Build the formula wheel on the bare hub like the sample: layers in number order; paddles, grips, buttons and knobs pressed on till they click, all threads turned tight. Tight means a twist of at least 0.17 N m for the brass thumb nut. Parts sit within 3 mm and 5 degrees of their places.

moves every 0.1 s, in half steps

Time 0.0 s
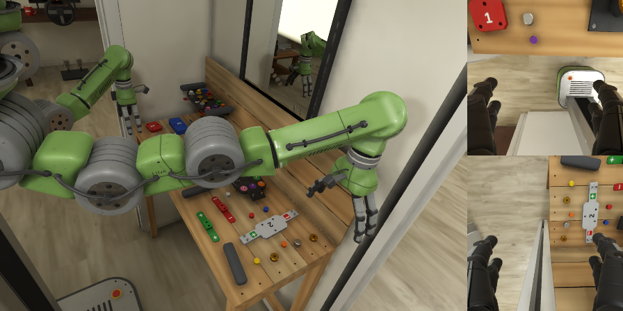C537 R571615364500600500448500586126t518426647i518574647m482574647r482426647e496567349 L408645495500600500551500414126t518574647i518426647m482426647r482574647e374608430

R496498500 L497500499
R479508507 L518502495500504500500
R449520519e488516504 L548504488500512500500e517510514
R417536531 L578508476500520500500e525514516
R395546541 L598510463499526498500
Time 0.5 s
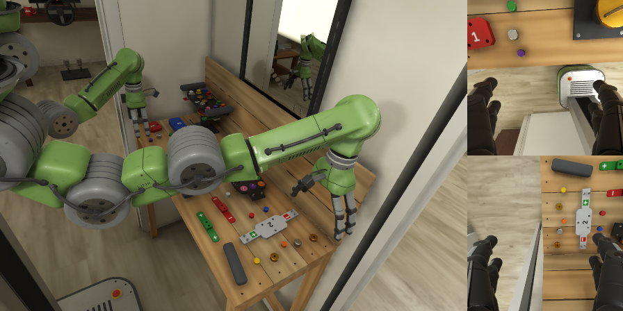C537 R560620368500600500448500586126t518426647i518574647m482574647r482426647e489573350 L420647492499600500542501409126t518574647i518426647m482426647r482574647e377609432

R383554545 L604512444499530498500
R383552545 L599512426499534498500
R397548537 L581514406499536498500
R419538528 L563514393499536498500
R452522517 L542514384499534498500
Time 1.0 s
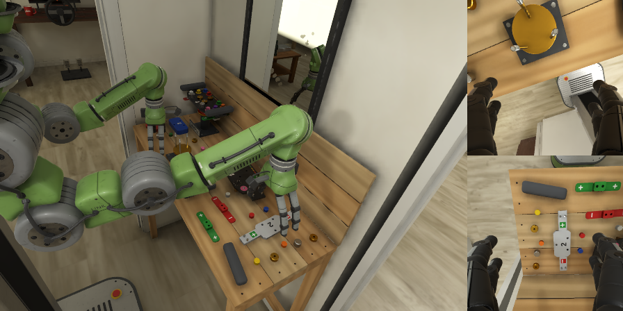C537 R535632378501600500448500586126t518426647i518574647m482574647r482426647e466591352 L441651470499600500513500401126t518574647i518426647m482426647r482574647e381610429

R479510507 L525512378499532498500
L510510392499526498500
L501508418499520498500
L496504450497512499500
L495502478
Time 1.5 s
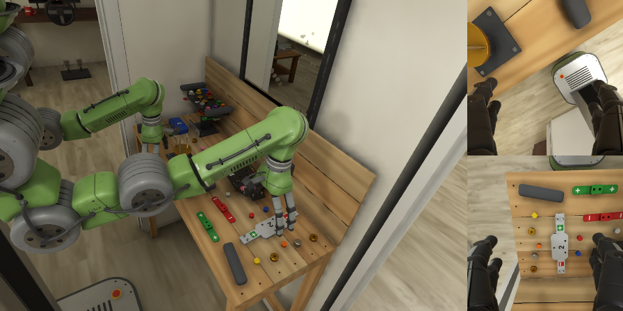C537 R534633379500600500448500586126t518426647i518574647m482574647r482426647e465592352 L443653448500600501495501400126t518574647i518426647m482426647r482574647e374611422

L495500496
hold
hold
R497498499
hold
R495496498 L497498499
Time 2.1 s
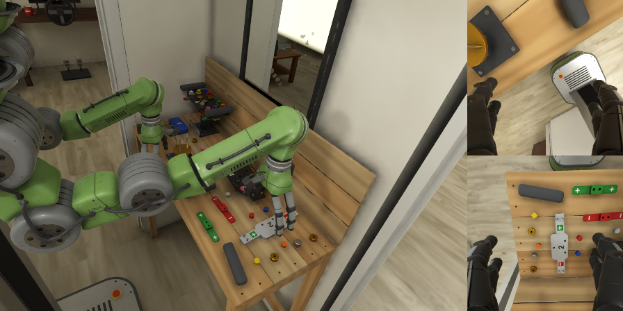C537 R534633379500600500448500586126t518426647i518574647m482574647r482426647e465592352 L443653448500600500495500400126t518574647i518426647m482426647r482574647e374611421

hold
hold
hold
L497498499
R498488501e501490502 L497488499e503500501
R497472499e501480502 L497472499e505490502
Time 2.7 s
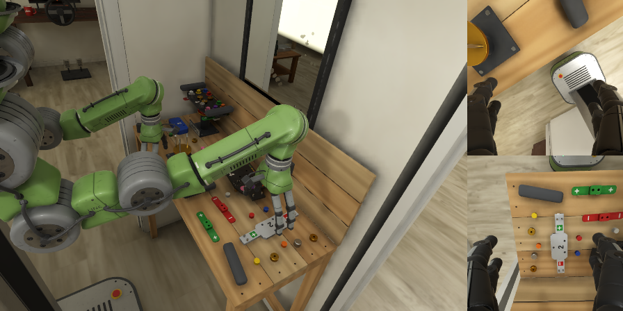C537 R534631379500600500448500586126t518426647i518574647m482574647r482426647e464591352 L443651448500600500495500400126t518574647i518426647m482426647r482574647e374611421

R497468499e501476502 L497470499e504482503
R497476499e501478502 L497476499e503478501
R497478499e501478502 L497478499e501478502
R497476499e501478502 L499478498e503478501
R497478499e501480502 L499478498e501478502
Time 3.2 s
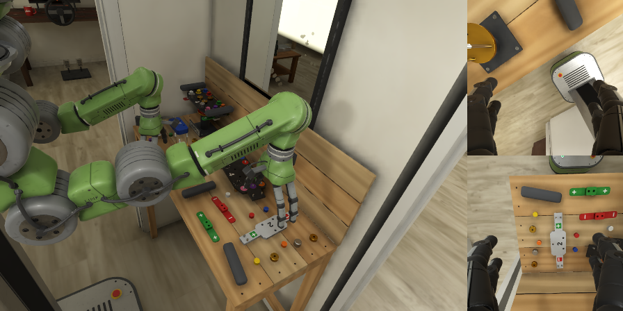C537 R533624379500600500448500586126t518426647i518574647m482574647r482426647e464585352 L443645448500600500495500400126t518574647i518426647m482426647r482574647e374605422

R498478501e501480502 L497478499e500480500
R497478499e501480502 L498478501e500480500
R497478499e500480500 L498480501e501480502
R497482499e500484500 L497484499e500482500
Re500490500 Le500490500
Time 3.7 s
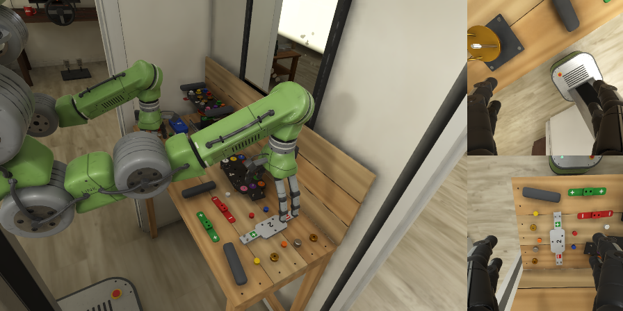C537 R533620379500600500448500586126t518426647i518574647m482574647r482426647e464580352 L443640448500600500495500400126t518574647i518426647m482426647r482574647e374600422

hold
hold
hold
B501501501
B508507507
B519518518
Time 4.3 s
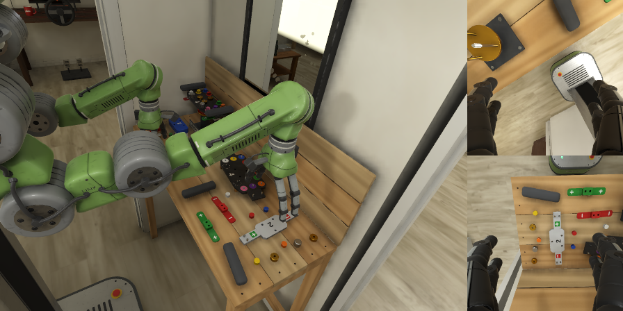C537 R534620380500600501448500585126t518426647i518574647m482574647r482426647e465579354 L443640449500600500495500400126t518574647i518426647m482426647r482574647e374600423

R499500507 B530529529
B537535536
B539537537
B535534534
B527526526
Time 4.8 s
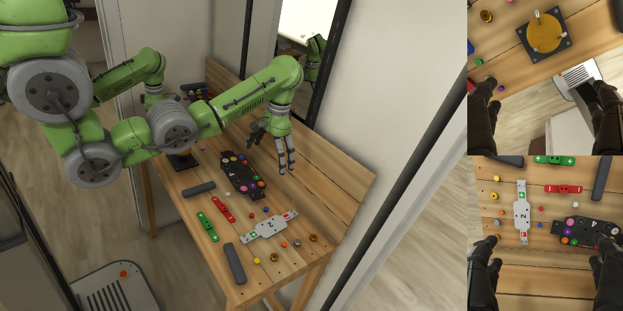C537 R537620426500600499438500579126t518426647i518574647m482574647r482426647e472579389 L439641483500600499507499400126t518574647i518426647m482426647r482574647e373600446

B514514514
hold
hold
hold
hold
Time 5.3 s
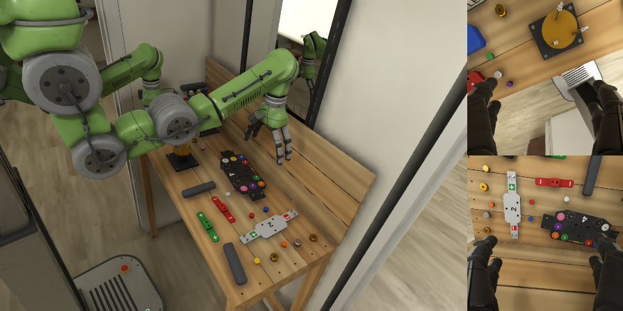C537 R536619430500600501436500577126t518426647i518574647m482574647r482426647e472579395 L436639485500600500510500400126t518574647i518426647m482426647r482574647e372599450

hold
hold
hold
hold
hold
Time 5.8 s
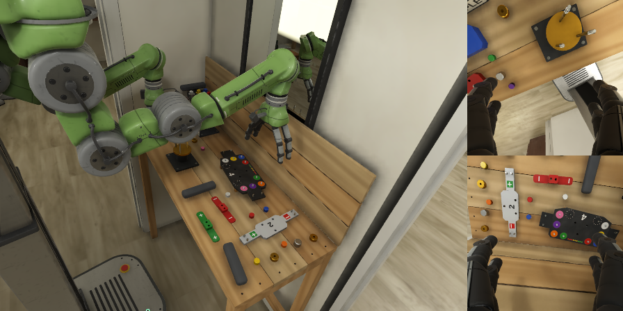C537 R537620433500600500436500577126t518426647i518574647m482574647r482426647e472579395 L437640488500600499510499400126t518574647i518426647m482426647r482574647e372600451

hold
L505516522500502500500t500497500i500503500m500504500r500497500
L510538556500508500500t500491500i500509500m500509500r500491500
L504556584500518500500t500488500i500512500m500512500r500488500
L493562597502530499500t500490500i500511500m500511500r500489500
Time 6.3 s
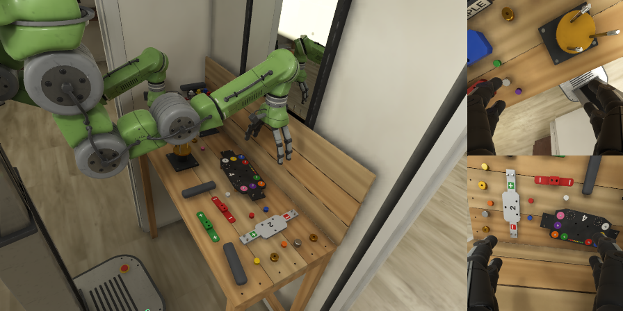C537 R537620432500600500436500577126t518426647i518574647m482574647r482426647e472579395 L438647496500600499503499400114t518565647i518435647m482435647r482565647e377604454

L478562603502542499500t500493500i500511500m500511500r500489500
L466556600502550499500t500494500i500511500m500511500r500489500
L454554600502558499500t500495500i500511500m500511500r500489500
L446550597502564499500t500494500i500510500m500510500r500490500
L440548596502570499500t500493500i500504500m500504500r500496500
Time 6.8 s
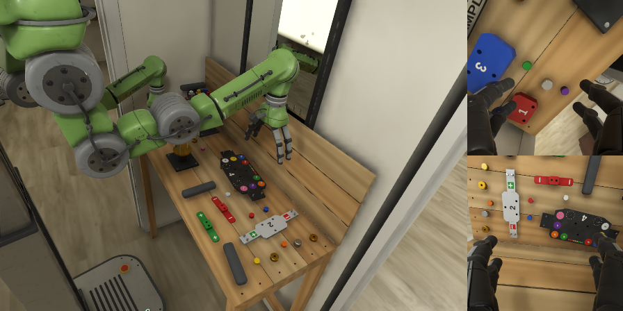C537 R536620432500600500436500577126t518426647i518574647m482574647r482426647e472579395 L430662523500600499458499409087t518555647i518451647m482452647r482549647e381613465

L437544591502570499500t500492500i500504500m500503500r500496500
L446534572502558499500t500499500i500506500m500506500r500494500
L459522550502544499500t500485499i500529495m500529495r500471495
L477510524504524500500t500498500i500500499m500501500r500500499
Lt500499499i500493500m500493500r500507500
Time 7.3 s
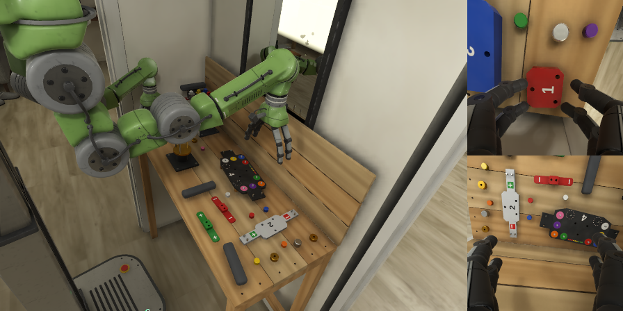C537 R536620432500600500436500577126t518426647i518574647m482574647r482426647e472579395 L418670540500600500423500436056t518541647i518469645m482470645r482531645e381616473

Lt500504500e502510504
L499500498500500500500
hold
hold
L499498498
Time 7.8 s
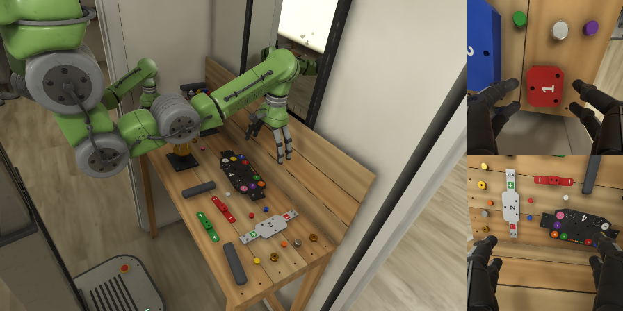C537 R536620432500600500436500577126t518426647i518574647m482574647r482426647e472579395 L418670540500600500423500437073t518545647i518456646m482456646r482544646e381617473

hold
L499506498
L501520497
L501528497
L502526499
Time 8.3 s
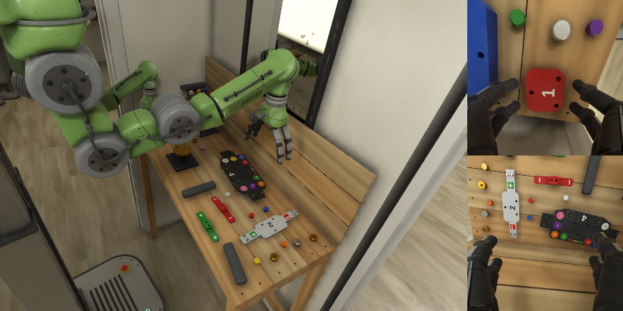C537 R536620432500600500436500577126t518426647i518574647m482574647r482426647e472579395 L419673539500600500423500437074t518545647i518456646m482456646r482544646e381618472

L500518500
L499508498
hold
hold
hold
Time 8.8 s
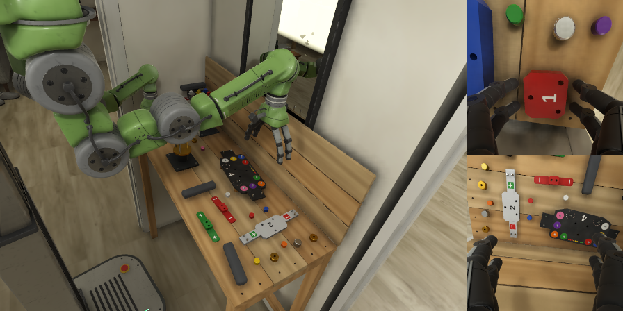C537 R536620432500600500436500577126t518426647i518574647m482574647r482426647e472579395 L419676539500600500423500437074t518545647i518456646m482456646r482544646e381619472

Lt500495500i500505500m500505500r500495500
hold
Lt500495500i500505500m500505500r500495500
Lt500495500i500505500m500505500r500495500
Lt500495500i500505500m500505500r500495500
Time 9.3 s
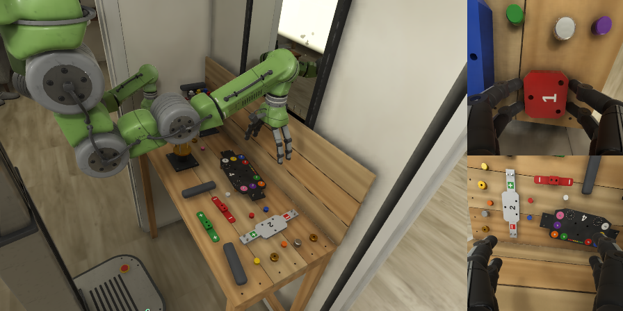C537 R536620432500600500436500577126t518426647i518574647m482574647r482426647e472579395 L419676540500600500423500437060t518538647i518462646m482462646r482538646e381619472

Lt500495500i500505500m500505500r500495500
Lt500495500i500505500m500505500r500495500
Li500505500m500505500r500495500
Lt500488498i500517497m500517497r500483497
Lt500481495i500528493m500528493r500472493
Lt500478494i500531491m500531491r500469491
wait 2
R506528477500502500500t500505500i500495500m500495500r500505500 L514472479500502500500
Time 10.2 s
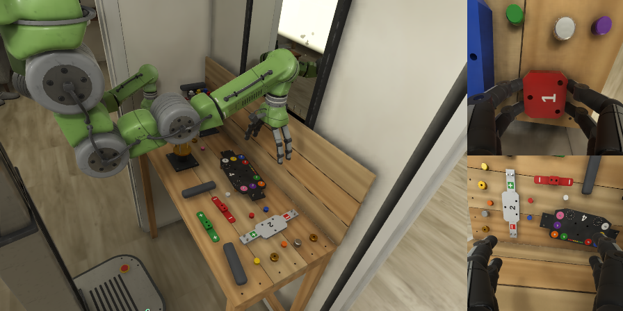C537 R537620432500600500436500577126t518426647i518574647m482574647r482427647e472579395 L419676539500600500423500437053t518534647i518465646m482465646r482534646e381619472

R513560452500504500500t500511500i500489500m500489500r500511500 L532446458500504500500
R517588430500506500500t500511500i500489500m500489500r500511500 L550422437500506500500
R521602421500506500500t500509499i500489499m500489499r500511499 L559412420e512478475
R523612420500506500500t500507500i500489500m500489500r500511500 L563408414500506500500e516474480
R522616422501506497500t500505500i500489500m500489500r500511500 L567412414498506501500
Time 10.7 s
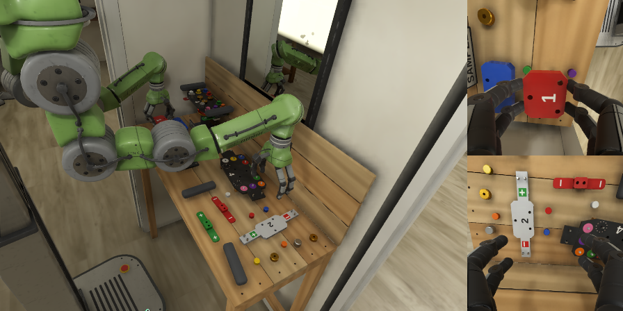C537 R542645414499600500440499580098t518442647i518555647m482555647r482445647e471594388 L433655521500600501420501440053t518534647i518465646m482465646r482534646e382614466

R519616426501506497500t500506500i500488500m500488500r500512500 L569420413498506501500
R518612431499506498500t500507500i500489500m500489500r500511500 L571426409497506499500
R515592444499504498500t500508500i500496500m500495500r500504500 L575440403497508499500
R510568460501504497500t500508500i500496500m500496500r500504500 L578454396497508499500
R505534479t500502500i500499500m500499500r500501500 L579474394498508501500
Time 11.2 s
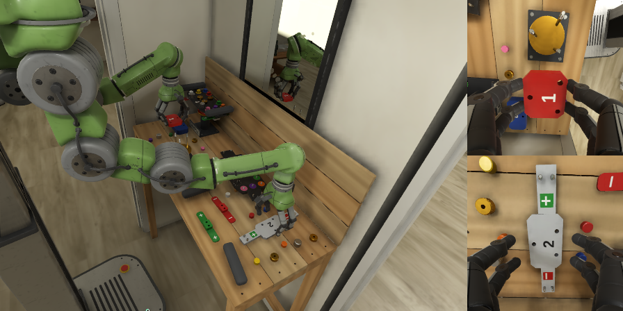C537 R546670399499600501444499583075t518453647i518544647m482544647r482456647e471605381 L452640496500600501416500445053t518534647i518465646m482465646r482534646e388603460

R501510493t500508500i500481498m500481498r500519498 L575490398500508500500
Rt500499500i500499500m500499500r500501500 L553506417499506498500
Rt500501500i500499500m500501500r500501500e501502502 L529516444e506488486
Rt500501500i500508501m500508501r500492501 L510514472
Ri500504500m500504500r500496500 L500504491499502498500
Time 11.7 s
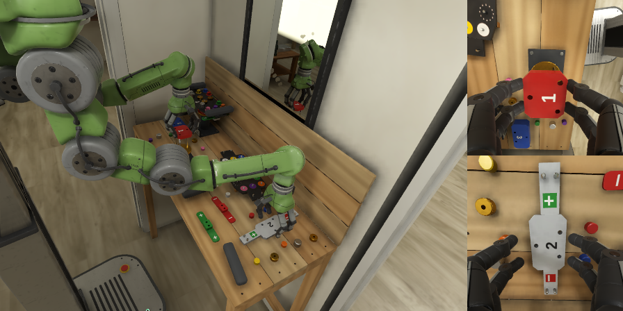C537 R546670399500600500444500583069t518456647i518541647m482541647r482459647e471606381 L462642481499600501415500448053t518534647i518465646m482465646r482534646e392599456

Ri500503500r500497500
hold
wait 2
L498498501
R496498502
hold
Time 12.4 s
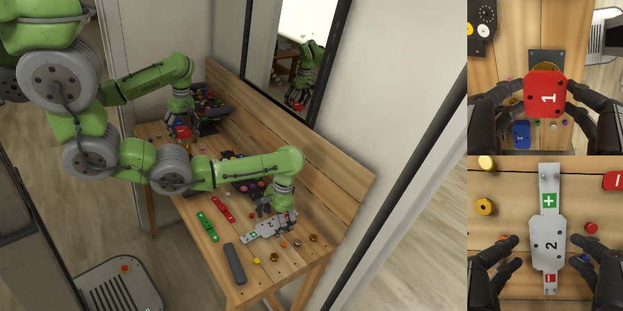C537 R546670399500600500444500583070t518457647i518543647m482543647r482457647e471606381 L462642481500600500414500449053t518534647i518465646m482465646r482534646e392599456

hold
hold
L496500502
L496504505
L496506505499498498500
L496508502
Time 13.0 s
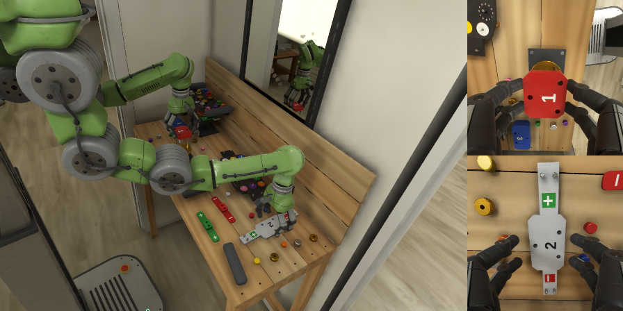C537 R546670399500600500444500583070t518457647i518543647m482543647r482457647e471606381 L462643482500600500415500448053t518534647i518465646m482465646r482534646e391600456

L496510500
L497508499
L497506499
hold
hold
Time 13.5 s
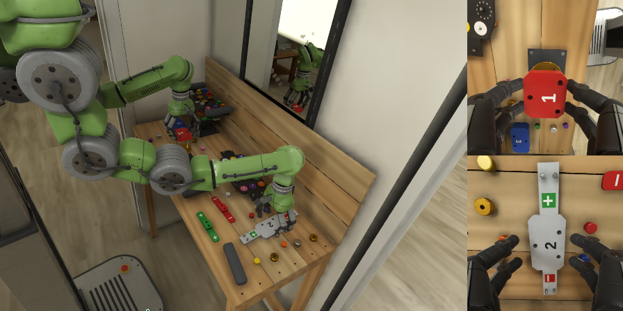C537 R546670399500600500444500583070t518457647i518543647m482543647r482457647e471606381 L462645482500600500415500448053t518534647i518465646m482465646r482534646e391601456

L496500500
L496516500
L497536499
L498552501
L498558501
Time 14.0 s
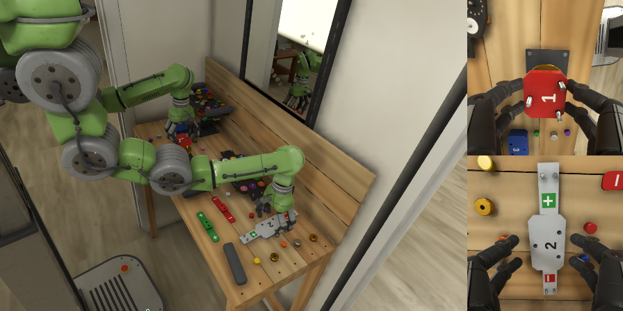C537 R546670399500600500444500583070t518457647i518543647m482543647r482457647e471606381 L462654482500600500415500448053t518534647i518465646m482465646r482534646e390604456

L497550499
L497538499
L496520500
L496506500
hold
hold
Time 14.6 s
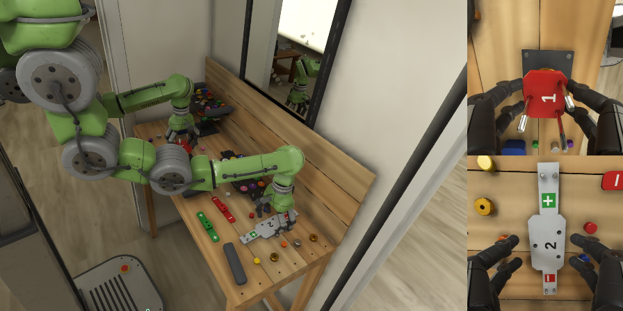C537 R546670399500600500444500583070t518457647i518543647m482543647r482457647e471606381 L462661482500600500415500448053t518534647i518465646m482465646r482534646e389608455

R498512505498500501500 L497500499t500490498i500516497m500516497r500484497
R499526510 Lt501500500i500501500m500501500r500499500
R498532508 Lt500501500i500499500m500499500r500501500
R497528504 L498500501t500501500i500499500m500499500r500501500
R498514501 Lt500501500i500498500m500498500r500501500
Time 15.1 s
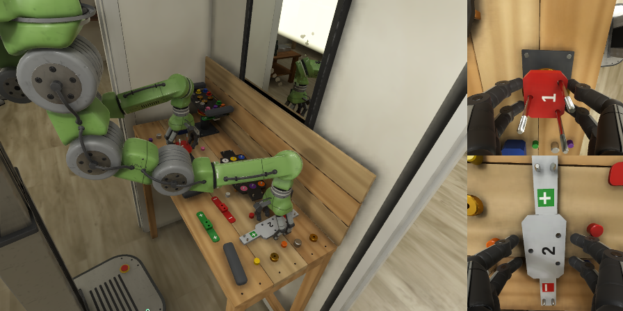C537 R546676401499600500444500583070t518457647i518543647m482543647r482457647e472608382 L462661482500600500415500448057t519536647i518463647m482463647r482536647e389608455

R497504499 L497496499t500502500i500498500m500498500r500502500
L497476499t500507500i500493500m500493500r500507500
L498458501t500506500i500495500m500495500r500506500
L498466501i500497500m500497500r500504500
hold
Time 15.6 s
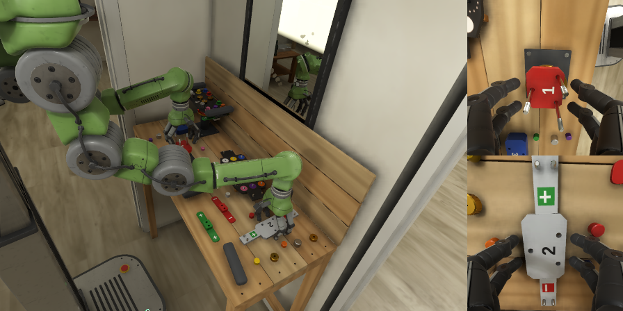C537 R546676401500600500444500583070t518457647i518543647m482543647r482457647e472608382 L462655482501600500415501448069t519543647i518458647m482458647r482542647e390606456

hold
Rr500499500 L500498500
Rt500503500i500497500m500497500r500503500
Rt500505500i500495500m500495500r500505500
Rt500505500
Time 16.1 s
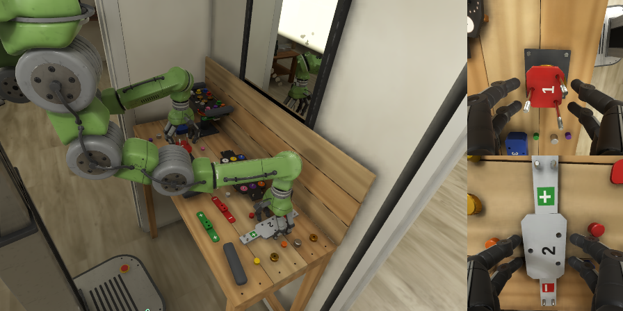C537 R546676401500600500444500583065t518460647i518541647m482541646r482459647e472608382 L462655482500600500415500448069t519543647i518458647m482458647r482542647e390605456

Rt500505500i500495500m500495500r500505500
Rt500505500i500495500m500495500r500505500
Rt500505500i500495500m500495500r500505500
Rt500499500i500495500m500495500r500505500
Rt500498500i500495500m500499500r500505500
Ri500499500r500505500
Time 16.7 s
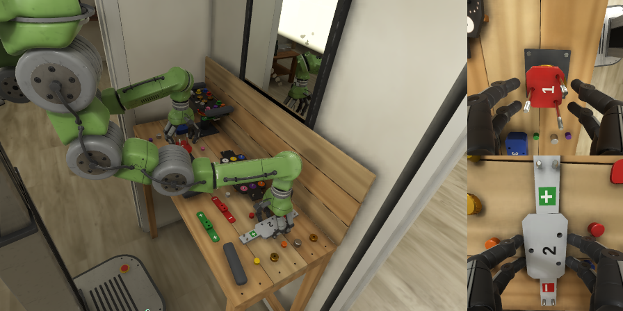C537 R546676401500600500444500583058t518463647i518537647m482537646r482464647e472608382 L462655482500600500415500448069t519543647i518458647m482458647r482542647e390605456

Rr500501500
Rt500505499i500494499m500494499r500506499
Rt500509498i500488498m500487498r500512498
Rt500512498i500483497m500483497r500516497
Rt500510498
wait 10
R486474512500494500500 L497464499
R474448532500484500500 L494430506
R457430564500472500500 L478426526
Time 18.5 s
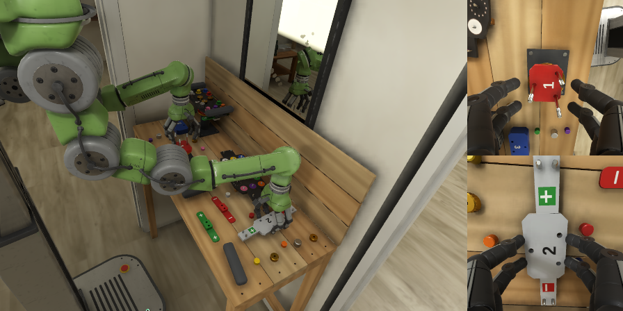C537 R544672404500600500440500580054t518466646i518536646m482535646r482465646e470607383 L462648482501600500415501448069t519543647i518458647m482458647r482542647e390602456

R437434591498462501500 L458450548
R427440605500456500500 L441494573498500501500e483508516
R425444609500452500500 L431536592e480534518
R424448607501452502500 L428562598
R423450605501452502500 L430566597
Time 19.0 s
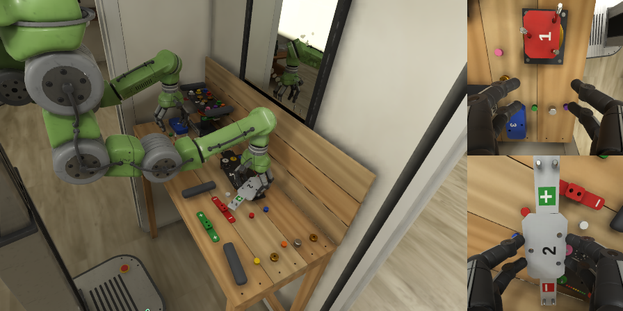C537 R527657429500600499414501551054t518466646i518536646m482535646r482465646e461604390 L448649501500600499415500448069t519543647i518458647m482458647r482542647e385605460

R418454601501452502500 L430568594
R411456596501452502500 L433564591
R404458592501450502500 L443552576
R398462589501450502500 L460538556
R394468582501450502500 L478520528
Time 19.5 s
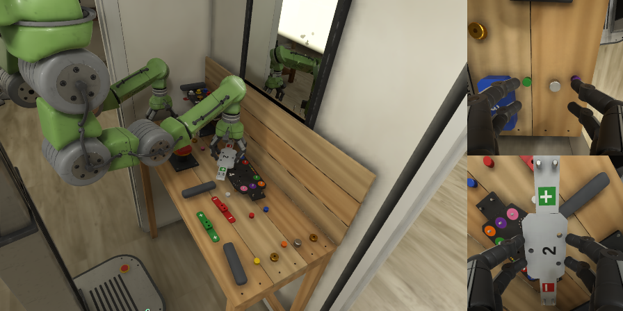C537 R504647455500600499400500510054t518466646i518536646m482535646r482465646e454599398 L433664522500600498415499448069t519543647i518458647m482458647r482542647e383612465

R390472578501450502500 L493506508
R387476572501452502500
R383476570501452502500
R384478567501452502500
R391482563503454501500e468462529 Le501502502
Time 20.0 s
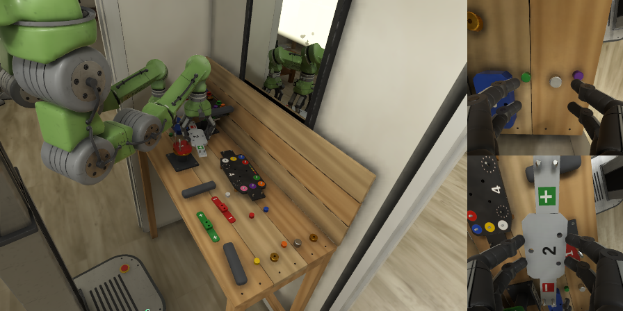C537 R475641475500600499406500466054t518466646i518536646m482535646r482465646e445596406 L432665524500600499415500448069t519543647i518458647m482458647r482542647e382612466

R415498548503464501500
R444514530501476502500 L499498498
R474516512
hold
hold
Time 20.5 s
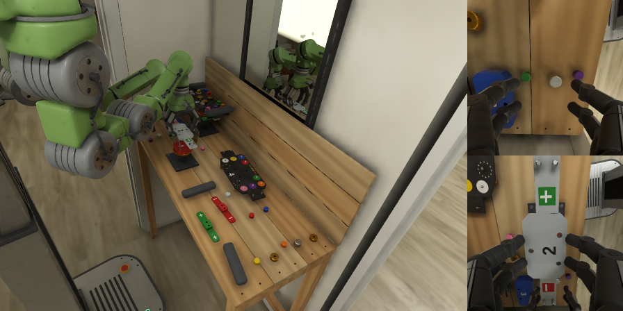C537 R462642483500600499414499448054t518466646i518536646m482535646r482465646e441592410 L432665524500600499415500448069t519543647i518458647m482458647r482542647e382613466

hold
R498498496
hold
hold
L500498496
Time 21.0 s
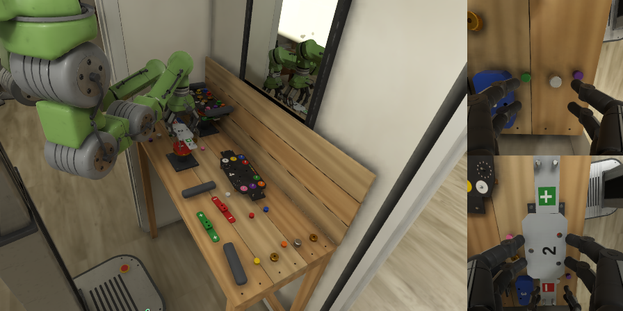C537 R462642483500600499414499449054t518466646i518536646m482535646r482465646e441593410 L432665524500600499415500448069t519543647i518458647m482458647r482542647e382613466

hold
hold
hold
R500500496502498499500
R501502490
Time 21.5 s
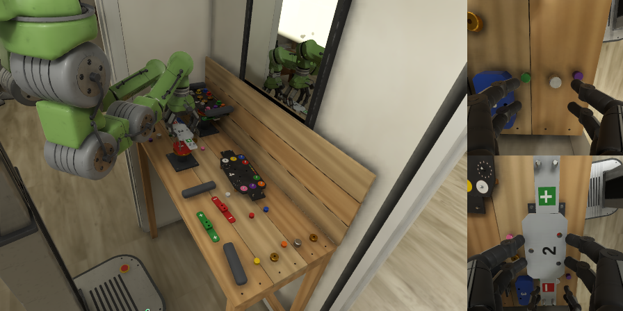C537 R462643482500600500415500448054t518466646i518535646m482535646r482465646e441593409 L432665524500600499415500448069t519543647i518458647m482458647r482542647e382613465

R501504490
R501506493502500499500
R500510496
R500510496
R500508496
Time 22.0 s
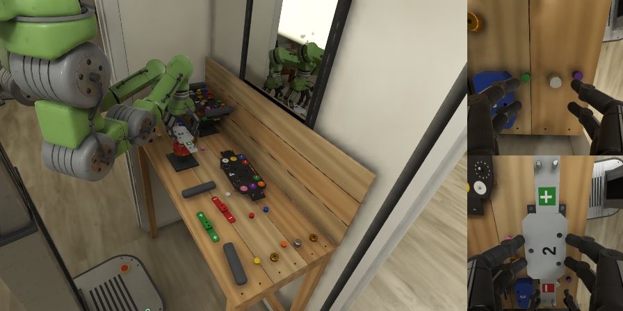C537 R462645482500600500415500448054t518466646i518536646m482535646r482465646e441595408 L432665524500600499415500448069t519543647i518458647m482458647r482542647e382612465

R501502497
hold
hold
hold
hold
R498522496
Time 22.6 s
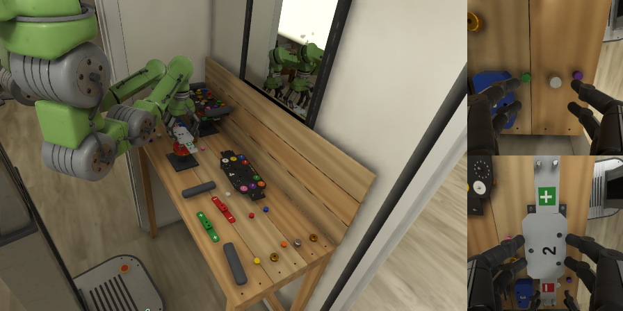C537 R462645482500600500415500448054t518466646i518536646m482535646r482465646e441595408 L432665524500600499415500448069t519543647i518458647m482458647r482542647e382613465

R498548496
R500558496
R501548497
R501528497
hold
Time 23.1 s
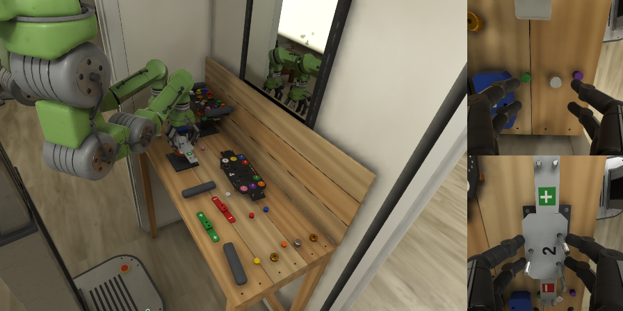C537 R462657482500600500415500448054t518466646i518536646m482535646r482465646e440600407 L432665524500600499415500448069t519543647i518458647m482458647r482542647e382613465

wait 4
R502500495
hold
hold
hold
R502500495t500505499i500492499m500492499r500508499
Rt500501500i500499500m500499500r500501500
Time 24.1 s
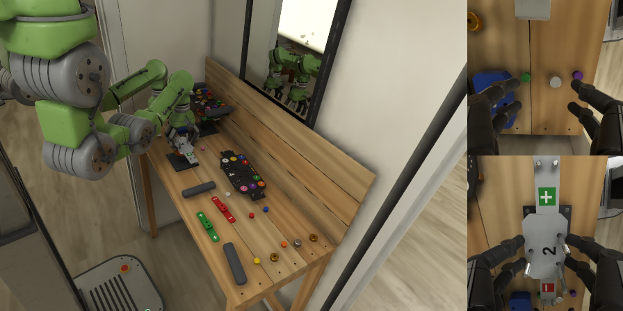C537 R462658482500600501415500448055t518465646i518536646m482536646r482465646e440601407 L432665524500600499415500448069t519543647i518458647m482458647r482542647e382613465

Rt500499500i500501500m500501500r500499500
R500500496t500498500i500501500m500501500r500498500
Rt500498500i500502500m500502500r500498500
R500496496t500497500i500503500m500502500r500497500
R500476496t500495500i500505500m500505500r500495500
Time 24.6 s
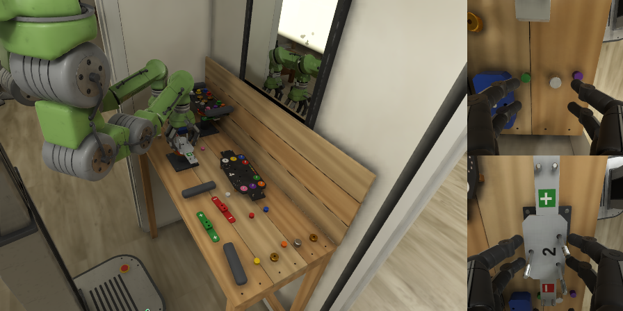C537 R462657481500600500415501448061t518462646i518539646m482539646r482462646e440601407 L432665523500600499415500448069t519543647i518458647m482458647r482542647e382613465

R498458496t500495500r500495500
R499466498
hold
hold
hold
R500464496 L507468483t500497500i500503500m500503500r500497500
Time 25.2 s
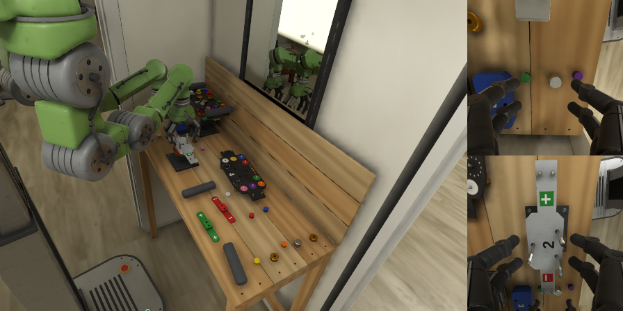C537 R462652481500600500415500448069t518458646i518542646m482542646r482458646e440598407 L432665524500600499415500448069t519543647i518458647m482458647r482542647e382613465

R506428490 L517440464500502500500t500492500i500508500m500508500r500492500
R528412464 L533428430t500488500i500512500m500512500r500488500
R551420434 L547434402500502500500t500496500i500504500m500504500r500496500
R571446409e516488453 L555438386500504500500t500495499i500507499m500507499r500493499e501482481
R584474398 L555440384500504500500t500497500i500502500m500502500r500498500
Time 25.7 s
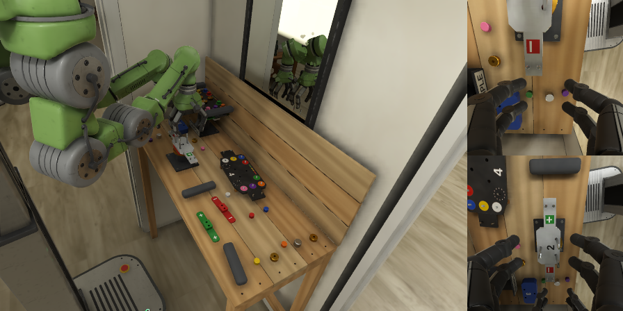C537 R472634470500600501415501448069t518458646i518542646m482542646r482458646e442591400 L441649505500600500414501450051t519533647i518467647m482467647r482533647e382607459

R591498394498500501500e515526451 L557448383500508500500t500498500i500502500m500502500r500498500e506462474
R591504394 L559456382498514501500t500495499i500508499m500508499r500492499
R586512394e511520458 L557472378498522501500t500499500i500501500m500501500r500499500
R586514394e510512460 L556484377497528499500t500495499i500506499m500506499r500494499
R584512391e511506465 L554498373497536499500t500500501i500499501m500499501r500501501
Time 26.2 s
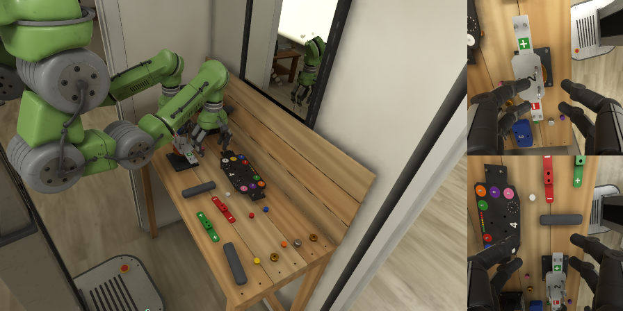C537 R494635443499600502415500448069t518458646i518542646m482542646r482458646e445596388 L456640474500600501407500463040t519528646i518472646m482472646r482528646e385599453

R582508387e511504469 L554508373498544501500
R579508385e513508473 L552520374498550501500e525504487
R574506385 L552526377497554499500i500499500m500499500r500501500
R568502382 L551534379497558499500
R564500379 L550540382499562498500
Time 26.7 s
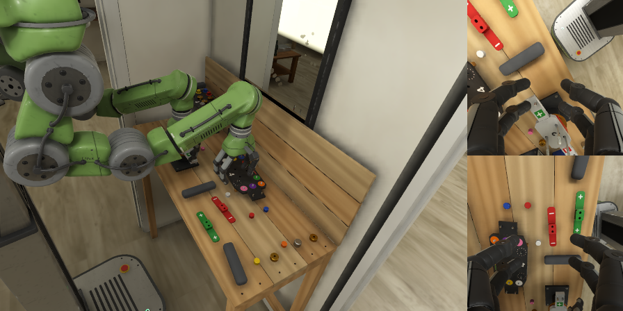C537 R514636413499600502415500448069t518458646i518542646m482542646r482458646e448597380 L469645442499600501400499507041t519529647i518472647m482472647r482528647e395600446

R560496375 L547544386499564498500
R555494375 L546546387497564499500
R547492372 L547550388497566499500
R542490375 L549550389499566498500
R530490395 L549548392498566496500
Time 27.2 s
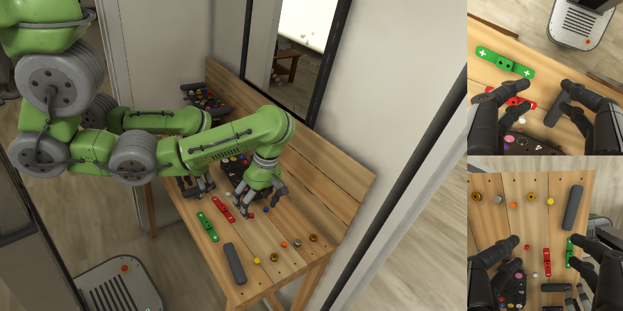C537 R528635381500600502415500448069t518458646i518542646m482542646r482458646e454593373 L482658413499600501420498560041t519529647i518471647m482471647r482529647e409603435

R518490424 L547548397498562496500
R506492460 L535546422498548496500
L523540449498532496500
R496498502 L508526477499516498500
hold
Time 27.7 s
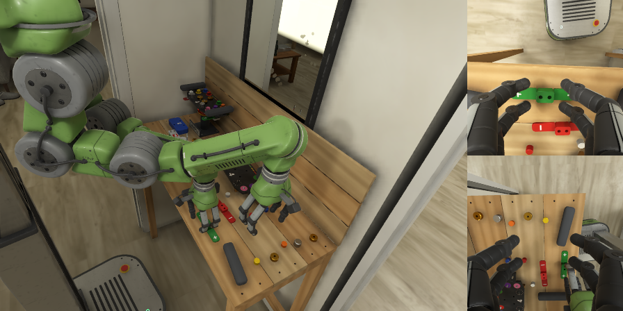C537 R531634370500600501415500448069t518458646i518542646m482542646r482458646e456592371 L490668395499600501447499585041t519529647i518471647m482471647r482529647e419601425

hold
hold
L498500501499500498500
hold
L498498501
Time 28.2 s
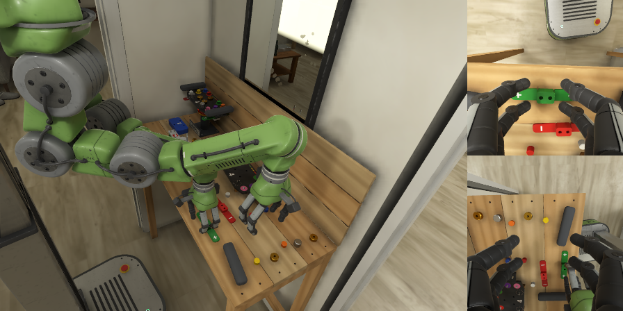C537 R531634371500600501415500448069t518458646i518542646m482542646r482458646e456592371 L490669395500600501448500585041t519529647i518471647m482471647r482529647e419601425

R495498503
hold
hold
hold
L498514501
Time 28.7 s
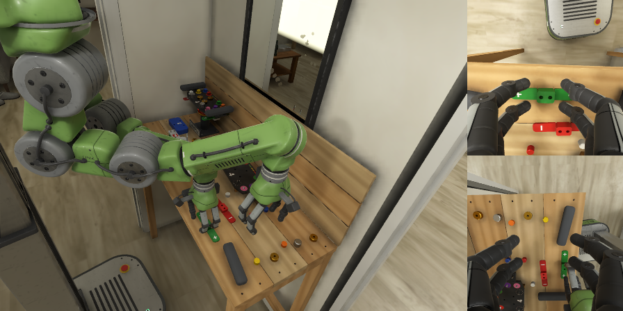C537 R531634371500600501415500448069t518458646i518542646m482542646r482458646e456592371 L490669395500600500448500585041t519529647i518471647m482471647r482529647e419601425

L497526504498502501500
L497530504
L496522502
L497512499
Re509522500 Le497512499
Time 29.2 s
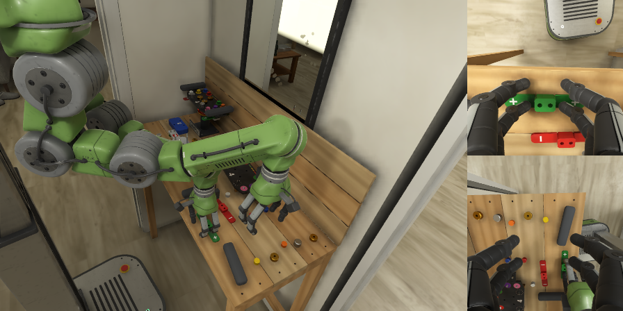C537 R531634371500600501415500448069t518458646i518542646m482542646r482458646e456592371 L490675396499600500448500586041t519529647i518471647m482471647r482529647e420603425

hold
hold
hold
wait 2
L495498503
hold
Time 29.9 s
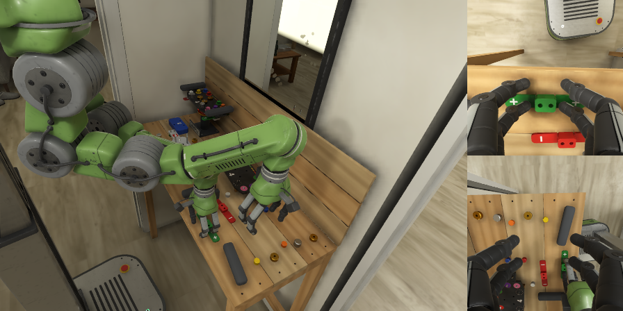C537 R531634371500600501415500448069t518458646i518542646m482542646r482458646e457594371 L490675396500600500448500586041t519529647i518471647m482471647r482529647e419603426

hold
hold
Lm500505502r500495502
Lm500508500r500492500
Lm500509499r500491499
Lm500510498r500490498
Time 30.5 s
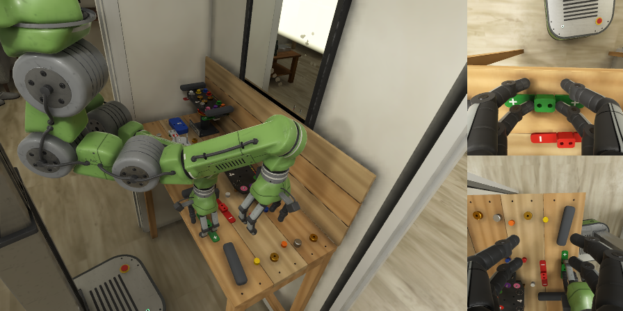C537 R531634371500600501415500448069t518458646i518542646m482542646r482458646e457594371 L490675396500600500448500586041t519529647i518471647m482477647r482523647e419604426

Lm500510498r500490498
Lm500510497r500490497
Lm500510497r500490497
hold
hold
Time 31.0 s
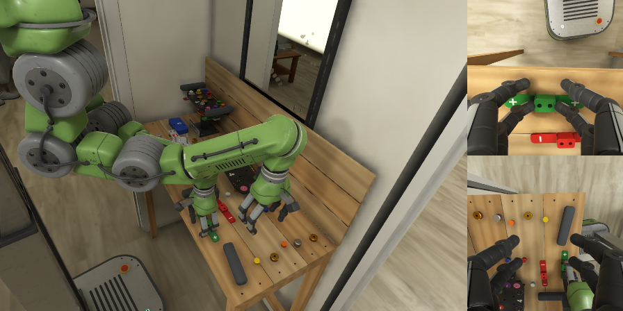C537 R531634371500600501415500448069t518458646i518542646m482542646r482458646e457594371 L490675396500600500448500586041t519529647i518471647m482478647r482522647e419604426

Rt500506500i500494500m500494500r500506500 L490480528500478500500
R496500505498504501500t500511500i500488500m500489500r500511500 L482460555500456500500e473516530
R489514531497522499500t500512500i500488500m500488500r500512500 L476444581500436500500e465516541
R481534562494544497500t500502500i500497500m500497500r500503500 L474436598500424500500e466506546
R462556586492570498500t500506499i500492499m500491499r500509499e469548523 L472432608500416500500e468498547
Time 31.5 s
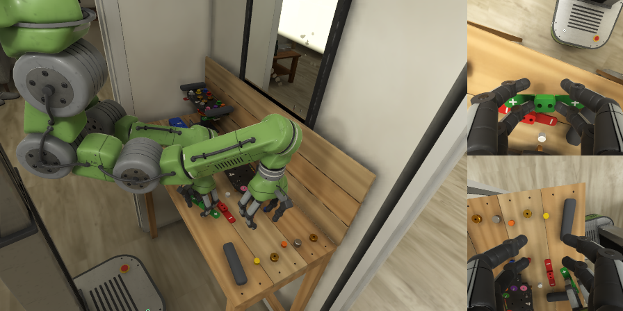C537 R530638377500600498407500462047t518468647i518532646m482532646r482468646e456598373 L487664411500600499418501558041t519529647i518471647m482478647r482522647e412606434

R447570599492588498500t500503500i500497500m500497500r500503500 L473436610501414502500e472488545
R433576600490600499500t500504500i500495500m500496500r500504500 L473442614501412502500
R425580597491604500500t500500501i500500501m500500501r500500501 L473448619501410502500
R420580596492606502500e472548515 L473458623501408502500
R421576593493604504500e478538514 L474470621502412504500
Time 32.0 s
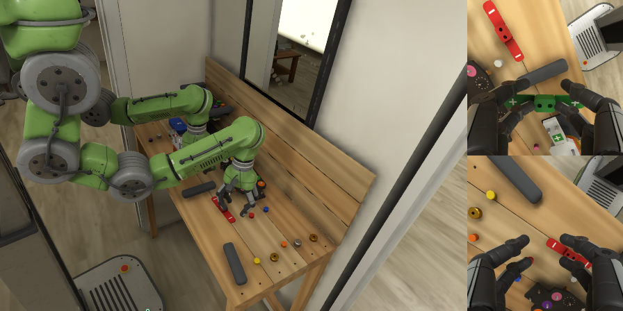C537 R513658402496599490411501546041t518471647i518528647m482528647r482472647e447613379 L480650441501600499402500482041t519529647i518471647m482478647r482522647e404603446

R433562575496586505500e487528509 L478490594501434502500e494488522
R452544553497564504500e496512505 L484508563503456501500e490502519
R472522529501536502500 L491510530503478501500
L496504509
hold
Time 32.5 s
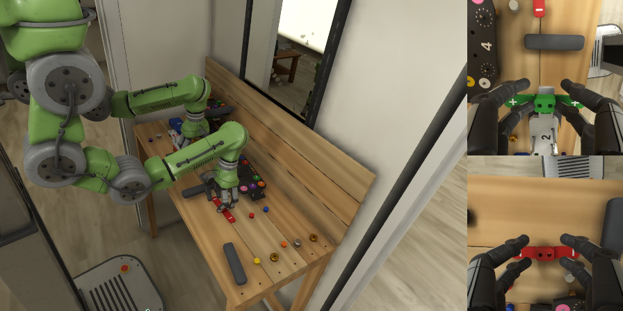C537 R502668415489599491443501582042t518471647i518529647m482529647r482472647e444616380 L477651456500600500414499449041t519529647i518471647m482478647r482522647e402602450

hold
hold
hold
R499498503
hold
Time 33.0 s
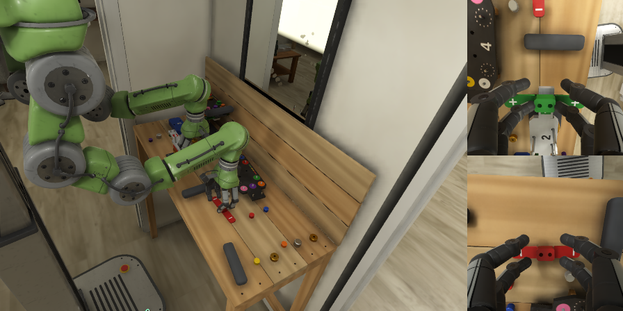C537 R502668415489599492443500582042t518471647i518529647m482529647r482472647e444616380 L477651456500600500414500449041t519529647i518471647m482478647r482522647e402602450

hold
hold
L496500497499500498500
L494502497498502496500
L494506497
L495510498
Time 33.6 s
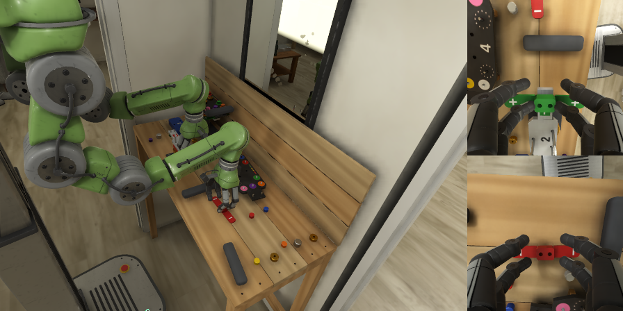C537 R502668415489599492443500582042t518471647i518529647m482529647r482472647e444616380 L477651455501600499414500450041t519529647i518471647m482478647r482522647e401603450

L497510499
L498510501
hold
hold
hold
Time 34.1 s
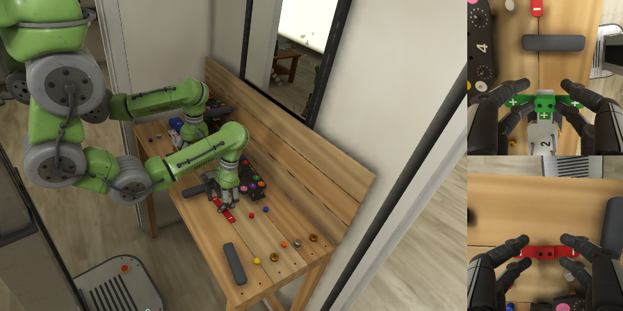C537 R502668415489599492443500582042t518471647i518529647m482529647r482472647e444616380 L477653455501600499414500450041t519529647i518471647m482478647r482522647e400604450

Lt500501500i500499500m500492500r500508500
Lm500493500r500507500
Lm500493500r500507500
Lm500495500r500505500
Lm500498500r500502500
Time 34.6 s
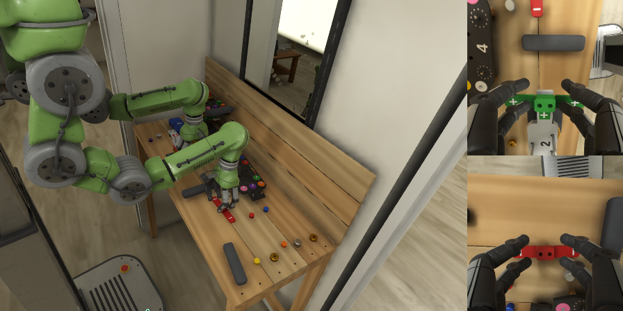C537 R502668415489599492443500582042t518471647i518529647m482529647r482472647e444616380 L477653455501600499414500450043t519529647i518471647m482471647r482529647e400604450

hold
hold
Lm500501499r500499499
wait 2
R497514499 L497488499
R497528499 L497476499
R497530499 L497480499
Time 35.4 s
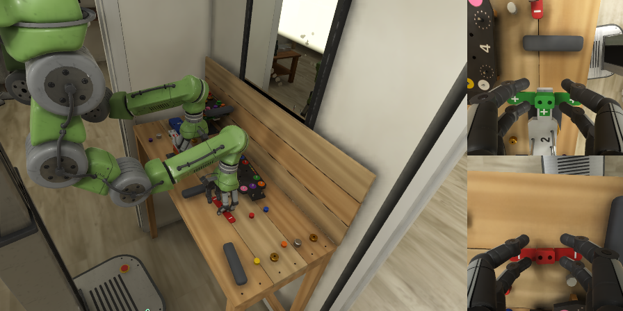C537 R502672415489599492443500582042t518471647i518529647m482529647r482472647e444618380 L477650455501600499414501450043t519529647i518471647m482471646r482529646e400603450

R500522500
R499512498
hold
hold
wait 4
R497500499
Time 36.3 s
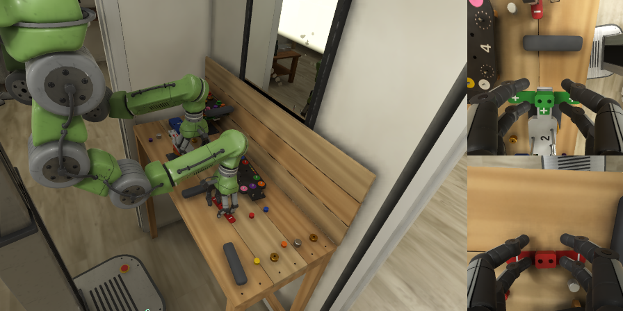C537 R502674415489599492443500582042t518471647i518529647m482529647r482472647e444619380 L477650455501600499414500450043t519529647i518471647m482471646r482529646e401602450

hold
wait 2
Rm500495502r500505502
Rm500492500r500508500
Rm500491499r500509499
Rm500489497r500511498
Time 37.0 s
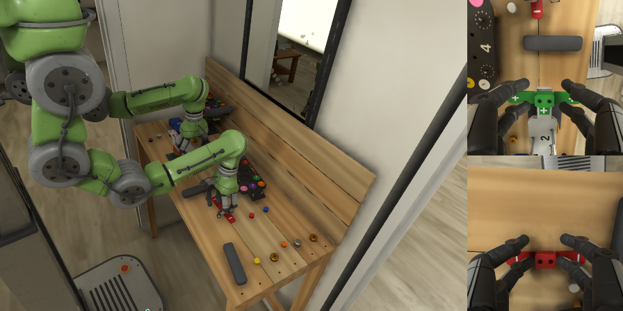C537 R502674415489599492443500582042t518471647i518529647m482523647r482477648e444619380 L477650455501600499414500450043t519529647i518471647m482471646r482529646e401602450

R497498499m500489497r500511498
Rm500489497r500511497
hold
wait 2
R495468507500496500500 L491474514
R487436518500488500500 L479452532
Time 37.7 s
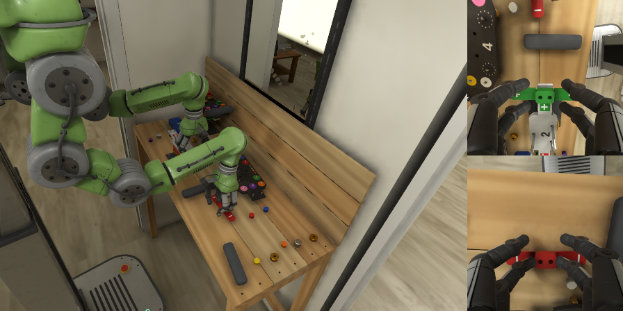C537 R502670415489599492441500581042t518471647i518529647m482522647r482479648e444618380 L476647457501600499414501450043t519529647i518471647m482471646r482529646e400602450

R472420545500468500500 L459448563
R456422569500448500500 L440462591
R449428587500436500500 L431474608
R448434594501432502500 L428482611
R449438596501432502500 L426496608
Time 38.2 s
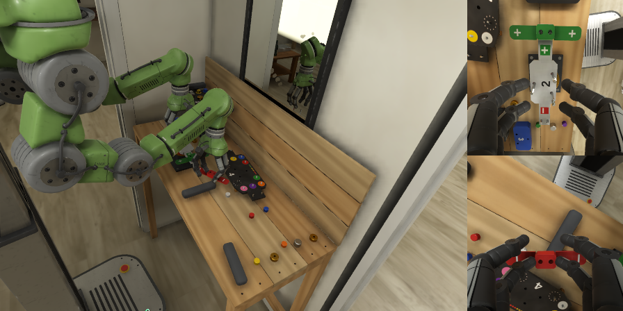C537 R492653433494599488412500548042t518471647i518529647m482522647r482479648e444607386 L463639479502600499414501450043t519529647i518471647m482471646r482529646e392598456

R449440596501430502500 L423510605
R448442596500432500500 L420524600
R446444597500434500500 L420532596
R444448598501436502500 L419540594
R441456602501438502500e495442562 L420546591
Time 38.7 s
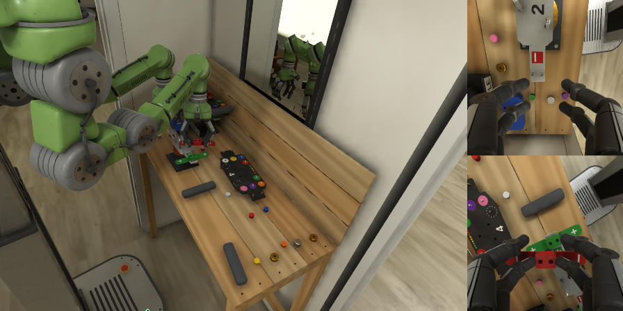C537 R478637461502599485401500483042t518471647i518529647m482522647r482479648e444594401 L441647508501600498414500450043t519529647i518471647m482471646r482529646e383603460

R438468604503442501500e490442567 L420550588504500503500
R434480606503448501500 L419550587
R430506602503462501500 L419554587
R427524596503476501500 L424550582
R426548586503488501500 L442548561
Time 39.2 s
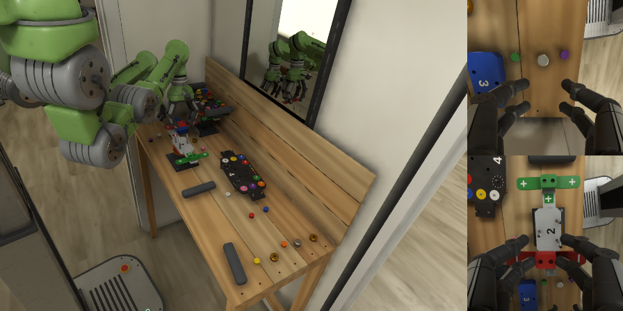C537 R460637488507599487414499449042t518471647i518529647m482522647r482479648e441585420 L421660530501600499414500450043t519529647i518471647m482471646r482529646e379610466

R432560575 L464542538
R447562554 L483526516
R469550530
R487530509
R497512499 L502498495
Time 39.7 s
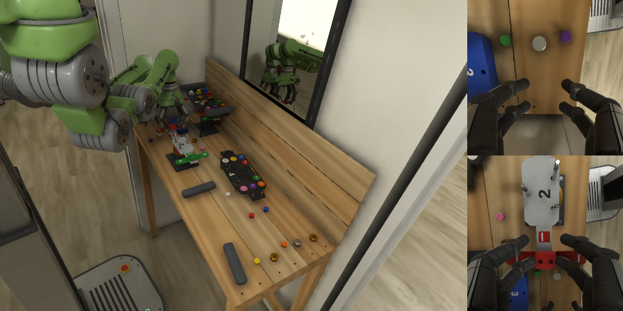C537 R450649499507599487414499448042t518471647i518529647m482522647r482479648e437590430 L418665534500600500414500450043t519529647i518471647m482471646r482529646e379613468

hold
hold
hold
hold
R503500496 L501498497
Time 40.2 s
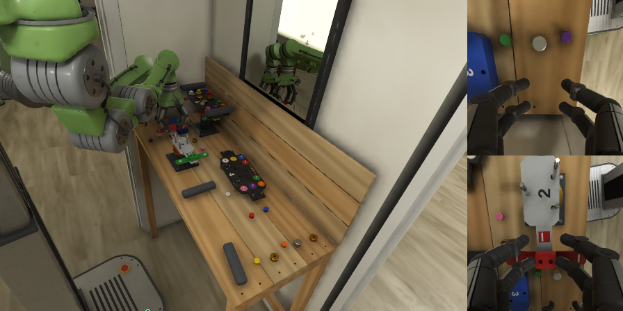C537 R450650499507599488414500449042t518471647i518529647m482522647r482479648e437591430 L418665534500600500414500450043t519529647i518471647m482471646r482529646e379613468

R504498495 L502498495
R504498495
hold
L501498497
hold
R498500496499498498500
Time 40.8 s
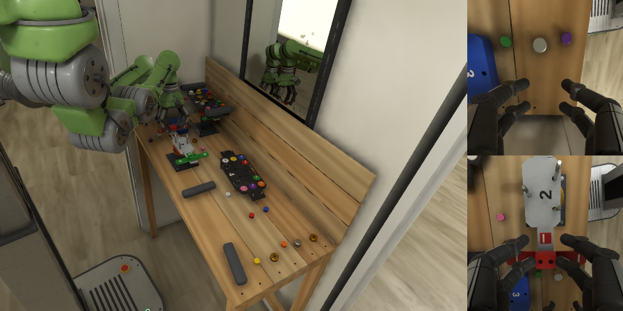C537 R451650499507599488414500449042t518471647i518529647m482522647r482479648e437591430 L418665534500600500414500450043t519529647i518471647m482471646r482529646e379613467

R500500496
R500504496499498498500
R500508496
R500510496
R500510496
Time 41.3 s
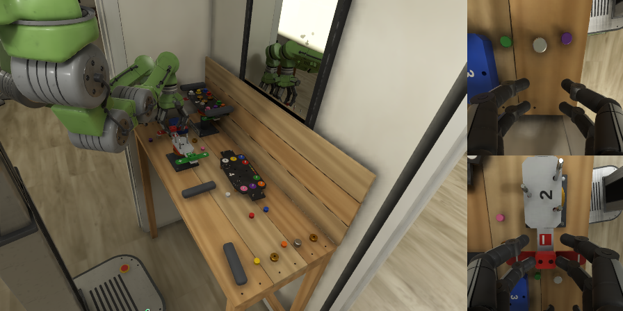C537 R451652499508599487415500447042t518471647i518529647m482522647r482479648e437591430 L418665534500600500414500450043t519529647i518471647m482471646r482529646e379613467

R500508496
hold
hold
hold
hold
Ri500501500m500508500r500492500
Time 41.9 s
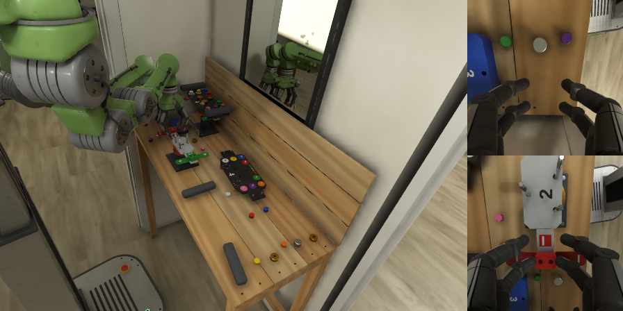C537 R451653499508599487415500448042t518471647i518529647m482522647r482478648e437592430 L418665534500600500414500450043t519529647i518471647m482471646r482529646e379613467

Rm500507500r500493500
Rr500493500
Rm500505500r500494500
Rm500502500r500498500
Rr500500499
Rm500499499
hold
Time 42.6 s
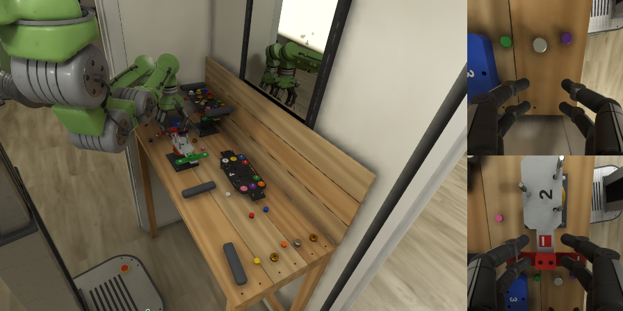C537 R451653499508599487415500448043t518471647i518530647m482529646r482471647e437592430 L418665534500600500414500450043t519529647i518471647m482471646r482529646e379613467

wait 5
R498486496
R498476496
R500480496
R500492496
hold
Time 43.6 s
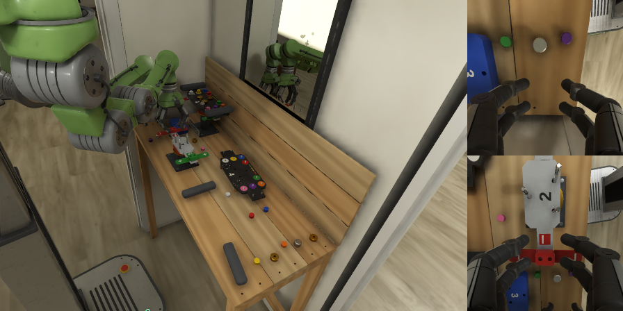C537 R451650498508599487415500448043t518471647i518530647m482529646r482471647e437591429 L418665534500600500414500450043t519529647i518471647m482471646r482529646e379613467

hold
R508468485t500504500i500497500m500498501r500503500 L517482477497518499500t500496500i500503500m500502500r500498500
R520438466500496500500t500506500i500494500m500496501r500505500 L539464454496538497500t500494500i500505500m500505500r500495500
R544434433500482500500t500506500m500495500r500505500 L557448433495554498500t500494500i500505500
R561456403500464500500t500506500i500494500m500494500r500505500 L568442420492564498500t500494500i500505500m500505500r500495500
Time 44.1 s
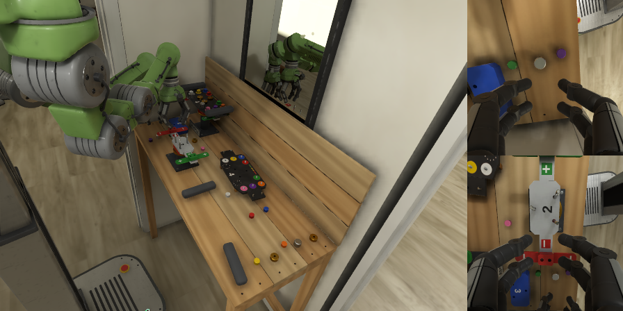C537 R455640493509599488418501443033t518476647i518525647m482526647r482475647e438588423 L425659526501600497404500471034t519524647i518474647m482475646r482525646e380611465

R575488387500438500500t500506500i500494500m500494500r500505500 L574442414490572499500t500494500i500505500m500505500r500495500
R578516388498416501500t500506500i500494500m500494500r500505500 L576450414488574499500t500494500i500505500r500495500
R578536392497400499500t500506500i500494500m500494500r500505500e503542396 L576462418489576501500t500494500i500505500m500504500r500495500e536452499
R573542404497398499500t500506500i500494500m500494500r500505500e499556405 L571476425490572503500t500494500i500505500m500504500r500495500e535452497
R554546423497420499500t500506500i500494500m500494500r500505500 L547496440492554502500t500494500i500505500m500504500r500495500e525474496
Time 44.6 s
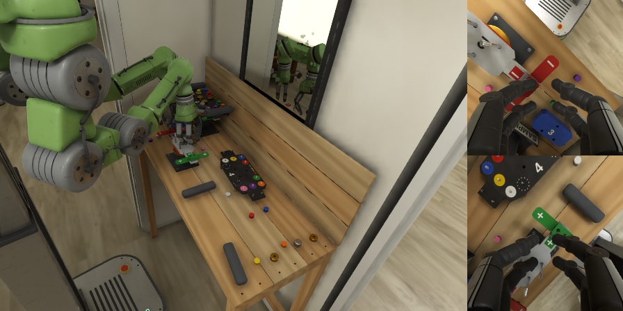C537 R475644465514599498478501403015t518486647i518517647m482517647r482482647e439596396 L444648504495599490407499536017t519515647i518482647m482481646r482518646e387600464

R532542451497448499500t500505500i500494500m500494500r500505500 L524514460494530501500t500495500i500505500m500504500r500495500e511498494
R514526476499474498500i500495500m500494500r500505500 L505514479497514499500i500505500m500504500r500495500
R502508492r500505500 L499506494i500505500m500504500r500495500
Rr500504500 Li500505500m500505500r500496500
R497498499500500500500 Lm500505500r500497500
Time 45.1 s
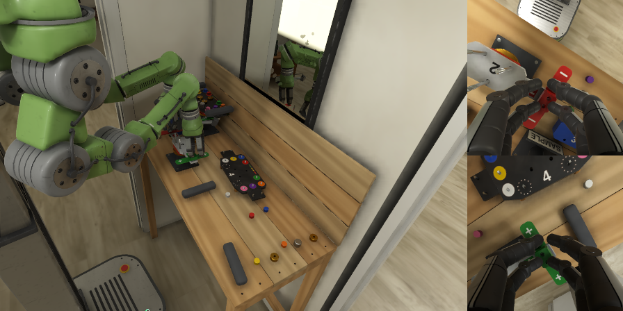C537 R479650459514599501502500400004t518491647i518510647m482510647r482488647e438600389 L447650499493599488413500549006t519510647i518488647m482486646r482512647e389600462

Lt500498499i500503499m500502499r500498499
Lt500500499i500501500m500502500r500499500
hold
R501498497 L497498499t500501500
R503500496 L495500498
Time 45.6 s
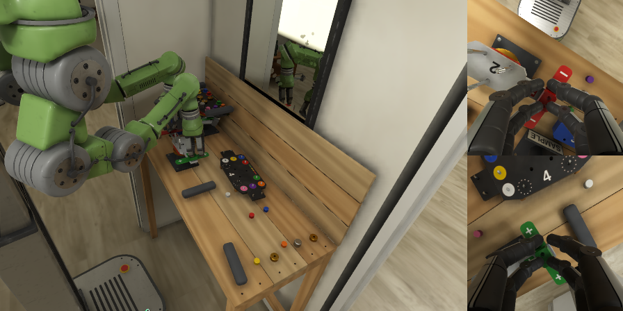C537 R479650459514599501502500400003t518491647i518510647m482510647r482490647e438600389 L447650499493599488413500549003t519509646i518491647m482490646r482510646e388600462

R501508497 L495506498
R498516496 L496514497
R497520495 L498520496
R497528495498500501500 L495526496498500501500
R497534495 L494532494
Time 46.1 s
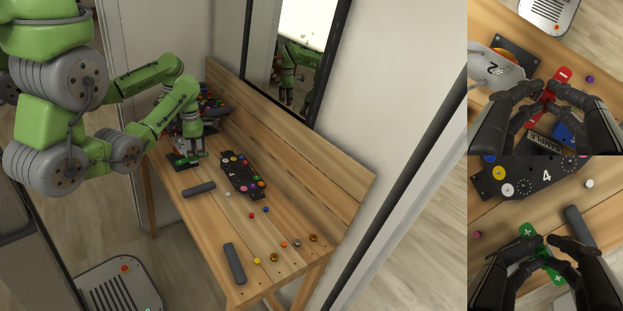C537 R479651459514599502502501400003t518491647i518510647m482509646r482490646e438601389 L446651499495599490413500549003t519510646i518491647m482490646r482510646e388602462

R496538493 L493536495m500501501
R496538493m500500501r500501501 L494536494r500500502
R497534495 L495532496m500501502
R499508498 L497506499
R501482502495500498500r500502502 L500482500
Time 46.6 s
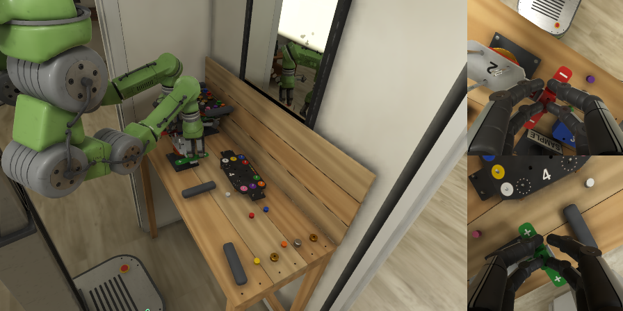C537 R479651458513599501502501400003t518491647i518510647m482509646r482489646e439601389 L446651499495599490413500549003t519510646i518491647m482490646r482509646e388602462

R502478504 L503478501m500501502r500500502
R498482501 L502482499m500501500
Rr500500499 L495492496m500500499r500500499
hold
Lr500500499
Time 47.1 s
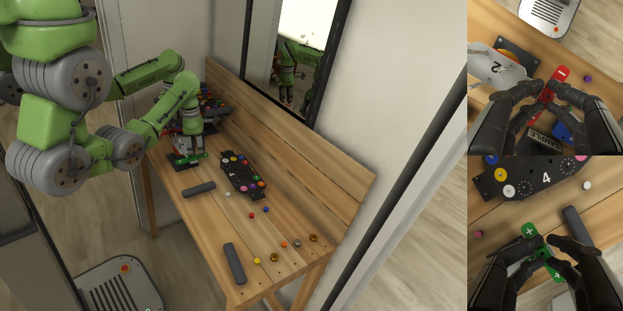C537 R479648459514599500502500400003t518491647i518510647m482510647r482491647e438600390 L446648499493599488413500549003t519510646i518491647m482491647r482509647e388599462

hold
R501502502
R501502502 L501502502
hold
R499500498
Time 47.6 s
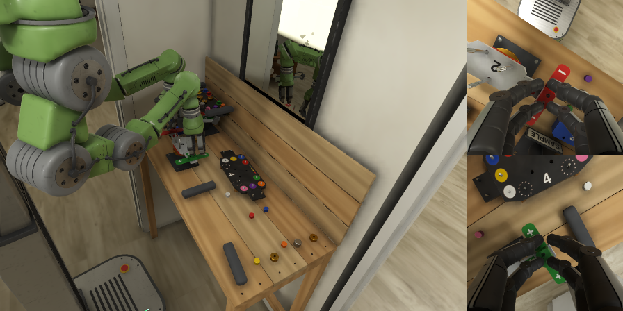C537 R480649459514599500502500400003t518491647i518510647m482510647r482491646e439600390 L447649499493599488413500549003t519510646i518491647m482491647r482510647e389599463

L498498496
hold
L499498512502506499500t500506500i500494500m500494500r500506500
L499496537504514498500t500511500i500488500m500488500r500512500e512494518
L499490566505524497500t500516500i500483500m500484500r500516500e521490530
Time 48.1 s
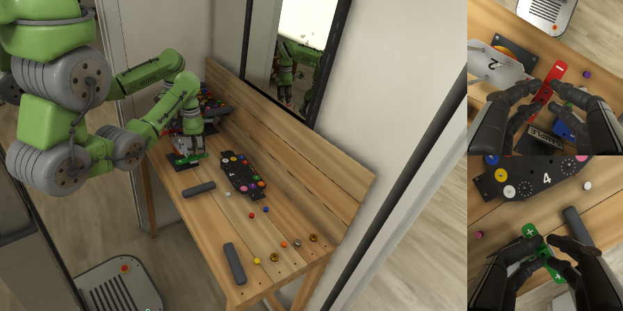C537 R480649459514599500502500400003t518491647i518510647m482510647r482491646e439600390 L447649503493599489415500553013t519515646i518486647m482486646r482514647e390599464

L501484590506534494500t500517500i500482500m500482500r500518500
L499478603508536493500t500518500i500481500m500481500r500519500
L498472606508536493500t500517500i500481500m500481500r500519500
L498474601508532493500t500517500i500481500m500481500r500519500
L498482597508528493500t500517500i500481500m500481500r500519500
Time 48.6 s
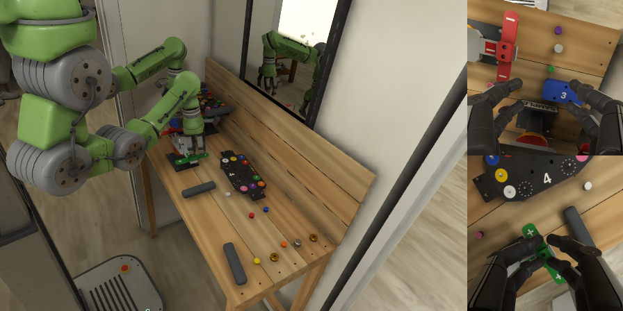C537 R480649459514599500502500400003t518491647i518510647m482510647r482491646e439600390 L447643529496600495434501576069t519543647i518458647m482458647r482542647e397597477

L497512583508524493500t500518500i500482500m500482500r500518500
L498552564506518494500t500518500i500482499m500482499r500518499
L498586542504512495500t500516500i500482499m500482499r500518499
L498600522t500511500i500485499m500485499r500515499
L497592506504504498500t500508500m500491500r500509500
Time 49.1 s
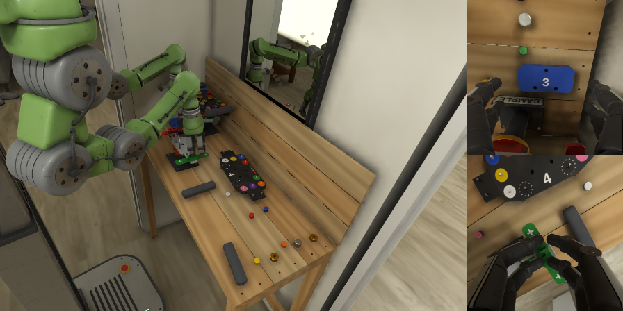C537 R480649459514599500502500400003t518491647i518510647m482510647r482491646e439600390 L447658544499600498446501584124t519570647i518429647m482430646r482571646e399603486

L499570498
L500542496
L500518496
hold
hold
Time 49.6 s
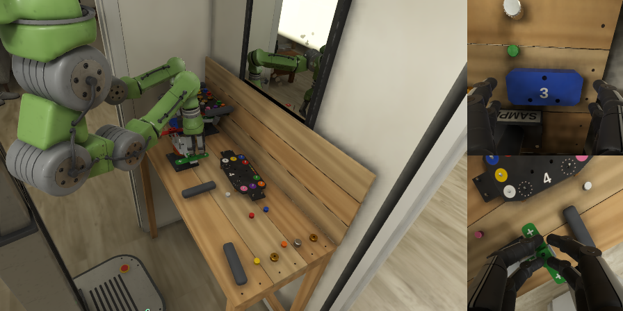C537 R480649459514599500502500400003t518491647i518510647m482510647r482491646e439600390 L447668545500600500447500585126t519574647i518426646m482426647r482574647e398607485

hold
hold
hold
L498496496
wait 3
L501514497
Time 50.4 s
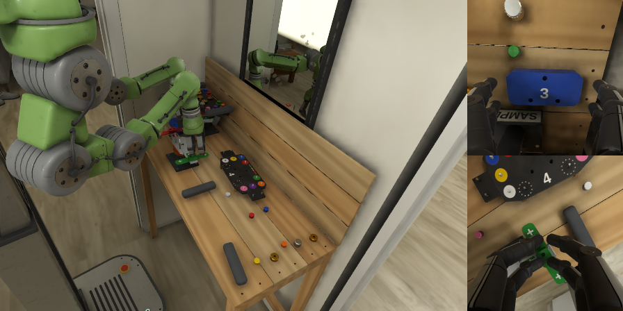C537 R480649459514599500502500400003t518491647i518510647m482510647r482491646e439600390 L447668544500600500447500585126t519574647i518426646m482426647r482574647e398607485

L502528495
L500530496
L499522498
L499512498
hold
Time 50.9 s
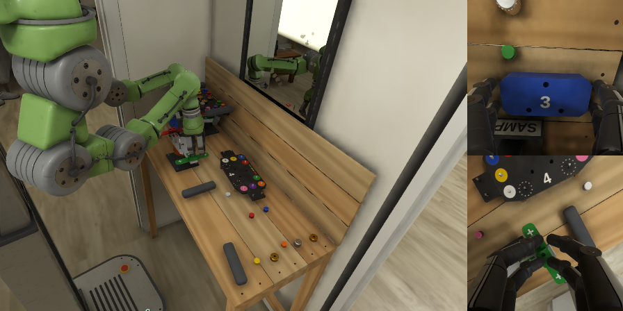C537 R480649459514599500502500400003t518491647i518510647m482510647r482491646e439600390 L447675544500600499447500585126t519574647i518426646m482426647r482574647e398608485

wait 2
Lt500495500i500506500m500505500r500495500
hold
Lt500495500i500505500m500505500r500496500
Lt500497500i500505500m500504500r500496500
Lt500497500i500505500m500505500r500496500
Lt499500500i500502500m500504500r500496500
Lt500495501i500510502m500509502r500491502
Lt500482504i500528504m500527504r500472504
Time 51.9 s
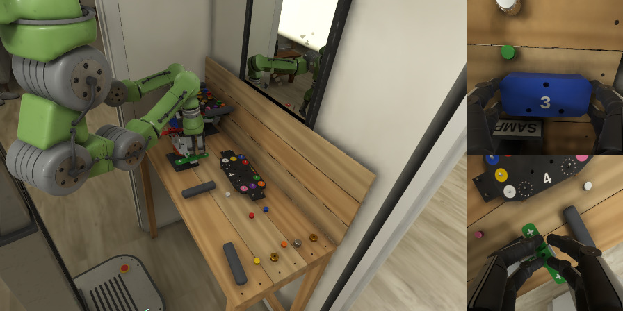C537 R480649459514599500502500400003t518491647i518510647m482510647r482491646e439600390 L447675544500600500447500585117t518568647i518434646m482434646r482567646e398608485

Lt500469503i500546500m500545501r500454501
Lt500467503i500549499m500549499r500450500
hold
Li500549498
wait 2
R514494488500500504500 L499462498
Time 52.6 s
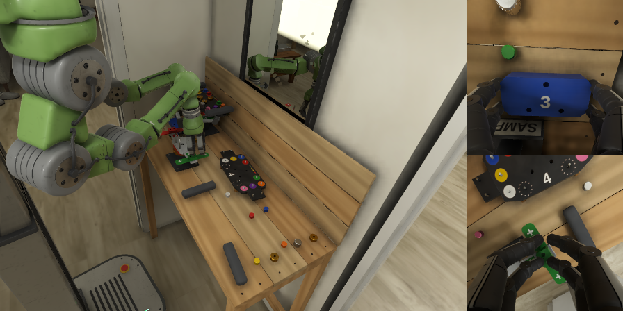C537 R480649459514599500502500400003t518491647i518510647m482510647r482491646e439600390 L447674544500600500447500585114t519566648i518436647m482436647r482565647e398608485

R533492477500500509500 L497424495500494500500
R554504462500500513500 L494392485500472500500
R566520451500500516500 L487384468500446500500
R559526454500500516500 L482402455501418502500
R543524466501500511500 L477434444498398501500
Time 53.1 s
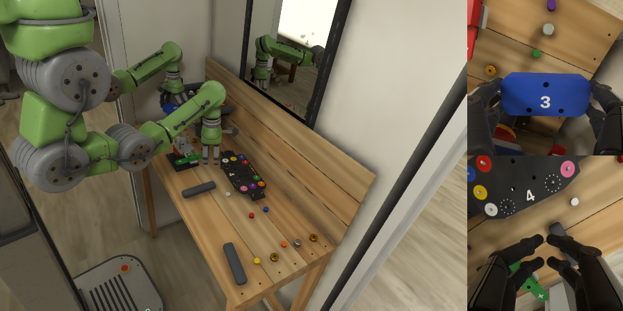C537 R493652450501600500502500400003t518491647i518510647m482510647r482491646e444599390 L444650538500600501416499554114t519566648i518436647m482436647r482565647e395602480

R522514481500500504500 L475462441498390501500
L477476440498388501500e474488460
L488484436498388501500
L500484432500386500500
L512482425500386500500
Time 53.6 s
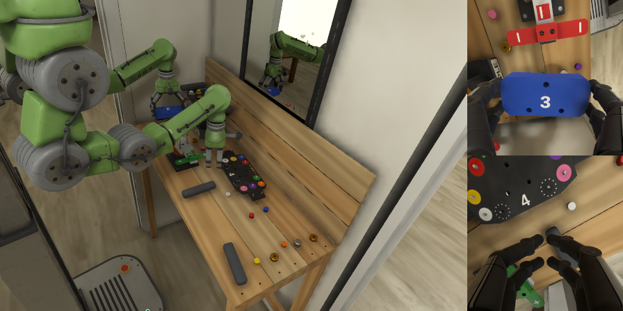C537 R495654448500600499502499400003t518491647i518510647m482510647r482491646e446599390 L441644522500600501410500457114t519566648i518436647m482436647r482565647e388597469

L525478420500386500500e494484467
L539476416498388501500e504496473
L550476412497388499500e511500478
L561474410499388498500e519494481
L565476406500388500500e527492483
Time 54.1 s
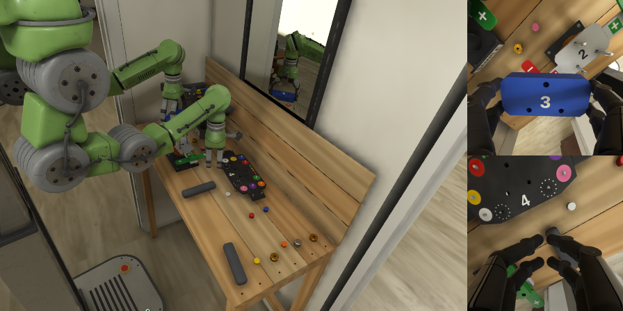C537 R495654448500600500502500400003t518491647i518510647m482510647r482491646e446599390 L454638499500600501489500401114t519566648i518436647m482436647r482565647e389595461

L564478404500390500500e529490482
L555488409499400498500
L531510431499430498500
L509528457499460498500
L496524480499482498500
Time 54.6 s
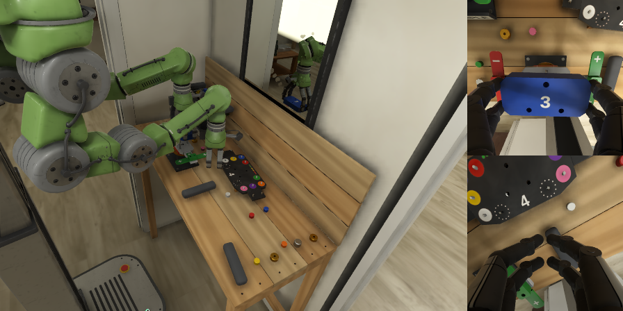C537 R495654448500600500502500400003t518491647i518510647m482510647r482491646e446599390 L463640481499600500551501414114t519566648i518436647m482436647r482565647e392593456

hold
hold
hold
hold
hold
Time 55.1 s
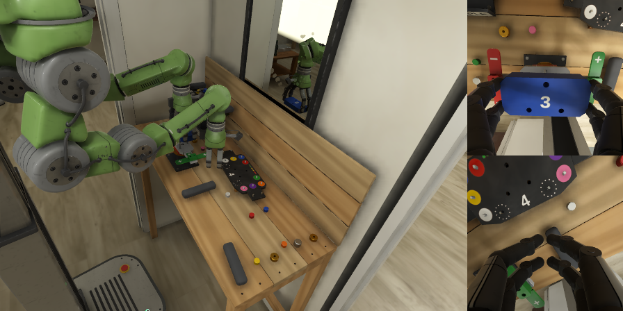C537 R495654448500600500502500400003t518491647i518510647m482510647r482491646e446599390 L463641481500600500552500415114t519566648i518436647m482436647r482565647e391594456

R496498497
hold
hold
R497498499
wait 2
L497500499
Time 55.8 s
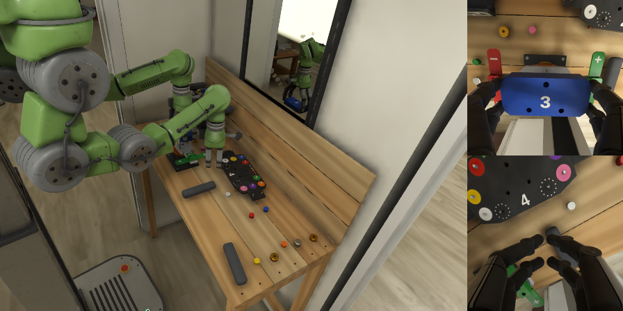C537 R495653448500600500502500400003t518491647i518510647m482510647r482491646e445599390 L463641481500600500552500414114t519566648i518436647m482436647r482565647e391594456

L495504498
L492508498
L495510498502500499500
L497510499
L499508498
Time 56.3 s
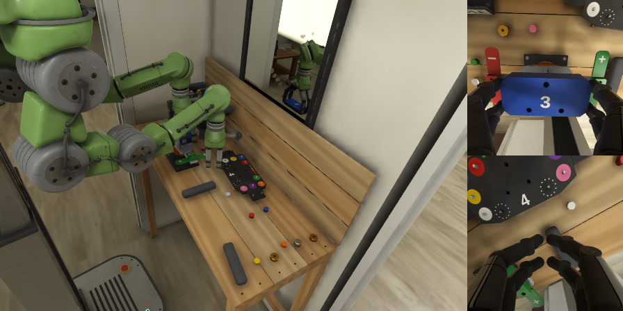C537 R495653448500600500502500400003t518491647i518510647m482510647r482491646e445599390 L462643481500600501552500414114t519566648i518436647m482436647r482565647e390595456

hold
hold
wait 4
L497500499
Lt500469502i499549498m499549499r499450499
hold
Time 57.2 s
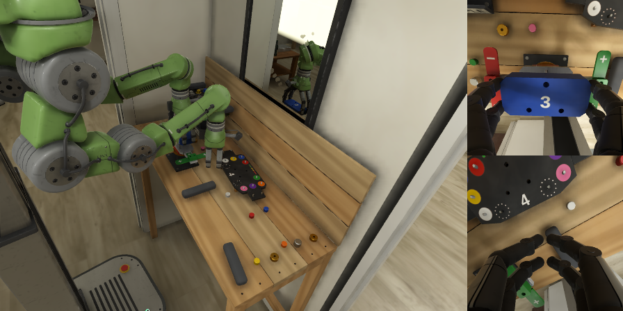C537 R495653448500600500502500400003t518491647i518510647m482510647r482491646e445599390 L462644481500600501552500415114t519566647i518436647m482436647r482565647e390596456

hold
L497518499
L497538499
L497546499
L500538500
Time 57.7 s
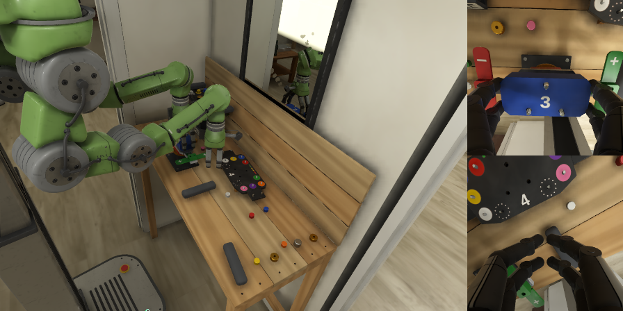C537 R495653448500600500502500400003t518491647i518510647m482510647r482491646e445599390 L462650481500600501552501414114t519566647i518436647m482436647r482565647e389599455

L499522498
hold
hold
hold
L497500499t500477502i499537501m499537501r499462502
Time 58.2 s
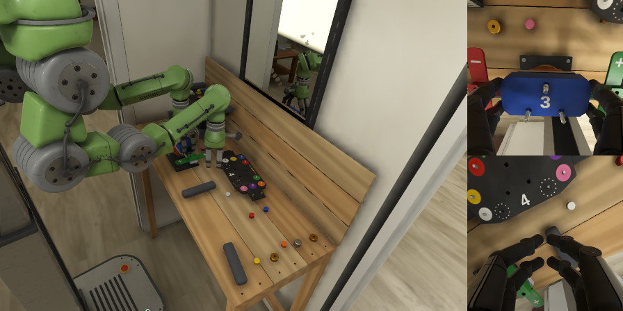C537 R495653448500600500502500400003t518491647i518510647m482510647r482491646e445599390 L462653481500600501552500414114t519566647i518436647m482436647r482565647e389600455

L497502499t500492501i500513502m500512502r500487502
Lt500501500i500499500m500499500r500501500
Lt500501500i500499500m500499500r500501500
Lt500501501i500499501m500499501r500501501
L499496498t500501501i500498501m500499501r500502501
L499476498t500505500i500494500m500495500r500505500
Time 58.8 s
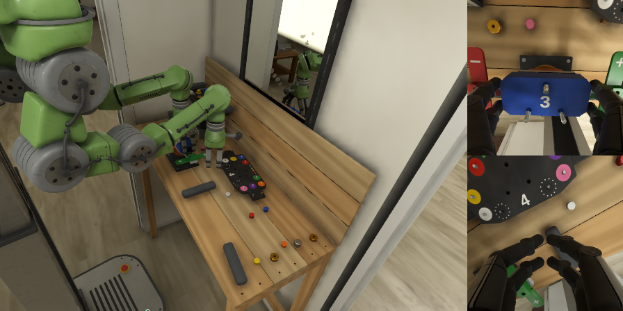C537 R495653448500600500502500400003t518491647i518510647m482510647r482491646e445599390 L462653481500600501552500415121t519569648i518432647m482432647r482569647e389600455

L497458499m500495500e505488502
L497466499
L499486498m500499500
L500496500
hold
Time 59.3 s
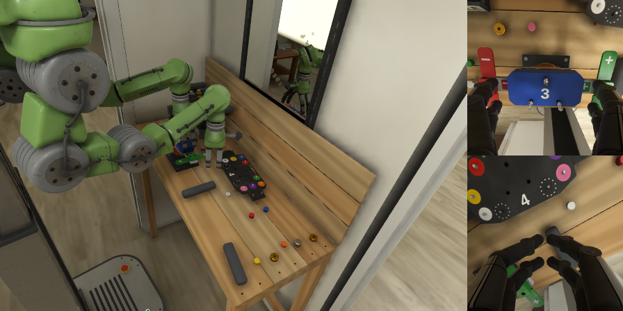C537 R495653448500600500502500400003t518491647i518510647m482510647r482491646e445599390 L462648482501600501552500414126t519573647i518427647m482428647r482573647e390598455

hold
hold
R507482512500510500500t500495500i500504500m500505500r500495501 L494478510
R516470530500524500500t500489500i500510500m500510500r500489501 L486458524
R530482564501550502500r500490500e518488525 L453458544e481492508
R535512590501574502500 L417474561498500501500
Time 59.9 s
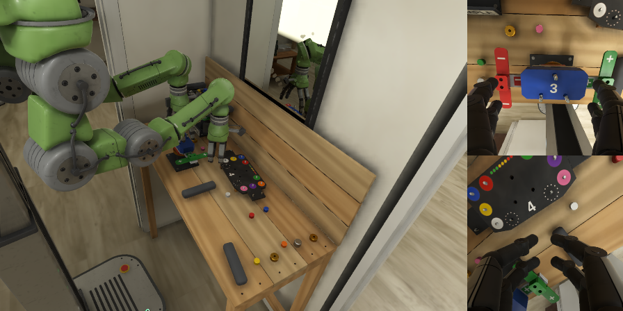C537 R498650455500600500483500401020t518482647i518517647m482517647r482482647e450597395 L458641486501600501552500414126t519573647i518427647m482428647r482573647e388596456

R526530607502590504500 L394492569
R509536613503598501500 L392502570
R474542607503600501500 L411510555499500503500
R443544601504600500500 L436510537
R420546591506594499500 L464506517
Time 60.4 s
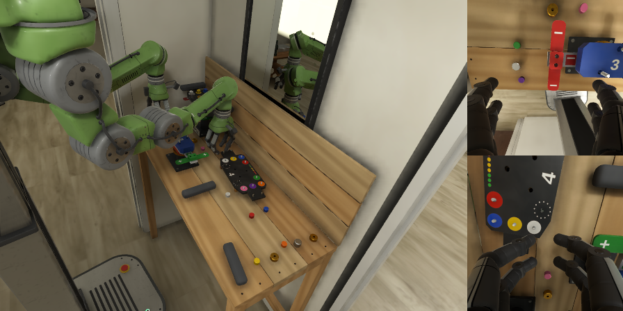C537 R497660482498600501415499447024t518480647i518520647m482520647r482480647e457599416 L435642502500600499552499414126t519573647i518427647m482428647r482573647e376598455

R409544583506586499500
R421540565506568499500
R442532545504548500500
R469518523503526501500
hold
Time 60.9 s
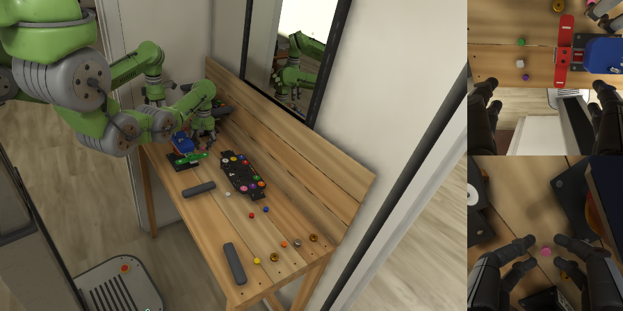C537 R481669498500600504400500497024t518480647i518520647m482520647r482480647e451602424 L433642503500600500552500414126t519573647i518427647m482428647r482573647e376598455

hold
R500500496
hold
hold
R500514496
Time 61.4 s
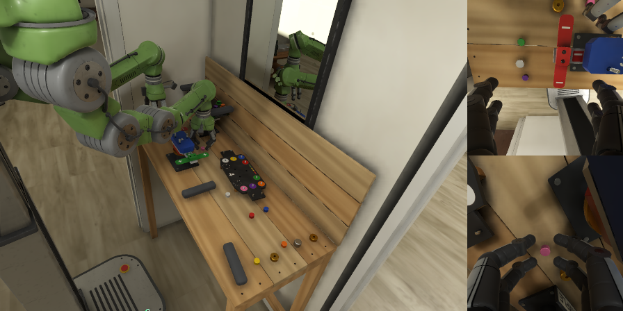C537 R481670498500600505400500499024t518480647i518520647m482520647r482480647e451602424 L433642503500600500552500414126t519573647i518427647m482428647r482573647e376598455

R500528496503500501500e502502499 Le505514504
R500532496
R500522496
R500512496
hold
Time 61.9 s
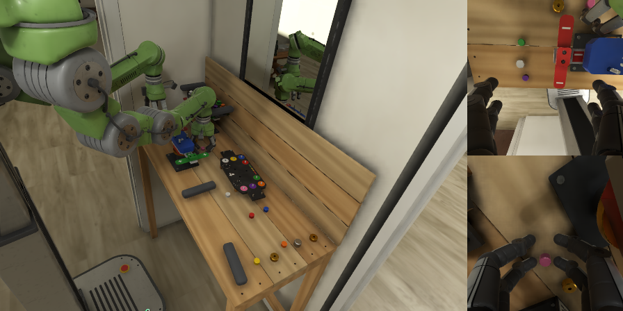C537 R481676498500600506400500498024t518480647i518520647m482520647r482480647e451603423 L433642503500600500552500414126t519573647i518427647m482428647r482573647e376600455

hold
hold
Rt500510499i500494500m500494500r500506500
Rt500510500i500495501m500490497r500510498
Rm500490497r500510497
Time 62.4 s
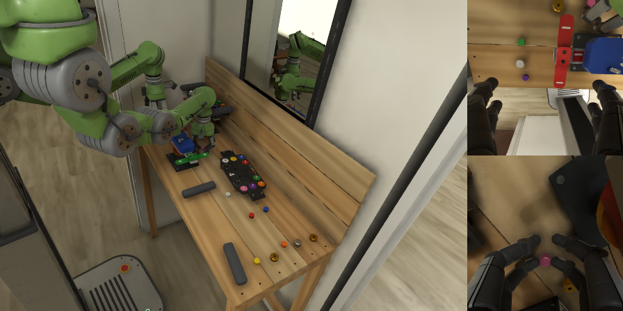C537 R481676498499600506400500499012t518489647i518517647m482515646r482484646e451603423 L433642503500600500552500414126t519573647i518427647m482428647r482573647e376600455

Rm500489496r500511496
Rm500489496r500511496
R501502497
hold
Ri500499500
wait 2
R515478485500510500500 L506502511500526500500t500495500i500506500m500504500r500495500
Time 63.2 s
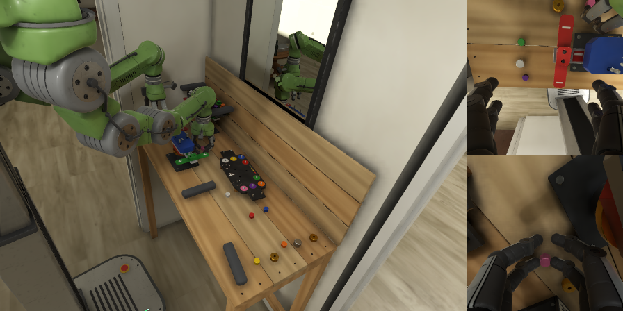C537 R481675498499600505400499499010t518490647i518516648m482514646r482485646e452603423 L433642503500600500551500414126t519573647i518427647m482428647r482573647e376600455

R532456471500526500500 L512506526500556500500t500489500i500511500m500510500r500489500
R560450456502552499500 L517508536500582500500t500489500i500512500m500510500r500489500
R580460441500576500500 L521508539502596499500t500491499i500511499m500510499r500489499e530504530
R587468430500592500500e518496483 L523508538502604499500t500494499i500511499m500510499r500489499e530506531
R581474427500596500500e517492484 L521508534502606499500t500495500i500512500m500510500r500489500e530516531
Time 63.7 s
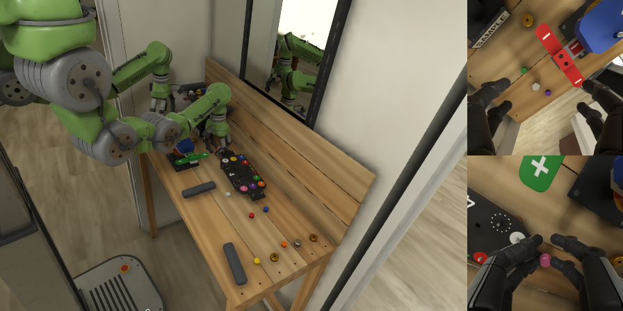C537 R499665484503600505417499556010t518490647i518515648m482514646r482485646e456604416 L439645513499600500473500404096t519558646i518446646m482444647r482555646e383602462

R556484415498602501500 L521508530502606499500t500494500i500513500m500511500r500488500e529514528
R531488406500604500500 L521508527502604499500t500493500i500513500m500512500r500487500
R500494395500606500500 L524508519500604500500t500492500i500512500m500511500r500488500
R478500392498606501500 L527506513500606500500t500491500i500512500m500512500r500488500
R459506390498600501500 L533504507502606499500t500491500i500512500m500512500r500488500
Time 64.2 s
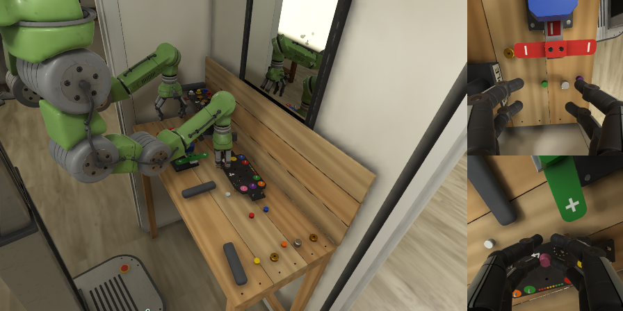C537 R502663459505600502497499600010t518490647i518515648m482514646r482485646e452610399 L446647519499600500406499466066t519546647i518465646m482461647r482537647e390605468

R451508392498594501500 L540502499502606499500t500491500i500512500m500512500r500488500
R445510393498590501500 L550502487500606500500t500491500i500510500m500512500r500489500
R446512395496588502500 L557506476500606500500t500488500i500505500m500505500r500495500
R446514395496586502500 L563516473499606498500t500488500i500503500m500506500r500496500
R450516400499582503500 L562532476499602498500t500488500
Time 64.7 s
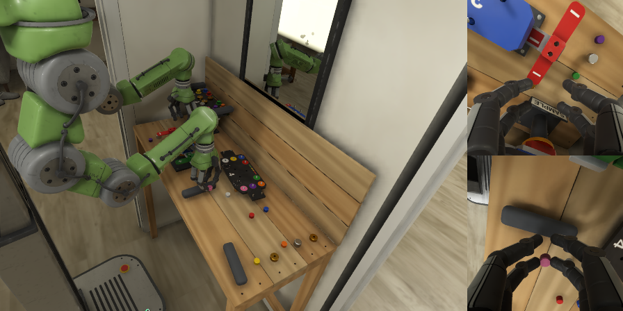C537 R488666431504600497570499572010t518490647i518515648m482514646r482485646e436618379 L460650515500600500418500557038t519529647i518475646m482474647r482525647e399608471

R460524422499564503500 L551562486500588500500t500495498i500511497m500512497r500489497
R473530451498540501500 L537586496502568499500t500499500i500501500m500502500r500499500
R487522475497518499500 L516586505501540497500t500496499i500503499m500505498r500496499
R494508494498506501500 L500566509501516497500t500487497i500513496m500515495r500486496
R497500499 L494536506t500498501i500497501m500497501r500503501
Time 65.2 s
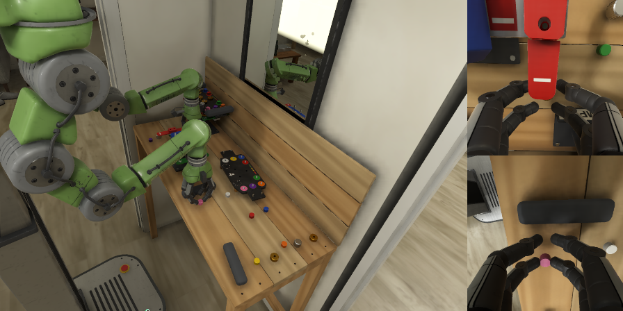C537 R484671422503600496586500551010t518490647i518515648m482514646r482485646e429621370 L467668514499600500449500586022t518521645i518483644m482484644r482517645e403614472

R497500499 L494514501
Lt500506502
L497498499
hold
R498508501
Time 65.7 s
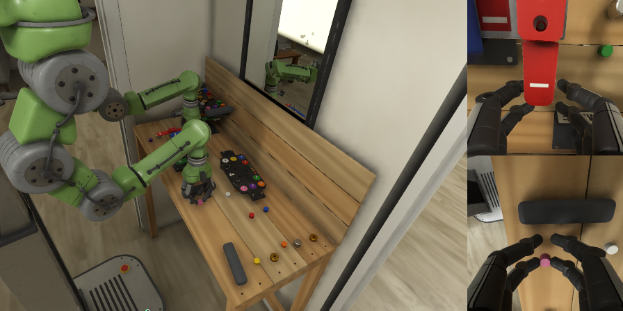C537 R484671422502600496586500551010t518490647i518515648m482514646r482485646e429621370 L466669515500600500449500586030t519524647i518477646m482477647r482523647e403615472

R499518503502500499500
R499522503
R498518501503500501500
R497512499
R499504498
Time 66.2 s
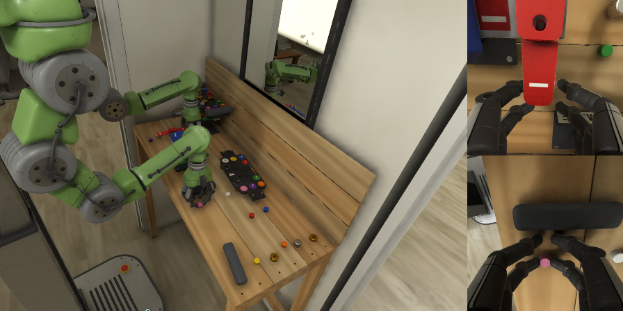C537 R484676423502600497586500551010t518490647i518515648m482514646r482485646e429622370 L466670515500600500449500586031t519524647i518477646m482477647r482523647e403615472

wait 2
R499500498m500492497r500508497
Rm500497499r500503499
Rt500499500i500501500m500501500r500499500
Rt500498500i500502500m500501500r500499500
Rt500497500i500503500m500502500r500498500
Rt500497500i500504500m500502500r500498500
R497488499t500493500i500506500m500506500r500494500
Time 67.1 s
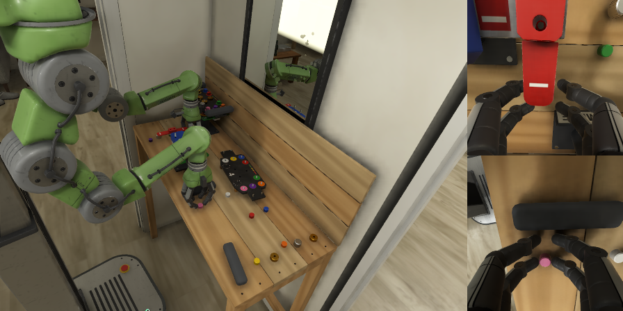C537 R484676423502600497586500551014t518487647i518517648m482516646r482483646e429622370 L466670515500600500449500586031t519524647i518477646m482477647r482523647e403615472

R497476499t500493499i500504499
R498468501i500501499m500503500r500497500
R500472500t500498500m500499500r500501500
R499482498m500499500
hold
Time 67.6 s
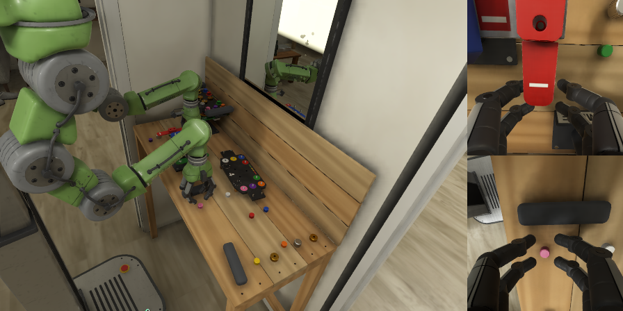C537 R484670423502600497586500551025t518480647i518521647m482520646r482479646e429621370 L466670515500600500449500586031t519524647i518477646m482477647r482523647e403615472

hold
hold
hold
L497498499
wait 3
L499514498
L499528498
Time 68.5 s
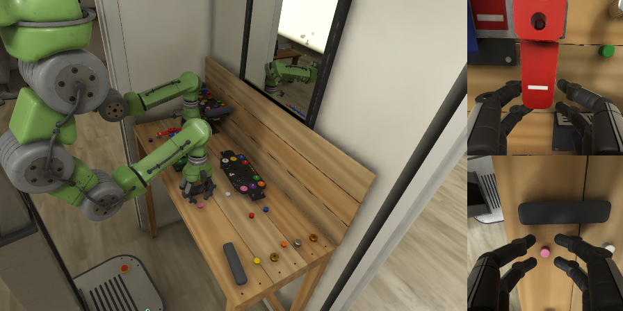C537 R484670423502600497586500551025t518480647i518521647m482520646r482480646e429621370 L466672515500600500449500586031t519524647i518477646m482477647r482523647e403615472

L499530498
L498522501
L498512501
hold
hold
hold
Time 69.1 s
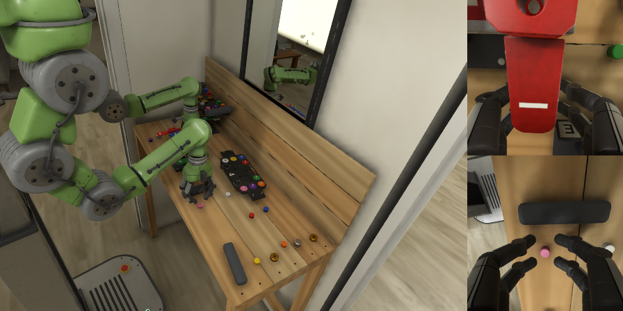C537 R484670423502600497586500551025t518480647i518521647m482520646r482480646e429621370 L466676515500600500449500586031t519524647i518477646m482477647r482523647e402616471

Lt500490500i500505501m500507500r500494500
Lm500511497r500490497
Lt500490500i500505501m500511497r500490497
Li500507500m500511496r500489497
Li500508499m500511496r500489496
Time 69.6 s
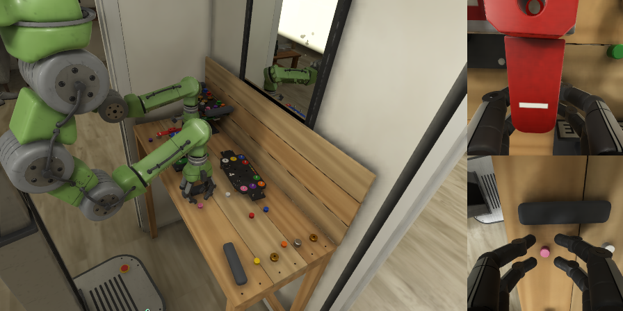C537 R484670423502600497586500551025t518480647i518521647m482520646r482480646e429621370 L466676515500600500449500586012t519512647i518484647m482483646r482518646e402616471

Li500508499
hold
Li500501500
hold
hold
R511486512t500494500i500505500m500506500r500494500 L499462498
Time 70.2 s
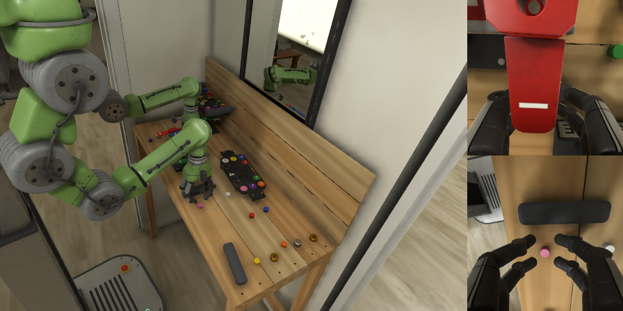C537 R484670423502600497586500551025t518480647i518521647m482520646r482480646e429621370 L466676515500600500449500586006t519511647i518489647m482483646r482518645e402616471

R526474527t500488500i500511500m500511500r500489500 L500424496
R547470550502504499500t500484500i500516500m500516500r500484500 L506390490
R563476566503506501500t500483500i500518500m500518500r500482500 L510376481498500501500
R574484578503506501500t500483500i500518500m500518500r500482500 L523376463
R578490581503506501500t500483500i500518500m500518500r500481500 L537388439498504501500
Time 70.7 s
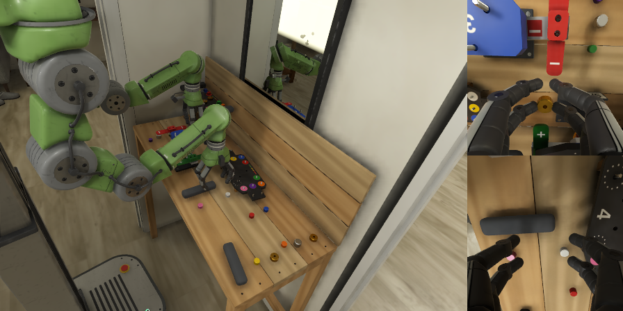C537 R499664439501600498588500548073t518455647i518544647m482544647r482456647e443618384 L470647510500600500449500586007t518512647i518489647m482483646r482518645e405608471

R577498579503506501500t500483500i500518500m500518500r500482500 L548408417498514501500t500497499
R576504577502506499500t500482500i500519500m500519500r500482500 L554428407498530501500t500499500
R573512576504506498500t500484500i500518499m500519500r500482500e542490543 L547454418498560501500e523428472
R569514574504506498500t500485499i500516499m500516499r500484499e565466565 L537476439500590500500e517442477
R555512559503504501500 L527502465500606500500e516480487
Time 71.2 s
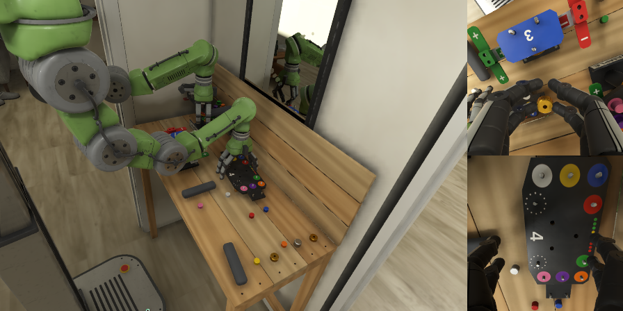C537 R519666458500600499590501543126t518429647i518572647m482572646r482428646e462612403 L482634490500600500497500600006t518511647i518489647m482483646r482518645e411593464

R536508542m500504500r500496500e539468538 L523526483499608498500e520520498
R516506521504502498500e515482515 L520566498497596499500e518550504
L518596508499576498500
L512624514500550500500
L509622518501528497500
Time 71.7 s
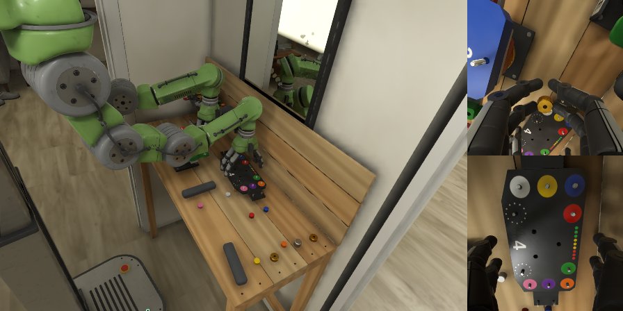C537 R522667463500600501591499542126t518426646i518574646m482574647r482426647e467607408 L487657491499600499561502579006t518511647i518489647m482483646r482518645e416603465

L503604519
L501576515
L498540508501500497500
hold
L496500500
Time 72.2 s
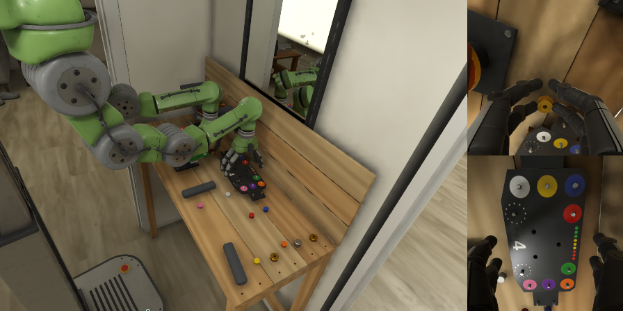C537 R522667463500600501591499542126t518426646i518574646m482574647r482426647e467608408 L488670494500600499563501577006t518511647i518489647m482483646r482518645e416608466

hold
L497500499
L500508500502500499500
L500518500
L499524498502498499500
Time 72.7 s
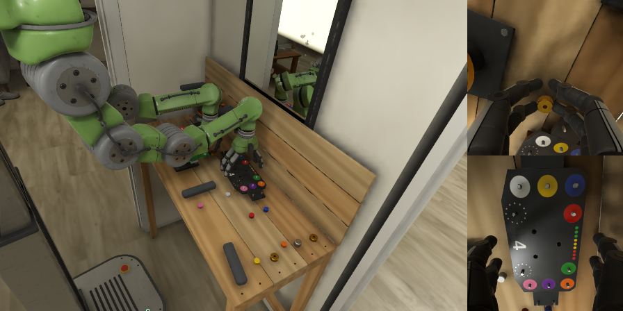C537 R522667462500600501591499542126t518426646i518574646m482574647r482426647e467608408 L488673494500600500563500577006t518511647i518489647m482483646r482518645e415609466

L499522498
hold
L497502499
hold
hold
R500514500498500501500 Lm500508497r500492497
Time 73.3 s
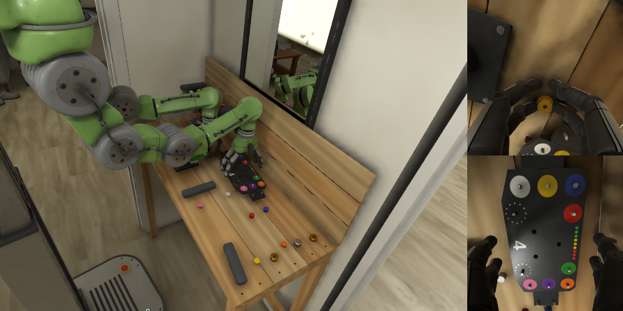C537 R522667462500600501591499542126t518426646i518574646m482574647r482426647e467608408 L488676494500600501563499578006t518511647i518489647m482483646r482518645e415610466

R500528500 L499500498m500503499r500497499
R500530500 Lm500499500r500501500
R497522499 Lt500502500i500498500m500499500r500501500
R497510499 Lt500503500i500497500m500498500r500502500
L497496499t500504500i500496500m500498500r500502500
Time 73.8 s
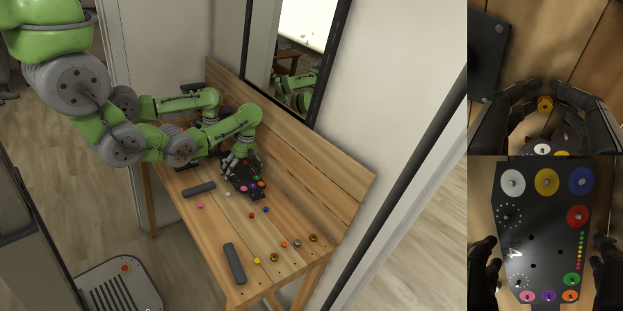C537 R522674463500600500591500542126t518426646i518574646m482574647r482426647e467608408 L488676494501600500563499578009t518513647i518488647m482481646r482520646e415610466

L497486499t500507500i500492500m500494500r500506500
L497474499t500510500i500490500m500492501r500508501
L497468499m500495501r500506501
L497472499m500499500r500502501
L497482499m500502500r500499500
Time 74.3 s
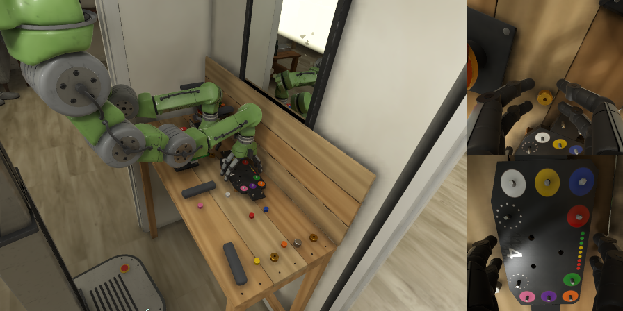C537 R522674463500600500591500542126t518426646i518574646m482574647r482426647e467609408 L488670494501600501563499578030t518523647i518477647m482474647r482527647e415609466

Lm500503500r500497500
Lm500502500r500497500
hold
Rt500504500i500497500m500497500r500503500
Rt500506500i500494500m500495500r500505500
Rt500506500r500505500
Rt500504500i500495500m500496500r500504500
Rt500499500i500495500m500496500r500505500
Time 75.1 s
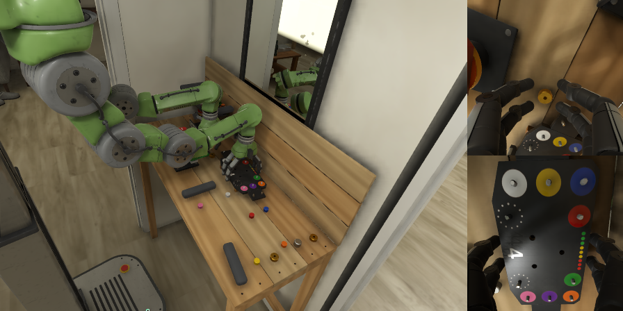C537 R522674463500600500591500542118t518432646i518567646m482567647r482433647e467609408 L488670494501600500563499578031t518524647i518477647m482476647r482524647e415609466

Ri500495500m500496500
Ri500501500m500496500r500499500
Rt500507502i500490502m500491502r500511502
R497498499t500523504i500467503m500469503r500534503
Rt500537502i500446497m500448498r500555498
Rt500540501i500441494m500441495r500561495
Ri500441494r500560495
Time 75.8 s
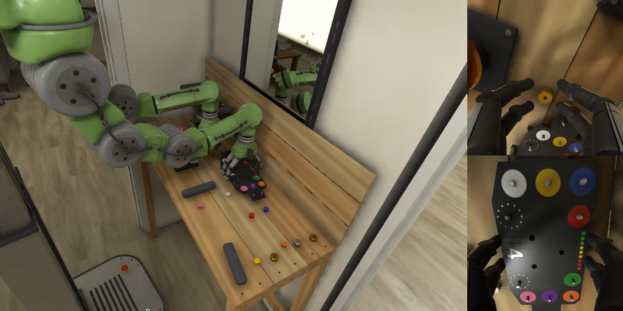C537 R522674463500600500591500542113t518435648i518564647m482564647r482435647e467609408 L488670494501600501563499578031t518524647i518477647m482476647r482524647e415609466

hold
hold
L496466493
R499494498 L494430485
R499468498 L491398480
R497436499 L484382479
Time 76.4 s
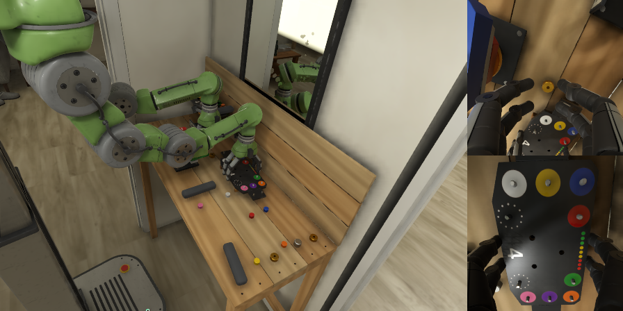C537 R522672463500600500591500542113t518435648i518564647m482564647r482435647e467608408 L487658492501600501563499578031t518524647i518477647m482476647r482524647e414606465

R485402501 L473372487
R467388502e497486504 L456378499e485436501
R440392507500498500500 L430406522
R416410509 L408440545
R392440510498496501500 L396486560
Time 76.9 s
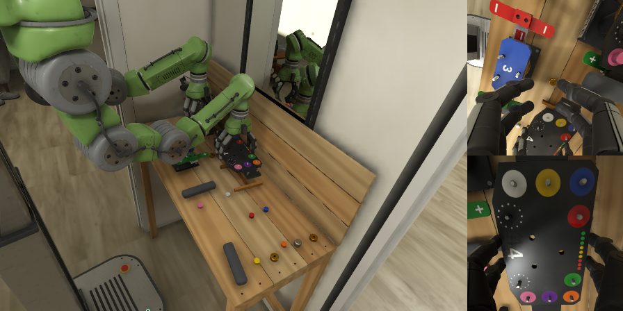C537 R512648464500600501590499543113t518435648i518564647m482564647r482435647e462605408 L474632495502600501563498578031t518524647i518477647m482476647r482524647e406595465

R382458513498496501500 L394516569
R377474516498496501500 L397544569
R377478521498494501500e447484490 L404560566
R381482528499494503500e452482499 L410574557
R384482538499494503500 L416582555
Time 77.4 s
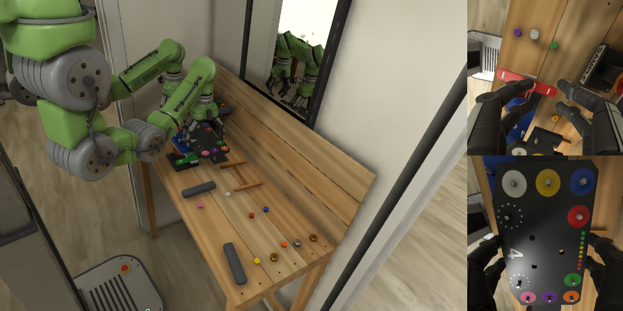C537 R481640469501600500588499547113t518435648i518564647m482564647r482435647e447603405 L449643512501600500563499578031t518524647i518477647m482476647r482524647e391605466

R393490551499494503500 L419588553
R408494561500492500500 L426584549501500502500
R439516547500494500500 L445572537
R468530524501496502500 L465554523
R489524506 L483530507
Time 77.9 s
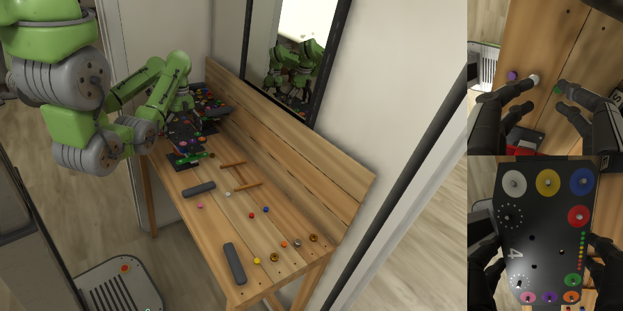C537 R462642481500600499586500551113t518435648i518564647m482564647r482435647e441605411 L433663524500600499563500578031t518524647i518477647m482476647r482524647e383617466

hold
hold
hold
hold
hold
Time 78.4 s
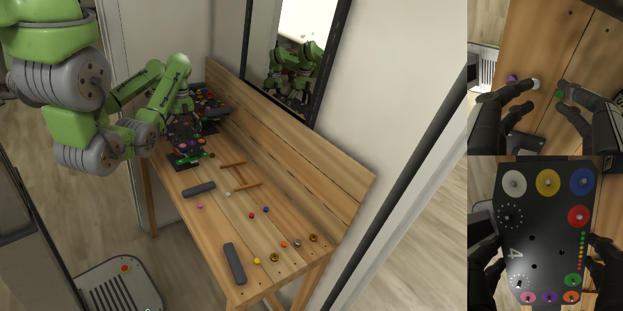C537 R461644481500600500586500552113t518435648i518564647m482564647r482435647e441606411 L432665524500600500563500578031t518524647i518477647m482476647r482524647e383618466

R499500498
R499502498 L499498498
R498506496
R500506496502500499500
R500508496
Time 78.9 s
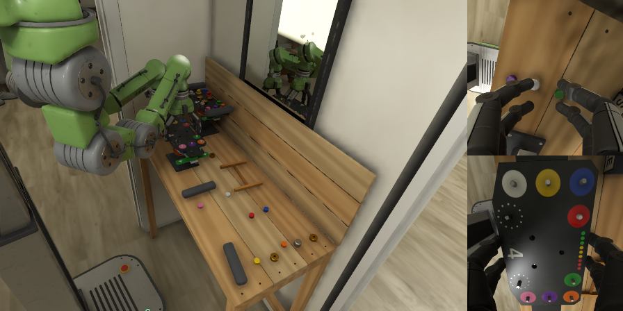C537 R461645481500600500586500552113t518435648i518564647m482564647r482435647e441607411 L432665524500600500563500578031t518524647i518477647m482476647r482524647e383618466

R501510497
R499510498
R499510498
R499510498
R501508497
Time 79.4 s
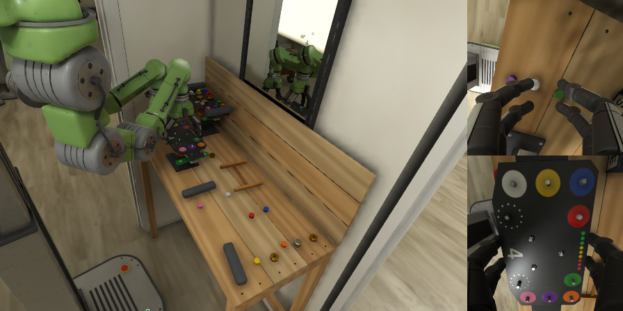C537 R461648481500600500586500552113t518435648i518564647m482564647r482435647e441610411 L432665524500600500563500578031t518524647i518477647m482476647r482524647e383618466

R499508498
R499506498
hold
hold
hold
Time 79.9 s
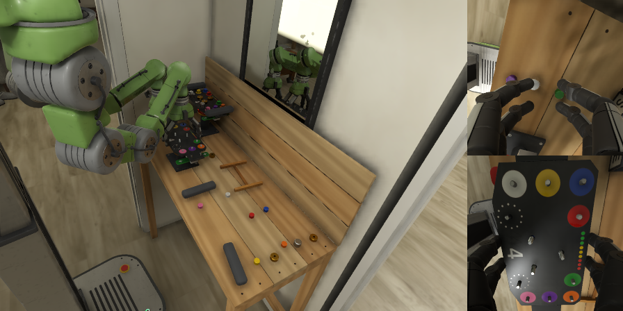C537 R461650481500600500586500552113t518435648i518564647m482564647r482435647e441611410 L432665524500600500563500578031t518524647i518477647m482476647r482524647e383618466

R501498497t500532501i500448497m500449498r500552498
R501502497t500513502i500478503m500478503r500522503
Rt500499500i500501500m500501500r500499500
Rt500499500i500501500m500501500
Rt500499500i500502500m500502500r500499500
R499496498t500499500i500502500m500502500r500499500
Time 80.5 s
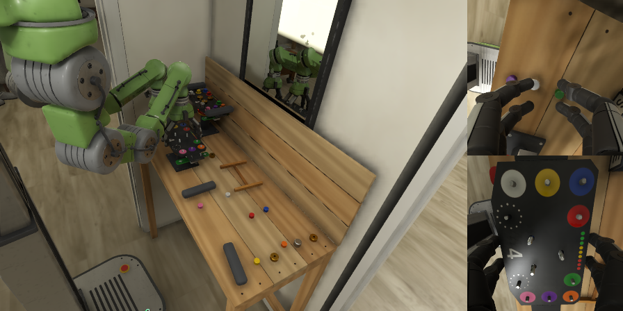C537 R461650482500600500586500552119t518431647i518567647m482567647r482432646e441611410 L432665524500600500563500578031t518524647i518477647m482476647r482524647e383618466

R498476496t500496501i500504501m500504501r500497501
R498458496t500494500i500505500m500505500r500494501
R498466496t500497500i500504500m500504500r500496501
Rr500499500
R501498497i500501500
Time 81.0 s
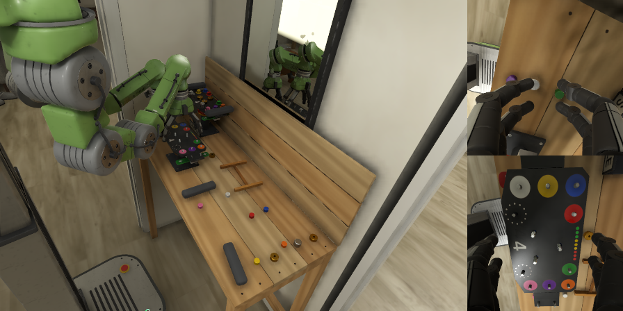C537 R461645481500600500586500552126t518427647i518572647m482572647r482427647e441608411 L432665524500600500563500578031t518524647i518477647m482476647r482524647e383618466

hold
hold
hold
R512490480501500502500t500505500i500495500m500495500r500505500
R528482460504498503500t500510500i500489500m500490500r500511500
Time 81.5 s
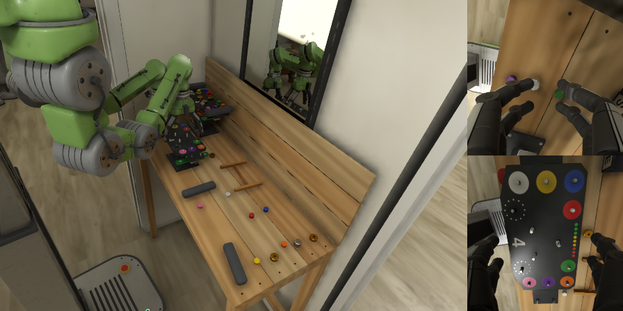C537 R463643479499600501586500552123t518430647i518569647m482569647r482430647e442607410 L432665524500600500563500578031t518524647i518477647m482476647r482524647e383618466

R551486430504494503500t500511499i500489499m500490499r500511499
R570498406505490504500t500509499i500490499m500490499r500510499e509500429 Le501502502
R576508393505480504500t500506500i500489500m500490500r500511500
R577514390505466504500t500505500i500488500m500488500r500512500
R576518388505448504500t500506500i500487500m500488500r500512500
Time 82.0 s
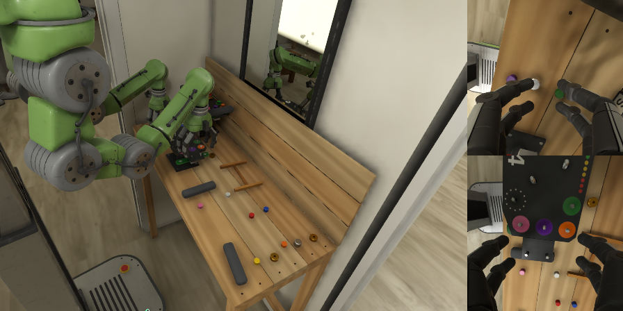C537 R481644455495600506574500567091t518443647i518551647m482552647r482449647e443608393 L432665524500600500563500578031t518524647i518477647m482476647r482524647e383618466

R575522387505434504500t500507500i500488500m500489500r500512500
R574526385503422505500t500508500i500488500m500488500r500512500
R574528385501416506500t500508500i500488500m500488500r500512500
R578528383499410507500t500509500i500488500m500488500r500512500
R582530383499406507500t500509500i500488500m500488500r500512500
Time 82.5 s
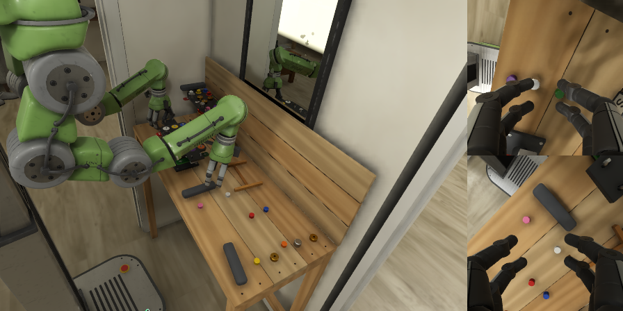C537 R500651425486599502510500600061t518456647i518533647m482534647r482466647e445604382 L432665524500600500563500578031t518524647i518477647m482476647r482524647e383618466

R583530385499402507500t500509500i500494500m500489500r500510500
R584532386497400506500t500511500i500495500m500494500r500505500
R586532385496398505500t500512500i500496500m500496500r500504500
R589532386493396504500t500505500i500499500r500502500
R591530390493394504500t500508498i500485496m500486496r500515496
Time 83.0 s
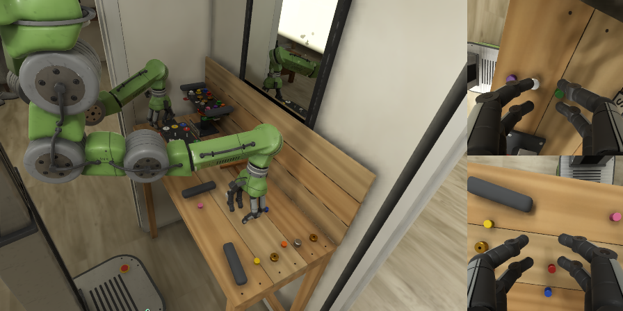C537 R523660395485598485428499570040t518470647i518526647m482525647r482475647e457597381 L432665524500600500563500578031t518524647i518477647m482476647r482524647e383618466

R590530393492392502500t500503500i500499500m500499500r500501500
R592532396491392500500t500507498i500492498m500492498r500507498
R586532403493396499500t500501501i500506502m500506502r500493502
R572524423495414498500m500505501r500495501e523502483
R551518443494438497500e513502486
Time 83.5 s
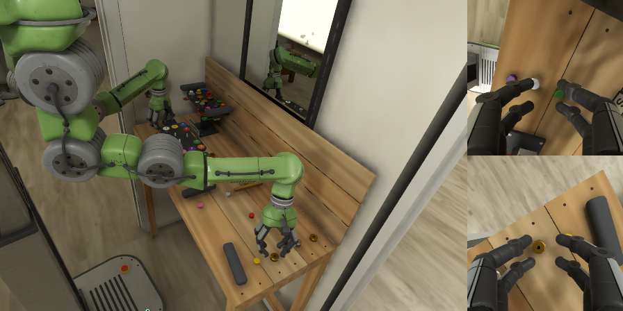C537 R543667372499597474400499497032t518475647i518523646m482522646r482477646e467597377 L432665524500600500563500578031t518524647i518477647m482476647r482524647e383618466

R528508471495466496500e505502493
R509502491498486496500e501502497
hold
hold
hold
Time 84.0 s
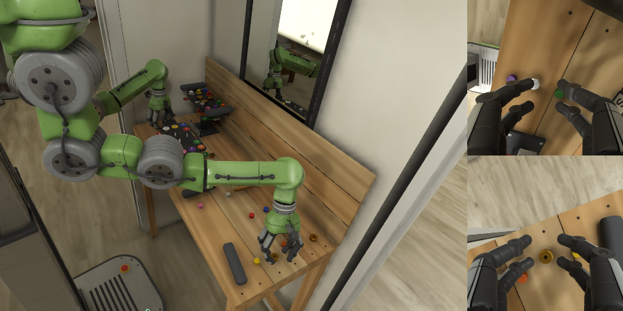C537 R546668368505596473402500481034t518475647i518525647m482525647r482475646e467597376 L432665524500600500563500578031t518524647i518477647m482476647r482524647e383618466

hold
R499514498
R497526499
R498528501
R498522501
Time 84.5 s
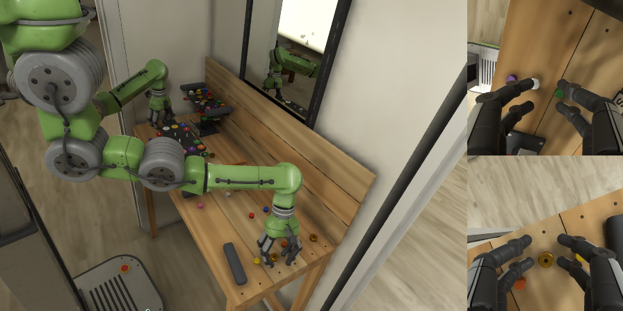C537 R547673368505596473402500481034t518475647i518525647m482525647r482475646e468598376 L432665524500600500563500578031t518524647i518477647m482476647r482524647e383618466

R497514499
hold
hold
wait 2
R498498501t500510500i500493500m500493500r500506500
Ri500495501m500490498r500510498
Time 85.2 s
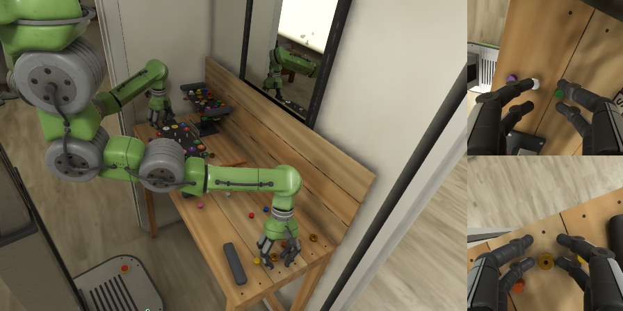C537 R546674368505596473402500481026t518480647i518522647m482522647r482478646e468599376 L432665524500600500563500578031t518524647i518477647m482476647r482524647e383618466

Rt500511500i500494501m500490498r500510498
Rt500507499i500493500m500490497r500510497
Ri500492499m500489496r500510496
Ri500493499r500511496
hold
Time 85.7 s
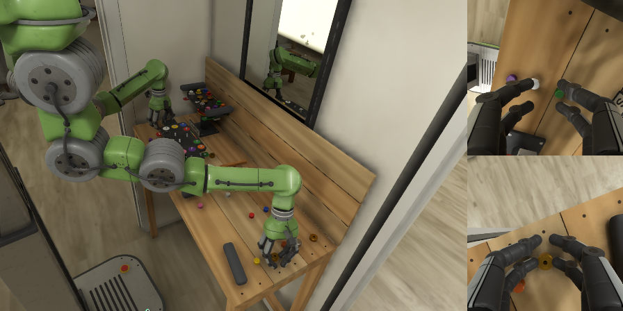C537 R546674368505596473402500481008t518489646i518512647m482517646r482483645e468599376 L432665524500600500563500578031t518524647i518477647m482476647r482524647e383618466

hold
hold
R491470516500496500500
R481442537500492500500
R466436573500486500500
R452446601500480500500
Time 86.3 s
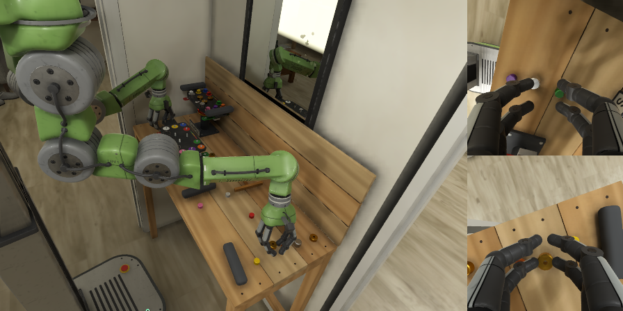C537 R543666376507596473403500476006t518489646i518511647m482517646r482483645e463597378 L432665524500600500563500578031t518524647i518477647m482476647r482524647e383618466

R445450618500476500500
R445454621501476502500e468498529
R442456620501476502500e474504528
R441458618501476502500e478506530
R437458616501476502500e480502531 Le500494500
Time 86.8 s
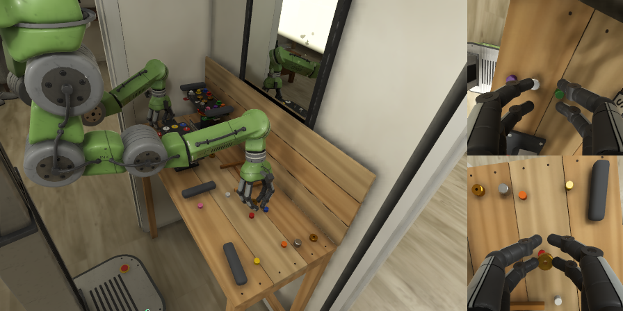C537 R531655404512596475410501457006t518489646i518511647m482517646r482483645e454596385 L432665524500600500563500578031t518524647i518477647m482476647r482524647e383619466

R430460615501476502500e482500530
R423464610501474502500e479498529
R416468606501474502500e479496529
R408470604501474502500e478496530
R406472599500474500500e478496530
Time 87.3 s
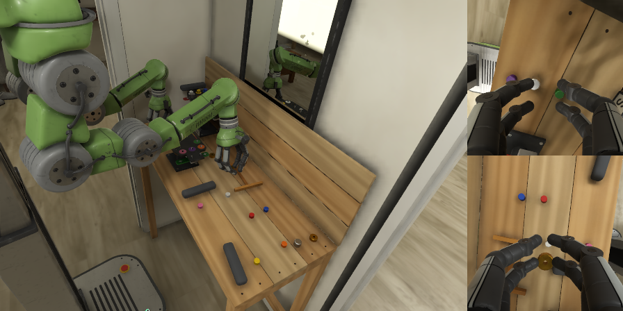C537 R510645436518596478423500436006t518489646i518511647m482517646r482483645e448596392 L432665524500600500563500578031t518524647i518477647m482476647r482524647e383618466

R400476593500474500500e475494529
R395478588501476502500
R391480584501476502500
R389482580501474502500
R387484581501474502500
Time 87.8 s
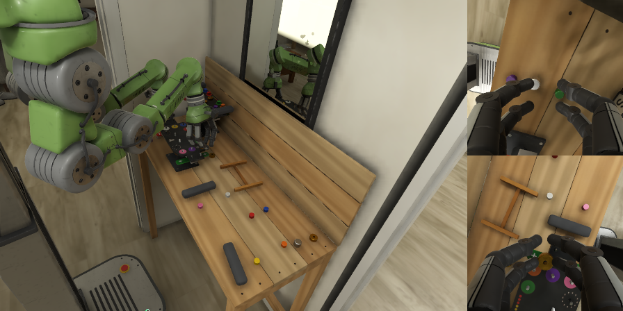C537 R483640460523596483439500420006t518489646i518511647m482517646r482483645e441593400 L432665524500600500563500578031t518524647i518477647m482476647r482524647e383618466

R393488576501476502500
R413504554501482502500
R440518528501488502500
R469516510
hold
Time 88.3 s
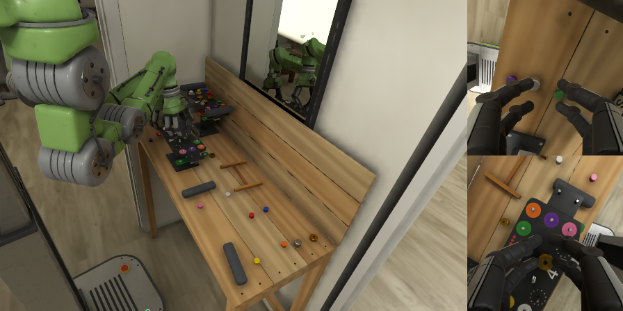C537 R464641472525596486451499413006t518489646i518511647m482517646r482483645e436593406 L432665524500600500563500578031t518524647i518477647m482476647r482524647e383618466

hold
hold
hold
hold
R500500496504500503500e502498495
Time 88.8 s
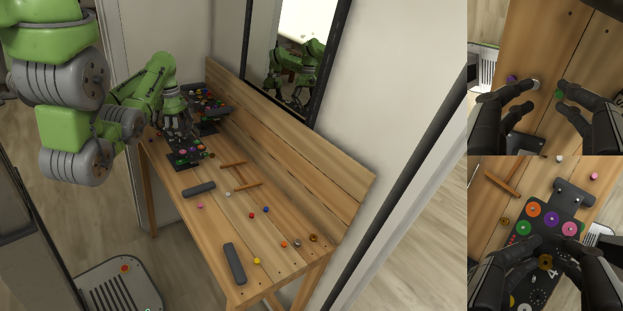C537 R464641472524596486451500413006t518489646i518511647m482517646r482483645e436594406 L432665524500600500563500578031t518524647i518477647m482476647r482524647e383618466

R502504495
R503510494
R503516496501500502500
R501516497
R499514498
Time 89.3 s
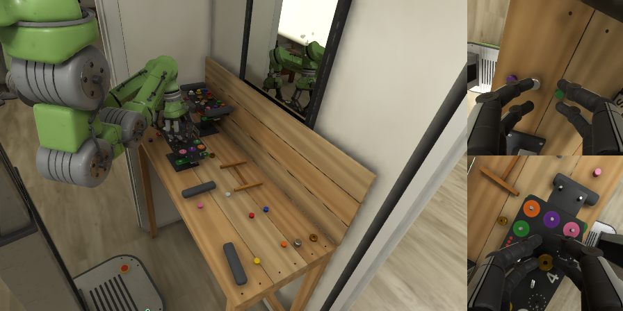C537 R465644472522597487451500413006t518489646i518511647m482517646r482483645e436595405 L432665524500600500563500578031t518524647i518477647m482476647r482524647e383618466

hold
R498502496500508500500
R496502493500546500500
R494502489500588500500
R490500490500610500500e517474532 Le501502502
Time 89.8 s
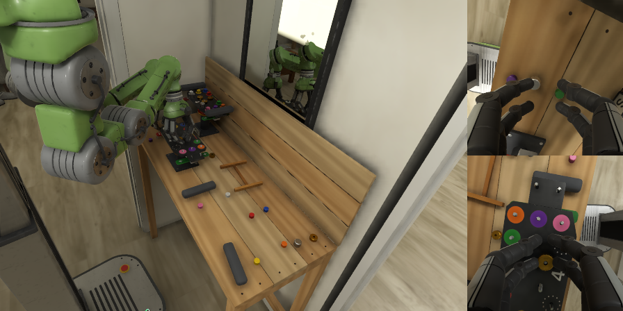C537 R463645471515597480420500440006t518489646i518511647m482518645r482483645e437595408 L432665524500600500563500578031t518524647i518477647m482476647r482524647e383618466

R489500492500616500500e520460528 Le501504502
R487500493498618501500e520464521 Le501504502
R486500496498618501500e521480514 Le501504502
R488500499500618500500e520496503
R489500501500616500500e517500493 Le500494500
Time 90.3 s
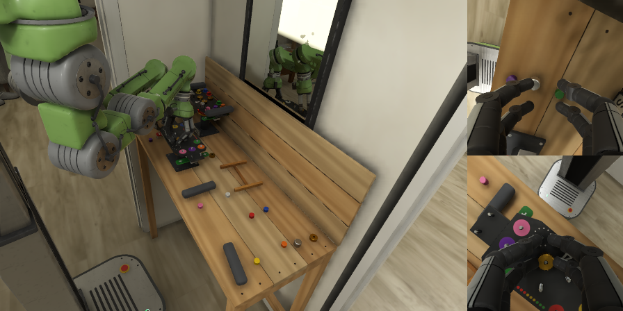C537 R459645470490597476408500540006t518489646i518511647m482518645r482483645e442588412 L432665524500600500563500578031t518524647i518477647m482476647r482524647e383619466

R490500503501616502500e515506485
R491500505501616502500e511524478
R493502508500616500500e506546474 Le500500500
R496500509500616500500
R499500510501618502500
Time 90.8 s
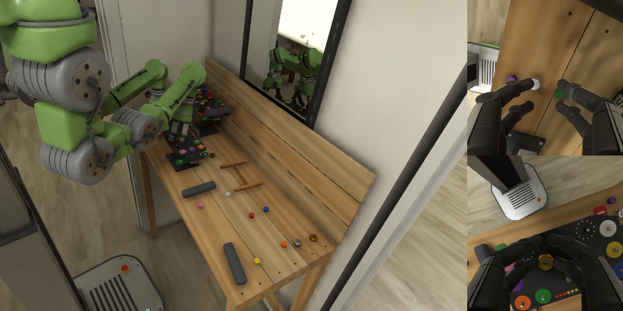C537 R457645473474596497488500599006t518489646i518511647m482518645r482483645e444596406 L432665524500600500563500578031t518524647i518477647m482476647r482524647e383618466

R501502511501616502500
R505500509500616500500
R507500508500612500500
R506502506501590502500
R505500502501566502500
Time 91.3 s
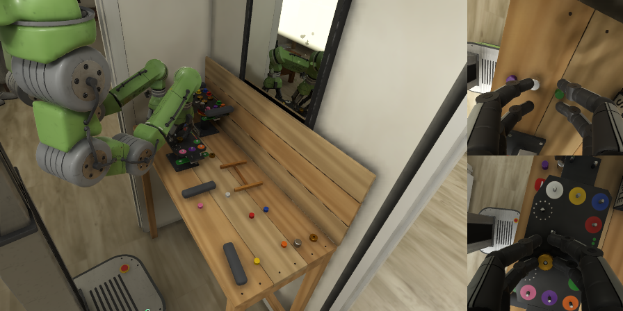C537 R458645477480596518568500573006t518489646i518511647m482517645r482483645e442611398 L432665524500600500563500578031t518524647i518477647m482476647r482524647e383618466

R504500500500554500500
R504502500501550497500
R504502500502540499500
R502500499500522500500e500526504 Le501498502
R501500497
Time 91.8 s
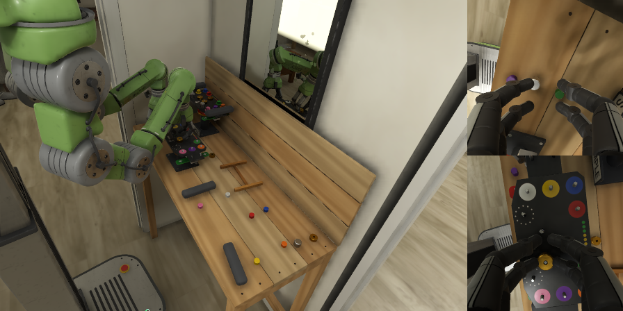C537 R459645478488596525591500542006t518489646i518511647m482518645r482483645e440617397 L432665524500600500563500578031t518524647i518477647m482476647r482524647e383617466

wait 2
R500502496m500494498r500506498
Rm500499500r500501500
Rt500499500i500501500m500501500r500499500
Rt500498500i500502500m500502500r500498500
R499502498t500497500i500503500m500502500r500498500
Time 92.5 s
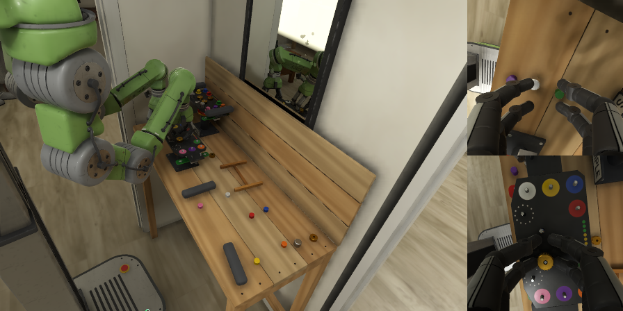C537 R459646477488596524591500542008t518488646i518512647m482519646r482481645e440617397 L432665524500600500563500578031t518524647i518477647m482476647r482524647e383617466

R499498498t500497500i500504500m500502500r500498500
R501486497499494498500t500490500i500511500m500507500r500493500
R502478495495484496500m500506501r500494501
R502482492486462491500m500503501r500496501
R503492489480440484500m500500501r500500501
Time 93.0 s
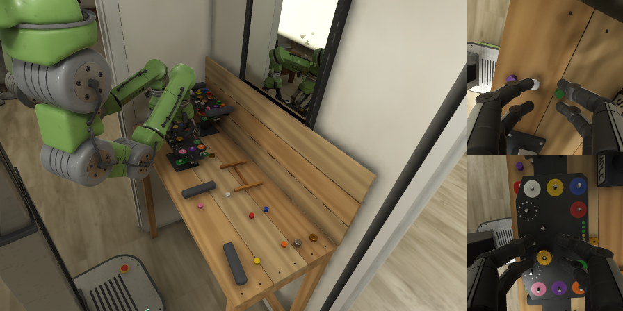C537 R460643477489598518584500553029t518478646i518523647m482526646r482475646e441614400 L432665524500600500563500578031t518524647i518477647m482476647r482524647e383617466

R504498486476426477500m500498500r500502500
R506502486478426476500r500502500e490446515 Le501502502
R503502489486452483500e493464508
R501500493496480493500e496486502
hold
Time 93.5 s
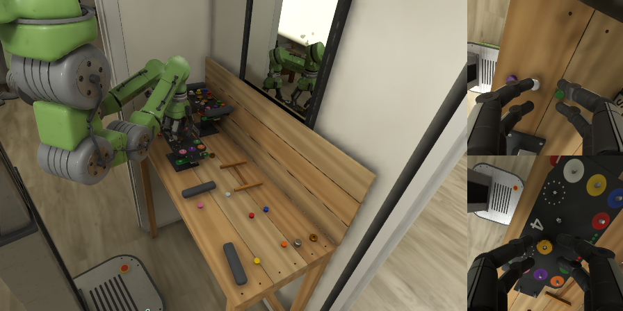C537 R461643474500600500550500587031t518477646i518524647m482524646r482476646e440604403 L432665524500600500563500578031t518524647i518477647m482476647r482524647e383617466

hold
hold
hold
R499498498499454498500t500505500i500494500m500495500r500505500
R497498499499406498500t500510500i500489500m500489500r500510500
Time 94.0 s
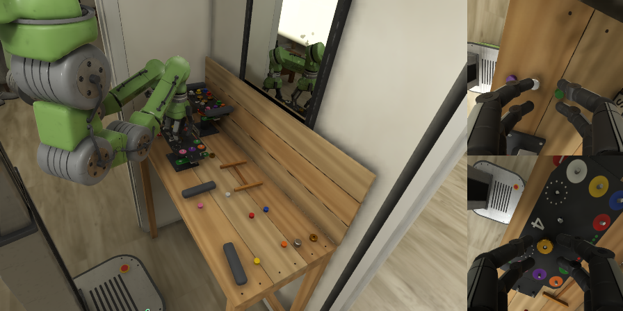C537 R461643474500600500540500592028t518478646i518523647m482523646r482477646e440603403 L432665524500600500563500578031t518524647i518477647m482476647r482524647e383617466

R497498499499384498500t500511500i500488500m500488500r500511500
R499498498500382500500t500502500i500495499m500495499r500505499
R500500496500382500500t500509497i500486494m500486495r500514495
R500500496500382500500t500502500i500498500m500498500r500503500
R499500498500382500500t500506498i500491497m500492497r500508497
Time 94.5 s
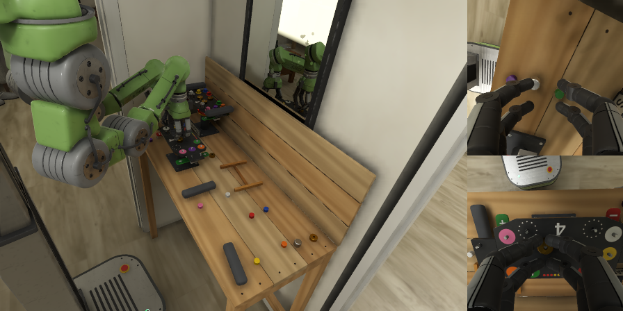C537 R461643474500600500440500580000t518491645i518507644m482508644r482492644e439599402 L432665524500600500563500578031t518524647i518477647m482476647r482524647e383617466

R499498498500382500500t500498502i500504503m500503503r500496503
R499498498500382500500t500503499i500496498m500495498r500504498
R498498496500382500500t500509496i500487494m500486494r500513494
R501498497500382500500t500498501i500504501m500503501r500497501e500492500
R501498497500382500500
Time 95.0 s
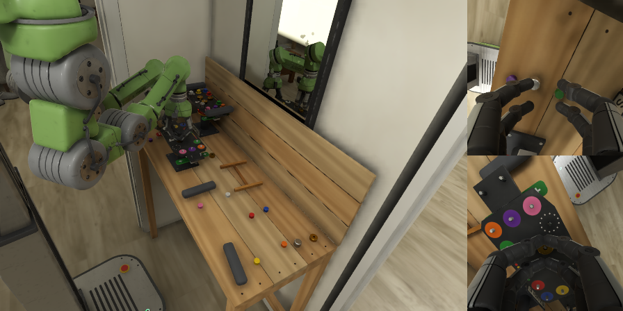C537 R461643474500600500401500485000t518492645i518505644m482506644r482493644e439594401 L432665524500600500563500578031t518524647i518477647m482476647r482524647e383618466

R499500498500384500500e501500502
R498500496500384500500r500498501e501504502
R498498496500382500500i500501501
R499496498500382500500e500494500
R501500497500382500500e501502502
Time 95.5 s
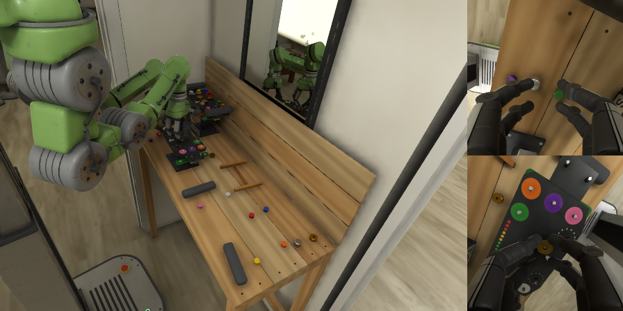C537 R461643474500600500464500407006t518489647i518511647m482511646r482489646e439593401 L432665524500600500563500578031t518524647i518477647m482476647r482524647e383618466

R501500497500382500500
R501502497500382500500e500504500 Le501498502
R499508498500382500500
R498510496500382500500e499508498 Le501498502
R498510496500382500500e499504498
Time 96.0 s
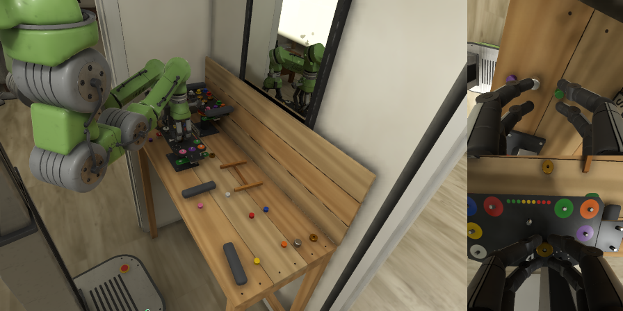C537 R461645474500600499564499424006t518489647i518511647m482511646r482489646e439594401 L432665524500600500563500578031t518524647i518477647m482476647r482524647e383618466

R498510496500382500500e501504497
R498510496500398500500e501498497
R495506491500478500500e499508494 Le501496502
R492500486501566502500
R493500490502612499500
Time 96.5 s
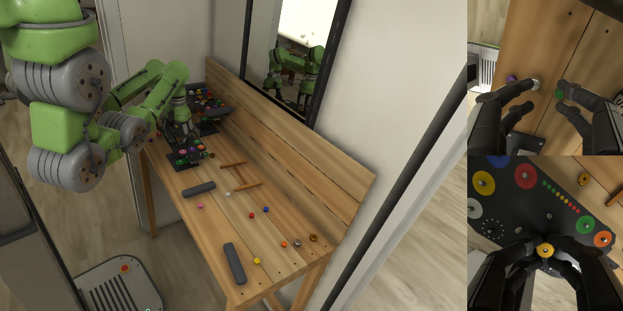C537 R460647473500600500589500455008t518488647i518512647m482511646r482489646e438596400 L432665524500600500563500578031t518524647i518477647m482476647r482524647e383617466

R494500497500622500500
R494500501500624500500t500502499e500512509
R494500501500624500500
R495500503500624500500t500503499i500499499
R497498504501626502500
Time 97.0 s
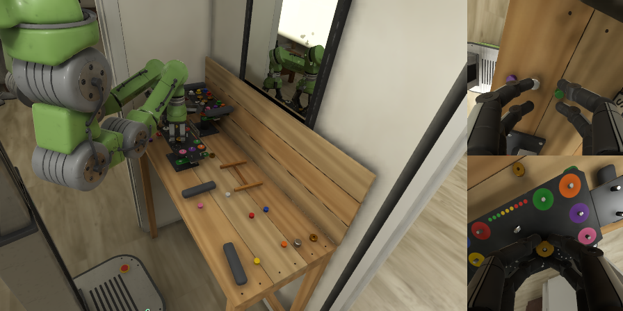C537 R459647474501600500501500400008t519488647i518512647m482511646r482489646e438601401 L432665524500600500563500578031t518524647i518477647m482476647r482524647e383617466

R498498505501624502500
R500498504500624500500i500498499
R500498504500624500500t500503499
R502498504502624499500
R504498503502624499500
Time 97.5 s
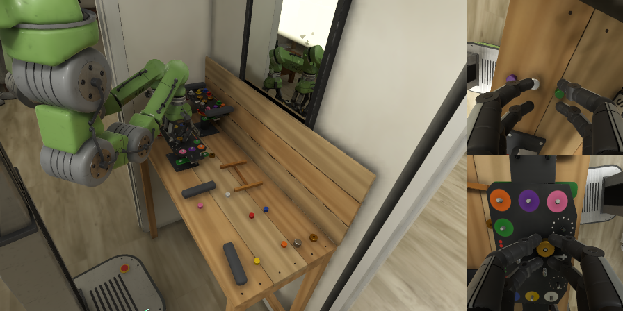C537 R460647475500600500417500444008t519488647i518512646m482511646r482489646e439606404 L432665524500600500563500578031t518524647i518477647m482476647r482524647e383617466

R505498502500624500500t499503499i500497500e505506509
R505498502500624500500e506498506
R507498501500624500500t499504499e504496503
R508498498502624499500i500496499e503498501
R508498498502624499500e504500498
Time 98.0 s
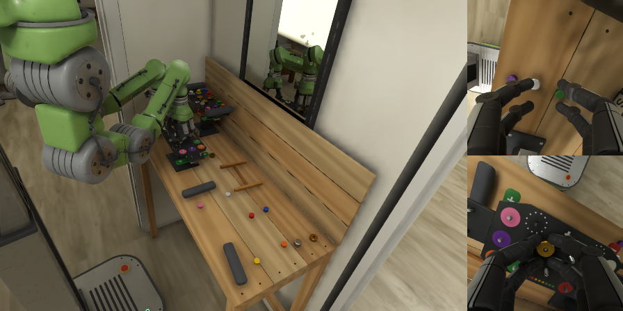C537 R462647475500600500419501558007t518489647i518512647m482511646r482489646e440607405 L432665524500600500563500578031t518524647i518477647m482476647r482524647e383617466

R507498496502624499500e502500499
R506498494502626499500e504502498
R506498494502624499500t500504498e503502496
R505498493502624499500i500496498e501500497
R504498491502624499500e500500496
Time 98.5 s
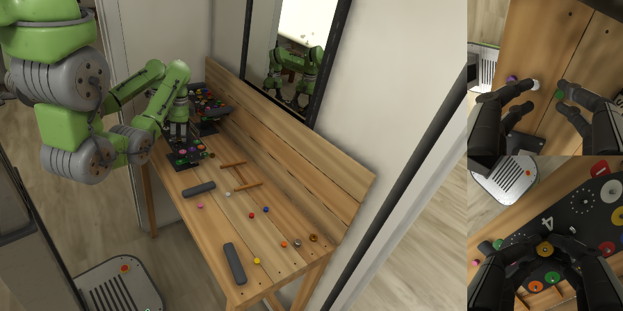C537 R462647474500600500515500599007t518488647i518511647m482511646r482489646e440607403 L432665524500600500563500578031t518524647i518477647m482476647r482524647e383617466

R501498490500626500500e499504494
R501498490500624500500t500505498
R500498491500610500500i500495498
R497498499501528497500
R496498505501438497500
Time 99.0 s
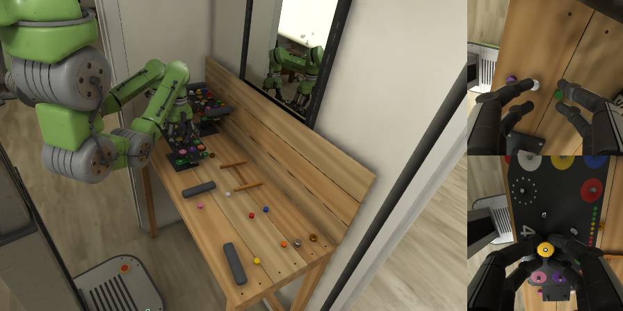C537 R461647473500600500584500554006t519489647i518511646m482511646r482489646e440610403 L432665524500600500563500578031t518524647i518477647m482476647r482524647e383617466

R497498504500388500500
R500498500498378501500i500497499
R499498498500378500500t500499500i500498500
R499498498500378500500i500499500
R501500497500378500500t500498501i500500501e499474494 Le501502502
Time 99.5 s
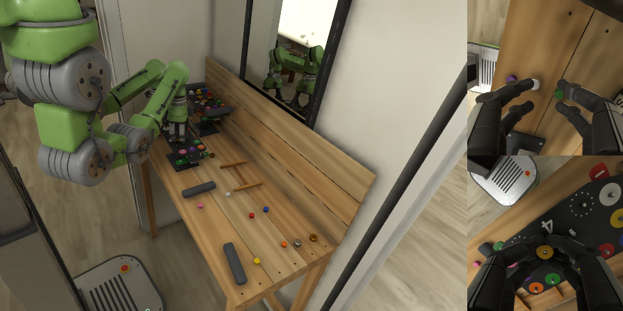C537 R461647474500600500494500600000t519492645i518508646m482511646r482489646e439605403 L432665524500600500563500578031t518524647i518477647m482476647r482524647e383617466

R501498497500378500500t500498501
R501498497500376500500t500498501i500502501
R499500498500376500500i500502500
R498500496500378500500i500502500
R498498496500378500500
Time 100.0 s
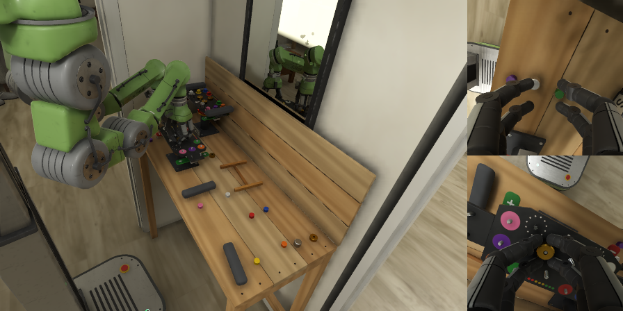C537 R461647474500600500408500539005t519490646i518510647m482511646r482489646e439599401 L432665524500600500563500578031t518524647i518477647m482476647r482524647e383617466

R501498497500378500500
R501498497500378500500
R499498498500378500500
R499498498500378500500
R498500496499378498500e501496502
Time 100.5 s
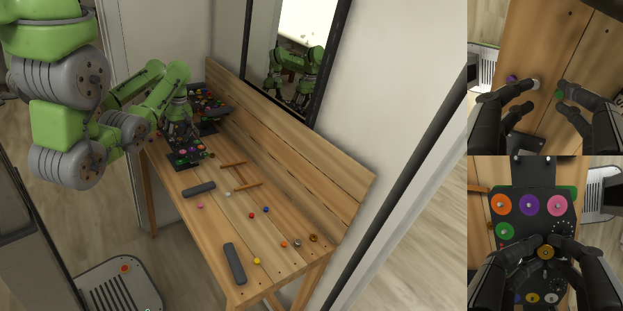C537 R461647474500600500423500436005t519490646i518511647m482511646r482489646e439594401 L432665524500600500563500578031t518524647i518477647m482476647r482524647e383617466

R498500496500378500500e501504502
R499498498500376500500
R501496497500378500500e501498502
R501498497500378500500e501504502
R499500498500376500500
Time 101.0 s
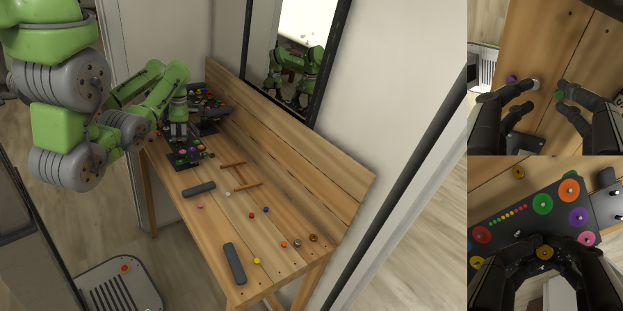C537 R461647474500600500523500403005t519490646i518511647m482511646r482489646e439595401 L432665524500600500563500578031t518524647i518477647m482476647r482524647e383618466

R499498498500378500500e501502502 Le501498502
R498500496500378500500
R500498496500376500500
R499500494500384500500
R499498494500428500500
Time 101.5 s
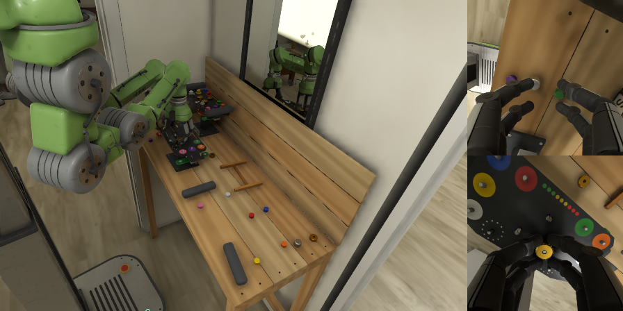C537 R461647474501600500597500475005t519490646i518511647m482511646r482489646e438593400 L432665524500600500563500578031t518524647i518477647m482476647r482524647e383618466

R500500496500472500500
hold
hold
R498498496t500499500
hold
R497498495500526500500
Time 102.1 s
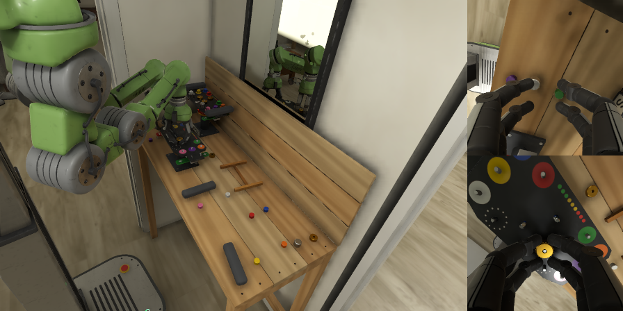C537 R461647473501600500599499486007t519488647i518511647m482511646r482489646e438592400 L432665524500600500563500578031t518524647i518477647m482476647r482524647e383618466

R494500489500572500500
R493500490500608500500t500501500
R493500495500622500500
R493500499500624500500t499502500
R494500501500624500500t499502500i500499500
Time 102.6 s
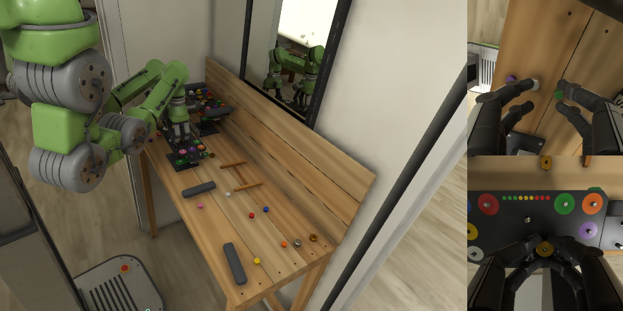C537 R460647473500600500543500410008t519488647i518512647m482511646r482489646e438597400 L432665524500600500563500578031t518524647i518477647m482476647r482524647e383618466

R494498501500624500500
R495500503500622500500t499503499
R496500505502622499500
R498500505502624499500
R500498504501624502500i500499499
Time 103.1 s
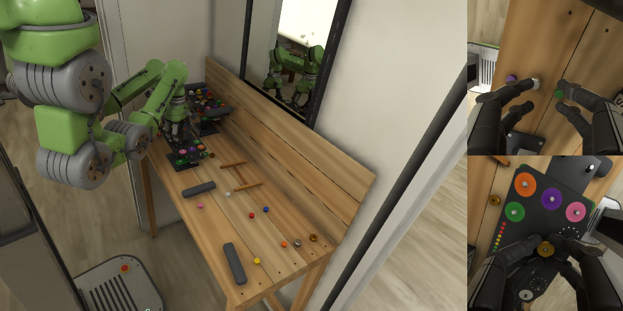C537 R460647475501600500439501420007t518488647i518512647m482511646r482489646e439603402 L432665524500600500563500578031t518524647i518477647m482476647r482524647e383618466

R500498504501624502500t500503498
R502500504500624500500
R504498503500624500500t500503498
R504498503502624499500e504506507
R505498502502622499500t500503499i500498499
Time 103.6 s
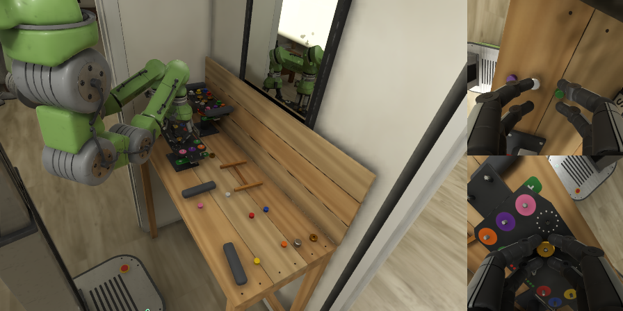C537 R461647475501600500402501518007t518489646i518512646m482511646r482489646e440607405 L432664524500600500563500578031t518524647i518477647m482476647r482524647e383618466

R507496501502622499500t500504499i500494498m500496499r500504499e505500504
R506498499502624499500t500508497i500488495m500489495r500511495e504498503
R508498498502624499500t500512495i500482492m500483492r500517492e504498500
R509498495502624499500t500510495i500485493m500489494r500511494e504500498
R511496494502624499500t500506498i500490496m500493497r500508497e504500498
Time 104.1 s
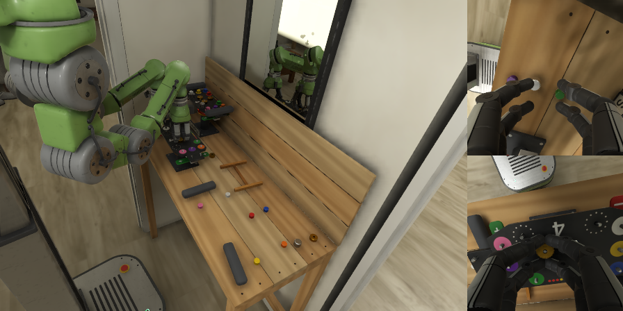C537 R461647474500600499472501596000t519493645i518507645m482505644r482494644e440607404 L432665524500600500563500578031t518524647i518477647m482476647r482524647e383617466

R510494493502624499500t500503499i500494498m500495499r500505499e503498496
R509496491502624499500t500501500i500496499m500497500r500503500e500498496
R506496490502622499500t499500500i500497499m500498500r500501500e501502497
R505496488501624497500i500498499m500499500e498508496
R502496487499626498500t499499500i500499499m500500499r500499500
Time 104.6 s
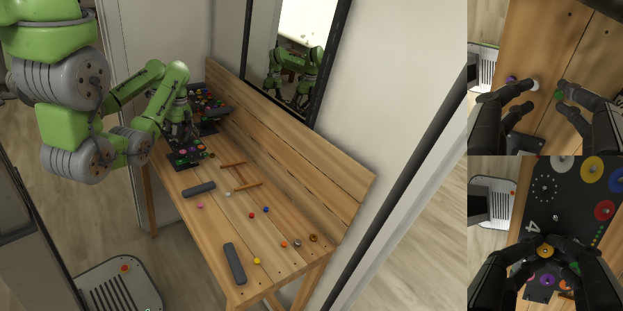C537 R461647473500600500565500576001t519492646i518509646m482507646r482493645e440608403 L432665524500600500563500578031t518524647i518477647m482476647r482524647e383618466

R501498493500572500500m500501500
R500498500500478500500i500499499m500502500r500499500
R499498503502406499500
R498498501500378500500r500499500
R497498499500374500500
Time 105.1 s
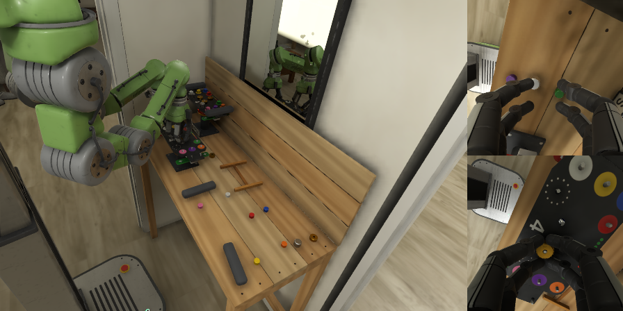C537 R461647474500600500538500593002t518491645i518509645m482509646r482492646e440607403 L432665524500600500563500578031t518524647i518477647m482476647r482524647e383618466

R499498498500376500500t500499501i500499501m500499501r500500501
R501498497500376500500i500499500m500500501
R501498497500378500500t500498501i500502501m500502501r500498501
R499498498500378500500e499474494 Le501502502
R498500496500376500500
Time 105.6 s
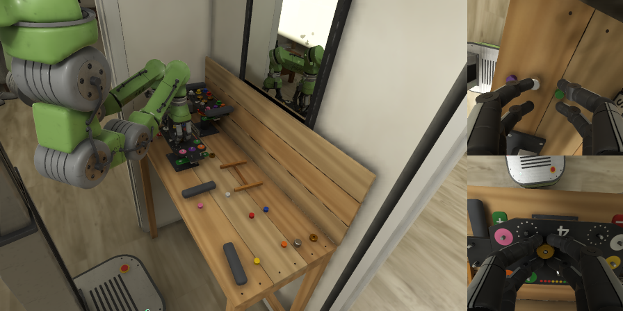C537 R461647474500600500434500575005t518489647i518510646m482510647r482490647e439602402 L432665524500600500563500578031t518524647i518477647m482476647r482524647e383618466

R499498498500378500500i500501500m500501500
R501500497500378500500
R501498497500378500500
R498498496500378500500
R498498496500378500500
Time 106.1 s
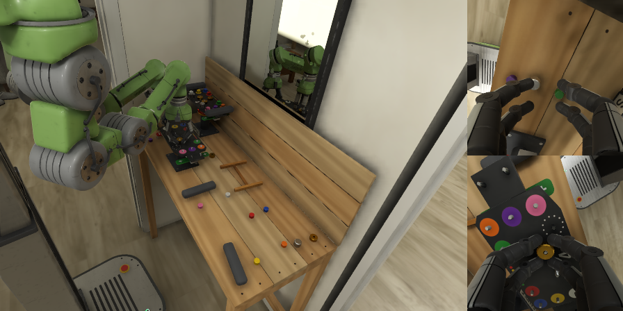C537 R461647474500600500403500474006t518489647i518511646m482511647r482489647e439597401 L432665524500600500563500578031t518524647i518477647m482476647r482524647e383618466

R499498498500378500500
R501500497500378500500e501492502
R499498498500378500500e501502502
R499498498500378500500
R499498498500378500500e500498500
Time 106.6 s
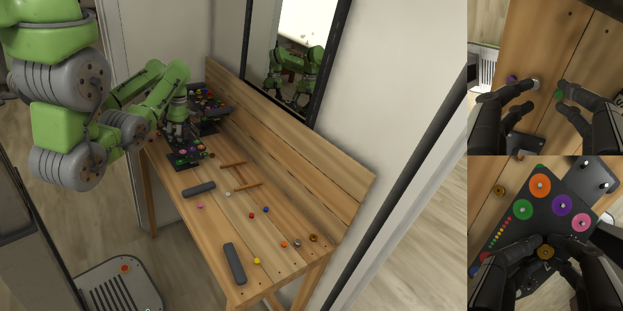C537 R461647474500600500479500402006t518489647i518511646m482511647r482489647e439595401 L432665524500600500563500578031t518524647i518477647m482476647r482524647e383618466

R500500496500376500500e500500500
R500500496500378500500e500502500
R499498498500378500500e501502502
R499498498500376500500e501502502
R498498496500378500500e500498500
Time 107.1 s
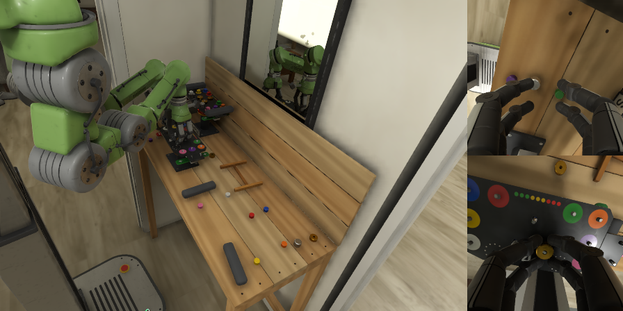C537 R461647474500600500578500438006t518489647i518511646m482511647r482489647e439595401 L432665524500600500563500578031t518524647i518477647m482476647r482524647e383619466

R499500494500378500500
R498500492500430500500
R494498489500522500500
R493498490500594500500
R491500496500620500500
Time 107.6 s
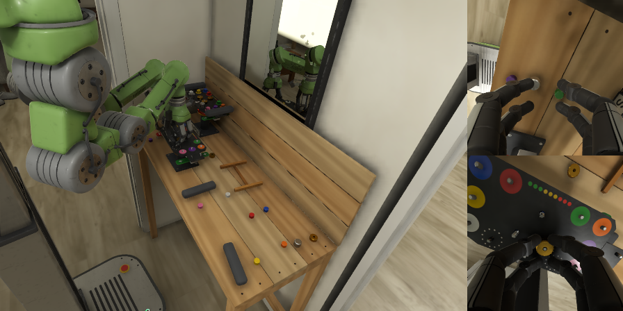C537 R460647473501600500578500438008t518487647i518512647m482511647r482489647e438595399 L432665524500600500563500578031t518524647i518477647m482476647r482524647e383618466

R493500499500624500500i500499500
R494500501500626500500t500502499
R495500503502626499500
R496500502502624499500t500503499i500498500
R497498504501624502500
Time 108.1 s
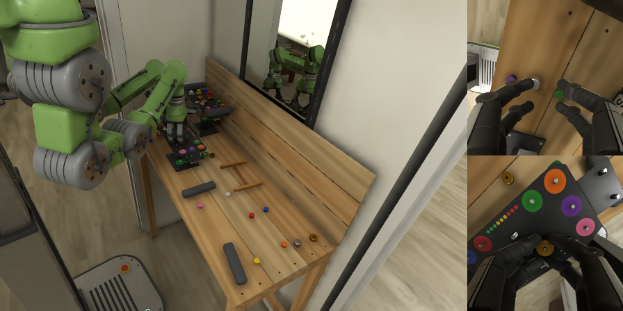C537 R459647474501600500479500402008t519488647i518511647m482511647r482489647e438601401 L432665524500600500563500578031t518524647i518477647m482476647r482524647e383618466

R500498504501624502500
R501500506500624500500e504510512
R503500505500624500500t500504499i500498499
R504498503500624500500
R504498503502624499500i500497499
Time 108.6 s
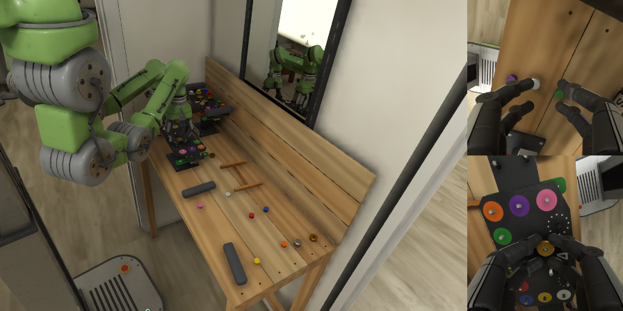C537 R461647475500600500403500474008t519488647i518512647m482511647r482489647e439605404 L432665524500600500563500578031t518524647i518477647m482476647r482524647e383618466

R505498502502624499500
R507498501502624499500t500503498e506508506
R506498499500624500500e505500504
R507498496500624500500t499503498i500496499e505498502
R507498496502624499500e504500498
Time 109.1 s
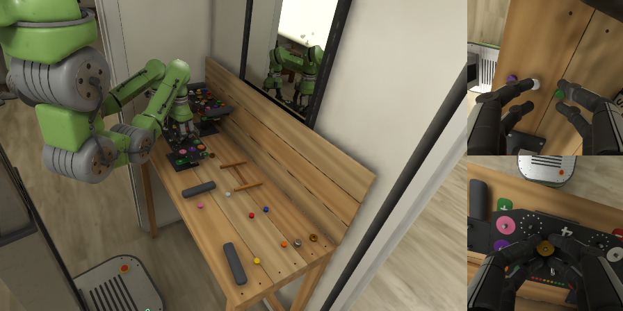C537 R462647475500600499433501575008t518488646i518512647m482511647r482489647e440607405 L432665524500600500563500578031t518524647i518477647m482476647r482524647e383618466

R506498494502626499500t499504499i500496499e503498496
R505498493502624499500i500496498e502498495
R505498493502624499500i500496498e502498495
R504498491502624499500e500502496
R504498491502624499500t500505498e500504496
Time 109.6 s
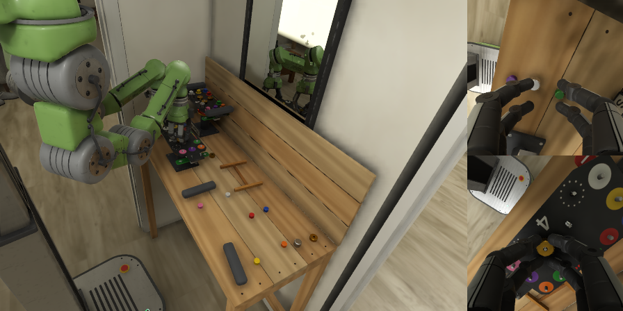C537 R462647473500600500537500593007t518488647i518512647m482511647r482489647e440607403 L432665524500600500563500578031t518524647i518477647m482476647r482524647e383618466

R501498490502626499500e501508497
R500498491500624500500 L501498497
R497498495500598500500t500505498i500495498
R497498504500552500500
R498498505
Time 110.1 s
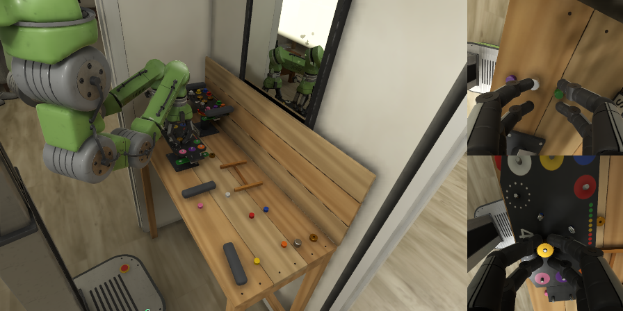C537 R461647474500600500591500541003t518490646i518509646m482511647r482489647e440610404 L432665524500600500563500578031t518524647i518477647m482476647r482524647e383618466

R499498503i500496499
Ri500501501
Ri500503502
Rt501500500i500503501
R499498498500474500500t500499500
R499498498500428500500t500498501
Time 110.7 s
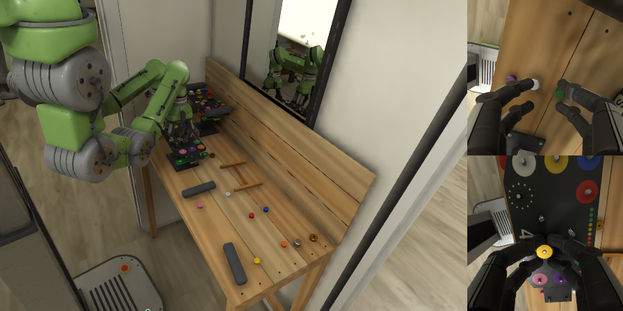C537 R461647474500600500585500552002t519492645i518510646m482511647r482489647e440610404 L432665524500600500563500578031t518524647i518477647m482476647r482524647e383618466

R498498496500392500500t500497501
R500500496500378500500
R501498497500376500500
R499498498500378500500e499476494 Le501502502
R499498498500378500500
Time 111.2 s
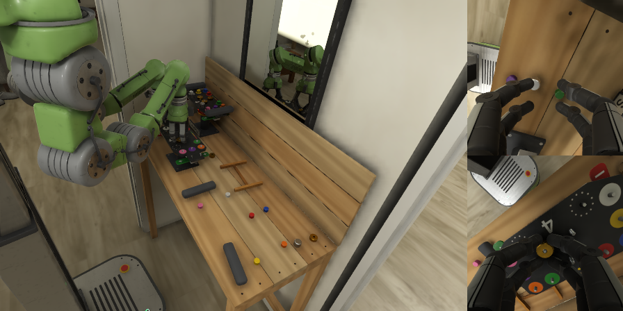C537 R461647474500600500493500600005t519489646i518511646m482511647r482489647e439605403 L432665524500600500563500578031t518524647i518477647m482476647r482524647e383618466

R498500496500378500500
R500500496500378500500
R499498498500378500500
R499498498500380500500e500474496 Le501502502
R499500498500378500500
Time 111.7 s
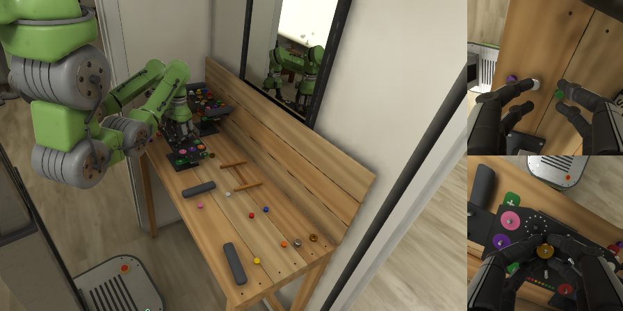C537 R461647474500600500408500540005t519489646i518511646m482511647r482489647e439599401 L432665524500600500563500578031t518524647i518477647m482476647r482524647e383619466

R501500497500378500500
R500500496500378500500
R498498496500378500500
R499498498500376500500e500490500
R499498498500376500500e501500502
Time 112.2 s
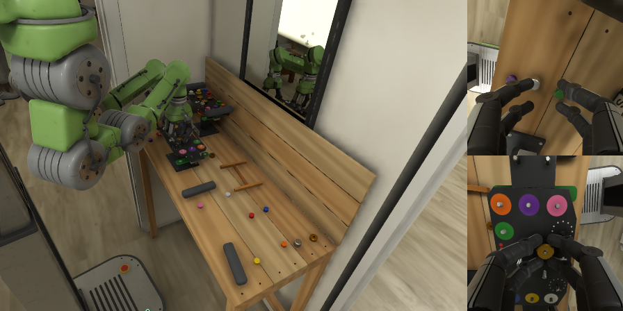C537 R461647474500600500424500435005t519489646i518511646m482511647r482489647e439595401 L432665524500600500563500578031t518524647i518477647m482476647r482524647e383619466

R501498497500378500500
R501498497500378500500e501498502
R498500496500378500500e501504502
R499498498500378500500
R499498498500376500500e501500502
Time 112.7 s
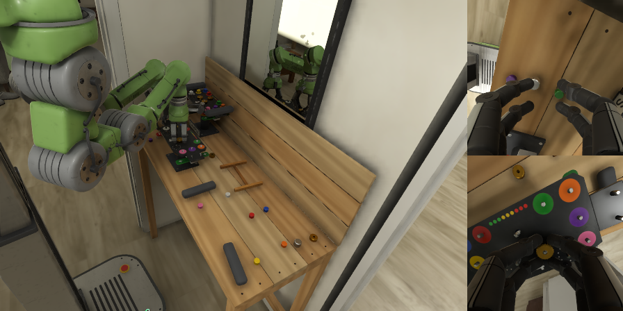C537 R461647474500600500523500403005t519489646i518511646m482511647r482489647e439594401 L432665524500600500563500578031t518524647i518477647m482476647r482524647e383619466

R499498498500378500500e501504502
R498500496500378500500
R500498496500378500500e500502500 Le499484498
R499500494500376500500
R498498492500430500500
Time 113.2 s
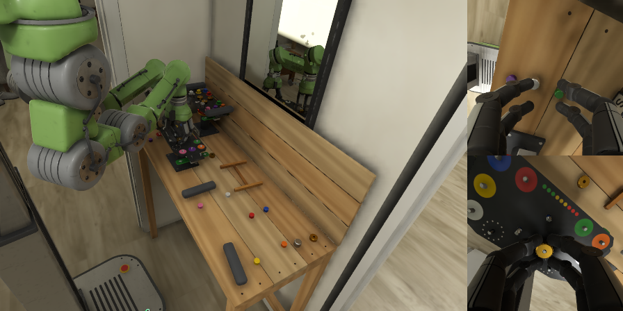C537 R461647474500600500596500474005t519489646i518511646m482511647r482489647e439594400 L432665524500600500563500578031t518524647i518477647m482476647r482524647e383618466

R493500488500524500500
R493498490502594499500
R493500495500620500500
R493500499500624500500t499501500
R493500499500626500500
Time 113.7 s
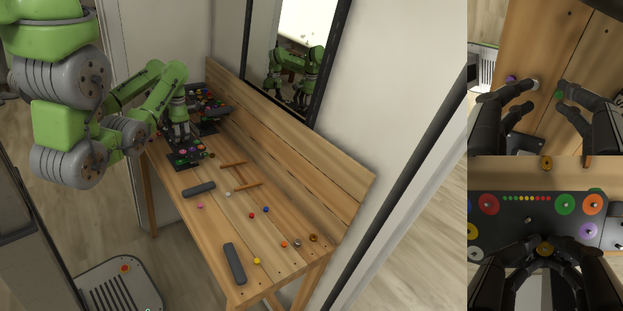C537 R460647474501600500544499410007t519488647i518511646m482511647r482489647e438598400 L432665524500600500563500578031t518524647i518477647m482476647r482524647e383618466

R494500501501626502500t499502500
R495498503501624502500
R496500505500624500500
R497500504500626500500t499503499
R498498505500626500500
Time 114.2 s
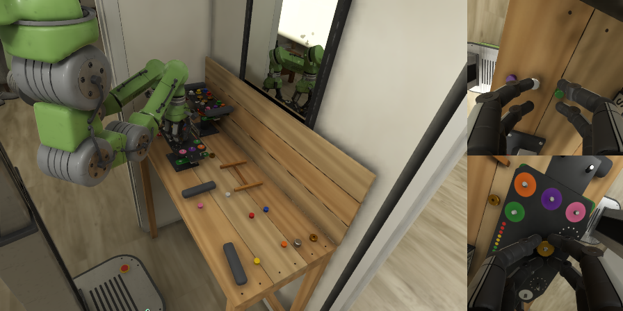C537 R460647475501600500439500421007t518488647i518511646m482511647r482489647e439604403 L432665524500600500563500578031t518524647i518477647m482476647r482524647e383618466

R500498504500624500500
R502498504500624500500e507514512
R504498503503624501500t500503498e505508509
R504498503502626499500i500499500
R505498502502626499500e506504506
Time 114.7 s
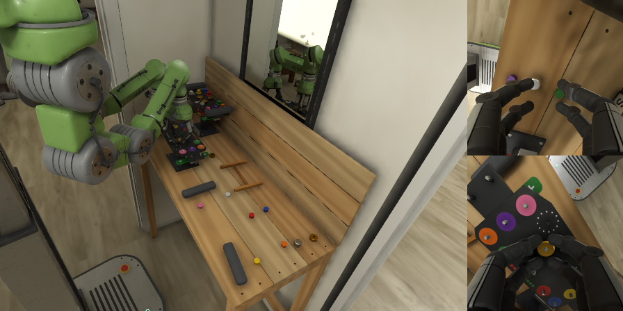C537 R461647475501600500402501518007t518489647i518512647m482511647r482489647e440607405 L432665524500600500563500578031t518524647i518477647m482476647r482524647e383618466

R505498502500624500500e505498504
R506498499503624501500t500503499e505496502
R508498498502624499500e504500500
R507498496502626499500e502500499
R506498494502624499500e502500499
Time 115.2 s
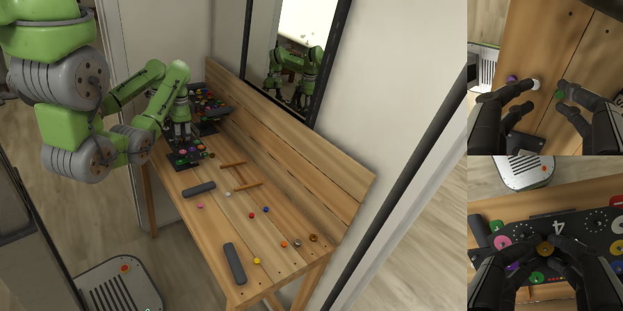C537 R462647474500600500472500596007t519488647i518511647m482511647r482489647e440607404 L432665524500600500563500578031t518524647i518477647m482476647r482524647e383618466

R507498492502624499500e501498497
R505498493500624500500i500499500e500496496 Le500500500
R504498491500626500500e501500497
R501498490501626497500e498508496
R501498490501624497500
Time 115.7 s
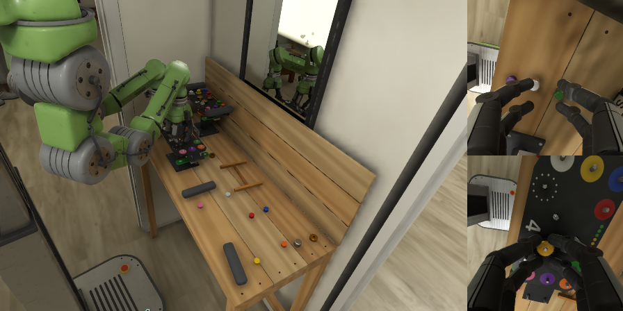C537 R461647473500600500573500569007t519489647i518511647m482511647r482489647e440608403 L432665524500600500563500578031t518524647i518477647m482476647r482524647e383618466

R499498494t500504499i500498500
R498498501500478500500
R497498504500408500500
R499498503500382500500i500498499
R500500500500378500500i500500499
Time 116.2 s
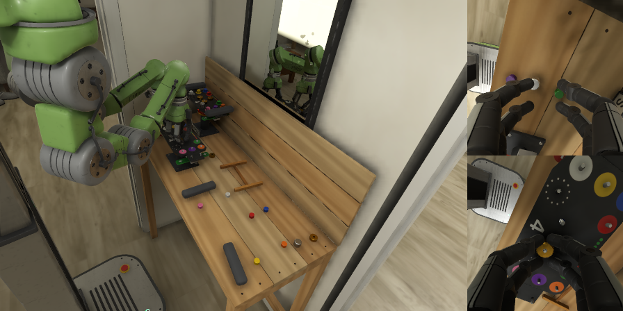C537 R461647474500600500537500593002t519492646i518510647m482511647r482489647e439607403 L432665524500600500563500578031t518524647i518477647m482476647r482524647e383618466

R499500498500376500500t499500500
R499498498500378500500t499499500i500501500e499472494 Le501502502
R499498498500378500500t500498500
R501498497500378500500t500498500
R500500496500376500500
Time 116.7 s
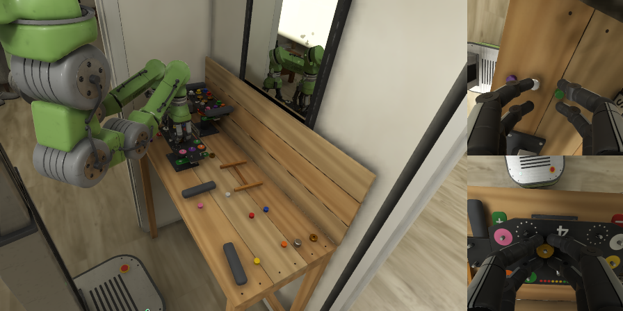C537 R461647474500600500434500575004t518490646i518510646m482511647r482489647e439601402 L432665524500600500563500578031t518524647i518477647m482476647r482524647e383619466

R500498496500378500500t500499501
R499498498500378500500t500499501
R499498498500378500500
R498500496500376500500
R498500496500376500500
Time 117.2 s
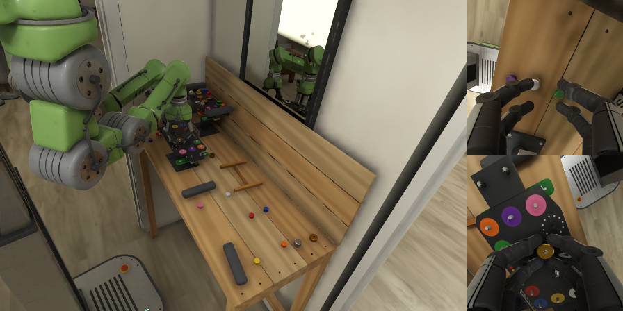C537 R461647474500600500403500474005t518489647i518510646m482511647r482489647e439596401 L432665524500600500563500578031t518524647i518477647m482476647r482524647e383619466

R499498498500378500500
R501498497500378500500e501494502
R499500498500378500500e501506502
R499500498500378500500
R499498498500378500500e500502500 Le499490498
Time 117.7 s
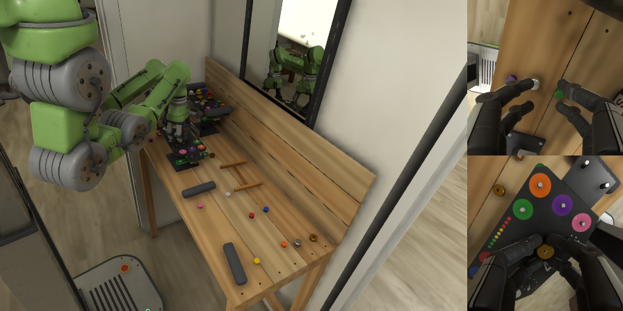C537 R461647474500600500479500402005t518489647i518510646m482511647r482489647e439595401 L432665524500600500563500578031t518524647i518477647m482476647r482524647e383619466

R500498496500378500500
R498498496500378500500e500502500
R498500496500378500500e500506500
R499498498500378500500
R501498497500376500500e500498500
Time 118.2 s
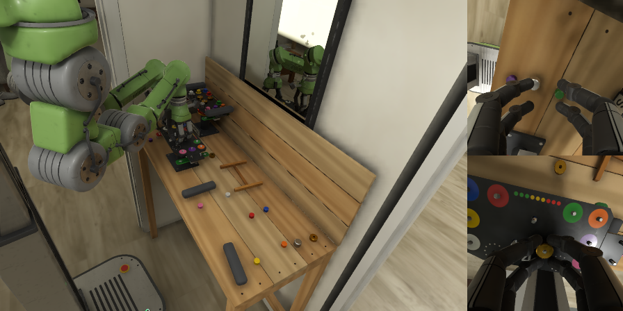C537 R461647474501600500578499437005t518489647i518510646m482511647r482489647e439594401 L432665524500600500563500578031t518524647i518477647m482476647r482524647e383618466

R500498496500376500500e501502497 Le500496500
R499500494500404500500e501508497
R500498496500452500500
hold
hold
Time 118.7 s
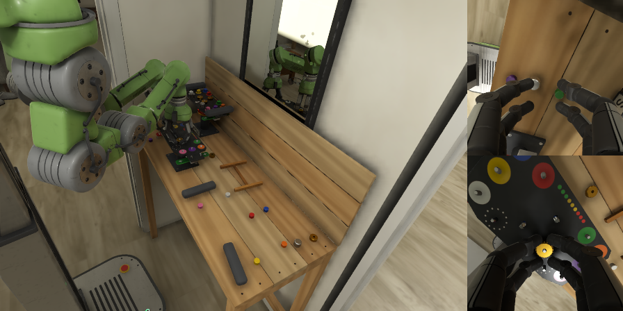C537 R461647474501600500599499487005t518489647i518510646m482511647r482489647e439595400 L432665524500600500563500578031t518524647i518477647m482476647r482524647e383618466

hold
R495498491500548500500
R492498489500598500500
R492500493502622499500
R492500498501622502500t500501499
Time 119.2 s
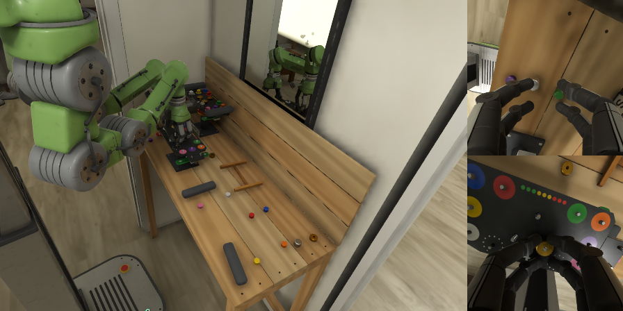C537 R460647473501600500571499429007t518488647i518511647m482511647r482489647e438598400 L432665524500600500563500578031t518524647i518477647m482476647r482524647e383618466

R492500498501624502500
R493500499500624500500t500501499
R492500502500624500500
R496500505500624500500t500502499
R498500505500624500500t500504499
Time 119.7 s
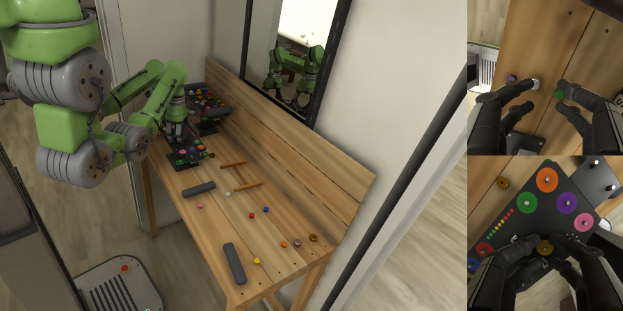C537 R460647474501600500468500405008t519487647i518511647m482511647r482489647e439604402 L432665524500600500563500578031t518524647i518477647m482476647r482524647e383618466

R500498504500622500500
R500498504501622502500t500503499
R500498504503624501500t499500500e506508511
R502498504500624500500t500501500
R504498503500622500500t500501500e505500509
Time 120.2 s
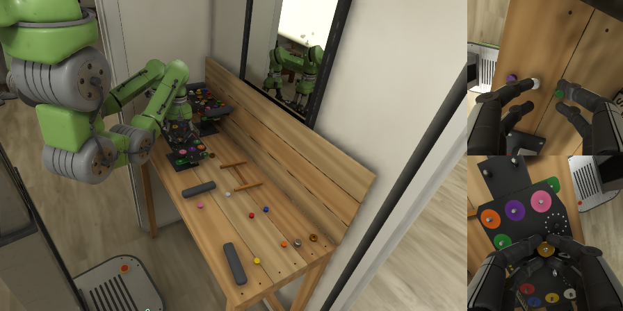C537 R461647475500600499401500486003t518490646i518509646m482511647r482489647e440607404 L432665524500600500563500578031t518524647i518477647m482476647r482524647e383618466

R505498504502622499500e504498507
R505496504502622499500t500499500e505498504
R505496504502622499500i500504501e505500504
R506496506502624499500i500506502e504498503
R507496501502624499500e502496499
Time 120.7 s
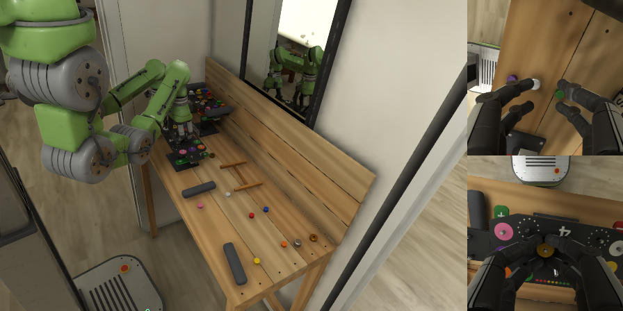C537 R461647474500600499443500582002t518489646i518507645m482511647r482489647e440607405 L432665524500600500563500578031t518524647i518477647m482476647r482524647e383618466

R510496497502622499500i500506502e502494495 Le500500500
R510496497502622499500i500508503e502500499
R510496497501624497500i500509503e502502499
R505498493502624499500t500501500e500502496
R499498489502624499500e499504494
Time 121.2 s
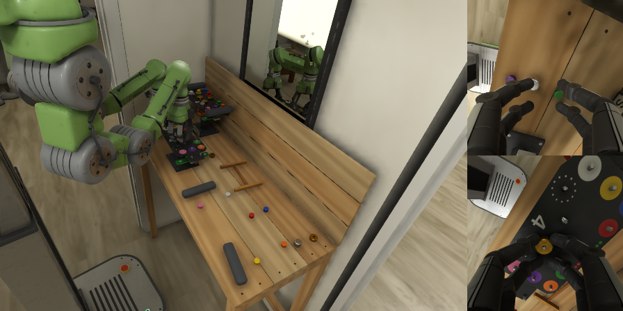C537 R462647473500600500547500588014t519485648i518515648m482511647r482489647e440607403 L432665524500600500563500578031t518524647i518477647m482476647r482524647e383618466

R496498488502624499500t500504499i500497499
R494498494500614500500t500506499i500495499
R495498503500574500500t500506498i500494498
R496498509t500506498
R497492506i500495498
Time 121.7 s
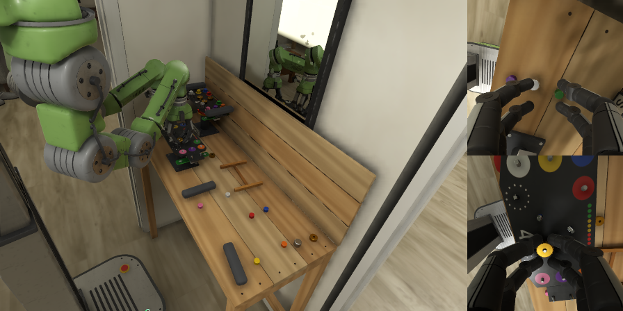C537 R461647474500600500591500540004t519491646i518511646m482511647r482489647e440610404 L432665524500600500563500578031t518524647i518477647m482476647r482524647e383618466

R498486501i500499500
R498478496t500499500i500501500
R498476496t500498501
Rt500497501
R499494498
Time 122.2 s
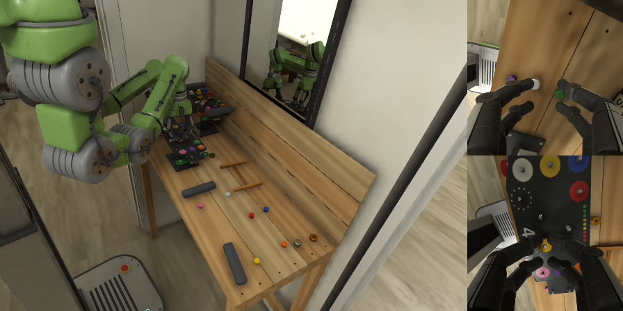C537 R461643474500600500591500541005t519490647i518511646m482511647r482489647e440607405 L432665524500600500563500578031t518524647i518477647m482476647r482524647e383618466

Rt500499500
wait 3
R500500496
hold
hold
R501498497
hold
hold
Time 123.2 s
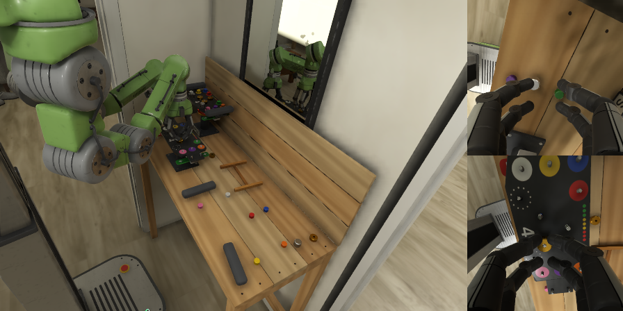C537 R461643474500600500591500541006t519489647i518511646m482511647r482489647e440607405 L432665524500600500563500578031t518524647i518477647m482476647r482524647e383618466

R510482497t500495500i500505500m500506500r500494500 L501464497t500501500i500498500m500499500r500501500
R528466494t500489500i500511500m500511500r500489500 L503426496500496500500
R560472472t500488500i500512500m500512500r500488500 L512396489501482502500
R587490446499498498500 L528392476503462505500r500501500
R602504429499494498500t500497500 L554412462502434508500
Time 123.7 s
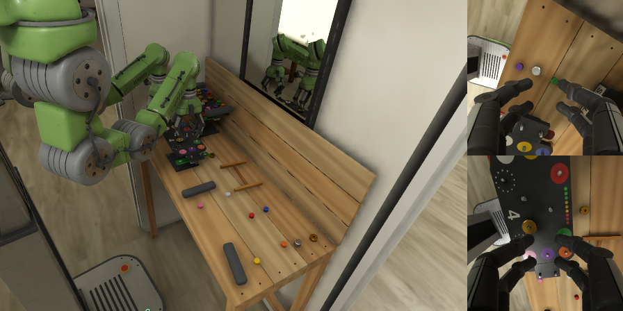C537 R469638471500600500591500541027t519478647i518521646m482521647r482479647e443603403 L434649523500600501556499583034t518525647i518475647m482475647r482524647e386608467

R606510422499490498500 L574446448501410511500
R606516422497484499500 L591474442502398512500
R604520423497478499500 L601490439500394513500
R602524424499472498500 L608500439498390513500
R600526424499466498500 L609506441495390512500
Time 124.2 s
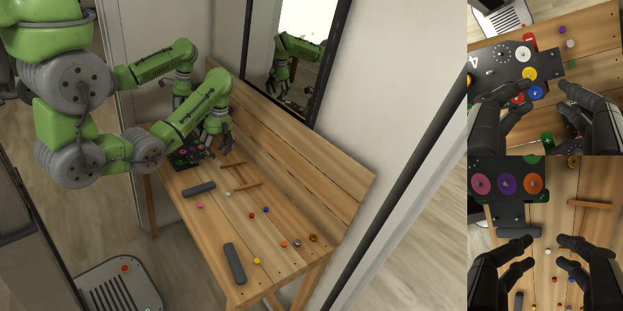C537 R500643449500600499583500556031t519476647i518524646m482524647r482476647e451605395 L458639508488599496466499594034t518525647i518475647m482475647r482525647e401590469

R600528424498462496500 L610512443491390509500
R597530423498460496500e520504491 L611518445490390507500e583472523
R599530422498458496500 L608538448488390504500
R597530423499456498500e539468484 L598560450488398502500e557528513
R599532422499454498500 L570590458491418500500
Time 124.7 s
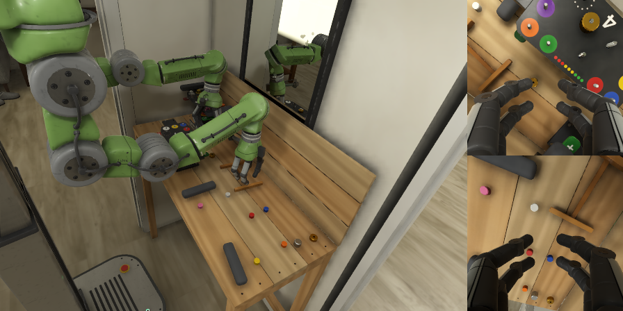C537 R526651428502600499557500582031t519476647i518524646m482524647r482476647e460604390 L487647493493597477403499526034t518525647i518475647m482475647r482525647e422583474

R597532423498454496500 L539608467492442498500
R597534423498454496500 L510602481495468496500
R599532422500452496500 L495576491
R599532422500452496500 L489542497501496497500
R600532421500452496500
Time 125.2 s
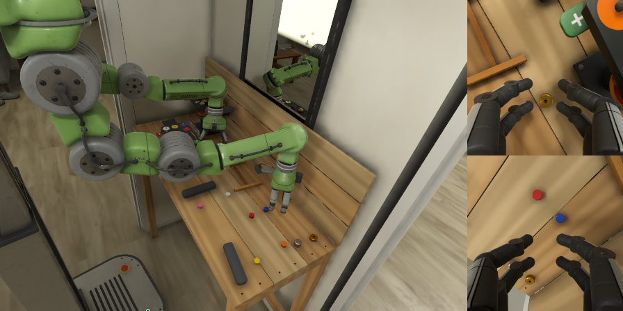C537 R552660408503600499518500598031t519476647i518524646m482524647r482476647e476600385 L492668487500596472400499499034t518525647i518475647m482475647r482525647e423593473

R601532423500452496500
R597532427500454496500 L496500502
R578528442500464496500
R552522461501476497500
R525510482499488498500
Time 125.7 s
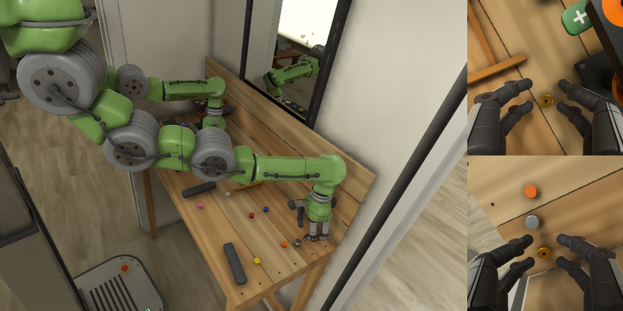C537 R575669390504600501483499599031t519476647i518524646m482524647r482476647e496591380 L492668487500596473400500498034t518525647i518475647m482475647r482525647e422593473

hold
R495496503
hold
hold
hold
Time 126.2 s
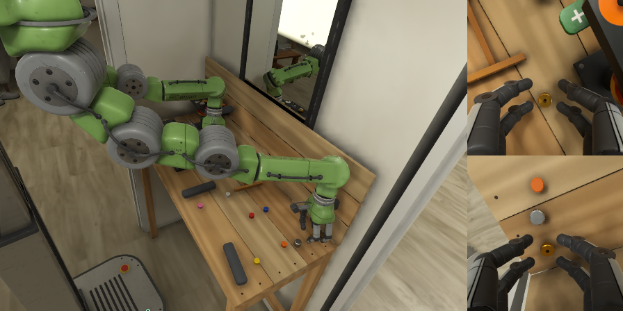C537 R576669390505600501482500598031t519476647i518524646m482524647r482476647e497590380 L492668488500596473400500498034t518525647i518475647m482475647r482525647e422593473

R496498502
R496498505
hold
hold
hold
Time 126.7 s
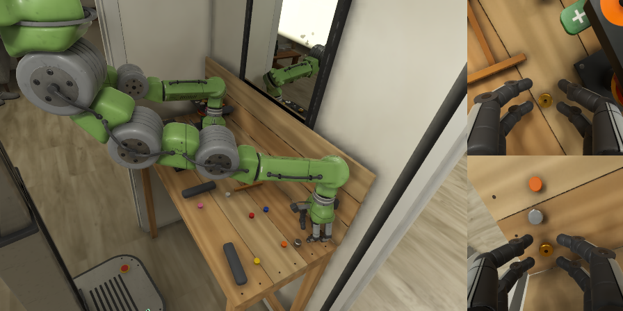C537 R576669390505600501482500598031t519476647i518524646m482524647r482476647e497590380 L492668488500596473400500498034t518525647i518475647m482475647r482525647e422593473

hold
L496512497
L495526498
L495530498
L496522500
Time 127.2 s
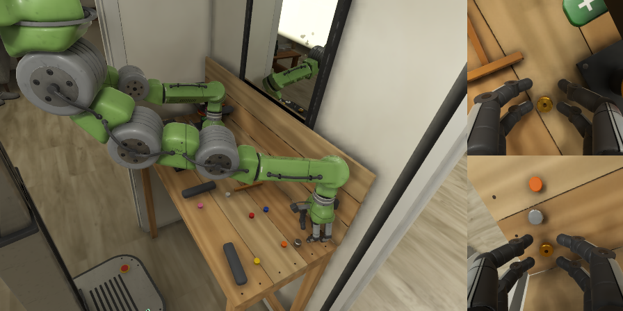C537 R576669390505600501482500598031t519476647i518524646m482524647r482476647e497590380 L492673487500596473400500498034t518525647i518475647m482475647r482525647e423594473

L498512501
hold
hold
L495498498
hold
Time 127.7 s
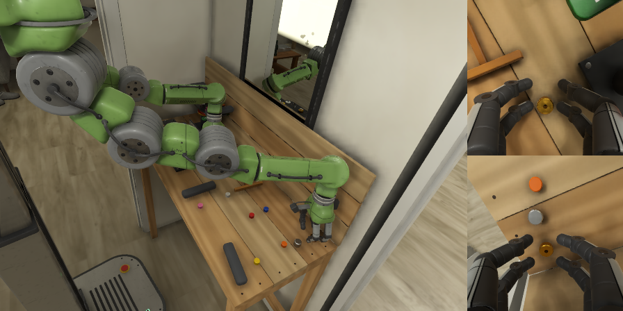C537 R576669390505600501482500598031t519476647i518524646m482524647r482476647e497590380 L492674487500596473400500498034t518525647i518475647m482475647r482525647e423595473

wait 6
L496498500t500489500i500505501m500505501r500495501
Lm500510497r500490497
Lt500489500i500506501m500511497r500489497
Li500507500m500511497r500489497
Li500508499m500510496r500490497
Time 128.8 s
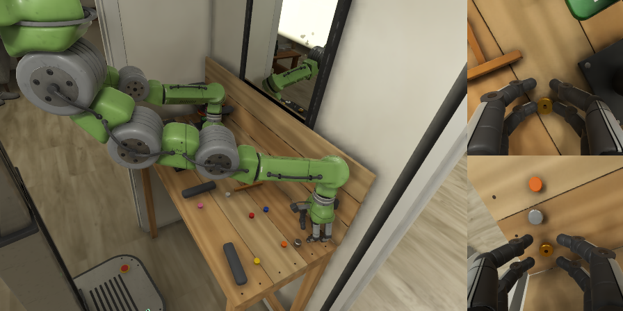C537 R576669390505600501482500598031t519476647i518524646m482524647r482476647e497590380 L492675487500596473400500498015t518512647i518481648m482482645r482518645e423595473

Li500508499m500511496
hold
Lr500490496
hold
hold
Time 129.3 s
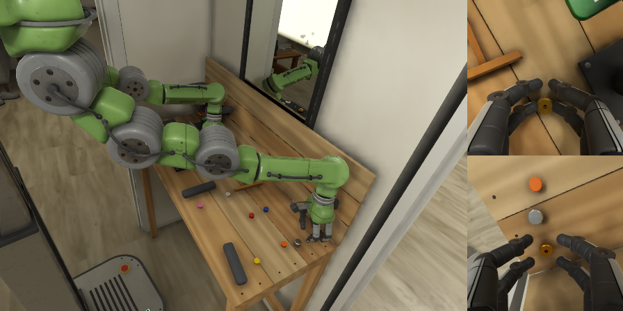C537 R576669390505600501482500598031t519476647i518524646m482524647r482476647e497590380 L492675487500596473400500498006t518511647i518489647m482483645r482518645e423595473

L504464498
L510426497
L514392497500498500500
L507378496500490500500
L490372503500468500500
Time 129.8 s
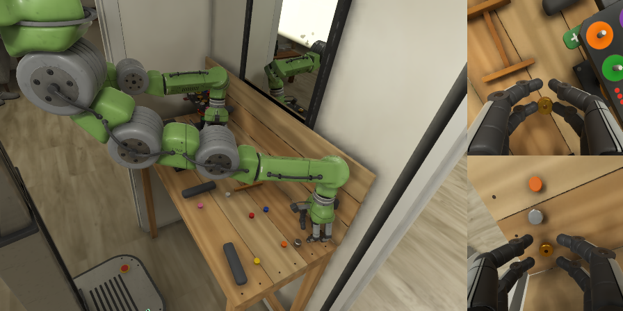C537 R576670390505600501482500598031t519476647i518524646m482524647r482476647e497590380 L495655487502596473400500495006t518511647i518489647m482483645r482518645e423587472

L466386509498446501500
L436424516498424501500e421496484
L413460520498406501500
L403482509498398501500e387538459
L407488496498398501500
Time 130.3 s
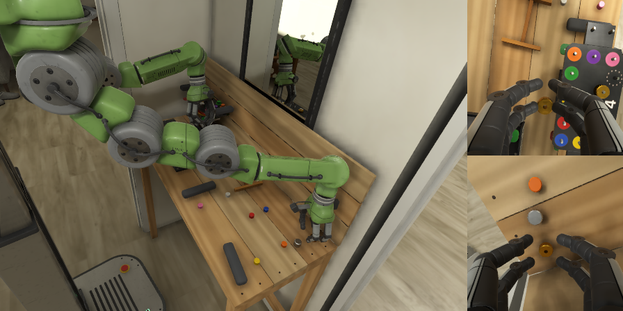C537 R576669391505600501482500598031t519476647i518524646m482524647r482476647e497590380 L482638491517596479420501439006t518511647i518489647m482483645r482518645e400587466

L409494479498398501500
R497498499 L409498465498396501500
L423512467498414501500
L446526477498440501500
L471528488499468503500
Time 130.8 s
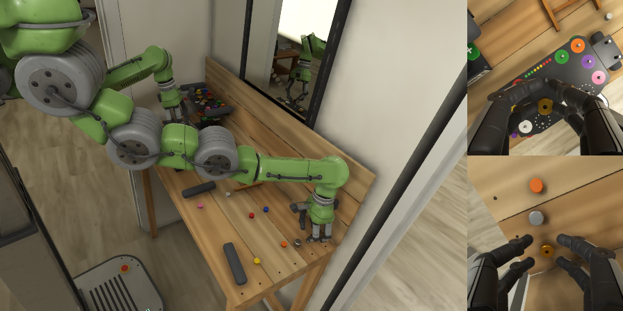C537 R575669390505600501482500598031t519476647i518524646m482524647r482476647e497591380 L460639484529596499496500400006t518511647i518489647m482483645r482518645e375597451

L487514498
Le510552506
L496500500500500500500
hold
hold
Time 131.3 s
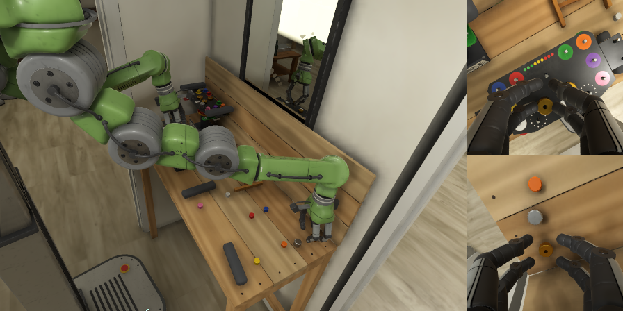C537 R576670391505600501482500598031t519476647i518524646m482524647r482476647e497591380 L459641484527596501501500400006t518511647i518489647m482483645r482518645e373597451

hold
hold
L498500501
L498502501
hold
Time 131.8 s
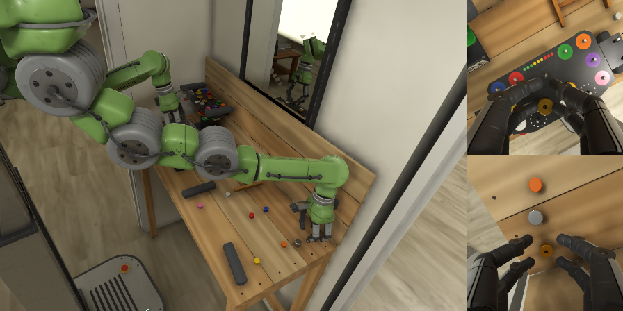C537 R576669390505600501482500598031t519476647i518524646m482524647r482476647e497591380 L459641484527596501501500400006t518511647i518489647m482483645r482518645e374597451

hold
L497498499
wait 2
L497502499
L498506496498498501500e504510503
L498510496
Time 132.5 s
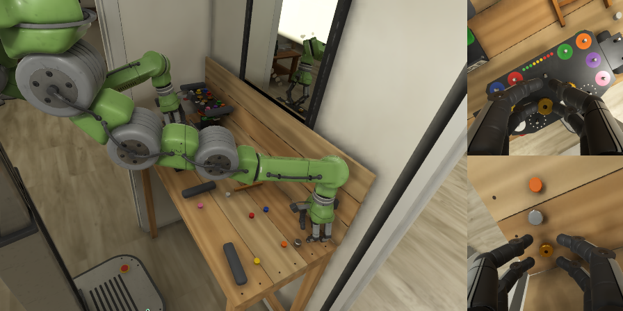C537 R576669390505600501482500598031t519476647i518524646m482524647r482476647e497591380 L459642484527596500501500400006t518511647i518489647m482483645r482518645e374598451

L497514499
L498514501
L496516500
hold
L497502499499512498500
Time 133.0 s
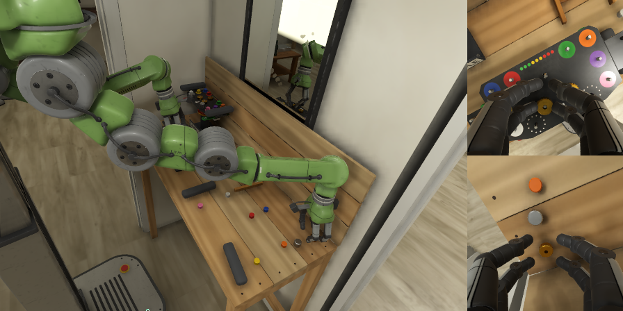C537 R575669390505600501482500598031t519476647i518524646m482524647r482476647e497591380 L459645484527596500502500400006t518511647i518489647m482483645r482517645e374600451

L497500495500550500500
L497500490500586500500
L494502489500602500500
L493500490499604498500
L491500491499604498500
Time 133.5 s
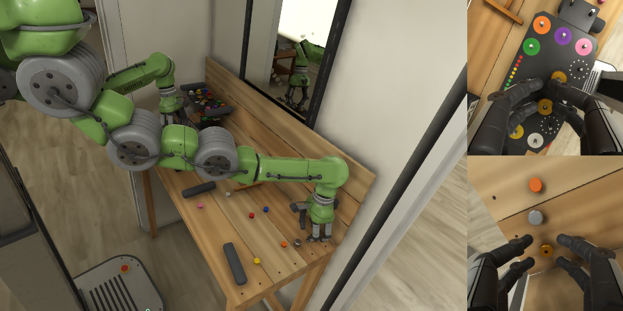C537 R575669390505600501482500598031t519476647i518524646m482524647r482476647e497591380 L458645482522596485444500417006t518511647i518489647m482483645r482518645e379599454

L489500492499604498500
L487500493500604500500
L486500496500604500500
L486500499500604500500
L488500499500592500500
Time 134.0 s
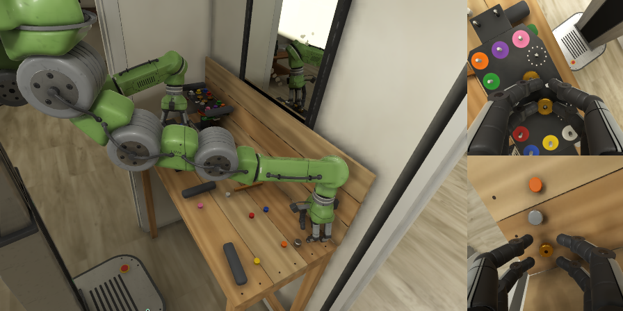C537 R576669390505600501482500598031t519476647i518524646m482524647r482476647e497591380 L455645480499596473400500506006t518511647i518489647m482483645r482518645e388596459

L491500500500554500500
L496500500
hold
L497500499500500500500
Lm500506498r500493498
L497502499m500502500r500498500
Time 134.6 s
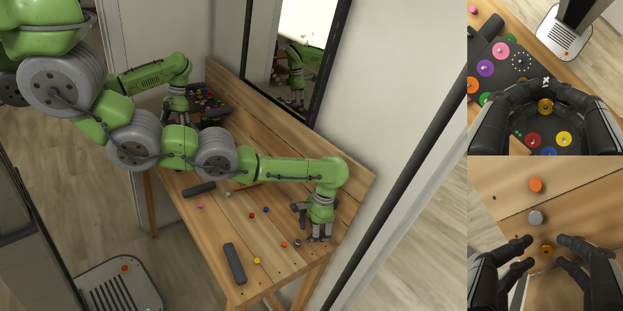C537 R575669390505600501482500598031t519476647i518524646m482524647r482476647e497591380 L454645480492596474404500530006t518511647i518489647m482484645r482518645e391595460

Lt500501500i500499500m500499500r500501500
Lt500502500i500498500m500499500r500501500
Lt500503500i500497500m500498500r500502500
Lt500503500i500497500m500497500r500502500
L496496502500498500500t500509500i500491500m500492500r500507500
L496486502504492498500t500510500i500490500m500492501r500508501
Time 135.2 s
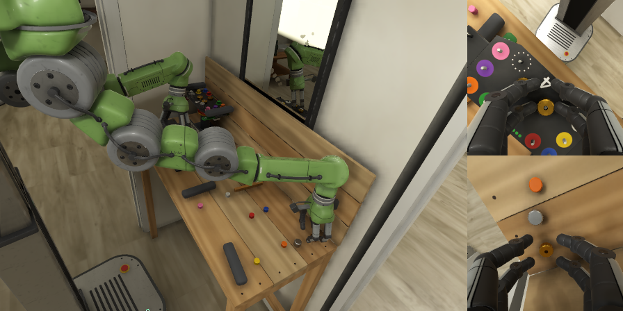C537 R576669390505600501482500598031t519476647i518524646m482524647r482476647e497591380 L454646480492596474404500529013t518515647i518486647m482480645r482521646e391595460

L497478504510480497500r500506501
L497484506519458497500m500499501r500502501
L499494510527438499500m500501501r500498501
L500502513533426503500m500503501r500497500
L502504512531430504500t500499500m500502500r500496500
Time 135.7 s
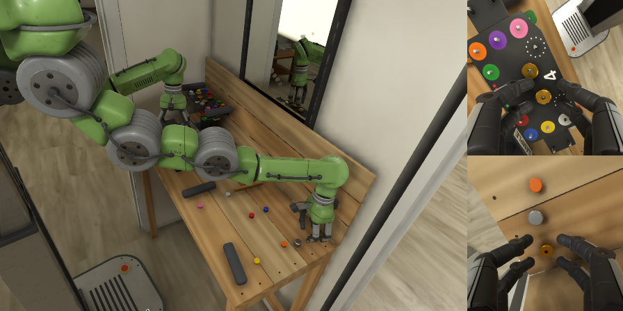C537 R575669390505600501482500598031t519476647i518524646m482524647r482476647e497591380 L454643482500600491401499487031t518524647i518477647m482475647r482526647e386596456

L502502508519458501500
L499500503
L496500502502498499500
L496500500
hold
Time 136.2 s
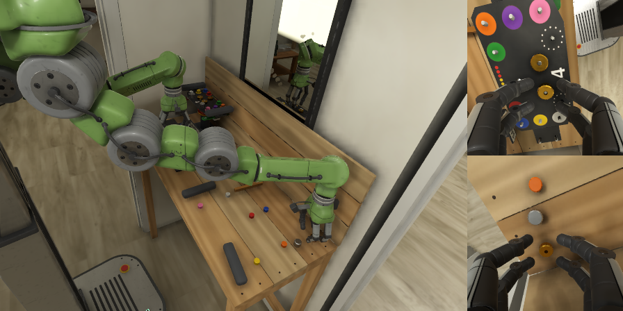C537 R576670390505600501482500598031t519476647i518524646m482524647r482476647e497591380 L455644484500600500405500469030t518523647i518477647m482477646r482524647e385597455

L497498499
Lt500498500i500502500m500501500r500499500
L497498499500468500500t500492500i500508500m500506500r500493500
L497500499500424500500t500488500i500512500m500512500r500488500
L496500502500396500500t500494500i500506500m500511500r500489500
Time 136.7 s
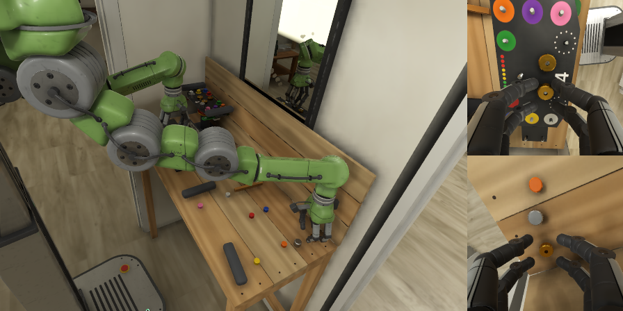C537 R576669390505600501482500598031t519476647i518524646m482524647r482476647e497591380 L455643484500600500416500446017t518516647i518483647m482482647r482518647e384595455

L496500500498390501500t500495500i500506500m500505500r500494500
L496498500500388500500t500497499i500504499m500502499r500498499
L498498501500388500500t500492497i500511496m500508497r500492496
L498502501500388500500t500499500i500501500m500502500r500499500
L497506499500386500500
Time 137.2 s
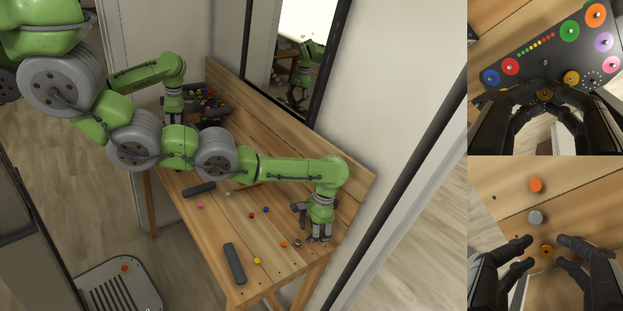C537 R575669390505600501482500598031t519476647i518524646m482524647r482476647e497591380 L455644484500600500510500401001t518509646i518492646m482491645r482509645e385594455

L496510500500386500500t500503501
L496510500500388500500
L497510499500420500500
L497510499
L492506498500526500500
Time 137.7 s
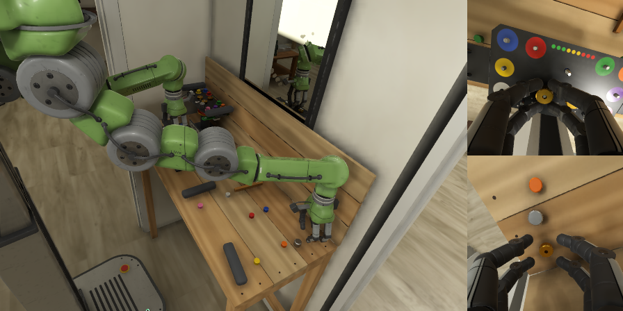C537 R575669390505600501482500598031t519476647i518524646m482524647r482476647e497591380 L455647484500600499568500427006t518511647i518489647m482490646r482511647e384595455

L485502497500580500500
L486500499500612500500
L490500503500622500500
L494500506500622500500i500502499
L495500507500622500500
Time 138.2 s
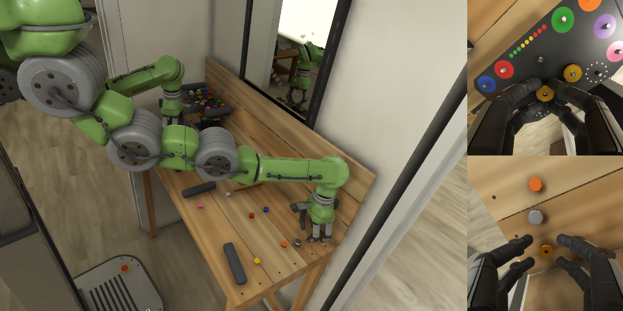C537 R576670390505600501482500598031t519476647i518524646m482524647r482476647e497591380 L454647484500600500476500403008t519511647i518487647m482490646r482511647e383599454

L497500506500620500500i500503499
L499500507500622500500
L501500506498622501500t499499500i500504499
L501500506498622501500
L503500505500620500500i500504498
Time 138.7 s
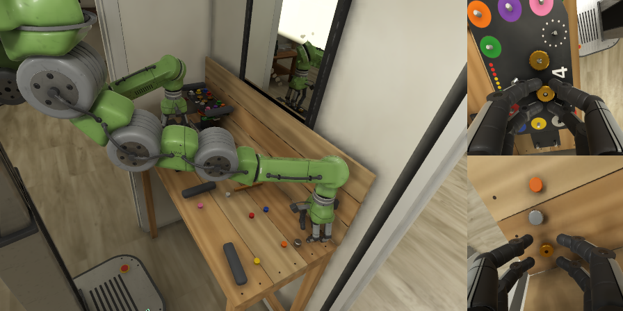C537 R576669390505600501482500598031t519476647i518524646m482524647r482476647e497591380 L455647485500600500403500477008t519512647i518488647m482490646r482511647e386603456

L505500504500620500500
L504498503500620500500i500504498
L503498501500622500500t499498499e508502502
L504500500499622498500e505494502
L505500497499620498500
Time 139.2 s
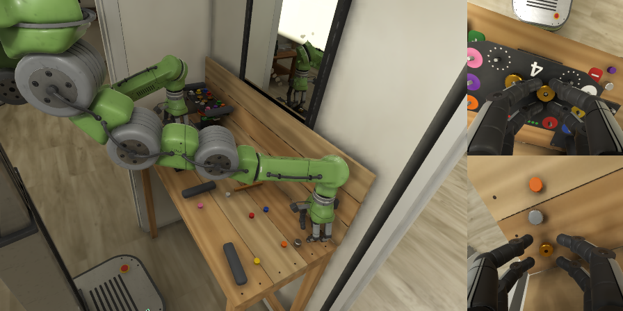C537 R575669390505600501482500598031t519476647i518524646m482524647r482476647e497591380 L456647485500600499434500575008t519512647i518488646m482490646r482511647e387605456

L503498496500620500500t499497499i500505499e507504501
L503498496500622500500e504500500
L503498494499622498500e502498499
L501498493499620498500e499500498
L501498493499620498500e498500496
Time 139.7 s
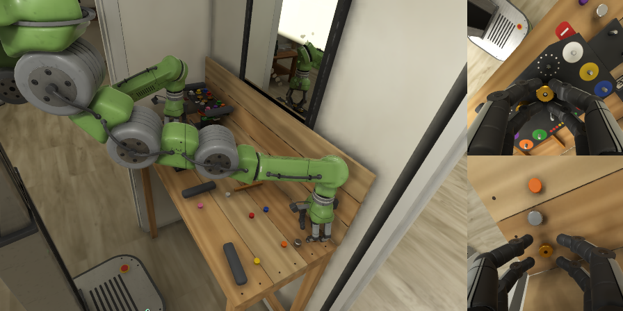C537 R575669391505600501482500598031t519476647i518524646m482524647r482476647e497590380 L456647483499600500525500597007t518511647i518488647m482490646r482511647e388606456

L498498492499622498500e498502496
L497498490499622498500i500506498m500498501e496502497
L495498491499618498500e496500497
L495498498499552498500m500499500
L494498506500460500500t500497499
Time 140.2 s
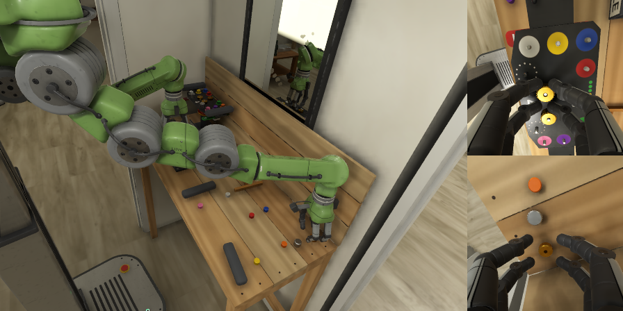C537 R575669391505600501482500598031t519476647i518524646m482524647r482476647e497590380 L455647483500600500590500544007t518512647i518489647m482489647r482511647e386605455

L495498507500398500500i500506497
L496500505500380500500
L496500502500380500500t500498499i500502499
L498498501500380500500t500501500i500499500
L498498501502378499500i500498501e500492500
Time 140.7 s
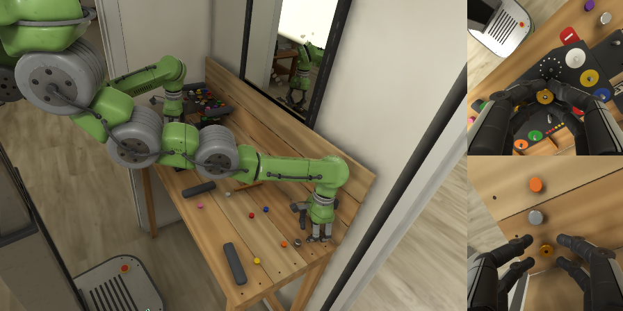C537 R575669390505600501482500598031t519476647i518524646m482524647r482476647e497590380 L455647484500600499506501600000t518510646i518493645m482489646r482511647e385600455

L497498499500380500500i500497501e503502501
L497500499500380500500t500501500i500497501e503504501
L498498501500380500500i500497501e503500501
L497500499500378500500e503500501
L496498500500378500500e503500501
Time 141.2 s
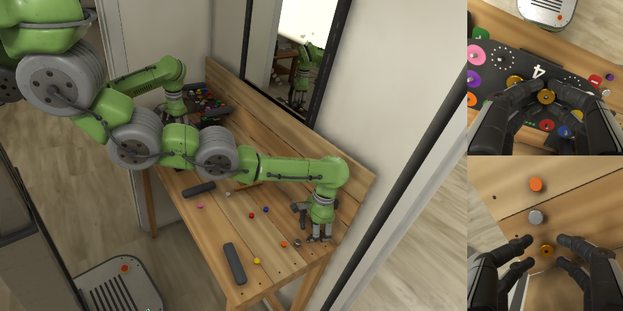C537 R576669390505600501482500598031t519476647i518524646m482524647r482476647e497591380 L455647484500600500414500551005t518511646i518490646m482489646r482511647e385600455

L496500500500380500500i500499501e503500501
L496500502500380500500e504500503
L498498501500380500500e504500503
L497498499500380500500e503500501
L497500499500378500500e503500501
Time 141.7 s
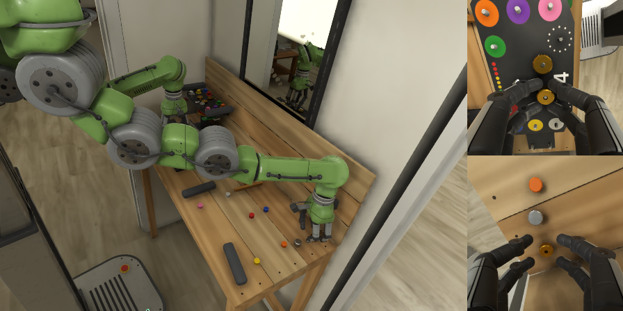C537 R576669390505600501482500598031t519476647i518524646m482524647r482476647e497591380 L455647484500600500414500448006t518511646i518489647m482489646r482511647e385600455

L497500499500380500500e503500501
L496498500500380500500e503502501
L496498500500378500500e503502501
L496500502500378500500e503500501
L498500501500380500500e503500501
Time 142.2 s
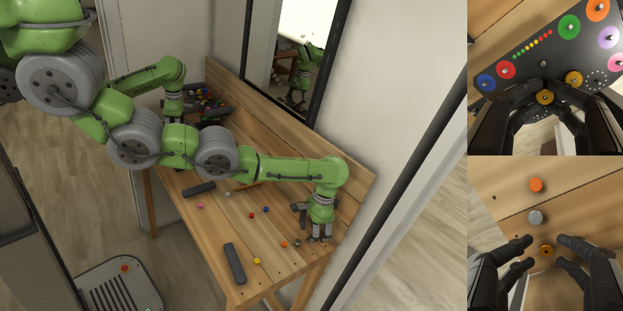C537 R575669390505600501482500598031t519476647i518524646m482524647r482476647e497591380 L455647484500600499506500400006t518511646i518489647m482489646r482511647e385600455

L497498499500380500500
L494498497500380500500e499494498
L494498497502414499500
L495500498500460500500
L498498501500490500500
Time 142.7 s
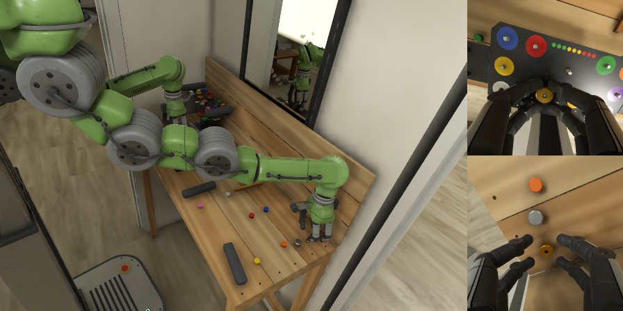C537 R575669390505600501482500598031t519476647i518524646m482524647r482476647e497591380 L455647483500600499570500429006t518511646i518489647m482489646r482511647e384599454

hold
L497500499500504500500
L492500498500536500500
L487498498500582500500
L487498500500610500500
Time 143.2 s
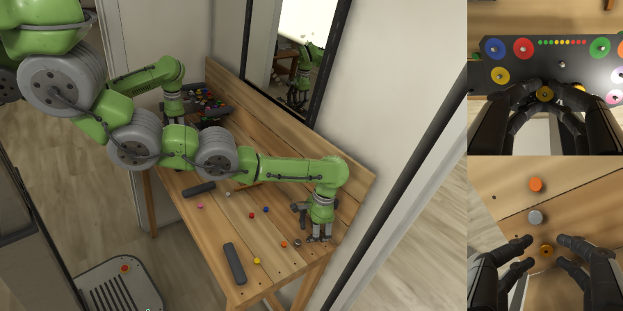C537 R576670390505600501482500598031t519476647i518524646m482524647r482476647e497591380 L454647483500600500539500408008t518512646i518487647m482489646r482511647e384600454

L491500505500620500500
L494500506500620500500t500499500
L495500507500622500500i500503498
L498500508500622500500
L499500507498620501500i500504498
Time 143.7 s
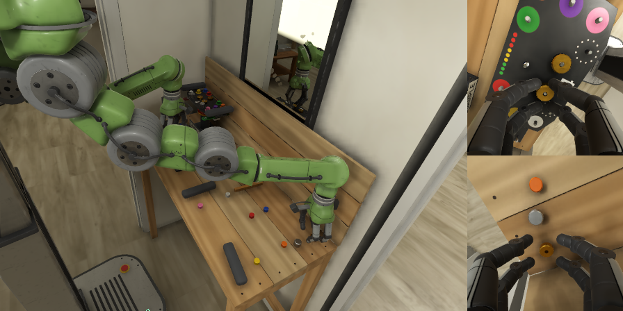C537 R576670390505600501482500598031t519476647i518524646m482524647r482476647e497591380 L454647485500600500437500423008t519511647i518487647m482489646r482511647e385604455

L501498506498620501500t499499500e513504507
L501500506500620500500i500505499
L503500505500620500500e509502504
L502500504500620500500e509498504
L504500503500622500500e508498502
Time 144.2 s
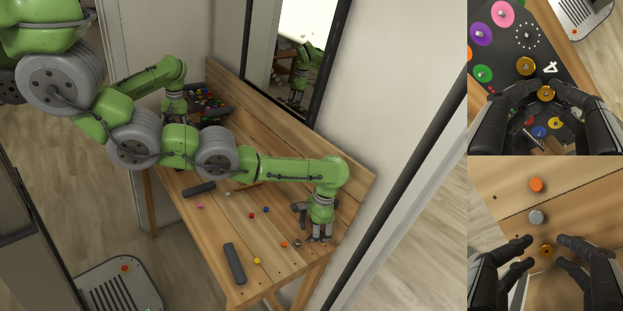C537 R575669390505600501482500598031t519476647i518524646m482524647r482476647e497591380 L455647485500600500402500519007t519512647i518488647m482489646r482511647e387605456

L504500503499620498500e508500502
L504500500500620500500i500505498
L504498498500622500500e507502501
L505498497500622500500t499498499e504500500
L503500496499620498500e504496500
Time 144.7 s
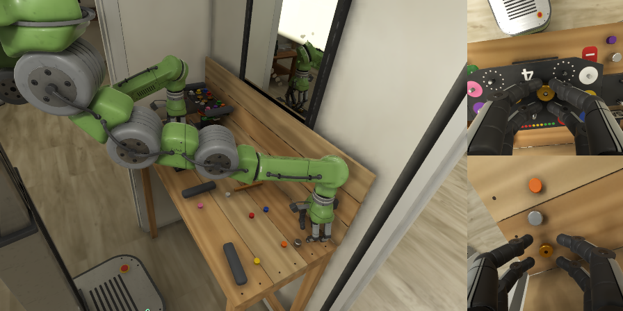C537 R575669390505600501482500598031t519476647i518524646m482524647r482476647e497590380 L456647484499600500472500596007t519512647i518488647m482489646r482511647e388606456

L502498495499620498500t499497499e499500498
L501498493499620498500e499500498
Re503500501 L501498493499620498500e499498498
L498498492499622498500e496500497
L497498490499622498500i500506498e496502497
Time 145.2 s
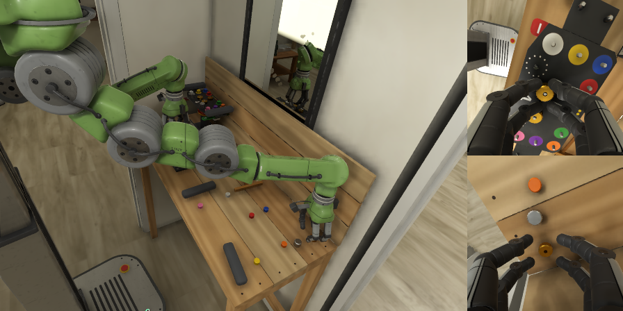C537 R575669391505600501482500598031t519476647i518524646m482524647r482476647e497590380 L456647483499600500572501570007t518511647i518488647m482489646r482511647e387605456

Re501502502 L495498491499618498500e496498497
L495498498499550498500
L494498506500458500500t499497499
L495500507500400500500i500506498
L497500504500382500500
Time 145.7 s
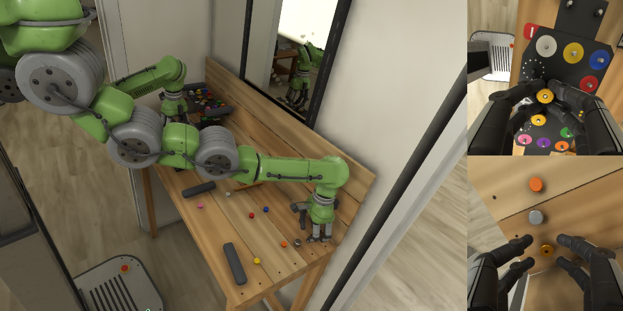C537 R576670390505600501482500598031t519476647i518524646m482524647r482476647e497591380 L455647484500600499565501576001t518510647i518493645m482489646r482511647e386603455

L496498502502378499500
L496498500502378499500i500500499e500488500
L497498499500378500500i500499500
L499500498500380500500t501501500i500497501e504496503
L498498501500380500500i500497501e505502502
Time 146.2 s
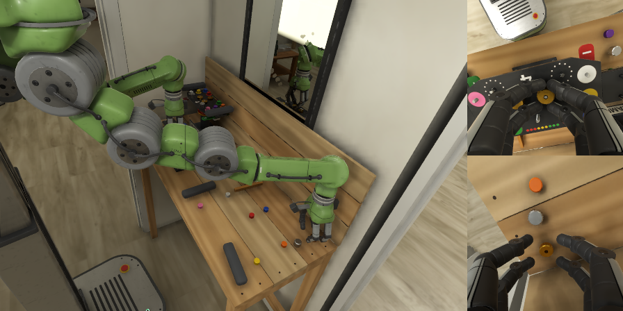C537 R575669390505600501482500598031t519476647i518524646m482524647r482476647e497591380 L455647484500600500473500596000t518509646i518493645m482489646r482511647e385599455

L498498501500380500500i500496501e504504503
L496498502500380500500t500501500i500497501e504498503
L496500500500380500500e503500501
L496500500500380500500e503502501
L497498499500378500500e503500501
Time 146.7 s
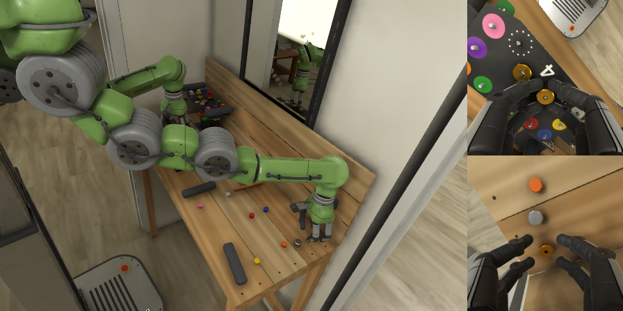C537 R575669390505600501482500598031t519476647i518524646m482524647r482476647e497592380 L455647484500600500402500521005t518511646i518489646m482489646r482511647e385600455

L498498501500380500500e503500501
L498500501500380500500e503500501
L496500500500380500500e503500501
L496498500500380500500e503500501
L496498500500380500500e503502501
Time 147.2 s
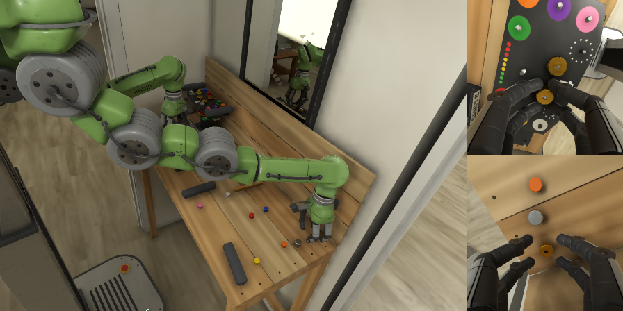C537 R576669390505600501482500598031t519476647i518524646m482524647r482476647e497591380 L455647484500600499444499417006t518511646i518489646m482489646r482511647e385600455

L497498499500378500500e503500501
L497500499502378499500e503500501
L497500499502380499500e503500501
L496500500500380500500e503498501
L495498498500382500500
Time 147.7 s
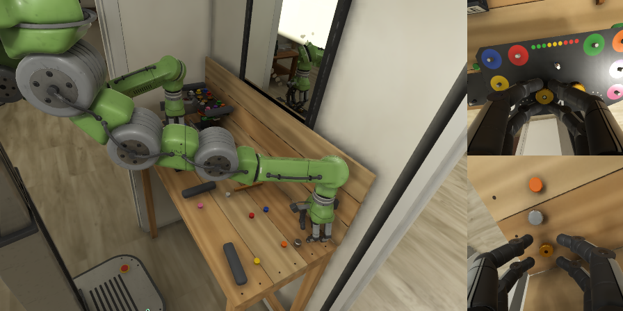C537 R576669390505600501482500598031t519476647i518524646m482524647r482476647e497591380 L455647484500600500547500412006t518511646i518489646m482489646r482511647e385600455

L491498496500448500500e497498499
Re501494502 L486500496500542500500e495514498
L487500500500602500500
L491498505500620500500i500501500
L494500506500622500500
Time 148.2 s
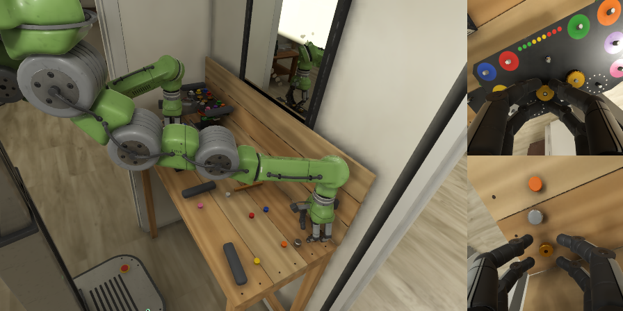C537 R576670390505600501482500598031t519476647i518524646m482524647r482476647e497591380 L454647484500600500497500400008t519511646i518487647m482489646r482511647e384602454

L495500507500622500500i500503500
L497500506500622500500t500499500
L499500507500624500500
L499500507500624500500i500504499e513504507
L501500506498622501500t499499500
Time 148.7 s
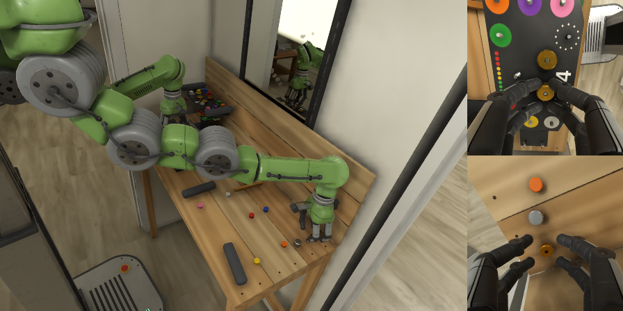C537 R576669390505600501482500598031t519476647i518524646m482524647r482476647e497591380 L454647485500600500410500456008t519511647i518487648m482489646r482511647e385605455

L503500505500620500500i500504498e512500505
L505500504500622500500e509500504
L504500503500622500500i500504498e508498502
L504500503500622500500
L504500500500622500500e508504502
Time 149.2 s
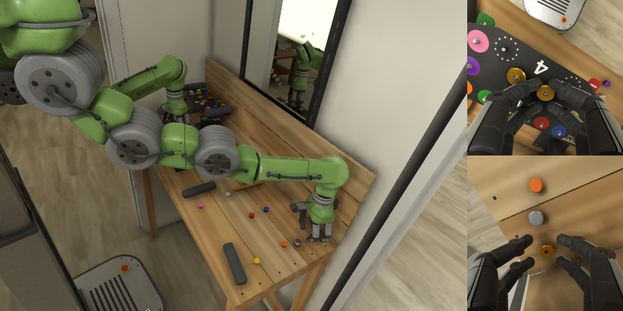C537 R575669390505600501482500598031t519476647i518524646m482524647r482476647e497590380 L456647485499600499419500559008t519512647i518488647m482489646r482511647e387606456

L505498497502622499500t499498499e504500500
Re503500501 L504498498501622497500i500505498e502494499
L503498496499622498500
Re502502499 L502498495500622500500t499497499e504500500
L501498493500622500500e502500499
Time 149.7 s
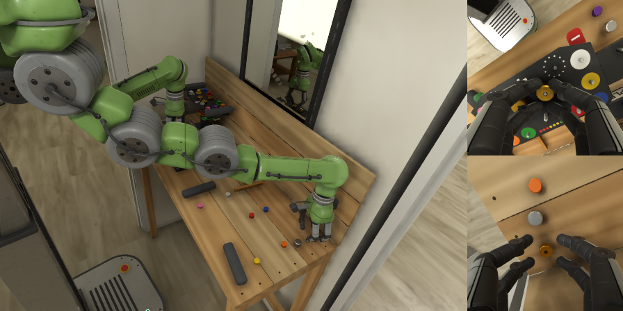C537 R575669391505600501482500598031t519476647i518524646m482524647r482476647e497590380 L456647484499600500514500599007t518511647i518488647m482489646r482511647e388606456

L501498493499622498500e499500498
L498498492499622498500i500506498e499502498
Re501502502 L497498490499624498500e496498497
L495498491499622498500m500499501e496502497
L495498498499588498500e498504501
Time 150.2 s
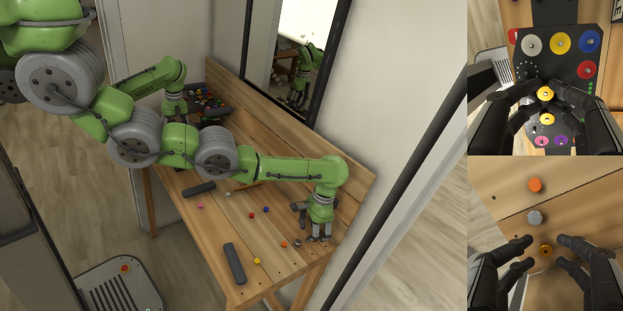C537 R575669391505600501482500598031t519476647i518524646m482524647r482476647e497591380 L455647483500600500593500536007t518511647i518488647m482489647r482511647e386606455

L494498506499540498500
L497498506500510500500i500507498
L497498504
Li500503499
Lt500501500
Li500500499
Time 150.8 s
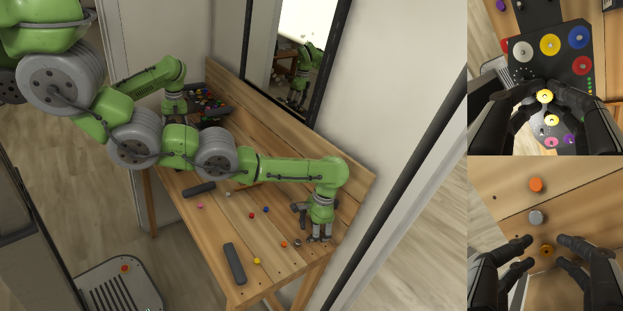C537 R576669390505600501482500598031t519476647i518524646m482524647r482476647e497591380 L455647484500600500596500527000t518509646i518493646m482489647r482511647e386606455

L498500501500466500500
L498500501500418500500i500499500
L497498499500388500500i500498501
L496498497500382500500i500497502
L497498499502380499500i500497502
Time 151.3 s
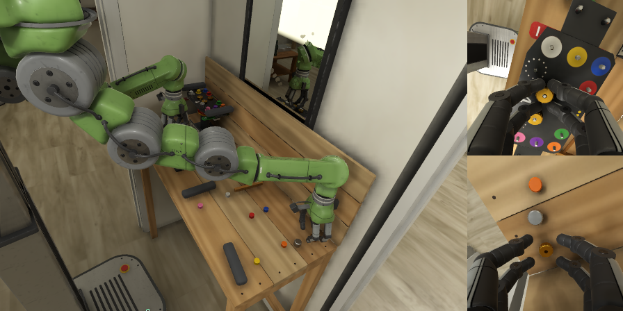C537 R576669390505600501482500598031t519476647i518524646m482524647r482476647e497591380 L455647484500600500556501583003t518510646i518492646m482489647r482511647e386602455

L496500500502380499500i500497501e497488499
L496500500500380500500
L498498501500380500500e504496503
Re501496502 L498498501500380500500e504504503
L497500499500380500500e503504501
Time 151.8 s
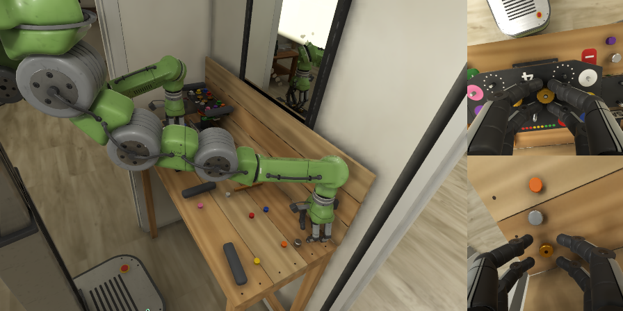C537 R575670390505600501482500598031t519476647i518524646m482524647r482476647e497592380 L455647484500600500463500593006t518510646i518489647m482489647r482511647e385600455

L496498500500378500500e503500501
L496500500500378500500e503502501
L496500502500380500500e503500501
L498500501500380500500e503500501
L497498499500380500500e503500501
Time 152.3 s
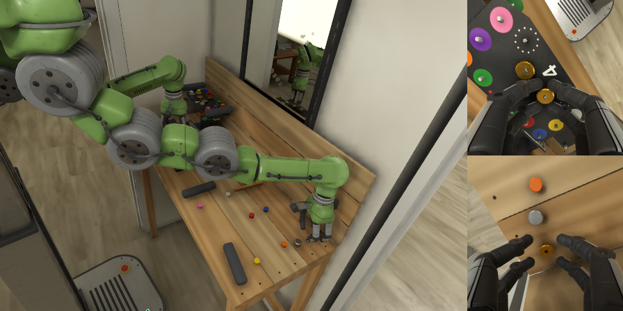C537 R576669390505600501482500598031t519476647i518524646m482524647r482476647e497591380 L455647484500600500400500500006t518511646i518489647m482489647r482511647e385600455

L497498499500380500500e503500501
L496498500500378500500e503500501
L496500500500378500500e503502501
L497500499500380500500e503502501
L498500501500380500500e503498501
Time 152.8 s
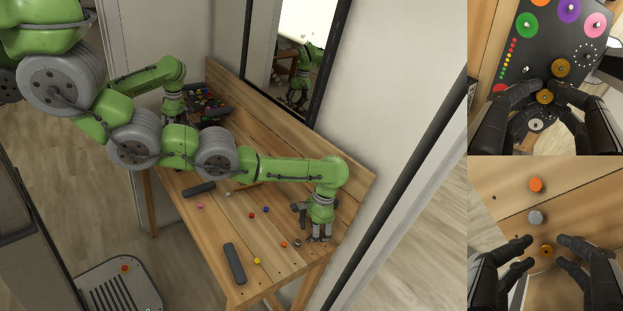C537 R576669390505600501482500598031t519476647i518524646m482524647r482476647e497591380 L455647484500600499453499412006t518511646i518489647m482489647r482511647e385600455

L498498501502378499500e503500501
L496498500502378499500e503500501
L495500498500380500500e500500500
L495498498500384500500
L491500496500448500500e497498499
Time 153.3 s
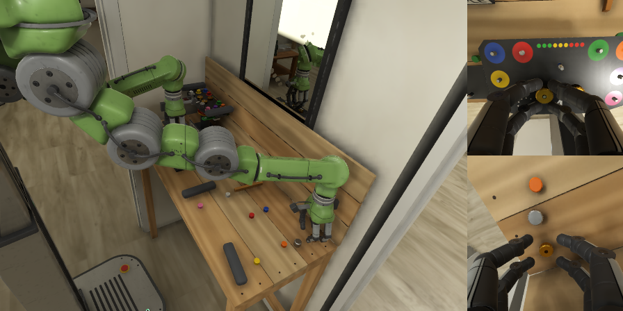C537 R576669390505600501482500598031t519476647i518524646m482524647r482476647e497591380 L455647484500600500556500417006t518511646i518489647m482489647r482511647e384599455

L486498496500540500500
L487498500500602500500
L491498505500620500500
L494500506500622500500t500499500i500503499
L495500507500624500500
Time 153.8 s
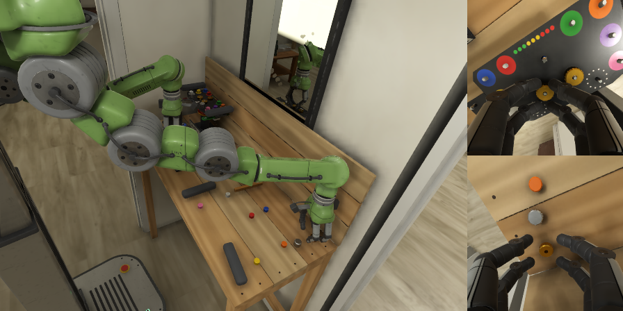C537 R576670390505600501482500598031t519476647i518524646m482524647r482476647e497592380 L454647484500600500487500401008t518511646i518487647m482489647r482511647e384602455

L498500508500624500500
L499500507500622500500i500504499
L499500507500622500500e510502506
L501500506498622501500i500504499
L503500505500622500500i500504498e512500505
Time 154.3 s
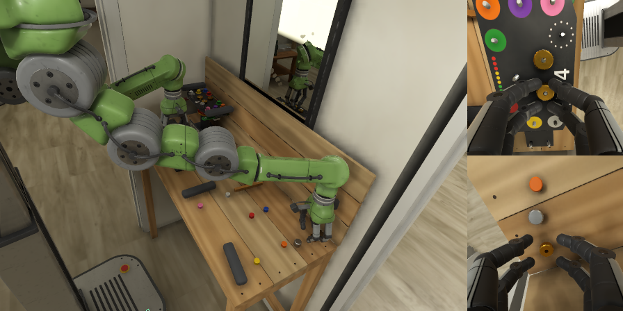C537 R576669390505600501482500598031t519476647i518524646m482524647r482476647e497591380 L454647485500600500406500465008t519511647i518488647m482489647r482511647e386605456

L505500504500622500500i500505498
L504498503500624500500e509500504
L504498503500622500500e508498502
L504500500499624498500
Re503502501 L504500498499624498500e505500502
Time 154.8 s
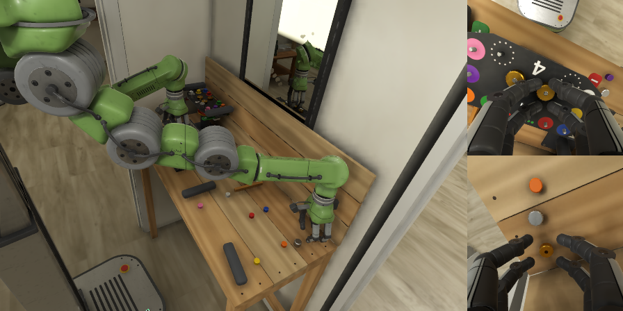C537 R575669390505600501482500598031t519476647i518524646m482524647r482476647e497591380 L456647485499600500419500558007t519512647i518488647m482489647r482511647e388606456

L503498496499622498500i500505498e504496498
L503498496502622499500t499498500e502498499
L502498495502622499500
Re503500501 L501498493499622498500t498498499e502500499
L501498493499622498500e502498499
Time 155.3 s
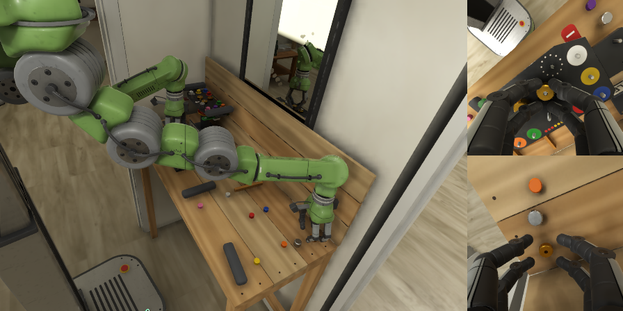C537 R575669390505600501482500598031t519476647i518524646m482524647r482476647e497591380 L456647483499600500525500597007t519511647i518488647m482490646r482511647e388606456

L498498492499622498500i500506498m500499500e499500498
L497498490499622498500m500498500e499502498
Re503500501 L495498491499620498500e496496497
Re503502501 L495498498499554498500t500498499e495490498
L496498505500462500500t500497499
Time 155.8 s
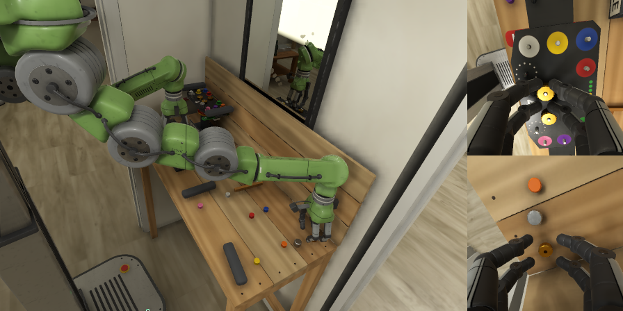C537 R575669391505600501482500598031t519476647i518524646m482524647r482476647e497592380 L455647483500600500592500539007t518512647i518489647m482489646r482511647e386605455

L497498506500400500500
L496498505500382500500
Re503500501 L496498502500380500500e498484501
L496498500500380500500i500501499
L497500499500380500500t501501500i500499500e500494500
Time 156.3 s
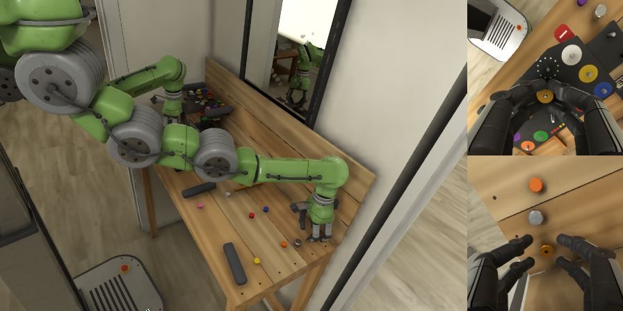C537 R575669390505600501482500598031t519476647i518524646m482524647r482476647e497592380 L455647484500600499516501599000t518510646i518494645m482489646r482511647e385600455

Re501486502 L499500498500380500500i500497501e503498501
Re503488501 L498498501501378502500i500496501e505504502
L498498501501378502500i500496501e504504503
L496498502500380500500i500497501
L496500500500380500500e500496500
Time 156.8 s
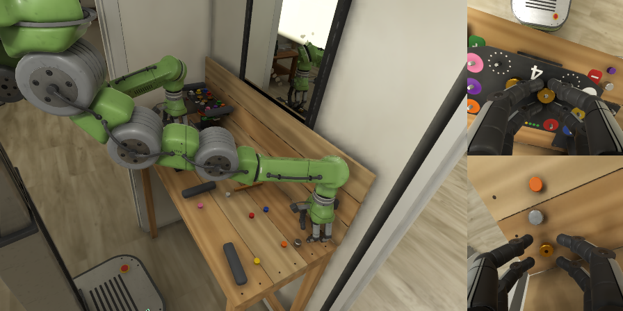C537 R576670390505600501482500598031t519476647i518524646m482524647r482476647e497591380 L455647484500600500421500561005t519510646i518490646m482489646r482511647e385600455

Re501496502 L496498500500378500500e503504501
L497498499502380499500e503506501
L498498501500380500500e503502501
L497500499500380500500e503500501
L498500501500380500500e503500501
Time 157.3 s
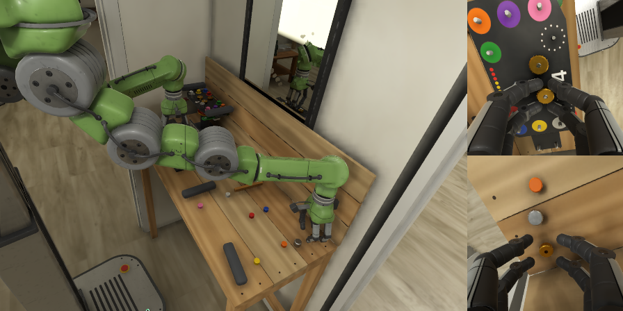C537 R575670390505600501482500598031t519476647i518524646m482524647r482476647e497591380 L455647484500600500409500458005t519510646i518489646m482489646r482511647e385600455

L497500499500380500500e503500501
L496498500500378500500e503500501
L496498500500378500500e503500501
L496498502500380500500e503500501
L498500501500380500500e503502501
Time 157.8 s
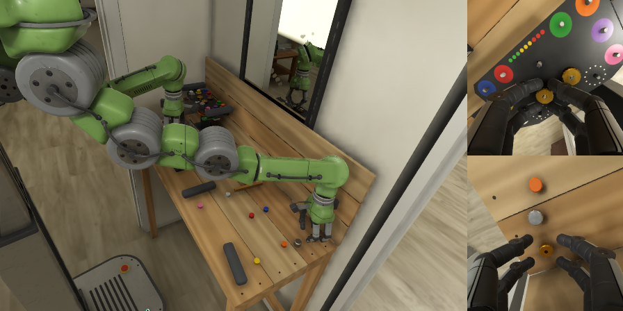C537 R575669390505600501482500598031t519476647i518524646m482524647r482476647e497591380 L455647484500600499495499400005t519510646i518489646m482489646r482511647e385600455

L497500499502380499500
L494500497501380502500e499494498
L494498497500414500500
L495498498500460500500
hold
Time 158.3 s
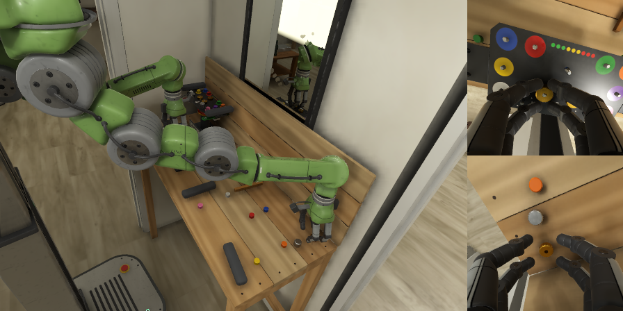C537 R576669390505600501482500598031t519476647i518524646m482524647r482476647e497591380 L455647483500600500570500429005t519511646i518489646m482489646r482511647e384599455

hold
L493500499500548500500
L487500498500596500500
L488500502499620498500
L491498505499620498500
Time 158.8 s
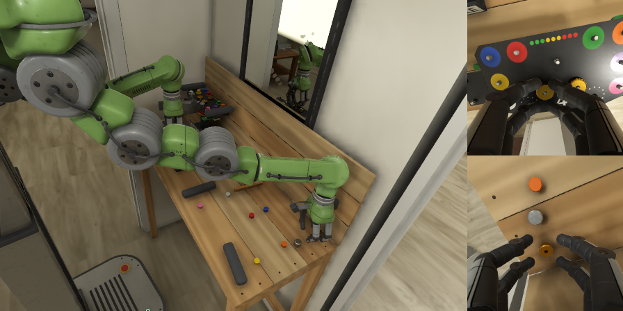C537 R576670390505600501482500598031t519476647i518524646m482524647r482476647e497591380 L453647483500600500523500403008t519511646i518487647m482489646r482511647e384601454

L495500507500622500500t499500501i500503500
L497500506500620500500
L499500507500620500500i500504499
L499500507500620500500t499500500e510508506
L501500506500622500500
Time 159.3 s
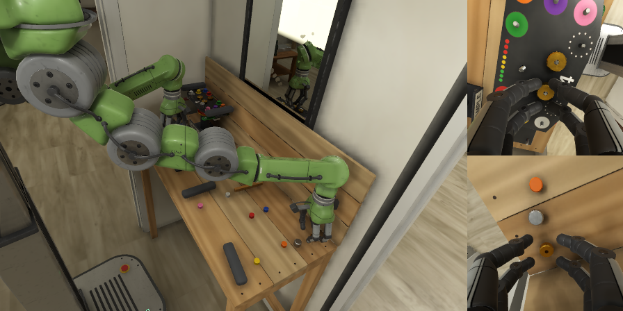C537 R576669390505600501482500598031t519476647i518524646m482524647r482476647e497591380 L454647485500600500432500427008t519512647i518487647m482489646r482511647e385605455

L501500506500622500500t499499499i500504498e510504506
L503500505500620500500e509500504
L504500503500620500500t499498499
L504498503500620500500i500504499e511500503
L504498500500622500500e508498502
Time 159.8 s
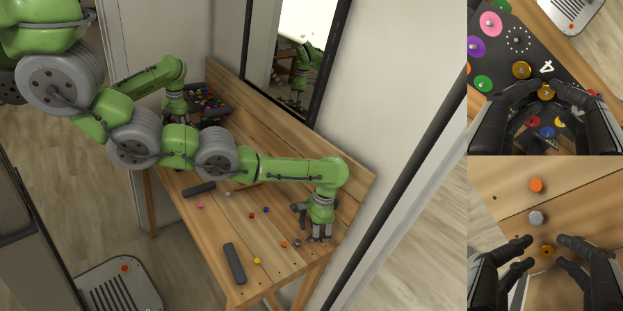C537 R575669390505600501482500598031t519476647i518524646m482524647r482476647e497591380 L455647485500600499407500536008t519512647i518488647m482489646r482511647e387606456

L504498500500620500500e505496502
L504500498499620498500t499497499
L504498495499620498500i500505498
L504498495501620497500
L502498495501622497500
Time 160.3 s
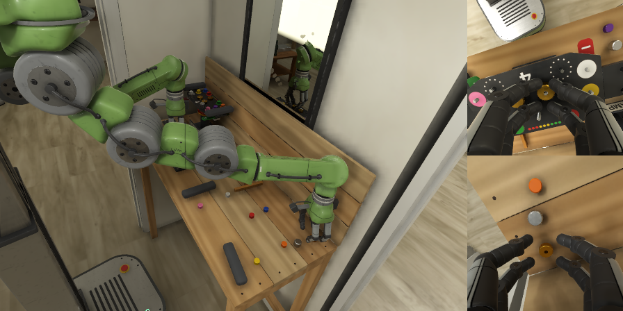C537 R575669390505600501482500598031t519476647i518524646m482524647r482476647e497590380 L456647484500600500488500599007t518512647i518488647m482489646r482511647e388608456

L501498493500622500500
L500498491500622500500t499497499
L498498492499620498500m500499501
L495498491499620498500i500506498
L494498494499606498500
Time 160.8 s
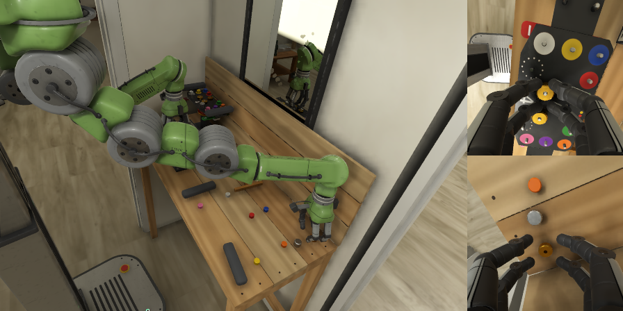C537 R575669391505600501482500598031t519476647i518524646m482524647r482476647e497590380 L456647483500600500576500565007t518511647i518488647m482489646r482511647e388612456

L496498500500526500500
L495498507500436500500
L495498507500388500500
L496498502500380500500t500497499
L497498499500380500500
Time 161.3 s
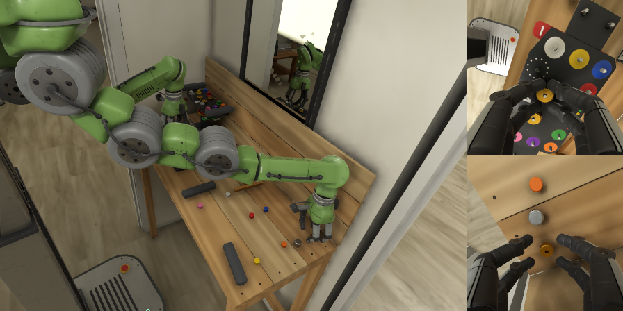C537 R576670390505600501482500598031t519476647i518524646m482524647r482476647e497590380 L455647484500600500551500586000t517509646i518493645m482489647r482511647e387609456

L497500499500378500500i500500499
L498500501500378500500t501499499i500498500
L498498501500380500500i500497501
L498498501502380499500t501501500i500496502
L497500499502380499500t500502501
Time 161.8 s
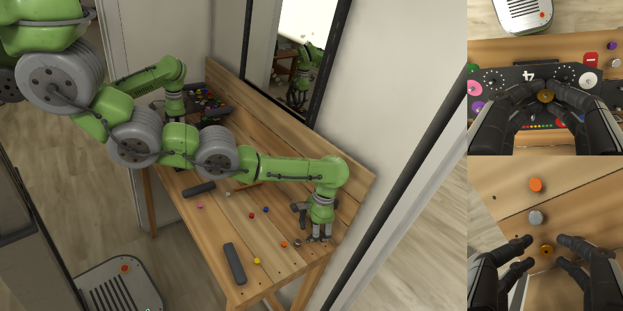C537 R576670390505600501482500598031t519476647i518524646m482524647r482476647e497590380 L455647484500600500447500585002t519509646i518491646m482489647r482511647e385602455

Re503500501 L496500500500380500500t500502501e497484499
L496498500500380500500e501496502
L496498500500380500500e503502501
L498498501500380500500e503502501
L498500501500380500500
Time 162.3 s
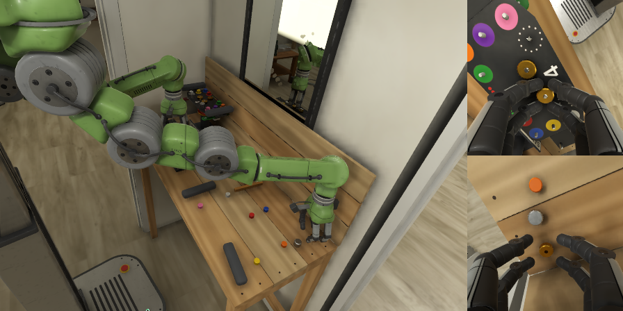C537 R575669390505600501482500598031t519476647i518524646m482524647r482476647e497591380 L455647484500600500400500493005t519511646i518490646m482489647r482511647e385600455

L497500499500380500500e503498501
L496498500500380500500e503502501
L497498499500380500500e503504501
L497498499500380500500e503500501
L497500499502378499500e503500501
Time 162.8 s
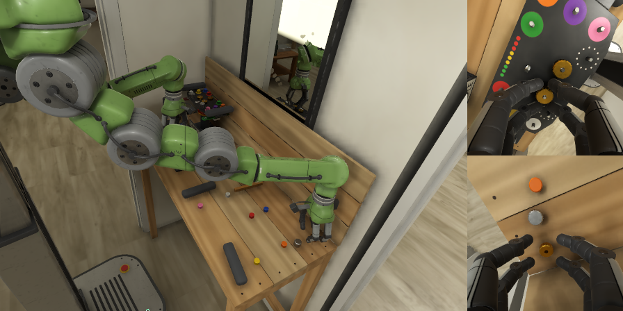C537 R575669390505600501482500598031t519476647i518524646m482524647r482476647e497592380 L455647484500600499459499409005t519511646i518490647m482489647r482511647e385600455

L496498502502378499500e501500502
L496498500500380500500e503500501
L495500498500380500500
L494500497500396500500e499496498
Re501492502 L489500497500476500500
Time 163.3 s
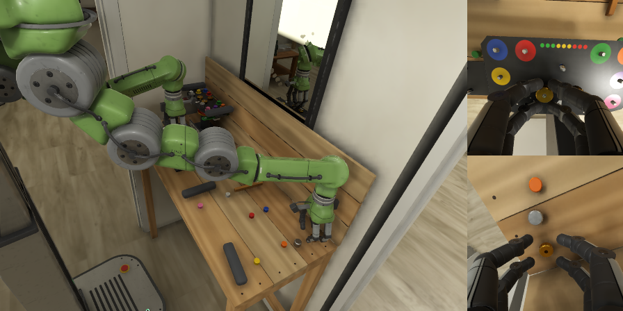C537 R576669390505600501482500598031t519476647i518524646m482524647r482476647e497592380 L455647483500600500559500419005t519511646i518490647m482489647r482511647e384599455

L486498499500564500500
L488498502500610500500
Re503496501 L493500504500620500500e506526503
L494500506500622500500
L497500506500624500500t499499500i500503499
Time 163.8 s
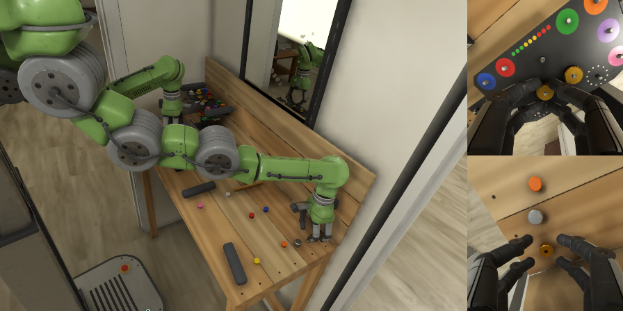C537 R576670390505600501482500598031t519476647i518524646m482524647r482476647e497590380 L454647484500600500481500402008t519511647i518487647m482489647r482511647e384604455

L497500506500624500500e510506506
L499500507500622500500i500503499
L501500506498622501500i500504499e510500506
Re500504500 L501500506498622501500i500504498e510494506
L501498506500622500500
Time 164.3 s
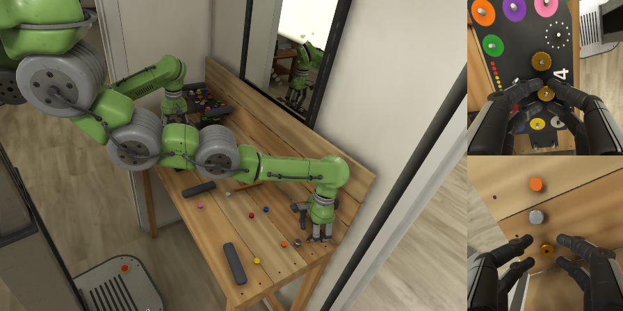C537 R576669390505600501482500598031t519476647i518524646m482524647r482476647e497590380 L455647485500600499404500472004t519510647i518490646m482489647r482511647e386605456

L501500506502620499500t498501500i500499500e509504504
L504500503500620500500i500501500
L504498503500620500500e508500502
L504498503500622500500e505498502
L504498503499622498500e505498502
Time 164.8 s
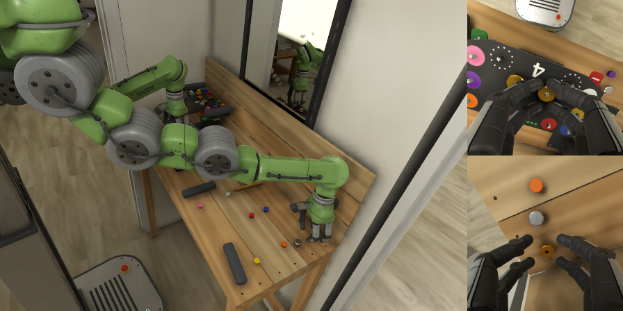C537 R575669390505600501482500598031t519476647i518524646m482524647r482476647e497590380 L456647484500600499423500564003t519509646i518489646m482489647r482511647e387605456

L504496503501622497500e505498502
L505496502501622497500t498505501
Re502500499 L504498495500622500500i500501500e504498498
L502498492500622500500
Re500502500 L497498490499620498500i500503499e496498497
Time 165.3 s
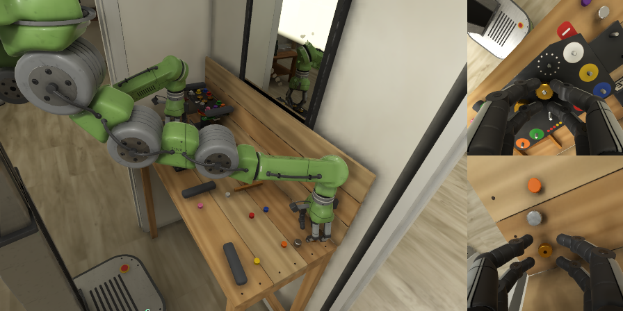C537 R575669391505600501482500598031t519476647i518524646m482524647r482476647e497590380 L456647484499600500531501595012t518513647i518486648m482490646r482511647e388606456

L495498491499622498500t499499500e496500497
Re501502502 L493498492499620498500t500498499i500507497m500499500r500498499e494496497
L493500495499612498500t501494498i500512495m500507497r500492497e496504497
L492500502499574498500t501489496i500517493m500514494r500486494e498506501
L495498507t500487494i500519491m500516492r500484492e502504504
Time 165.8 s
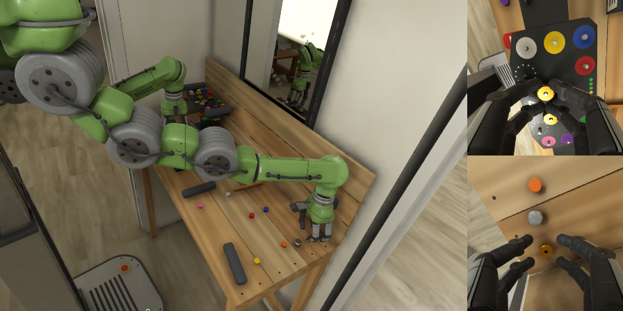C537 R575669391505600501482500598031t519476647i518524646m482524647r482476647e497592380 L455647483500600500596500530004t519511646i518490646m482494645r482507645e386606455

L498490505500506500500t500490496i500516493m500512494r500488494e504494503
L499484503t500497499i500505498m500507497r500492497
L498478501t500500501i500500501m500502499r500497499
L496478500t500504502i500492503m500494502r500505502
L496484500
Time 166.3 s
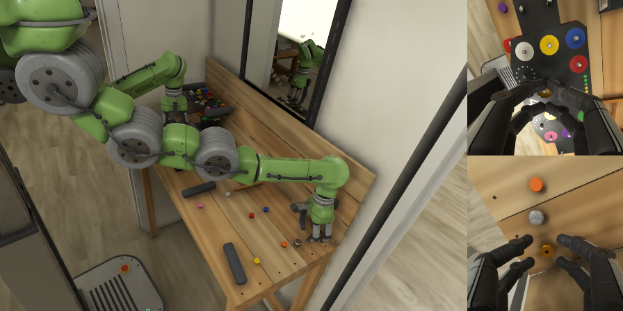C537 R576670390505600501482500598031t519476647i518524646m482524647r482476647e497591380 L455643484500600500596501527000t519508646i518494645m482493645r482507645e387604456

Le497488499
hold
hold
R496512500500498500500
R494526501
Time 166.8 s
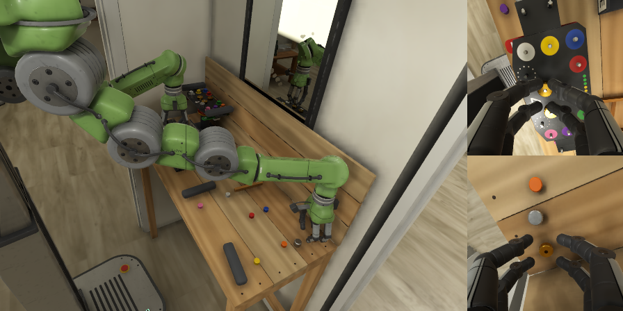C537 R575670390505600501481500598031t519476647i518524646m482524647r482476647e497591380 L455643484499600500596501527005t519510646i518489646m482489646r482511647e387602456

R492530502
R495522503501500497500
R496512502
hold
hold
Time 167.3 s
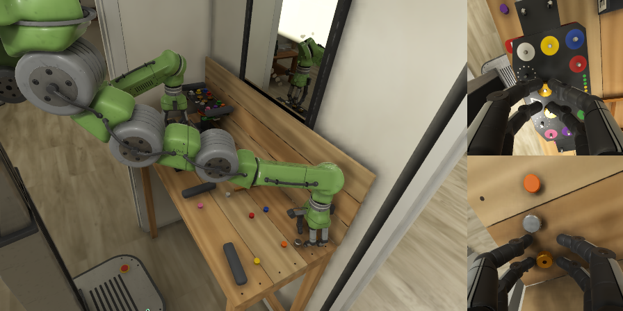C537 R575676391506600501481500598031t519477647i518524646m482524647r482476647e497593380 L455643484500600500596501527005t519510646i518489646m482489646r482511647e387602456

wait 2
Rt500501500i500495501m500493500r500507500
Rt500510500m500489497r500511497
Rt500509501i500495501m500489497r500511497
Ri500495501m500489496r500511496
Ri500495501m500489496r500511496
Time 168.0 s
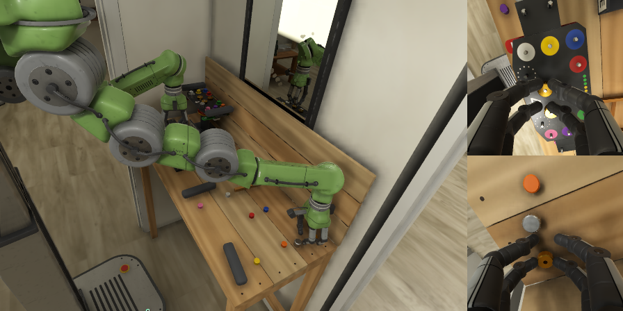C537 R575676391506600501481500598019t519485647i518520647m482518646r482482646e497593380 L455643484500600500596501527005t519510646i518489646m482489646r482511647e387602456

Ri500495501
Ri500494500
hold
Ri500497500
Ri500500501
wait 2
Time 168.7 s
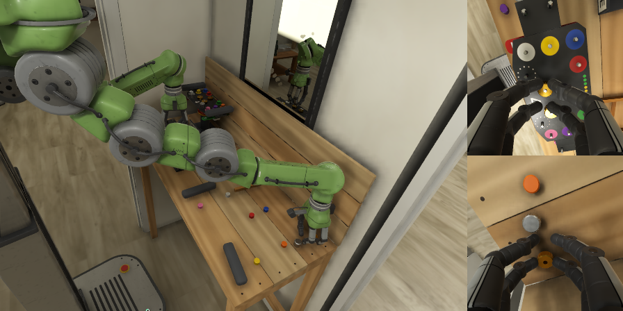C537 R575675391506600502481500598014t519486648i518516649m482518646r482482646e497593380 L455643484500600500596501527005t519510646i518489646m482489646r482511647e387602456

R490468503500494500500 L497490520500494500500
R481436510500482500500 L495484546500486500500
R454422532499456498500 L482490585500478500500
R422432553497428499500 L468500613502472499500
R405448567498410501500 L458502629502472499500
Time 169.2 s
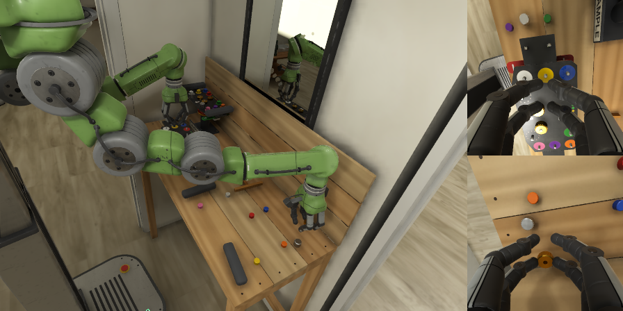C537 R567663397505600502453500588014t519486648i518516649m482518646r482482646e486596382 L452641499499600499591501540005t519510646i518489646m482489646r482511647e389601461

R401462574498404501500 L457502635502476499500
R402472576501400502500 L459512631502480499500
R406474578501400502500 L465530621502482499500
R408474579499400503500e470500512 L472568592502486499500e506518545
R406474583498400501500 L480598563502490499500e501536527
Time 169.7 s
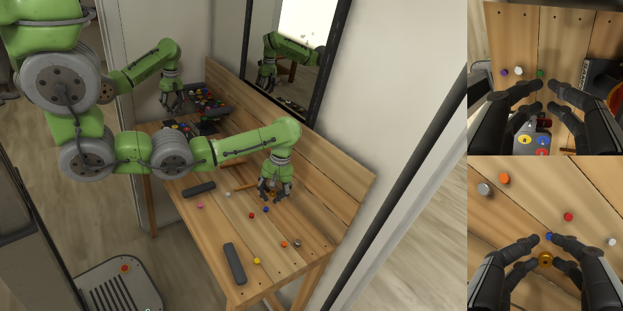C537 R542655417502600505402501521014t519486648i518516649m482518646r482482646e469598386 L444648531500600498583501556005t519510646i518489646m482489646r482511647e393602476

R406474587500400500500 L487600530
R404474588501400502500 L494576510
R406470591501400502500 L498540501
R403474593499400503500e468454529 Le499510498
R402474596499402503500e472464533
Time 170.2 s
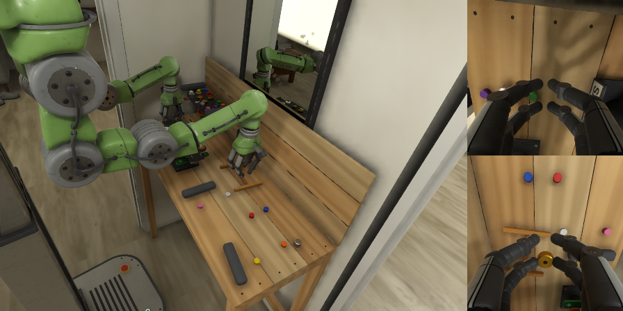C537 R518649440498600504422501437014t519486648i518516649m482518646r482482646e458594392 L442665535500600499582501558005t519510646i518489646m482489646r482511647e392609477

R400474597501402502500
R398476598501402502500e479492541
R398472601501402502500
R393474601501400502500
R391474597501402502500
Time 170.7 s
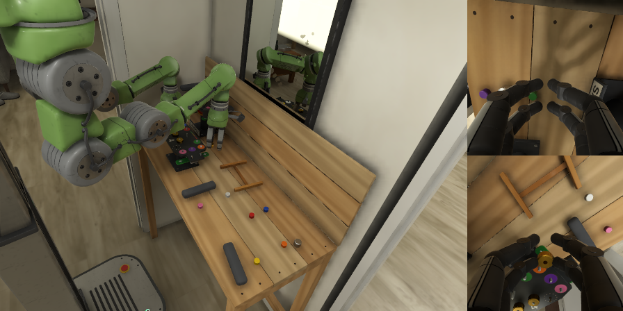C537 R495643464496600500491499400014t519486648i518516649m482517646r482482646e452589403 L442665535500600499582500558005t519510646i518489646m482489646r482511647e392610477

R388476597501404502500
R393482592501410502500
R418502567503430501500
R449518541503458501500
R477518517503480501500 L500498496
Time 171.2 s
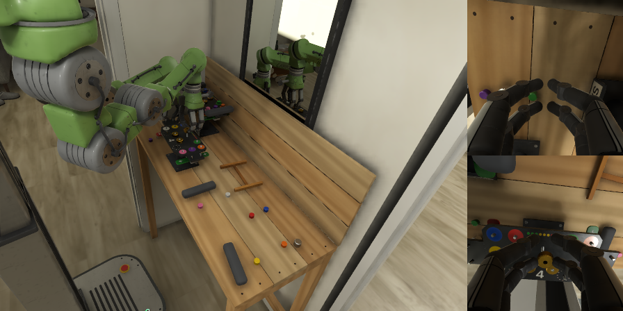C537 R469641487497600496564499423014t519486648i518516649m482517646r482482646e446584416 L442665535500600499582500558005t519510646i518489646m482489646r482511647e392610477

hold
hold
hold
hold
hold
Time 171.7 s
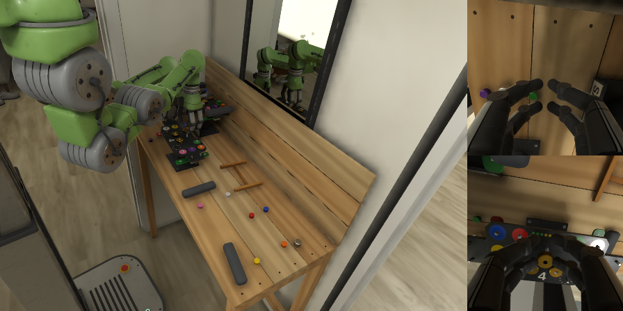C537 R469642487497600497566500425014t519486648i518516649m482517646r482482646e445584416 L442665535500600499582500558005t519510646i518489646m482489646r482511647e392610477

R500498496 L501498497
R502498495
hold
hold
hold
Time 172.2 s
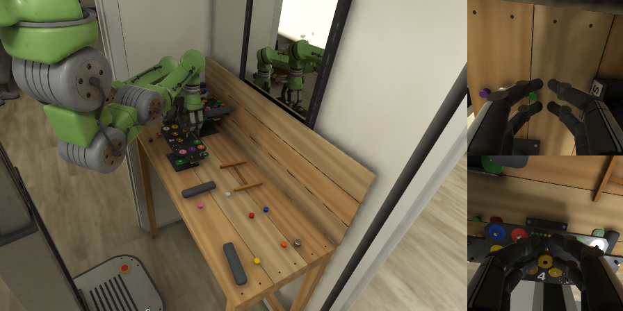C537 R469642487497600497566500425014t519486648i518516649m482517646r482482646e445584416 L442665535500600499582500558005t519510646i518489646m482489646r482511647e392610477

hold
R505502497498500501500
R509504495
R507510496
R503516496
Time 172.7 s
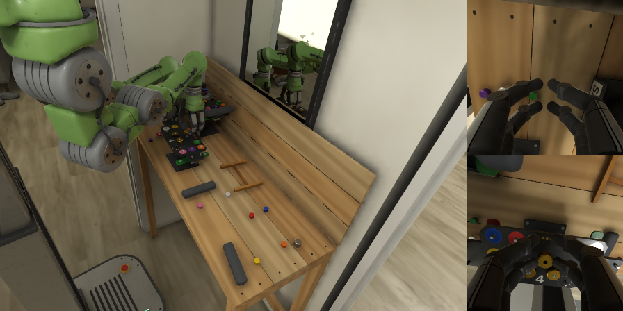C537 R470644487496600496566499425014t519486648i518516649m482517646r482482646e446585417 L442665535500600499582500558005t519510646i518489646m482489646r482511647e392610477

R500516496
R498516496
hold
R499510494500508500500
R503508489500546500500
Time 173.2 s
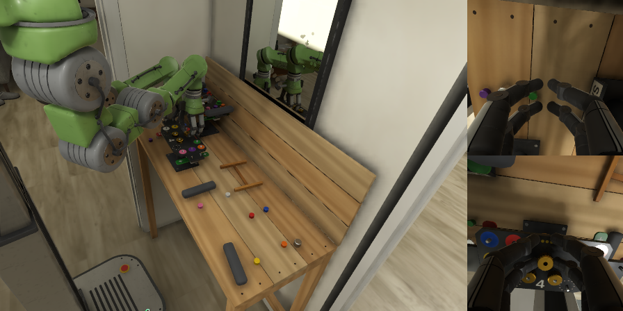C537 R470646487496600496561500421014t519486648i518516649m482517645r482483645e446586417 L442665535500600499582500558005t519510646i518489646m482489646r482511647e392610477

R508500485502590499500
R506498478502612499500 L500496496
R504498478500616500500i500499500
R499500478500616500500i500498500
R496500480499616498500
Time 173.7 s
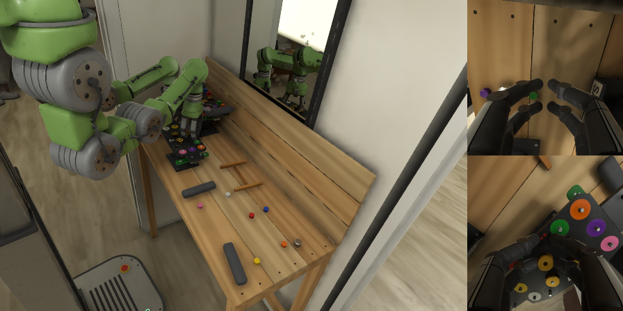C537 R471646483495600501477500403013t519486648i518514649m482517645r482483646e446594411 L442665535500600499582500558005t519510646i518489646m482489646r482511647e392610477

R492500481497616499500
R491500482498608501500i500499500
R494498489500568500500
R499498494500526500500
hold
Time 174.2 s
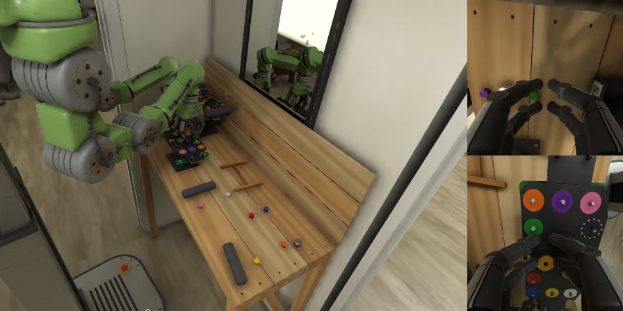C537 R469646480497600504418500443011t519486648i518513649m482518646r482483646e444600407 L442665535500600499582500558005t519510646i518489646m482489646r482511647e392610477

hold
R501500497m500492497r500507497
R501502497m500497499r500503499
Rt500499500i500501500m500501500r500499500
Rt500498500i500502500m500501500r500499500
Rt500497500i500503500m500502500r500498500
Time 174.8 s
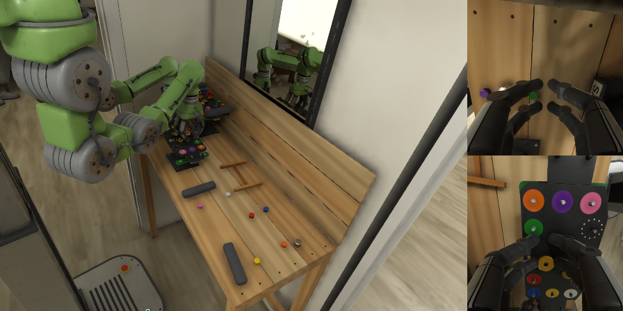C537 R469647480497600504418500443012t519485648i518513649m482520646r482482646e444600407 L442665535500600499582500558005t519510646i518489646m482489646r482511647e392610477

R501498497t500497500i500504500m500502500r500497500
R499488498500494500500t500493500i500508500m500505500r500494501
R498478501499486498500t500492499i500515498m500508500r500492500
R492478507498464496500t500495499i500509498m500506500r500494500
R488488511498442496500i500504498m500502500r500498500
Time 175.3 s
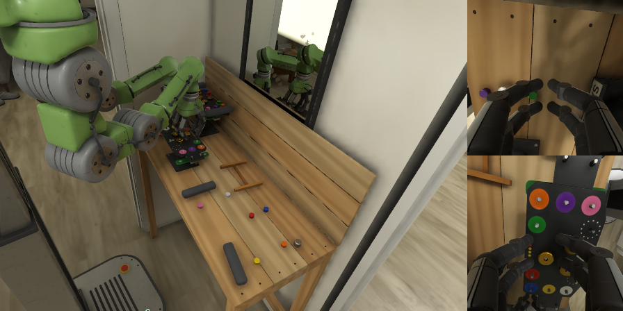C537 R469644481498600502426500433032t519476647i518524647m482527646r482474646e444597408 L442665535500600499582500558005t519510646i518489646m482489646r482511647e392610477

R487496514496426497500m500499501r500501501
R487500514497424495500i500499500m500497501r500503501
R491498509498450496500m500497501
R496498500499480498500m500497500
R499498498
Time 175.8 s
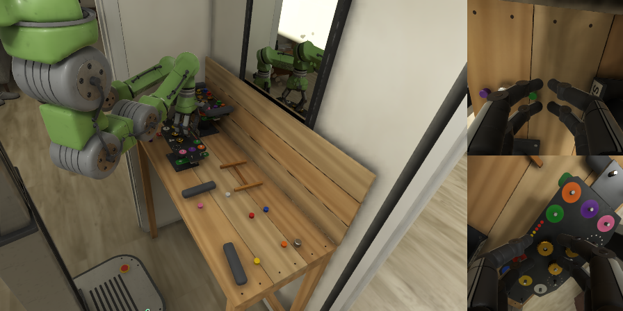C537 R467643484500600499466499406032t519476647i518524647m482524647r482476647e443593412 L442665535500600499582500558005t519510646i518489646m482489646r482511647e392610477

R500500496
hold
hold
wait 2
R500500496
hold
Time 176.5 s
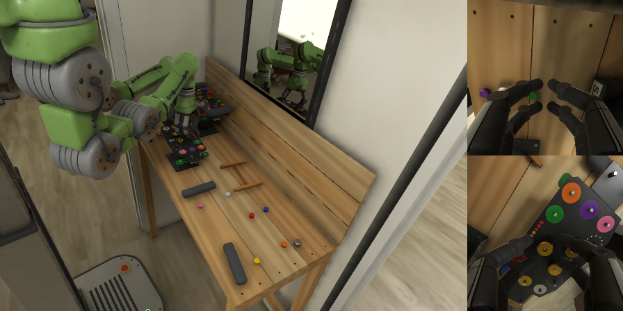C537 R467644484500600499466499406032t519476647i518524647m482523647r482477647e443593411 L442665535500600499582500558005t519510646i518489646m482489646r482511647e392610477

hold
hold
R499498498503454501500t500506500i500495500m500494500r500506500
R500496500503410501500t500512500i500489500m500488500r500511500
R499496498503388501500t500512500i500488500r500511500
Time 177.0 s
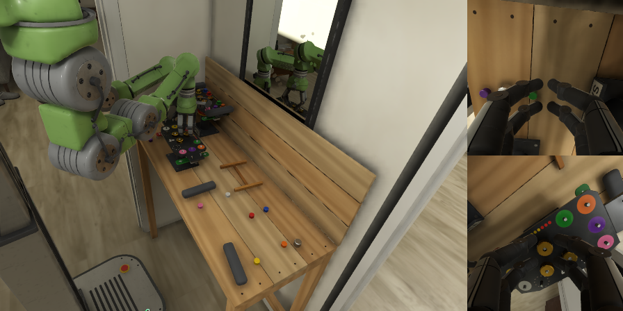C537 R467643484500600500506500400017t519484647i518518647m482516647r482483647e443592411 L442665535500600499582500558005t519510646i518489646m482489646r482511647e392610477

R499498498500388500500t500505498i500492497m500492497r500508497
R498500496500386500500t500502500i500498500m500498500r500502500
R499498498502386499500t500502499i500498499m500497499r500503499
R501504497502388499500t500510497i500488496m500487496r500512496
R501508497500386500500t500501501i500500501m500499501r500501501
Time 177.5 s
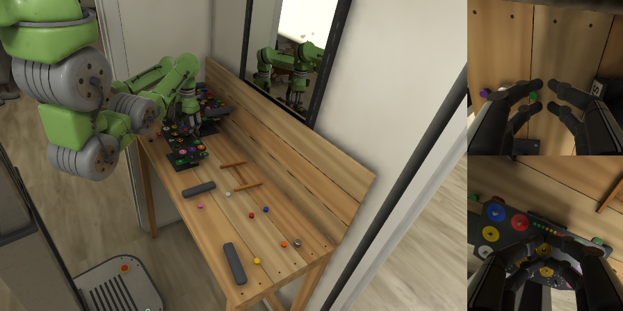C537 R467644484500600500588500453000t519493645i518507644m482506645r482493644e443588410 L442665535500600499582500558005t519510646i518489646m482489646r482511647e392610477

R498510496500386500500t500502499i500497499m500497499r500503499
R499508498502394499500t500496502i500504503m500504502r500496502
R498510496500432500500i500502501
R500508496500482500500
R497506490500544500500t500499500
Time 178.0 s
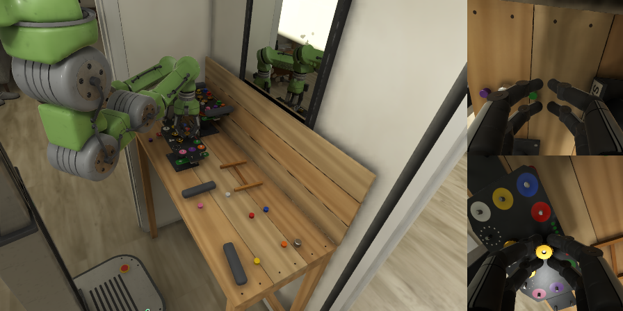C537 R467647484500600500600500507005t519489647i518511646m482510647r482489647e443586410 L442665535500600499582500558005t519510646i518489646m482489646r482511647e392610477

R496502484500594500500m500501500
R493498488500618500500
R493498495500622500500
R493500499500622500500t499503499
R494500501500622500500i500499500
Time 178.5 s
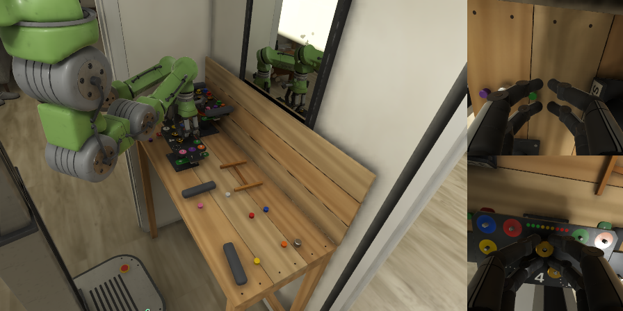C537 R465647483500600500557500417008t518487647i518512646m482511647r482489647e442591409 L442665535500600499582500558005t519510646i518489646m482489646r482511647e392610477

R496498502500622500500
R496500502501622502500t500504499
R497500504501622502500i500499500
R499498503500620500500
R500500504498622501500e504510512
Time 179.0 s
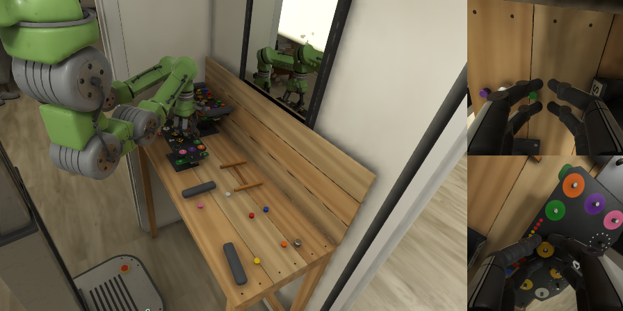C537 R466647485500600501453501412007t518489647i518511647m482511647r482489647e442597411 L442665535500600499582500558005t519510646i518489646m482489646r482511647e392610477

R502500504500622500500t500504499
R502498504501622502500t500503499
R502498504501620502500t500502499i500498500
R505498504501622502500
R506498503500622500500t500501499
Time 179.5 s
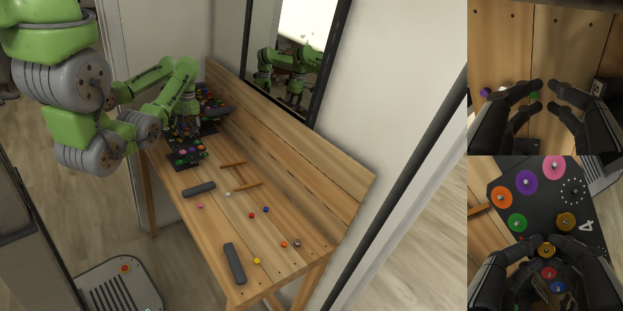C537 R467647485500600501400500502005t519490646i518512647m482511647r482489647e443601413 L442665535500600499582500558005t519510646i518489646m482489646r482511647e392610477

R505498502500622500500
R507498501500622500500
R509498500500622500500t500500499i500498499
R510498497500622500500
R509498495500622500500t499501500
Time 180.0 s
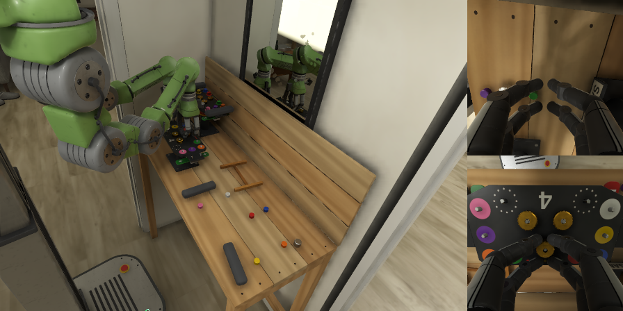C537 R467647484499600500456500590006t519489646i518511647m482511647r482489647e444606414 L442665535500600499582500558005t519510646i518489646m482489646r482511647e392610477

R511498494500620500500t499501500
R510496493499620498500e502510499
R507496492501606497500e501500497
R502498495501526497500
R495498498502436499500
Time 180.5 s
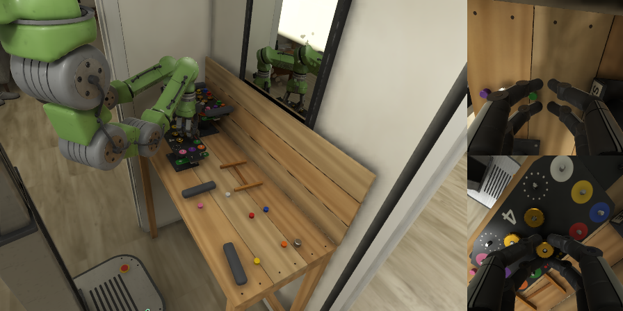C537 R467647484500600500518500598005t519489646i518511647m482511647r482489647e444608414 L442665535500600499582500558005t519510646i518489646m482489646r482511647e392609477

R496498500500388500500
R499498498500378500500i500499500
R498498496500378500500i500501500
R498498496502378499500i500499500
R498498496502378499500t500499501
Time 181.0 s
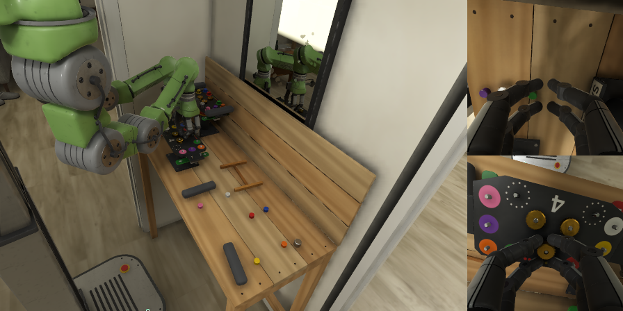C537 R467647484500600501421499562005t518490646i518511647m482511647r482489647e443604413 L442665535500600499582500558005t519510646i518489646m482489646r482511647e392609477

R501498497500378500500
R501498497500380500500
R501498497502380499500
R499498498502378499500
R498500496500378500500
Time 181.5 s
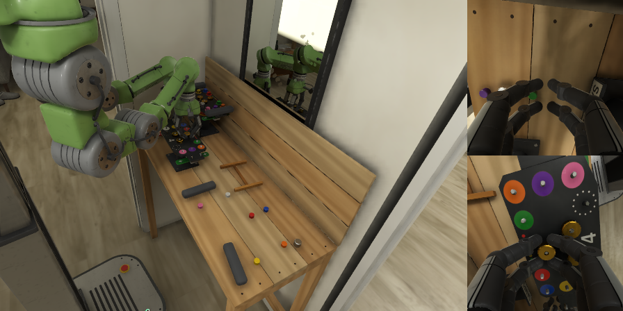C537 R467647484500600501409500458006t518489647i518511647m482511647r482489647e443599412 L442665535500600499582500558005t519510646i518489646m482489646r482511647e392609477

R498498496500378500500
R500498496502380499500
R501498497502380499500
R501500497502378499500
R499498498500378500500
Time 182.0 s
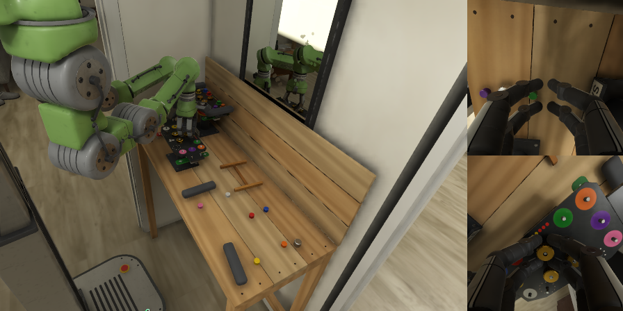C537 R467647484499600501495501400006t518489647i518511647m482511647r482489647e443595411 L442665535500600499582500558005t519510646i518489646m482489646r482511647e392609477

R498498496499378498500
R499498498502380499500
R501500497502378499500
R500498496500378500500
R500498496500378500500
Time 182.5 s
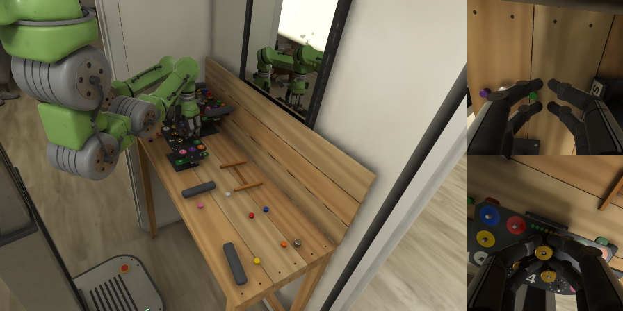C537 R467647484500600500586500450006t518489647i518511647m482511647r482489647e443590410 L442665535500600499582500558005t519510646i518489646m482489646r482511647e392609477

R500498496500378500500
R501498493502388499500
R500498496502428499500
R500500496500472500500
hold
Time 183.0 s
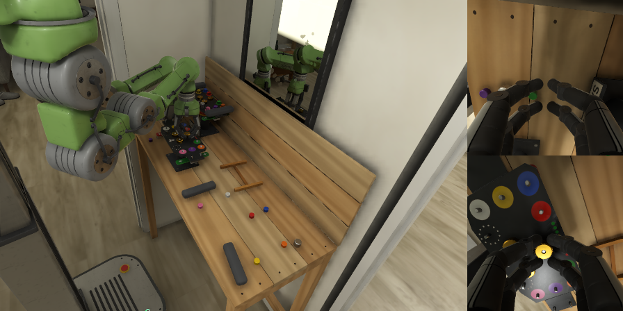C537 R467647484500600500599500513006t518489647i518511647m482511647r482489647e443587410 L442665535500600499582500558005t519510646i518489646m482489646r482511647e392609477

Rt500500499
R500498496500508500500
R497498490500548500500
R495498487500594500500
R493500490500616500500t500502500
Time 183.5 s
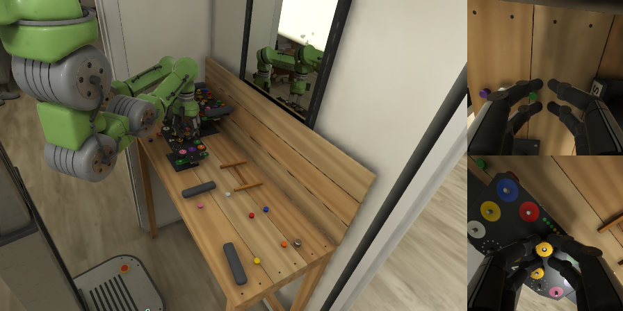C537 R466647483500600500595500469008t519487647i518511647m482511647r482489647e442589409 L442665535500600499582500558005t519510646i518489646m482489646r482511647e392609477

R494500497500620500500
R494498497501622502500i500500499
R495500498501622502500t500503499
R496500500500624500500
R495500503498624501500t499504499
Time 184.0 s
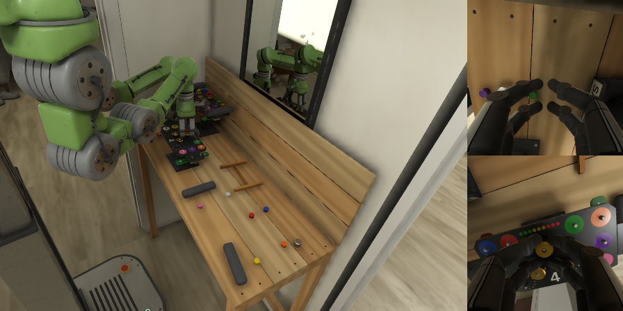C537 R465647484500600500516500401007t519488647i518511646m482511647r482489647e442594410 L442665535500600499582500558005t519510646i518489646m482489646r482511647e392609477

R496498505500624500500t499503499
R498498505500622500500
R500498504501620502500
R502498504501622502500i500499500
R504498503500622500500
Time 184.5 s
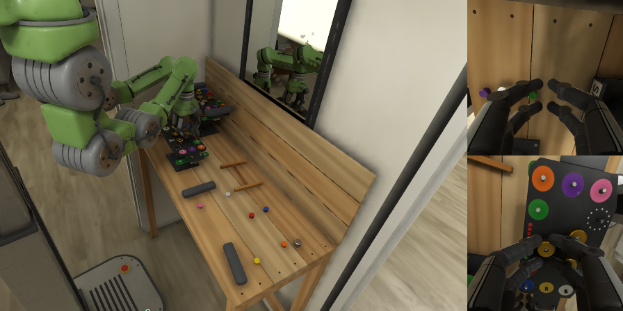C537 R466647485500600500420500440007t518489647i518512647m482511647r482489647e443599412 L442665535500600499582500558005t519510646i518489646m482489646r482511647e392609477

R504498503500620500500
R505498502500622500500i500498500
R505498502500622500500t500503499
R507498501501622502500
R506498499501622502500
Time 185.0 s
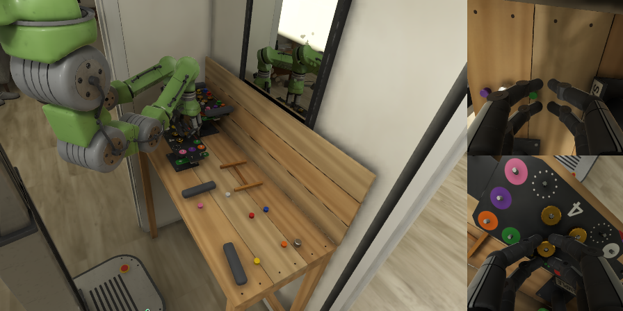C537 R467647485499600500410499544007t518489647i518512647m482511647r482489647e444604414 L442665535500600499582500558005t519510646i518489646m482489646r482511647e392609477

R508498498500620500500t500503499i500497500
R508498498499622498500i500497499
R507498496499622498500i500497499
R508498493502622499500t500503498e503508496 Le501502502
R507498492502622499500i500497499e502504495
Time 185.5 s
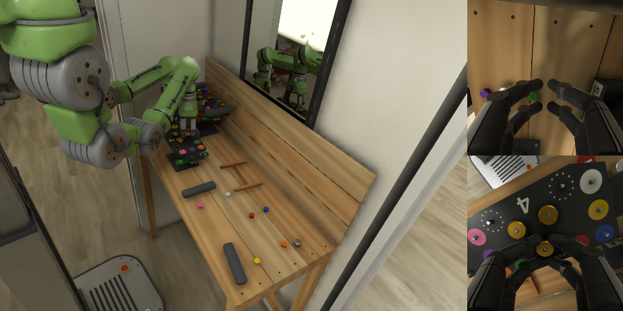C537 R468647484499600500497500600007t519489647i518512647m482511647r482489647e445608414 L442665535500600499582500558005t519510646i518489646m482489646r482511647e392609477

R504498491500606500500e501502497
R500498496500524500500i500497499
R496498500502436499500
R493498499501388497500
R496496497501378497500i500496499
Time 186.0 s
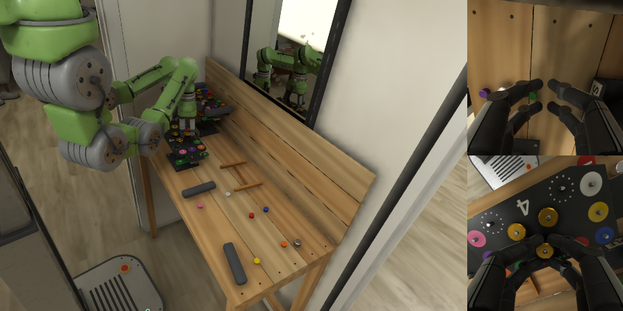C537 R467647484500600500475500597003t519491645i518510646m482511647r482489647e444607413 L442665535500600499582500558005t519510646i518489646m482489646r482511647e392610477

R498496496500378500500i500497499
R499498498500380500500t500499501i500500499
R501500497500378500500i500501500
R501500497500378500500t500498501
R501498497500380500500t500498501
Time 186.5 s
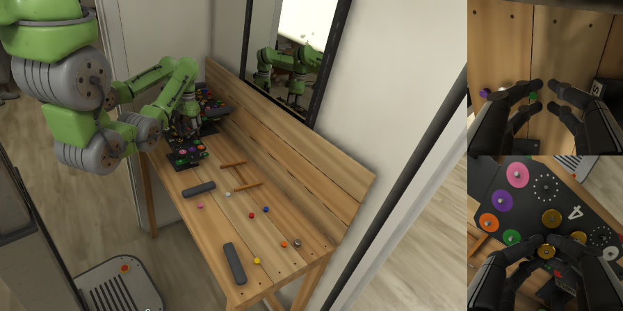C537 R467647484500600500403500523004t519490646i518511646m482511647r482489647e443602412 L442665535500600499582500558005t519510646i518489646m482489646r482511647e392610477

R498498496502380499500
R498498496502378499500
R498498496500378500500
R501498497500378500500
R501498497500380500500
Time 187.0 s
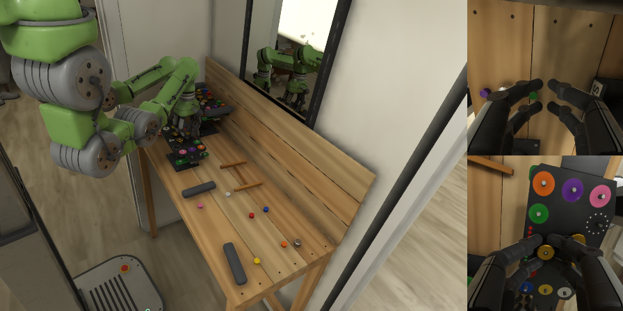C537 R467647484500600500435500424005t519489647i518511646m482511647r482489647e443598412 L442665535500600499582500558005t519510646i518489646m482489646r482511647e392610477

R501498497502380499500
R498498496502378499500
R500500496502380499500
R499498498500380500500
R501498497500378500500
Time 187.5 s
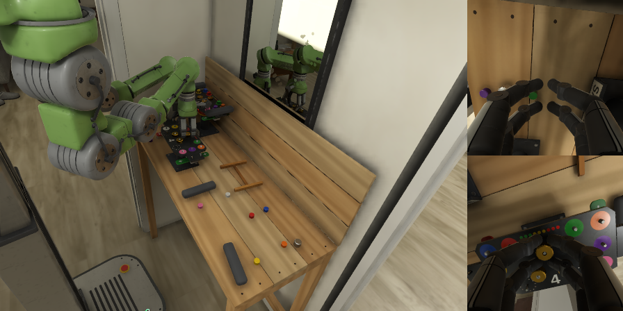C537 R467647484500600500537500407005t519489647i518511646m482511647r482489647e443593411 L442665535500600499582500558005t519510646i518489646m482489646r482511647e392610477

R499498498500378500500
R500500496502378499500
R500498496502380499500
R500498496500380500500
R499498494500394500500
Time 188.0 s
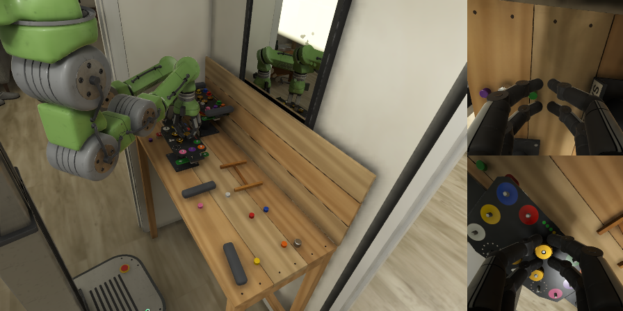C537 R467647484500600500599500490005t519489647i518511646m482511647r482489647e443589410 L442665535500600499582500558005t519510646i518489646m482489646r482511647e392610477

R497498490500474500500
R495500487500564500500
R493500490500612500500
R493500495500622500500
R495500498500624500500
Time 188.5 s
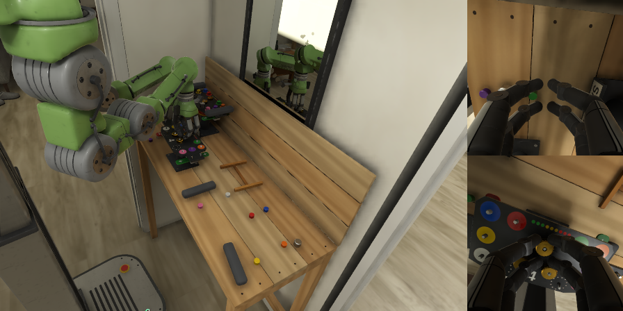C537 R465647483500600500573500432008t519487647i518511647m482511647r482489647e442591409 L442665535500600499582500558005t519510646i518489646m482489646r482511647e392610477

R496500500500622500500t499502499
R496500502501622502500t499503499
R495500503501624502500e503512510
R497498504500624500500
R499498503498624501500t500503499
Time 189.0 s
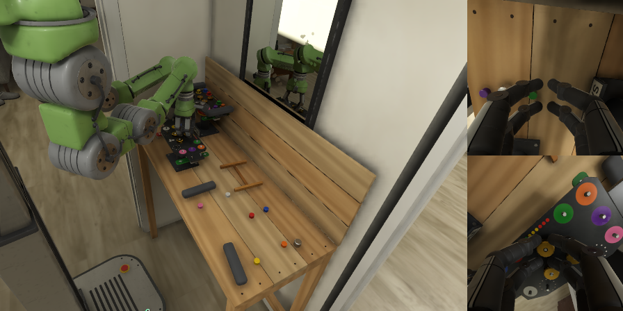C537 R465647484500600500473501404008t518488647i518512647m482511647r482489647e442595411 L442665535500600499582500558005t519510646i518489646m482489646r482511647e392610477

R499500503499622503500t500503499i500499500
R502500504500622500500
R502498504500624500500t500504499
R504498503500624500500
R504498503500622500500t500503499i500498500
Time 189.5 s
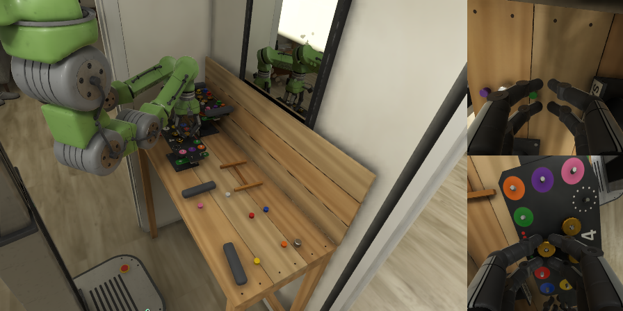C537 R467647485500600500402500479006t518490647i518512647m482511647r482489647e443600413 L442665535500600499582500558005t519510646i518489646m482489646r482511647e392610477

R505498502500622500500
R507498501500622500500t500502498
R507498501500624500500i500497499
R507498501502622499500e505514504
R508498498502622499500t500502499 Le500496500
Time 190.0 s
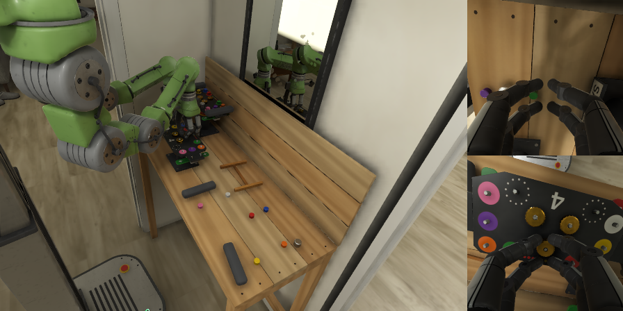C537 R467647485500600500436500577007t519489646i518511647m482511647r482489647e444605414 L442665535500600499582500558005t519510646i518489646m482489646r482511647e392610477

R509498495502624499500
R510498493500624500500
R508498493500624500500e502510499
R505498493500616500500i500497499e501504497
R500498496499574498500t499503499
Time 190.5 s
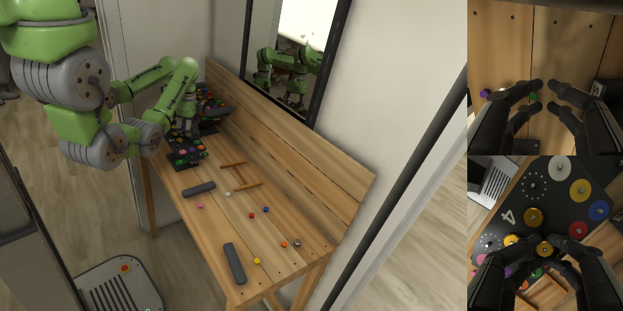C537 R467647484499600500534500594006t519488646i518511647m482511647r482489647e444608414 L442665535500600499582500558005t519510646i518489646m482489646r482511647e392609477

R495498498499530498500i500498499
hold
hold
Rt500502500i500501500
hold
R499498498502492499500
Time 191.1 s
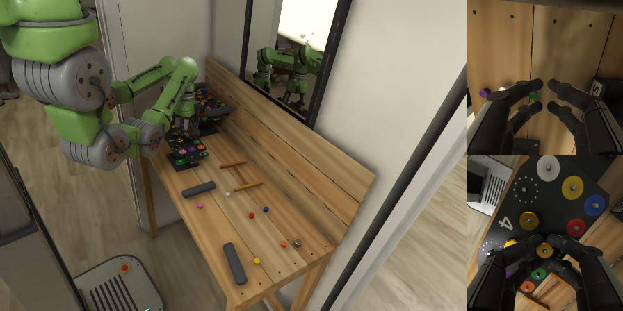C537 R467647484500600500540500592004t518490646i518510646m482511647r482489647e444608414 L442665535500600499582500558005t519510646i518489646m482489646r482511647e392609477

R499498498502452499500t500501500
R501498497500408500500
R501498497500384500500t500499500
R501498497500380500500
R500500496500380500500
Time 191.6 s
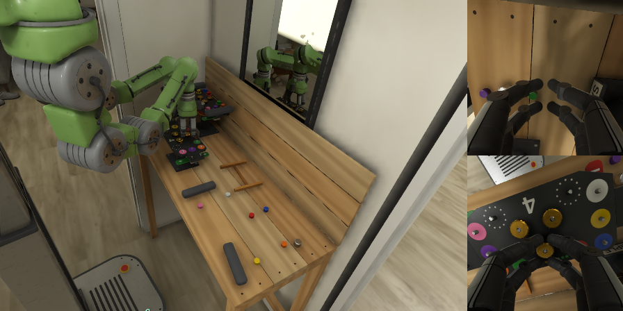C537 R467647484500600500465500594004t518490646i518511646m482511647r482489647e444605413 L442665535500600499582500558005t519510646i518489646m482489646r482511647e392609477

R500498496500378500500t500499500
R500498496500378500500
R499498498500378500500
R499500498500378500500
R499498498502378499500e500476496 Le501502502
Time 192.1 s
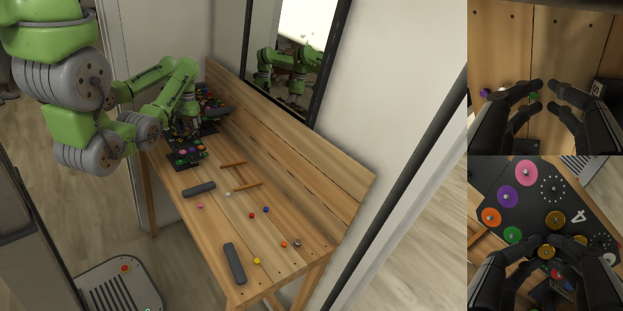C537 R467647484500600500401500512005t518489646i518511646m482511647r482489647e443601412 L442665535500600499582500558005t519510646i518489646m482489646r482511647e392609477

R498498496502380499500
R498498496500380500500
R501500497500378500500
R501498497500378500500
R500498496500378500500
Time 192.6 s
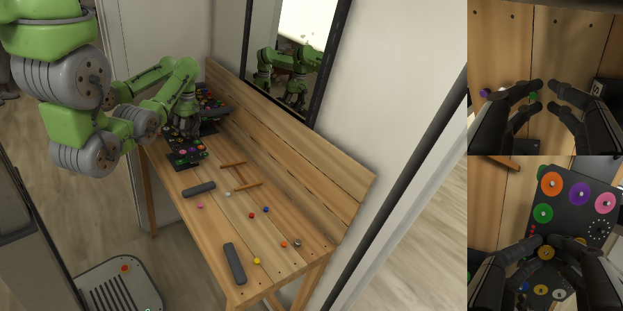C537 R467647484500600500435500424005t518489646i518511646m482511647r482489647e443596411 L442665535500600499582500558005t519510646i518489646m482489646r482511647e392609477

R498498496502380499500
R499498498502380499500
R501498497500378500500
R500500496500378500500
R500500496500378500500
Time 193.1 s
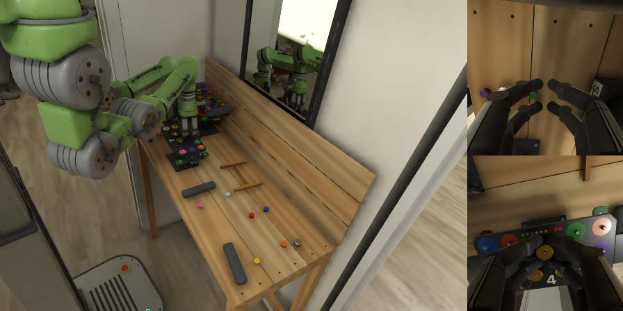C537 R467647484500600500538500407005t518489646i518511646m482511647r482489647e443591411 L442665535500600499582500558005t519510646i518489646m482489646r482511647e392609477

R499498498502378499500
R499496498502378499500
R500498496500380500500
R501500493500396500500
R499498489500476500500
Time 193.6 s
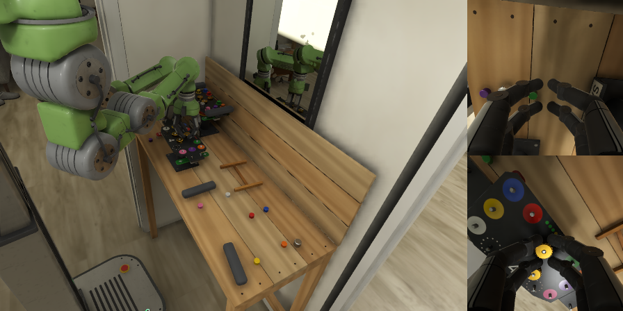C537 R467647484500600500600500498005t518489646i518511646m482511647r482489647e443587410 L442665535500600499582500558005t519510646i518489646m482489646r482511647e392609477

R494498485500564500500
R492500489500612500500
R493500495501622502500
R495500498501624502500
R495500498498624501500e502516508
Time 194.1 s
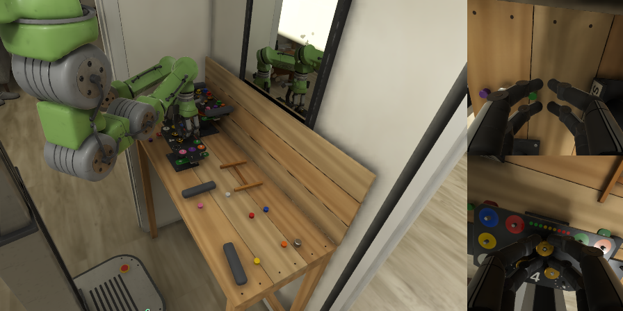C537 R466647483500600501566501425008t519487647i518511646m482511647r482489647e442591409 L442665535500600499582500558005t519510646i518489646m482489646r482511647e392610477

R494500501498624501500
R495500503500624500500t499503500i500500501
R497500504500624500500
R499500503501624502500t499503499
R499500503501622502500t500503499i500499500
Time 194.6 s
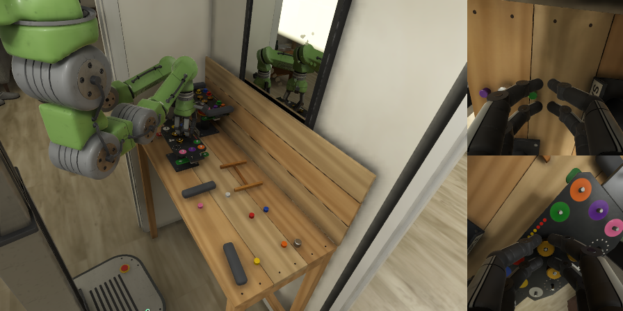C537 R465647485500600501463501407007t518488647i518512647m482511647r482489647e442596411 L442665535500600499582500558005t519510646i518489646m482489646r482511647e392610477

R502500504498624501500
R502500504498624501500t500503499
R504500503500624500500e507514512
R504498503501622502500t500502499i500499499 Le502496499
R506498503501624502500
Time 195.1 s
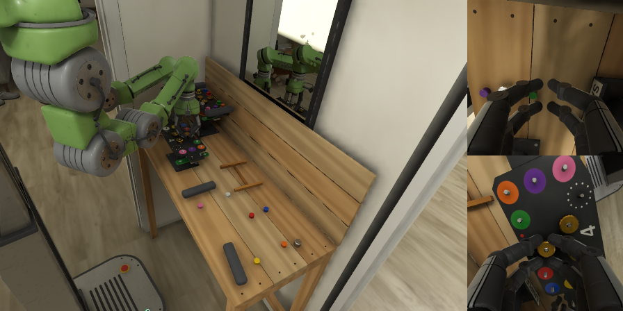C537 R467647485500600500401500490006t518490647i518512647m482511647r482489647e443600413 L442665535500600499582500558005t519510646i518489646m482489646r482511647e392610477

R505498502500624500500t500501499
R507498501500624500500i500498499
R507498501502622499500
R508498498501624497500t500501499
R509498495499624498500i500498500
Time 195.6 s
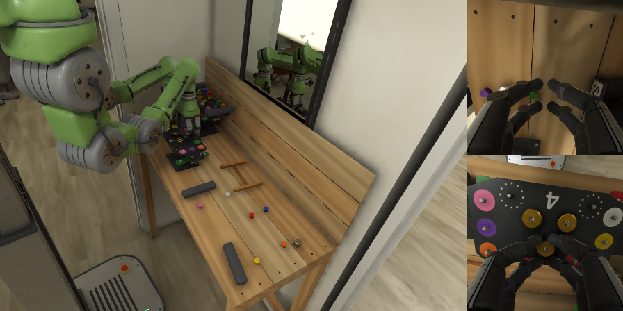C537 R467647484500600500445500584006t519489646i518512646m482511647r482489647e444605414 L442665535500600499582500558005t519510646i518489646m482489646r482511647e392609477

R509498495500624500500
R508498493502624499500i500498500
R507498492502608499500e501506497 Le500502500
R502498495500526500500t499502500
R495498498500438500500
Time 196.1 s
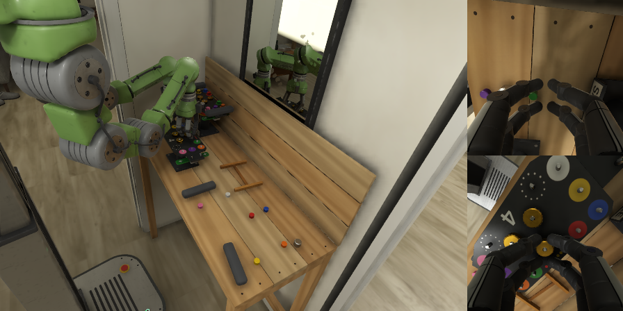C537 R467647484499600500525500597006t519489646i518511647m482511647r482489647e444608414 L442665535500600499582500558005t519510646i518489646m482489646r482511647e392609477

R495498498502390499500
R499498498502380499500
R498498496499378498500i500499500
R498498496499378498500t500499500i500499499
R499498498500378500500
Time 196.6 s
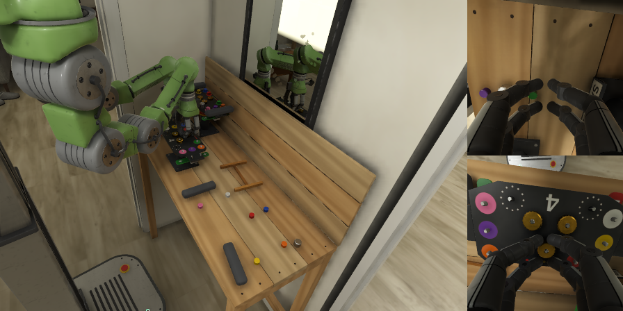C537 R467647484500600500429500570004t518490646i518510647m482511647r482489647e443604413 L442665535500600499582500558005t519510646i518489646m482489646r482511647e392610477

R501498497500378500500
R501498497502378499500i500501500
R498500496502380499500
R499498498500380500500
R498498496500378500500
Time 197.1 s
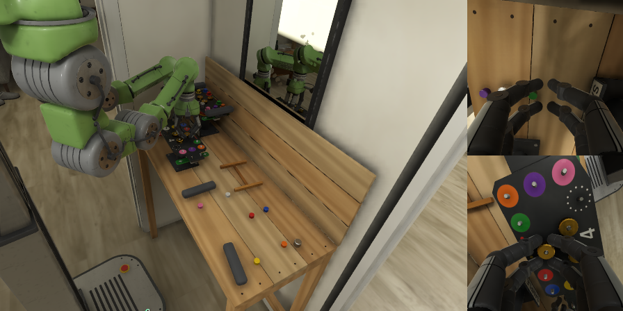C537 R467647484500600500402500480006t518489646i518511646m482511647r482489647e443599412 L442665535500600499582500558005t519510646i518489646m482489646r482511647e392610477

R501498497500378500500
R501500497500378500500
R501498497500380500500
R498498496502380499500
R498498496502380499500
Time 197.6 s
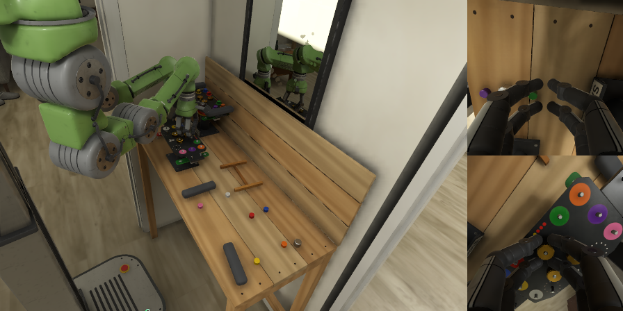C537 R467647484500600500484500401006t518489646i518511646m482511647r482489647e443595411 L442665535500600499582500558005t519510646i518489646m482489646r482511647e392610477

R500498496500378500500
R501498497500378500500
R501500497500378500500
R499500498500378500500
R498498496502380499500
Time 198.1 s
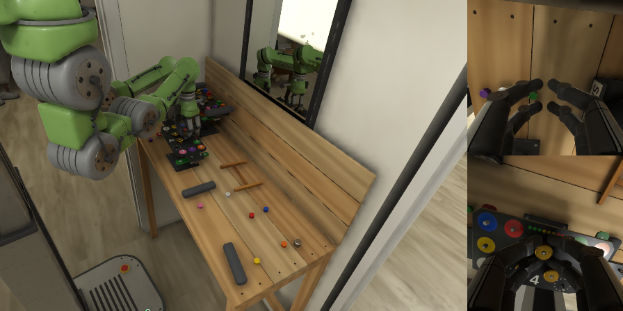C537 R467647484500600500581500441006t518489646i518511646m482511647r482489647e443590411 L442665535500600499582500558005t519510646i518489646m482489646r482511647e392610477

R500498496503380501500
R501498493500386500500
R501498493500428500500
R500498496500472500500
hold
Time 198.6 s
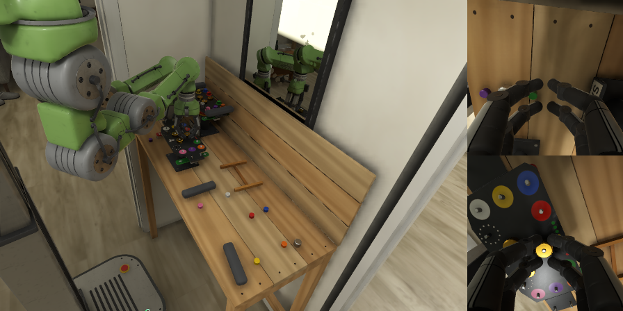C537 R467647484500600500599500512006t518489646i518511646m482511647r482489647e443587410 L442665535500600499582500558005t519510646i518489646m482489646r482511647e392610477

hold
R497500490500550500500
R495498487500598500500
R493500490500620500500
R494500497500622500500t500502500
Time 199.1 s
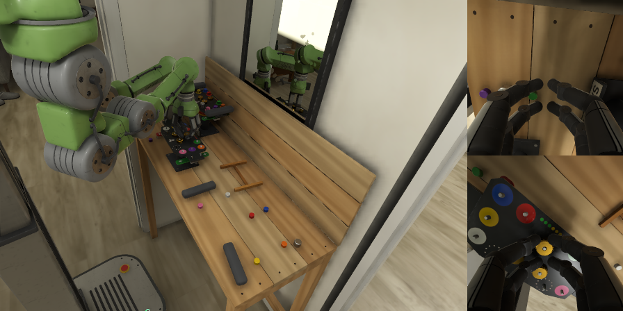C537 R466647483500600500591500459009t518487647i518512646m482511647r482489647e442590409 L442665535500600499582500558005t519510646i518489646m482489646r482511647e392610477

R495500498500622500500i500499500
R495500498500622500500t500503499
R496500500500622500500
R495500503501622502500t500504499
R496498505501622502500t500503499i500499500
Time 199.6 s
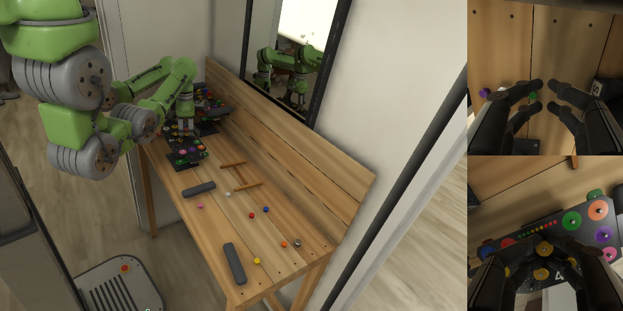C537 R465647484500600501505501400007t519488647i518511647m482511647r482489647e442595410 L442665535500600499582500558005t519510646i518489646m482489646r482511647e392610477

R498498505501622502500
R502498504498622501500t500503499
R502498504498622501500i500498500
R504498503500622500500
R504498503500622500500
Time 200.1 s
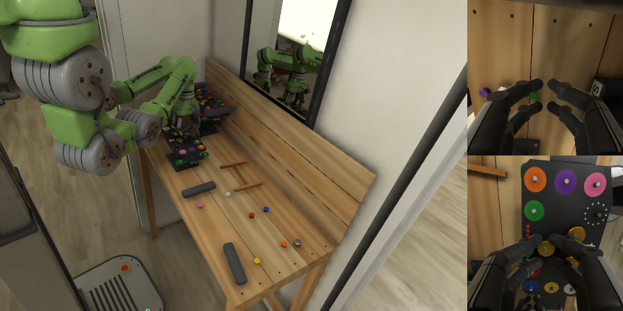C537 R466647485500600500414500449006t519489647i518512647m482511647r482489647e443600413 L442665535500600499582500558005t519510646i518489646m482489646r482511647e392610477

R504498503501622502500i500498499
R505498502500622500500
R507498501500622500500t499502499
R507498501500622500500i500497499
R508498498502620499500
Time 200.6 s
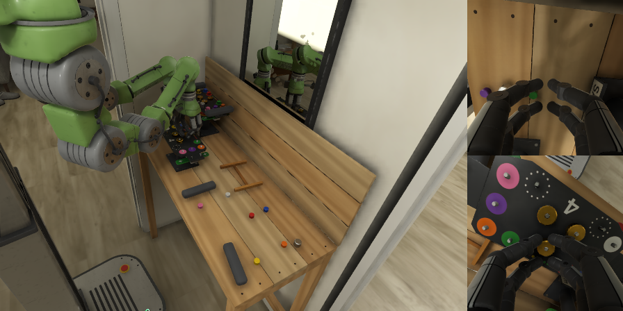C537 R467647485499600500416500553007t518489647i518512647m482511647r482489647e444605414 L442665535500600499582500558005t519510646i518489646m482489646r482511647e392610477

R508498498502622499500
R509498495500622500500
R508498493500622500500i500497499e503506501 Le501502502
R508496493500622500500e502502499
R505498493499606498500 Le500494500
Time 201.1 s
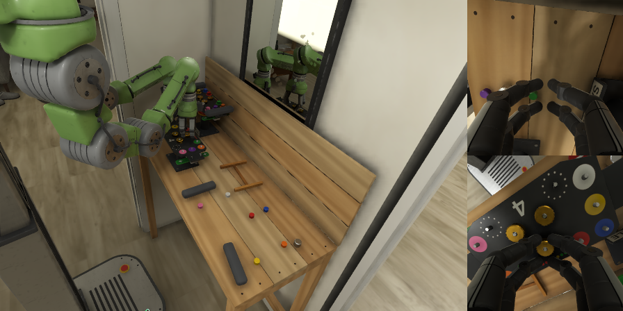C537 R467647484499600500509500600007t518488647i518511647m482511647r482489647e445608414 L442665535500600499582500558005t519510646i518489646m482489646r482511647e392610477

R500498496501524497500
R496496500502436499500t500503498
R496498500500388500500
R496498497500378500500
R498498496502378499500i500498499
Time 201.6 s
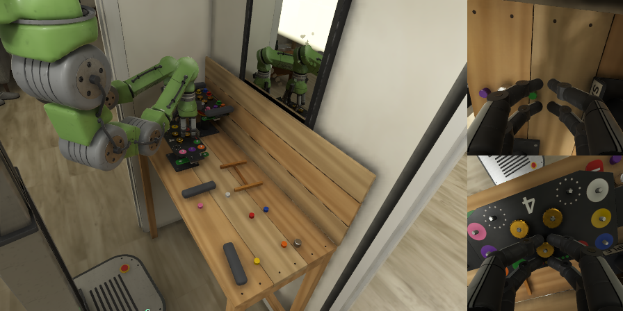C537 R467647484500600500476500597003t518491645i518510647m482511647r482489647e444606414 L442665535500600499582500558005t519510646i518489646m482489646r482511647e392609477

R500498496502378499500t500500501
R501498497500378500500t500499501i500500499
R501498497500378500500t500498501i500501500
R501498497502378499500
R499498498502380499500
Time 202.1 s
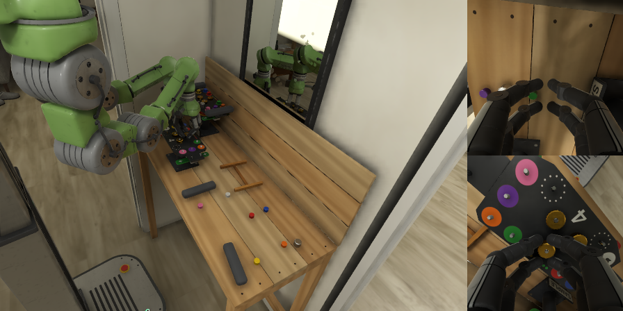C537 R467647484500600500403499522004t518490646i518510646m482511647r482489647e443602412 L442665535500600499582500558005t519510646i518489646m482489646r482511647e392609477

R498500496500380500500
R498498496500378500500
R498498496500378500500
R501498497502380499500
R501498497502380499500
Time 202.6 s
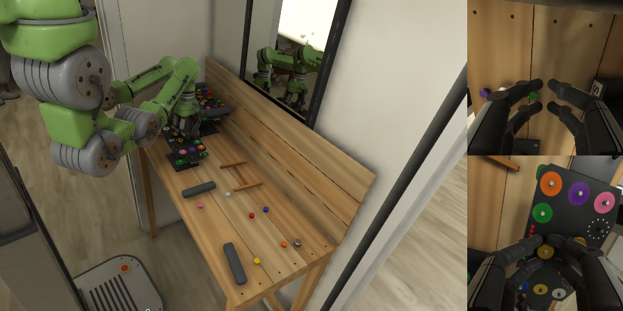C537 R467647484499600500444500417005t518489646i518511646m482511647r482489647e443598411 L442665535500600499582500558005t519510646i518489646m482489646r482511647e392609477

R501498497502378499500
R498500496502378499500
R501498497502378499500
R499498498500378500500
R500498496500380500500
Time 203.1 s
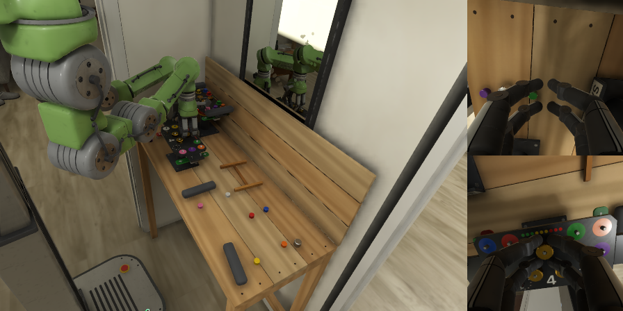C537 R467647484500600500548501412005t518489646i518511646m482511647r482489647e443593411 L442665535500600499582500558005t519510646i518489646m482489646r482511647e392609477

R498500496502380499500
R500500496502378499500
R500498496500378500500
R501498493500396500500
R497498490500476500500
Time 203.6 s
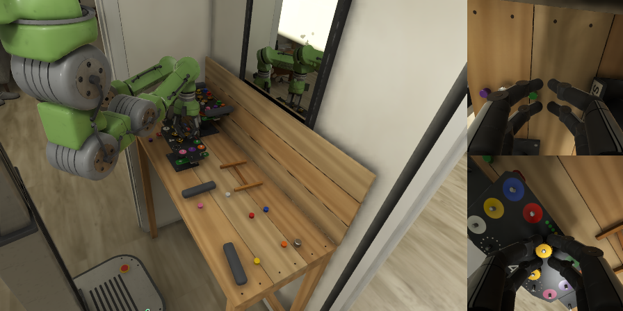C537 R467647484500600500600500498005t518489646i518511646m482511647r482489647e443588410 L442665535500600499582500558005t519510646i518489646m482489646r482511647e392609477

R495498487500564500500
R493498490500612500500
R493500495500622500500t500501500e498516501
R495500498500624500500e500512504
R496500500500624500500
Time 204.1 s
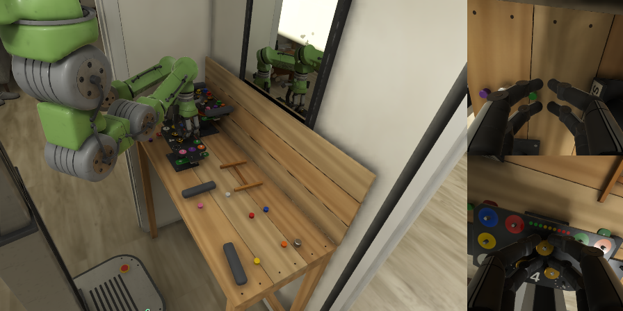C537 R465647483500600501566501425008t519487647i518511646m482511647r482489647e442592409 L442665535500600499582500558005t519510646i518489646m482489646r482511647e392609477

R496500500500624500500t499503500
R495500503499624503500t499503499i500499500
R497500504499624503500t499503499
R497500504500624500500e504510512
R499500503500622500500t500503499
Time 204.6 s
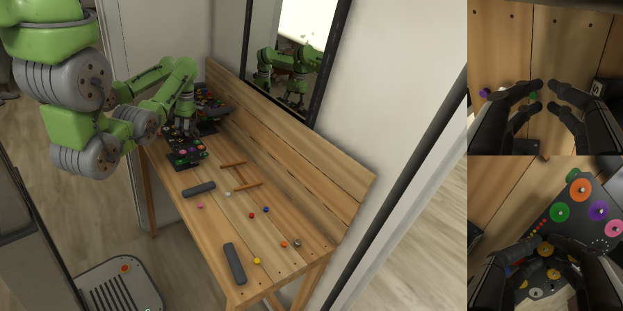C537 R466647485500600500463500407006t518489647i518511646m482511647r482489647e442596411 L442665535500600499582500558005t519510646i518489646m482489646r482511647e392610477

R500498504500622500500
R503498505501624502500
R503498505501624502500
R505498504500624500500t500501499i500499500
R506498503500622500500t500500499
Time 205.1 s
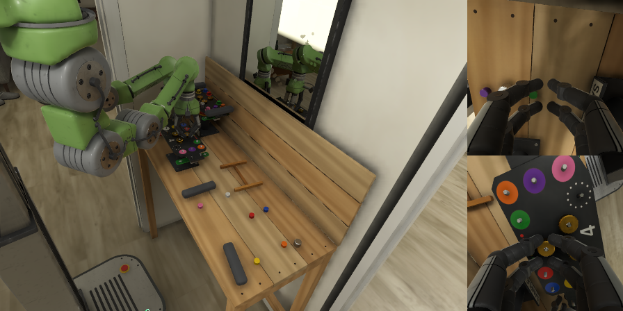C537 R467647485500600500400500491005t518491646i518512647m482511647r482489647e443601413 L442665535500600499582500558005t519510646i518489646m482489646r482511647e392610477

R505498502500622500500i500498500
R507498501500622500500
R509498500500624500500
R510498497502624499500t500500501i500498500
R509498495502622499500
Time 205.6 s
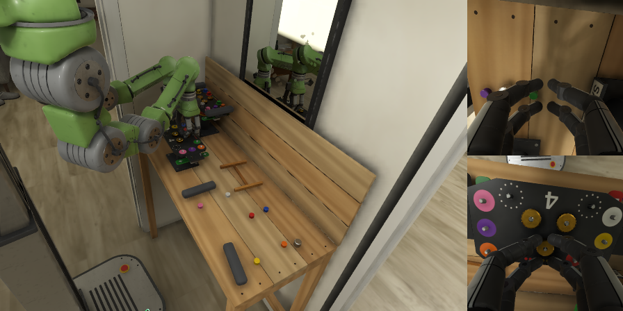C537 R467647485499600500445500584007t518489646i518512647m482511647r482489647e444606414 L442665535500600499582500558005t519510646i518489646m482489646r482511647e392609477

R510498493500622500500t500501500i500498499
R507498492500624500500i500497499e503510501
R504498491500616500500e501504497
R497498495500576500500t500503499i500497499e497502499
R495496498t500504499
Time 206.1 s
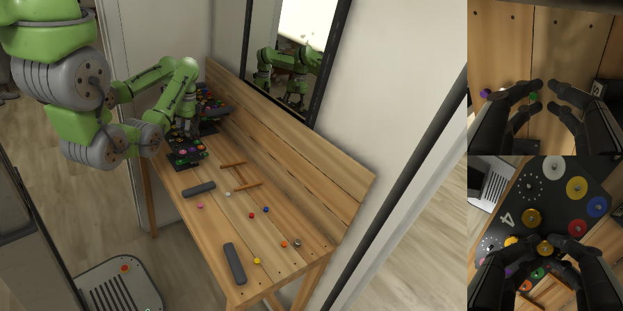C537 R467647484499600500537500593006t518488647i518510647m482511647r482489647e444608414 L442665535500600499582500558005t519510646i518489646m482489646r482511647e392609477

R496492500501506497500t500503499i500498499
R497484499t500501500
R499480498t500499500i500499499e501480502 Le501502502
R499476498i500501500
R498484496i500502500
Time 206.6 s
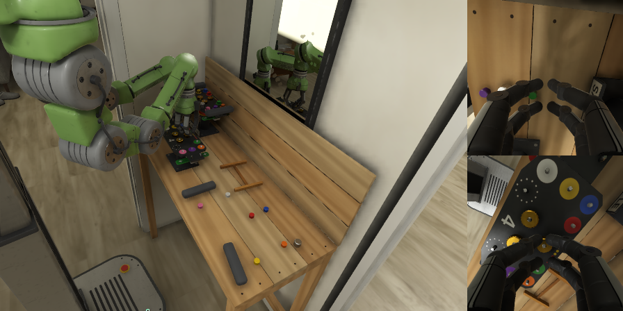C537 R467643484500600501540499592003t518489647i518509646m482511647r482489647e444605414 L442665535500600499582500558005t519510646i518489646m482489646r482511647e392610477

hold
hold
hold
R503498501499470498500t500494500i500506501m500506500r500495500
R503498505498438496500t500489500i500511501m500511500r500489500
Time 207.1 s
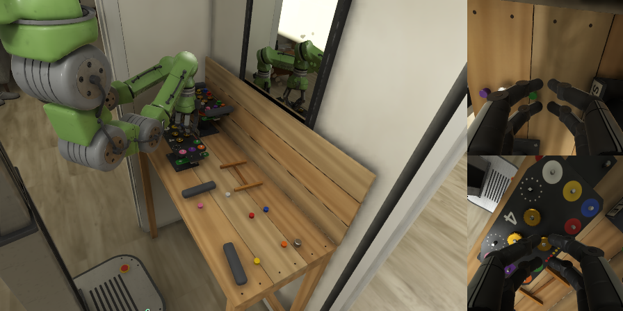C537 R467643484501600500526500596012t518486647i518513647m482513647r482487647e444604414 L442665535500600499582500558005t519510646i518489646m482489646r482511647e392610477

R501496511501412493500t500489500i500512500m500512500r500489500
R499496512501398490500r500492500
R497498511501390490500
R494498510504386491500
R493498508507386492500
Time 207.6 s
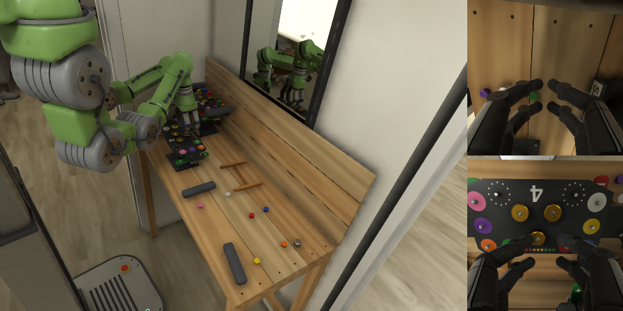C537 R467642488507600506437500578031t518477647i518523646m482524647r482477647e442603414 L442665535500600499582500558005t519510646i518489646m482489646r482511647e392610477

R491498505508388493500
R490496503509388495500
R488496499510388497500
R488498495511386499500
R489498492509388500500
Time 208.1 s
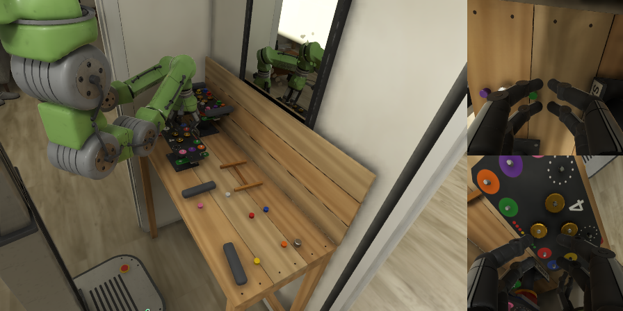C537 R464642489497598518401500487031t518477647i518524646m482524647r482477647e442603409 L442665535500600499582500558005t519510646i518489646m482489646r482511647e392610477

R491498491510388501500
R492498489509388504500
R495498487507388505500
R497498486506388506500
R499500485505388509500
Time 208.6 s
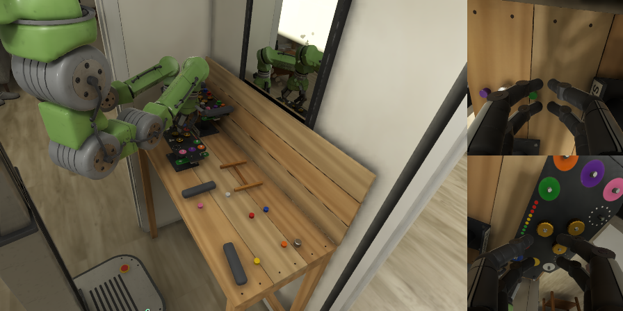C537 R462642487477597510458500409031t518477647i518524646m482524647r482477647e446598409 L442665535500600499582500558005t519510646i518489646m482489646r482511647e392610477

R500500484503388510500
R502498483502386508500
R505498484500386509500
R508500485498386508500e514450556
R509502486495388507500e508466557
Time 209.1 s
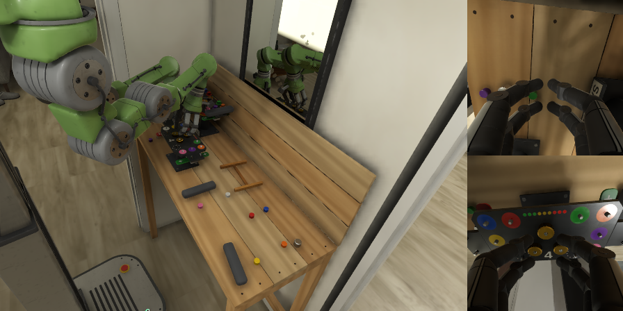C537 R463642482472594482555500417031t518477647i518524646m482524647r482477647e451584421 L442665535500600499582500558005t519510646i518489646m482489646r482511647e392610477

R508504489495398507500e500480550
R508506493496416505500e496484539
R506512494498446501500e494496523
R502518495500474500500
hold
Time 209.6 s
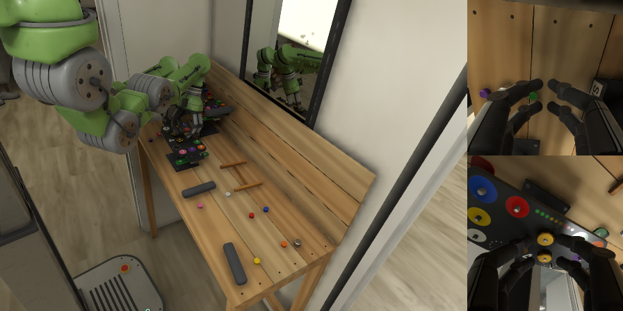C537 R465645481483593467590500456031t518477647i518524646m482524647r482477647e450581429 L442665535500600499582500558005t519510646i518489646m482489646r482511647e392611477

R500504496
R501500497
R501500497500500500500
hold
Rt500503500i500498501m500497500r500503500
R500498496t500505500i500492500m500495500r500506500
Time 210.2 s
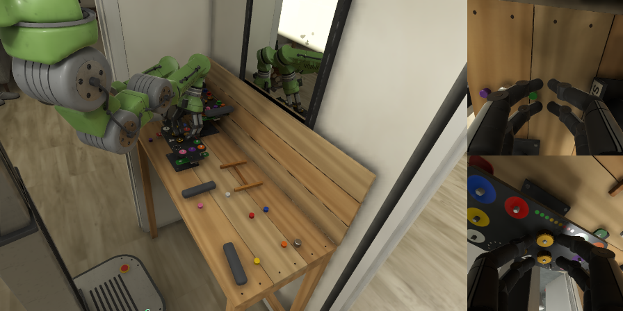C537 R465645481484593467590500456029t518478647i518523647m482522647r482478647e450581429 L442665535500600499582500558005t519510646i518489646m482489646r482511647e392610477

R502496495t500505500i500495500m500495500
Rt500505500i500494500m500495500r500506500
Rt500501500i500499500m500495500r500505500
R500500496t500507497i500491497m500491497r500509497
Rt500521490i500472486m500474487r500527486
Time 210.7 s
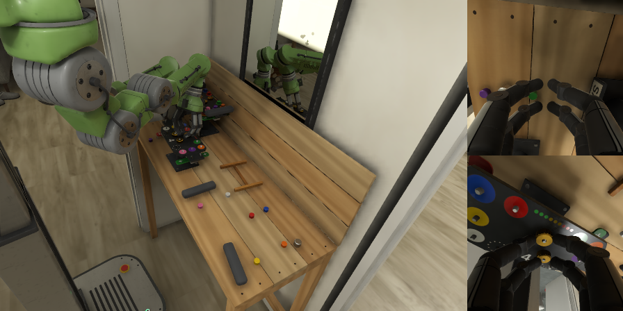C537 R465645481483593467590500456021t518481647i518518647m482515646r482486646e450581429 L442665535500600499582500558005t519510646i518489646m482489646r482511647e392610477

Rt500532482i500458473m500462474r500539473
Rt500533481i500457471m500468477r500532476
Ri500457472m500469479r500530479
Rt500533481i500455470m500468478r500531477
R500498496500504500500t500534480i500454468m500468477r500532476
R498500496500526500500i500455469 Le502488499
R496500497500550500500
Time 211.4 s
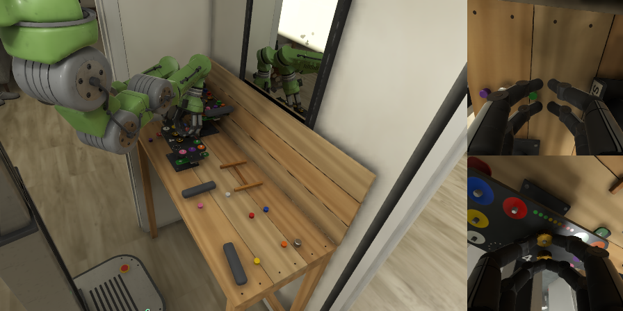C537 R465646481481593468586500450017t519483646i518516646m482505641r482496641e450582428 L442665535500600499582500558005t519510646i518489646m482489646r482511647e392610477

R496500500500562500500t499533481i500455470m500468478r500532477
R496500500500562500500e512530480
R497500499500540500500i500457471m500469478r500531478
R498500496500516500500t501532482i500457472m500469479
Ri500458472m500470479r500530478
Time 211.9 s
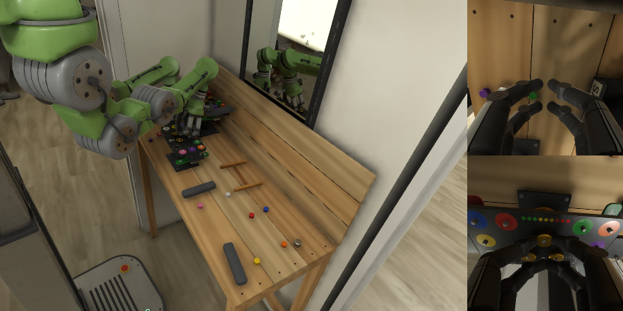C537 R464646482470593477560500420016t517483646i518515645m482505642r482496641e452587424 L442665535500600499582500558005t519510646i518489646m482489646r482511647e392609477

Ri500459473r500530479
R498500496501502502500t501531483i500459474m500471480r500529480
R498500496501516502500e503502494 Le502502504
R497500499500530500500
R497500499500538500500e503512485 Le502502504
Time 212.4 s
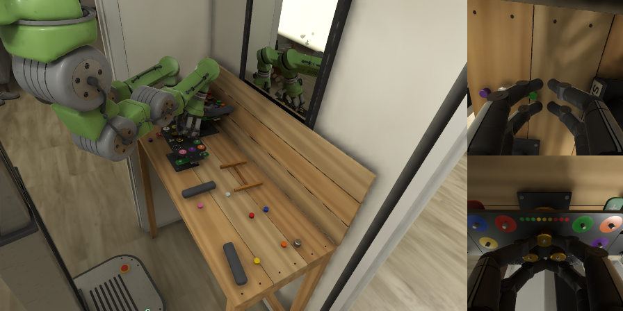C537 R463646482468593481551500414016t517483646i518516645m482505642r482496642e452588423 L442665535500600499582500558005t519510646i518489646m482489646r482511647e392610477

R497500499500536500500
R497500499500524500500
hold
hold
R499500498500516500500
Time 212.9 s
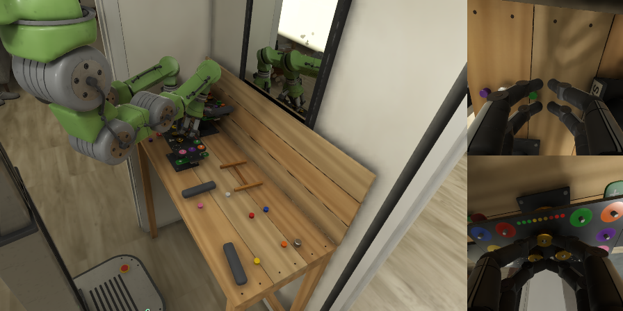C537 R463646483465593487536500407016t517483646i518515645m482505642r482496642e452591421 L442665535500600499582500558005t519510646i518489646m482489646r482511647e392610477

R497500499500532500500
R497500499500538500500
R497500499501536502500i499460475m500472481e499522482
R499500498501524502500
Ri499460475
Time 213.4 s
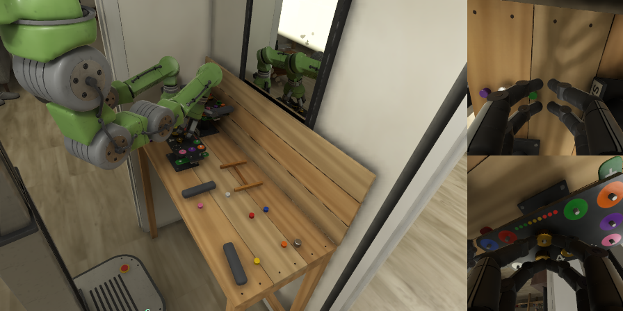C537 R463646484462593497509501400016t517483646i518515645m482505642r482496642e452596416 L442665535500600499582500558005t519510646i518489646m482489646r482511647e392610477

Ri499460475
Ri499460475
Ri499460475
Ri498460475
Ri498460475
Ri498460475
Rt501525487i498466481m500476485r500524485
R498498496t500510497i499486495m500490496r500510496
R499494498t500499500i500500501m500500501r500500501
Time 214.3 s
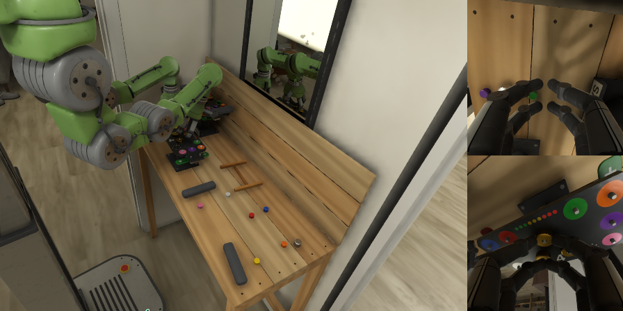C537 R463646483462593497509500400017t518483646i518516646m482506642r482495642e452596416 L442665535500600499582500558005t519510646i518489646m482489646r482511647e392610477

Rt500499500i500501500m500501500r500499500
Rt500499499i500501499m500501499r500499499
Rt500499499i500501499m500501499r500499499
R498496496500502500500t500496500i500504500m500506500r500494500
R497486495500510500500t500495500i500505500m500511502r500488502
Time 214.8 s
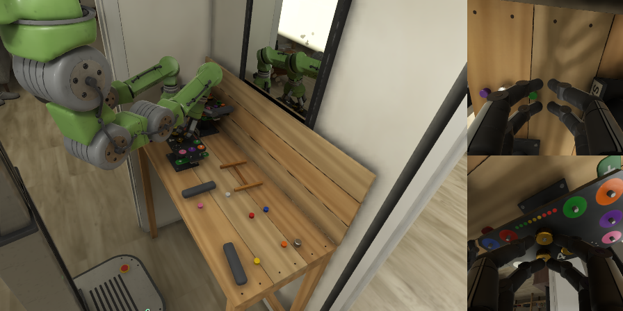C537 R462645484462592497507500400026t518478646i518520646m482511643r482490643e452596416 L442665535500600499582500558005t519510646i518489646m482489646r482511647e392610477

R497476490500522500500m500512503r500487503
R491478484500550500500t501499500i500502500m500509503r500490503
R488490477500578500500t501501501i500501501m500506502r500494502
R485498472500598500500
R486498469500602500500m500502501r500498501
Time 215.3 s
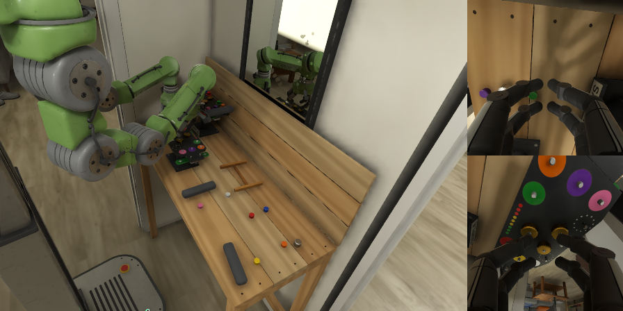C537 R460642480468593520449501414031t518477647i518524647m482522646r482478646e447606404 L442665535500600499582500558005t519510646i518489646m482489646r482511647e392610477

R488502474500590500500
R492508481499572503500
R494518489499544503500r500499500
R498522496
R499516498500504500500
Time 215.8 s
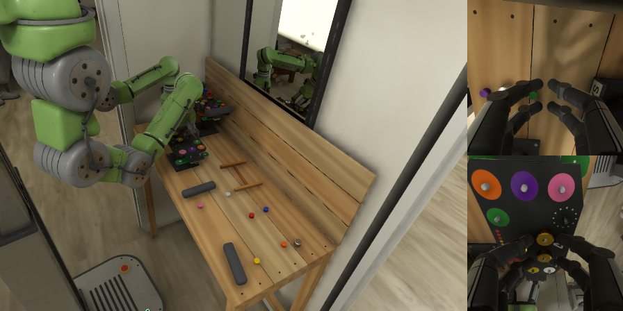C537 R459645477479593531417500444031t519477647i518524647m482523647r482477647e441616393 L442665535500600499582500558005t519510646i518489646m482489646r482511647e392610477

hold
Rt500499500
hold
Rt500503500i500498500m500498500r500502500
R501500497t500505500i500495500m500495500r500505500
R501496497t500505500
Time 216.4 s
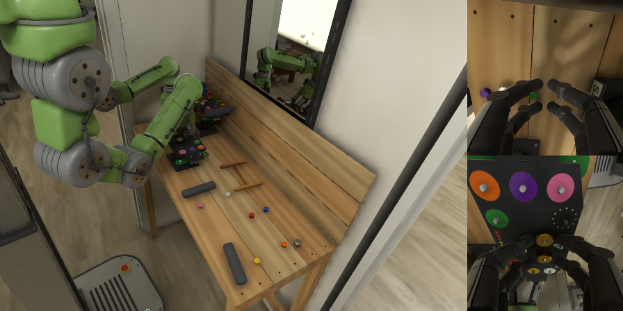C537 R459645477479593532417500445027t518479647i518522647m482521647r482478647e440617393 L442665535500600499582500558005t519510646i518489646m482489646r482511647e392610477

Rt500505500i500495500m500495500r500505500
R499498498t500505500i500495500m500495500r500505500
Rt500505498i500493498m500494498r500506498
Rt500518492i500474488m500476489r500524489
Rt500529484i500459475m500463476r500537476
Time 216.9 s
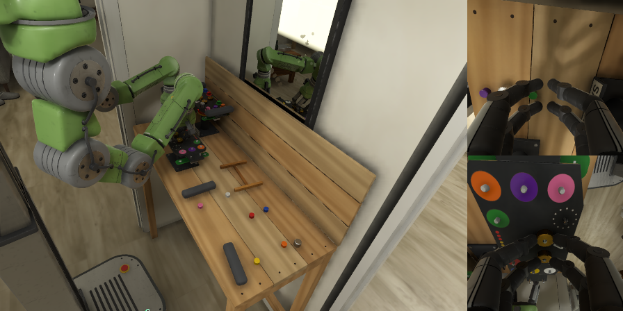C537 R459645477479593531417500445018t518483647i518517646m482509644r482490644e440617393 L442665535500600499582500558005t519510646i518489646m482489646r482511647e392610477

Rt500530483i500459473m500468478r500533478
Rt500530484i500460476m500473483r500527483
Rt500528485i500461477m500474485r500526485
Rm500475485r500525485
Rt500527486i500462478m500476485r500524485
Rt500526487i500464480m500477486r500523486
R499496498t500525488i500465481m500478487r500522487
Ri500466482m500479488r500521488
Rt499524489m500480488r500520488
Rt499523489i500467483r500520489
Rt500522489i500468483m500481489r500519489
R499498498500512500500t500521490i500470485m500483490r500517490
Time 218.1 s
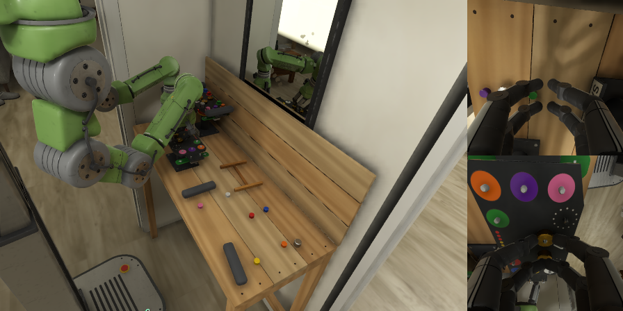C537 R459645477479592532416500445017t519484646i518517646m482505642r482495642e440617393 L442665535500600499582500558005t519510646i518489646m482489646r482511647e392610477

R502500499500536500500m500483491r500517491
R503500501500556500500t500520491m500484491r500516491
R504500500500564500500i500471486
R504500500500554500500
R502500499500528500500
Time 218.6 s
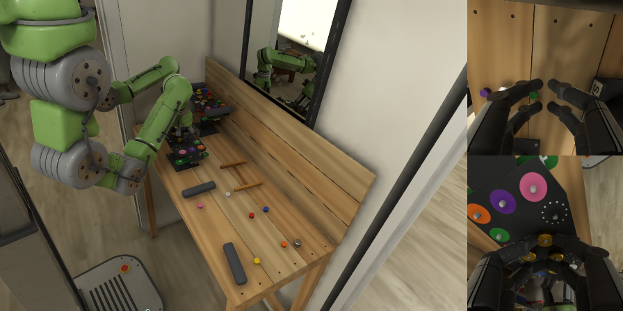C537 R460646477495593538401500487017t518484646i518517646m482505642r482495642e437620389 L442665535500600499582500558005t519510646i518489646m482489646r482511647e392610477

hold
Ri500472487m500485492r500515492
Rt500519491
R500500500500508500500
R502500499500522500500
R502500499500534500500
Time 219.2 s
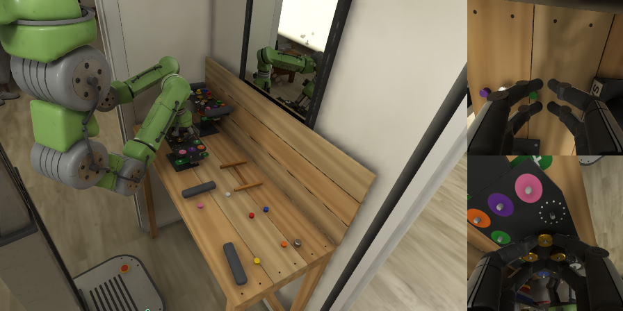C537 R461646477497593538400499494017t518484646i518517646m482505642r482495642e437620389 L442665535500600499582500558005t519510646i518489646m482489646r482511647e392610477

R504500498500538500500
R504498498500532500500
R502498499502518499500
hold
hold
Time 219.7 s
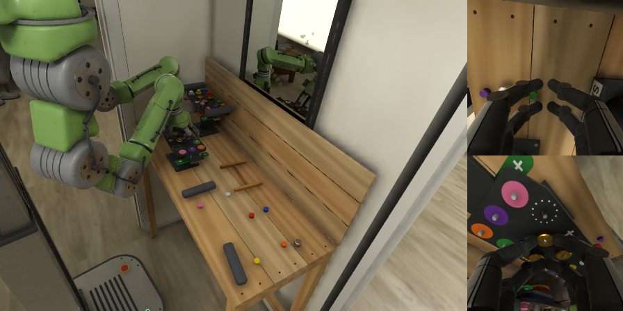C537 R461646477505592538401499516017t517484646i518517646m482505642r482495642e435621388 L442665535500600499582500558005t519510646i518489646m482489646r482511647e392610477

R502500499500516500500
R504500498500532500500
R504500498499538498500
R504498498499536498500
R504498498500524500500
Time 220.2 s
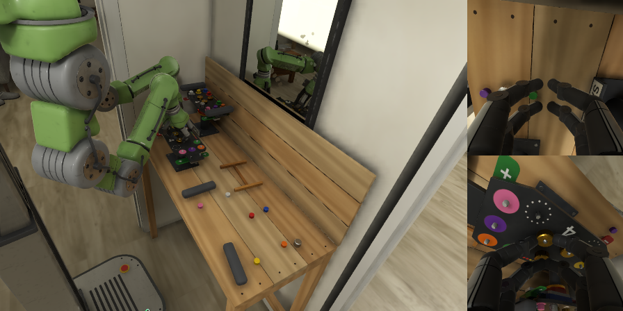C537 R462646477514593535408500538017t517484646i518517646m482505642r482495642e435621388 L442665535500600499582500558005t519510646i518489646m482489646r482511647e392610477

Rt502520491i499472487
Ri498472487
Ri498472487
Rt501515494i499478491m500488494r500512494
R501496497t500505498i500492498m500496498r500504498
R501494497t500499500i500501500m500501500r500499500
Ri500501500m500501500r500499500
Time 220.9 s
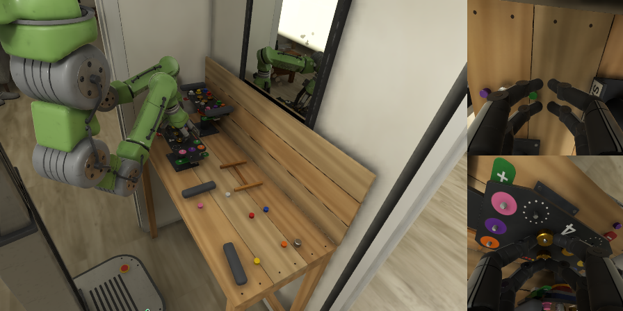C537 R462645477515593534409499542020t517483647i518518647m482506643r482493643e435621388 L442665535500600499582500558005t519510646i518489646m482489646r482511647e392610477

Rt500499500i500501500m500501500r500499500
Rt500498500i500501500m500502500r500498500
R499496498500502500500t500494500i500504500m500508501r500492501
R498486501500510500500t501495500i500505499m500512502r500488502
R496476505500524500500m500512503r500488503
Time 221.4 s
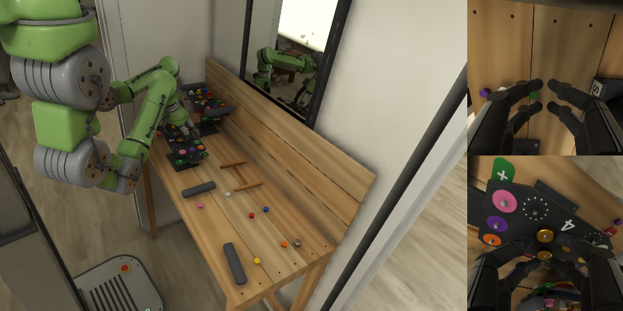C537 R463643477517593534412499547031t518477647i518524646m482516644r482484644e435621389 L442665535500600499582500558005t519510646i518489646m482489646r482511647e392610477

R491480512500550500500i500501500m500509502r500492502
R488490520500576500500r500495502
R484496525500596500500m500503501r500497501
R482500526500600500500i500499500
R482504521500586500500
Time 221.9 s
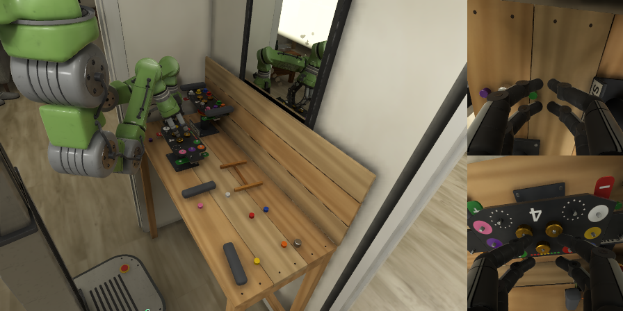C537 R460641482534593516459500591032t518476647i518524647m482523647r482477647e433616403 L442665535500600499582500558005t519510646i518489646m482489646r482511647e392610477

R487508514500562500500
R494516506500534500500
R499522498501514502500
R500514496
R500504496
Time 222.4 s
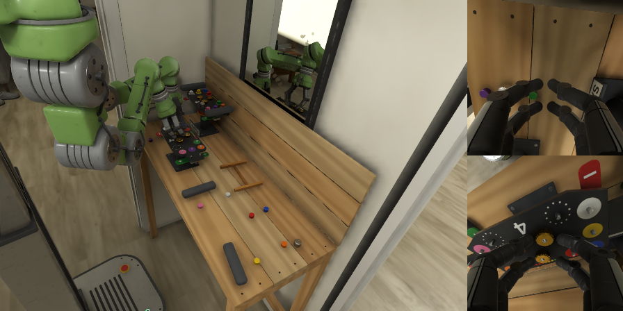C537 R458645484537593505489500599031t518476647i518524647m482523647r482477647e432615409 L442665535500600499582500558005t519510646i518489646m482489646r482511647e392610477

hold
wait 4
R501500497
hold
hold
R501498497t500505500i500495500m500495500r500505500
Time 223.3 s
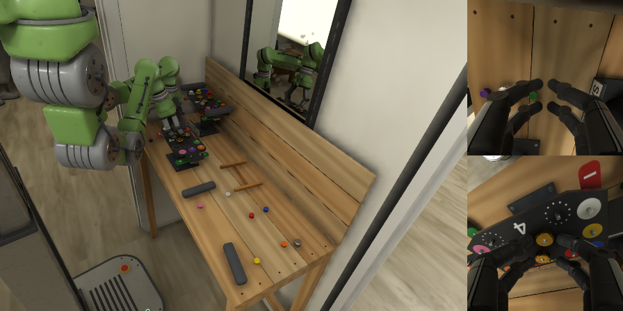C537 R458646484537593505488500599031t518476647i518524647m482523647r482477647e432615409 L442665535500600499582500558005t519510646i518489646m482489646r482511647e392610477

hold
Rt500505500i500495500m500495500r500505500
R501498497i500495500m500495500r500505500
Rt500500499i500495500m500495500r500505500
Rt500508497i500490496m500490496r500509496
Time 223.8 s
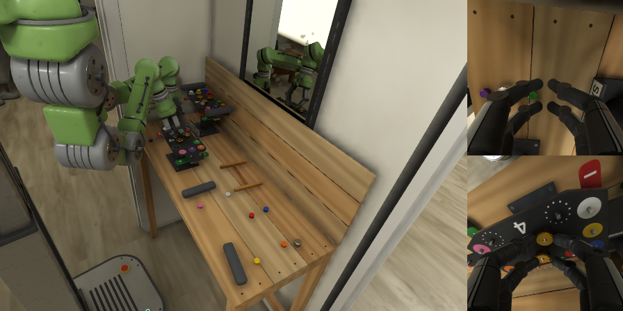C537 R459645484537593505488500599022t518480647i518518647m482516647r482484647e432615409 L442665535500600499582500558005t519510646i518489646m482489646r482511647e392610477

Rt500522490i500472486m500474486r500526486
Rt500533483i500459473m500462474r500538474
Rt500535479i500455468m500466474r500534474
Rm500467476r500533476
Rt500533481i500456470m500469478r500531478
Rt500532482i500456471m500469479r500531479
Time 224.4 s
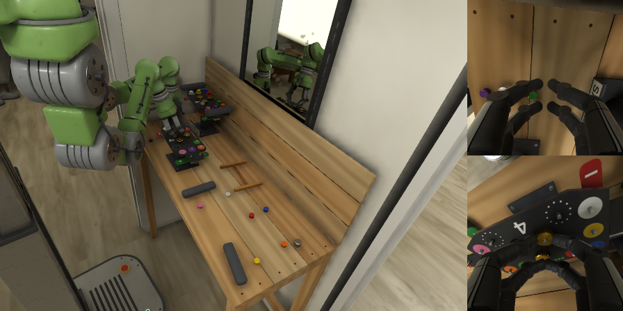C537 R459646484537593505488500599016t519484645i518516646m482505641r482495641e432615409 L442665535500600499582500558005t519510646i518489646m482489646r482511647e392610477

R499498498500514500500i500457471m500470479r500530479
R500500496500538500500t500531483i500457472r500530480
R499500494500558500500i500458473m500471480r500529480
R498500492500566500500t500530484i500459474
R499500494500552500500t500529485i500460476m500472482r500528482
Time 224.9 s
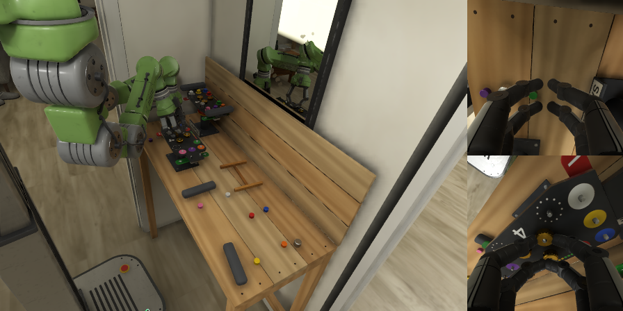C537 R459646483536593491523500597016t518484646i518516645m482505642r482495642e432611415 L442665535500600499582500558005t519510646i518489646m482489646r482511647e392610477

R500500496500528500500
hold
Rt501529485i500463478m500474483r500526483
Rt501528486i500464479m500475484r500525484
R500500496502508499500
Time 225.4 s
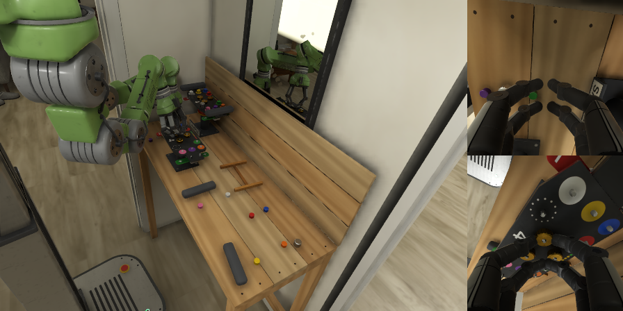C537 R458646483535593487534500594016t517483646i518516645m482505642r482495642e432609417 L442665535500600499582500558005t519510646i518489646m482489646r482511647e392610477

R500500496502524499500t501527486
R499500494500536500500
R499500494500540500500i500465480m500476485r500524485
R499500494500532500500
hold
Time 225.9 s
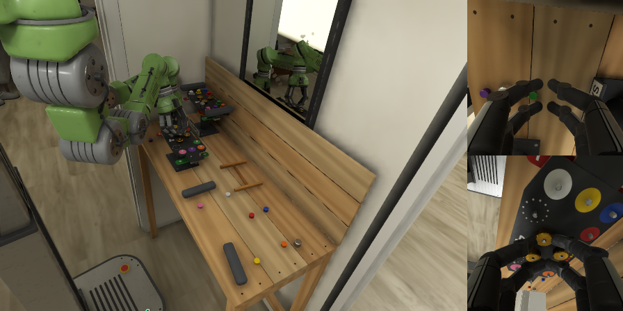C537 R458646482531593479557500582016t517483646i518515645m482505642r482495642e433603420 L442665535500600499582500558005t519510646i518489646m482489646r482511647e392610477

Rt502528486i499464479m500475484r500525484
hold
hold
Rt501527486i499465480m500476485r500524485
R498500496500510500500
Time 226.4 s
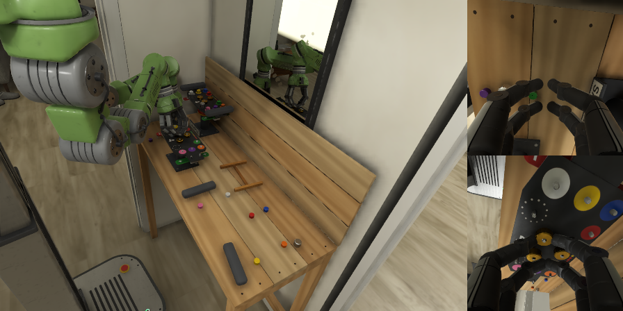C537 R458646482530593478558500581016t518483646i518515645m482505642r482495642e433603420 L442665535500600499582500558005t519510646i518489646m482489646r482511647e392610477

R498500496500524500500
R497500495502536499500
R497500495502540499500t501528486i499465480m500475484r500525484
R498500496500532500500i499464480
R498500496500518500500i499465480
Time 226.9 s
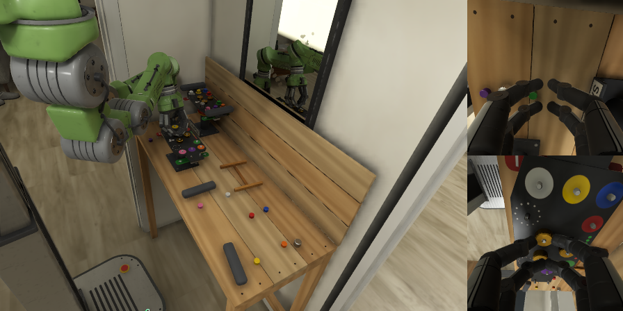C537 R457646481524593471577500563016t517483646i518515645m482505642r482495642e435597423 L442665535500600499582500558005t519510646i518489646m482489646r482511647e392610477

Rt502527486i498466481m500476485r500524485
Ri498466481
Ri498466481
R501498497t501514495i499481493m500487494r500513494
R501496497t499500500i500499500m500499500r500501500
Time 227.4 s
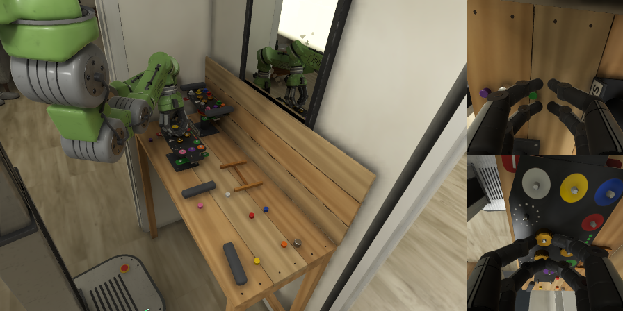C537 R457646481523593470579500562017t517483646i518516645m482505642r482495642e435596423 L442665535500600499582500558005t519510646i518489646m482489646r482511647e392610477

R501494497t500499500i500501500m500501500r500499500
Rt500499499m500501499r500499499
Rt500499499i500501499m500501499r500499499
Rt500499500i500502500m500502500r500498500
R498488496t501495500i500506500m500510502r500490502
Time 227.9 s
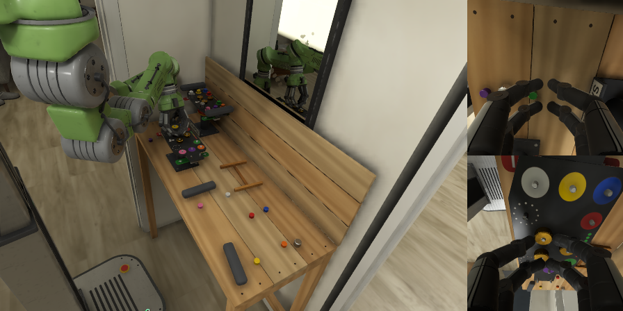C537 R458645481523593470579500561023t517479646i518518646m482508643r482492643e435595423 L442665535500600499582500558005t519510646i518489646m482489646r482511647e392610477

R498474496i500506501m500513503r500488503
R498472496t501498500i500504501m500512503r500488503
R501484497t501501500m500508502r500492502
R501494497
hold
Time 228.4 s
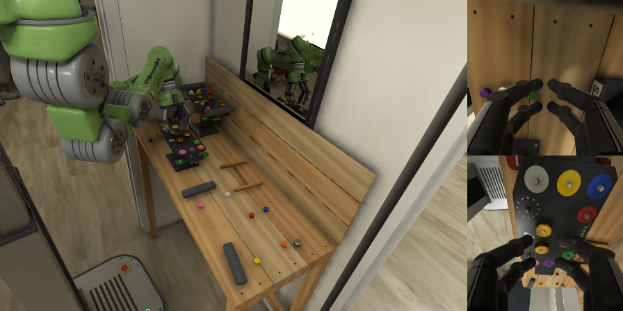C537 R458641481523593471579500561031t518477646i518523647m482522646r482478646e435591423 L442665535500600499582500558005t519510646i518489646m482489646r482511647e392610477

Rr500498501
R502498495500482500500m500501501e498502492
R504498495501452502500e492510473
R508500493501422502500
R510502493502400499500
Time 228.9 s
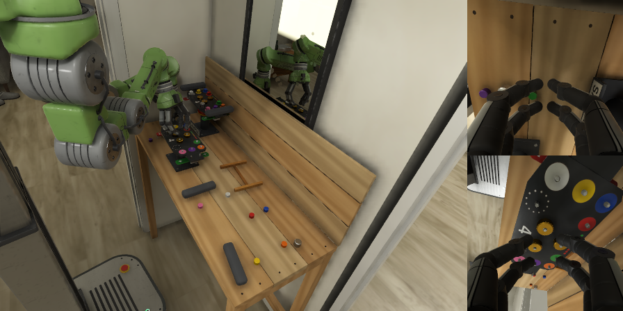C537 R459641481532593482549500587031t518477646i518523647m482523647r482476647e434594417 L442665535500600499582500558005t519510646i518489646m482489646r482511647e392609477

R512500493501388497500e491538425 Le501502502
R511500494499384498500
R507500496500386500500
R504500495500386500500
R504500495502386499500
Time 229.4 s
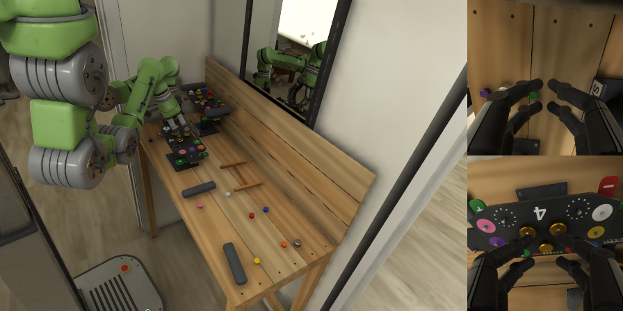C537 R461641481532593519449500586031t518477646i518523647m482523647r482476647e432603397 L442665535500600499582500558005t519510646i518489646m482489646r482511647e392609477

R502500492502384499500
R500500491500384500500
R497500490500384500500
R496500488500384500500
R497500486502384499500
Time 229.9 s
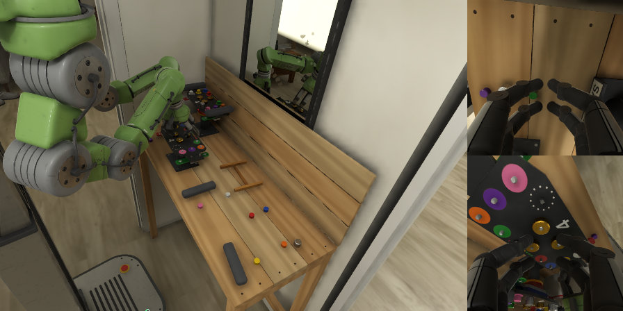C537 R460641480499593538400499499031t518477646i518523647m482523647r482476647e435605386 L442665535500600499582500558005t519510646i518489646m482489646r482511647e392609477

R497502486502390499500
R497508486500404500500
R499512489500430500500
R500520491502462499500
R497520495
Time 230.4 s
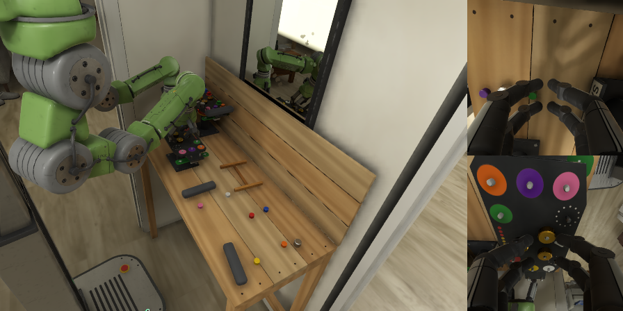C537 R459645477477592531420500440031t518477646i518523647m482523647r482476647e439602390 L442665535500600499582500558005t519510646i518489646m482489646r482511647e392609477

R497512495499496498500
hold
hold
hold
R501498497t500505500i500496500m500494500r500505500
hold
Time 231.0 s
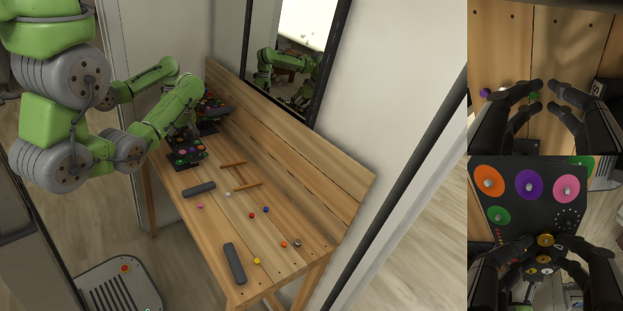C537 R459646477477593530420500440029t518478646i518522646m482522647r482477647e439602390 L442665535500600499582500558005t519510646i518489646m482489646r482511647e392609477

R499498498t500505500i500495500m500494500r500506500
Rt500505500i500501500m500495500r500506500
Rt500501500i500499500m500498499r500501499
Rt500512495i500480492m500480491r500519492
Rt500525487i500462480m500465479r500534480
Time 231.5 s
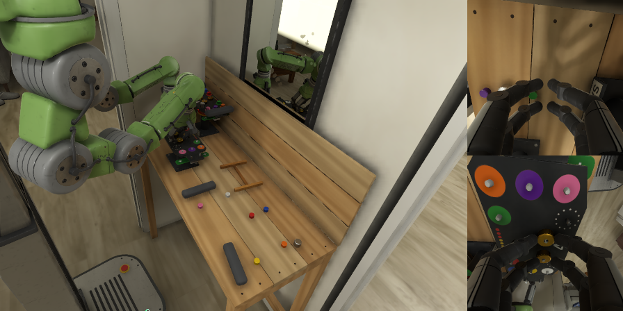C537 R459645477477593530420500440019t518484646i518519646m482512645r482487645e439602390 L442665535500600499582500558005t519510646i518489646m482489646r482511647e392609477

Rt500532481i500455470m500460471r500540472
Rt500530482i500457472m500469478r500531478
Rt500530483i500457473m500470479r500531479
Rt500529484i500458474m500471480r500530480
Rm500471481
Rt500528484i500459475m500472481r500529481
R498496496t500528485
Rt500527485i500460476m500473482r500528482
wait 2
R501498497500526500500t499526486i500461478m500474483r500527483
R504500500500554500500e486508478 Le501502502
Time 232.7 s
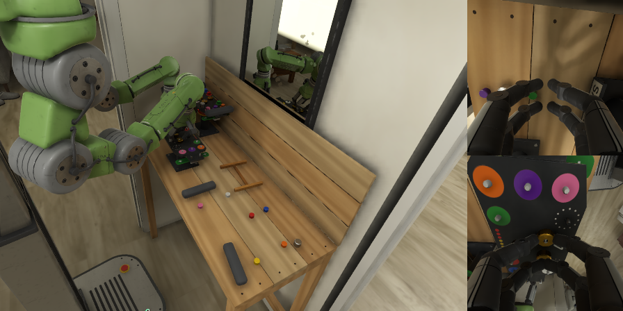C537 R459646477479593531417500445016t519485645i518518646m482504642r482494642e439603389 L442665535500600499582500558005t519510646i518489646m482489646r482511647e392609477

R504500500500566500500
R504498500500560500500i500462478
R502498499500540500500m500475484
Rt502526487i500463479r500526484
hold
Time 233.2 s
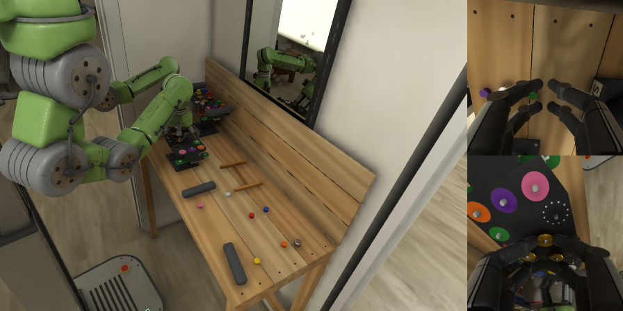C537 R460646477493593537402500482016t517484646i518517645m482504642r482494642e436605385 L442665535500600499582500558005t519510646i518489646m482489646r482511647e392610477

hold
R502498499502516499500t502525487i500465481m500476485r500525485
R504498498500532500500
R504500498500540500500i499466482m500477486r500524486
R504500498500540500500i499466482r500523486
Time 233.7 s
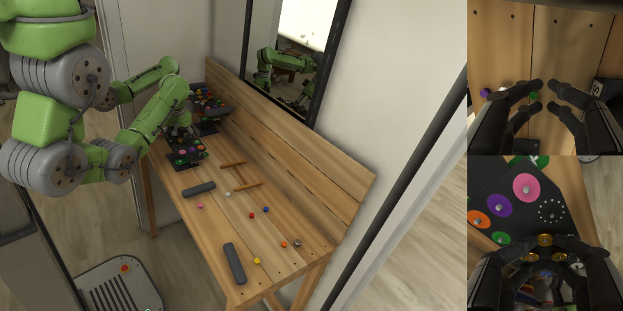C537 R461646478500593538400500499017t517484646i518517645m482504642r482494642e435606384 L442665535500600499582500558005t519510646i518489646m482489646r482511647e392610477

R504498498500526500500t502525488i499466483m500478487
Ri499467483
hold
Rt502524488i499468484m500479488r500522488
R502500499500506500500t502523488i499469485m500480488r500521488
R502500499500518500500t502523489i498470486m500480489r500520489
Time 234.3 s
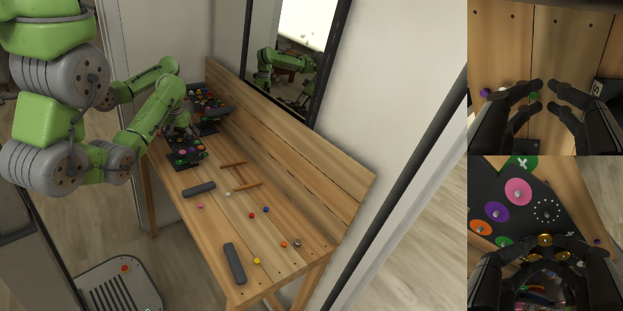C537 R461646477504593537401500511018t517483646i518517645m482504642r482494642e434606383 L442665535500600499582500558005t519510646i518489646m482489646r482511647e392610477

R504500498500532500500i498470486m500481489
R504500500502538499500i498470486
R504500500502538499500i498470486
R504500498500524500500t500522489i498470485r500519489
R502500499500510500500i498471486m500482490r500519490
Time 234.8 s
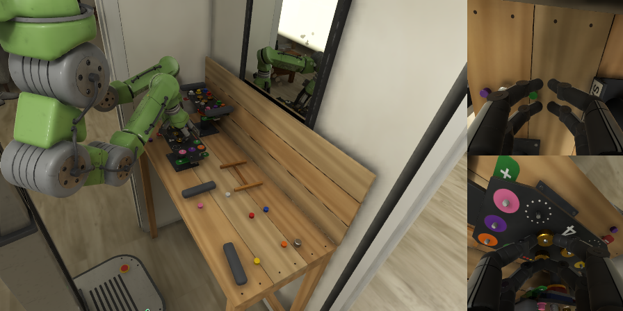C537 R462646477514593535407500537018t518484646i518518646m482504642r482494642e433607383 L442665535500600499582500558005t519510646i518489646m482489646r482511647e392610477

Rt500521490i498471487
Ri498471487
Rt501516493i498478491m500486493r500514493
R500496500t500506498i499492498m500495498r500505498
R500494500t500499500i500501500m500501500r500499500
Rt500499500r500499500
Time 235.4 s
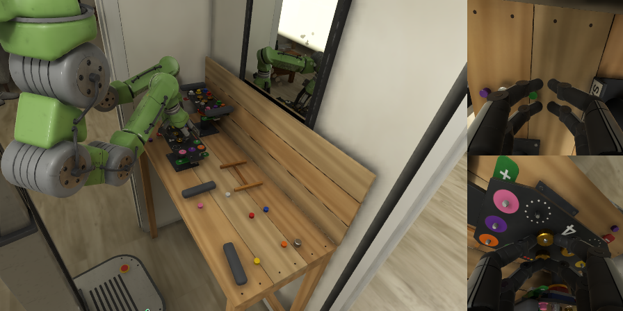C537 R462645477514593535407500538022t517482647i518520646m482506643r482492643e433607383 L442665535500600499582500558005t519510646i518489646m482489646r482511647e392610477

Rt500499500i500501500m500501500r500499500
Rt500498500i500501500m500502500r500498500
R499496498500498500500t500494500i500505500m500508501r500492501
R499488498500492500500t501495500i500506500m500513502r500489502
R498478496500480500500t501497500i500504500m500513503r500489502
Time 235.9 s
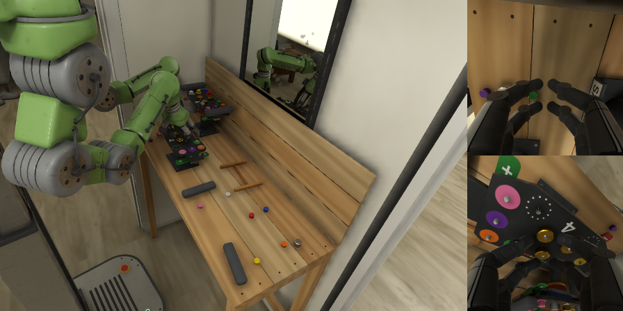C537 R462643478513593536406500534033t518476647i518525647m482515644r482484645e433607384 L442665535500600499582500558005t519510646i518489646m482489646r482511647e392610477

R494480497500452500500i500501500m500509502r500492502
R492490498500428500500i500498500m500506501
R492496498500410500500m500503501r500497501
R492500498500404500500m500502501
R491504496500416500500
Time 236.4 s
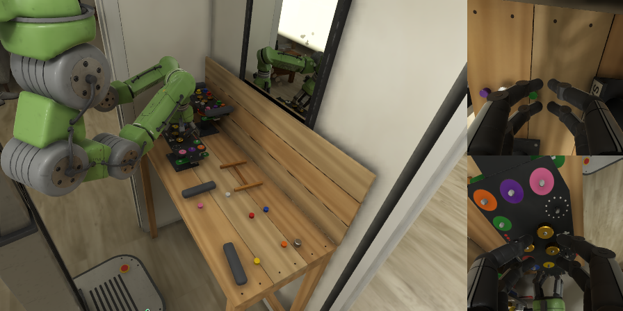C537 R460642477487593535406500465032t518476647i518524647m482523647r482477646e436603386 L442665535500600499582500558005t519510646i518489646m482489646r482511647e392610477

R493510495500436500500
R495516496500462500500
R496520497502484499500
R498514496
hold
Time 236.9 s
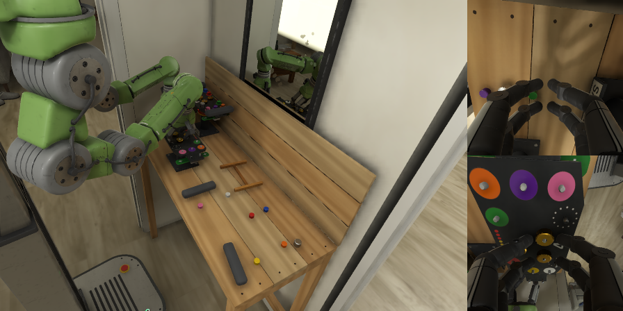C537 R459645477479593532417500444031t518476647i518524647m482523647r482477647e438603389 L442665535500600499582500558005t519510646i518489646m482489646r482511647e392610477

R499500498500500500500
R499500498
Rt500504500i500497500m500497500r500503500
R501498497t500506500i500495500m500495500r500505500
Rm500495500
Rt500506500i500495500m500495500r500505500
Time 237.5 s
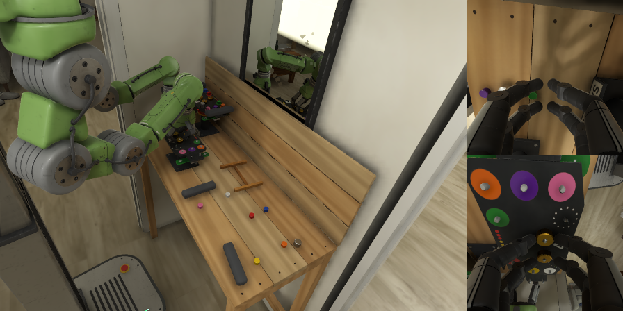C537 R459645477479593531417500444024t518481647i518521647m482520647r482480647e439603389 L442665535500600499582500558005t519510646i518489646m482489646r482511647e392610477

Rt500502500i500495500m500495500r500505500
Rt500502499i500498499m500498499r500501499
Rt500515494i500480492m500481492r500518492
Rt500527486i500465481m500467481r500532481
Rt500531482i500459474m500464476r500536476
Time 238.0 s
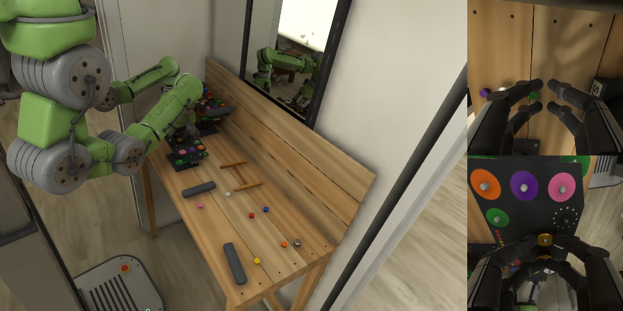C537 R459645477479593532417500444017t518484647i518517646m482505642r482494642e439603389 L442665535500600499582500558005t519510646i518489646m482489646r482511647e392610477

Rt500529484i500462477m500474483r500526484
Rt500528486i500462479m500475485r500525486
R498498496500504500500t500527487i500463480m500476486r500523487
R501500497500526500500t500526487i500464480m500477486e493496488 Le501502502
R502500499500550500500t500525487i500466481m500478487r500522487
R504500500500564500500t501524488i500468483m500480488r500520489
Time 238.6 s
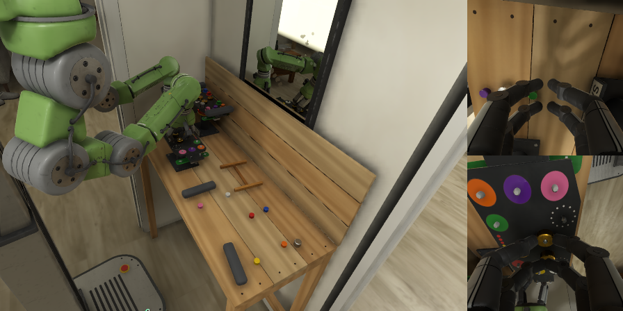C537 R459646477485593534409500459017t517484647i518517646m482505642r482495642e437603387 L442665535500600499582501558005t519510646i518489646m482489646r482511647e392610477

R504500500500564500500t502523489i500469485m500481490r500518490
R501500502500542500500i500470486m500482490
Rt501521490m500483490r500517490
Ri499472487m500483491r500517491
hold
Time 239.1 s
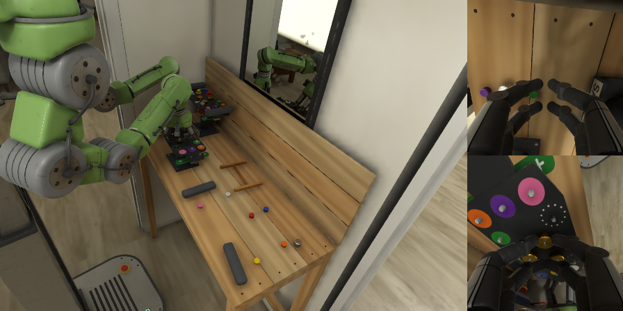C537 R460646476495593537401500488015t518485646i518516646m482505642r482495642e435605384 L442664534500600499582500558005t519510646i518489646m482489646r482511647e392610477

Rt500516493i499479491m500487493r500512494
R498498505t500505498i500492498m500495498r500504498
R498494505t500499500i500500501m500501500r500499500
Rt500499500i500501500m500501500
Rt500499500i500501500m500502500r500499500
Rt500498500i500501499m500502500r500498500
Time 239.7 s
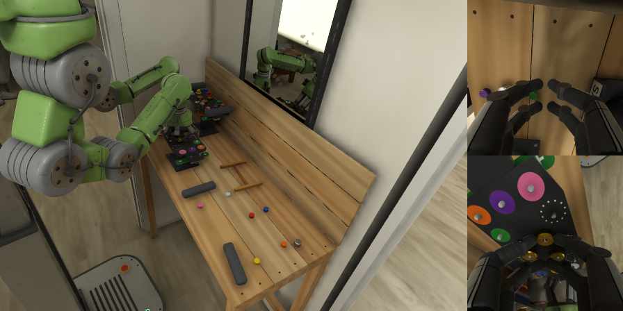C537 R460645478495593537401500488022t518482647i518520647m482508643r482492643e435604384 L442665535500600499582500558005t519510646i518489646m482489646r482511647e392610477

R497496499t500495500i500504499m500508501r500492501
R499482498t500494499i500506499m500512502r500489502
R501470497t500496500i500505501m500512503r500488503
R501476497t500499500i500501501m500509502
Rr500494502
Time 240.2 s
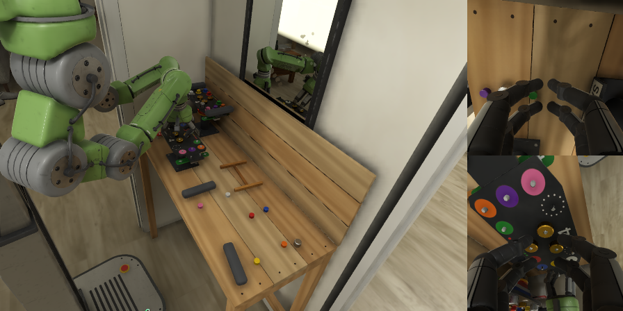C537 R461641478496593537401500488032t518476646i518525647m482521646r482479646e435603385 L442665535500600499582500558005t519510646i518489646m482489646r482511647e392610477

hold
R499498498
R499498498500496500500m500501501
R498498501500470500500
R497500504500440500500
R499500507502412499500
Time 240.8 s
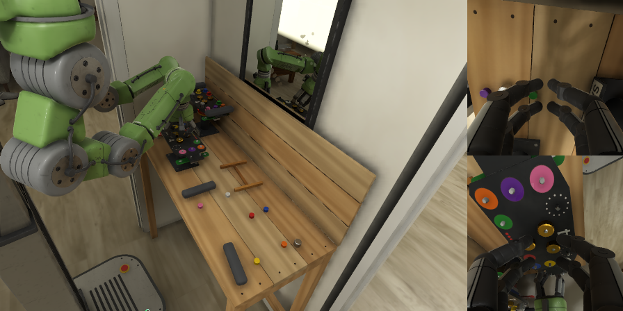C537 R460641478488593535405500468031t518476646i518524647m482523647r482477647e437602388 L442665535500600499582500558005t519510646i518489646m482489646r482511647e392610477

R499500507502394499500
R501498506500388500500
R503498505500386500500
R505498504500386500500
R504498503502386499500
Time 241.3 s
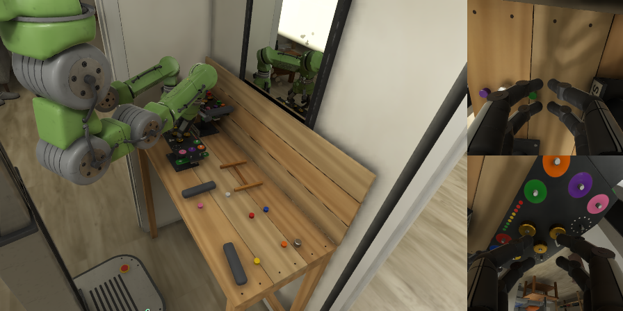C537 R460641480465593513465500406031t518476646i518524647m482523647r482477647e447590405 L442665535500600499582500558005t519510646i518489646m482489646r482511647e392610477

R504500500502386499500e525454580
R507500501502386499500e517468577
R511500503500386500500e509470575
R514500504500388500500e499470566
R512504505502400499500e493484549 Le503494501
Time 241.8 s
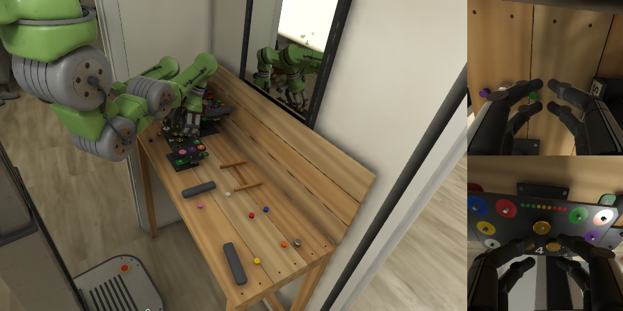C537 R463642480473593474569500428031t518476646i518524647m482523647r482477647e451580424 L442665535500600499582500558005t519510646i518489646m482489646r482511647e392611477

R511508503502418499500e489496533
R506516499502450499500e493506520
R503522496500478500500e498516508 Le502500504
R501514497
hold
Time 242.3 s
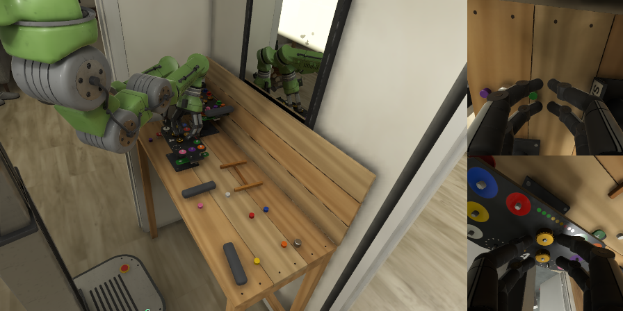C537 R465645481485593465592500461031t518476646i518524647m482523647r482477647e449581429 L442665535500600499582500558005t519510646i518489646m482489646r482511647e392610477

hold
R500500496
Rt500502500i500497500m500496500r500503500
R500498496t500505500i500495500m500494500r500505500
R503496496m500494500r500505500
R503498496t500505500i500495500m500494500r500505500
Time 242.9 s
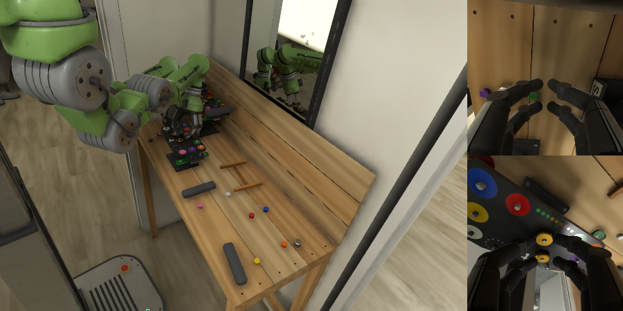C537 R465645481485593465592500461024t518480647i518520647m482519647r482481647e449581429 L442665535500600499582500558005t519510646i518489646m482489646r482511647e392610477

Rt501500500i500495500r500505500
Rt500506498i500492497m500491497r500508497
Rt500520491i500473487m500473486r500526487
Rt500532482i500459473m500460472r500539474
Rt500535479i500455468m500464472r500536473
Rt500535480i500455468m500466474r500534475
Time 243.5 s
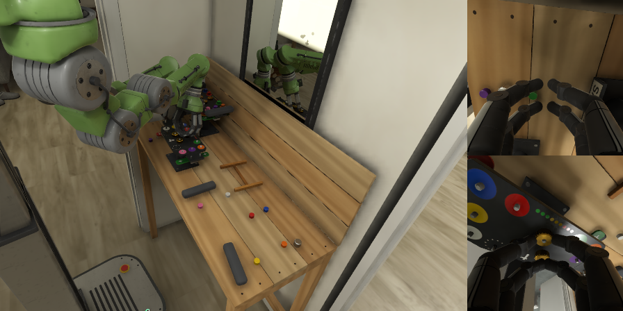C537 R465646480485593465592500460017t519483645i518516646m482504642r482495642e449582429 L442665535500600499582500558005t519510646i518489646m482489646r482511647e392610477

hold
R501498497502504499500
R499500498502526499500
R497500499500550500500
R497500499500562500500e516518487
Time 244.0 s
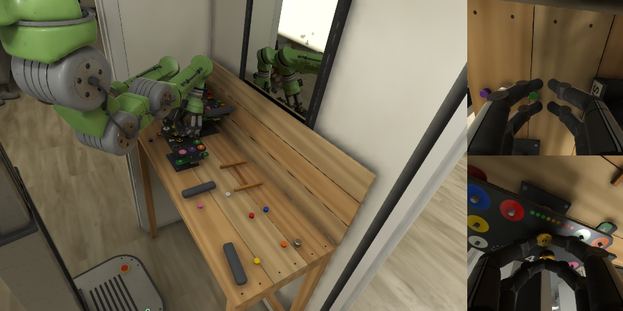C537 R464646481477593470580500440016t518483645i518515645m482504642r482495642e451584428 L442665535500600499582500558005t519510646i518489646m482489646r482511647e392610477

R496500500500560500500
R497500499500540500500
hold
hold
hold
hold
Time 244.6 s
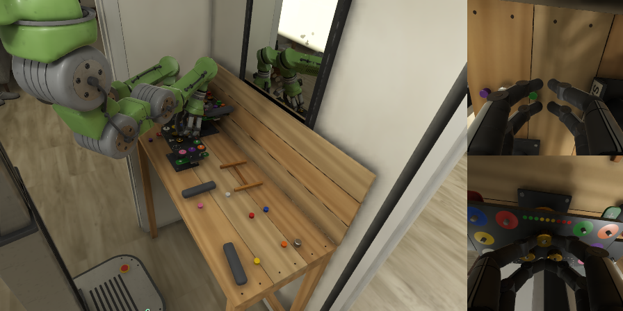C537 R464646482471593476564500424016t518483645i518515645m482504642r482495642e452587425 L442665535500600499582500558005t519510646i518489646m482489646r482511647e392610477

R500496496t501526487i500464480m500473482r500527483
R500494496t500509496i500486495m500490495r500510495
Rt500499500i500500501m500500501r500500501
Ri500501500m500501500r500499500
Rt500499500i500502500m500501500r500499500
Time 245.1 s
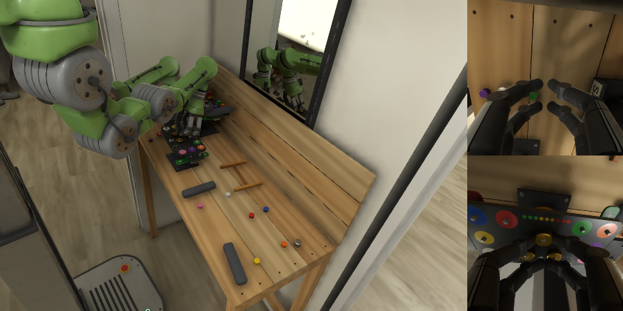C537 R464645481471593476564500423021t518480646i518517646m482506643r482492643e452587425 L442665535500600499582500558005t519510646i518489646m482489646r482511647e392610477

R498494496502502499500t500499499i500502499m500501499r500499499
R497484499502512499500t500497499i500504499m500503499r500497499
R496478500501528502500i500503500e504492491
R491482500501560502500t500498501m500509502r500491502e505506475
R488488502500588500500t501500501i500502501m500512503r500490503e500538457 Le501496502
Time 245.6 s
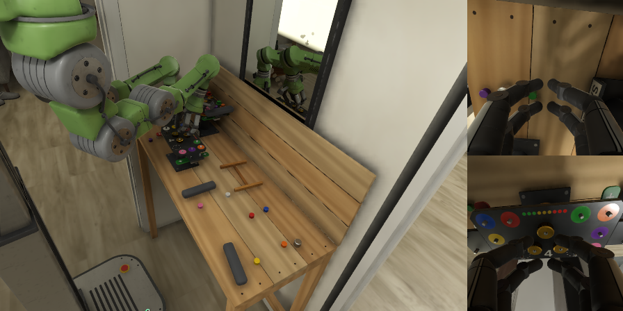C537 R462642483465593486538501407028t518477646i518521645m482512643r482487643e452586422 L442665535500600499582500558005t519510646i518489646m482489646r482511647e392609477

R486496503500606500500t501500501i500502501m500511504r500490504
R488496507500612500500i500502501m500508503r500493503
R489498506499614503500
R490498507499616503500t500499500r500497500
R492498507501616502500i500501500m500502500r500498500
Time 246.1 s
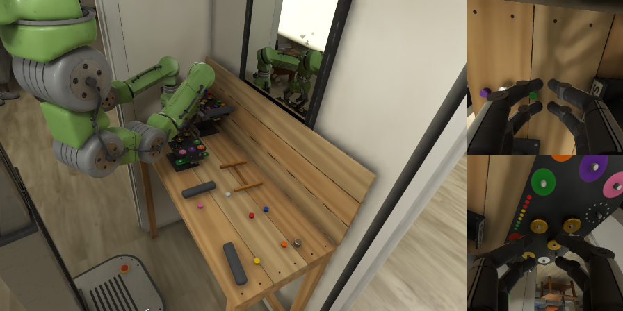C537 R460642486470593522442500419030t518477646i518523646m482522647r482477646e448607408 L442665535500600499582500558005t519510646i518489646m482489646r482511647e392609477

R494498506500616500500
R495498503500616500500
R496498502501616502500
R498498501501616502500
R499498498501616502500
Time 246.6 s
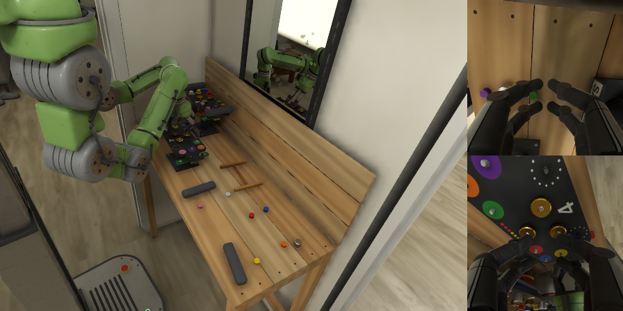C537 R460641487503593538400500509031t518476646i518523646m482524647r482477646e439618398 L442665535500600499582500558005t519510646i518489646m482489646r482511647e392609477

R497498495500616500500
R496498493500616500500
R493500492500616500500
R493502492501614502500
R493504492501602502500
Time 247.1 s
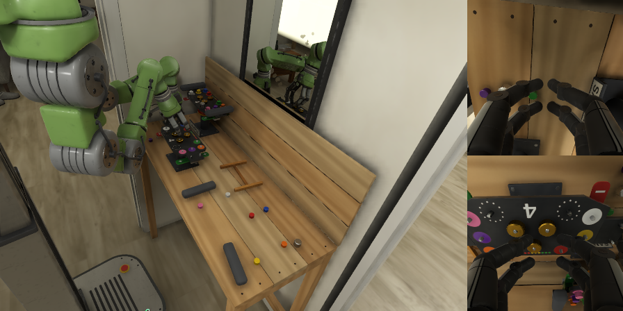C537 R459642485533593517457499590031t518476646i518523646m482524647r482477646e433617404 L442665535500600499582500558005t519510646i518489646m482489646r482511647e392609477

R495506491500584500500
R498514492500552500500
R499520494500524500500
R499516494
hold
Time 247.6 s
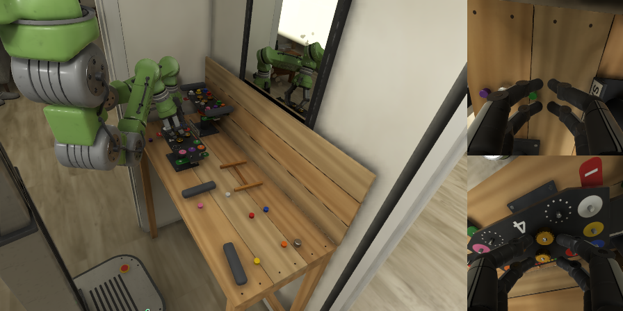C537 R459646484537593505488499599031t518476646i518523646m482524647r482477646e432615409 L442665535500600499582500558005t519510646i518489646m482489646r482511647e392609477

hold
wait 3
R499498498
R497496499
Ri500500501
hold
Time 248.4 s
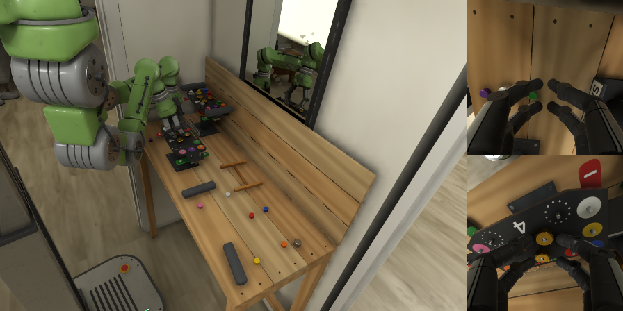C537 R459645484537593505488500599031t518476646i518524647m482524647r482477646e432615409 L442665535500600499582500558005t519510646i518489646m482489646r482511647e392609477

hold
Rt500505500i500494499m500495500r500504500
Rt500510500
Rt500504500i500494499m500495500r500505500
Rt500499500i500495500m500495500r500504500
R499500498i500501500m500495500r500504500
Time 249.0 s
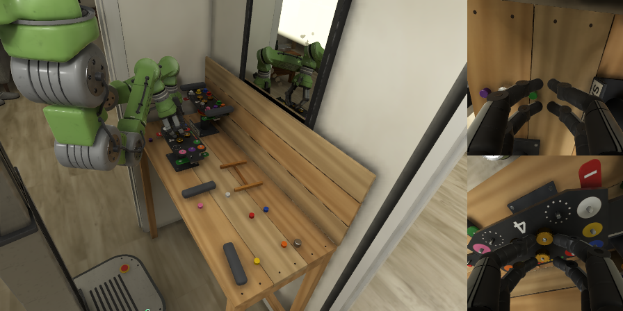C537 R459645484537593505488500599022t518481647i518518647m482518647r482482646e432615409 L442665535500600499582500558005t519510646i518489646m482489646r482511647e392609477

Rt500501500i500499500m500499500r500502500
Rt500515495i500481492m500482492r500518493
Rt500528487i500463480m500466480r500534480
Rt500535479i500454467m500458469r500542469
Rt500533480i500456469m500468476r500532476
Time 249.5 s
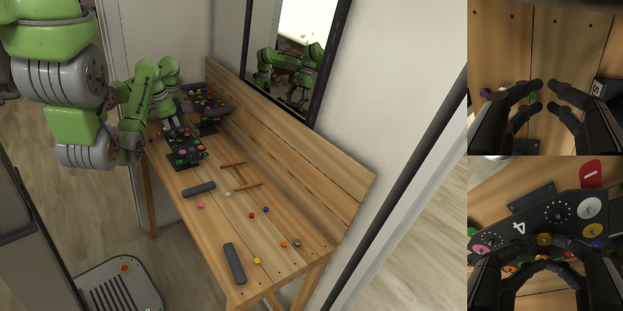C537 R459646484537593505488500599016t519484646i518516646m482504641r482495641e432615409 L442665535500600499582500558005t519510646i518489646m482489646r482511647e392609477

Rt500533481i500456470m500469478r500531478
Rt500532482i500456471m500470479r500531479
hold
Rt500531483i500457472m500470480r500530480
Rm500471480
Rr500529480
Rt500530484i500458474m500472481r500529481
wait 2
R500498496500526500500t499529485i500459475m500473482r500528482
R498500492500554500500
R498500492500566500500i500460475r500527482e503466535 Le501502502
R500500491500562500500t501529485i500461477m500474483r500527483
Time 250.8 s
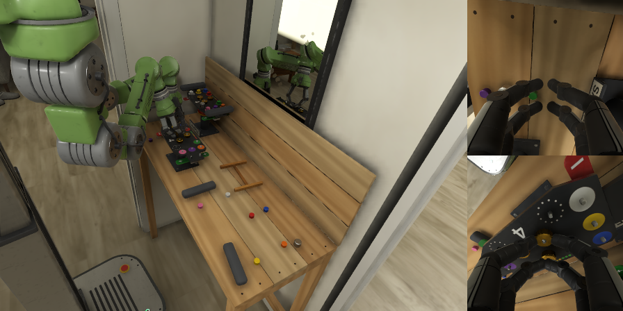C537 R458646483537593494517500598016t517483646i518515646m482504642r482495642e432611414 L442665535500600499582500558005t519510646i518489646m482489646r482511647e392610477

R501500493501540502500i500462478m500475484r500526484
Rt502528485i500463478r500525484
Rt502527487i500466481m500477486r500523486
hold
Rt501521491i500473487m500482490r500518490
R498498496t500507498i500490497m500493497r500507497
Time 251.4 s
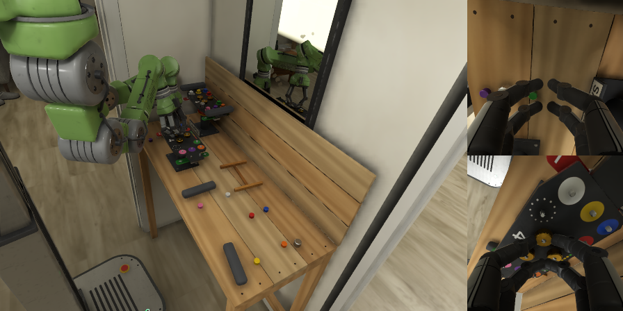C537 R458646483535593488534500594017t517482646i518515646m482505642r482494642e432609416 L442665535500600499582500558005t519510646i518489646m482489646r482511647e392610477

R498494496t500499500i500500501m500500499r500499500
Ri500501500m500501500
Rt500499499i500501499m500501499r500499499
Rt500498499i500501499m500502500r500499500
R501494497t500495500i500504500m500507501r500493501
R501482497t501495500i500506500m500512503r500489503
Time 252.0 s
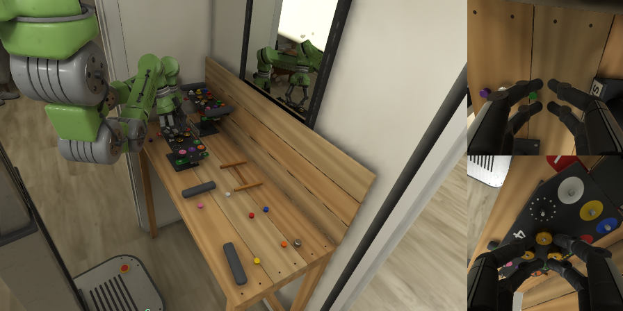C537 R458645483535593488534500594027t517477646i518520646m482510643r482489643e432608416 L442665535500600499582500558005t519510646i518489646m482489646r482511647e392610477

R501470497t501498500i500505500m500512503r500488503
R500476496i500502500m500510502r500491502
R500490496m500506502r500494502
Rt501501500
Rm500502501
hold
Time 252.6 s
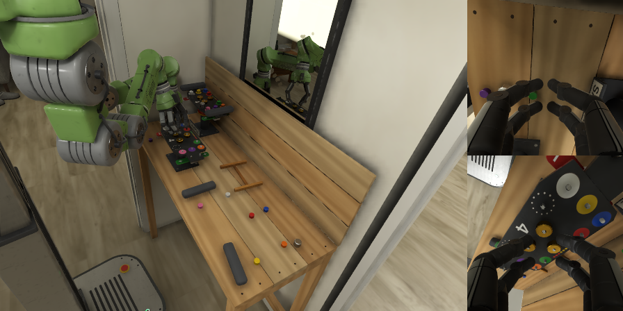C537 R459641483535593488534500594031t518477646i518523646m482523646r482477647e432605416 L442665535500600499582500558005t519510646i518489646m482489646r482511647e392610477

hold
R510478485500498500500t500501500i500498500m500497500r500504499
R527464470502494504500t500508498i500489497m500488497r500513496
R555474441502486508500t500502500i500497500m500496499r500505499e523486442 Le501502502
R581498415502478512500t500499501i500502501m500503501r500497501
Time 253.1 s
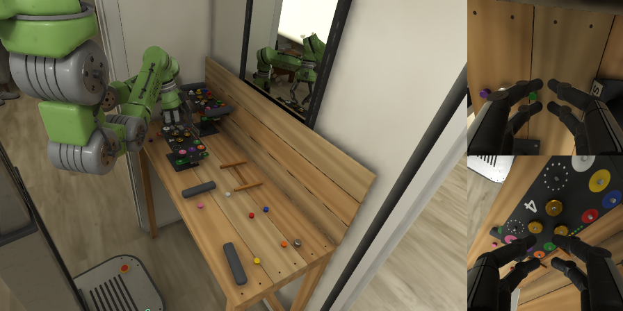C537 R466637475532594491527500596021t519481646i518518645m482516645r482484645e435603410 L442665535500600499582501558005t519510646i518489646m482489646r482511647e392610477

R596512400503476514500
R600518398503474514500
R599520401501474515500
R597522402500474513500
R596526400499476514500
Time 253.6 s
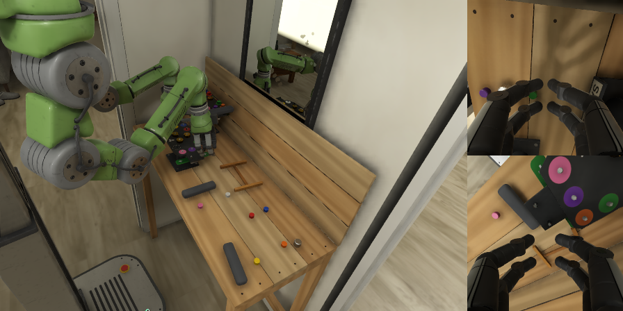C537 R492642449519598500504499600028t519478647i518522647m482522647r482479647e441610390 L442665535500600499582500558005t519510646i518489646m482489646r482511647e392610477

R594530400498476513500
R592532401498476513500
R593534398498474513500
R591536399498474513500
R589538400496476514500
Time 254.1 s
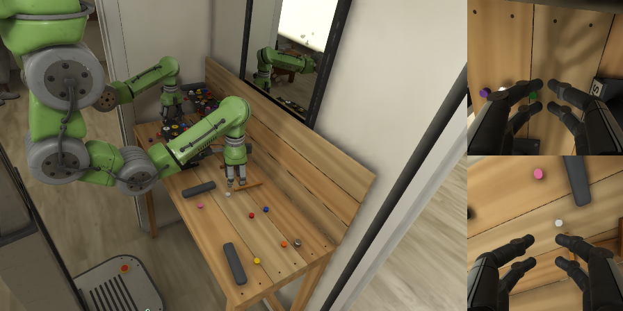C537 R515651423506600502481499598028t519478647i518522647m482522647r482479647e447611383 L442665535500600499582500558005t519510646i518489646m482489646r482511647e392610477

R589538400496476514500
R590540401495476512500
R587542401495476512500
R587542401492476511500
R586542402492476511500
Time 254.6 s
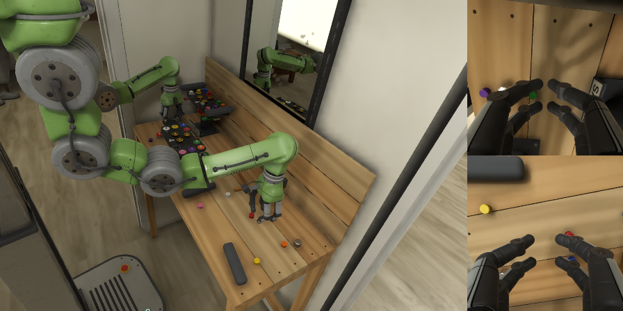C537 R538662397493600498460499592028t519478647i518522647m482522647r482479647e465608380 L442665535500600499582500558005t519510646i518489646m482489646r482511647e392610477

R581542406492476511500
R567534425493480508500
R548524447495486503500
R525510471496492500500
hold
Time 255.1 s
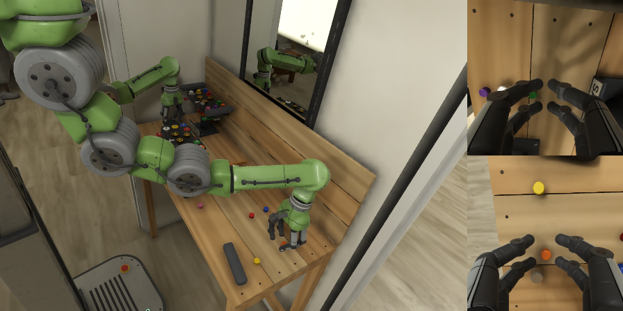C537 R551670381487599494449499586028t519478647i518522647m482522647r482479647e482602377 L443665535500600499582500558005t519510646i518489646m482489646r482511647e392610477

R498496501499500498500
hold
hold
hold
hold
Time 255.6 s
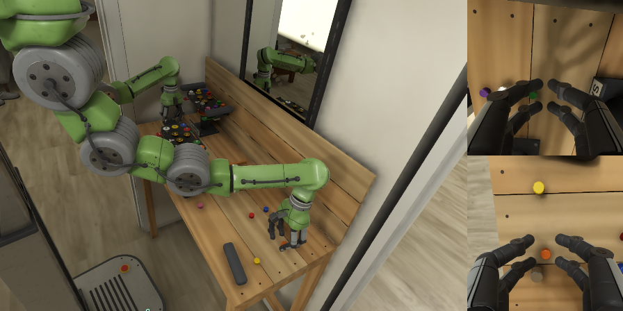C537 R551669382488599493449499586028t519478647i518522647m482522647r482479647e482602377 L442665535500600499582500558005t519510646i518489646m482489646r482511647e392610477

R496500502
hold
hold
hold
R496510502
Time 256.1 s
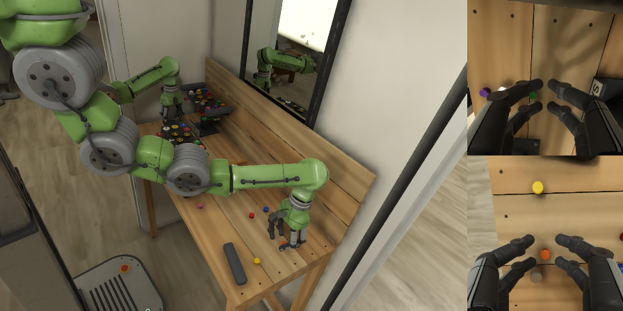C537 R551670382488599493449499586028t519478647i518522647m482522647r482479647e482602377 L442665535500600499582500558005t519510646i518489646m482489646r482511647e392610477

R496522500499500498500
R496526500
R497520499
R497510499500500500500
hold
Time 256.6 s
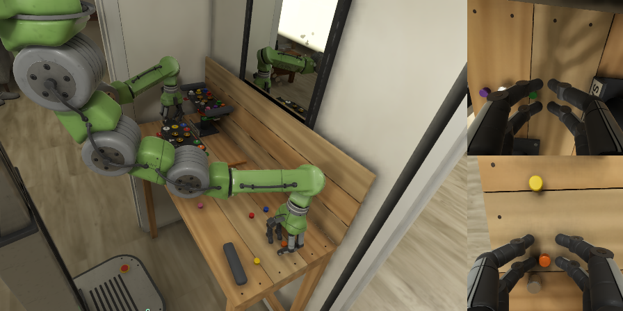C537 R551675382488599493449500586028t519478647i518522647m482522647r482479647e482604377 L442665535500600499582500558005t519510646i518489646m482489646r482511647e392610477

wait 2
R498498501
Rt500510500i500495501m500492499r500508499
Rm500490498r500509498
Ri500494501m500490498r500509498
Ri500493499m500490497r500509497
Rt500501500i500494499m500489496r500510497
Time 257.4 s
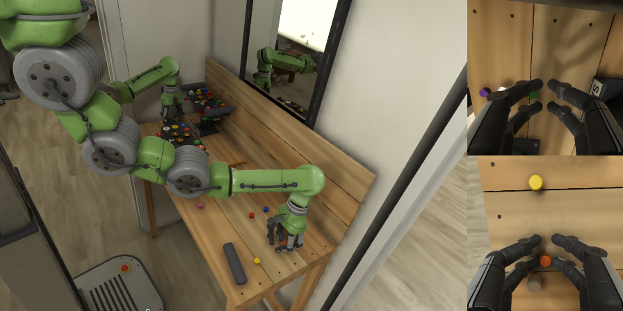C537 R551675382488599493449500586012t519488647i518516648m482515646r482485646e482604377 L442665535500600499582500558005t519510646i518489646m482489646r482511647e392610477

hold
hold
R497498499
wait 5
R497496499
hold
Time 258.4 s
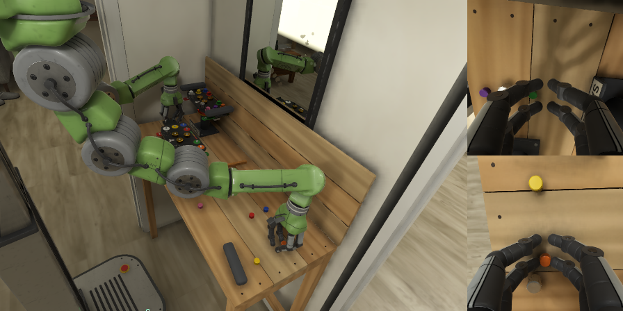C537 R551675382488599493449500586007t519488647i518512647m482514646r482485646e482604377 L442665535500600499582500558005t519510646i518489646m482489646r482511647e392610477

R497498499
hold
R495496503500498500500 L496500497503498501500t500503500i500497500m500497500r500503500
R477484524500490500500 L489506483510494506500t500509500i500491500m500491500r500509500
R453468548500478500500 L481514469516488512500t500511500i500489500m500489500r500511500
R432456571500470500500 L480518468516486512500r500508500
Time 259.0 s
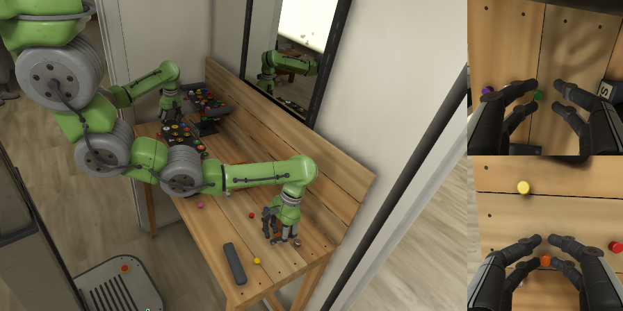C537 R545671389489599492440500580007t519488647i518512647m482514646r482485646e477605379 L440667531494600507578500563023t519520646i518481646m482481646r482519647e390612472

R420448584500464500500 L483518477514490509500
R416446593498462501500 L489512488507494505500
R417448595499460503500 L495506496
R417448595501462502500
R418450596501462502500
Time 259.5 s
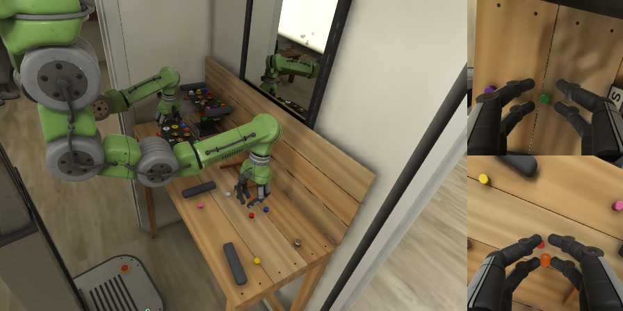C537 R524657413493599488417501555007t519488647i518512647m482514646r482485646e461605385 L439669529491599511575500566028t519522646i518478646m482478646r482522647e389614469

R415450596501462502500
R415450596499464503500
R415452596499466503500
R416456597501468502500e478458530 Le501502502
R413462599501470502500
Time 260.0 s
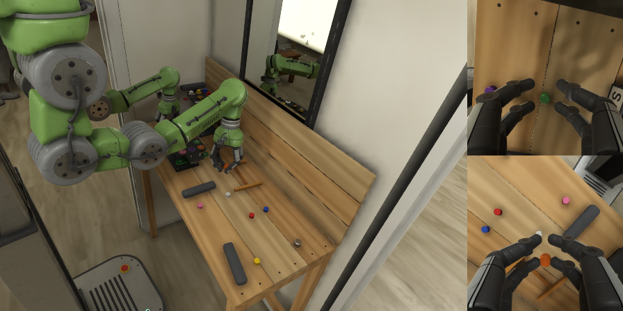C537 R503645438497599486404501527007t519488647i518512647m482514646r482485646e452598392 L439669529491599511576500565028t519522646i518478646m482478646r482522647e389614469

R411466600501474502500
R411478600501484502500
R414488597501492502500
R428498577501496502500
R446504552
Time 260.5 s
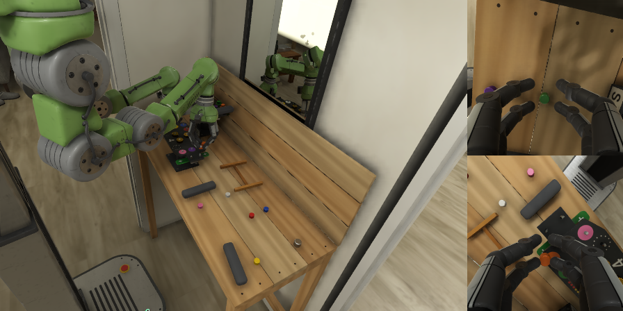C537 R482642462498599485401501516007t519488647i518512647m482514646r482485646e448594403 L439669529491599511576500565028t519522646i518478646m482478646r482522647e389614469

R472504524
hold
hold
hold
hold
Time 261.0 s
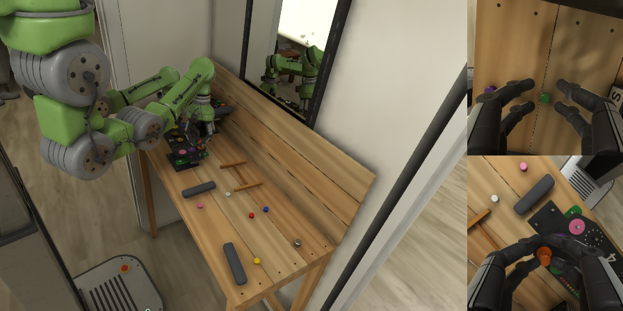C537 R480642464498599486401500516007t519488647i518512647m482514646r482485646e447594405 L439669529491599511576500566028t519522646i518478646m482478646r482522647e389614469

R499500498
R501500497
hold
hold
hold
R501500497498500501500
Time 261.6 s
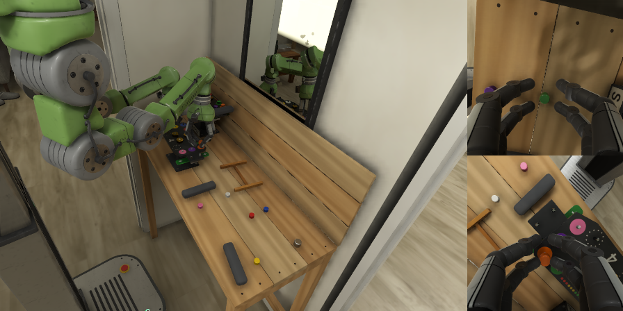C537 R481642464498599486401500516007t519488647i518512647m482514646r482485646e447595405 L439669529491599511576500566028t519522646i518478646m482478646r482522647e389614469

R501502497496498500500
R501508497
R499510498e502498504
R499510498e501498502
R499508498
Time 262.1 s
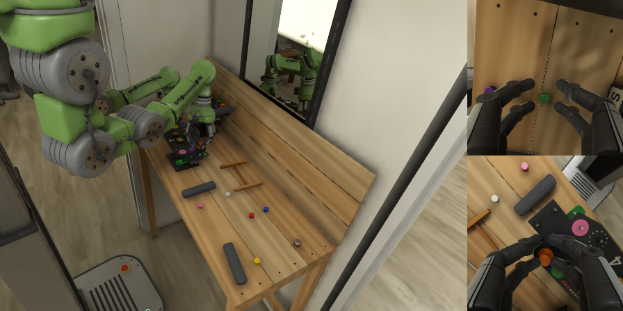C537 R481644464498599484401500515007t519488647i518512647m482514646r482485646e447594406 L439669529491599511576500566028t519522646i518478646m482478646r482522647e389614469

R498506496
hold
R499500498
hold
Rm500492497r500507498
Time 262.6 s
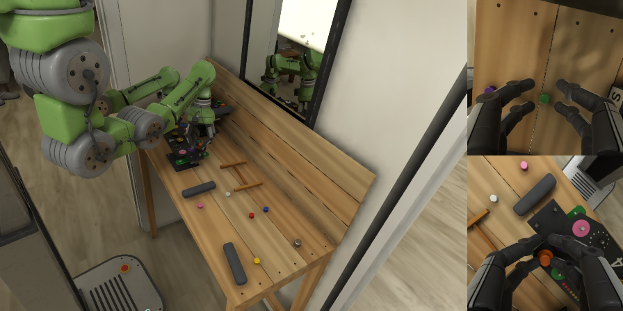C537 R481645464498599484401500515007t519488647i518512647m482514646r482485646e447595406 L439669529491599511576500566028t519522646i518478646m482478646r482522647e389614469

Rm500497499r500502499
R501500497t500499500i500501500m500501500r500499500
Rt500498500i500502500r500499500
Rt500497500i500503500m500502500r500499500
Rt500497500i500503500m500502500r500498500
R498498496t500493500i500507500m500506500r500494500
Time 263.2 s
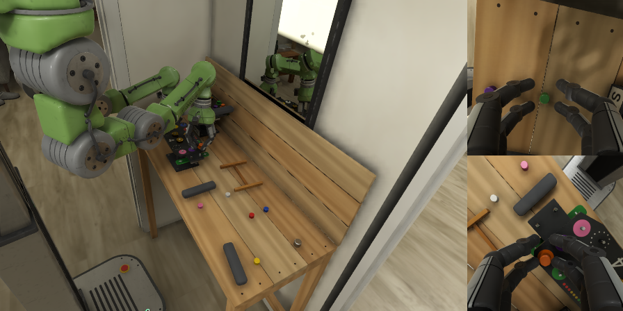C537 R481646464498599484401500515012t519486647i518514647m482516646r482483646e448595406 L439669529491599511576500566028t519522646i518478646m482478646r482522647e389614469

R498488496t500493500i500507500m500506500
R499480498t500495500m500504500r500497500
R499484498m500500501r500500501
Rr500501500
hold
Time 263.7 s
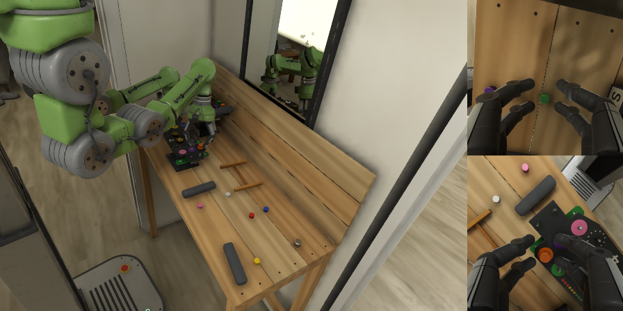C537 R481643464498599484401500515026t519479647i518521647m482521647r482479647e448593406 L439669529491599511576500566028t519522646i518478646m482478646r482522647e389614469

hold
R498498496t500506500i500495500m500494500r500505500 L499514498
R500496496 L499528498
Rt500506500i500495500m500494500 L499530498
Rt500506500i500495500m500494500r500505500 L499522498
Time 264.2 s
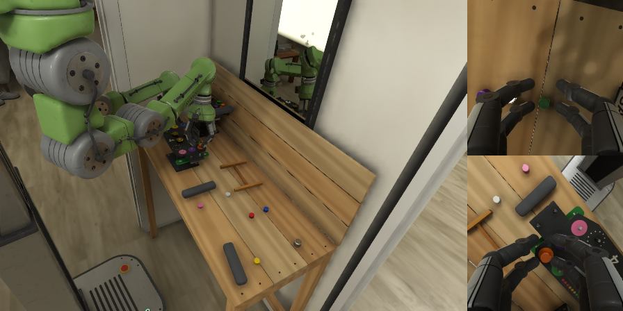C537 R481643463498599484401500515015t519485647i518516647m482515647r482484647e448593406 L439674529491599511576500565028t519522646i518478646m482478646r482522647e389615469

R498500496t500505500i500495500m500494500r500505500
R498502496i500495500r500505500 L499502498
R498510496t500503499i500496499m500496498r500503499
R497516495t500508497i500489496m500488495r500511496
R497520495t500501500i500499500m500500499r500502500
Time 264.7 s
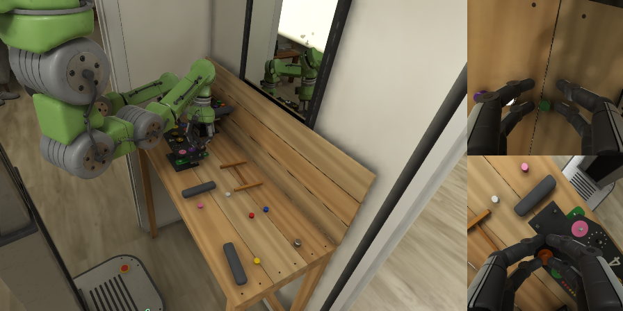C537 R481644463498599484401500515000t519493645i518507645m482510646r482489646e447594405 L438675529491599511576500566028t519522646i518478646m482478646r482522647e389615468

R498526492t500498501m500500501 L501500497
R497534490r500502501
R497538490
R497540490
R498534492
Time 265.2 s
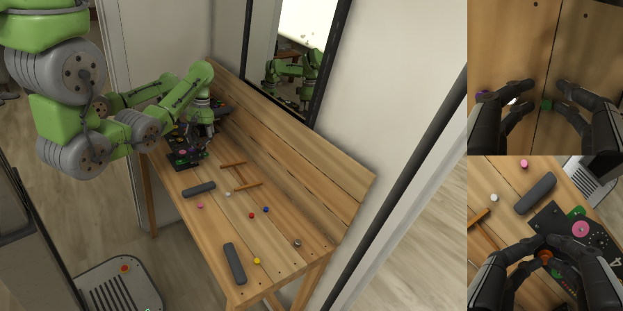C537 R481644463499599487401501515003t519490647i518510646m482510645r482489646e447596404 L438675529491599511576500566028t519522646i518478646m482478646r482522647e389615469

R500506496m500500502r500503502
R502480499
R502476499
Rr500501500
R494492494m500499499r500499499 Lm500501500
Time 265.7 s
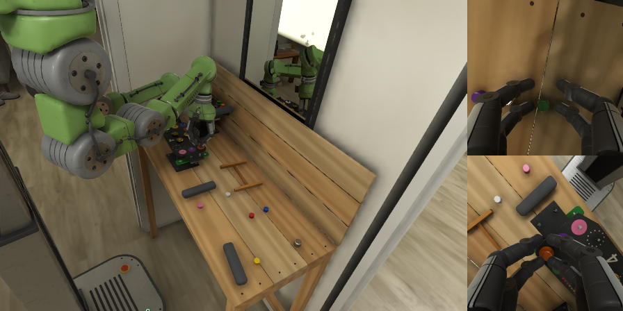C537 R481641464498599484401500515004t519490647i518510646m482510647r482491648e447592405 L439675529491599511576500565028t519522646i518478646m482477646r482521646e389615469

Lr500501500
hold
Lt500492500i500505501m500505501r500494501
Lt500490500m500509498r500491498
Lt500491500i500505501m500509498r500490498
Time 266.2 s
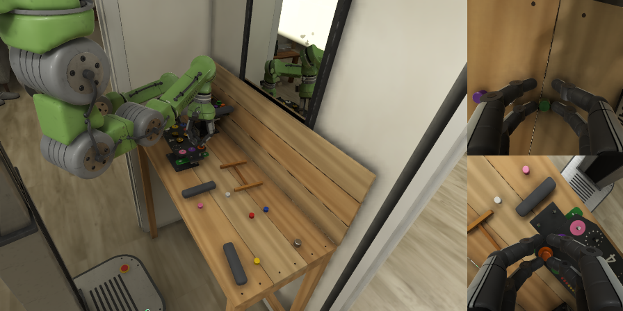C537 R481641463498599484401500515004t519490647i518510646m482509646r482490647e447592406 L439675529491599511576500566016t519514647i518482647m482484646r482516646e389615468

Li500507500m500510497r500490497
Li500507499m500509497r500490497
Lm500509497r500490496
hold
Li500501500
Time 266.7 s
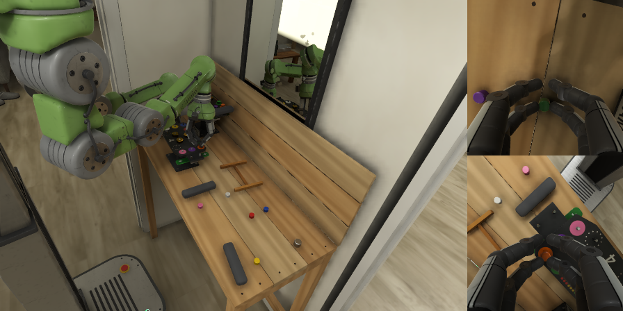C537 R481641463498599484401500515004t519490647i518510646m482509646r482490647e447592406 L439675529491599511576500566007t519511647i518489646m482485646r482514645e389615468

Lr500491497
Lm500509497
hold
hold
R510490485500496500500t500494500i500505500m500506500r500495500 L499468498
R525484471500488500500t500489500i500511500m500512500r500489500 L499434498
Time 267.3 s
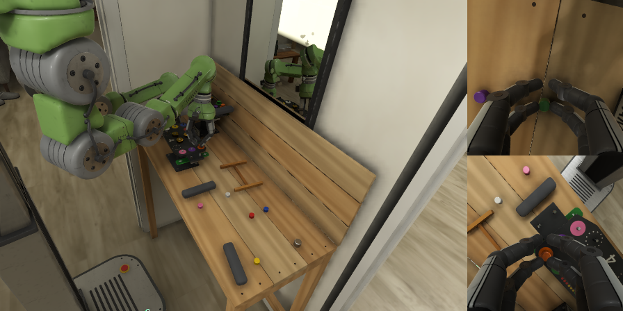C537 R481641463498599484401500515004t519490647i518510647m482510646r482490647e448591405 L439675529491599511576500566007t519511647i518489647m482485646r482514646e389615468

R547492440500476500500t500489500i500511500m500512500r500489500e503474464 L503402494500502500500e505490504
R564506413500468500500m500508500 L507388487500506500500
R576514397500464500500 L518382474499512503500
R579518394502462499500e502532449 L532392458499520503500
R576520393502460499500 L550420437498532501500
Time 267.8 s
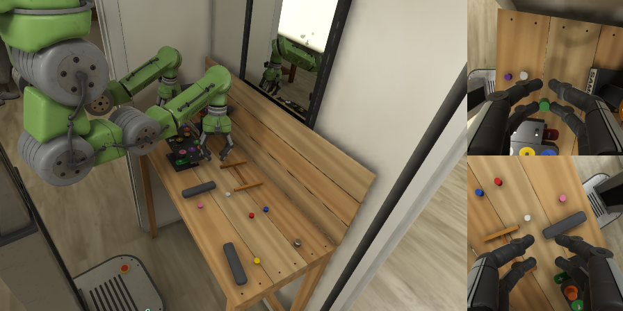C537 R498642442502599485401500487027t519478647i518522647m482522646r482479647e448591393 L442646524492599512581500559007t519511647i518489647m482485646r482514646e392608469

R572524393500460500500e499536455 L566452419498542501500
R566528391499460498500 L575476407498548501500
R564534391499460498500 L577490402498550501500
R559534391499462498500 L577496399500550500500
R555538391499462498500 L576502400500550500500
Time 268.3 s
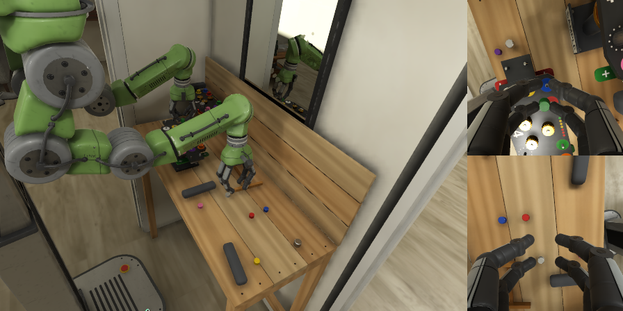C537 R516650414507599487412500453028t519478647i518522647m482522646r482478647e446598381 L461639501496599515598501521007t519511647i518489647m482485646r482514646e398605462

R552540390500462500500 L577502402497548499500
R549542389500462500500 L572504406497546499500
R548544390499462498500 L554512428499536498500
R546544391499462498500 L533518452499524498500
R542544393499462498500 L515514478
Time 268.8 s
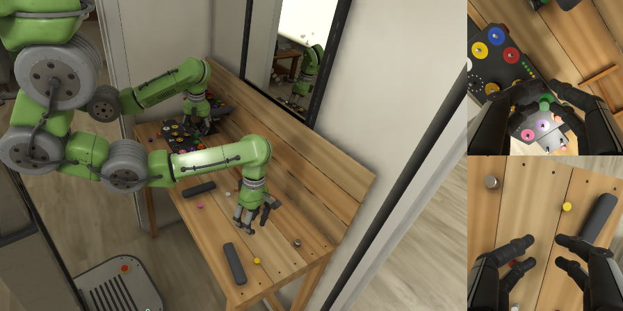C537 R529661385510599491433500426028t519478647i518522647m482522646r482478647e447601375 L477642480501599515599501486007t519511647i518489647m482485646r482514646e405606456

R538542398499464498500 L503504494499504498500
R531534418499472498500
R521524438499480498500
R510512467499488498500
hold
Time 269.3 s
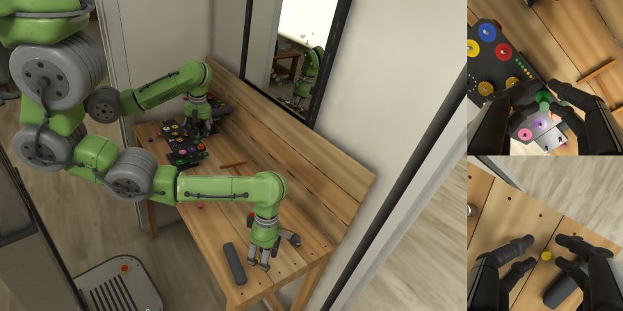C537 R536669366512599494452500412028t519478647i518522647m482522646r482478647e452603371 L478643479502599514599500484007t519511647i518489647m482485646r482514646e406607455

hold
hold
hold
hold
R496498502 L496498502
hold
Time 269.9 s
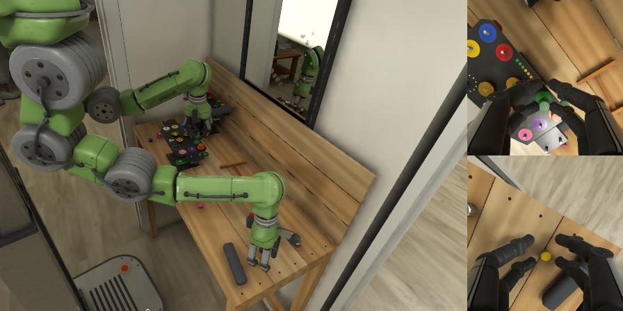C537 R536669366512599493452500412028t519478647i518522647m482522646r482478647e451603371 L478643479502599514599500484007t519511647i518489647m482485646r482514646e406607455

hold
L496500500
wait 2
L496500500
L494504501499498498500
L495508503
L496510502
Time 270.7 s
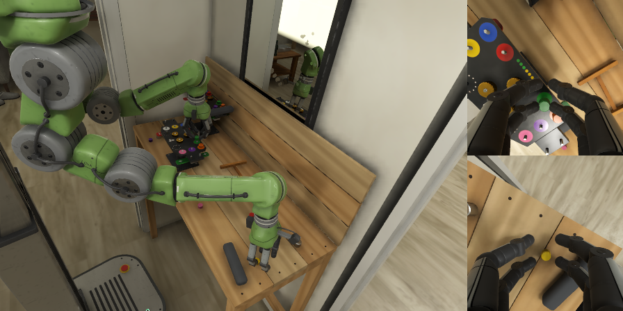C537 R536669366512599493452500412028t519478647i518522647m482522646r482478647e451603371 L478644480502599514599500485007t519511647i518489647m482485646r482514646e405608456

L497510499
L497510499
hold
hold
hold
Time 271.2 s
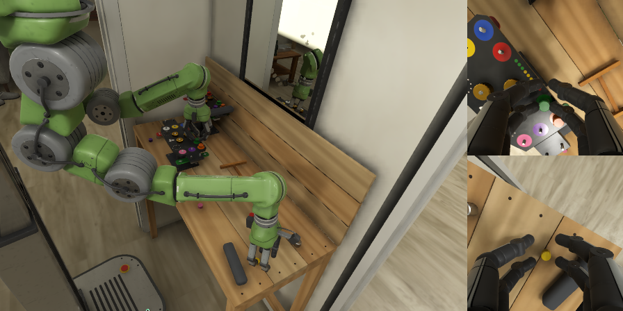C537 R536669366512599493452500412028t519478647i518522647m482522646r482478647e451603371 L478646480502599514599500485007t519511647i518489647m482485646r482514646e404608455

L496500500m500505499r500495499
L497502499m500501500r500499500
Lt500501500i500499500m500499500r500501500
Lt500502500i500498500m500498500r500502500
Lt500503500i500497500m500498500r500502500
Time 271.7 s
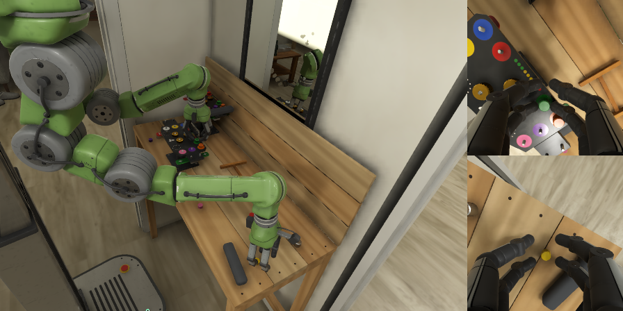C537 R536669366512599493452500412028t519478647i518522647m482522646r482478647e451603371 L478646479502599514599500485009t519513647i518488647m482483646r482516646e404609455

L496496502t500504500i500496500m500497500r500503500
L496486502t500508500i500492500m500494500r500506500
L496476500m500496500r500504500
L497482499m500498500
L497492499m500501500
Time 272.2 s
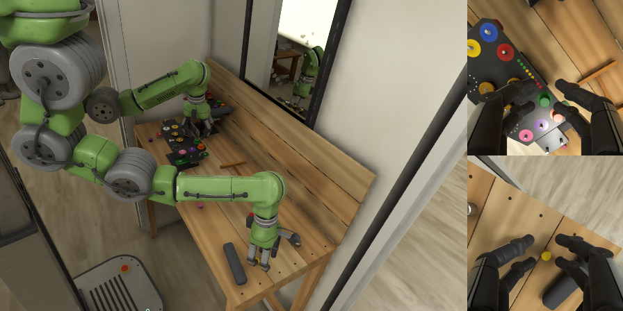C537 R536669366512599493452500412028t519478647i518522647m482522646r482478647e451603371 L478643480502599514599500485025t519521647i518480647m482478646r482521646e405607456

hold
hold
R497510499500502500500 L496498502t500497500i500503500m500502500r500498500
R496524500 L497496504t500495500i500505500m500504500r500496500
R496528500 Lt500495500i500505500
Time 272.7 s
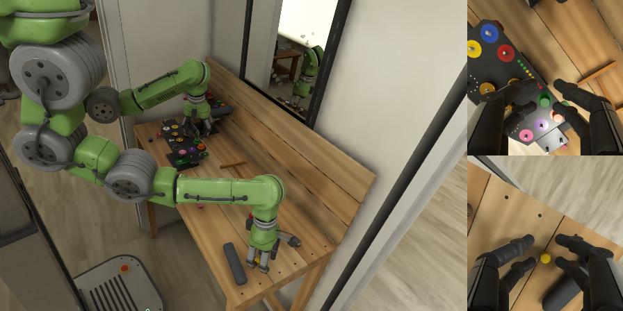C537 R536672366512599493451500413028t519478647i518522647m482522646r482478647e451604371 L478643480502599514599500485021t519519647i518482647m482481646r482519646e405607456

R497522499 Lt500495500i500505500m500504500r500496500
R497510499 L496500500t500495500i500505500m500504500r500496500
L496502500t500495500i500505500m500504500r500496500
L496510500t500496500i500504500m500504500r500496500
L495516498m500504500r500496500
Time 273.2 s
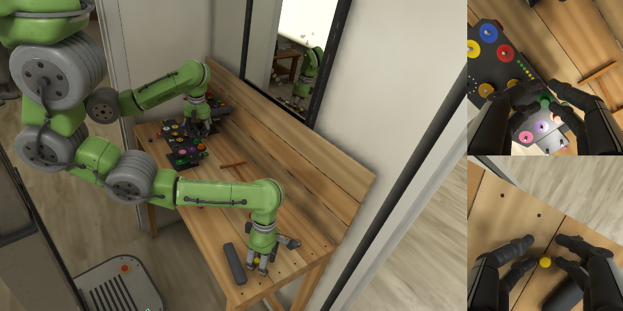C537 R536675366512599493451500413028t519478647i518522647m482522646r482478647e451605371 L478644480503599514599500485005t519510647i518489647m482487646r482513646e405607456

L495520498m500500501r500499500
L492524498t500495498i500508497m500507498r500493498
L490530499i500509496m500508497r500493497
L488534499t500496498i500507497
Lt500500499i500501500m500504499r500496500
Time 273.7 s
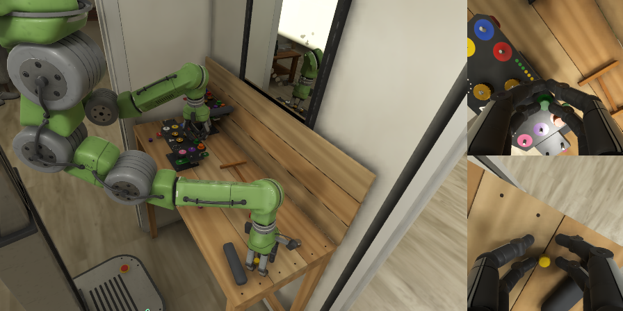C537 R536675366512599493451500413028t519478647i518522647m482522646r482478647e451605371 L477646479504599513599498485000t519507645i518494645m482486646r482513644e404609456

L491524500
L497488504
L500460504t500496499i500505498m500509498r500489498
L502460504t500494498i500508496m500512496r500485495
L498478501m500509496
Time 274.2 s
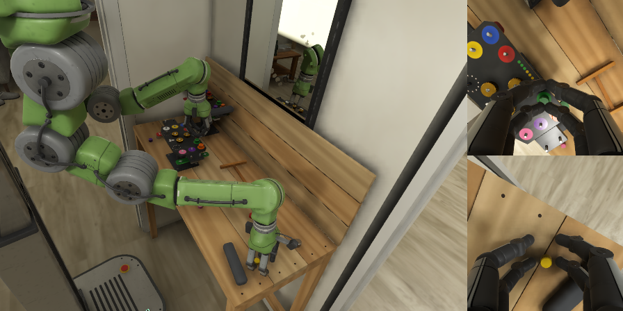C537 R536675366512599493451500413028t519478647i518522647m482522646r482478647e451605371 L478642480502599514599500485000t519507645i518495645m482494644r482506644e405606456

Lt500503501i500495501m500497502r500503502
Lt500503502i500495502
hold
hold
Lm500499501
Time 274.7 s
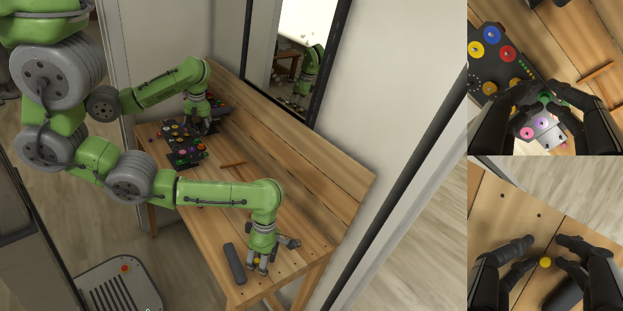C537 R536675366512599493451500413028t519478647i518522647m482522646r482478647e451605371 L478641480502599514599500485004t519510647i518490647m482491646r482510646e405606456

L498500501
hold
L497498499
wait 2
Rt500510500i500495501m500492499r500508499
Rm500491499r500509498
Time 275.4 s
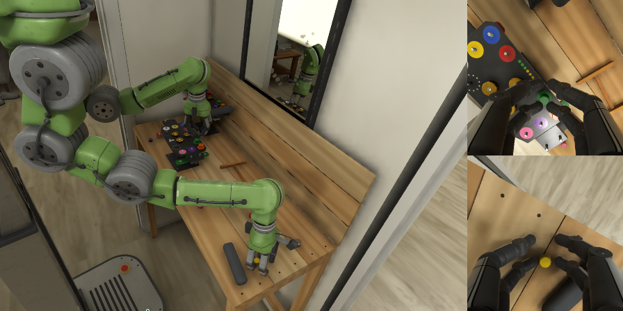C537 R536675366512599493451500413021t519483647i518520647m482519646r482482646e451605371 L478641480502599514599500485004t519510647i518490647m482490647r482510646e405606456

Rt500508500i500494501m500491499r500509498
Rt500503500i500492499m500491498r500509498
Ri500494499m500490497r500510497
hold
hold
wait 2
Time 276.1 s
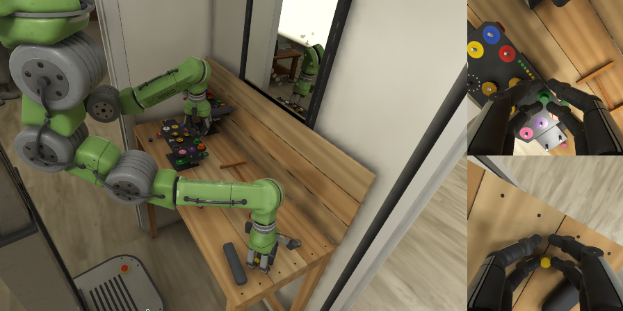C537 R536675366512599493451500413007t519488647i518512647m482515646r482485646e451605371 L478641480502599514599500485004t519510647i518490647m482490647r482510646e405606456

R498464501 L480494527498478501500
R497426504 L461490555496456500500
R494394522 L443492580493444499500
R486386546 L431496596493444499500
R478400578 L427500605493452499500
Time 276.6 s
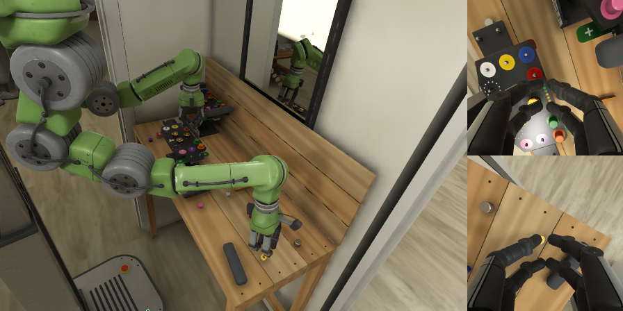C537 R535656370513599493451500413007t519488647i518512647m482507644r482493643e450600372 L468640495498600510598500520004t519510647i518490647m482490647r482510646e401603462

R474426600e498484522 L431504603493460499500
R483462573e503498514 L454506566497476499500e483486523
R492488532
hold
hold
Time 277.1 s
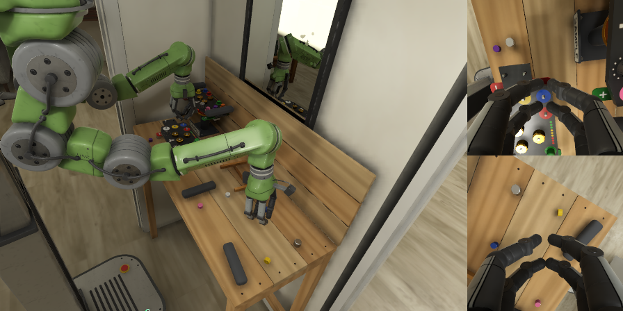C537 R532647384512599493451500413007t519488647i518512647m482507644r482493643e449598375 L458641510497600506592500538004t519510647i518490647m482490647r482510646e397601466

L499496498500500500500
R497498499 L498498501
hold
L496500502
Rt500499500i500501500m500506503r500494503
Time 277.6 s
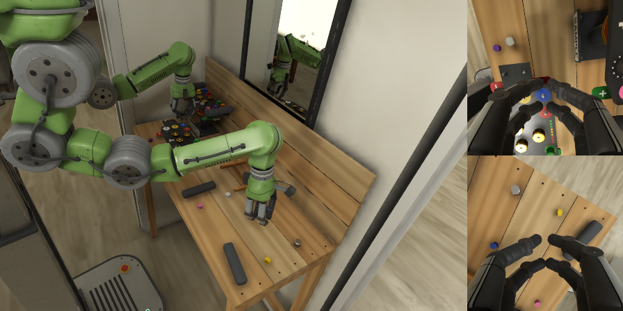C537 R532647384512599493451500413007t519488647i518512647m482507644r482493643e449598375 L459641509497600506592500538004t519510647i518490647m482490647r482510646e398601466

R499502494500520500500t500493500i500507500m500511503r500488503
R498504488501546502500t500491500i500509500m500513503r500487503
R498508483503574501500m500509501
R498512480503594501500
R496514480503604501500
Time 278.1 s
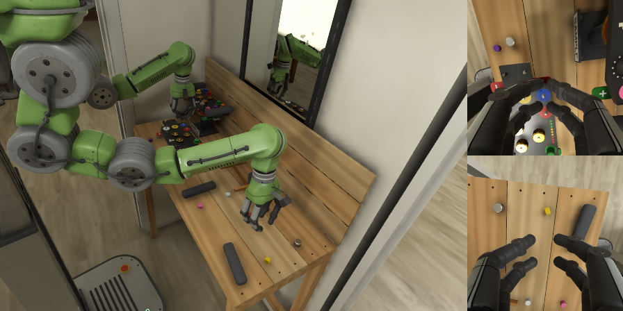C537 R532649381507599490416501445025t519480647i518520647m482520647r482480647e452599375 L459641509497600506592500538004t519510647i518490647m482490647r482510646e398601466

R494514480503608501500
R493514483503608501500
R494514485503608501500
R493514488502606499500
R495514491504606498500
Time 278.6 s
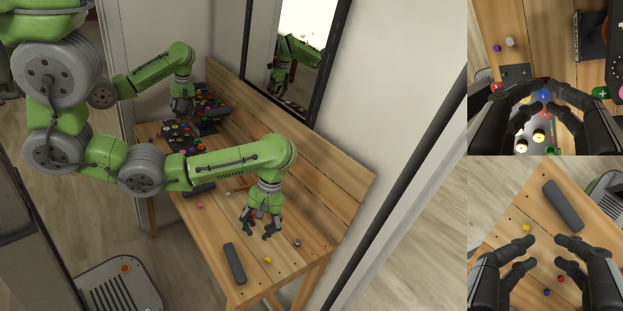C537 R531653377497600491408500538025t519479647i518521647m482521647r482480647e457603374 L459641509497600506592500538004t519510647i518490647m482490647r482510646e398601466

R494516494504608498500
R496516497504608498500
R499516498501608497500
R502516499501606497500
R503516501500606496500
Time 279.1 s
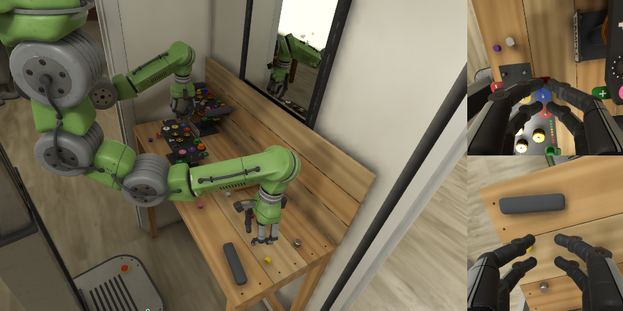C537 R531658376493600499479500598025t519479647i518521647m482521647r482480647e459609373 L459641509497600506592500538004t519510647i518490647m482490647r482510646e398601466

R505516502500606496500
R509516500500608496500 L497498499
R512516501500608496500
R515518499498608496500
R517518498499608498500
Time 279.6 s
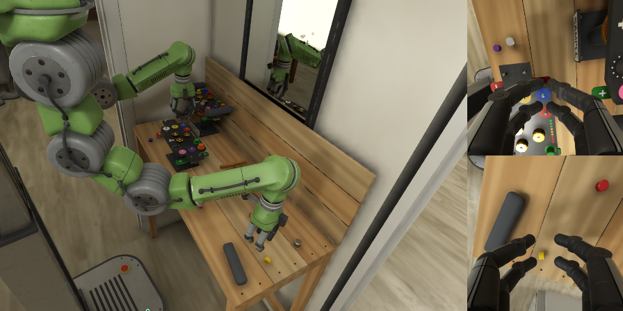C537 R534662376497600502569500573025t519479647i518521647m482521647r482480647e460616372 L459641509497600506592500538004t519510647i518490647m482490647r482510646e398601466

R520518494497608499500
R521518493496608497500
R522516490496606497500
R521516489497604499500
R518514488497590499500
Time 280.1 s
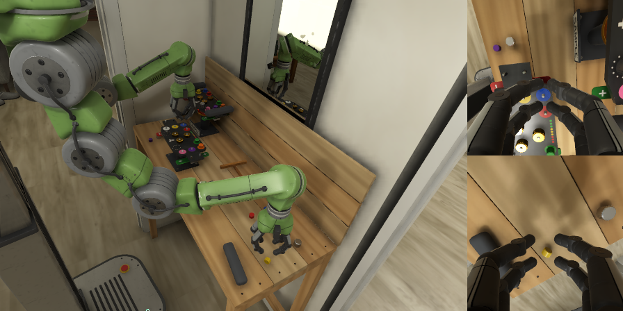C537 R540668374500600501599501485025t519479647i518521647m482521647r482480647e464618372 L459641509497600506592500538004t519510647i518490647m482490647r482510646e398601466

R512512489497570499500
R505506493499540498500
R501500497499516498500
hold
hold
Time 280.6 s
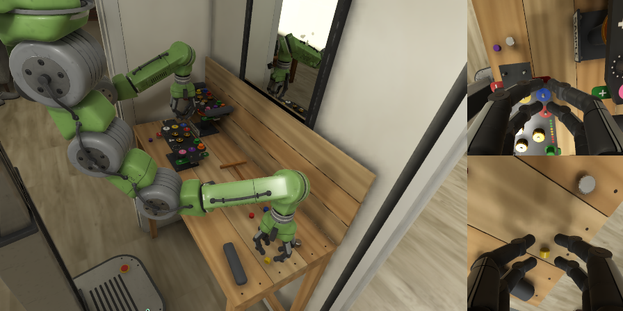C537 R542669373500600500588500453025t519479647i518521647m482521647r482480647e466618372 L459641509497600506592500538004t519510647i518490647m482490647r482510646e397601466

hold
hold
R497498499
R496498497
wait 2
R498514501500502500500
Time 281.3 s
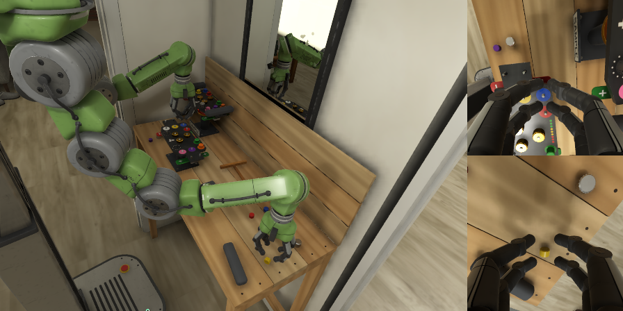C537 R542670372500600500588500453025t519479647i518521647m482521647r482480647e465618372 L459641509497600506592500538004t519510647i518490647m482490647r482510646e398601466

R498528501
R498530501
R497524499502500499500
R497514499
hold
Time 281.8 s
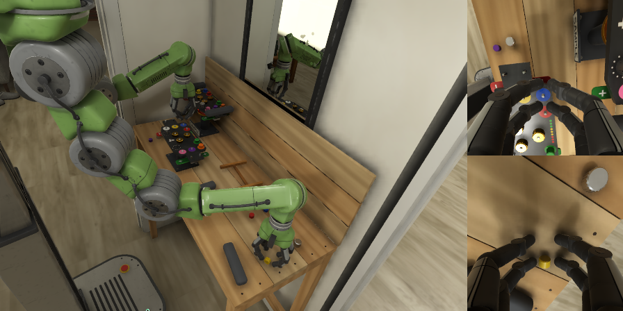C537 R542676372500600501588500453025t519479647i518521647m482521647r482480647e465619372 L459641509497600506592500538004t519510647i518490647m482490647r482510646e398601466

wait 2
Rt500509500i500494501m500490498r500510498
hold
Ri500494500m500491498r500510498
Ri500492499m500490497r500510497
Ri500492498m500490496r500511495
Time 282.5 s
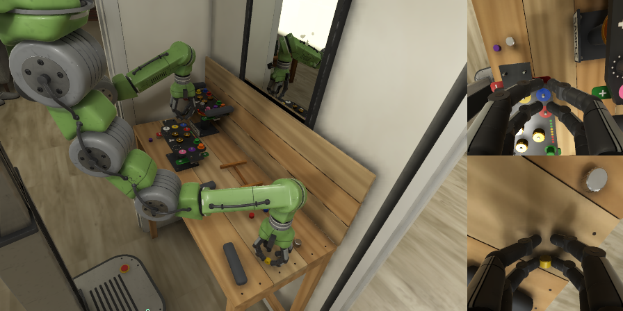C537 R542676372500600501588500453010t519488647i518514647m482515646r482486646e465619372 L459641509497600506592500538004t519510647i518490647m482490647r482510646e398601466

Ri500492498r500510496
Ri500498500
Ri500502501
hold
hold
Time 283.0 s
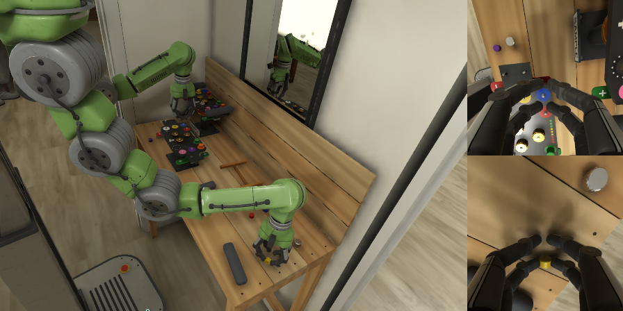C537 R542676372500600501588500453005t519488647i518510647m482514646r482486646e465619372 L459641509497600506592500538004t519510647i518490647m482490647r482510646e398601466

R494486501504484498500
R488476504508464498500
R483474507514436497500
R480480509520410496500
R476486506527396499500
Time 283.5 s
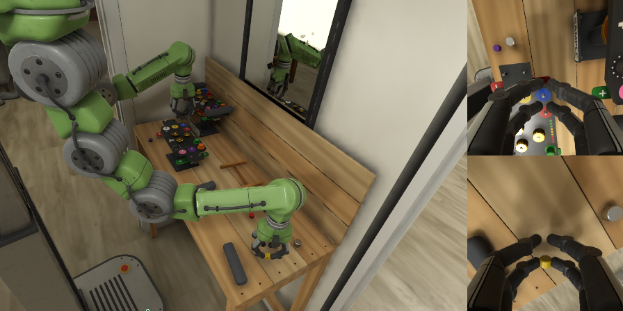C537 R539671374499599512600500503006t519488647i518510647m482514646r482486646e463619370 L459641509497600506592500538004t519510647i518490647m482490647r482510646e398601466

R478490505528390505500
R481492503526390511500
R485492501522390515500
R487492500518390517500
R489492501516388521500
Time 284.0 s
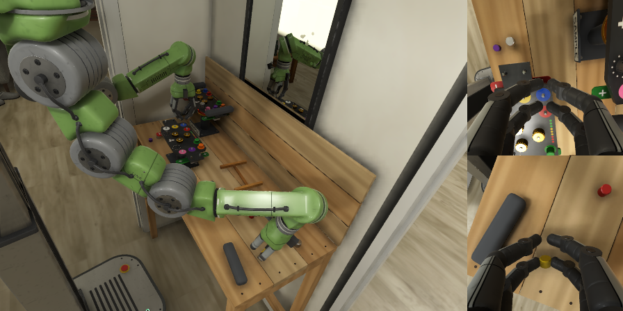C537 R534670375469593518552500585006t519488647i518510647m482514646r482486646e474611368 L459641509497600506592500538004t519510647i518490647m482490647r482510646e398601466

R490494503511390524500
R493494504505390527500
R492496507499390528500
R493496508495390528500e555432564 Le503502501
R492498511489390526500e527456572
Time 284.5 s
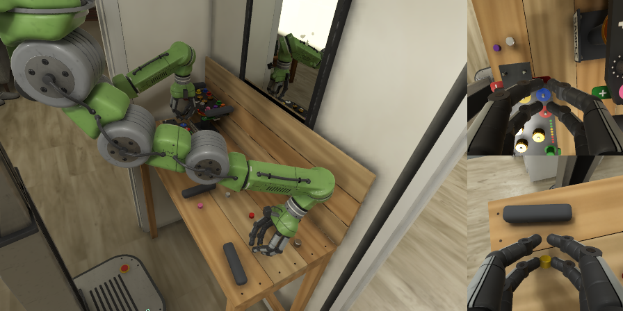C537 R533669375448583481466500594006t519488647i518510647m482514646r482486646e492593378 L459641509497600506592500538004t519510647i518490647m482490647r482510646e397601466

R494496514484390525500e492494575
R491500516477392521500
R488500520473394517500
R485502522465394512500
R483504523461400507500
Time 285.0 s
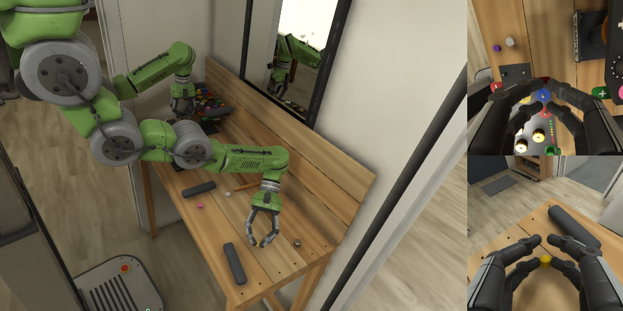C537 R533668378482564425403500524006t519488647i518510647m482514645r482486646e480597395 L459641509497600506592500538004t519510647i518490647m482490647r482510646e397601466

R483506523461422503500
R484508520465446498500
R491506512478472496500
hold
hold
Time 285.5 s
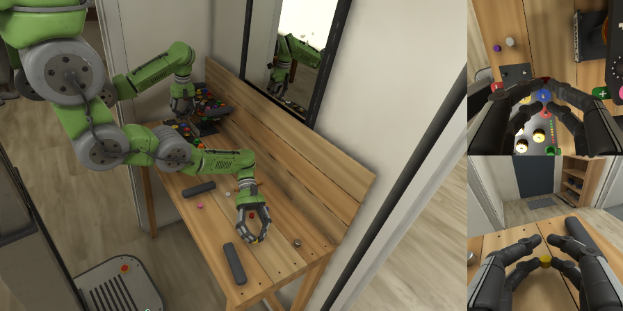C537 R531669382517544412402500481006t519488647i518510647m482514645r482486646e466604398 L459641509497600506592500538004t519510647i518490647m482490647r482510646e398601466

hold
hold
hold
R496498497
R496500497
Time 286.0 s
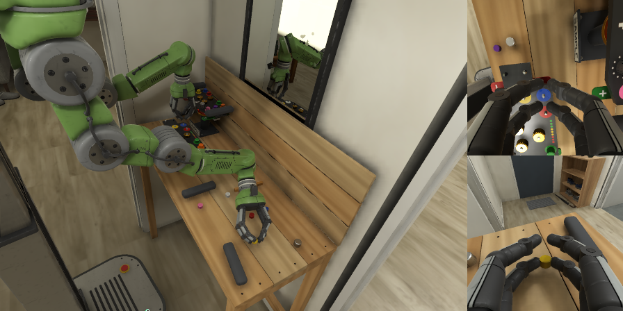C537 R531669382517544412402500482006t519488647i518510647m482514645r482486646e466604398 L459641509497600506592500538004t519510647i518490647m482490647r482510646e398601466

hold
hold
hold
R499504498
R499508498
R499512498500498500500
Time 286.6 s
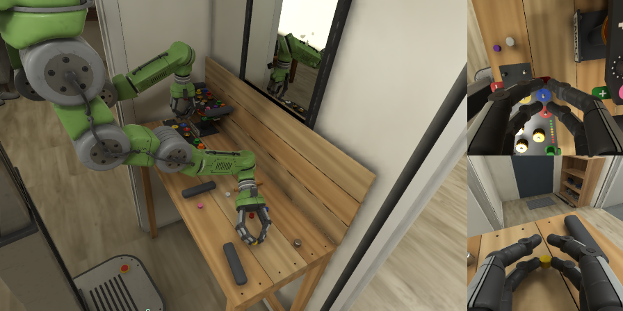C537 R531671382516544412402500482006t519488647i518510647m482514645r482486646e466604398 L459641509497600506592500538004t519510647i518490647m482490647r482510646e398601466

R500512500
hold
hold
R497498499502500499500
hold
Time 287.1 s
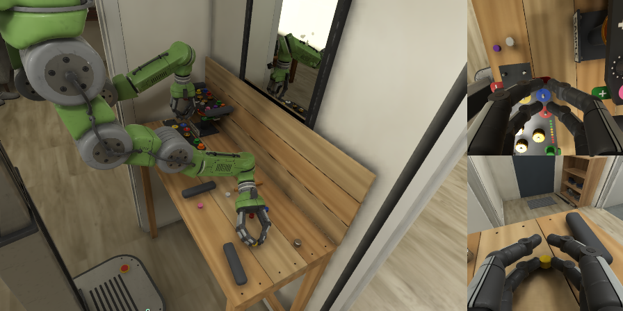C537 R531672382517544412402500481006t519488647i518510647m482514645r482486646e467605398 L459641509497600506592500538004t519510647i518490647m482490647r482510646e398601466

hold
hold
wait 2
R500500500
hold
hold
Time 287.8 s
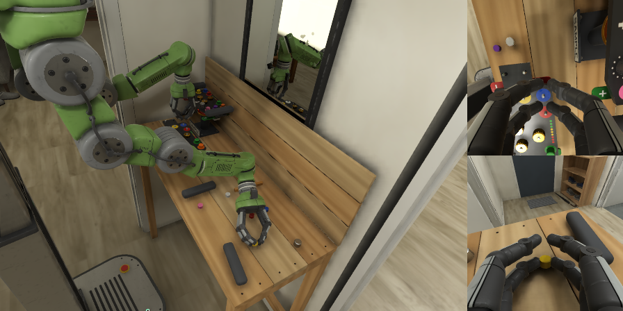C537 R531672382517544412402500481006t519488647i518510647m482514645r482486646e467605398 L459641509497600506592500538004t519510647i518490647m482490647r482510646e398601466

hold
Rt500490499i500505499m500505499r500495499
Rt500490500
Rt500491500i500505499m500505499r500495499
Ri500507500m500507500r500493500
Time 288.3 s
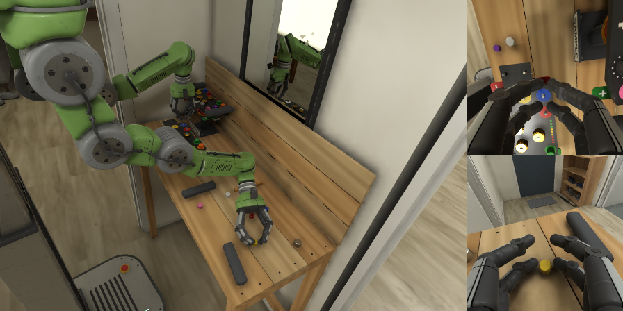C537 R531672382517544412402500481021t519478647i518515646m482519644r482481645e467605398 L459641509497600506592500538004t519510647i518490647m482490647r482510646e398601466

Ri500508500m500505501r500495501
Ri500507501m500503502
hold
Rr500500501
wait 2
R497484499
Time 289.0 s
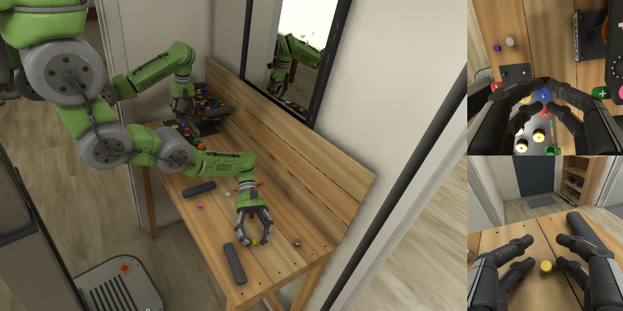C537 R531672382517544412402500481030t519477647i518523647m482523646r482477646e467605398 L459641509497600506592500538004t519510647i518490647m482490647r482510646e398601466

R497470499
R497466499
R496472497
hold
R499494498
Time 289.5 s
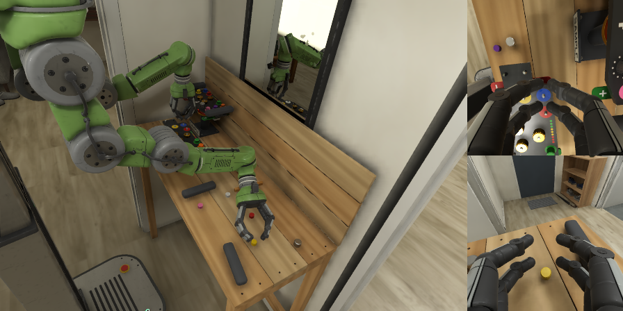C537 R531666382517544412402501481030t519477647i518523647m482523646r482477647e464603396 L459641509497600506592500538004t519510647i518490647m482490647r482510646e398601466

hold
hold
R498496496521504505500t500501500i500499500
R501494493546508509500m500499500r500501500
R501494488567512511500
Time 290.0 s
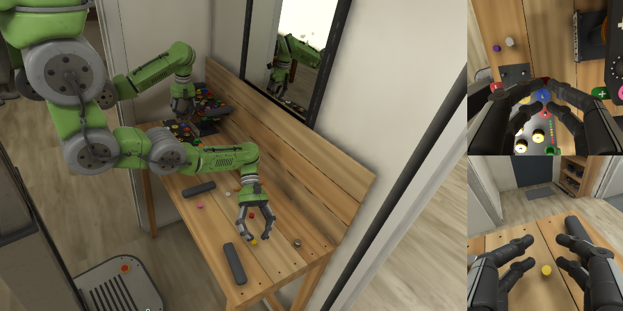C537 R532666382513558419401500484029t519478647i518522647m482523646r482477647e462603392 L459641509497600506592500538004t519510647i518490647m482490647r482510646e398601466

R500498484581516511500
R500502484587516510500
R501506486583514507500
R500506491566512505500
R500504496547508502500
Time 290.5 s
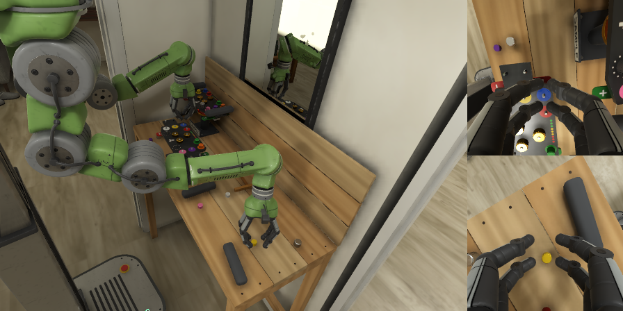C537 R532668380501597475400500496028t519478647i518522647m482522646r482478646e456603377 L459641509497600506592500538004t519510647i518490647m482490647r482510646e398601466

R497502499525504500500
R496502500509502500500
hold
R497498499
R497500499
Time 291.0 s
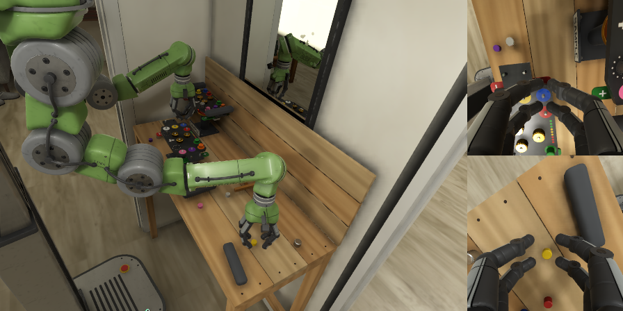C537 R532669380500599486400500498028t519478647i518522647m482522646r482478646e455604376 L459641509497600506592500538004t519510647i518490647m482490647r482510646e398601466

R495512498
R493526499
R495528498
R496524500
R497512499
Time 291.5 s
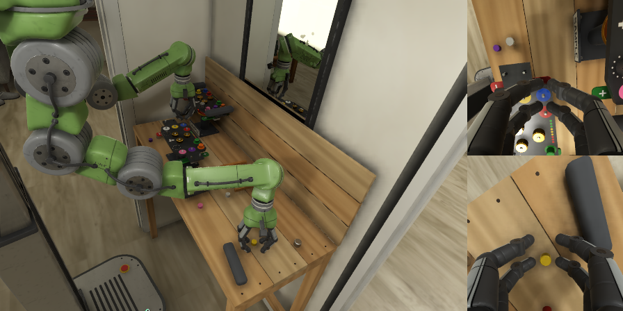C537 R531674380500599486400500498028t519478647i518522647m482522646r482478646e455606375 L459641509497600506592500538004t519510647i518490647m482490647r482510646e398601466

hold
hold
hold
Rt500510500i500494501m500493500r500508499
Rm500491499r500509499
Rt500508500i500494500m500491498r500509498
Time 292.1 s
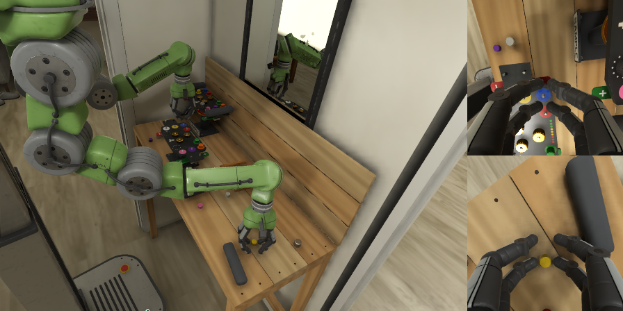C537 R531675380500599486400500498017t519485647i518519648m482517646r482483646e455606375 L459641509497600506592500538004t519510647i518490647m482490647r482510646e398601466

Rt500503500i500493499m500491498r500509498
Rm500490497r500510497
hold
hold
hold
hold
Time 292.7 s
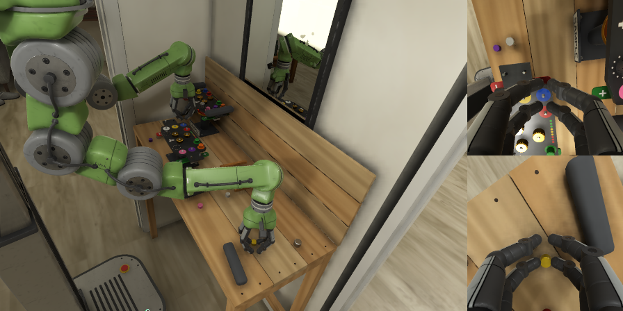C537 R531675380500599486400500498007t519488647i518512647m482515646r482486646e455606375 L459641509497600506592500538004t519510647i518490647m482490647r482510646e398601466

R481484524 L491490514499498498500
R462466552 L482486530499494498500
R443450576 L464496556496490497500
R435442590e479496507 L446518577495486498500e485494531
R430440597 L441542584494482497500
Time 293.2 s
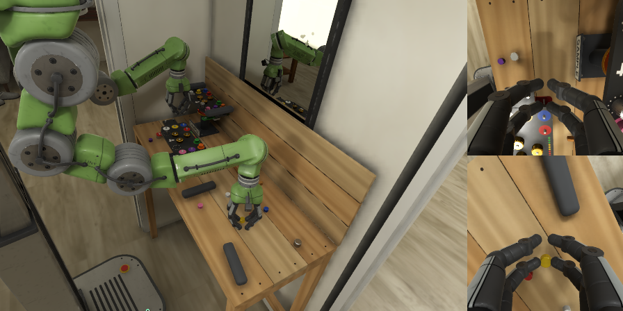C537 R520664396501599486400501498007t519488647i518512647m482515646r482486646e448605377 L451642522498600502589500546004t519510647i518490647m482490647r482510646e396600471

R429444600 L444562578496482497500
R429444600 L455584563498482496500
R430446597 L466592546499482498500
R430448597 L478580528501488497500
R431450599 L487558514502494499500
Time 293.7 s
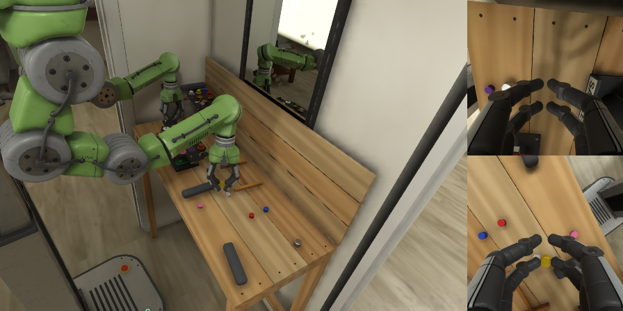C537 R502651422501599486400501498007t519488647i518512647m482515646r482486646e443601381 L442662535500600499582500557004t519510647i518490647m482490647r482510646e392606477

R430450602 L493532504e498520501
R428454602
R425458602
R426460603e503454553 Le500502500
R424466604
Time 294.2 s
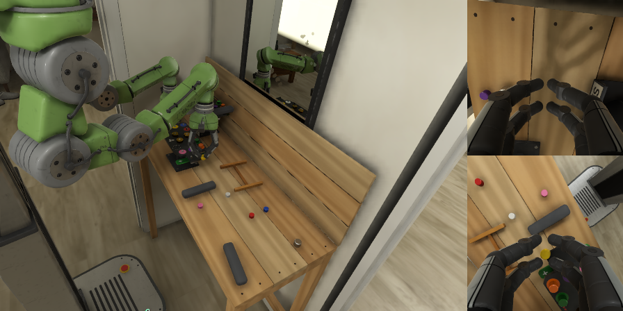C537 R483640449501599486400500498007t519488647i518512647m482510644r482491644e443593392 L442665536500600500582500558004t519510647i518490647m482490647r482510646e392609477

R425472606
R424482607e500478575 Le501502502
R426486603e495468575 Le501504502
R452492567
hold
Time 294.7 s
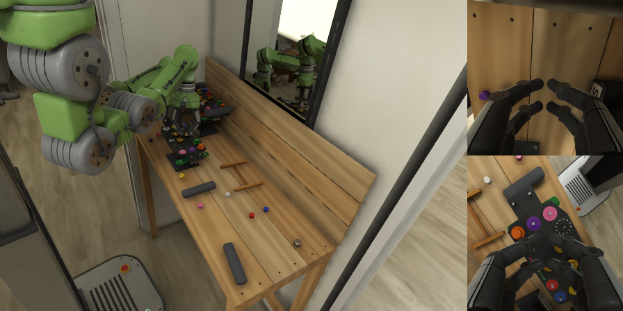C537 R468636473501599485400500498007t519488647i518512647m482507643r482493643e443586409 L442665536500600500582500558004t519510647i518490647m482490647r482510646e392610477

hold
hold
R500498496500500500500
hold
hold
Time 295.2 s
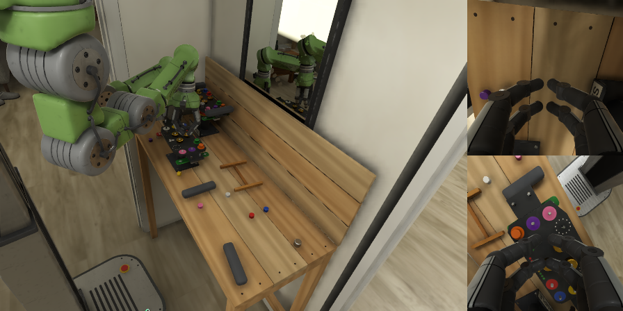C537 R468636472500599486400500498007t519488647i518512647m482507643r482493643e443586409 L442665536500600500582500558004t519510647i518490647m482490647r482510646e392610477

hold
hold
R522500474t500497500i500503500m500507503r500492503 Lt500502500i500498500m500498500r500502501
R550502450503500501500t500492500i500508500m500512503r500487503 Lt500508500i500493500m500493500r500508501
R572504427504500500500t500490500i500510500m500514503r500486503 Lt500510500i500490500m500490500r500510500
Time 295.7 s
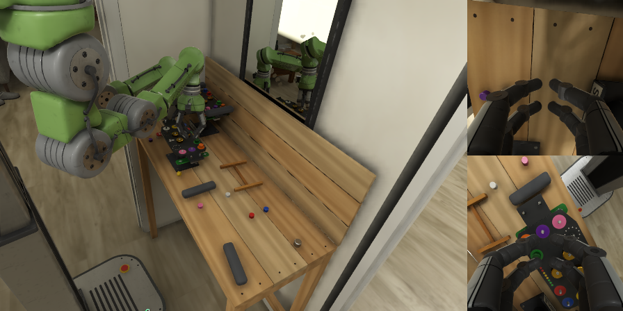C537 R474636466500599487400500498017t519483647i518516647m482515646r482485646e444587406 L442665536500600500582500558012t519515647i518486647m482486647r482514647e392610477

R583506414504500500500m500509501 L499492494m500492500
R587506405504500500500 L485470481506504503500
R586506403e512520450 L469446464513506507500
R580506400504500498500 L457424441518510513500
R576506396504500498500 L452412424523514517500
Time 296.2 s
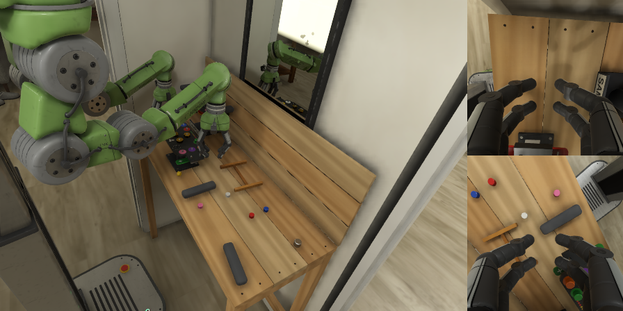C537 R496638442500600491400500498028t519478647i518522647m482522647r482479647e446591391 L435653528494599510585499553024t519520647i518480647m482480647r482520646e387610469

R574506392504500500500 L457416403532520521500
R571506391e509512466 L468432386540524524500
R568506391502500499500e509522470 L483454368547528524500e430506417
R565506390504500498500 L496476361552530524500
R560506388 L504494359555532522500
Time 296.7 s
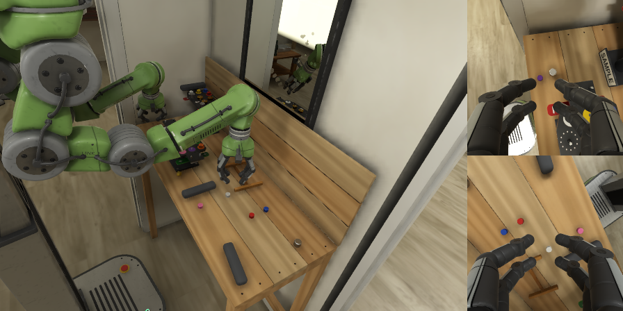C537 R514640413500600496400500498028t519478647i518522647m482522647r482479647e448595382 L429639497484584552595499532024t519520647i518480647m482480647r482520646e370612449

R555506386502500499500 L510510358556532520500
R550506387504500498500 L515526363551530514500
R548506383504500498500 L518540365546530509500
R544506383502500499500 L520554373537528505500
R539506386502500499500 L523566378529528503500
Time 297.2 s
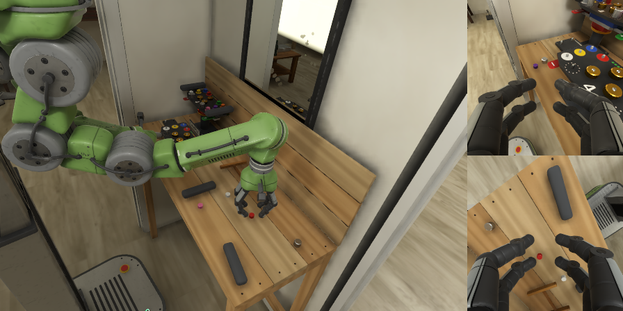C537 R527642383500600499400500498028t519478647i518522647m482522647r482479647e451595375 L434648464496553584600500505024t519520647i518480647m482480647r482520646e367611447

R527504406502500499500 L524578389521526500500
R518502431502500499500 L528582401514522501500
R508500464 L534574425509518500500
L540560451506514499500
L544546476504510498500
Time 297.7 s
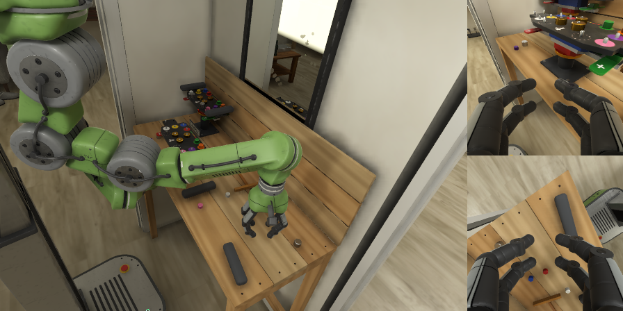C537 R530643371500600501400500498028t519478647i518522647m482522647r482479647e455594371 L444665444510542590599501489024t519520647i518480647m482480647r482520646e380615436

L550534496502508499500
L552522513
L554512523
L547506529497500499500
L540502528497498499500
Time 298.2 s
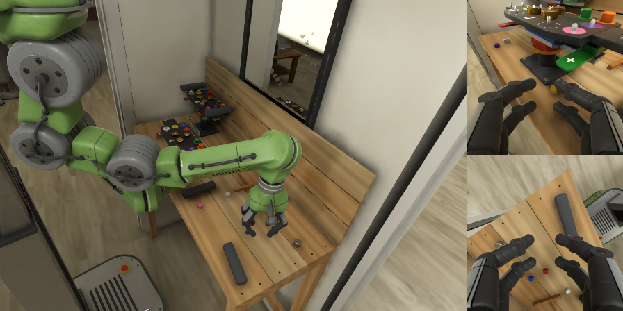C537 R530643371500600500400500498028t519478647i518522647m482522647r482479647e454594371 L457670449511542590599500488024t519520647i518480647m482480647r482520646e389616432

L524500519
hold
hold
hold
hold
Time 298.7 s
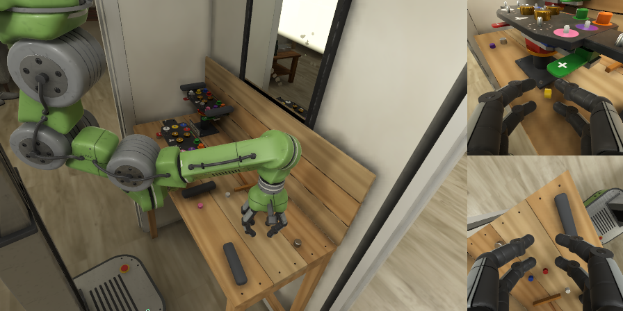C537 R530643371500600500400500498028t519478647i518522647m482522647r482479647e454594371 L459670450511542590599500488024t519520647i518480647m482480647r482520646e391616432

hold
L497498499
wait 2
L496500500
hold
L498500501
L504506516
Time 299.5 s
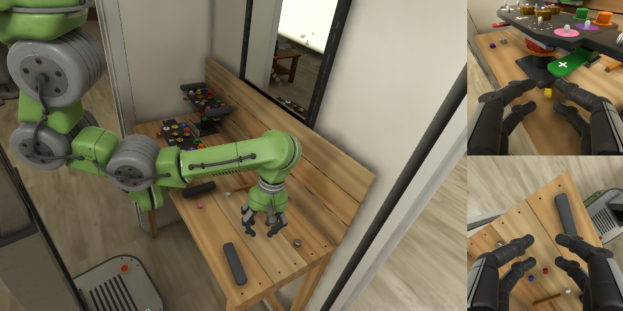C537 R530643371500600500400500498028t519478647i518522647m482522647r482479647e454594371 L459670450511542590599500488024t519520647i518480647m482480647r482520646e391616432

L509512529
L508512532
L505508527
L501506522
L499504519
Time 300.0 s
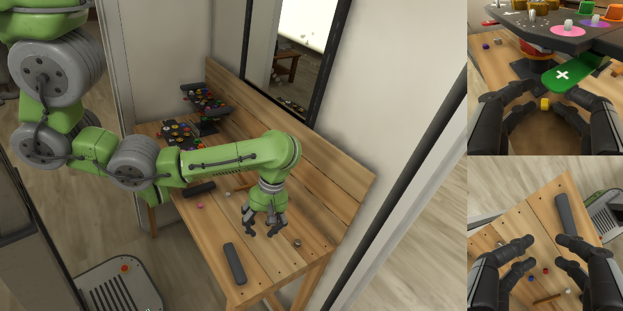C537 R530643371500600500400500498028t519478647i518522647m482522647r482479647e454594371 L462672457511542590599500488024t519520647i518480647m482480647r482520646e392617434

L499502512
hold
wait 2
Lm500510498r500491498
Lm500511496r500489496
Lm500511496r500489496
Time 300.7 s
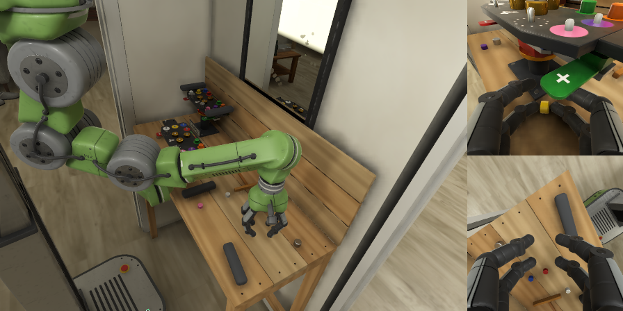C537 R530643371500600500400500498028t519478647i518522647m482522647r482479647e454594371 L462673458511542590599500488024t519520647i518480647m482487645r482514645e391617435

Lm500511496r500490496
Lm500511496r500489496
hold
Lm500510495r500490495
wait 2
L487496484499514498500
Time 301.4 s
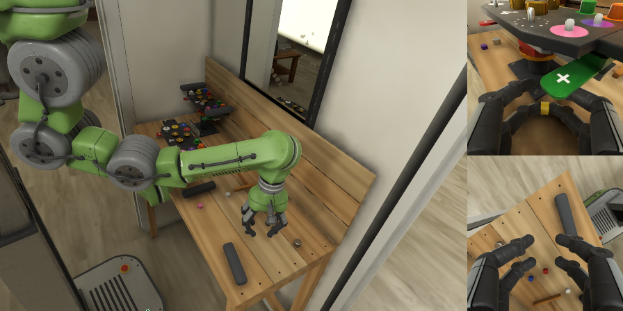C537 R530643371500600500400500498028t519478647i518522647m482522647r482479647e454594371 L462673458512542590599500487024t519520647i518480647m482489644r482512643e391617435

L477492469497528499500
L472488461498532501500
L476482456498530501500
L487476446498530501500
L499472439498532501500
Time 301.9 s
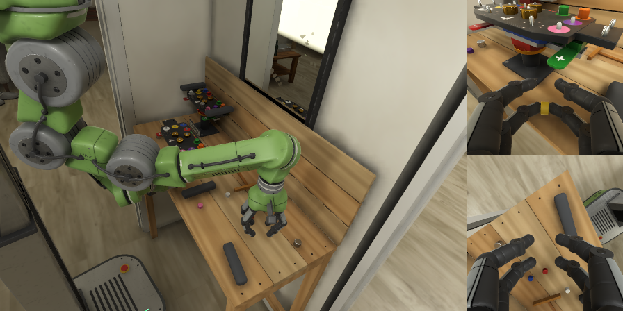C537 R530643371500600500400500498028t519478647i518522647m482522647r482479647e454594371 L458668446536544582592500460024t519520647i518480647m482489644r482512643e378619440

L521466438498540501500
L546466441498548501500
L577470449495552503500
L602480454494550506500
L619496459492536507500
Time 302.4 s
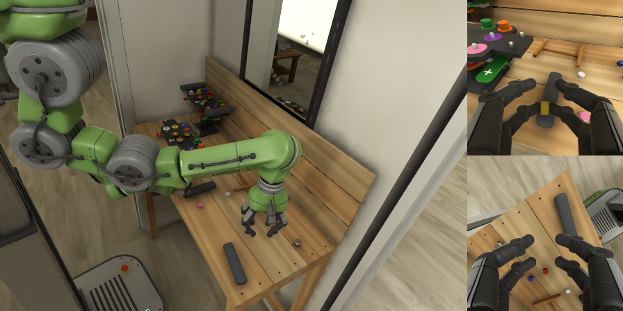C537 R530643371500600500400500498028t519478647i518522647m482522647r482479647e455594371 L477662431564549559568501426024t519520647i518480647m482489644r482512643e375618441

L623512463490520510500
L627524466488510511500
L619528468488504511500
L594524477490502510500
L567516485490502507500
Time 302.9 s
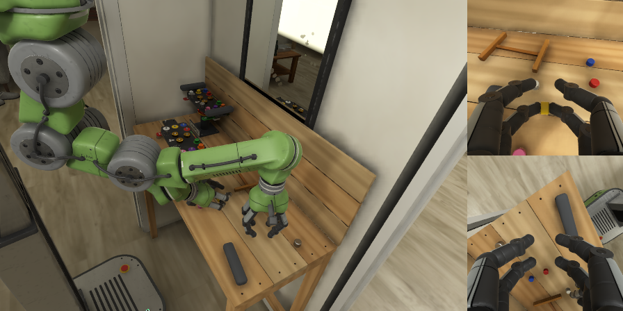C537 R531643371500600500400500498028t519478647i518522647m482522647r482479647e454594371 L506668422562559551563501422024t519520647i518480647m482489644r482512643e400611428

L539516493
L519516497496500502500
L506518499
L502518499
L500514500
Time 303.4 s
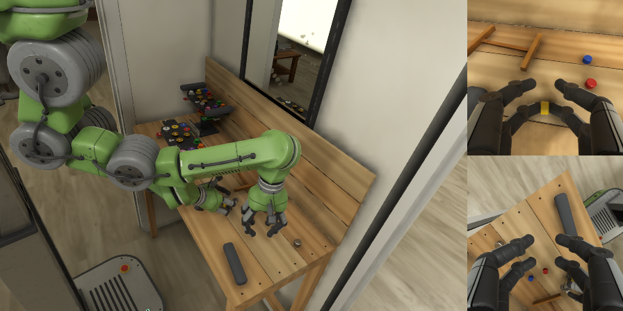C537 R530643371500600500400500498028t519478647i518522647m482522647r482479647e454594371 L510673421561561550563500422024t519520647i518480647m482489644r482512643e408608425

hold
hold
hold
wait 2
Lm500495499r500505499
hold
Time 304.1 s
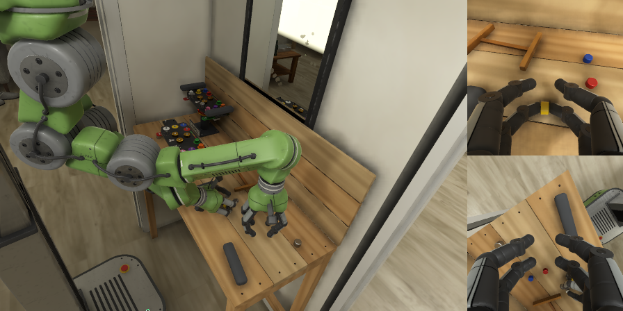C537 R530643371500600500400500498028t519478647i518522647m482522647r482479647e454594371 L510673421562561550563500422024t519520647i518480647m482488643r482512643e408608425

Lm500495499r500505499
Lm500493500r500507500
Lm500494503r500505503
Lm500498502r500501502
Lm500501502r500498502
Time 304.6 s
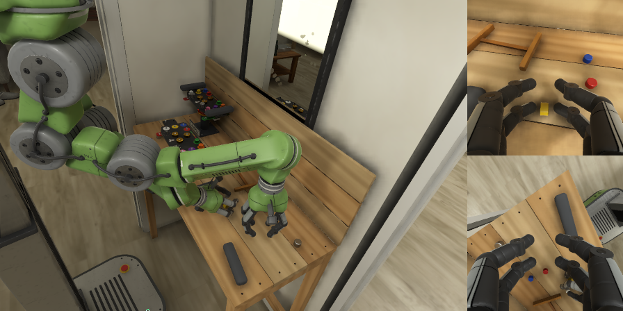C537 R530643371500600500400500498028t519478647i518522647m482522647r482479647e454594371 L510673421562561550563500422024t519520647i518480647m482480644r482520644e408608425

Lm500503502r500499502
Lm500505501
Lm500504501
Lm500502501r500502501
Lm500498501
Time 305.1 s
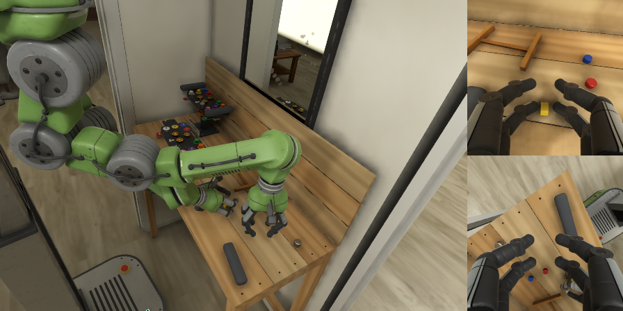C537 R530643371500600500400500498028t519478647i518522647m482522647r482479647e454594371 L510673421562561550563500422024t519520647i518480647m482484646r482519646e408608425

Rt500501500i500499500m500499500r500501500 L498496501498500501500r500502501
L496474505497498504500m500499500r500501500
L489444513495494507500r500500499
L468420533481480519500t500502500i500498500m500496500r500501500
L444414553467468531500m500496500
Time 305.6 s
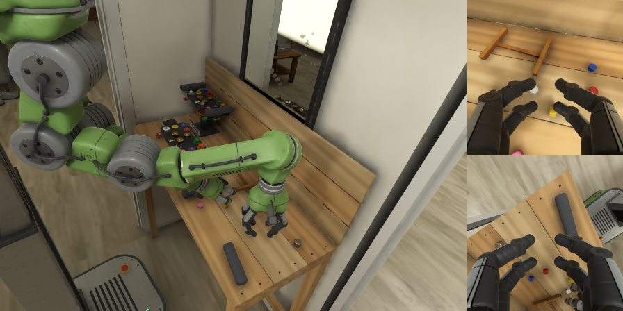C537 R531643371500600500400500498026t519479647i518521647m482521647r482479647e454594371 L506662426550572548570499428026t519521647i518479647m482481647r482521646e405607428

L433410566457462539500
L427412571455460538500r500501500
L421420577458458532500m500499500
L411434580467458523500
L401450583478458514500
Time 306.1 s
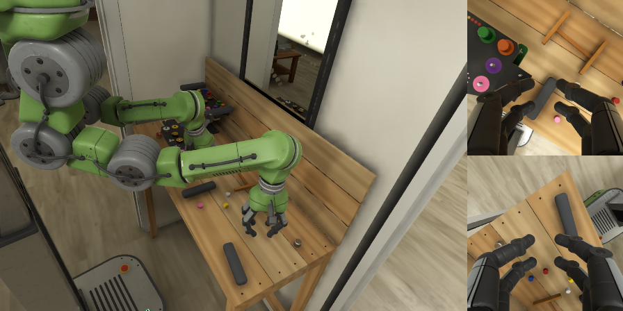C537 R531643371500600500400500498026t519479647i518521647m482521647r482479647e454594371 L485643444516594529590498457028t519522647i518478647m482478647r482522646e402599440

R493498504500498500500 L395464584489458508500
R483508527500490500500 L391472584497456504500
R471522556500478500500 L391478584502456504500
R459538584499468498500 L391480584502458504500
R454548600499462498500e476514511 L392482586502458504500e432502514
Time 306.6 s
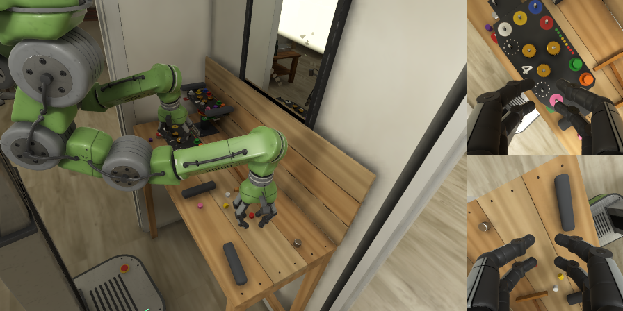C537 R524649384500600500402500481026t519479647i518521647m482521647r482479647e450597373 L457636466503595530600499492028t519522647i518478647m482478647r482522646e383596447

R450558606500458500500 L391484588504454503500e439508508
R450560606502458499500e481512508 L395490591504450503500e448508505
R452566601502462499500e483502507 L405504597504440503500e466506505
R455564594502464499500 L416520602502430504500e487504505
R462558577502470499500 L429538604502420504500
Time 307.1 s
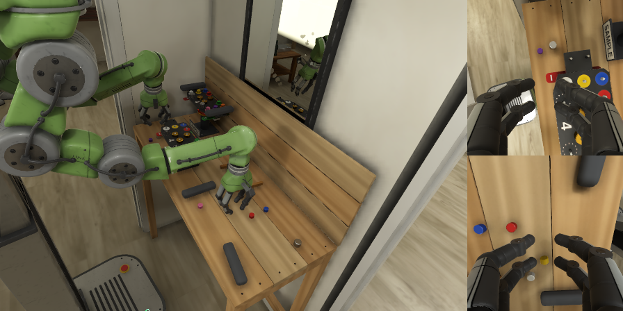C537 R513665411500600499415499448026t519479647i518521647m482521647r482479647e444600378 L433637491487595528591500542028t519522647i518478647m482478647r482522646e371598449

R475542554502478499500 L439548606501414502500
R488520529 L445556605503408501500
R496506509 L448568596503406501500
L453590569502404499500
L461604537500406496500
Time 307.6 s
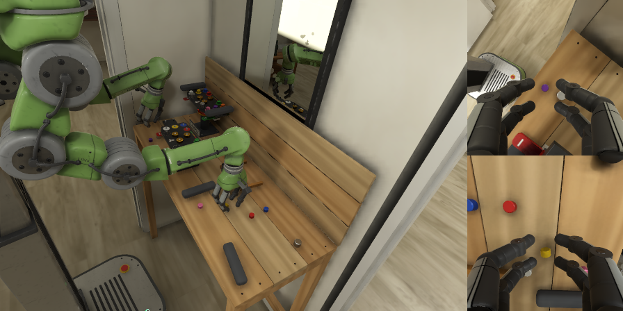C537 R511669416500600500418500442026t519479647i518521647m482521647r482479647e443602379 L420656513471595508530501595028t519522647i518478647m482478647r482522646e379599457

L473596510502426495500
L484572495503450496500
L491540491503474496500
L497512495
hold
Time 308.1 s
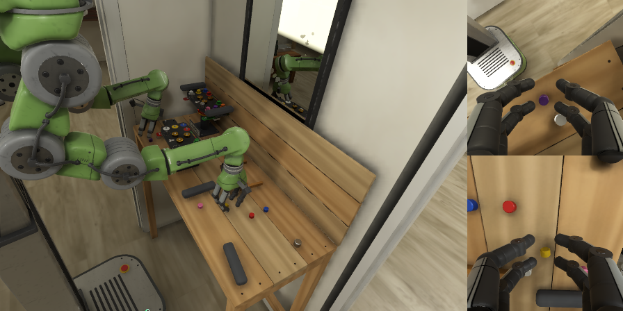C537 R511669416500600500418500442026t519479647i518521647m482521647r482479647e443602379 L418668513472596499499500600028t519522647i518478647m482478647r482522646e380602460

hold
L500500500500500500500
hold
R497508499500498500500
R499522498500494500500
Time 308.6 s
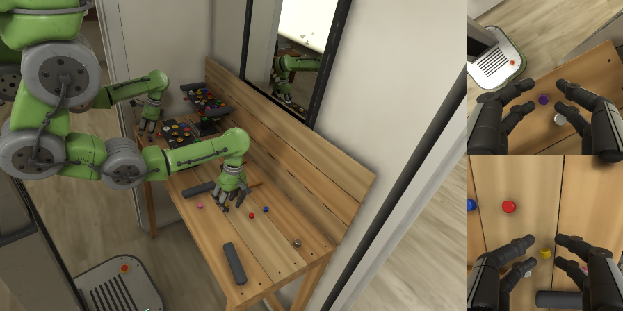C537 R511671416500600500419500442026t519479647i518521647m482521647r482479647e443602379 L418668513472596499499500600028t519522647i518478647m482478647r482522646e380602460

R499530498
R500526500
R500518500
R499508498
hold
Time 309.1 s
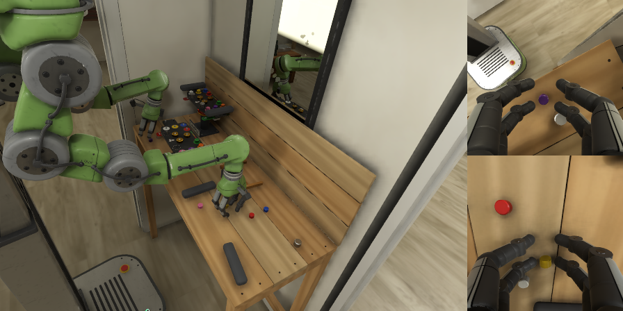C537 R511676416500600500420500440026t519479647i518521647m482521647r482479647e444604379 L418668513472596499499500600028t519522647i518478647m482478647r482522646e380602460

hold
hold
Rt500510500i500494501m500491498r500510498
hold
Ri500494500m500491498r500509498
Ri500494499m500491498r500510497
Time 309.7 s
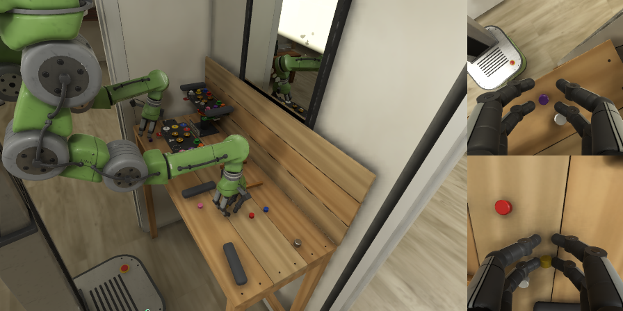C537 R511676416500600500420500440012t519488647i518516648m482515646r482486646e444604379 L418668513472596499499500600028t519522647i518478647m482478647r482522646e380602460

R497500499m500491497r500510496 L497498499
Rm500491497
hold
hold
Rm500490496
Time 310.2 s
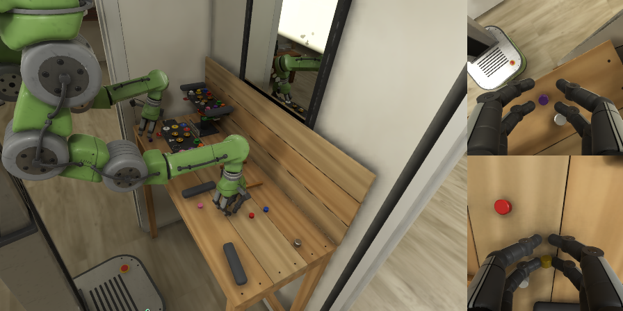C537 R511676416500600500420500440007t519489647i518512647m482515646r482487645e444604379 L418668513472596499499500600028t519522647i518478647m482478647r482522646e380602460

hold
hold
R491480514482486483500
R484462529460470465500
R473456535446458445500
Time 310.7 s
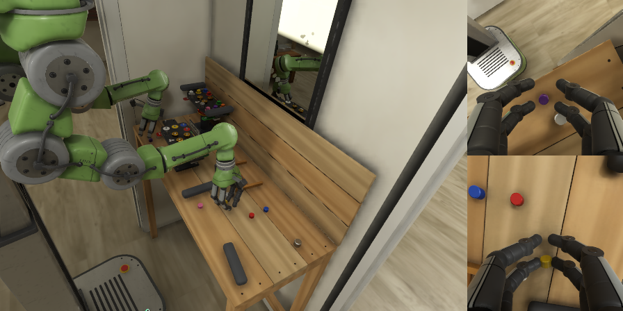C537 R510671419517597483429500430007t519489647i518512647m482515646r482487645e441603380 L418668513472596500499500600028t519522647i518478647m482478647r482522646e380602460

R470464528441452432500 L497500499
R469484510444450421500
R472502495451450417500
R479516482464458429500
R486520478476468447500
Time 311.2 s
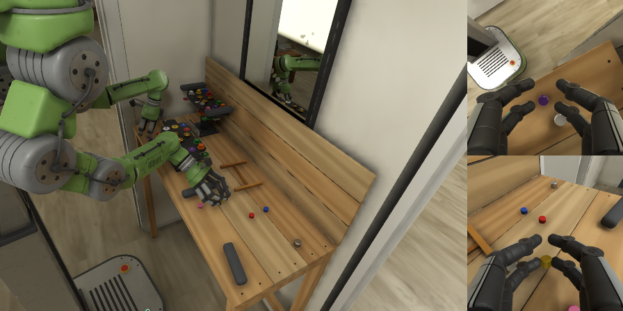C537 R505668420580552469463500407007t519489647i518512647m482515646r482487645e430608373 L418668513472596499499500600028t519522647i518478647m482478647r482522646e380602460

R491514484489482472500
R497506495496494488500
hold
hold
hold
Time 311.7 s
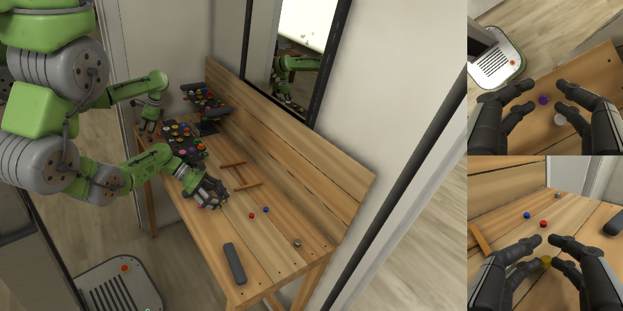C537 R504669419585544471468500405007t519489647i518512647m482515646r482487645e430610370 L418669513472596499499500600028t519522647i518478647m482478647r482522646e380602460

hold
R497500495
hold
hold
hold
R502504499
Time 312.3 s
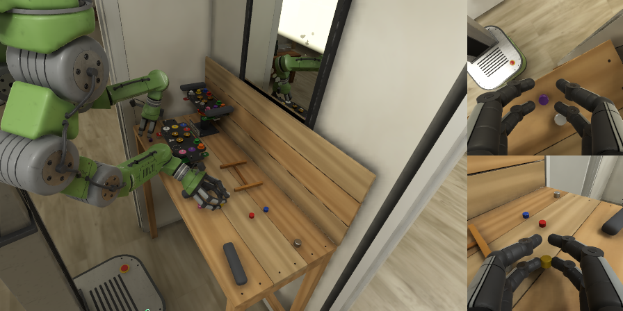C537 R504669418585544471468500405007t519489647i518512647m482515646r482487645e430610370 L418668513472596499499500600028t519522647i518478647m482478647r482522646e380602460

R502510499
R499514498
R499512498
R500506500
R500502500501500502500
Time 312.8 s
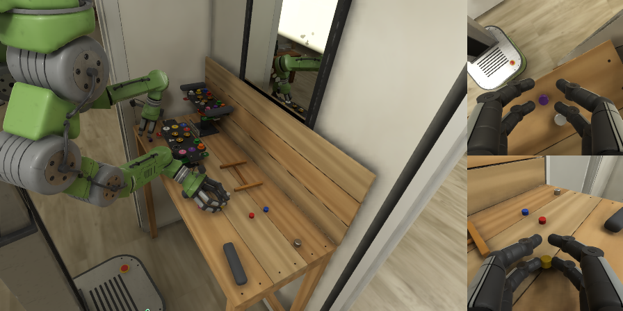C537 R505672418585544471468500405007t519489647i518512647m482515646r482487645e430611371 L418668513472596499499500600028t519522647i518478647m482478647r482522646e380602460

hold
hold
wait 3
R500498500
hold
hold
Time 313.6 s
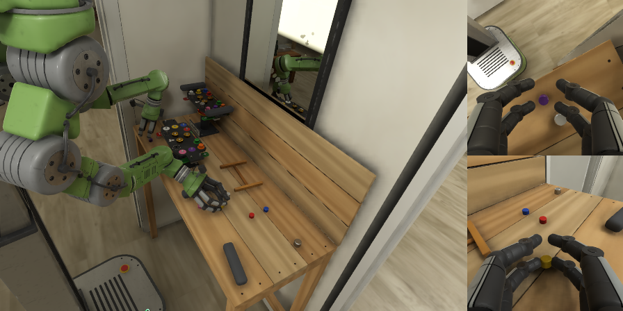C537 R505672419585544471468500405007t519489647i518512647m482515646r482487645e430611371 L418668513472596499499500600028t519522647i518478647m482478647r482522646e380602460

hold
Rt500490500i500505499m500505499r500495499
hold
Rt500491500i500506500m500505499r500495499
Rt500496500i500508501m500507500r500493500
Rm500505502r500494502
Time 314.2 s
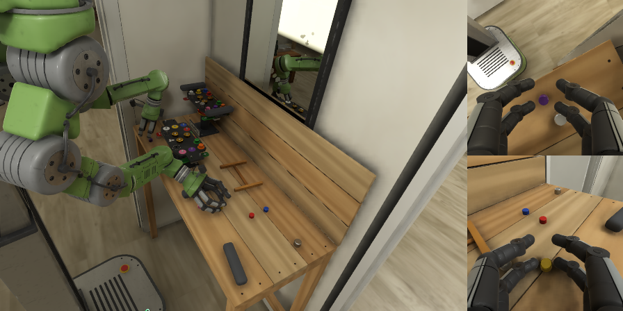C537 R505672419585544471468500405024t519478647i518518646m482521645r482481644e430611371 L418668513472596499499500600028t519522647i518478647m482478647r482522646e380602460

Rm500502502
Rm500500501
Rr500500501
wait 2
R499484498
R499472498
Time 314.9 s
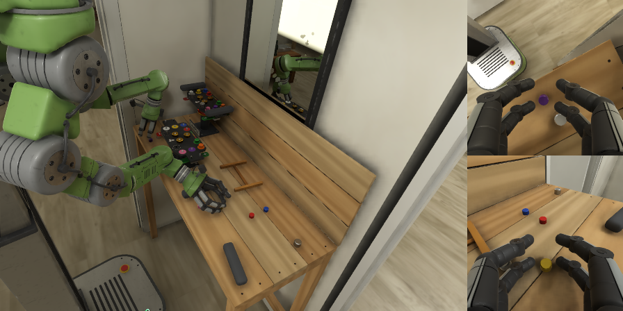C537 R505671419585544471468500405029t519478647i518522647m482523646r482477647e430611371 L418668513472596499499500600028t519522647i518478647m482478647r482522646e380602460

R497468499
R499474498
R499484498
R499494498
hold
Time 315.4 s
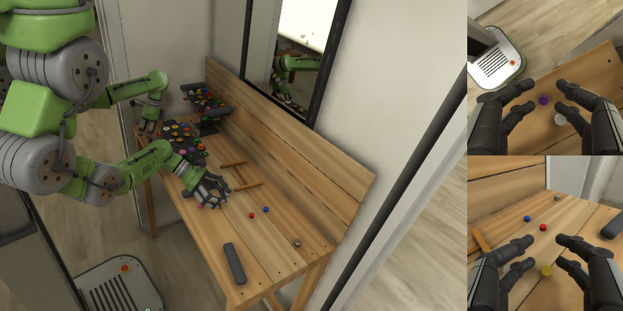C537 R505666419585545471468500405029t519478647i518522647m482523646r482477647e429609369 L418668513472596499499500600028t519522647i518478647m482478647r482522646e380602460

hold
L496514497
L495528496502498499500
L497530495
L499522498
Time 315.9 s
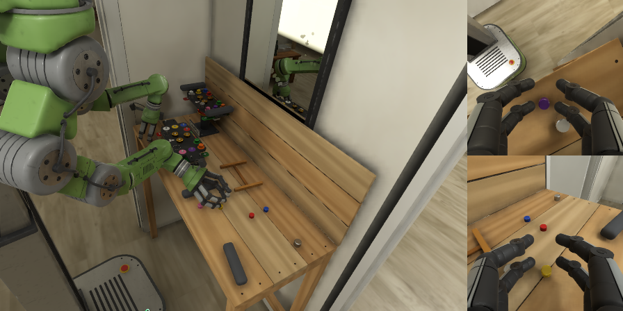C537 R505666419585544471468500405029t519478647i518522647m482523646r482477647e429609369 L417673512472596500498500600028t519522647i518478647m482478647r482522646e379604459

L499512498
hold
hold
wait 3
L501500497
hold
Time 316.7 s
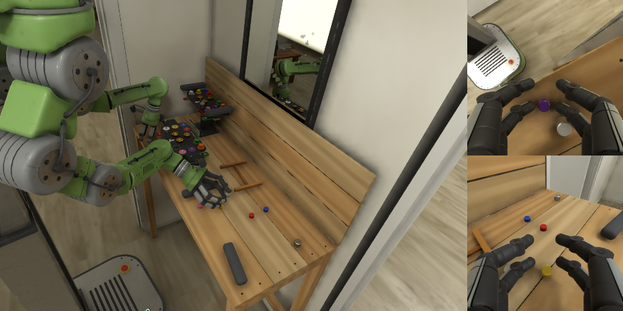C537 R505666419585544471468500405029t519478647i518522647m482523646r482477647e429609369 L417675512472596500498500600028t519522647i518478647m482478647r482522646e379605459

hold
hold
L499498498
L497496499
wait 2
L499498498
hold
Lt500490500i500506501m500506501r500494501
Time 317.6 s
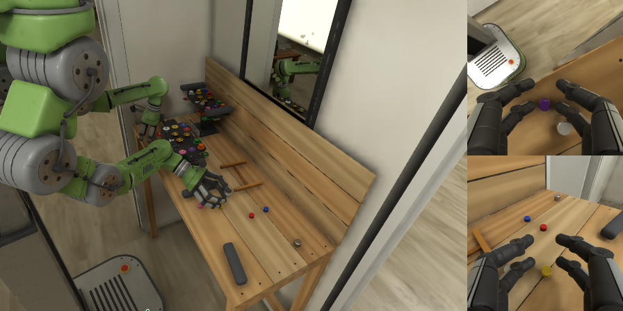C537 R505666419585544471468500405029t519478647i518522647m482523646r482477647e429609369 L417674512472596500498500600028t519522647i518478647m482478647r482522647e379605459

Lt500489500m500509498r500491498
Li500506500m500510497r500490497
Li500507499m500511497r500490497
Lm500510497r500490497
Lm500511496
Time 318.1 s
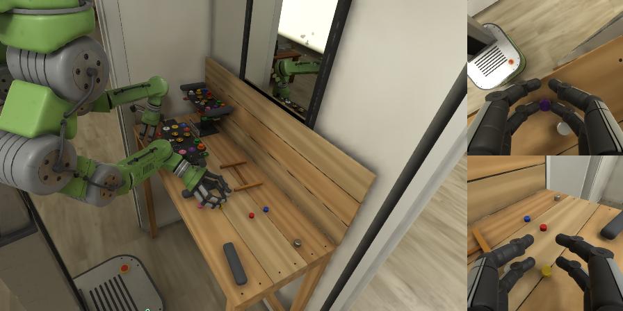C537 R505666419585544471468500405029t519478647i518522647m482523646r482477647e429609369 L418674512472596500498500600008t519511647i518487647m482486646r482515646e379605459

hold
hold
Lm500510496r500490496
hold
hold
R504498495510508527500m500499500r500501500 L497486465500480500500
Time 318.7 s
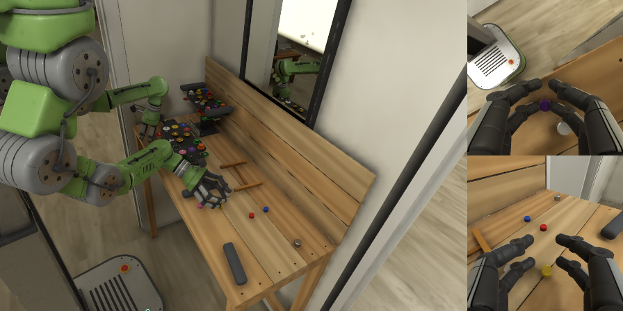C537 R505666419585544471468500405029t519478647i518522647m482523646r482477647e429609369 L418674512472596500498500600007t519511647i518488647m482486646r482515646e379605459

R511496494520514555500 L494472430500458500500
R516496491533518578500 L495458398500440500500
R517500489539520588500e502484508 L496450379499428498500e458464457
R514502492536516576500 L502444374497420499500e454472457
R511504499528512556500e520492521 L510444374496418502500e453480464
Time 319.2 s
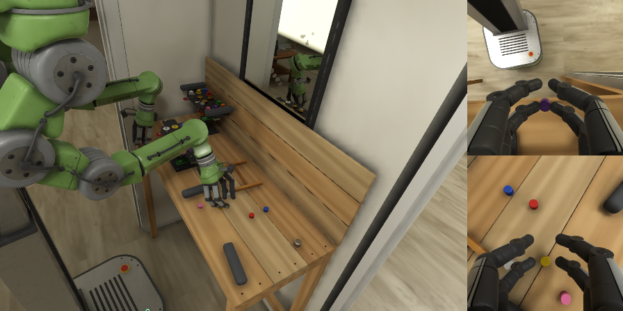C537 R507668417537591481454500411029t519478647i518522647m482522646r482478647e431604373 L417663487477597487447499585007t519511647i518488647m482486646r482515646e370597449

R506504499516506530500 L523444378496420502500
R502502499507502512500 L536444381497420499500e463484481
L556440393497424499500e484500495
L574440410496430500500
Re501468502 L598446442496448500500e555510522
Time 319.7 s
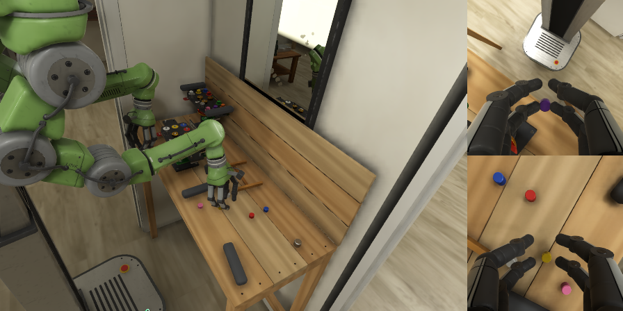C537 R507668417524596487452500413029t519478647i518522647m482522646r482478647e434605375 L429649458491597476406500533007t519511647i518488647m482486646r482515646e363594446

Re501470502 L617458473496466500500e589502529
L630468500497482499500e611492533
L628476515499490498500
L625478521
R497498499 L616480521499496498500
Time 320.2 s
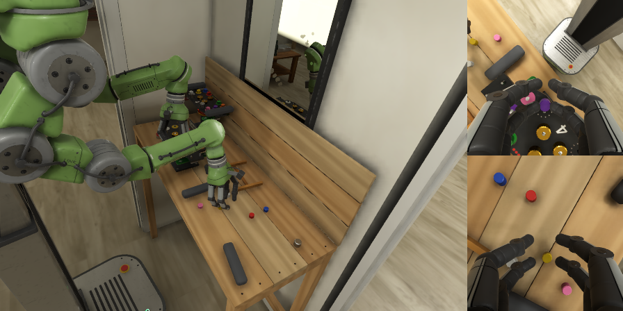C537 R508668417524596487452500412029t519478647i518522647m482522646r482478647e434602375 L461641457494596473401499517007t519511647i518488647m482486646r482515646e391592454

L584494516
L549510507
L520512503
hold
hold
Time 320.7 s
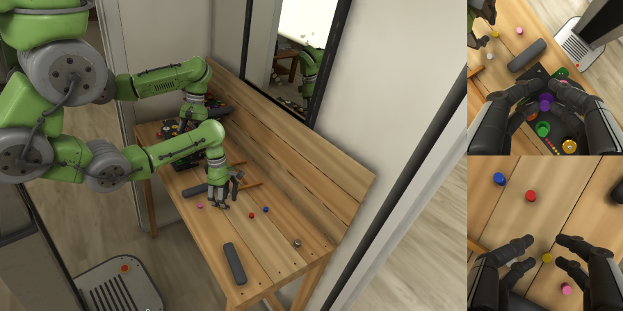C537 R508668417524596487452500412029t519478647i518522647m482522646r482478647e434602375 L474642459495596472401499516007t519511647i518488647m482486646r482515646e403591457

L497500499
hold
L497504499
L495506498499500498500
L493510499
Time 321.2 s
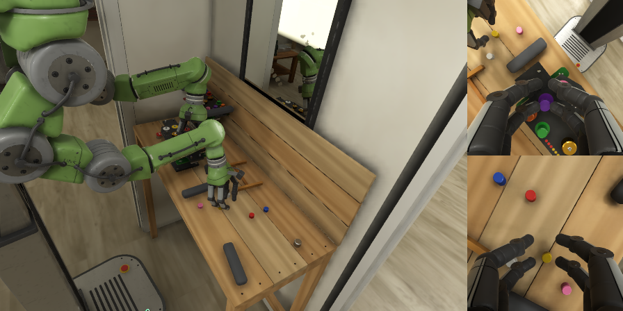C537 R508669417524596487452500413029t519478647i518522647m482522646r482478647e434602375 L474643459496596472401500516007t519511647i518488647m482486646r482515646e402592457

L496510500
L497510499
L497508499
L497506499
hold
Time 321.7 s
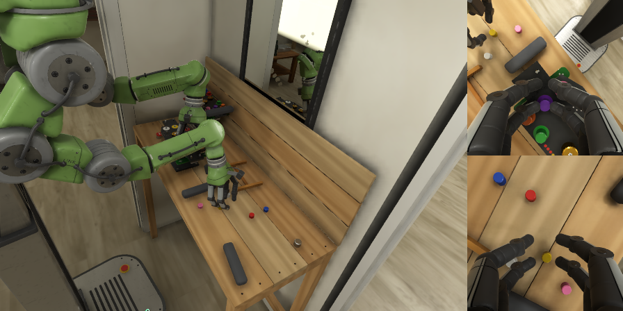C537 R508668417524596487452500413029t519478647i518522647m482522646r482478647e434602375 L473645459496596472401500516007t519511647i518488647m482486646r482515646e401593457

hold
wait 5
L498500501m500505498r500495498
Lm500501500r500499500
L497500499t500501500i500499500m500499500r500501500
Lt500502500i500498500m500498500r500502500
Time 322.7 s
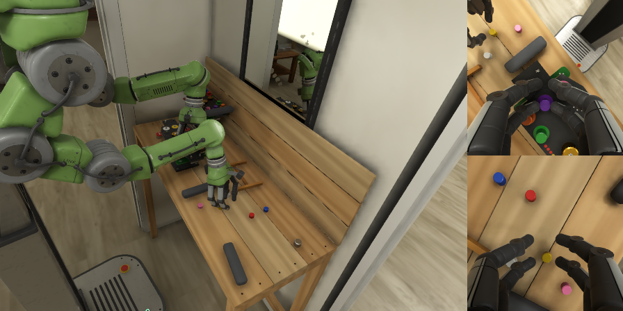C537 R508668417524596487452500413029t519478647i518522647m482522646r482478647e434602375 L473645459496596472401500516007t519511647i518488647m482485646r482516646e401593457

Lt500503500i500497500m500498500r500502500
L497498499t500504500i500496500m500497500r500503500
L497490499t500508500i500492500m500494500r500506500
L497480499m500495500r500505500
L497482499m500498501r500502501
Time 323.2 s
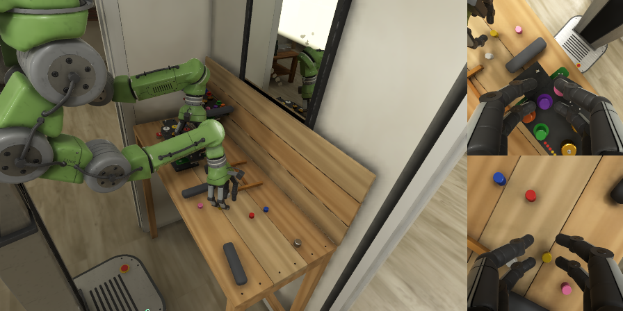C537 R508668417524596487452500413029t519478647i518522647m482522646r482478647e434602375 L473644459496596472401500516023t519520647i518481647m482479646r482522646e401592457

hold
Lm500501500r500499500
hold
R497500499 Lt500496500i500503500m500504500r500497500
R496512497 Lt500494500i500505500m500505500r500495500
R495524496 L497496499t500494500i500505500m500505500
R496528497 Lt500494500i500505500m500505500r500495500
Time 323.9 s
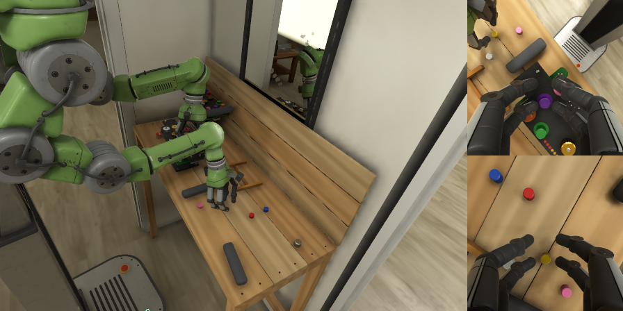C537 R507671417524596487451500413029t519478647i518522647m482522646r482478647e434603375 L473642459496596472401500516017t519516647i518483647m482483647r482518647e401592457

R497522499 Lt500494500i500505500m500505500r500495500
R498512501500502500500 L497500499i500505500m500505500r500495500
L497502499t500499500i500502500m500502500r500497500
L497510499t500494497i500508497m500508497r500492497
L496516500t500500499i500502500m500502500r500498500
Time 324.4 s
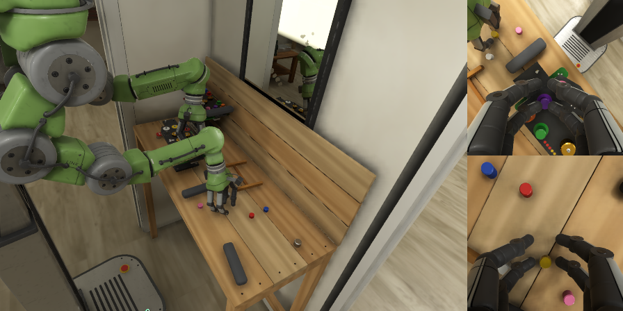C537 R507674417524596486451500413029t519478647i518522647m482522646r482478647e434604375 L473643459496596472401500516004t519509646i518489646m482489646r482511646e401592457

R497498499 L495520498t500501500
L492528498r500499501
L490536499r500499501
L488542499
hold
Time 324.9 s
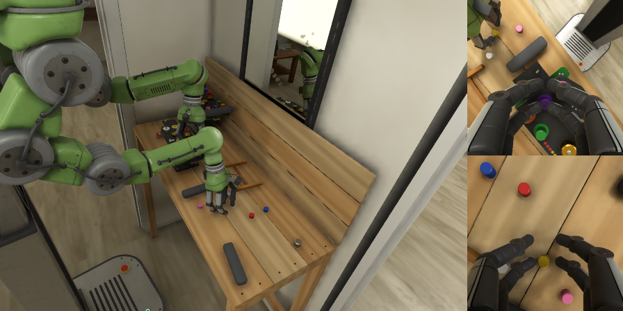C537 R507674416524596487451500413029t519478647i518522647m482522646r482478647e435604375 L473644459498596474401503516004t519510646i518490647m482489646r482510645e401593456

L491536500m500502502r500499502
L496508500
L498482501r500499503
L500478500m500503501
Lr500500499
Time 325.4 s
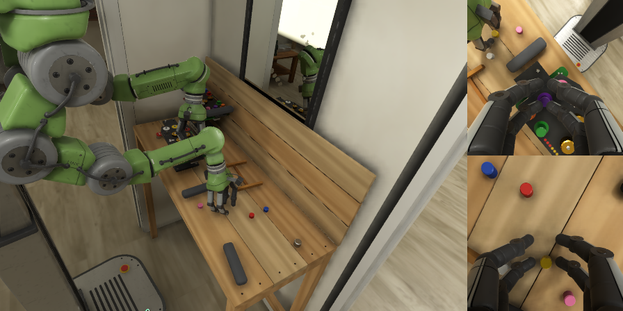C537 R508675417523596486451500413029t519478647i518522647m482522646r482478647e435604375 L473642460496596473401500516004t519510646i518490647m482490648r482510648e401591457

Lm500500499r500500499
hold
hold
hold
L503500501
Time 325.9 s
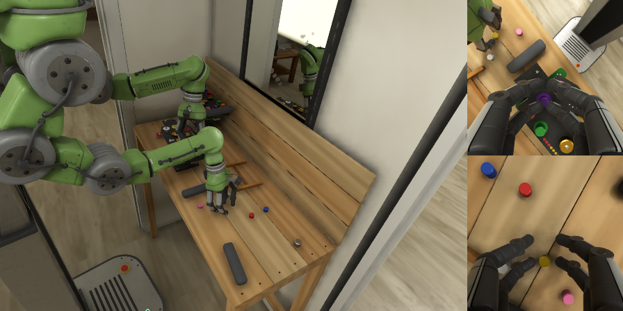C537 R507674417524596487451500413029t519478647i518522647m482522646r482478647e434604375 L473641459496596472401500516004t519510646i518490647m482490647r482509647e401590457

R499500503 L503500501
R498500501 Le503506501
Re501496502
hold
hold
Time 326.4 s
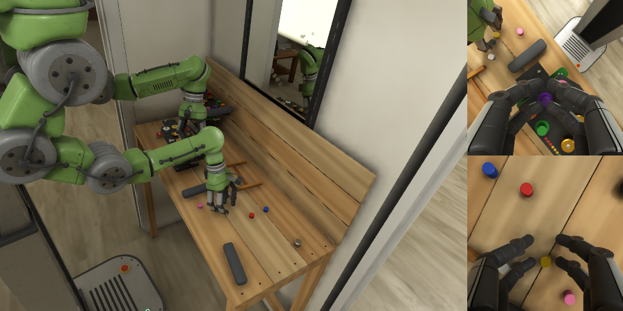C537 R507674417524596487451500413029t519478647i518522647m482522646r482478647e435603375 L473641459496596472401500516004t519510646i518490647m482490647r482509647e402591457

Rt500511500i500494501m500492499r500508499
Rm500491499r500509498
Ri500494500m500491498r500509498
Ri500492499m500491498r500509498
Ri500494499m500491497r500509498
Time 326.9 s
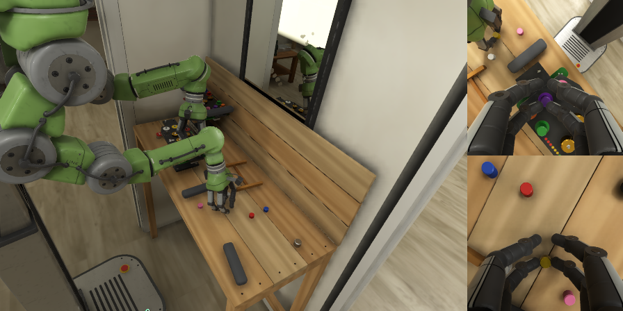C537 R507674417524596486451500413011t519488647i518515647m482515646r482485646e435603375 L473641459496596472401500516004t519510646i518490647m482490647r482509647e402591457

Rm500491497r500509497
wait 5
R497498499
hold
R497498499
hold
hold
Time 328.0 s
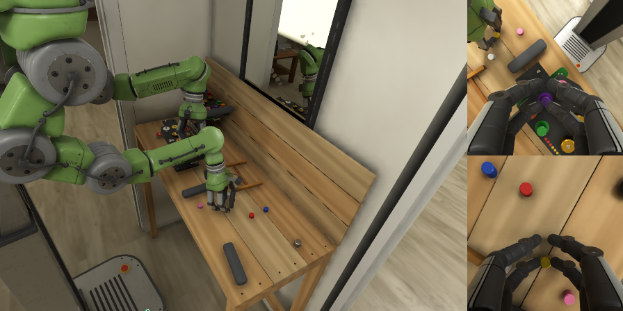C537 R507674417524596486451500413007t519488647i518511647m482515646r482486646e434603375 L473641459496596472401500516004t519510646i518490647m482490647r482509647e402591457

R490466510 L491480514502500499500
R482434526 L482466530504500498500
R467414552 L457474559506500499500
R450414572e510490522 L435494585509500500500e462510514
R440412587 L422508599511500499500
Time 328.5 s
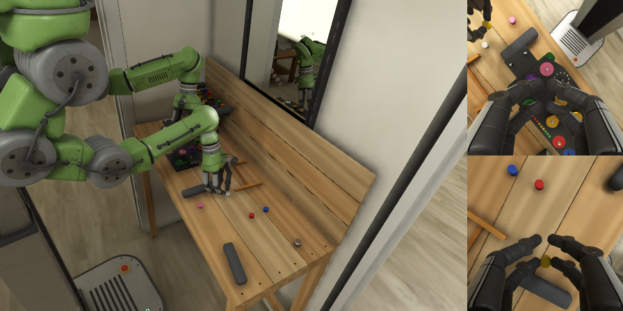C537 R501659426524596487451500413007t519488647i518511647m482515646r482486646e435599377 L466637471497597476401501516004t519510646i518490647m482490647r482509647e397590459

R440414591 L418514601511500499500
R439418594 L416514602513500500500
R438426595 L418516601513500500500
R435434599 L418516601513500500500
R432444602 L418516601513500500500
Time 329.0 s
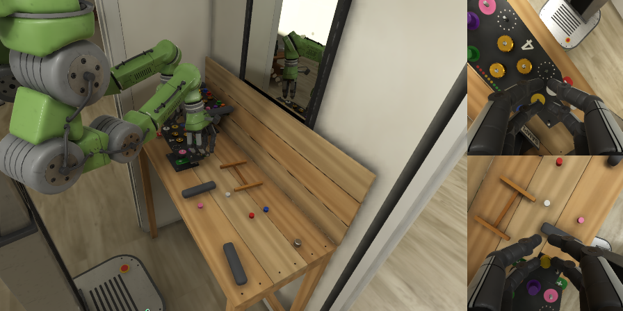C537 R485639451524596486451500413007t519488647i518511647m482515646r482486646e439591391 L445641498499599486401501515004t519510646i518490647m482490647r482509647e386595461

R430462606 L418516601513500500500e475516513
R427478610 L418520601513500500500
R427496612 L419530598513500500500
R427510612 L422542596512500501500
R427520610 L433564582511500499500
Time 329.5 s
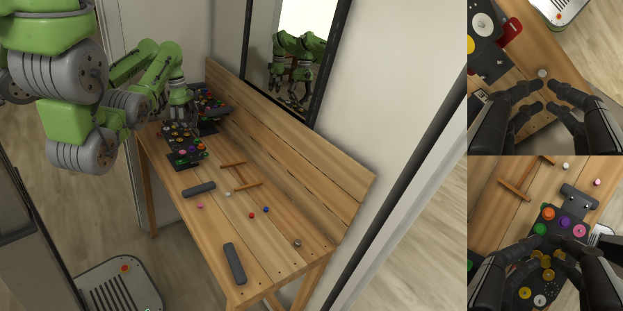C537 R467635481524596485451499413007t519488647i518511647m482515646r482486646e438585415 L425648524500600496401501515004t519510646i518490647m482490647r482509647e380601466

R432524602 L448582564509500500500
R449530578 L468582538507502501500
R466532550 L487566514
R484524520 L497536499504500500500
hold
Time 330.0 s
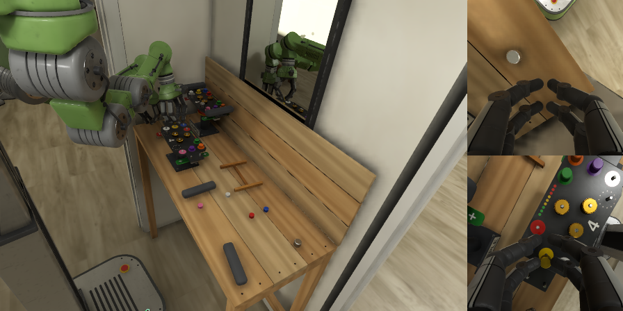C537 R455641499524596485451499413007t519488647i518511647m482515646r482486646e434584431 L417665534500600499401501516004t519510646i518490647m482490647r482509647e379610467

hold
R503500496 L501500497
hold
L500500500
R502504495500498500500
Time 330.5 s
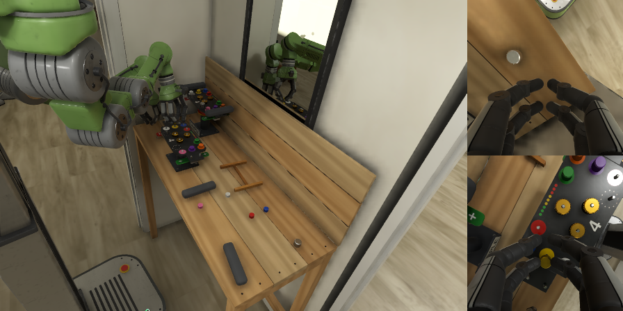C537 R455642499524596486451500413007t519488647i518511647m482515646r482486646e434585431 L418666534501600500401501516004t519510646i518490647m482490647r482509647e379610467

R502508492
R502510492
R502510495503500501500
R501510497
R501510497
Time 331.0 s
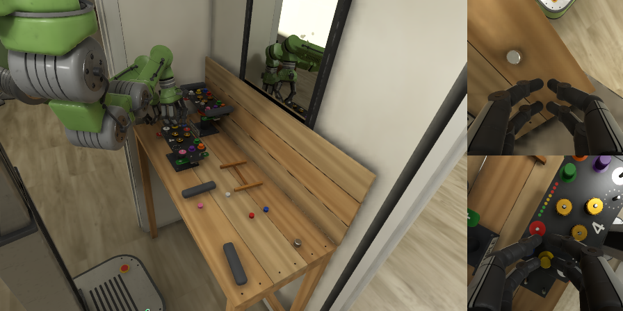C537 R455645499523596487452500413007t519488647i518511647m482515646r482486646e435587429 L418665534501600500401501516004t519510646i518490647m482490647r482509647e379610467

hold
hold
hold
R501500497m500493498r500506498
R501502497m500498499r500502499
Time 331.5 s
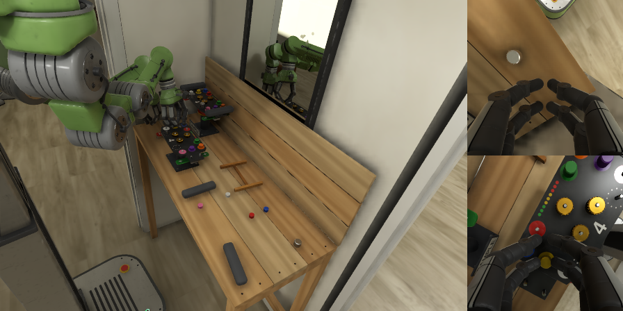C537 R455646499523596487452500413007t519488647i518511647m482516646r482486646e435588429 L418666534501600500401501516004t519510646i518490647m482490647r482509647e379610467

Rt500499500i500501500m500501500r500499500
Rt500498500i500502500m500501500
Rt500497500i500503500m500501500r500498500
R499498498t500497500i500503500m500502500r500497500
R499486498t500493500i500507500m500506500r500494500
R498476496t500493500i500507500m500508500r500494501
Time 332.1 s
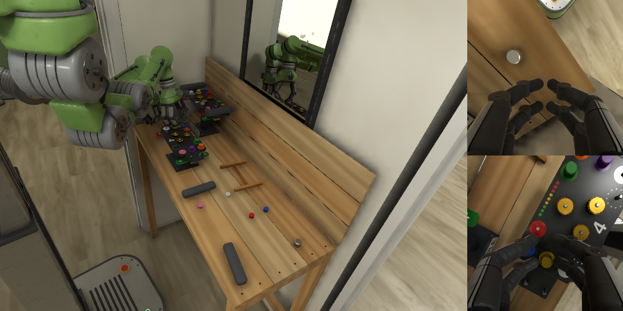C537 R456644499523596487452500412019t519482647i518517647m482521646r482481646e435587430 L418666534501600500401501516004t519510646i518490647m482490647r482509647e379610467

R500480496m500505501r500497501
R500490496m500501501
Rm500497500
hold
hold
Rm500499500
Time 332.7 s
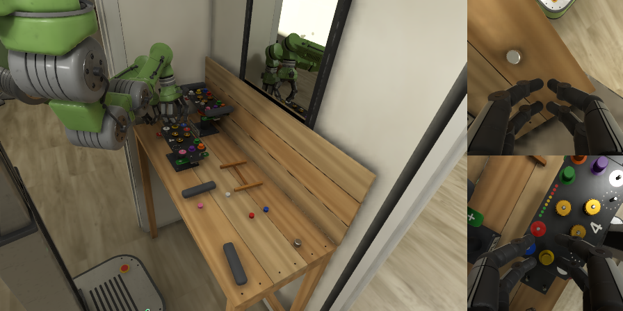C537 R455643499523596487452500413026t519479647i518521647m482521646r482479647e435586430 L418666534501600500401501516004t519510646i518490647m482490647r482509647e379610467

R500498496
R502498495
hold
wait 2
R498498496t500506500i500495500m500495500r500505500
R498496496
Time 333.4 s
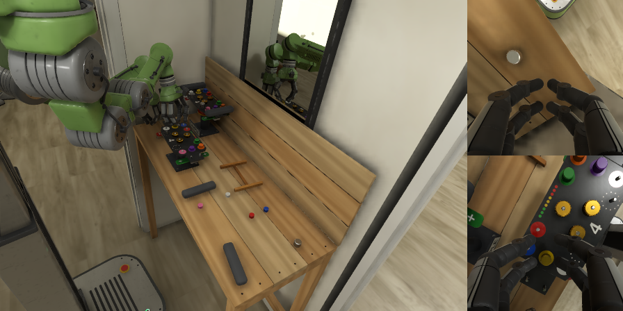C537 R456642499523596487452500413021t519482647i518519647m482519647r482481647e435586429 L418666534501600500401501516004t519510646i518490647m482490647r482509647e379610467

Rt500506500i500495500m500495500r500505500
R500498496t500506500i500495500m500495500r500505500
R500500496t500505500i500495500m500495500r500505500
R500502496i500495500m500495500r500505500
R500510496t500503499i500496499m500496499r500504499
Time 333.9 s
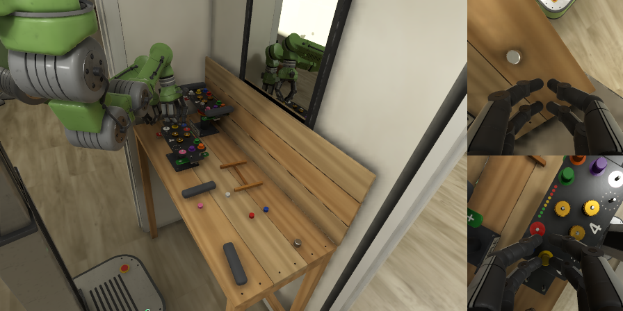C537 R456643498523596487452500413006t519489647i518511647m482512647r482488647e435586429 L418666534501600500401501516004t519510646i518490647m482490647r482509647e379610467

R500516496t500509496i500488495m500488495r500512495
R499520494t500501500i500499500m500499500r500501500
R500526491t500498501m500499501
R499534489
R499538489m500498501r500501501
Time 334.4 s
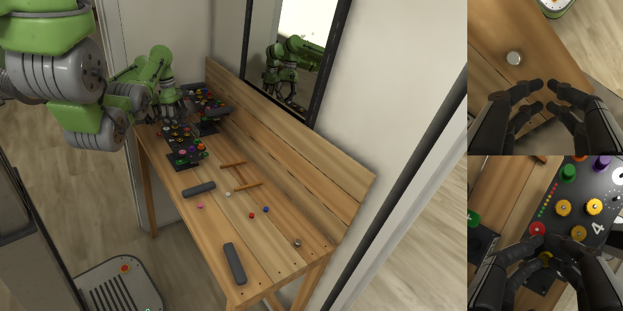C537 R456644498523597490452502413003t519491646i518509646m482511645r482489646e435588429 L418665534501600500401501516004t519510646i518490647m482490647r482509647e379610467

R499540489
R500534491m500498502r500501502
R500508496r500502502
R502480499
R500476500m500499502
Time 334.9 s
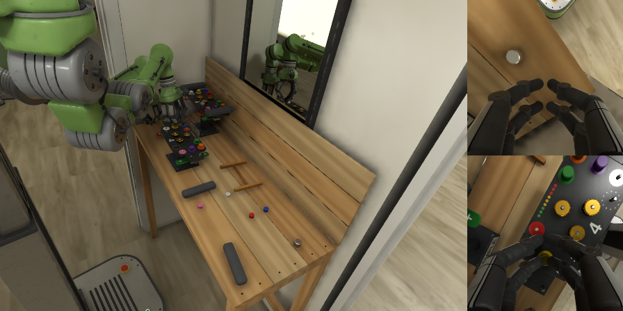C537 R456642499523597488452500412003t519490647i518510646m482510647r482490648e435587429 L418666534501600500401501516004t519510646i518490647m482490647r482509647e379610468

Rm500500501
R498494492m500500499r500500499
Rm500501499
Rm500501499
hold
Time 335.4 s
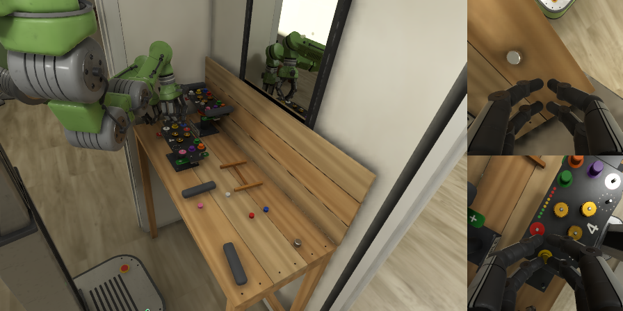C537 R455641498523596487452500413003t519490647i518510646m482510647r482490647e435586429 L418665534501600500401501516004t519510646i518490647m482490647r482509647e379610467

hold
R502500499
hold
hold
hold
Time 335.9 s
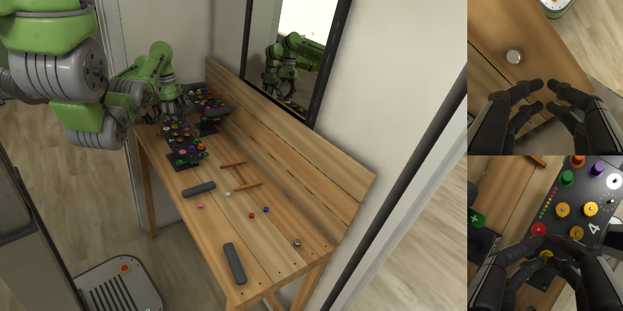C537 R456641498523596487452500413003t519490647i518510646m482510647r482490647e435586429 L418666534501600500401501516004t519510646i518490647m482490647r482509647e379610467

L514496476488494502500t500506500i500494500m500494500r500506500
R499498498 L529496457472488504500t500511500i500489500m500489500r500512500
L543500441461482503500t500512500i500488500m500487500r500513500
L548506433454480504500m500491500
L540510440460484501500
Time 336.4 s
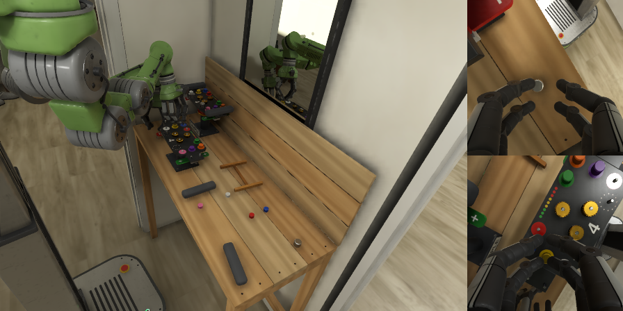C537 R456641499523596487452500413003t519490647i518510646m482510647r482490647e435585430 L427666521499596472400500503029t519523646i518478647m482477647r482522647e384604473

L526508456470488500500i500498500
L514506475484492500500
hold
L500498496
hold
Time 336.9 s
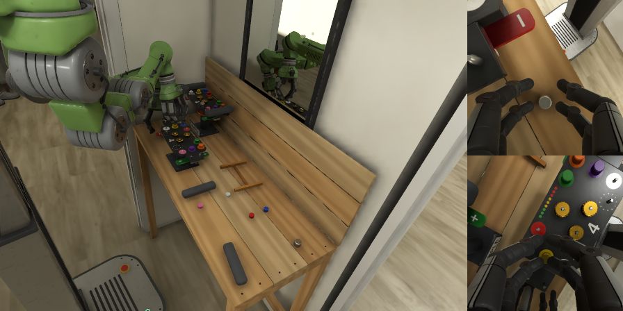C537 R456641499523596487452500413003t519490647i518510646m482510647r482490647e435585429 L429667516501593462400500498031t519523646i518477647m482477647r482523647e386602476

L499500498
L499512498
L500524496
L500528496
L498522496
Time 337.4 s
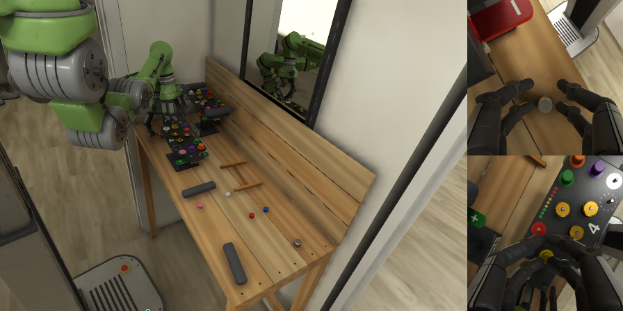C537 R456641499523596487452500413003t519490647i518510646m482510647r482490647e435585429 L429672516501593462400500498031t519523646i518477647m482477647r482523647e386604476

L498512496
hold
hold
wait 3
L500496496
hold
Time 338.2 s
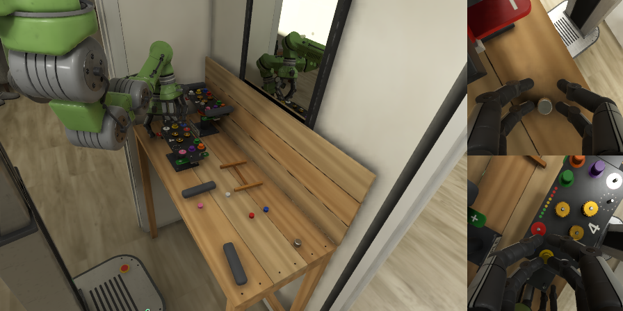C537 R456641499523596487452500413003t519490647i518510646m482510647r482490647e435585429 L429673516501593462400500498031t519523646i518477647m482477647r482523647e386604476

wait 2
Lt500490501i500505501m500507500r500493500
Lm500511497r500489497
Lt500490500i500506501m500511497r500489497
Li500508499m500511496r500489496
Li500508499m500511496r500489496
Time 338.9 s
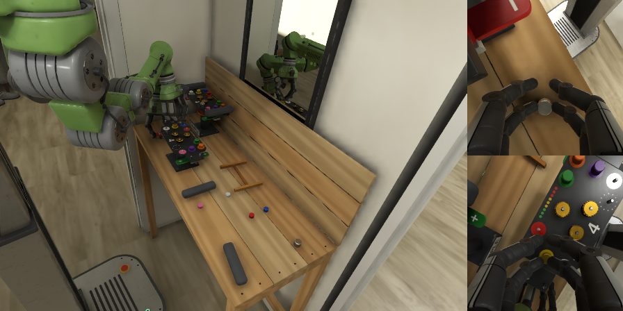C537 R456641499523596487452500413003t519490647i518510646m482510647r482490647e435585429 L429673516501593462400500498013t519512647i518483648m482483645r482517646e386604476

hold
hold
hold
hold
R515486481t500494500i500506500m500505500r500494500 L496466502
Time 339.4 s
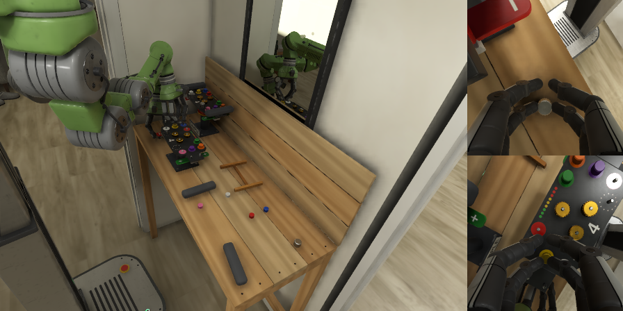C537 R456641498523596487452500412004t519490647i518510646m482510647r482490647e435585429 L429673516501593462400500498006t519511647i518489647m482483645r482517646e386604476

R533476460t500489500i500511500m500511500r500489500 L493430508
R559480432501500502500t500489500i500511500m500511500r500489500 L493396513500498500500
R578494408502500504500 L495378512500494500500
R590502397502500504500i500504500 L508374507500480500500
R592504396500500504500 L525390496500464500500
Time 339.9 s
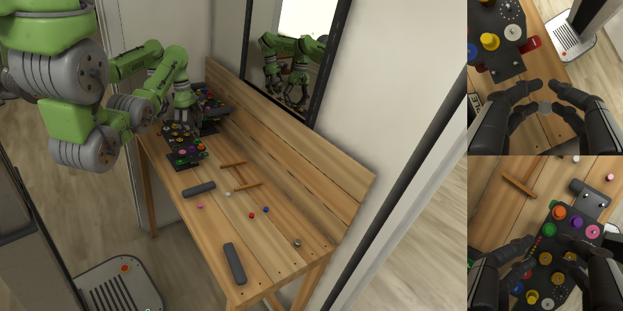C537 R474638478521597489452501412027t519478647i518521646m482521647r482479647e440589413 L429645519505593464401501488006t519511647i518489647m482483645r482517646e385590476

R592508396500500504500e516506462 L551428472498448501500e498478483
R593512398 L568468445498438501500
R590520397501500502500 L567490414497448499500
R590524397502500504500 L557494390499466498500
R588532398 L542496375
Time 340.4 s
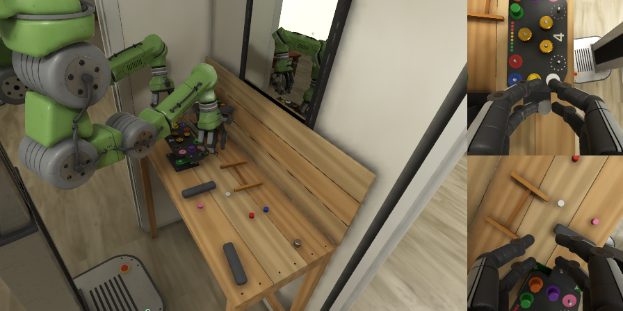C537 R495642455517598491452500412028t519478647i518522646m482522647r482478647e444594395 L444638503519593468413500451006t519511647i518489647m482483645r482517646e382589465

R587538401501500502500 L532498378499496498500
R586546403501500502500 L518510411
R586550406501500502500 L505518445
R582554408501500502500 L498516476
R582556408501500502500 L498506492
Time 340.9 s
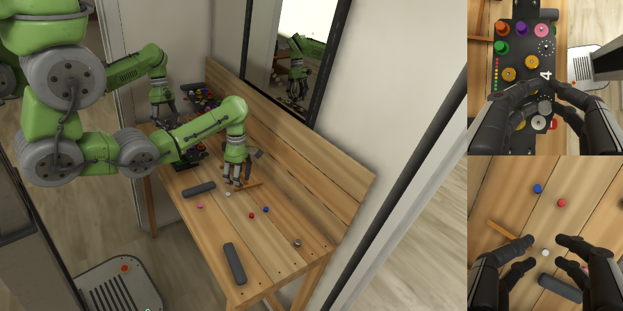C537 R519656427514599492452500412028t519478647i518522646m482522647r482478647e448600386 L448640483520593468414501449006t519511647i518489647m482483645r482517646e376594455

R582556408501500502500
R578554413501500502500e536508487
R561550431
R540544456502500499500
R516526480 L497500499
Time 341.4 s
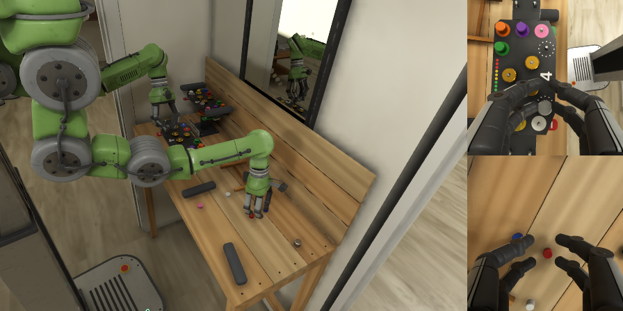C537 R535669409512599494452500412028t519478647i518522646m482522647r482478647e456603383 L448640483520593468414501449006t519511647i518489647m482483645r482517646e376594455

R503508494
hold
hold
hold
hold
R498498501
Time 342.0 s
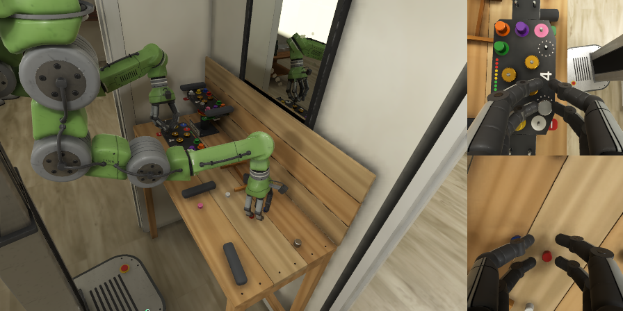C537 R535669409513599494452501412028t519478647i518522646m482522647r482478647e457603383 L448640483520593468414501449006t519511647i518489647m482483645r482517646e376594455

R496498502 L498500501
hold
hold
hold
L497504499502498504500
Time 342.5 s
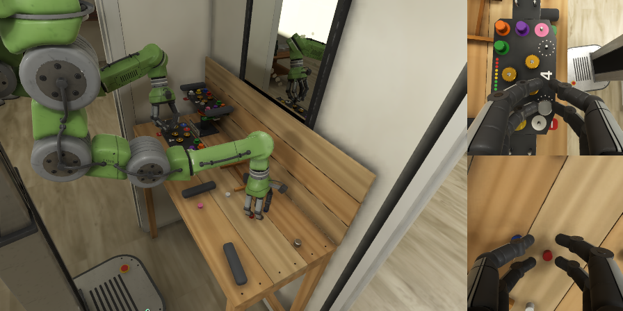C537 R535669409513599494452501412028t519478647i518522646m482522647r482478647e456603383 L448640483520593468414501449006t519511647i518489647m482483645r482517646e377594455

L497508499505498504500
Re501498502 L497510499e503516501
Re501496502 L497510499e504520503
L498512501
R497498499 L498510501
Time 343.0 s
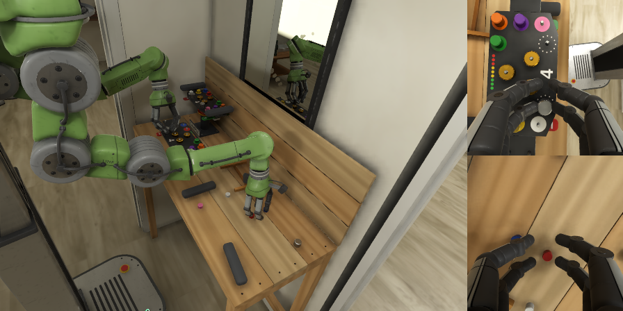C537 R535669409512599494452500412028t519478647i518522646m482522647r482478647e456603383 L448644484518594470414500448006t519511647i518489647m482483645r482517646e377597455

L497506499
hold
hold
L497500499m500505498r500495498
Lm500501500r500499500
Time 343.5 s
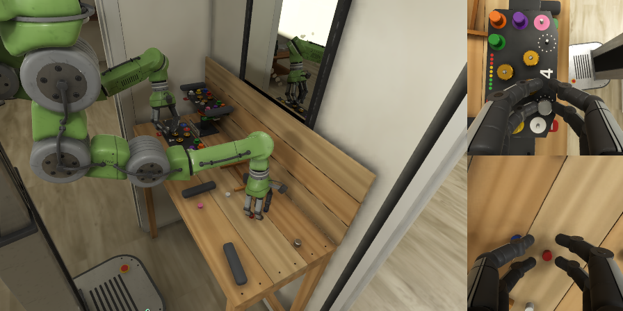C537 R535669409513599494452501412028t519478647i518522646m482522647r482478647e456603383 L448644484518594470414500448006t519511647i518489647m482483645r482517646e377597455

Lt500501500i500499500m500499500r500501500
L499500498t500502500i500498500m500498500r500502500
Lt500503500i500497500m500498500r500502500
L497498499t500504500i500496500m500497500r500503500
L497484499t500510500i500489500m500492500r500508500
L497474499m500493501r500506501
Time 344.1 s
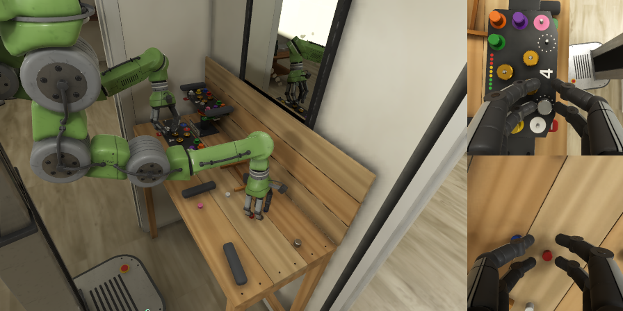C537 R535669409513599494452500412028t519478647i518522646m482522647r482478647e456603383 L448643484518594470414500448017t519517647i518484647m482479646r482522646e377597455

L497478499i500493500m500496501r500503501
Lm500501501r500499501
Lm500503500r500498500
hold
R497500499 Lt500497500i500503500m500503500r500497500
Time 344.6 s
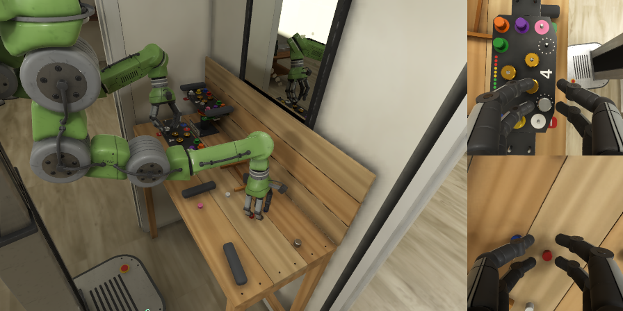C537 R535669409513599494452501412028t519478647i518522646m482522647r482478647e456603383 L448641484518594470414500448030t519523647i518477647m482477647r482524647e377595455

R495512496 L498498501t500494500i500506500m500505500r500495500
R493524495498502501500 L498496501m500505500r500495500
R493526495 Lt500494500i500506500m500505500r500494500
R495522498500500500500 Lt500494500i500506500m500505500r500495500
R497514499 Lt500494500i500506500m500505500r500495500
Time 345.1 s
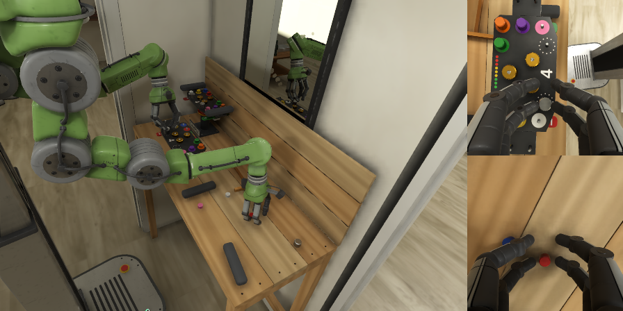C537 R534675409512599493451500413028t519478647i518522646m482522647r482478647e456605383 L448640484518594470414500448012t519514647i518485647m482484647r482516647e377595455

L497500499t500495500i500506500m500505500r500494500
Lm500505500r500495500
L497502499t500496498i500506498m500505498r500495498
L497510499t500500499i500501500m500503500r500498500
L495516498t500501500
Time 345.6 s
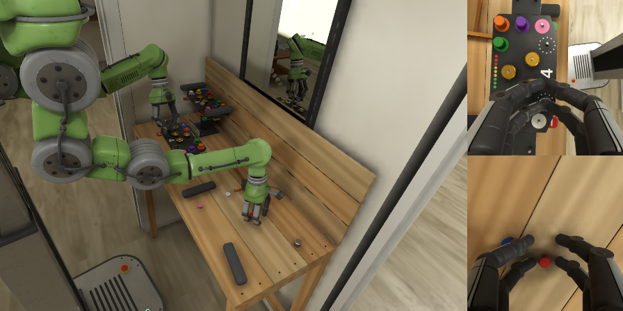C537 R534675409512599493451500413028t519478647i518522646m482522647r482478647e456605383 L448641484518594470414500448001t519509646i518491646m482491646r482509645e377596455

L494522497
L493530495i500499500
L491536496m500497502r500503502
L489544497
Lm500497503r500504503
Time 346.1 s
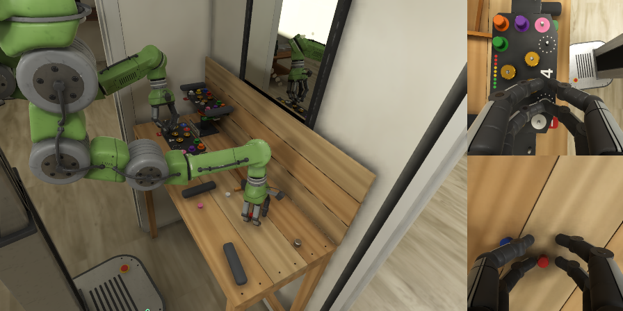C537 R534675408512599493451500413028t519478647i518522646m482522647r482478647e456605383 L448642484520594472414503448004t519510646i518490647m482491644r482508644e376597455

L492538498m500497504r500505504
L496510500m500497504
L498484501m500496504r500506505
L500480500m500496504r500507504
L500484500m500498501r500503501
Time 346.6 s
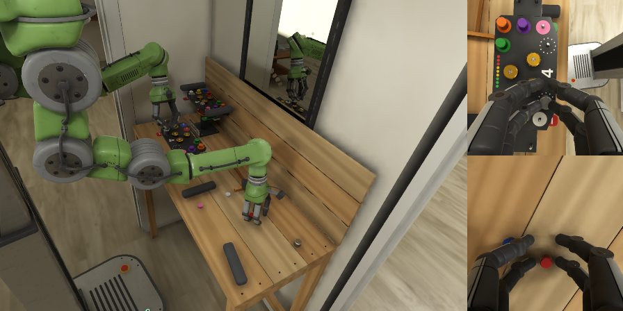C537 R535675409512599493451500413028t519478647i518522646m482522647r482478647e456605383 L448639484518594470414500448004t519510646i518490647m482488649r482513649e377595455

Lm500501499r500498499
L495496496m500502498r500497498
hold
Lm500501499
Rt500510500i500495501m500492499r500508499
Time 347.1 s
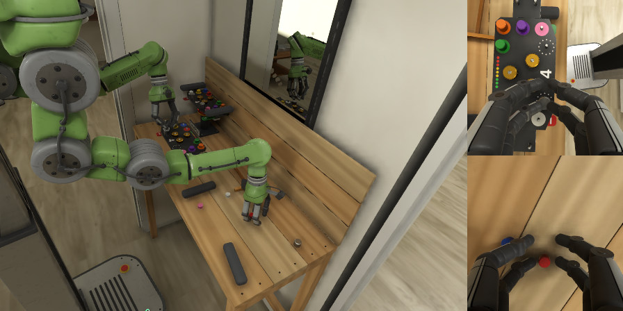C537 R534675409512599493451500413028t519478647i518522646m482522647r482478647e456605383 L448639484518594470414500448004t519510646i518490647m482490647r482510647e377594455

Rm500490498r500509498
Rt500508500i500494501m500490498r500509498
Rt500503500i500493500m500491498r500509498
Ri500494499m500490496r500510497
Rm500490496
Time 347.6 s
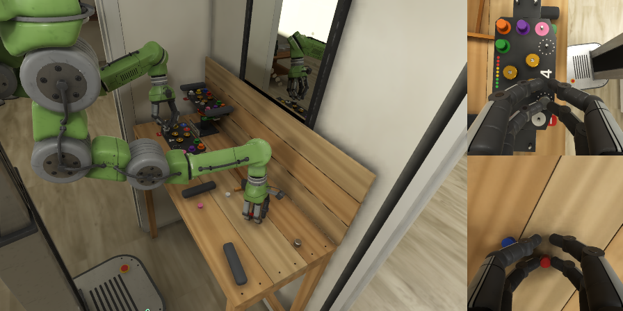C537 R534675409512599493451500413008t519488647i518513647m482514646r482485646e456605383 L448639484518594470414500448004t519510646i518490647m482490646r482510647e377594455

hold
hold
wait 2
R492478518 L493496529505500504500e515506515
R483456541500498500500 L489494560511500508500
R472446574500496500500 L486494592516500509500
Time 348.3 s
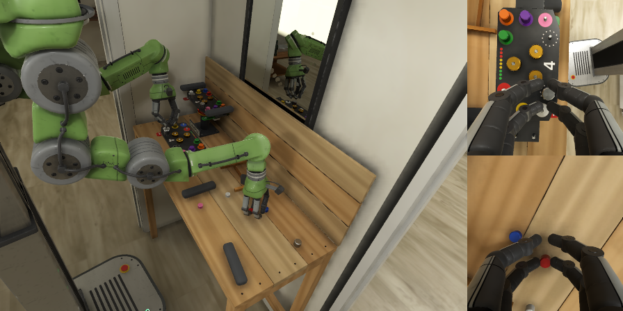C537 R533671413512599493452500412007t519488647i518512647m482514646r482485646e456604384 L447638490516595473414499448004t519510646i518490647m482490646r482510647e380595458

R463448600500496500500 L485496611519500510500
R458450611500496500500 L481502621521500514500
R456450612500494500500 L483506620523500513500
R455450611501494502500 L483510616523500513500
R450452609501494502500 L484514609523500513500
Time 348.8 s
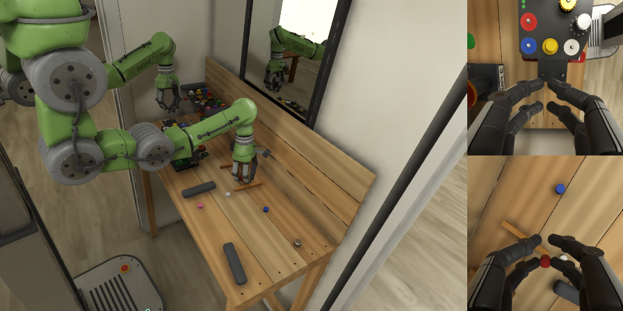C537 R524659438513599493455500410007t519488647i518512647m482514646r482485646e456599394 L444639517506599488414499449004t519510646i518490647m482490646r482510647e389594471

R441454605501494502500 L487514589519500510500
R434456601501494502500 L490512562514500506500
R427460596500494500500e489468551 L494506531e510514515
R418464592502494499500 L496502509505500502500e504512503
R410468585503494501500 Le502506499
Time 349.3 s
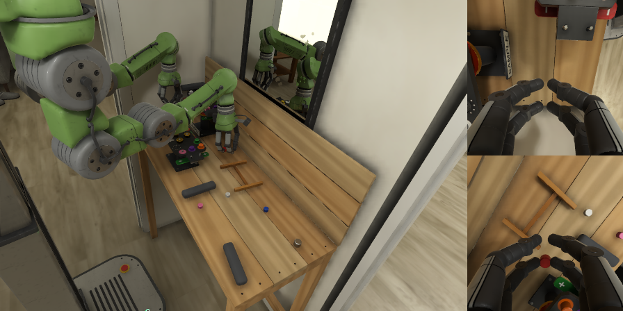C537 R506647468513599494461499408007t519488647i518512647m482514646r482485646e454592407 L441642536500600499414499448004t519510646i518490647m482490646r482510647e393596478

R404470579501494502500
R399474575501496502500
R396478572501496502500
R397482569501494502500
R403486564501494502500
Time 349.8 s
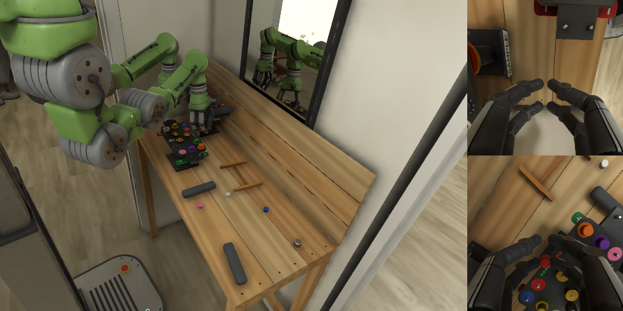C537 R479641488513599494465499406007t519488647i518512647m482514646r482485646e446587419 L441642535499600500414499449004t519510646i518490647m482490646r482510647e393597478

R425500547
R452514528503498501500
R479512511
R496504500
hold
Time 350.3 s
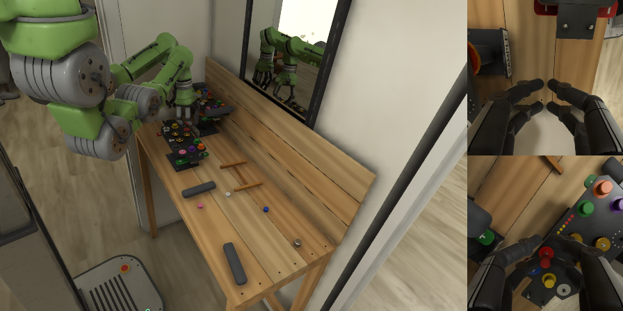C537 R468643496513599495467500406007t519488647i518512647m482514646r482485646e442587424 L441642535499600500414499449004t519510646i518490647m482490646r482510647e393597478

R500498496500500500500
R501498497
hold
hold
R502502495
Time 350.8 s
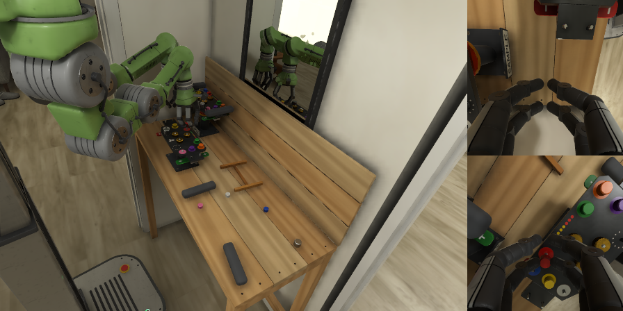C537 R468643496513599495467500406007t519488647i518512647m482514646r482485646e442587424 L441642535499600500414499449004t519510646i518490647m482490646r482510647e393597478

R503504494502498499500
R502508495
R500510496
R498512496
R499510498
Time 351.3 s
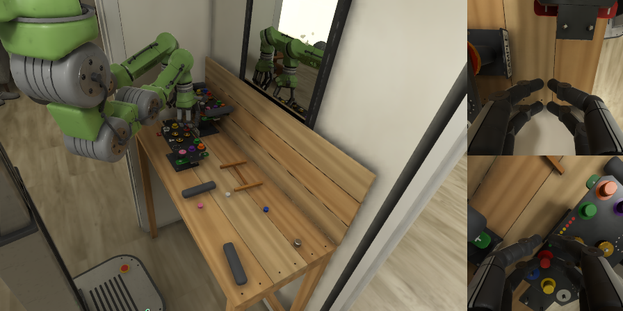C537 R469645496513599496468500405007t519488647i518512647m482514646r482485646e442589423 L441642535499600500414499449004t519510646i518490647m482490646r482510647e393597478

hold
hold
hold
hold
hold
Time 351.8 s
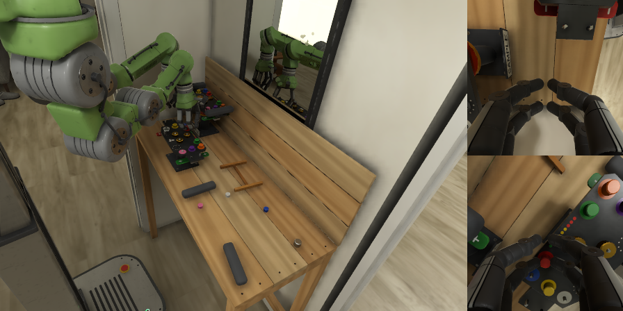C537 R469646496513599496468500405007t519488647i518512647m482514646r482485646e442589423 L441642535499600500414499449004t519510646i518490647m482490646r482510647e393597478

R502498495
hold
hold
hold
R500500496m500495498r500505498
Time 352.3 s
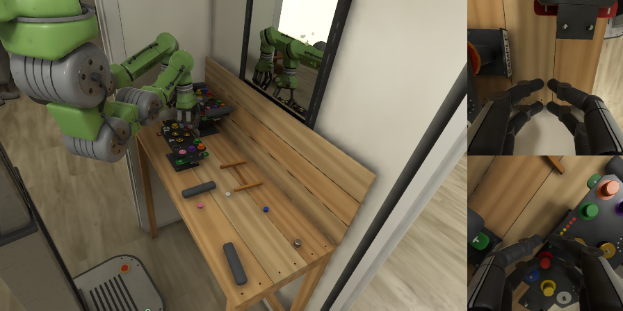C537 R469646496513599496468500405007t519488647i518512647m482514646r482485646e442589423 L441642535499600500414499449004t519510646i518490647m482490646r482510647e393597478

R500502496m500499500r500501500
Rt500499500i500501500m500501500r500499500
Rt500498500i500502500m500502500r500499500
Rt500497500i500503500m500502500r500498500
R501498497t500496500i500504500m500503500r500497500
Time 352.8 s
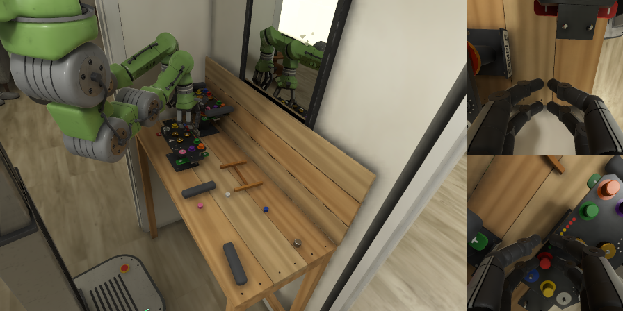C537 R469646495513599496468500405011t519487647i518513647m482516646r482483646e442589423 L441642535499600500414499449004t519510646i518490647m482490646r482510647e393597478

R501486497t500492500i500508500m500506500r500493500
R498474496m500504500r500495500
R498478496t500496500r500498500
Rr500501500
hold
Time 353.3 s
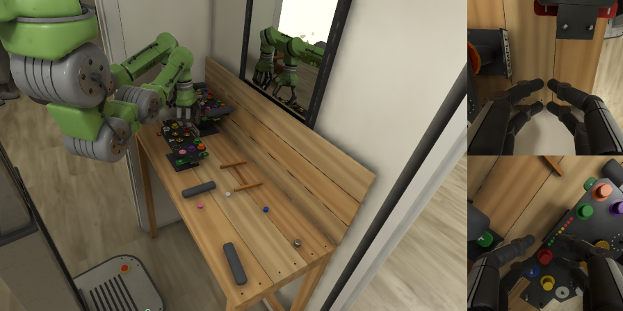C537 R469643495513599496468500405026t519479647i518521647m482521646r482479646e442588423 L441642535499600500414499449004t519510646i518490647m482490646r482510647e393597478

hold
R501498497t500503500i500497500m500498501r500502501
R500496496t500506500i500495500m500496501r500504501
Ri500495500r500505500
Rt500506500i500495500m500494500r500506500
R499500498t500506500i500495500m500494500r500506500
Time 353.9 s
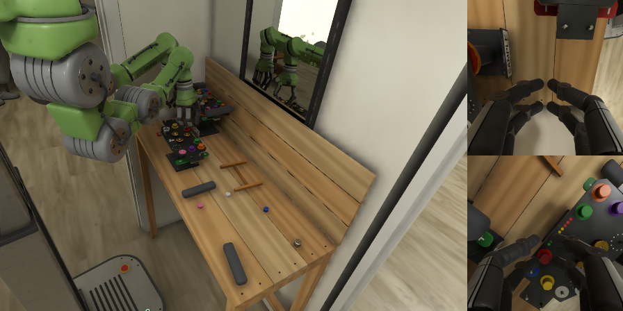C537 R469643495513599496468500405013t519486647i518516647m482516647r482484647e442588423 L441642535499600500414499449004t519510646i518490647m482490646r482510647e393597478

R501502497i500495500m500494500r500506500
R500508496t500502499i500498499m500497499r500503499
R499516494t500507497i500490496m500490496r500510496
R499520494t500501500i500498500m500498500r500502500
R497526490t500499501
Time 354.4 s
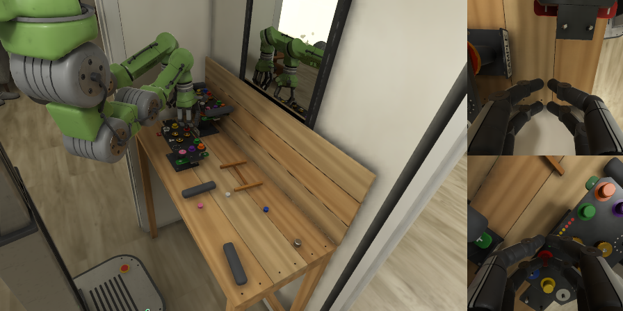C537 R469644495514599497468501405000t519492646i518509645m482510646r482489646e442589423 L441642535499600500414499449004t519510646i518490647m482490646r482510647e393597478

R497532490
R496538488r500502501
R496540488
R497534490r500503501
R499506494m500500502
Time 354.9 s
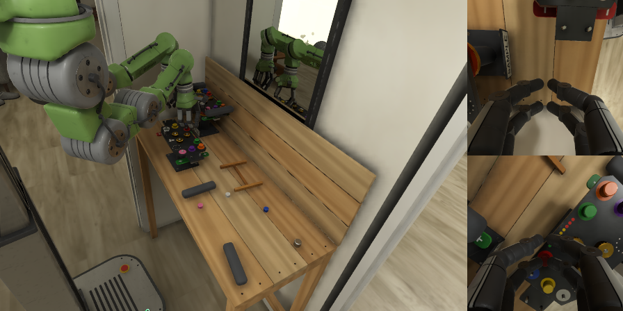C537 R469644495513599498468503405004t519490647i518510646m482510646r482488646e442590422 L441642535499600500414499449004t519510646i518490647m482490646r482510647e393597478

R498480496
R499474498r500504501
Rr500504500
Rm500500499r500500499
Rr500499499
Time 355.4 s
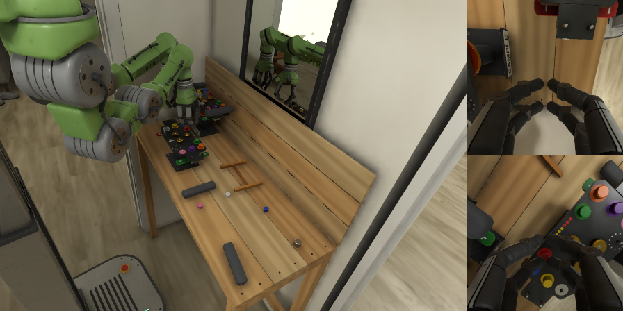C537 R469641495513599496468500405004t519490647i518510646m482510647r482491647e442587423 L441642535499600500414499449004t519510646i518490647m482490646r482510647e393597478

hold
hold
R501500502
hold
hold
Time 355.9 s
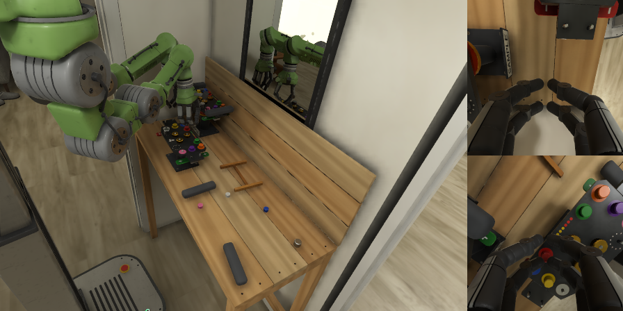C537 R469641496513599496468500405004t519490647i518510646m482510646r482490647e442587423 L441642536499600500414499449004t519510646i518490647m482490646r482510647e393597478

hold
R511482483t500497500i500503500m500503500r500497500 Lt500503500i500497500m500497500r500503500
R528468467499500498500t500491500i500508500m500508500r500491500 L500498496501500497500t500508500i500491500m500491500r500508500
R554478439498500496500t500487500i500513500m500513500r500487500 Lt500511500i500488500m500488500r500511500
R576500414497500495500r500489500 Lr500509500
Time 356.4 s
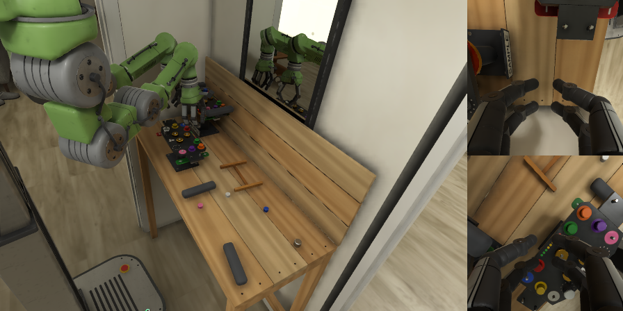C537 R475637489515599495468500405019t519482647i518517646m482517646r482483647e444587419 L441642535501600500414501448018t519518646i518483647m482483646r482517647e392597477

R589514400497500495500
R593516398497500495500e517516434
R591518399497500495500e514514438
R591518399496500493500e512516441
R590522397496500493500e510518447
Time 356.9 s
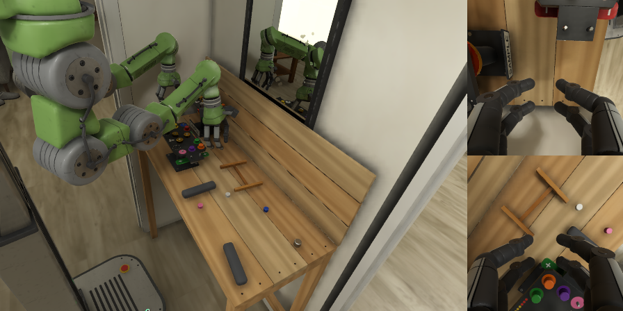C537 R500642461520598494468500405031t519477647i518523647m482523646r482477647e447591401 L441642535501600500414500449028t519522646i518478647m482478646r482522647e392597477

R589522400496502493500e509518454
R589526400496502493500e509516459
R591528399498500492500e511516462
R589528400498500492500
R589530400496500493500
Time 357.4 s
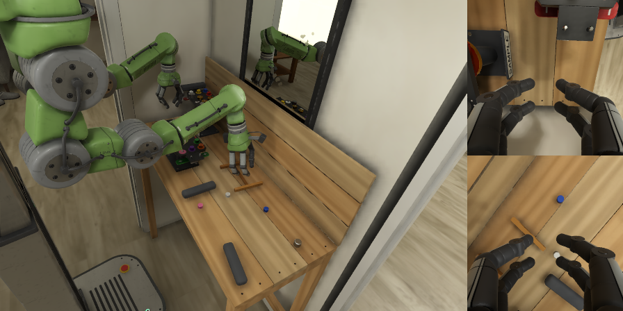C537 R524649435525597492467500405031t519477647i518523647m482523646r482477647e450596390 L441642535501600500414501448028t519522646i518478647m482478646r482522647e392597477

R588532402496500493500
R588532402498500492500
R588534402498500492500
R588532402498500492500
R588534402498500492500
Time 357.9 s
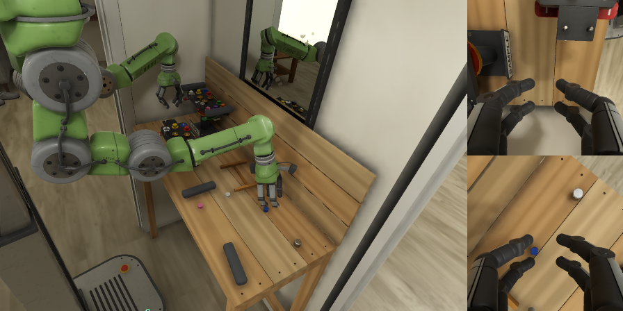C537 R545657412529595490467500405031t519477647i518523647m482523646r482477647e457600384 L441642535501600500414501449028t519522646i518478647m482478646r482522647e392597477

R586536403498500492500
R586536403498500492500
R584534407498500492500
R570528424498500492500
R550520446 L503496496
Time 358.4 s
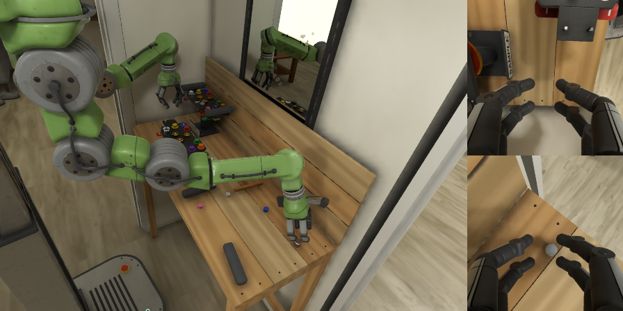C537 R566666388534593489467500405031t519477647i518523647m482523646r482477647e469601379 L442642535500600500414501449028t519522646i518478647m482478646r482522647e392597477

R525510471 L520484482
L544470463
R499498498499500498500 L564462438497500499500
L576460418496500497500
L575466403496500497500e528480471
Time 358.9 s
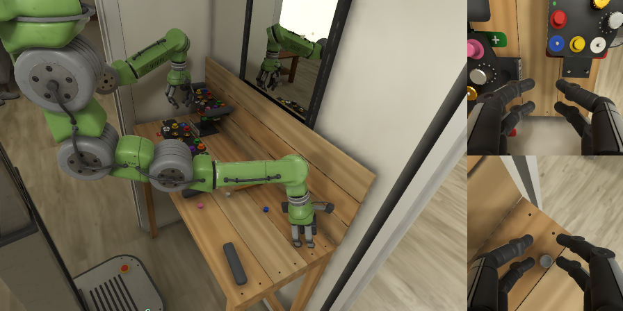C537 R570667384535593488467500405031t519477647i518523647m482523646r482477647e472601378 L454635523501600499414500449028t519522646i518478647m482478646r482522647e397591474

L568476395496500497500
L560488388495500498500
L554494385494500497500
L546502382
L540508381495500496500
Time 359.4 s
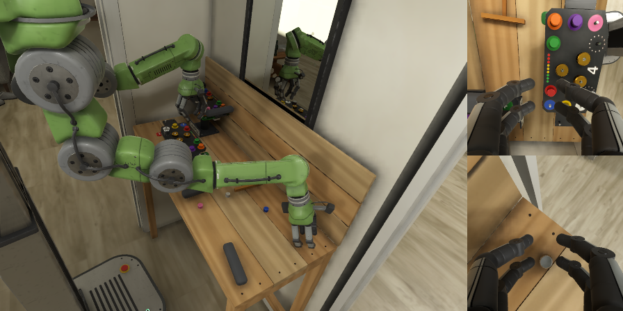C537 R570668384535593488467500405031t519477647i518523647m482523646r482477647e472601378 L471632490503600496414500448028t519522646i518478647m482478646r482522647e401589464

Re503498501 L536514378e506512460
L533518380494500497500e506514465
L529522380e506512465
Re503498501 L526524379494500497500e506514465
L523526378
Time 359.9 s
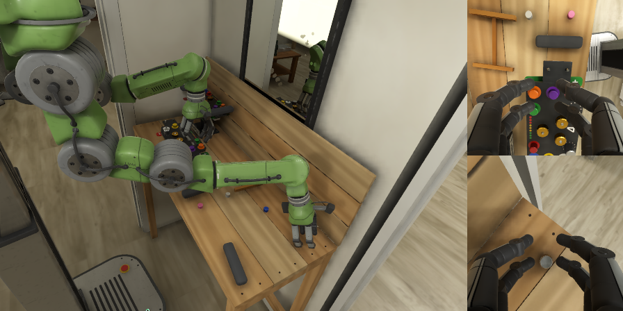C537 R570668384535593488467500405031t519477647i518523647m482523646r482477647e472601378 L480638458505600493414500448028t519522646i518478647m482478646r482522647e402592453

L523526378496500497500
L523528378495500496500
L524532380
L522546386494500497500
L522560393
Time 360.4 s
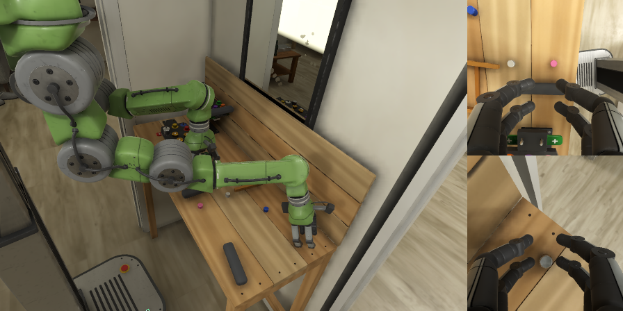C537 R570668384535593488467500405031t519477647i518524647m482523646r482477647e472601379 L486648427506599490414500448028t519522646i518478647m482478646r482522647e405594444

L518580411
L512592434496500497500
L505586463
L501566488
L500538500
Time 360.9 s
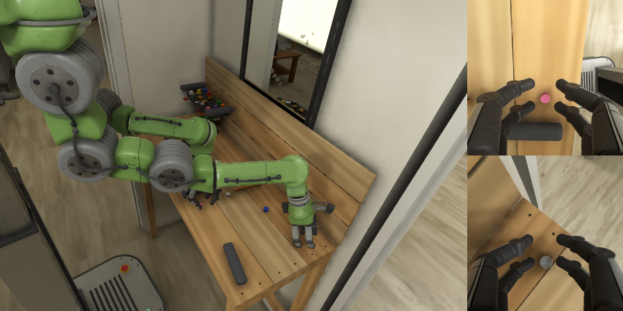C537 R570668384535593488467500405031t519477647i518523647m482523646r482477647e472601379 L489668414507599488414500448028t519522646i518478647m482478646r482522647e409600438

hold
hold
hold
hold
L496498500
R496496500
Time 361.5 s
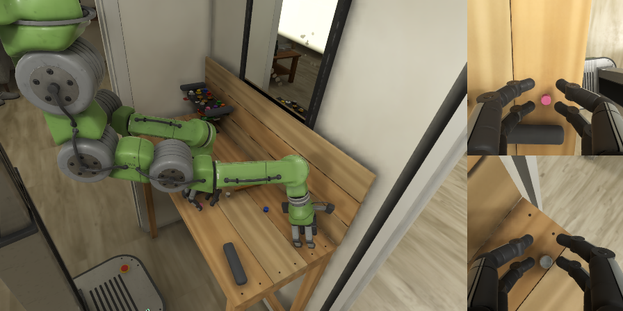C537 R570668384535593488467500405031t519477647i518523647m482523646r482477647e472601379 L489669415507599488414500448028t519522646i518478647m482478646r482522647e409601438

R494496501
hold
hold
hold
L496514502500502500500
L495528503
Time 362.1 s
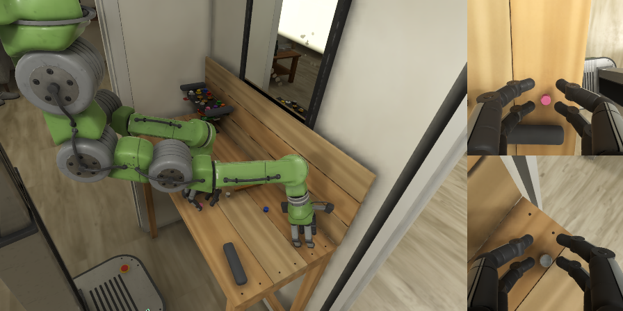C537 R570667384535593488467500405031t519477647i518524647m482523646r482477647e471601379 L489669415507599488414500448028t519522646i518478647m482478646r482522647e409602438

L493530504
L496524502
hold
L497504499
hold
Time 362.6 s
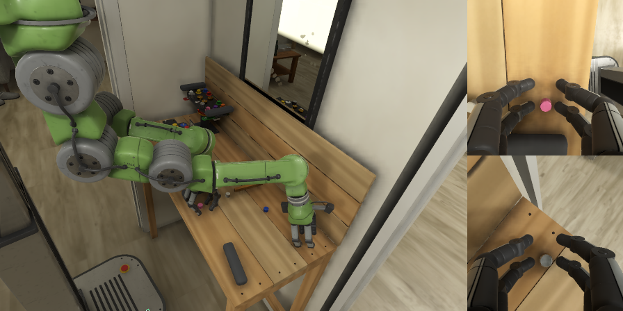C537 R570667384535593488467500405031t519477647i518523647m482523646r482477647e471601379 L489675415507599488414500449028t519522646i518478647m482478646r482522647e409603439

hold
hold
hold
L496498502
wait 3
Lt500490500i500505501m500508499r500492499
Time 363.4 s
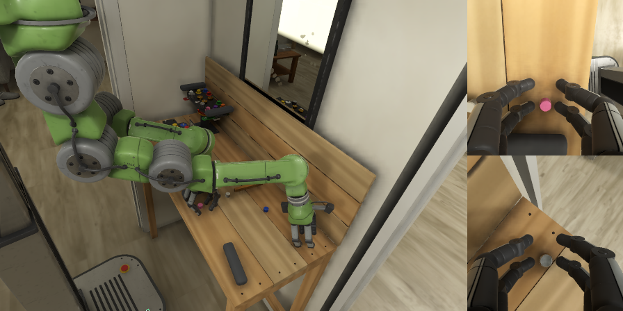C537 R570667384535593488467500405031t519477647i518523647m482523646r482477647e471601379 L488675415507599488414500449028t519522646i518478647m482478646r482522647e409603439

Lm500509498r500491498
Lt500492500i500506500m500509498r500491498
Li500508499m500509498r500491498
Lm500509498r500491497
Lr500491497
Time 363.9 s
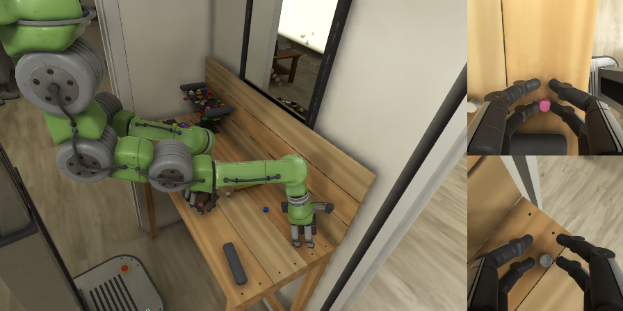C537 R570667384535593488467500405031t519477647i518523647m482523646r482477647e471601379 L488675415507599488414500449009t519512647i518487647m482485646r482515646e409603439

hold
hold
hold
L474476512502508499500
L451450522502518499500
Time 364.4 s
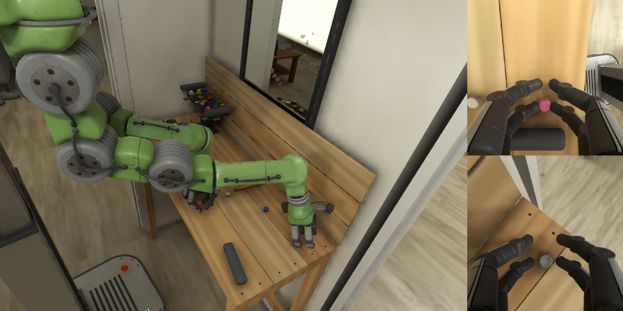C537 R570668384535593488467500405031t519477647i518523647m482523646r482477647e471601379 L486672417507599488412501452007t519512647i518489646m482485646r482515646e407603439

L429430536500528500500e436502521
L419418548498534501500e434500524
Re503496501 L419414560500538500500e438488524
L428414568501542502500
L447422583502544504500
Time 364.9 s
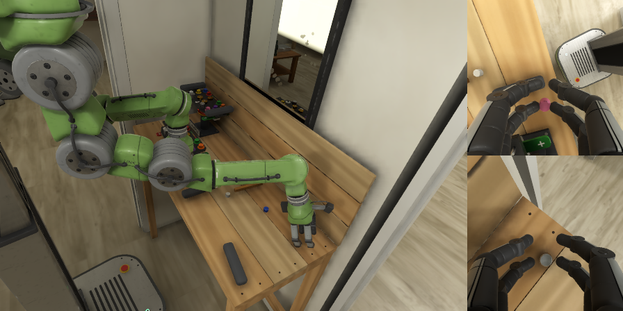C537 R569667384535593488467500405031t519477647i518523647m482523646r482477647e472600379 L467651431504599486401502483007t519512647i518489646m482485646r482515646e389602445

L468430597502544504500
R498498501 L490444603501542502500
L502460601501538502500
L501486574501528502500
L495506541501516502500
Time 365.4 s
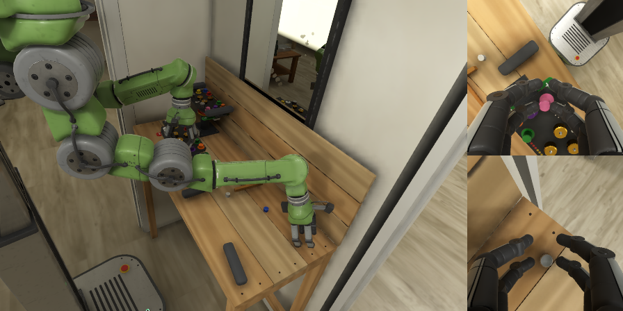C537 R570667384535593488467500405031t519477647i518523647m482523646r482477647e472601379 L466642454499599486401501514007t519512647i518489646m482485646r482515646e391596451

L492510515501508502500
hold
L496500500
hold
hold
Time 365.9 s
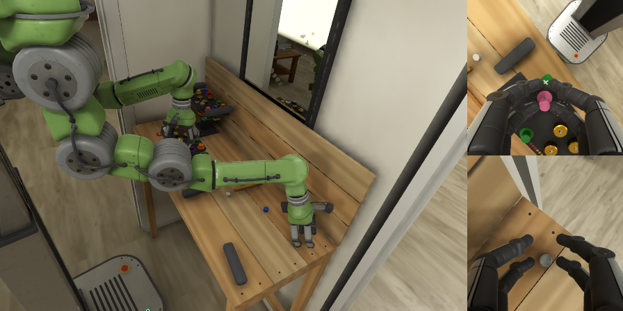C537 R570667384535593488467500405031t519477647i518523647m482523646r482477647e472601378 L465643455498599486401500516007t519512647i518489646m482485646r482515646e392597451

L497502499
L499506498
L496510497
L497512499
L497512499
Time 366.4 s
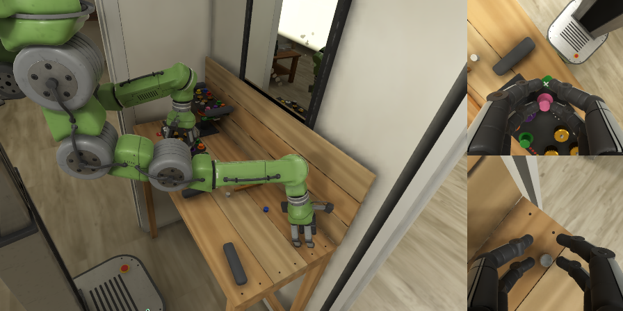C537 R570667384535593488467500405031t519477647i518523647m482523646r482477647e472601379 L465645454498599486401500516007t519512647i518489646m482485646r482515646e391598451

L498508501
L496504500
hold
hold
hold
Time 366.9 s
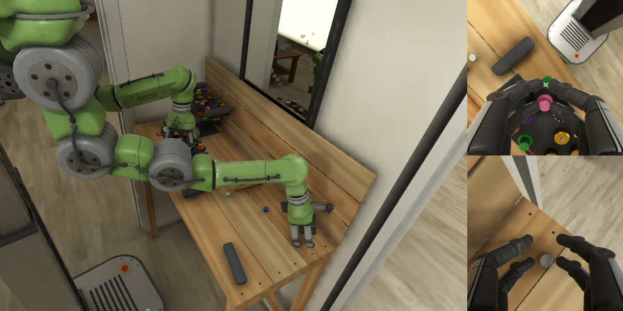C537 R570667384535593488467500405031t519477647i518523647m482523646r482477647e472601379 L465646454498599486401500516007t519512647i518489646m482485646r482515646e391599451

L498500501m500504499r500496499
L498502501m500501500r500499500
Lt500501500i500499500m500499500r500501500
Lt500502500i500498500m500498500r500501500
Lt500503500i500497500m500497500r500502500
L497498499t500504500i500496500m500497500r500503500
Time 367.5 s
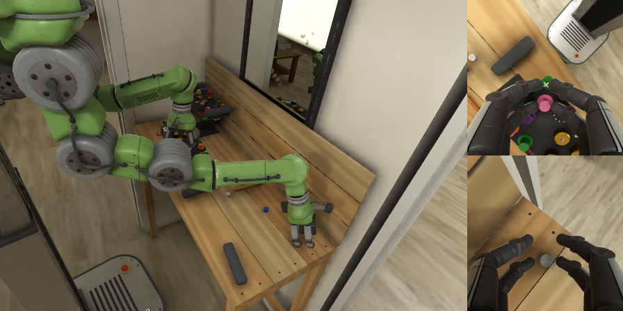C537 R570667384535593488467500405031t519477647i518523647m482523646r482477647e472601379 L465646454498599487401500516010t519514647i518487646m482483646r482517646e391599451

L497486499t500507500i500492500m500494500r500506500
L497478499t500506500m500497500r500505500
L496482500r500502500
L496492500
hold
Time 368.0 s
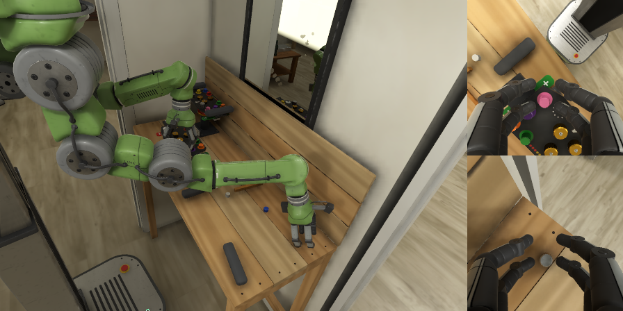C537 R570667384535593488467500405031t519477647i518523647m482523646r482477647e472601379 L465643454498599487401500516025t519521647i518479646m482479646r482521646e391597451

L498498501
R498500501 Lt500497500i500503500m500502500r500498500
R496510500 L497498499t500495500i500505500m500504500r500496500
R493522499499500498500 L497496499t500495500m500504500r500496500
R493526499 Lt500495500i500505500m500504500r500496500
R496520500 L497498499t500495500i500505500m500504500r500496500
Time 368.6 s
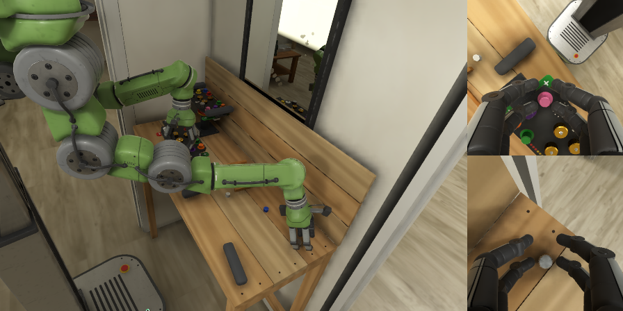C537 R569671384536593488467500405031t519477647i518523647m482523646r482477647e471602379 L465643454498599486401500516015t519515647i518484647m482483646r482517646e392597451

R496510502 L497502499t500495500i500505500m500504500r500496500
R498502501 L497504499i500504500m500504500r500496500
L496508500m500505500r500496500
L494514501t500498499i500503499m500502499r500498499
L494520501t500492497i500511495m500510496r500490496e497518499
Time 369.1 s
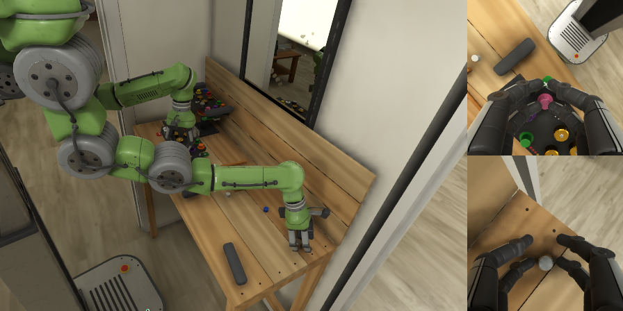C537 R569673384536593488467500405031t519477647i518523647m482523646r482477647e471603379 L465644454498599486401500516004t519510646i518490646m482488646r482512646e391597451

L491526500t500487494i500519491m500518492r500482492e496520500
Re503496501 L491532500t500491496i500512494m500514494r500485494e496522500
L489536501t499500500i500501500m500504499r500495499
L489538501t500501500i500499501r500496500
L491530500m500504500
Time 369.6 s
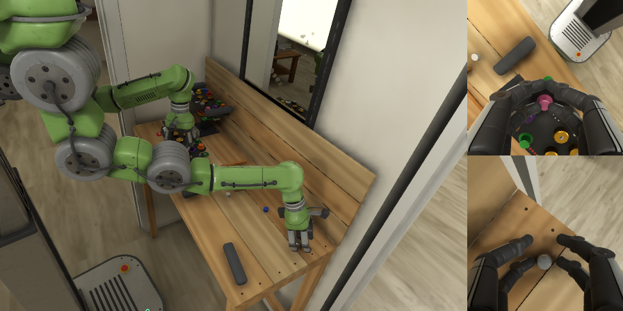C537 R568673384536593488467500405031t519477647i518523647m482523646r482477647e471602379 L465645454500599488401502516000t518507645i518494645m482487644r482512644e391600451

L496502502
L499474503t500496499i500505498m500508500r500493500
L501472502m500508499
Lt500496498i500506497m500507498r500494498
Lt500503501i500496501m500497502r500503502
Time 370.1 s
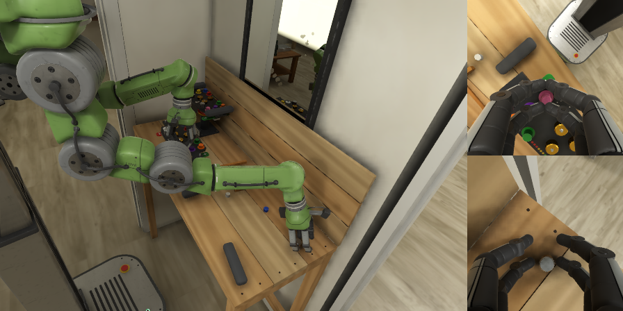C537 R569673384536593487467500405031t519477647i518524647m482523646r482477647e471602379 L466642454498599487401500516000t518506645i518494645m482493644r482507644e392597451

hold
L496498500
Lr500501501
hold
R498500501
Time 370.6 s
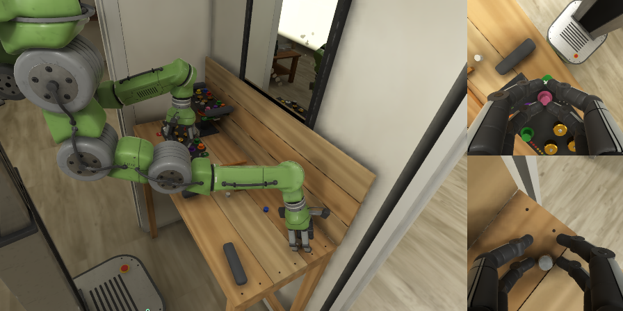C537 R569673384536593488467500405031t519477647i518523647m482523646r482477647e471602379 L465642454498599486401500516003t518509646i518490646m482490646r482510646e392596451

hold
hold
hold
Rt500510500i500495501m500494500r500506500
Rm500489496r500511496
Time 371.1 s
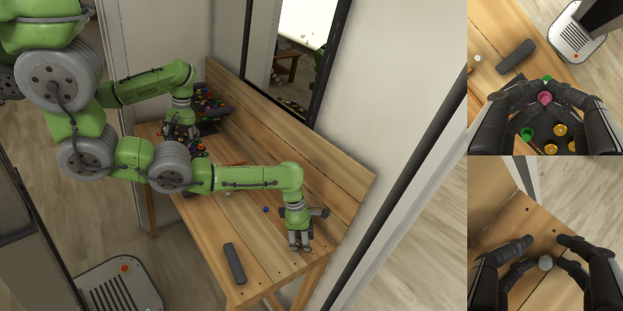C537 R569673384536593488467500405028t519479647i518523647m482522646r482478647e471602379 L465641454498599486401500516003t518509646i518490646m482490646r482510647e392596451

R498498501t500510500i500494501m500489497r500511497
Ri500493500m500489497r500511496
Ri500492499m500489496r500511496
hold
hold
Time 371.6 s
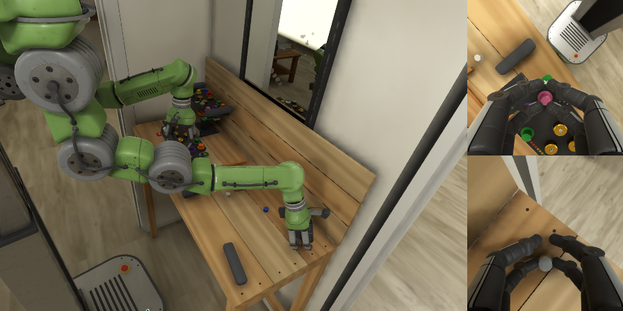C537 R569673384536593488467500405009t519489647i518513647m482517645r482483645e471602379 L465642454498599486401500516003t518509646i518490646m482490646r482510647e392596451

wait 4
R496496500
hold
hold
hold
R490472515500494500500 L493486520
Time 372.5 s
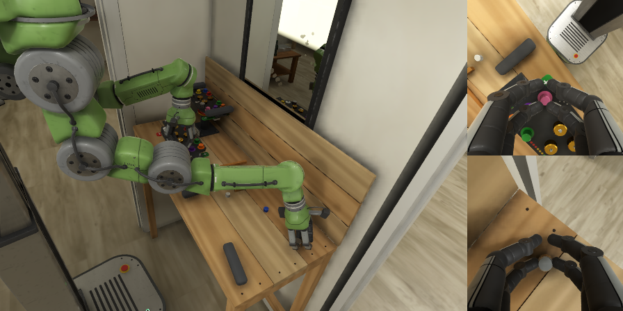C537 R569673384536593488467500405007t519489647i518511647m482516645r482483645e471602379 L465642454498599486401500516003t518509646i518490646m482490646r482510647e392596451

R481446536500486500500 L485474544502498499500
R466440571500472500500 L467476577504498498500
R449448600500462500500 L447488604504500500500
R443456617500456500500 L436494617506500499500
R444458619500452500500 L433498620507500501500e478512519
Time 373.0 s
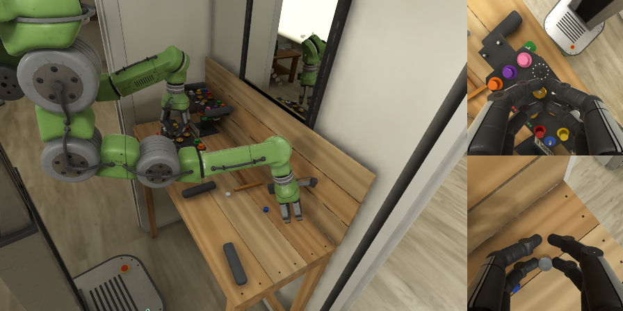C537 R560660404538592497493500400007t519489647i518511647m482516645r482483645e462601382 L456637475499599489401501515003t518509646i518490646m482490646r482510647e387595455

R443462617500452500500 L432504618507500501500e481518519
R440462616501452502500 L433510616507500501500
R435462615501450502500 L428516611509500500500
R426462611501448502500e477482517 L424520612509500500500e484518520
R414466601501448502500 L420526609507500501500e485512522
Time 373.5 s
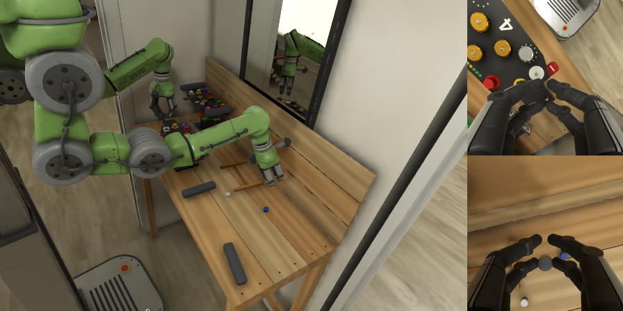C537 R544651435536593513536499407007t519489647i518511647m482516645r482483645e455598387 L439641505500600494401500515003t518509646i518490646m482490646r482510647e382599461

R404466595500448500500 L419532607506500499500e488514525
R395472584500446500500 L419538603509502500500
R388474574501446502500e464508497 L425538597509502500500e495518516
R380474560501446502500 L444540573507500501500
R374480548501446502500 L465540544
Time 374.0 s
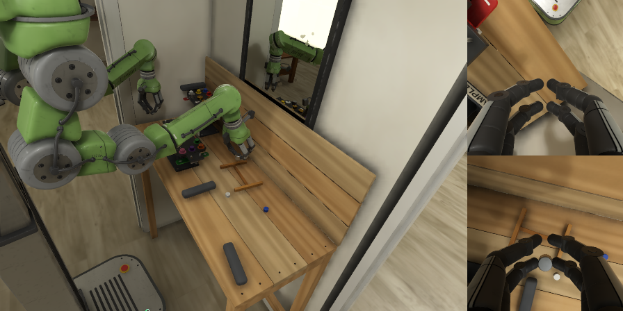C537 R516643457526593528575499434007t519489647i518511647m482516645r482483645e445598386 L420650531500600498401500516003t518509646i518490646m482490646r482510647e380603467

R370482536501448502500 L484524520504500500500
R367486526499450503500 L494508506
R364486521499450503500
R363488519499450503500
R365490519501450502500
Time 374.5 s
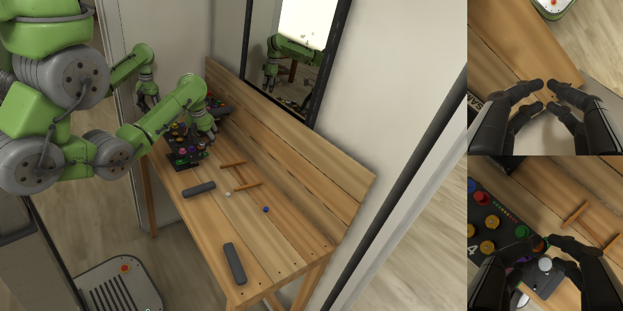C537 R485639464513593535595498470007t519489647i518511647m482516645r482483645e434597379 L418654534500600500401500516003t518509646i518490646m482490646r482510647e379605468

R373492518501454502500
R402506512499464503500
R438518506499476503500
R470518503
R490508499501496502500
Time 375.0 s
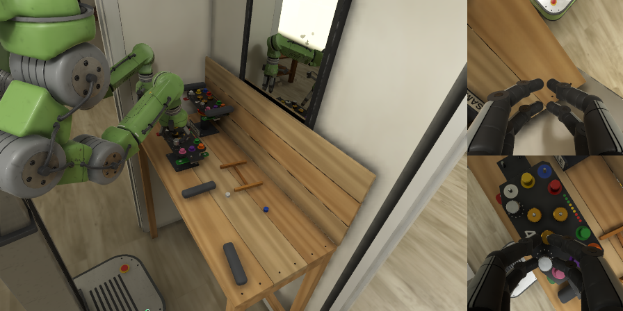C537 R459641469501593537600499501007t519489647i518511647m482516645r482483645e431598375 L418654534500600500401500516003t518509646i518490646m482490646r482510647e379605468

hold
hold
R499498498
hold
hold
R501500497 L500498496
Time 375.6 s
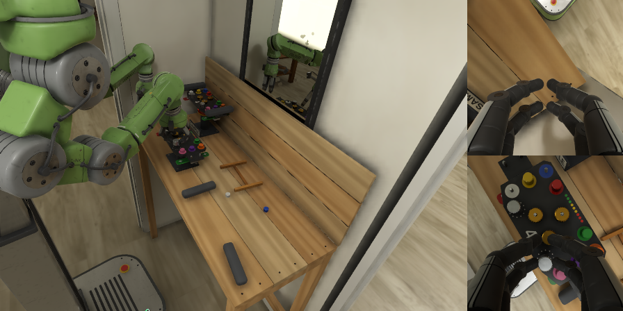C537 R459641468500593537600499502007t519489647i518511647m482516645r482483645e431598375 L418654534500600500401500516003t518509646i518490646m482490646r482510647e379605468

hold
hold
hold
R502500499498500501500
R503502501
R503506501498500501500e503512510 Le500498500
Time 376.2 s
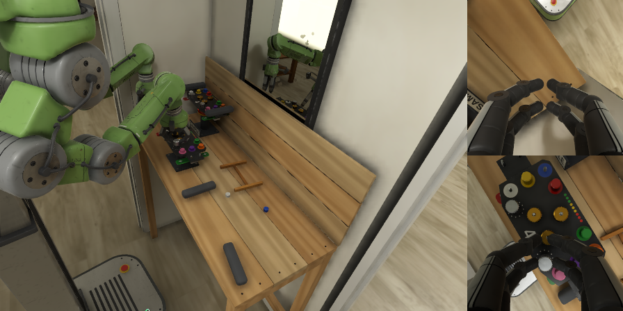C537 R459641469499593536600500502007t519489647i518511647m482516645r482483645e432598376 L418654533500600500401500516003t518509646i518490646m482490646r482510647e379605468

R499510498e503518505 Le500496500
R499510498
R498510496
hold
R498508496
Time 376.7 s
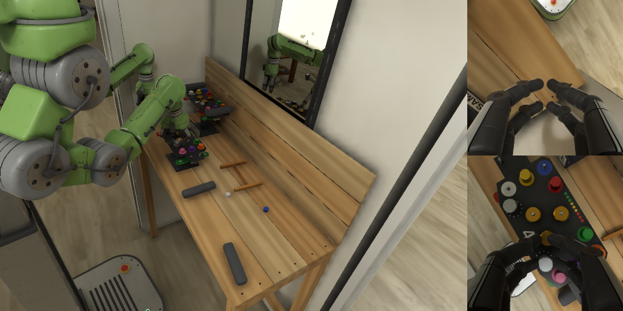C537 R460643469499593536600500502007t519489647i518511647m482517645r482484644e432600376 L418654533500600500401500516003t518509646i518490646m482490646r482510647e379604468

L502500499
hold
Rm500492497r500507498
R498508496m500497499r500502499
Rt500499500i500501500m500501500r500499500
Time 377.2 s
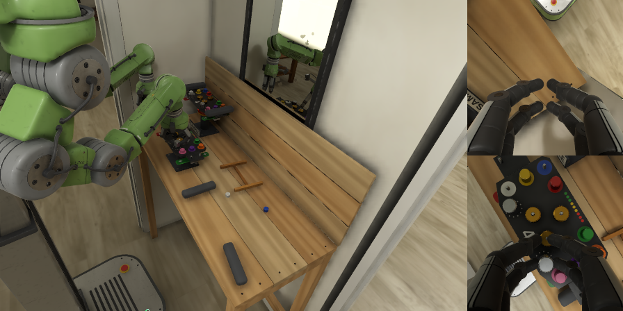C537 R460643469499593536600500502007t519489647i518511647m482518645r482484644e432600376 L418654534500600500401500516003t518509646i518490646m482490646r482510647e379604468

R498508496t500498500i500502500r500499500
Rt500497500i500503500m500502500r500499500
Rt500497500i500503500m500502500r500498500
R499494498t500493500i500507500m500506501r500494501
R499482498t500491500i500509500m500508501r500491501
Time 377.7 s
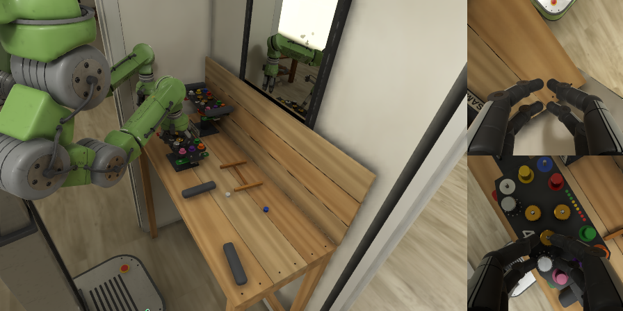C537 R459644469499593536600500502015t519484647i518515647m482521645r482480645e432600376 L418654534500600500401500516003t518509646i518490646m482490646r482510647e379604468

R501472497m500506501r500491502
R501478497m500502501r500495502
R499490498m500499501r500500501
Rm500497501r500503500
Rm500497500r500504500
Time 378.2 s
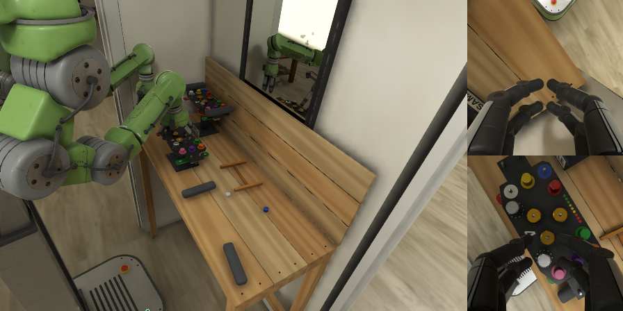C537 R460640469499593536600500502030t519477647i518523647m482526647r482473647e432599376 L418654534500600500401500516003t518509646i518490646m482490646r482510647e379604468

Rr500504500
hold
hold
R500500496
hold
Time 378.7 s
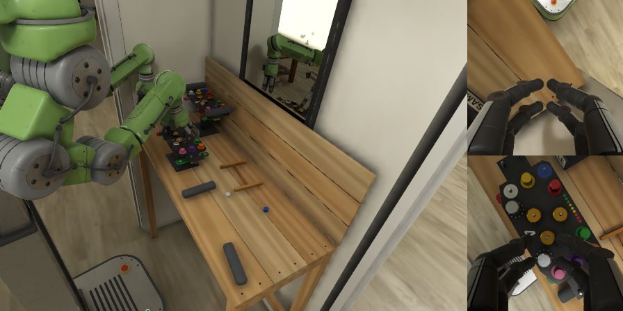C537 R460641468499593536600500502030t519477647i518523647m482523646r482477646e432599376 L418654534500600500401500516003t518509646i518490646m482490646r482510647e379604468

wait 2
R498498496t500505500i500495500m500495500r500505500
R498496496
R498496496t500506500i500495500m500495500r500505500
Rt500505500i500495500m500495500r500505500
R498502496t500505500i500495500m500495500r500505500
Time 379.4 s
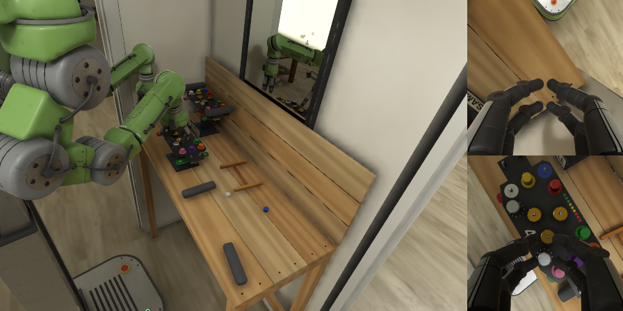C537 R459640468499593536600500502017t519484647i518517647m482518646r482483647e432599376 L418654534500600500401500516003t518509646i518490646m482490646r482510647e379604468

R499504498t500505500i500495500m500495500r500505500
R498510496t500505500i500495500m500495500r500505500
R498516496t500501500i500498500m500498500r500502500
R499520494t500505498i500493497m500493497r500508497
R498528492t500506497i500490496m500491496r500510496
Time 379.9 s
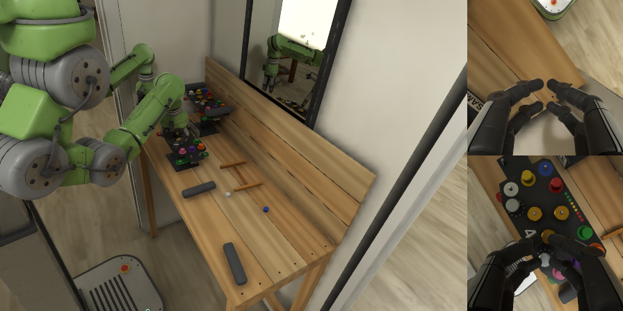C537 R459642468499593536600500502005t519490646i518511646m482513646r482487646e432600376 L418654533500600500401500516003t518509646i518490646m482490646r482510647e379604468

R500534491t500506497i500490496m500489496r500512496
R500538491t500504497i500493496m500488495r500513495
R501540490t500498500i500502500m500496499r500504499
R500534491t500498501i500503501
R502506495m500496500
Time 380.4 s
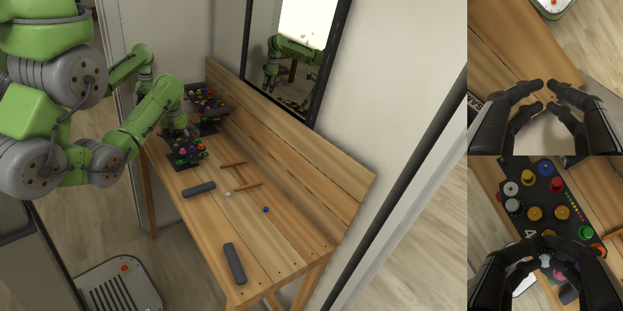C537 R459642468500593537600500502000t519491645i518507644m482513645r482487644e432600375 L418654533500600500401500516003t518509646i518490646m482490646r482510647e379604468

R503478496t500507497i500491496m500486496r500514496
R504474498t500510495i500486493m500481493r500519493
R502478499t500509496m500482492r500520492
Rt500503499i500495498m500496499r500505499
Rt500496502i500505503m500505503r500495503
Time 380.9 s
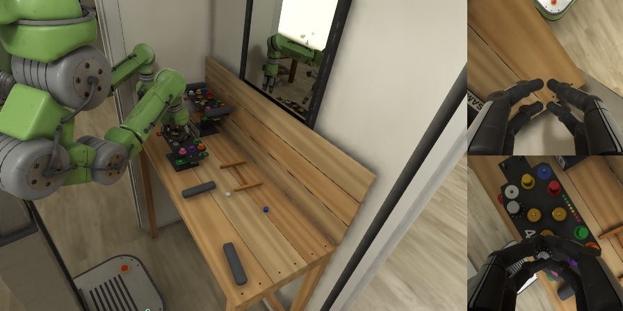C537 R460639468499593536600500502000t519493644i518505643m482506644r482494644e432599376 L418654533500600500401500516003t518509646i518490646m482490646r482510647e379604468

Rt500497501i500502501m500502501r500497501
Rt500497502i500505503m500504502r500496502
R500500500t500504499i500495498m500495498r500506498
R500500500t500510495i500486493m500486493r500515493
Rt500499501i500502501m500501501r500498501
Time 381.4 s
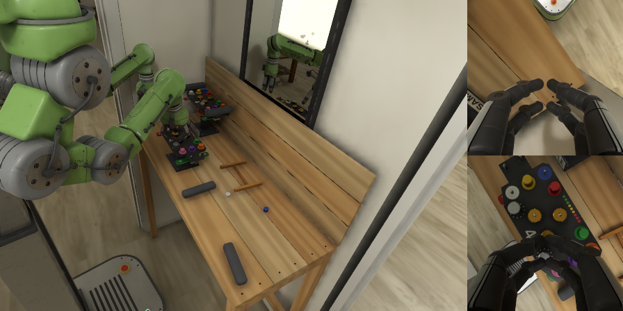C537 R460639468499593536600500502000t519493645i518505644m482506644r482494645e432599376 L418654534500600500401500516003t518509646i518490646m482490646r482510647e379604468

Rm500504502
Rm500504502
hold
R510496493500502500500t500494499i500506500m500506500r500494500
R526492486497506499500t500489500i500511500m500511500r500489500e505504504
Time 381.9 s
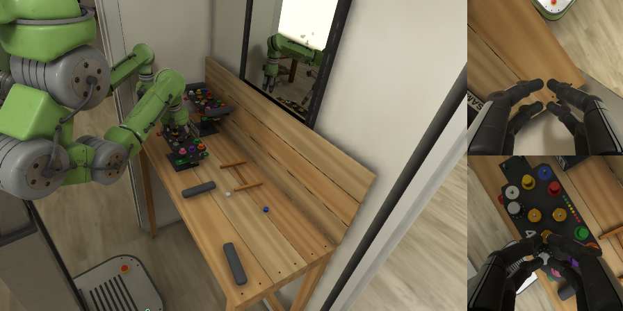C537 R460639468499593536600500501006t519489647i518511647m482511646r482489646e432599376 L418654534500600500401500516003t518509646i518490646m482490646r482510647e379604468

R555492471496514500500t500489500i500511500m500511500r500489500
R583498455494520501500
R604504444493524499500
R612508442491526500500
R612514442491526500500
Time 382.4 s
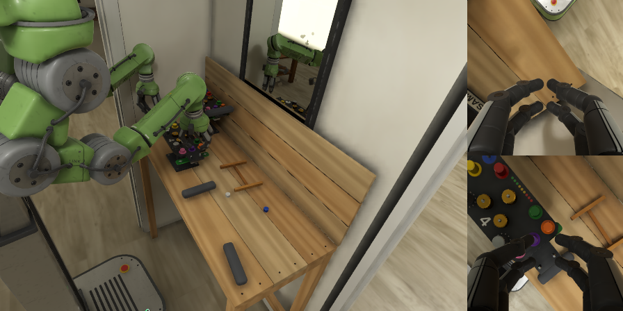C537 R482639457504595530599501484028t519478647i518521647m482522646r482478646e435599378 L418654534500600500401500516003t518509646i518490646m482490646r482510647e379604468

R612522442491526500500
R609532441491526500500
R607540442491526500500
R606548443491526500500
R605550446494524501500
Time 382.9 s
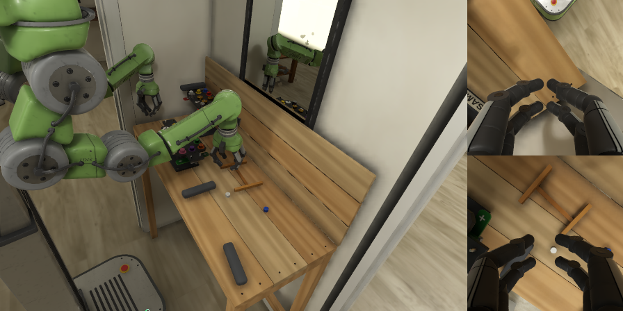C537 R510648442508597521592501462028t519478647i518522647m482522646r482478646e445600382 L418654534500600500401500516003t518509646i518490646m482490646r482510647e379604468

R603554447494524501500
R602556445492524502500
R600558446492524502500
R599560447494522501500
R584554454496520500500
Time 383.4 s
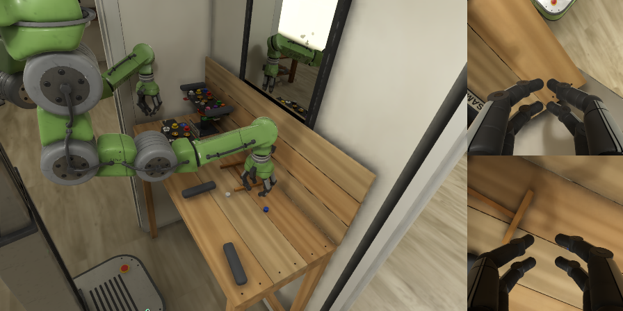C537 R537663427508599514582502443028t519478647i518522647m482522646r482478646e462601386 L418654534500600500401500516003t518509646i518490646m482490646r482510647e379604468

R565542465496516500500
R540524478497510499500
R518510491
hold
hold
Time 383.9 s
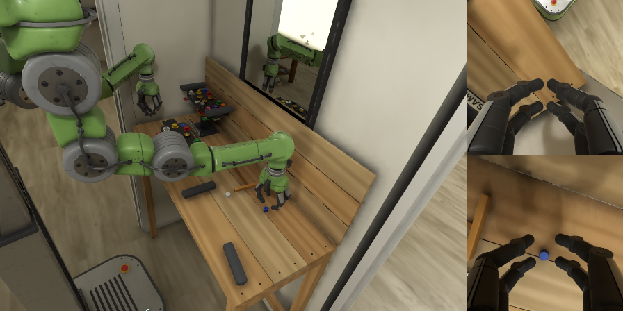C537 R547669422508599511578501437028t519478647i518522647m482522646r482478646e470601387 L418654533500600500401500516003t518509646i518490646m482490646r482510647e379604468

hold
hold
R499514498499500498500
R499526498
R497528499
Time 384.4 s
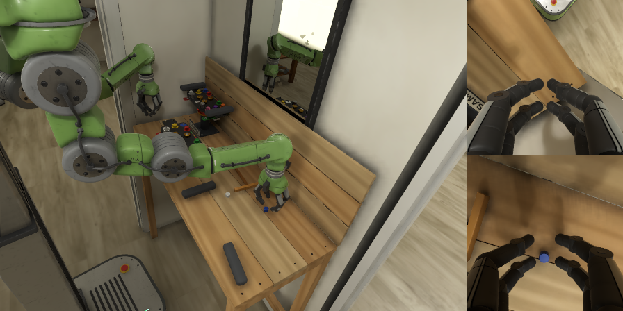C537 R547672422509599511577500437028t519478647i518522647m482522646r482478646e470602387 L418654533500600500401500516003t518509646i518490646m482490646r482510647e379604468

R497520499
R497510499
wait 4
R497498499
hold
hold
hold
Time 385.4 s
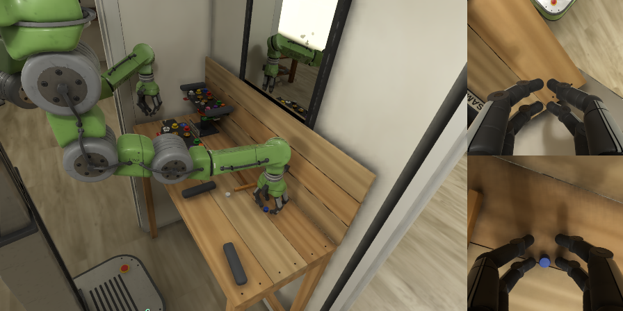C537 R546675422509599511578500437028t519478647i518522647m482522646r482478646e469603387 L418654533500600500401500516003t518509646i518490646m482490646r482510647e379604468

Rt500511500i500494501m500492499r500508499
Rm500491498r500509498
Ri500494500m500491498r500509498
Ri500493499m500491498r500509498
Rm500491498r500509498
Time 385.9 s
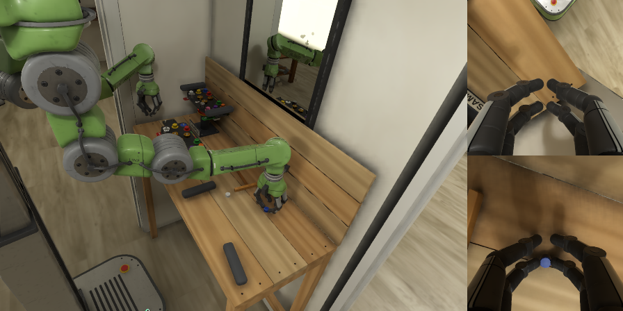C537 R547675422509599511578500437009t519489647i518514647m482515646r482485646e469603387 L418654533500600500401500516003t518509646i518490646m482490646r482510647e379604468

hold
hold
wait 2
R476482520500498500500
R451464544500494500500
R430448568500492500500
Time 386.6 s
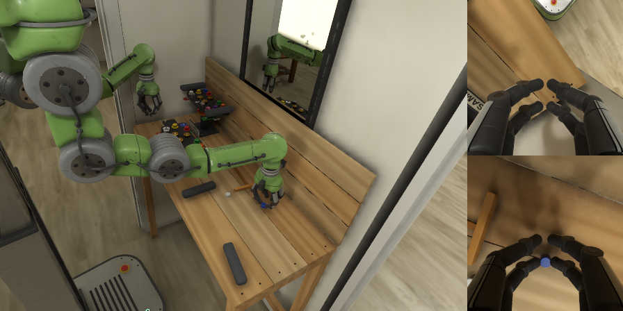C537 R542672427509599511579500438006t519489647i518511647m482515646r482485646e466603388 L418654533500600500401500516003t518509646i518490646m482490646r482510647e379604468

R417442579500490500500
R412438586500490500500
R411442587498490501500
R411444587499490503500
R411446589501490502500
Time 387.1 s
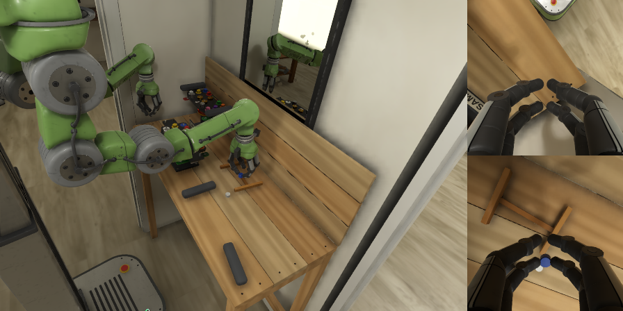C537 R520657449509599511584499445006t519489647i518511647m482515646r482485646e456600393 L418654534500600500401500516003t518509646i518490646m482490646r482510647e379604468

R410448590501490502500
R410452590501488502500
R407456589501488502500
R405460590501490502500
R406466591501490502500
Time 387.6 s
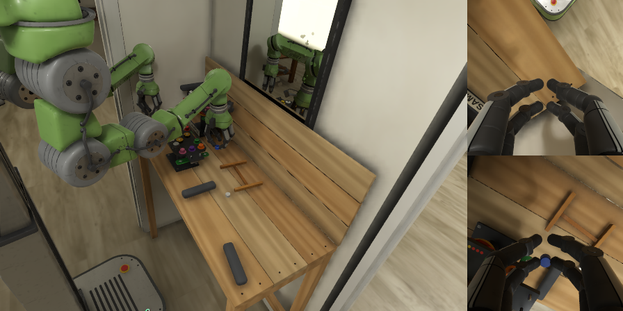C537 R497645473507599512589499454006t519489647i518511647m482515646r482485646e450596402 L418654534500600500401500516003t518509646i518490646m482490646r482510647e379604468

R406474591501488502500
R404482595501488502500
R404490595500488500500
R404494592502488499500
R409496588503490501500
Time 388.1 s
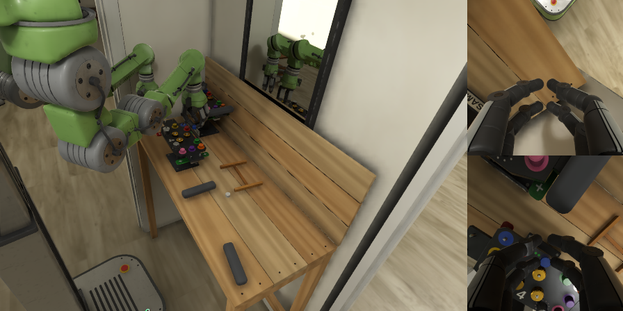C537 R472641498506599511593498463006t519489647i518511647m482515646r482485646e445591418 L418654534500600500401500516003t518509646i518490646m482490646r482510647e379604468

R430506568503492501500
R453514544503494501500
R478514519
hold
hold
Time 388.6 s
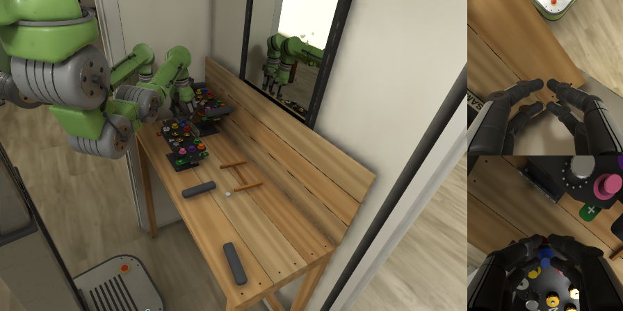C537 R461643510505599512594499467006t519489647i518511647m482515646r482485646e441589426 L418654534500600500401500516003t518509646i518490646m482490646r482510647e379604468

hold
hold
hold
hold
R503500496
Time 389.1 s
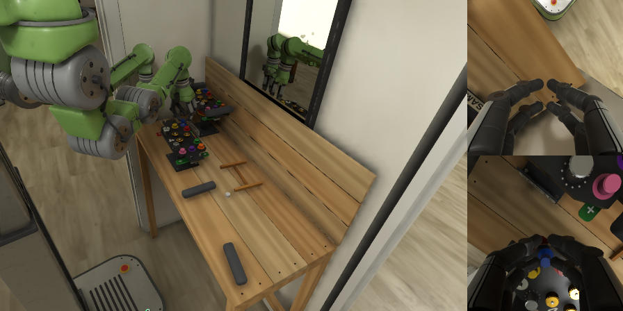C537 R461643509505599513594499467006t519489647i518511647m482515646r482485646e442590426 L418654534500600500401500516003t518509646i518490646m482490646r482510647e379604468

hold
hold
R500498496
hold
hold
R500498496503500501500
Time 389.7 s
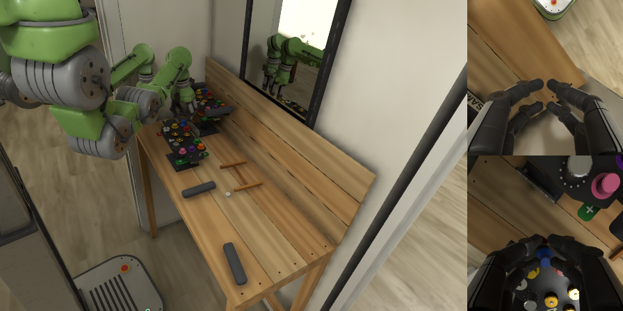C537 R461643509505599513594499467006t519489647i518511647m482515646r482485646e442590426 L418654534500600500401500516003t518509646i518490646m482490646r482510647e379604468

R499500494
R500504496
R500508496
R498510496
R499508498
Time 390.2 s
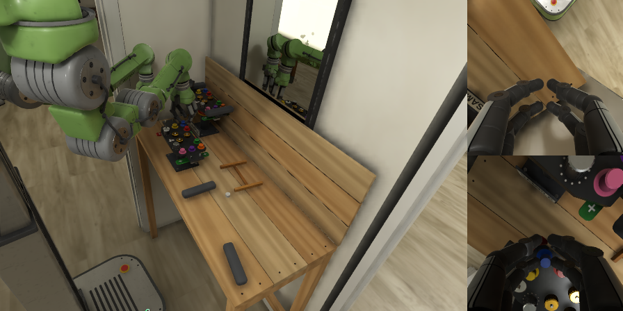C537 R461645509505599514594500467006t519489647i518511647m482515646r482485646e442591425 L418654534500600500401500516003t518509646i518490646m482490646r482510647e379604468

hold
hold
Re502512499
R500498496
hold
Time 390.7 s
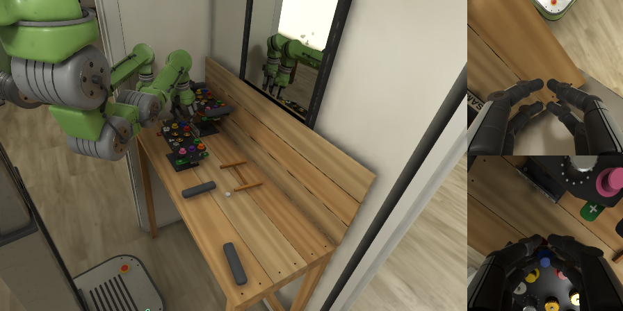C537 R461646509505599514594500467006t519489647i518511647m482515646r482485646e442592425 L418654534500600500401500516003t518509646i518490646m482490646r482510647e379604468

hold
hold
R500500496m500494498r500506498
Rm500498499r500502499
R501500497t500499500i500501500m500501500r500499500
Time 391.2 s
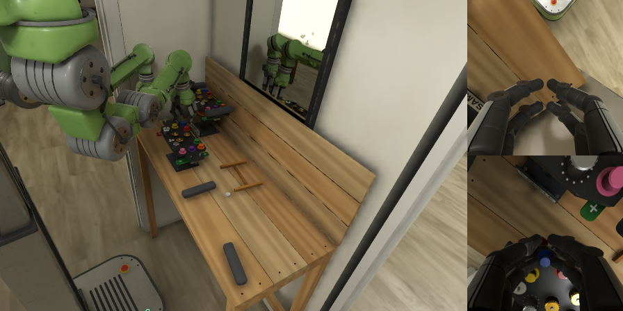C537 R461646509505599514594500467006t519489647i518511647m482515646r482484646e442592425 L418654534500600500401500516003t518509646i518490646m482490646r482510647e379604468

Rt500498500i500502500r500499500
Rt500497500i500503500m500502500r500498500
R500496496t500497500i500503500m500503500r500498500
R500486496t500493500i500507500m500506500r500495500
R499478498t500493500i500507500m500506500r500495500
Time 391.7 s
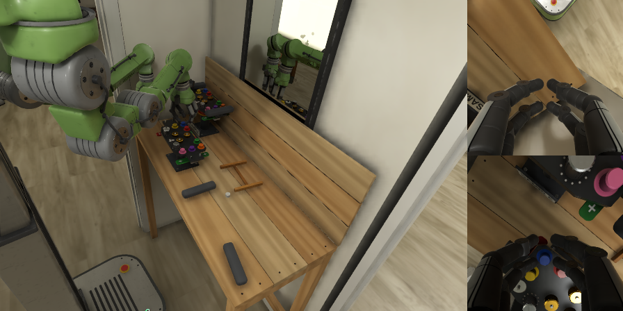C537 R461644509505599514594500467018t519482647i518517647m482520646r482480647e442592425 L418654534500600500401500516003t518509646i518490646m482490646r482510647e379604468

R499482498m500503500r500497500
Rr500499500
Rm500499500r500501500
hold
Rt500503500i500497500m500498500r500503500
R501496497t500506500i500495500m500496500r500505500
R501494497i500495500r500505500
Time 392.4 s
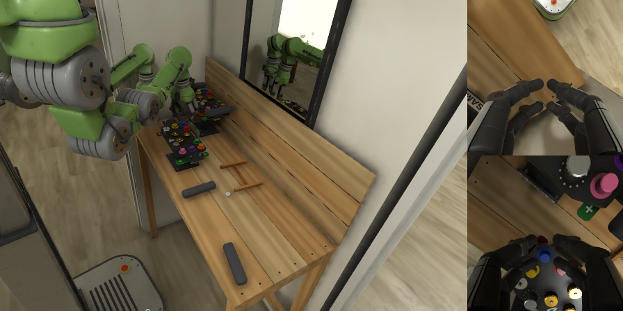C537 R461643509505599514594500467020t519482647i518518647m482520646r482481647e442591425 L418654534500600500401500516003t518509646i518490646m482490646r482510647e379604468

Rt500506500i500495500m500496500r500505500
Rt500505500i500495500m500496500r500505500
R498500496t500505500i500495500m500496500r500505500
R498502496i500496500m500496500r500505500
R500510496t500501500m500496500
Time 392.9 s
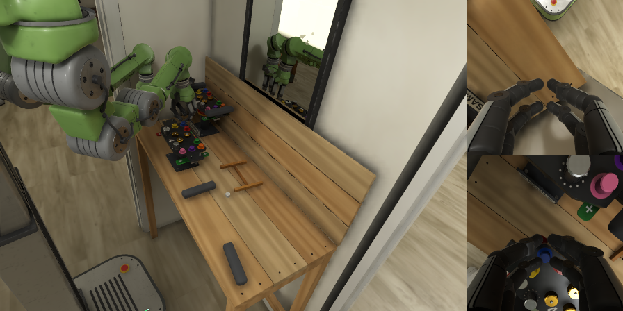C537 R461643509505599514594500467005t519490647i518511647m482513646r482489647e442591425 L418654534500600500401500516003t518509646i518490646m482490646r482510647e379604468

R500516496t500501499i500498499m500499500
R501520493t500500499i500499500m500497500
R500526491t500499500
R501532490t500499500
R501538488m500498501
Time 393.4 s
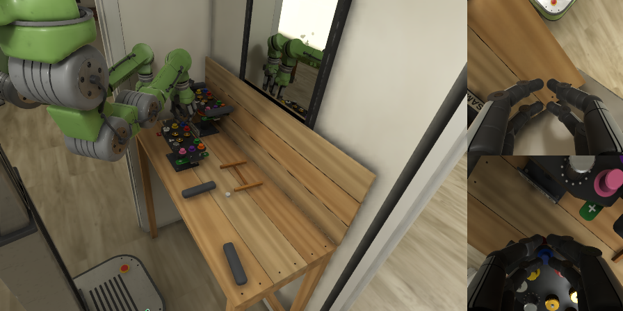C537 R461644509505599515594500467004t519490646i518510647m482512646r482489646e442592425 L418654533500600500401500516003t518509646i518490646m482490646r482510647e379604468

R501538488m500497501
R501532490
R501506493r500502502
R501478497m500497501
R502474499r500503501
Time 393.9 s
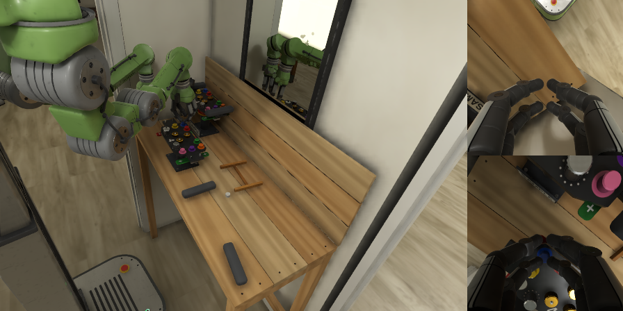C537 R461642509504599513594500467004t519490646i518510647m482509647r482489648e442591425 L418654534500600500401500516003t518509646i518490646m482490646r482510647e379605468

Rm500499500
Rm500501499r500500499
R497496495m500501500
hold
Rm500501500
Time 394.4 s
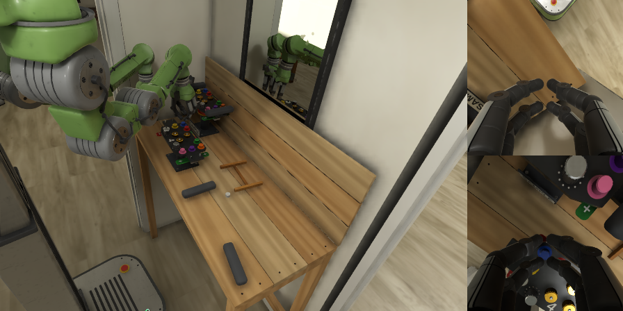C537 R461641509505599514594500467004t519490646i518510647m482510647r482490647e442590425 L418654533500600500401500516003t518509646i518490646m482490646r482510647e379604468

R507486492500504500500t500494501i500506500m500507500r500494500
R516464475502510499500t500489501i500512500m500512500r500488500
R539456445505524497500t500490500m500511500
R562470408507540496500
R579486385507552496500
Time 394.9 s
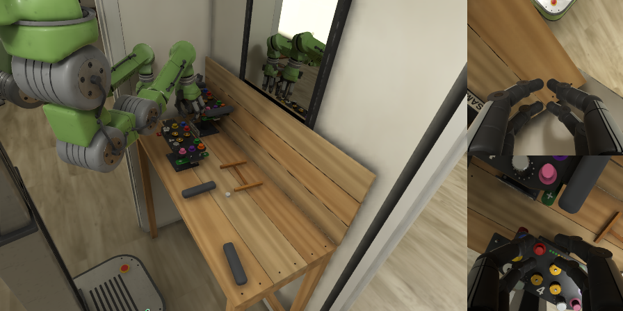C537 R471634496510598517585500448026t519479646i518521647m482521647r482479647e443592416 L418654534500600500401500516003t518509646i518490646m482490646r482510647e379604468

R586498377509556495500
R587512378508556493500
R583526380504556491500
R579542385502554492500
R573556388502554492500
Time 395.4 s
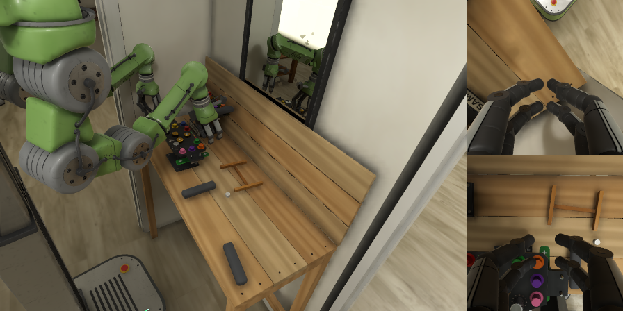C537 R493640466524596515551501414027t519478646i518522647m482522647r482478647e442602394 L418654534500600500401500516003t518509646i518490646m482490646r482510647e379604468

R571568391502552492500
R568576398501548490500
R564582400501546490500
R563584402500546491500
R555580416500540491500
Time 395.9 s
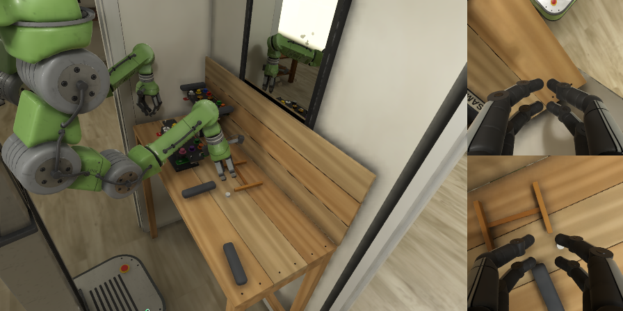C537 R510660440534594504511500401027t519478646i518522647m482522647r482478647e438612381 L418654533500600500401500516003t518509646i518490646m482490646r482510647e379604468

R537568442498528492500
R518548465500516496500
R506522486
hold
hold
hold
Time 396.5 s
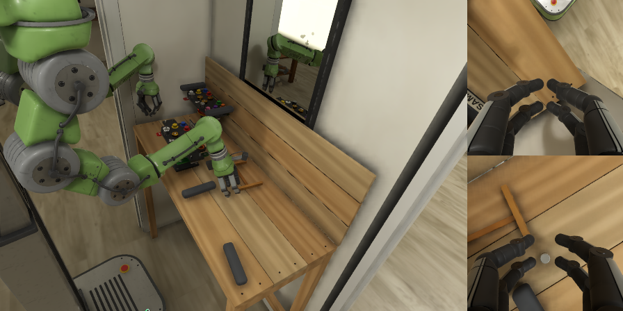C537 R513668434537593501502500400027t519478646i518522647m482522647r482478647e437616378 L418654534500600500401500516003t518509646i518490646m482490646r482510647e379604468

hold
R501514497499500498500
R501528497
R499530498
R497522499
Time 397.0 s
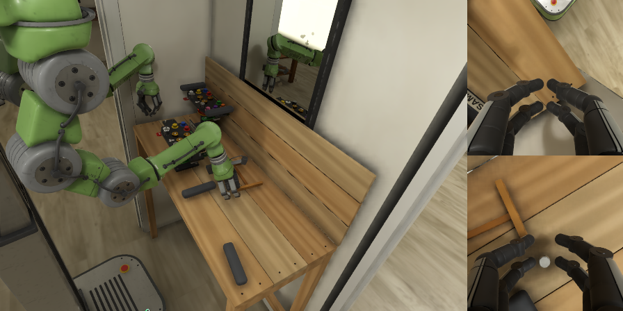C537 R514673434538593500502499400027t519478646i518522647m482522647r482478647e436617378 L418654534500600500401500516003t518509646i518490646m482490646r482510647e379604468

R497512499
R499504498
hold
hold
Rt500510500i500494501m500492499r500508499
Rm500491498r500509498
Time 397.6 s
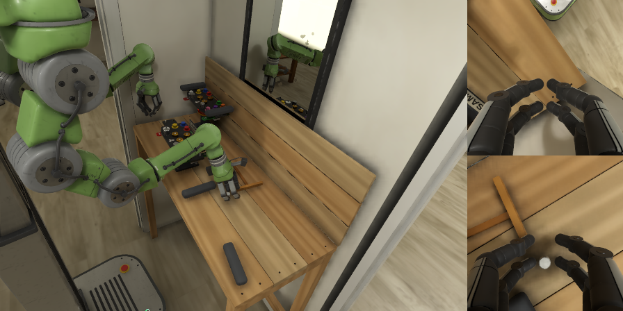C537 R514674434538593500502500400027t519479646i518522647m482522647r482478647e436617378 L418654534500600500401500516003t518509646i518490646m482490646r482510647e379604468

Rt500508500i500494500m500491498r500509498
Ri500493499m500491498r500509498
Rm500490497r500509497
Rr500509497
hold
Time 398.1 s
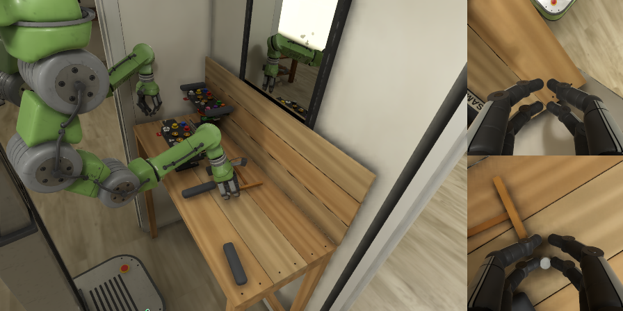C537 R514674434538593500502500400007t519488646i518512647m482515646r482485646e436617378 L418654534500600500401500516003t518509646i518490646m482490646r482510647e379604468

hold
hold
R499462498
R496424500500498500500
R484394513500490500500
R470384528500480500500
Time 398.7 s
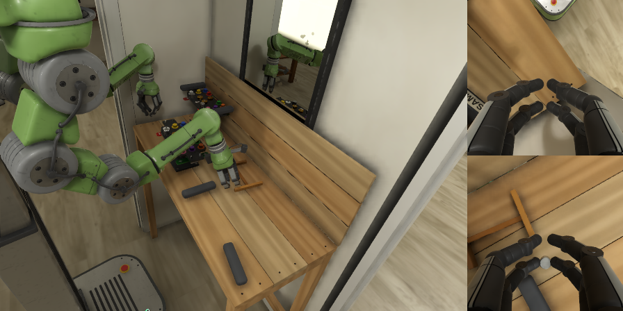C537 R512658435538593502506500400007t519488646i518511647m482515646r482485646e436614378 L418654534500600500401500516003t518509646i518490646m482490646r482510647e379604468

R446390552500462500500
R424412570500446500500
R408440586498436501500
R401460594498430501500
R396474597501428502500
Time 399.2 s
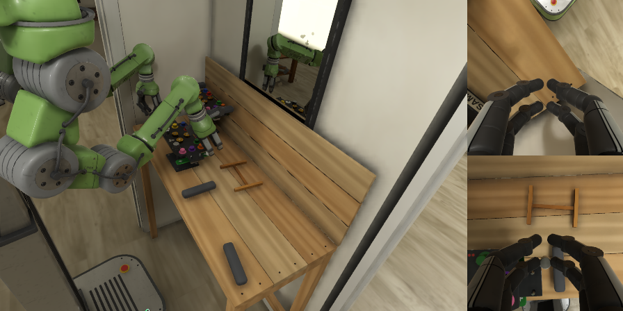C537 R491640457532593520555499417007t519488646i518511647m482515646r482485646e435608380 L418654534500600500401500516003t518509646i518490646m482490646r482510647e379604468

R394482598501428502500
R391486597501432502500
R391486597501436502500
R392486595501446502500
R394488594501456502500
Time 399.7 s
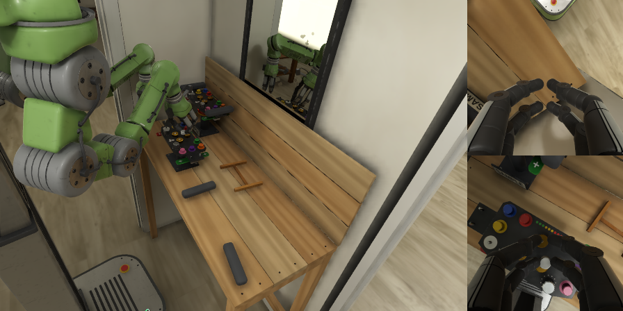C537 R463637482517593533590498457007t519488646i518511647m482515646r482485646e435606390 L418654534500600500401500516003t518509646i518490646m482490646r482510647e379604468

R395492593501470502500
R401502585501484502500
R429522561
R459536533504496503500
R483528511
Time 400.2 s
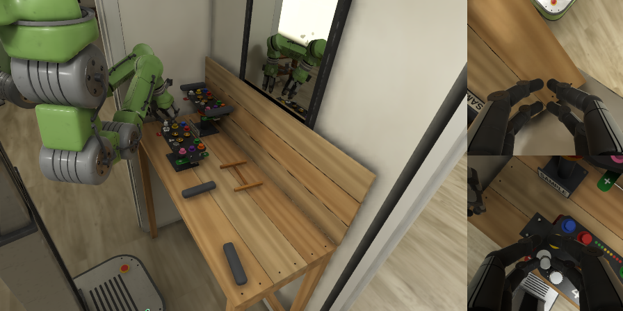C537 R445641499513593534595499467007t519488646i518511647m482515646r482485646e432604403 L418654534500600500401500516003t518509646i518490646m482490646r482510647e379605468

R496512500
hold
hold
R502500499500502500500
R502502499
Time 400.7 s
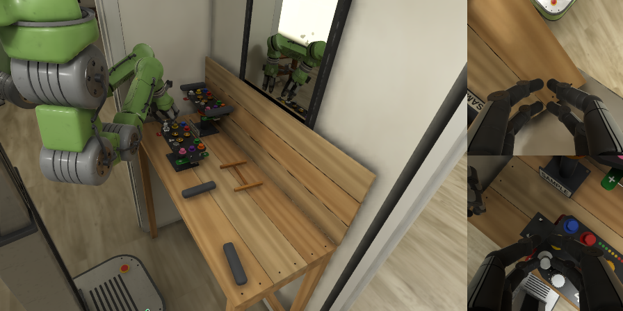C537 R445642499513593535594500467007t519488646i518511647m482515646r482485646e432605403 L418654534500600500401500516003t518509646i518490646m482490646r482510647e379604468

R502506499
R501510497
R500510496
R500508496
hold
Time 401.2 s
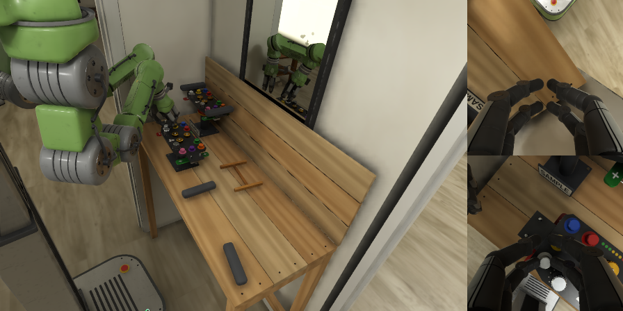C537 R445645499513593535594500467007t519488646i518511647m482514646r482485646e432606403 L418654534500600500401500516003t518509646i518490646m482490646r482510647e379604468

hold
R501500497
hold
Rm500493498r500507498
Rm500498499r500502499
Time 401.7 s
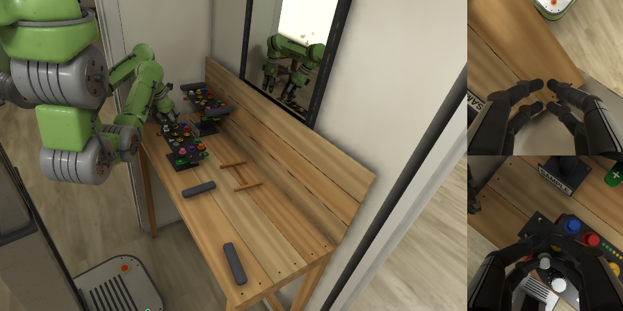C537 R445645499513593535594500467007t519488646i518511647m482514646r482485646e432606403 L418654534500600500401500516003t518509646i518490646m482490646r482510647e379604468

R501500497t500499500i500501500m500501500r500499500
Rt500498500i500502500m500502500r500499500
Rt500497500i500503500m500502500r500499500
Rt500497500i500503500m500503500r500498500
Rt500493500i500507500m500506500r500495500
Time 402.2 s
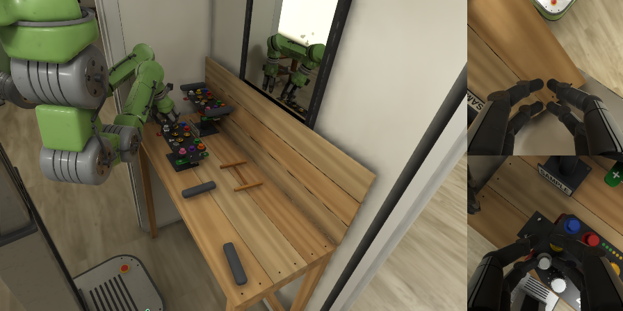C537 R445645499513593535594500467012t519486646i518514647m482517646r482482646e432606403 L418654534500600500401500516003t518509646i518490646m482490646r482510647e379604468

R498488496i500507500r500494500
R498476496m500502500r500496500
R499480498t500498500m500501500r500499500
Rr500502500
R501498497
hold
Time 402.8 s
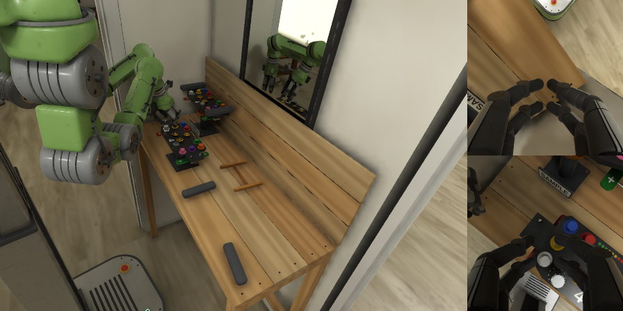C537 R445642500513593535594500467025t519479647i518521647m482521646r482479646e432605403 L418654534500600500401500516003t518509646i518490646m482490646r482510647e379604468

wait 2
R500496496t500505500i500495500m500496500r500504500
hold
R498496496t500505500i500495500r500504500
Rt500505500i500495500m500496500r500504500
R498500496t500505500i500495500r500504500
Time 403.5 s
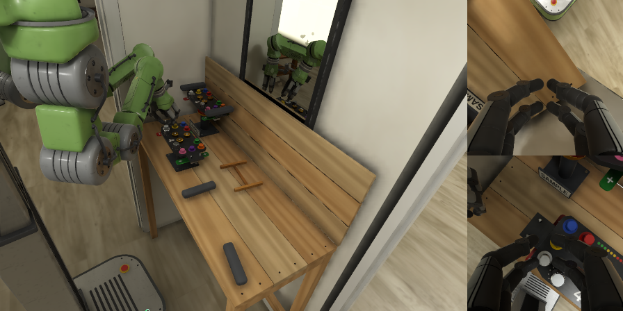C537 R445642499513593535594500467014t519485647i518515647m482517646r482484646e432605403 L418654534500600500401500516003t518509646i518490646m482490646r482510647e379604468

R501504497t500505500i500495500m500496500r500504500
R500510496m500496500r500505500
R500516496m500496500
R499520494m500500501r500501500
R500524491t500505498i500493497m500495498r500506498
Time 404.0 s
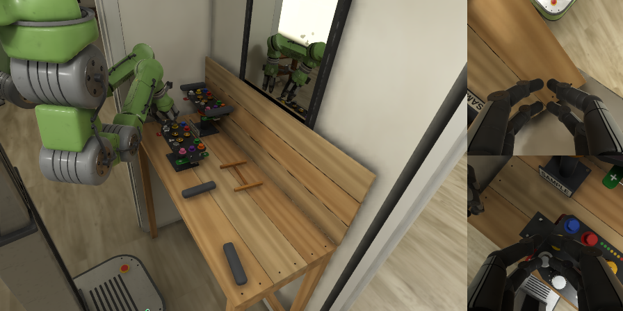C537 R445643499513593536594500467004t519490647i518510647m482512646r482488646e432606403 L418654534500600500401500516003t518509646i518490646m482490646r482510647e379604468

R501532490t500506497i500491496m500493497r500508497
R503536489t500505498
R502536487t500501500i500498500m500497499r500504500
R503530489496500500500i500499500
R503502494
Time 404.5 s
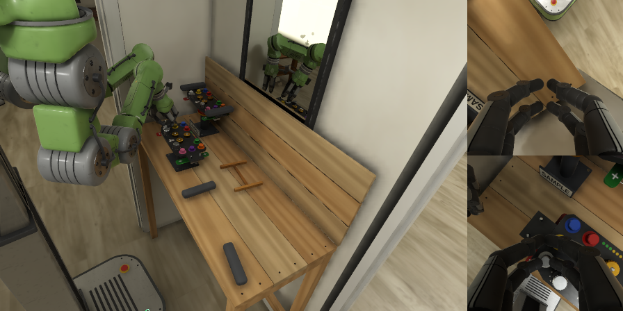C537 R445644499512592536594501467000t519493646i518507645m482513645r482488644e432606402 L418654533500600500401500516003t518509646i518490646m482490646r482510647e379604468

R503476496
R502472499
R502480499t500497501i500503501m500499502r500501501
Rm500500502
hold
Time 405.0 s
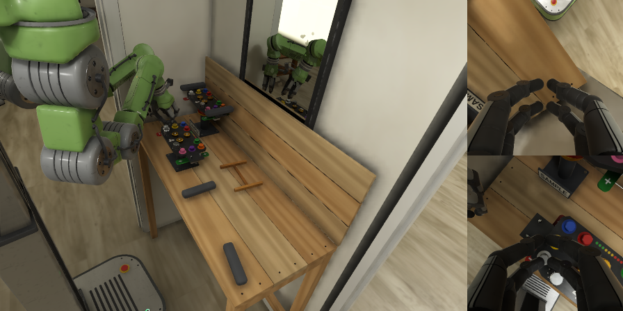C537 R445640499512593534594500467002t519491646i518508646m482510647r482491646e432604404 L418654534500600500401500516003t518509646i518490646m482490646r482510647e379605468

hold
hold
R501516497
R499532494
R498536492
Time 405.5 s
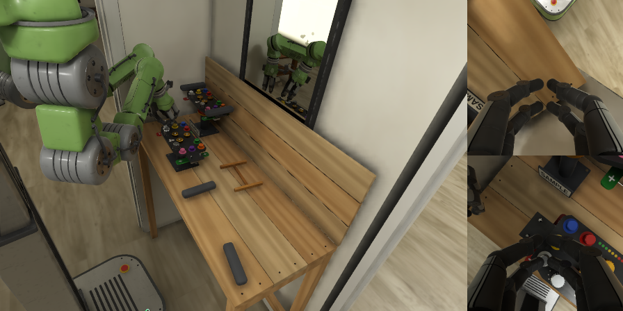C537 R445643499512593535594500467003t519490647i518509646m482510647r482491646e432605403 L418654534500600500401500516003t518509646i518490646m482490646r482510647e379604468

R501536488r500499501
R502542487
R502548487r500497503
Rm500498500
R502548487r500496504
Rm500497500r500495505
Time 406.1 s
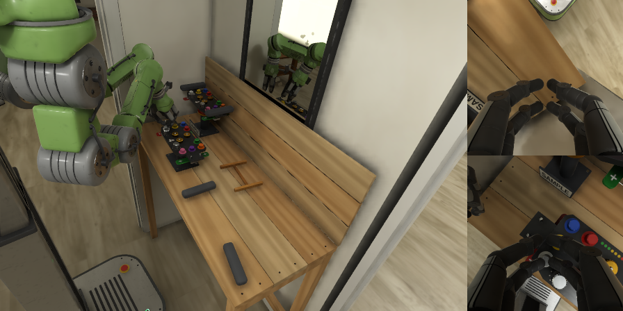C537 R445643499512592536594500467003t519490647i518509646m482512646r482492644e432606403 L418654533500600500401500516003t518509646i518490646m482490646r482510647e379604468

hold
R503542489r500494506
R502512492m500496500
R503482496r500493506
R502478499r500493505
Rm500500501
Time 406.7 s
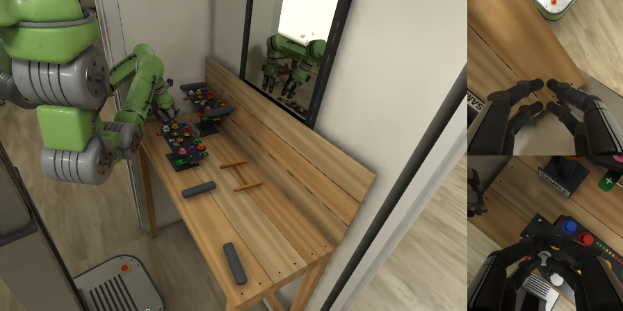C537 R445641499512593534594500467003t519490647i518509646m482508646r482487649e432605404 L418654534500600500401500516003t518509646i518490646m482490646r482510647e379605468

Rm500502500r500502498 L497496495
Rr500504497
hold
hold
R521494468496510502500t500495500i500506500m500505500r500495499
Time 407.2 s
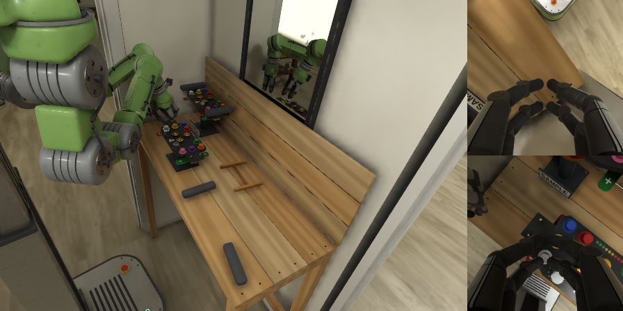C537 R445640499513593534594500466004t519490647i518510646m482510646r482490647e432605404 L418654534500600500401500516003t518509646i518490646m482490646r482510647e379604468

R542490434491522505500t500489500i500511500m500511500r500490499
R557486403488532507500t500485500i500516500m500516500r500485500
R566486387486536508500t500488500i500513500r500487500
R572488377484538509500
R573490379482538509500
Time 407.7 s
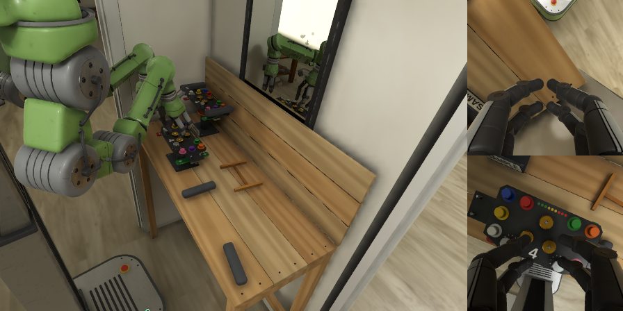C537 R461637472514597520580501441037t519473647i518526646m482526646r482474647e434604391 L418654533500600500401500516003t519509646i518490646m482490646r482510647e379604468

R574492380483536511500
R577496381483534511500
R575504382484530513500
R572516381484530513500e501496468 Le500498500
R566544391486528512500
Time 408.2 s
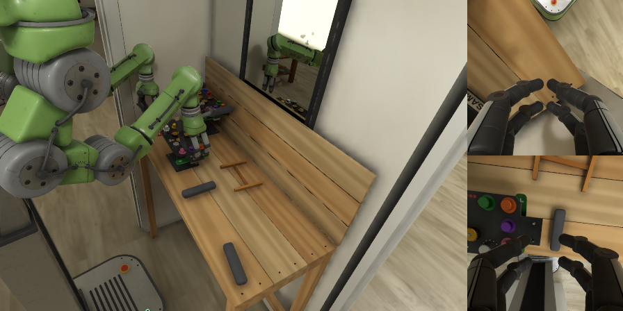C537 R480639442506600506561501420038t519473647i518527646m482527646r482473646e435601379 L418654534500600500401500516003t518509646i518490646m482490646r482510647e379604468

R556576411488524511500
R537608442491518509500
R517622473496512505500
R503606496
R494578506
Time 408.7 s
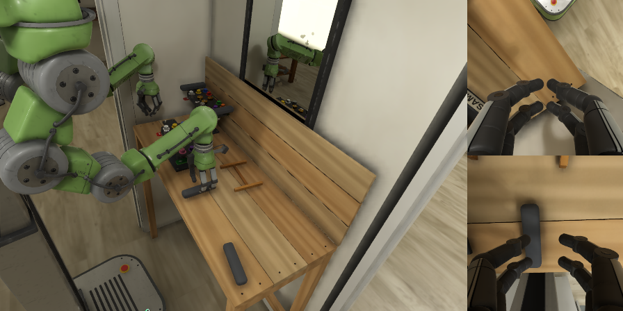C537 R486665432500600500551500414038t519473647i518527646m482527646r482473646e434611376 L418654534500600500401500516003t518509646i518490646m482490646r482510647e379604468

R494542506
hold
R499500498
R498500496500500500500
R499500498t500489500i500494501m500494501r500491501
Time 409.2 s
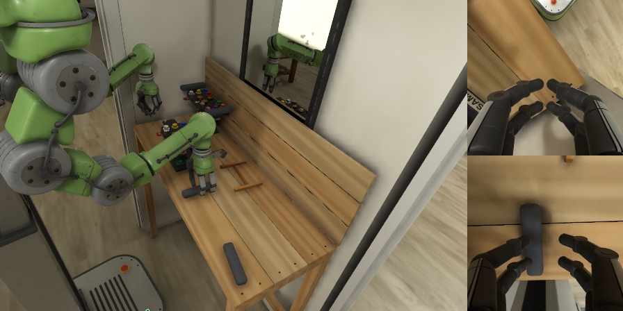C537 R486669433500600500551500414038t519473647i518527646m482527646r482473646e434613376 L418654533500600500401500516003t518509646i518490646m482490646r482510647e379604468

Rt500483500i500495501m500495501r500488501
Rt500483500i500495501m500495501r500489501
Rt500489500i500495501m500495501r500490500
Ri500495501m500494501r500491499
Ri500494500m500494500r500492499
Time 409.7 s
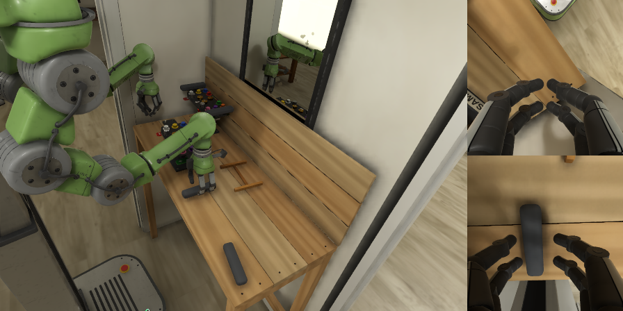C537 R486669433500600500551500414050t519453647i518519648m482518648r482456647e434613376 L418654534500600500401500516003t518509646i518490646m482490646r482510647e379604468

Ri500493499m500492499
Ri500492499m500492499
Ri500492499m500493499
hold
hold
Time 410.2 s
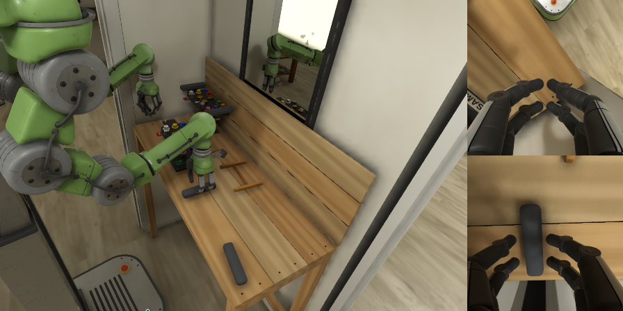C537 R486669433500600500551500414040t519453647i518509647m482509647r482453647e434613376 L418654534500600500401500516003t518509646i518490646m482490646r482510647e379604468

hold
R499514498
R501528497
R501530497
R502524499500500500500
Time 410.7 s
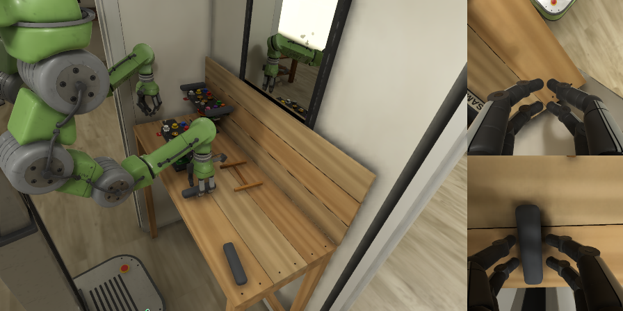C537 R486674433500600500551500414039t519453647i518508647m482508647r482453647e434615376 L418654534500600500401500516003t518509646i518490646m482490646r482510647e379604468

R499514498
hold
hold
R499498498
Rt500503500i500497500m500497500r500503500
Rt500505500i500496500m500496500r500505500
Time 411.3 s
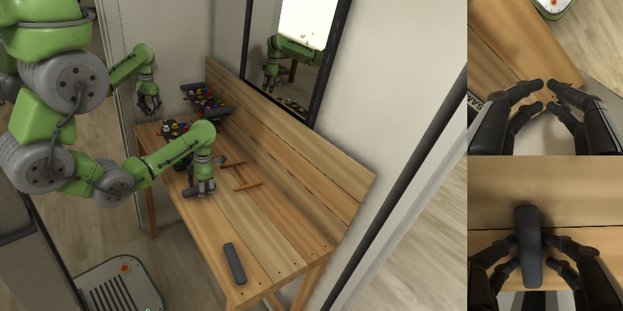C537 R486675433500600500551500414037t519454647i518507647m482507647r482454647e434615376 L418654534500600500401500516003t518509646i518490646m482490646r482510647e379604468

hold
Rt500505500r500505500
Rt500505500r500505500
Rt500505500r500505500
Rt500505499i500492496m500492496r500507499
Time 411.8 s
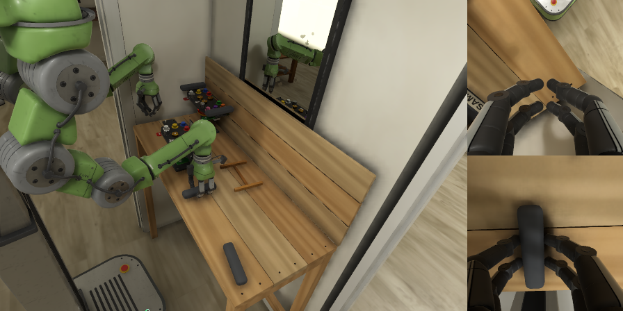C537 R486675433500600500551500414029t519460647i518505647m482505647r482460647e434615376 L418654534500600500401500516003t518509646i518490646m482490646r482510647e379604468

Rt500515497i500477487m500477487r500523496
Rt500526493i500465475m500465475r500537489
Rt500530492i500463473m500464473r500542486
Ri500465474m500465474
hold
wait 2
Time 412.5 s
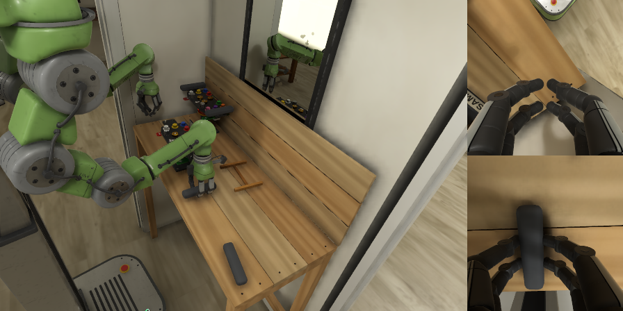C537 R486675433500600500551500414025t519461646i518502646m482502645r482461646e434615376 L418654534500600500401500516003t518509646i518490646m482490646r482510647e379604468

R503470494
R505436488
R509404486
R507390487
R501388502
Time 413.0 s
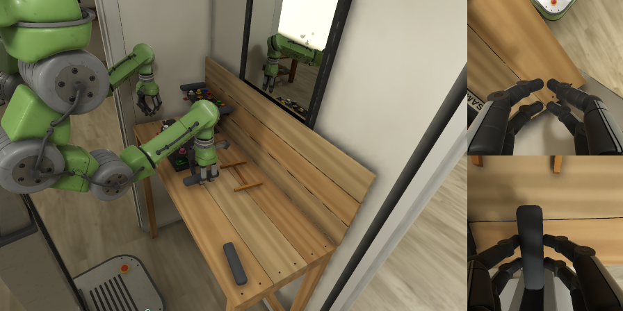C537 R488655430501600501551500414025t519461646i518502646m482502645r482461646e434609376 L418654533500600500401500516003t518509646i518490646m482490646r482510647e379604468

R494400522
R480432552
R469466573
R468488572
R475494554m500466475
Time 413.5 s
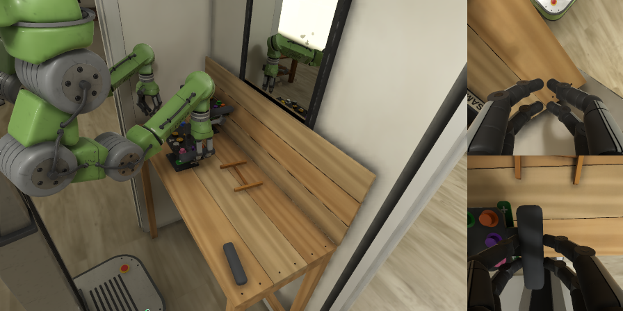C537 R482643445500600499551499414025t519461646i518502646m482502645r482461646e439602384 L418654534500600500401500516003t518509646i518490646m482490646r482510647e379604468

R484496529
hold
hold
hold
R502502499501500502500
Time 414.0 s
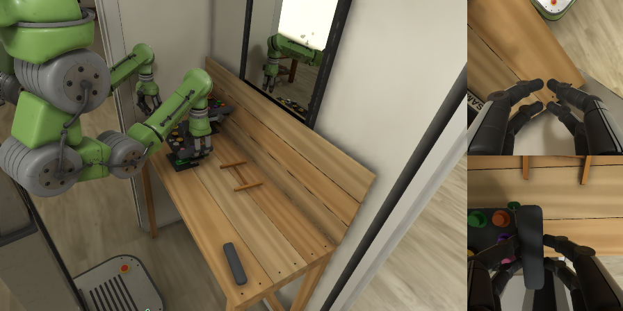C537 R481642447500600500551500414025t519461646i518502646m482502645r482461646e440602386 L418654533500600500401500516003t518509646i518490646m482490646r482510647e379604468

R503506501
R502510499
R499512498
R498512496
R498514496
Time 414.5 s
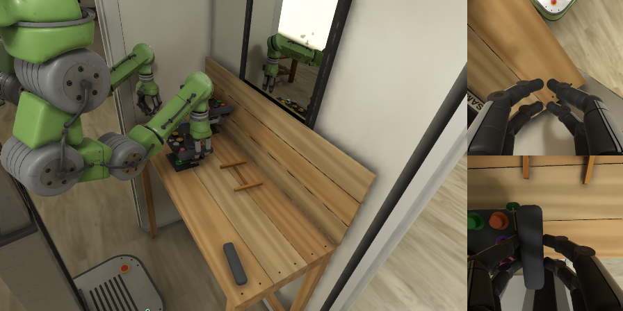C537 R481645448499600500551500414025t519461646i518502646m482502645r482461646e440603386 L418654534500600500401500516003t518509646i518490646m482490646r482510647e379604468

R500516496
R500516496
R499518494
R498526492
R497532490t500530492i500466476m500467477
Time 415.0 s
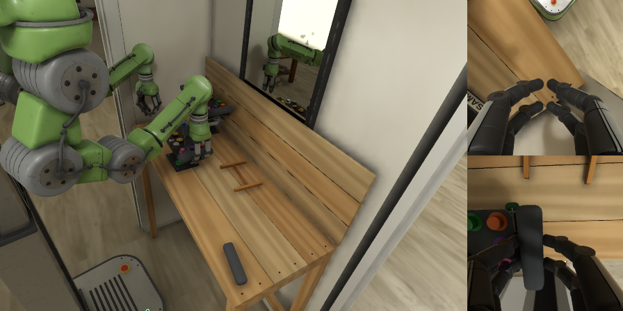C537 R481647448500600502551502414025t519461646i518502645m482502645r482461646e440605386 L418654533500600500401500516003t518509646i518490646m482490646r482510647e379604468

R497534490i500465474m500466475
R497534490
hold
hold
R500514496
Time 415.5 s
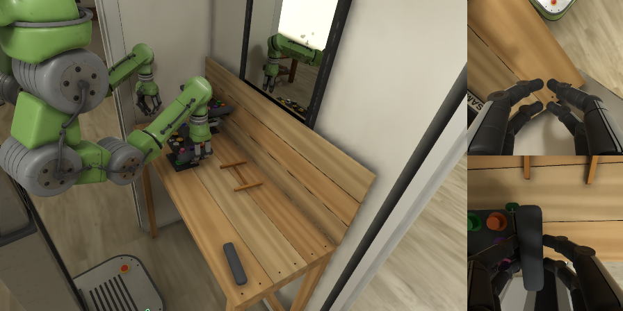C537 R481647448500600503551503414025t519461646i518502645m482501645r482460646e439606385 L418654533500600500401500516003t518509646i518490646m482490646r482510647e379604468

R501498497
R502496499
hold
R503498496499500498500m500465474
hold
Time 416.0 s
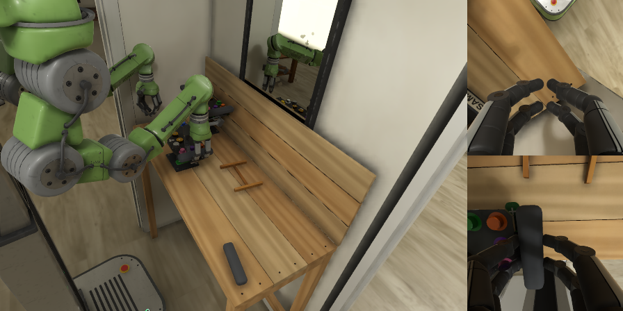C537 R481647448499600501551502414025t519461646i518502645m482502645r482461646e440604386 L418654534500600500401500516003t518509646i518490646m482490646r482510647e379604468

hold
Rt500505499i500485493m500485493r500518497
Rt500483499i500507504m500507504r500484500
Rt500476498i500508504m500508504
Rt500474497i500510504m500510504r500484499
R499500498t500498500i500504501m500504501r500495499
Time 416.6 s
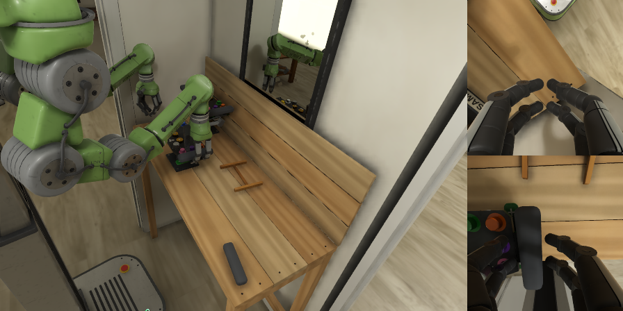C537 R482647448499600501551501414055t519438645i518509649m482509649r482446646e440604386 L418654533500600500401500516003t518509646i518490646m482490646r482510647e379604468

Rt500512502i500499499m500499499r500504501
Rt500524502i500497498m500497498r500507501
Rt500512501i500498498m500498498r500506501
Rt500503500
Rt500497500i500500499m500500499r500502500
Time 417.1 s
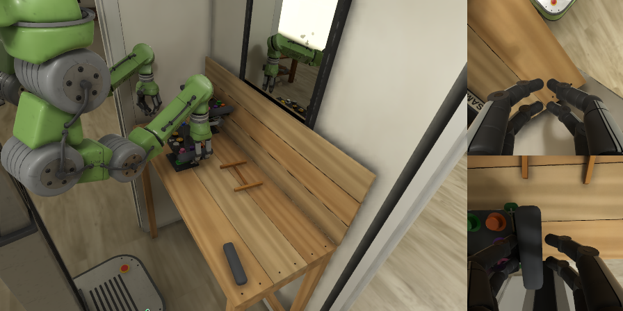C537 R481646448499600501551501414037t519455647i518508647m482507647r482451647e440604386 L418654534500600500401500516003t518509646i518490646m482490646r482510647e379604468

Rt500497500
hold
R499496498
R499476498
R499458498
R499466498
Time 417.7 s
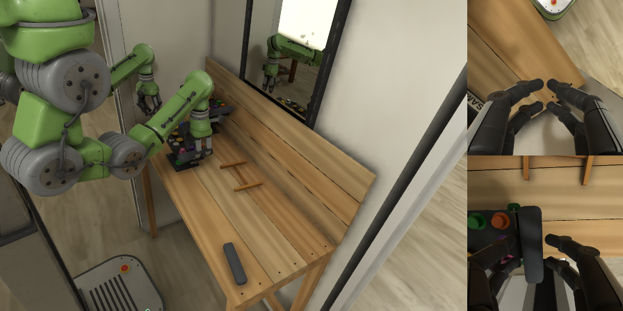C537 R482642448500600501551501414039t519453647i518508647m482508647r482452647e440602386 L418654534500600500401500516003t518509646i518490646m482490646r482510647e379604468

R498486496
hold
R499500498
hold
hold
R512482501500506500500t500506500i500522500m500522500r500505500
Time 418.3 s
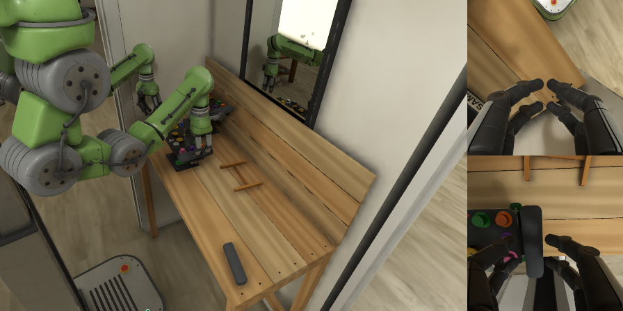C537 R481640448499600500551501414040t519453647i518508647m482508647r482452647e440601386 L418654534500600500401500516003t518509646i518490646m482490646r482510647e379604468

R528470496500514500500t500512500r500511500
R561484474500532500500t500512500r500512500
R590510447500548500500t500512500r500512500
R607528429500558500500t500505500r500505500
R609534421499560498500t500504500r500505500
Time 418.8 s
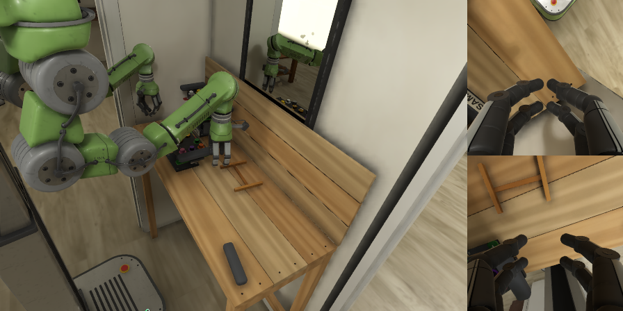C537 R499640439499600501521501402045t519468647i518529647m482529647r482466647e447600387 L418654534500600500401500516003t518509646i518490646m482490646r482510647e379604468

R603538413499564498500i500497499m500498499
R595540406499568498500t500506499i500491498m500492498r500509498
R576542393499568498500t500501500i500501500m500501500r500502500
R559544382499570498500
R534546373499570498500
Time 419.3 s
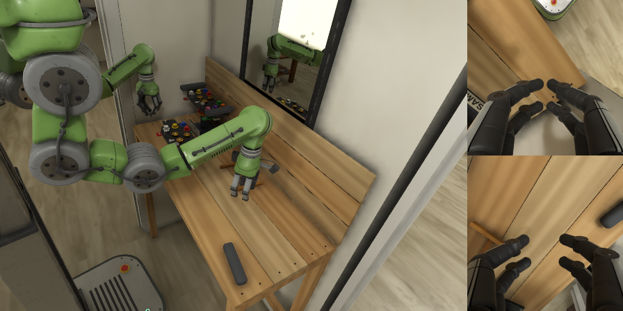C537 R522652410499600501456500410042t519471647i518529646m482529646r482470647e454608382 L418654534500600500401500516003t518509646i518490646m482490646r482510647e379604468

R513546368499568498500e476524460
R494546367497566499500e463524461 Le501496502
R481544367497562499500
R474544367497560499500
R473542374497558499500
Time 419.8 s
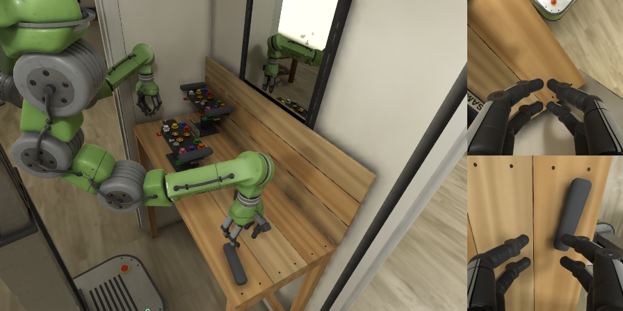C537 R519664376499600501415500448043t519471647i518530647m482530646r482470647e445614372 L418654533500600500401500516003t518509646i518490646m482490646r482510647e379604468

R475538400498548501500
R480532429498534501500
R489520463497516499500
hold
hold
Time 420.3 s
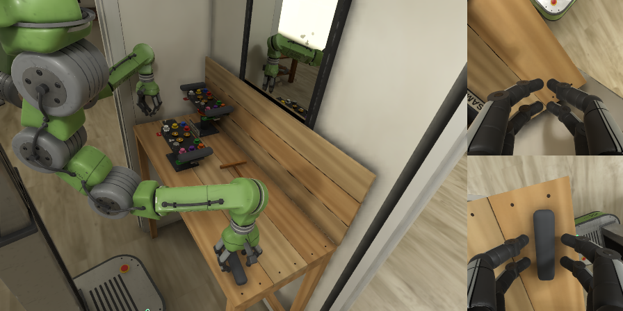C537 R516669363500600500406500466043t519471647i518530647m482530646r482470647e441618370 L418654533500600500401500516003t518509646i518490646m482490646r482510647e379604468

hold
R497498499500500500500
R497500499
R498512501
R498522501
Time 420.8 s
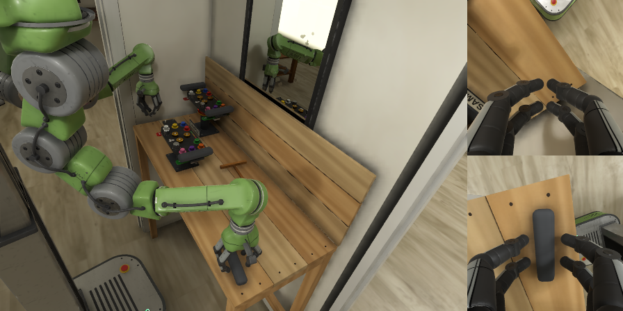C537 R516670363500600500406500467043t519471647i518530647m482530646r482470647e440618370 L418654533500600500401500516003t518509646i518490646m482490646r482510647e379604468

R498524501
R498520501
R500510500
R499504498
hold
hold
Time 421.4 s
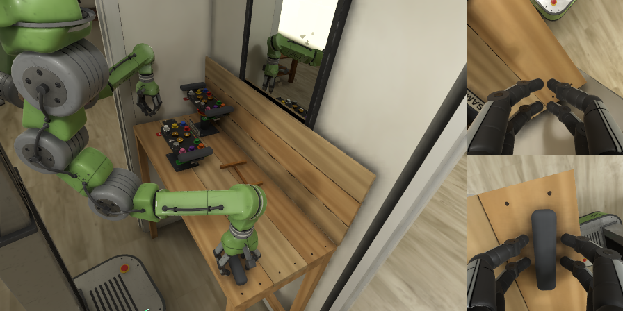C537 R516675364500600500406500466043t519471647i518530647m482530646r482470647e440619370 L418654533500600500401500516003t518509646i518490646m482490646r482510647e379604468

hold
hold
R497498499
R496498500
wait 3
Rt500505500i500495500m500495500r500505500
hold
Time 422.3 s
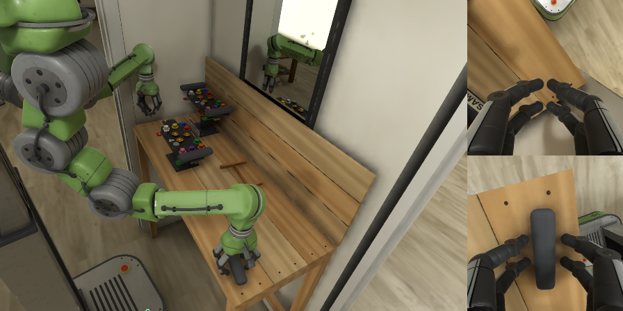C537 R516675364500600500406500466043t519471647i518530647m482530646r482470647e440619370 L418654533500600500401500516003t518509646i518490646m482490646r482510647e379604468

Rt500505500i500495500m500495500r500505500
Rt500505500i500495500m500495500r500505500
Rt500505500i500495500m500495500r500505500
Rt500505500i500495500m500495500r500505500
Rt500502499i500498499m500498499r500502499
Rt500512495i500483494m500484494r500516494
Rt500522490i500469486m500470486r500531486
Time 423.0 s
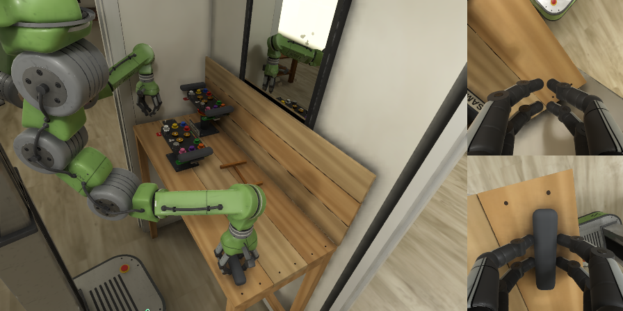C537 R516675364500600500406500466027t519479646i518522646m482522646r482479646e440619370 L418654533500600500401500516003t518509646i518490646m482490646r482510647e379604468

Rt500528486i500460479m500461479r500539479
Rt500527487i500461479
Rr500537480
Rm500462480
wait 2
R505466497
R512428498500498500500
R521396505500490500500
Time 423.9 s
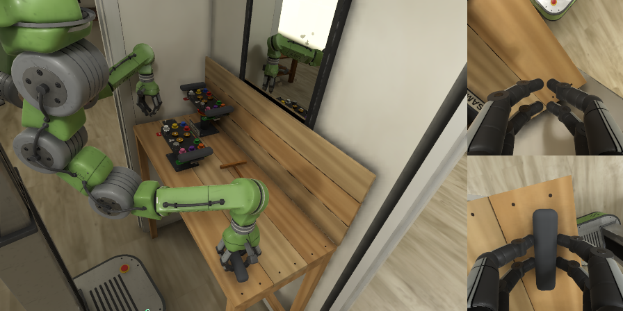C537 R517668364500600500406500466025t519480646i518522646m482521646r482480646e442617370 L418654533500600500401500516003t518509646i518490646m482490646r482510647e379604468

R527384520500480500500
R533388548500458500500
R535404577500436500500
R534430602500416500500e542432523 Le500502500
R531452617500404500500
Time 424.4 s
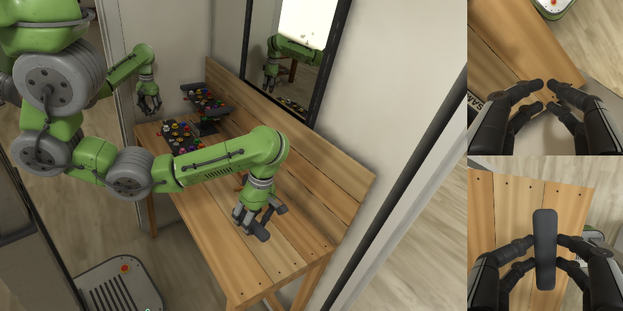C537 R526643378500600500430500429025t519480646i518521646m482521646r482480646e452602373 L418654533500600500401500516003t518509646i518490646m482490646r482510647e379604468

R525474630503398501500
R516490635503400501500
R500492634502408499500
R483494632502418499500
R462494627502434499500
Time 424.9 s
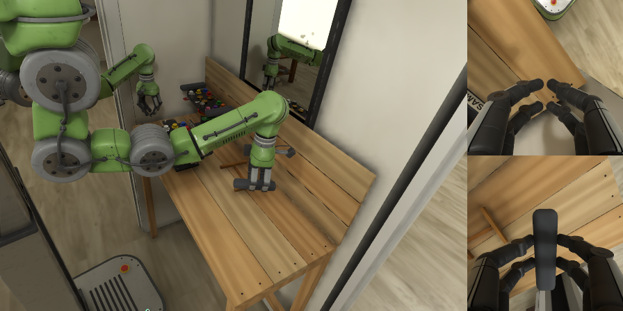C537 R529639413499600499507499400025t519480646i518521646m482521646r482480646e460594384 L418654533500600500401500516003t518509646i518490646m482490646r482510647e379604468

R448494623504446498500
R437494618504458498500
R429496613503466501500
R422496608503474501500
R417494604503480501500
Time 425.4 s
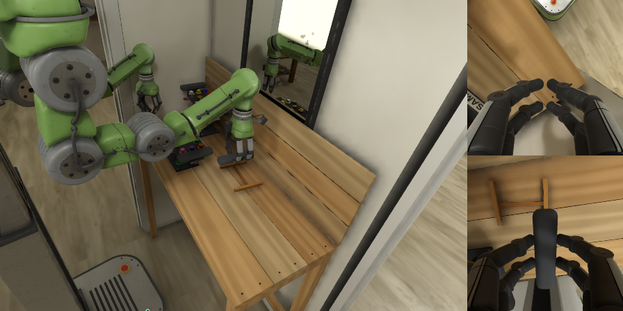C537 R515637441500600499542499409025t519480646i518521646m482521646r482480646e456593395 L418654533500600500401500516003t518509646i518490646m482490646r482510647e379604468

R413494599503486501500
R408494595501490502500
R404494592
R405494590
R404494588
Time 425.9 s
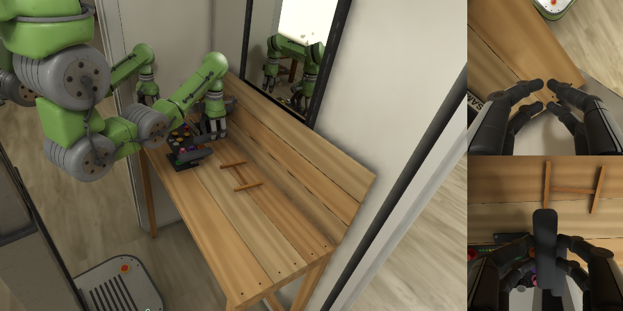C537 R489636470500600499551499414025t519480646i518521646m482521646r482480646e451592406 L418654534500600500401500516003t518509646i518490646m482490646r482510647e379604468

R403494586
R402494587
R403494589
R404494588
R403496586
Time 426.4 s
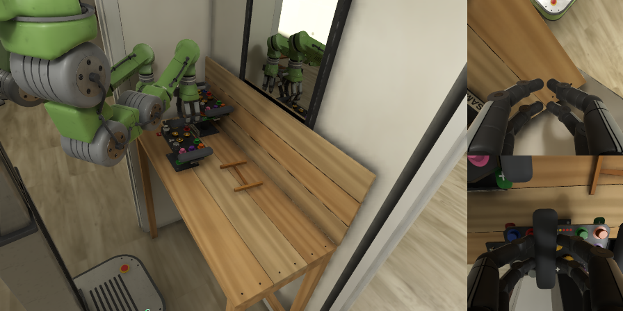C537 R464635493500600499551499414025t519480646i518521646m482521646r482480646e444590421 L418654534500600500401500516003t518509646i518490646m482490646r482510647e379604468

R405502585
R413510579
R439526556
R466538530
R489530508
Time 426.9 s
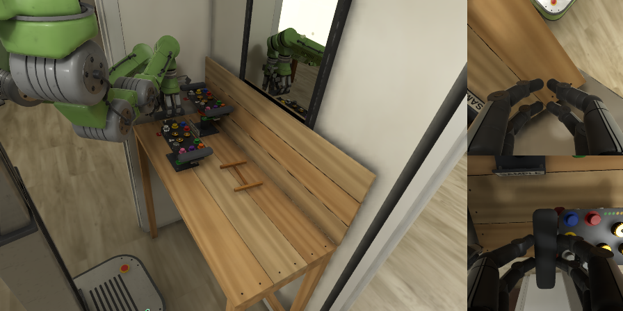C537 R445640511500600499551499414025t519480646i518521646m482521646r482480646e437587435 L418654534500600500401500516003t518509646i518490646m482490646r482510647e379604468

hold
hold
R503498496502500499500
R501500497
R502504495501496502500
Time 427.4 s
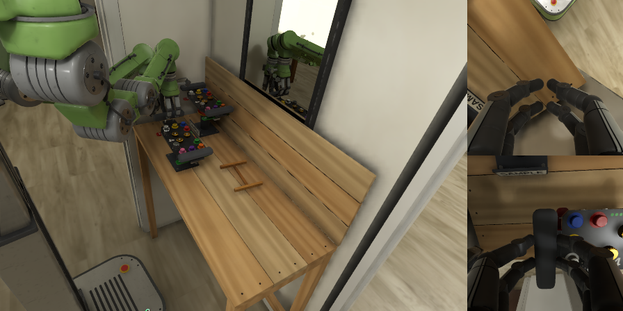C537 R445642511500600500550500414025t519480646i518521646m482521646r482480646e437588435 L418654534500600500401500516003t518509646i518490646m482490646r482510647e379604468

R505506493499494503500
R505508493
R503510496
R501512497
R501512497
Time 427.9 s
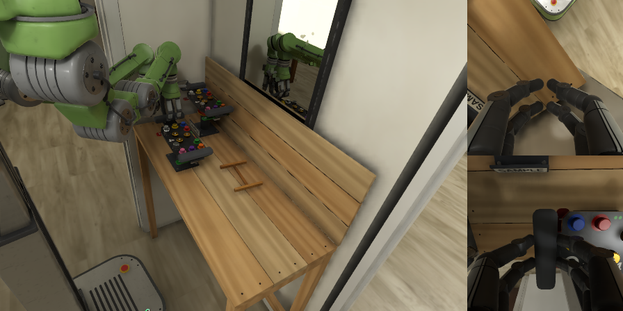C537 R446644511498600500553500415025t519480646i518522646m482521646r482480646e437589435 L418654534500600500401500516003t518509646i518490646m482490646r482510647e379604468

R503516496
R502516495
R502518492
R501526490
R503530489
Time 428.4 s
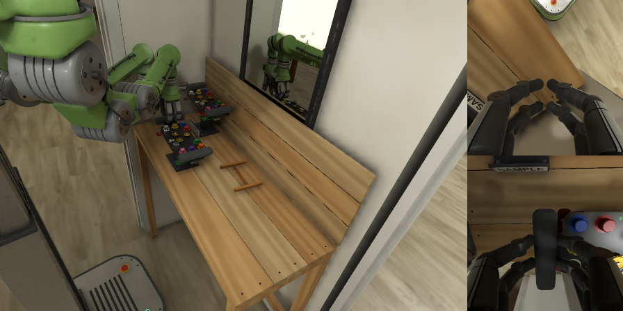C537 R445646511499600501553501415025t519480646i518521646m482521645r482479645e437591434 L418654533500600500401500516003t518509646i518490646m482490646r482510647e379604468

R503534489
hold
R503534489
hold
hold
R503518494t500514495i500480493m500480493r500520493
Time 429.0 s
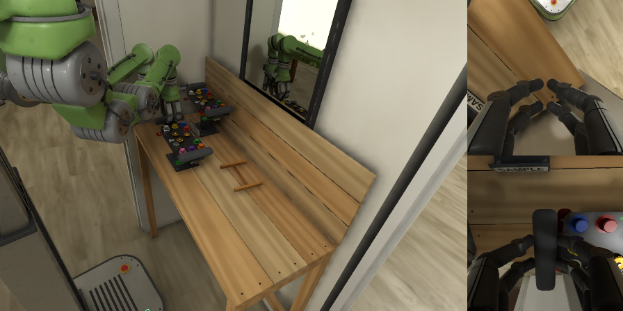C537 R445646511499600501553502415025t519480646i518521645m482520645r482479645e438591434 L418654533500600500401500516003t518509646i518490646m482490646r482510647e379604468

R504504495t500501500i500499500m500499500r500501500
R503500496t500499500i500501500m500501500r500500501
R503498496t500499500i500501500m500501500r500499500
R503498496t500499500i500501500m500501500r500499500
R503494496t500498500i500502500m500502500r500498500
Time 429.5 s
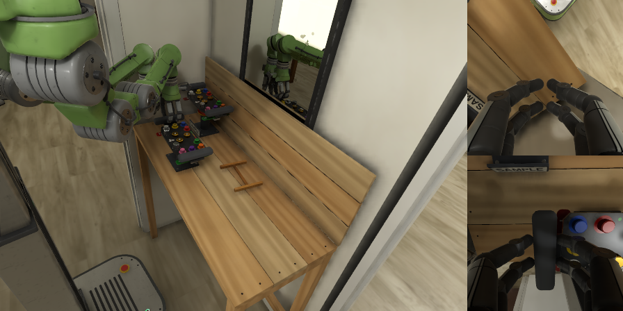C537 R446646511499600499553500415031t519477646i518524646m482523646r482476646e437590434 L418654534500600500401500516003t519509646i518490646m482490646r482510647e379604468

R500474496t500495500i500505500m500505500r500495500
R500456496t500494500m500505501r500495500
R498464496t500496500
Ri500502501
Rm500501500
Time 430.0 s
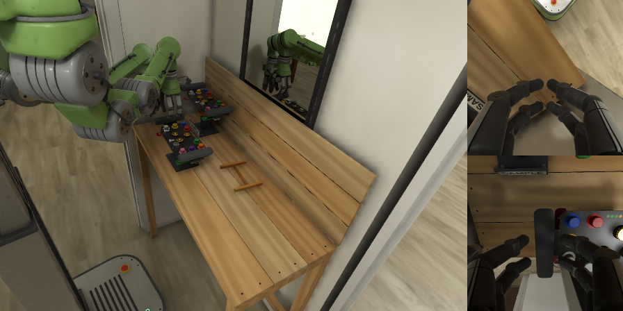C537 R446640511499600500553500415042t519471646i518529646m482528646r482471646e438587435 L418654534500600500401500516003t518509646i518490646m482490646r482510647e379604468

hold
hold
hold
R502498495
hold
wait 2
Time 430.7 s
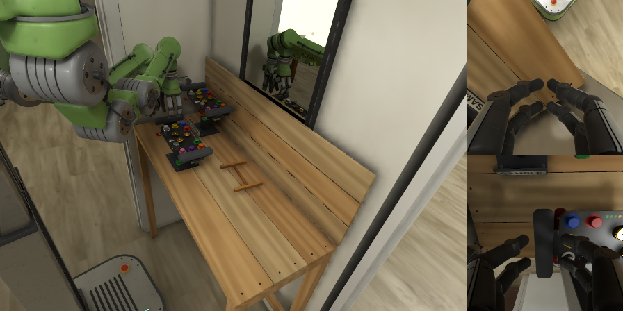C537 R446640511499600499553500415042t519471646i518529647m482529646r482471646e438587435 L418654534500600500401500516003t518509646i518490646m482490646r482510647e379604468

R519486485
R546476471
R580476455
R606486440
R623490434501500497500
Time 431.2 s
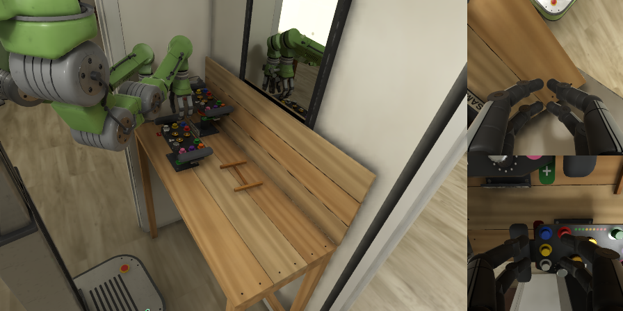C537 R461636503499600500553501415042t519471646i518529647m482529646r482471646e444588429 L418654534500600500401500516003t518509646i518490646m482490646r482510647e379604468

R625492433
R623492434
R615492436
R596494446499500498500
R569494460
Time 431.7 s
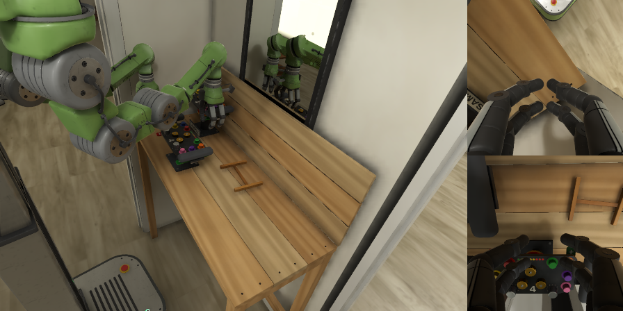C537 R491634486499600501553501415042t519471646i518529647m482529646r482471646e456588419 L418654534500600500401500516003t518509646i518490646m482490646r482510647e379604468

R538496477
hold
hold
hold
hold
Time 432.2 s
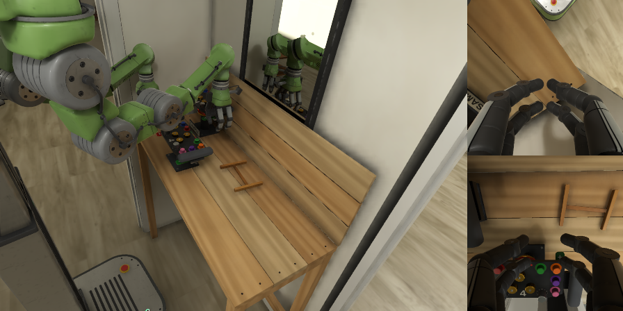C537 R496634484500600500553500415042t519471646i518529647m482529646r482471646e458587418 L418654534500600500401500516003t518509646i518490646m482490646r482510647e379604468

hold
R499500498
hold
hold
hold
R508498468502506499500t500494500i500506500m500506500r500494500 L495494496t500506500i500494500m500494500r500506500
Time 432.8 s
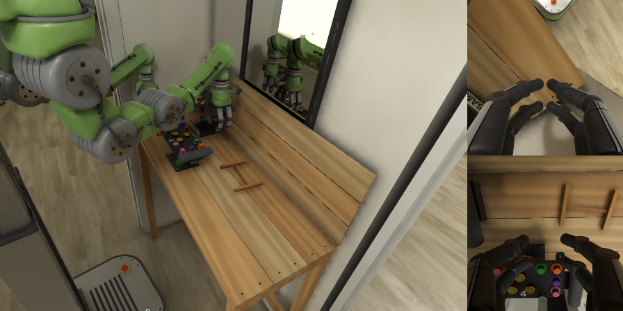C537 R496634484500600500553500415042t519471646i518529647m482529646r482471646e458587419 L418654534500600500401500516003t518509646i518490646m482490646r482510647e379604468

R519498438502512499500t500491500i500509500m500509500r500491500 L492490493t500512500i500488500m500489500r500512500
R530498409500518500500 L490488490t500516500i500484500m500484500r500516500
R537498391498522501500m500505500 L490488490t500517500i500482500m500482500r500518500
R541500382498524501500 L491490491t500517500i500482500m500481500r500518500
R539500383498524501500 L494494494m500487500
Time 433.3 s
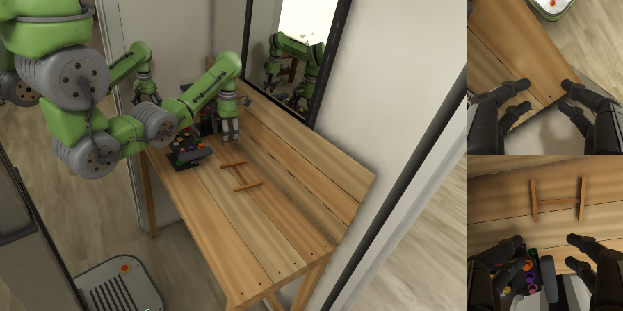C537 R504633461500600501538501408060t519462646i518538647m482537646r482462646e456592403 L416651532500600500401500516046t518532647i518469646m482469647r482531647e378603466

R540500385498524501500 L495498496i500493500
R540500385498524501500 L497498499
R540500385498524501500 Lt500501500
R536500390498522501500
R529500411497518499500
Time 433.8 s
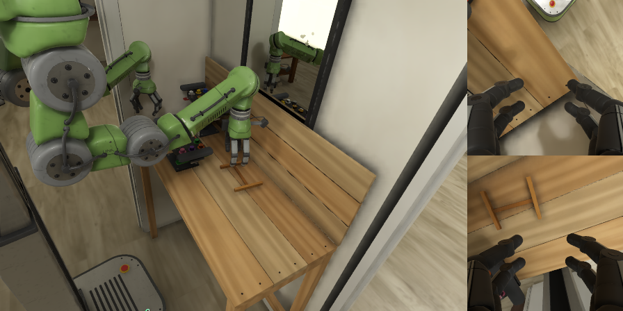C537 R514633432500600501518501402060t519462646i518538647m482538646r482462646e454593388 L415651532500600500401500516059t518538646i518463646m482462646r482537647e378603466

R522500436497514499500
R511500467
hold
hold
hold
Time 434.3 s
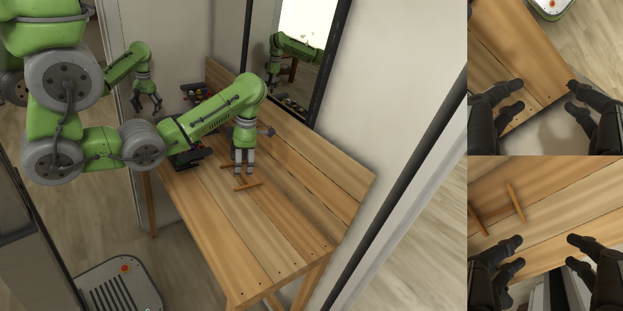C537 R517634424500600500512500401060t519462646i518538647m482538646r482462646e453593385 L415651532500600500401500516059t518538646i518463646m482462646r482537646e378603466

hold
hold
hold
hold
hold
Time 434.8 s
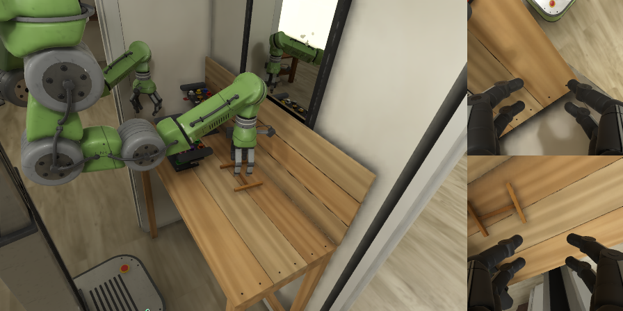C537 R517634424500600500512500401060t519462646i518538647m482538646r482462646e453593386 L415651532500600500401500516059t518538646i518463646m482462646r482537646e378603466

hold
hold
hold
hold
hold
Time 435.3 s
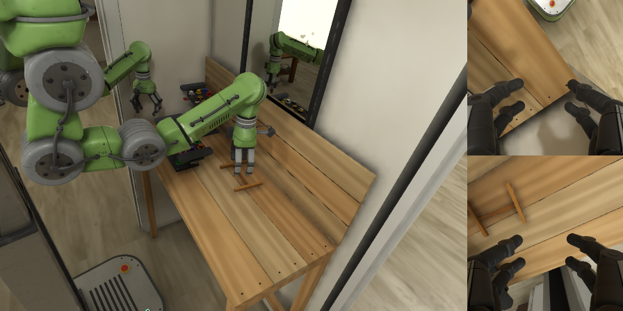C537 R517634424500600500512500401060t519462646i518538647m482538646r482462646e453593386 L415651532500600500401500516059t518538646i518463646m482462646r482537646e378603466

done
